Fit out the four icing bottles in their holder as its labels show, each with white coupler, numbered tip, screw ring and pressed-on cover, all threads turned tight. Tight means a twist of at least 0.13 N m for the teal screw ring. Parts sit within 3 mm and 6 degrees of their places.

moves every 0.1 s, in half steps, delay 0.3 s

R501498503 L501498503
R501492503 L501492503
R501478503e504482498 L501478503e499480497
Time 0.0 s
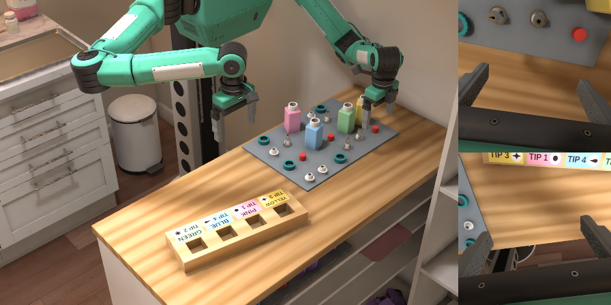C538 R497739585499600501426500433110e405695597 L608775645500600501575499567110e599755730

R501462503e504466498 L501464503e499462497
R499454504e504456498 L499456504e498452499
R498462506e504462498 L499462504e498460499
R499476504e504478498 L501476503e499474497
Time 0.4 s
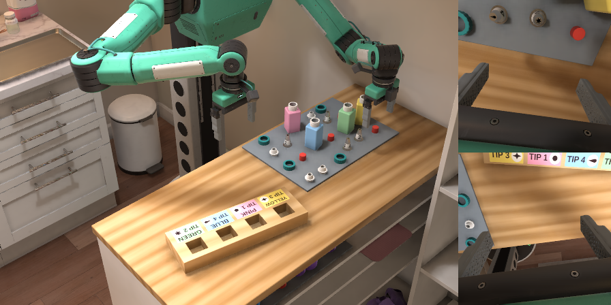C538 R497734585500600501426500433110e405691597 L609770645500600501575499567110e599751730

L499492502
R502498501
hold
hold
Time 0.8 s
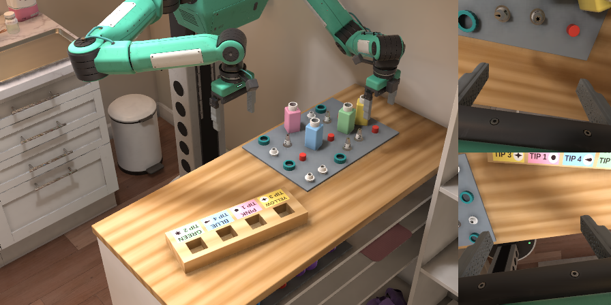C538 R496729585499600501426500433110e405686597 L608765645500600501575499567110e598746730

hold
B500498500
B499491500
B498482500
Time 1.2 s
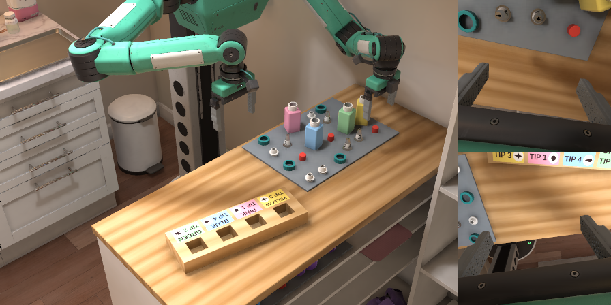C538 R497730585499600501426500433110e405686597 L608765645500600501575499567110e598746730

B497472500
B496464500
B495455500
B494449501
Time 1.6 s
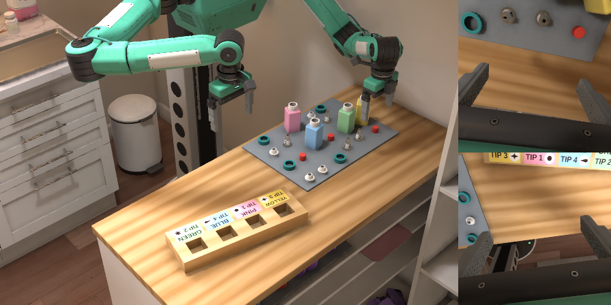C538 R492729582499600501426500433110e400686594 L604766642500600501575500567110e593746726

L499498502 B494443501
B493438501
B493433500
B492431500
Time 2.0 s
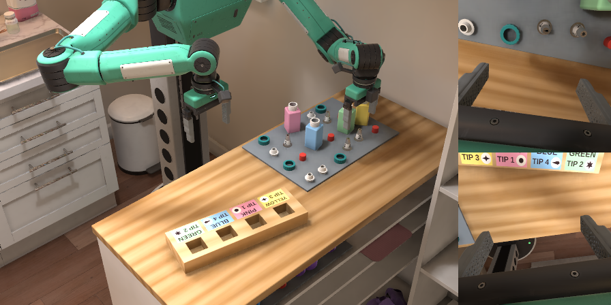C538 R472729568499600501426500433110e383686581 L584766628500600501575499567110e576746715

B492430500
B492429500
B493430501
B493433501
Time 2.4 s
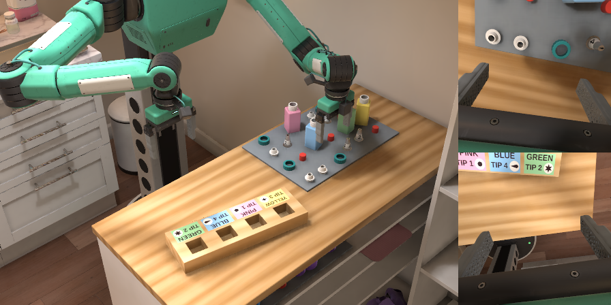C538 R451730553499600501426500433110e360686565 L563766613500600501575499567110e553746698

B493437500
B493441500
B494447500
B495454501
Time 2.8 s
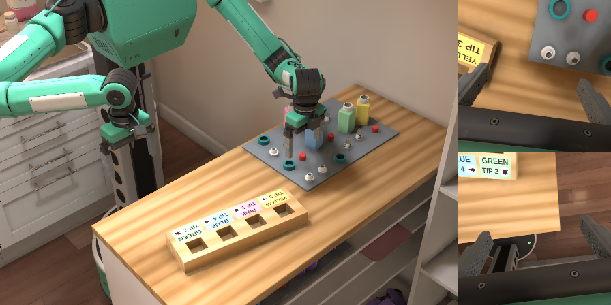C538 R426730534500600501426500433110e337686548 L538766595500600501574499567110e530746682

B496461500
B497469500
B498479500
B499488500
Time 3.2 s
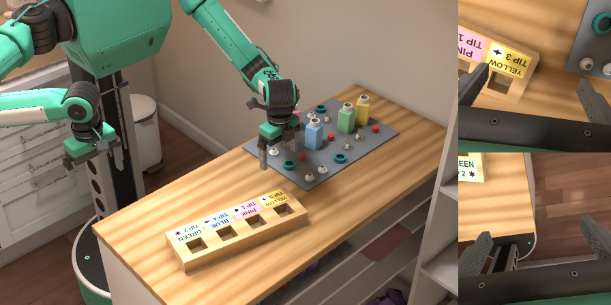C538 R413730525500600501426500432110e322686536 L524765585500600501574499567110e514746671

hold
hold
hold
hold
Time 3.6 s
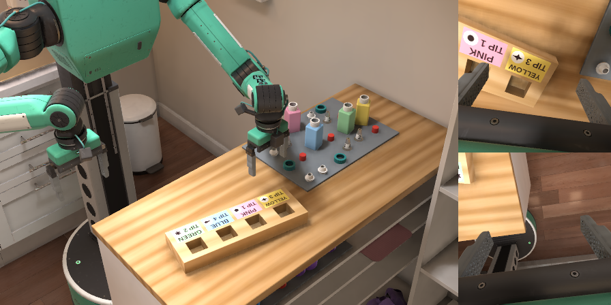C538 R408730521500600501426500433110e317686532 L519765582500600501574499567110e509746667

hold
hold
hold
hold
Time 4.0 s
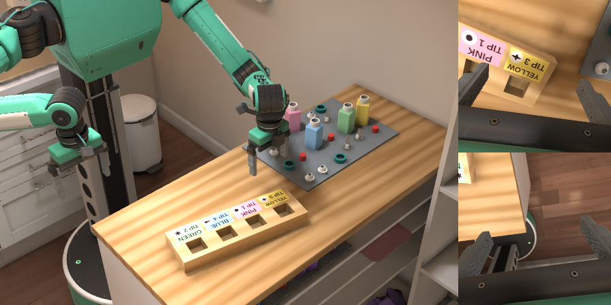C538 R408730521500600501426500433110e316686533 L519765582500600501574499567110e509746667

hold
L499498502e523480506
Le549460514
Le561444517
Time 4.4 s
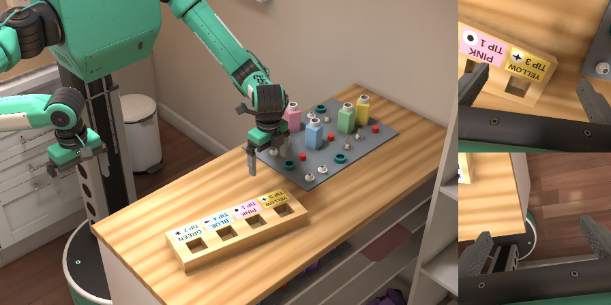C538 R408730521499600501426500433110e316686533 L519766582500600501574499567110e509746667

Le559440516
Le556434514
Le551432511
L499496502e548428508
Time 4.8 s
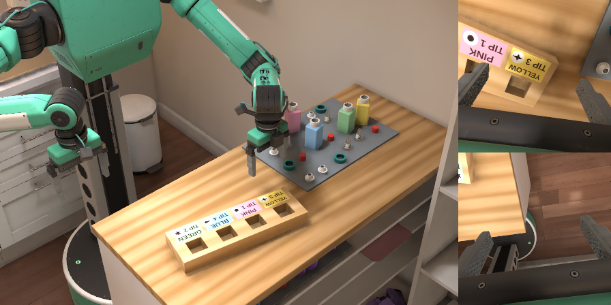C538 R408729521499600501426500433110e316686533 L519766582501600501574499567110e520736670

Le543428505
Le538426502
Le531424497
Le526422494
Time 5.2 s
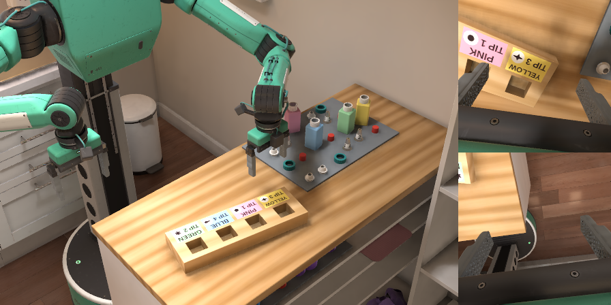C538 R408730521499600501426500433110e316686533 L519766582501600501574499567110e530722673

L499498504e522422493
Le515440493
hold
hold
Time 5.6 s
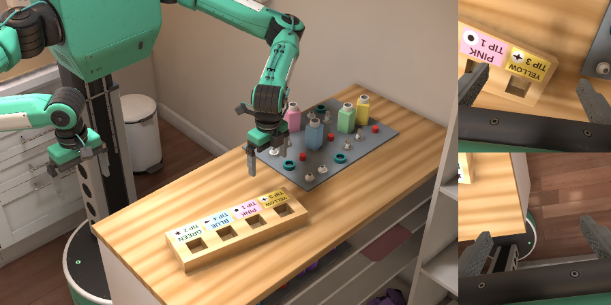C538 R408730521499600501426500433110e316686533 L519766582500600501574499567110e536705672

hold
hold
L503486507500502500500
L508474513
L525468534500510500500
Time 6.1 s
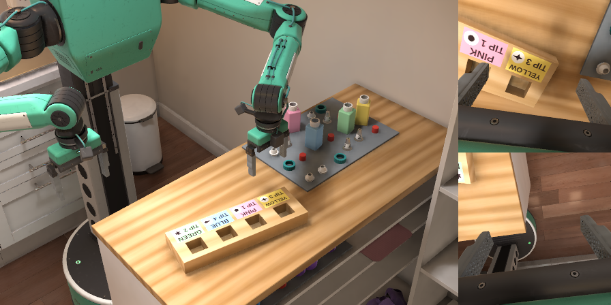C538 R408730521499600501426500433110e316686533 L519765582500600501574499567110e537702672

L544470557500518500500
L557476573500528500500
L560484578500536500493
L562492579500538500500e520484577
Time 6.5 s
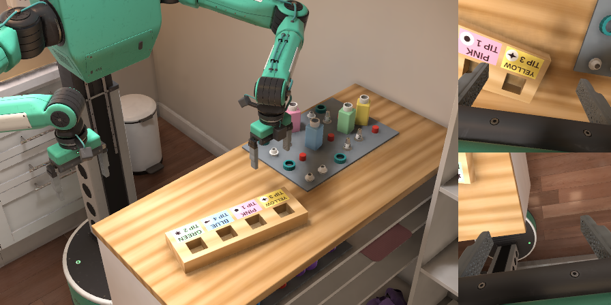C538 R408730521500600501426500433110e316686533 L526760590500600501580499560110e540699679

L562496579500538500489e516486576
L562496579500540500500e512486574
L560498578500540500489e508490573
L562498579500538500500e505490574
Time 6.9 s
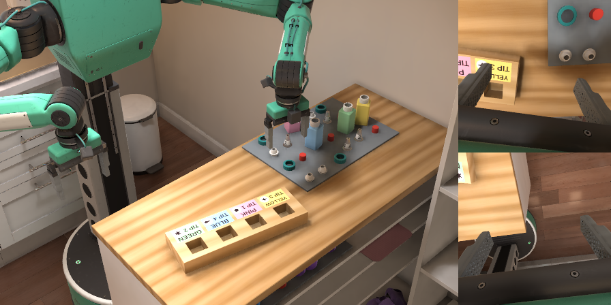C538 R408729521499600501426500433110e316686533 L537758604500600501592499539092e545696696

L562498579500538500489e502492572
L562498579500540500500e500490568
R499498502 L562498579500540500493e497488564
L562498579500538500500
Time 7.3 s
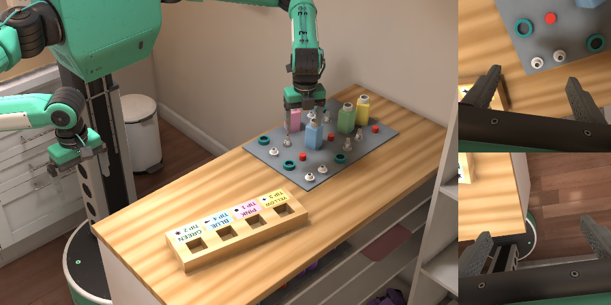C538 R408730521499600501426500433110e316686533 L550758620500600501599500512070e546694712

L560498578500538500500
L562498579501540498500
L560498578501540498500
L560498578500538500500
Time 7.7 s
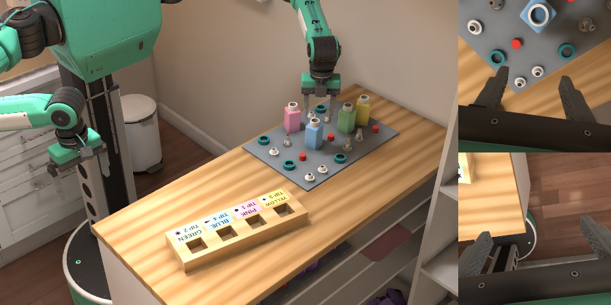C538 R408729521499600501426500433110e316686533 L564758638499600500598501480063e545692726

L562498576500538500500
L560502578498540499500e489488541
L559506577499538497500
L555510572501530498500
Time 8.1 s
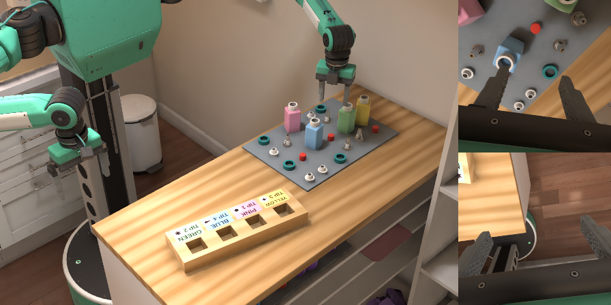C538 R408729521499600501426500433110e316686533 L576758652499600500590501457063e542690738

L545514558500522500500
L529516539500512500500
L514516522
L504508508
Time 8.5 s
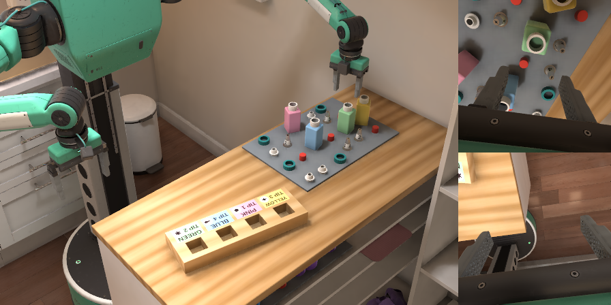C538 R408729521499600501426500433110e316686533 L588761667499600500578500437063e540689745

hold
L497498501
hold
hold
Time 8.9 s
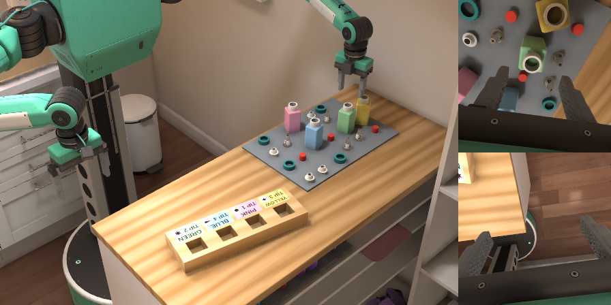C538 R408730521499600501426500433110e316686533 L590763669500600500577500436063e540689745

hold
L497496501
L494496501
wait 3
L497506501
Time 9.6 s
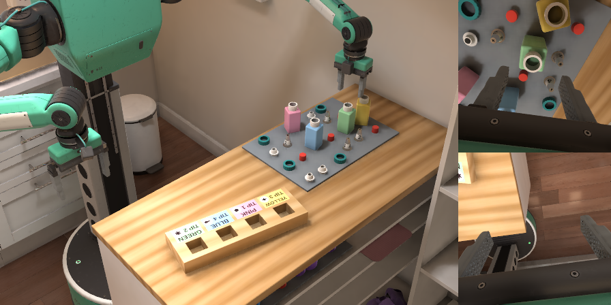C538 R408729521499600501426500433110e316686533 L589762669500600500577500436063e539689746

L494516501
L494530501500498500500
L494538501
L494534501
L496520502
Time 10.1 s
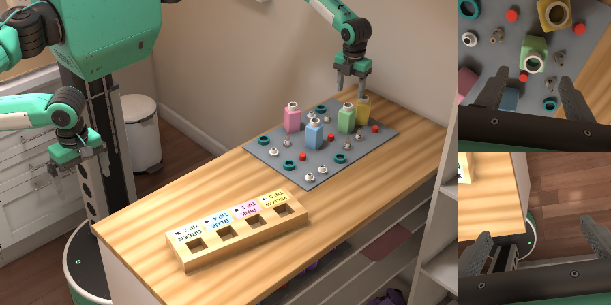C538 R408729521499600501426500433110e316686533 L589765669500600500577500437063e540690745

L497508501
hold
hold
hold
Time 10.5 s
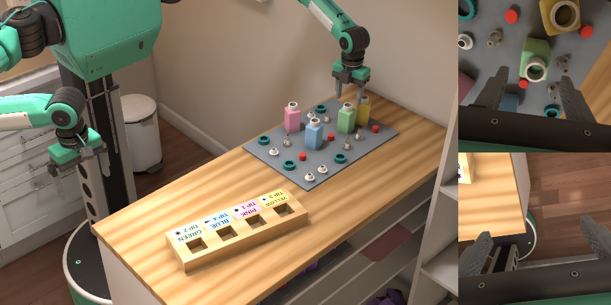C538 R408729521499600501426500433110e316686533 L588771669499600500578500437063e540692745

L499508502500496500500
L499520502500492500500
L497538501
L497550501
L499550502e504510483
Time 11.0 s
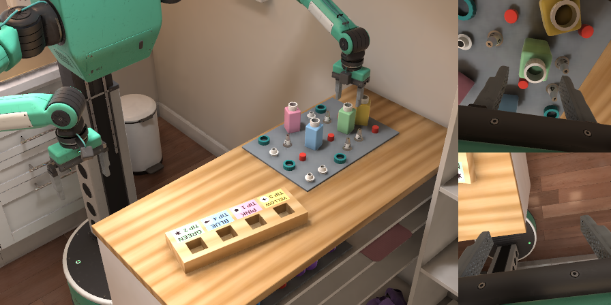C538 R408729521499600501426500433110e316686533 L588773669499600500579500439063e540693744

L499544502
L500530500
L497520501
hold
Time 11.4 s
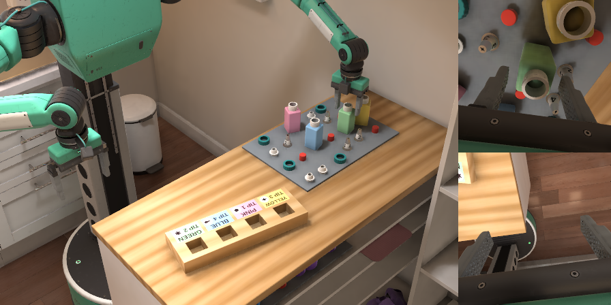C538 R408730521499600501426500433110e316686533 L588783669499600500580501440063e540695741

hold
hold
L497498501500500500477
hold
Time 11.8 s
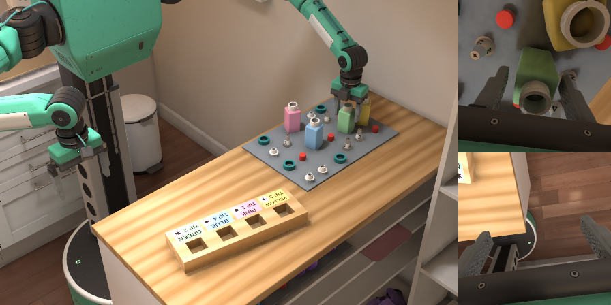C538 R408729521499600501426500433110e316686533 L588786669499600500580501440063e540696741

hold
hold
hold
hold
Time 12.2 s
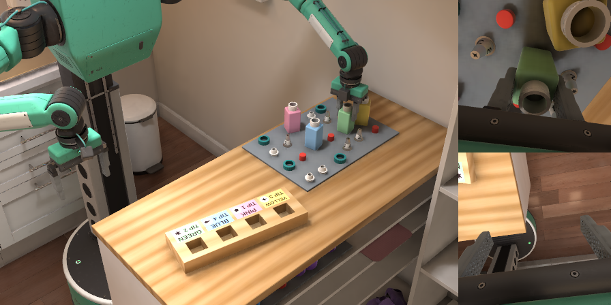C538 R408729521499600501426500433110e316686533 L588787669499600500580501440043e540696740

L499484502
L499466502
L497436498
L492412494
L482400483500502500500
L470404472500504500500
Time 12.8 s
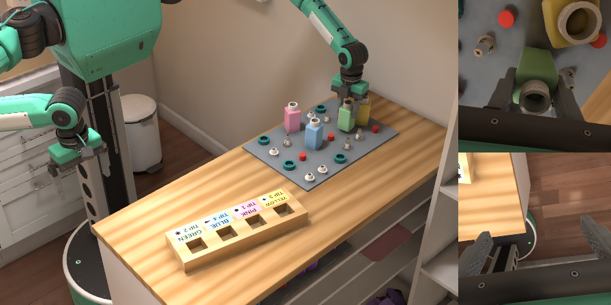C538 R408729521499600501426500433110e316686533 L588778669500600500580500440044e540694742

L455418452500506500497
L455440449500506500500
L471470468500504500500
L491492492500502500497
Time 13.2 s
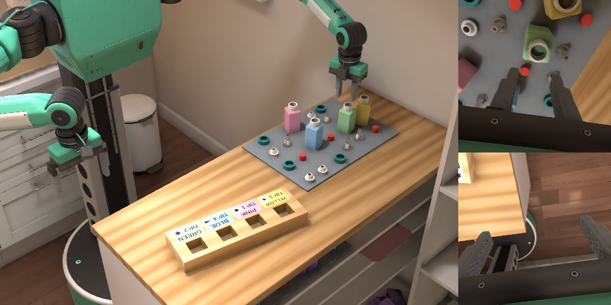C538 R408729521499600501426500433110e316686533 L583761663500600500578500438040e540690744

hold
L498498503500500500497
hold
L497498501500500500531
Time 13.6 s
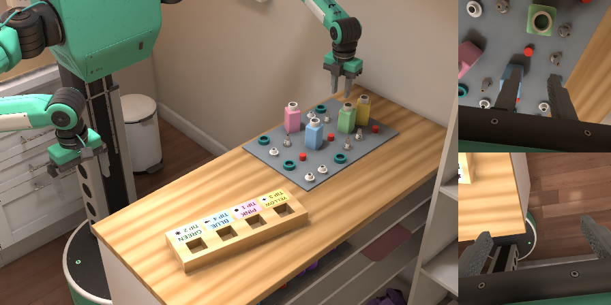C538 R408729521499600501426500433110e316686533 L580758659500600500577500436031e541689742

L504502505
L510506514
L520516528500498500500
L532532542500496500500
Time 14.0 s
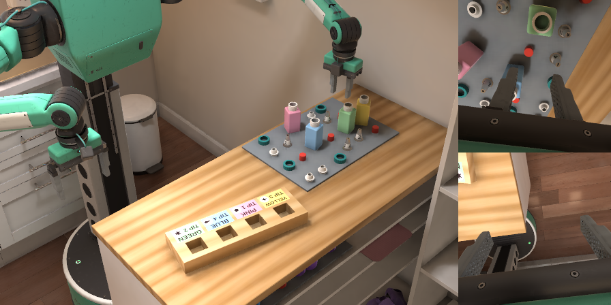C538 R408730521499600501426500433110e316686533 L580758659500600500577500436062e541689742

L535544544500496500500
L528550536498496499500
L517544524498496499500
L510532514
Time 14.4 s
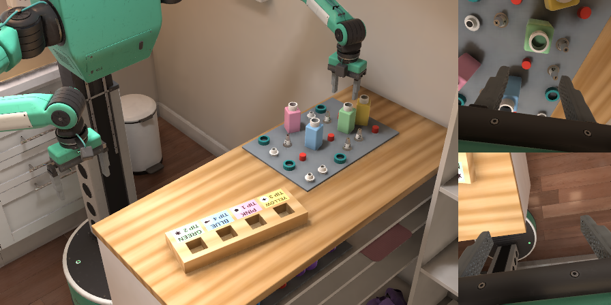C538 R408729521499600501426500433110e316686533 L586764666500600500578501438062e540691745

L503514507
L499504502
hold
hold
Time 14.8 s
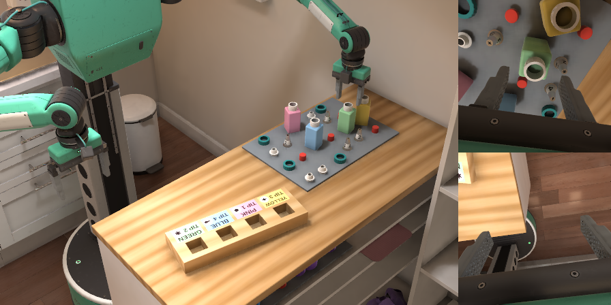C538 R408729521499600501426500433110e316686533 L589771669500600500580500439062e539693745

hold
L497508501500498500500
L496520502
L496536502
L499548502
L500552500
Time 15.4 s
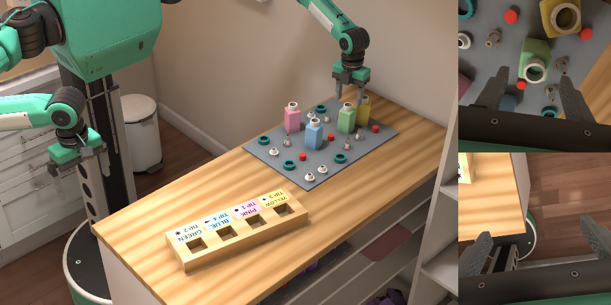C538 R408729521499600501426500433110e316686533 L588773669500600500580500440062e539693745

L500544500
L497532501
L497518501e505504486
L496508502
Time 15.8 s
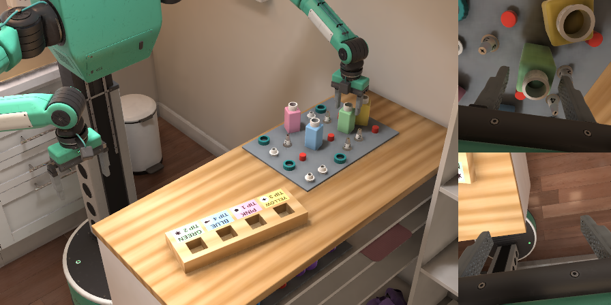C538 R408730521499600501426500433110e316686533 L589784669500600500580500440062e540697742

hold
hold
L499498502500498500478
hold
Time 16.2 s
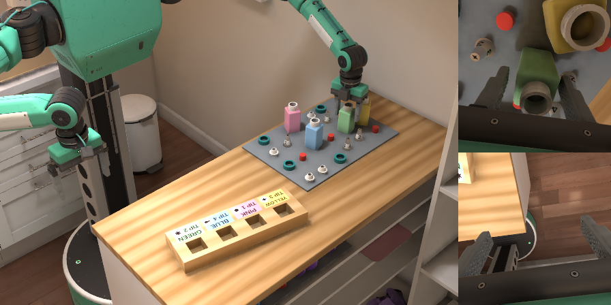C538 R408729521499600501426500433110e316686533 L588787669500600500580500440062e540697741

hold
hold
hold
L497496501501500498496
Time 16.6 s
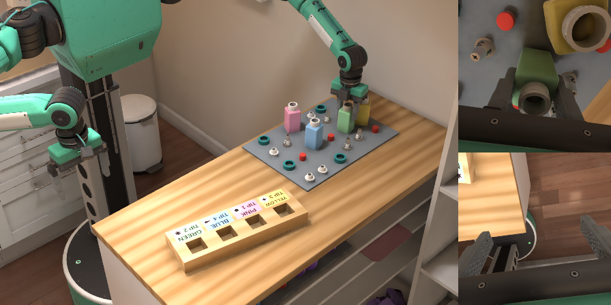C538 R408730521499600501426500433110e316686533 L588787670500600500581500441043e540697741

hold
hold
hold
hold
hold
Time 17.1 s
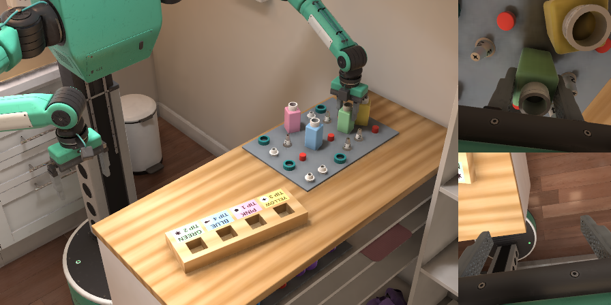C538 R408729521499600501426500433110e316686533 L589787670500600500581500441043e540697741

L499496502
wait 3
L497482501
L497464501
L497436498
L492414494500502500500
L484400484500504500500
L472402471500504500500
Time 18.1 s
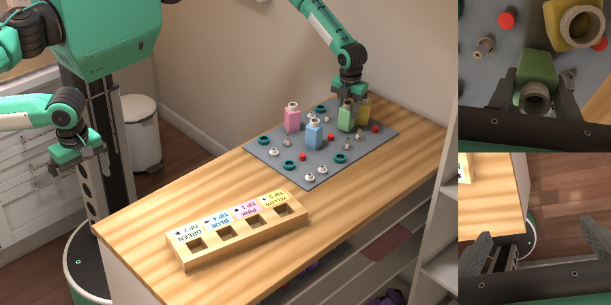C538 R408729521499600501426500433110e316686533 L588782669500600500581500441043e540695743

L455416452499506502500
L444434437499508502500e512486472
L431456424500508500500e516494455
L426474417500508500500e517500446
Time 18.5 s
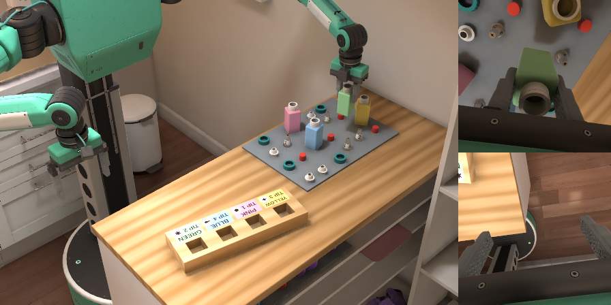C538 R408729521499600501426500433110e316686533 L585763665501600500579499439043e540691744

L421492414500508500500
L422500412500508500500
L422504412500508500500
L421504414499508502500
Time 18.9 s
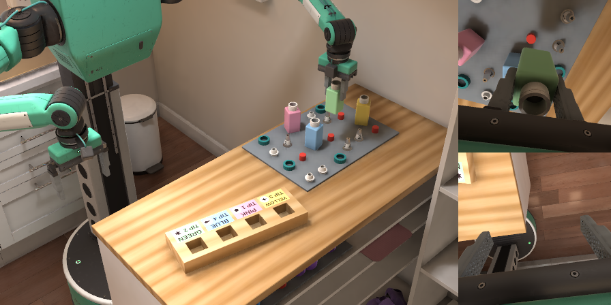C538 R408730521499600501426500433110e316686533 L569755646500600500575500434043e543690735

L421504414499508502500e510512415
L422504412500508500500e507512412
L422504412498508499500e503512407
L421504414500508500500e499514407
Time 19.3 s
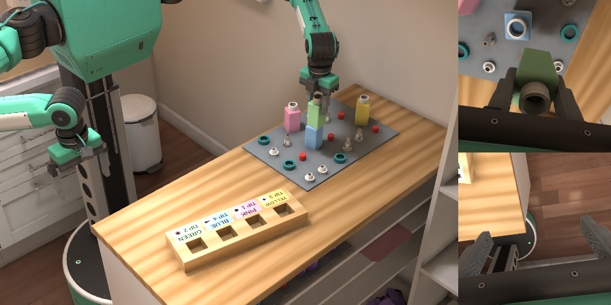C538 R408730521499600501426500433110e316686533 L555757630500600500571500430043e545693720

L421504414499508502500e494514403
L422504415499508502500e489514403
L422504415498508499500e485510402
L424504413498510499500
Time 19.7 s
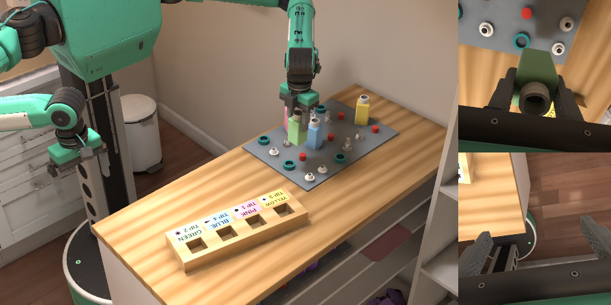C538 R408730521499600501426500433110e316686533 L539758611500600501567500426043e545696701

L424504413500510500500
L421504414499508502500
L422504415500508500500
L422504415498508499500e454506398
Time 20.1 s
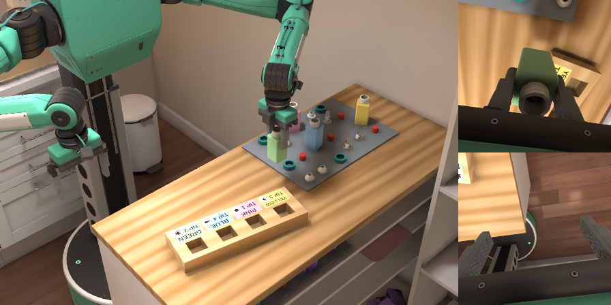C538 R408730521499600501426500433110e316686533 L521760590500600500562500421043e541698681

L422504415498508499500e449504402
L422504415497508501500e444504405
L422504415499508502500
L424502416500508500500
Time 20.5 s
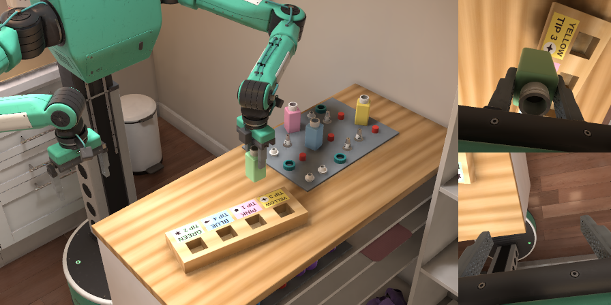C538 R408730521499600501426500433110e316686533 L505761572501600500557500418043e532700660

L422504415498508499500
L422504415498508499500
L424508416497508501500
L427510419497506501500e399498418
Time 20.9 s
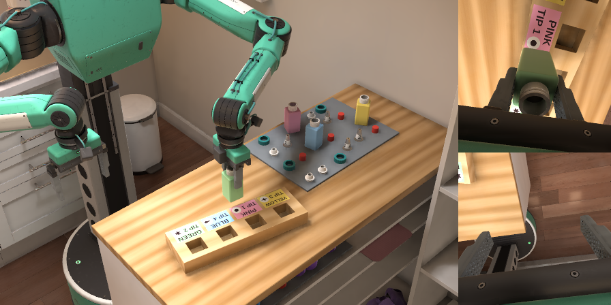C538 R408730521499600501426500433110e316686533 L491763556500600501553501415043e518701641

L437516430498504499500e399500431
L449518443e408502447
L468520466e431508462
L484516484499502502500e458506481
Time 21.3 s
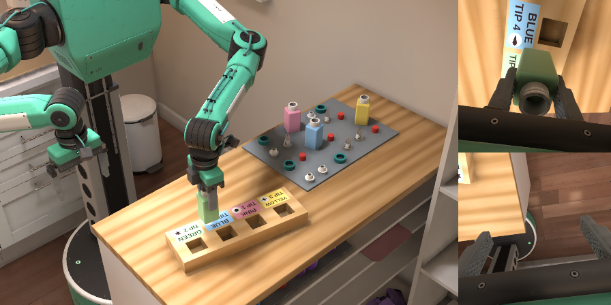C538 R408730521499600501426500433110e316686533 L476765538500600500549500413043e498701626

L498508499
hold
hold
hold
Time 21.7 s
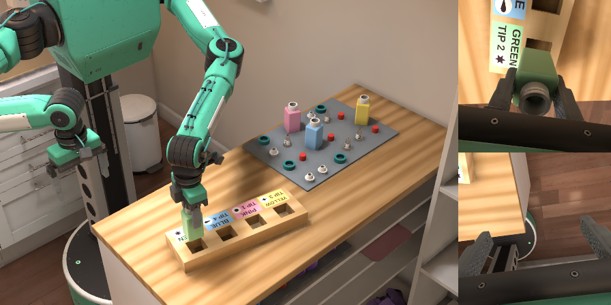C538 R408730521500600501426500433110e317686533 L469769530500600500547500412043e489702621

hold
hold
hold
L501498506
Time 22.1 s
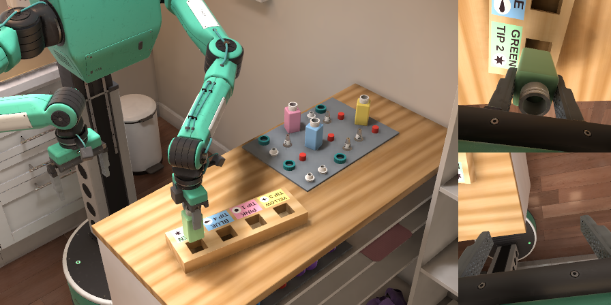C538 R408730521499600501426500433110e316686533 L469770530500600500547500412043e489702621

hold
hold
hold
L503508507500498500500
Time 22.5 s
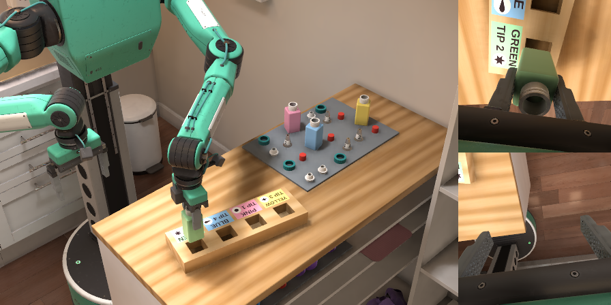C538 R408730521499600501426500433110e316686533 L470770531500600500547500412043e490702621

L506522509
L507530507498498499500
L504530505498498499500
L501532506
L499534504
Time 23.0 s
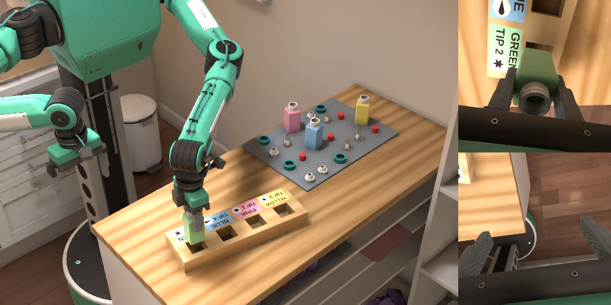C538 R408730521499600501426500433110e316686533 L470774531500600500548500412043e490705622

L499534504
L499544504
L499544504
L502536504
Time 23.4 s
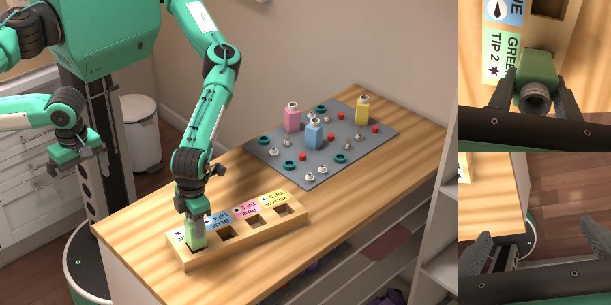C538 R408729521500600501426500433110e316686533 L471779531500600500549500413043e487708622

L501528506
hold
hold
hold
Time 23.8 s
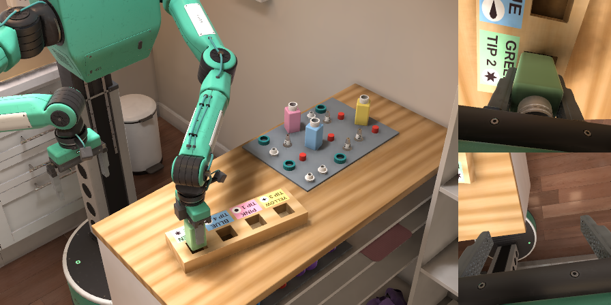C538 R408730521499600501426500433110e317686533 L470784531500600500549500413043e485710621

L501500506
L501490506
L502470504
L499452504500500500500
L499444504
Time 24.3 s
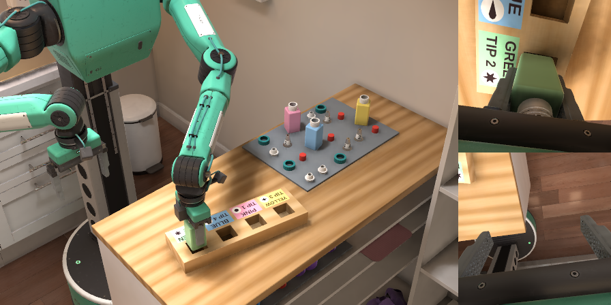C538 R408730521499600501426500433110e317686533 L471784531500600500549500413043e486710622

L498448506e507470493
L501460503
L501474503
L499486504
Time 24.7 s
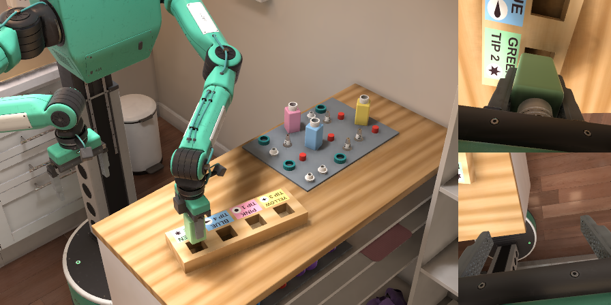C538 R408729521499600501426500433110e316686533 L471776531500600500549500413043e490705622

hold
hold
hold
L502508501
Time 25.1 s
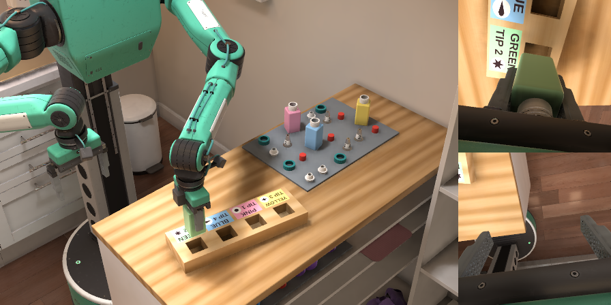C538 R408730521499600501426500433110e316686533 L471772531500600500549500413043e491703622

L501520498
L500534500
L499542502
L501540503
L501530503
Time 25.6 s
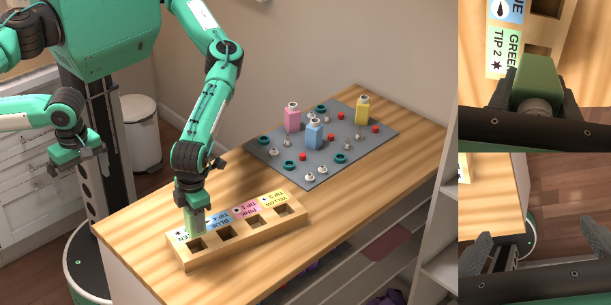C538 R408730521499600501426500433110e316686533 L471776531500600500549500413043e488705621

L501524503
L499522504
L499528504
L501532506
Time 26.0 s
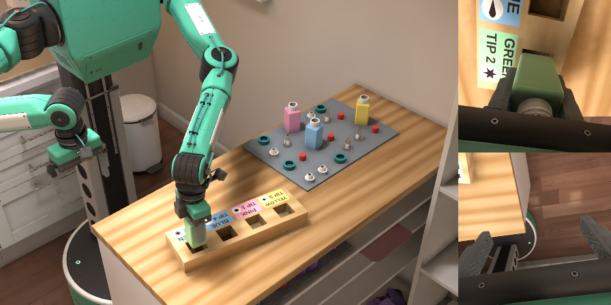C538 R408730521499600501426500433110e316686533 L471783530500600500549500413043e485709621

L501528506
L501516506
hold
hold
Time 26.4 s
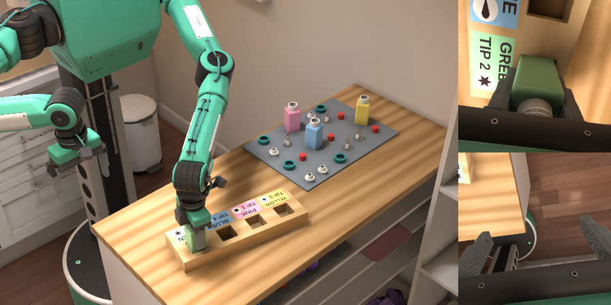C538 R408730521499600501426500433110e316686533 L471789530500600500549500413043e482713621

hold
L501500506500500500514
L501496506
L501484506
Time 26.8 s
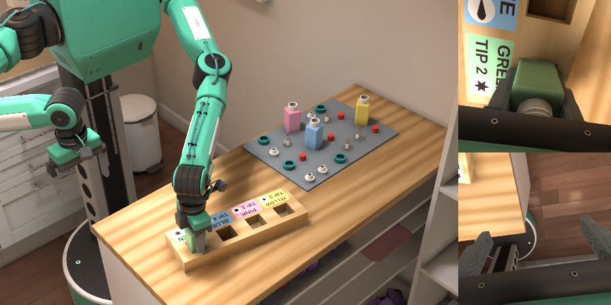C538 R408730521499600501426500433110e316686533 L471791530500600500549500413043e481713621

L499466504
L499438504
L499416504e526458498
L502406504e525450495
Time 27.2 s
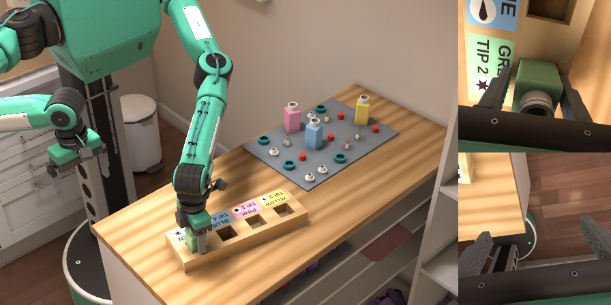C538 R408730521499600501426500433110e317686533 L471786530500600500549500413057e483712621

L503410507
L512430521
L524450539500498500500
L546470563500496500500
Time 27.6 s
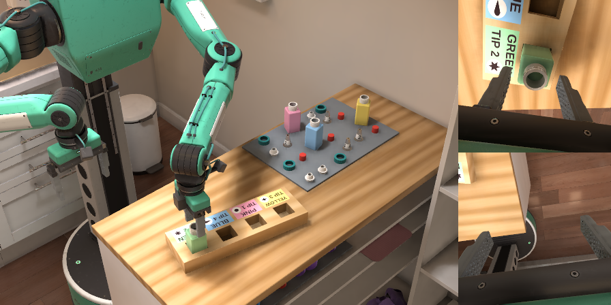C538 R408730521499600501426500433110e316686533 L471770531500600500549500413057e490703622

L562480584500494500500e594498565
L571490595502492501500e594500575
L571496598502492501500e588502580
L570502596502492501500e579508583
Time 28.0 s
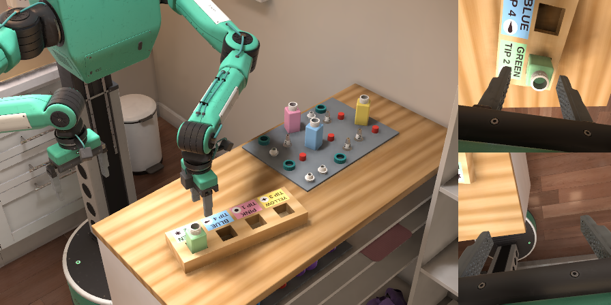C538 R408730521500600501426500433110e317686533 L479763542501600499551499414057e506701631

L570502596500492500500e572508586
L571504595500490500500e567500590
L571504598502490501503
L571504598502492501500
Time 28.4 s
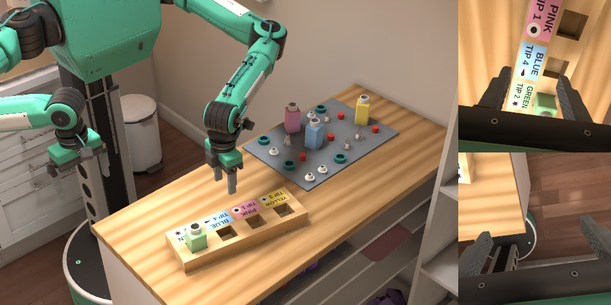C538 R408730521500600501426500433110e316686533 L494763561501600500556499417057e524701649

L570502596502492501500
L571502595500492500500
L571502595500492500500
L571502595500492500500e531492596
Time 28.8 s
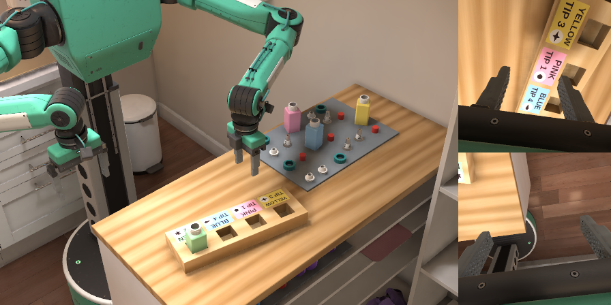C538 R408730521499600501426500433110e316686533 L508764581500600500561500421060e536701669

L571502595502490501500e526486596
L569502594502492501500
L571504595500492500500
L569502594500492500500
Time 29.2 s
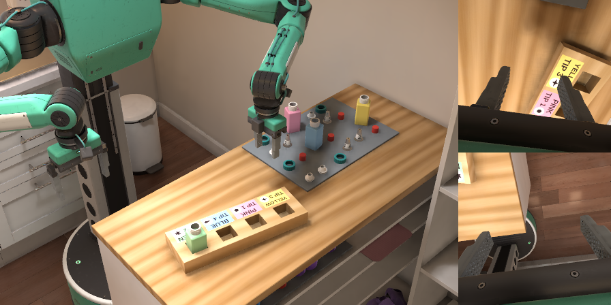C538 R408730521499600501426500433110e316686533 L525764603500600500567500425060e543700691

L570502596500490500500
L569502594501492498500
L569504594501492498500e495484584
L569508594500492500500e492482582
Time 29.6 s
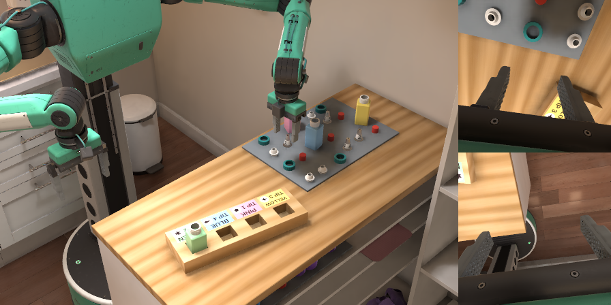C538 R408730521499600501426500433110e316686533 L538765620500600499570500429060e545698712

L567510590500492500500
L558514578500494500500
L546516563500496500500
L529520542
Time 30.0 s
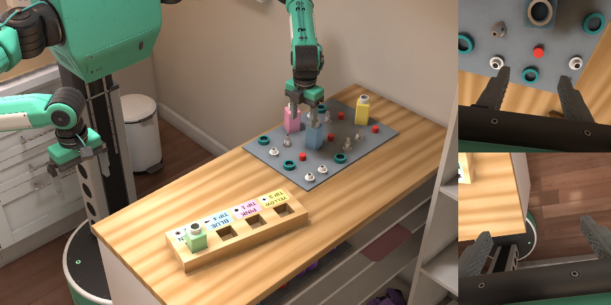C538 R408730521499600501426500433110e316687533 L552767639500600500574500433060e544695730

L514518522
L504510508
hold
hold
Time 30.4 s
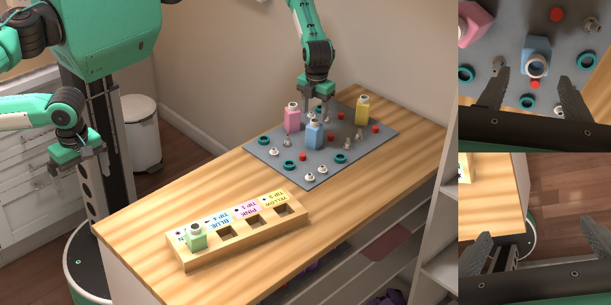C538 R408729521499600501426500433110e316686533 L559771648500600500576500434060e542695737

hold
hold
L497498501
L497498498
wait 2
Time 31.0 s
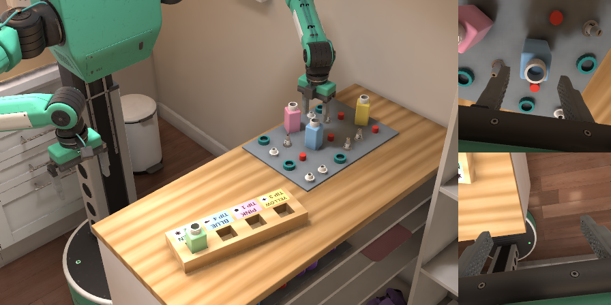C538 R408729521499600501426500433110e316686533 L559771648500600500576500434060e542695737

hold
L501506503500490500500
L501516503500480500500
L499532502500484500500
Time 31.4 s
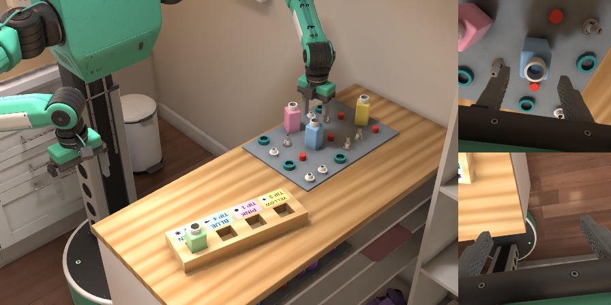C538 R408730521499600501426500433110e316686533 L559771648500600500576500434060e542695737

L497546501
L499554502500498500500
L499552502
L497536501e502510482
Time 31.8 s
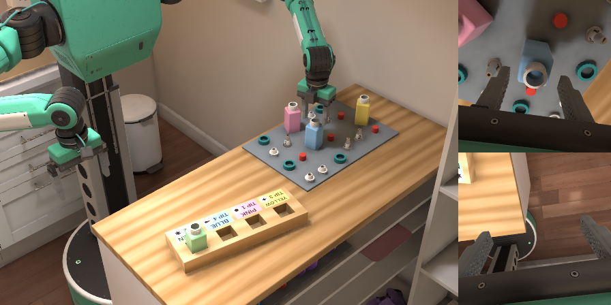C538 R408730521499600501426500433110e316686533 L559778648500600500581500442060e542697736

L499522502
L499508502
hold
hold
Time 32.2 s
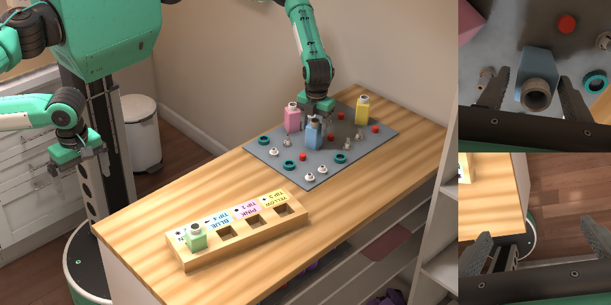C538 R408730521499600501426500433110e316686533 L559786648500600500582500442060e542700734

L500498500500500500480
hold
hold
hold
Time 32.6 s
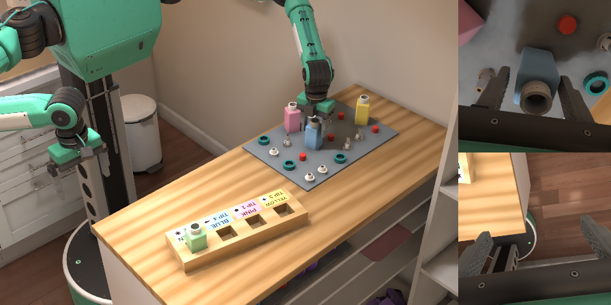C538 R408730521499600501426500433110e316686533 L559787648500600500582500442043e542700734

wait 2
L497486501
L496474499
L487462484
L475456466500502500500
L459458440500506500500
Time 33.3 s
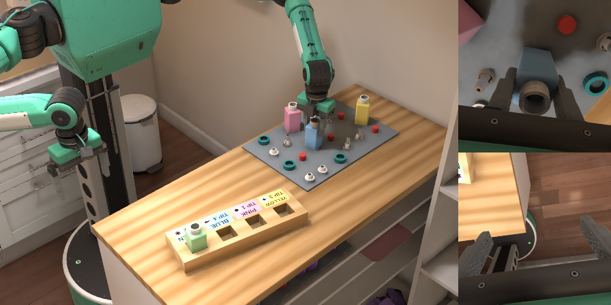C538 R408730521499600501426500433110e316686533 L559785648500600500582500442043e542699734

L447468422500510500500
L439478412500512500500
L439482409500512500500e509508409
L439484409500512500500e506506407
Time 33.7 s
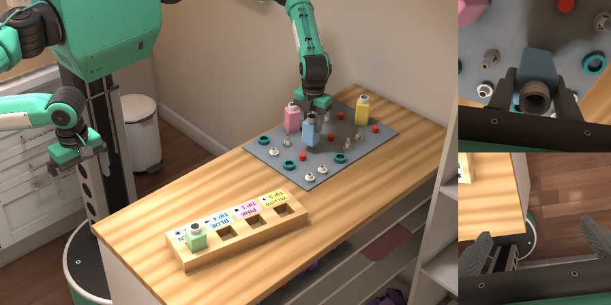C538 R408729521499600501426500433110e316686533 L553778639500600500580500440043e544699726

L439486409498512499500e501508406
L437488411498512499500
L439488412500512500500
L440486410500512500500
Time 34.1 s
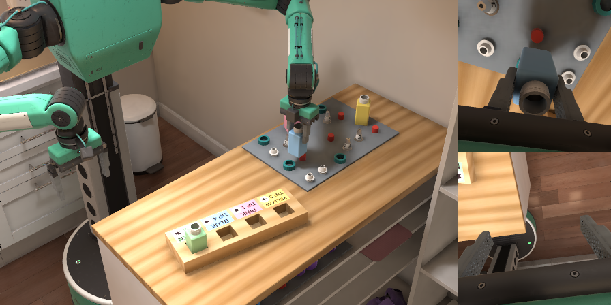C538 R408730521499600501426500433110e316686533 L541774620500600500575500433043e545701708

L440488410498512499500
L439488409497512501500e476504401
L439488412499512502500e472500403
L439488412500512500500
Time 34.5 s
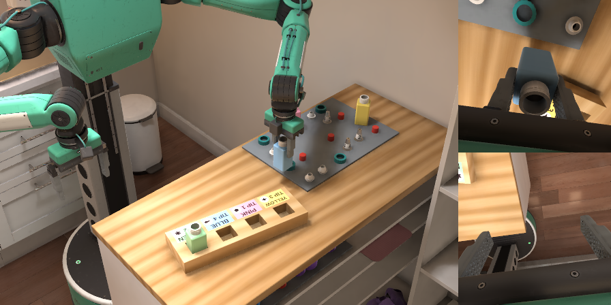C538 R408730521499600501426500433110e316686533 L527772598500600500568500426043e542703688

L439488412498512499500
L440486410498512499500
L439488412498512499500
L439488412500512500500e442494404
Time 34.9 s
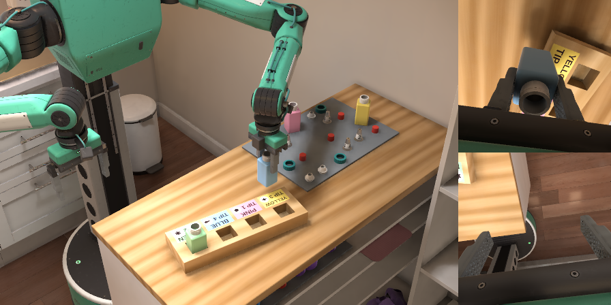C538 R408730521499600501426500433110e316686533 L516771581500600500562500421043e535704669

L439490412500512500500e435492407
L441492413498512499500e429496410
L443496417498512499500e424500416
L452500428497508501500e429500427
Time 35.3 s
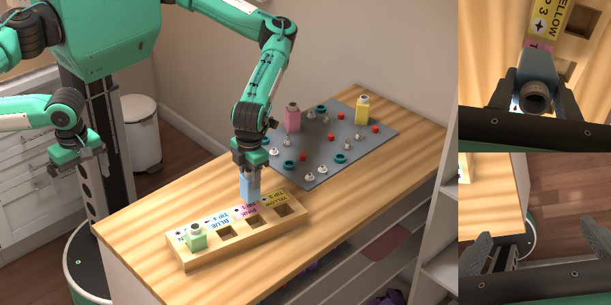C538 R408730521499600501426500433110e316686533 L502769559500600501554501416043e524703649

L461506444497504501500
L475512466
L489512485500502500500
L497508498
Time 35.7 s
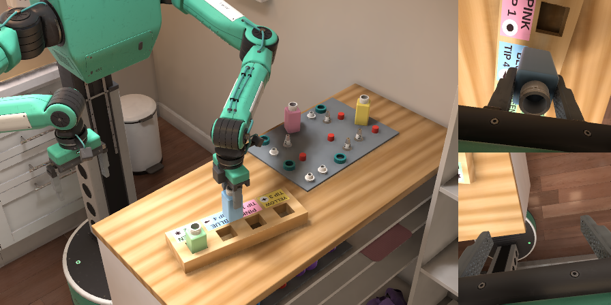C538 R408730521499600501426500433110e316686533 L493769545500600500549500413043e510703635

hold
hold
hold
hold
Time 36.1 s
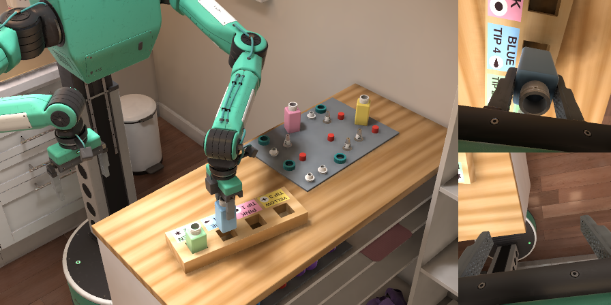C538 R408730521499600501426500433110e316686533 L490772541500600500548500412043e506704632

hold
L501496506
hold
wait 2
L502508504500498500500
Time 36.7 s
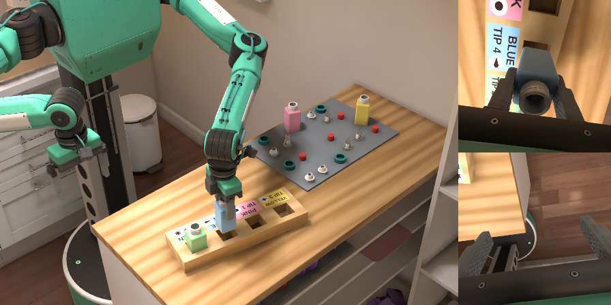C538 R408730521499600501426500433110e316686533 L490772541500600500548500412043e507704632

L502518504500496500500
L501524506500496500500
L499526504
L499530504
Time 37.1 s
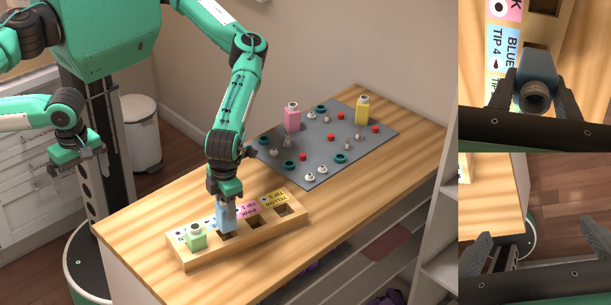C538 R408730521499600501426500433110e316686533 L491774541500600500549500413043e506705632

L501532503
L499534504
L499530504
L499520504
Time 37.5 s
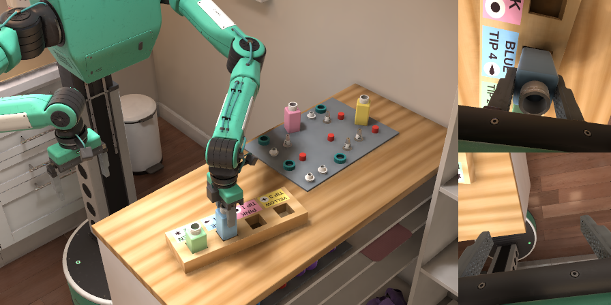C538 R408730521499600501426500433110e316686533 L491780541500600500550500413043e504709632

L499512504
L499506504
hold
hold
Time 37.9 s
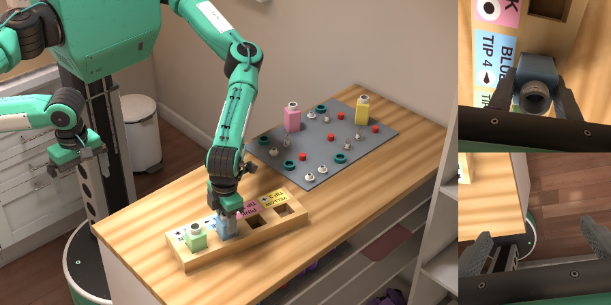C538 R408730521499600501426500433110e316686533 L491786541500600500550500413043e503711632

hold
L499502504500500500514
hold
L499500504
hold
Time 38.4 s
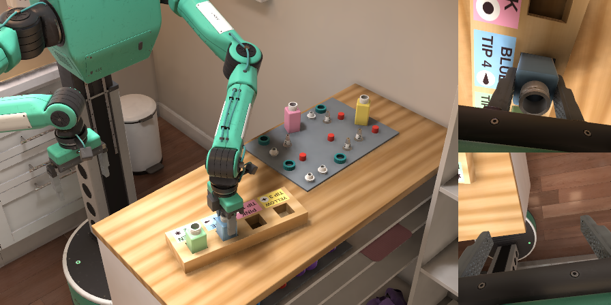C538 R408730521499600501426500433110e316686533 L490786541500600500550500413057e502711632

L501488503
L501476503
L499454504e508474496
L499430504e516462499
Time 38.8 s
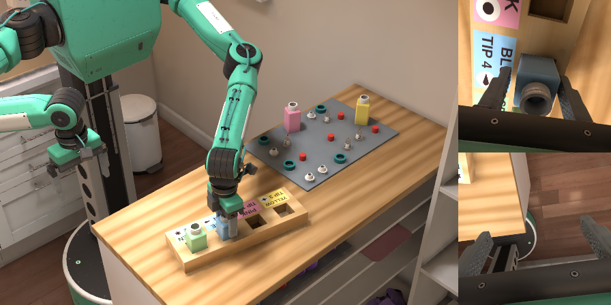C538 R408730521499600501426500433110e316686533 L490786541500600500550500413057e503711632

L503418507e519460501
L503424509e516466501
L510438528
L522456556
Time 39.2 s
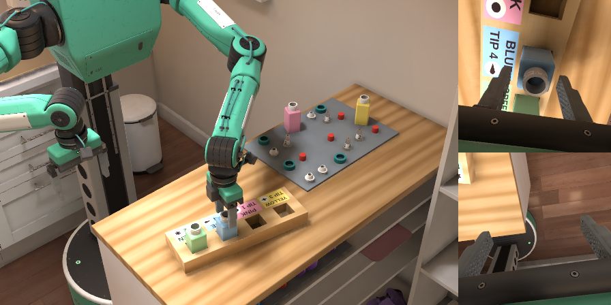C538 R408730521499600501426500433110e316686533 L491774542500600500550500413057e507705633

L536474585500504500500
L543484603
L545494611500506500500e574498590
L544500613502506501500e568498595
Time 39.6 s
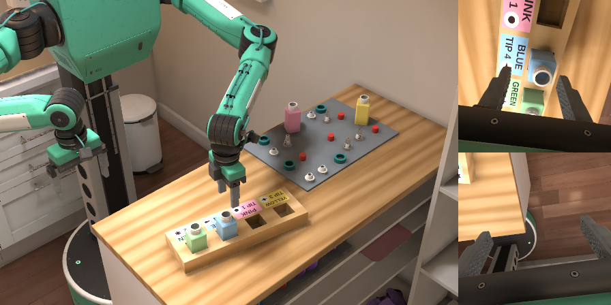C538 R408730521500600501426500433110e316686533 L495764551501600500549500413057e518701642

L542502612502508501500e560500597
L543502610502506501500e553500599
L545504611500506500503e548496603
L546504614502506501500
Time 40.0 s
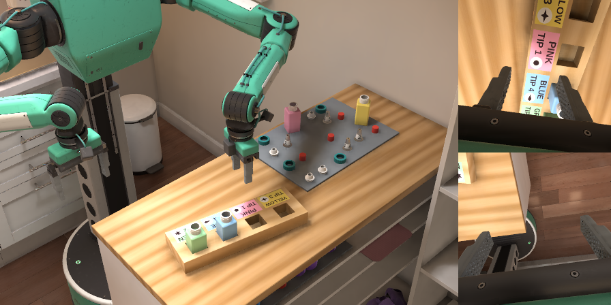C538 R408730521499600501426500433110e316686533 L504763574501600500545499411057e533700662

L544504613502506501500
L545502611500506500500
L545502611500508500500
L545502611502508501500
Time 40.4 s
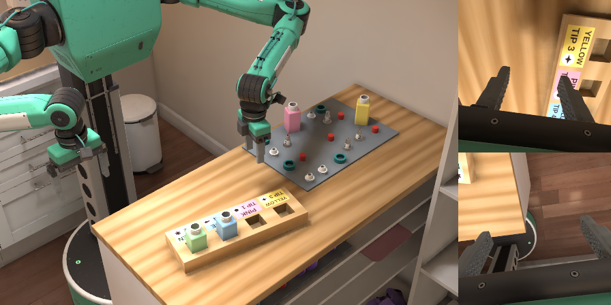C538 R408730521499600501426500433110e316686533 L514764599500600500541500409060e542700684

L543504610502506501500
L543504610500506500500e503482609
L543502610500506500500
L545500608501506498500
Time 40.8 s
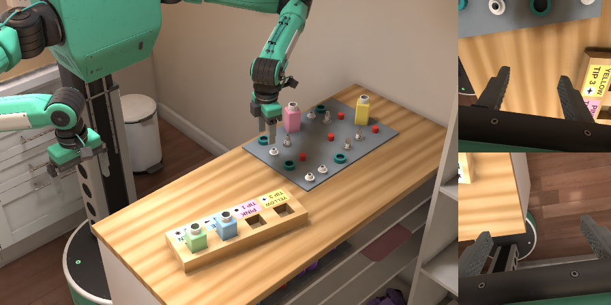C538 R408730521499600501426500433110e316686533 L522765619500600500537500407060e545698708

L545502608501506498500
L543504610500506500500
L543506610502506501500
L545508608502506501500
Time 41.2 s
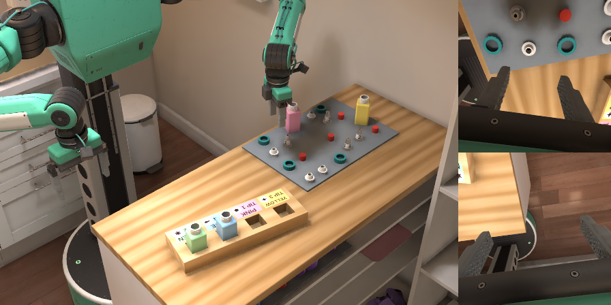C538 R408729521499600501426500433110e316686533 L531765641501600499532499405060e543694732

L540510598500506500500
L533516583
L523518562
L514520536
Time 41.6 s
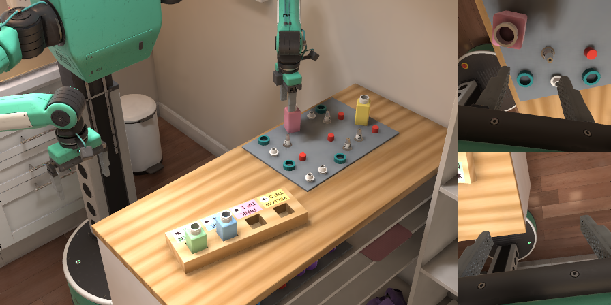C538 R408729521499600501426500433110e316686533 L541768666500600499528499404060e536690754

L506514516
L501506506
hold
hold
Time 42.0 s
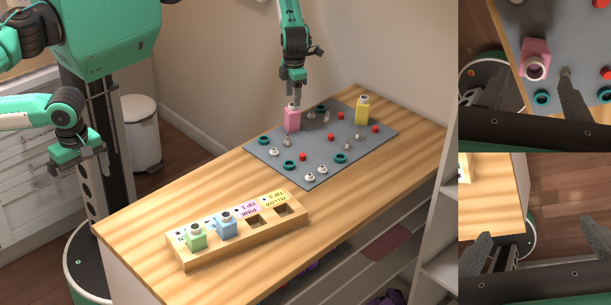C538 R408730521499600501426500433110e317687533 L544771672500600499528500404060e532688760

hold
L497498501
hold
L497500498
L495500497
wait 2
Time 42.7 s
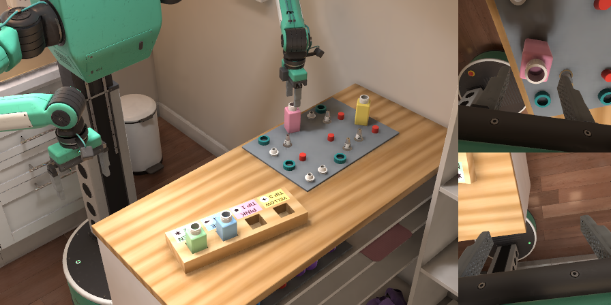C538 R408730521499600501426500433110e317686533 L544771672500600500528500404060e532688760

hold
L499508502500498500500
L499520502500496500500
L497538501
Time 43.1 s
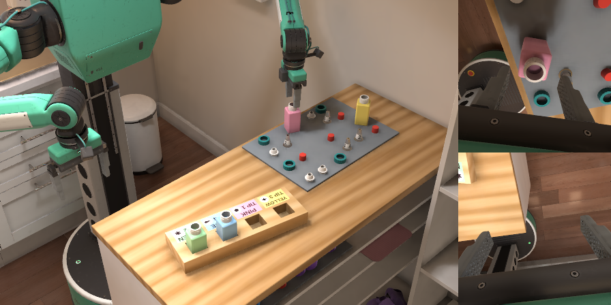C538 R408730521499600501426500433110e316686533 L543772672500600500528500404060e533688760

L499550502e509512480
L499552502e510510478
L499544502
L497532501
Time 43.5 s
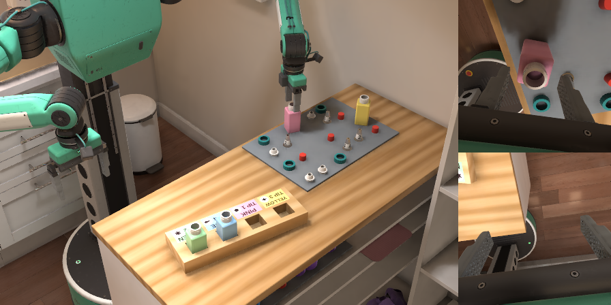C538 R408729521499600501426500433110e316686533 L543780672500600500529500404060e534690758

L497518501
L497508501
hold
hold
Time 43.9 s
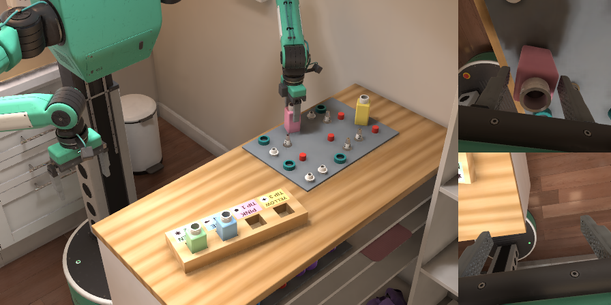C538 R408730521499600501426500433110e316686533 L543786672500600500529500404060e535692756

L499498502500500500480
hold
hold
hold
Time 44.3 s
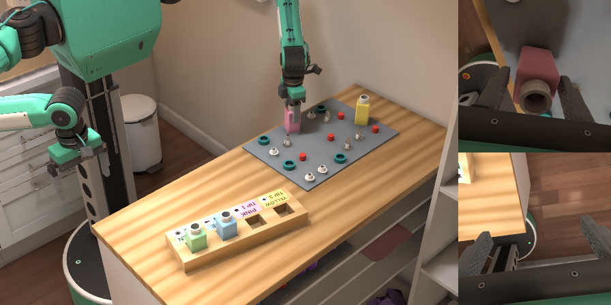C538 R408730521499600501426500433110e316686533 L543787672500600500529500404050e535692755

hold
L499498502500500500497
L499498502500500500497
L500498500500500500497
L500498500501500498497
L499498502499500497497
L497498501498500499500
hold
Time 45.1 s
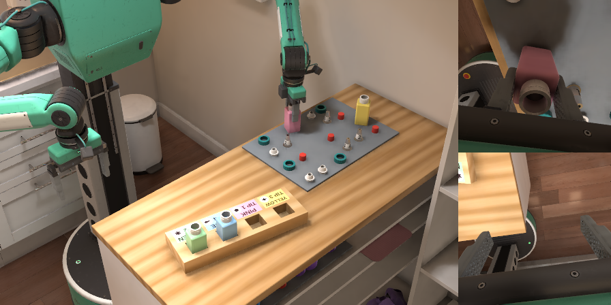C538 R408729521499600501426500433110e316686533 L543787672500600500530500404043e535692755

L499498502
hold
hold
hold
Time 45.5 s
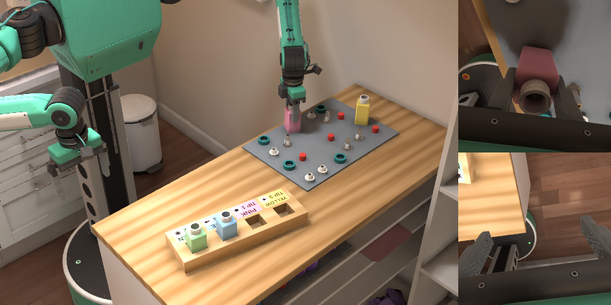C538 R408729521499600501426500433110e316686533 L543787672500600500530500404043e535692755

hold
L499498502
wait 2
L499486502
L498470499
L494448488
L489432473500498500500
L485430448500496500500
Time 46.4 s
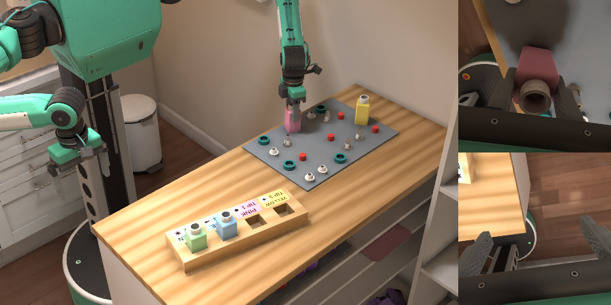C538 R408730521499600501426500433110e316686533 L544785672500600500530500404043e534691756

L477440424500496500500
L471458408500496500500
L470472399500494500500e535516403
L468484395500494500500e533516392
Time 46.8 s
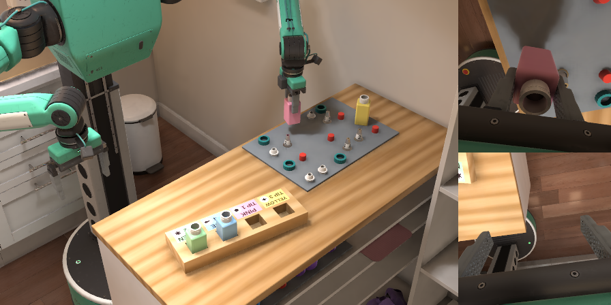C538 R408729521499600501426500433110e316686533 L541771662500600500531500405043e537691751

L468490395500496500500
L468494395500496500500
L468496395500494500500
L468498395500494500500
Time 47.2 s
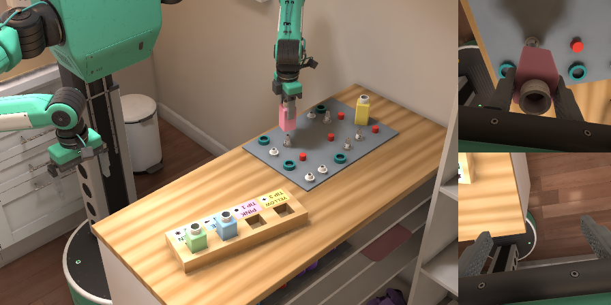C538 R408730521499600501426500433110e316686533 L536768643500600500535500406043e544694731

L468496395497494501500
L468496395497496501500e495508390
L468496398498496499500
L468496395500494500500
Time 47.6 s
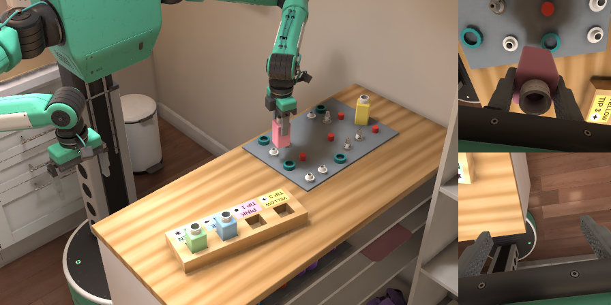C538 R408730521499600501426500433110e316686533 L529768620500600501538501408043e545699708

L468496398500494500500
L469496396498496499500
L469496396498496499500
L469496396498494499500
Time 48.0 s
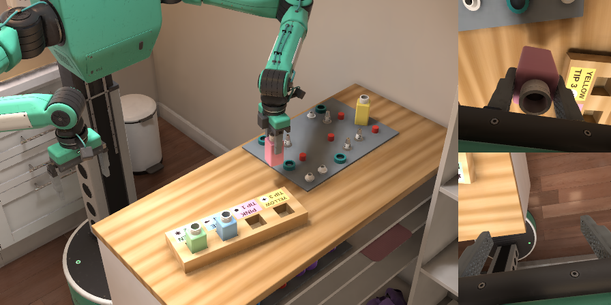C538 R408730521499600501426500433110e316686533 L522768595500600501542501409043e542700685

L468496398498494499500e452500397
L470500399498496499500e445500397
L472504403500496500500e437504401
L477510416e438506414
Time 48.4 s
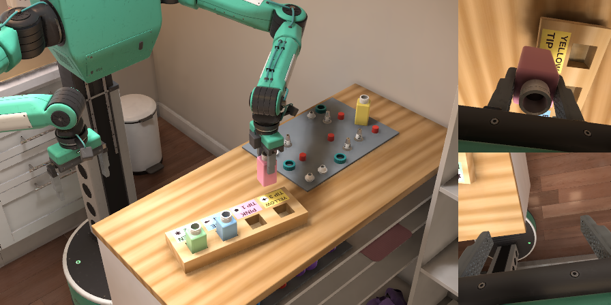C538 R408730521499600501426500433110e316686533 L517767576500600500545500411043e534702664

L482514434498498499500
L490516462
L495514482
L499506497
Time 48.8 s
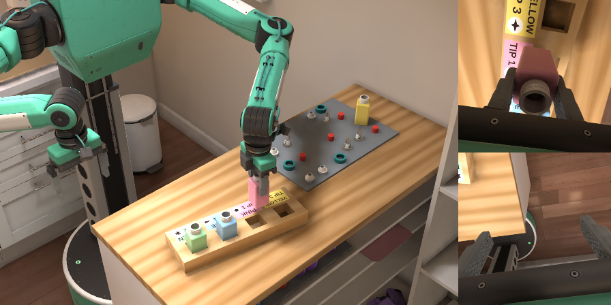C538 R408730521499600501426500433110e316686533 L511769556500600501547501412043e522702646

hold
L501498503
L501498503
hold
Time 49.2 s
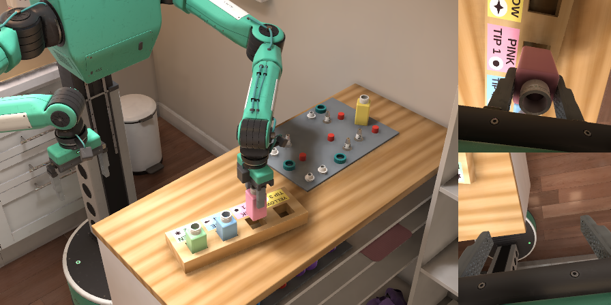C538 R408730521499600501426500433110e316686533 L510772552500600500548500412043e519703644

L499506504500498500500
L498516503
L498524503500498500500
L499524502
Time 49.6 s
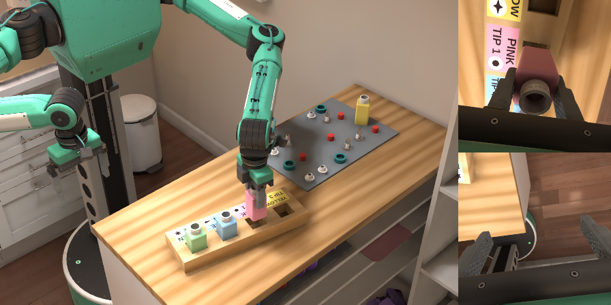C538 R408730521499600501426500433110e316686533 L510773552501600500548500412043e519704644

L501526503
L499528504
L499532504
L499532504
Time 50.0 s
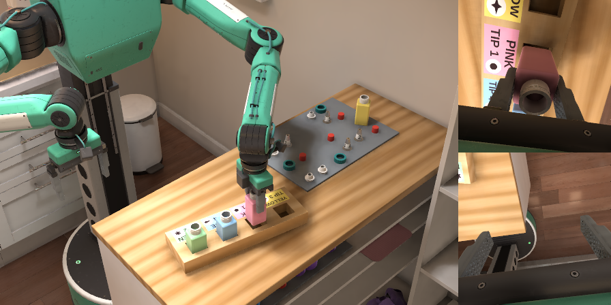C538 R408730521499600501426500433110e316686533 L510778552501600500549500413043e517707643

L501522503
L501512503
hold
L499500504
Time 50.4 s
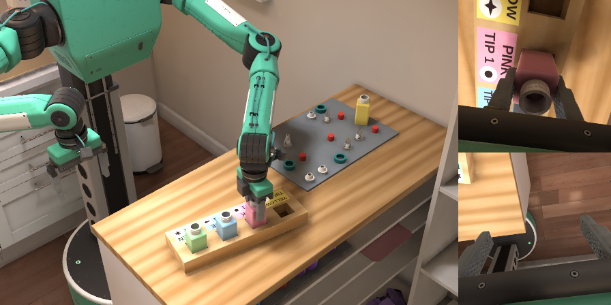C538 R408730521499600501426500433110e316686533 L510785552501600500549500413043e516710643

hold
hold
hold
hold
L501498506
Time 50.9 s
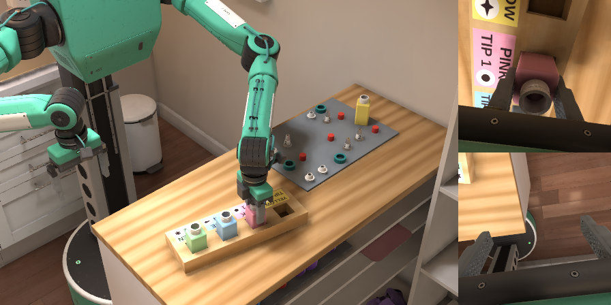C538 R408730521499600501426500433110e316686533 L510786552501600500549500413043e515711643

hold
hold
L501498506500500500514
hold
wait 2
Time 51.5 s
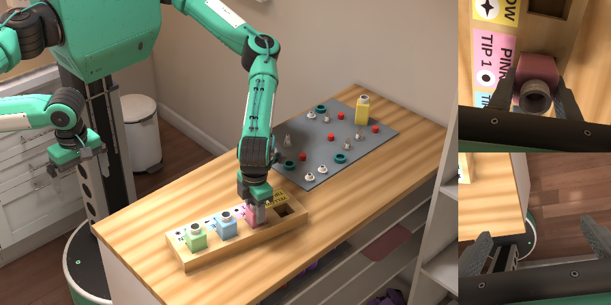C538 R408730521499600501426500433110e316686533 L510786552500600500549500413051e516711643

L499490502
L499478502
L501456503e507474497
L499430504
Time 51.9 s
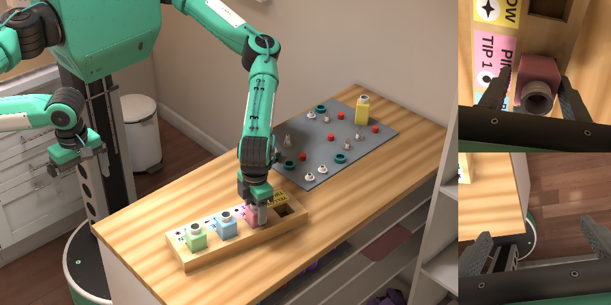C538 R408730521499600501426500433110e316686533 L510786552500600500549500413057e516711643

L508416513
L518420530500502500500
L537438552500506500500
L553456575500510500500e556476567
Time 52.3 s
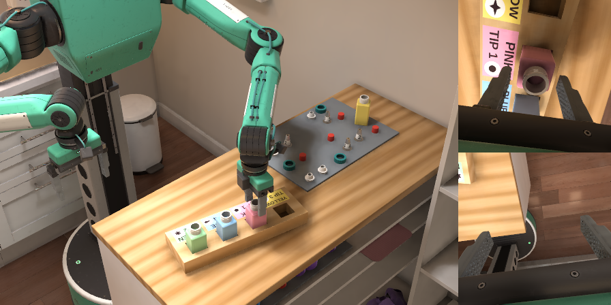C538 R408730521499600501426500433110e316686533 L510773553501600500549500413057e520704645

L566474591500514500500e560480582
L570486596500518500500
L568494595502518501500
L568500595502518501500
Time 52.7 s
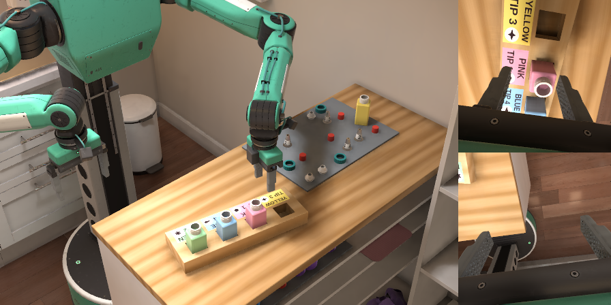C538 R408730521499600501426500433110e316686533 L520763566501600500543499410057e531699659

L568502595500518500500
L570502596500518500500
L570502596500516500503e525490587
L569502598502516501500
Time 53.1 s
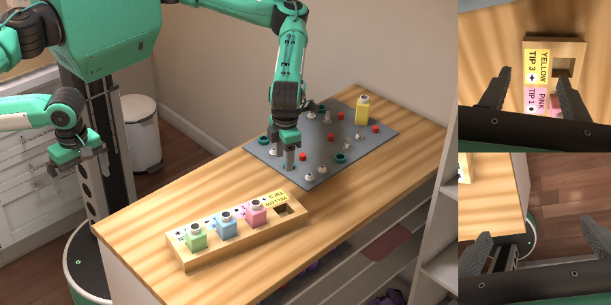C538 R408730521500600501426500433110e316686533 L534763585501600500530499405057e540698678

L568502595500518500500
L568502595500518500500
L568502595500516500500
L566500594500516500500e504486576
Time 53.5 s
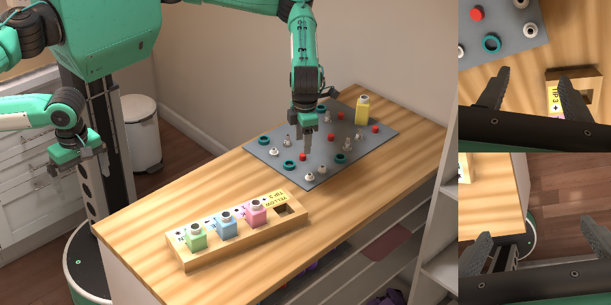C538 R408730521499600501426500433110e316686533 L549764605500600500518500402060e545696698

L568502595501518498500
L569500594501518498500
L568502595500518500500
L568502595500516500500
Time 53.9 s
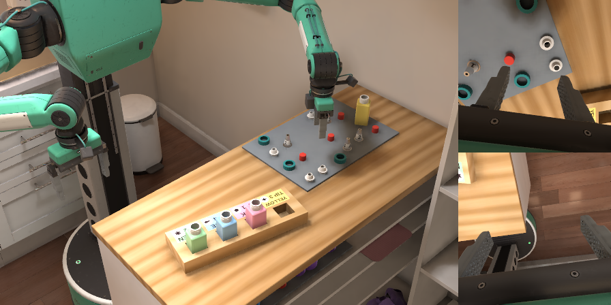C538 R408730521499600501426500433110e316686533 L563764625500600499506499400060e546694715

L568502595500516500500
L566502594501518498500e490488554
L566502594501518498500e490486546
L566500594501516498500
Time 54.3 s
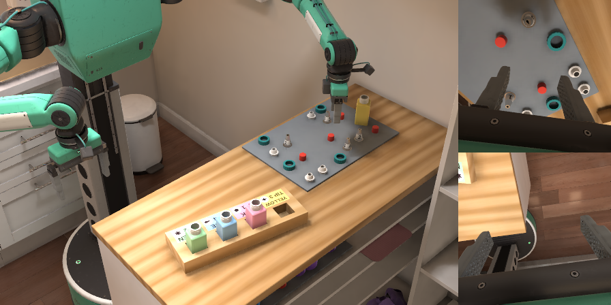C538 R408729521499600501426500433110e316686533 L577765644500600499493499400060e544693730

L566504594500516500500
L566508594500516500500
L560510585500514500500
L552514572501510498500
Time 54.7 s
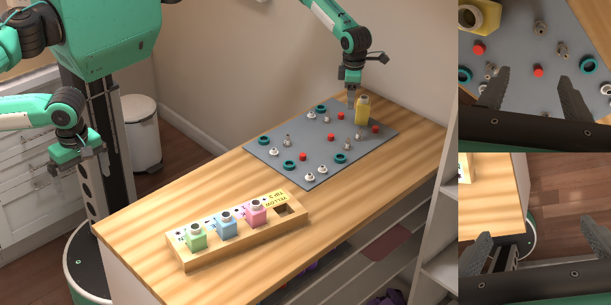C538 R408730521499600501426500433110e316686533 L591766664500600500481500402060e541691740

L535518551
L518518530
L505514513
L501506506
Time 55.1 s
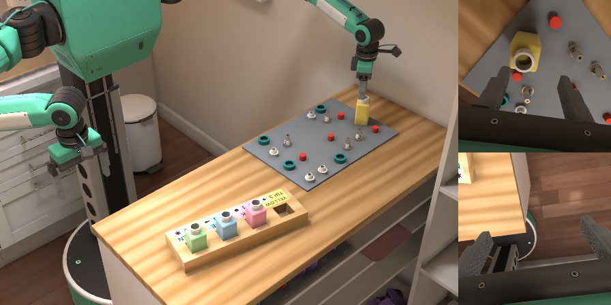C538 R408729521499600501426500433110e316686533 L603770680500600500474500404060e540692744

hold
hold
hold
hold
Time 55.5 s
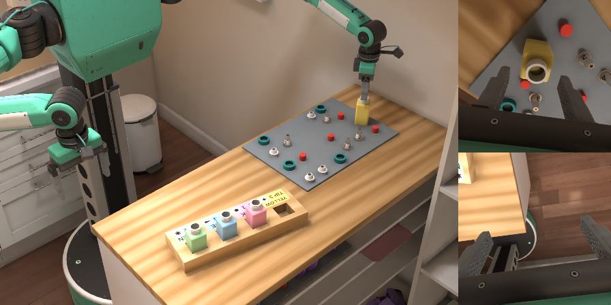C538 R408729521499600501426500433110e316686533 L604772681500600500474500403060e540692744

hold
L495496497
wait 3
L497508501500498500500
L498520503500496500500
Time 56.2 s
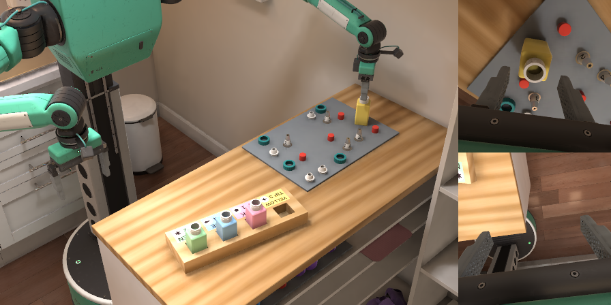C538 R408729521499600501426500433110e316686533 L603771680500600500474500404060e540692744

L499538502
L497550501e506510480
L497552501e505514479
L499542502
L496532502
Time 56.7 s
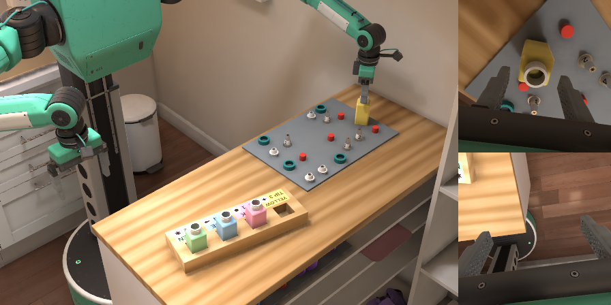C538 R408729521499600501426500433110e316686533 L603779680500600500475500403060e540694742

L497518501
L497506501
L497500501
hold
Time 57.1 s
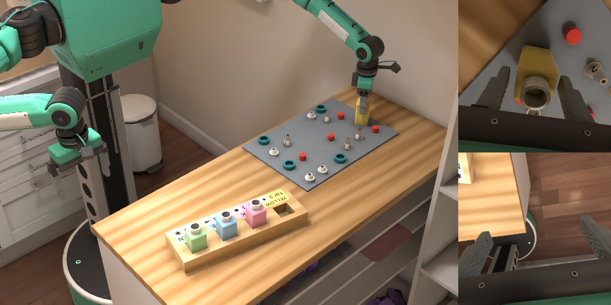C538 R408730521499600501426500433110e316686533 L603786680500600500476500403060e541697740

L499498502500500500480
hold
hold
L497496501
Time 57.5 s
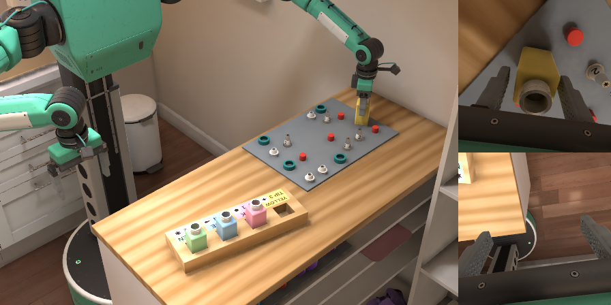C538 R408729521499600501426500433110e316686533 L603787680500600500475500403060e541697740

hold
L497496501500500500497
L497496501500500500497
L497496501500500500497
L497496501500500500497
L497496501500500500497
L499496502498500499497
L499496502498500499497
L497498501500500500497
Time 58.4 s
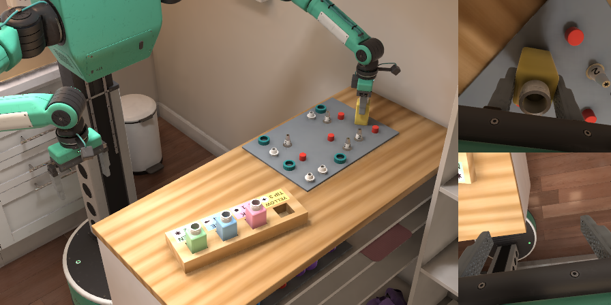C538 R408729521499600501426500433110e316686533 L603787680500600500475500403043e541697740

L497498501500500500497
L497494501
L497484501
L496470499
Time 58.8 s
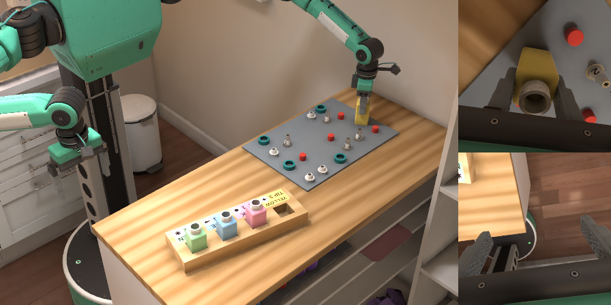C538 R408729521499600501426500433110e316686533 L603787680500600500475500403043e541697740

L489452488500498500500
L479438471500496500500
L462440442500490500500
L448454423500486500500
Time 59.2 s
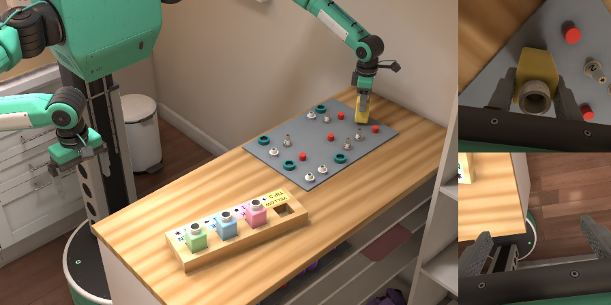C538 R408729521499600501426500433110e316686533 L602780679500600500476500403043e540695742

L443470410500484500500e514498459
L440480408500482500500e515498454
L440486408500482500500e515502447
L437490408499482502500e514510441
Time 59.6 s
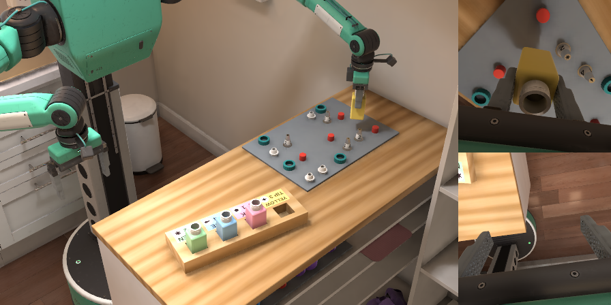C538 R408729521499600501426500433110e316686533 L594772665500600500485500401043e542693738

L436492405499482502500e513510436
L437494408500482500500e511508435
L440492408500484500500
L441490406499482502500
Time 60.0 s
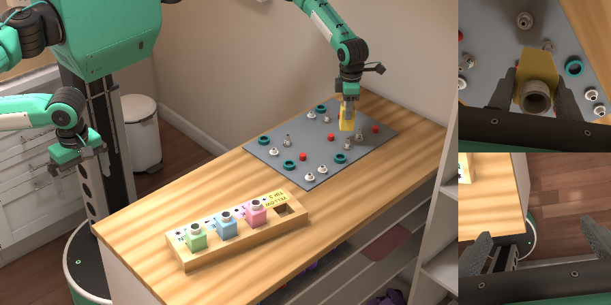C538 R408729521499600501426500433110e316686533 L581771645500600500498500400043e544694728

L438492406499482502500
L437494408500482500500
L439494409498482499500
L440492408498482499500e495506412
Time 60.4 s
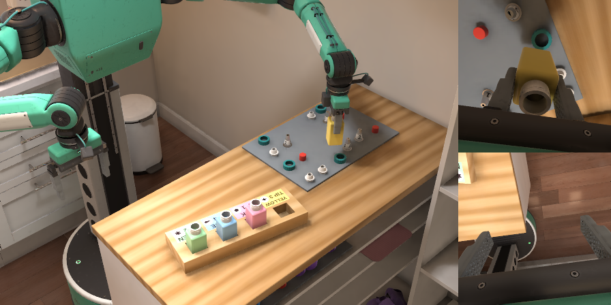C538 R408730521499600501426500433110e316686533 L568770623500600500512500401043e546696714

L439492409500482500500e491504411
L439492409500482500500e487504406
L439494409499482502500e481508407
L438492406499482502500e476506404
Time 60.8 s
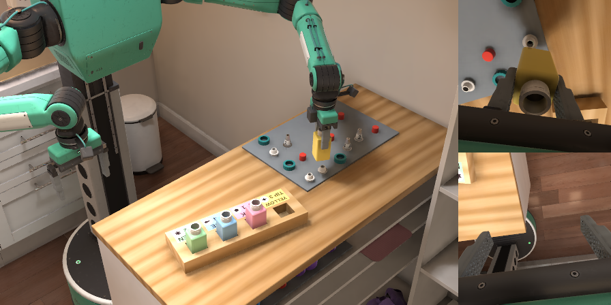C538 R408730521499600501426500433110e316686533 L555769604500600500525500403043e545698697

L440492408498482499500
L440494410498484499500
L442496412500484500500
L442502414500484500500
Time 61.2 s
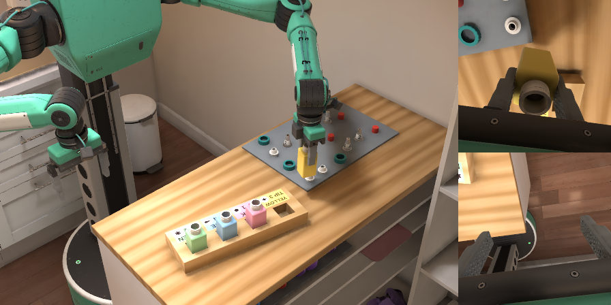C538 R408730521499600501426500433110e316686533 L545768586500600500537500407043e540699678

L449508426500488500500
L460512441498492499500
L476512464e471504454
L487512484
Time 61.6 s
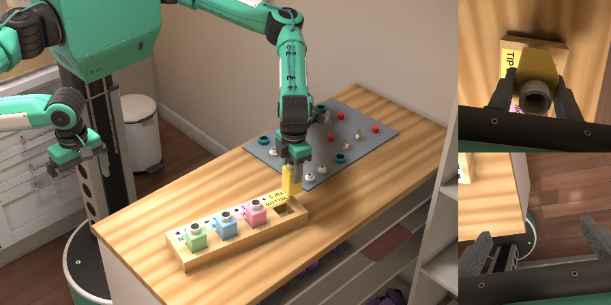C538 R408730521499600501426500433110e316686533 L532769566500600501547501412043e532701660

L497506498
hold
hold
hold
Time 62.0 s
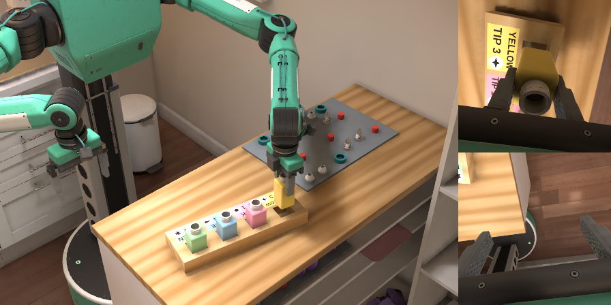C538 R408730521499600501426500433110e316686533 L530772562501600500548500412043e528702655

hold
hold
L501496506
L503498507
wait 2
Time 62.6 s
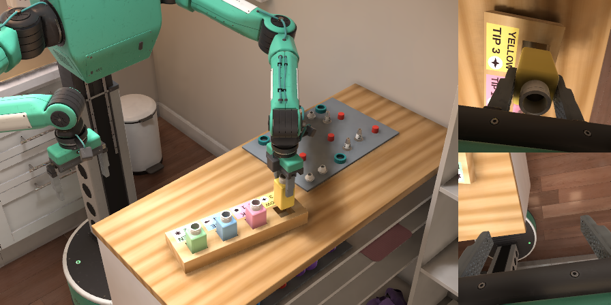C538 R408730521499600501426500433110e316686533 L530772562501600500548500412043e528702655

L501496503
hold
L499500504
L499510504
L499520504500502500500
L498524503
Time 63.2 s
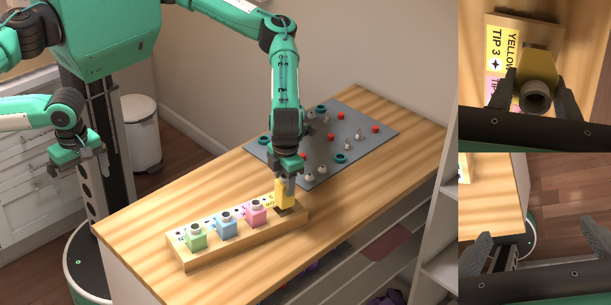C538 R408730521499600501426500433110e316686533 L530772563501600500548500412043e528702655

L498526503
L499528504
L501530503
L501532503
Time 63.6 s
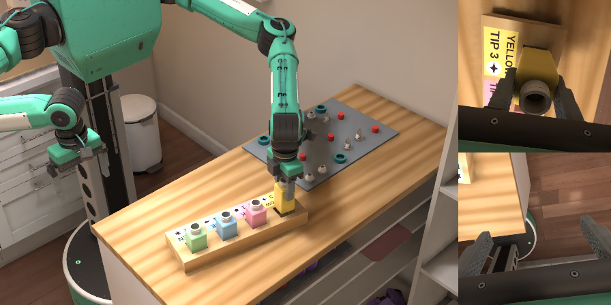C538 R408730521499600501426500433110e316686533 L530777563501600500547500412043e527705655

L499528504
L499518504
L501508503
L501502503
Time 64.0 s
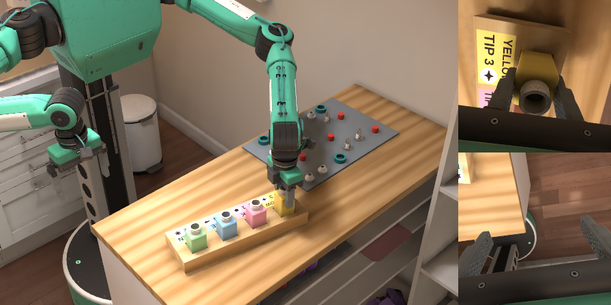C538 R408730521499600501426500433110e316686533 L530784563501600500547500412043e525709654

hold
hold
L499498504500500500514
hold
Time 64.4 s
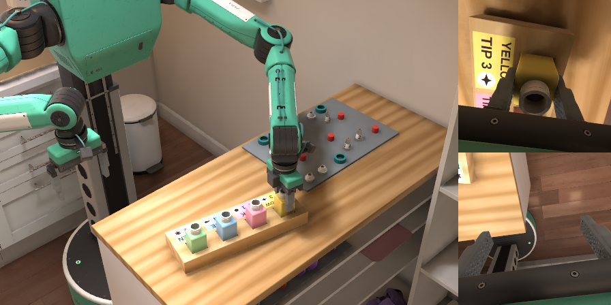C538 R408730521499600501426500433110e316686533 L530786563501600500547500412043e525709654

hold
hold
L501492503
L501480503
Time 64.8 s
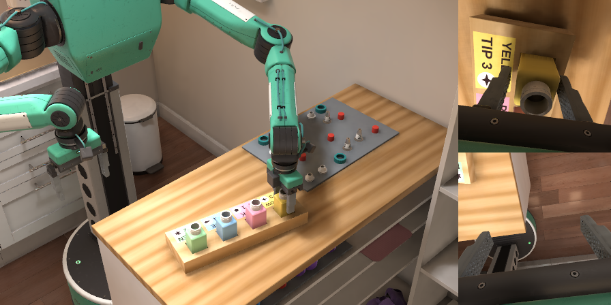C538 R408730521499600501426500433110e316686533 L530786563501600500547500412057e525709654

L501458503
L501432503e512464501
L499418504e514454500
L500424507
L508448520
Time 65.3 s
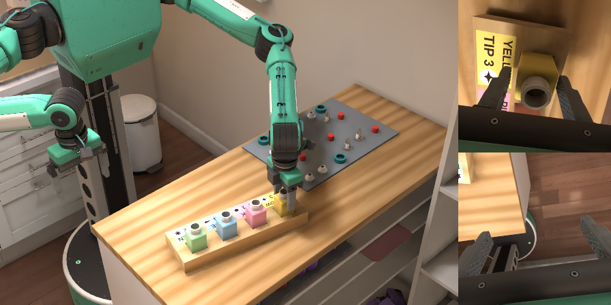C538 R408730521499600501426500433110e316686533 L530780563501600500547500412057e527705655

L522476542
L536504568499500502492
L545526587
L548540596500500500487
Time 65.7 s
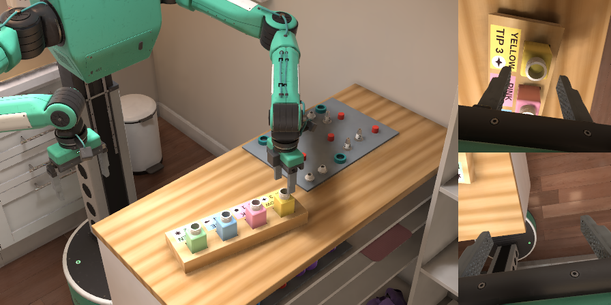C538 R408730521500600501426500433110e316686533 L531767565501600500547500412057e531699659

L550548597e528516580
L548552593e522516574
L546556592e517518570
L542556584
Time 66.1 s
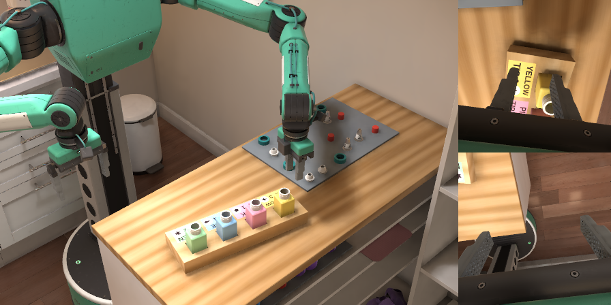C538 R408730521499600501426500433110e316686533 L540773582501600500547499412038e539703677

L536552571
L525544551500500500497
L516532530
L505520513
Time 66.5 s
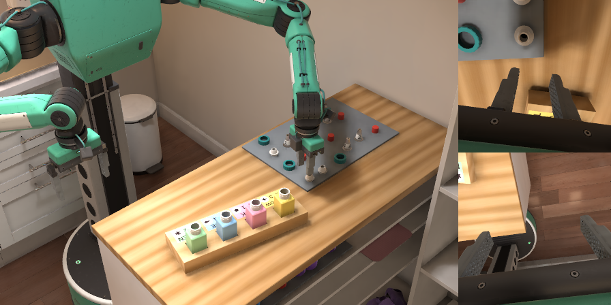C538 R408730521499600501426500433110e316686533 L549785600500600500547499412038e542706691

L499508504
hold
hold
hold
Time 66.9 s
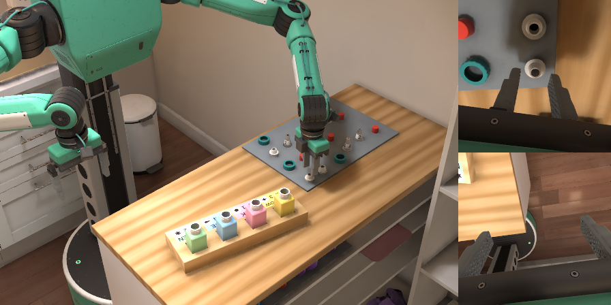C538 R408730521499600501426500433110e316686533 L552791606500600500547500412035e542708694

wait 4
L500498500
hold
L499498502
hold
L499500502
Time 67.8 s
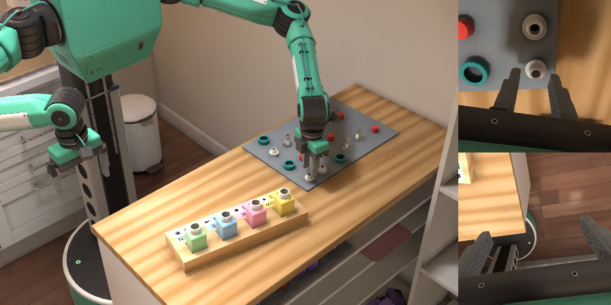C538 R408730521499600501426500433110e316686533 L552791605500600500547500412035e542708694

L499510502
L499520502
L499526502
L499522502
L499512502
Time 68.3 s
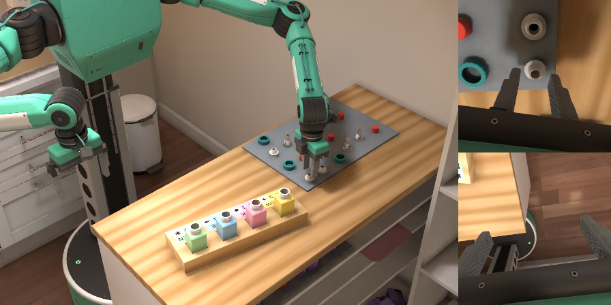C538 R408730521499600501426500433110e316686533 L552793605500600500547500412035e541709693

hold
L499498502
L499498502500500500479
hold
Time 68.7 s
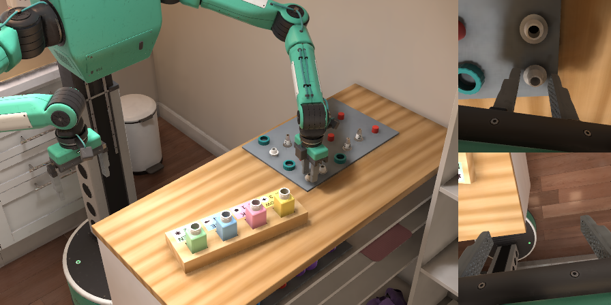C538 R408730521499600501426500433110e316686533 L552797605500600500547500412035e541711693

hold
hold
hold
hold
L499486502
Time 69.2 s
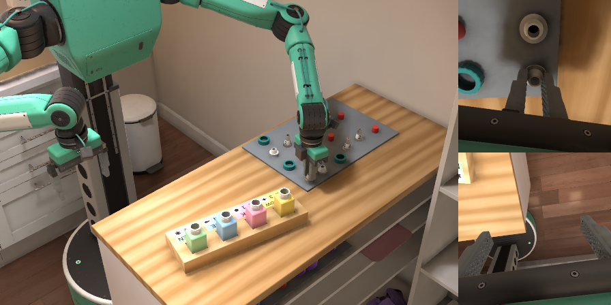C538 R408730521499600501426500433110e316686533 L552797605500600500547500412018e541711693

L496472499
L482452488
L465440473e503474478
L448436455e499474458
L435442443e493482447
L425454436e486492435
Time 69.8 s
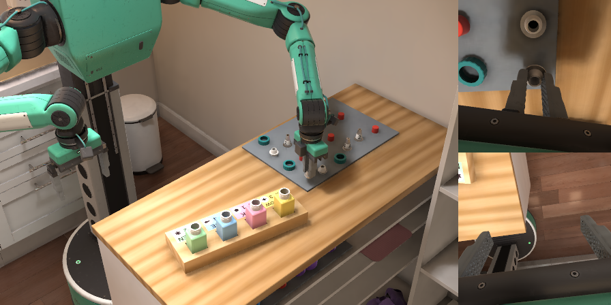C538 R408730521499600501426500433110e316686533 L550790603500600500547500412018e542707692

L423460432e482494432
L423466432e478494426
L421468431
L420470433
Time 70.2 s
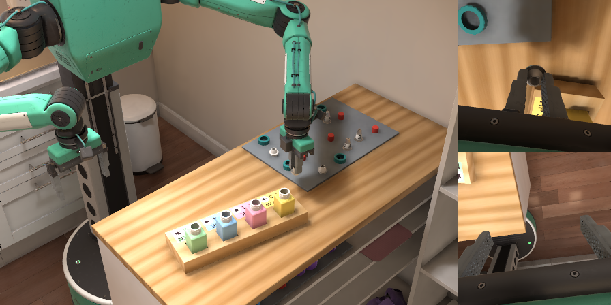C538 R408730521499600501426500433110e316686533 L536779591501600500547500412018e540704680

L420468433499500502500
L419468430
L421470431e455490418
L420470433e452486421
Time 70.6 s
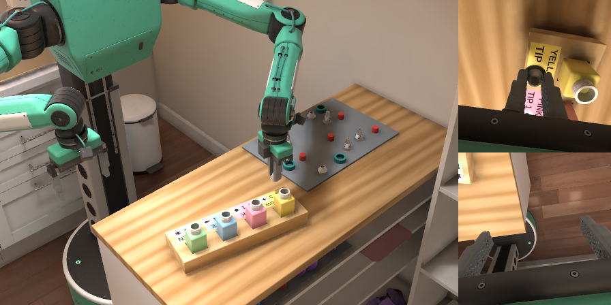C538 R408730521499600501426500433110e316686533 L518772574500600500547500412018e534703665

L422470434
L421470431
L421470431
L420472433
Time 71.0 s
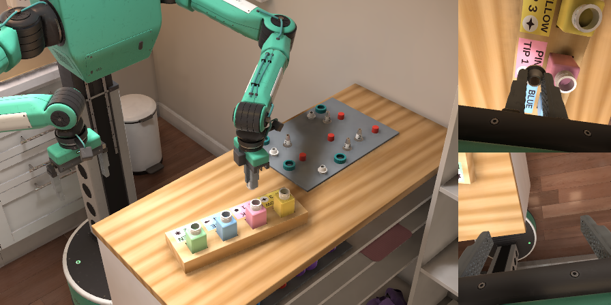C538 R408730521499600501426500433110e316686533 L502766559500600500547500412018e524701649

L422474434e423484425
L421478431e413486426
L424488433e406490428
L435508446
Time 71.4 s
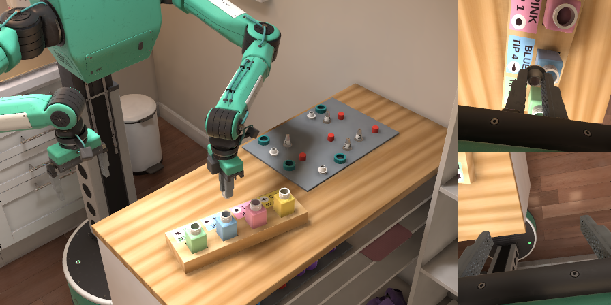C538 R408730521499600501426500433110e316686533 L487761546500600500547500412018e510699634

L452520460
L473524479
L489520495
L501510503
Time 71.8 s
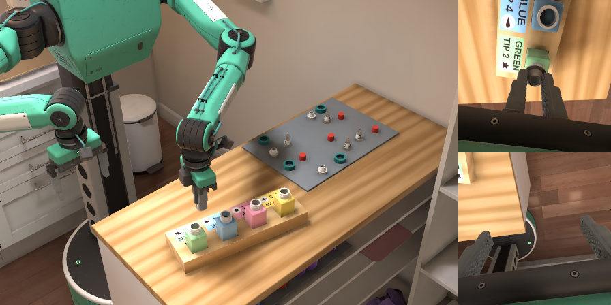C538 R408730521499600501426500433110e316686533 L472762531500600500547500412018e493698622

hold
L499498504
hold
L499500504
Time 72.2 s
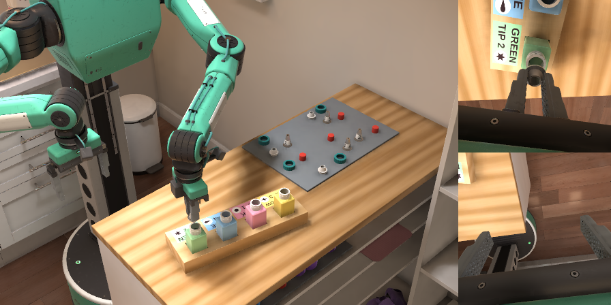C538 R408730521499600501426500433110e317686533 L470765530500600500547500412018e491700621

L502508504
L503518502
L503520502
L501518503
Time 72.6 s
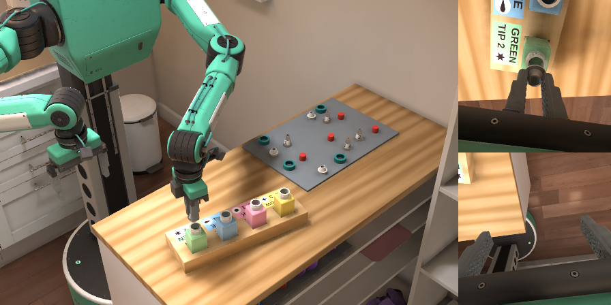C538 R408730521499600501426500433110e316686533 L470765530500600500547500412018e491700621

L499516504
L499514504
L499512504
L499510504
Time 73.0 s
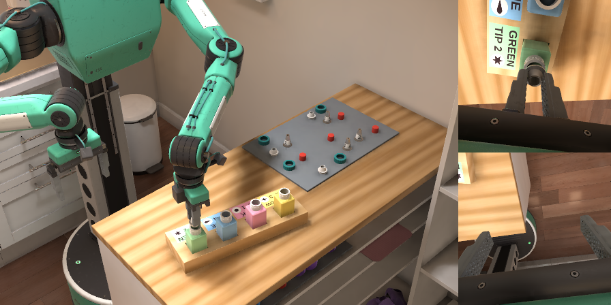C538 R408730521499600501426500433110e316686533 L471769530500600500547500412018e489703621

L499506504
hold
hold
L501500503500500500514
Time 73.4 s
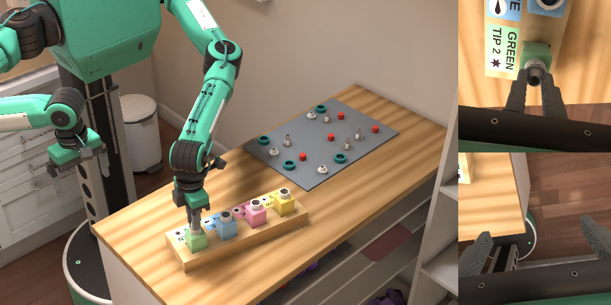C538 R408730521499600501426500433110e316686533 L470772530500600500547500412018e489704621

hold
hold
hold
L501490506
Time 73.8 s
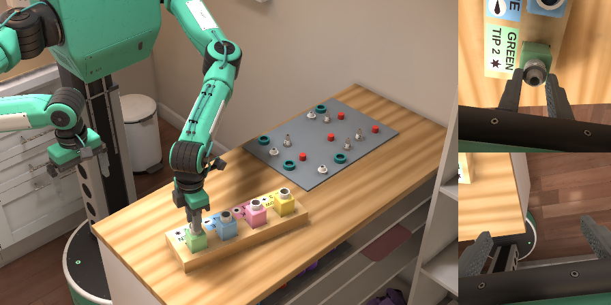C538 R408730521499600501426500433110e316686533 L470773530500600500547500412032e488704621

L501476506
L505462513
L513450531e544474518
L529456556
L544472584
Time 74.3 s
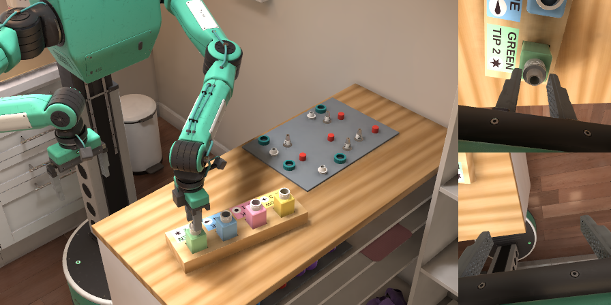C538 R408730521499600501426500433110e316686533 L471769531500600500547500412032e491702622

L552494601
L556508606
L553520607e583510584
L553524607
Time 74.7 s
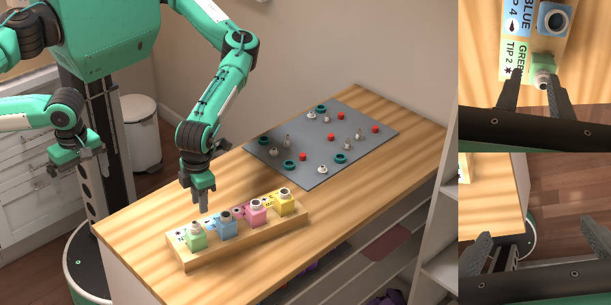C538 R408730521500600501426500433110e316686533 L477763543501600499547499412032e509700634

L552526604502500501503
L554528605
L554526605
L556526606
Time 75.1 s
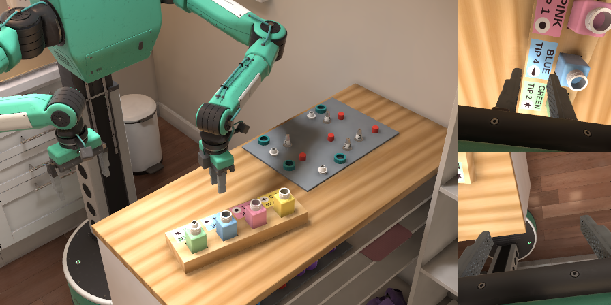C538 R408730521500600501426500433110e316686533 L488767564501600499547499412032e526703652

L554526605e544502595
L552526604
L552524604
L552526604
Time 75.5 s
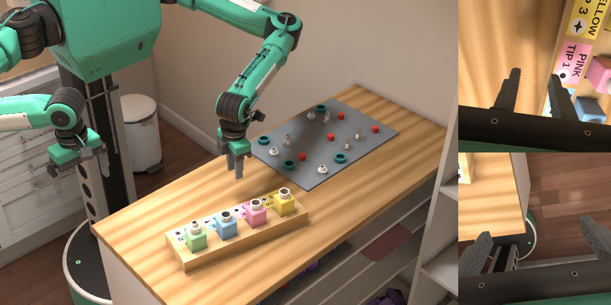C538 R408730521499600501426500433110e316686533 L501773588500600500547500412035e537705673

L555526603
L553526602
L552528601e511490597
L552530601
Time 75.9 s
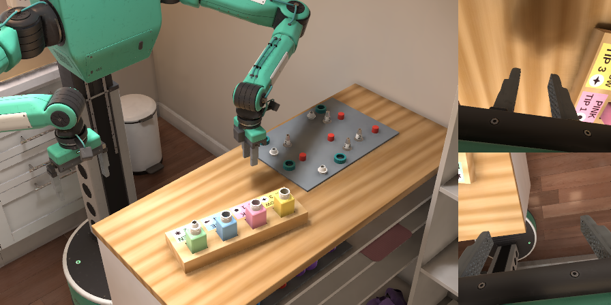C538 R408730521500600501426500433110e316686533 L512779609500600500547500412035e543705695

L547532591
L539534578
L528532555
L516526533
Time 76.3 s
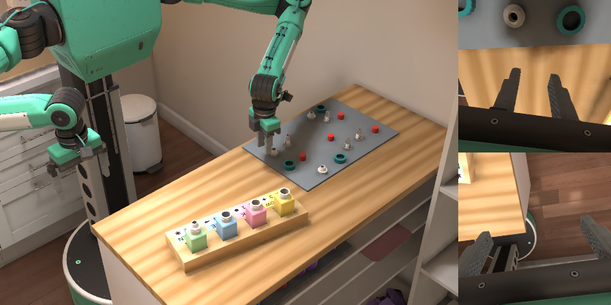C538 R408730521499600501426500433110e316686533 L521784627500600500547500412035e544704716

L507516515
hold
hold
L499498502
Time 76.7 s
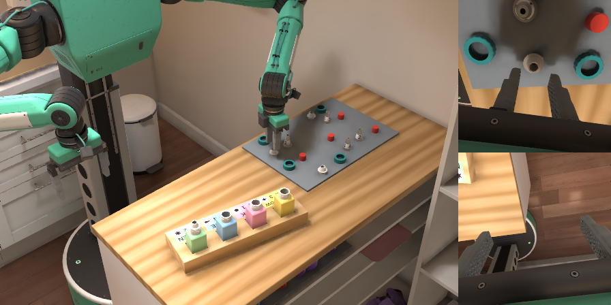C538 R408729521499600501426500433110e316686533 L526791637500600500547500412035e543704723

hold
L499502502
L501508503
L501514503
L501520503
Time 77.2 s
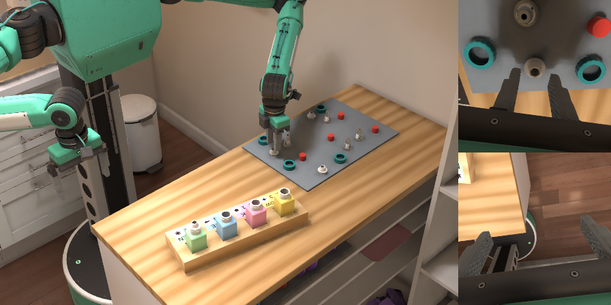C538 R408730521499600501426500433110e316686533 L527791637500600500547500412035e543704723

L499520502
L499516502
L499508502
hold
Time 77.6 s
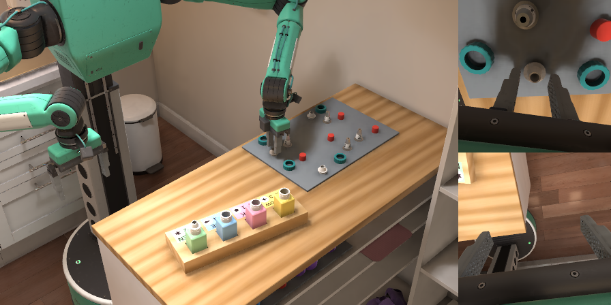C538 R408730521499600501426500433110e316686533 L527795638500600500547500412035e543706723

hold
L499498502498500499480
hold
L499498502500500500500
hold
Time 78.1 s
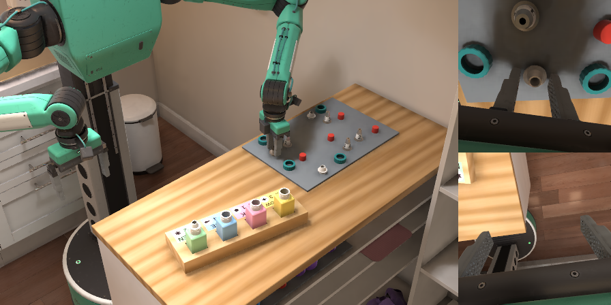C538 R408730521499600501426500433110e316686533 L527797638500600500547500412035e543706722

hold
L499500502500500500496
hold
hold
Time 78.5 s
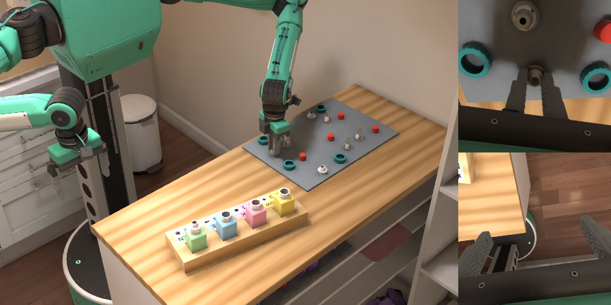C538 R408730521499600501426500433110e316686533 L527797638500600500547500412018e543706722

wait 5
L497490501
L495476494
L488462472
L479454449e507490447
L470452424
L465454410
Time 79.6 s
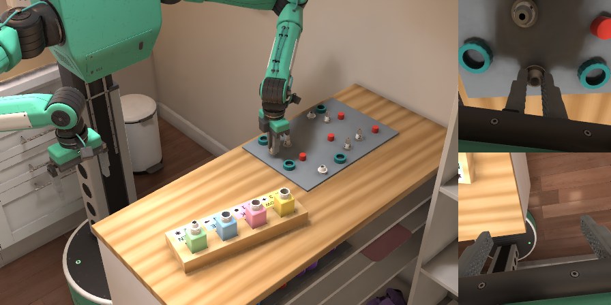C538 R408729521499600501426500433110e316686533 L526793635500600500547500412018e543706721

L462460406
L462464406
L461466405
L461468405e484494397
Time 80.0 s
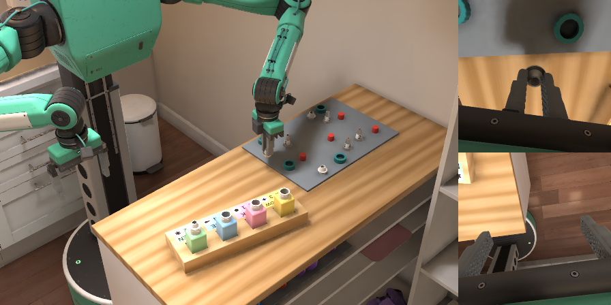C538 R408730521499600501426500433110e316686533 L519784618500600500547500412018e544705704

L462468406e480490399
L462468406e473496401
L464468405e468498405
L461468405
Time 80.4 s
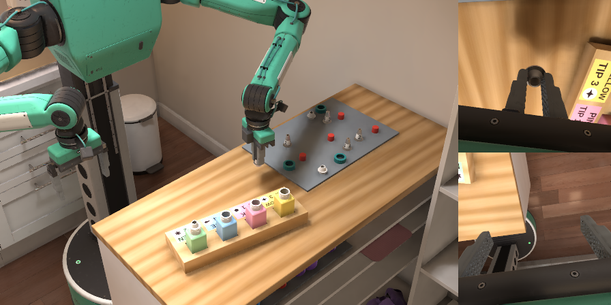C538 R408730521499600501426500433110e316686533 L510776595500600500547500412018e541704684

L461468405
L462466406
L462468406
L462470406
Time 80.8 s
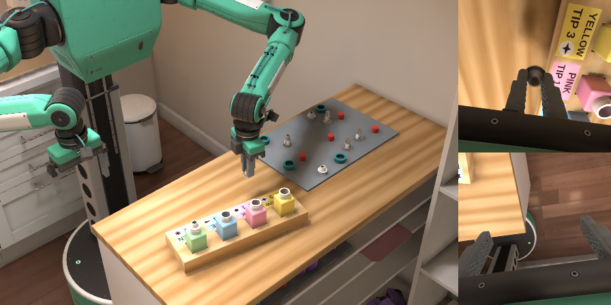C538 R408730521499600501426500433110e316686533 L504771577500600500547500412018e533703664

L464472405
L464476407e427482411
L468486422
L474494439
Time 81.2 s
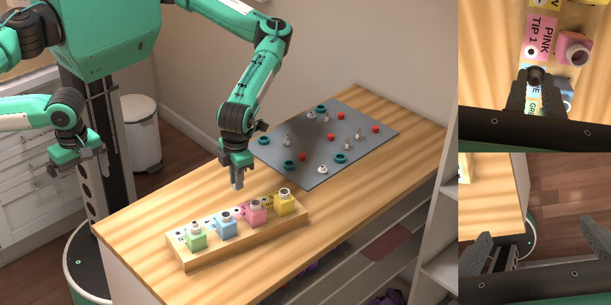C538 R408730521499600501426500433110e316686533 L495764554500600500547501412018e521701645

L486504461
L494508481
L498506496
L499502502
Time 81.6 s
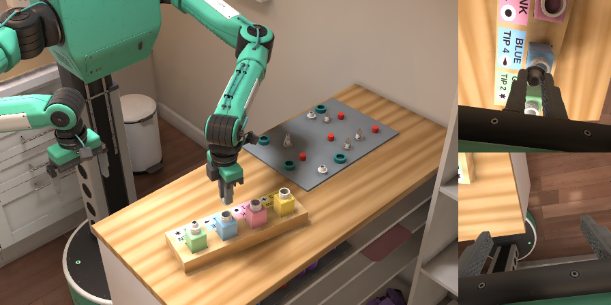C538 R408730521499600501426500433110e316686533 L490764542500600500547500412018e509699633

hold
hold
hold
hold
L502496504
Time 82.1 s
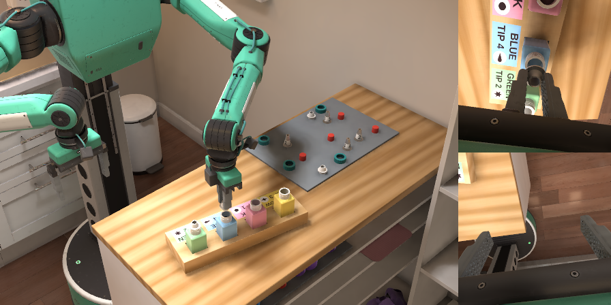C538 R408730521499600501426500433110e316686533 L490765541500600500547500412018e508700632

hold
L501496506
hold
hold
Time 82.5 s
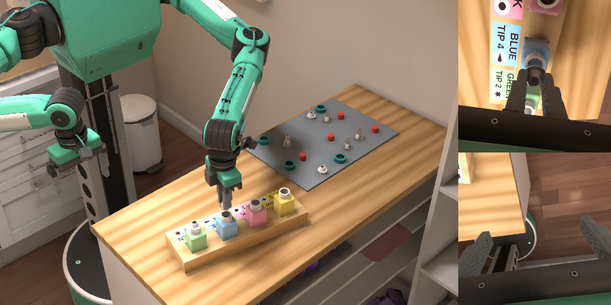C538 R408730521499600501426500433110e316686533 L490765541500600500547500412018e508700632

L501498503
L501504503
L501514503
L499520504
L501520506
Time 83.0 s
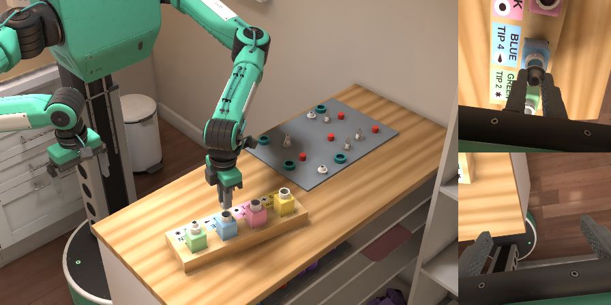C538 R408730521499600501426500433110e316686533 L490765541500600500547500412018e508700633

L501516506
L501514503
L501512503
L501512503
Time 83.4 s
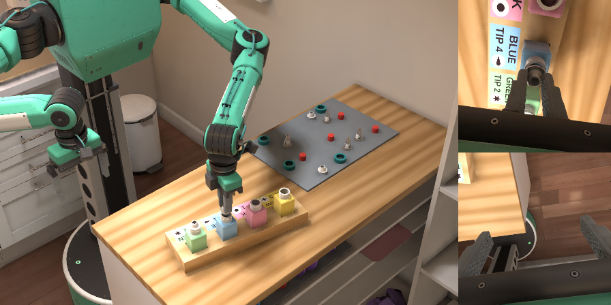C538 R408730521499600501426500433110e316686533 L490769541500600500547500412018e508702633

L501510503
hold
hold
L499500504500500500514
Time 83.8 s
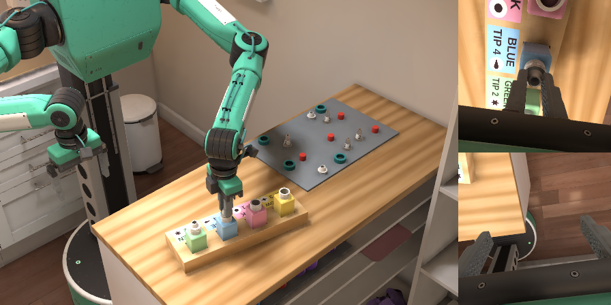C538 R408730521499600501426500433110e316686533 L491772541500600500547500412018e507704632

hold
hold
hold
L499494504
L499482504
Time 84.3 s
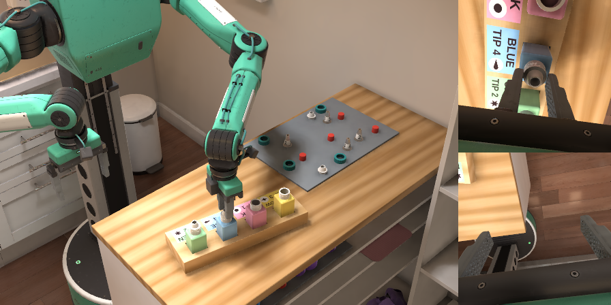C538 R408730521499600501426500433110e316686533 L491773541500600500547500412032e507704632

L501470506
L508460510
L520458521e522476510
L541470543e543482532
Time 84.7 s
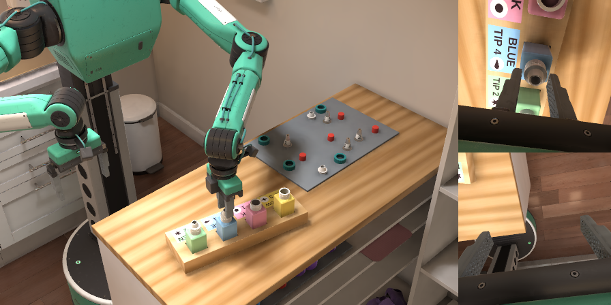C538 R408730521499600501426500433110e316686533 L490770541500600500547500412032e507703633

L562486565e561494556
L577504579e566504570
L582512585
L582518585
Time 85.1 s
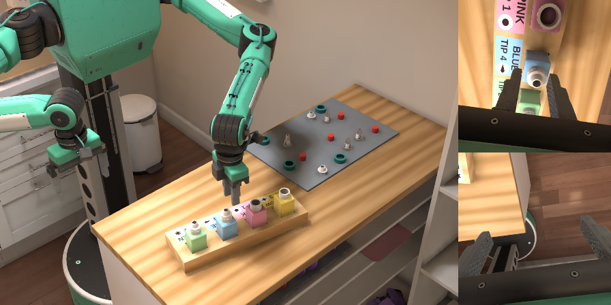C538 R408730521500600501426500433110e316686533 L500764551500600500547500412032e517700640

L579520583500500500503
L580522584e546508575
L582522583e542500577
L583520584
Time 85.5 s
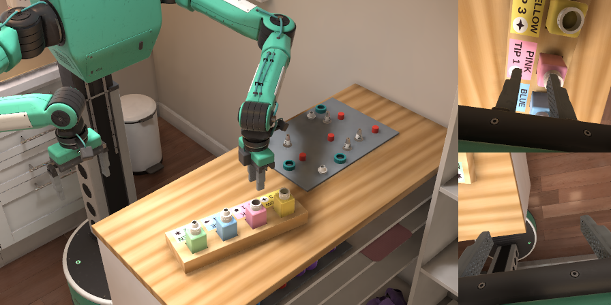C538 R408730521499600501426500433110e316686533 L515767566500600499547499412033e530701658

L582520583
L582522583
L582522583
L580524584
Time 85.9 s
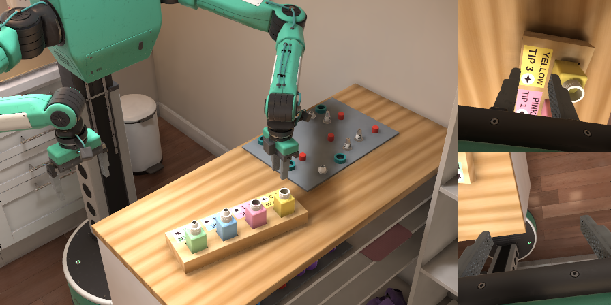C538 R408730521499600501426500433110e316686533 L534773585500600499547499412035e538702675

L580526582e515500563
L578534580
L573540577
L558548564
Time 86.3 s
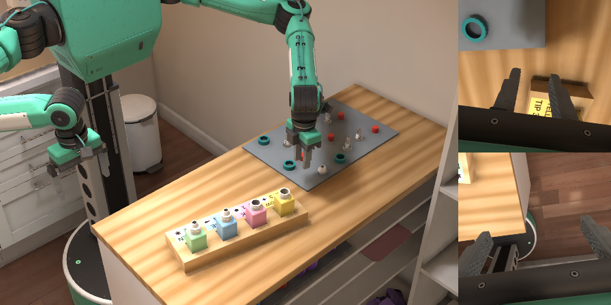C538 R408730521499600501426500433110e316686533 L549778600500600500547500412035e543703691

L544548545
L523540526501500498500
L509528511
L501512503
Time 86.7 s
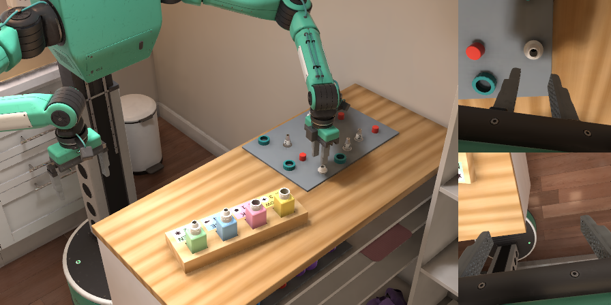C538 R408729521499600501426500433110e316686533 L562787613500600500547500412035e543706701

L501502503
hold
hold
hold
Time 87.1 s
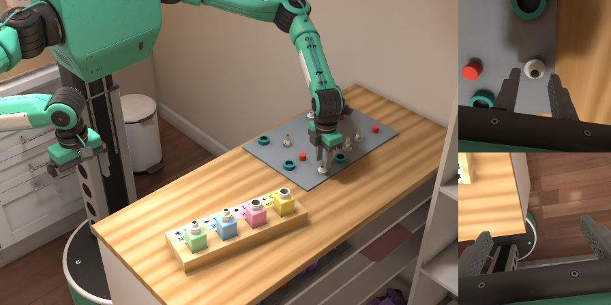C538 R408730521499600501426500433110e316686533 L563791614500600500547500412035e543707701

hold
L497498501
hold
L497498501
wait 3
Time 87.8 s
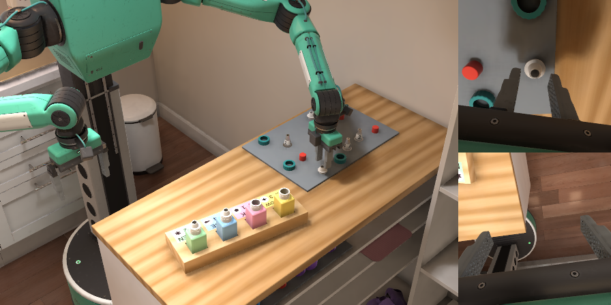C538 R408730521499600501426500433110e316686533 L563791614500600500547500412035e543707701

L499512502
L499524502
L499526502
L499520502
L499510502
hold
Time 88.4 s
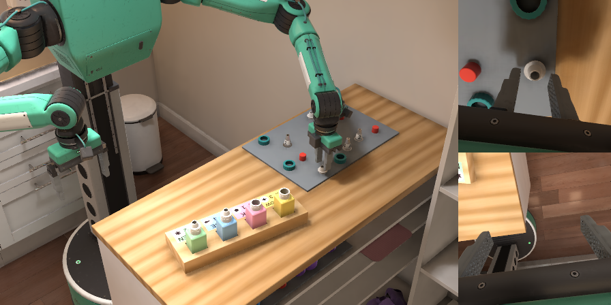C538 R408730521499600501426500433110e316686533 L563795614500600500547500412035e542709700

hold
L499498502500500500480
hold
hold
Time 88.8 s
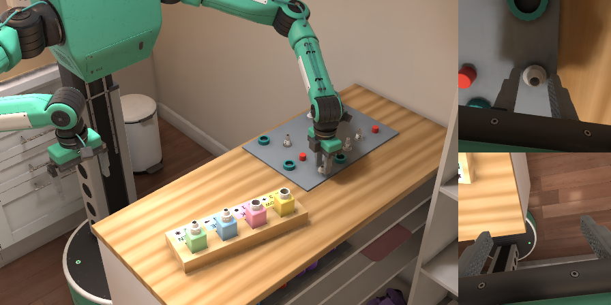C538 R408730521499600501426500433110e316686533 L563797614500600500547500412035e542710699

hold
hold
L499498502500500500495
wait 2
L497486501500500500506e502488497
L493472495
L479454478
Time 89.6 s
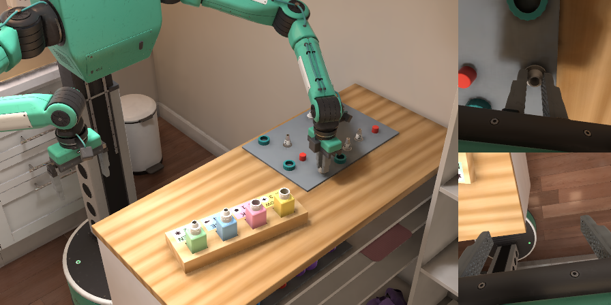C538 R408730521499600501426500433110e316686533 L563797614500600500547500412018e542710699

L459444457
L444440437
L437444430500500500500
L431446424e490484433
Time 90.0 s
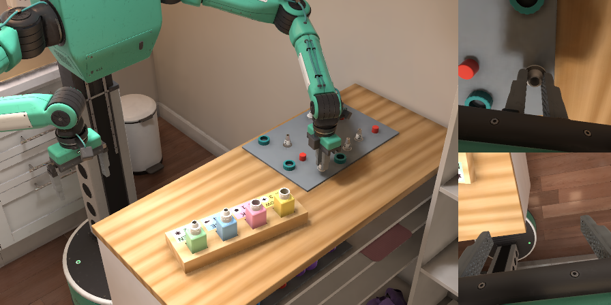C538 R408729521499600501426500433110e316686533 L560790611500600500547500412018e543706697

L431450424e487484428
L430452422e482488424
L431454424e477490424
L431452421e473486419
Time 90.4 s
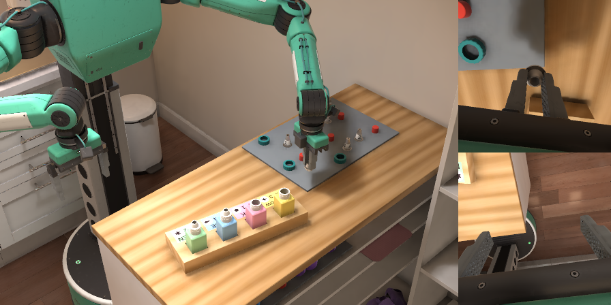C538 R408730521499600501426500433110e316686533 L545778593501600500547500412018e541703684

L431454424e469486418
L430454422e465486417
L431456424e460484417
L431462424
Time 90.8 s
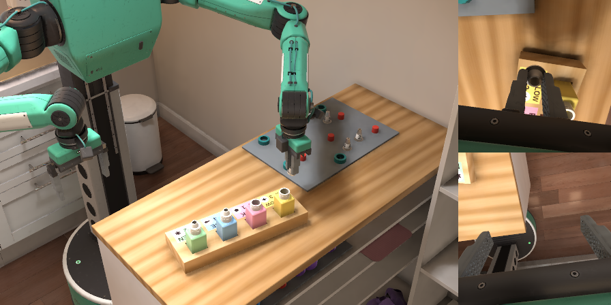C538 R408730521499600501426500433110e316686533 L531769577500600500547500412018e536700669

L431470424
L439490434
L453508448
L473520472497500501500
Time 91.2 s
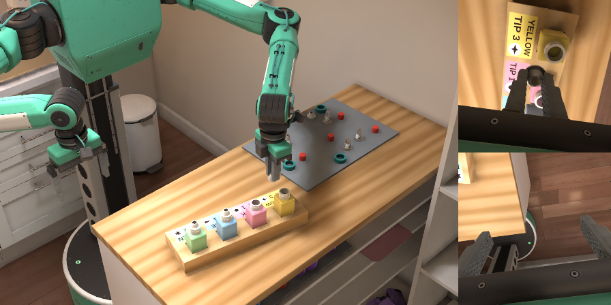C538 R408730521499600501426500433110e316686533 L518761562500600501547500412018e527697652

L488520489
L500512500
L501502503500500500500
hold
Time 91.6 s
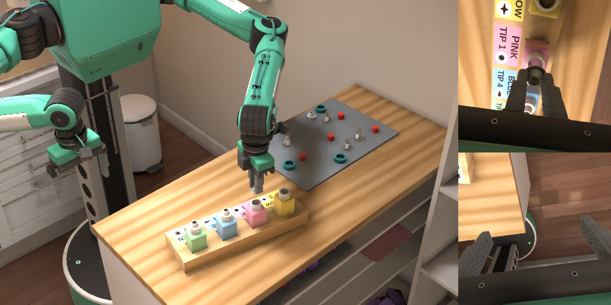C538 R408730521499600501426500433110e316686533 L510763552500600500547500412018e521699644

hold
L499508504
L499518504
L501522506
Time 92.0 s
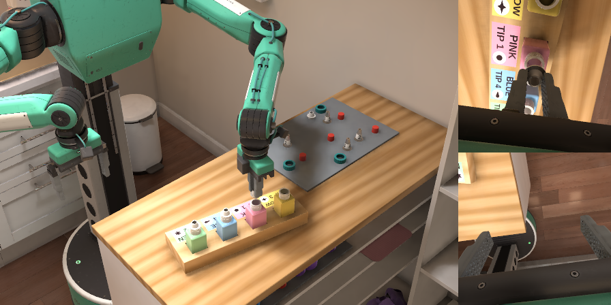C538 R408730521499600501426500433110e316686533 L510765552500600500547500412018e520700644

L501518503
L499516504
L499514504
L501514503
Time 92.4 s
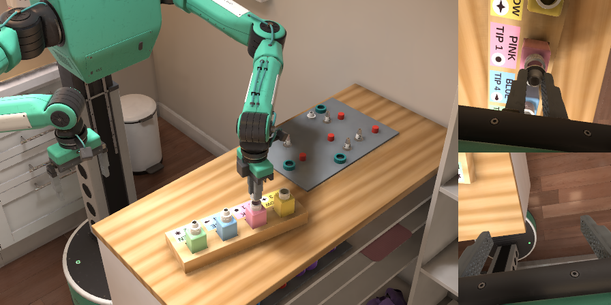C538 R408730521499600501426500433110e316686533 L510768552500600500547500412018e520702644

L501512503e493500493
hold
L501498503
hold
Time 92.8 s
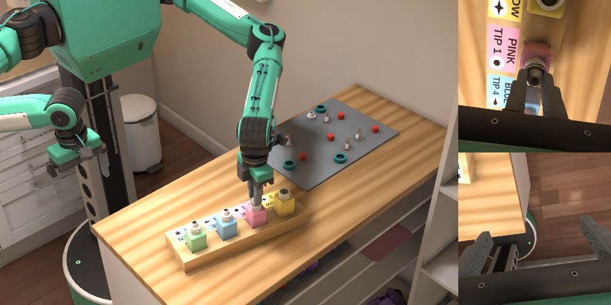C538 R408730521499600501426500433110e316686533 L510772552500600500547500412018e519703644

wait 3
L499498504
L501498506
L501498506
hold
hold
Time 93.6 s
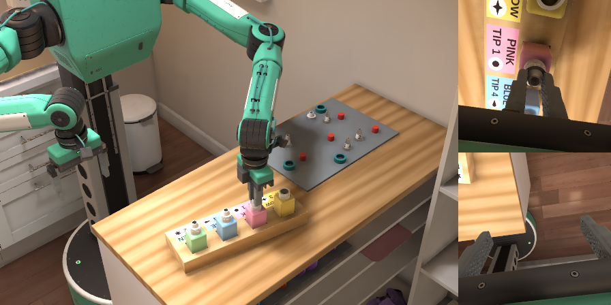C538 R408730521499600501426500433110e316686533 L510772552500600500547500412018e519703644

L499498504500500500514
hold
hold
hold
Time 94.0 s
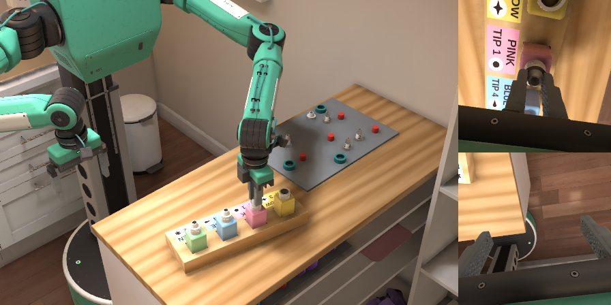C538 R408730521499600501426500433110e316686533 L510772552500600500547500412022e520703644

L501492503
L501480503
L501466506
L504456515
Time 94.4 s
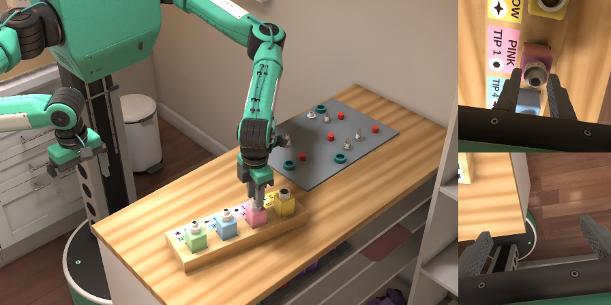C538 R408730521499600501426500433110e316686533 L510772552500600500547500412032e520703644

L512460535
L524474565
L534492589
L539504602e555502586
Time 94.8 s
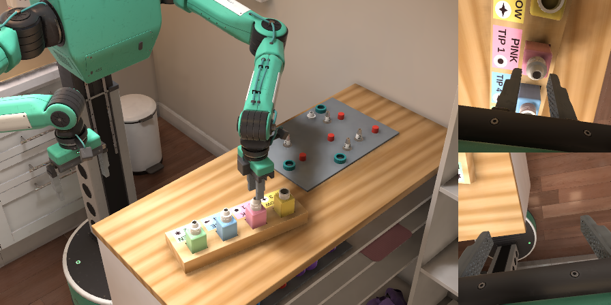C538 R408730521500600501426500433110e316686533 L511765555500600500547500412032e523699647

L538512606e550504590
L538514606e545504594
L538518606e539502595
L540518605
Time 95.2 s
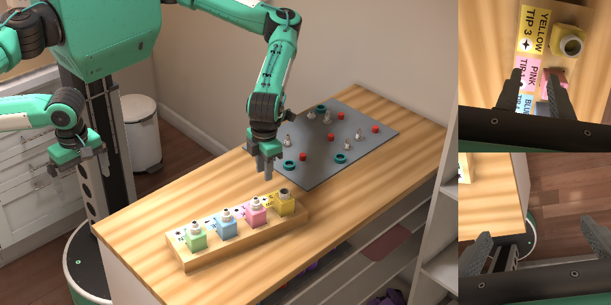C538 R408730521499600501426500433110e316686533 L519765577501600500547499412032e535699666

L538518604
L540518605
L541518606500500500503
L540518605
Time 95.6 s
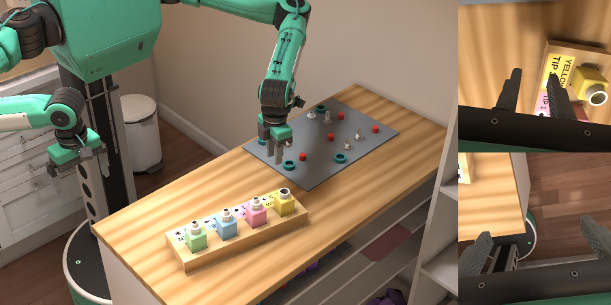C538 R408730521500600501426500433110e316686533 L526769596500600500547500412032e542700687

L538518606
L537518605e501490593
L540520605e497488593
L538518604e492490589
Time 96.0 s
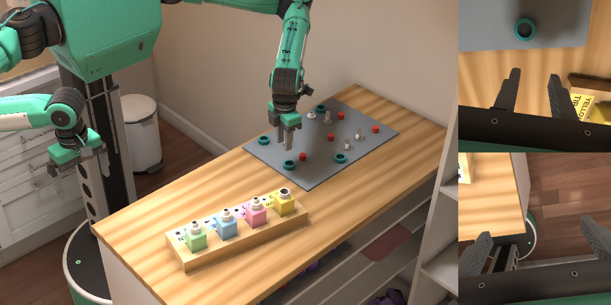C538 R408730521499600501426500433110e316686533 L535773617500600499547499412035e545700708

L538518604e488488591
L538518604
L540518605
L540518605
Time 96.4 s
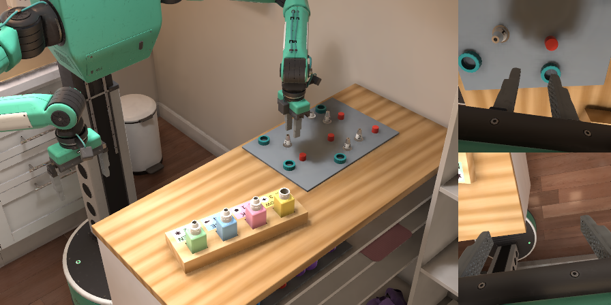C538 R408730521499600501426500433110e316686533 L544777642500600499547499412035e543697729

L538518604
L538518604
L536522603
L536524600
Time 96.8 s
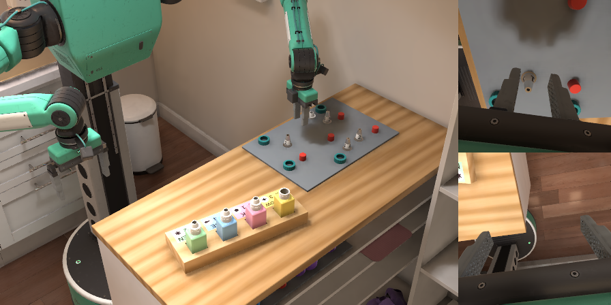C538 R408729521499600501426500433110e316686533 L551781661500600499547500412035e538694747

L533526593
L527528577
L519526554
L510522528
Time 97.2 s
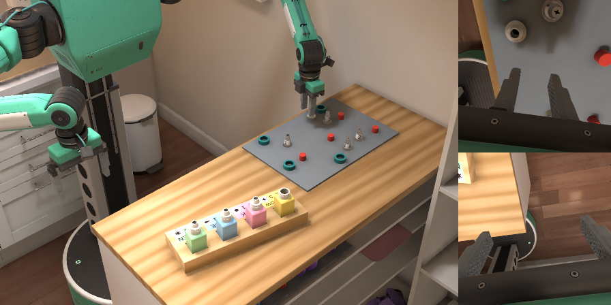C538 R408729521499600501426500433110e316686533 L558786681500600499547500412035e532690760

L505514513501500498500
hold
hold
hold
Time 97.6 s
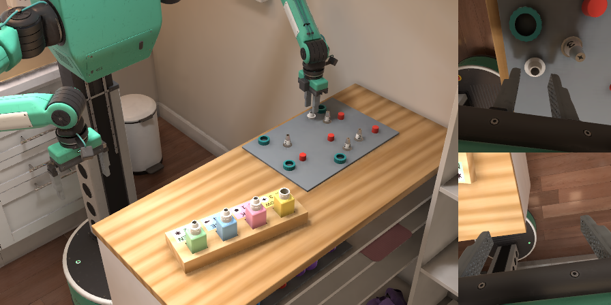C538 R408729521499600501426500433110e317686533 L562791689500600500547500412035e531689763

hold
L497498501
L497498498
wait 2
L497498501
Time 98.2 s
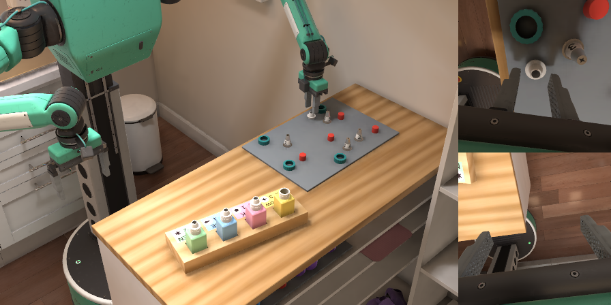C538 R408729521499600501426500433110e317686533 L561791689500600500547500412035e531690763

hold
L497500501
L499510502
L499522502
L499526502
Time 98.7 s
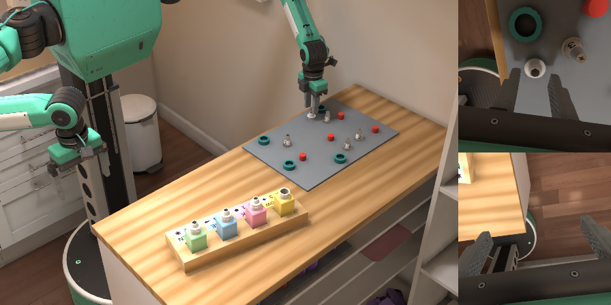C538 R408729521499600501426500433110e316686533 L561791688500600500547500412035e531690763

L498520499
L498510499
hold
hold
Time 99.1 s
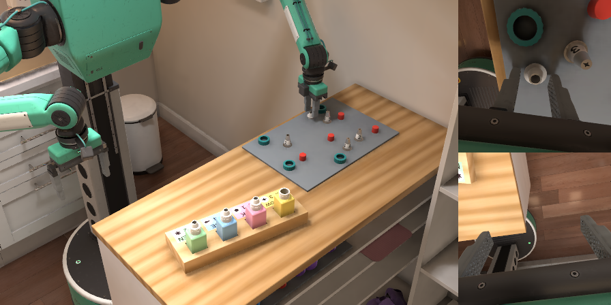C538 R408729521499600501426500433110e316686533 L561796689500600500547500412035e532691761

L498498503500500500479
hold
hold
hold
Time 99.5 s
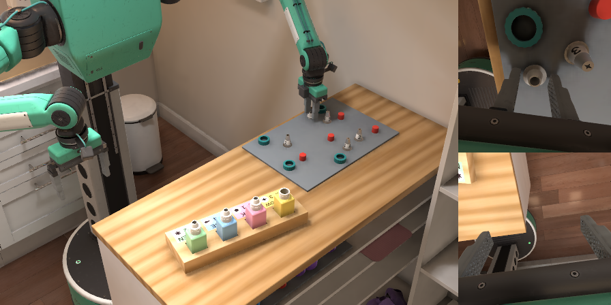C538 R408729521499600501426500433110e316686533 L561797688500600500547500412027e532692761

hold
L498498499500500500495
hold
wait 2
L498486499500500500506
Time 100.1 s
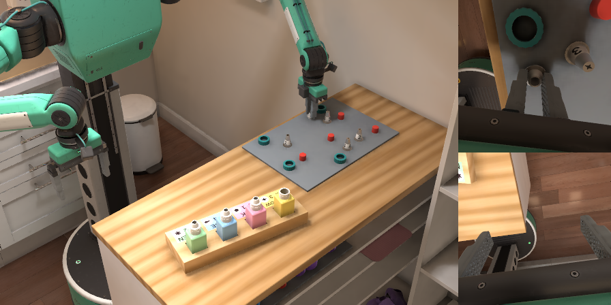C538 R408729521499600501426500433110e316686533 L561797688500600500547500412018e532692761

L496474492
L490462469e508492488
L482456441
L476454415
L472462403
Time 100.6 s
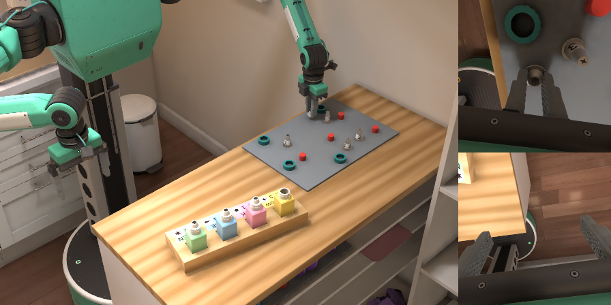C538 R408729521499600501426500433110e316686533 L561792686500600500547500412018e532691761

L473466399
L472470396
L471472398e529516418
L469472396e528510413
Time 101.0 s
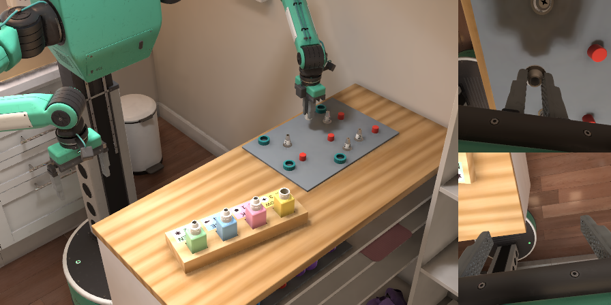C538 R408730521499600501426500433110e317686533 L556784667500600500547500412018e537693750

L472472396
L470472395
L470472395
L471474398
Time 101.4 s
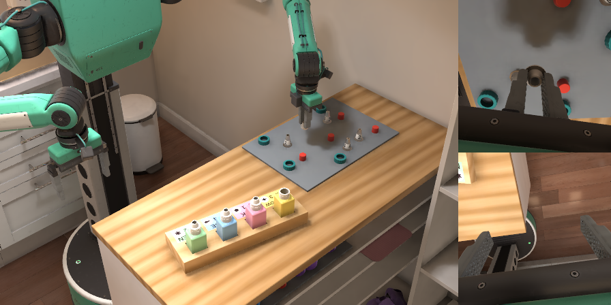C538 R408730521499600501426500433110e316686533 L550778642500600501547500412018e543696733

L473474399
L471472398
L471474398498500499500e498498397
L471474398
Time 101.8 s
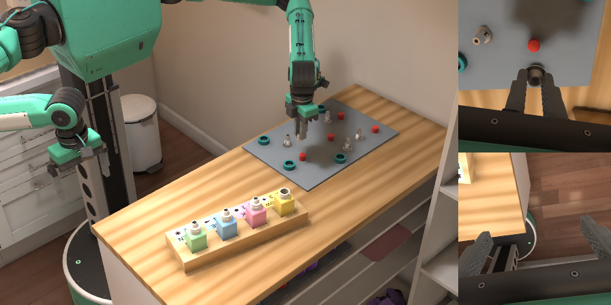C538 R408730521499600501426500433110e316686533 L545774623500600501547501412018e545699713

L473472399498500499506
L471474400
L471474398
L473476399
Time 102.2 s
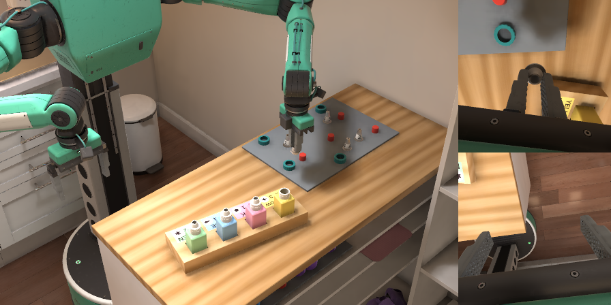C538 R408730521499600501426500433110e316686533 L539769601500600500547500412016e544698692

L473478399
L473482401e457492397
L477488414e456494409
L482496432e458500423
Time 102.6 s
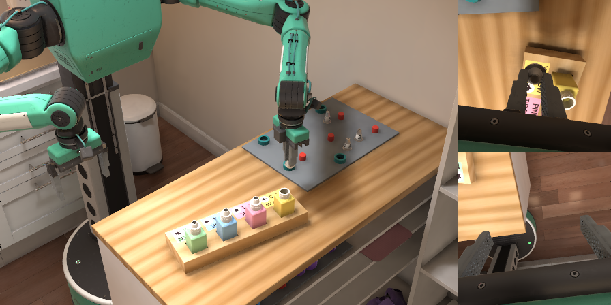C538 R408730521499600501426500433110e316686533 L534764579500600500547500412016e538698671

L488508460e471504451
L495510479e480506469
L499508494
hold
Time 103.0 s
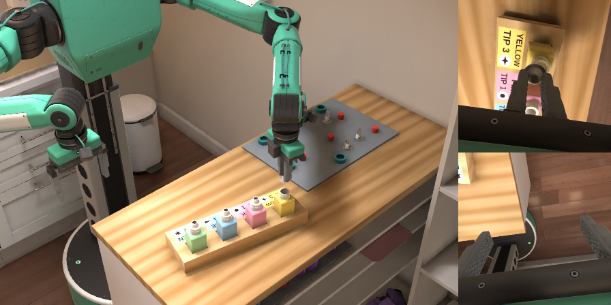C538 R408730521499600501426500433110e316686533 L529764563501600500547500412016e530697656

hold
hold
hold
hold
L501498506
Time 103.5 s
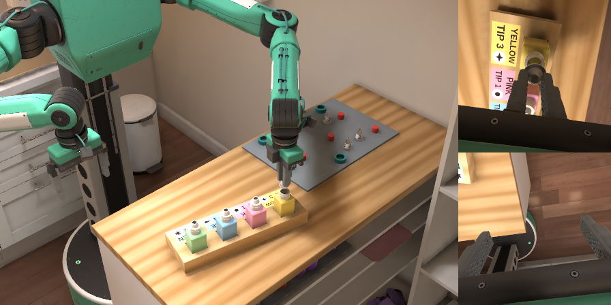C538 R408730521499600501426500433110e316686533 L529765562501600500547500412016e529698655

L503498507
hold
hold
hold
L497508501
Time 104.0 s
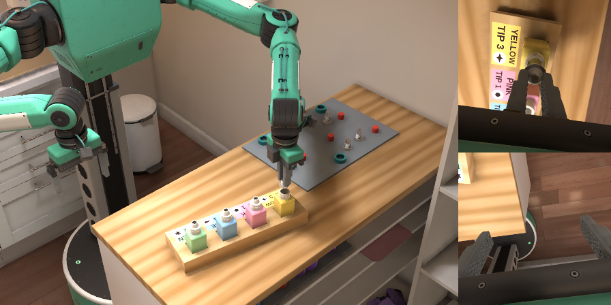C538 R408730521499600501426500433110e316686533 L530765563501600500547500412016e530698656

L496518502
L498522503
L501518503
L501514503
L501514503
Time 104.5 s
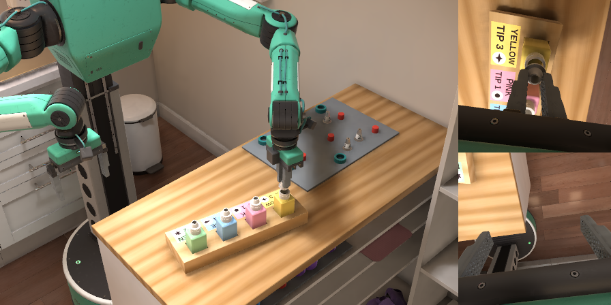C538 R408730521499600501426500433110e316686533 L529768562501600500547500412016e529700655

L499514504
L498512503
hold
L501508503
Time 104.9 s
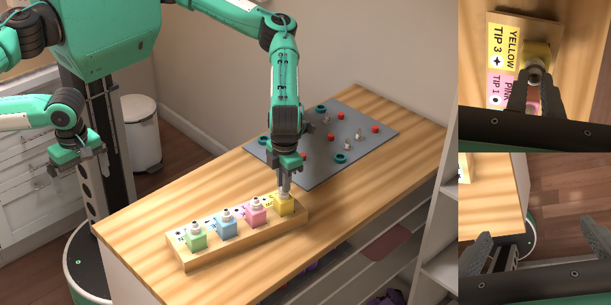C538 R408730521499600501426500433110e316686533 L529771562501600500547500412016e528701655

L501508503
hold
L499506504
L499500504
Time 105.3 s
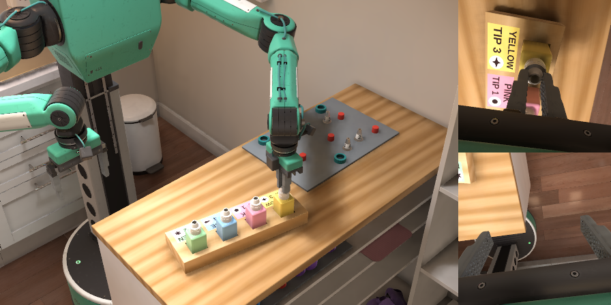C538 R408730521500600501426500433110e316686533 L529771562501600500547499412016e528702655

L499490504
L501476503
L499462502
L499466504
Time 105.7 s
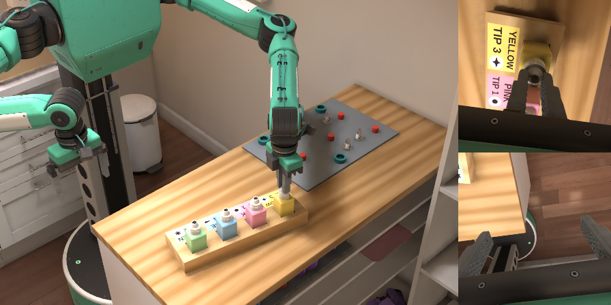C538 R408730521499600501426500433110e316686533 L529771562501600500547500412016e528701655

L499476504
hold
hold
hold
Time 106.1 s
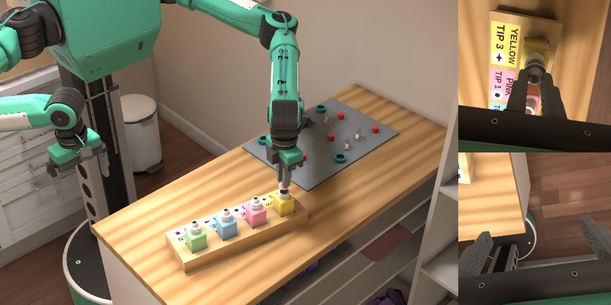C538 R408730521500600501426500433110e316686533 L529765562501600500547499412016e529699655

hold
L498508503
L498518503
L498522503
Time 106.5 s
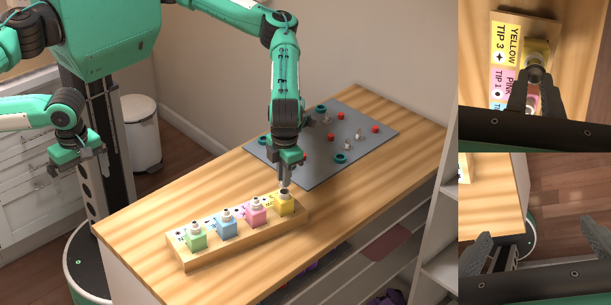C538 R408730521499600501426500433110e316686533 L529765562501600500547500412016e529699655

L501518503
L501516503e494504491
L499514504
L499512504
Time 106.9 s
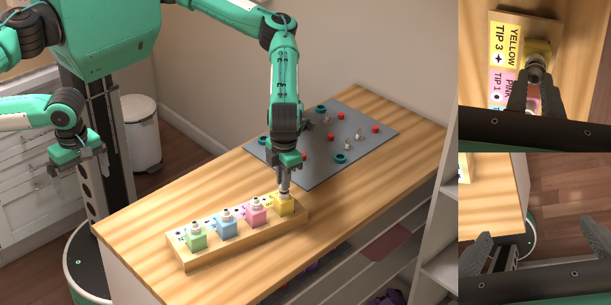C538 R408730521499600501426500433110e316686533 L529769562501600500547500412016e528701655

L498512503
hold
hold
hold
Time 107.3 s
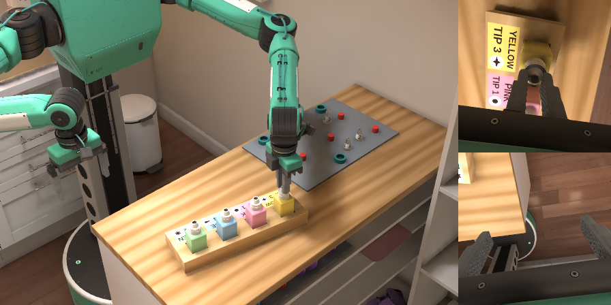C538 R408729521500600501426500433110e316686533 L529771562501600500547499412016e528701655

L498500503
L498490503
L499476504
L501462503
L499466504
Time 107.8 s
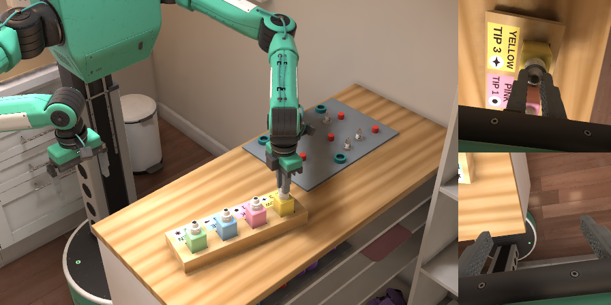C538 R408730521499600501426500433110e316686533 L529771562501600500547500412016e528701655

L499476504
hold
hold
hold
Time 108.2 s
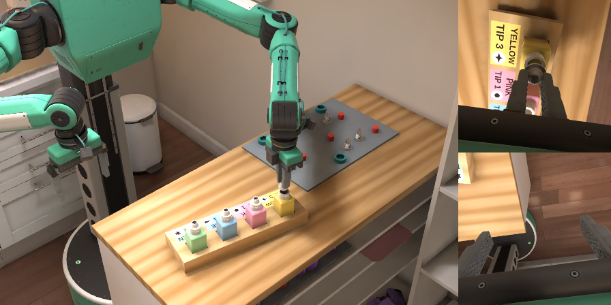C538 R408730521500600501426500433110e316686533 L529765562501600500547499412016e529699655

hold
L501508503
L501518503
L501522503
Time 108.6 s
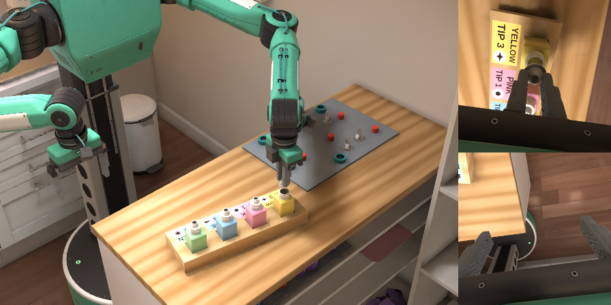C538 R408730521499600501426500433110e316686533 L529765562501600500547500412016e529698655

L501518503
L501516503
L501514503
L499512504
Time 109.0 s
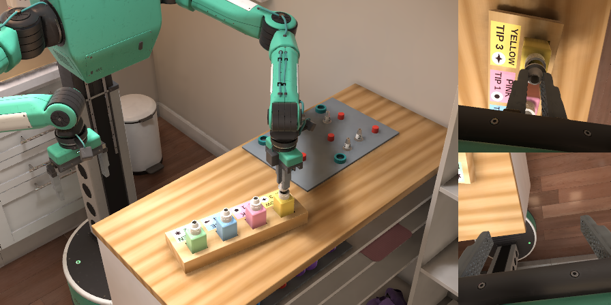C538 R408730521499600501426500433110e316686533 L529768562501600500547500412016e529701655

L498510503
L498506503
hold
hold
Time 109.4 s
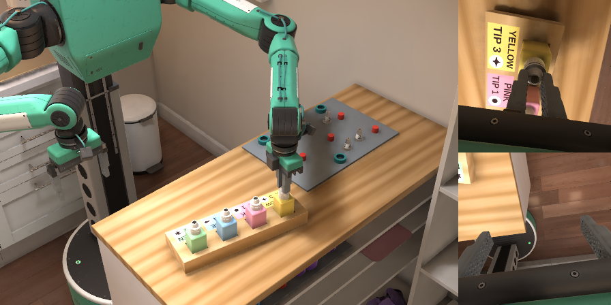C538 R408730521499600501426500433110e316686533 L529771562501600500547499412016e528702655

L499502502501500503515
L499498502
L499486502
L503470507e504480501
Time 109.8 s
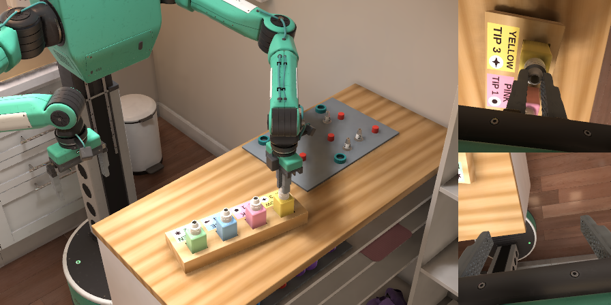C538 R408730521499600501426500433110e316686533 L529771562500600500547500412024e528702655

L511464522
L524468539
L545482562
L558494581
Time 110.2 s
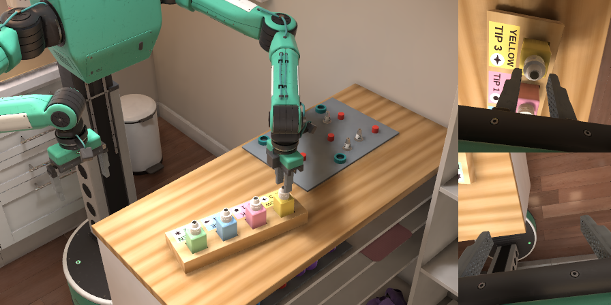C538 R408730521500600501426500433110e316686533 L530767563500600500547500412031e530699656

L565506593500500500500
L565510593500500500503e533498579
L565516593
L566516591
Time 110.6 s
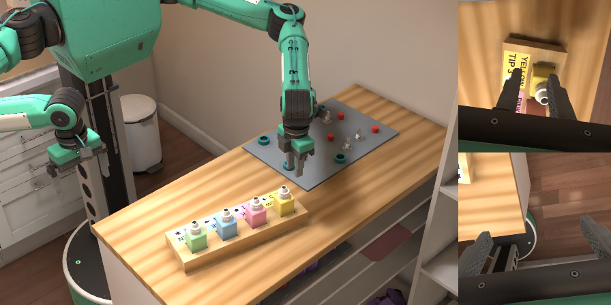C538 R408730521499600501426500433110e316686533 L542766581500600500547500412031e538699671

L564518590
L566518591
L565518593e512500571
L565518593500500500503e510496567
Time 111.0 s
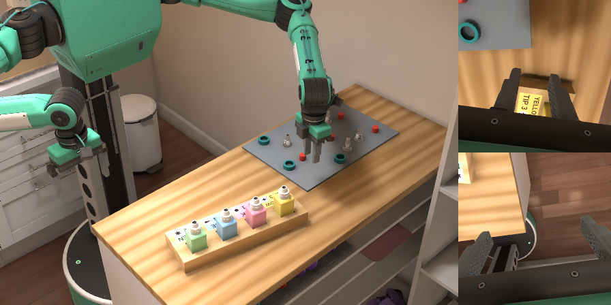C538 R408730521499600501426500433110e316686533 L556770599500600500547500412034e543699688

L563518592e506496565
L563518592
L564516590
L564516590
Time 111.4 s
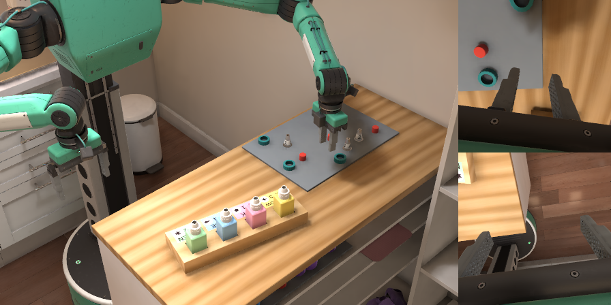C538 R408730521499600501426500433110e316686533 L568773616500600500547500412037e545698704

L564518590501500498500
L563520589
L561522588e497500537
L561524588e495496535
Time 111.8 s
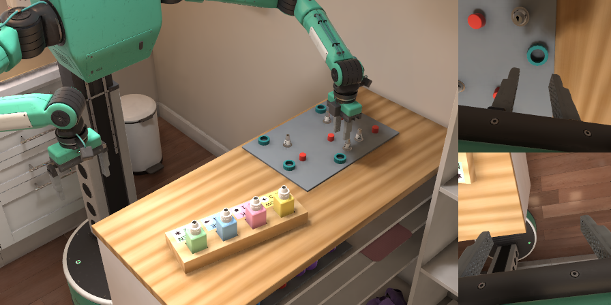C538 R408730521499600501426500433110e316686533 L581777635500600500547500412037e545699717

L553524575
L540526559
L524524536
L512520518
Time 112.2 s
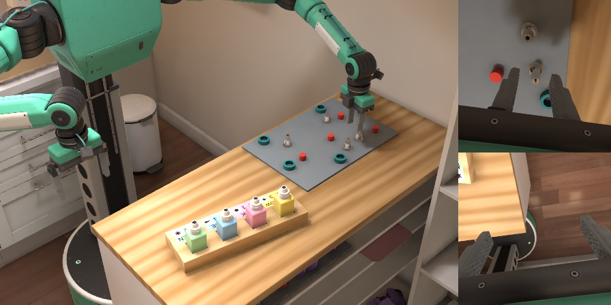C538 R408729521499600501426500433110e316686533 L595783653500600500547500412037e544699725

L503510507
hold
hold
hold
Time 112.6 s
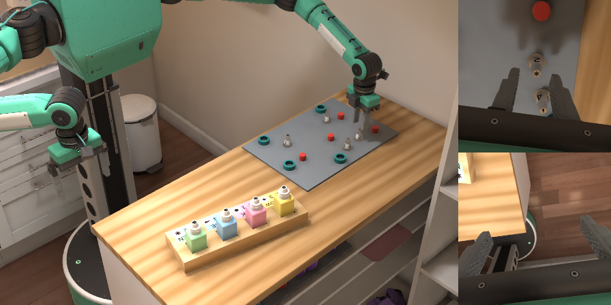C538 R408729521499600501426500433110e316686533 L597787657500600500547500412037e543700726

hold
hold
L497498498
L495498497
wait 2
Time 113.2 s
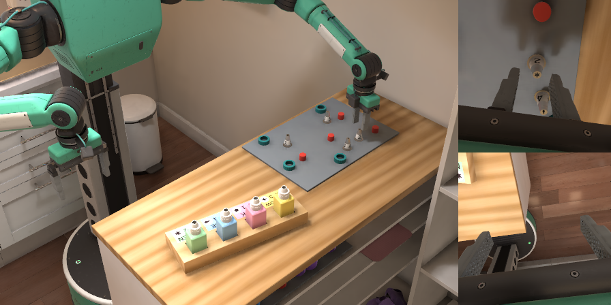C538 R408729521499600501426500433110e316686533 L597787657500600500547500412037e543700726

hold
L500510500
L500524500
L500540500
L499546502
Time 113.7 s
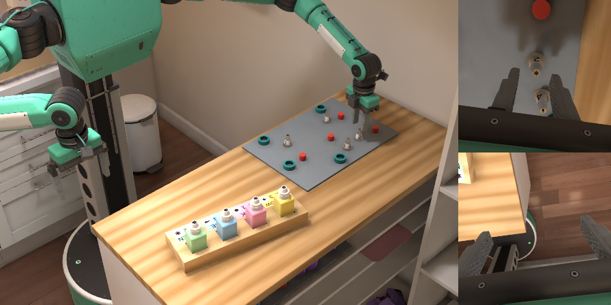C538 R408729521499600501426500433110e316686533 L597788656500600500547500412037e543701726

L497538501
L499524502
hold
L497502501
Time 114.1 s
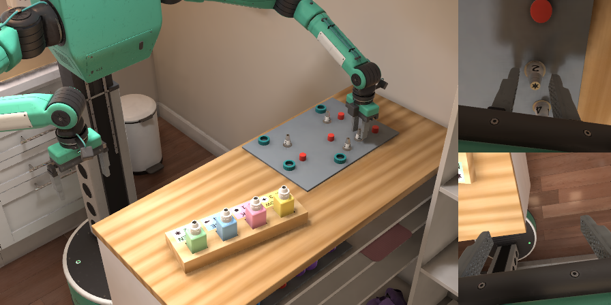C538 R408730521499600501426500433110e316686533 L597796656500600500547500412037e543705723

hold
L497498501500500500480
hold
hold
hold
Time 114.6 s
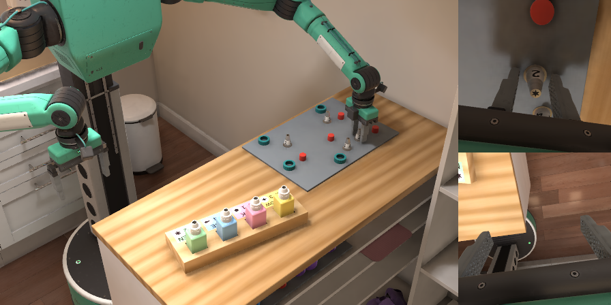C538 R408729521499600501426500433110e316686533 L597798656500600500547500412037e543706722

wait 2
L499484502
L496468499
L487444491
L474426477e505464511
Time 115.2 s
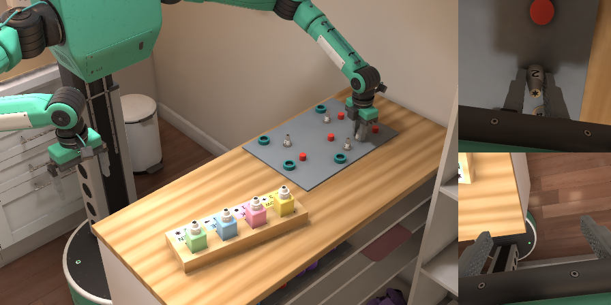C538 R408730521499600501426500433110e316686533 L597798656500600500547500412021e543705722

L458422459
L438432443
L427450430
L421462424
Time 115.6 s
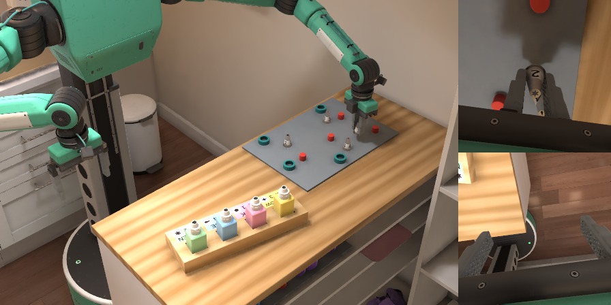C538 R408729521499600501426500433110e316686533 L594786653500600500547500412021e544699725

L418474422
L413480421e504502452
L413484421e504500445
L415484422e503500439
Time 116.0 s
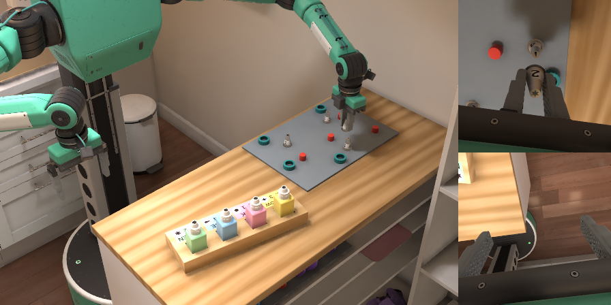C538 R408730521499600501426500433110e316686533 L577776636500600500547500412021e545698720

L416484421e500504432
L416484421e497508430
L416484421e495506426
L418484422
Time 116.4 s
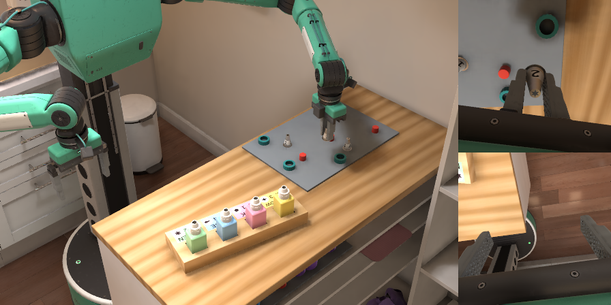C538 R408730521499600501426500433110e316686533 L562773621501600501547500412021e545698709

L418484422
L417486423499500502500
L417484423
L417484423e477500414
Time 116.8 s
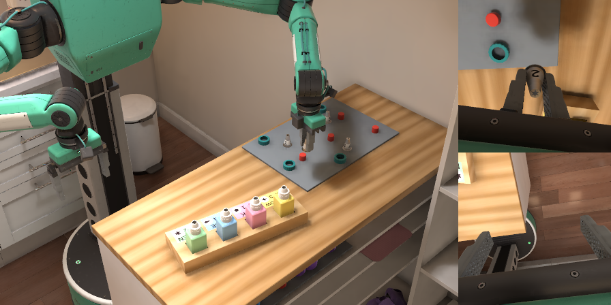C538 R408730521499600501426500433110e316686533 L545770604501600501547500412021e544699693

L415484422e471498408
L418484422e467498410
L418484422
L420484423
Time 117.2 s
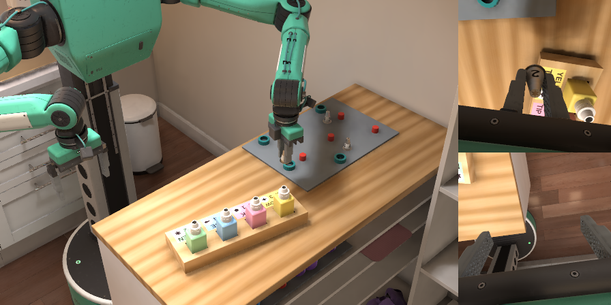C538 R408729521499600501426500433110e316686533 L528768587500600500547500412021e539700676

L417484423
L417484423
L417484423e439494412
L417484423e434490416
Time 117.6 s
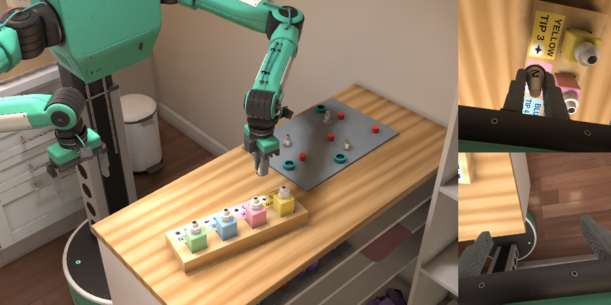C538 R408730521499600501426500433110e316686533 L511765570500600501547500412021e531700658

L418484425e427492416
L417486423e417496416
L420488423e409496418
L422490427e406494425
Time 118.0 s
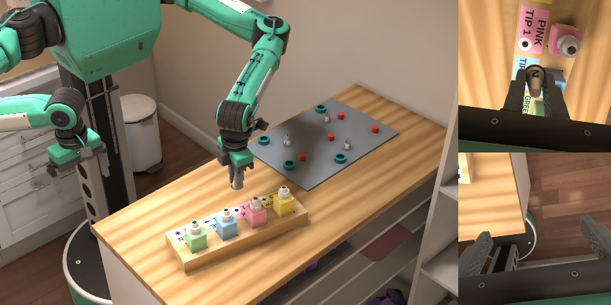C538 R408730521499600501426500433110e316686533 L491761551500600501547500412021e517698640

L430498435
L443504449
L464510468
L483514486
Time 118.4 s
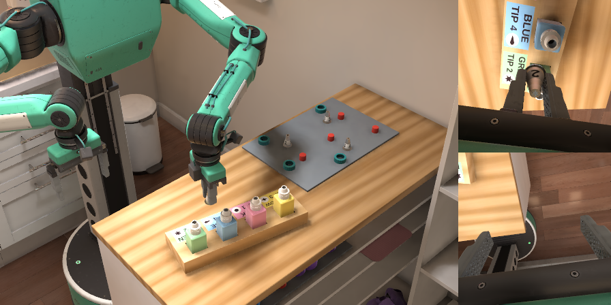C538 R408730521499600501426500433110e316686533 L477760537500600501547501412021e499697625

L494510498
hold
hold
hold
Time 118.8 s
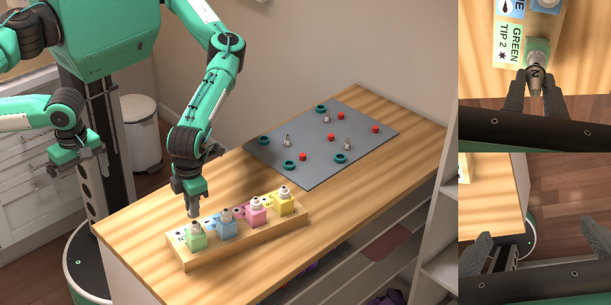C538 R408730521499600501426500433110e317686533 L470763530500600500547500412021e491699621

hold
hold
L502496504
L504496505
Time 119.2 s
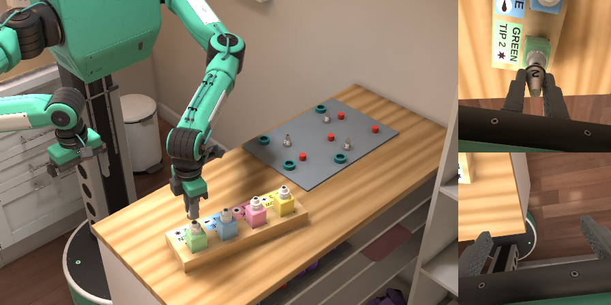C538 R408730521499600501426500433110e316686533 L470763530500600500547500412021e491699621

hold
hold
L499498504
hold
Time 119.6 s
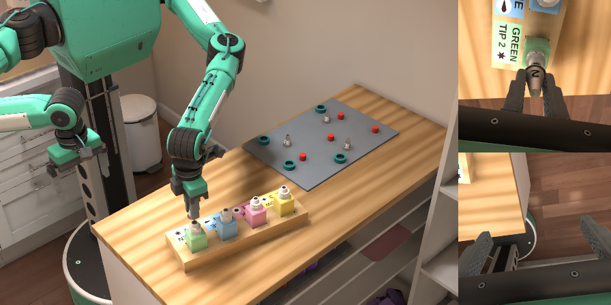C538 R408730521499600501426500433110e316686533 L470763530500600500547500412021e491699621

L499504504
L502512504
L503520502
L502522501
L501522503
L499520504
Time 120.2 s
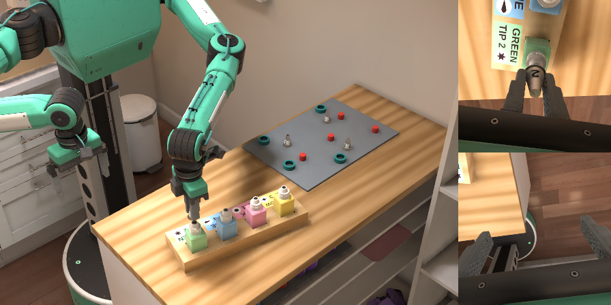C538 R408730521499600501426500433110e316686533 L470765530500600500547500412021e491700621

L499518504
L499514504
L501508503
hold
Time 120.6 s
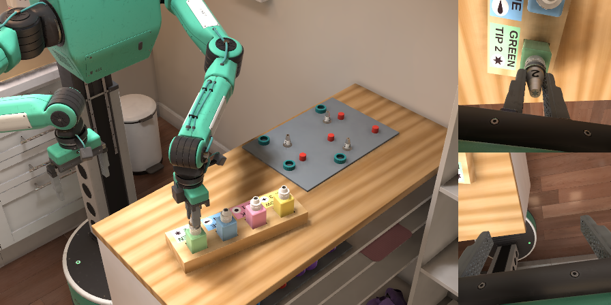C538 R408730521499600501426500433110e316686533 L470770530500600500547500412021e489703621

hold
hold
L499500504500500500514
hold
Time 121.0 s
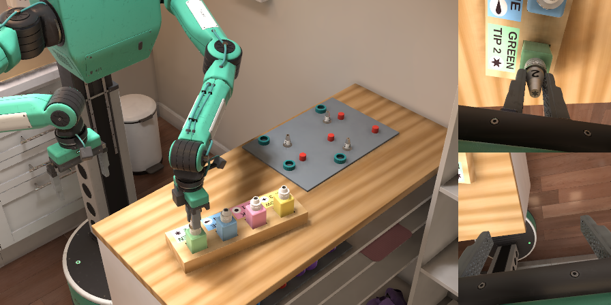C538 R408730521499600501426500433110e316686533 L470771530500600500547500412021e489703621

hold
hold
L501490506
L501478506
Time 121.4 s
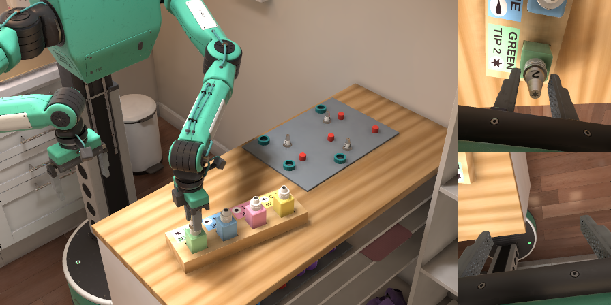C538 R408730521499600501426500433110e317686533 L470772530500600500547500412035e489703621

L502456504
L503434507e511464498
L517428521e533460508
L539442542
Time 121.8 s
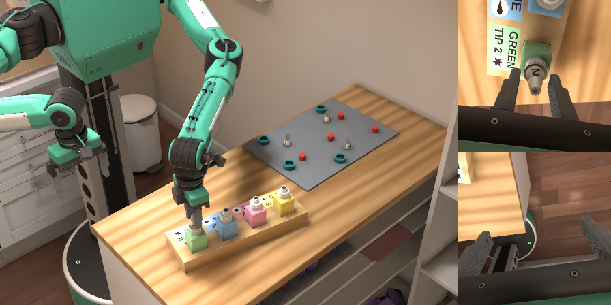C538 R408730521499600501426500433110e316686533 L471766530500600500547500412035e490701621

L562464562
L576484577
L583502584e586508569
L583512584e580508574
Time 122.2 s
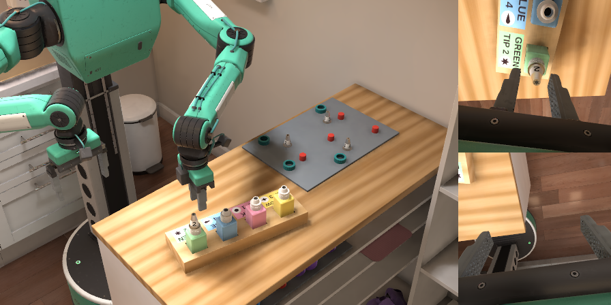C538 R408730521500600501426500433110e316686533 L480755539501600500547499412035e503695627

L583516584e573508577
L582518583e565512579
L582520583e560510582
L583520584e554508581
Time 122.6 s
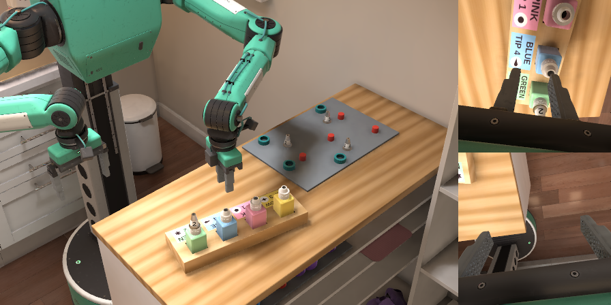C538 R408730521499600501426500433110e316686533 L495758554500600500547500412035e521697644

L583520584e548506579
L582520583
L582520583500500500503
L582518583
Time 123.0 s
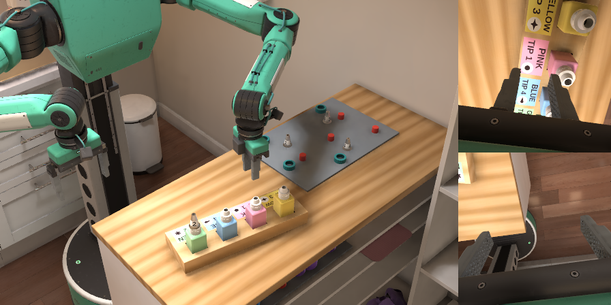C538 R408730521499600501426500433110e316686533 L512762571500600500547500412035e533698661

L583520584
L583520584e524500577
L584520582e520498577
L583518581e516496572
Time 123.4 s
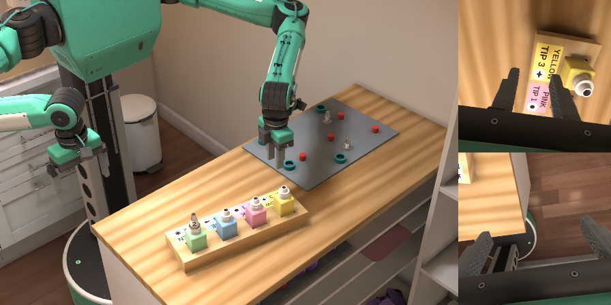C538 R408730521500600501426500433110e316686533 L529766588500600500547500412038e540700680

L582520583
L583520584
L582520583
L581520580
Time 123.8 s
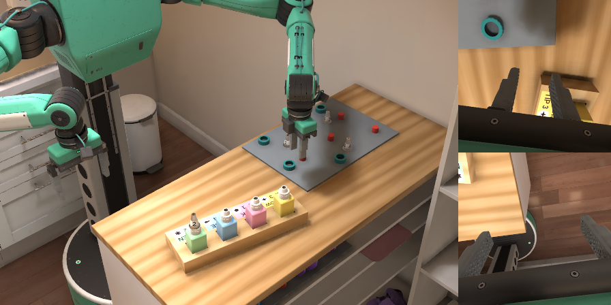C538 R408730521499600501426500433110e316686533 L548772607500600500547500412038e544699696

L583520584e501498554
L582520583e500494549
L580522582
L578526580
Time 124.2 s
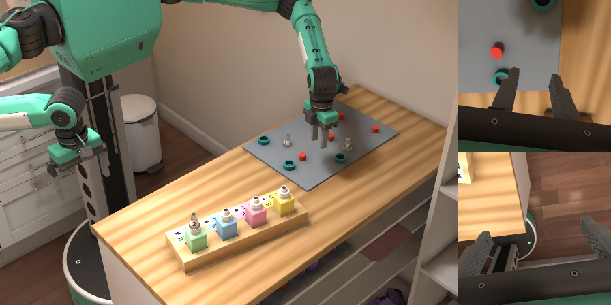C538 R408730521499600501426500433110e316686533 L563776622500600500547500412038e545699711

L573526574
L560528561501500498500
L544528545
L523524526
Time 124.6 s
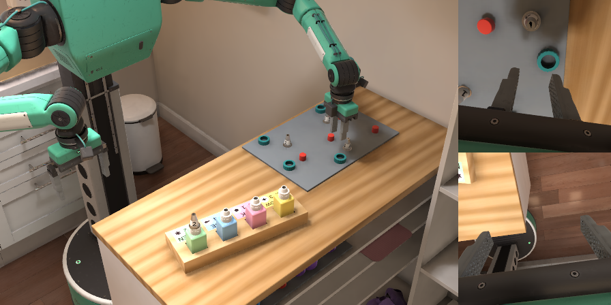C538 R408730521499600501426500433110e316686533 L580781638499600500547500412038e544700720

L509514511
L502506504
hold
hold
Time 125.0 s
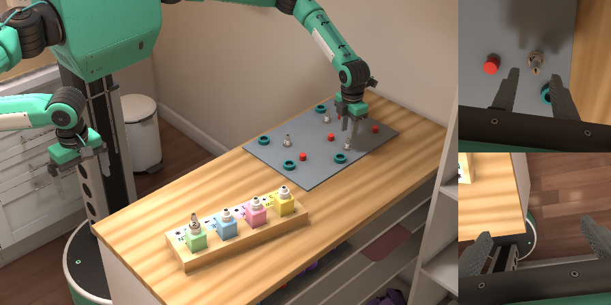C538 R408730521499600501426500433110e316686533 L586786644500600500547500412038e544701722

hold
hold
hold
L496498499
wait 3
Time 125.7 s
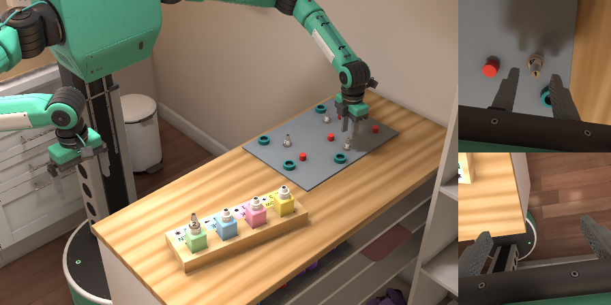C538 R408730521499600501426500433110e316686533 L586786644500600500547500412038e544702722

L498512499
L498526499
L497542501e499514480
L499548502
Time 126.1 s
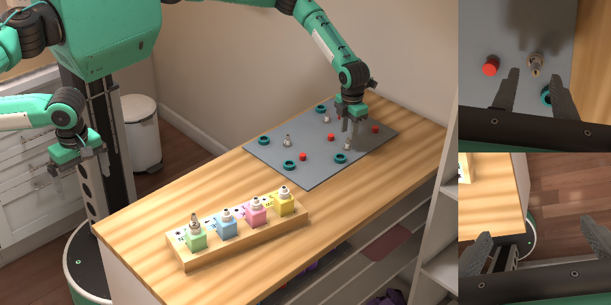C538 R408729521499600501426500433110e316686533 L586787644500600500547500412038e544702721

L499540502
L497526501
L497510501
L499502502
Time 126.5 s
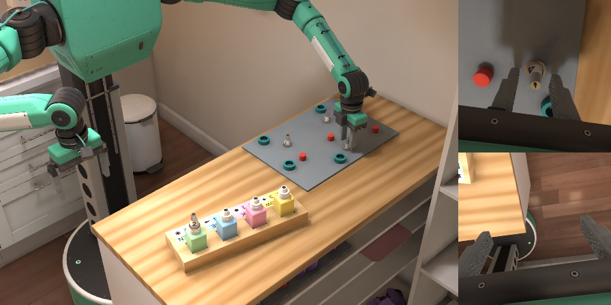C538 R408730521499600501426500433110e316686533 L586796644500600500547500412038e543705718

hold
L499498502500500500480
hold
hold
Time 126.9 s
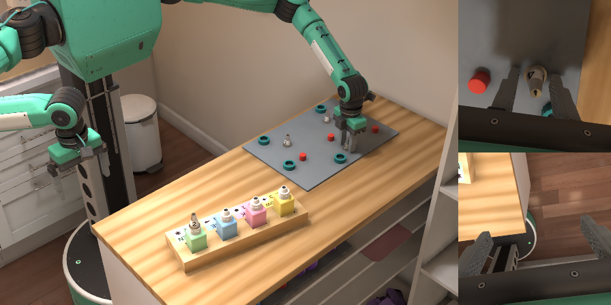C538 R408729521499600501426500433110e316686533 L586798644500600500547500412038e543706718

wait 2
L499498502498500499496
hold
L499498502500500500500
L497498501
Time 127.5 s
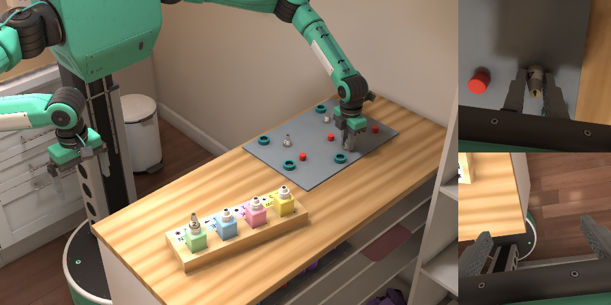C538 R408730521499600501426500433110e316686533 L586798644500600500547500412021e543706718

hold
L497492501
L496480499
L485466487
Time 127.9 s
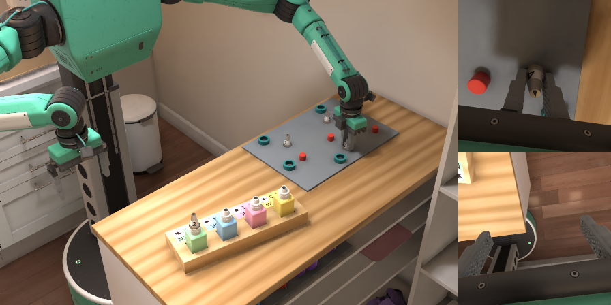C538 R408730521499600501426500433110e316686533 L586798644500600500547500412021e543706718

L465456466
L447454447
L434458433
L427464426e505492455
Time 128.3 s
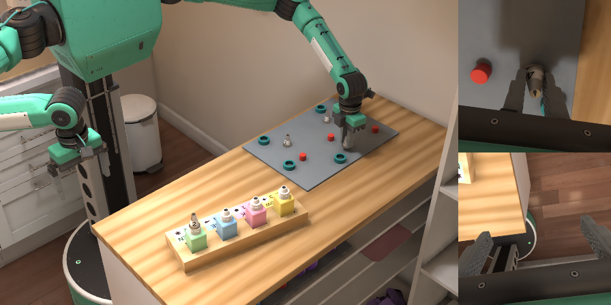C538 R408729521499600501426500433110e316686533 L583793641500600500547500412021e544704718

L424468423e503490449
L425470422
L424472423
L424472423
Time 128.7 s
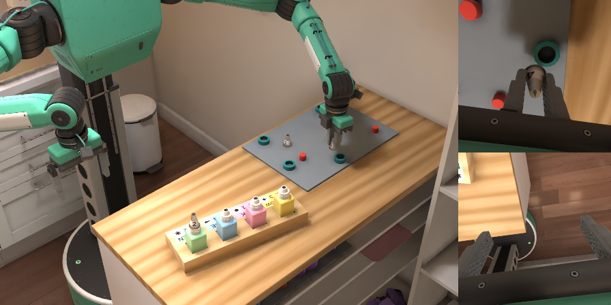C538 R408730521499600501426500433110e316686533 L567784623501600500547500412021e545702711

L424472423499500502500
L424474423
L424472423e489496424
L426472425e487492420
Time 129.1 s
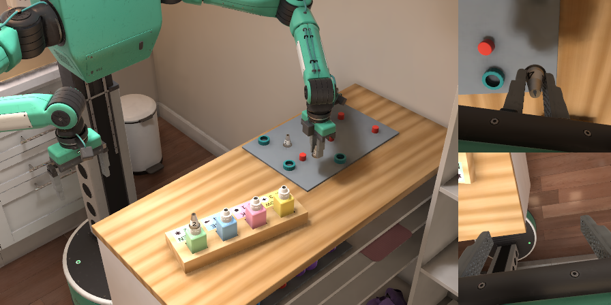C538 R408730521499600501426500433110e316686533 L553780609500600500547500412021e544703699

L427472423
L426474425
L426472425
L424472423
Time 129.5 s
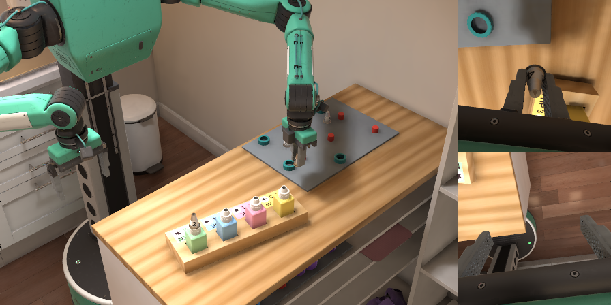C538 R408730521499600501426500433110e316686533 L538774592500600500547500412021e541702684

L424474423e464496415
L426474425e461488415
L426472425
L426472425
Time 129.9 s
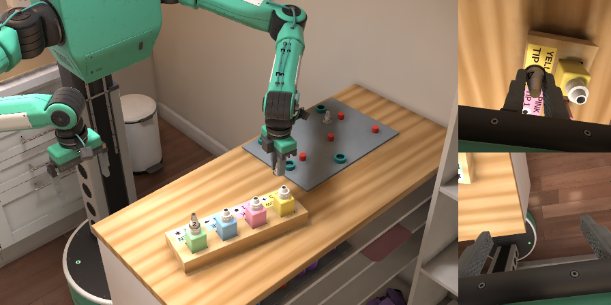C538 R408730521499600501426500433110e316686533 L521769574500600500547500412021e535702667

L426474425
L427476426
L427478426
L433484432e432490426
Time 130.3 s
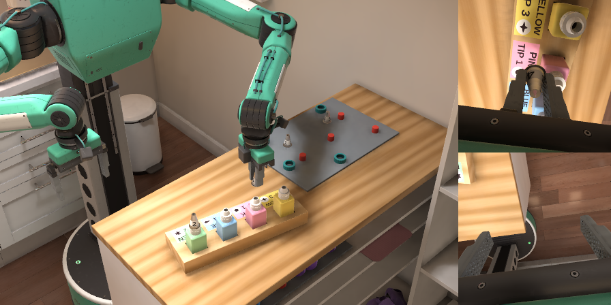C538 R408730521499600501426500433110e316686533 L507764559500600500547500412021e525700650

L442492443e434492433
L458500459e448496455
L476510479e464506471
L490510493
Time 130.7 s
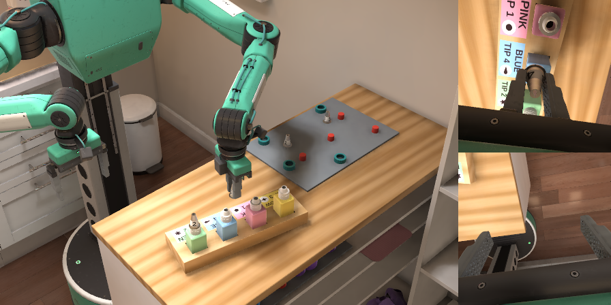C538 R408730521499600501426500433110e316686533 L492761543500600500547500412021e512698635

hold
hold
hold
L501498503500500500496
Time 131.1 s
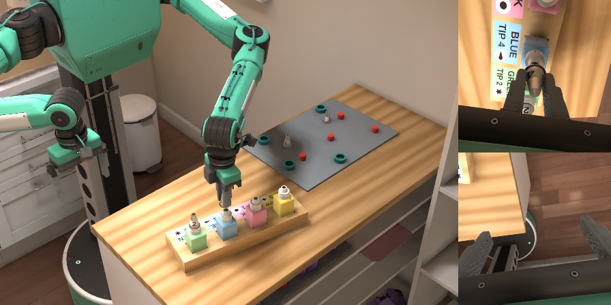C538 R408730521499600501426500433110e316686533 L490763541500600500547500412020e508698632

hold
hold
L499498504
hold
L501498506
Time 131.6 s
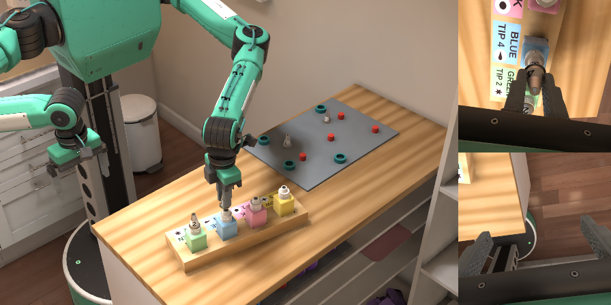C538 R408730521499600501426500433110e316686533 L490763541500600500547500412019e508698632

L503498507
hold
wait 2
L499506504
L499514504
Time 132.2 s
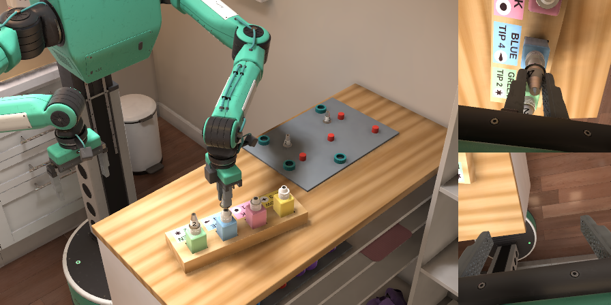C538 R408730521499600501426500433110e316686533 L490763541500600500547500412019e509699632

L501520506
L501518503
L501518503
L499518504
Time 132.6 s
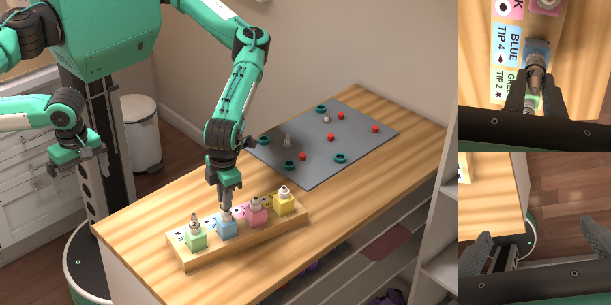C538 R408730521499600501426500433110e316686533 L490766541500600500547500412019e508700633

L499516504
L501510503
L501504503
hold
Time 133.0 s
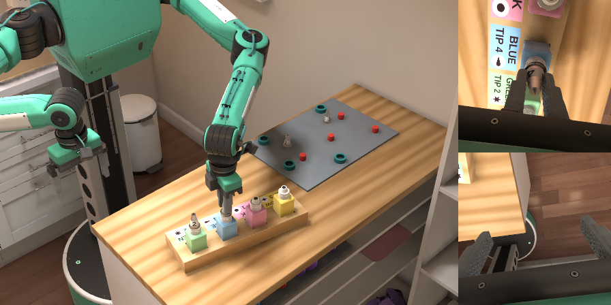C538 R408730521499600501426500433110e316686533 L490770541500600500547500412019e507702633

hold
L499500504500500500515
hold
hold
hold
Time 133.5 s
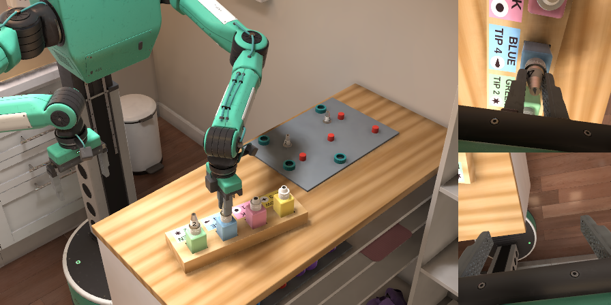C538 R408730521499600501426500433110e316686533 L490770541500600500547500412019e507703632

L501490503
L502478504
L502462504
L501446506
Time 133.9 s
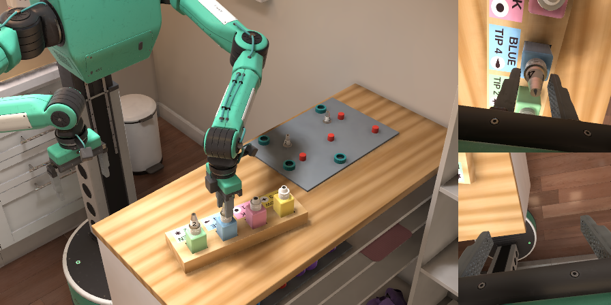C538 R408730521499600501426500433110e316686533 L490771541500600500547500412034e507703632

L506446519
L515462542e538480529
L527482570
L540498590
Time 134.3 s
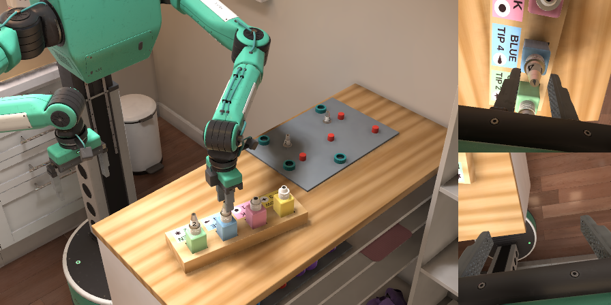C538 R408730521499600501426500433110e316686533 L491762542500600500547500412034e510699634

L548510603
L547518608
L544522605e559510591
L542524604e551508591
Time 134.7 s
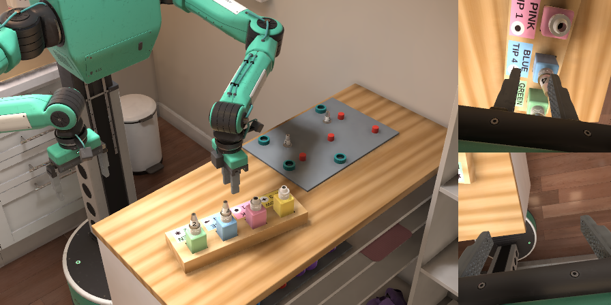C538 R408730521499600501426500433110e316686533 L498760559501600500547499412034e524698648

L545524604500500500503e546508592
L545524604e541510596
L545522604e535506594
L547524605502500501500e530504598
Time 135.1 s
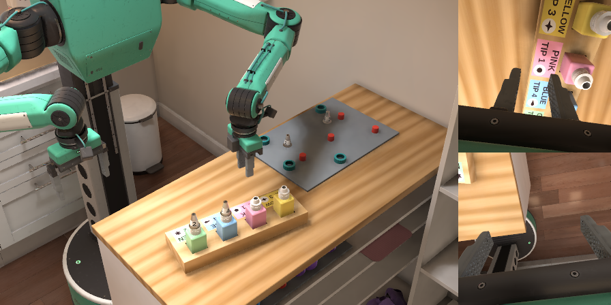C538 R408730521500600501426500433110e316686533 L506764578501600500547499412034e536700669

L545524604e524502596
L545524604
L545522604
L545522604
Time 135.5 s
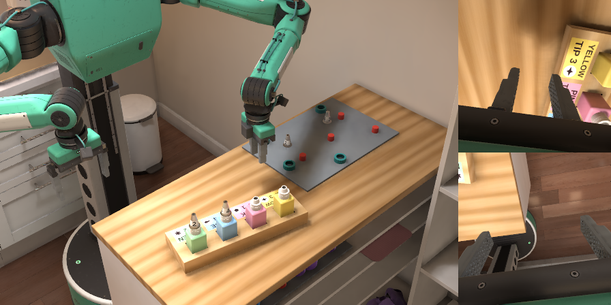C538 R408729521500600501426500433110e316686533 L516769599500600499547499412037e543701690

L545524604
L545524604
L543526603
L543530600e490486588
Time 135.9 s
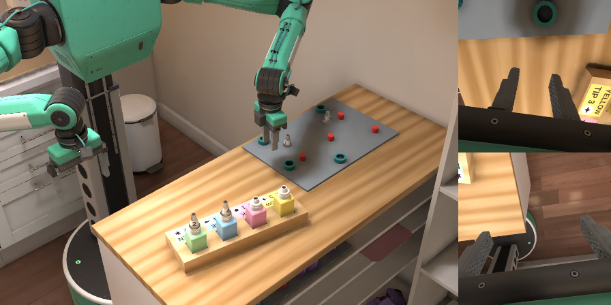C538 R408730521499600501426500433110e316686533 L525774620500600500547500412037e545701712

L540532590
L533532576
L521530554
L513524531
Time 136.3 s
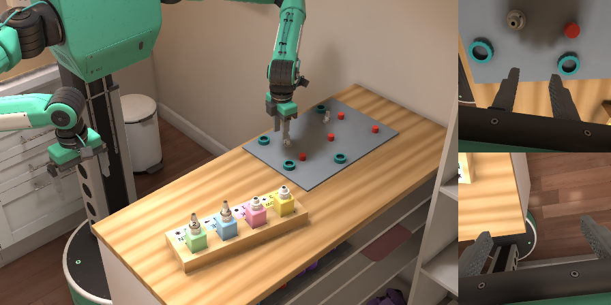C538 R408730521499600501426500433110e316686533 L534781641500600500547500412037e543698731

L504516512
hold
hold
hold
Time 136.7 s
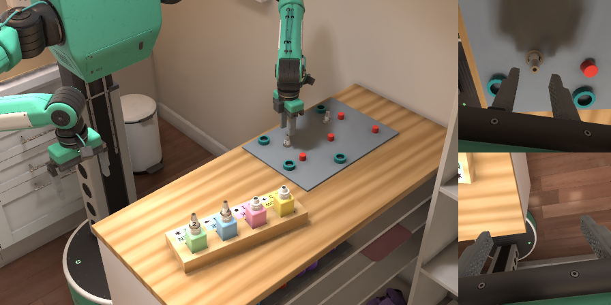C538 R408729521499600501426500433110e316686533 L538786651500600500547500412037e541698737

hold
hold
hold
L498498499
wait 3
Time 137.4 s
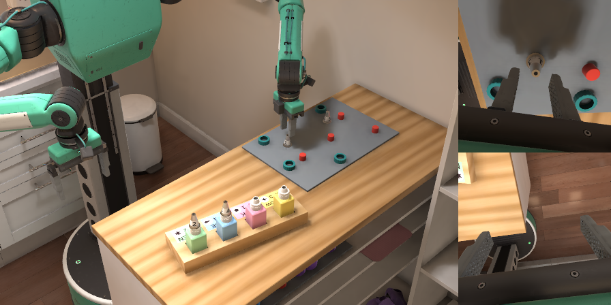C538 R408730521499600501426500433110e316686533 L538787651500600500547500412037e541699737

L497512501
L497526501
L499542502
L499548502
L499540502
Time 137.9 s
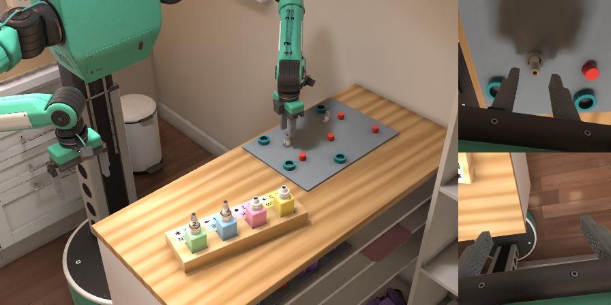C538 R408730521499600501426500433110e316686533 L538789650500600500547500412037e541700736

L499526502
L499512502
hold
hold
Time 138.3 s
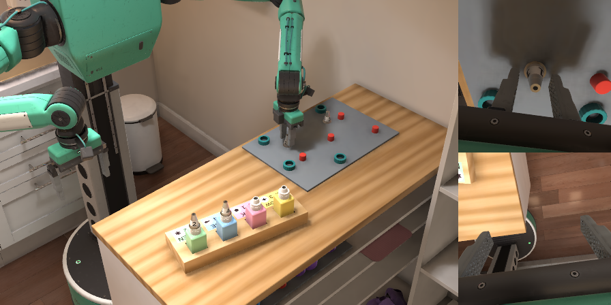C538 R408730521499600501426500433110e316686533 L538798650500600500547500412037e541703734

L497498501500500500480
hold
hold
hold
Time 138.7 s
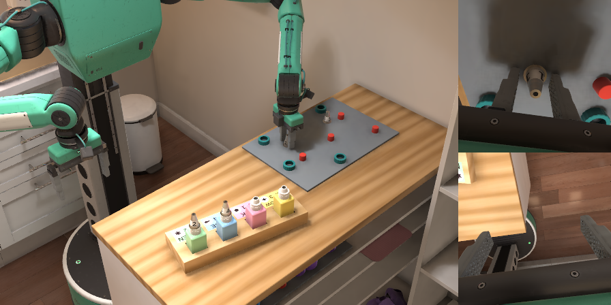C538 R408730521499600501426500433110e316686533 L538798650500600500547500412037e541703734

hold
L499498502500500500496
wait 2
L498488499
L497474493
L490460472
L483452447e512492457
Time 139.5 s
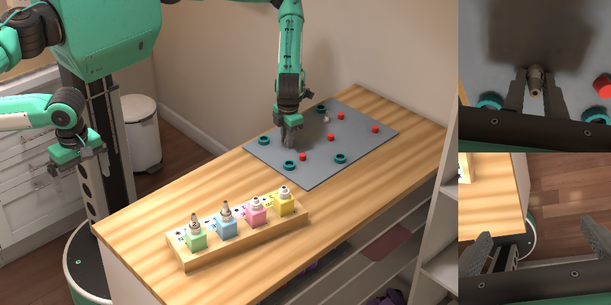C538 R408730521499600501426500433110e316686533 L538798650500600500547500412021e541703734

L476448423e515496433
L472452410e514498420
L469456404
L469460404
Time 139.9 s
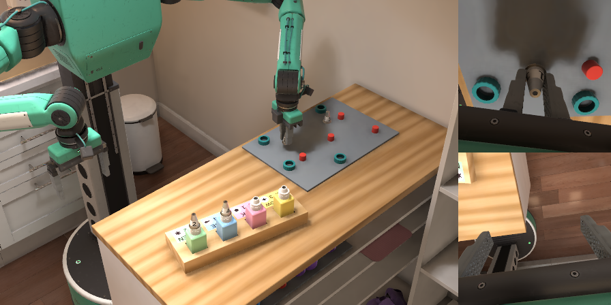C538 R408729521499600501426500433110e316686533 L536790642500600500547500412021e543702727

L469462404
L469464404498500499500
L469464401
L470466402
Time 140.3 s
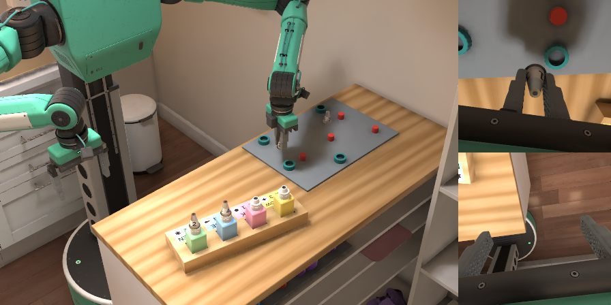C538 R408730521499600501426500433110e316686533 L530782622500600500547501412021e544703708

L470464402
L470464402e480486399
L469464404e474486397
L471464405
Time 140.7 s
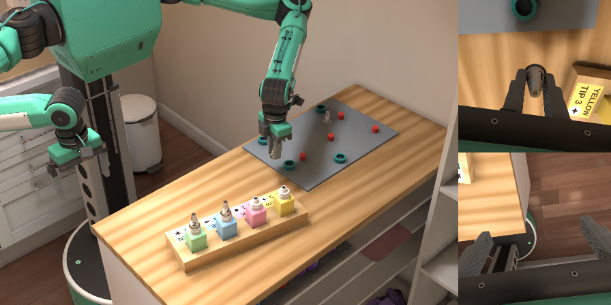C538 R408730521499600501426500433110e316686533 L524775601500600500547500412021e542703688

L469466404
L471466405
L469468404
L471472408
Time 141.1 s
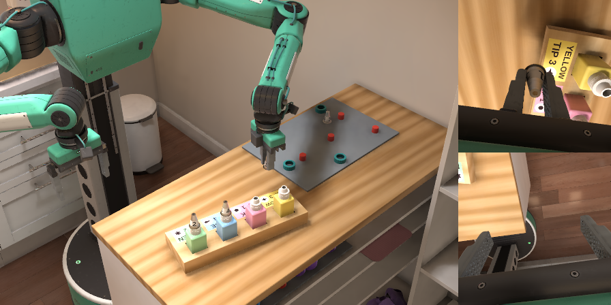C538 R408730521499600501426500433110e316686533 L517767578500600500547500412021e536700668

L473482419
L479490435e452490433
L488502460
L496506481
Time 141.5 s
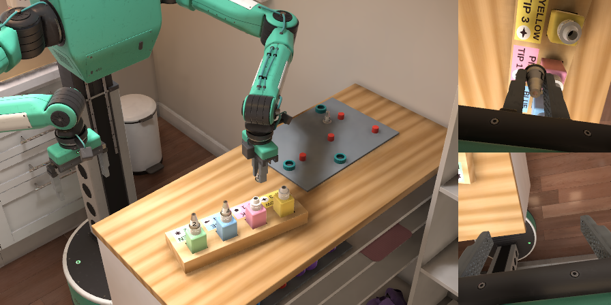C538 R408730521499600501426500433110e316686533 L511762558500600500547500412021e525699650

L499508494
hold
hold
hold
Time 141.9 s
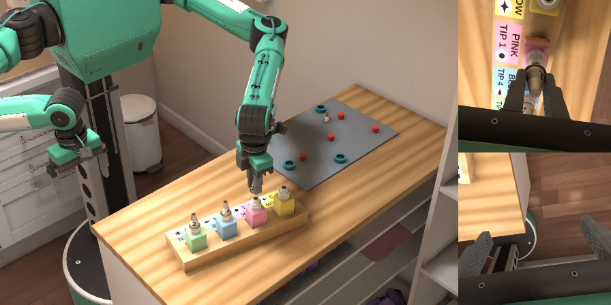C538 R408730521499600501426500433110e316686533 L510762552500600500547500412021e521698644

hold
L499498504
L499502504
L501512506
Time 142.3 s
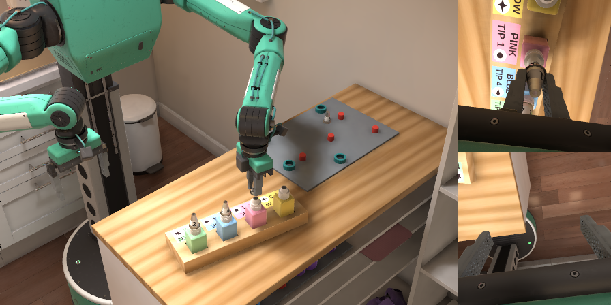C538 R408730521499600501426500433110e316686533 L510763551500600500547499412021e521698644

L501520506
L499524504
L501522503500500500500
L501520503
L501518503
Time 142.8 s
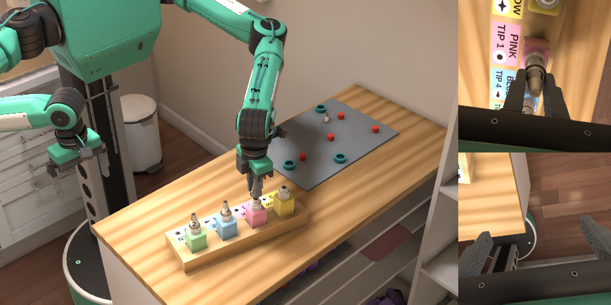C538 R408730521499600501426500433110e316686533 L510767552500600500547500412021e520700644

L498514503
L499508504
hold
hold
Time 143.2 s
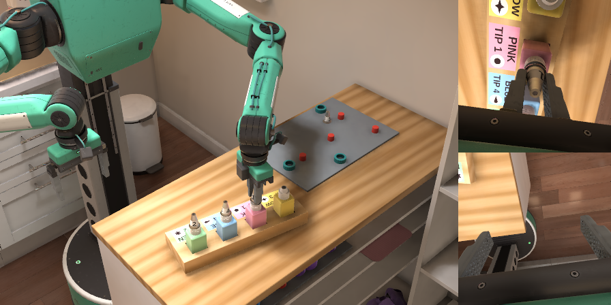C538 R408730521499600501426500433110e316686533 L510771552500600500547500412021e519703644

L501498503
hold
L501498503500500500514
hold
hold
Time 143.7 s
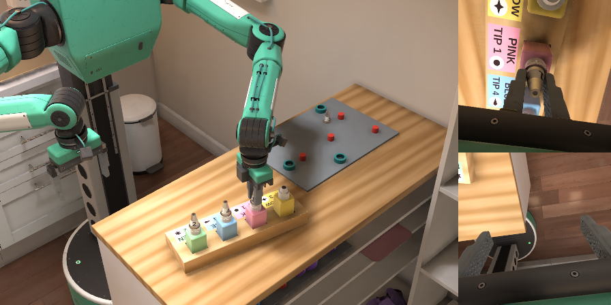C538 R408730521499600501426500433110e316686533 L510771552500600500547500412021e519703644

hold
L498490503
L499478504
L499458504
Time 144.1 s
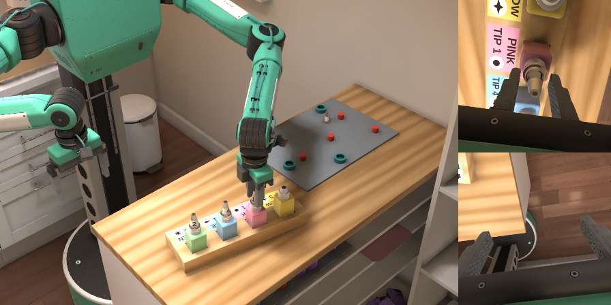C538 R408730521499600501426500433110e316686533 L510772552500600500547500412035e519703644

L503438507
L509432523e521462515
L523442547
L538462575
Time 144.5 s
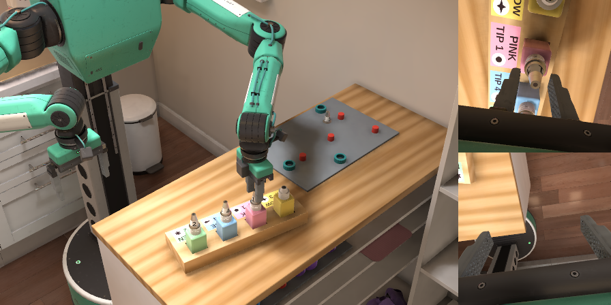C538 R408730521499600501426500433110e316686533 L510762552500600500547500412035e521699644

L546486595
L551504603
L551514606
L549518602e540506593
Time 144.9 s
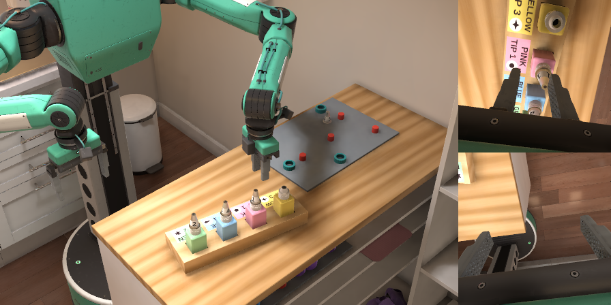C538 R408730521500600501426500433110e316686533 L518756568501600500547499412035e531695657

L549522602e536500593
L549522602
L551522606
L551522606
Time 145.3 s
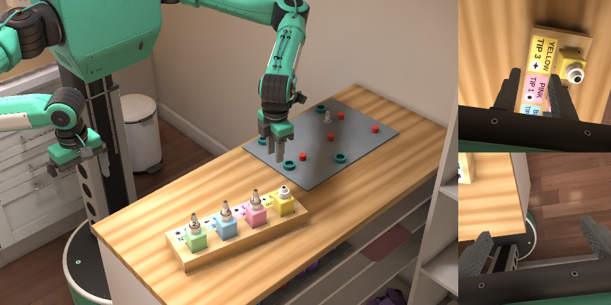C538 R408730521499600501426500433110e316686533 L527759586500600499547499412035e541696678

L551522603
L551522603
L549522602e504496590
L551522603500500500503e500492592
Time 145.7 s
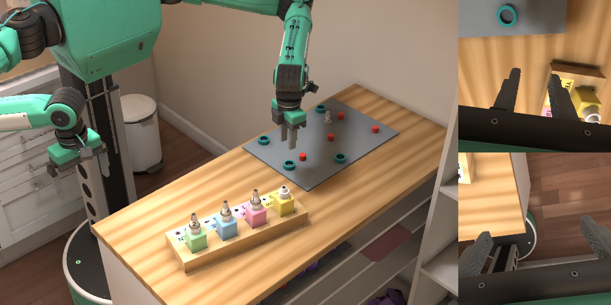C538 R408729521499600501426500433110e316686533 L538765610500600500547500412035e545697700

L549522602e495494589
L549522602e490496588
L547522601e488492581
L549522602
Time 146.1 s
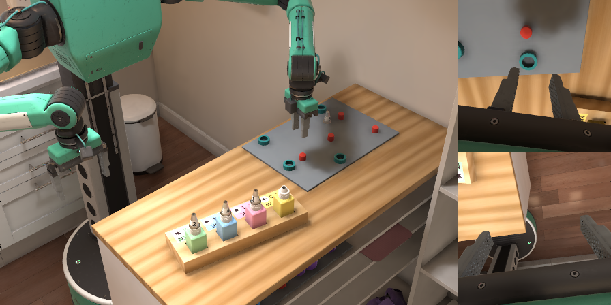C538 R408730521499600501426500433110e316686533 L549770631500600499547500412038e545696720

L551522603
L550522600
L549524602
L549524599501500498500
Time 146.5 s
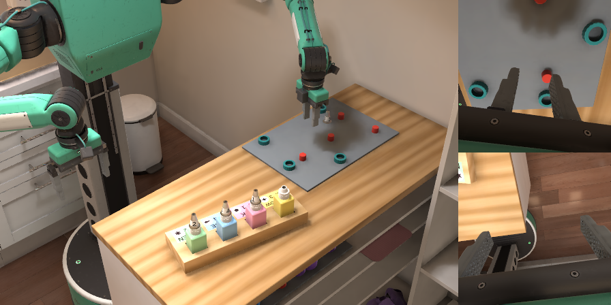C538 R408730521499600501426500433110e316686533 L558774649500600499547499412038e542694738

L549526599
L544528591
L536530575
L524530553
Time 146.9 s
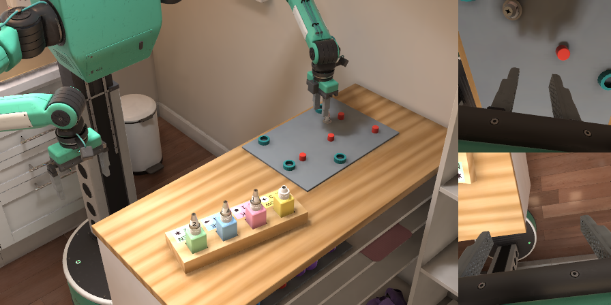C538 R408729521499600501426500433110e316686533 L568780670500600500547500412038e537692752

L513524531
L503516514
L499506504
hold
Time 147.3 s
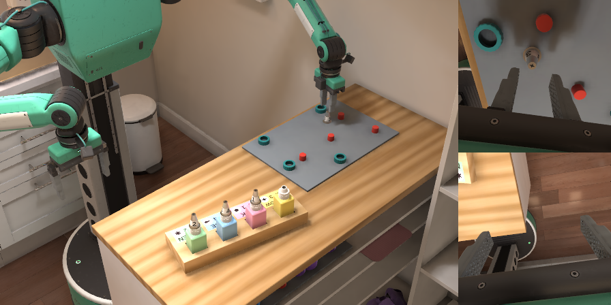C538 R408729521499600501426500433110e316686533 L574786682500600500547500412038e534692756

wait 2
L497510501
L497524501
L499540502e509510480
L499546502
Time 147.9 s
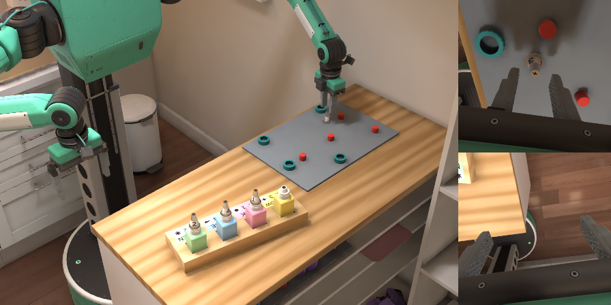C538 R408729521499600501426500433110e316686533 L575787683500600500547500412038e534692756

L500538500
L497526501
L497510501
hold
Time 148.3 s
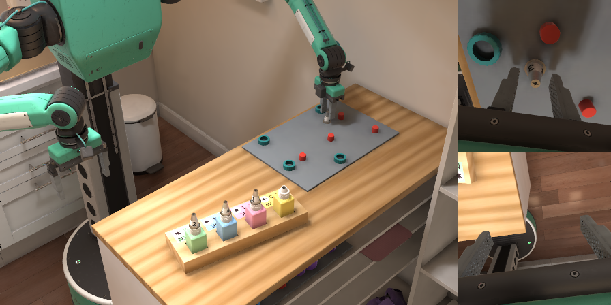C538 R408729521499600501426500433110e316686533 L575796683500600500547500412038e536694753

hold
L499498502500500500480
hold
hold
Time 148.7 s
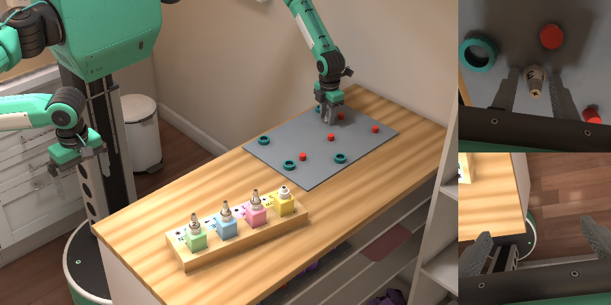C538 R408729521499600501426500433110e316686533 L574798683500600500547500412038e536695753

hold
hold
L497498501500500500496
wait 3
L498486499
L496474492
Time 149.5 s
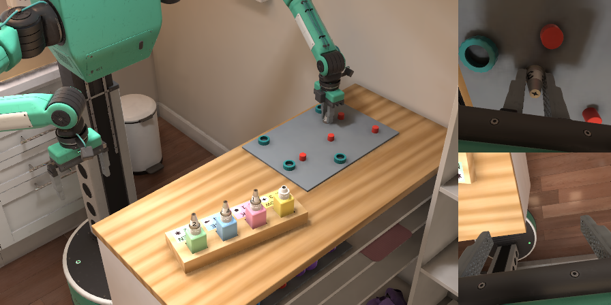C538 R408729521499600501426500433110e316686533 L574798683500600500547500412021e536695752

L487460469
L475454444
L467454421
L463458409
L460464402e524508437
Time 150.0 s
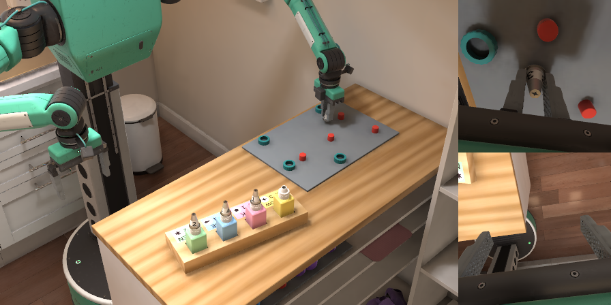C538 R408729521499600501426500433110e316686533 L573792678500600500547500412021e536694751

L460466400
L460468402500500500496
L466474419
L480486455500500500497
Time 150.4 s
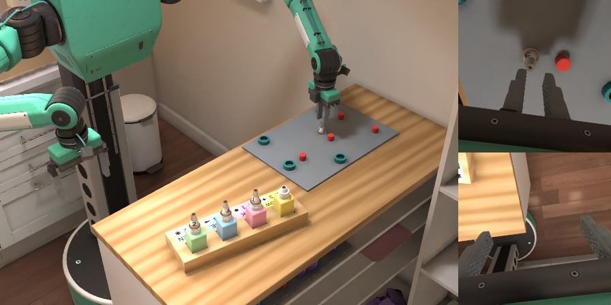C538 R408730521499600501426500433110e316686533 L566784659500600500547500412017e541696740

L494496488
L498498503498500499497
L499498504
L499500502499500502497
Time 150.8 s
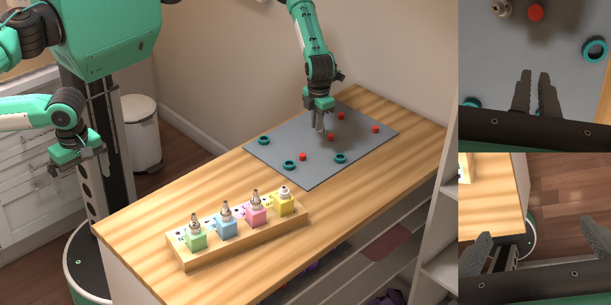C538 R408730521499600501426500433110e316686533 L561781645500600501547501412010e543697732

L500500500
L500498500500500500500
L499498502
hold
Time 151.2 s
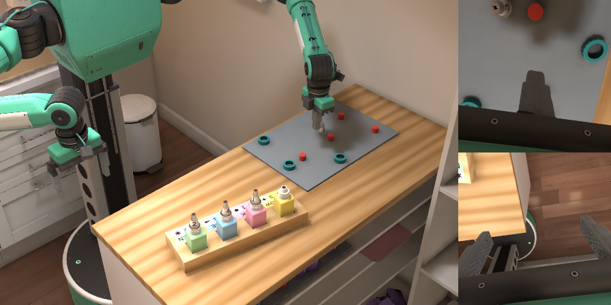C538 R408729521499600501426500433110e316686533 L561781646500600500547500412000e543697732

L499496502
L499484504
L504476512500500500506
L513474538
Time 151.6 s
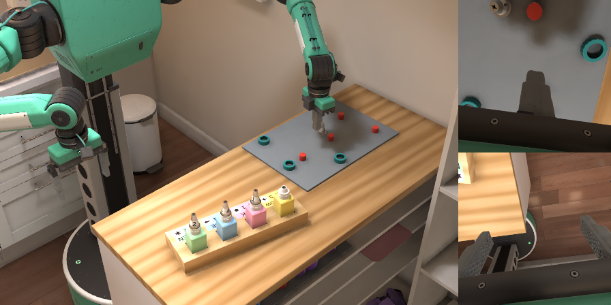C538 R408730521499600501426500433110e316686533 L561781646500600500547500412000e543697732

L522482566500500500525
L533496590
L536510603500500500515
L537520605
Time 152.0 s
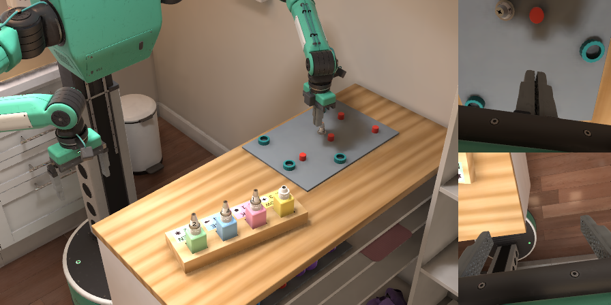C538 R408730521499600501426500433110e316686533 L563776652500600500547500412023e541695739

L534526599
L530532584
L524530565
L513526541
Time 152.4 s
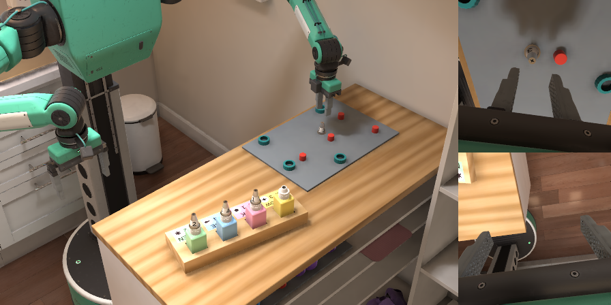C538 R408729521499600501426500433110e316686533 L570779671500600500547500412038e536692753

L506520519
L498512506
L497502501
hold
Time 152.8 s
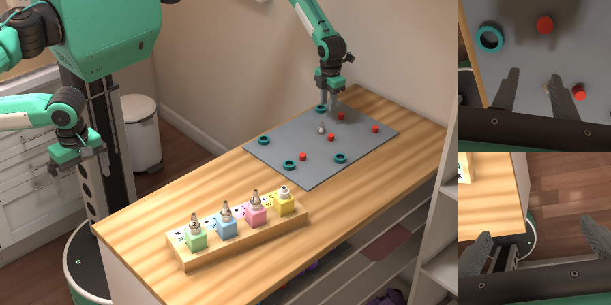C538 R408729521499600501426500433110e316686533 L575786683500600500547500412038e534692757

hold
L496498492
L491498482500496500500
L483498461500488500500
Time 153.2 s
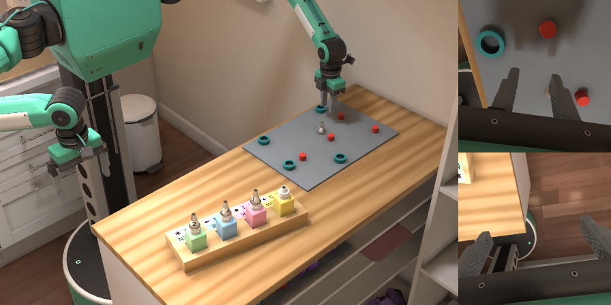C538 R408729521499600501426500433110e316686533 L574787683500600500547500412038e534692757

L476498447500480500500e515508467
L475498444500478500500e518508459
L476496450500482500500
L483498464500488500500
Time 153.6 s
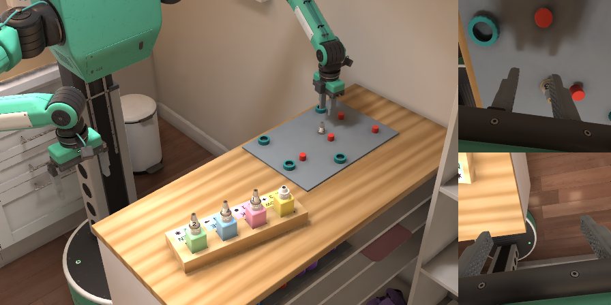C538 R408729521499600501426500433110e316686533 L572787676500600500554500416038e536693753

L488498479
L494498491
L497498498
hold
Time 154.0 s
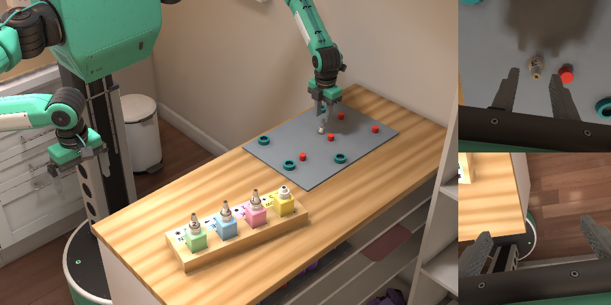C538 R408730521499600501426500433110e316686533 L568786667500600500561500421038e538695747

hold
L497512501
L497526501
L497542501
L499546502
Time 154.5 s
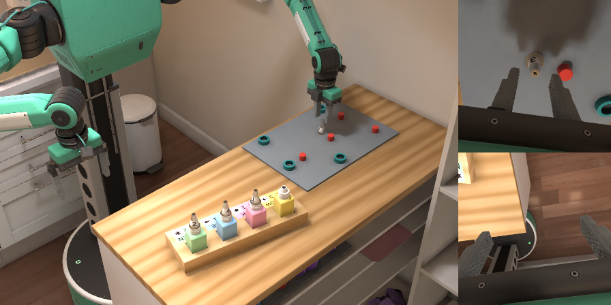C538 R408729521499600501426500433110e316686533 L568787667500600500561500421038e538695747

L497540501
L497524501
L499512502
L499502502
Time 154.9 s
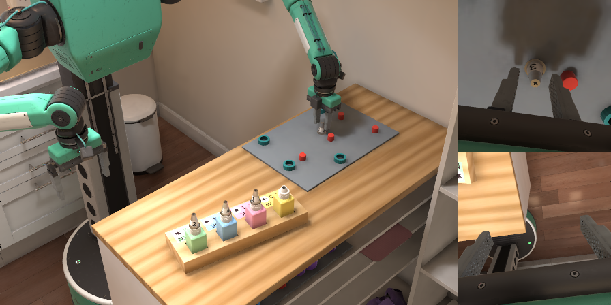C538 R408730521499600501426500433110e316686533 L568796667500600500561500421038e539699744

hold
L497496501498500499496
L499498502
L499498502500500500496
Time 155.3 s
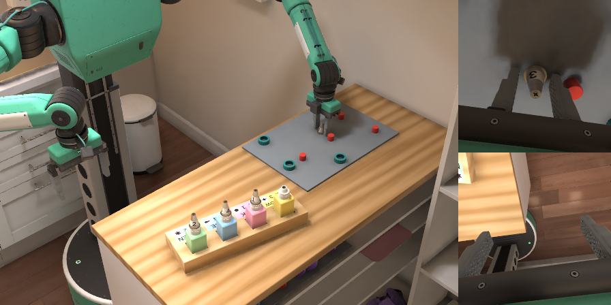C538 R408729521499600501426500433110e316686533 L568798667500600500561500421038e539699744

hold
L499498502500500500496
hold
L499498502500500500496
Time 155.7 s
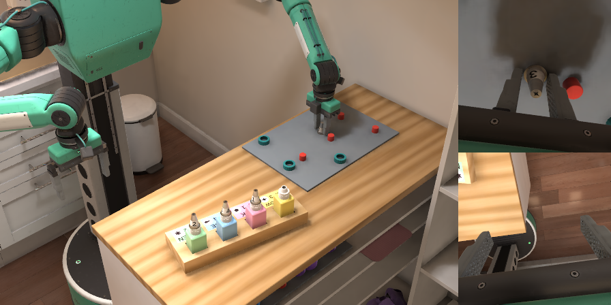C538 R408729521499600501426500433110e316686533 L568798667500600500561500421031e539699744

hold
L497498501500500500496
hold
hold
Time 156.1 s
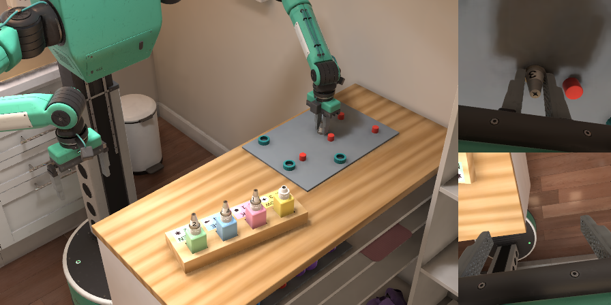C538 R408729521499600501426500433110e316686533 L568798667500600500561500421023e539699744

L499498502500500500496
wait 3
L498486499
L497474498
L492458483
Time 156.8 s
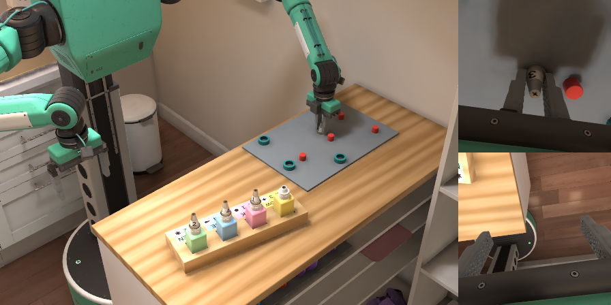C538 R408730521499600501426500433110e316686533 L568798667500600500561500421021e539699744

L483450464
L474448436
L467452417e519500445
L462460406e520502431
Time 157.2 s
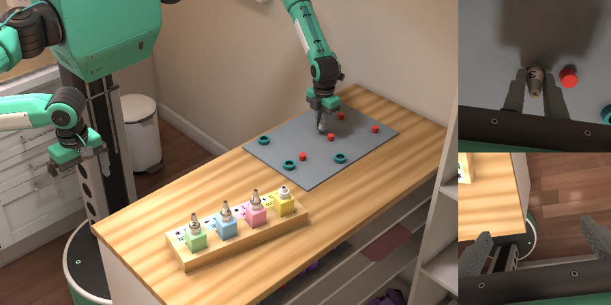C538 R408729521499600501426500433110e316686533 L567791663500600500561500421021e539698744

L462464403e519506423
L460466402e516510421
L462466403e513508417
L461468405e510506415
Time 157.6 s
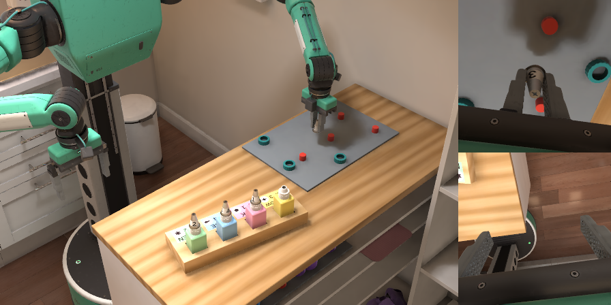C538 R408730521499600501426500433110e316686533 L559782642500600500561500421021e543698731

L462468403e506506410
L462470403e503504407
L462470403
L460470402
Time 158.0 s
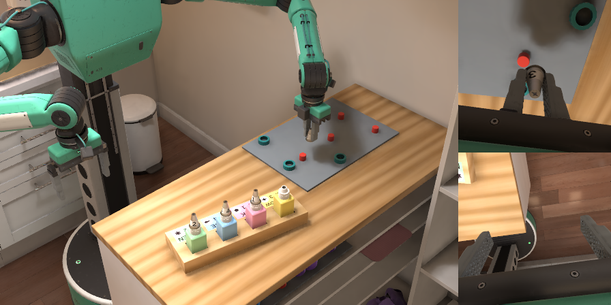C538 R408729521499600501426500433110e316686533 L552776624500600500561500421021e545699714

L462468403
L464468405
L461468405e480492402
L461470405e476488401
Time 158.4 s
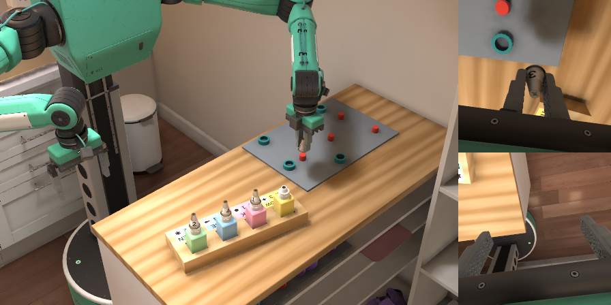C538 R408730521499600501426500433110e316687533 L545770603500600500561500421021e544699695

L462470403
L462476406
L466476409
L468486422
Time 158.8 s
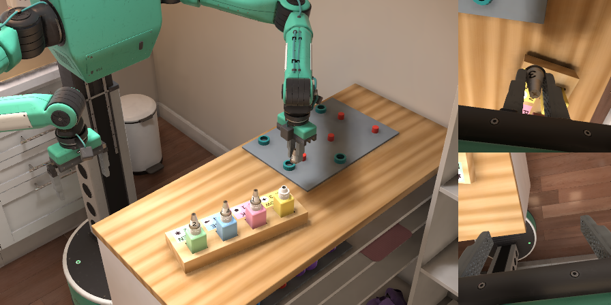C538 R408730521499600501426500433110e316687533 L537764583500600500561500421021e539698675

L474494436
L484504460
L492508483
L498508496
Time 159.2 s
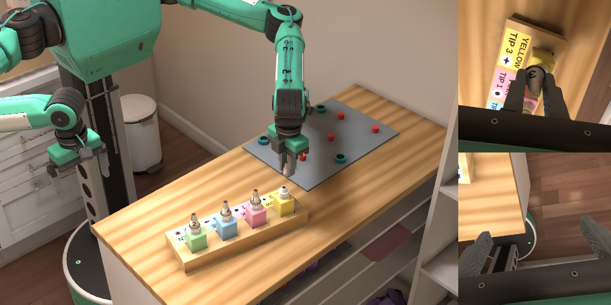C538 R408730521499600501426500433110e316687533 L530761565500600501561500421021e531697658

hold
hold
hold
hold
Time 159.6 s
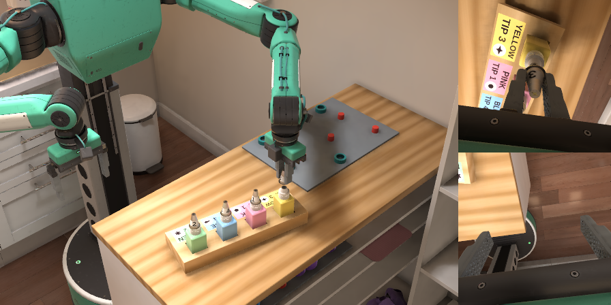C538 R408730521499600501426500433110e316687533 L529763562500600500561500421021e529698655

hold
L501498506
hold
L501498506
hold
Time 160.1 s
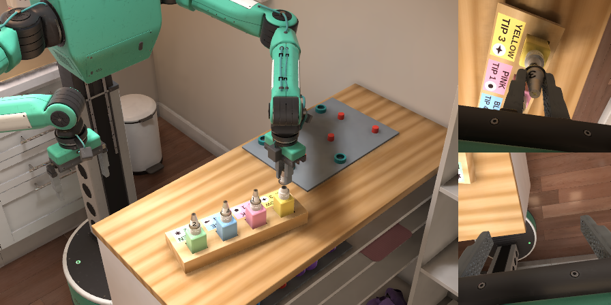C538 R408730521499600501426500433110e316687533 L529763562500600500561500421021e529698655

hold
hold
L498508503
L498516503
L501522503
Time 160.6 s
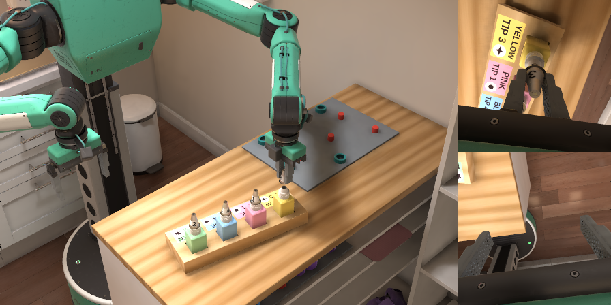C538 R408730521499600501426500433110e316687533 L530763563500600500561500421021e530698656

L501522503
L501522503e493506493
L501520503
L501516503
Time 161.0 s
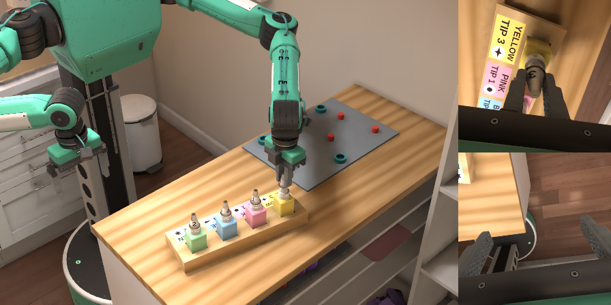C538 R408730521499600501426500433110e316687533 L529767563500600500561500421021e529701655

L499514504
hold
hold
hold
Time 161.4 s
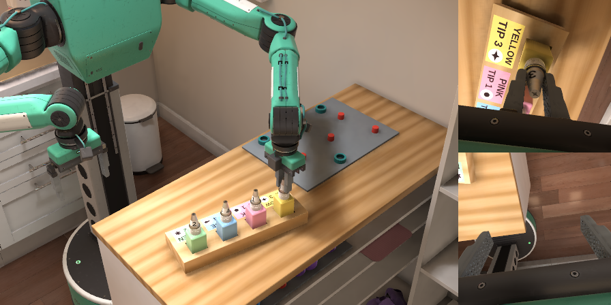C538 R408730521499600501426500433110e316686533 L529771563500600500561500421021e528702655

L499502504500500500514
hold
hold
L501496503
L501494503
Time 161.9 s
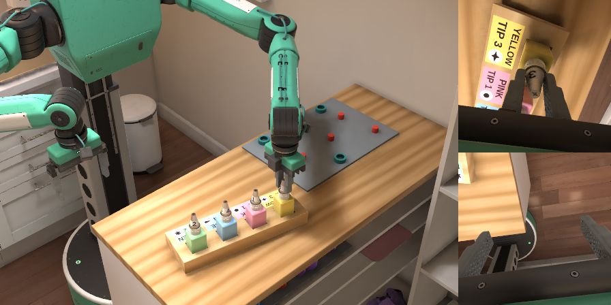C538 R408730521499600501426500433110e316687533 L529772563500600500561500421035e528702655

L501484503
L501470503
L499448504500498500500
L499434512500496500500
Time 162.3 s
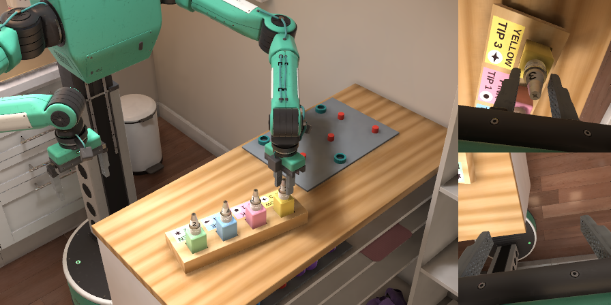C538 R408730521499600501426500433110e316687533 L530771563500600500561500421035e528701655

L505446532500490500500
L508470556500482500503
L512502578499472502500e535502565
L514526590499466502506e536508575
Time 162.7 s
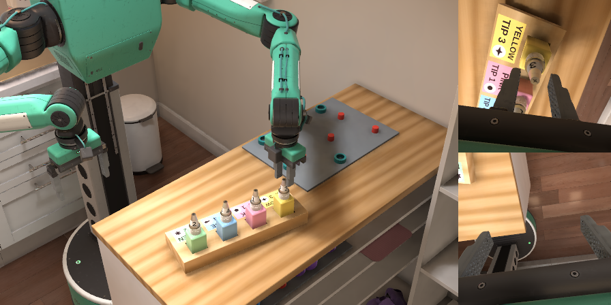C538 R408730521499600501426500433110e316686533 L530761564500600500563500422035e531697658

L513542594502462501500e529522578
L511548593502462501507e523530576
L511550590500462500500e520522577
L511554590499462502503
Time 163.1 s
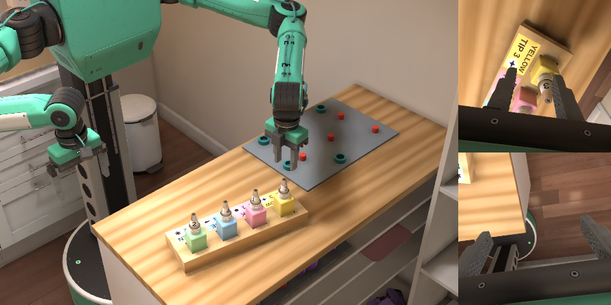C538 R408730521499600501426500433110e316686533 L532764582500600500580500440044e539698674

L512552588499462502500
L513554587502462501500
L513556587502462501500
L511558583500462500500
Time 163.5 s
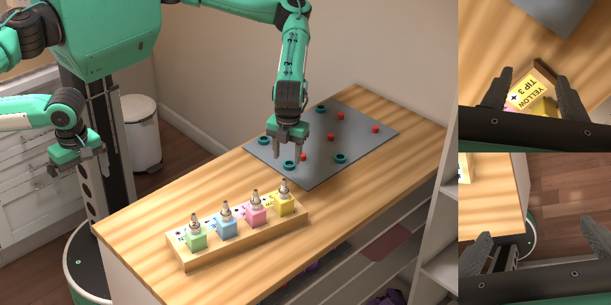C538 R408730521500600501426500433110e316686533 L534773598500600500592500461054e543703692

L509554572500468500500
L506550558500476500500
L506540538500486500500
L502528521500494500500
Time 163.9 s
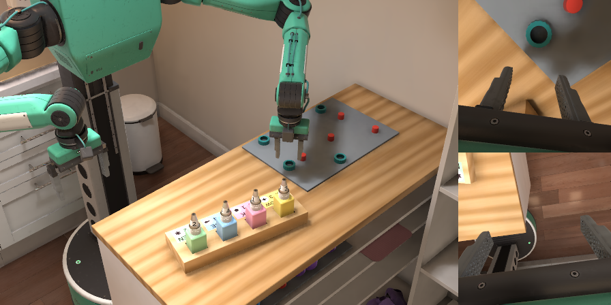C538 R408730521499600501426500433110e316686533 L537787617500600500599500490054e543708706

L500512507500498500500
hold
hold
hold
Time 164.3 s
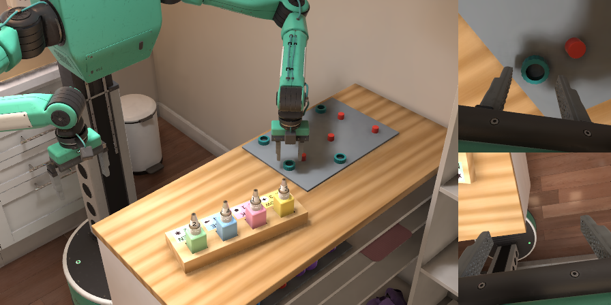C538 R408730521499600501426500433110e316686533 L538793622500600500600500496054e542710710

hold
L498498499
hold
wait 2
L500504500
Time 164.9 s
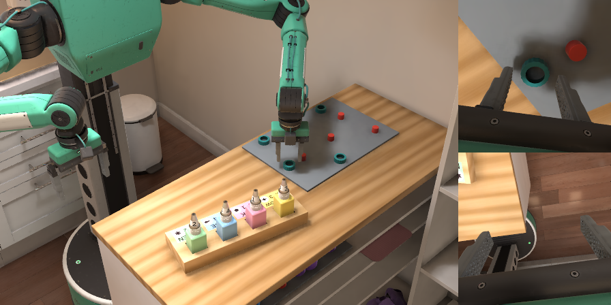C538 R408730521499600501426500433110e316686533 L538793622500600500600500496054e542710710

L503512499
L502520501
L499522502
L499518502
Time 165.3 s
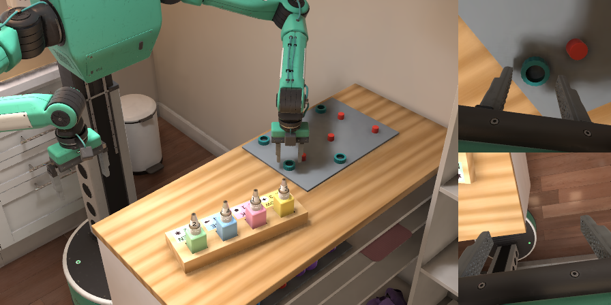C538 R408730521499600501426500433110e316686533 L538794621500600500600500497054e542711709

L499512502e500500493
L499506502
hold
hold
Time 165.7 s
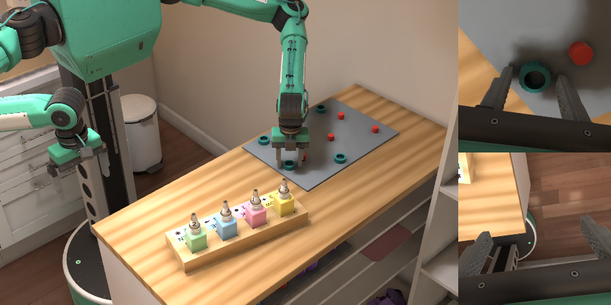C538 R408730521499600501426500433110e316686533 L538799621500600500600500497054e542712709

L499498502500500500495
hold
hold
L499498502500500500495
hold
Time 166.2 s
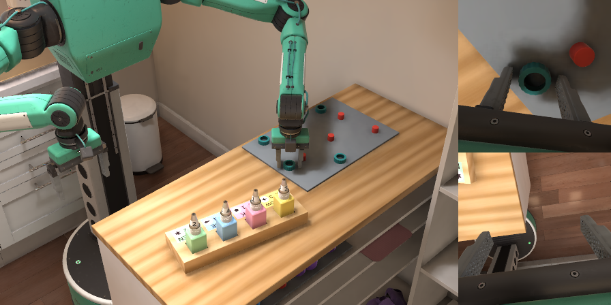C538 R408730521499600501426500433110e316686533 L538799621500600500600500497049e542712708

L499498502500500500495
hold
L501498503498500499495
hold
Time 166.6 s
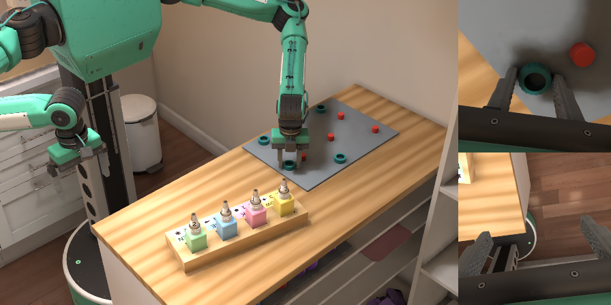C538 R408730521499600501426500433110e316686533 L538799621500600501600500497039e542712708

L499498502500500500495
L499498502
hold
hold
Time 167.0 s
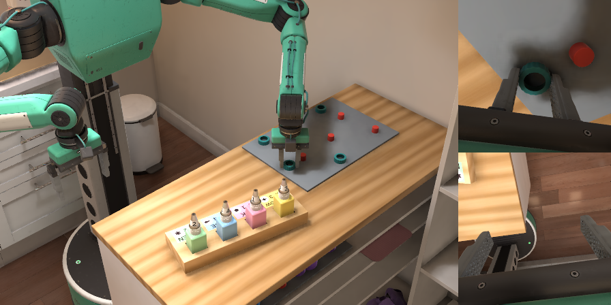C538 R408730521499600501426500433110e316686533 L538799621500600500600500497037e542712708

L497486501
L493472495500498500500
L480458476500492500500
L465450456500484500500
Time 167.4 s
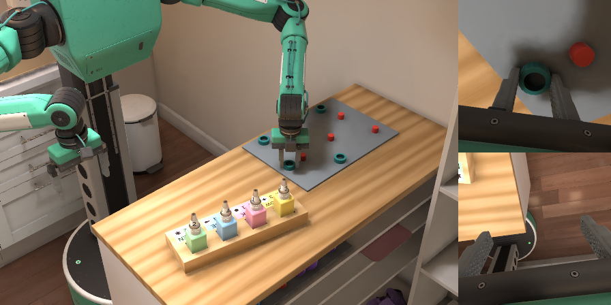C538 R408730521499600501426500433110e316686533 L538798621500600500600500496037e542711708

L451448440500474500500
L447450432500466500500
L443456427499464502500e491500426
L443458427499462502500e488496422
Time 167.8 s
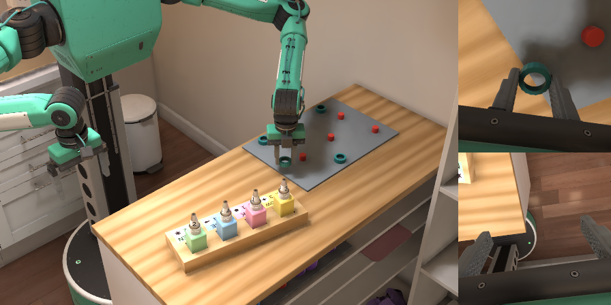C538 R408730521499600501426500433110e316686533 L530787611500600500599500511037e542710702

L445460428499462502500
L442462429500462500500
L443464427500462500500
L442462426500462500500
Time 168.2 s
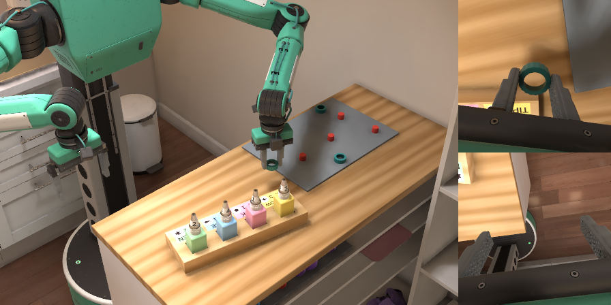C538 R408730521499600501426500433110e316686533 L520780597500600500594500534037e540710687

L443462427499464502500
L442462429497464501500e466492419
L442462429498462499500
L445462428500462500500
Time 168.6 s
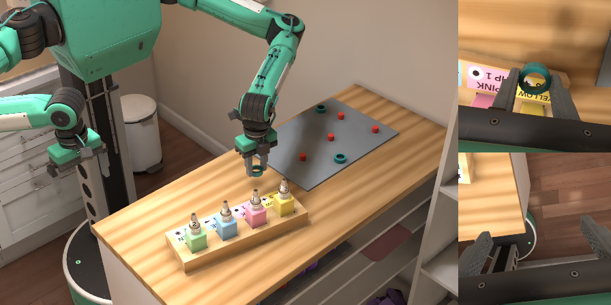C538 R408730521499600501426500433110e316686533 L509773581500600501581500558037e534710670

L443462427499462502500
L445464428500462500500
L444462430498462499500e446482424
L444462430498462499500e442478426
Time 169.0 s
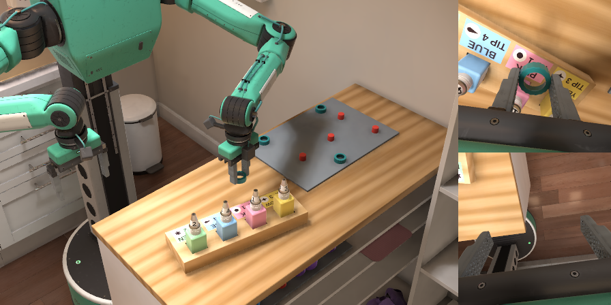C538 R408730521499600501426500433110e316686533 L495764564500600500560500580037e526709654

L444464430499464502500e436478427
L443466427499464502500
L442470426498462499500
L442480426498464499500
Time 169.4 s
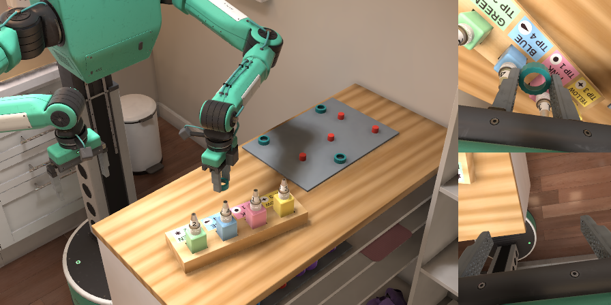C538 R408730521499600501426500433110e316686533 L485758550500600501539499592037e514704639

L449496436498474499500
L459512450498484499500
L478520473497492501500
L492520490499496502500
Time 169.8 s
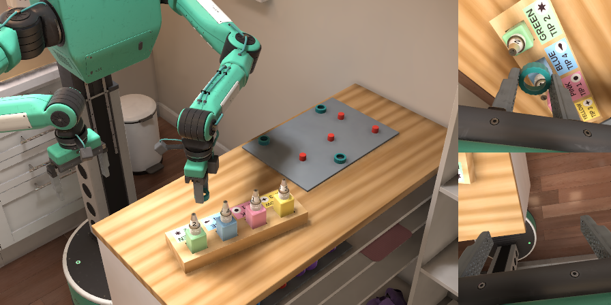C538 R408730521499600501426500433110e316686533 L473754534500600501516499599037e497701625

L502512501
hold
hold
hold
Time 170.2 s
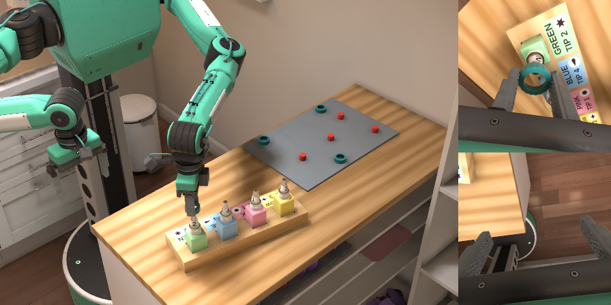C538 R408730521499600501426500433110e317686533 L471758530500600500511500599037e490702621

hold
hold
L501496506
hold
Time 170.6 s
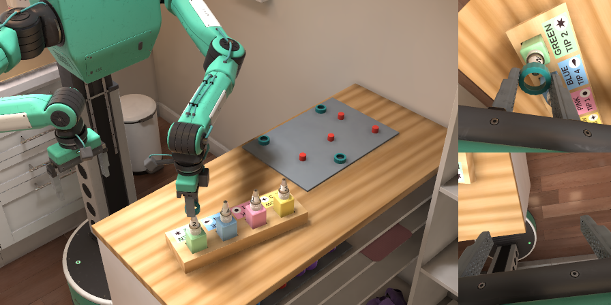C538 R408730521500600501426500433110e316686533 L470758530500600500512500599037e490702621

hold
L499498504
hold
L499500504
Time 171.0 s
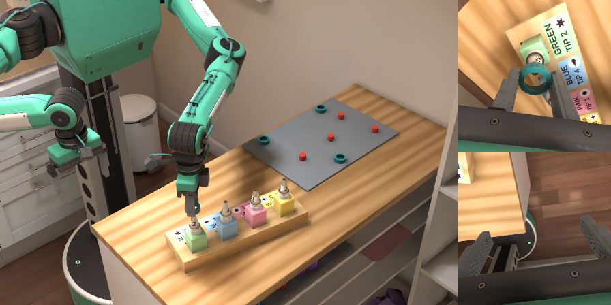C538 R408730521499600501426500433110e316686533 L470758530500600500512500599037e490702622

L504510505
L505522506
L504540505
L501550506
L499544504e483514496
L499528504
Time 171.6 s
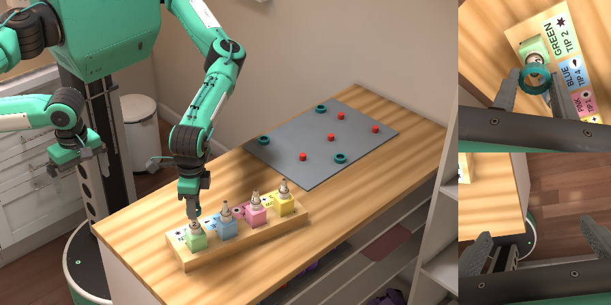C538 R408730521499600501426500433110e316686533 L471763530500600500512500599037e490705622

L501510503
hold
hold
hold
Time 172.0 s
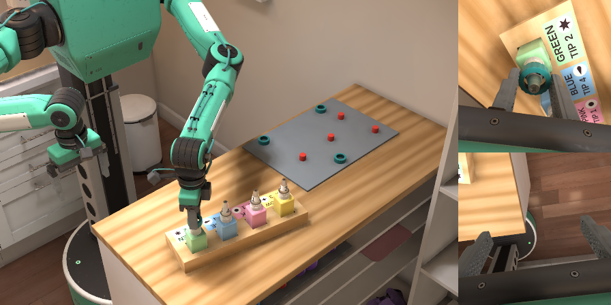C538 R408730521499600501426500433110e316686533 L471770530500600500512500599037e489707622

L498500503
L498504503
L498508503
L499506504
L499504504
hold
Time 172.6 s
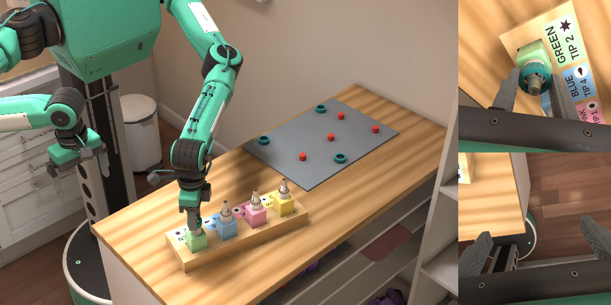C538 R408730521499600501426500433110e316686533 L471771530500600500512500599037e488708622

hold
L502498504
L502500504
hold
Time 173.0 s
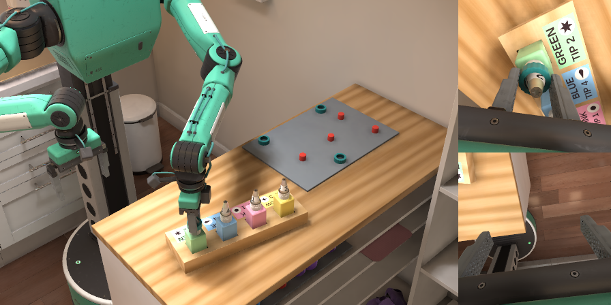C538 R408730521499600501426500433110e316686533 L471772530500600500512500599037e488708622

L499502504
L499502504
L499504504500502500500
L499504504500506500500
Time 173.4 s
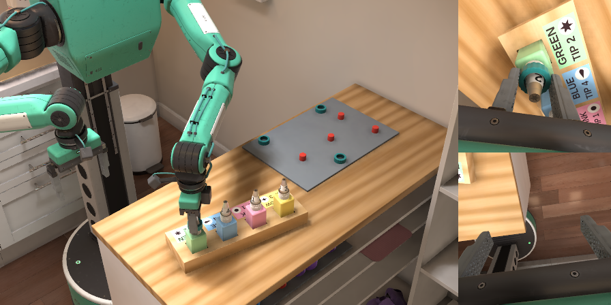C538 R408730521499600501426500433110e316686533 L471773530500600500512500599037e487708622

L501504506500514500500
L501504506500524500500
L502504504500534500500
L499502504500546500500
L499502504498570499500
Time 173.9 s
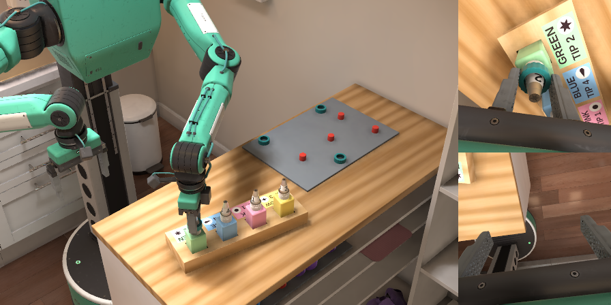C538 R408730521499600501426500433110e317686533 L471773530500600500521500598037e487708622

L501502503498594499500
L501502503500606500500e492490494
L499502504500608500500
L499502504498608499500
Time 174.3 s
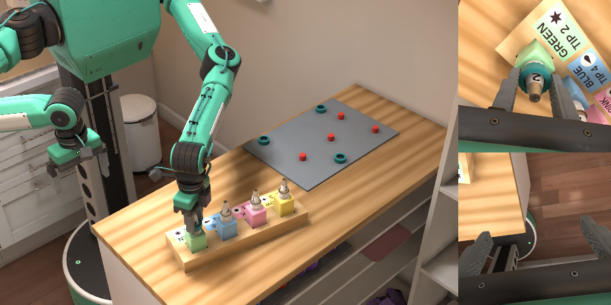C538 R408730521499600501426500433110e317686533 L471773530500600500563500577037e487708622

L499502504498610499500
L499502504500610500500e492492494
L499502504500610500500
L499502504498610499500
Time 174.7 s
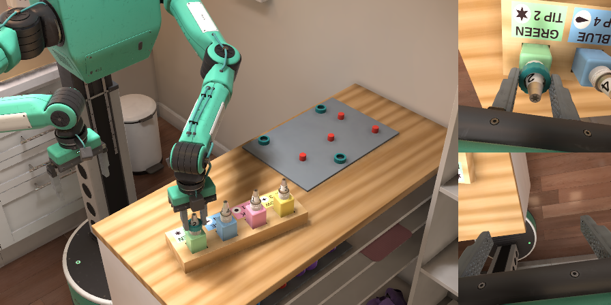C538 R408730521499600501426500433110e317686533 L471773530500600500598500521037e488706621

L499502504498608499500
L499502504500608500500
L498502506500610500500e493492495
L498502506498610499500
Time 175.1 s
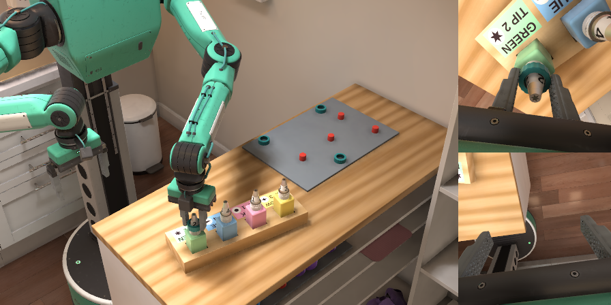C538 R408730521499600501426500433110e317686533 L471773530500600500584500446037e488705621

L498502506498610499500
L498502506500608500500
L498502506500608500500
L498502506500610500500e493494495
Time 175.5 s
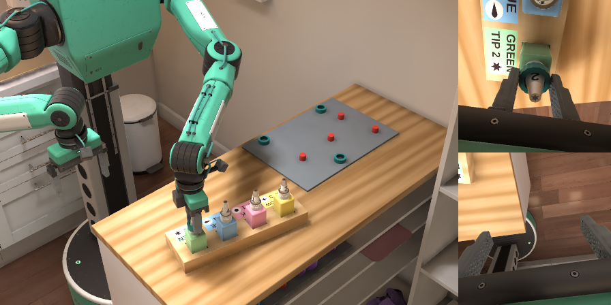C538 R408730521499600501426500433110e316686533 L470773530500600500513500401037e489704621

L498502506500610500500
L500502507500610500500
L501502506500604500500
L501502506500582500500
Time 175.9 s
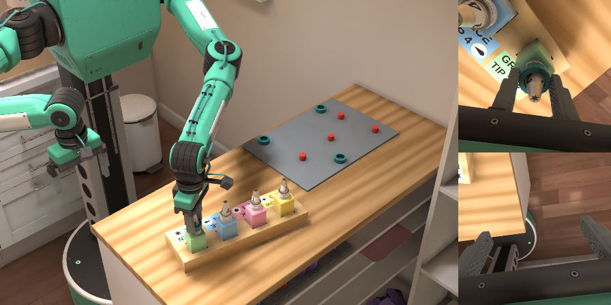C538 R408730521499600501426500433110e316686533 L471773530500600500448500415037e489703621

L499502504500558500500
L499502504500532500500
hold
hold
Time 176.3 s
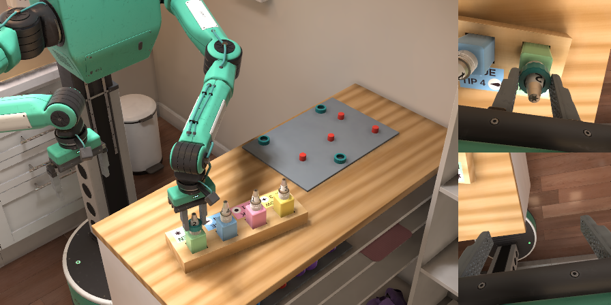C538 R408730521499600501426500433110e316686533 L471773530500600500407500464037e489703621

L498502506500500500510
L498502506500500500509
hold
hold
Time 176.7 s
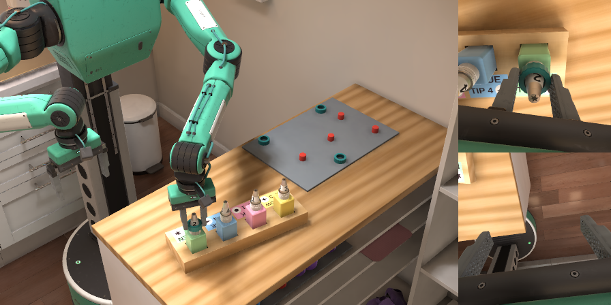C538 R408730521499600501426500433110e316686533 L471773530500600500404500472037e489703621

L501496503499498502500
L501496503499482502500e493494495
L499496504500462500500
L499496504500434500500
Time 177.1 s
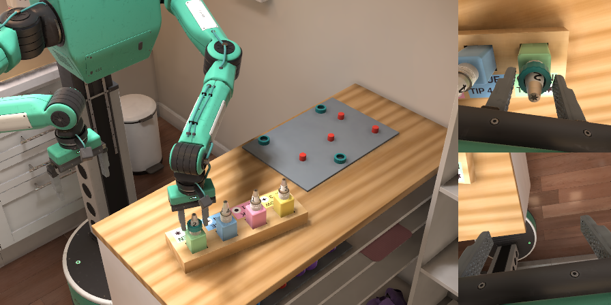C538 R408730521499600501426500433110e316686533 L470773531500600500404500471046e489703621

L499496504500412500500
L501498503500398500500
L499496502500394500500e486502495
L498498503500394500500
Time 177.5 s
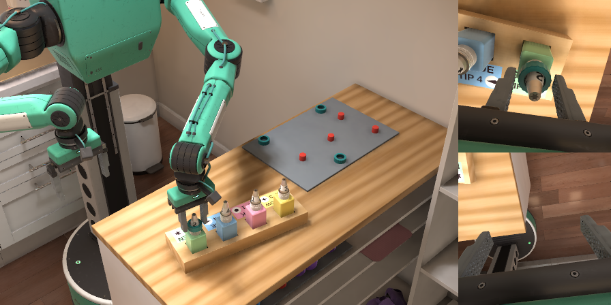C538 R408730521499600501426500433110e316686533 L471773531500600500425500434046e489703621

L501496503500394500500
L499498504499394502500e492504494
L501498503499394502500
L502498504500394500500
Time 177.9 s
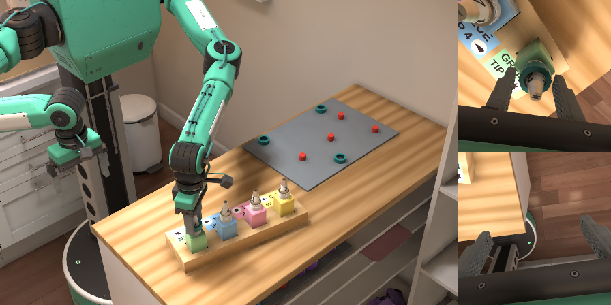C538 R408730521499600501426500433110e316686533 L470773530500600500490500400046e488704621

L499498504502394501500
L501496503500394500500e488502497
L501496503499394502500
L502496504499394502500
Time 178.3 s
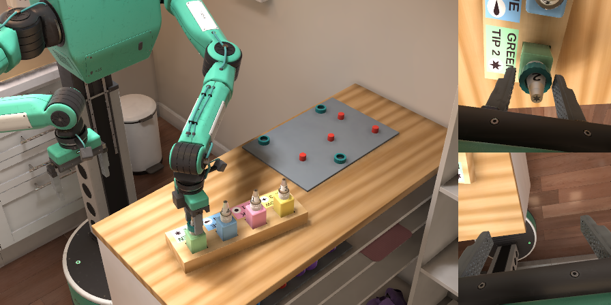C538 R408730521499600501426500433110e316686533 L470773530500600500562500421046e488705621

L502498504499394502500e490502493
L502498504500394500500
L499498504500396500500
L499500504502396501500
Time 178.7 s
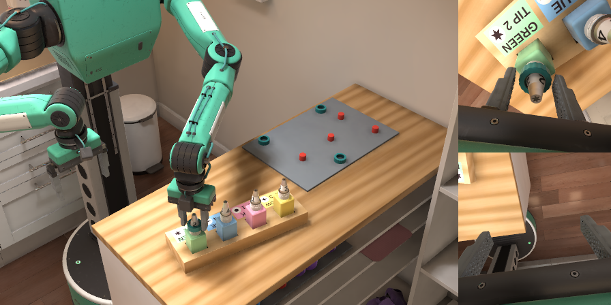C538 R408730521499600501426500433110e316686533 L471773530500600500599500486046e488706621

L501498506501394503500
L501498506499394502500e495502497
L501496506500394500500
L502496504500394500500
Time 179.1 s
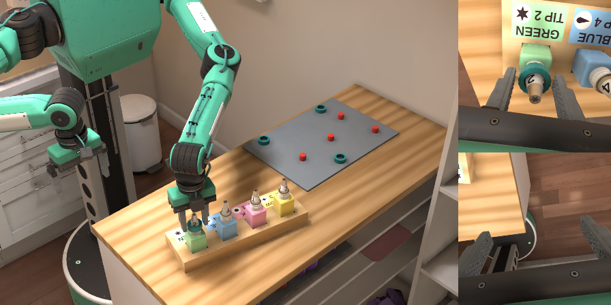C538 R408730521499600501426500433110e316686533 L471773530500600501582500558046e487707621

L499498504499394502500
L499498504500396500500
L501498506500394500500e492502497
L498498506500396500500
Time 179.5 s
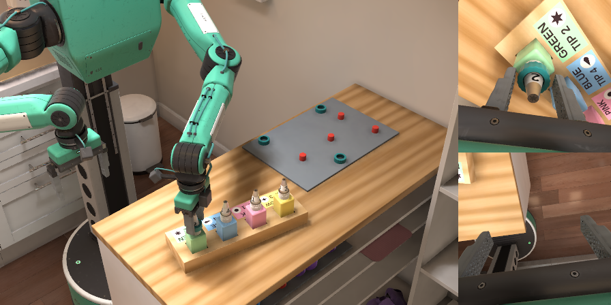C538 R408730521499600501426500433110e316686533 L471773530500600500520500598046e487709622

L499496504499400502500
L498498506499420502500
L501498506500444500500
L499498504500470500500
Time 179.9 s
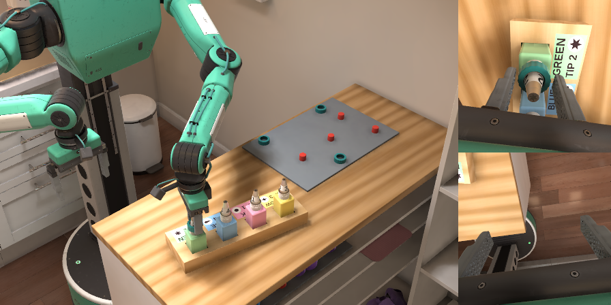C538 R408730521499600501426500433110e316686533 L471773531500600500449500586046e487710622

hold
hold
L501498503500502500487
hold
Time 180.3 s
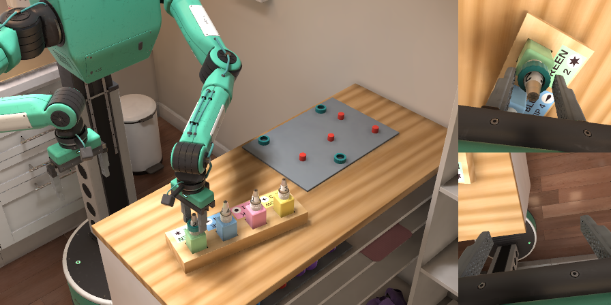C538 R408730521499600501426500433110e316686533 L471773531500600500428500569046e487711623

hold
L499496504
L499496504500502500500
L499496504498516499495
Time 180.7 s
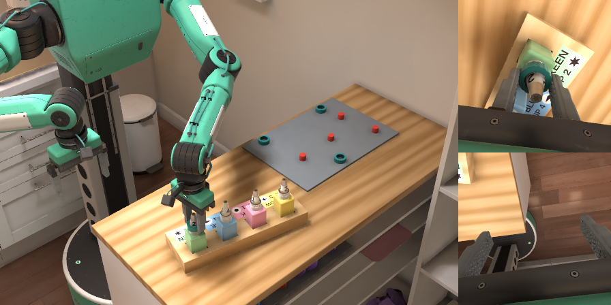C538 R408730521499600501426500433110e316686533 L471773531500600500428499569037e487711622

L499496504498538499500e496490495
L499498504500566500500
L501498503500588500500
L501498503500600500500
L501498503500606500500e493488493
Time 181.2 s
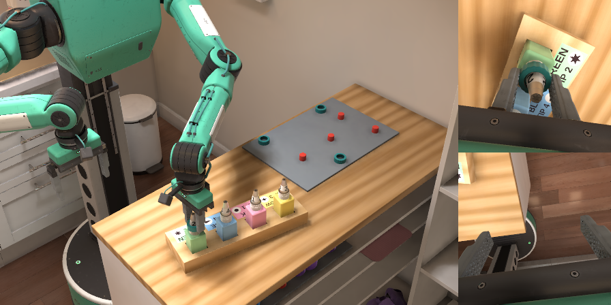C538 R408730521499600501426500433110e316686533 L471773531500600500442500582037e487710622

L499498504500606500500
L499498504500606500500
L499498504500606500500
L498498503500606500500
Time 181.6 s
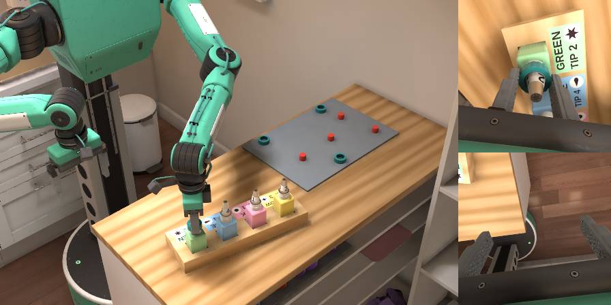C538 R408730521499600501426500433110e316686533 L471773530500600500510500599037e487708622

L498498503500606500500e490490490
L498498503500606500500
L499498504500606500500
L499498504500606500500
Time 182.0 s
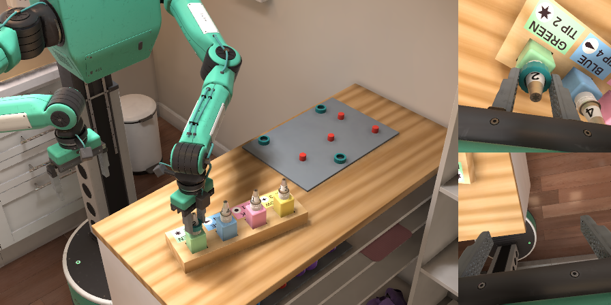C538 R408730521499600501426500433110e316686533 L471773530501600500582499558037e487707621

L499498504500606500500e493492495
L497498505500606500500
L497498505500606500500
L498498506500604500500
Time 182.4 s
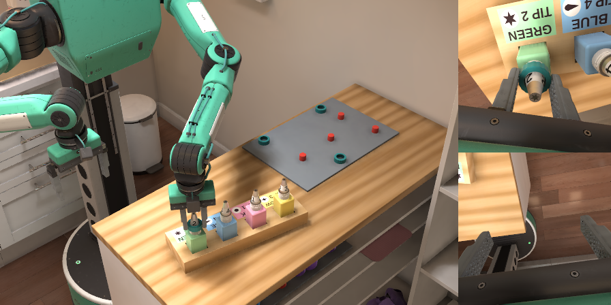C538 R408730521499600501426500433110e316686533 L471773530500600500600500494037e488706621

L498498506500606500500e493494495
L498498506500606500500
L498498506500606500500
L498498506500606500500
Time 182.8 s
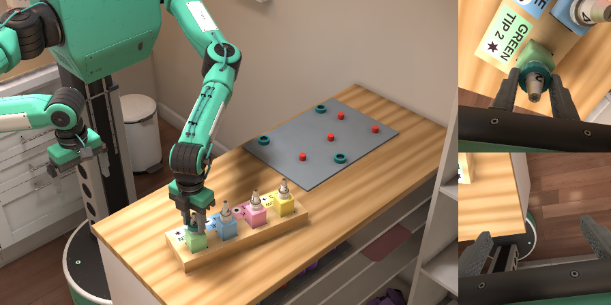C538 R408730521499600501426500433110e316686533 L471773530501600500569499427037e488705621

L499498504500604500500e493494495
L499498504500604500500
L501498506500606500500
L500498507500606500500
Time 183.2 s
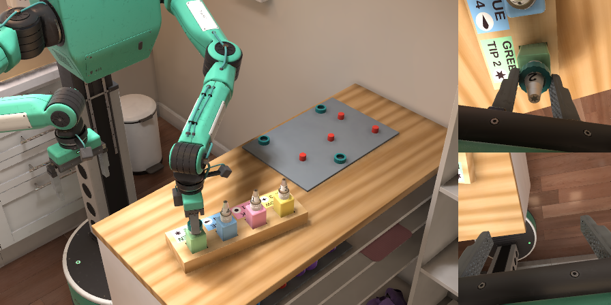C538 R408730521499600501426500433110e316686533 L470774530500600499500499400037e489704621

L501498506500606500500e492494494
L499498504501600498500
L499498504500580500500
L499498504500556500500
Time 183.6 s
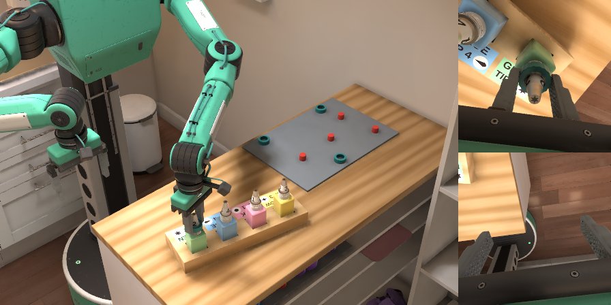C538 R408730521499600501426500433110e316686533 L470774531500600500431500427037e489703621

L501498506500530500500
hold
hold
L499498504500500500510
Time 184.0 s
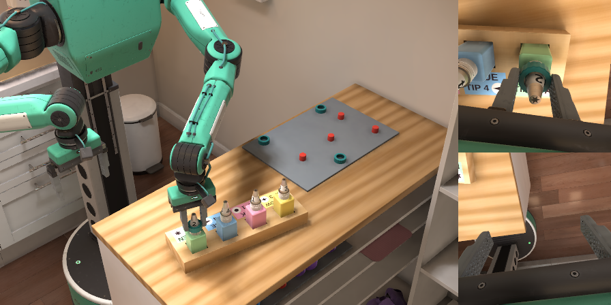C538 R408730521499600501426500433110e316686533 L471774531500600500404500472037e489703621

L499498504500500500509
hold
hold
L499496504500496500500
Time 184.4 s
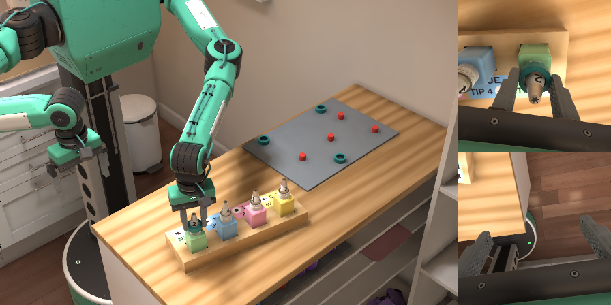C538 R408730521499600501426500433110e316686533 L470774531500600500404500473046e489703621

L499496504500482500500
L501498503500462500500
L501498503499434502500
L499498504499410502500e493502495
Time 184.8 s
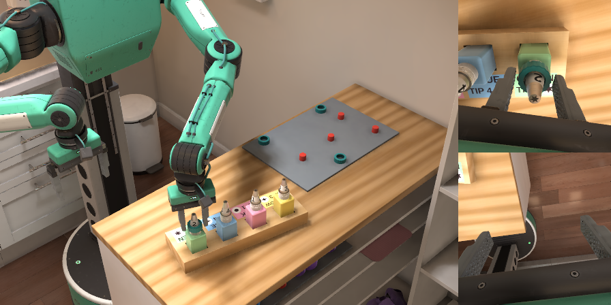C538 R408730521499600501426500433110e316686533 L470774531500600500407500464046e489703621

L499498504500398500500
L499496502500396500500
L498496503500394500500
L501498503500394500500e489500498
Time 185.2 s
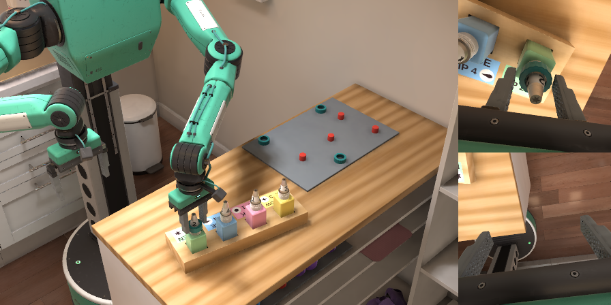C538 R408730521499600501426500433110e316686533 L471774531500600500438500421046e489703621

L501498503499394502500
L501496503499396502500
L499498504502394501500
L501498503502394501500e485502494
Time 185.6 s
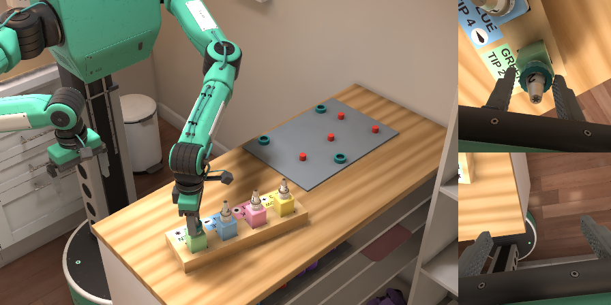C538 R408730521499600501426500433110e316686533 L470774530500600500510500400046e489704621

L501498503500394500500
L502496504500394500500
L502496504499394502500
L502498504499396502500e491502496
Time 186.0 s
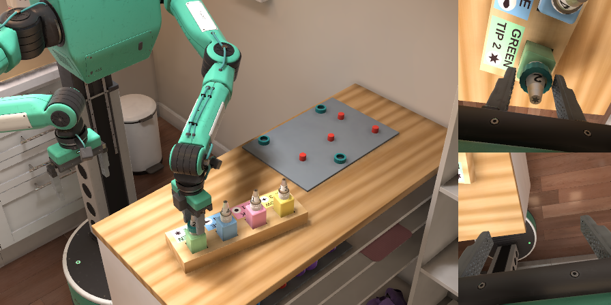C538 R408730521499600501426500433110e316687533 L470774530500600500575500434046e488705621

L501498506500394500500
L499498504500394500500
L499498504499396502500
L502498504499396502500e492504494
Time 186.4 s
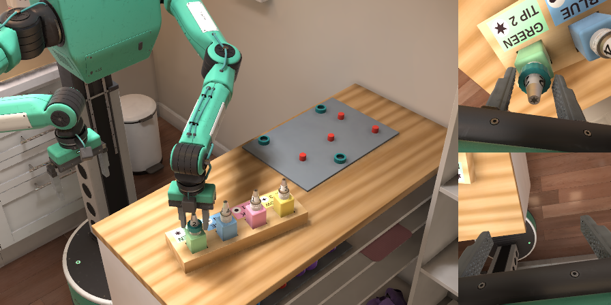C538 R408730521499600501426500433110e316686533 L471773530501600500599499514046e488706621

L502498504502394501500
L501496506500394500500
L498498506499394502500
L499496504499394502500e494502498
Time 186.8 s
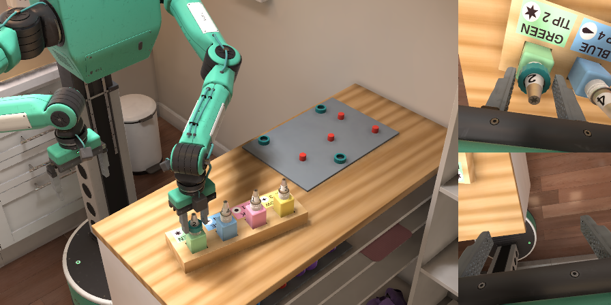C538 R408730521499600501426500433110e316686533 L471774530500600500569500572046e487707621

L501498506500394500500
L501496506500394500500
L498498506499396502500
L499498504499400502500e492504497
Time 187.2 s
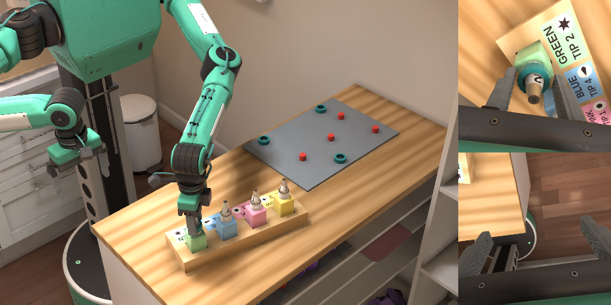C538 R408730521499600501426500433110e316686533 L471773530500600500500500600046e487709622

L499498504500420500500
L499498504500444500500
L499498504500472500500
hold
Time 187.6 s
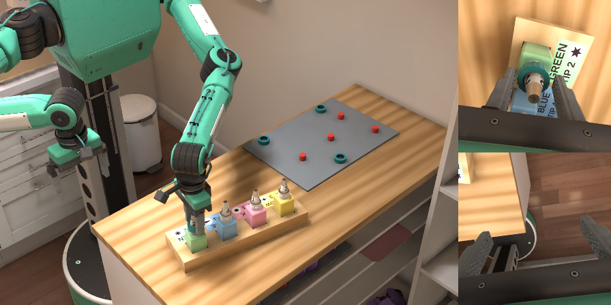C538 R408730521499600501426500433110e316686533 L471774531500600500433500575046e487710622

hold
L501496503500500500487
hold
L499498504
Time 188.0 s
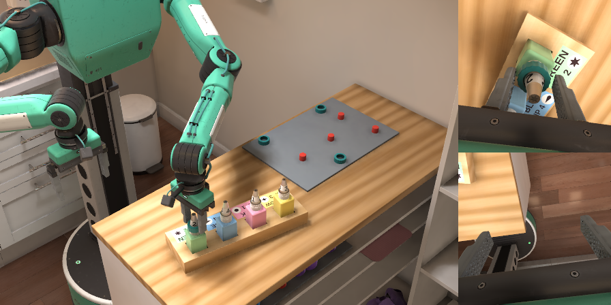C538 R408730521499600501426500433110e316686533 L471774531500600500428500569046e487711622

hold
L499498504500502500500
L499498504500518500495
L499498504500538500500
L499498504500566500500
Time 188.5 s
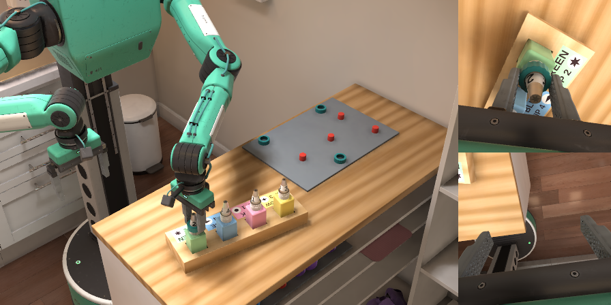C538 R408730521499600501426500433110e316686533 L471774531500600500428500569037e487710622

L501500503500590500500
L501500503500602500500e493488495
L499500504500604500500
L499500504500606500500
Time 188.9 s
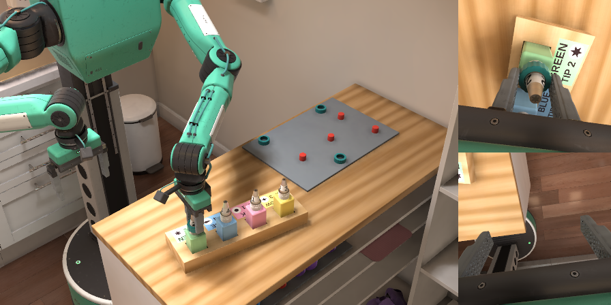C538 R408730521499600501426500433110e316686533 L471774530500600500465500593037e487710622

L499500504500606500500
L498500503500606500500e491490492
L498500503500604500500
L499500504500606500500
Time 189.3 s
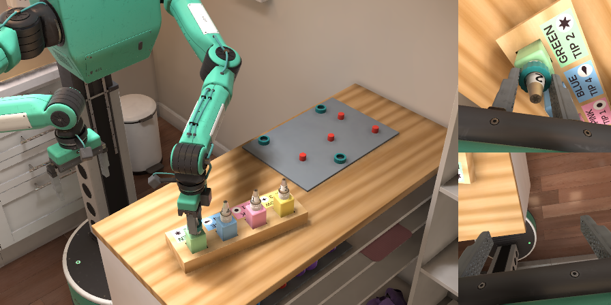C538 R408730521499600501426500433110e316686533 L471774530501600500547500588037e487708622

L499500504500606500500
L499500504500606500500
L498500503500604500500e490492493
L497500505500606500500
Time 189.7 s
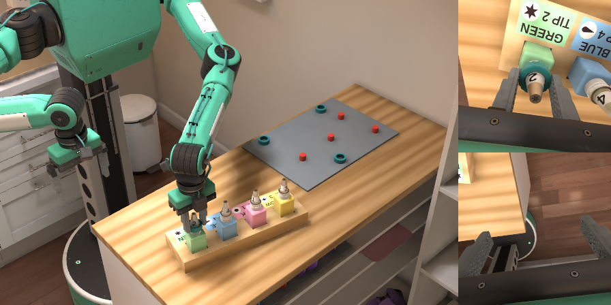C538 R408730521499600501426500433110e316686533 L471774530501600500595500532037e487707621

L498500506500606500500
L498500506500606500500
L498500506500606500500e493494493
L498500506500606500500
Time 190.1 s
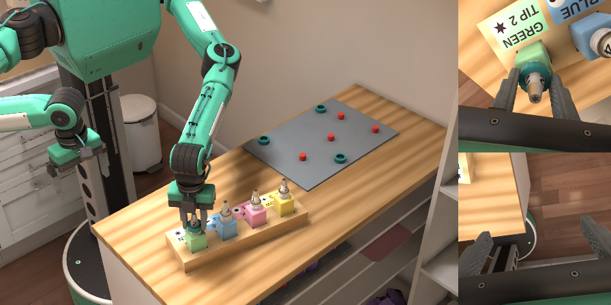C538 R408730521499600501426500433110e316686533 L471774530501600500594499467037e488706621

L498500506500606500500
L498500506500606500500
L498500506500606500500
L501500506500606500500e493492493
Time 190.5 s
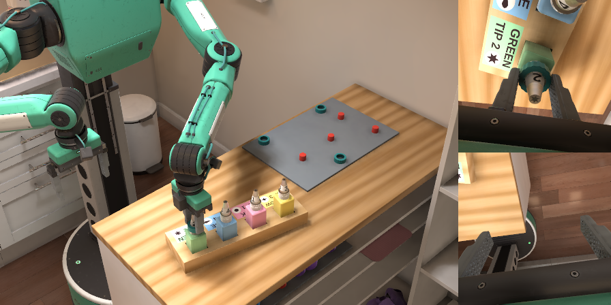C538 R408730521499600501426500433110e316686533 L470774530501600499546499411037e488705621

L501500506500606500500
L501500506500606500500
L501500506501606498500
L501500506501604498500
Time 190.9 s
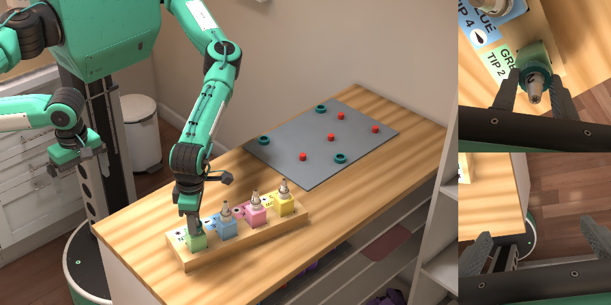C538 R408730521499600501426500433110e316686533 L470774530500600500472500404037e489703621

L501500506498600499500
L501500506498580499500e497496498
L499500504500556500500
L499500504500530500500
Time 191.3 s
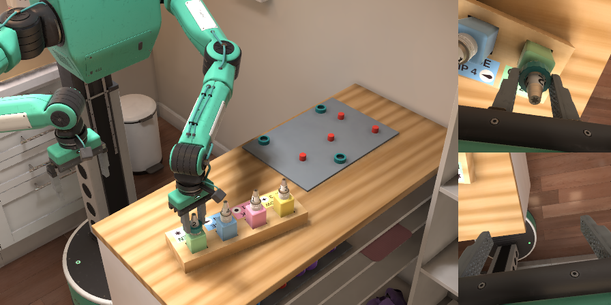C538 R408730521499600501426500433110e316686533 L470774531500600500414500448037e489704621

hold
hold
L499500504500498500510
L499500504500498500509
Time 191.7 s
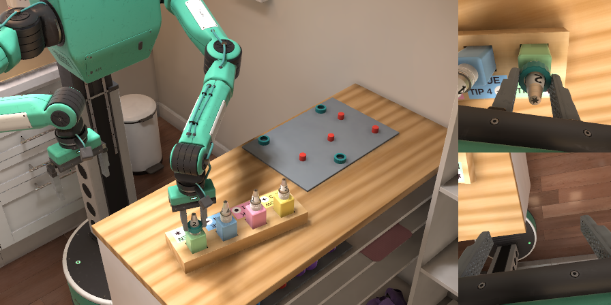C538 R408730521499600501426500433110e317686533 L471774531500600500404500473037e489703621

hold
hold
L501496503500496500500
L499496504500480500500
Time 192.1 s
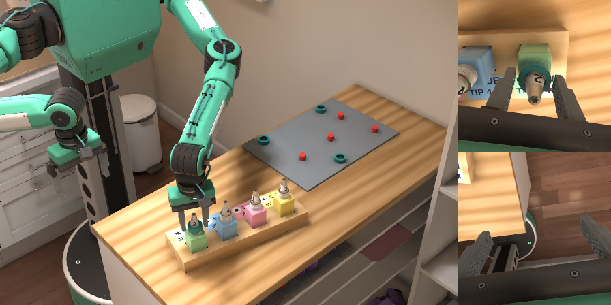C538 R408730521499600501426500433110e316686533 L470775531500600500404500472046e489703621

L499496504500458500500
L501496503500428500500
L501498503499402502500e492504497
L498498503499390502500
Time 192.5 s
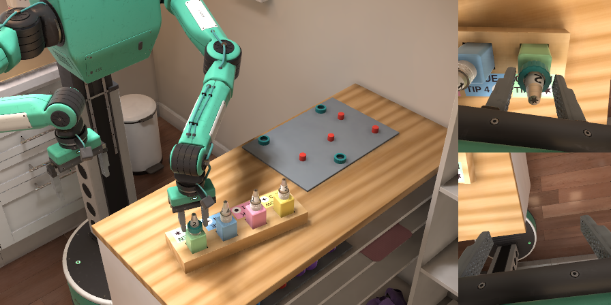C538 R408730521499600501426500433110e316686533 L470774531500600500409500459046e489703621

L501498503500386500500
L498496503500388500500e487502494
L499498504500388500500
L501496503499386502500
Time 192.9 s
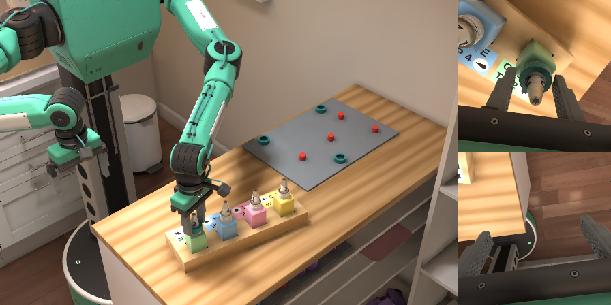C538 R408730521499600501426500433110e316686533 L470774530500600500461500408046e488704621

L501498503499386502500e489504495
L502498504502388501500
L502496504502388501500
L501498503500386500500
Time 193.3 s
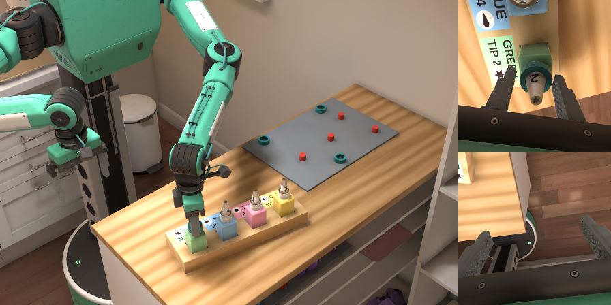C538 R408730521499600501426500433110e316686533 L470774530500600500540500408046e488705621

L501498503500388500500e488502497
L499498504499386502500
L502496504499388502500
L501498506500386500500
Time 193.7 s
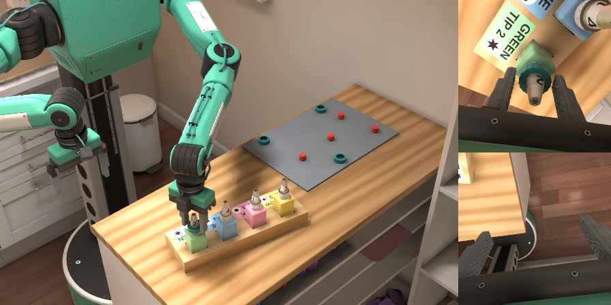C538 R408730521499600501426500433110e316686533 L471774530500600500597500475046e487706621

L501498506500386500500e489502495
L499498504499386502500
L502496504499388502500
L501498506501388503500e491504496
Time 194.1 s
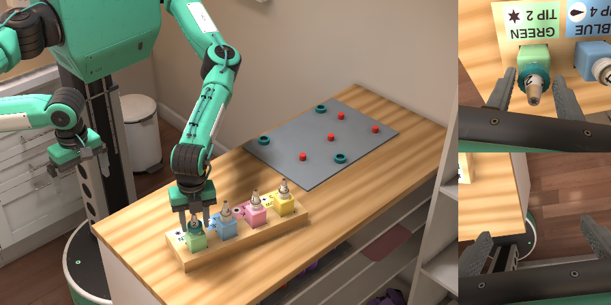C538 R408730521499600501426500433110e316686533 L471774530500600500589499545046e487707621

L501498506502386501500
L499498504500388500500
L499498504500394500500
L499498504499414502500
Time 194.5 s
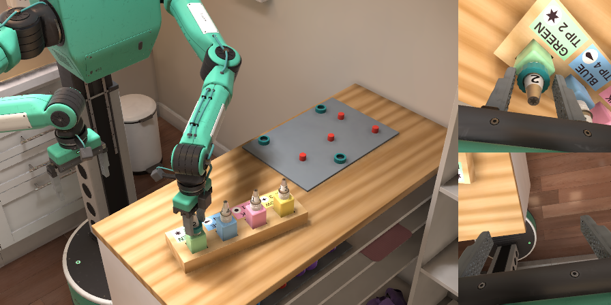C538 R408730521499600501426500433110e316686533 L471774530500600501529499596046e487708622

L499498504500438500500e492500497
L499496504500466500500
hold
hold
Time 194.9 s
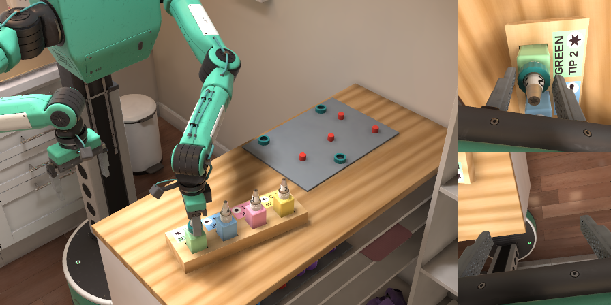C538 R408730521499600501426500433110e316686533 L471774531500600501467499594046e487710622

L501498506500500500487
hold
hold
hold
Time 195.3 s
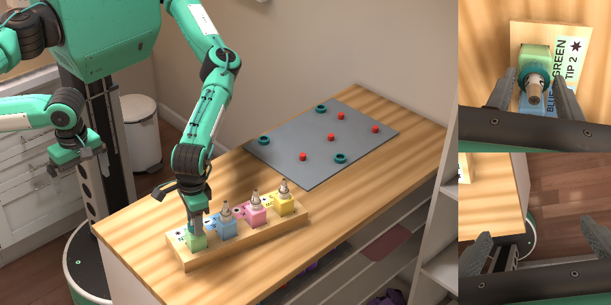C538 R408730521500600501426500433110e316687533 L471774530500600501462499592046e487710622

L499498504498504499500
L499498504498518499494
L501498503500538500500
L501500503500566500500
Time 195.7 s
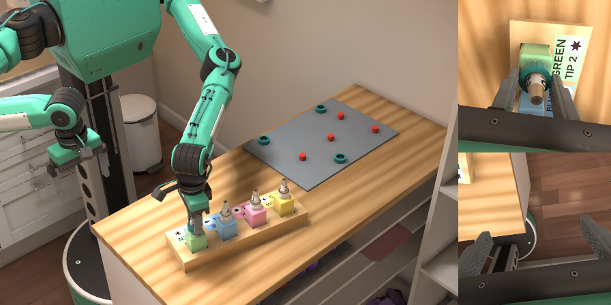C538 R408730521499600501426500433110e316687533 L471774531500600500464500593038e487710622

L501500503498588499500
L501500503498602499500e495490494
L499500502500604500500
L499500502500604500500
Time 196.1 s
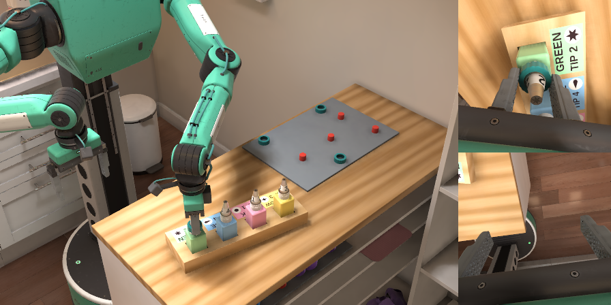C538 R408730521499600501426500433110e316687533 L471774530500600500505500600037e487709622

L498500503498604499500
L498500503498606499500e495492497
L498500503500606500500
L498500503500606500500
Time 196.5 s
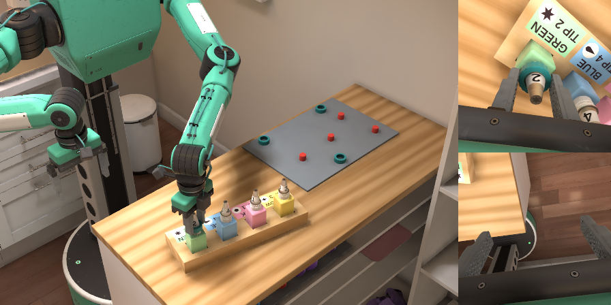C538 R408730521499600501426500433110e317687533 L471774530500600501572499570037e487708621

L498500503500606500500
L498500503499606502500
L498500506499606502500e498492496
L498500506500608500500
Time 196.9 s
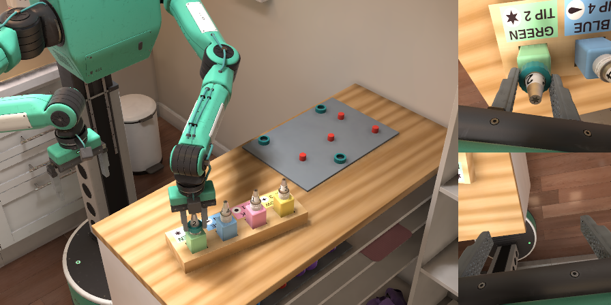C538 R408730521499600501426500433110e317686533 L471774530501600501600499502037e487706621

L498500506500606500500
L498500506500606500500
L498500506500606500500
L498500506500606500500e493494495
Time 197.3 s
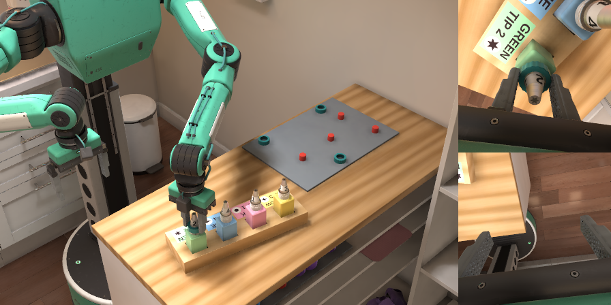C538 R408730521499600501426500433110e316686533 L471774530500600500574500432037e488705621

L498500506500606500500
L501500506500606500500
L501500506500600500500
L501498506500582500500
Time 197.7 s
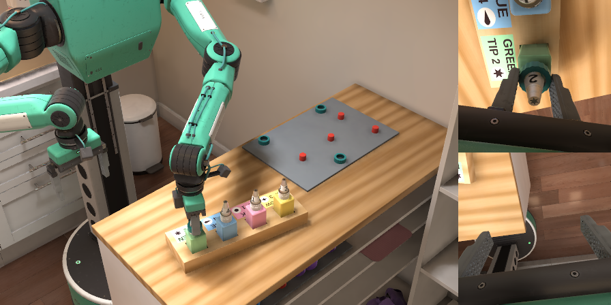C538 R408730521499600501426500433110e316686533 L470774530500600500507500400037e488704621

L501498506498562499500
L501498506498552499500e495494494
L499498504498548499500
L499498504498544499500
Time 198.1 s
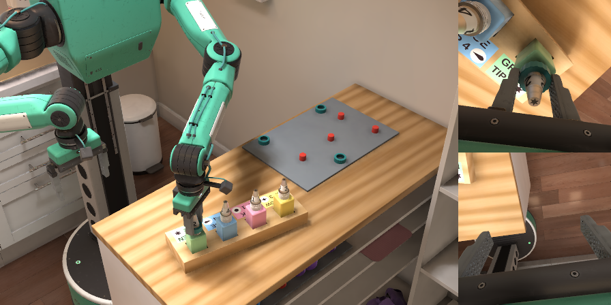C538 R408730521499600501426500433110e316686533 L470775530500600500449500414037e488705621

L499498504500536500500
L501498506500524500500
hold
hold
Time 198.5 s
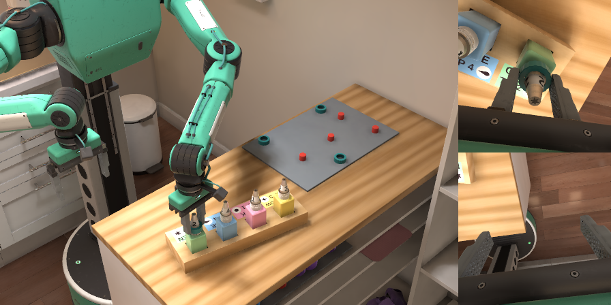C538 R408730521499600501426500433110e316686533 L470775531500600500427500432038e489704621

hold
L499498504500512500500
L499498504500522500500
L499498504500526500500
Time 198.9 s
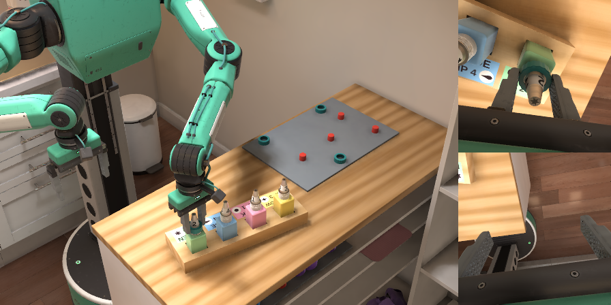C538 R408730521499600501426500433110e316686533 L470775531500600500424500435038e489704621

L501498503500524500500
L501498503500516500500
hold
hold
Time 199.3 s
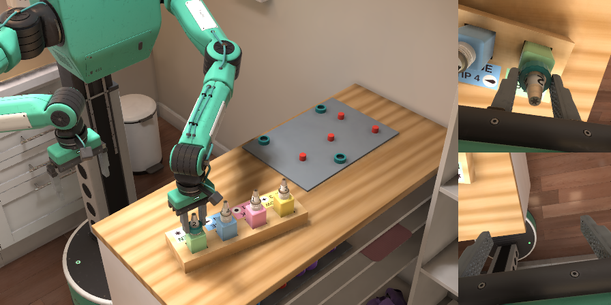C538 R408730521499600501426500433110e316686533 L470775531500600500415500447038e488704621

L499498504499502502514
hold
hold
hold
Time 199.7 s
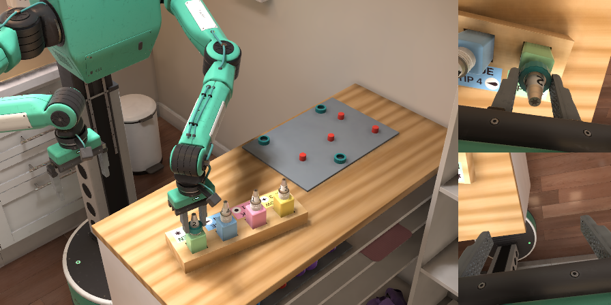C538 R408730521499600501426500433110e316686533 L470775531500600500414500449046e488704621

L499494504
L499484504
L502470504
L502448504
L501432506
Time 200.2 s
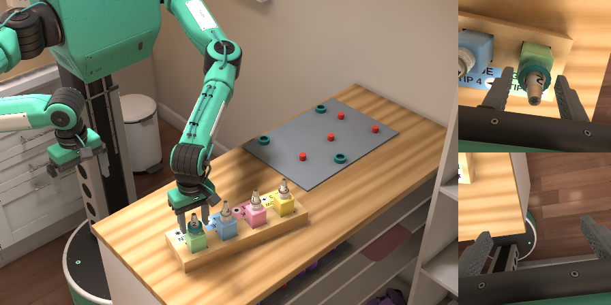C538 R408730521499600501426500433110e316686533 L470773531499600500413500450052e489703621

L503436517498498499500e525464505
L512454532500496500500
L524476557500486500500
L532494578500474500500
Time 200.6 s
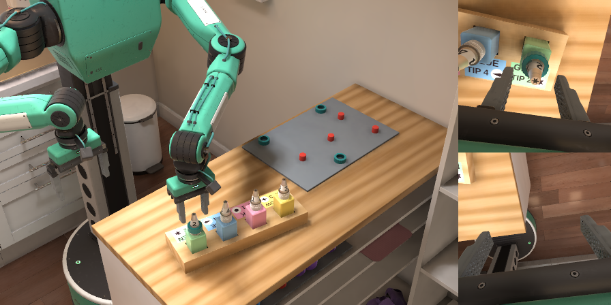C538 R408730521499600501426500433110e316686533 L471762532500600499414500450052e494697622

L533506586500466500500
L532512585502464501500
L529516581502462501500e557512554
L529518581502460501500e555510557
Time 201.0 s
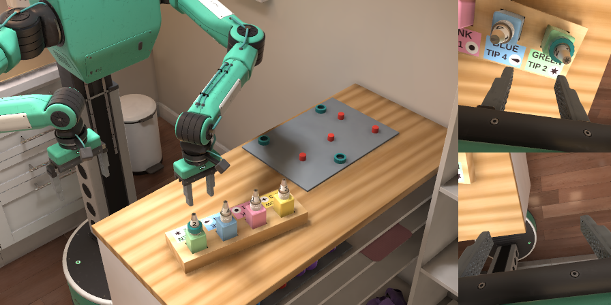C538 R408730521499600501426500433110e316686533 L476760545500600499423500436052e509697633

L529518581502460501500
L531518579502462501500
L531518579500462500500
L531518579500462500500
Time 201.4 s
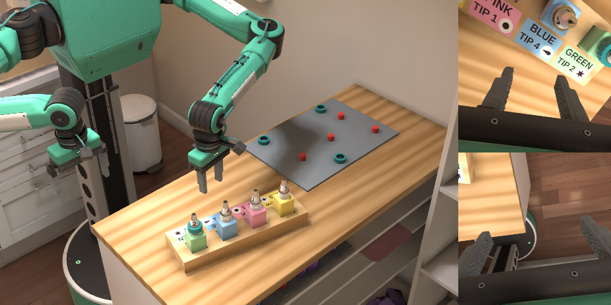C538 R408730521500600501426500433110e316686533 L483764564500600500446500416052e522699646

L531518579502462501500
L531518579502462501500
L531518579500462500500
L529518578500462500500e530508569
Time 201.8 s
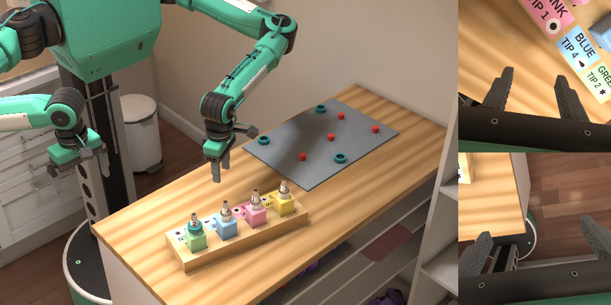C538 R408730521499600501426500433110e316686533 L490768580500600500471500404052e531703660

L532518578500462500500e527506570
L532518578502462501500e525508573
L531520579502462501500e521510575
L531518579500462500500e519508578
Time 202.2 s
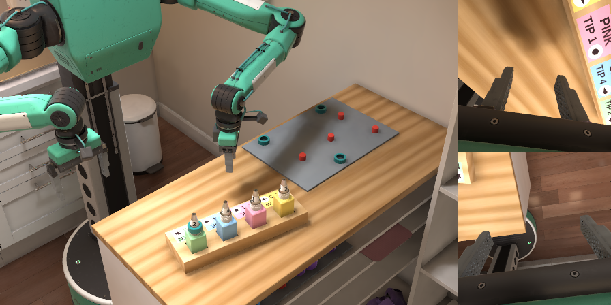C538 R408730521500600501426500433110e316686533 L496772595501600500499500400052e538705675

L531518579500462500500e516506579
L531520579502462501500
L531518579500460500500
L529518578500462500500
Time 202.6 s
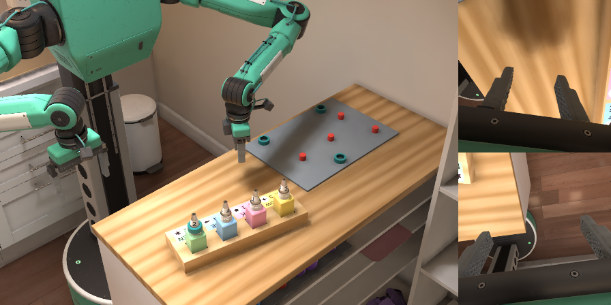C538 R408730521499600501426500433110e316686533 L502777612500600500527500404052e542707692

L529518578500462500500
L529520578502462501500
L532520578500462500500
L532522578500462500500
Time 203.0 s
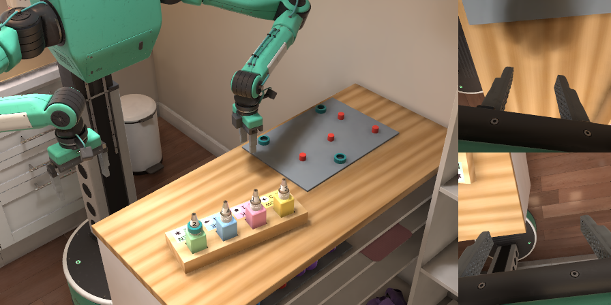C538 R408730521499600501426500433110e316686533 L508780626500600500549500413052e543707709

L529524578500462500500
L529526578500462500500
L527530574500470500500e489484565
L523530562500480500500
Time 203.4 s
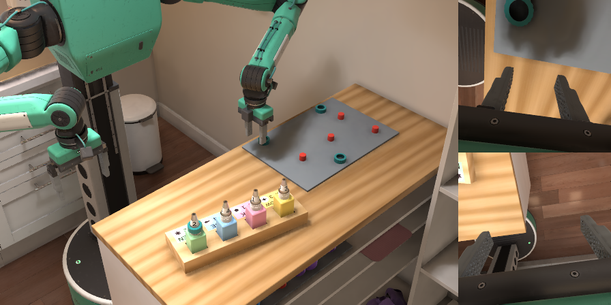C538 R408730521499600501426500433110e316686533 L514785641500600500572500430052e542706727

L516526540
L509522523
L502512508500500500500
hold
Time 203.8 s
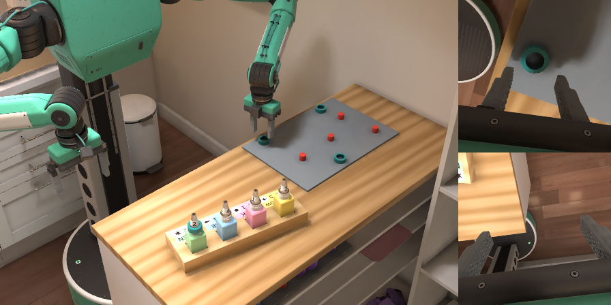C538 R408729521499600501426500433110e316686533 L519791654500600500582500443052e540704739

hold
L499498502
hold
hold
L500500500
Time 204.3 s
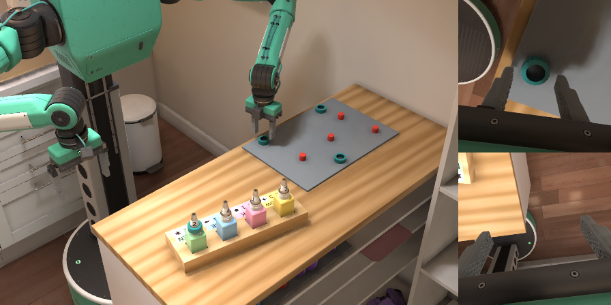C538 R408730521499600501426500433110e316686533 L519793655500600500582500443052e539704739

hold
L498498499
hold
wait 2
L499506502
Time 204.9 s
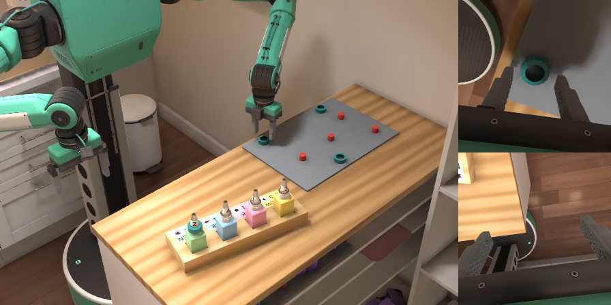C538 R408730521499600501426500433110e316686533 L519793655500600500582500443052e539704739

L499514502
L499520502
L499524502
L499520502
L499514502
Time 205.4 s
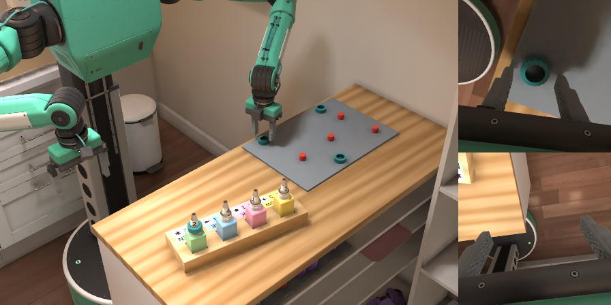C538 R408730521499600501426500433110e316686533 L519795655500600500582500442052e539706738

hold
hold
hold
L501498503500500500495
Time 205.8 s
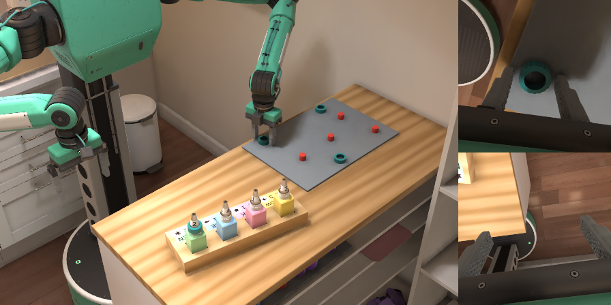C538 R408730521499600501426500433110e316686533 L519799655500600500582500442052e539707737

hold
L499498502500500500495
hold
L499498502500500500495
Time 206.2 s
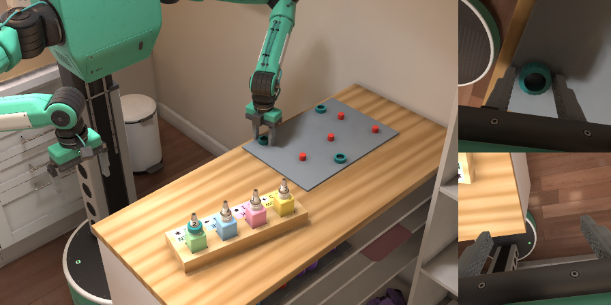C538 R408730521499600501426500433110e316686533 L519799655500600500582500442047e539707738

hold
L499500502500500500495
hold
hold
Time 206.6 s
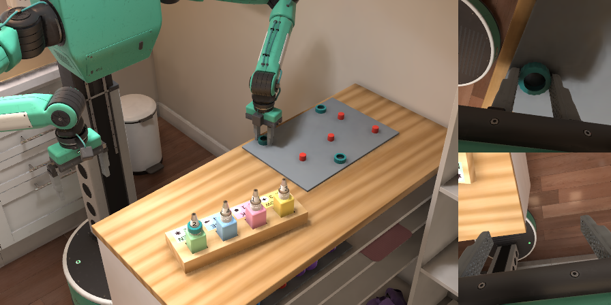C538 R408730521499600501426500433110e316686533 L519799655500600500582500442037e539707738

hold
L498488499
L497474491500496500500
L492460470500488500500
L484452450500480500500
L480456438500472500500
L481464436500466500500
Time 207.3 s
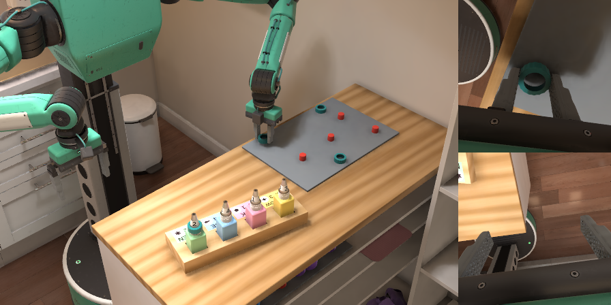C538 R408729521499600501426500433110e316686533 L519795652500600500584500446037e540707736

L483470437500464500500
L484470435499462502500e506510434
L481474436499462502500
L481474436500462500500
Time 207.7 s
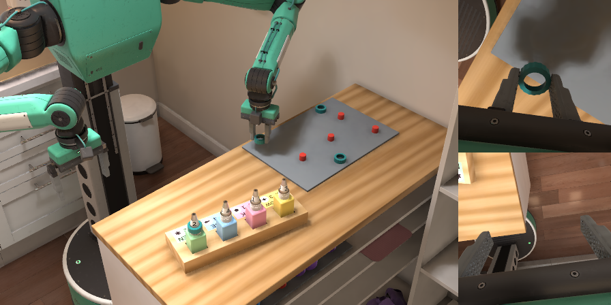C538 R408730521499600501426500433110e316686533 L515787639500600500594500466037e541709725

L481476436500462500500
L483476437500462500500
L483476437498462499500
L481476436498462499500
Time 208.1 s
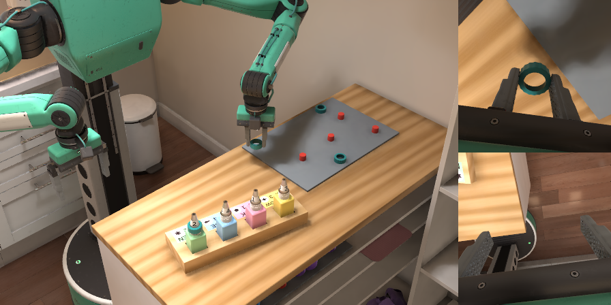C538 R408730521499600501426500433110e316686533 L511781623500600501600500497037e542712711

L481476436500462500500
L484476435499462502500e488504429
L484476435499462502500e488502433
L483476437498462499500e484502431
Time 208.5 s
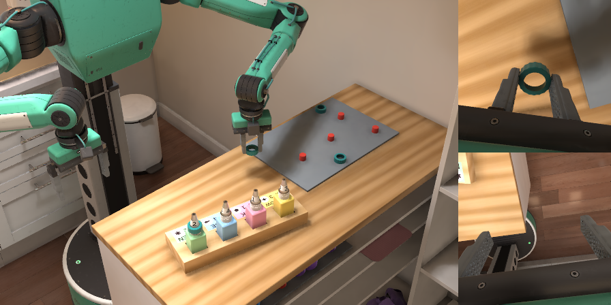C538 R408730521499600501426500433110e316686533 L508777611500600501598500521037e540714697

L480476438498464499500
L483476437500464500500
L483476437499462502500
L483476437499462502500
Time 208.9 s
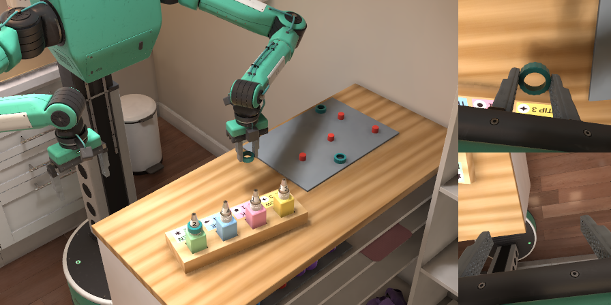C538 R408730521499600501426500433110e316686533 L504772595500600500587500549037e537715684

L483476437500462500500
L483476437498462499500
L483476437498462499500
L483476437500462500500e469488435
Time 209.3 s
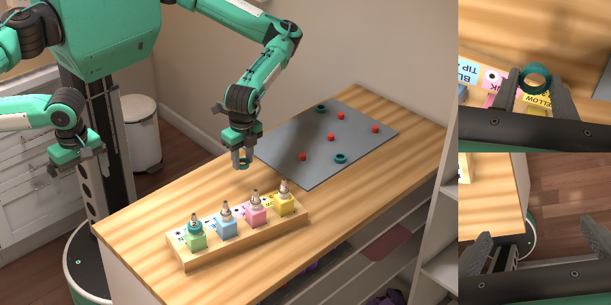C538 R408730521499600501426500433110e316686533 L501768583500600501572500569037e532715670

L483474437500462500500
L483476437498462499500
L483476437497462501500
L483478437497462501500
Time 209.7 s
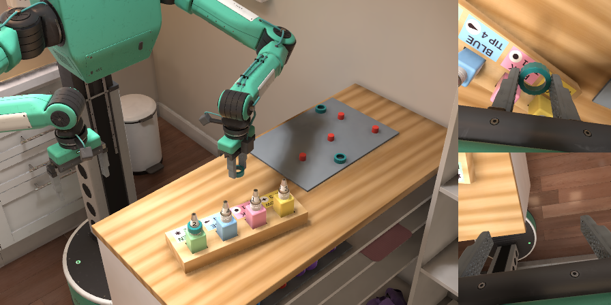C538 R408730521499600501426500433110e316687533 L497762568500600501548499588037e526713657

L484480435500464500500
L480480433500464500500
L480484433498470499500
L483492437498478499500
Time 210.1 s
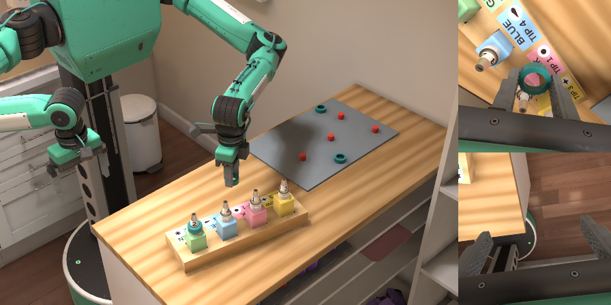C538 R408730521499600501426500433110e316687533 L494759555500600501525499597037e517711645

L489502456498488499500
L493506478
L499506494
hold
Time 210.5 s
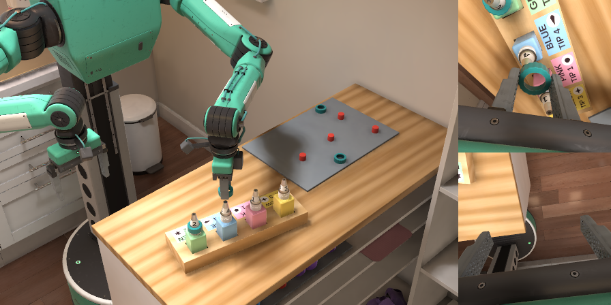C538 R408730521499600501426500433110e316687533 L490757542500600501509499600037e507708634

hold
hold
hold
hold
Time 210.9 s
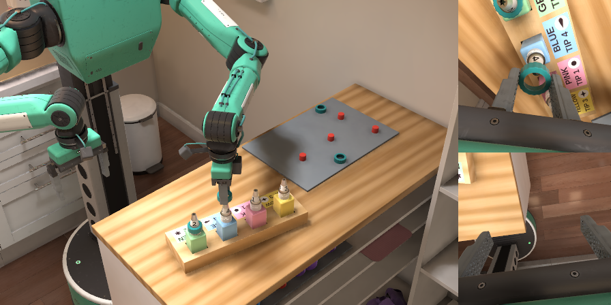C538 R408730521499600501426500433110e316687533 L490758541500600500508500600037e506708633

hold
L501496506
hold
hold
hold
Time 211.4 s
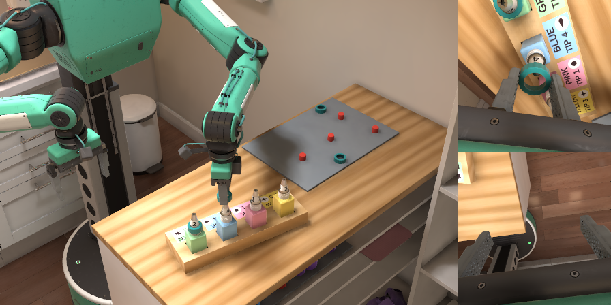C538 R408730521499600501426500433110e316687533 L490758541500600500509500600037e506708633

L499510504
L501524506e496504499
L504542505
L504548505
L499544504
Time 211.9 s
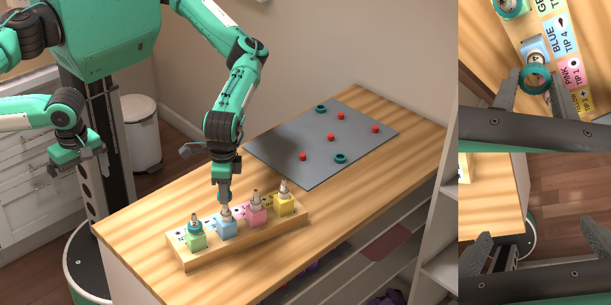C538 R408730521499600501426500433110e316686533 L490761541500600500509500600037e506709633

L498528503
L501512503
hold
hold
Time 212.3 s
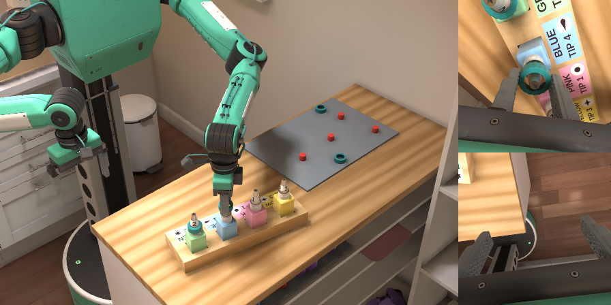C538 R408730521499600501426500433110e316686533 L491769541500600500509500600037e504712634

hold
L498502503
L497506505
L497508505
L499506504
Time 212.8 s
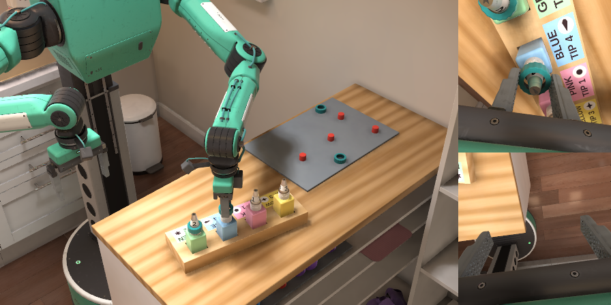C538 R408730521499600501426500433110e316686533 L491770541500600500509500600037e504713634

L501504503
hold
hold
hold
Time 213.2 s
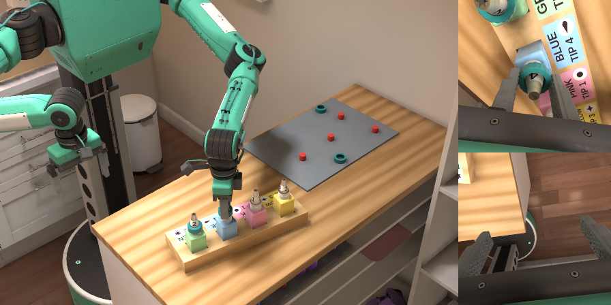C538 R408730521499600501426500433110e316686533 L490772541500600500509500600037e504714634

L503502502
L502504504
L501506503
L501508503
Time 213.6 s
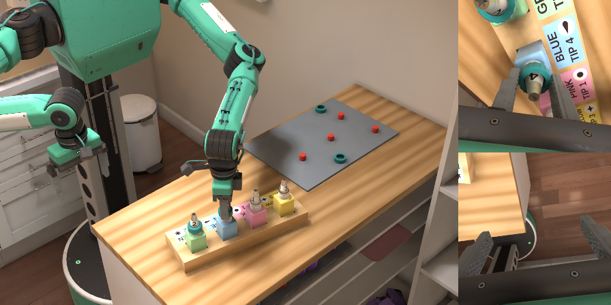C538 R408730521499600501426500433110e316686533 L490772541501600500509500600037e504714634

hold
L501506503499504502500
L499504504500514500500
L499504504500524500500
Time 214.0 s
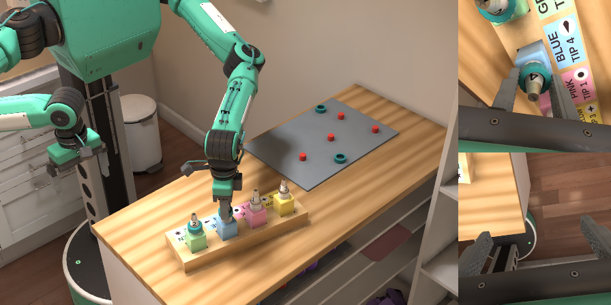C538 R408730521499600501426500433110e316686533 L491773541500600500509500600037e503714634

L499504504500534500500
L499502504500546500500
L499502504500570500500
L499502504500594500500e500486493
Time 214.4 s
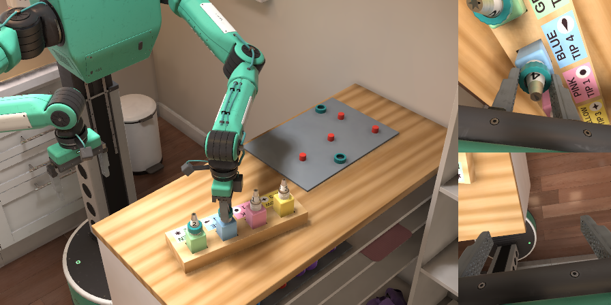C538 R408730521499600501426500433110e316686533 L491773541500600500520500598037e504714634

L499502504500606500500
L499502504500608500500
L499502504501608498500
L499502504500610500500e497488493
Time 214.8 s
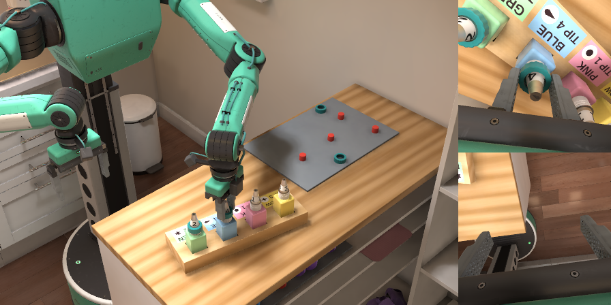C538 R408730521499600501426500433110e316686533 L491773541500600500575500567037e505711633

L499502504500610500500
L499502504500610500500
L499502504500608500500
L499502504500608500500e496490492
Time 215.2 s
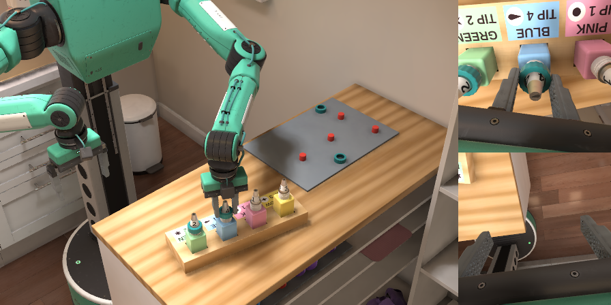C538 R408730521500600501426500433110e316686533 L490773541500600500600500505037e505709633

L498502506498610499500
L498502506498610499500
L499502504500610500500
L499502504500610500500e496490495
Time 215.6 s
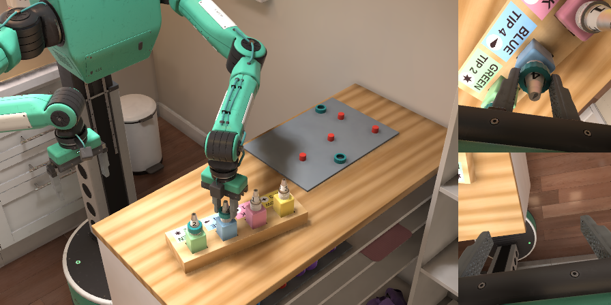C538 R408730521499600501426500433110e316686533 L490773541500600500575500434037e506707633

L499502504500610500500
L501502506498608499500
L501502506498610499500
L501502506498608499500
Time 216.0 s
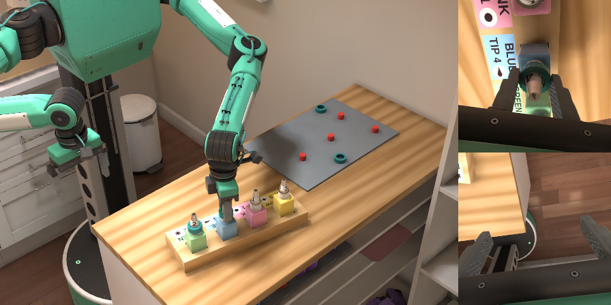C538 R408730521499600501426500433110e316686533 L490773541500600500498500400037e506705632

L501502506500608500500e496492495
L499502504500604500500
L499502504500584500500
L499502504500558500500
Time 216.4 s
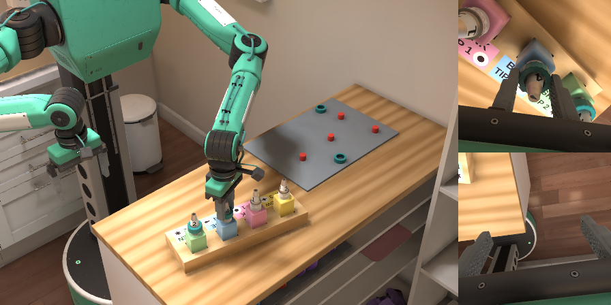C538 R408730521499600501426500433110e316686533 L490773541500600500436500423037e507704632

L499502504500532500500
hold
hold
hold
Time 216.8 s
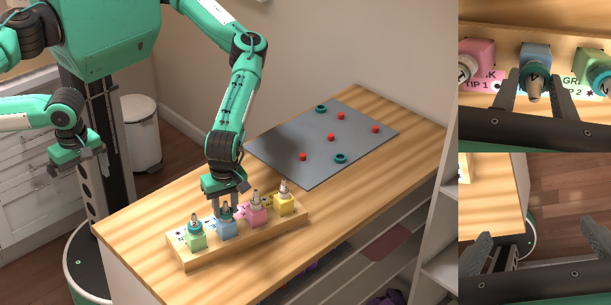C538 R408730521499600501426500433110e316686533 L490773541500600500406500466037e507704632

L499500504499500502510
L499500504499500502509
hold
hold
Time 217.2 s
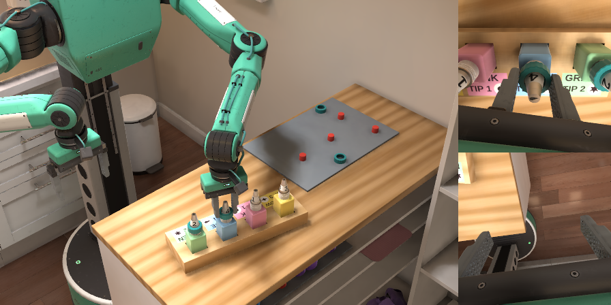C538 R408730521499600501426500433110e316686533 L490773541500600500405500469037e507704632

L501498503500490500500
L501498503500474500500
L499498504500448500500
L499496504500422500500e495500497
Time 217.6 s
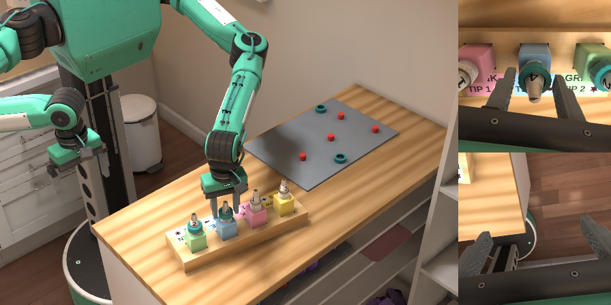C538 R408730521499600501426500433110e316686533 L490773541500600500406500466046e507704632

L499496504500404500500
L499496502500396500500
L499498502500394500500
L499498502499394502500e492506494
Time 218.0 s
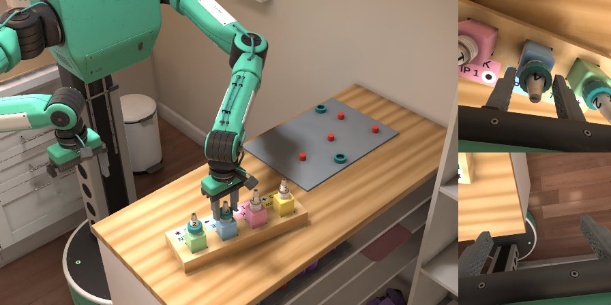C538 R408730521499600501426500433110e316686533 L490773541500600500434500425046e507704632

L501498503499394502500
L501496503500394500500
L501498503500394500500e490506493
L501498503500394500500
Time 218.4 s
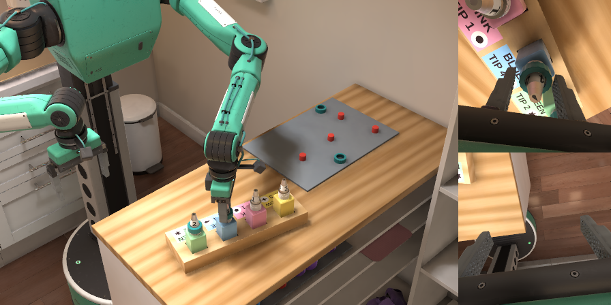C538 R408730521499600501426500433110e316686533 L490773541500600500504500400046e506706633

L501498503499396502500
L501498503499396502500
L501498503501394503500e491506496
L501498503502394501500
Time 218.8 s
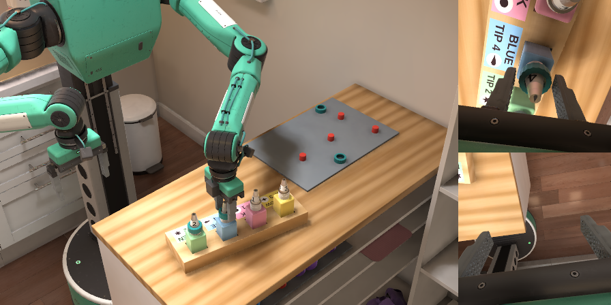C538 R408730521499600501426500433110e316686533 L490773541500600500572500430046e506708633

L501496503500394500500
L501498506500394500500
L501498506500394500500e492506497
L501498506499396502500
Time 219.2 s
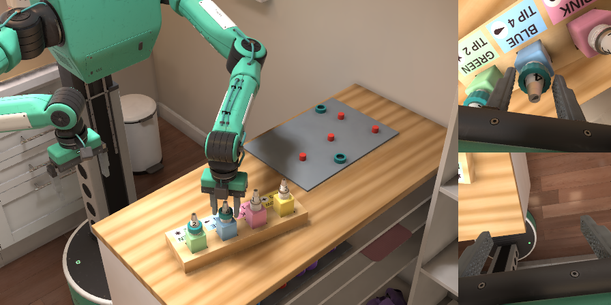C538 R408730521499600501426500433110e316686533 L490773541500600500600500509046e505709633

L501498503499394502500
L502498504499394502500
L499496504500396500500e491508496
L499498504500396500500
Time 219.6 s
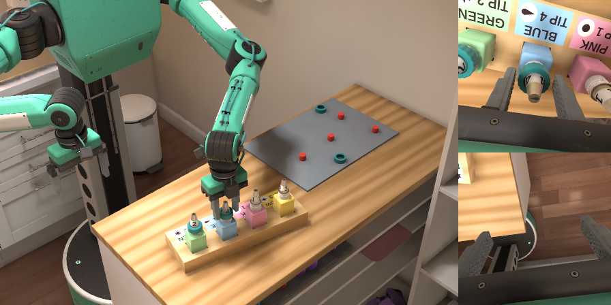C538 R408730521499600501426500433110e316686533 L491773541500600500566500575046e505712633

L499498504499394502500
L499500504499392502500e491510496
L501498506502394501500
L499496504500396500500
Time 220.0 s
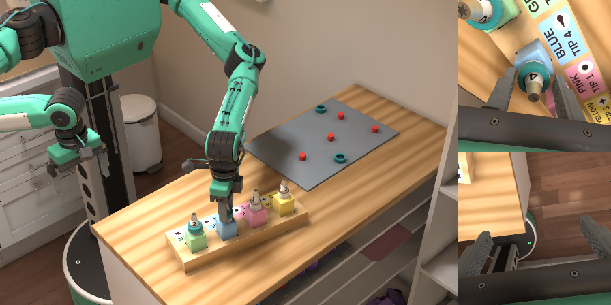C538 R408730521499600501426500433110e316686533 L491773541500600500506500600046e504714634

L499498504499410502500
L499498504499432502500
L499498504500460500500
L499498504500482500500
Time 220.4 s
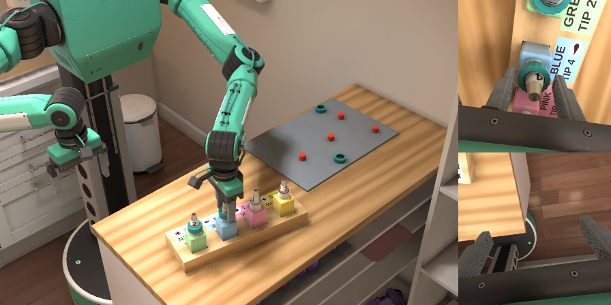C538 R408730521499600501426500433110e316686533 L491773542500600500438500579046e503717634

hold
L501498503
L501498503500500500487
hold
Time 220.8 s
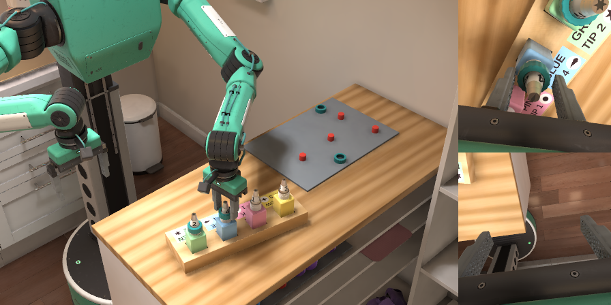C538 R408730521499600501426500433110e316686533 L491773542499600500425499566046e502718634

hold
hold
L499498504498510499500
L499498504498526499495e502488494
L501498503500552500500
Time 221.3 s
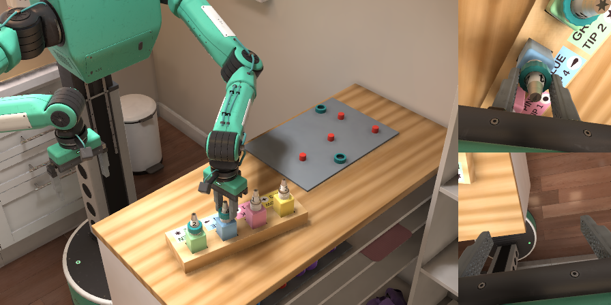C538 R408730521499600501426500433110e316686533 L491773542499600500425499566037e502718634

L501498503501580498500
L501498503501598498500
L501500503500604500500
L501500503500606500500e500484493
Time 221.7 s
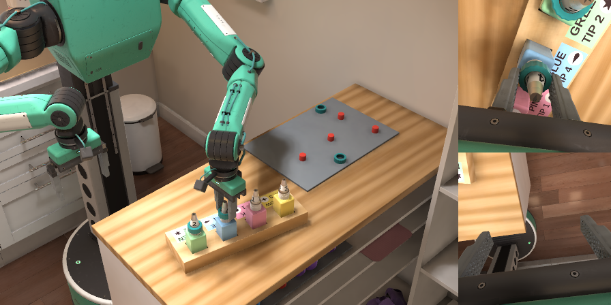C538 R408730521499600501426500433110e316686533 L491773542500600500444500583037e503716634

L499500504500606500500
L498500503500606500500
L498500503500606500500
L498500503501606498500e496486492
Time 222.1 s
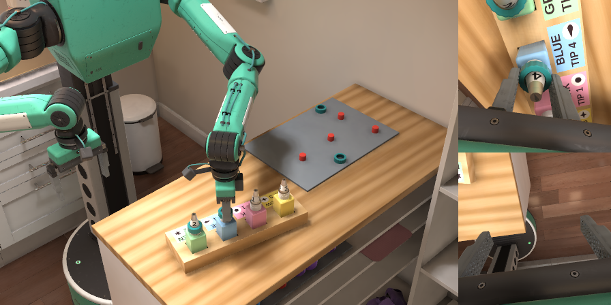C538 R408730521499600501426500433110e316686533 L491773541500600500516500599037e504713634

L498500503500606500500
L499500504500606500500
L499500504500606500500
L498500503500606500500e496488492
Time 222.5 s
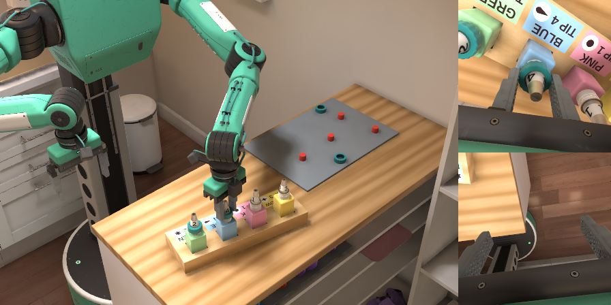C538 R408730521499600501426500433110e316686533 L491773541500600500585500553037e505711633

L498500503501604498500
L497500505501606498500
L498500506500606500500
L498500506500606500500e497492493
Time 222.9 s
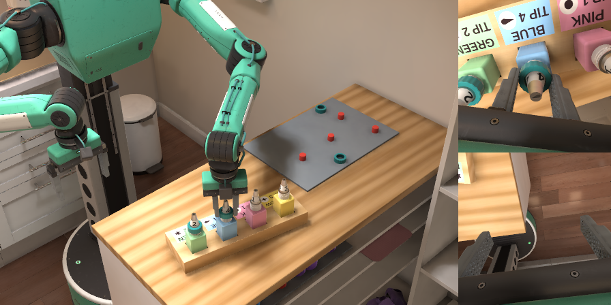C538 R408730521499600501426500433110e316686533 L491773541500600500599500490037e505709633

L498500506500606500500
L498500506500606500500
L499500504500606500500
L499500504503606499500e491490492
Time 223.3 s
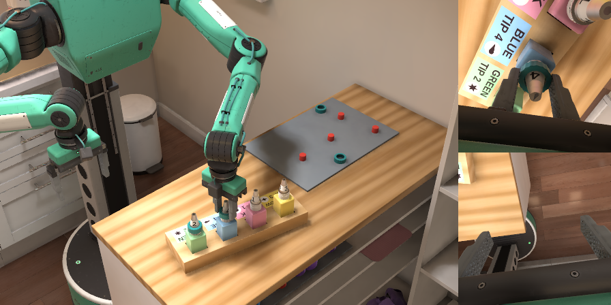C538 R408730521499600501426500433110e316686533 L490773541501600500565499424037e506707633

L499500504501606498500
L498500506500606500500
L500500507500606500500
L501500506500606500500e496492495
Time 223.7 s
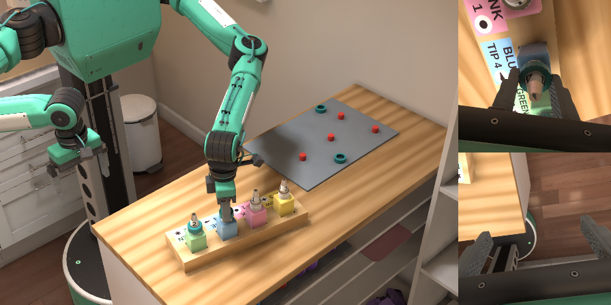C538 R408730521499600501426500433110e316686533 L490774541500600500495500400037e506705632

L501500506500604500500
L501498506500590500500
L501498506501568498500
L499498504500542500500
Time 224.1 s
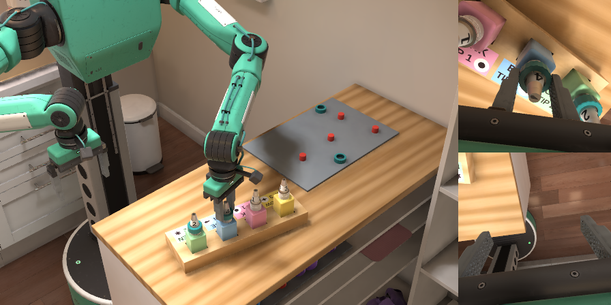C538 R408730521499600501426500433110e316686533 L490774541500600500427500431037e507704633

L499498504500520500500
hold
hold
L501498503502498501510
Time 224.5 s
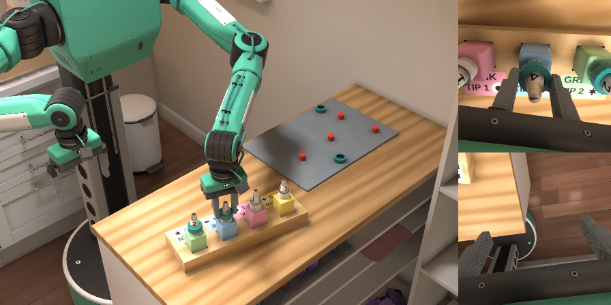C538 R408730521499600501426500433110e316686533 L490774542500600499405500468037e507704633

L501498503502498501509
L499498504500496500500
L499498504500484500500
L501498503500464500500
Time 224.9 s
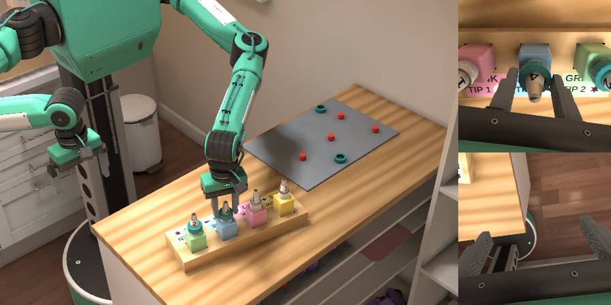C538 R408730521499600501426500433110e316686533 L490774542500600500405500468047e507704632

L499498502500434500500e492500494
L498498503500410500500
L499496502500398500500
L501496503499394502500
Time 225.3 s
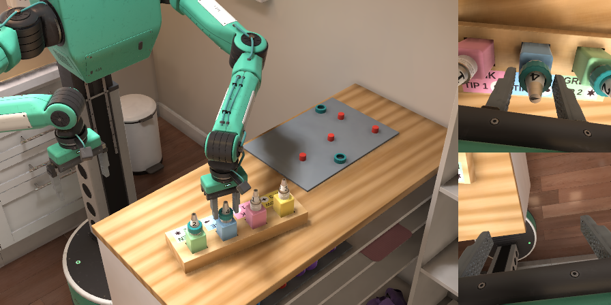C538 R408730521499600501426500433110e316686533 L490774542500600500412500452046e507704632

L501498503499394502500e493504495
L501498503500396500500
L501496503500396500500
L499498504500394500500
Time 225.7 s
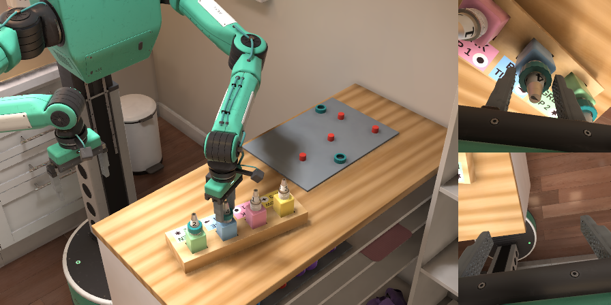C538 R408730521499600501426500433110e316686533 L490774541500600500467500406046e506706633

L501498503499394502500e493506495
L501498503499394502500
L502498501502394501500
L501498503502396501500
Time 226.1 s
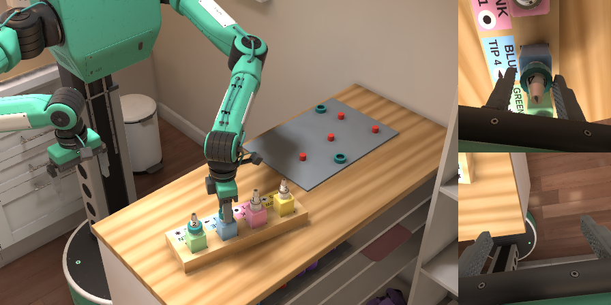C538 R408730521499600501426500433110e316686533 L490774541500600500541500409046e506707633

L501498503499394502500e492508497
L502498504499394502500
L502496504500394500500
L499498504500396500500
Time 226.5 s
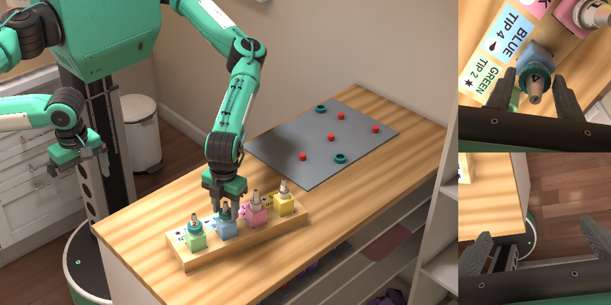C538 R408730521499600501426500433110e316686533 L490774541500600500592500462046e505709633

L499498504500394500500e492506497
L499498504499394502500
L502496504499394502500
L501500506499394502500
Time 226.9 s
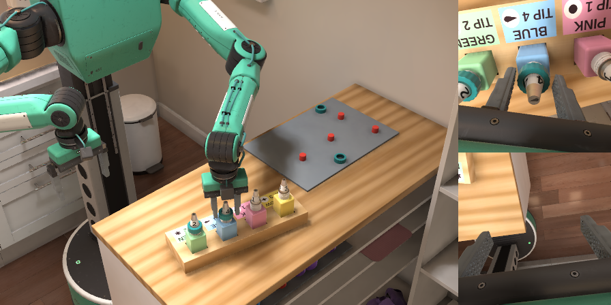C538 R408730521499600501426500433110e316686533 L490774541500600500593500536046e505711633

L499498504500394500500e489508495
L499498504502394501500
L499496504499394502500
L499500504499394502500e491512499
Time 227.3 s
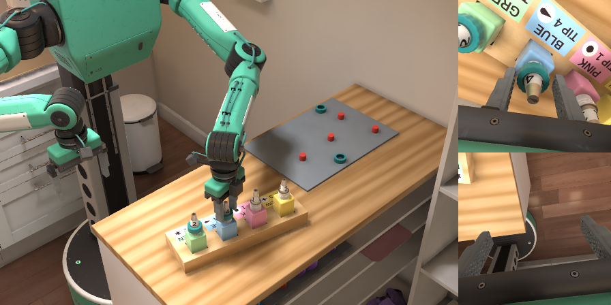C538 R408730521499600501426500433110e316686533 L491774541500600500534500594046e504713634

L499498504500396500500
L499498504500400500500
L499498504500420500500
L501498503499446502500
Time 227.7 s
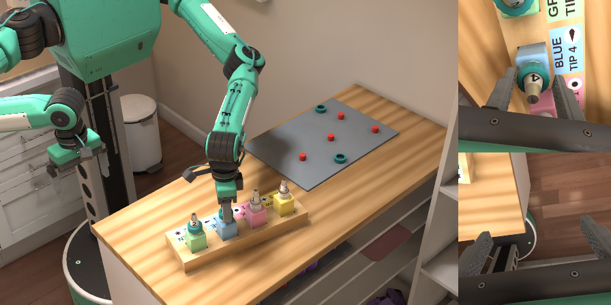C538 R408730521499600501426500433110e316686533 L491774541500600500469500595046e503715634

L501498503500472500500
L499498504500490500500
hold
L499498504500500500487
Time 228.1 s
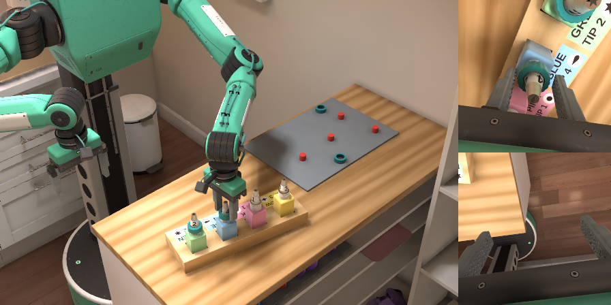C538 R408730521499600501426500433110e316686533 L491774541500600500426500568046e502718634

hold
hold
hold
L501498503500504500500
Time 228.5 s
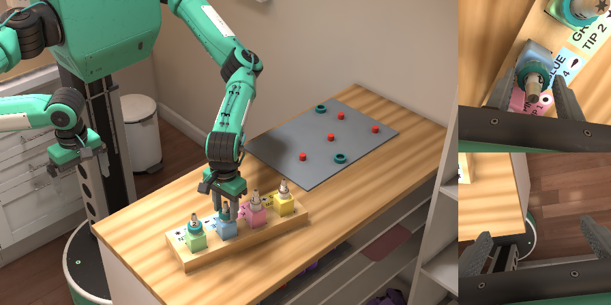C538 R408730521499600501426500433110e316686533 L490774542500600500425500566037e502718634

L501498503500518500495e499490497
L501498503500538500500
L501498503498566499500
L501498503498588499500
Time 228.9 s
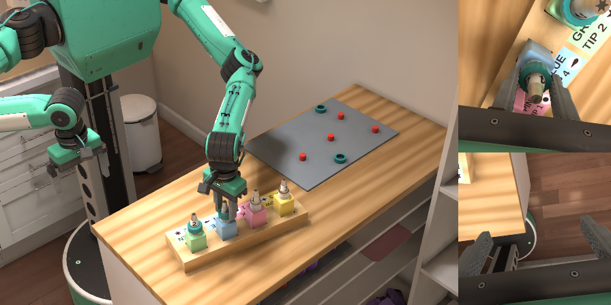C538 R408730521499600501426500433110e316686533 L490774542500600501427499568037e502717634

L501498503500600500500e501484496
L501498503500606500500
L501498503500608500500
L498498503500606500500
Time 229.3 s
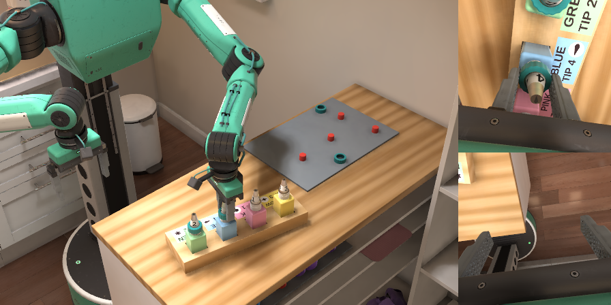C538 R408730521499600501426500433110e316686533 L491774541500600500478500597037e503715634

L498500503500606500500e498484492
L498500503500606500500
L499500504500604500500
L499500504500604500500
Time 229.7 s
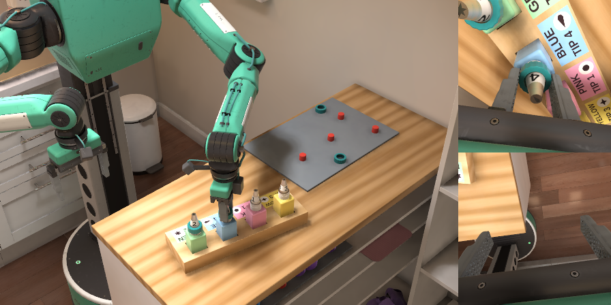C538 R408730521499600501426500433110e316686533 L491774541500600500543500590037e504712633

L498500503500606500500
L498500503500606500500e495488489
L498500503500606500500
L498500503500606500500
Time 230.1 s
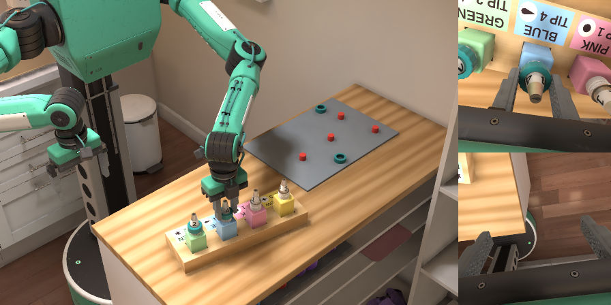C538 R408730521499600501426500433110e316686533 L491774541500600500593500536037e505711633

L497500505500608500500
L497500505500606500500e496492492
L498500506500606500500
L498500506503606499500
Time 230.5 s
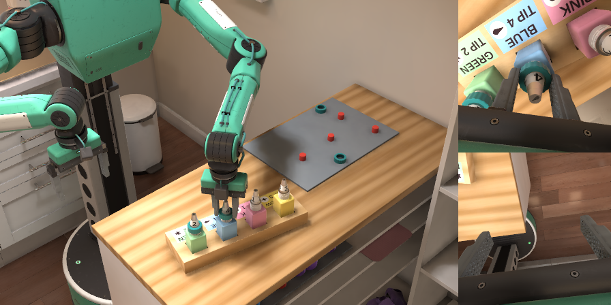C538 R408730521499600501426500433110e316686533 L490774541501600500588499453037e505709633

L498500506501604498500
L498500506500606500500e497490493
L498498506500606500500
L499498504500606500500
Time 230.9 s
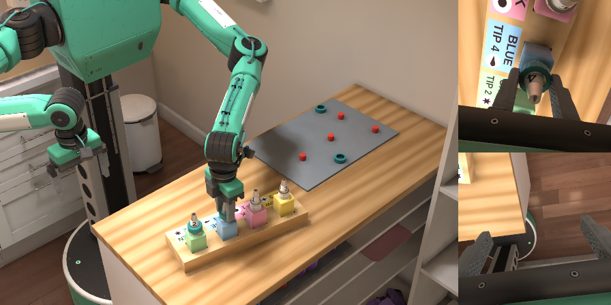C538 R408730521499600501426500433110e316686533 L490774541501600500540500408037e506707633

L501498506501606498500
L501498506501606498500
L501498506500606500500e496492495
L501498506500600500500
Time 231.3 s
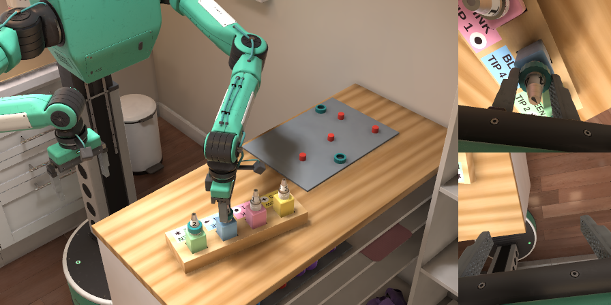C538 R408730521499600501426500433110e316686533 L490774541500600500467500406037e506705633

L499498504500580500500
L499498504500556500500
L499498504500530500500
hold
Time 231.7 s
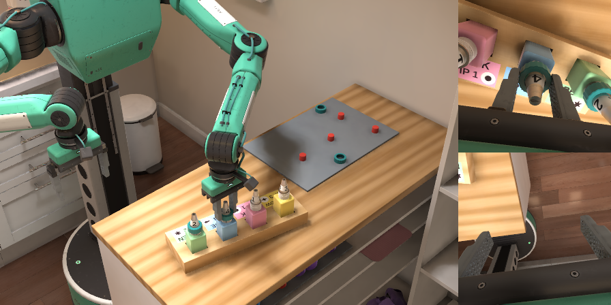C538 R408730521499600501426500433110e316686533 L490774542500600500412500452037e507704633

hold
L499498504500500500510
L499498504500500500509
hold
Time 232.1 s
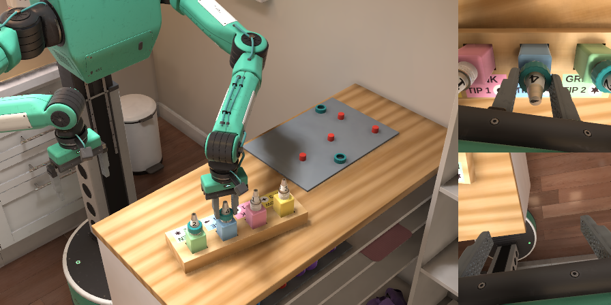C538 R408730521499600501426500433110e316686533 L490774542500600500405500469037e507704633

hold
L501498503500496500500
L501498503500480500500
L499498502500458500500
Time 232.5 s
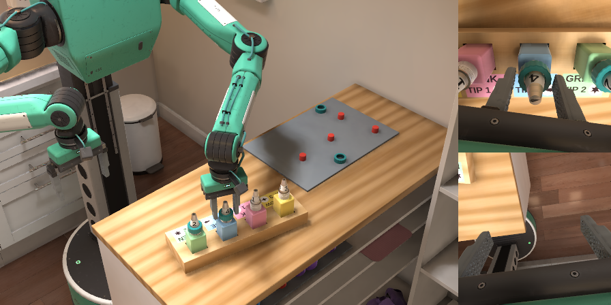C538 R408730521499600501426500433110e316686533 L490774542500600500405500469046e507704633

L498498503500426500500e492500494
L498498503500402500500
L501496503500390500500
L501498503499388502500
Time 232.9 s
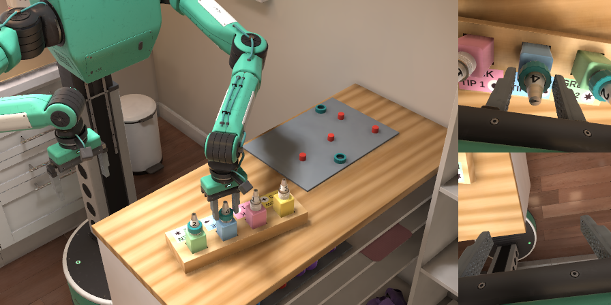C538 R408730521499600501426500433110e316686533 L490774542500600500418500442046e507704632

L501498503499388502500e493504495
L501498503500388500500
L501496503500386500500
L499496502501386503500
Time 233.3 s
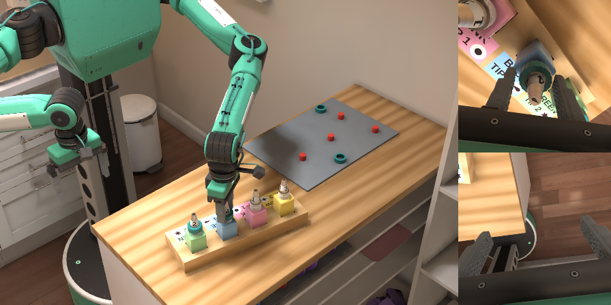C538 R408730521499600501426500433110e316686533 L490775541500600500484500401046e506706633

L501496503501388503500e492506494
L501498503500388500500
L501498503500386500500
L501498503499386502500
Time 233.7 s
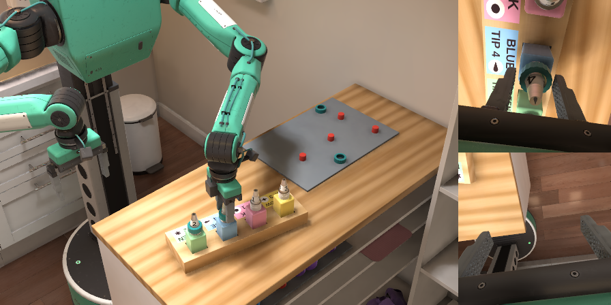C538 R408730521499600501426500433110e316686533 L490774541500600500561500420046e506707633

L502498504499386502500e492508494
L502498504500386500500
L501498503502388501500
L499498504501388503500e491510496
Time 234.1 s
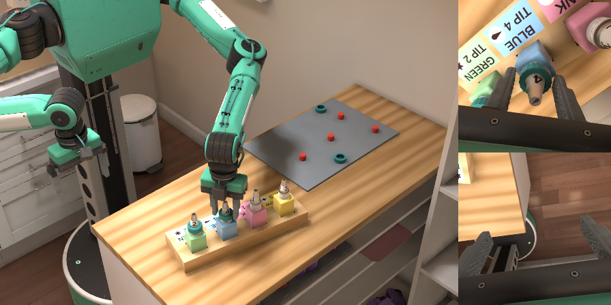C538 R408730521499600501426500433110e316686533 L491774541500600500600500500046e505709633

L499498504499388502500
L502498504500388500500
L501498506500386500500e491510499
L501498506500386500500
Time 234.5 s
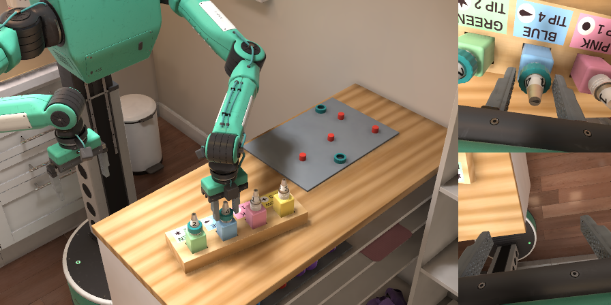C538 R408730521499600501426500433110e316686533 L491774541500600500576500565046e504711633

L501498506500386500500
L499498504499392502500
L499498504499414502500e493506495
L499498504500440500500
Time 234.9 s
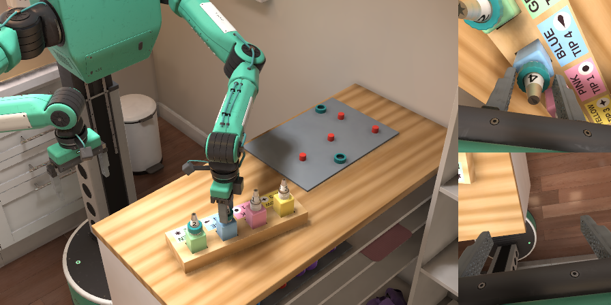C538 R408730521499600501426500433110e316686533 L491774541500600501495499600046e503714634

L501496503500468500500
L499498504500488500500
hold
L501498503500500500487
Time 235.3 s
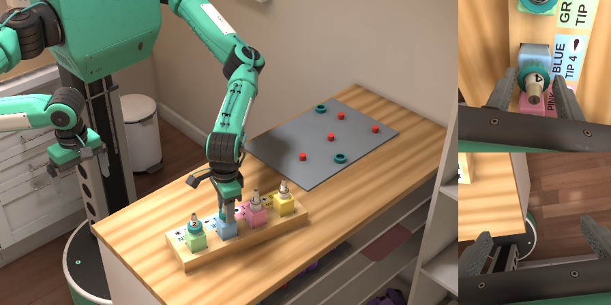C538 R408730521499600501426500433110e316686533 L491774541500600500459500591046e503715634

hold
hold
hold
L499498504498504499500
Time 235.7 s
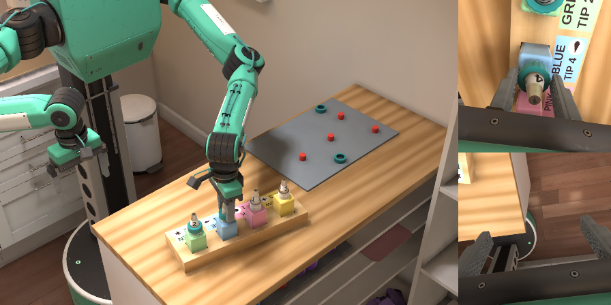C538 R408730521499600501426500433110e316686533 L491774541500600501458499591038e503715634

L499498504498518499494
L499498504500536500500
L501498503500564500500
L501498503500590500500
L501498503500602500500e498484492
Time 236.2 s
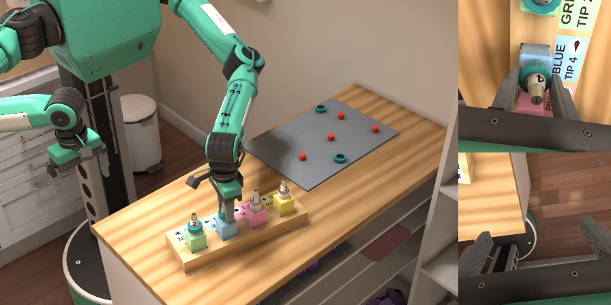C538 R408730521499600501426500433110e316686533 L491774542500600500466500594037e503715634

L499500502500606500500
L499500502500606500500
L498500503500606500500
L499500504498604499500e502486494
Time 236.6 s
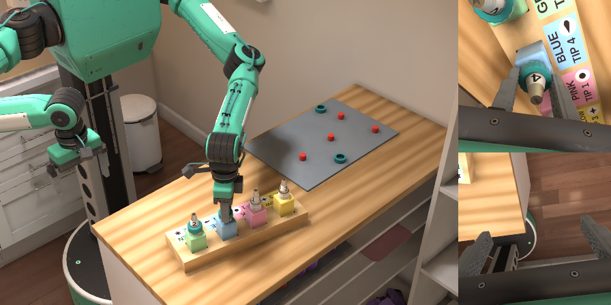C538 R408730521499600501426500433110e316686533 L491774541500600500537500593037e504713633

L499500504498606499500
L499500504500606500500
L498500503500604500500
L498500503500606500500
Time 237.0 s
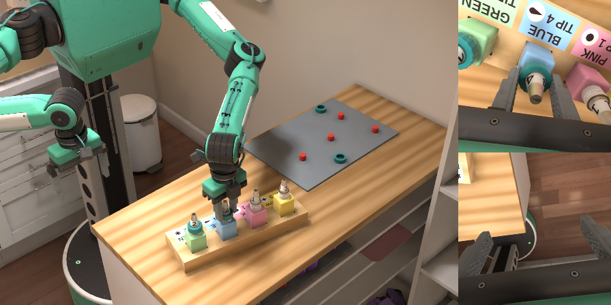C538 R408730521499600501426500433110e316686533 L491774541500600500586500550037e505710633

L498500503500606500500e496488492
L498500503500604500500
L498500503500604500500
L498500506500606500500
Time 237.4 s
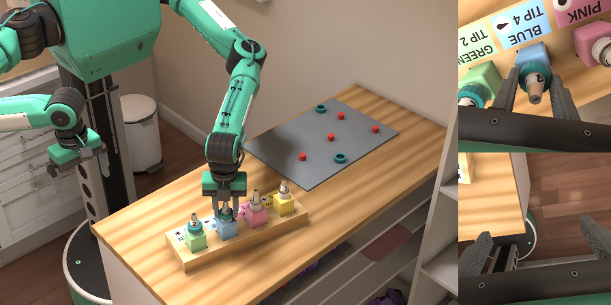C538 R408730521499600501426500433110e316686533 L490774541500600500595500468037e505709633

L498500506500606500500
L498500506500604500500e498490496
L498500506500606500500
L498500506500606500500
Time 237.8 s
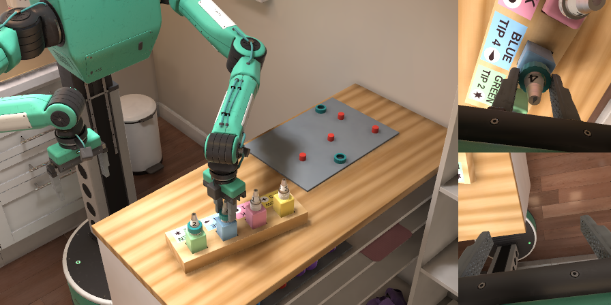C538 R408730521499600501426500433110e316686533 L490774541500600500555500416037e506707633

L499500504500602500500
L501498506500584500500
L501498506500562500500e496492495
L501498506500550500500
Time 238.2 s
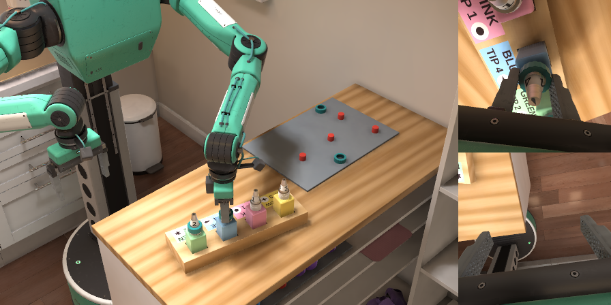C538 R408730521499600501426500433110e316686533 L490775541500600500474500403037e506706633

L501498506501548498500
L499498504499544497500
L499498504498536499500
L501498506500524500500
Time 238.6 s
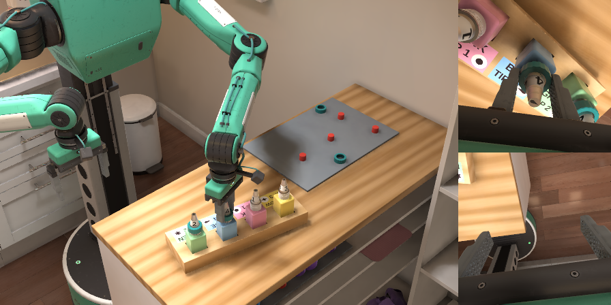C538 R408730521499600501426500433110e316686533 L490775541499600500442500419037e506705632

hold
hold
L501498503500512500500
L502498504500522500500
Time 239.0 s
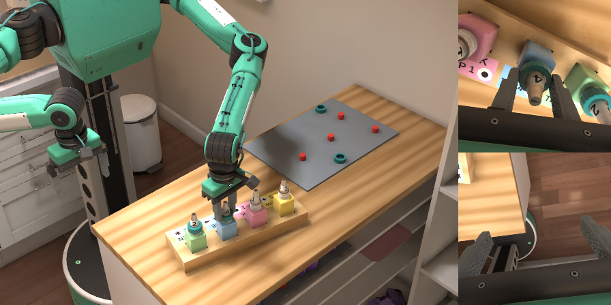C538 R408730521499600501426500433110e316686533 L490775541500600500426500432038e506705632

L499498504498526499500
L499498504498524499500
L499498504500516500500
hold
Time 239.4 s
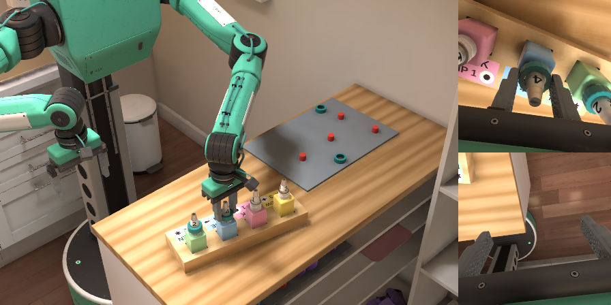C538 R408730521499600501426500433110e316686533 L490775541500600500421500439038e506705632

hold
L501498503500502500514
hold
hold
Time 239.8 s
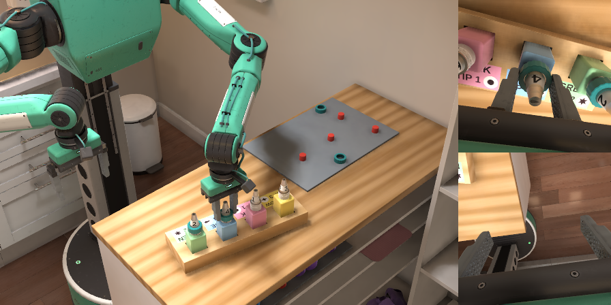C538 R408730521499600501426500433110e316686533 L490775542500600500416500446038e506705632

hold
L499494504
L499484504
L501470503
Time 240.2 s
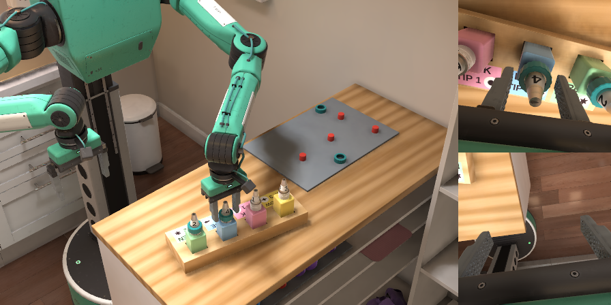C538 R408730521499600501426500433110e316686533 L490775541500600500415500447052e506705632

L501444503
L501422506e511458498
L503418507e511458498
L506432512500498500500e512464501
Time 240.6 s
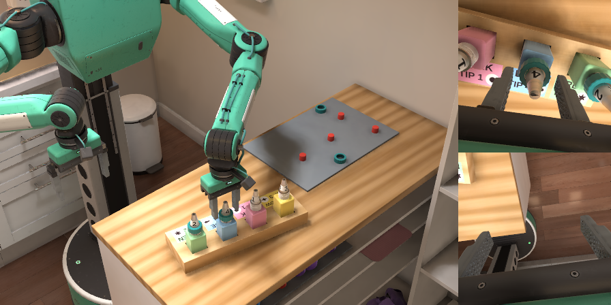C538 R408730521499600501426500433110e316686533 L490769541500600500415500447052e508702632

L522456527500492500500
L544478545500486500500
L556496556499476502500
L559506560499466502500
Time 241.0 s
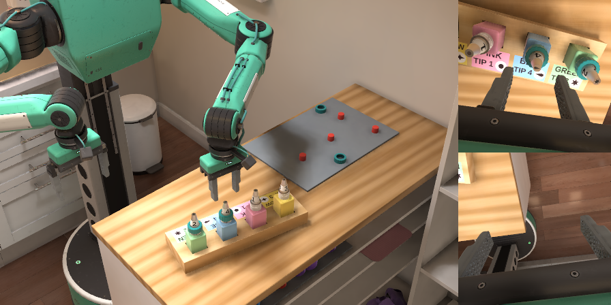C538 R408730521500600501426500433110e316686533 L493755545500600500417500444052e512694635

L557512558500462500500
L554514556502462501500
L552516555502462501500e535506548
L554518556500460500500
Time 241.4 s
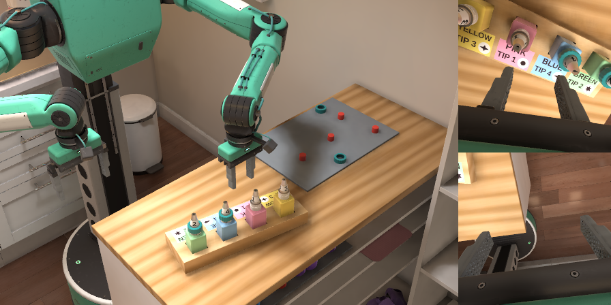C538 R408730521499600501426500433110e316686533 L504756555500600499430500428052e523696646

L554516556500462500500
L554518556500462500500
L552518555500462500500
L552518555500462500500
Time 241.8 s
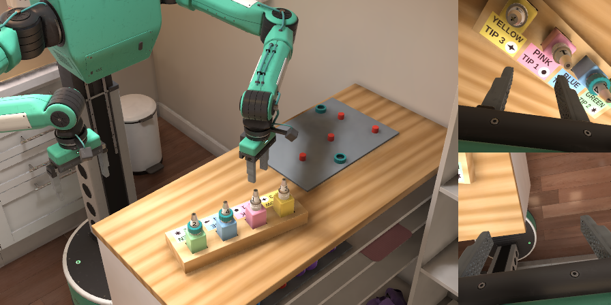C538 R408730521499600501426500433110e316686533 L516760568500600500456500410052e531698658

L555518555500462500500
L555518555500462500500e520504548
L554518556502460501500
L554516556500462500500
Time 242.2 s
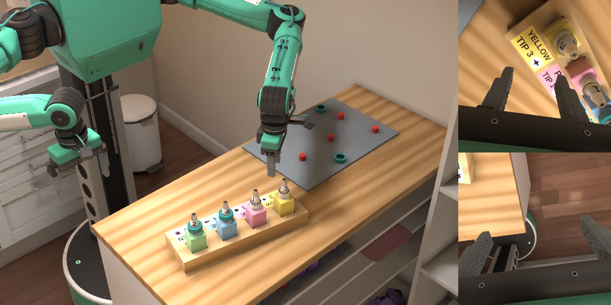C538 R408730521500600501426500433110e316686533 L526764577500600500479500402052e537700670

L552518555500462500500
L554518556500462500500
L552518555500462500500
L553518553500462500500
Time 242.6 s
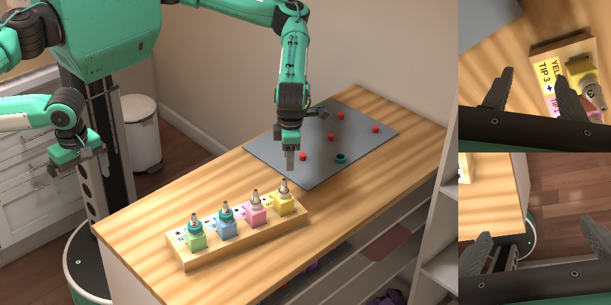C538 R408730521499600501426500433110e316687533 L537768588500600500507500400052e541701681

L553518553500462500500e508502542
L554518556500462500500e508500542
L554518556500462500500
L552518555500462500500
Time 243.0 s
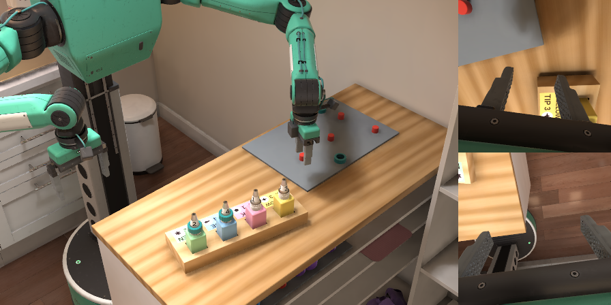C538 R408730521499600501426500433110e316686533 L548772599500600500535500406052e543703691

L553518553500462500500
L553520553500460500500
L552524555500460500500
L551524552500462500500
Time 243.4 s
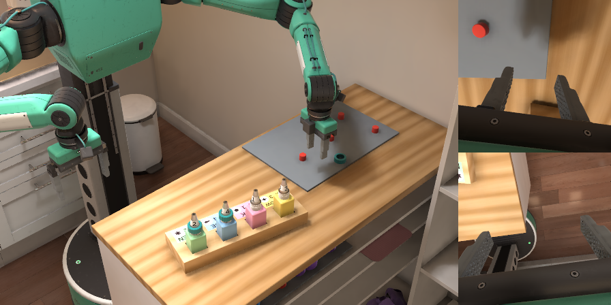C538 R408730521499600501426500433110e316687533 L559776610500600500559500419052e544704701

L550530554500462500500e500506522
L548534550500464500500e498504520
L544544545500470500500
L536548537500478500500
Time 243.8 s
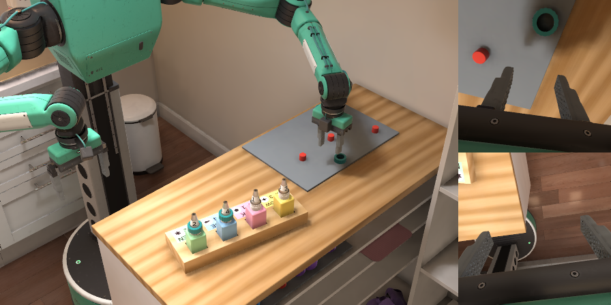C538 R408729521499600501426500433110e316686533 L570782621500600500579500439052e544705708

L520540524500488500500
L506526512
L499514504
hold
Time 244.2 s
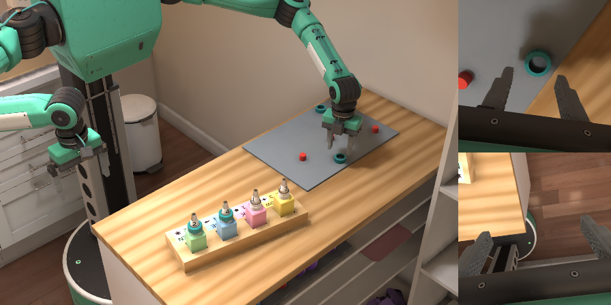C538 R408730521499600501426500433110e316686533 L578792629500600500589500454052e543708710

hold
hold
hold
hold
L498498499
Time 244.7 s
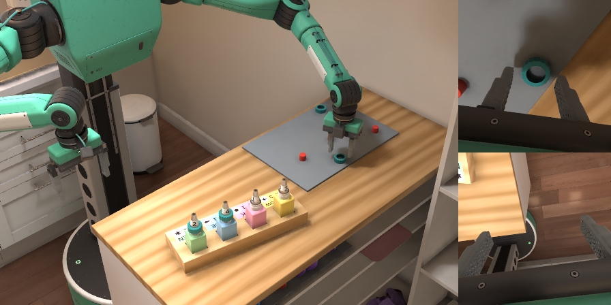C538 R408730521499600501426500433110e316686533 L578793629500600500588500453052e543709710

hold
L497498501
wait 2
L500504500
L501512498
L500520500
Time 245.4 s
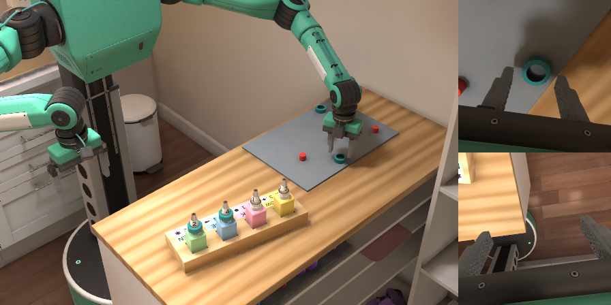C538 R408730521499600501426500433110e316686533 L578793629500600500588500453052e543709710

L499522502
L498518503
L499512502
hold
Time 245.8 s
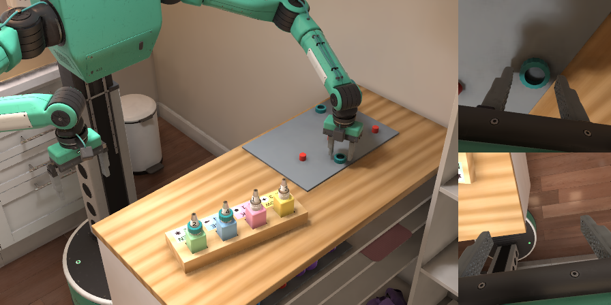C538 R408730521499600501426500433110e316686533 L578798628500600500588500453052e542711708

hold
L499498502
L499498502498500499495
hold
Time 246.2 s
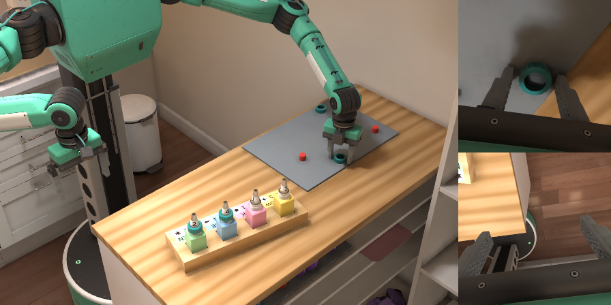C538 R408730521499600501426500433110e316686533 L578799628500600500588500453052e542712708

L499498502500500500495
hold
L499498502500500500495
hold
L499498502500500500495
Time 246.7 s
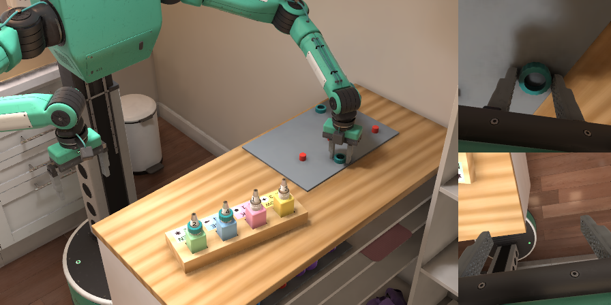C538 R408730521499600501426500433110e316686533 L578799628500600500588500453043e542712708

hold
hold
hold
L497484501
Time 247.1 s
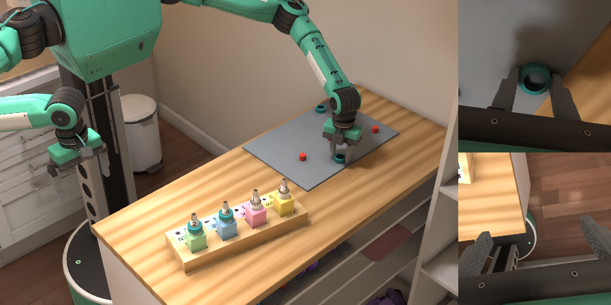C538 R408730521499600501426500433110e316686533 L578799628500600500588500453038e542712708

L494468498500496500500
L485450487500488500500
L472438474500478500500
L464440463500468500505e505480482
L461450458500464500500e504484473
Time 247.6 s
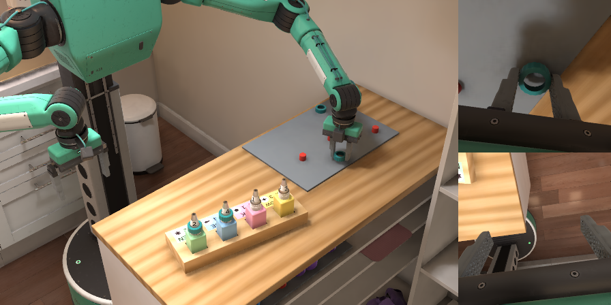C538 R408730521499600501426500433110e316686533 L577794627500600500590500456038e543710709

L459460457499462502500e502490470
L457464456499460502500
L456466455500460500500
L454468454500460500500
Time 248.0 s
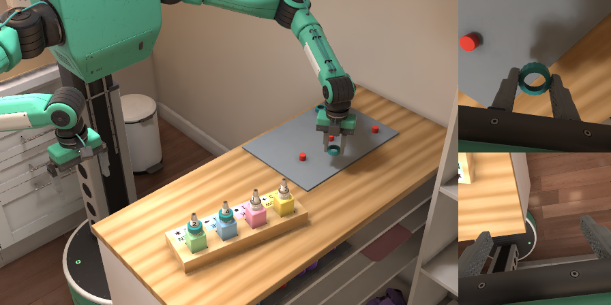C538 R408730521499600501426500433110e316686533 L570783618500600500598500480038e543706705

L455470452499462502500
L455472452499462502500
L454474451500462500500
L454474454500460500500
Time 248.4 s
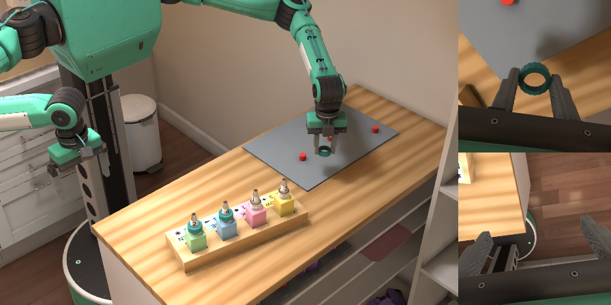C538 R408730521499600501426500433110e316686533 L560776607500600500599500512038e543706699

L454474454500460500500e492496451
L454474454499462502500e492494448
L454474454499462502500
L454474454500460500500
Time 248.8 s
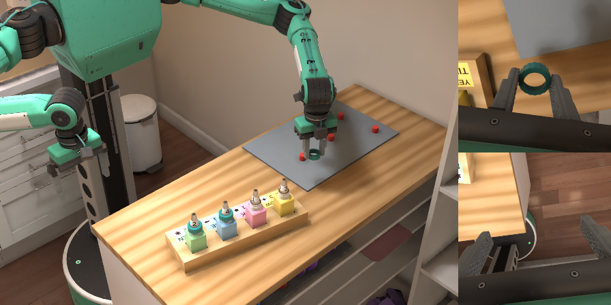C538 R408730521499600501426500433110e316686533 L550771597500600500592499539038e542706690

L454474451500460500500
L455472452500460500500
L454472454499462502500
L454472454499462502500
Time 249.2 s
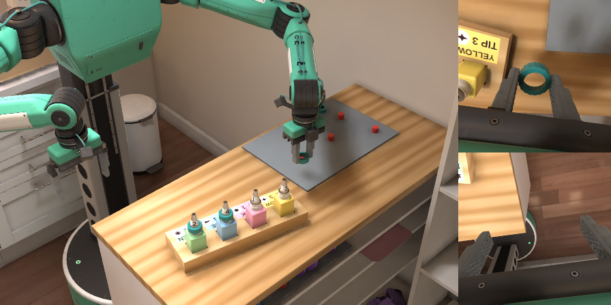C538 R408730521499600501426500433110e316686533 L542766588500600500579500561038e539705680

L456474455500460500500e480492445
L457474453500460500500e478488444
L454474454500462500500
L454474454499462502500
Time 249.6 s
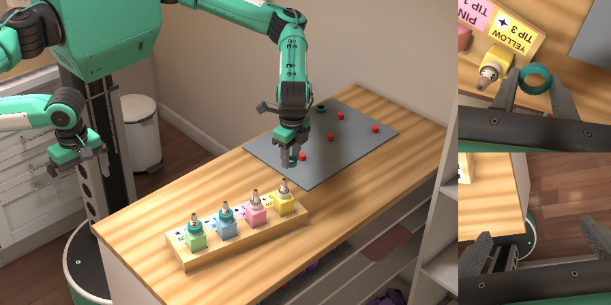C538 R408730521499600501426500433110e316686533 L531760576500600501556499583038e536704670

L454476454498460499500
L455478452498460499500
L454482451500462500500
L452486453499462502500
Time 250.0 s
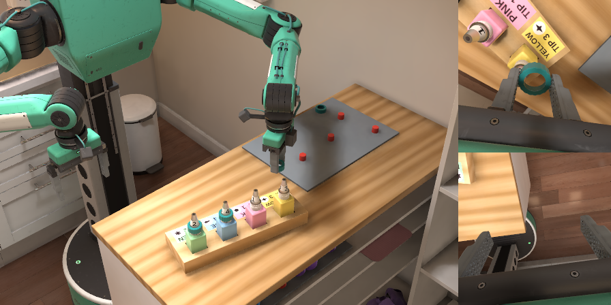C538 R408730521499600501426500433110e316686533 L522756566500600500530500595038e531703660

L452500453499468502500
L457514456500476500500e459498447
L472522471498486499500e470502462
L486520488498494499500
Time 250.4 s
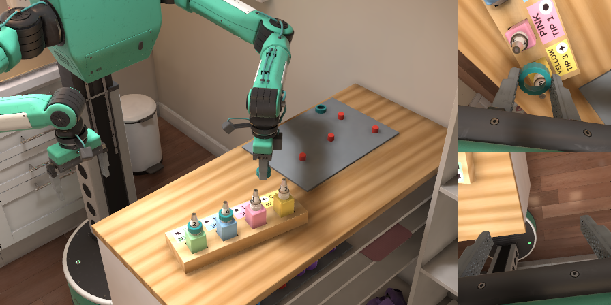C538 R408730521499600501426500433110e316686533 L512755555499600500506500600038e523703649

L497512501
hold
hold
L499498504500498500500
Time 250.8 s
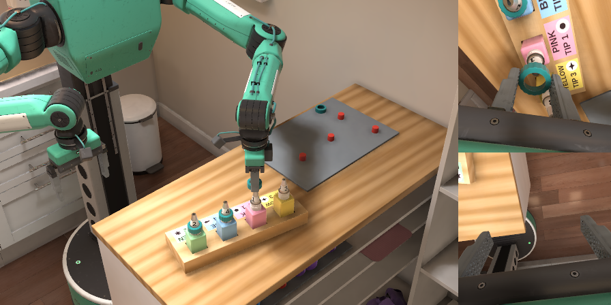C538 R408730521499600501426500433110e316686533 L510758552500600500501500600037e520704644

hold
L499498504500500500500
hold
hold
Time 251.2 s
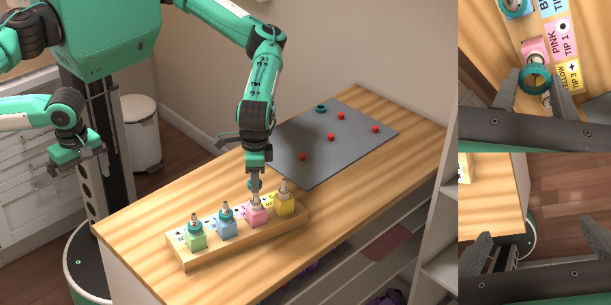C538 R408730521499600501426500433110e316686533 L510758552500600500500500600037e520704644

hold
L501498506
hold
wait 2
L502510504
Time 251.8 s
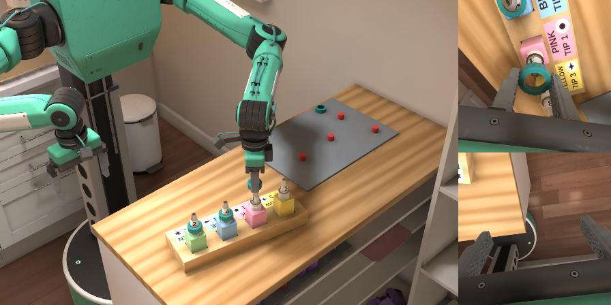C538 R408730521499600501426500433110e316686533 L510758552500600500501500600037e520704645

L504522505
L504540505
L502548504
L501544503
L501528503
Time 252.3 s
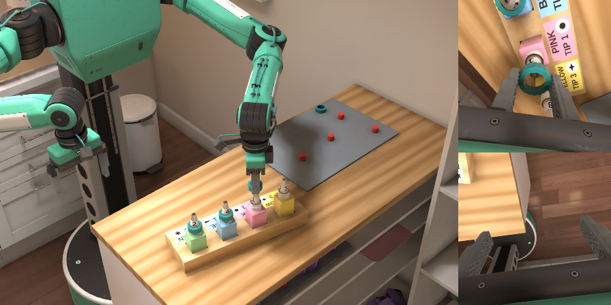C538 R408730521499600501426500433110e316686533 L510763552500600500501500600037e519706645

L501512503
hold
L499498504
hold
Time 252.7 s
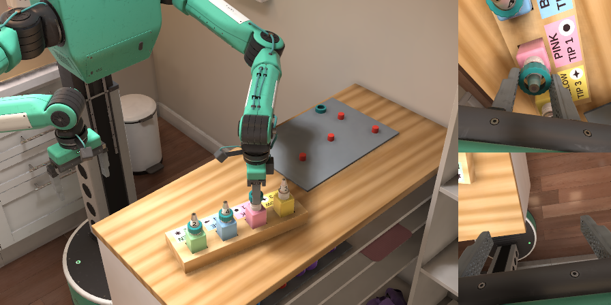C538 R408730521499600501426500433110e316686533 L511770552500600500501500600037e518710645

hold
L501502503
L499506502
L498508503
L499506504
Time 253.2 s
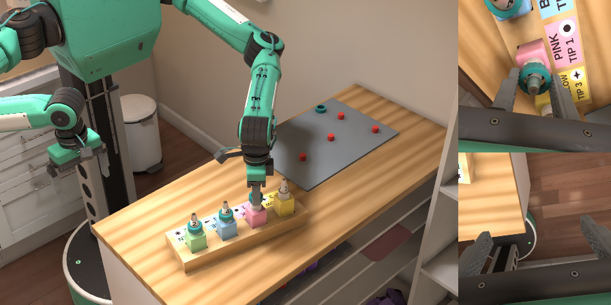C538 R408730521499600501426500433110e316686533 L511771552500600500501500600037e518710645

L501504503
hold
L501500503
hold
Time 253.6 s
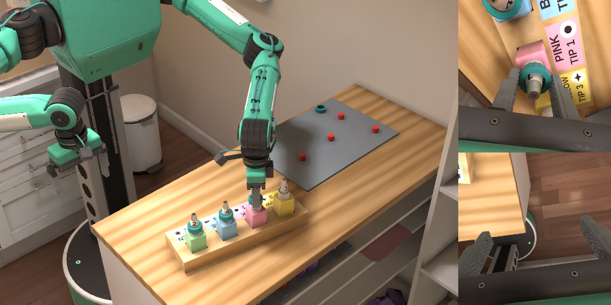C538 R408730521499600501426500433110e316686533 L510772552500600500501500600037e518711645

L502502504
L502504504
L499506504
L499508504
L502508504500502500500
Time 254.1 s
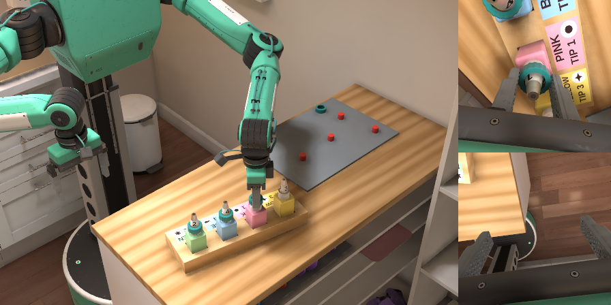C538 R408730521499600501426500433110e316686533 L510772552500600500501500600037e517711645

L502508504500506500500
L501506503502514501500
L499506504503524499500
L499506504501534498500
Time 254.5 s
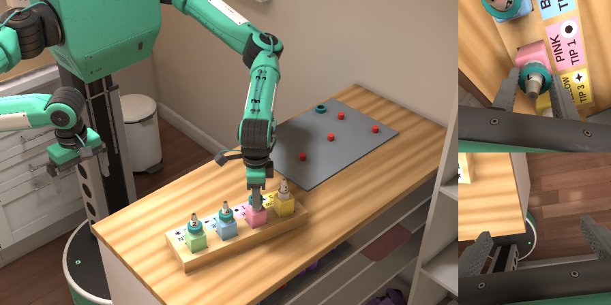C538 R408730521500600501426500433110e316686533 L510772552500600499503501600037e518711645

L499506504500546500500e497494493
L499506504500570500500
L501502503500592500500
L501500503500606500500
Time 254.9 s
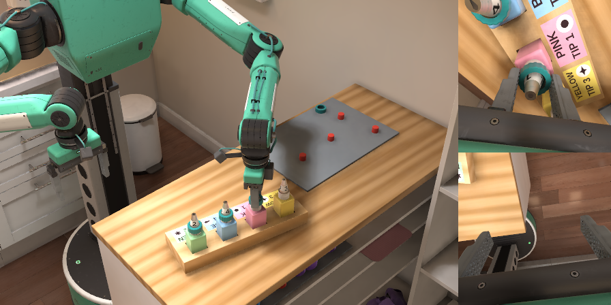C538 R408730521499600501426500433110e316686533 L510773552500600500526500597037e518710645

L501500503500608500500e498484492
L499500504498610499505
L499500504498608499500
L499500504499608497500
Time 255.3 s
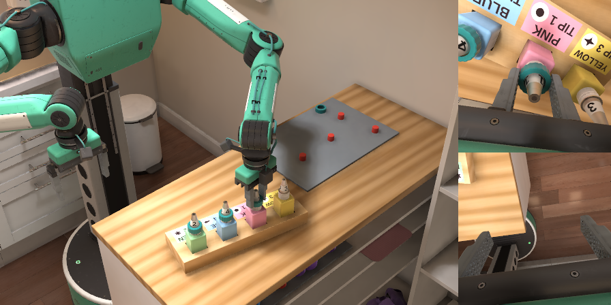C538 R408730521499600501426500433110e316686533 L510773552500600500582500557037e518708644

L499500504501610498500
L499500504501610498500e496490492
L499500504500608500500
L499500504500608500500
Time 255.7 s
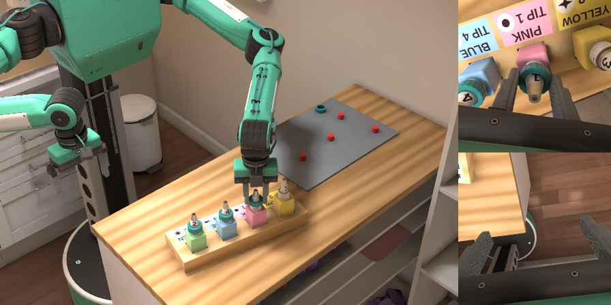C538 R408730521499600501426500433110e316686533 L510773552500600500598500482037e519707644

L499500504500608500500
L499500504500608500500e497490493
L499500504500606500500
L499500504499608497500
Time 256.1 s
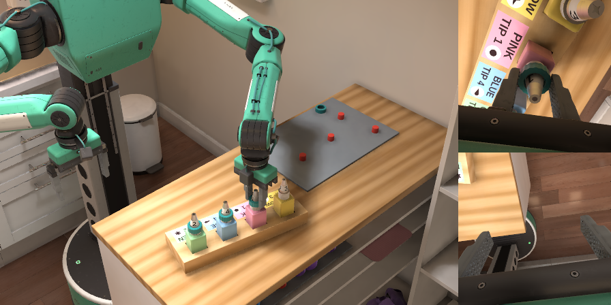C538 R408730521499600501426500433110e316686533 L510773552500600500550500413037e519705644

L499500504499610497500
L499500504500610500500e496492492
L499500504500608500500
L499500504500606500500
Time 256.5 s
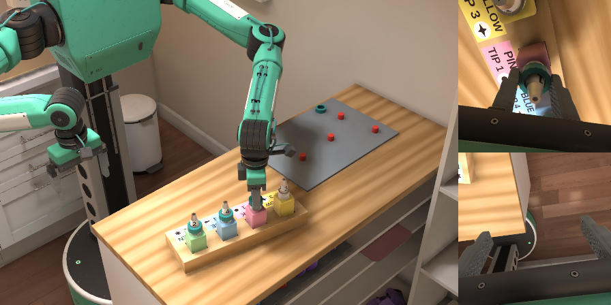C538 R408730521499600501426500433110e316686533 L510773552501600500484500401037e519703644

L499500504500602500500
L499500504500582500500
L499500504500558500500
L499500504500532500500
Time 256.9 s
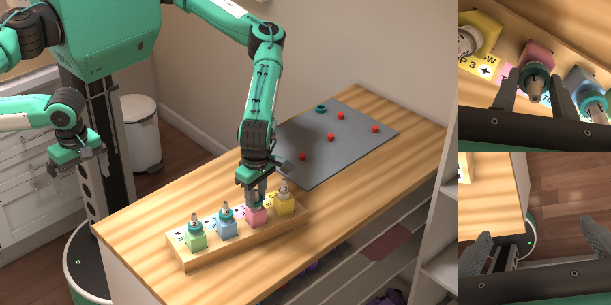C538 R408730521499600501426500433110e316686533 L510773552500600500420500439037e520702644

hold
hold
L499500504500498500510
L499500504500498500509
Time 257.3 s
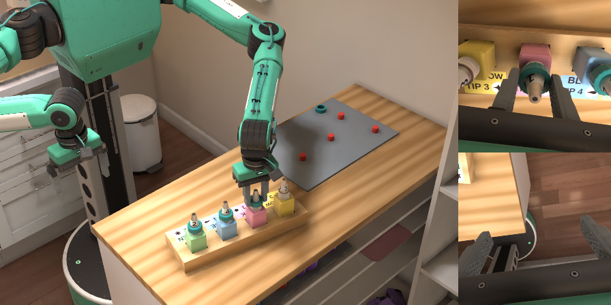C538 R408730521499600501426500433110e316686533 L510773552500600500407500463037e520702644

hold
hold
L501496503500498500500
L501496503500482500500e495496494
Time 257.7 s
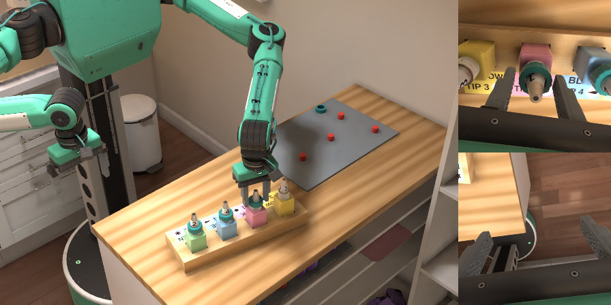C538 R408730521499600501426500433110e316686533 L510774552500600500407500463047e520702644

L499496502500462500500
L498498503499434502500
L498498503499410502500e495508497
L501498503500398500500
L499496502500396500500
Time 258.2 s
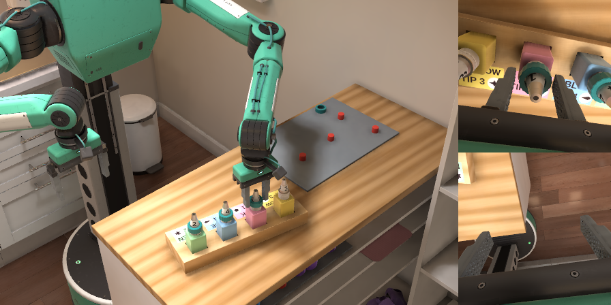C538 R408730521499600501426500433110e316686533 L510774552500600500426500433046e520702644

L498498503500394500500e493506493
L501496503499394502500
L502496501499394502500
L501498503499394502500e495504494
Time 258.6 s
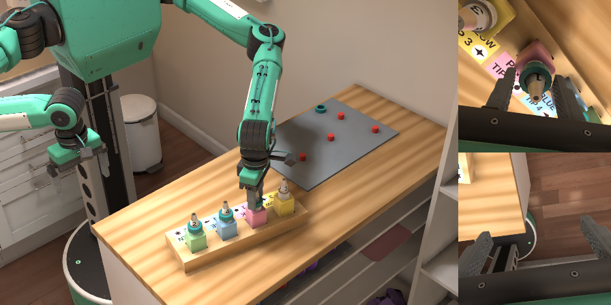C538 R408730521499600501426500433110e316686533 L510773552500600500481500402046e519703644

L501498503502394501500
L501498503502394501500
L501498503500394500500
L501500503500394500500e492508497
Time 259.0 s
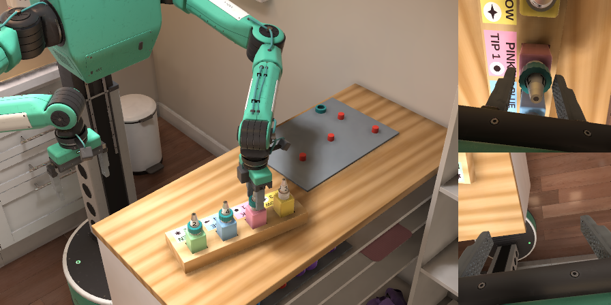C538 R408730521499600501426500433110e316686533 L510773552500600500562500422046e519704644

L502498504499394502500
L502498504499394502500
L502498504500394500500e493508495
L501498503500396500500
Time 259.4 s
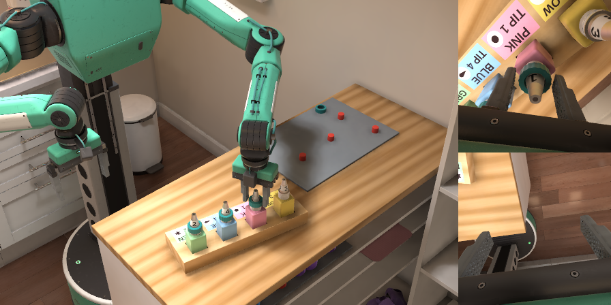C538 R408730521499600501426500433110e316686533 L510773552500600500599500486046e519706644

L499498504500394500500
L499498504499394502500e494510498
L499498504499394502500
L502498504499394502500
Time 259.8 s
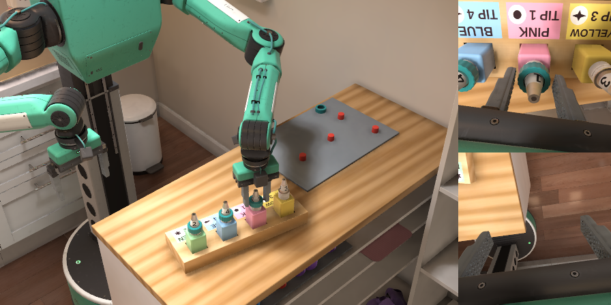C538 R408730521499600501426500433110e316686533 L510773552500600500581499558046e518708644

L501498506499394502500e493512495
L499498504500396500500
L499498504500396500500
L499498504499394502500e493510495
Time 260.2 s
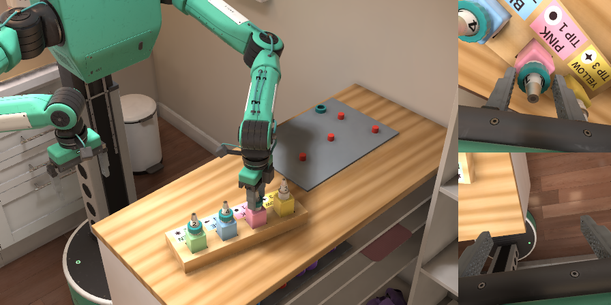C538 R408730521499600501426500433110e316686533 L511773552500600500528500596046e518710645

L499498504499394502500
L499498504499400502500
L499498504500420500500
L501496503500444500500e495500494
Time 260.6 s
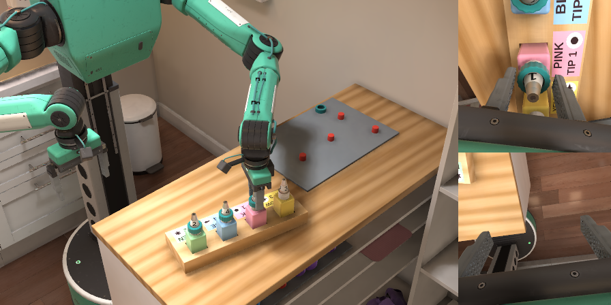C538 R408730521499600501426500433110e316686533 L510773552500600500447500585046e517712645

L498498503500472500500
hold
L501498503
L501496503500500500487
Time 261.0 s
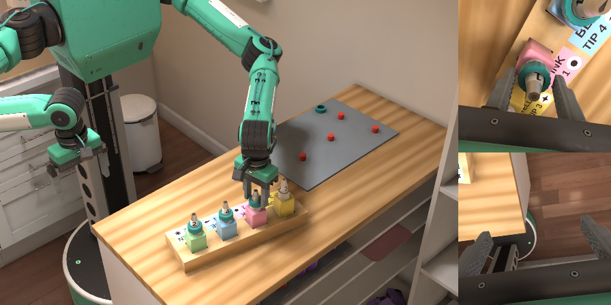C538 R408730521499600501426500433110e316686533 L510773552500600500421500562046e517714645

hold
hold
hold
L499498504499504502495
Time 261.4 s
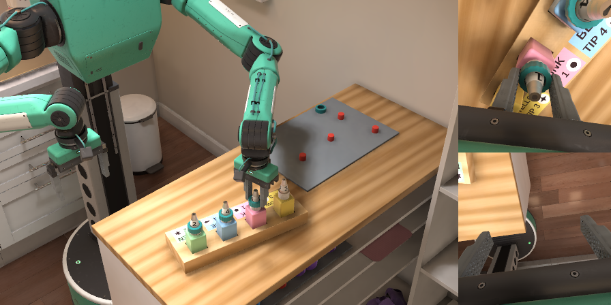C538 R408730521499600501426500433110e316686533 L510773552500600500421500561037e517714645

L501498503499518502500
L501498503500538500500
L501498503500566500500
L501498503500590500500
L501500503500602500500e499486494
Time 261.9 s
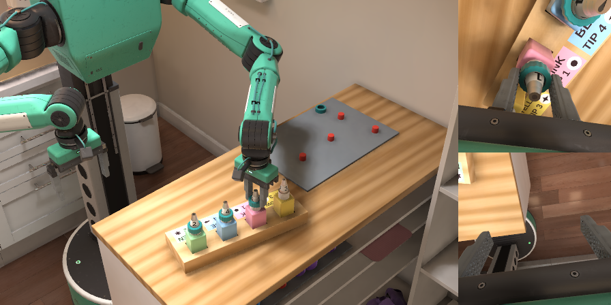C538 R408730521499600501426500433110e316686533 L510773552500600500430500571037e517713645

L499500504500604500500
L499500504500604500500
L499500504500604500500
L499500504501606498500e498486492
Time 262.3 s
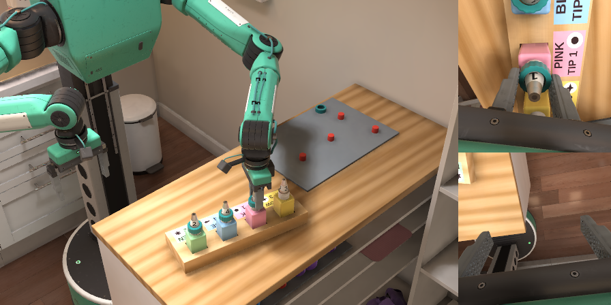C538 R408730521499600501426500433110e316686533 L511773552500600500491500600037e517711645

L499500504501606498500
L499500504500606500500
L499500504500606500500
L499500504501606498500e495488489
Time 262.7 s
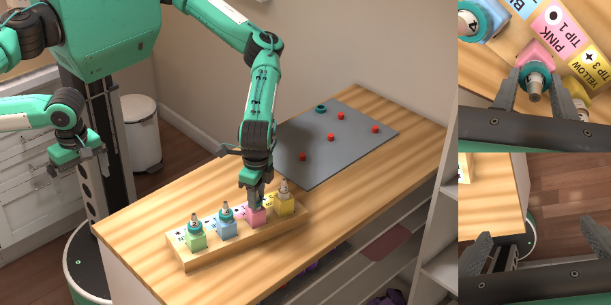C538 R408730521499600501426500433110e316687533 L510773552500600500569500572037e518709645

L498500503501606498500
L498500503501606498500
L499500504500606500500
L499500504500606500500e497490493
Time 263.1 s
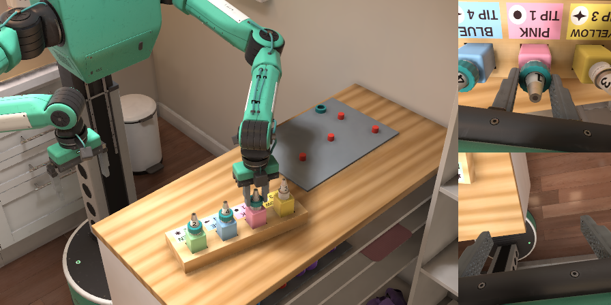C538 R408730521499600501426500433110e316686533 L510773552500600500599500514037e518707644

L499500504500606500500
L499500504501606498500
L499500504501604498500
L499500504500606500500e497494493
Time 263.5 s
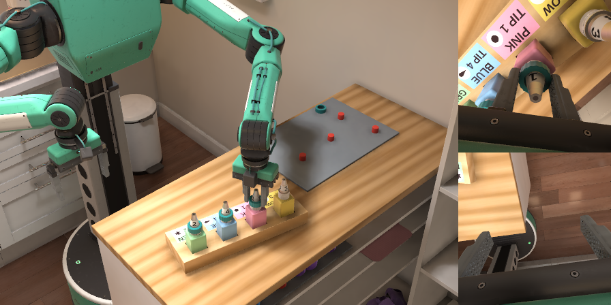C538 R408730521499600501426500433110e316686533 L510773552500600500581500442037e519705644

L499500504500606500500
L501500506498606499500
L501500506498606499500
L501500506501606498500e495494494
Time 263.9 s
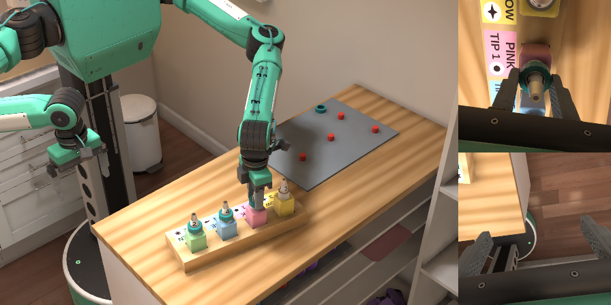C538 R408730521499600501426500433110e316687533 L510773552500600500519500402037e519704644

L499500504501606498500
L499500504501604498500
L501500506500602500500e496496495
L501500506500582500500
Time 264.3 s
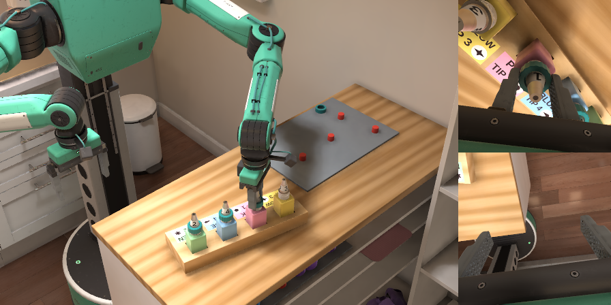C538 R408730521499600501426500433110e316686533 L510774552500600500439500421037e519703644

L501500506500554500500
L499500504500528500500
L501500503500510500500
hold
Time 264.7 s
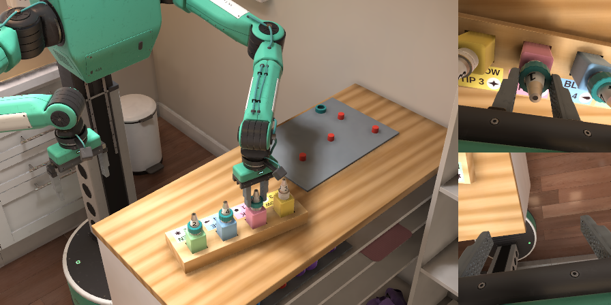C538 R408730521499600501426500433110e316686533 L510774552500600500408500461037e520702644

hold
L499500504500500500510
L499500504500500500509
hold
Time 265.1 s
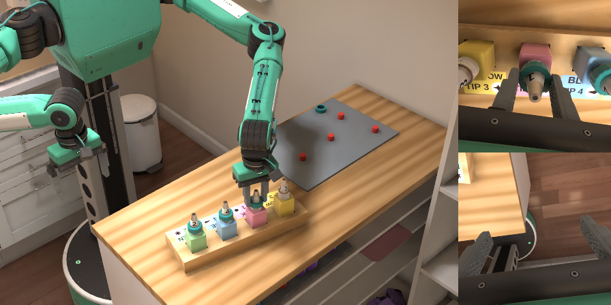C538 R408730521499600501426500433110e316686533 L510774552500600500407500463037e520702644

L499496502
L499496502500490500500
L499496502500474500500
L499498504500448500500
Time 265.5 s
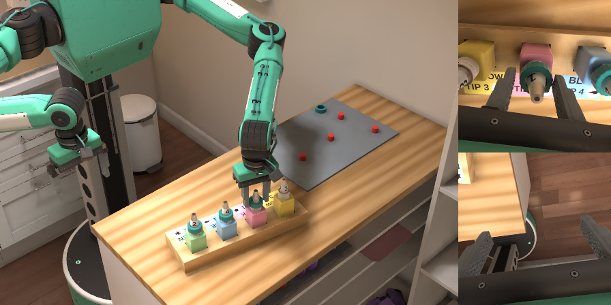C538 R408730521499600501426500433110e316686533 L510774553500600500407500463046e520702644

L499498504500422500500e496500495
L501498503500404500500
L500496500500396500500
L499498502499394502500
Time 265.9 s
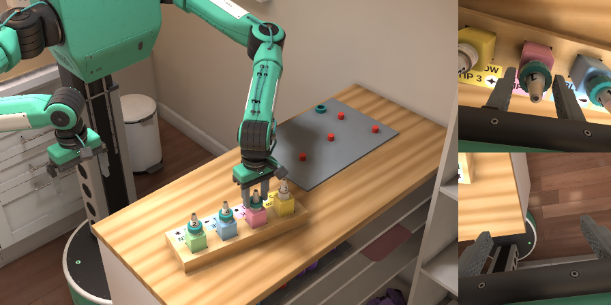C538 R408730521499600501426500433110e316686533 L510774553500600500425500433046e520702644

L499496502499394502500e495504497
L501498503500394500500
L501498503500394500500
L501498503500394500500
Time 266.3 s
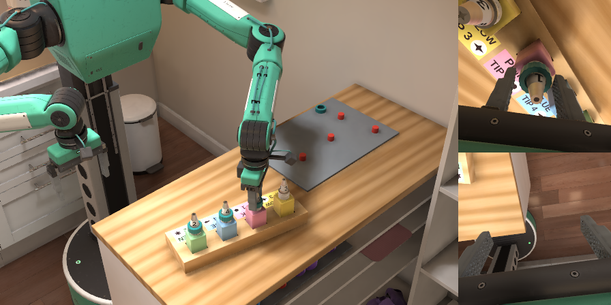C538 R408730521499600501426500433110e316686533 L510774552500600500491500400046e519704644

L501498503499394502500e493508493
L501498503501394503500
L502498504502394501500
L501498503500396500500e493506495
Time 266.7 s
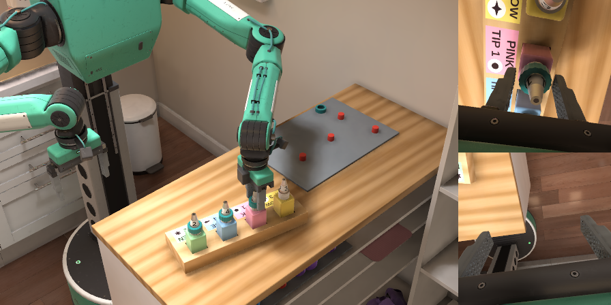C538 R408730521499600501426500433110e316686533 L510774552500600500562500422046e519705644

L501498503500396500500
L502498504499394502500
L502498504499394502500e493510495
L502498504500394500500
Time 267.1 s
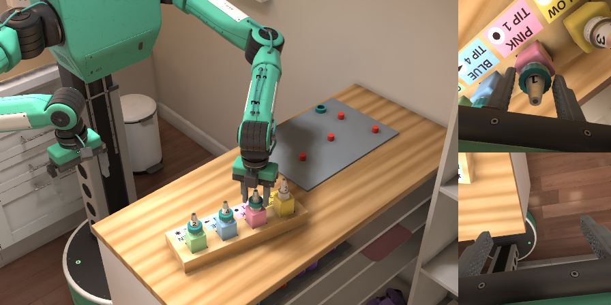C538 R408730521499600501426500433110e316686533 L510774552500600500599500486046e518706644

L499498504500394500500
L499498504499394502500e495508494
L501498503499394502500
L502498504500394500500
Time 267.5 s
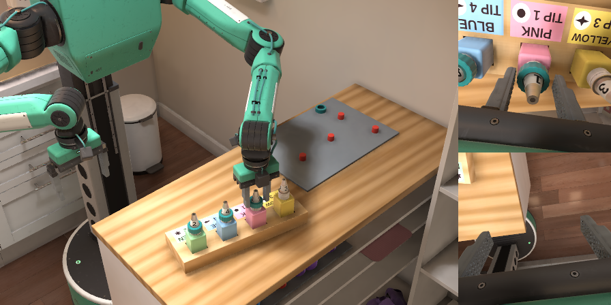C538 R408730521499600501426500433110e316686533 L510774552500600500581499558046e518709644

L499498504500396500500
L499498504499394502500e494510498
L499498504499394502500
L499498504499394502500
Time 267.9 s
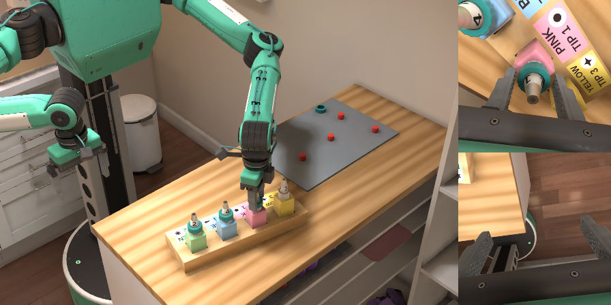C538 R408730521499600501426500433110e316686533 L511774552500600500510500600046e517711645

L499498504500396500500e492510497
L499498504500410500500
L499496504500432500500
L499498504499458502500
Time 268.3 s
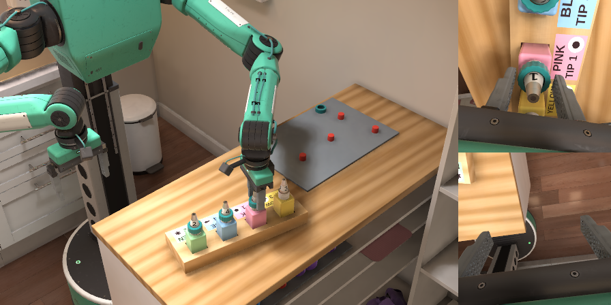C538 R408730521499600501426500433110e316686533 L511774552500600500440500580046e517713645

hold
L499498504500496500500
hold
L499498502500500500487
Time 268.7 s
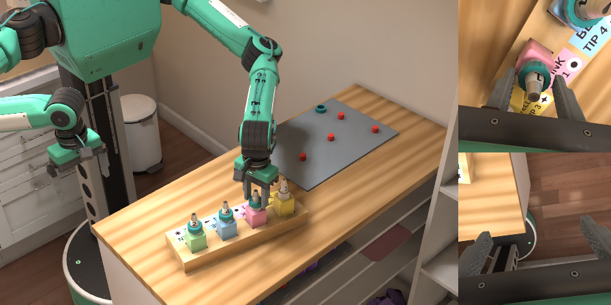C538 R408730521499600501426500433110e316686533 L511774552500600500421500562046e517714646

hold
hold
hold
L499498504500510500495
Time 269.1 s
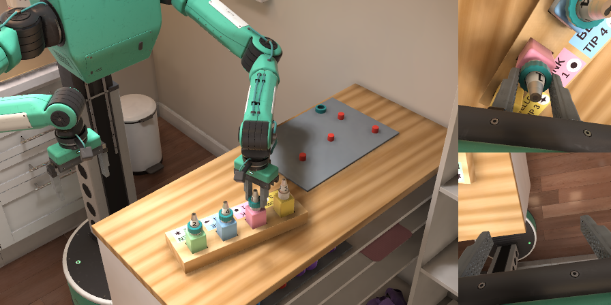C538 R408730521499600501426500433110e316686533 L510774552500600500421500561037e516714645

L499498504500526500500
L501498503500552500500
L501498503500580500500e498486492
L501500503498598499500
L501500503498604499500
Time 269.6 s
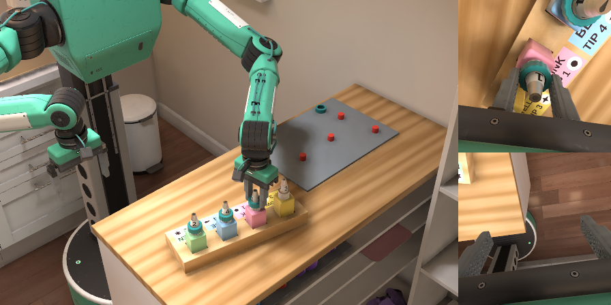C538 R408730521499600501426500433110e316686533 L510774552500600500429500571037e517714645

L499500504501606498500e498486492
L499500504501604498500
L499500504500606500500
L499500504500606500500
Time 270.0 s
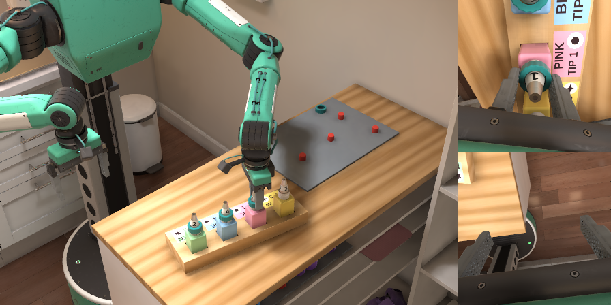C538 R408730521499600501426500433110e316686533 L511774552500600500491500600037e518711645

L498500503501606498500e495488489
L498500503503606499500
L498500503503606499500
L499500504500604500500
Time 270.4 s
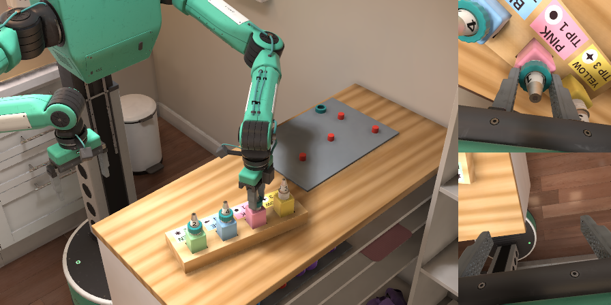C538 R408730521499600501426500433110e316686533 L511774552500600499562500579037e518709645

L499500504500606500500e497490493
L499500504500606500500
L499500504501606498500
L499500504501606498500
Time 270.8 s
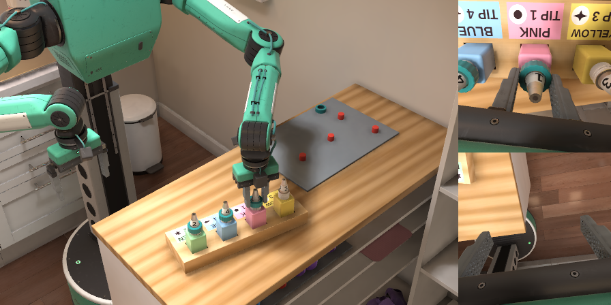C538 R408730521499600501426500433110e316686533 L510774552500600500599500514037e518707644

L499500504500606500500e497492493
L498500506500606500500
L500500507501606498500
L500500507501606498500
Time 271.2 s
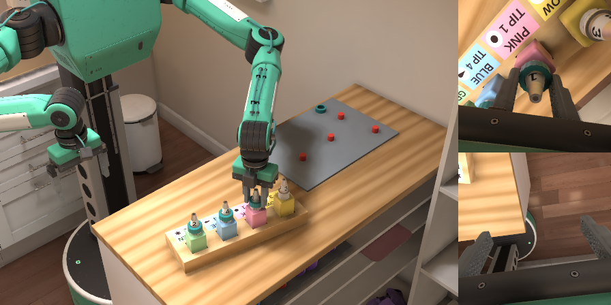C538 R408730521499600501426500433110e316686533 L510774552500600500582499442037e519705644

L501500506501606498500e496492492
L501500506501606498500
L501500506501606498500
L501500506501606498500
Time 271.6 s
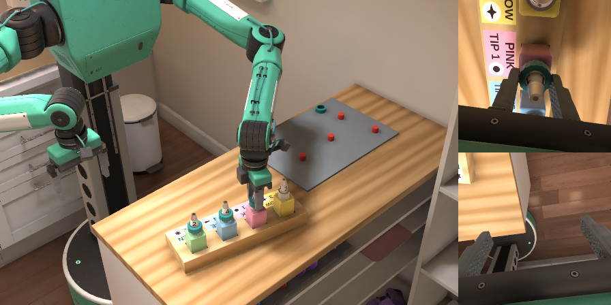C538 R408730521499600501426500433110e316686533 L510774552500600499519499402037e519704644

L501500506501606498500e496492492
L501500506501604498500
L502500504501592498500
L502500504500568500500
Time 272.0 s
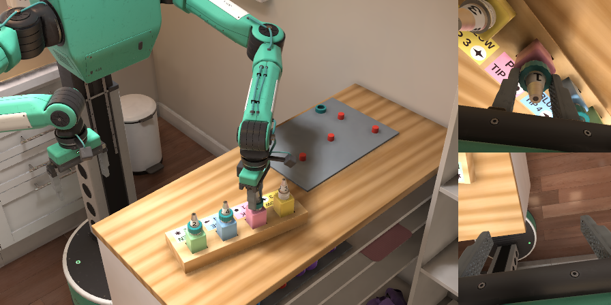C538 R408730521499600501426500433110e316686533 L510774552500600499446500416037e520703644

L502500504500540500500
L499500504500518500500
L499500504
hold
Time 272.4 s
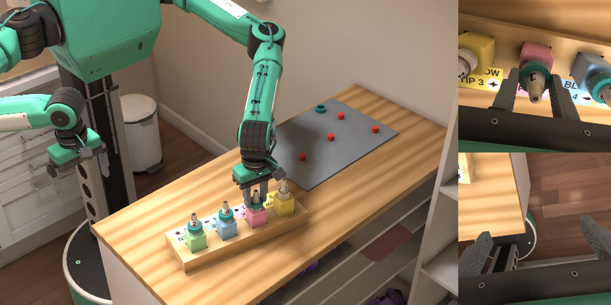C538 R408730521499600501426500433110e316686533 L510774552500600500408499461037e520702644

hold
L501500503500500500510
L501500503500500500509
hold
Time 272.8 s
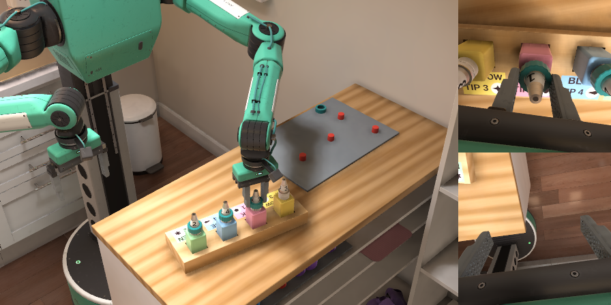C538 R408730521499600501426500433110e316686533 L510774552500600499407500463037e520702644

hold
L498496503500488500500
L499496504500470500500
L501496503500442500500e494498491
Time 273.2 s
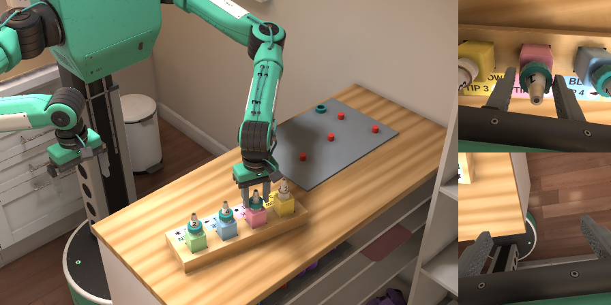C538 R408730521499600501426500433110e316686533 L510775552500600500407500463046e520702644

L501498503500414500500
L499496502500394500500
L498498503501388503500
L499498502499388502500e493506493
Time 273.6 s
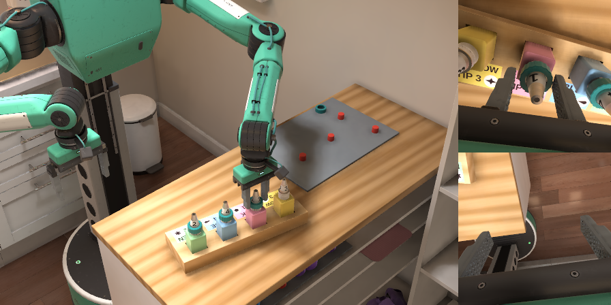C538 R408730521499600501426500433110e316686533 L510774552500600500428500431046e520702644

L501498503500388500500
L501498503500388500500
L501498503499386502500e493510493
L502498501499386502500
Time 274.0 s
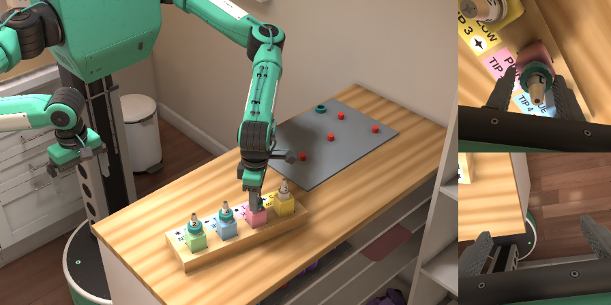C538 R408730521499600501426500433110e316686533 L510774552500600500500500400046e519704644

L502498501500386500500
L499498504502388501500e491506492
L501498503499388502500
L503496502499386502500
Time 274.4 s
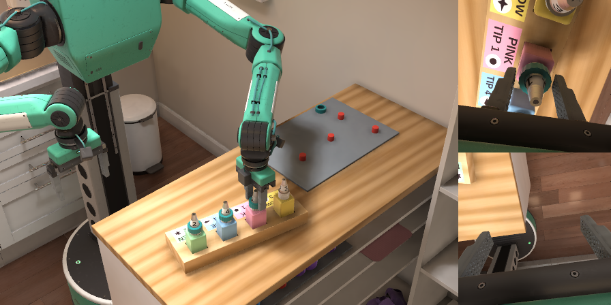C538 R408730521499600501426500433110e316686533 L510774552500600500573500431046e519706644

L502498504499386502500e495506497
L501498506502386501500
L501498506500386500500
L499498504499386502500
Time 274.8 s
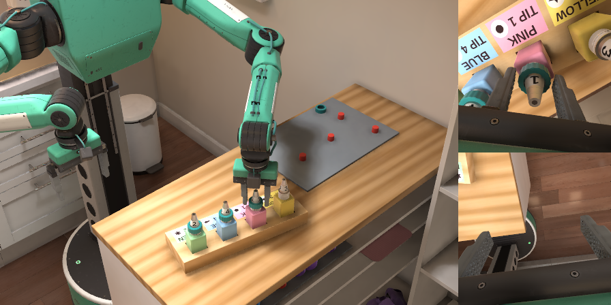C538 R408730521499600501426500433110e316686533 L510774552500600500599500515046e518707644

L501498503499388502500e493508495
L501498503499388502500
L499498504500386500500
L501498506502386501500
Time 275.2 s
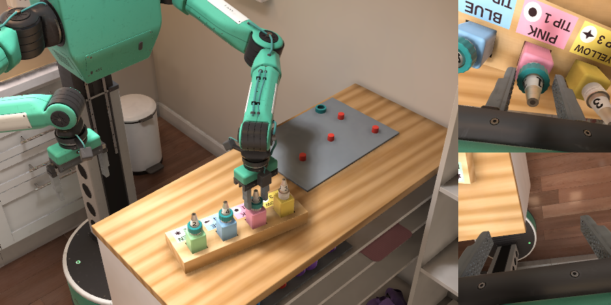C538 R408730521499600501426500433110e316686533 L510774552500600500565500576046e518709645

L499498504499388502500e493510495
L499498504499400502500
L499498504500424500500
L499498504500454500500
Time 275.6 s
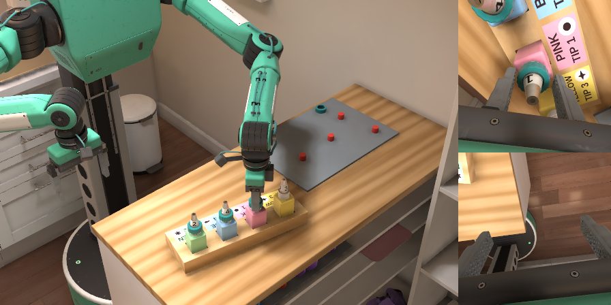C538 R408730521499600501426500433110e316686533 L510774552500600500480500598046e517711645

L501498503500480500500
hold
hold
L499498504500500500487
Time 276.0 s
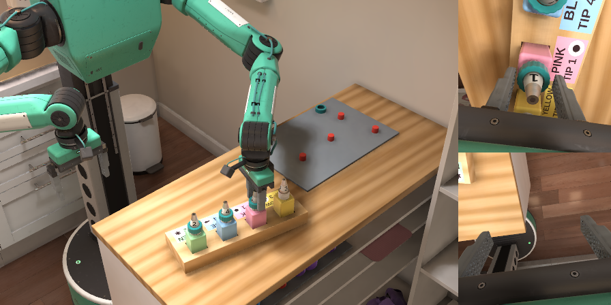C538 R408730521499600501426500433110e316686533 L511774552500600500453499588046e517713645

hold
hold
hold
L499498504498510499494
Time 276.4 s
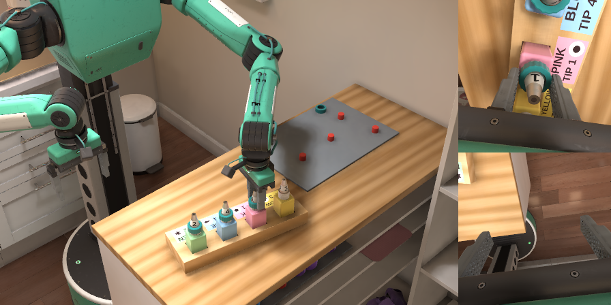C538 R408730521499600501426500433110e316686533 L511774552500600501453499588037e517713645

L501498503498526499500
L501500503500552500500
L501500503500578500500e497490491
L499500502500596500500
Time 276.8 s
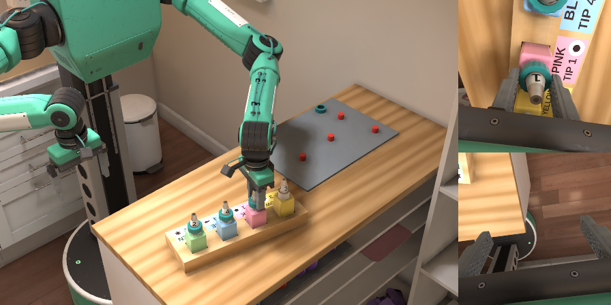C538 R408730521499600501426500433110e316686533 L511774552500600500465500594037e517713645

L501500503500602500500
L501500503500606500500e497490493
L499500504500606500500
L499500504499604497500
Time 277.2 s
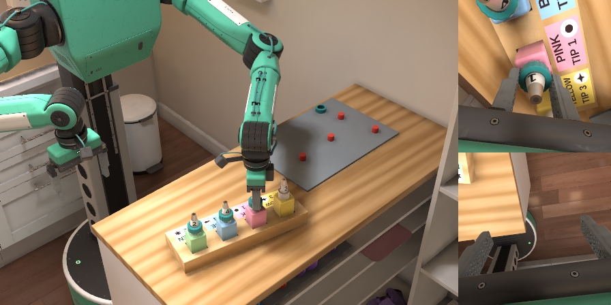C538 R408730521499600501426500433110e316686533 L511774552500600500532500595037e517711645

L501500503499606497500e497490493
L501500503500606500500
L501500503500606500500
L498500503500604500500e497488493
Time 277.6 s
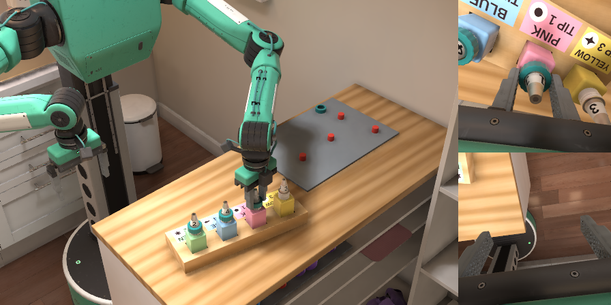C538 R408730521499600501426500433110e316686533 L510774552500600500583500555037e518708644

L498500503499606497500
L499500504498606499500
L499500504500606500500
L499500504500606500500
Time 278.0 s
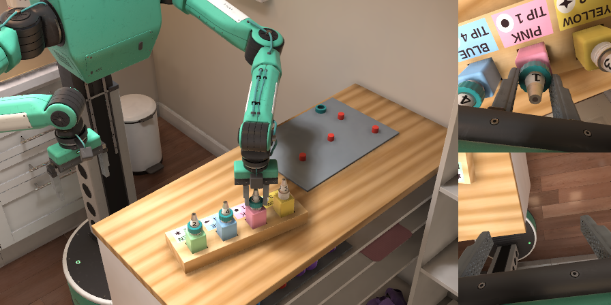C538 R408730521499600501426500433110e316686533 L510774552500600500599500483037e518706644

L499500504501606498500e494494491
L499500504501606498500
L499500504500604500500e496494492
L498500506500604500500
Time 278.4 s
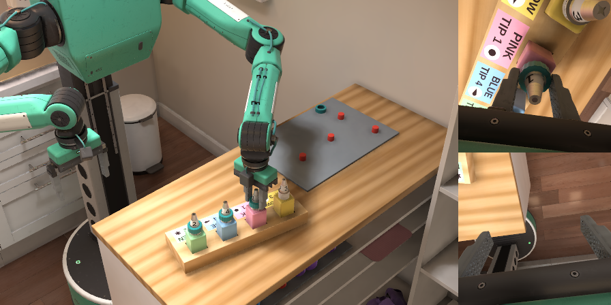C538 R408730521499600501426500433110e316686533 L510774552500600500560500420037e519705644

L498500506500604500500
L499500504500594500500e496494495
L499500504500572500500
L501500506501556498500
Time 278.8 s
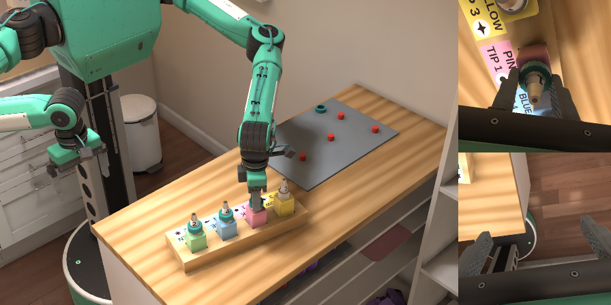C538 R408730521499600501426500433110e316686533 L510774552500600500489500401037e519704644

L501500506501550498500
L501498506500546500500
L501498506500538500500
L501498506500528500500
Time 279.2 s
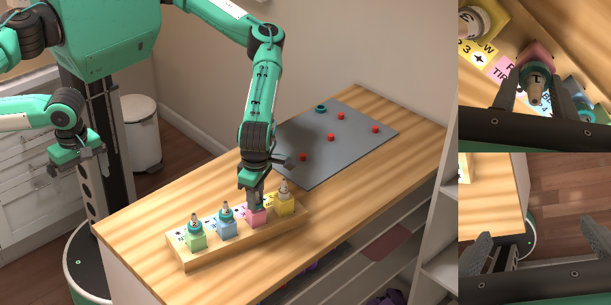C538 R408730521499600501426500433110e316686533 L510775552500600500443500418037e519703644

hold
L499498504500506500500
hold
hold
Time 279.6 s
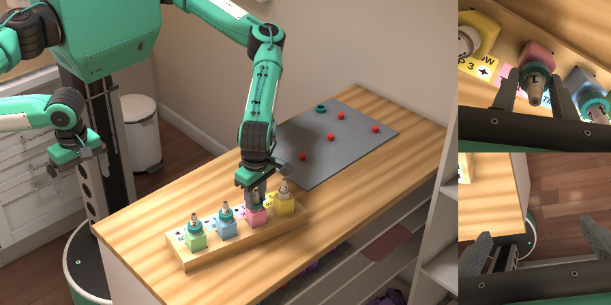C538 R408730521499600501426500433110e316686533 L510775552500600500432499427037e520703644

L499498504500512500500
L501498506501522498500
L501498506501526498500
L501498506500524500500
L501498506500518500500e496494495
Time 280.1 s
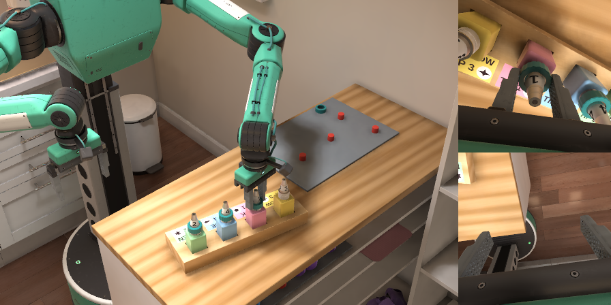C538 R408730521499600501426500433110e316686533 L510775552500600500427500432038e519703644

hold
L501498503
hold
hold
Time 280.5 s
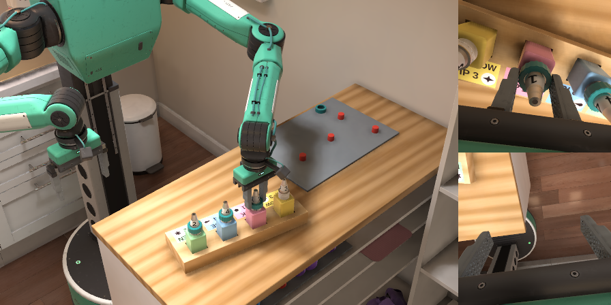C538 R408730521499600501426500433110e316686533 L510775552500600500419500441038e520702644

L502498504500502500514
hold
hold
L498498503498500499500
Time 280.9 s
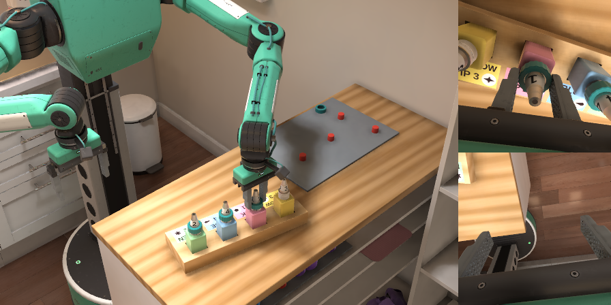C538 R408730521499600501426500433110e316686533 L510775552500600500419500441038e519702644

L498496503
L498484503
L501470503
L501448503
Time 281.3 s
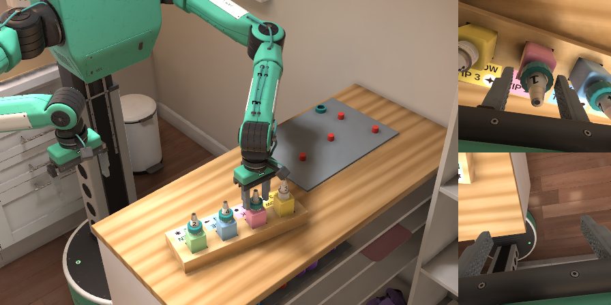C538 R408730521499600501426500433110e316686533 L510775553500600500419500441052e520702644

L501434506
L504436515500498500500
L512452532500496500500
L524474560500488500500e540484547
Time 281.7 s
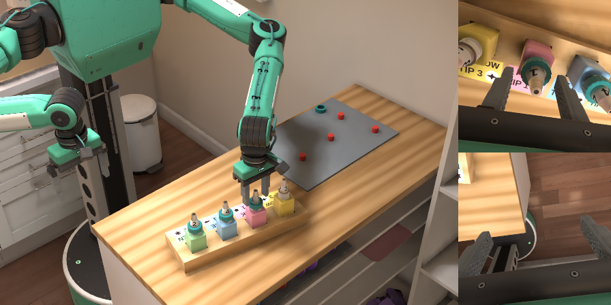C538 R408730521499600501426500433110e316686533 L510767552500600500419500441052e521698645

L534492584502478501500
L539504595501470503500
L539508592499464502500
L535514590500462500500
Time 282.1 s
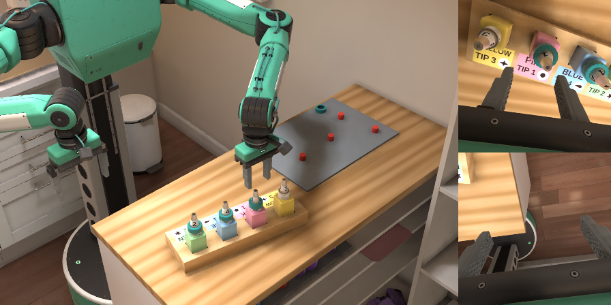C538 R408730521500600501426500433110e316687533 L514759563500600500424500435052e530694655

L535516590502462501500
L536518588502462501500e529504578
L536518588500462500500e526500579
L535518590500462500500
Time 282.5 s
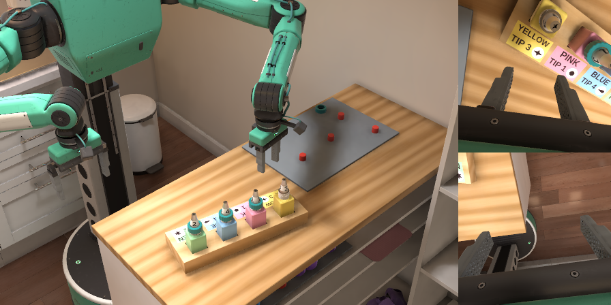C538 R408730521500600501426500433110e316687533 L522762582500600500444500417052e539696673

L535518590502462501500
L536516588502462501500
L538516587500462500500
L536518588500462500500
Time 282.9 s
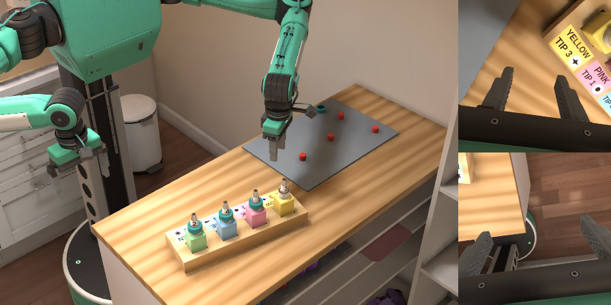C538 R408730521499600501426500433110e316687533 L529766598500600500466500406052e544697691

L535518590500462500500
L535516587500462500500e500496578
L535518587500462500500e497492578
L536518588500462500500
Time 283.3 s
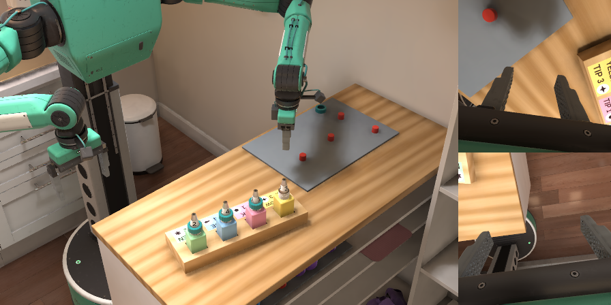C538 R408730521499600501426500433110e316687533 L536769615500600500493500400052e545698709

L536518588502462501500
L535516587502462501500
L535516587500462500500
L535518587500462500500
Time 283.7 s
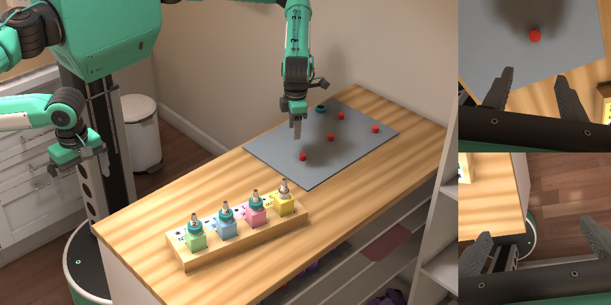C538 R408730521499600501426500433110e316686533 L545774636500600500524500403052e544696726

L535518590500460500500
L534518589500462500500
L535516587500462500500
L533516586500462500500
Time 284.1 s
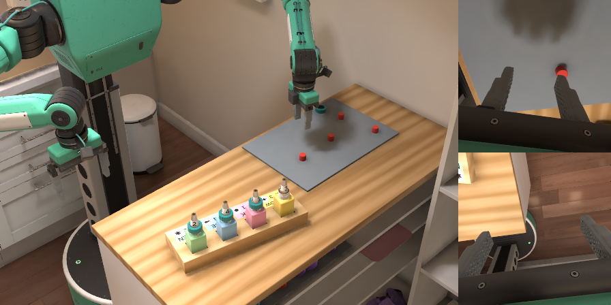C538 R408730521499600501426500433110e316686533 L552778654500600500550500413052e540695742

L535516587500462500500
L535518587500462500500
L536520585500462500500
L535522587500464500500
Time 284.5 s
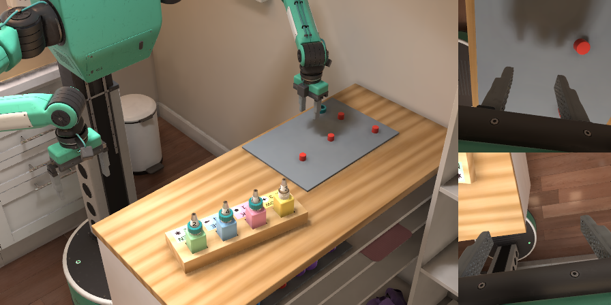C538 R408729521499600501426500433110e316686533 L558781670500600500570500428052e535692755

L535524587500466500500
L532528580500474500500
L525530566500484500500
L515526542500492500500
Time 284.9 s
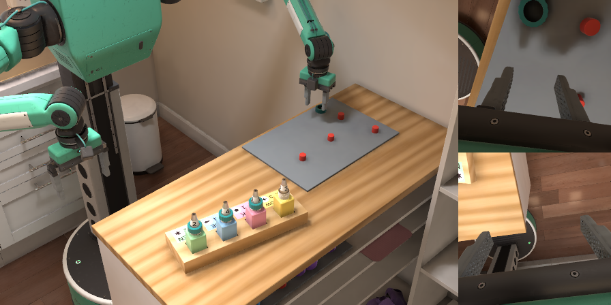C538 R408729521499600501426500433110e316686533 L566786688500600500586500449052e530689764

L507520522
L502510508
hold
hold
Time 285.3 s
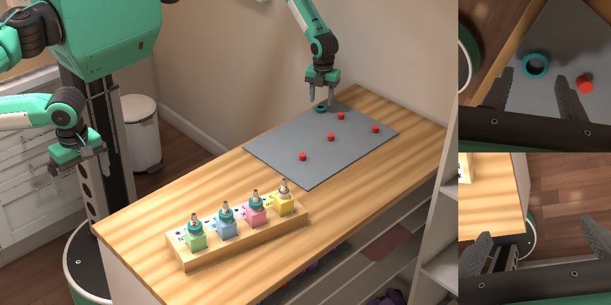C538 R408729521499600501426500433110e317686533 L571792699500600500591500459052e529688766

hold
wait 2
L495498497
hold
L497498498
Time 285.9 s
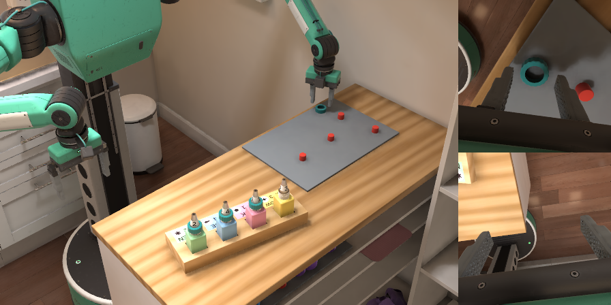C538 R408729521499600501426500433110e317686533 L571793700500600500591500459052e529688766

hold
hold
L498504499
L498512499
L497522501
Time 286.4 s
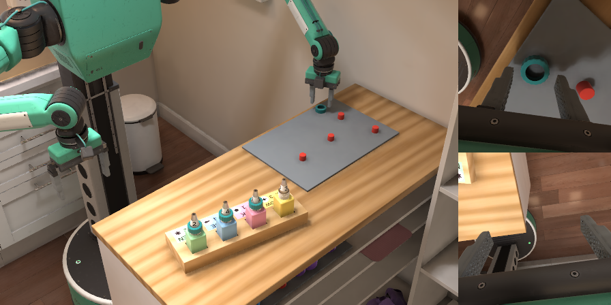C538 R408729521499600501426500433110e316686533 L571793699500600500591500459052e529688766

L499524502
L499520502
L498512499
L497506501
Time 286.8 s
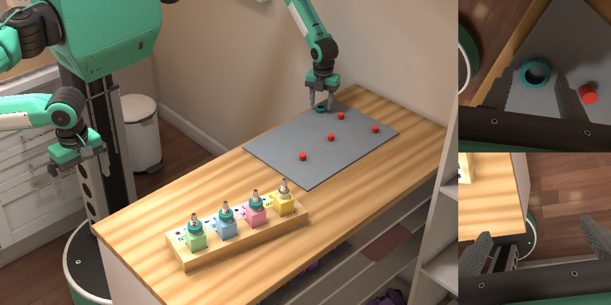C538 R408729521499600501426500433110e316686533 L571797699500600500591500459052e530690764

hold
hold
L499498502500500500495
hold
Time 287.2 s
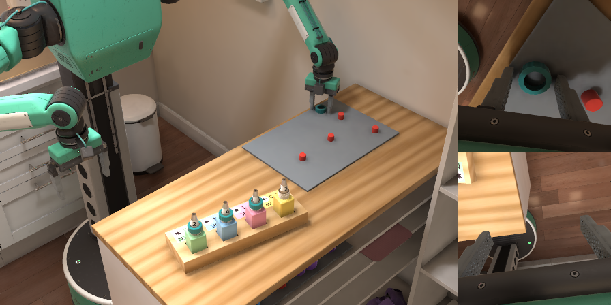C538 R408729521499600501426500433110e316686533 L571799699500600500591500459052e530691764

L497498501500500500495
hold
L497496501501500498495
hold
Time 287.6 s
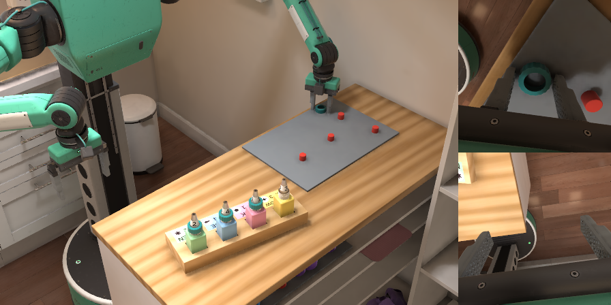C538 R408729521499600501426500433110e316686533 L571799699500600500591500459042e530691764

L499498502500500500495
hold
hold
hold
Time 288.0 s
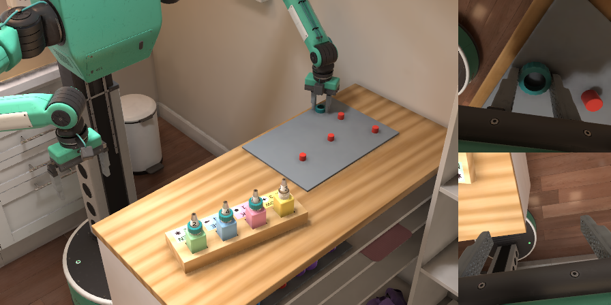C538 R408729521499600501426500433110e316686533 L571799699500600500591500459038e530691764

L498486496
L495472489500498500500
L488458465500490500500e507488493
L479452439500482500500e511494484
L476454423500474500500
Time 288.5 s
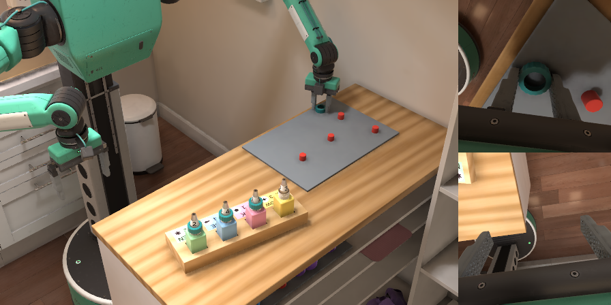C538 R408729521499600501426500433110e316686533 L571797699500600500591500459038e530690764

L473462423500466500500
L473468419500462500500
L472472420500462500500
L472474420499462502500
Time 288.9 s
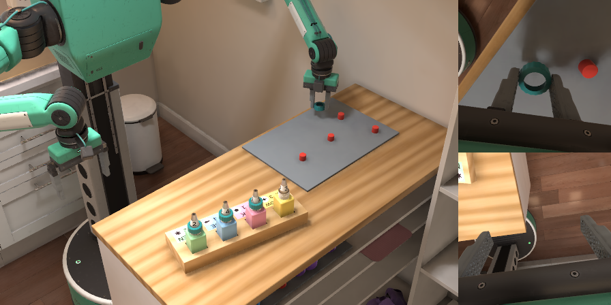C538 R408729521499600501426500433110e317687533 L567789686500600500596500473038e533690760

L472474420499460502500
L472474420500460500500
L472476420498462499500
L475476420498462499500e521510437
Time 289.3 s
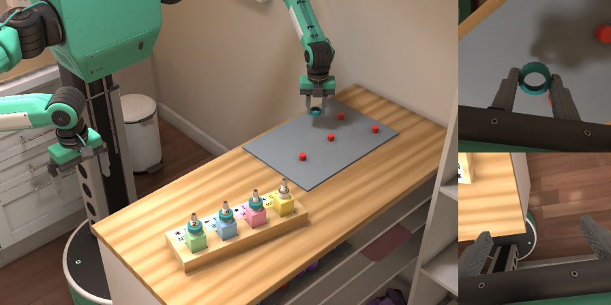C538 R408730521499600501426500433110e317687533 L562783670500600500600500501038e537694750

L475476420499460502500e521508434
L472474420499460502500e519510430
L472476420500462500500e516512431
L474476421500462500500e514512427
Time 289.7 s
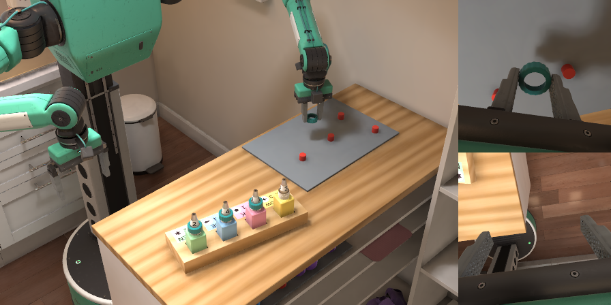C538 R408729521499600501426500433110e316686533 L557778652500600500596500529038e541696738

L472476420500460500500e513508421
L474474421500460500500e509510424
L474474421498462499500e506512421
L474476421497462501500e503510422
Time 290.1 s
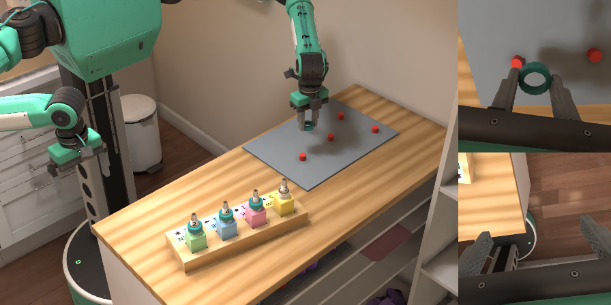C538 R408730521499600501426500433110e316686533 L551773633500600500582500557038e544698724

L474476421499462502500e501504421
L474476421500462500500
L474476421500462500500
L474476421498460499500
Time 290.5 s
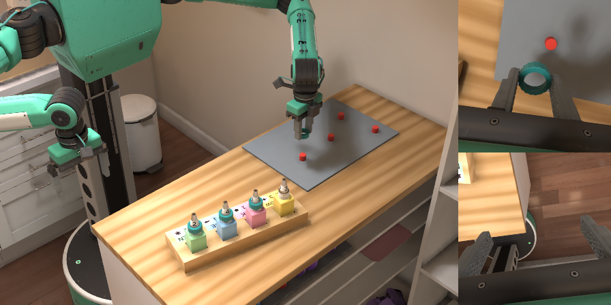C538 R408730521499600501426500433110e316686533 L546768616500600500563500578038e545699708

L474474421498460499500
L473474423500462500500
L474476421499462502500e481494414
L474478421499462502500
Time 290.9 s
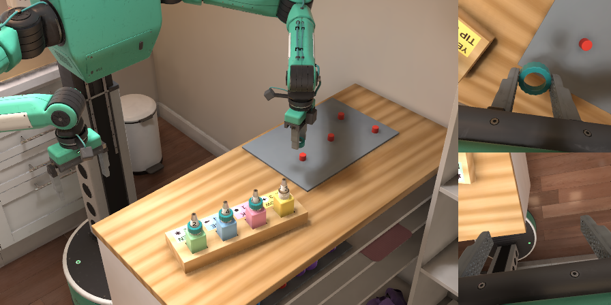C538 R408730521499600501426500433110e316686533 L541764602500600500542500591038e544700692

L474476421498462499500
L473478419498462499500
L472480418498462499500
L474488421500470500500
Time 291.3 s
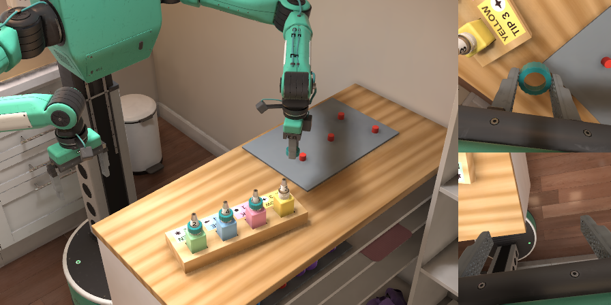C538 R408730521499600501426500433110e316686533 L536759583500600500512500599038e539699675

L477494431500482500500
L485504455498492499500
L491508477498496499500
L499508494
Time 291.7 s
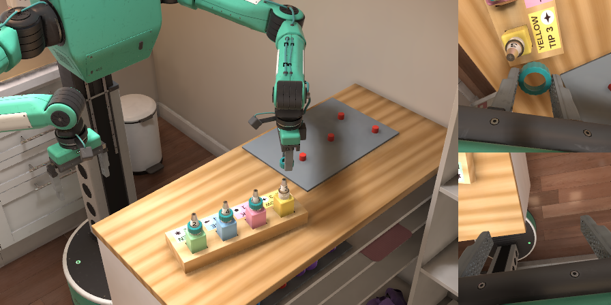C538 R408730521499600501426500433110e316686533 L531757567500600501491499600038e531699659

hold
hold
hold
hold
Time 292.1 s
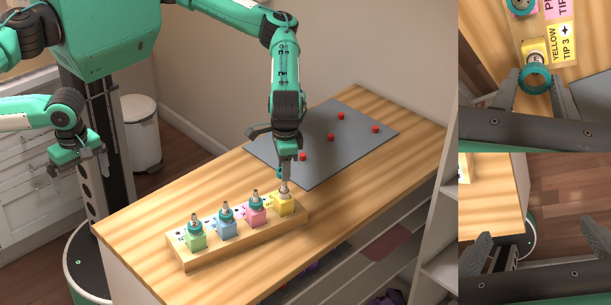C538 R408730521499600501426500433110e316686533 L529758562500600500488500599038e529699655

hold
L501498506
L503498507
hold
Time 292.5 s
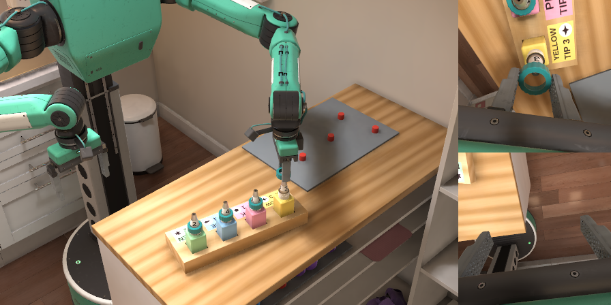C538 R408730521499600501426500433110e316686533 L529758562500600500489500599038e529699655

hold
hold
L499508504e497498493
L501522506
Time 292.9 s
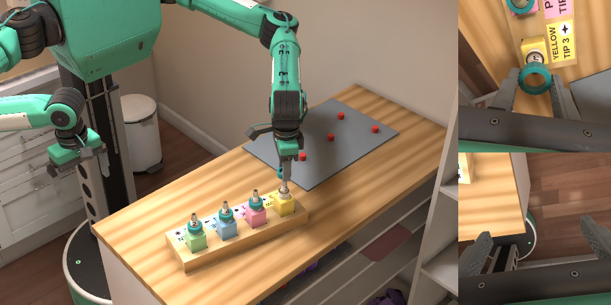C538 R408730521499600501426500433110e316686533 L530758563500600500489500599038e529699656

L504540505
L502550504
L499544504
L499528504
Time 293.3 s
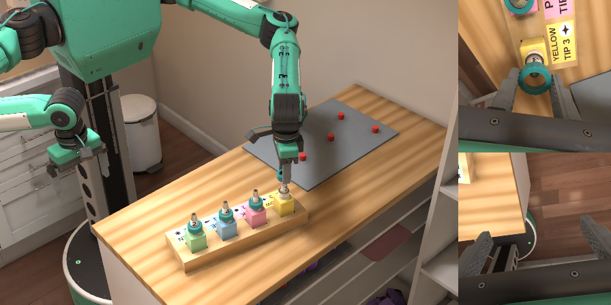C538 R408730521499600501426500433110e316686533 L530763563500600500488500599038e529701656

L501512503
hold
hold
hold
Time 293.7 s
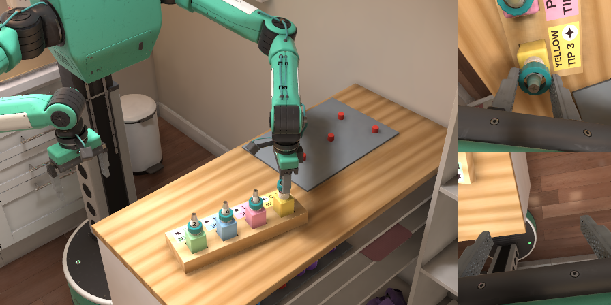C538 R408730521499600501426500433110e316686533 L530770563500600500489500599038e528704656

L498502503
L497506501
L499508502
L501506503
L499504504
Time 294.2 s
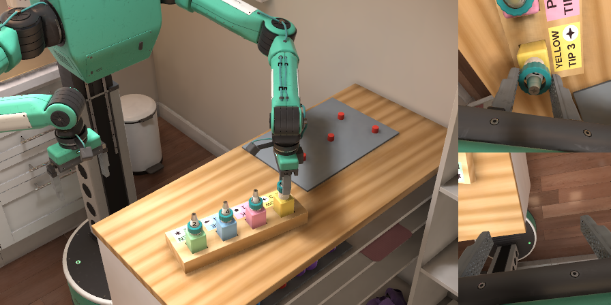C538 R408730521499600501426500433110e316686533 L530771562500600500489500599038e528705655

hold
hold
L502500504
hold
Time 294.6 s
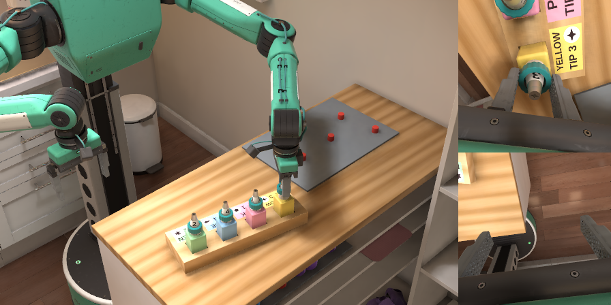C538 R408730521499600501426500433110e316686533 L530772563500600500489500599038e527706655

L501502503
hold
L499504504
L499502504500502500500
L499502504500506500500
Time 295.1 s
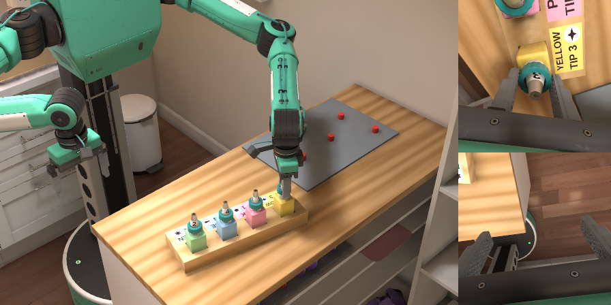C538 R408730521499600501426500433110e316686533 L530773563500600500489500599038e527706655

L499502504500514500500
L501502503500524500500
L501502503500534500500
L498502503500546500500e497494493
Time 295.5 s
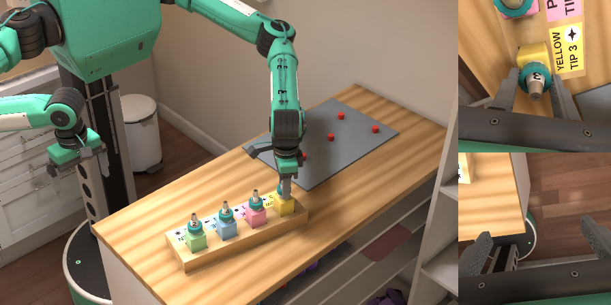C538 R408730521500600501426500433110e316686533 L530773563500600500491500600038e527706655

L498500503500570500500
L498500503500594500500
L498500503500606500500
L498500503500610500500e497490493
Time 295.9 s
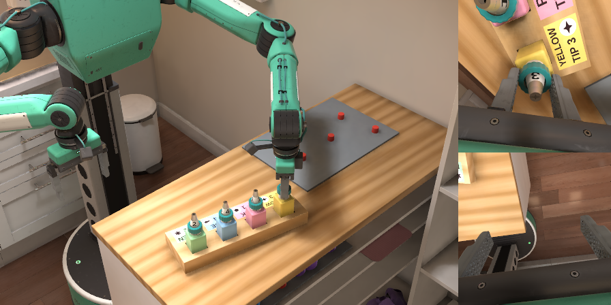C538 R408730521499600501426500433110e316687533 L530773563501600500519500598038e527705655

L498500503500610500500
L498500503500608500500
L498500503500608500500
L498500503500608500500e497492491
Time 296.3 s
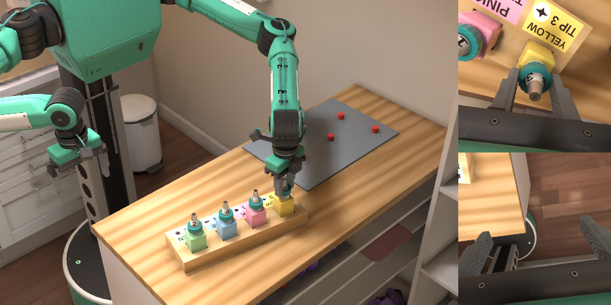C538 R408730521500600501426500433110e316686533 L530773562500600500587500550038e528703655

L498500503500610500500
L498500503500608500500
L499500504500608500500
L498500506500608500500
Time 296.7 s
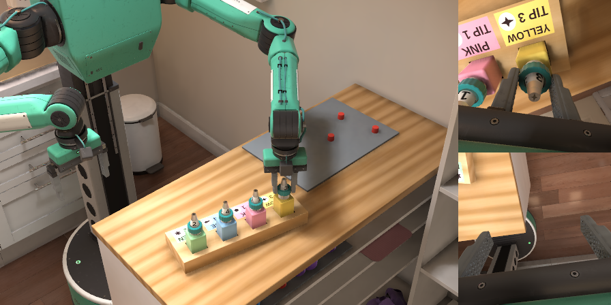C538 R408730521499600501426500433110e316686533 L530773562500600500599500484038e528702654

L498500506500610500500e498494496
L499500504500608500500
L499500504500608500500
L499500504500608500500
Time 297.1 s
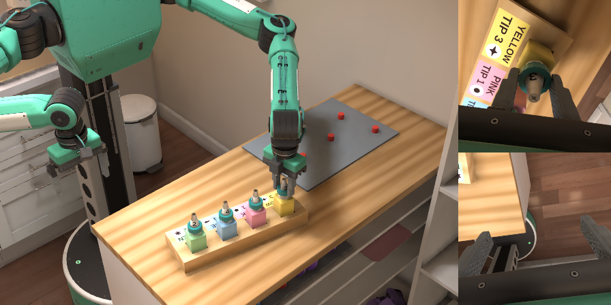C538 R408730521499600501426500433110e316686533 L529773562500600500559500419038e528701655

L501500506498608499500e499496494
L501500506498610499500
L501500506498608499500
L502500504501604498500
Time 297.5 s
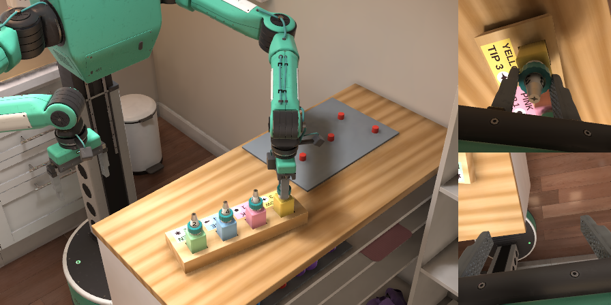C538 R408730521499600501426500433110e316686533 L529773563500600500476500403038e528700655

L501500503500582500500e496494492
L501500503500558500500
L501500503498530499500
hold
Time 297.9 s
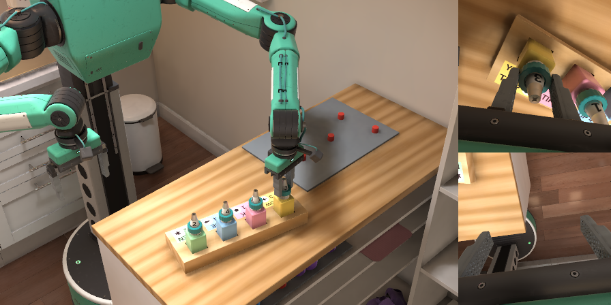C538 R408730521499600501426500433110e316686533 L529773563500600500419500442038e528699654

L499500504500502500500
hold
hold
L499500504499498502510
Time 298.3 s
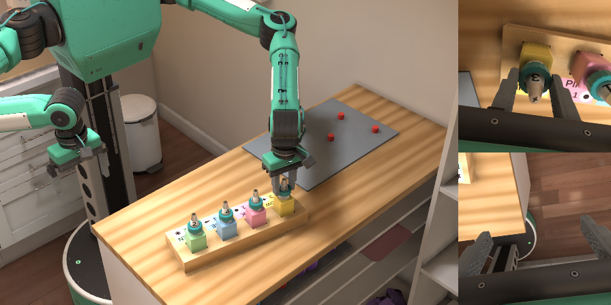C538 R408730521499600501426500433110e316686533 L529773563500600500411500454038e529699654

L499500504499498502508
L501498503500500500500
hold
L501496503500496500500
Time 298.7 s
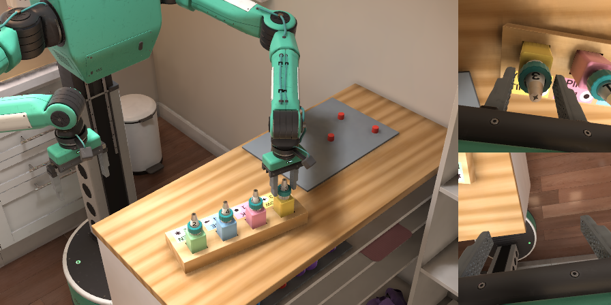C538 R408730521499600501426500433110e316687533 L529774563500600500411500454046e529699655

L501498503500482500500
L501498503500462500500
L498498503500434500500
L498496503500410500500
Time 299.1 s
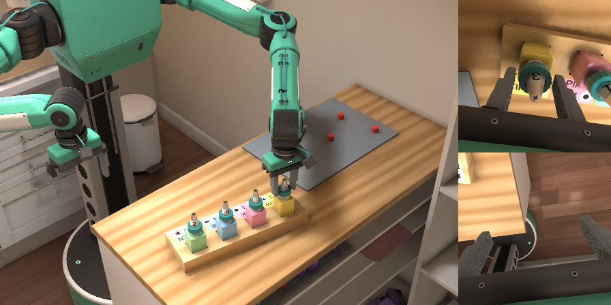C538 R408730521499600501426500433110e316686533 L530774563500600500416500446046e529699654

L499496502499398502500e496502495
L499496502499396502500
L501496503500394500500
L501498503500394500500
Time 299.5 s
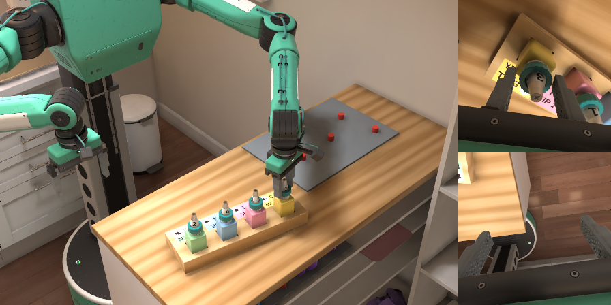C538 R408730521499600501426500433110e316687533 L529773563500600500464500407046e528700654

L500498500500394500500e492506494
L501498503500396500500
L501498503499396502500e496500495
L501500503499394502500
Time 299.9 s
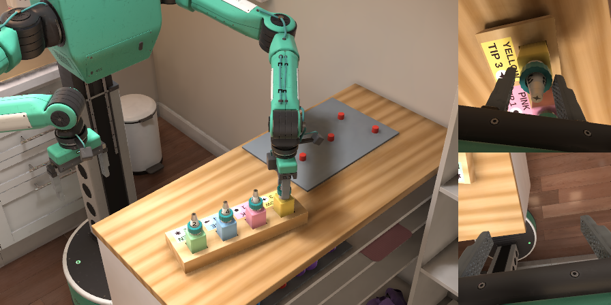C538 R408730521499600501426500433110e316686533 L529773563500600500530500404046e528701654

L501498503500394500500
L501498503500394500500
L501498503499396502500e495506494
L501498503499394502500
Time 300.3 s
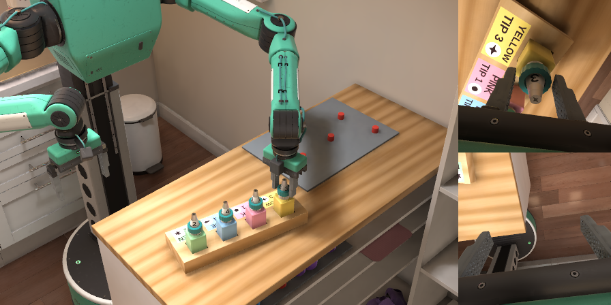C538 R408730521499600501426500433110e316686533 L530773562500600500587500451046e528702654

L502496504499394502500
L501498506499394502500e496508495
L499498504500394500500
L501498503502394501500
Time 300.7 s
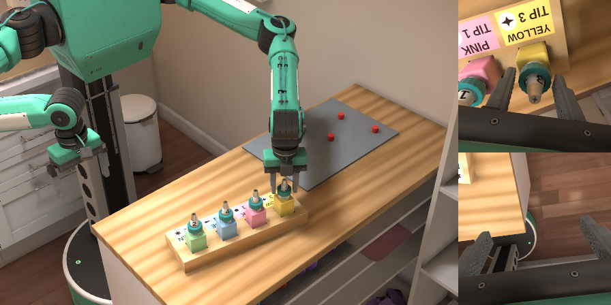C538 R408730521499600501426500433110e316686533 L530773562500600500594500533046e528703655

L501498503499394502500e496504492
L501500506499394502500
L501498506499396502500
L499498504499396502500
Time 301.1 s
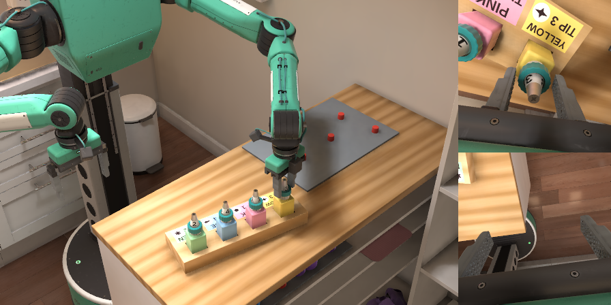C538 R408730521499600501426500433110e316686533 L530773562500600500553500585046e527704655

L499498504500394500500e493510495
L499498504500394500500
L499498504500394500500e495506497
L498498503499400502500
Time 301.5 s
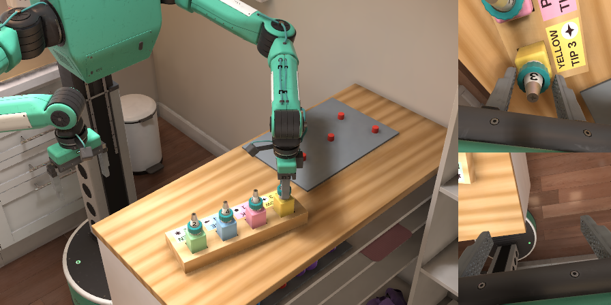C538 R408730521499600501426500433110e316686533 L530773563500600500481500598046e527706655

L499498504499420502500
L499498504500446500500
L501498503500472500500
hold
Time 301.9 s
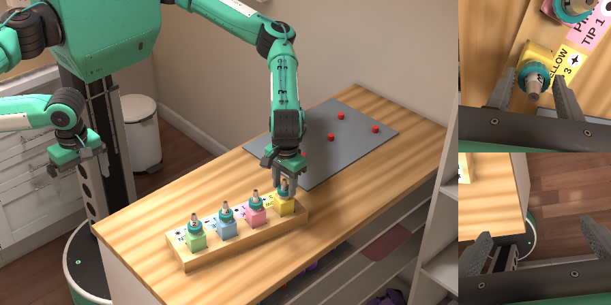C538 R408730521499600501426500433110e316686533 L530773563500600500423500563046e527708656

hold
L498498503500500500487
hold
hold
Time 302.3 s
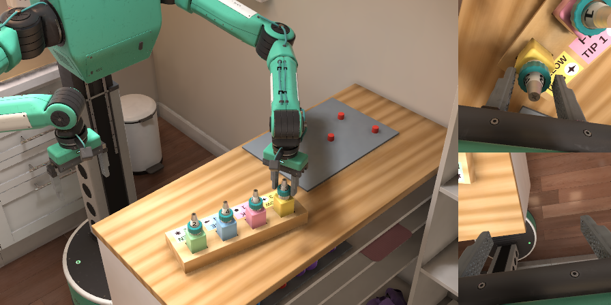C538 R408730521499600501426500433110e316686533 L530773563500600500415500553046e527708656

hold
L501498503500504500500
L501498503500518500493
L501498503500538500504e497492493
L501498503498566499500
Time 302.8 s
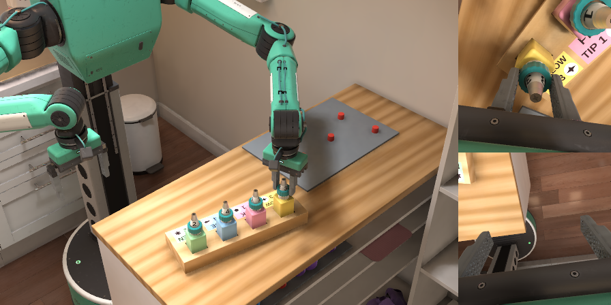C538 R408730521499600501426500433110e316686533 L530773563500600500415500553038e527708656

L501498503498590499500
L501498503500602500500e497492493
L501498503500604500500
L499500502500606500500
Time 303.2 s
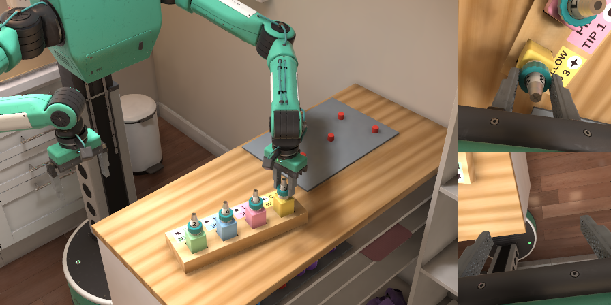C538 R408730521499600501426500433110e316686533 L530773563500600500439500579038e527707656

L498500503500606500500e497492491
L498500503500606500500
L498500503500606500500
L499500502500606500500
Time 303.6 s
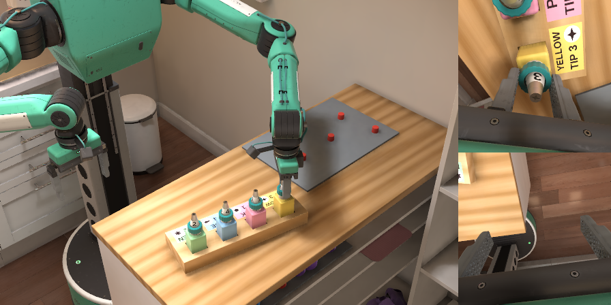C538 R408730521499600501426500433110e316686533 L530773563500600500509500600038e527705655

L499500502500606500500e496492492
L498500503500606500500
L498500503500606500500
L498500503500606500500
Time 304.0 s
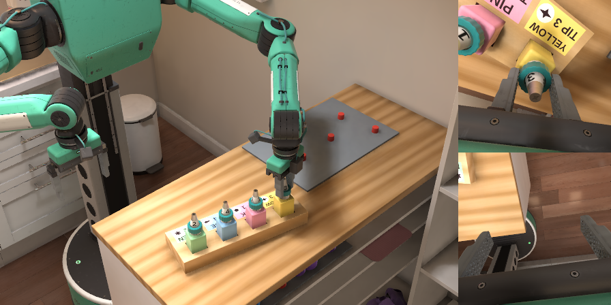C538 R408730521499600501426500433110e316686533 L530773562500600501581500558038e528704654

L498500503500606500500e496496495
L498500503499606502500
L498500503499606502500
L498500503500606500500e497496493
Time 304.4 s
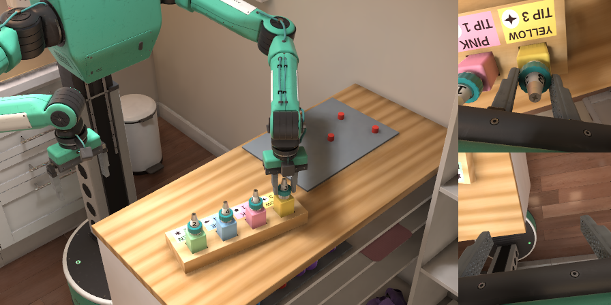C538 R408730521499600501426500433110e316686533 L530773562501600501600499496038e528702654

L499498504500606500500
L499498504500606500500
L499498504500606500500
L498498506500606500500e497494493
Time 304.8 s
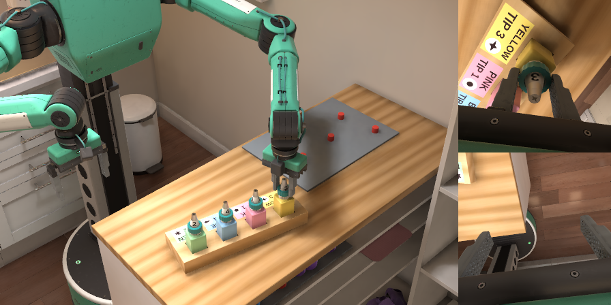C538 R408730521499600501426500433110e316687533 L529774562501600500570499428038e528701654

L499498504500604500500
L499498504500606500500
L499498504498606499500
L499498504498606499500e498496496
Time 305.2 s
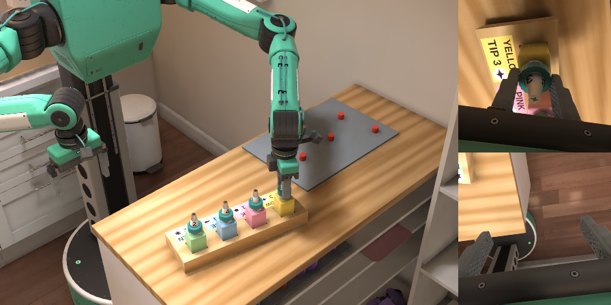C538 R408730521499600501426500433110e316687533 L529774563500600500492500400038e528700654

L499498504500600500500
L499498504500580500500
L499498504500556500500
L501498503500528500500
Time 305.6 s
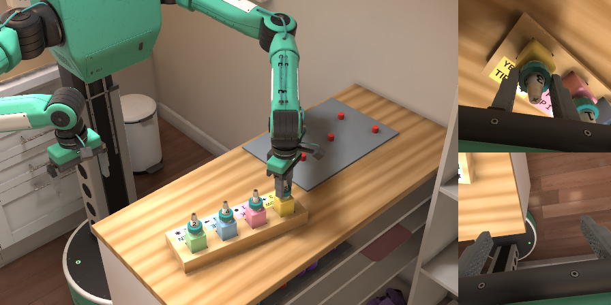C538 R408729521499600501426500433110e316686533 L529774563500600500432500427038e528700654

L499498502500510500500
hold
hold
L499498504499500502510
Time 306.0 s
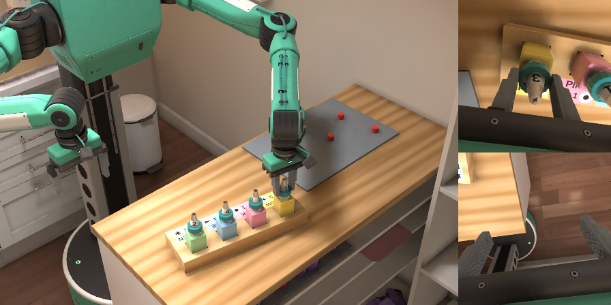C538 R408730521499600501426500433110e316686533 L530774563500600500412500453038e528700654

L499498504499500502508
hold
L501498503
L501498503498490499500
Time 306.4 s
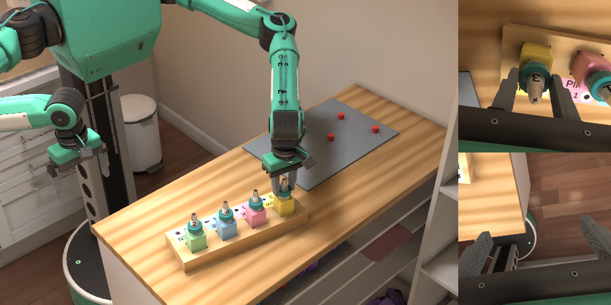C538 R408730521499600501426500433110e316686533 L529774563500600500411500454048e528700654

L501498503498474499500
L501498503500448500500e496496492
L498498503499422502500
L499496502499402502500
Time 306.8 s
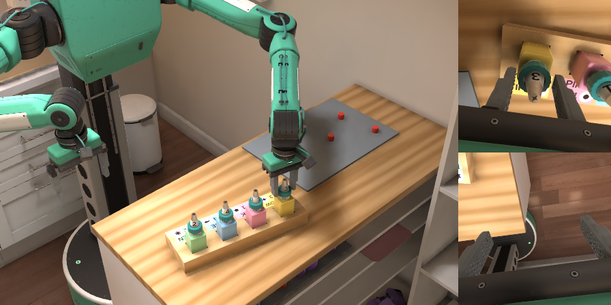C538 R408730521499600501426500433110e316686533 L529774563500600500414500449046e529700655

L501498503500396500500
L501498503502396501500e492502490
L499498502499396502500
L499498502499394502500
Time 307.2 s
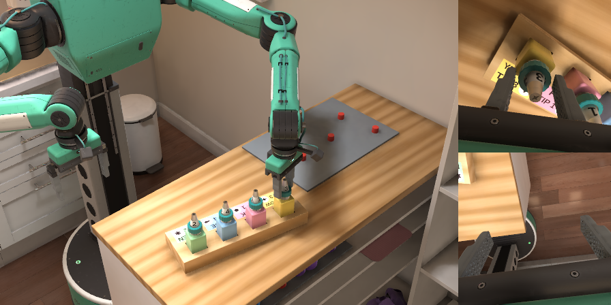C538 R408730521499600501426500433110e316687533 L529774563500600500465500406046e528700655

L501498503500394500500
L501498503500394500500e494502491
L501498503499394502500
L501498503499396502500
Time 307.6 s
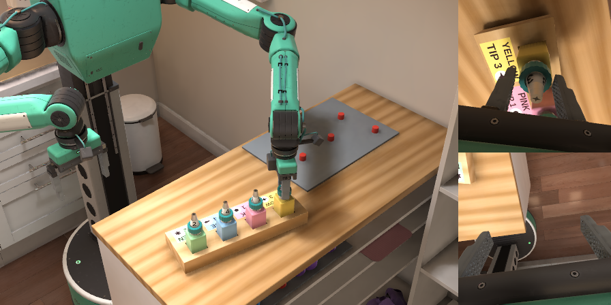C538 R408730521499600501426500433110e316686533 L529774563500600500529500404046e528701655

L501500503502394501500
L501498503502394501500e491506492
L501498503499394502500
L502496504497394501500
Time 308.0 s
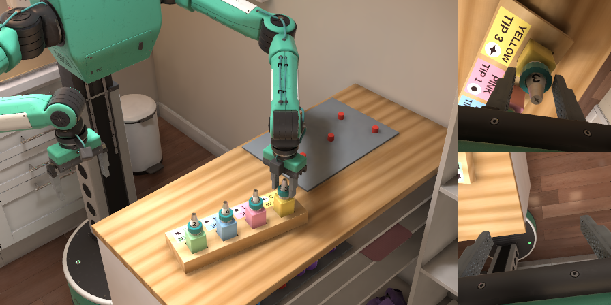C538 R408730521499600501426500433110e316686533 L530774562500600500587500450046e528702654

L501498506500394500500e495506497
L499498504502394501500
L501498503499396502500
L501500503499394502500e495508497
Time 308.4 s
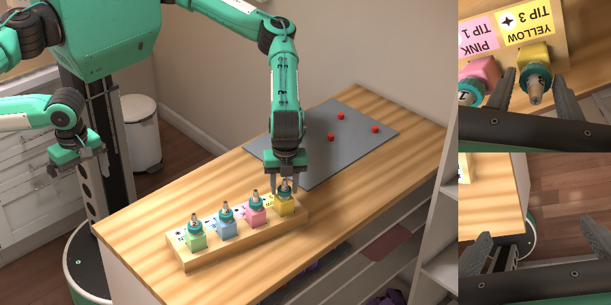C538 R408730521499600501426500433110e316686533 L530774562500600500597500525046e528703655

L501498506500394500500
L499498504500394500500
L499498504499396502500e496506495
L499498504499394502500
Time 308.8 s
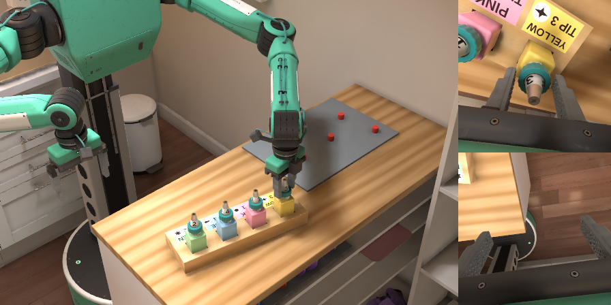C538 R408730521499600501426500433110e316686533 L530774563500600500545500589046e527705655

L501496503500394500500
L499498504500394500500e495506497
L499498504499396502500
L499498504499410502500
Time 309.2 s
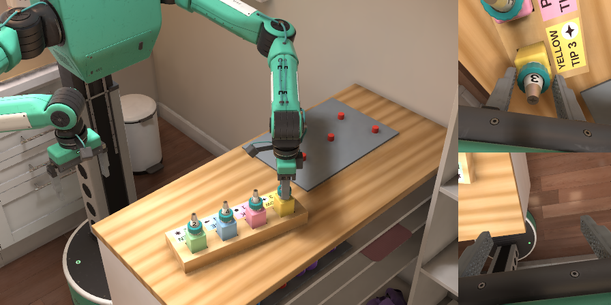C538 R408730521499600501426500433110e316686533 L530774563500600500471500596046e527706655

L499500504500432500500
L499498504500458500500
hold
hold
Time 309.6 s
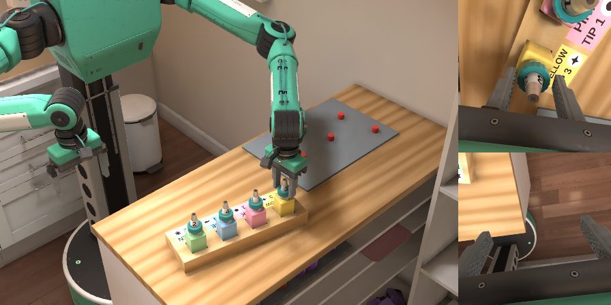C538 R408730521499600501426500433110e316686533 L530774563500600500423500564046e527708656

L499498502500500500500
L501498503500500500487
hold
hold
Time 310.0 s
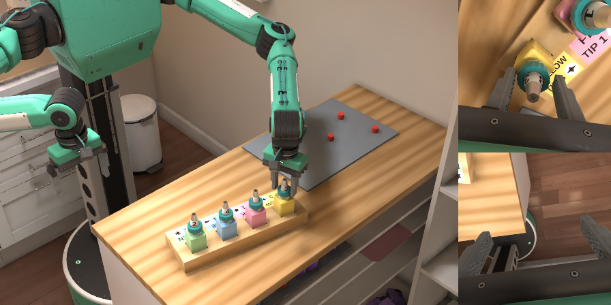C538 R408730521499600501426500433110e316686533 L530774563500600500415500553046e527708656

hold
L498498503498510499500
L499498502498526499493
L501498503500552500504
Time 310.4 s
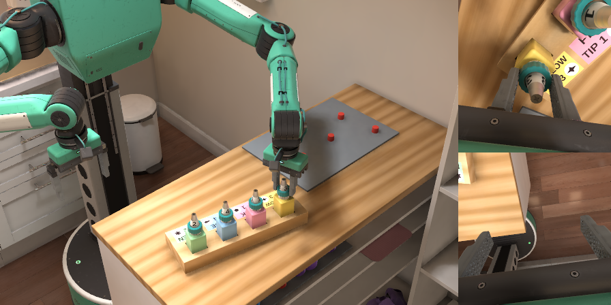C538 R408730521499600501426500433110e316686533 L530774563500600500415499553038e527708656

L501500503500578500500e497490491
L501500503500596500500
L501500503500604500500
L499500502498606499500e498492492
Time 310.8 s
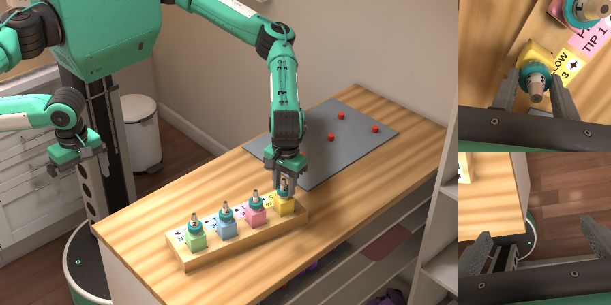C538 R408730521499600501426500433110e316686533 L530774563500600500432500574038e527707656

L499500502498606499500
L499500502498608499500
L499500502500606500500
L499500502500604500500e496494492
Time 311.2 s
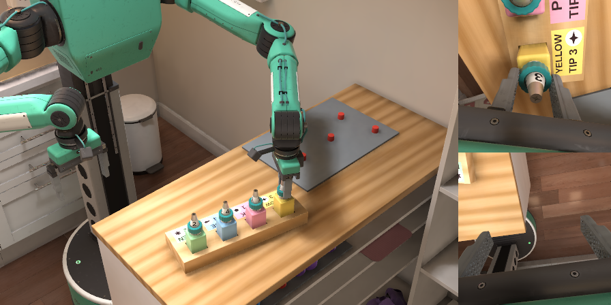C538 R408730521499600501426500433110e316686533 L530774563500600500499500600038e527705655

L498500503500606500500
L498500503498608499500
L498500503500608500500e496496495
L498500503500606500500
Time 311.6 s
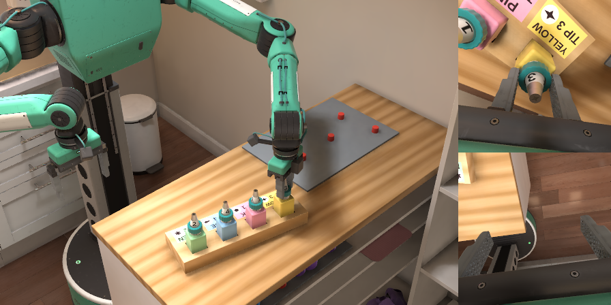C538 R408730521499600501426500433110e316686533 L530774563500600501568499573038e527704654

L498500503500606500500
L498500503499606502500e497496493
L498500503499606502500
L498500503500604500500
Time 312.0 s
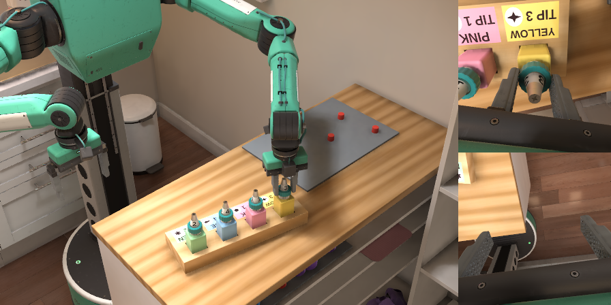C538 R408730521499600501426500433110e316686533 L530774562501600500600499506038e528703654

L498500503500606500500
L498500503500606500500e497494491
L499500504500606500500
L499500504500606500500
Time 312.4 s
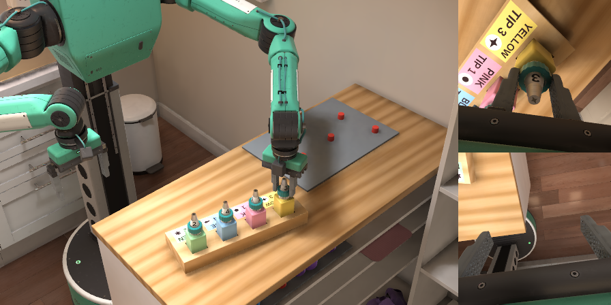C538 R408730521499600501426500433110e316686533 L529774562501600500570499428038e528702654

L499498504500606500500
L499498504500606500500e496496495
L499500504498606499500
L499498504498604499500
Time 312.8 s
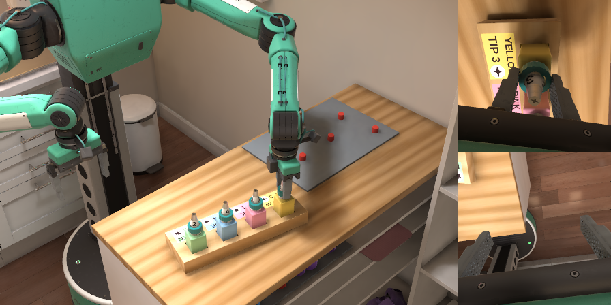C538 R408730521499600501426500433110e316686533 L529774563500600500501500400038e528701654

L499498504498604499500
L499500504500592500500e497494493
L501498503500570500500
L501498503500542500500
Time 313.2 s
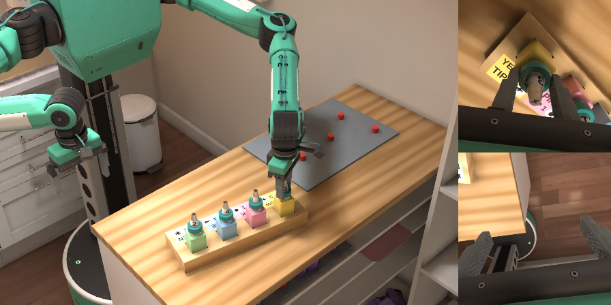C538 R408730521499600501426500433110e316686533 L529774563500600500440500420038e528700655

hold
hold
L498498503
hold
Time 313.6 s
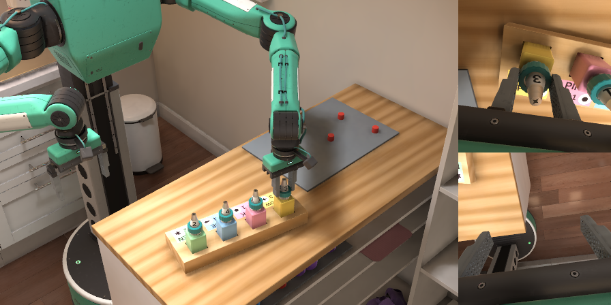C538 R408730521499600501426500433110e316686533 L530774563500600500412500453038e528699654

L498498503500500500510
L499498502499502502508
L501498503
hold
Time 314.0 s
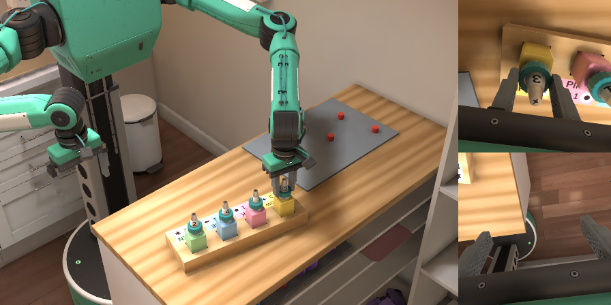C538 R408730521499600501426500433110e316686533 L529774563500600500412500453048e528699654

L499498504500488500500
L499498504500470500500
L501498503500442500500
L501498503500414500500
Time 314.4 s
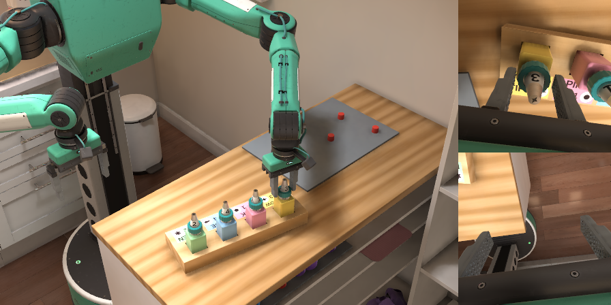C538 R408730521499600501426500433110e316686533 L529774563500600500411500454046e528699654

L499498502500394500500e493506495
L499498502500388500500
L499498502500388500500e493504495
L501498503499388502500
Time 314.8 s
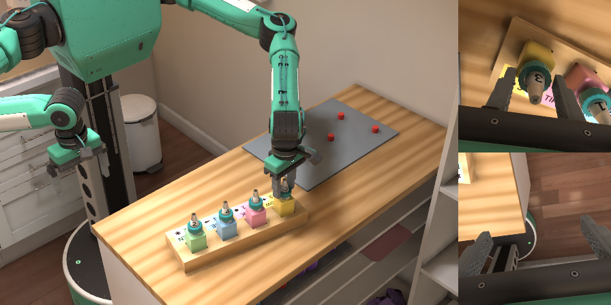C538 R408730521499600501426500433110e316686533 L529774563500600500443500418046e528700654

L501498503499388502500e496504495
L501498503500388500500
L501498503500388500500
L501498503499388502500e495508494
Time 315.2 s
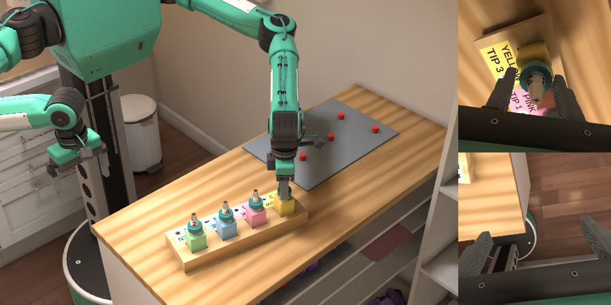C538 R408730521499600501426500433110e316686533 L529774563500600500520500402046e528701655

L501498503499388502500
L502498501500386500500e493502493
L501500503502386501500
L501496503499386502500
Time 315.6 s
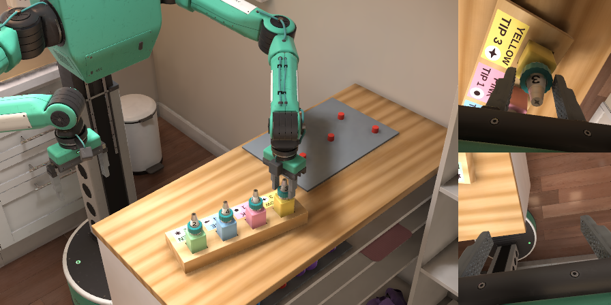C538 R408730521499600501426500433110e316686533 L530774562500600500589500455046e528702655

L499498504499388502500e497506498
L501498506499388502500
L502498504500388500500
L502498504500386500500
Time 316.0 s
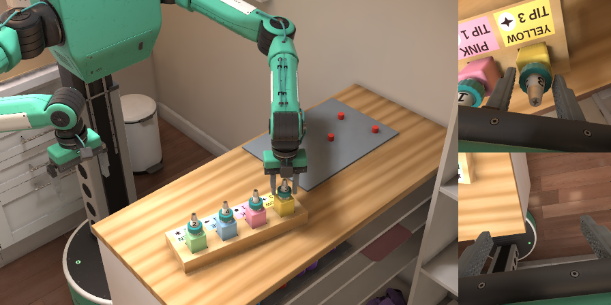C538 R408730521499600501426500433110e316686533 L530774562500600500597500525046e528703655

L499498504499388502500e496506495
L499498504499388502500
L499496504499388502500
L499500504499388502500e495508497
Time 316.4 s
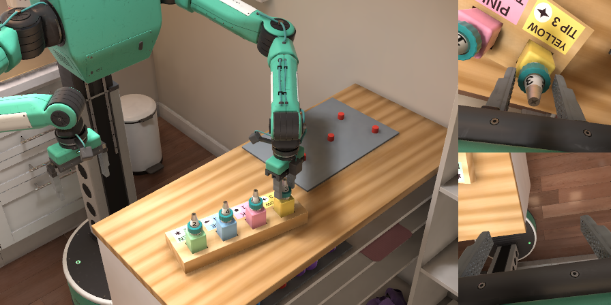C538 R408730521499600501426500433110e316686533 L530774563500600500540500592046e527705655

L499498504500400500500
L499498504500424500500
L499498504500454500500
L501498503500480500500
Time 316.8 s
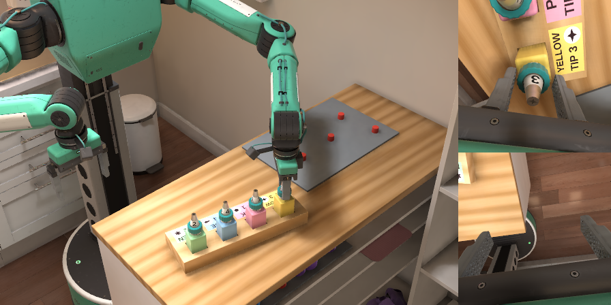C538 R408730521499600501426500433110e316686533 L530774563500600500472500596046e527706655

L501498503
hold
L499498504499500502487
hold
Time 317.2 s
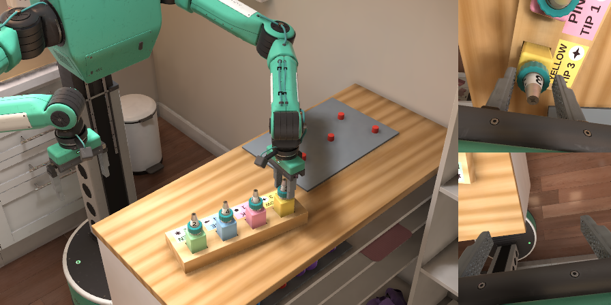C538 R408730521499600501426500433110e316686533 L530774563500600501445500584046e527707655

hold
hold
L498498503500512500493
L499498502500530500504
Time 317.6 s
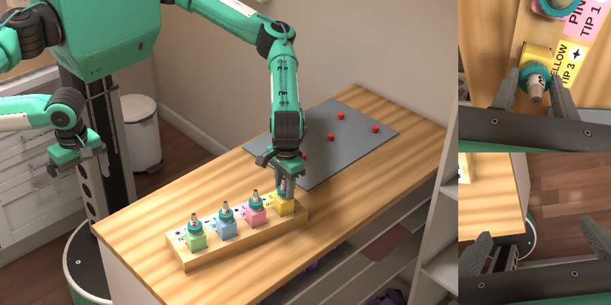C538 R408730521499600501426500433110e316686533 L530774563500600500445500584038e527707656

L499498502500558500500
L501500503500586500500e497490491
L501500503498606499500
L501500503498612499500
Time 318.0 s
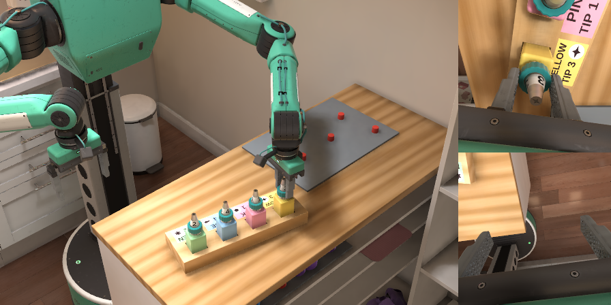C538 R408730521499600501426500433110e316686533 L530774563500600500458500591038e527707655

L499500502500612500500
L499500502500612500500e496490488
L499500502500612500500
L499500502498614499500
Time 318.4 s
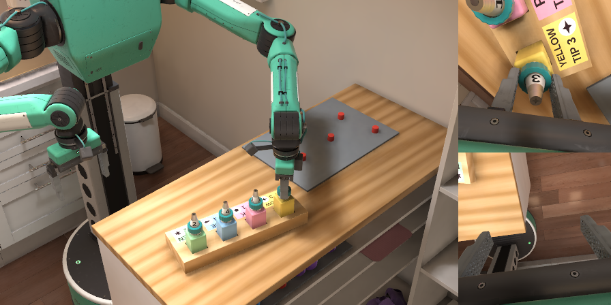C538 R408730521499600501426500433110e316686533 L530774563500600500531500595038e527705655

L498500503498612499500
L498500503500612500500
L498500503500614500500e497492491
L498500503500612500500
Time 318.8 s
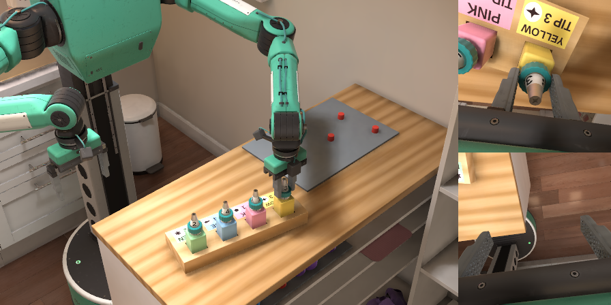C538 R408730521499600501426500433110e316686533 L530774562501600500594499535038e527704654

L498500503500612500500
L498500503500612500500
L498500503500612500500e496498495
L499500504500614500500
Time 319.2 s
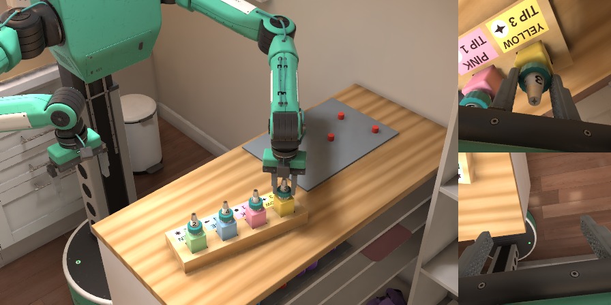C538 R408730521499600501426500433110e316686533 L530774562501600500590499456038e528702654

L499500504500614500500
L498500506500614500500e498494492
L498500506500604500500
L499500504500584500500
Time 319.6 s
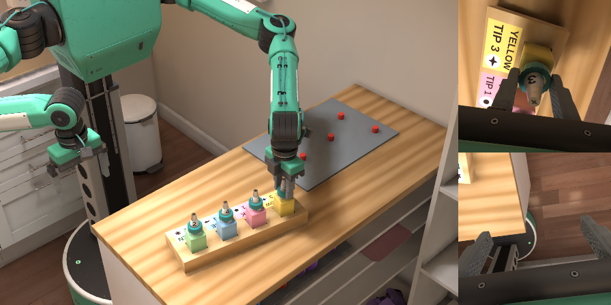C538 R408730521499600501426500433110e316686533 L530775562501600500540500408038e528702654

L499500504500570500500
L498500503500558500500
L499500504500550500500
L499498504500544500500
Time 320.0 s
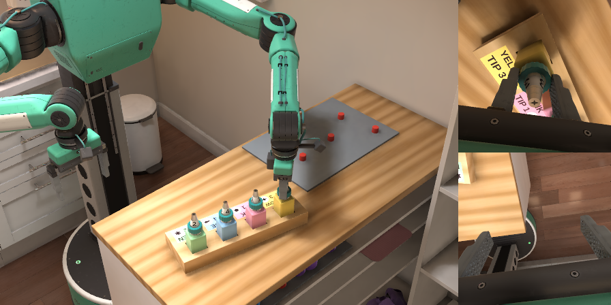C538 R408730521499600501426500433110e316686533 L530775563500600500468500405038e528700654

L499498504500532500500
L501498503500516500500
L501498503
hold
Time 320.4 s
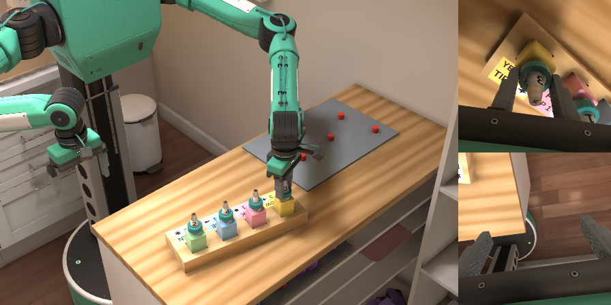C538 R408730521499600501426500433110e316686533 L529775563500600500441500420037e528701654

hold
L501498503500512500500
L501498503500522500500
L501498503498526499500e497494493
L499498504498524499500
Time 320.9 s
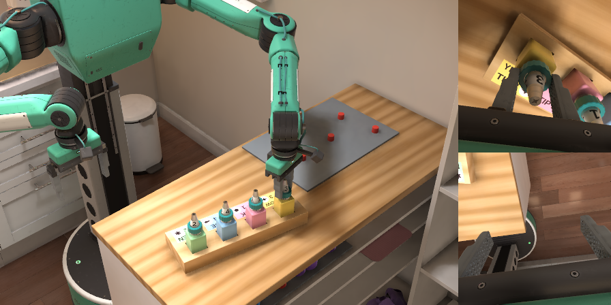C538 R408730521499600501426500433110e316686533 L529775563500600500439500421037e528701654

L499498504500518500500
hold
hold
L499498502500502500514
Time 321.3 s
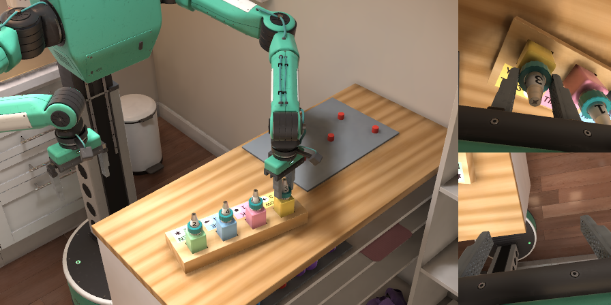C538 R408730521499600501426500433110e316686533 L529775563500600500427500431038e528700654

hold
hold
hold
L499496504
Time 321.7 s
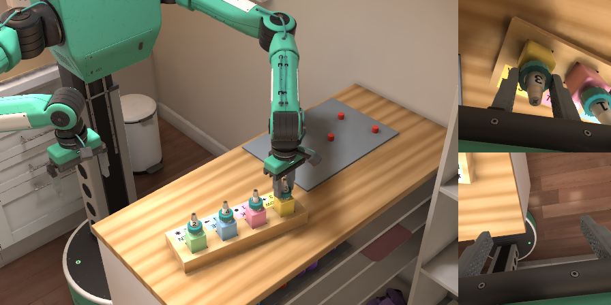C538 R408730521499600501426500433110e316686533 L529775563500600500427500432052e528700654

L501486506
L502472504
L501446503
L500428507
L506424523
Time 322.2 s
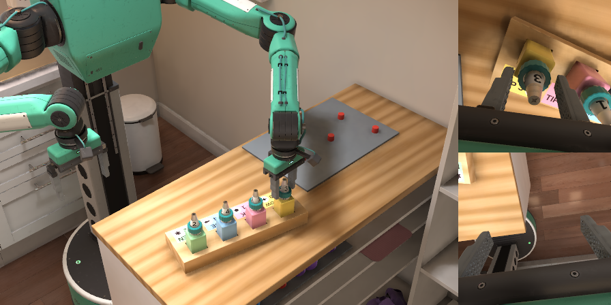C538 R408730521499600501426500433110e316686533 L529773563500600500426500433052e529699654

L512438542
L518466566e534480560
L524494585499500502495e538492575
L528520597e537506584
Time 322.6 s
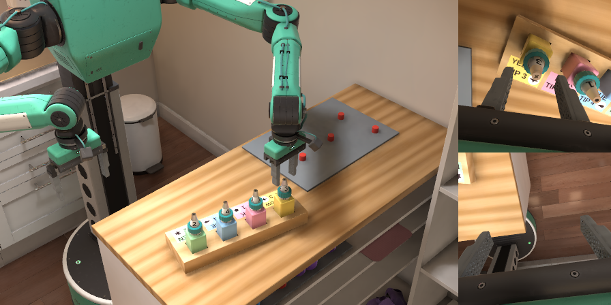C538 R408730521500600501426500433110e316686533 L530760565500600500426500433052e533692660

L528538597500500500495e532512585
L526548596
L526548596500500500496
L526550596
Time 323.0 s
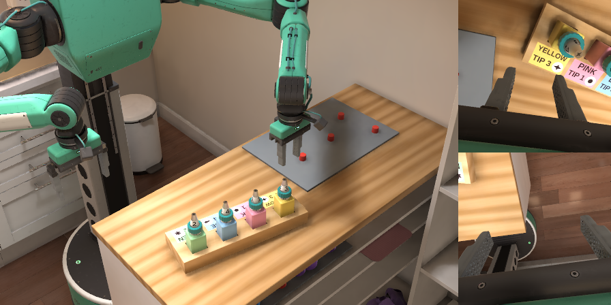C538 R408730521499600501426500433110e316686533 L536761585500600500426500433042e541692677

L526552596
L528552594
L528552594
L526554589e501512569
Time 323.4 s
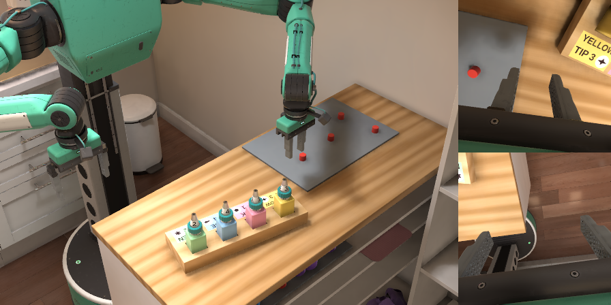C538 R408730521500600501426500433110e316686533 L541772604500600499426500433038e545696695

L524556585e499510562
L519552571e497510547
L515544556
L508534535
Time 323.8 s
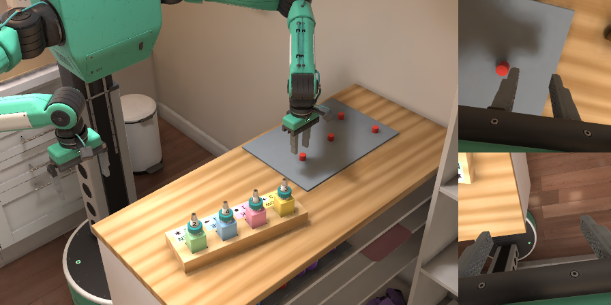C538 R408729521499600501426500433110e316686533 L546782621500600500426500433038e545698711

L503522517
L501512506
hold
hold
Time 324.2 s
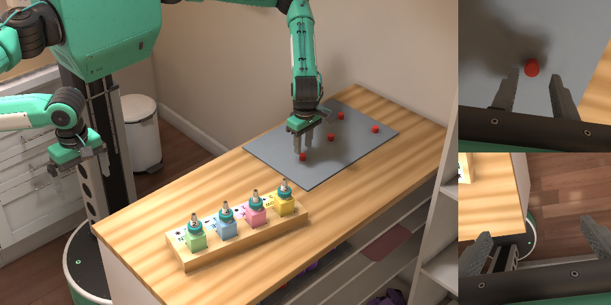C538 R408730521499600501426500433110e316686533 L549791631500600500426500433038e545700717

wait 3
L498498499
hold
L497498501
hold
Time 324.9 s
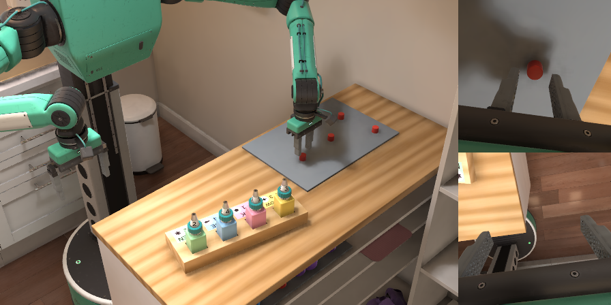C538 R408730521499600501426500433110e316686533 L549792631500600500426500433038e545701717

hold
L499506504
L499514504
L499524504
L499528502
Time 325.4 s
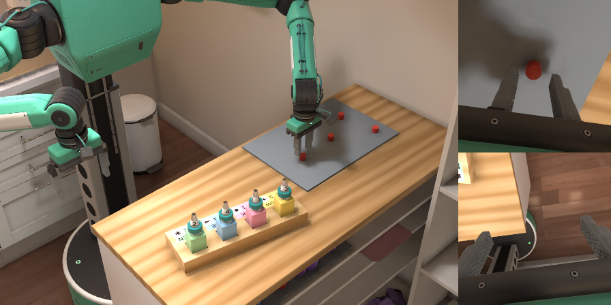C538 R408730521499600501426500433110e316686533 L549792631500600500426500432038e545701717

L499526502
L499516502
L499506502
hold
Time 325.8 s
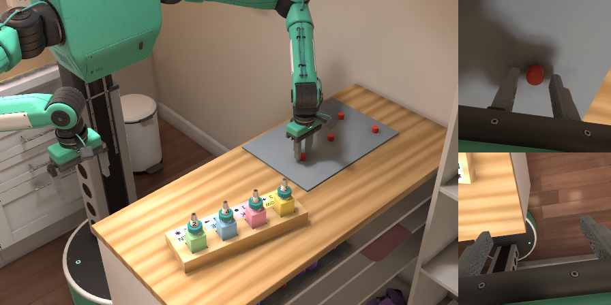C538 R408730521499600501426500433110e316686533 L549797631500600500426500433038e544703715

hold
L499498502500500500462
hold
hold
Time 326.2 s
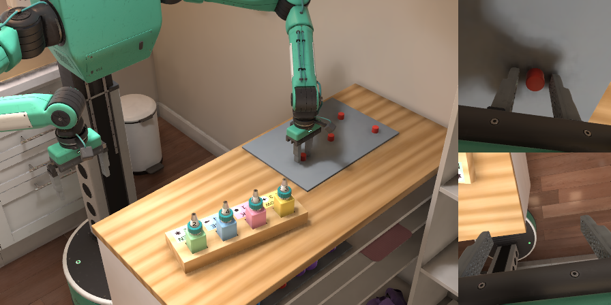C538 R408730521499600501426500433110e316686533 L549799631500600500426500432038e544704715

hold
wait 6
L496486499
L492474494
L478458475
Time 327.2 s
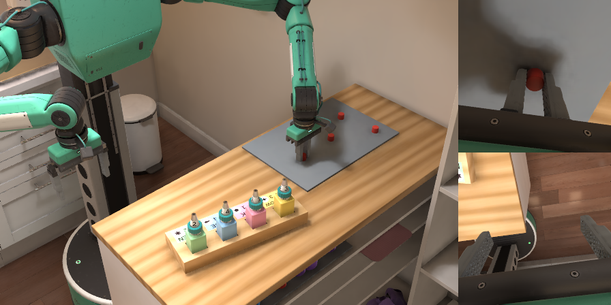C538 R408730521499600501426500433110e316686533 L549799631500600500426500432020e544704715

L463452455
L448450435
L440452425e501492428
L433458420e498492418
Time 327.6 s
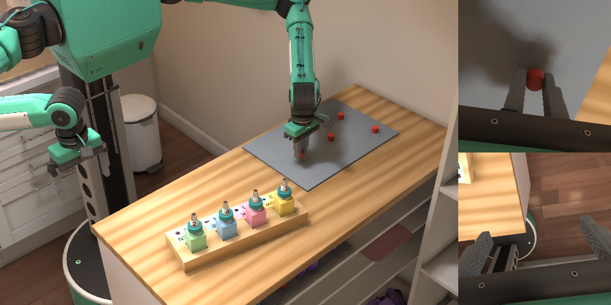C538 R408729521499600501426500433110e316686533 L545792626500600500426500432020e544702713

L432460419e495494416
L433464420e489502417
L435464419e485498412
L432466419
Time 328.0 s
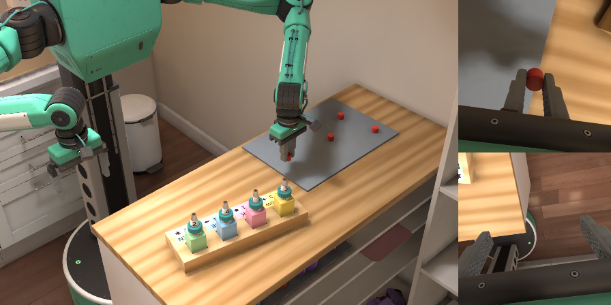C538 R408730521499600501426500433110e316686533 L532783610500600500426500433020e544700698

L432466419
L433464418
L436464420
L433464420e464488412
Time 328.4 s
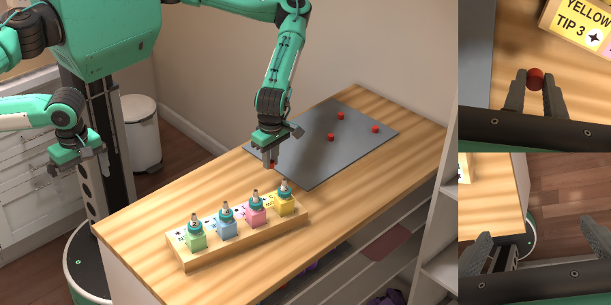C538 R408730521499600501426500433110e316686533 L518776592500600500426500433020e541700680

L432464419
L435464419
L435466421
L435464421
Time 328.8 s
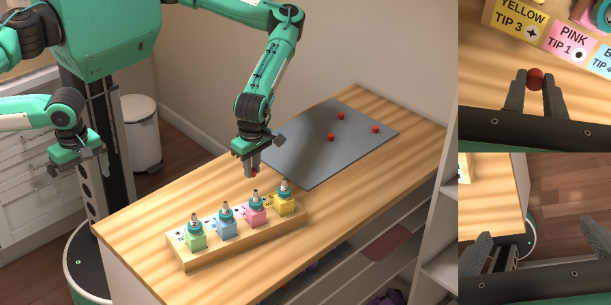C538 R408730521499600501426500433110e316686533 L505769574500600500426500433020e533698661

L435464421e435486414
L435464419e431482421
L433466420e421484417
L433468420e415486422
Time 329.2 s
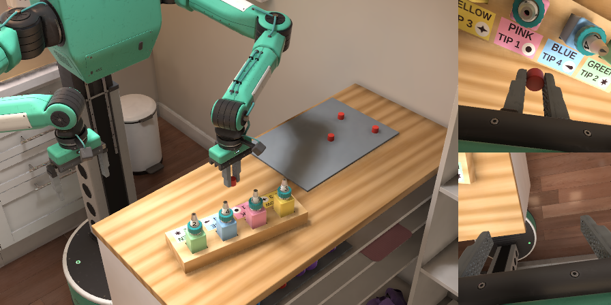C538 R408730521499600501426500433110e316686533 L491762557500600500426500432020e521696644

L437472423
L444482433
L452492446
L469502467
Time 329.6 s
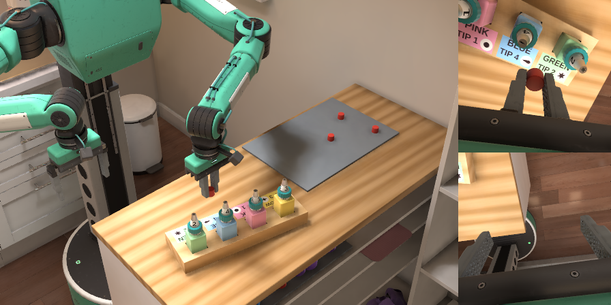C538 R408730521499600501426500433110e316686533 L478756539500600500426500432020e505692628

L484508484
hold
hold
L502498504
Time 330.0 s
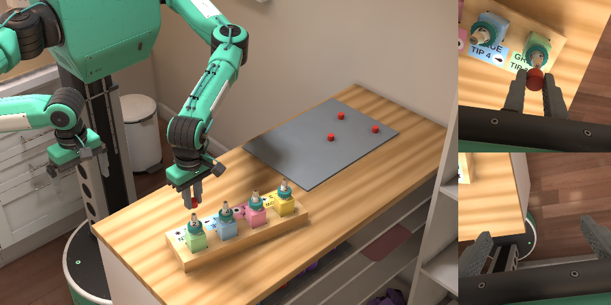C538 R408730521499600501426500433110e317686533 L470756530500600500426500433020e493693621

hold
L501500503
L501510503
L499522504
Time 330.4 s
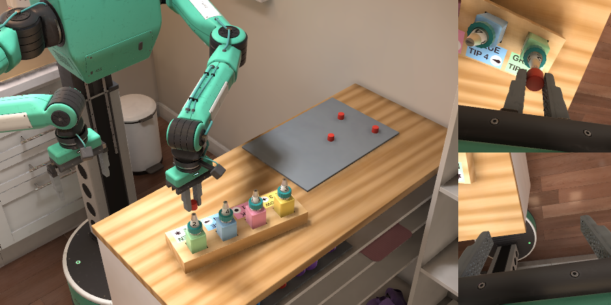C538 R408730521499600501426500433110e316686533 L470756530500600500426500433020e493693621

L499532504
L499536504
L499532504
L499524504
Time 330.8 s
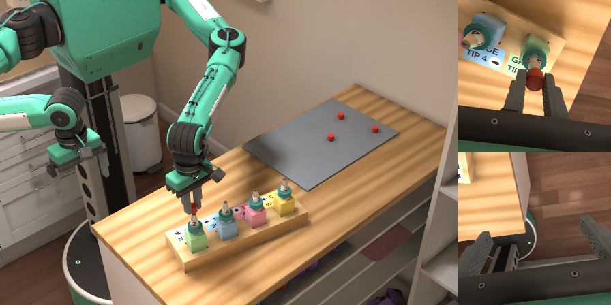C538 R408730521499600501426500433110e316686533 L471761530500600500426500432020e492696621

L501518503
L499518504
L499526504
L499530504
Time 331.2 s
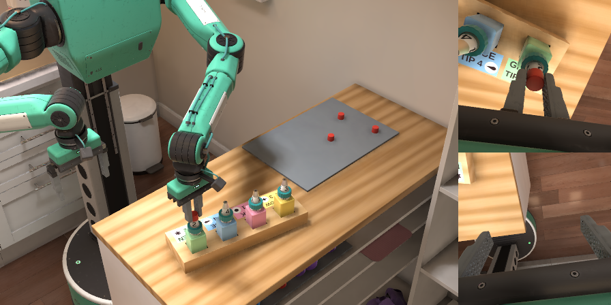C538 R408729521500600501426500433110e316686533 L470766530500600500426500433020e491698621

L499530504
hold
L499514504e492502497
L499504504
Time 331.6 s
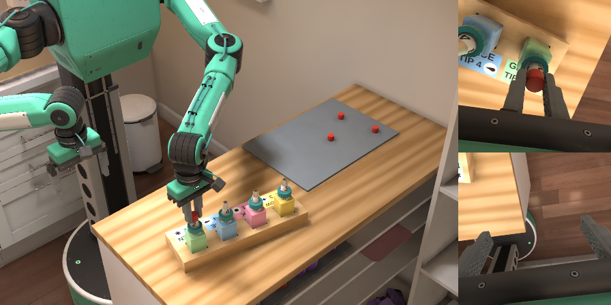C538 R408730521500600501426500433110e317687533 L470767530501600499426500432021e490699621

L499494504
L499482504
L499476504
L498476506
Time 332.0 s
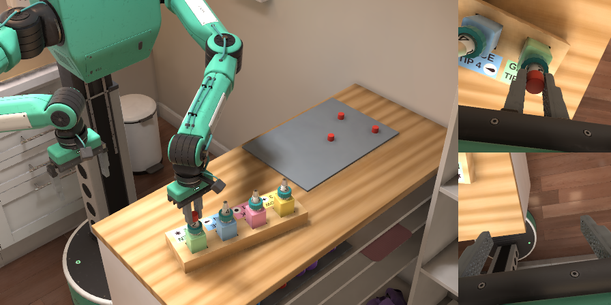C538 R408730521499600501426500433110e317686533 L470767530501600500426500433020e490699621

hold
L499492504
hold
hold
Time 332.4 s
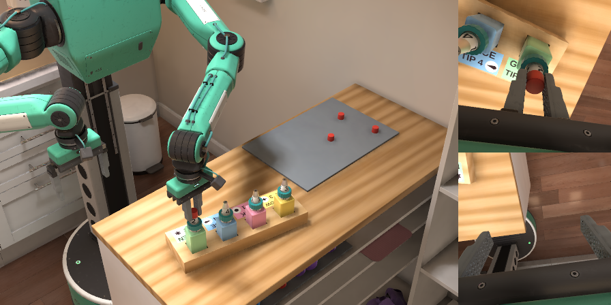C538 R408729521500600501426500433110e316686533 L470764530500600500426500432020e491697621

hold
hold
L500494507
hold
L501496506
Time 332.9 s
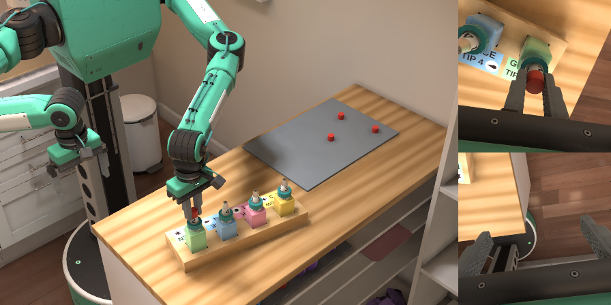C538 R408730521499600501426500433110e316686533 L470764530500600500426500433020e491697621

L501498506502500501500
hold
hold
L499502504
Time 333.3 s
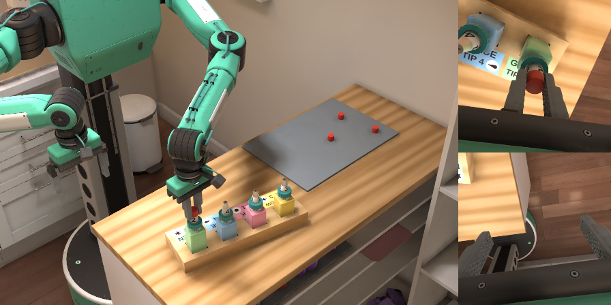C538 R408730521499600501426500433110e316686533 L471764531500600500426500432020e492697621

L499508504
L499512504
L499512504
hold
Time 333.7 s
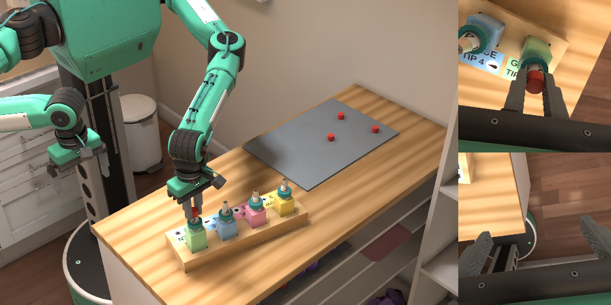C538 R408730521499600501426500433110e316686533 L471765531500600500426500432020e491697621

L498502506500500500514
hold
L501498506
hold
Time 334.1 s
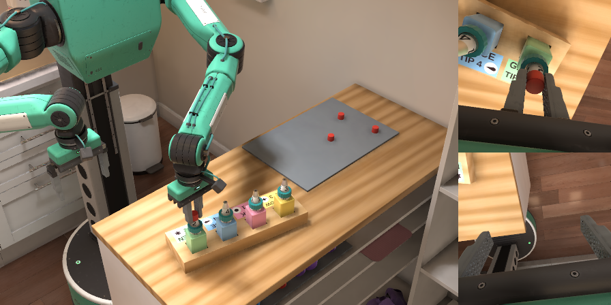C538 R408730521499600501426500433110e316686533 L470767531500600500426500432030e491699621

L501496503
L499484504
L501470506
L506450512
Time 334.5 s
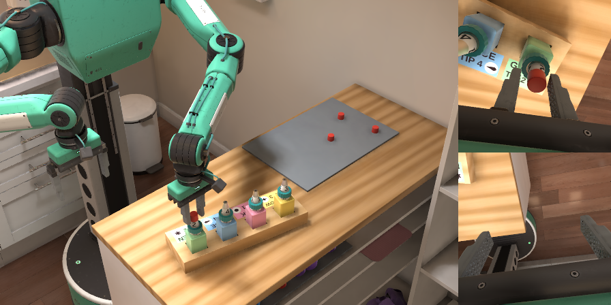C538 R408730521499600501426500433110e316686533 L471767531500600500426500432034e491699621

L516440523e531468512
L538448548e562474533
L556470570499498502500e586484554
L570492585499496502500
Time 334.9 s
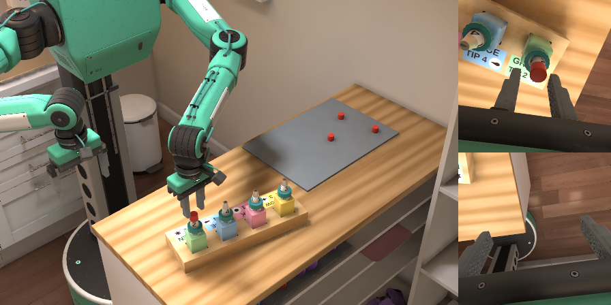C538 R408730521500600501426500433110e316686533 L473757534500600500426500432034e495694623

L574508590500496500500
L573518591502496501500
L571522590502496501500e570512578
L573524591e565508579
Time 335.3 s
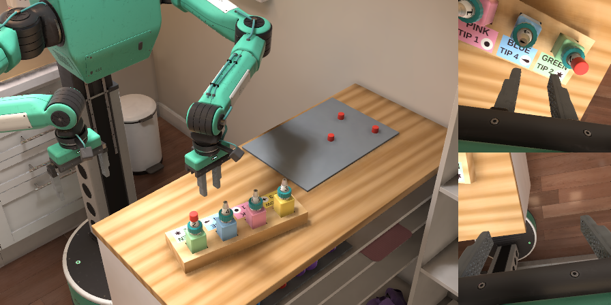C538 R408730521499600501426500433110e316686533 L487756550500600499428500431034e515692637

L571522590500496500500e560508585
L573524591e555508586
L573524589500496500503
L573524589
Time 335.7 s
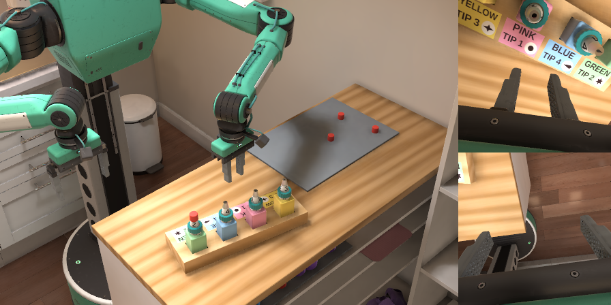C538 R408730521500600501426500433110e316686533 L500760566500600499429500429034e530694655

L571524590503496499500
L573524591502496501500
L573524589500496500500
L573524589500496500500e523498586
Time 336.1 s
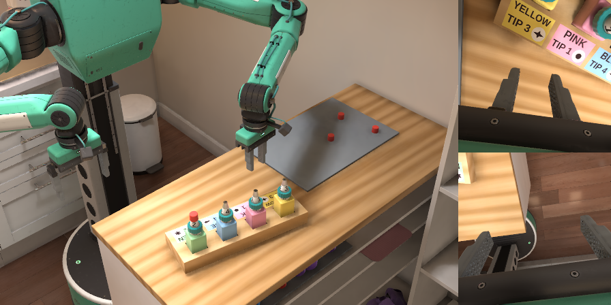C538 R408730521500600501426500433110e316686533 L517766587500600500432500427037e539696674

L573524589500496500500
L573522589500496500500
L571524590500496500500
L573524589501496498500
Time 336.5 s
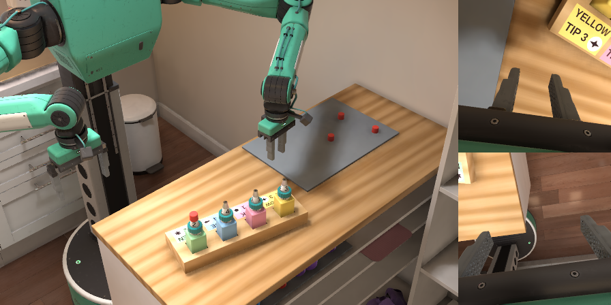C538 R408730521499600501426500433110e316687533 L530771603500600500433499425037e544696693

L573524589501496498500
L571524588500496500500e499494572
L571524588e497492568
L573524589500496500500
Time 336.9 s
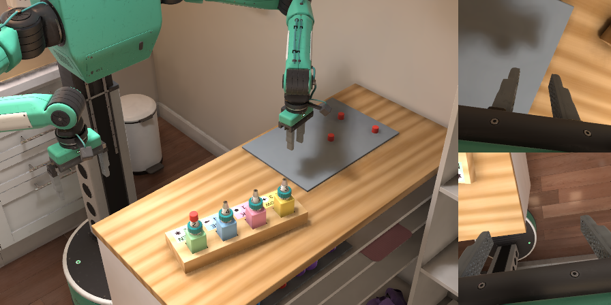C538 R408730521499600501426500433110e316687533 L547777623500600500436500423037e546697711

L571526590
L571528588501496498500
L568530585
L558532574500498500500
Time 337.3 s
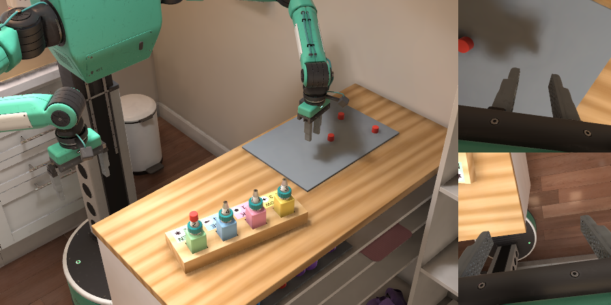C538 R408730521499600501426500433110e316687533 L560782639500600500437499422037e544696726

L547532559500498500500
L528526536e497502508
L514520519e501500496
L503510507
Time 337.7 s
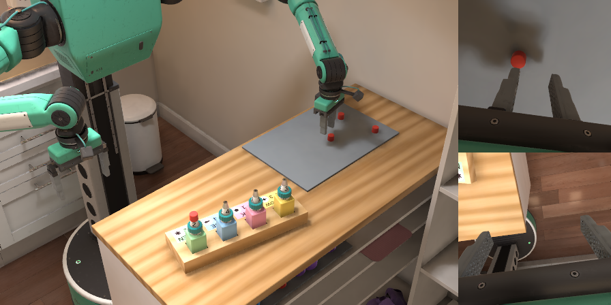C538 R408729521499600501426500433110e316687533 L572789655499600500439500421037e542697735

hold
hold
hold
hold
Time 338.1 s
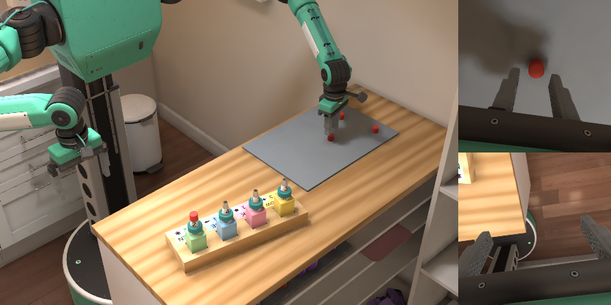C538 R408730521499600501426500433110e316686533 L574792657500600500439500421037e542697735

L498498499
L498498496
hold
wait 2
L499506502
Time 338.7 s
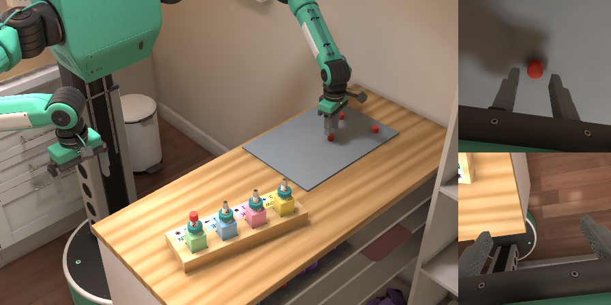C538 R408730521499600501426500433110e316686533 L574792656500600500439500421037e542697734

L499516502
L499526502
L497530501
L497524501
L497516501
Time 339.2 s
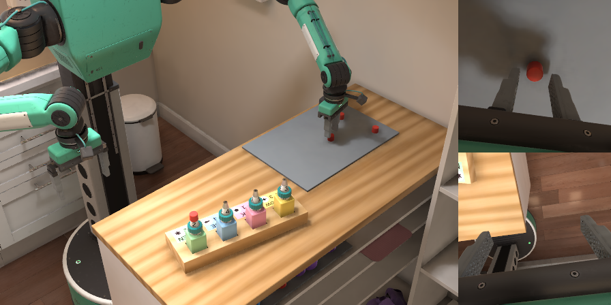C538 R408729521499600501426500433110e316686533 L574795657500600500439500421037e542698733

L499506502
hold
hold
L499498502500500500463
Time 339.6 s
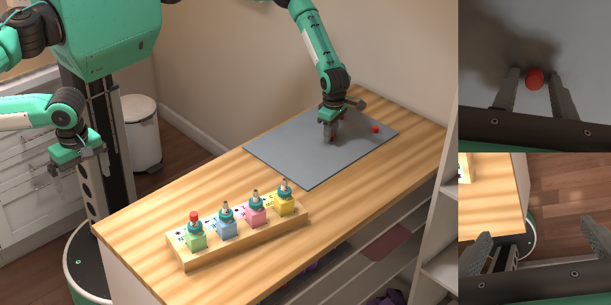C538 R408730521499600501426500433110e316686533 L574799656500600500439500421037e542700732

hold
hold
hold
hold
hold
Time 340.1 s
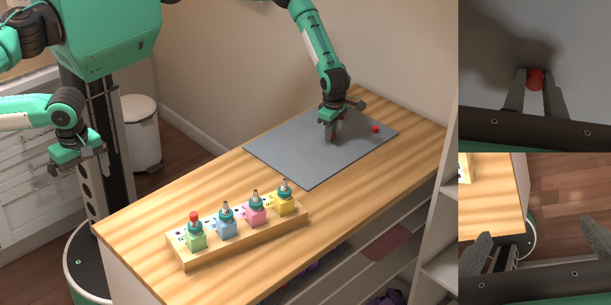C538 R408730521499600501426500433110e316686533 L574799656500600500439500421020e542700732

L496486499
L493472493
L478458473
L462452450
L445452431
L438456421e512492447
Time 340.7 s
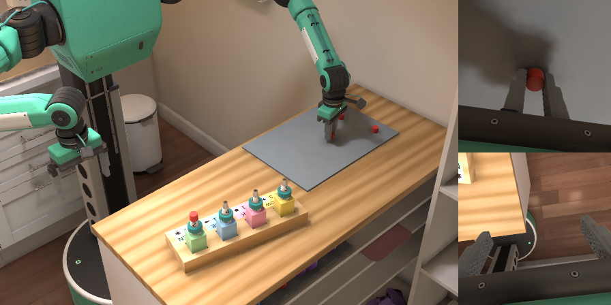C538 R408729521499600501426500433110e316686533 L572793653500600500439500421020e542699732

L432460415
L435462414
L434466413
L435468414
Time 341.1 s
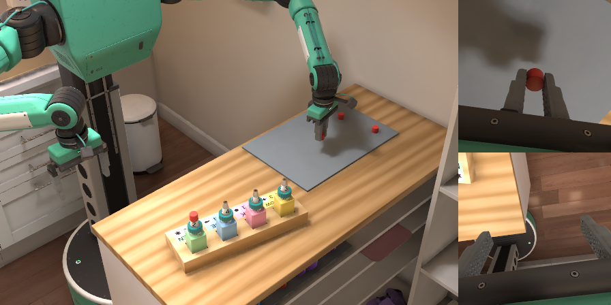C538 R408730521499600501426500433110e316686533 L561786638500600500439500421020e544697723

L434468413
L434466413e499496420
L432466415e496494417
L432468415e492494412
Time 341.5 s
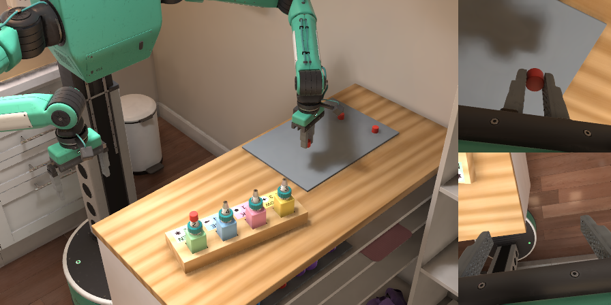C538 R408730521499600501426500433110e316686533 L548779620500600500439500421020e545698709

L434468413
L435468414
L435466414497500501500
L434466416
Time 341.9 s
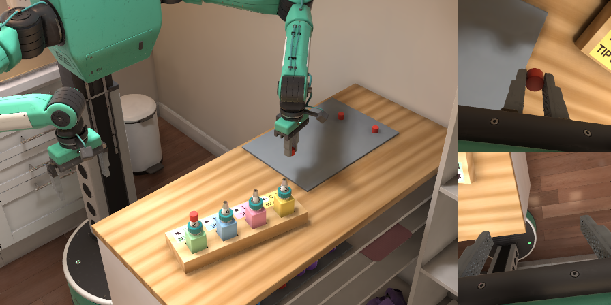C538 R408730521499600501426500433110e316687533 L532772599500600501439501421020e544697691

L434468416e468494405
L436468417e464488405
L435468414
L435468414
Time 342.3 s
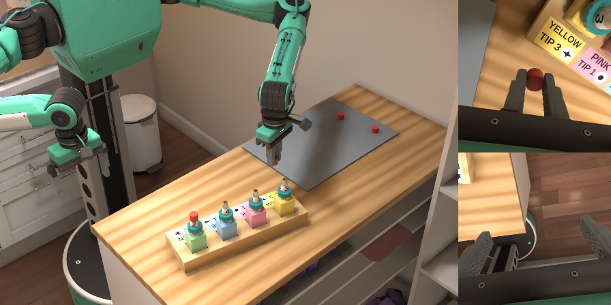C538 R408729521499600501426500433110e316686533 L519765581500600500439500421020e539696673

L436468417
L434468416
L434470416e433486408
L437474418e427488411
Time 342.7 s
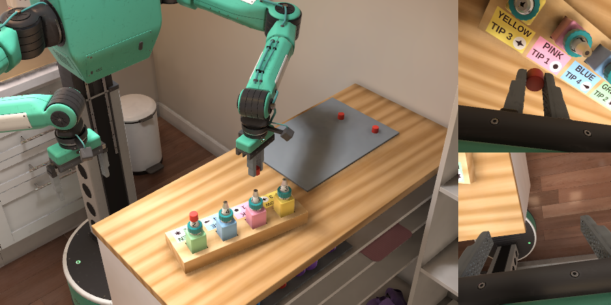C538 R408730521499600501426500433110e316686533 L507760564500600500439500421020e530694655

L445482428e430492422
L455494442
L473504465
L485510483
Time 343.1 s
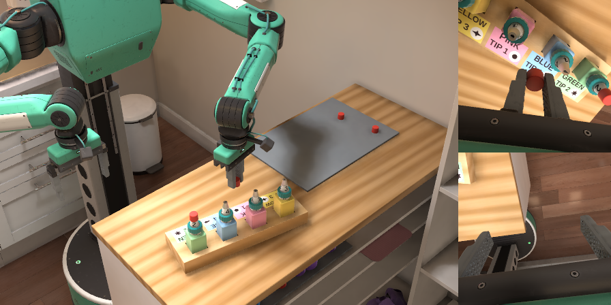C538 R408730521499600501426500433110e316686533 L493755545500600500439500421020e516692637

hold
L499500502500500500500
L499498504
hold
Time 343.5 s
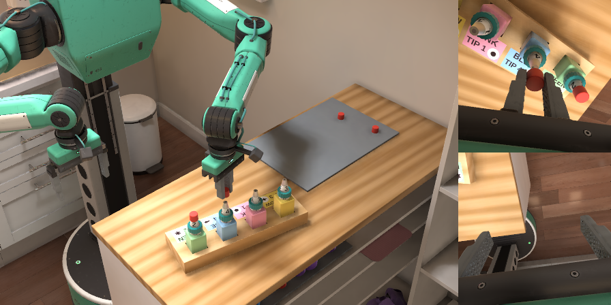C538 R408730521499600501426500433110e316686533 L490756541500600500439500421020e510693632

hold
hold
L501498506
hold
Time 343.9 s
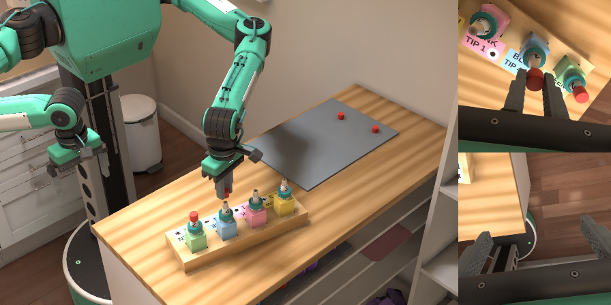C538 R408730521499600501426500433110e316686533 L490756541500600500439500421020e510693632

L501498506
hold
hold
hold
L501510503
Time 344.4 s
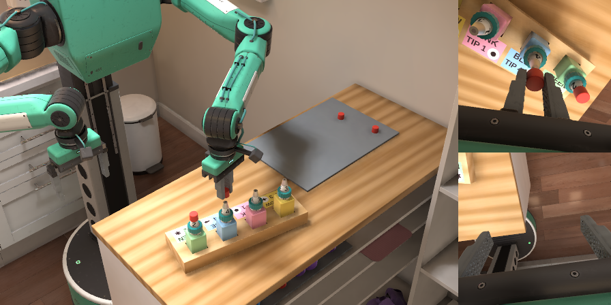C538 R408730521499600501426500433110e316686533 L490756541500600500439500421020e510693633

L498522503
L498534503
L501538503
L501534503
L499524504
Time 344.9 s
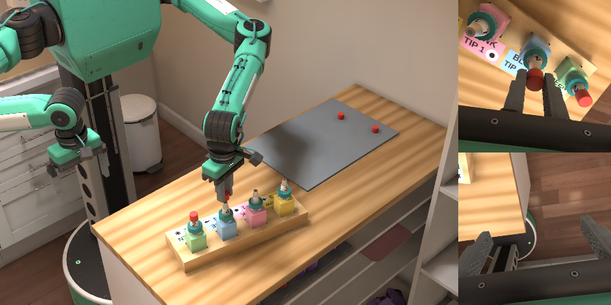C538 R408730521499600501426500433110e316686533 L490761541500600500439500421020e509695632

L499516504
L501518506
L501526506
L501530506
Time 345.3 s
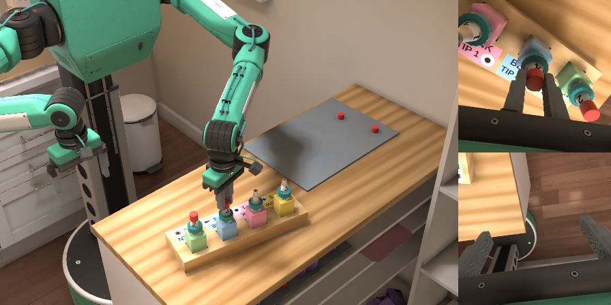C538 R408729521500600501426500433110e316686533 L490766541500600499439500421020e508698632

hold
hold
L499516504
L499506504
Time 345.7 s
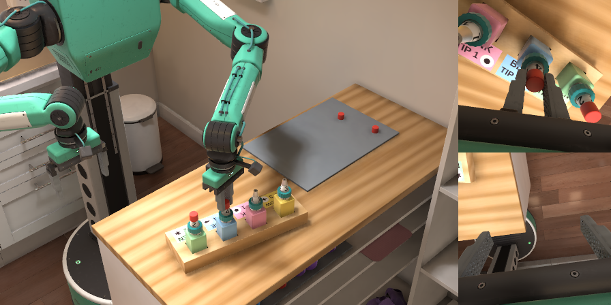C538 R408729521500600501426500433110e317686533 L490767541501600499439500421021e508699632

L499496504e498492496
L501484506
L501478506
L499478504
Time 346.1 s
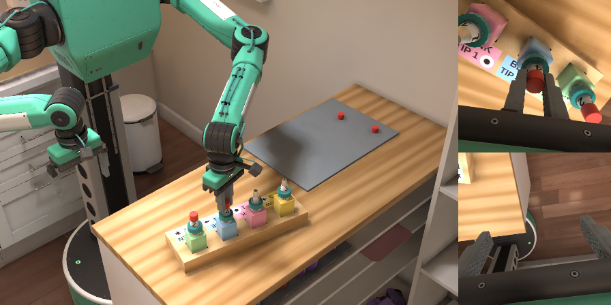C538 R408730521499600501426500433110e317686533 L490767541500600500439500421020e508698632

L499486504
L499492504
hold
hold
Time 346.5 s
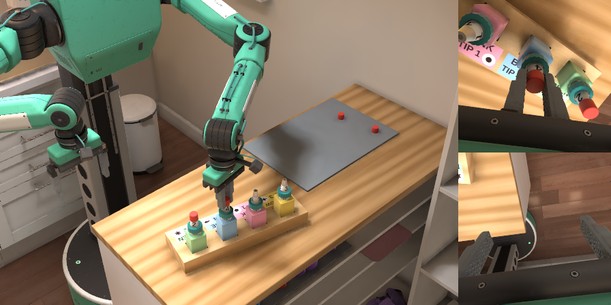C538 R408729521499600501426500433110e316686533 L490764541500600500439500421020e509696632

L499502504
L499506504
L499510504
L501510503
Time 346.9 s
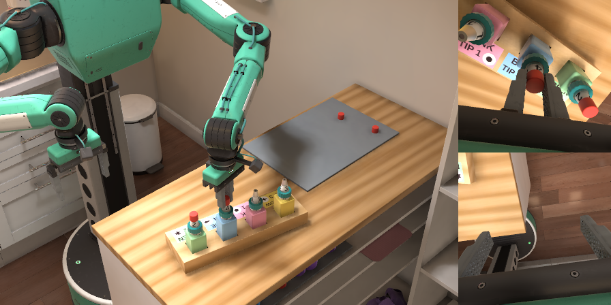C538 R408730521499600501426500433110e316686533 L490765541500600500439500421020e509697632

hold
L498502503500500500514
L498498503
hold
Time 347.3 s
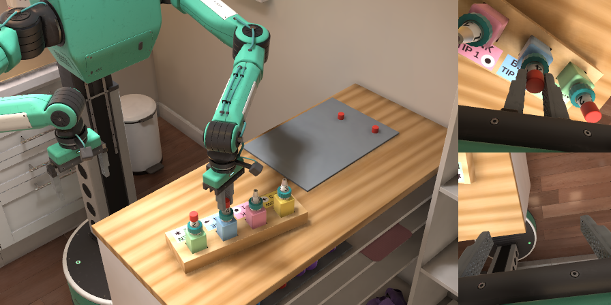C538 R408730521499600501426500433110e316686533 L490767541500600500439500421020e509698632

hold
L502496504
L502486504
L501470506
L505450511
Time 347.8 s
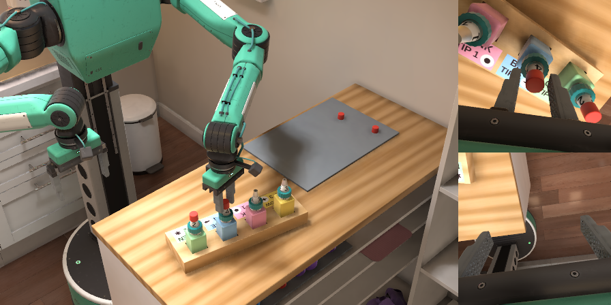C538 R408730521499600501426500433110e316686533 L490767541500600500439500421034e508698632

L517438521
L540450544500496500500
L562470565500494500500e561482556
L577492579500492500500e568492571
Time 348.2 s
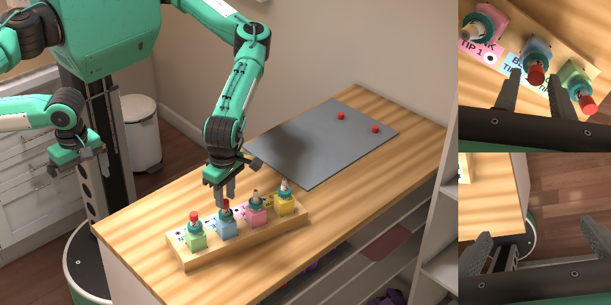C538 R408730521499600501426500433110e316686533 L491760542500600500439500421034e512694634

L579504583500490500500e563504575
L579514583502490501500e556508577
L579520583502490501500e550510576
L579524583500490500500e546510578
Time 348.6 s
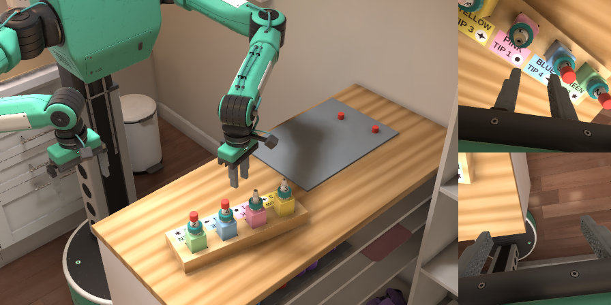C538 R408730521499600501426500433110e316686533 L504755555501600499443500418034e526692649

L579524583500490500500e542508580
L579520583500490500500
L580522584500490500503
L580522584500490500500
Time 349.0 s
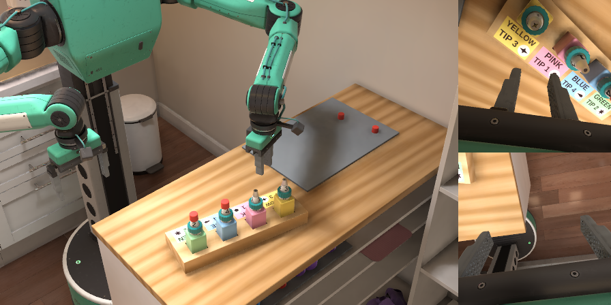C538 R408730521500600501426500433110e316686533 L522760574500600500450500414034e536693666

L579524583502488501500
L579522583500488500500e518506573
L580522582500490500500e515500571
L579522583500490500500e512500564
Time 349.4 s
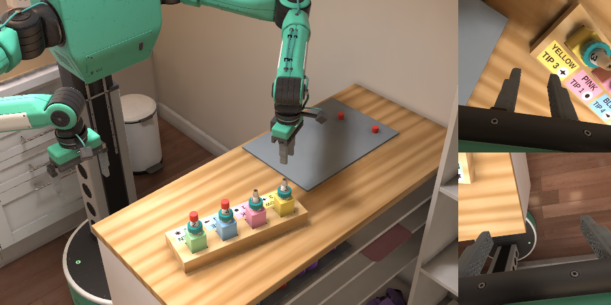C538 R408730521500600501426500433110e316687533 L537764589500600500456500410034e543695684

L579524583500490500500
L577522582500490500500
L579522583500490500500
L577522582500490500500
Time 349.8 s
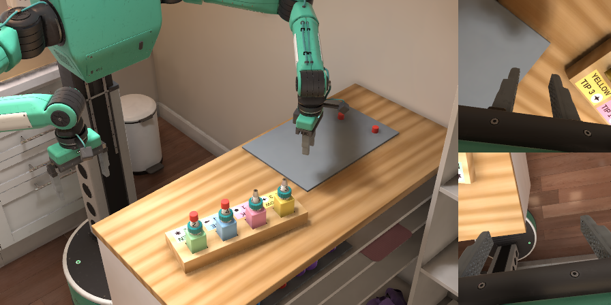C538 R408730521499600501426500433110e316686533 L555770608500600500463500407037e545695699

L579522583501488498500e500502546
L579522583501488498500e500498539
L578522580500490500500
L579522583500490500500
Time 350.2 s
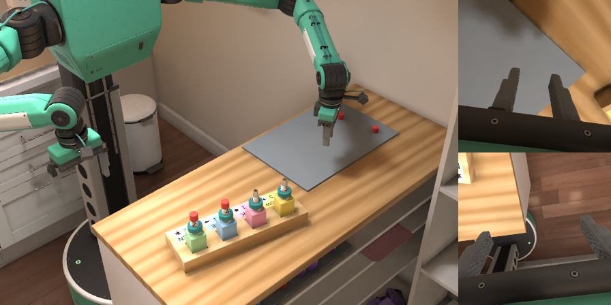C538 R408730521499600501426500433110e316686533 L572775625500600500471500404037e546696712

L577522582500490500500
L577522582501490498500
L577524579501490498500
L578526580498490499500e498508506
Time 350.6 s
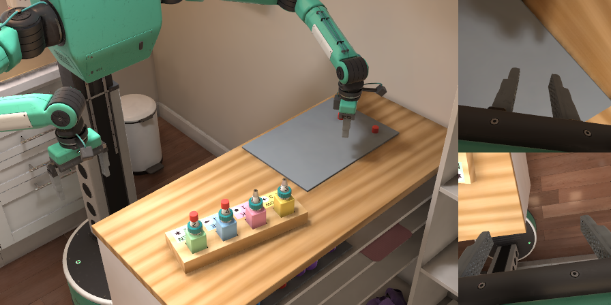C538 R408730521499600501426500433110e316686533 L586779640499600500477500403037e545697720

L574530580498490499500e499510497
L565530569
L549530553501496498500
L529526532
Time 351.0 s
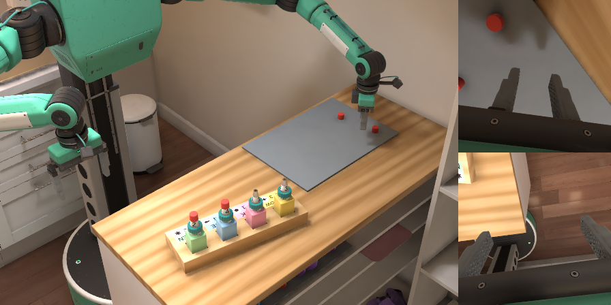C538 R408729521499600501426500433110e316686533 L605786659500600500485499401037e544699723

L513520516
L503510507
hold
hold
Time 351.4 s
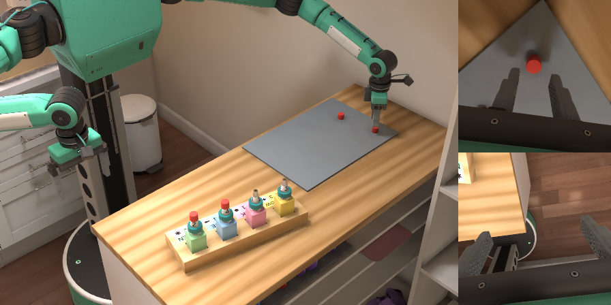C538 R408729521499600501426500433110e316686533 L612791666500600500487500401037e544703720

hold
hold
hold
L497498498
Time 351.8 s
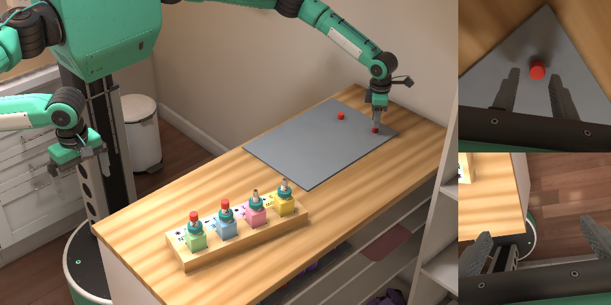C538 R408729521499600501426500433110e316686533 L612792667500600500487500401037e544703720

L495496497
hold
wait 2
L500506500
L500514500
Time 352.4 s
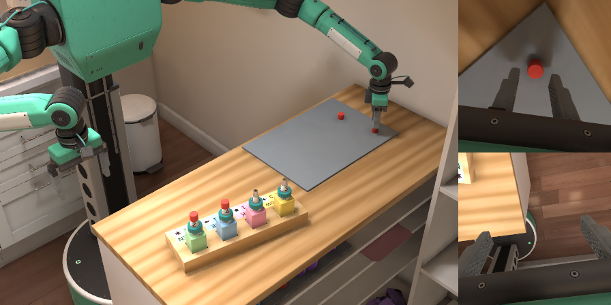C538 R408729521499600501426500433110e316686533 L612792666500600500487500401037e544703720

L498524499
L498528499
L497524501
L497514501
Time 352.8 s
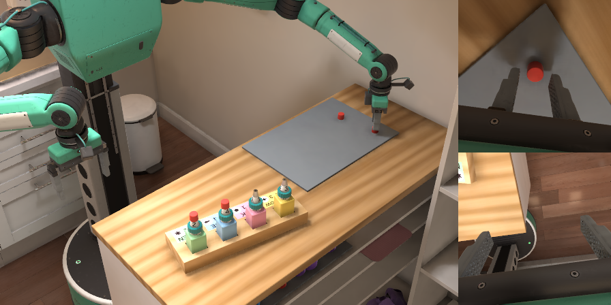C538 R408729521499600501426500433110e316686533 L612795666500600500487500401037e543705719

L499504502
hold
hold
L497498501500500500463
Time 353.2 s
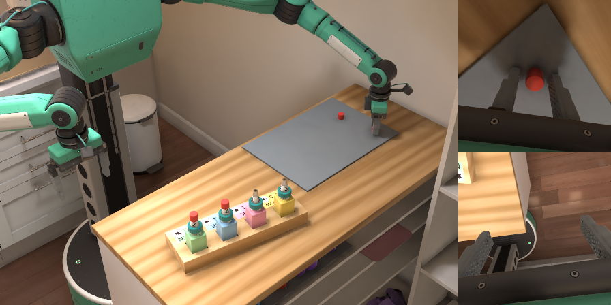C538 R408729521499600501426500433110e316686533 L613799666500600500487500401037e543707717

hold
hold
hold
hold
hold
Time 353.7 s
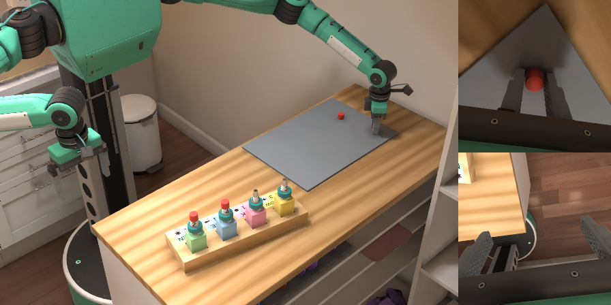C538 R408729521499600501426500433110e316686533 L612799666500600500487500401020e543707717

L496484499
L492472494
L475458476
L456452455e506472509
L439452436e506472502
L431456428e505478493
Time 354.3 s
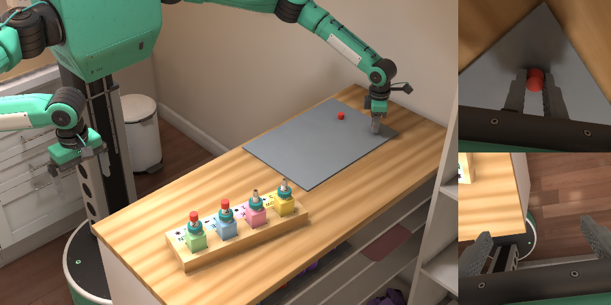C538 R408729521499600501426500433110e316686533 L612796665500600500487500401020e543705719

L425462419e504486483
L426466420e503488478
L425468422
L425468422
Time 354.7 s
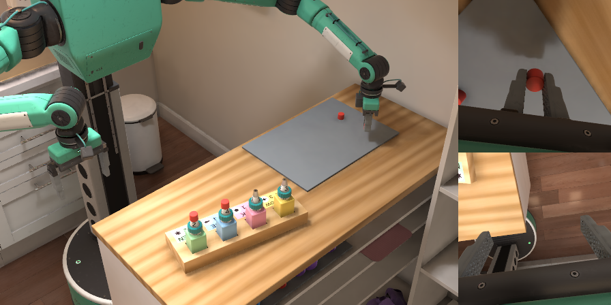C538 R408729521499600501426500433110e316686533 L599787651501600500487500401020e545699720

L423470421
L425470419
L426470420e501494450
L426470420e500494444
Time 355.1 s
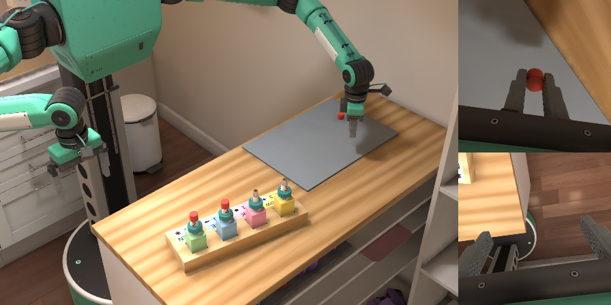C538 R408729521499600501426500433110e316686533 L584780635500600500487500401020e545698714

L425470422e499492438
L423468421499500502500
L425468422
L427470423
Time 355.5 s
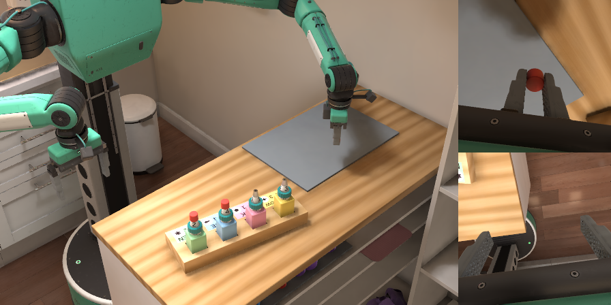C538 R408730521499600501426500433110e316686533 L569775618500600500487500401020e545696703

L426470420
L425470419e484492421
L425470422e481490422
L427468423e477490416
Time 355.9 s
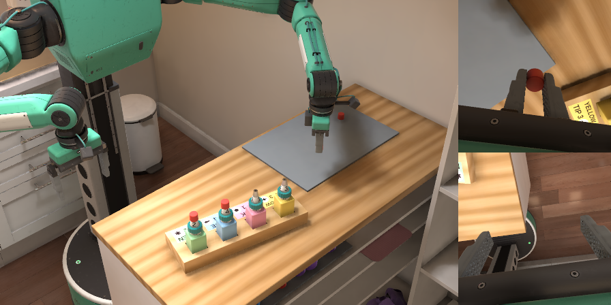C538 R408730521499600501426500433110e316686533 L554769601500600500487500401020e544696690

L427470423e472496420
L427470423e467496417
L427472423e463492416
L427470423e458492413
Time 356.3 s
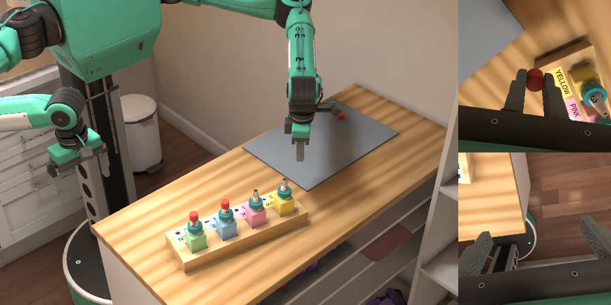C538 R408730521499600501426500433110e316686533 L539762584500600500487500401020e540694674

L427472423e452494414
L429478427e448494416
L436486434
L449494448
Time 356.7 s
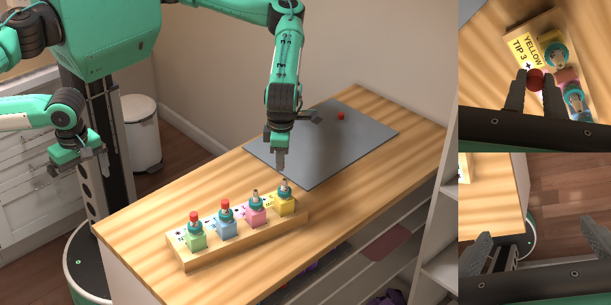C538 R408730521499600501426500433110e316686533 L523757567500600500487500401020e531692657

L467504467
L483510486
L495508497
hold
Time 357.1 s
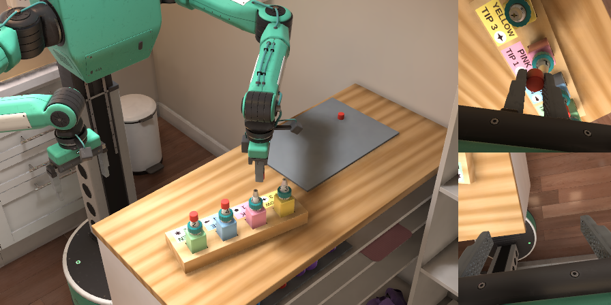C538 R408730521499600501426500433110e316686533 L511755553500600500487500401020e523692645

hold
hold
hold
hold
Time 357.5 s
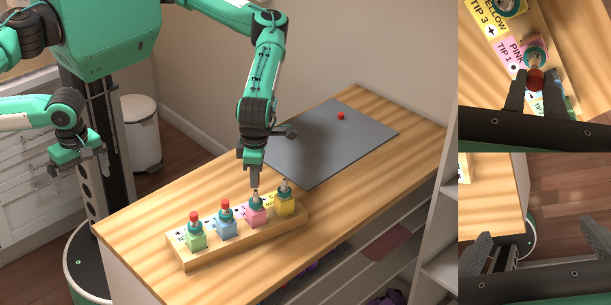C538 R408730521499600501426500433110e316686533 L510756552500600500487500401020e522692644

L503498507
hold
L503498507
hold
hold
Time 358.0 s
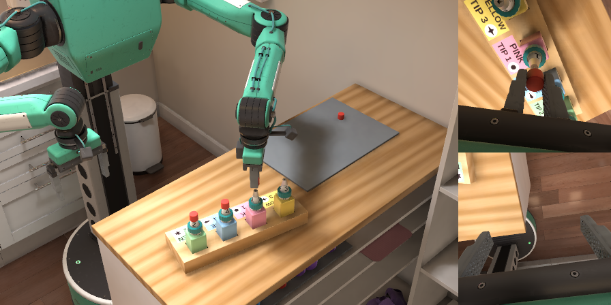C538 R408730521499600501426500433110e316686533 L510756552500600500487500401020e522693644

hold
L499510502
L499524502
L499536502
L501536503
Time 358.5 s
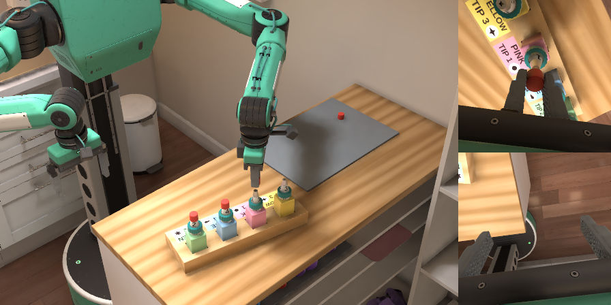C538 R408730521499600501426500433110e316686533 L510756552500600500487500401020e522693644

L499532504
L499524504
L501518503
L501518503e493504493
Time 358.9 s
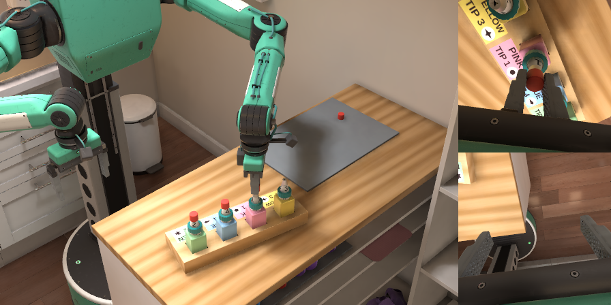C538 R408730521499600501426500433110e316686533 L510764552500600500487500401020e521697644

L499524504
L499528504
hold
hold
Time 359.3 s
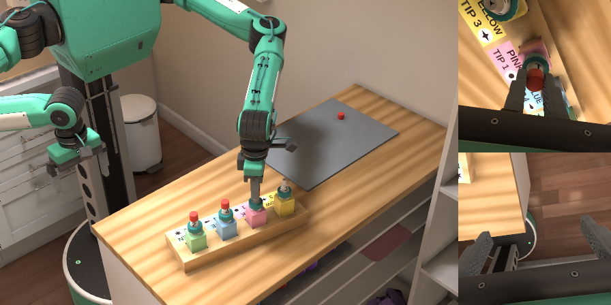C538 R408729521500600501426500433110e316687533 L510766552500600499487500401020e521697644

L499522504
L499514504
L499504504
L499492504
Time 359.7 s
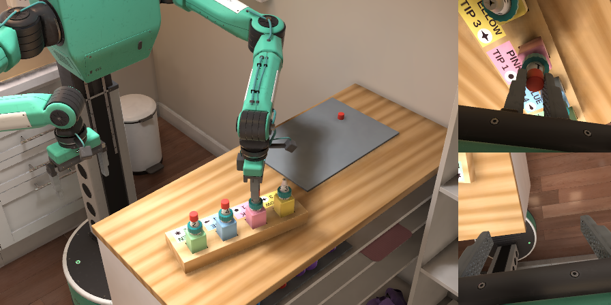C538 R408729521500600501426500433110e317687533 L510766552501600499487500401020e520697643

L499486504
L499482504
L499484504
hold
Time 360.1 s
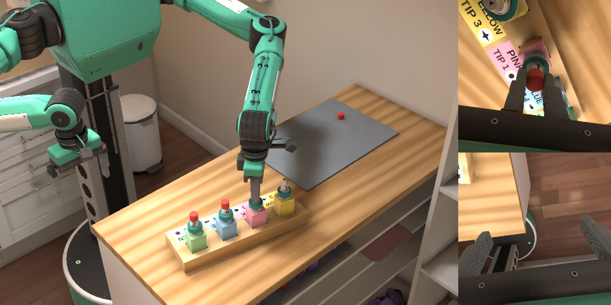C538 R408730521499600501426500433110e316687533 L510766552500600500487500401020e521697644

hold
hold
hold
hold
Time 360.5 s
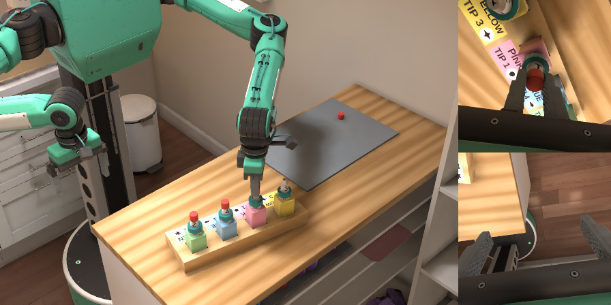C538 R408729521500600501426500433110e316687533 L510764552500600500487500401020e521696644

L499500504
L499504504
L499508504
L501508503
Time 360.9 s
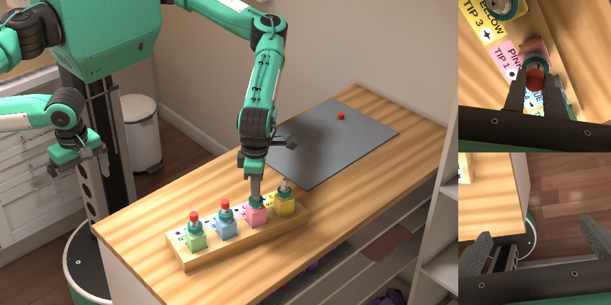C538 R408730521499600501426500433110e316687533 L510764552500600500487500401020e521696644

hold
L498498503500500500514
hold
hold
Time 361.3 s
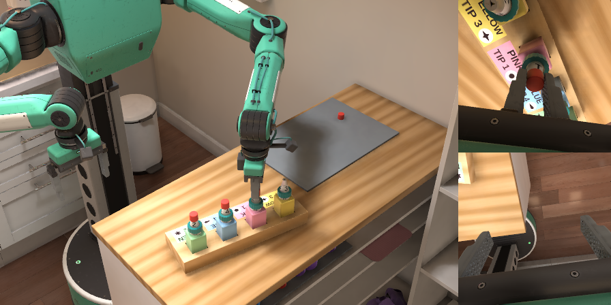C538 R408730521499600501426500433110e316687533 L510766552500600500487500401020e521697644

hold
L501496503
L501486503
L501474506
L505462511
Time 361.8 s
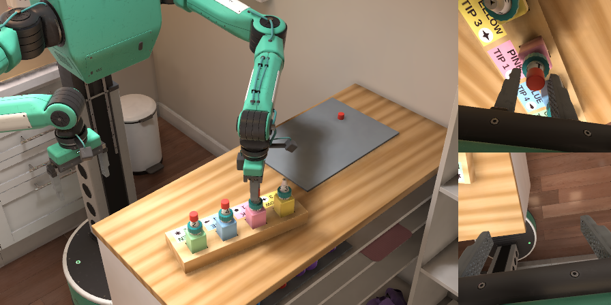C538 R408730521499600501426500433110e316687533 L510766552500600500487500401034e521697644

L510458521
L526468547
L539486570e546492561
L553502589e553496578
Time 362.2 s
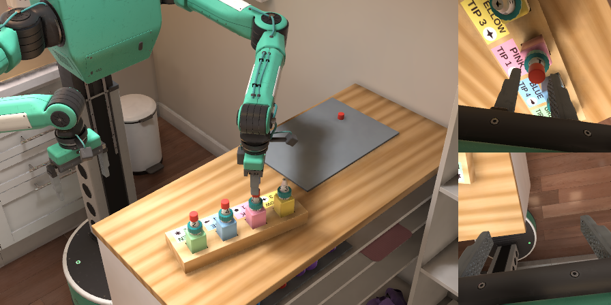C538 R408730521499600501426500433110e316687533 L511759554500600500487500401034e523694646

L555510596e552498587
L554516598
L554520598
L552522597
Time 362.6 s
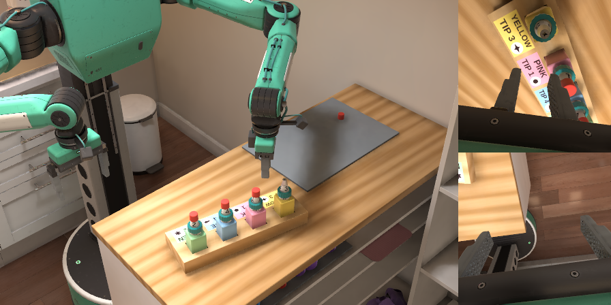C538 R408730521499600501426500433110e316687533 L520759570500600500487500401034e534693662

L554522598
L552522597e524504589
L554522598500500500503e519502588
L555520596e515502588
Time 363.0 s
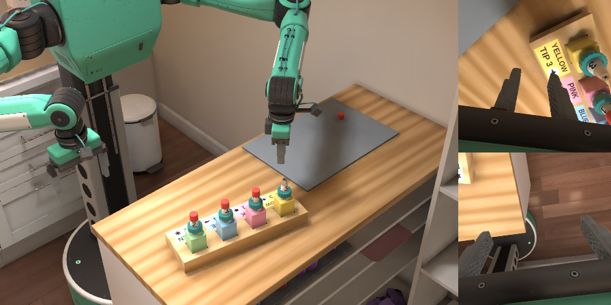C538 R408730521500600501426500433110e316687533 L531763590500600500487500401034e542695681

L555522596e510504587
L554522595e507500582
L554522598e503498584
L552520597e499498579
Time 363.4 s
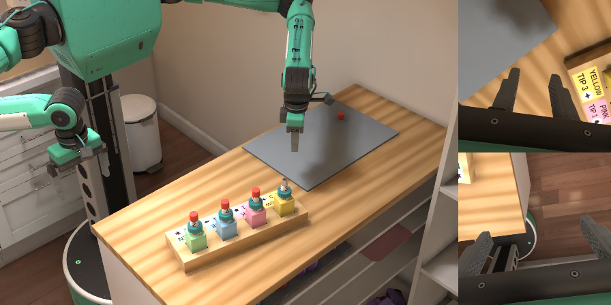C538 R408730521499600501426500433110e316686533 L543768610500600500487500401037e546695701

L554522598e496498577
L554522595
L554522595
L554520595
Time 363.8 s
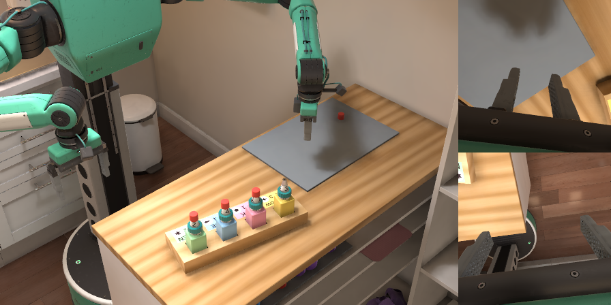C538 R408730521499600501426500433110e316686533 L556774632500600500487500401037e545694719

L554520598
L554520595
L552522594
L554524595e485492546
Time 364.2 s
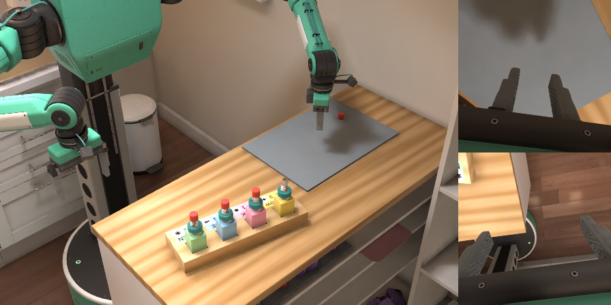C538 R408729521499600501426500433110e316686533 L565778649500600500487500401037e543694735

L554524595e485490543
L552524594e486492539
L547528591
L542530577501500498500
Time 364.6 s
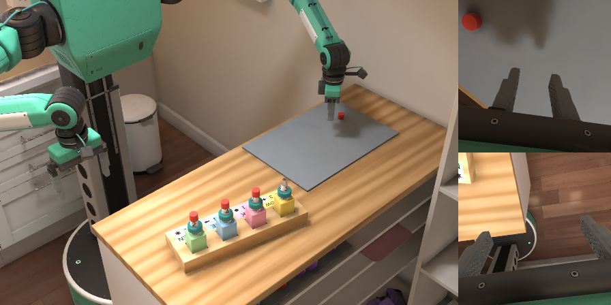C538 R408729521499600501426500433110e316686533 L578783671500600500487499401037e539692746

L532530559
L520524538
L509518518
L501508506
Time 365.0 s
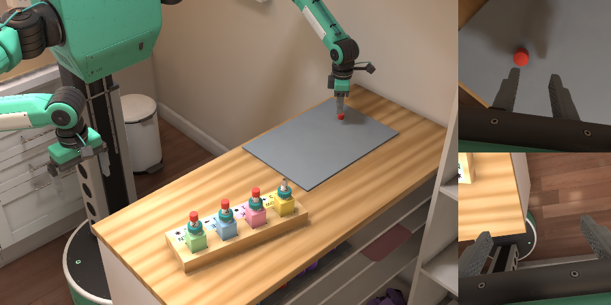C538 R408729521499600501426500433110e316687533 L586789685500600500487500401037e537692752

L499502502
hold
hold
hold
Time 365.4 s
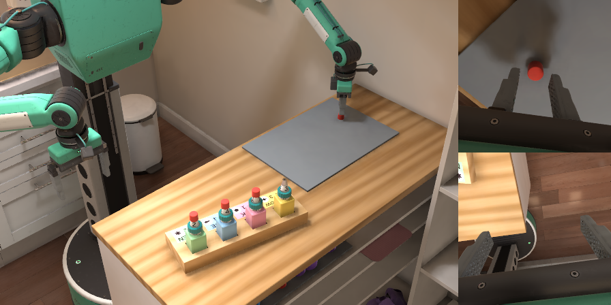C538 R408729521499600501426500433110e316687533 L587792688500600500487500401037e536693752

L497498501
L496498499
L495498497
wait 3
L498506503
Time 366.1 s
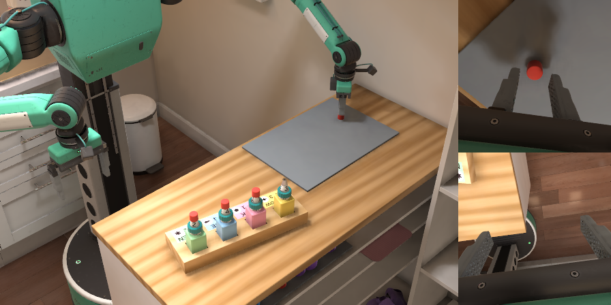C538 R408729521499600501426500433110e316687533 L587792687500600500487500401037e537693752

L498514503
L496524502
L497526501
L498522499
L498514499
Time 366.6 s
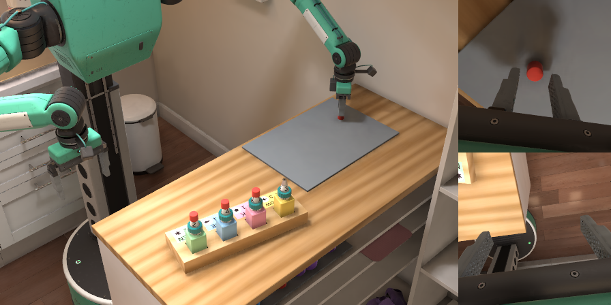C538 R408729521499600501426500433110e316687533 L587794687500600500487500401037e537694751

L497506501
hold
hold
L499498502500500500463
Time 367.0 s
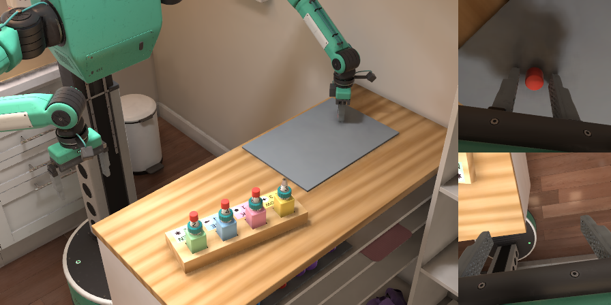C538 R408729521499600501426500433110e316687533 L587799687500600500487500401037e537695749

hold
hold
hold
hold
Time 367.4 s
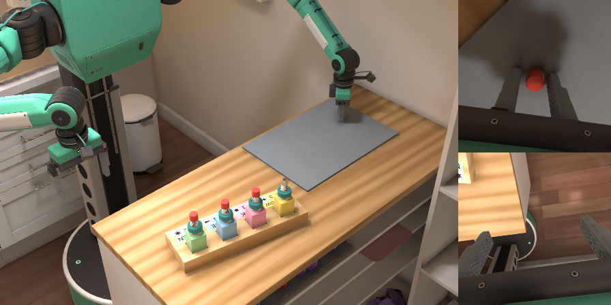C538 R408729521499600501426500433110e316687533 L587799687500600500487500401021e537695749

hold
L497484498
L492470490
L482456466
L469450440
L458448416e513490470
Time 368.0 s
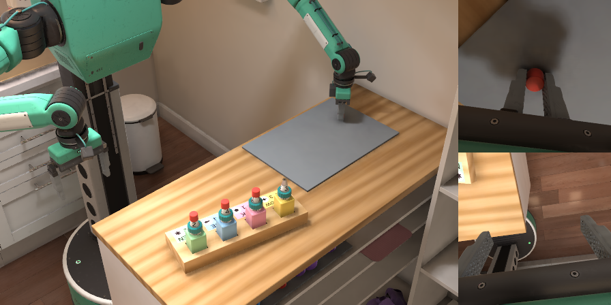C538 R408729521499600501426500433110e316687533 L586796686500600500487500401020e537695750

L455452403
L453458399
L450464400
L450464400
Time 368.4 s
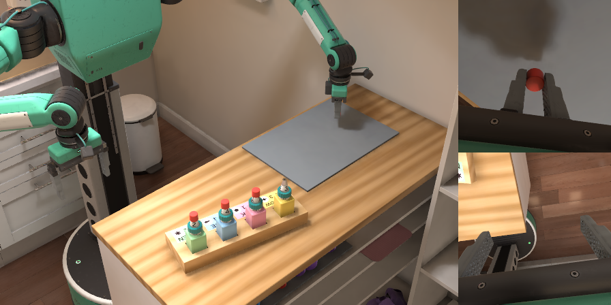C538 R408729521499600501426500433110e316686533 L579787671500600500487500401020e539693745

L450464400
L451464398e518500425
L453466399e516498421
L451464398e512500419
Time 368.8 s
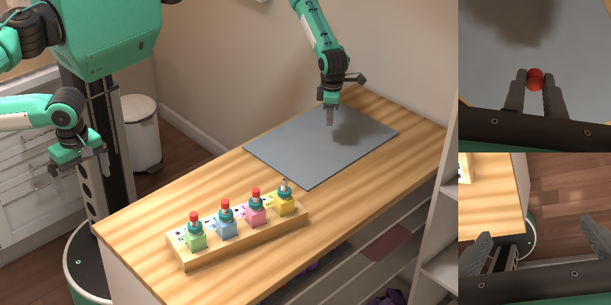C538 R408730521499600501426500433110e316686533 L569779649500600500487500401020e543694733

L450466400e510500412
L451464398
L451466401
L450464400497500501500
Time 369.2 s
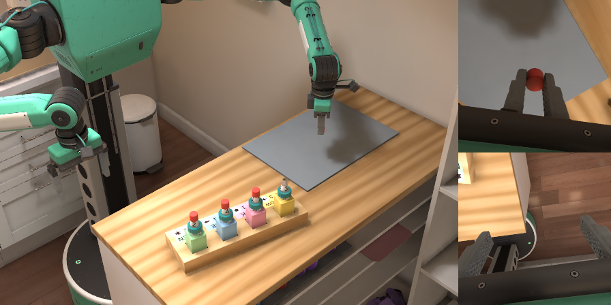C538 R408730521499600501426500433110e316686533 L560772628500600500487500401020e546694717

L451466401
L451464401e489492400
L451466401e483490394
L451464398e477488392
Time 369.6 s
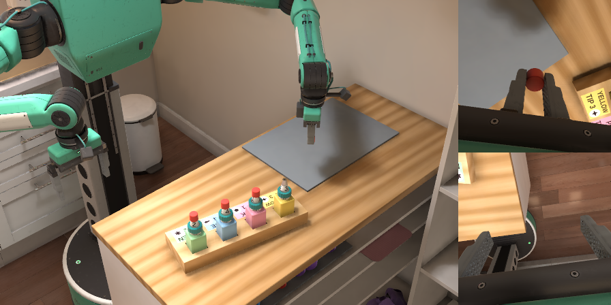C538 R408730521499600501426500433110e316686533 L550765606500600500487500401020e545694698

L450466400
L451468401
L452472404
L458482413
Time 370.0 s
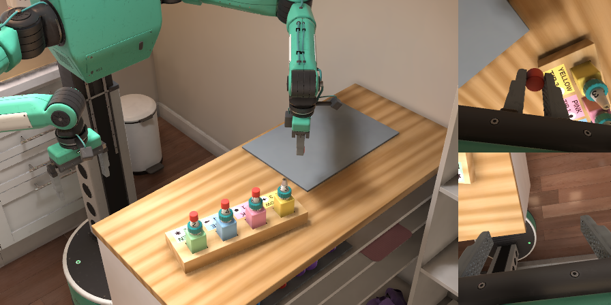C538 R408730521499600501426500433110e316686533 L540759585500600500487500401020e541691678

L465490427
L477502455
L489508478
L496508495
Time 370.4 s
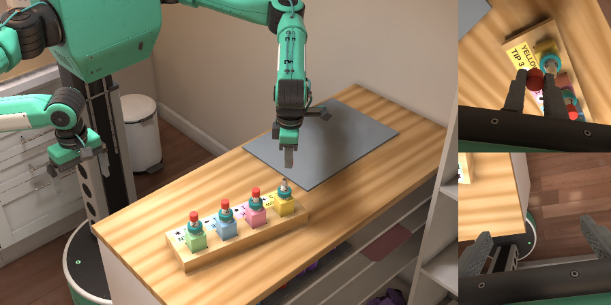C538 R408730521499600501426500433110e316686533 L531755566500600500487500401020e533691659

hold
hold
hold
hold
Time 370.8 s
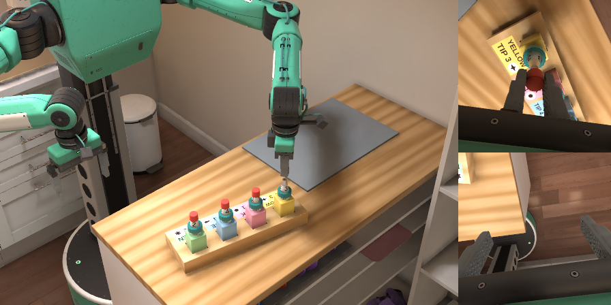C538 R408730521499600501426500433110e316686533 L530756563500600499487499401020e531692656

hold
L501498506
L503498507
Le497496493
hold
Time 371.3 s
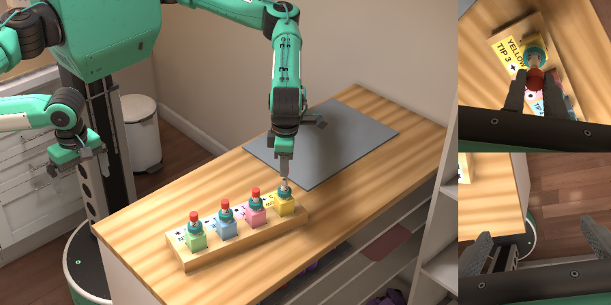C538 R408730521499600501426500433110e316686533 L529756562500600499487499401020e531692656

hold
L501498503500500500500
L501504503
L498516503
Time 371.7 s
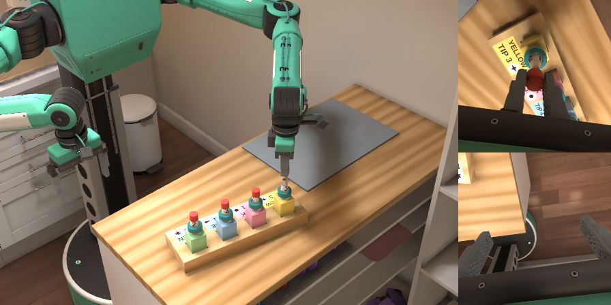C538 R408730521499600501426500433110e316686533 L530756563500600500487500401020e531691656

L496528502
L499538502
L501536503
L499528504
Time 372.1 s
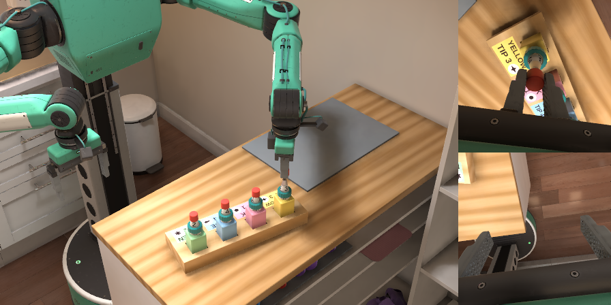C538 R408730521499600501426500433110e316686533 L529760563500600500487500401020e531693656

L499522504
L501518503
L501522503
L501528503
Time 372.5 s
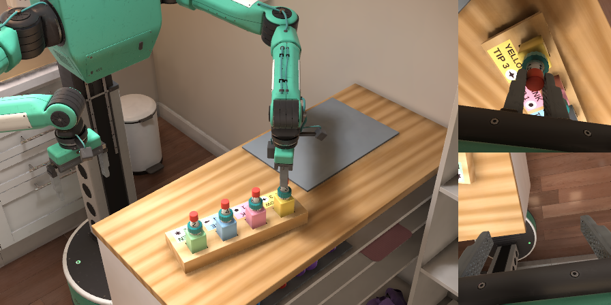C538 R408730521499600501426500433110e316686533 L529766563500600500487500401020e530696655

L501530503
hold
L499522504
L499512504
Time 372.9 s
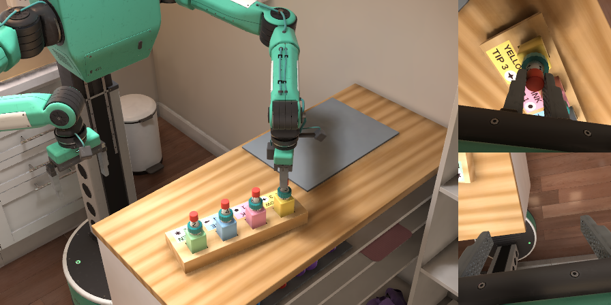C538 R408729521500600501426500433110e317686533 L529767563501600499487499401021e529697655

L499502504
L499490504e501488496
L499482504e501486496
L499476504
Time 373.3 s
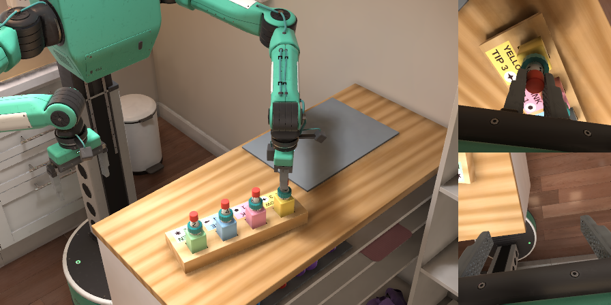C538 R408730521499600501426500433110e317686533 L530767563501600500487500401020e529698655

L498480506
hold
hold
L499496502
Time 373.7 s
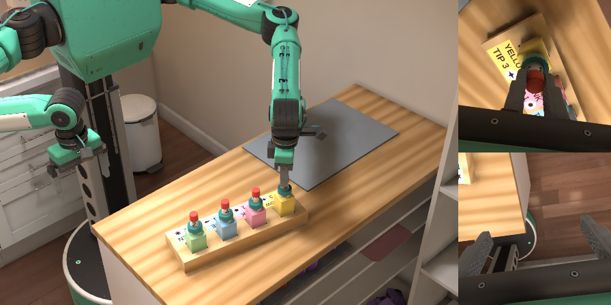C538 R408730521499600501426500433110e316686533 L529764563500600500487500401020e530695655

L499496502
hold
hold
L499502504
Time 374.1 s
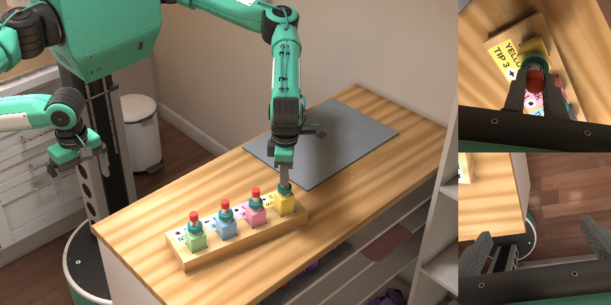C538 R408730521499600501426500433110e316686533 L529764563500600500487500401020e530695655

L499508504
L501512503
L501512503
hold
L499500504500500500514
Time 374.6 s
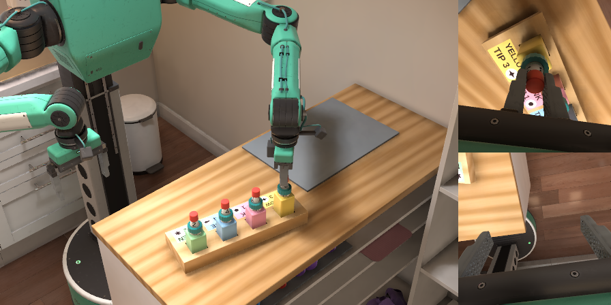C538 R408730521499600501426500433110e316686533 L529765563500600500487500401020e530696655

hold
hold
hold
L501498503
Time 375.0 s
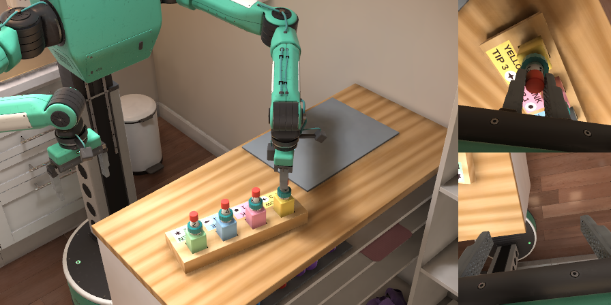C538 R408730521499600501426500433110e316686533 L529767563500600500487500401034e530696655

L501486503
L499470504500500500505
L498442506
L490422510500500500530
L475416522e514458515
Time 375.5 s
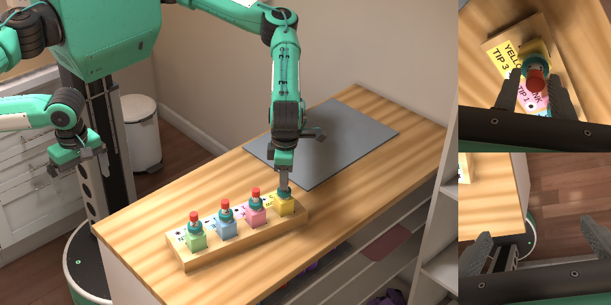C538 R408730521499600501426500433110e316686533 L529765563500600500487500401034e530695655

L457422538500500500519e519462525
L444434554e522468532
L435448560e522476539
L436466558
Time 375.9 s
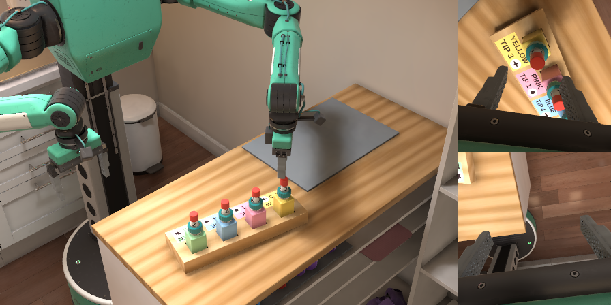C538 R408730521499600501426500433110e316686533 L525748566501600500487500401079e533687659

L443476551
L458486537
L473492525
L488496514
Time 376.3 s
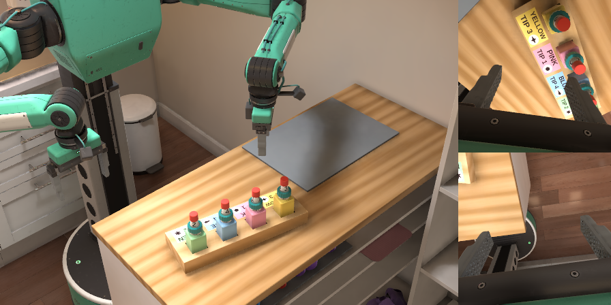C538 R408730521499600501426500433110e316686533 L513740576501600499487500401079e538683667

hold
L499500504
hold
hold
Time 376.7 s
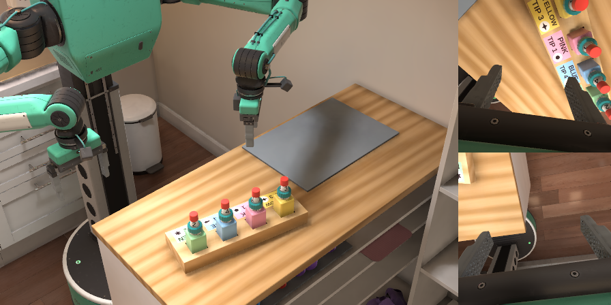C538 R408730521499600501426500433110e316686533 L508739580501600500487500401079e538683668

hold
hold
hold
hold
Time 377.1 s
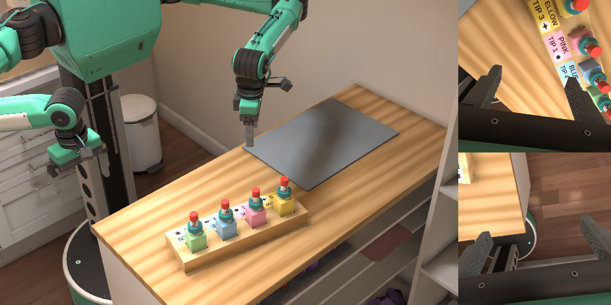C538 R408730521499600501426500433110e316686533 L508739580500600500487500401079e538683668

hold
hold
hold
hold
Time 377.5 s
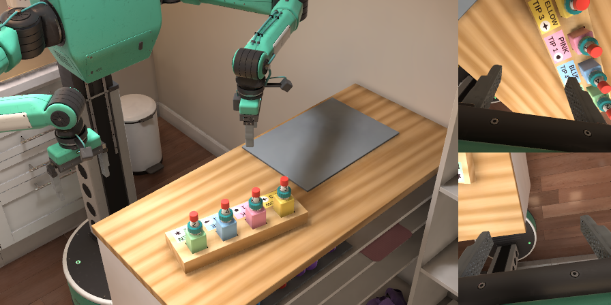C538 R408730521499600501426500433110e316686533 L508739580500600500487500401079e538683668

done
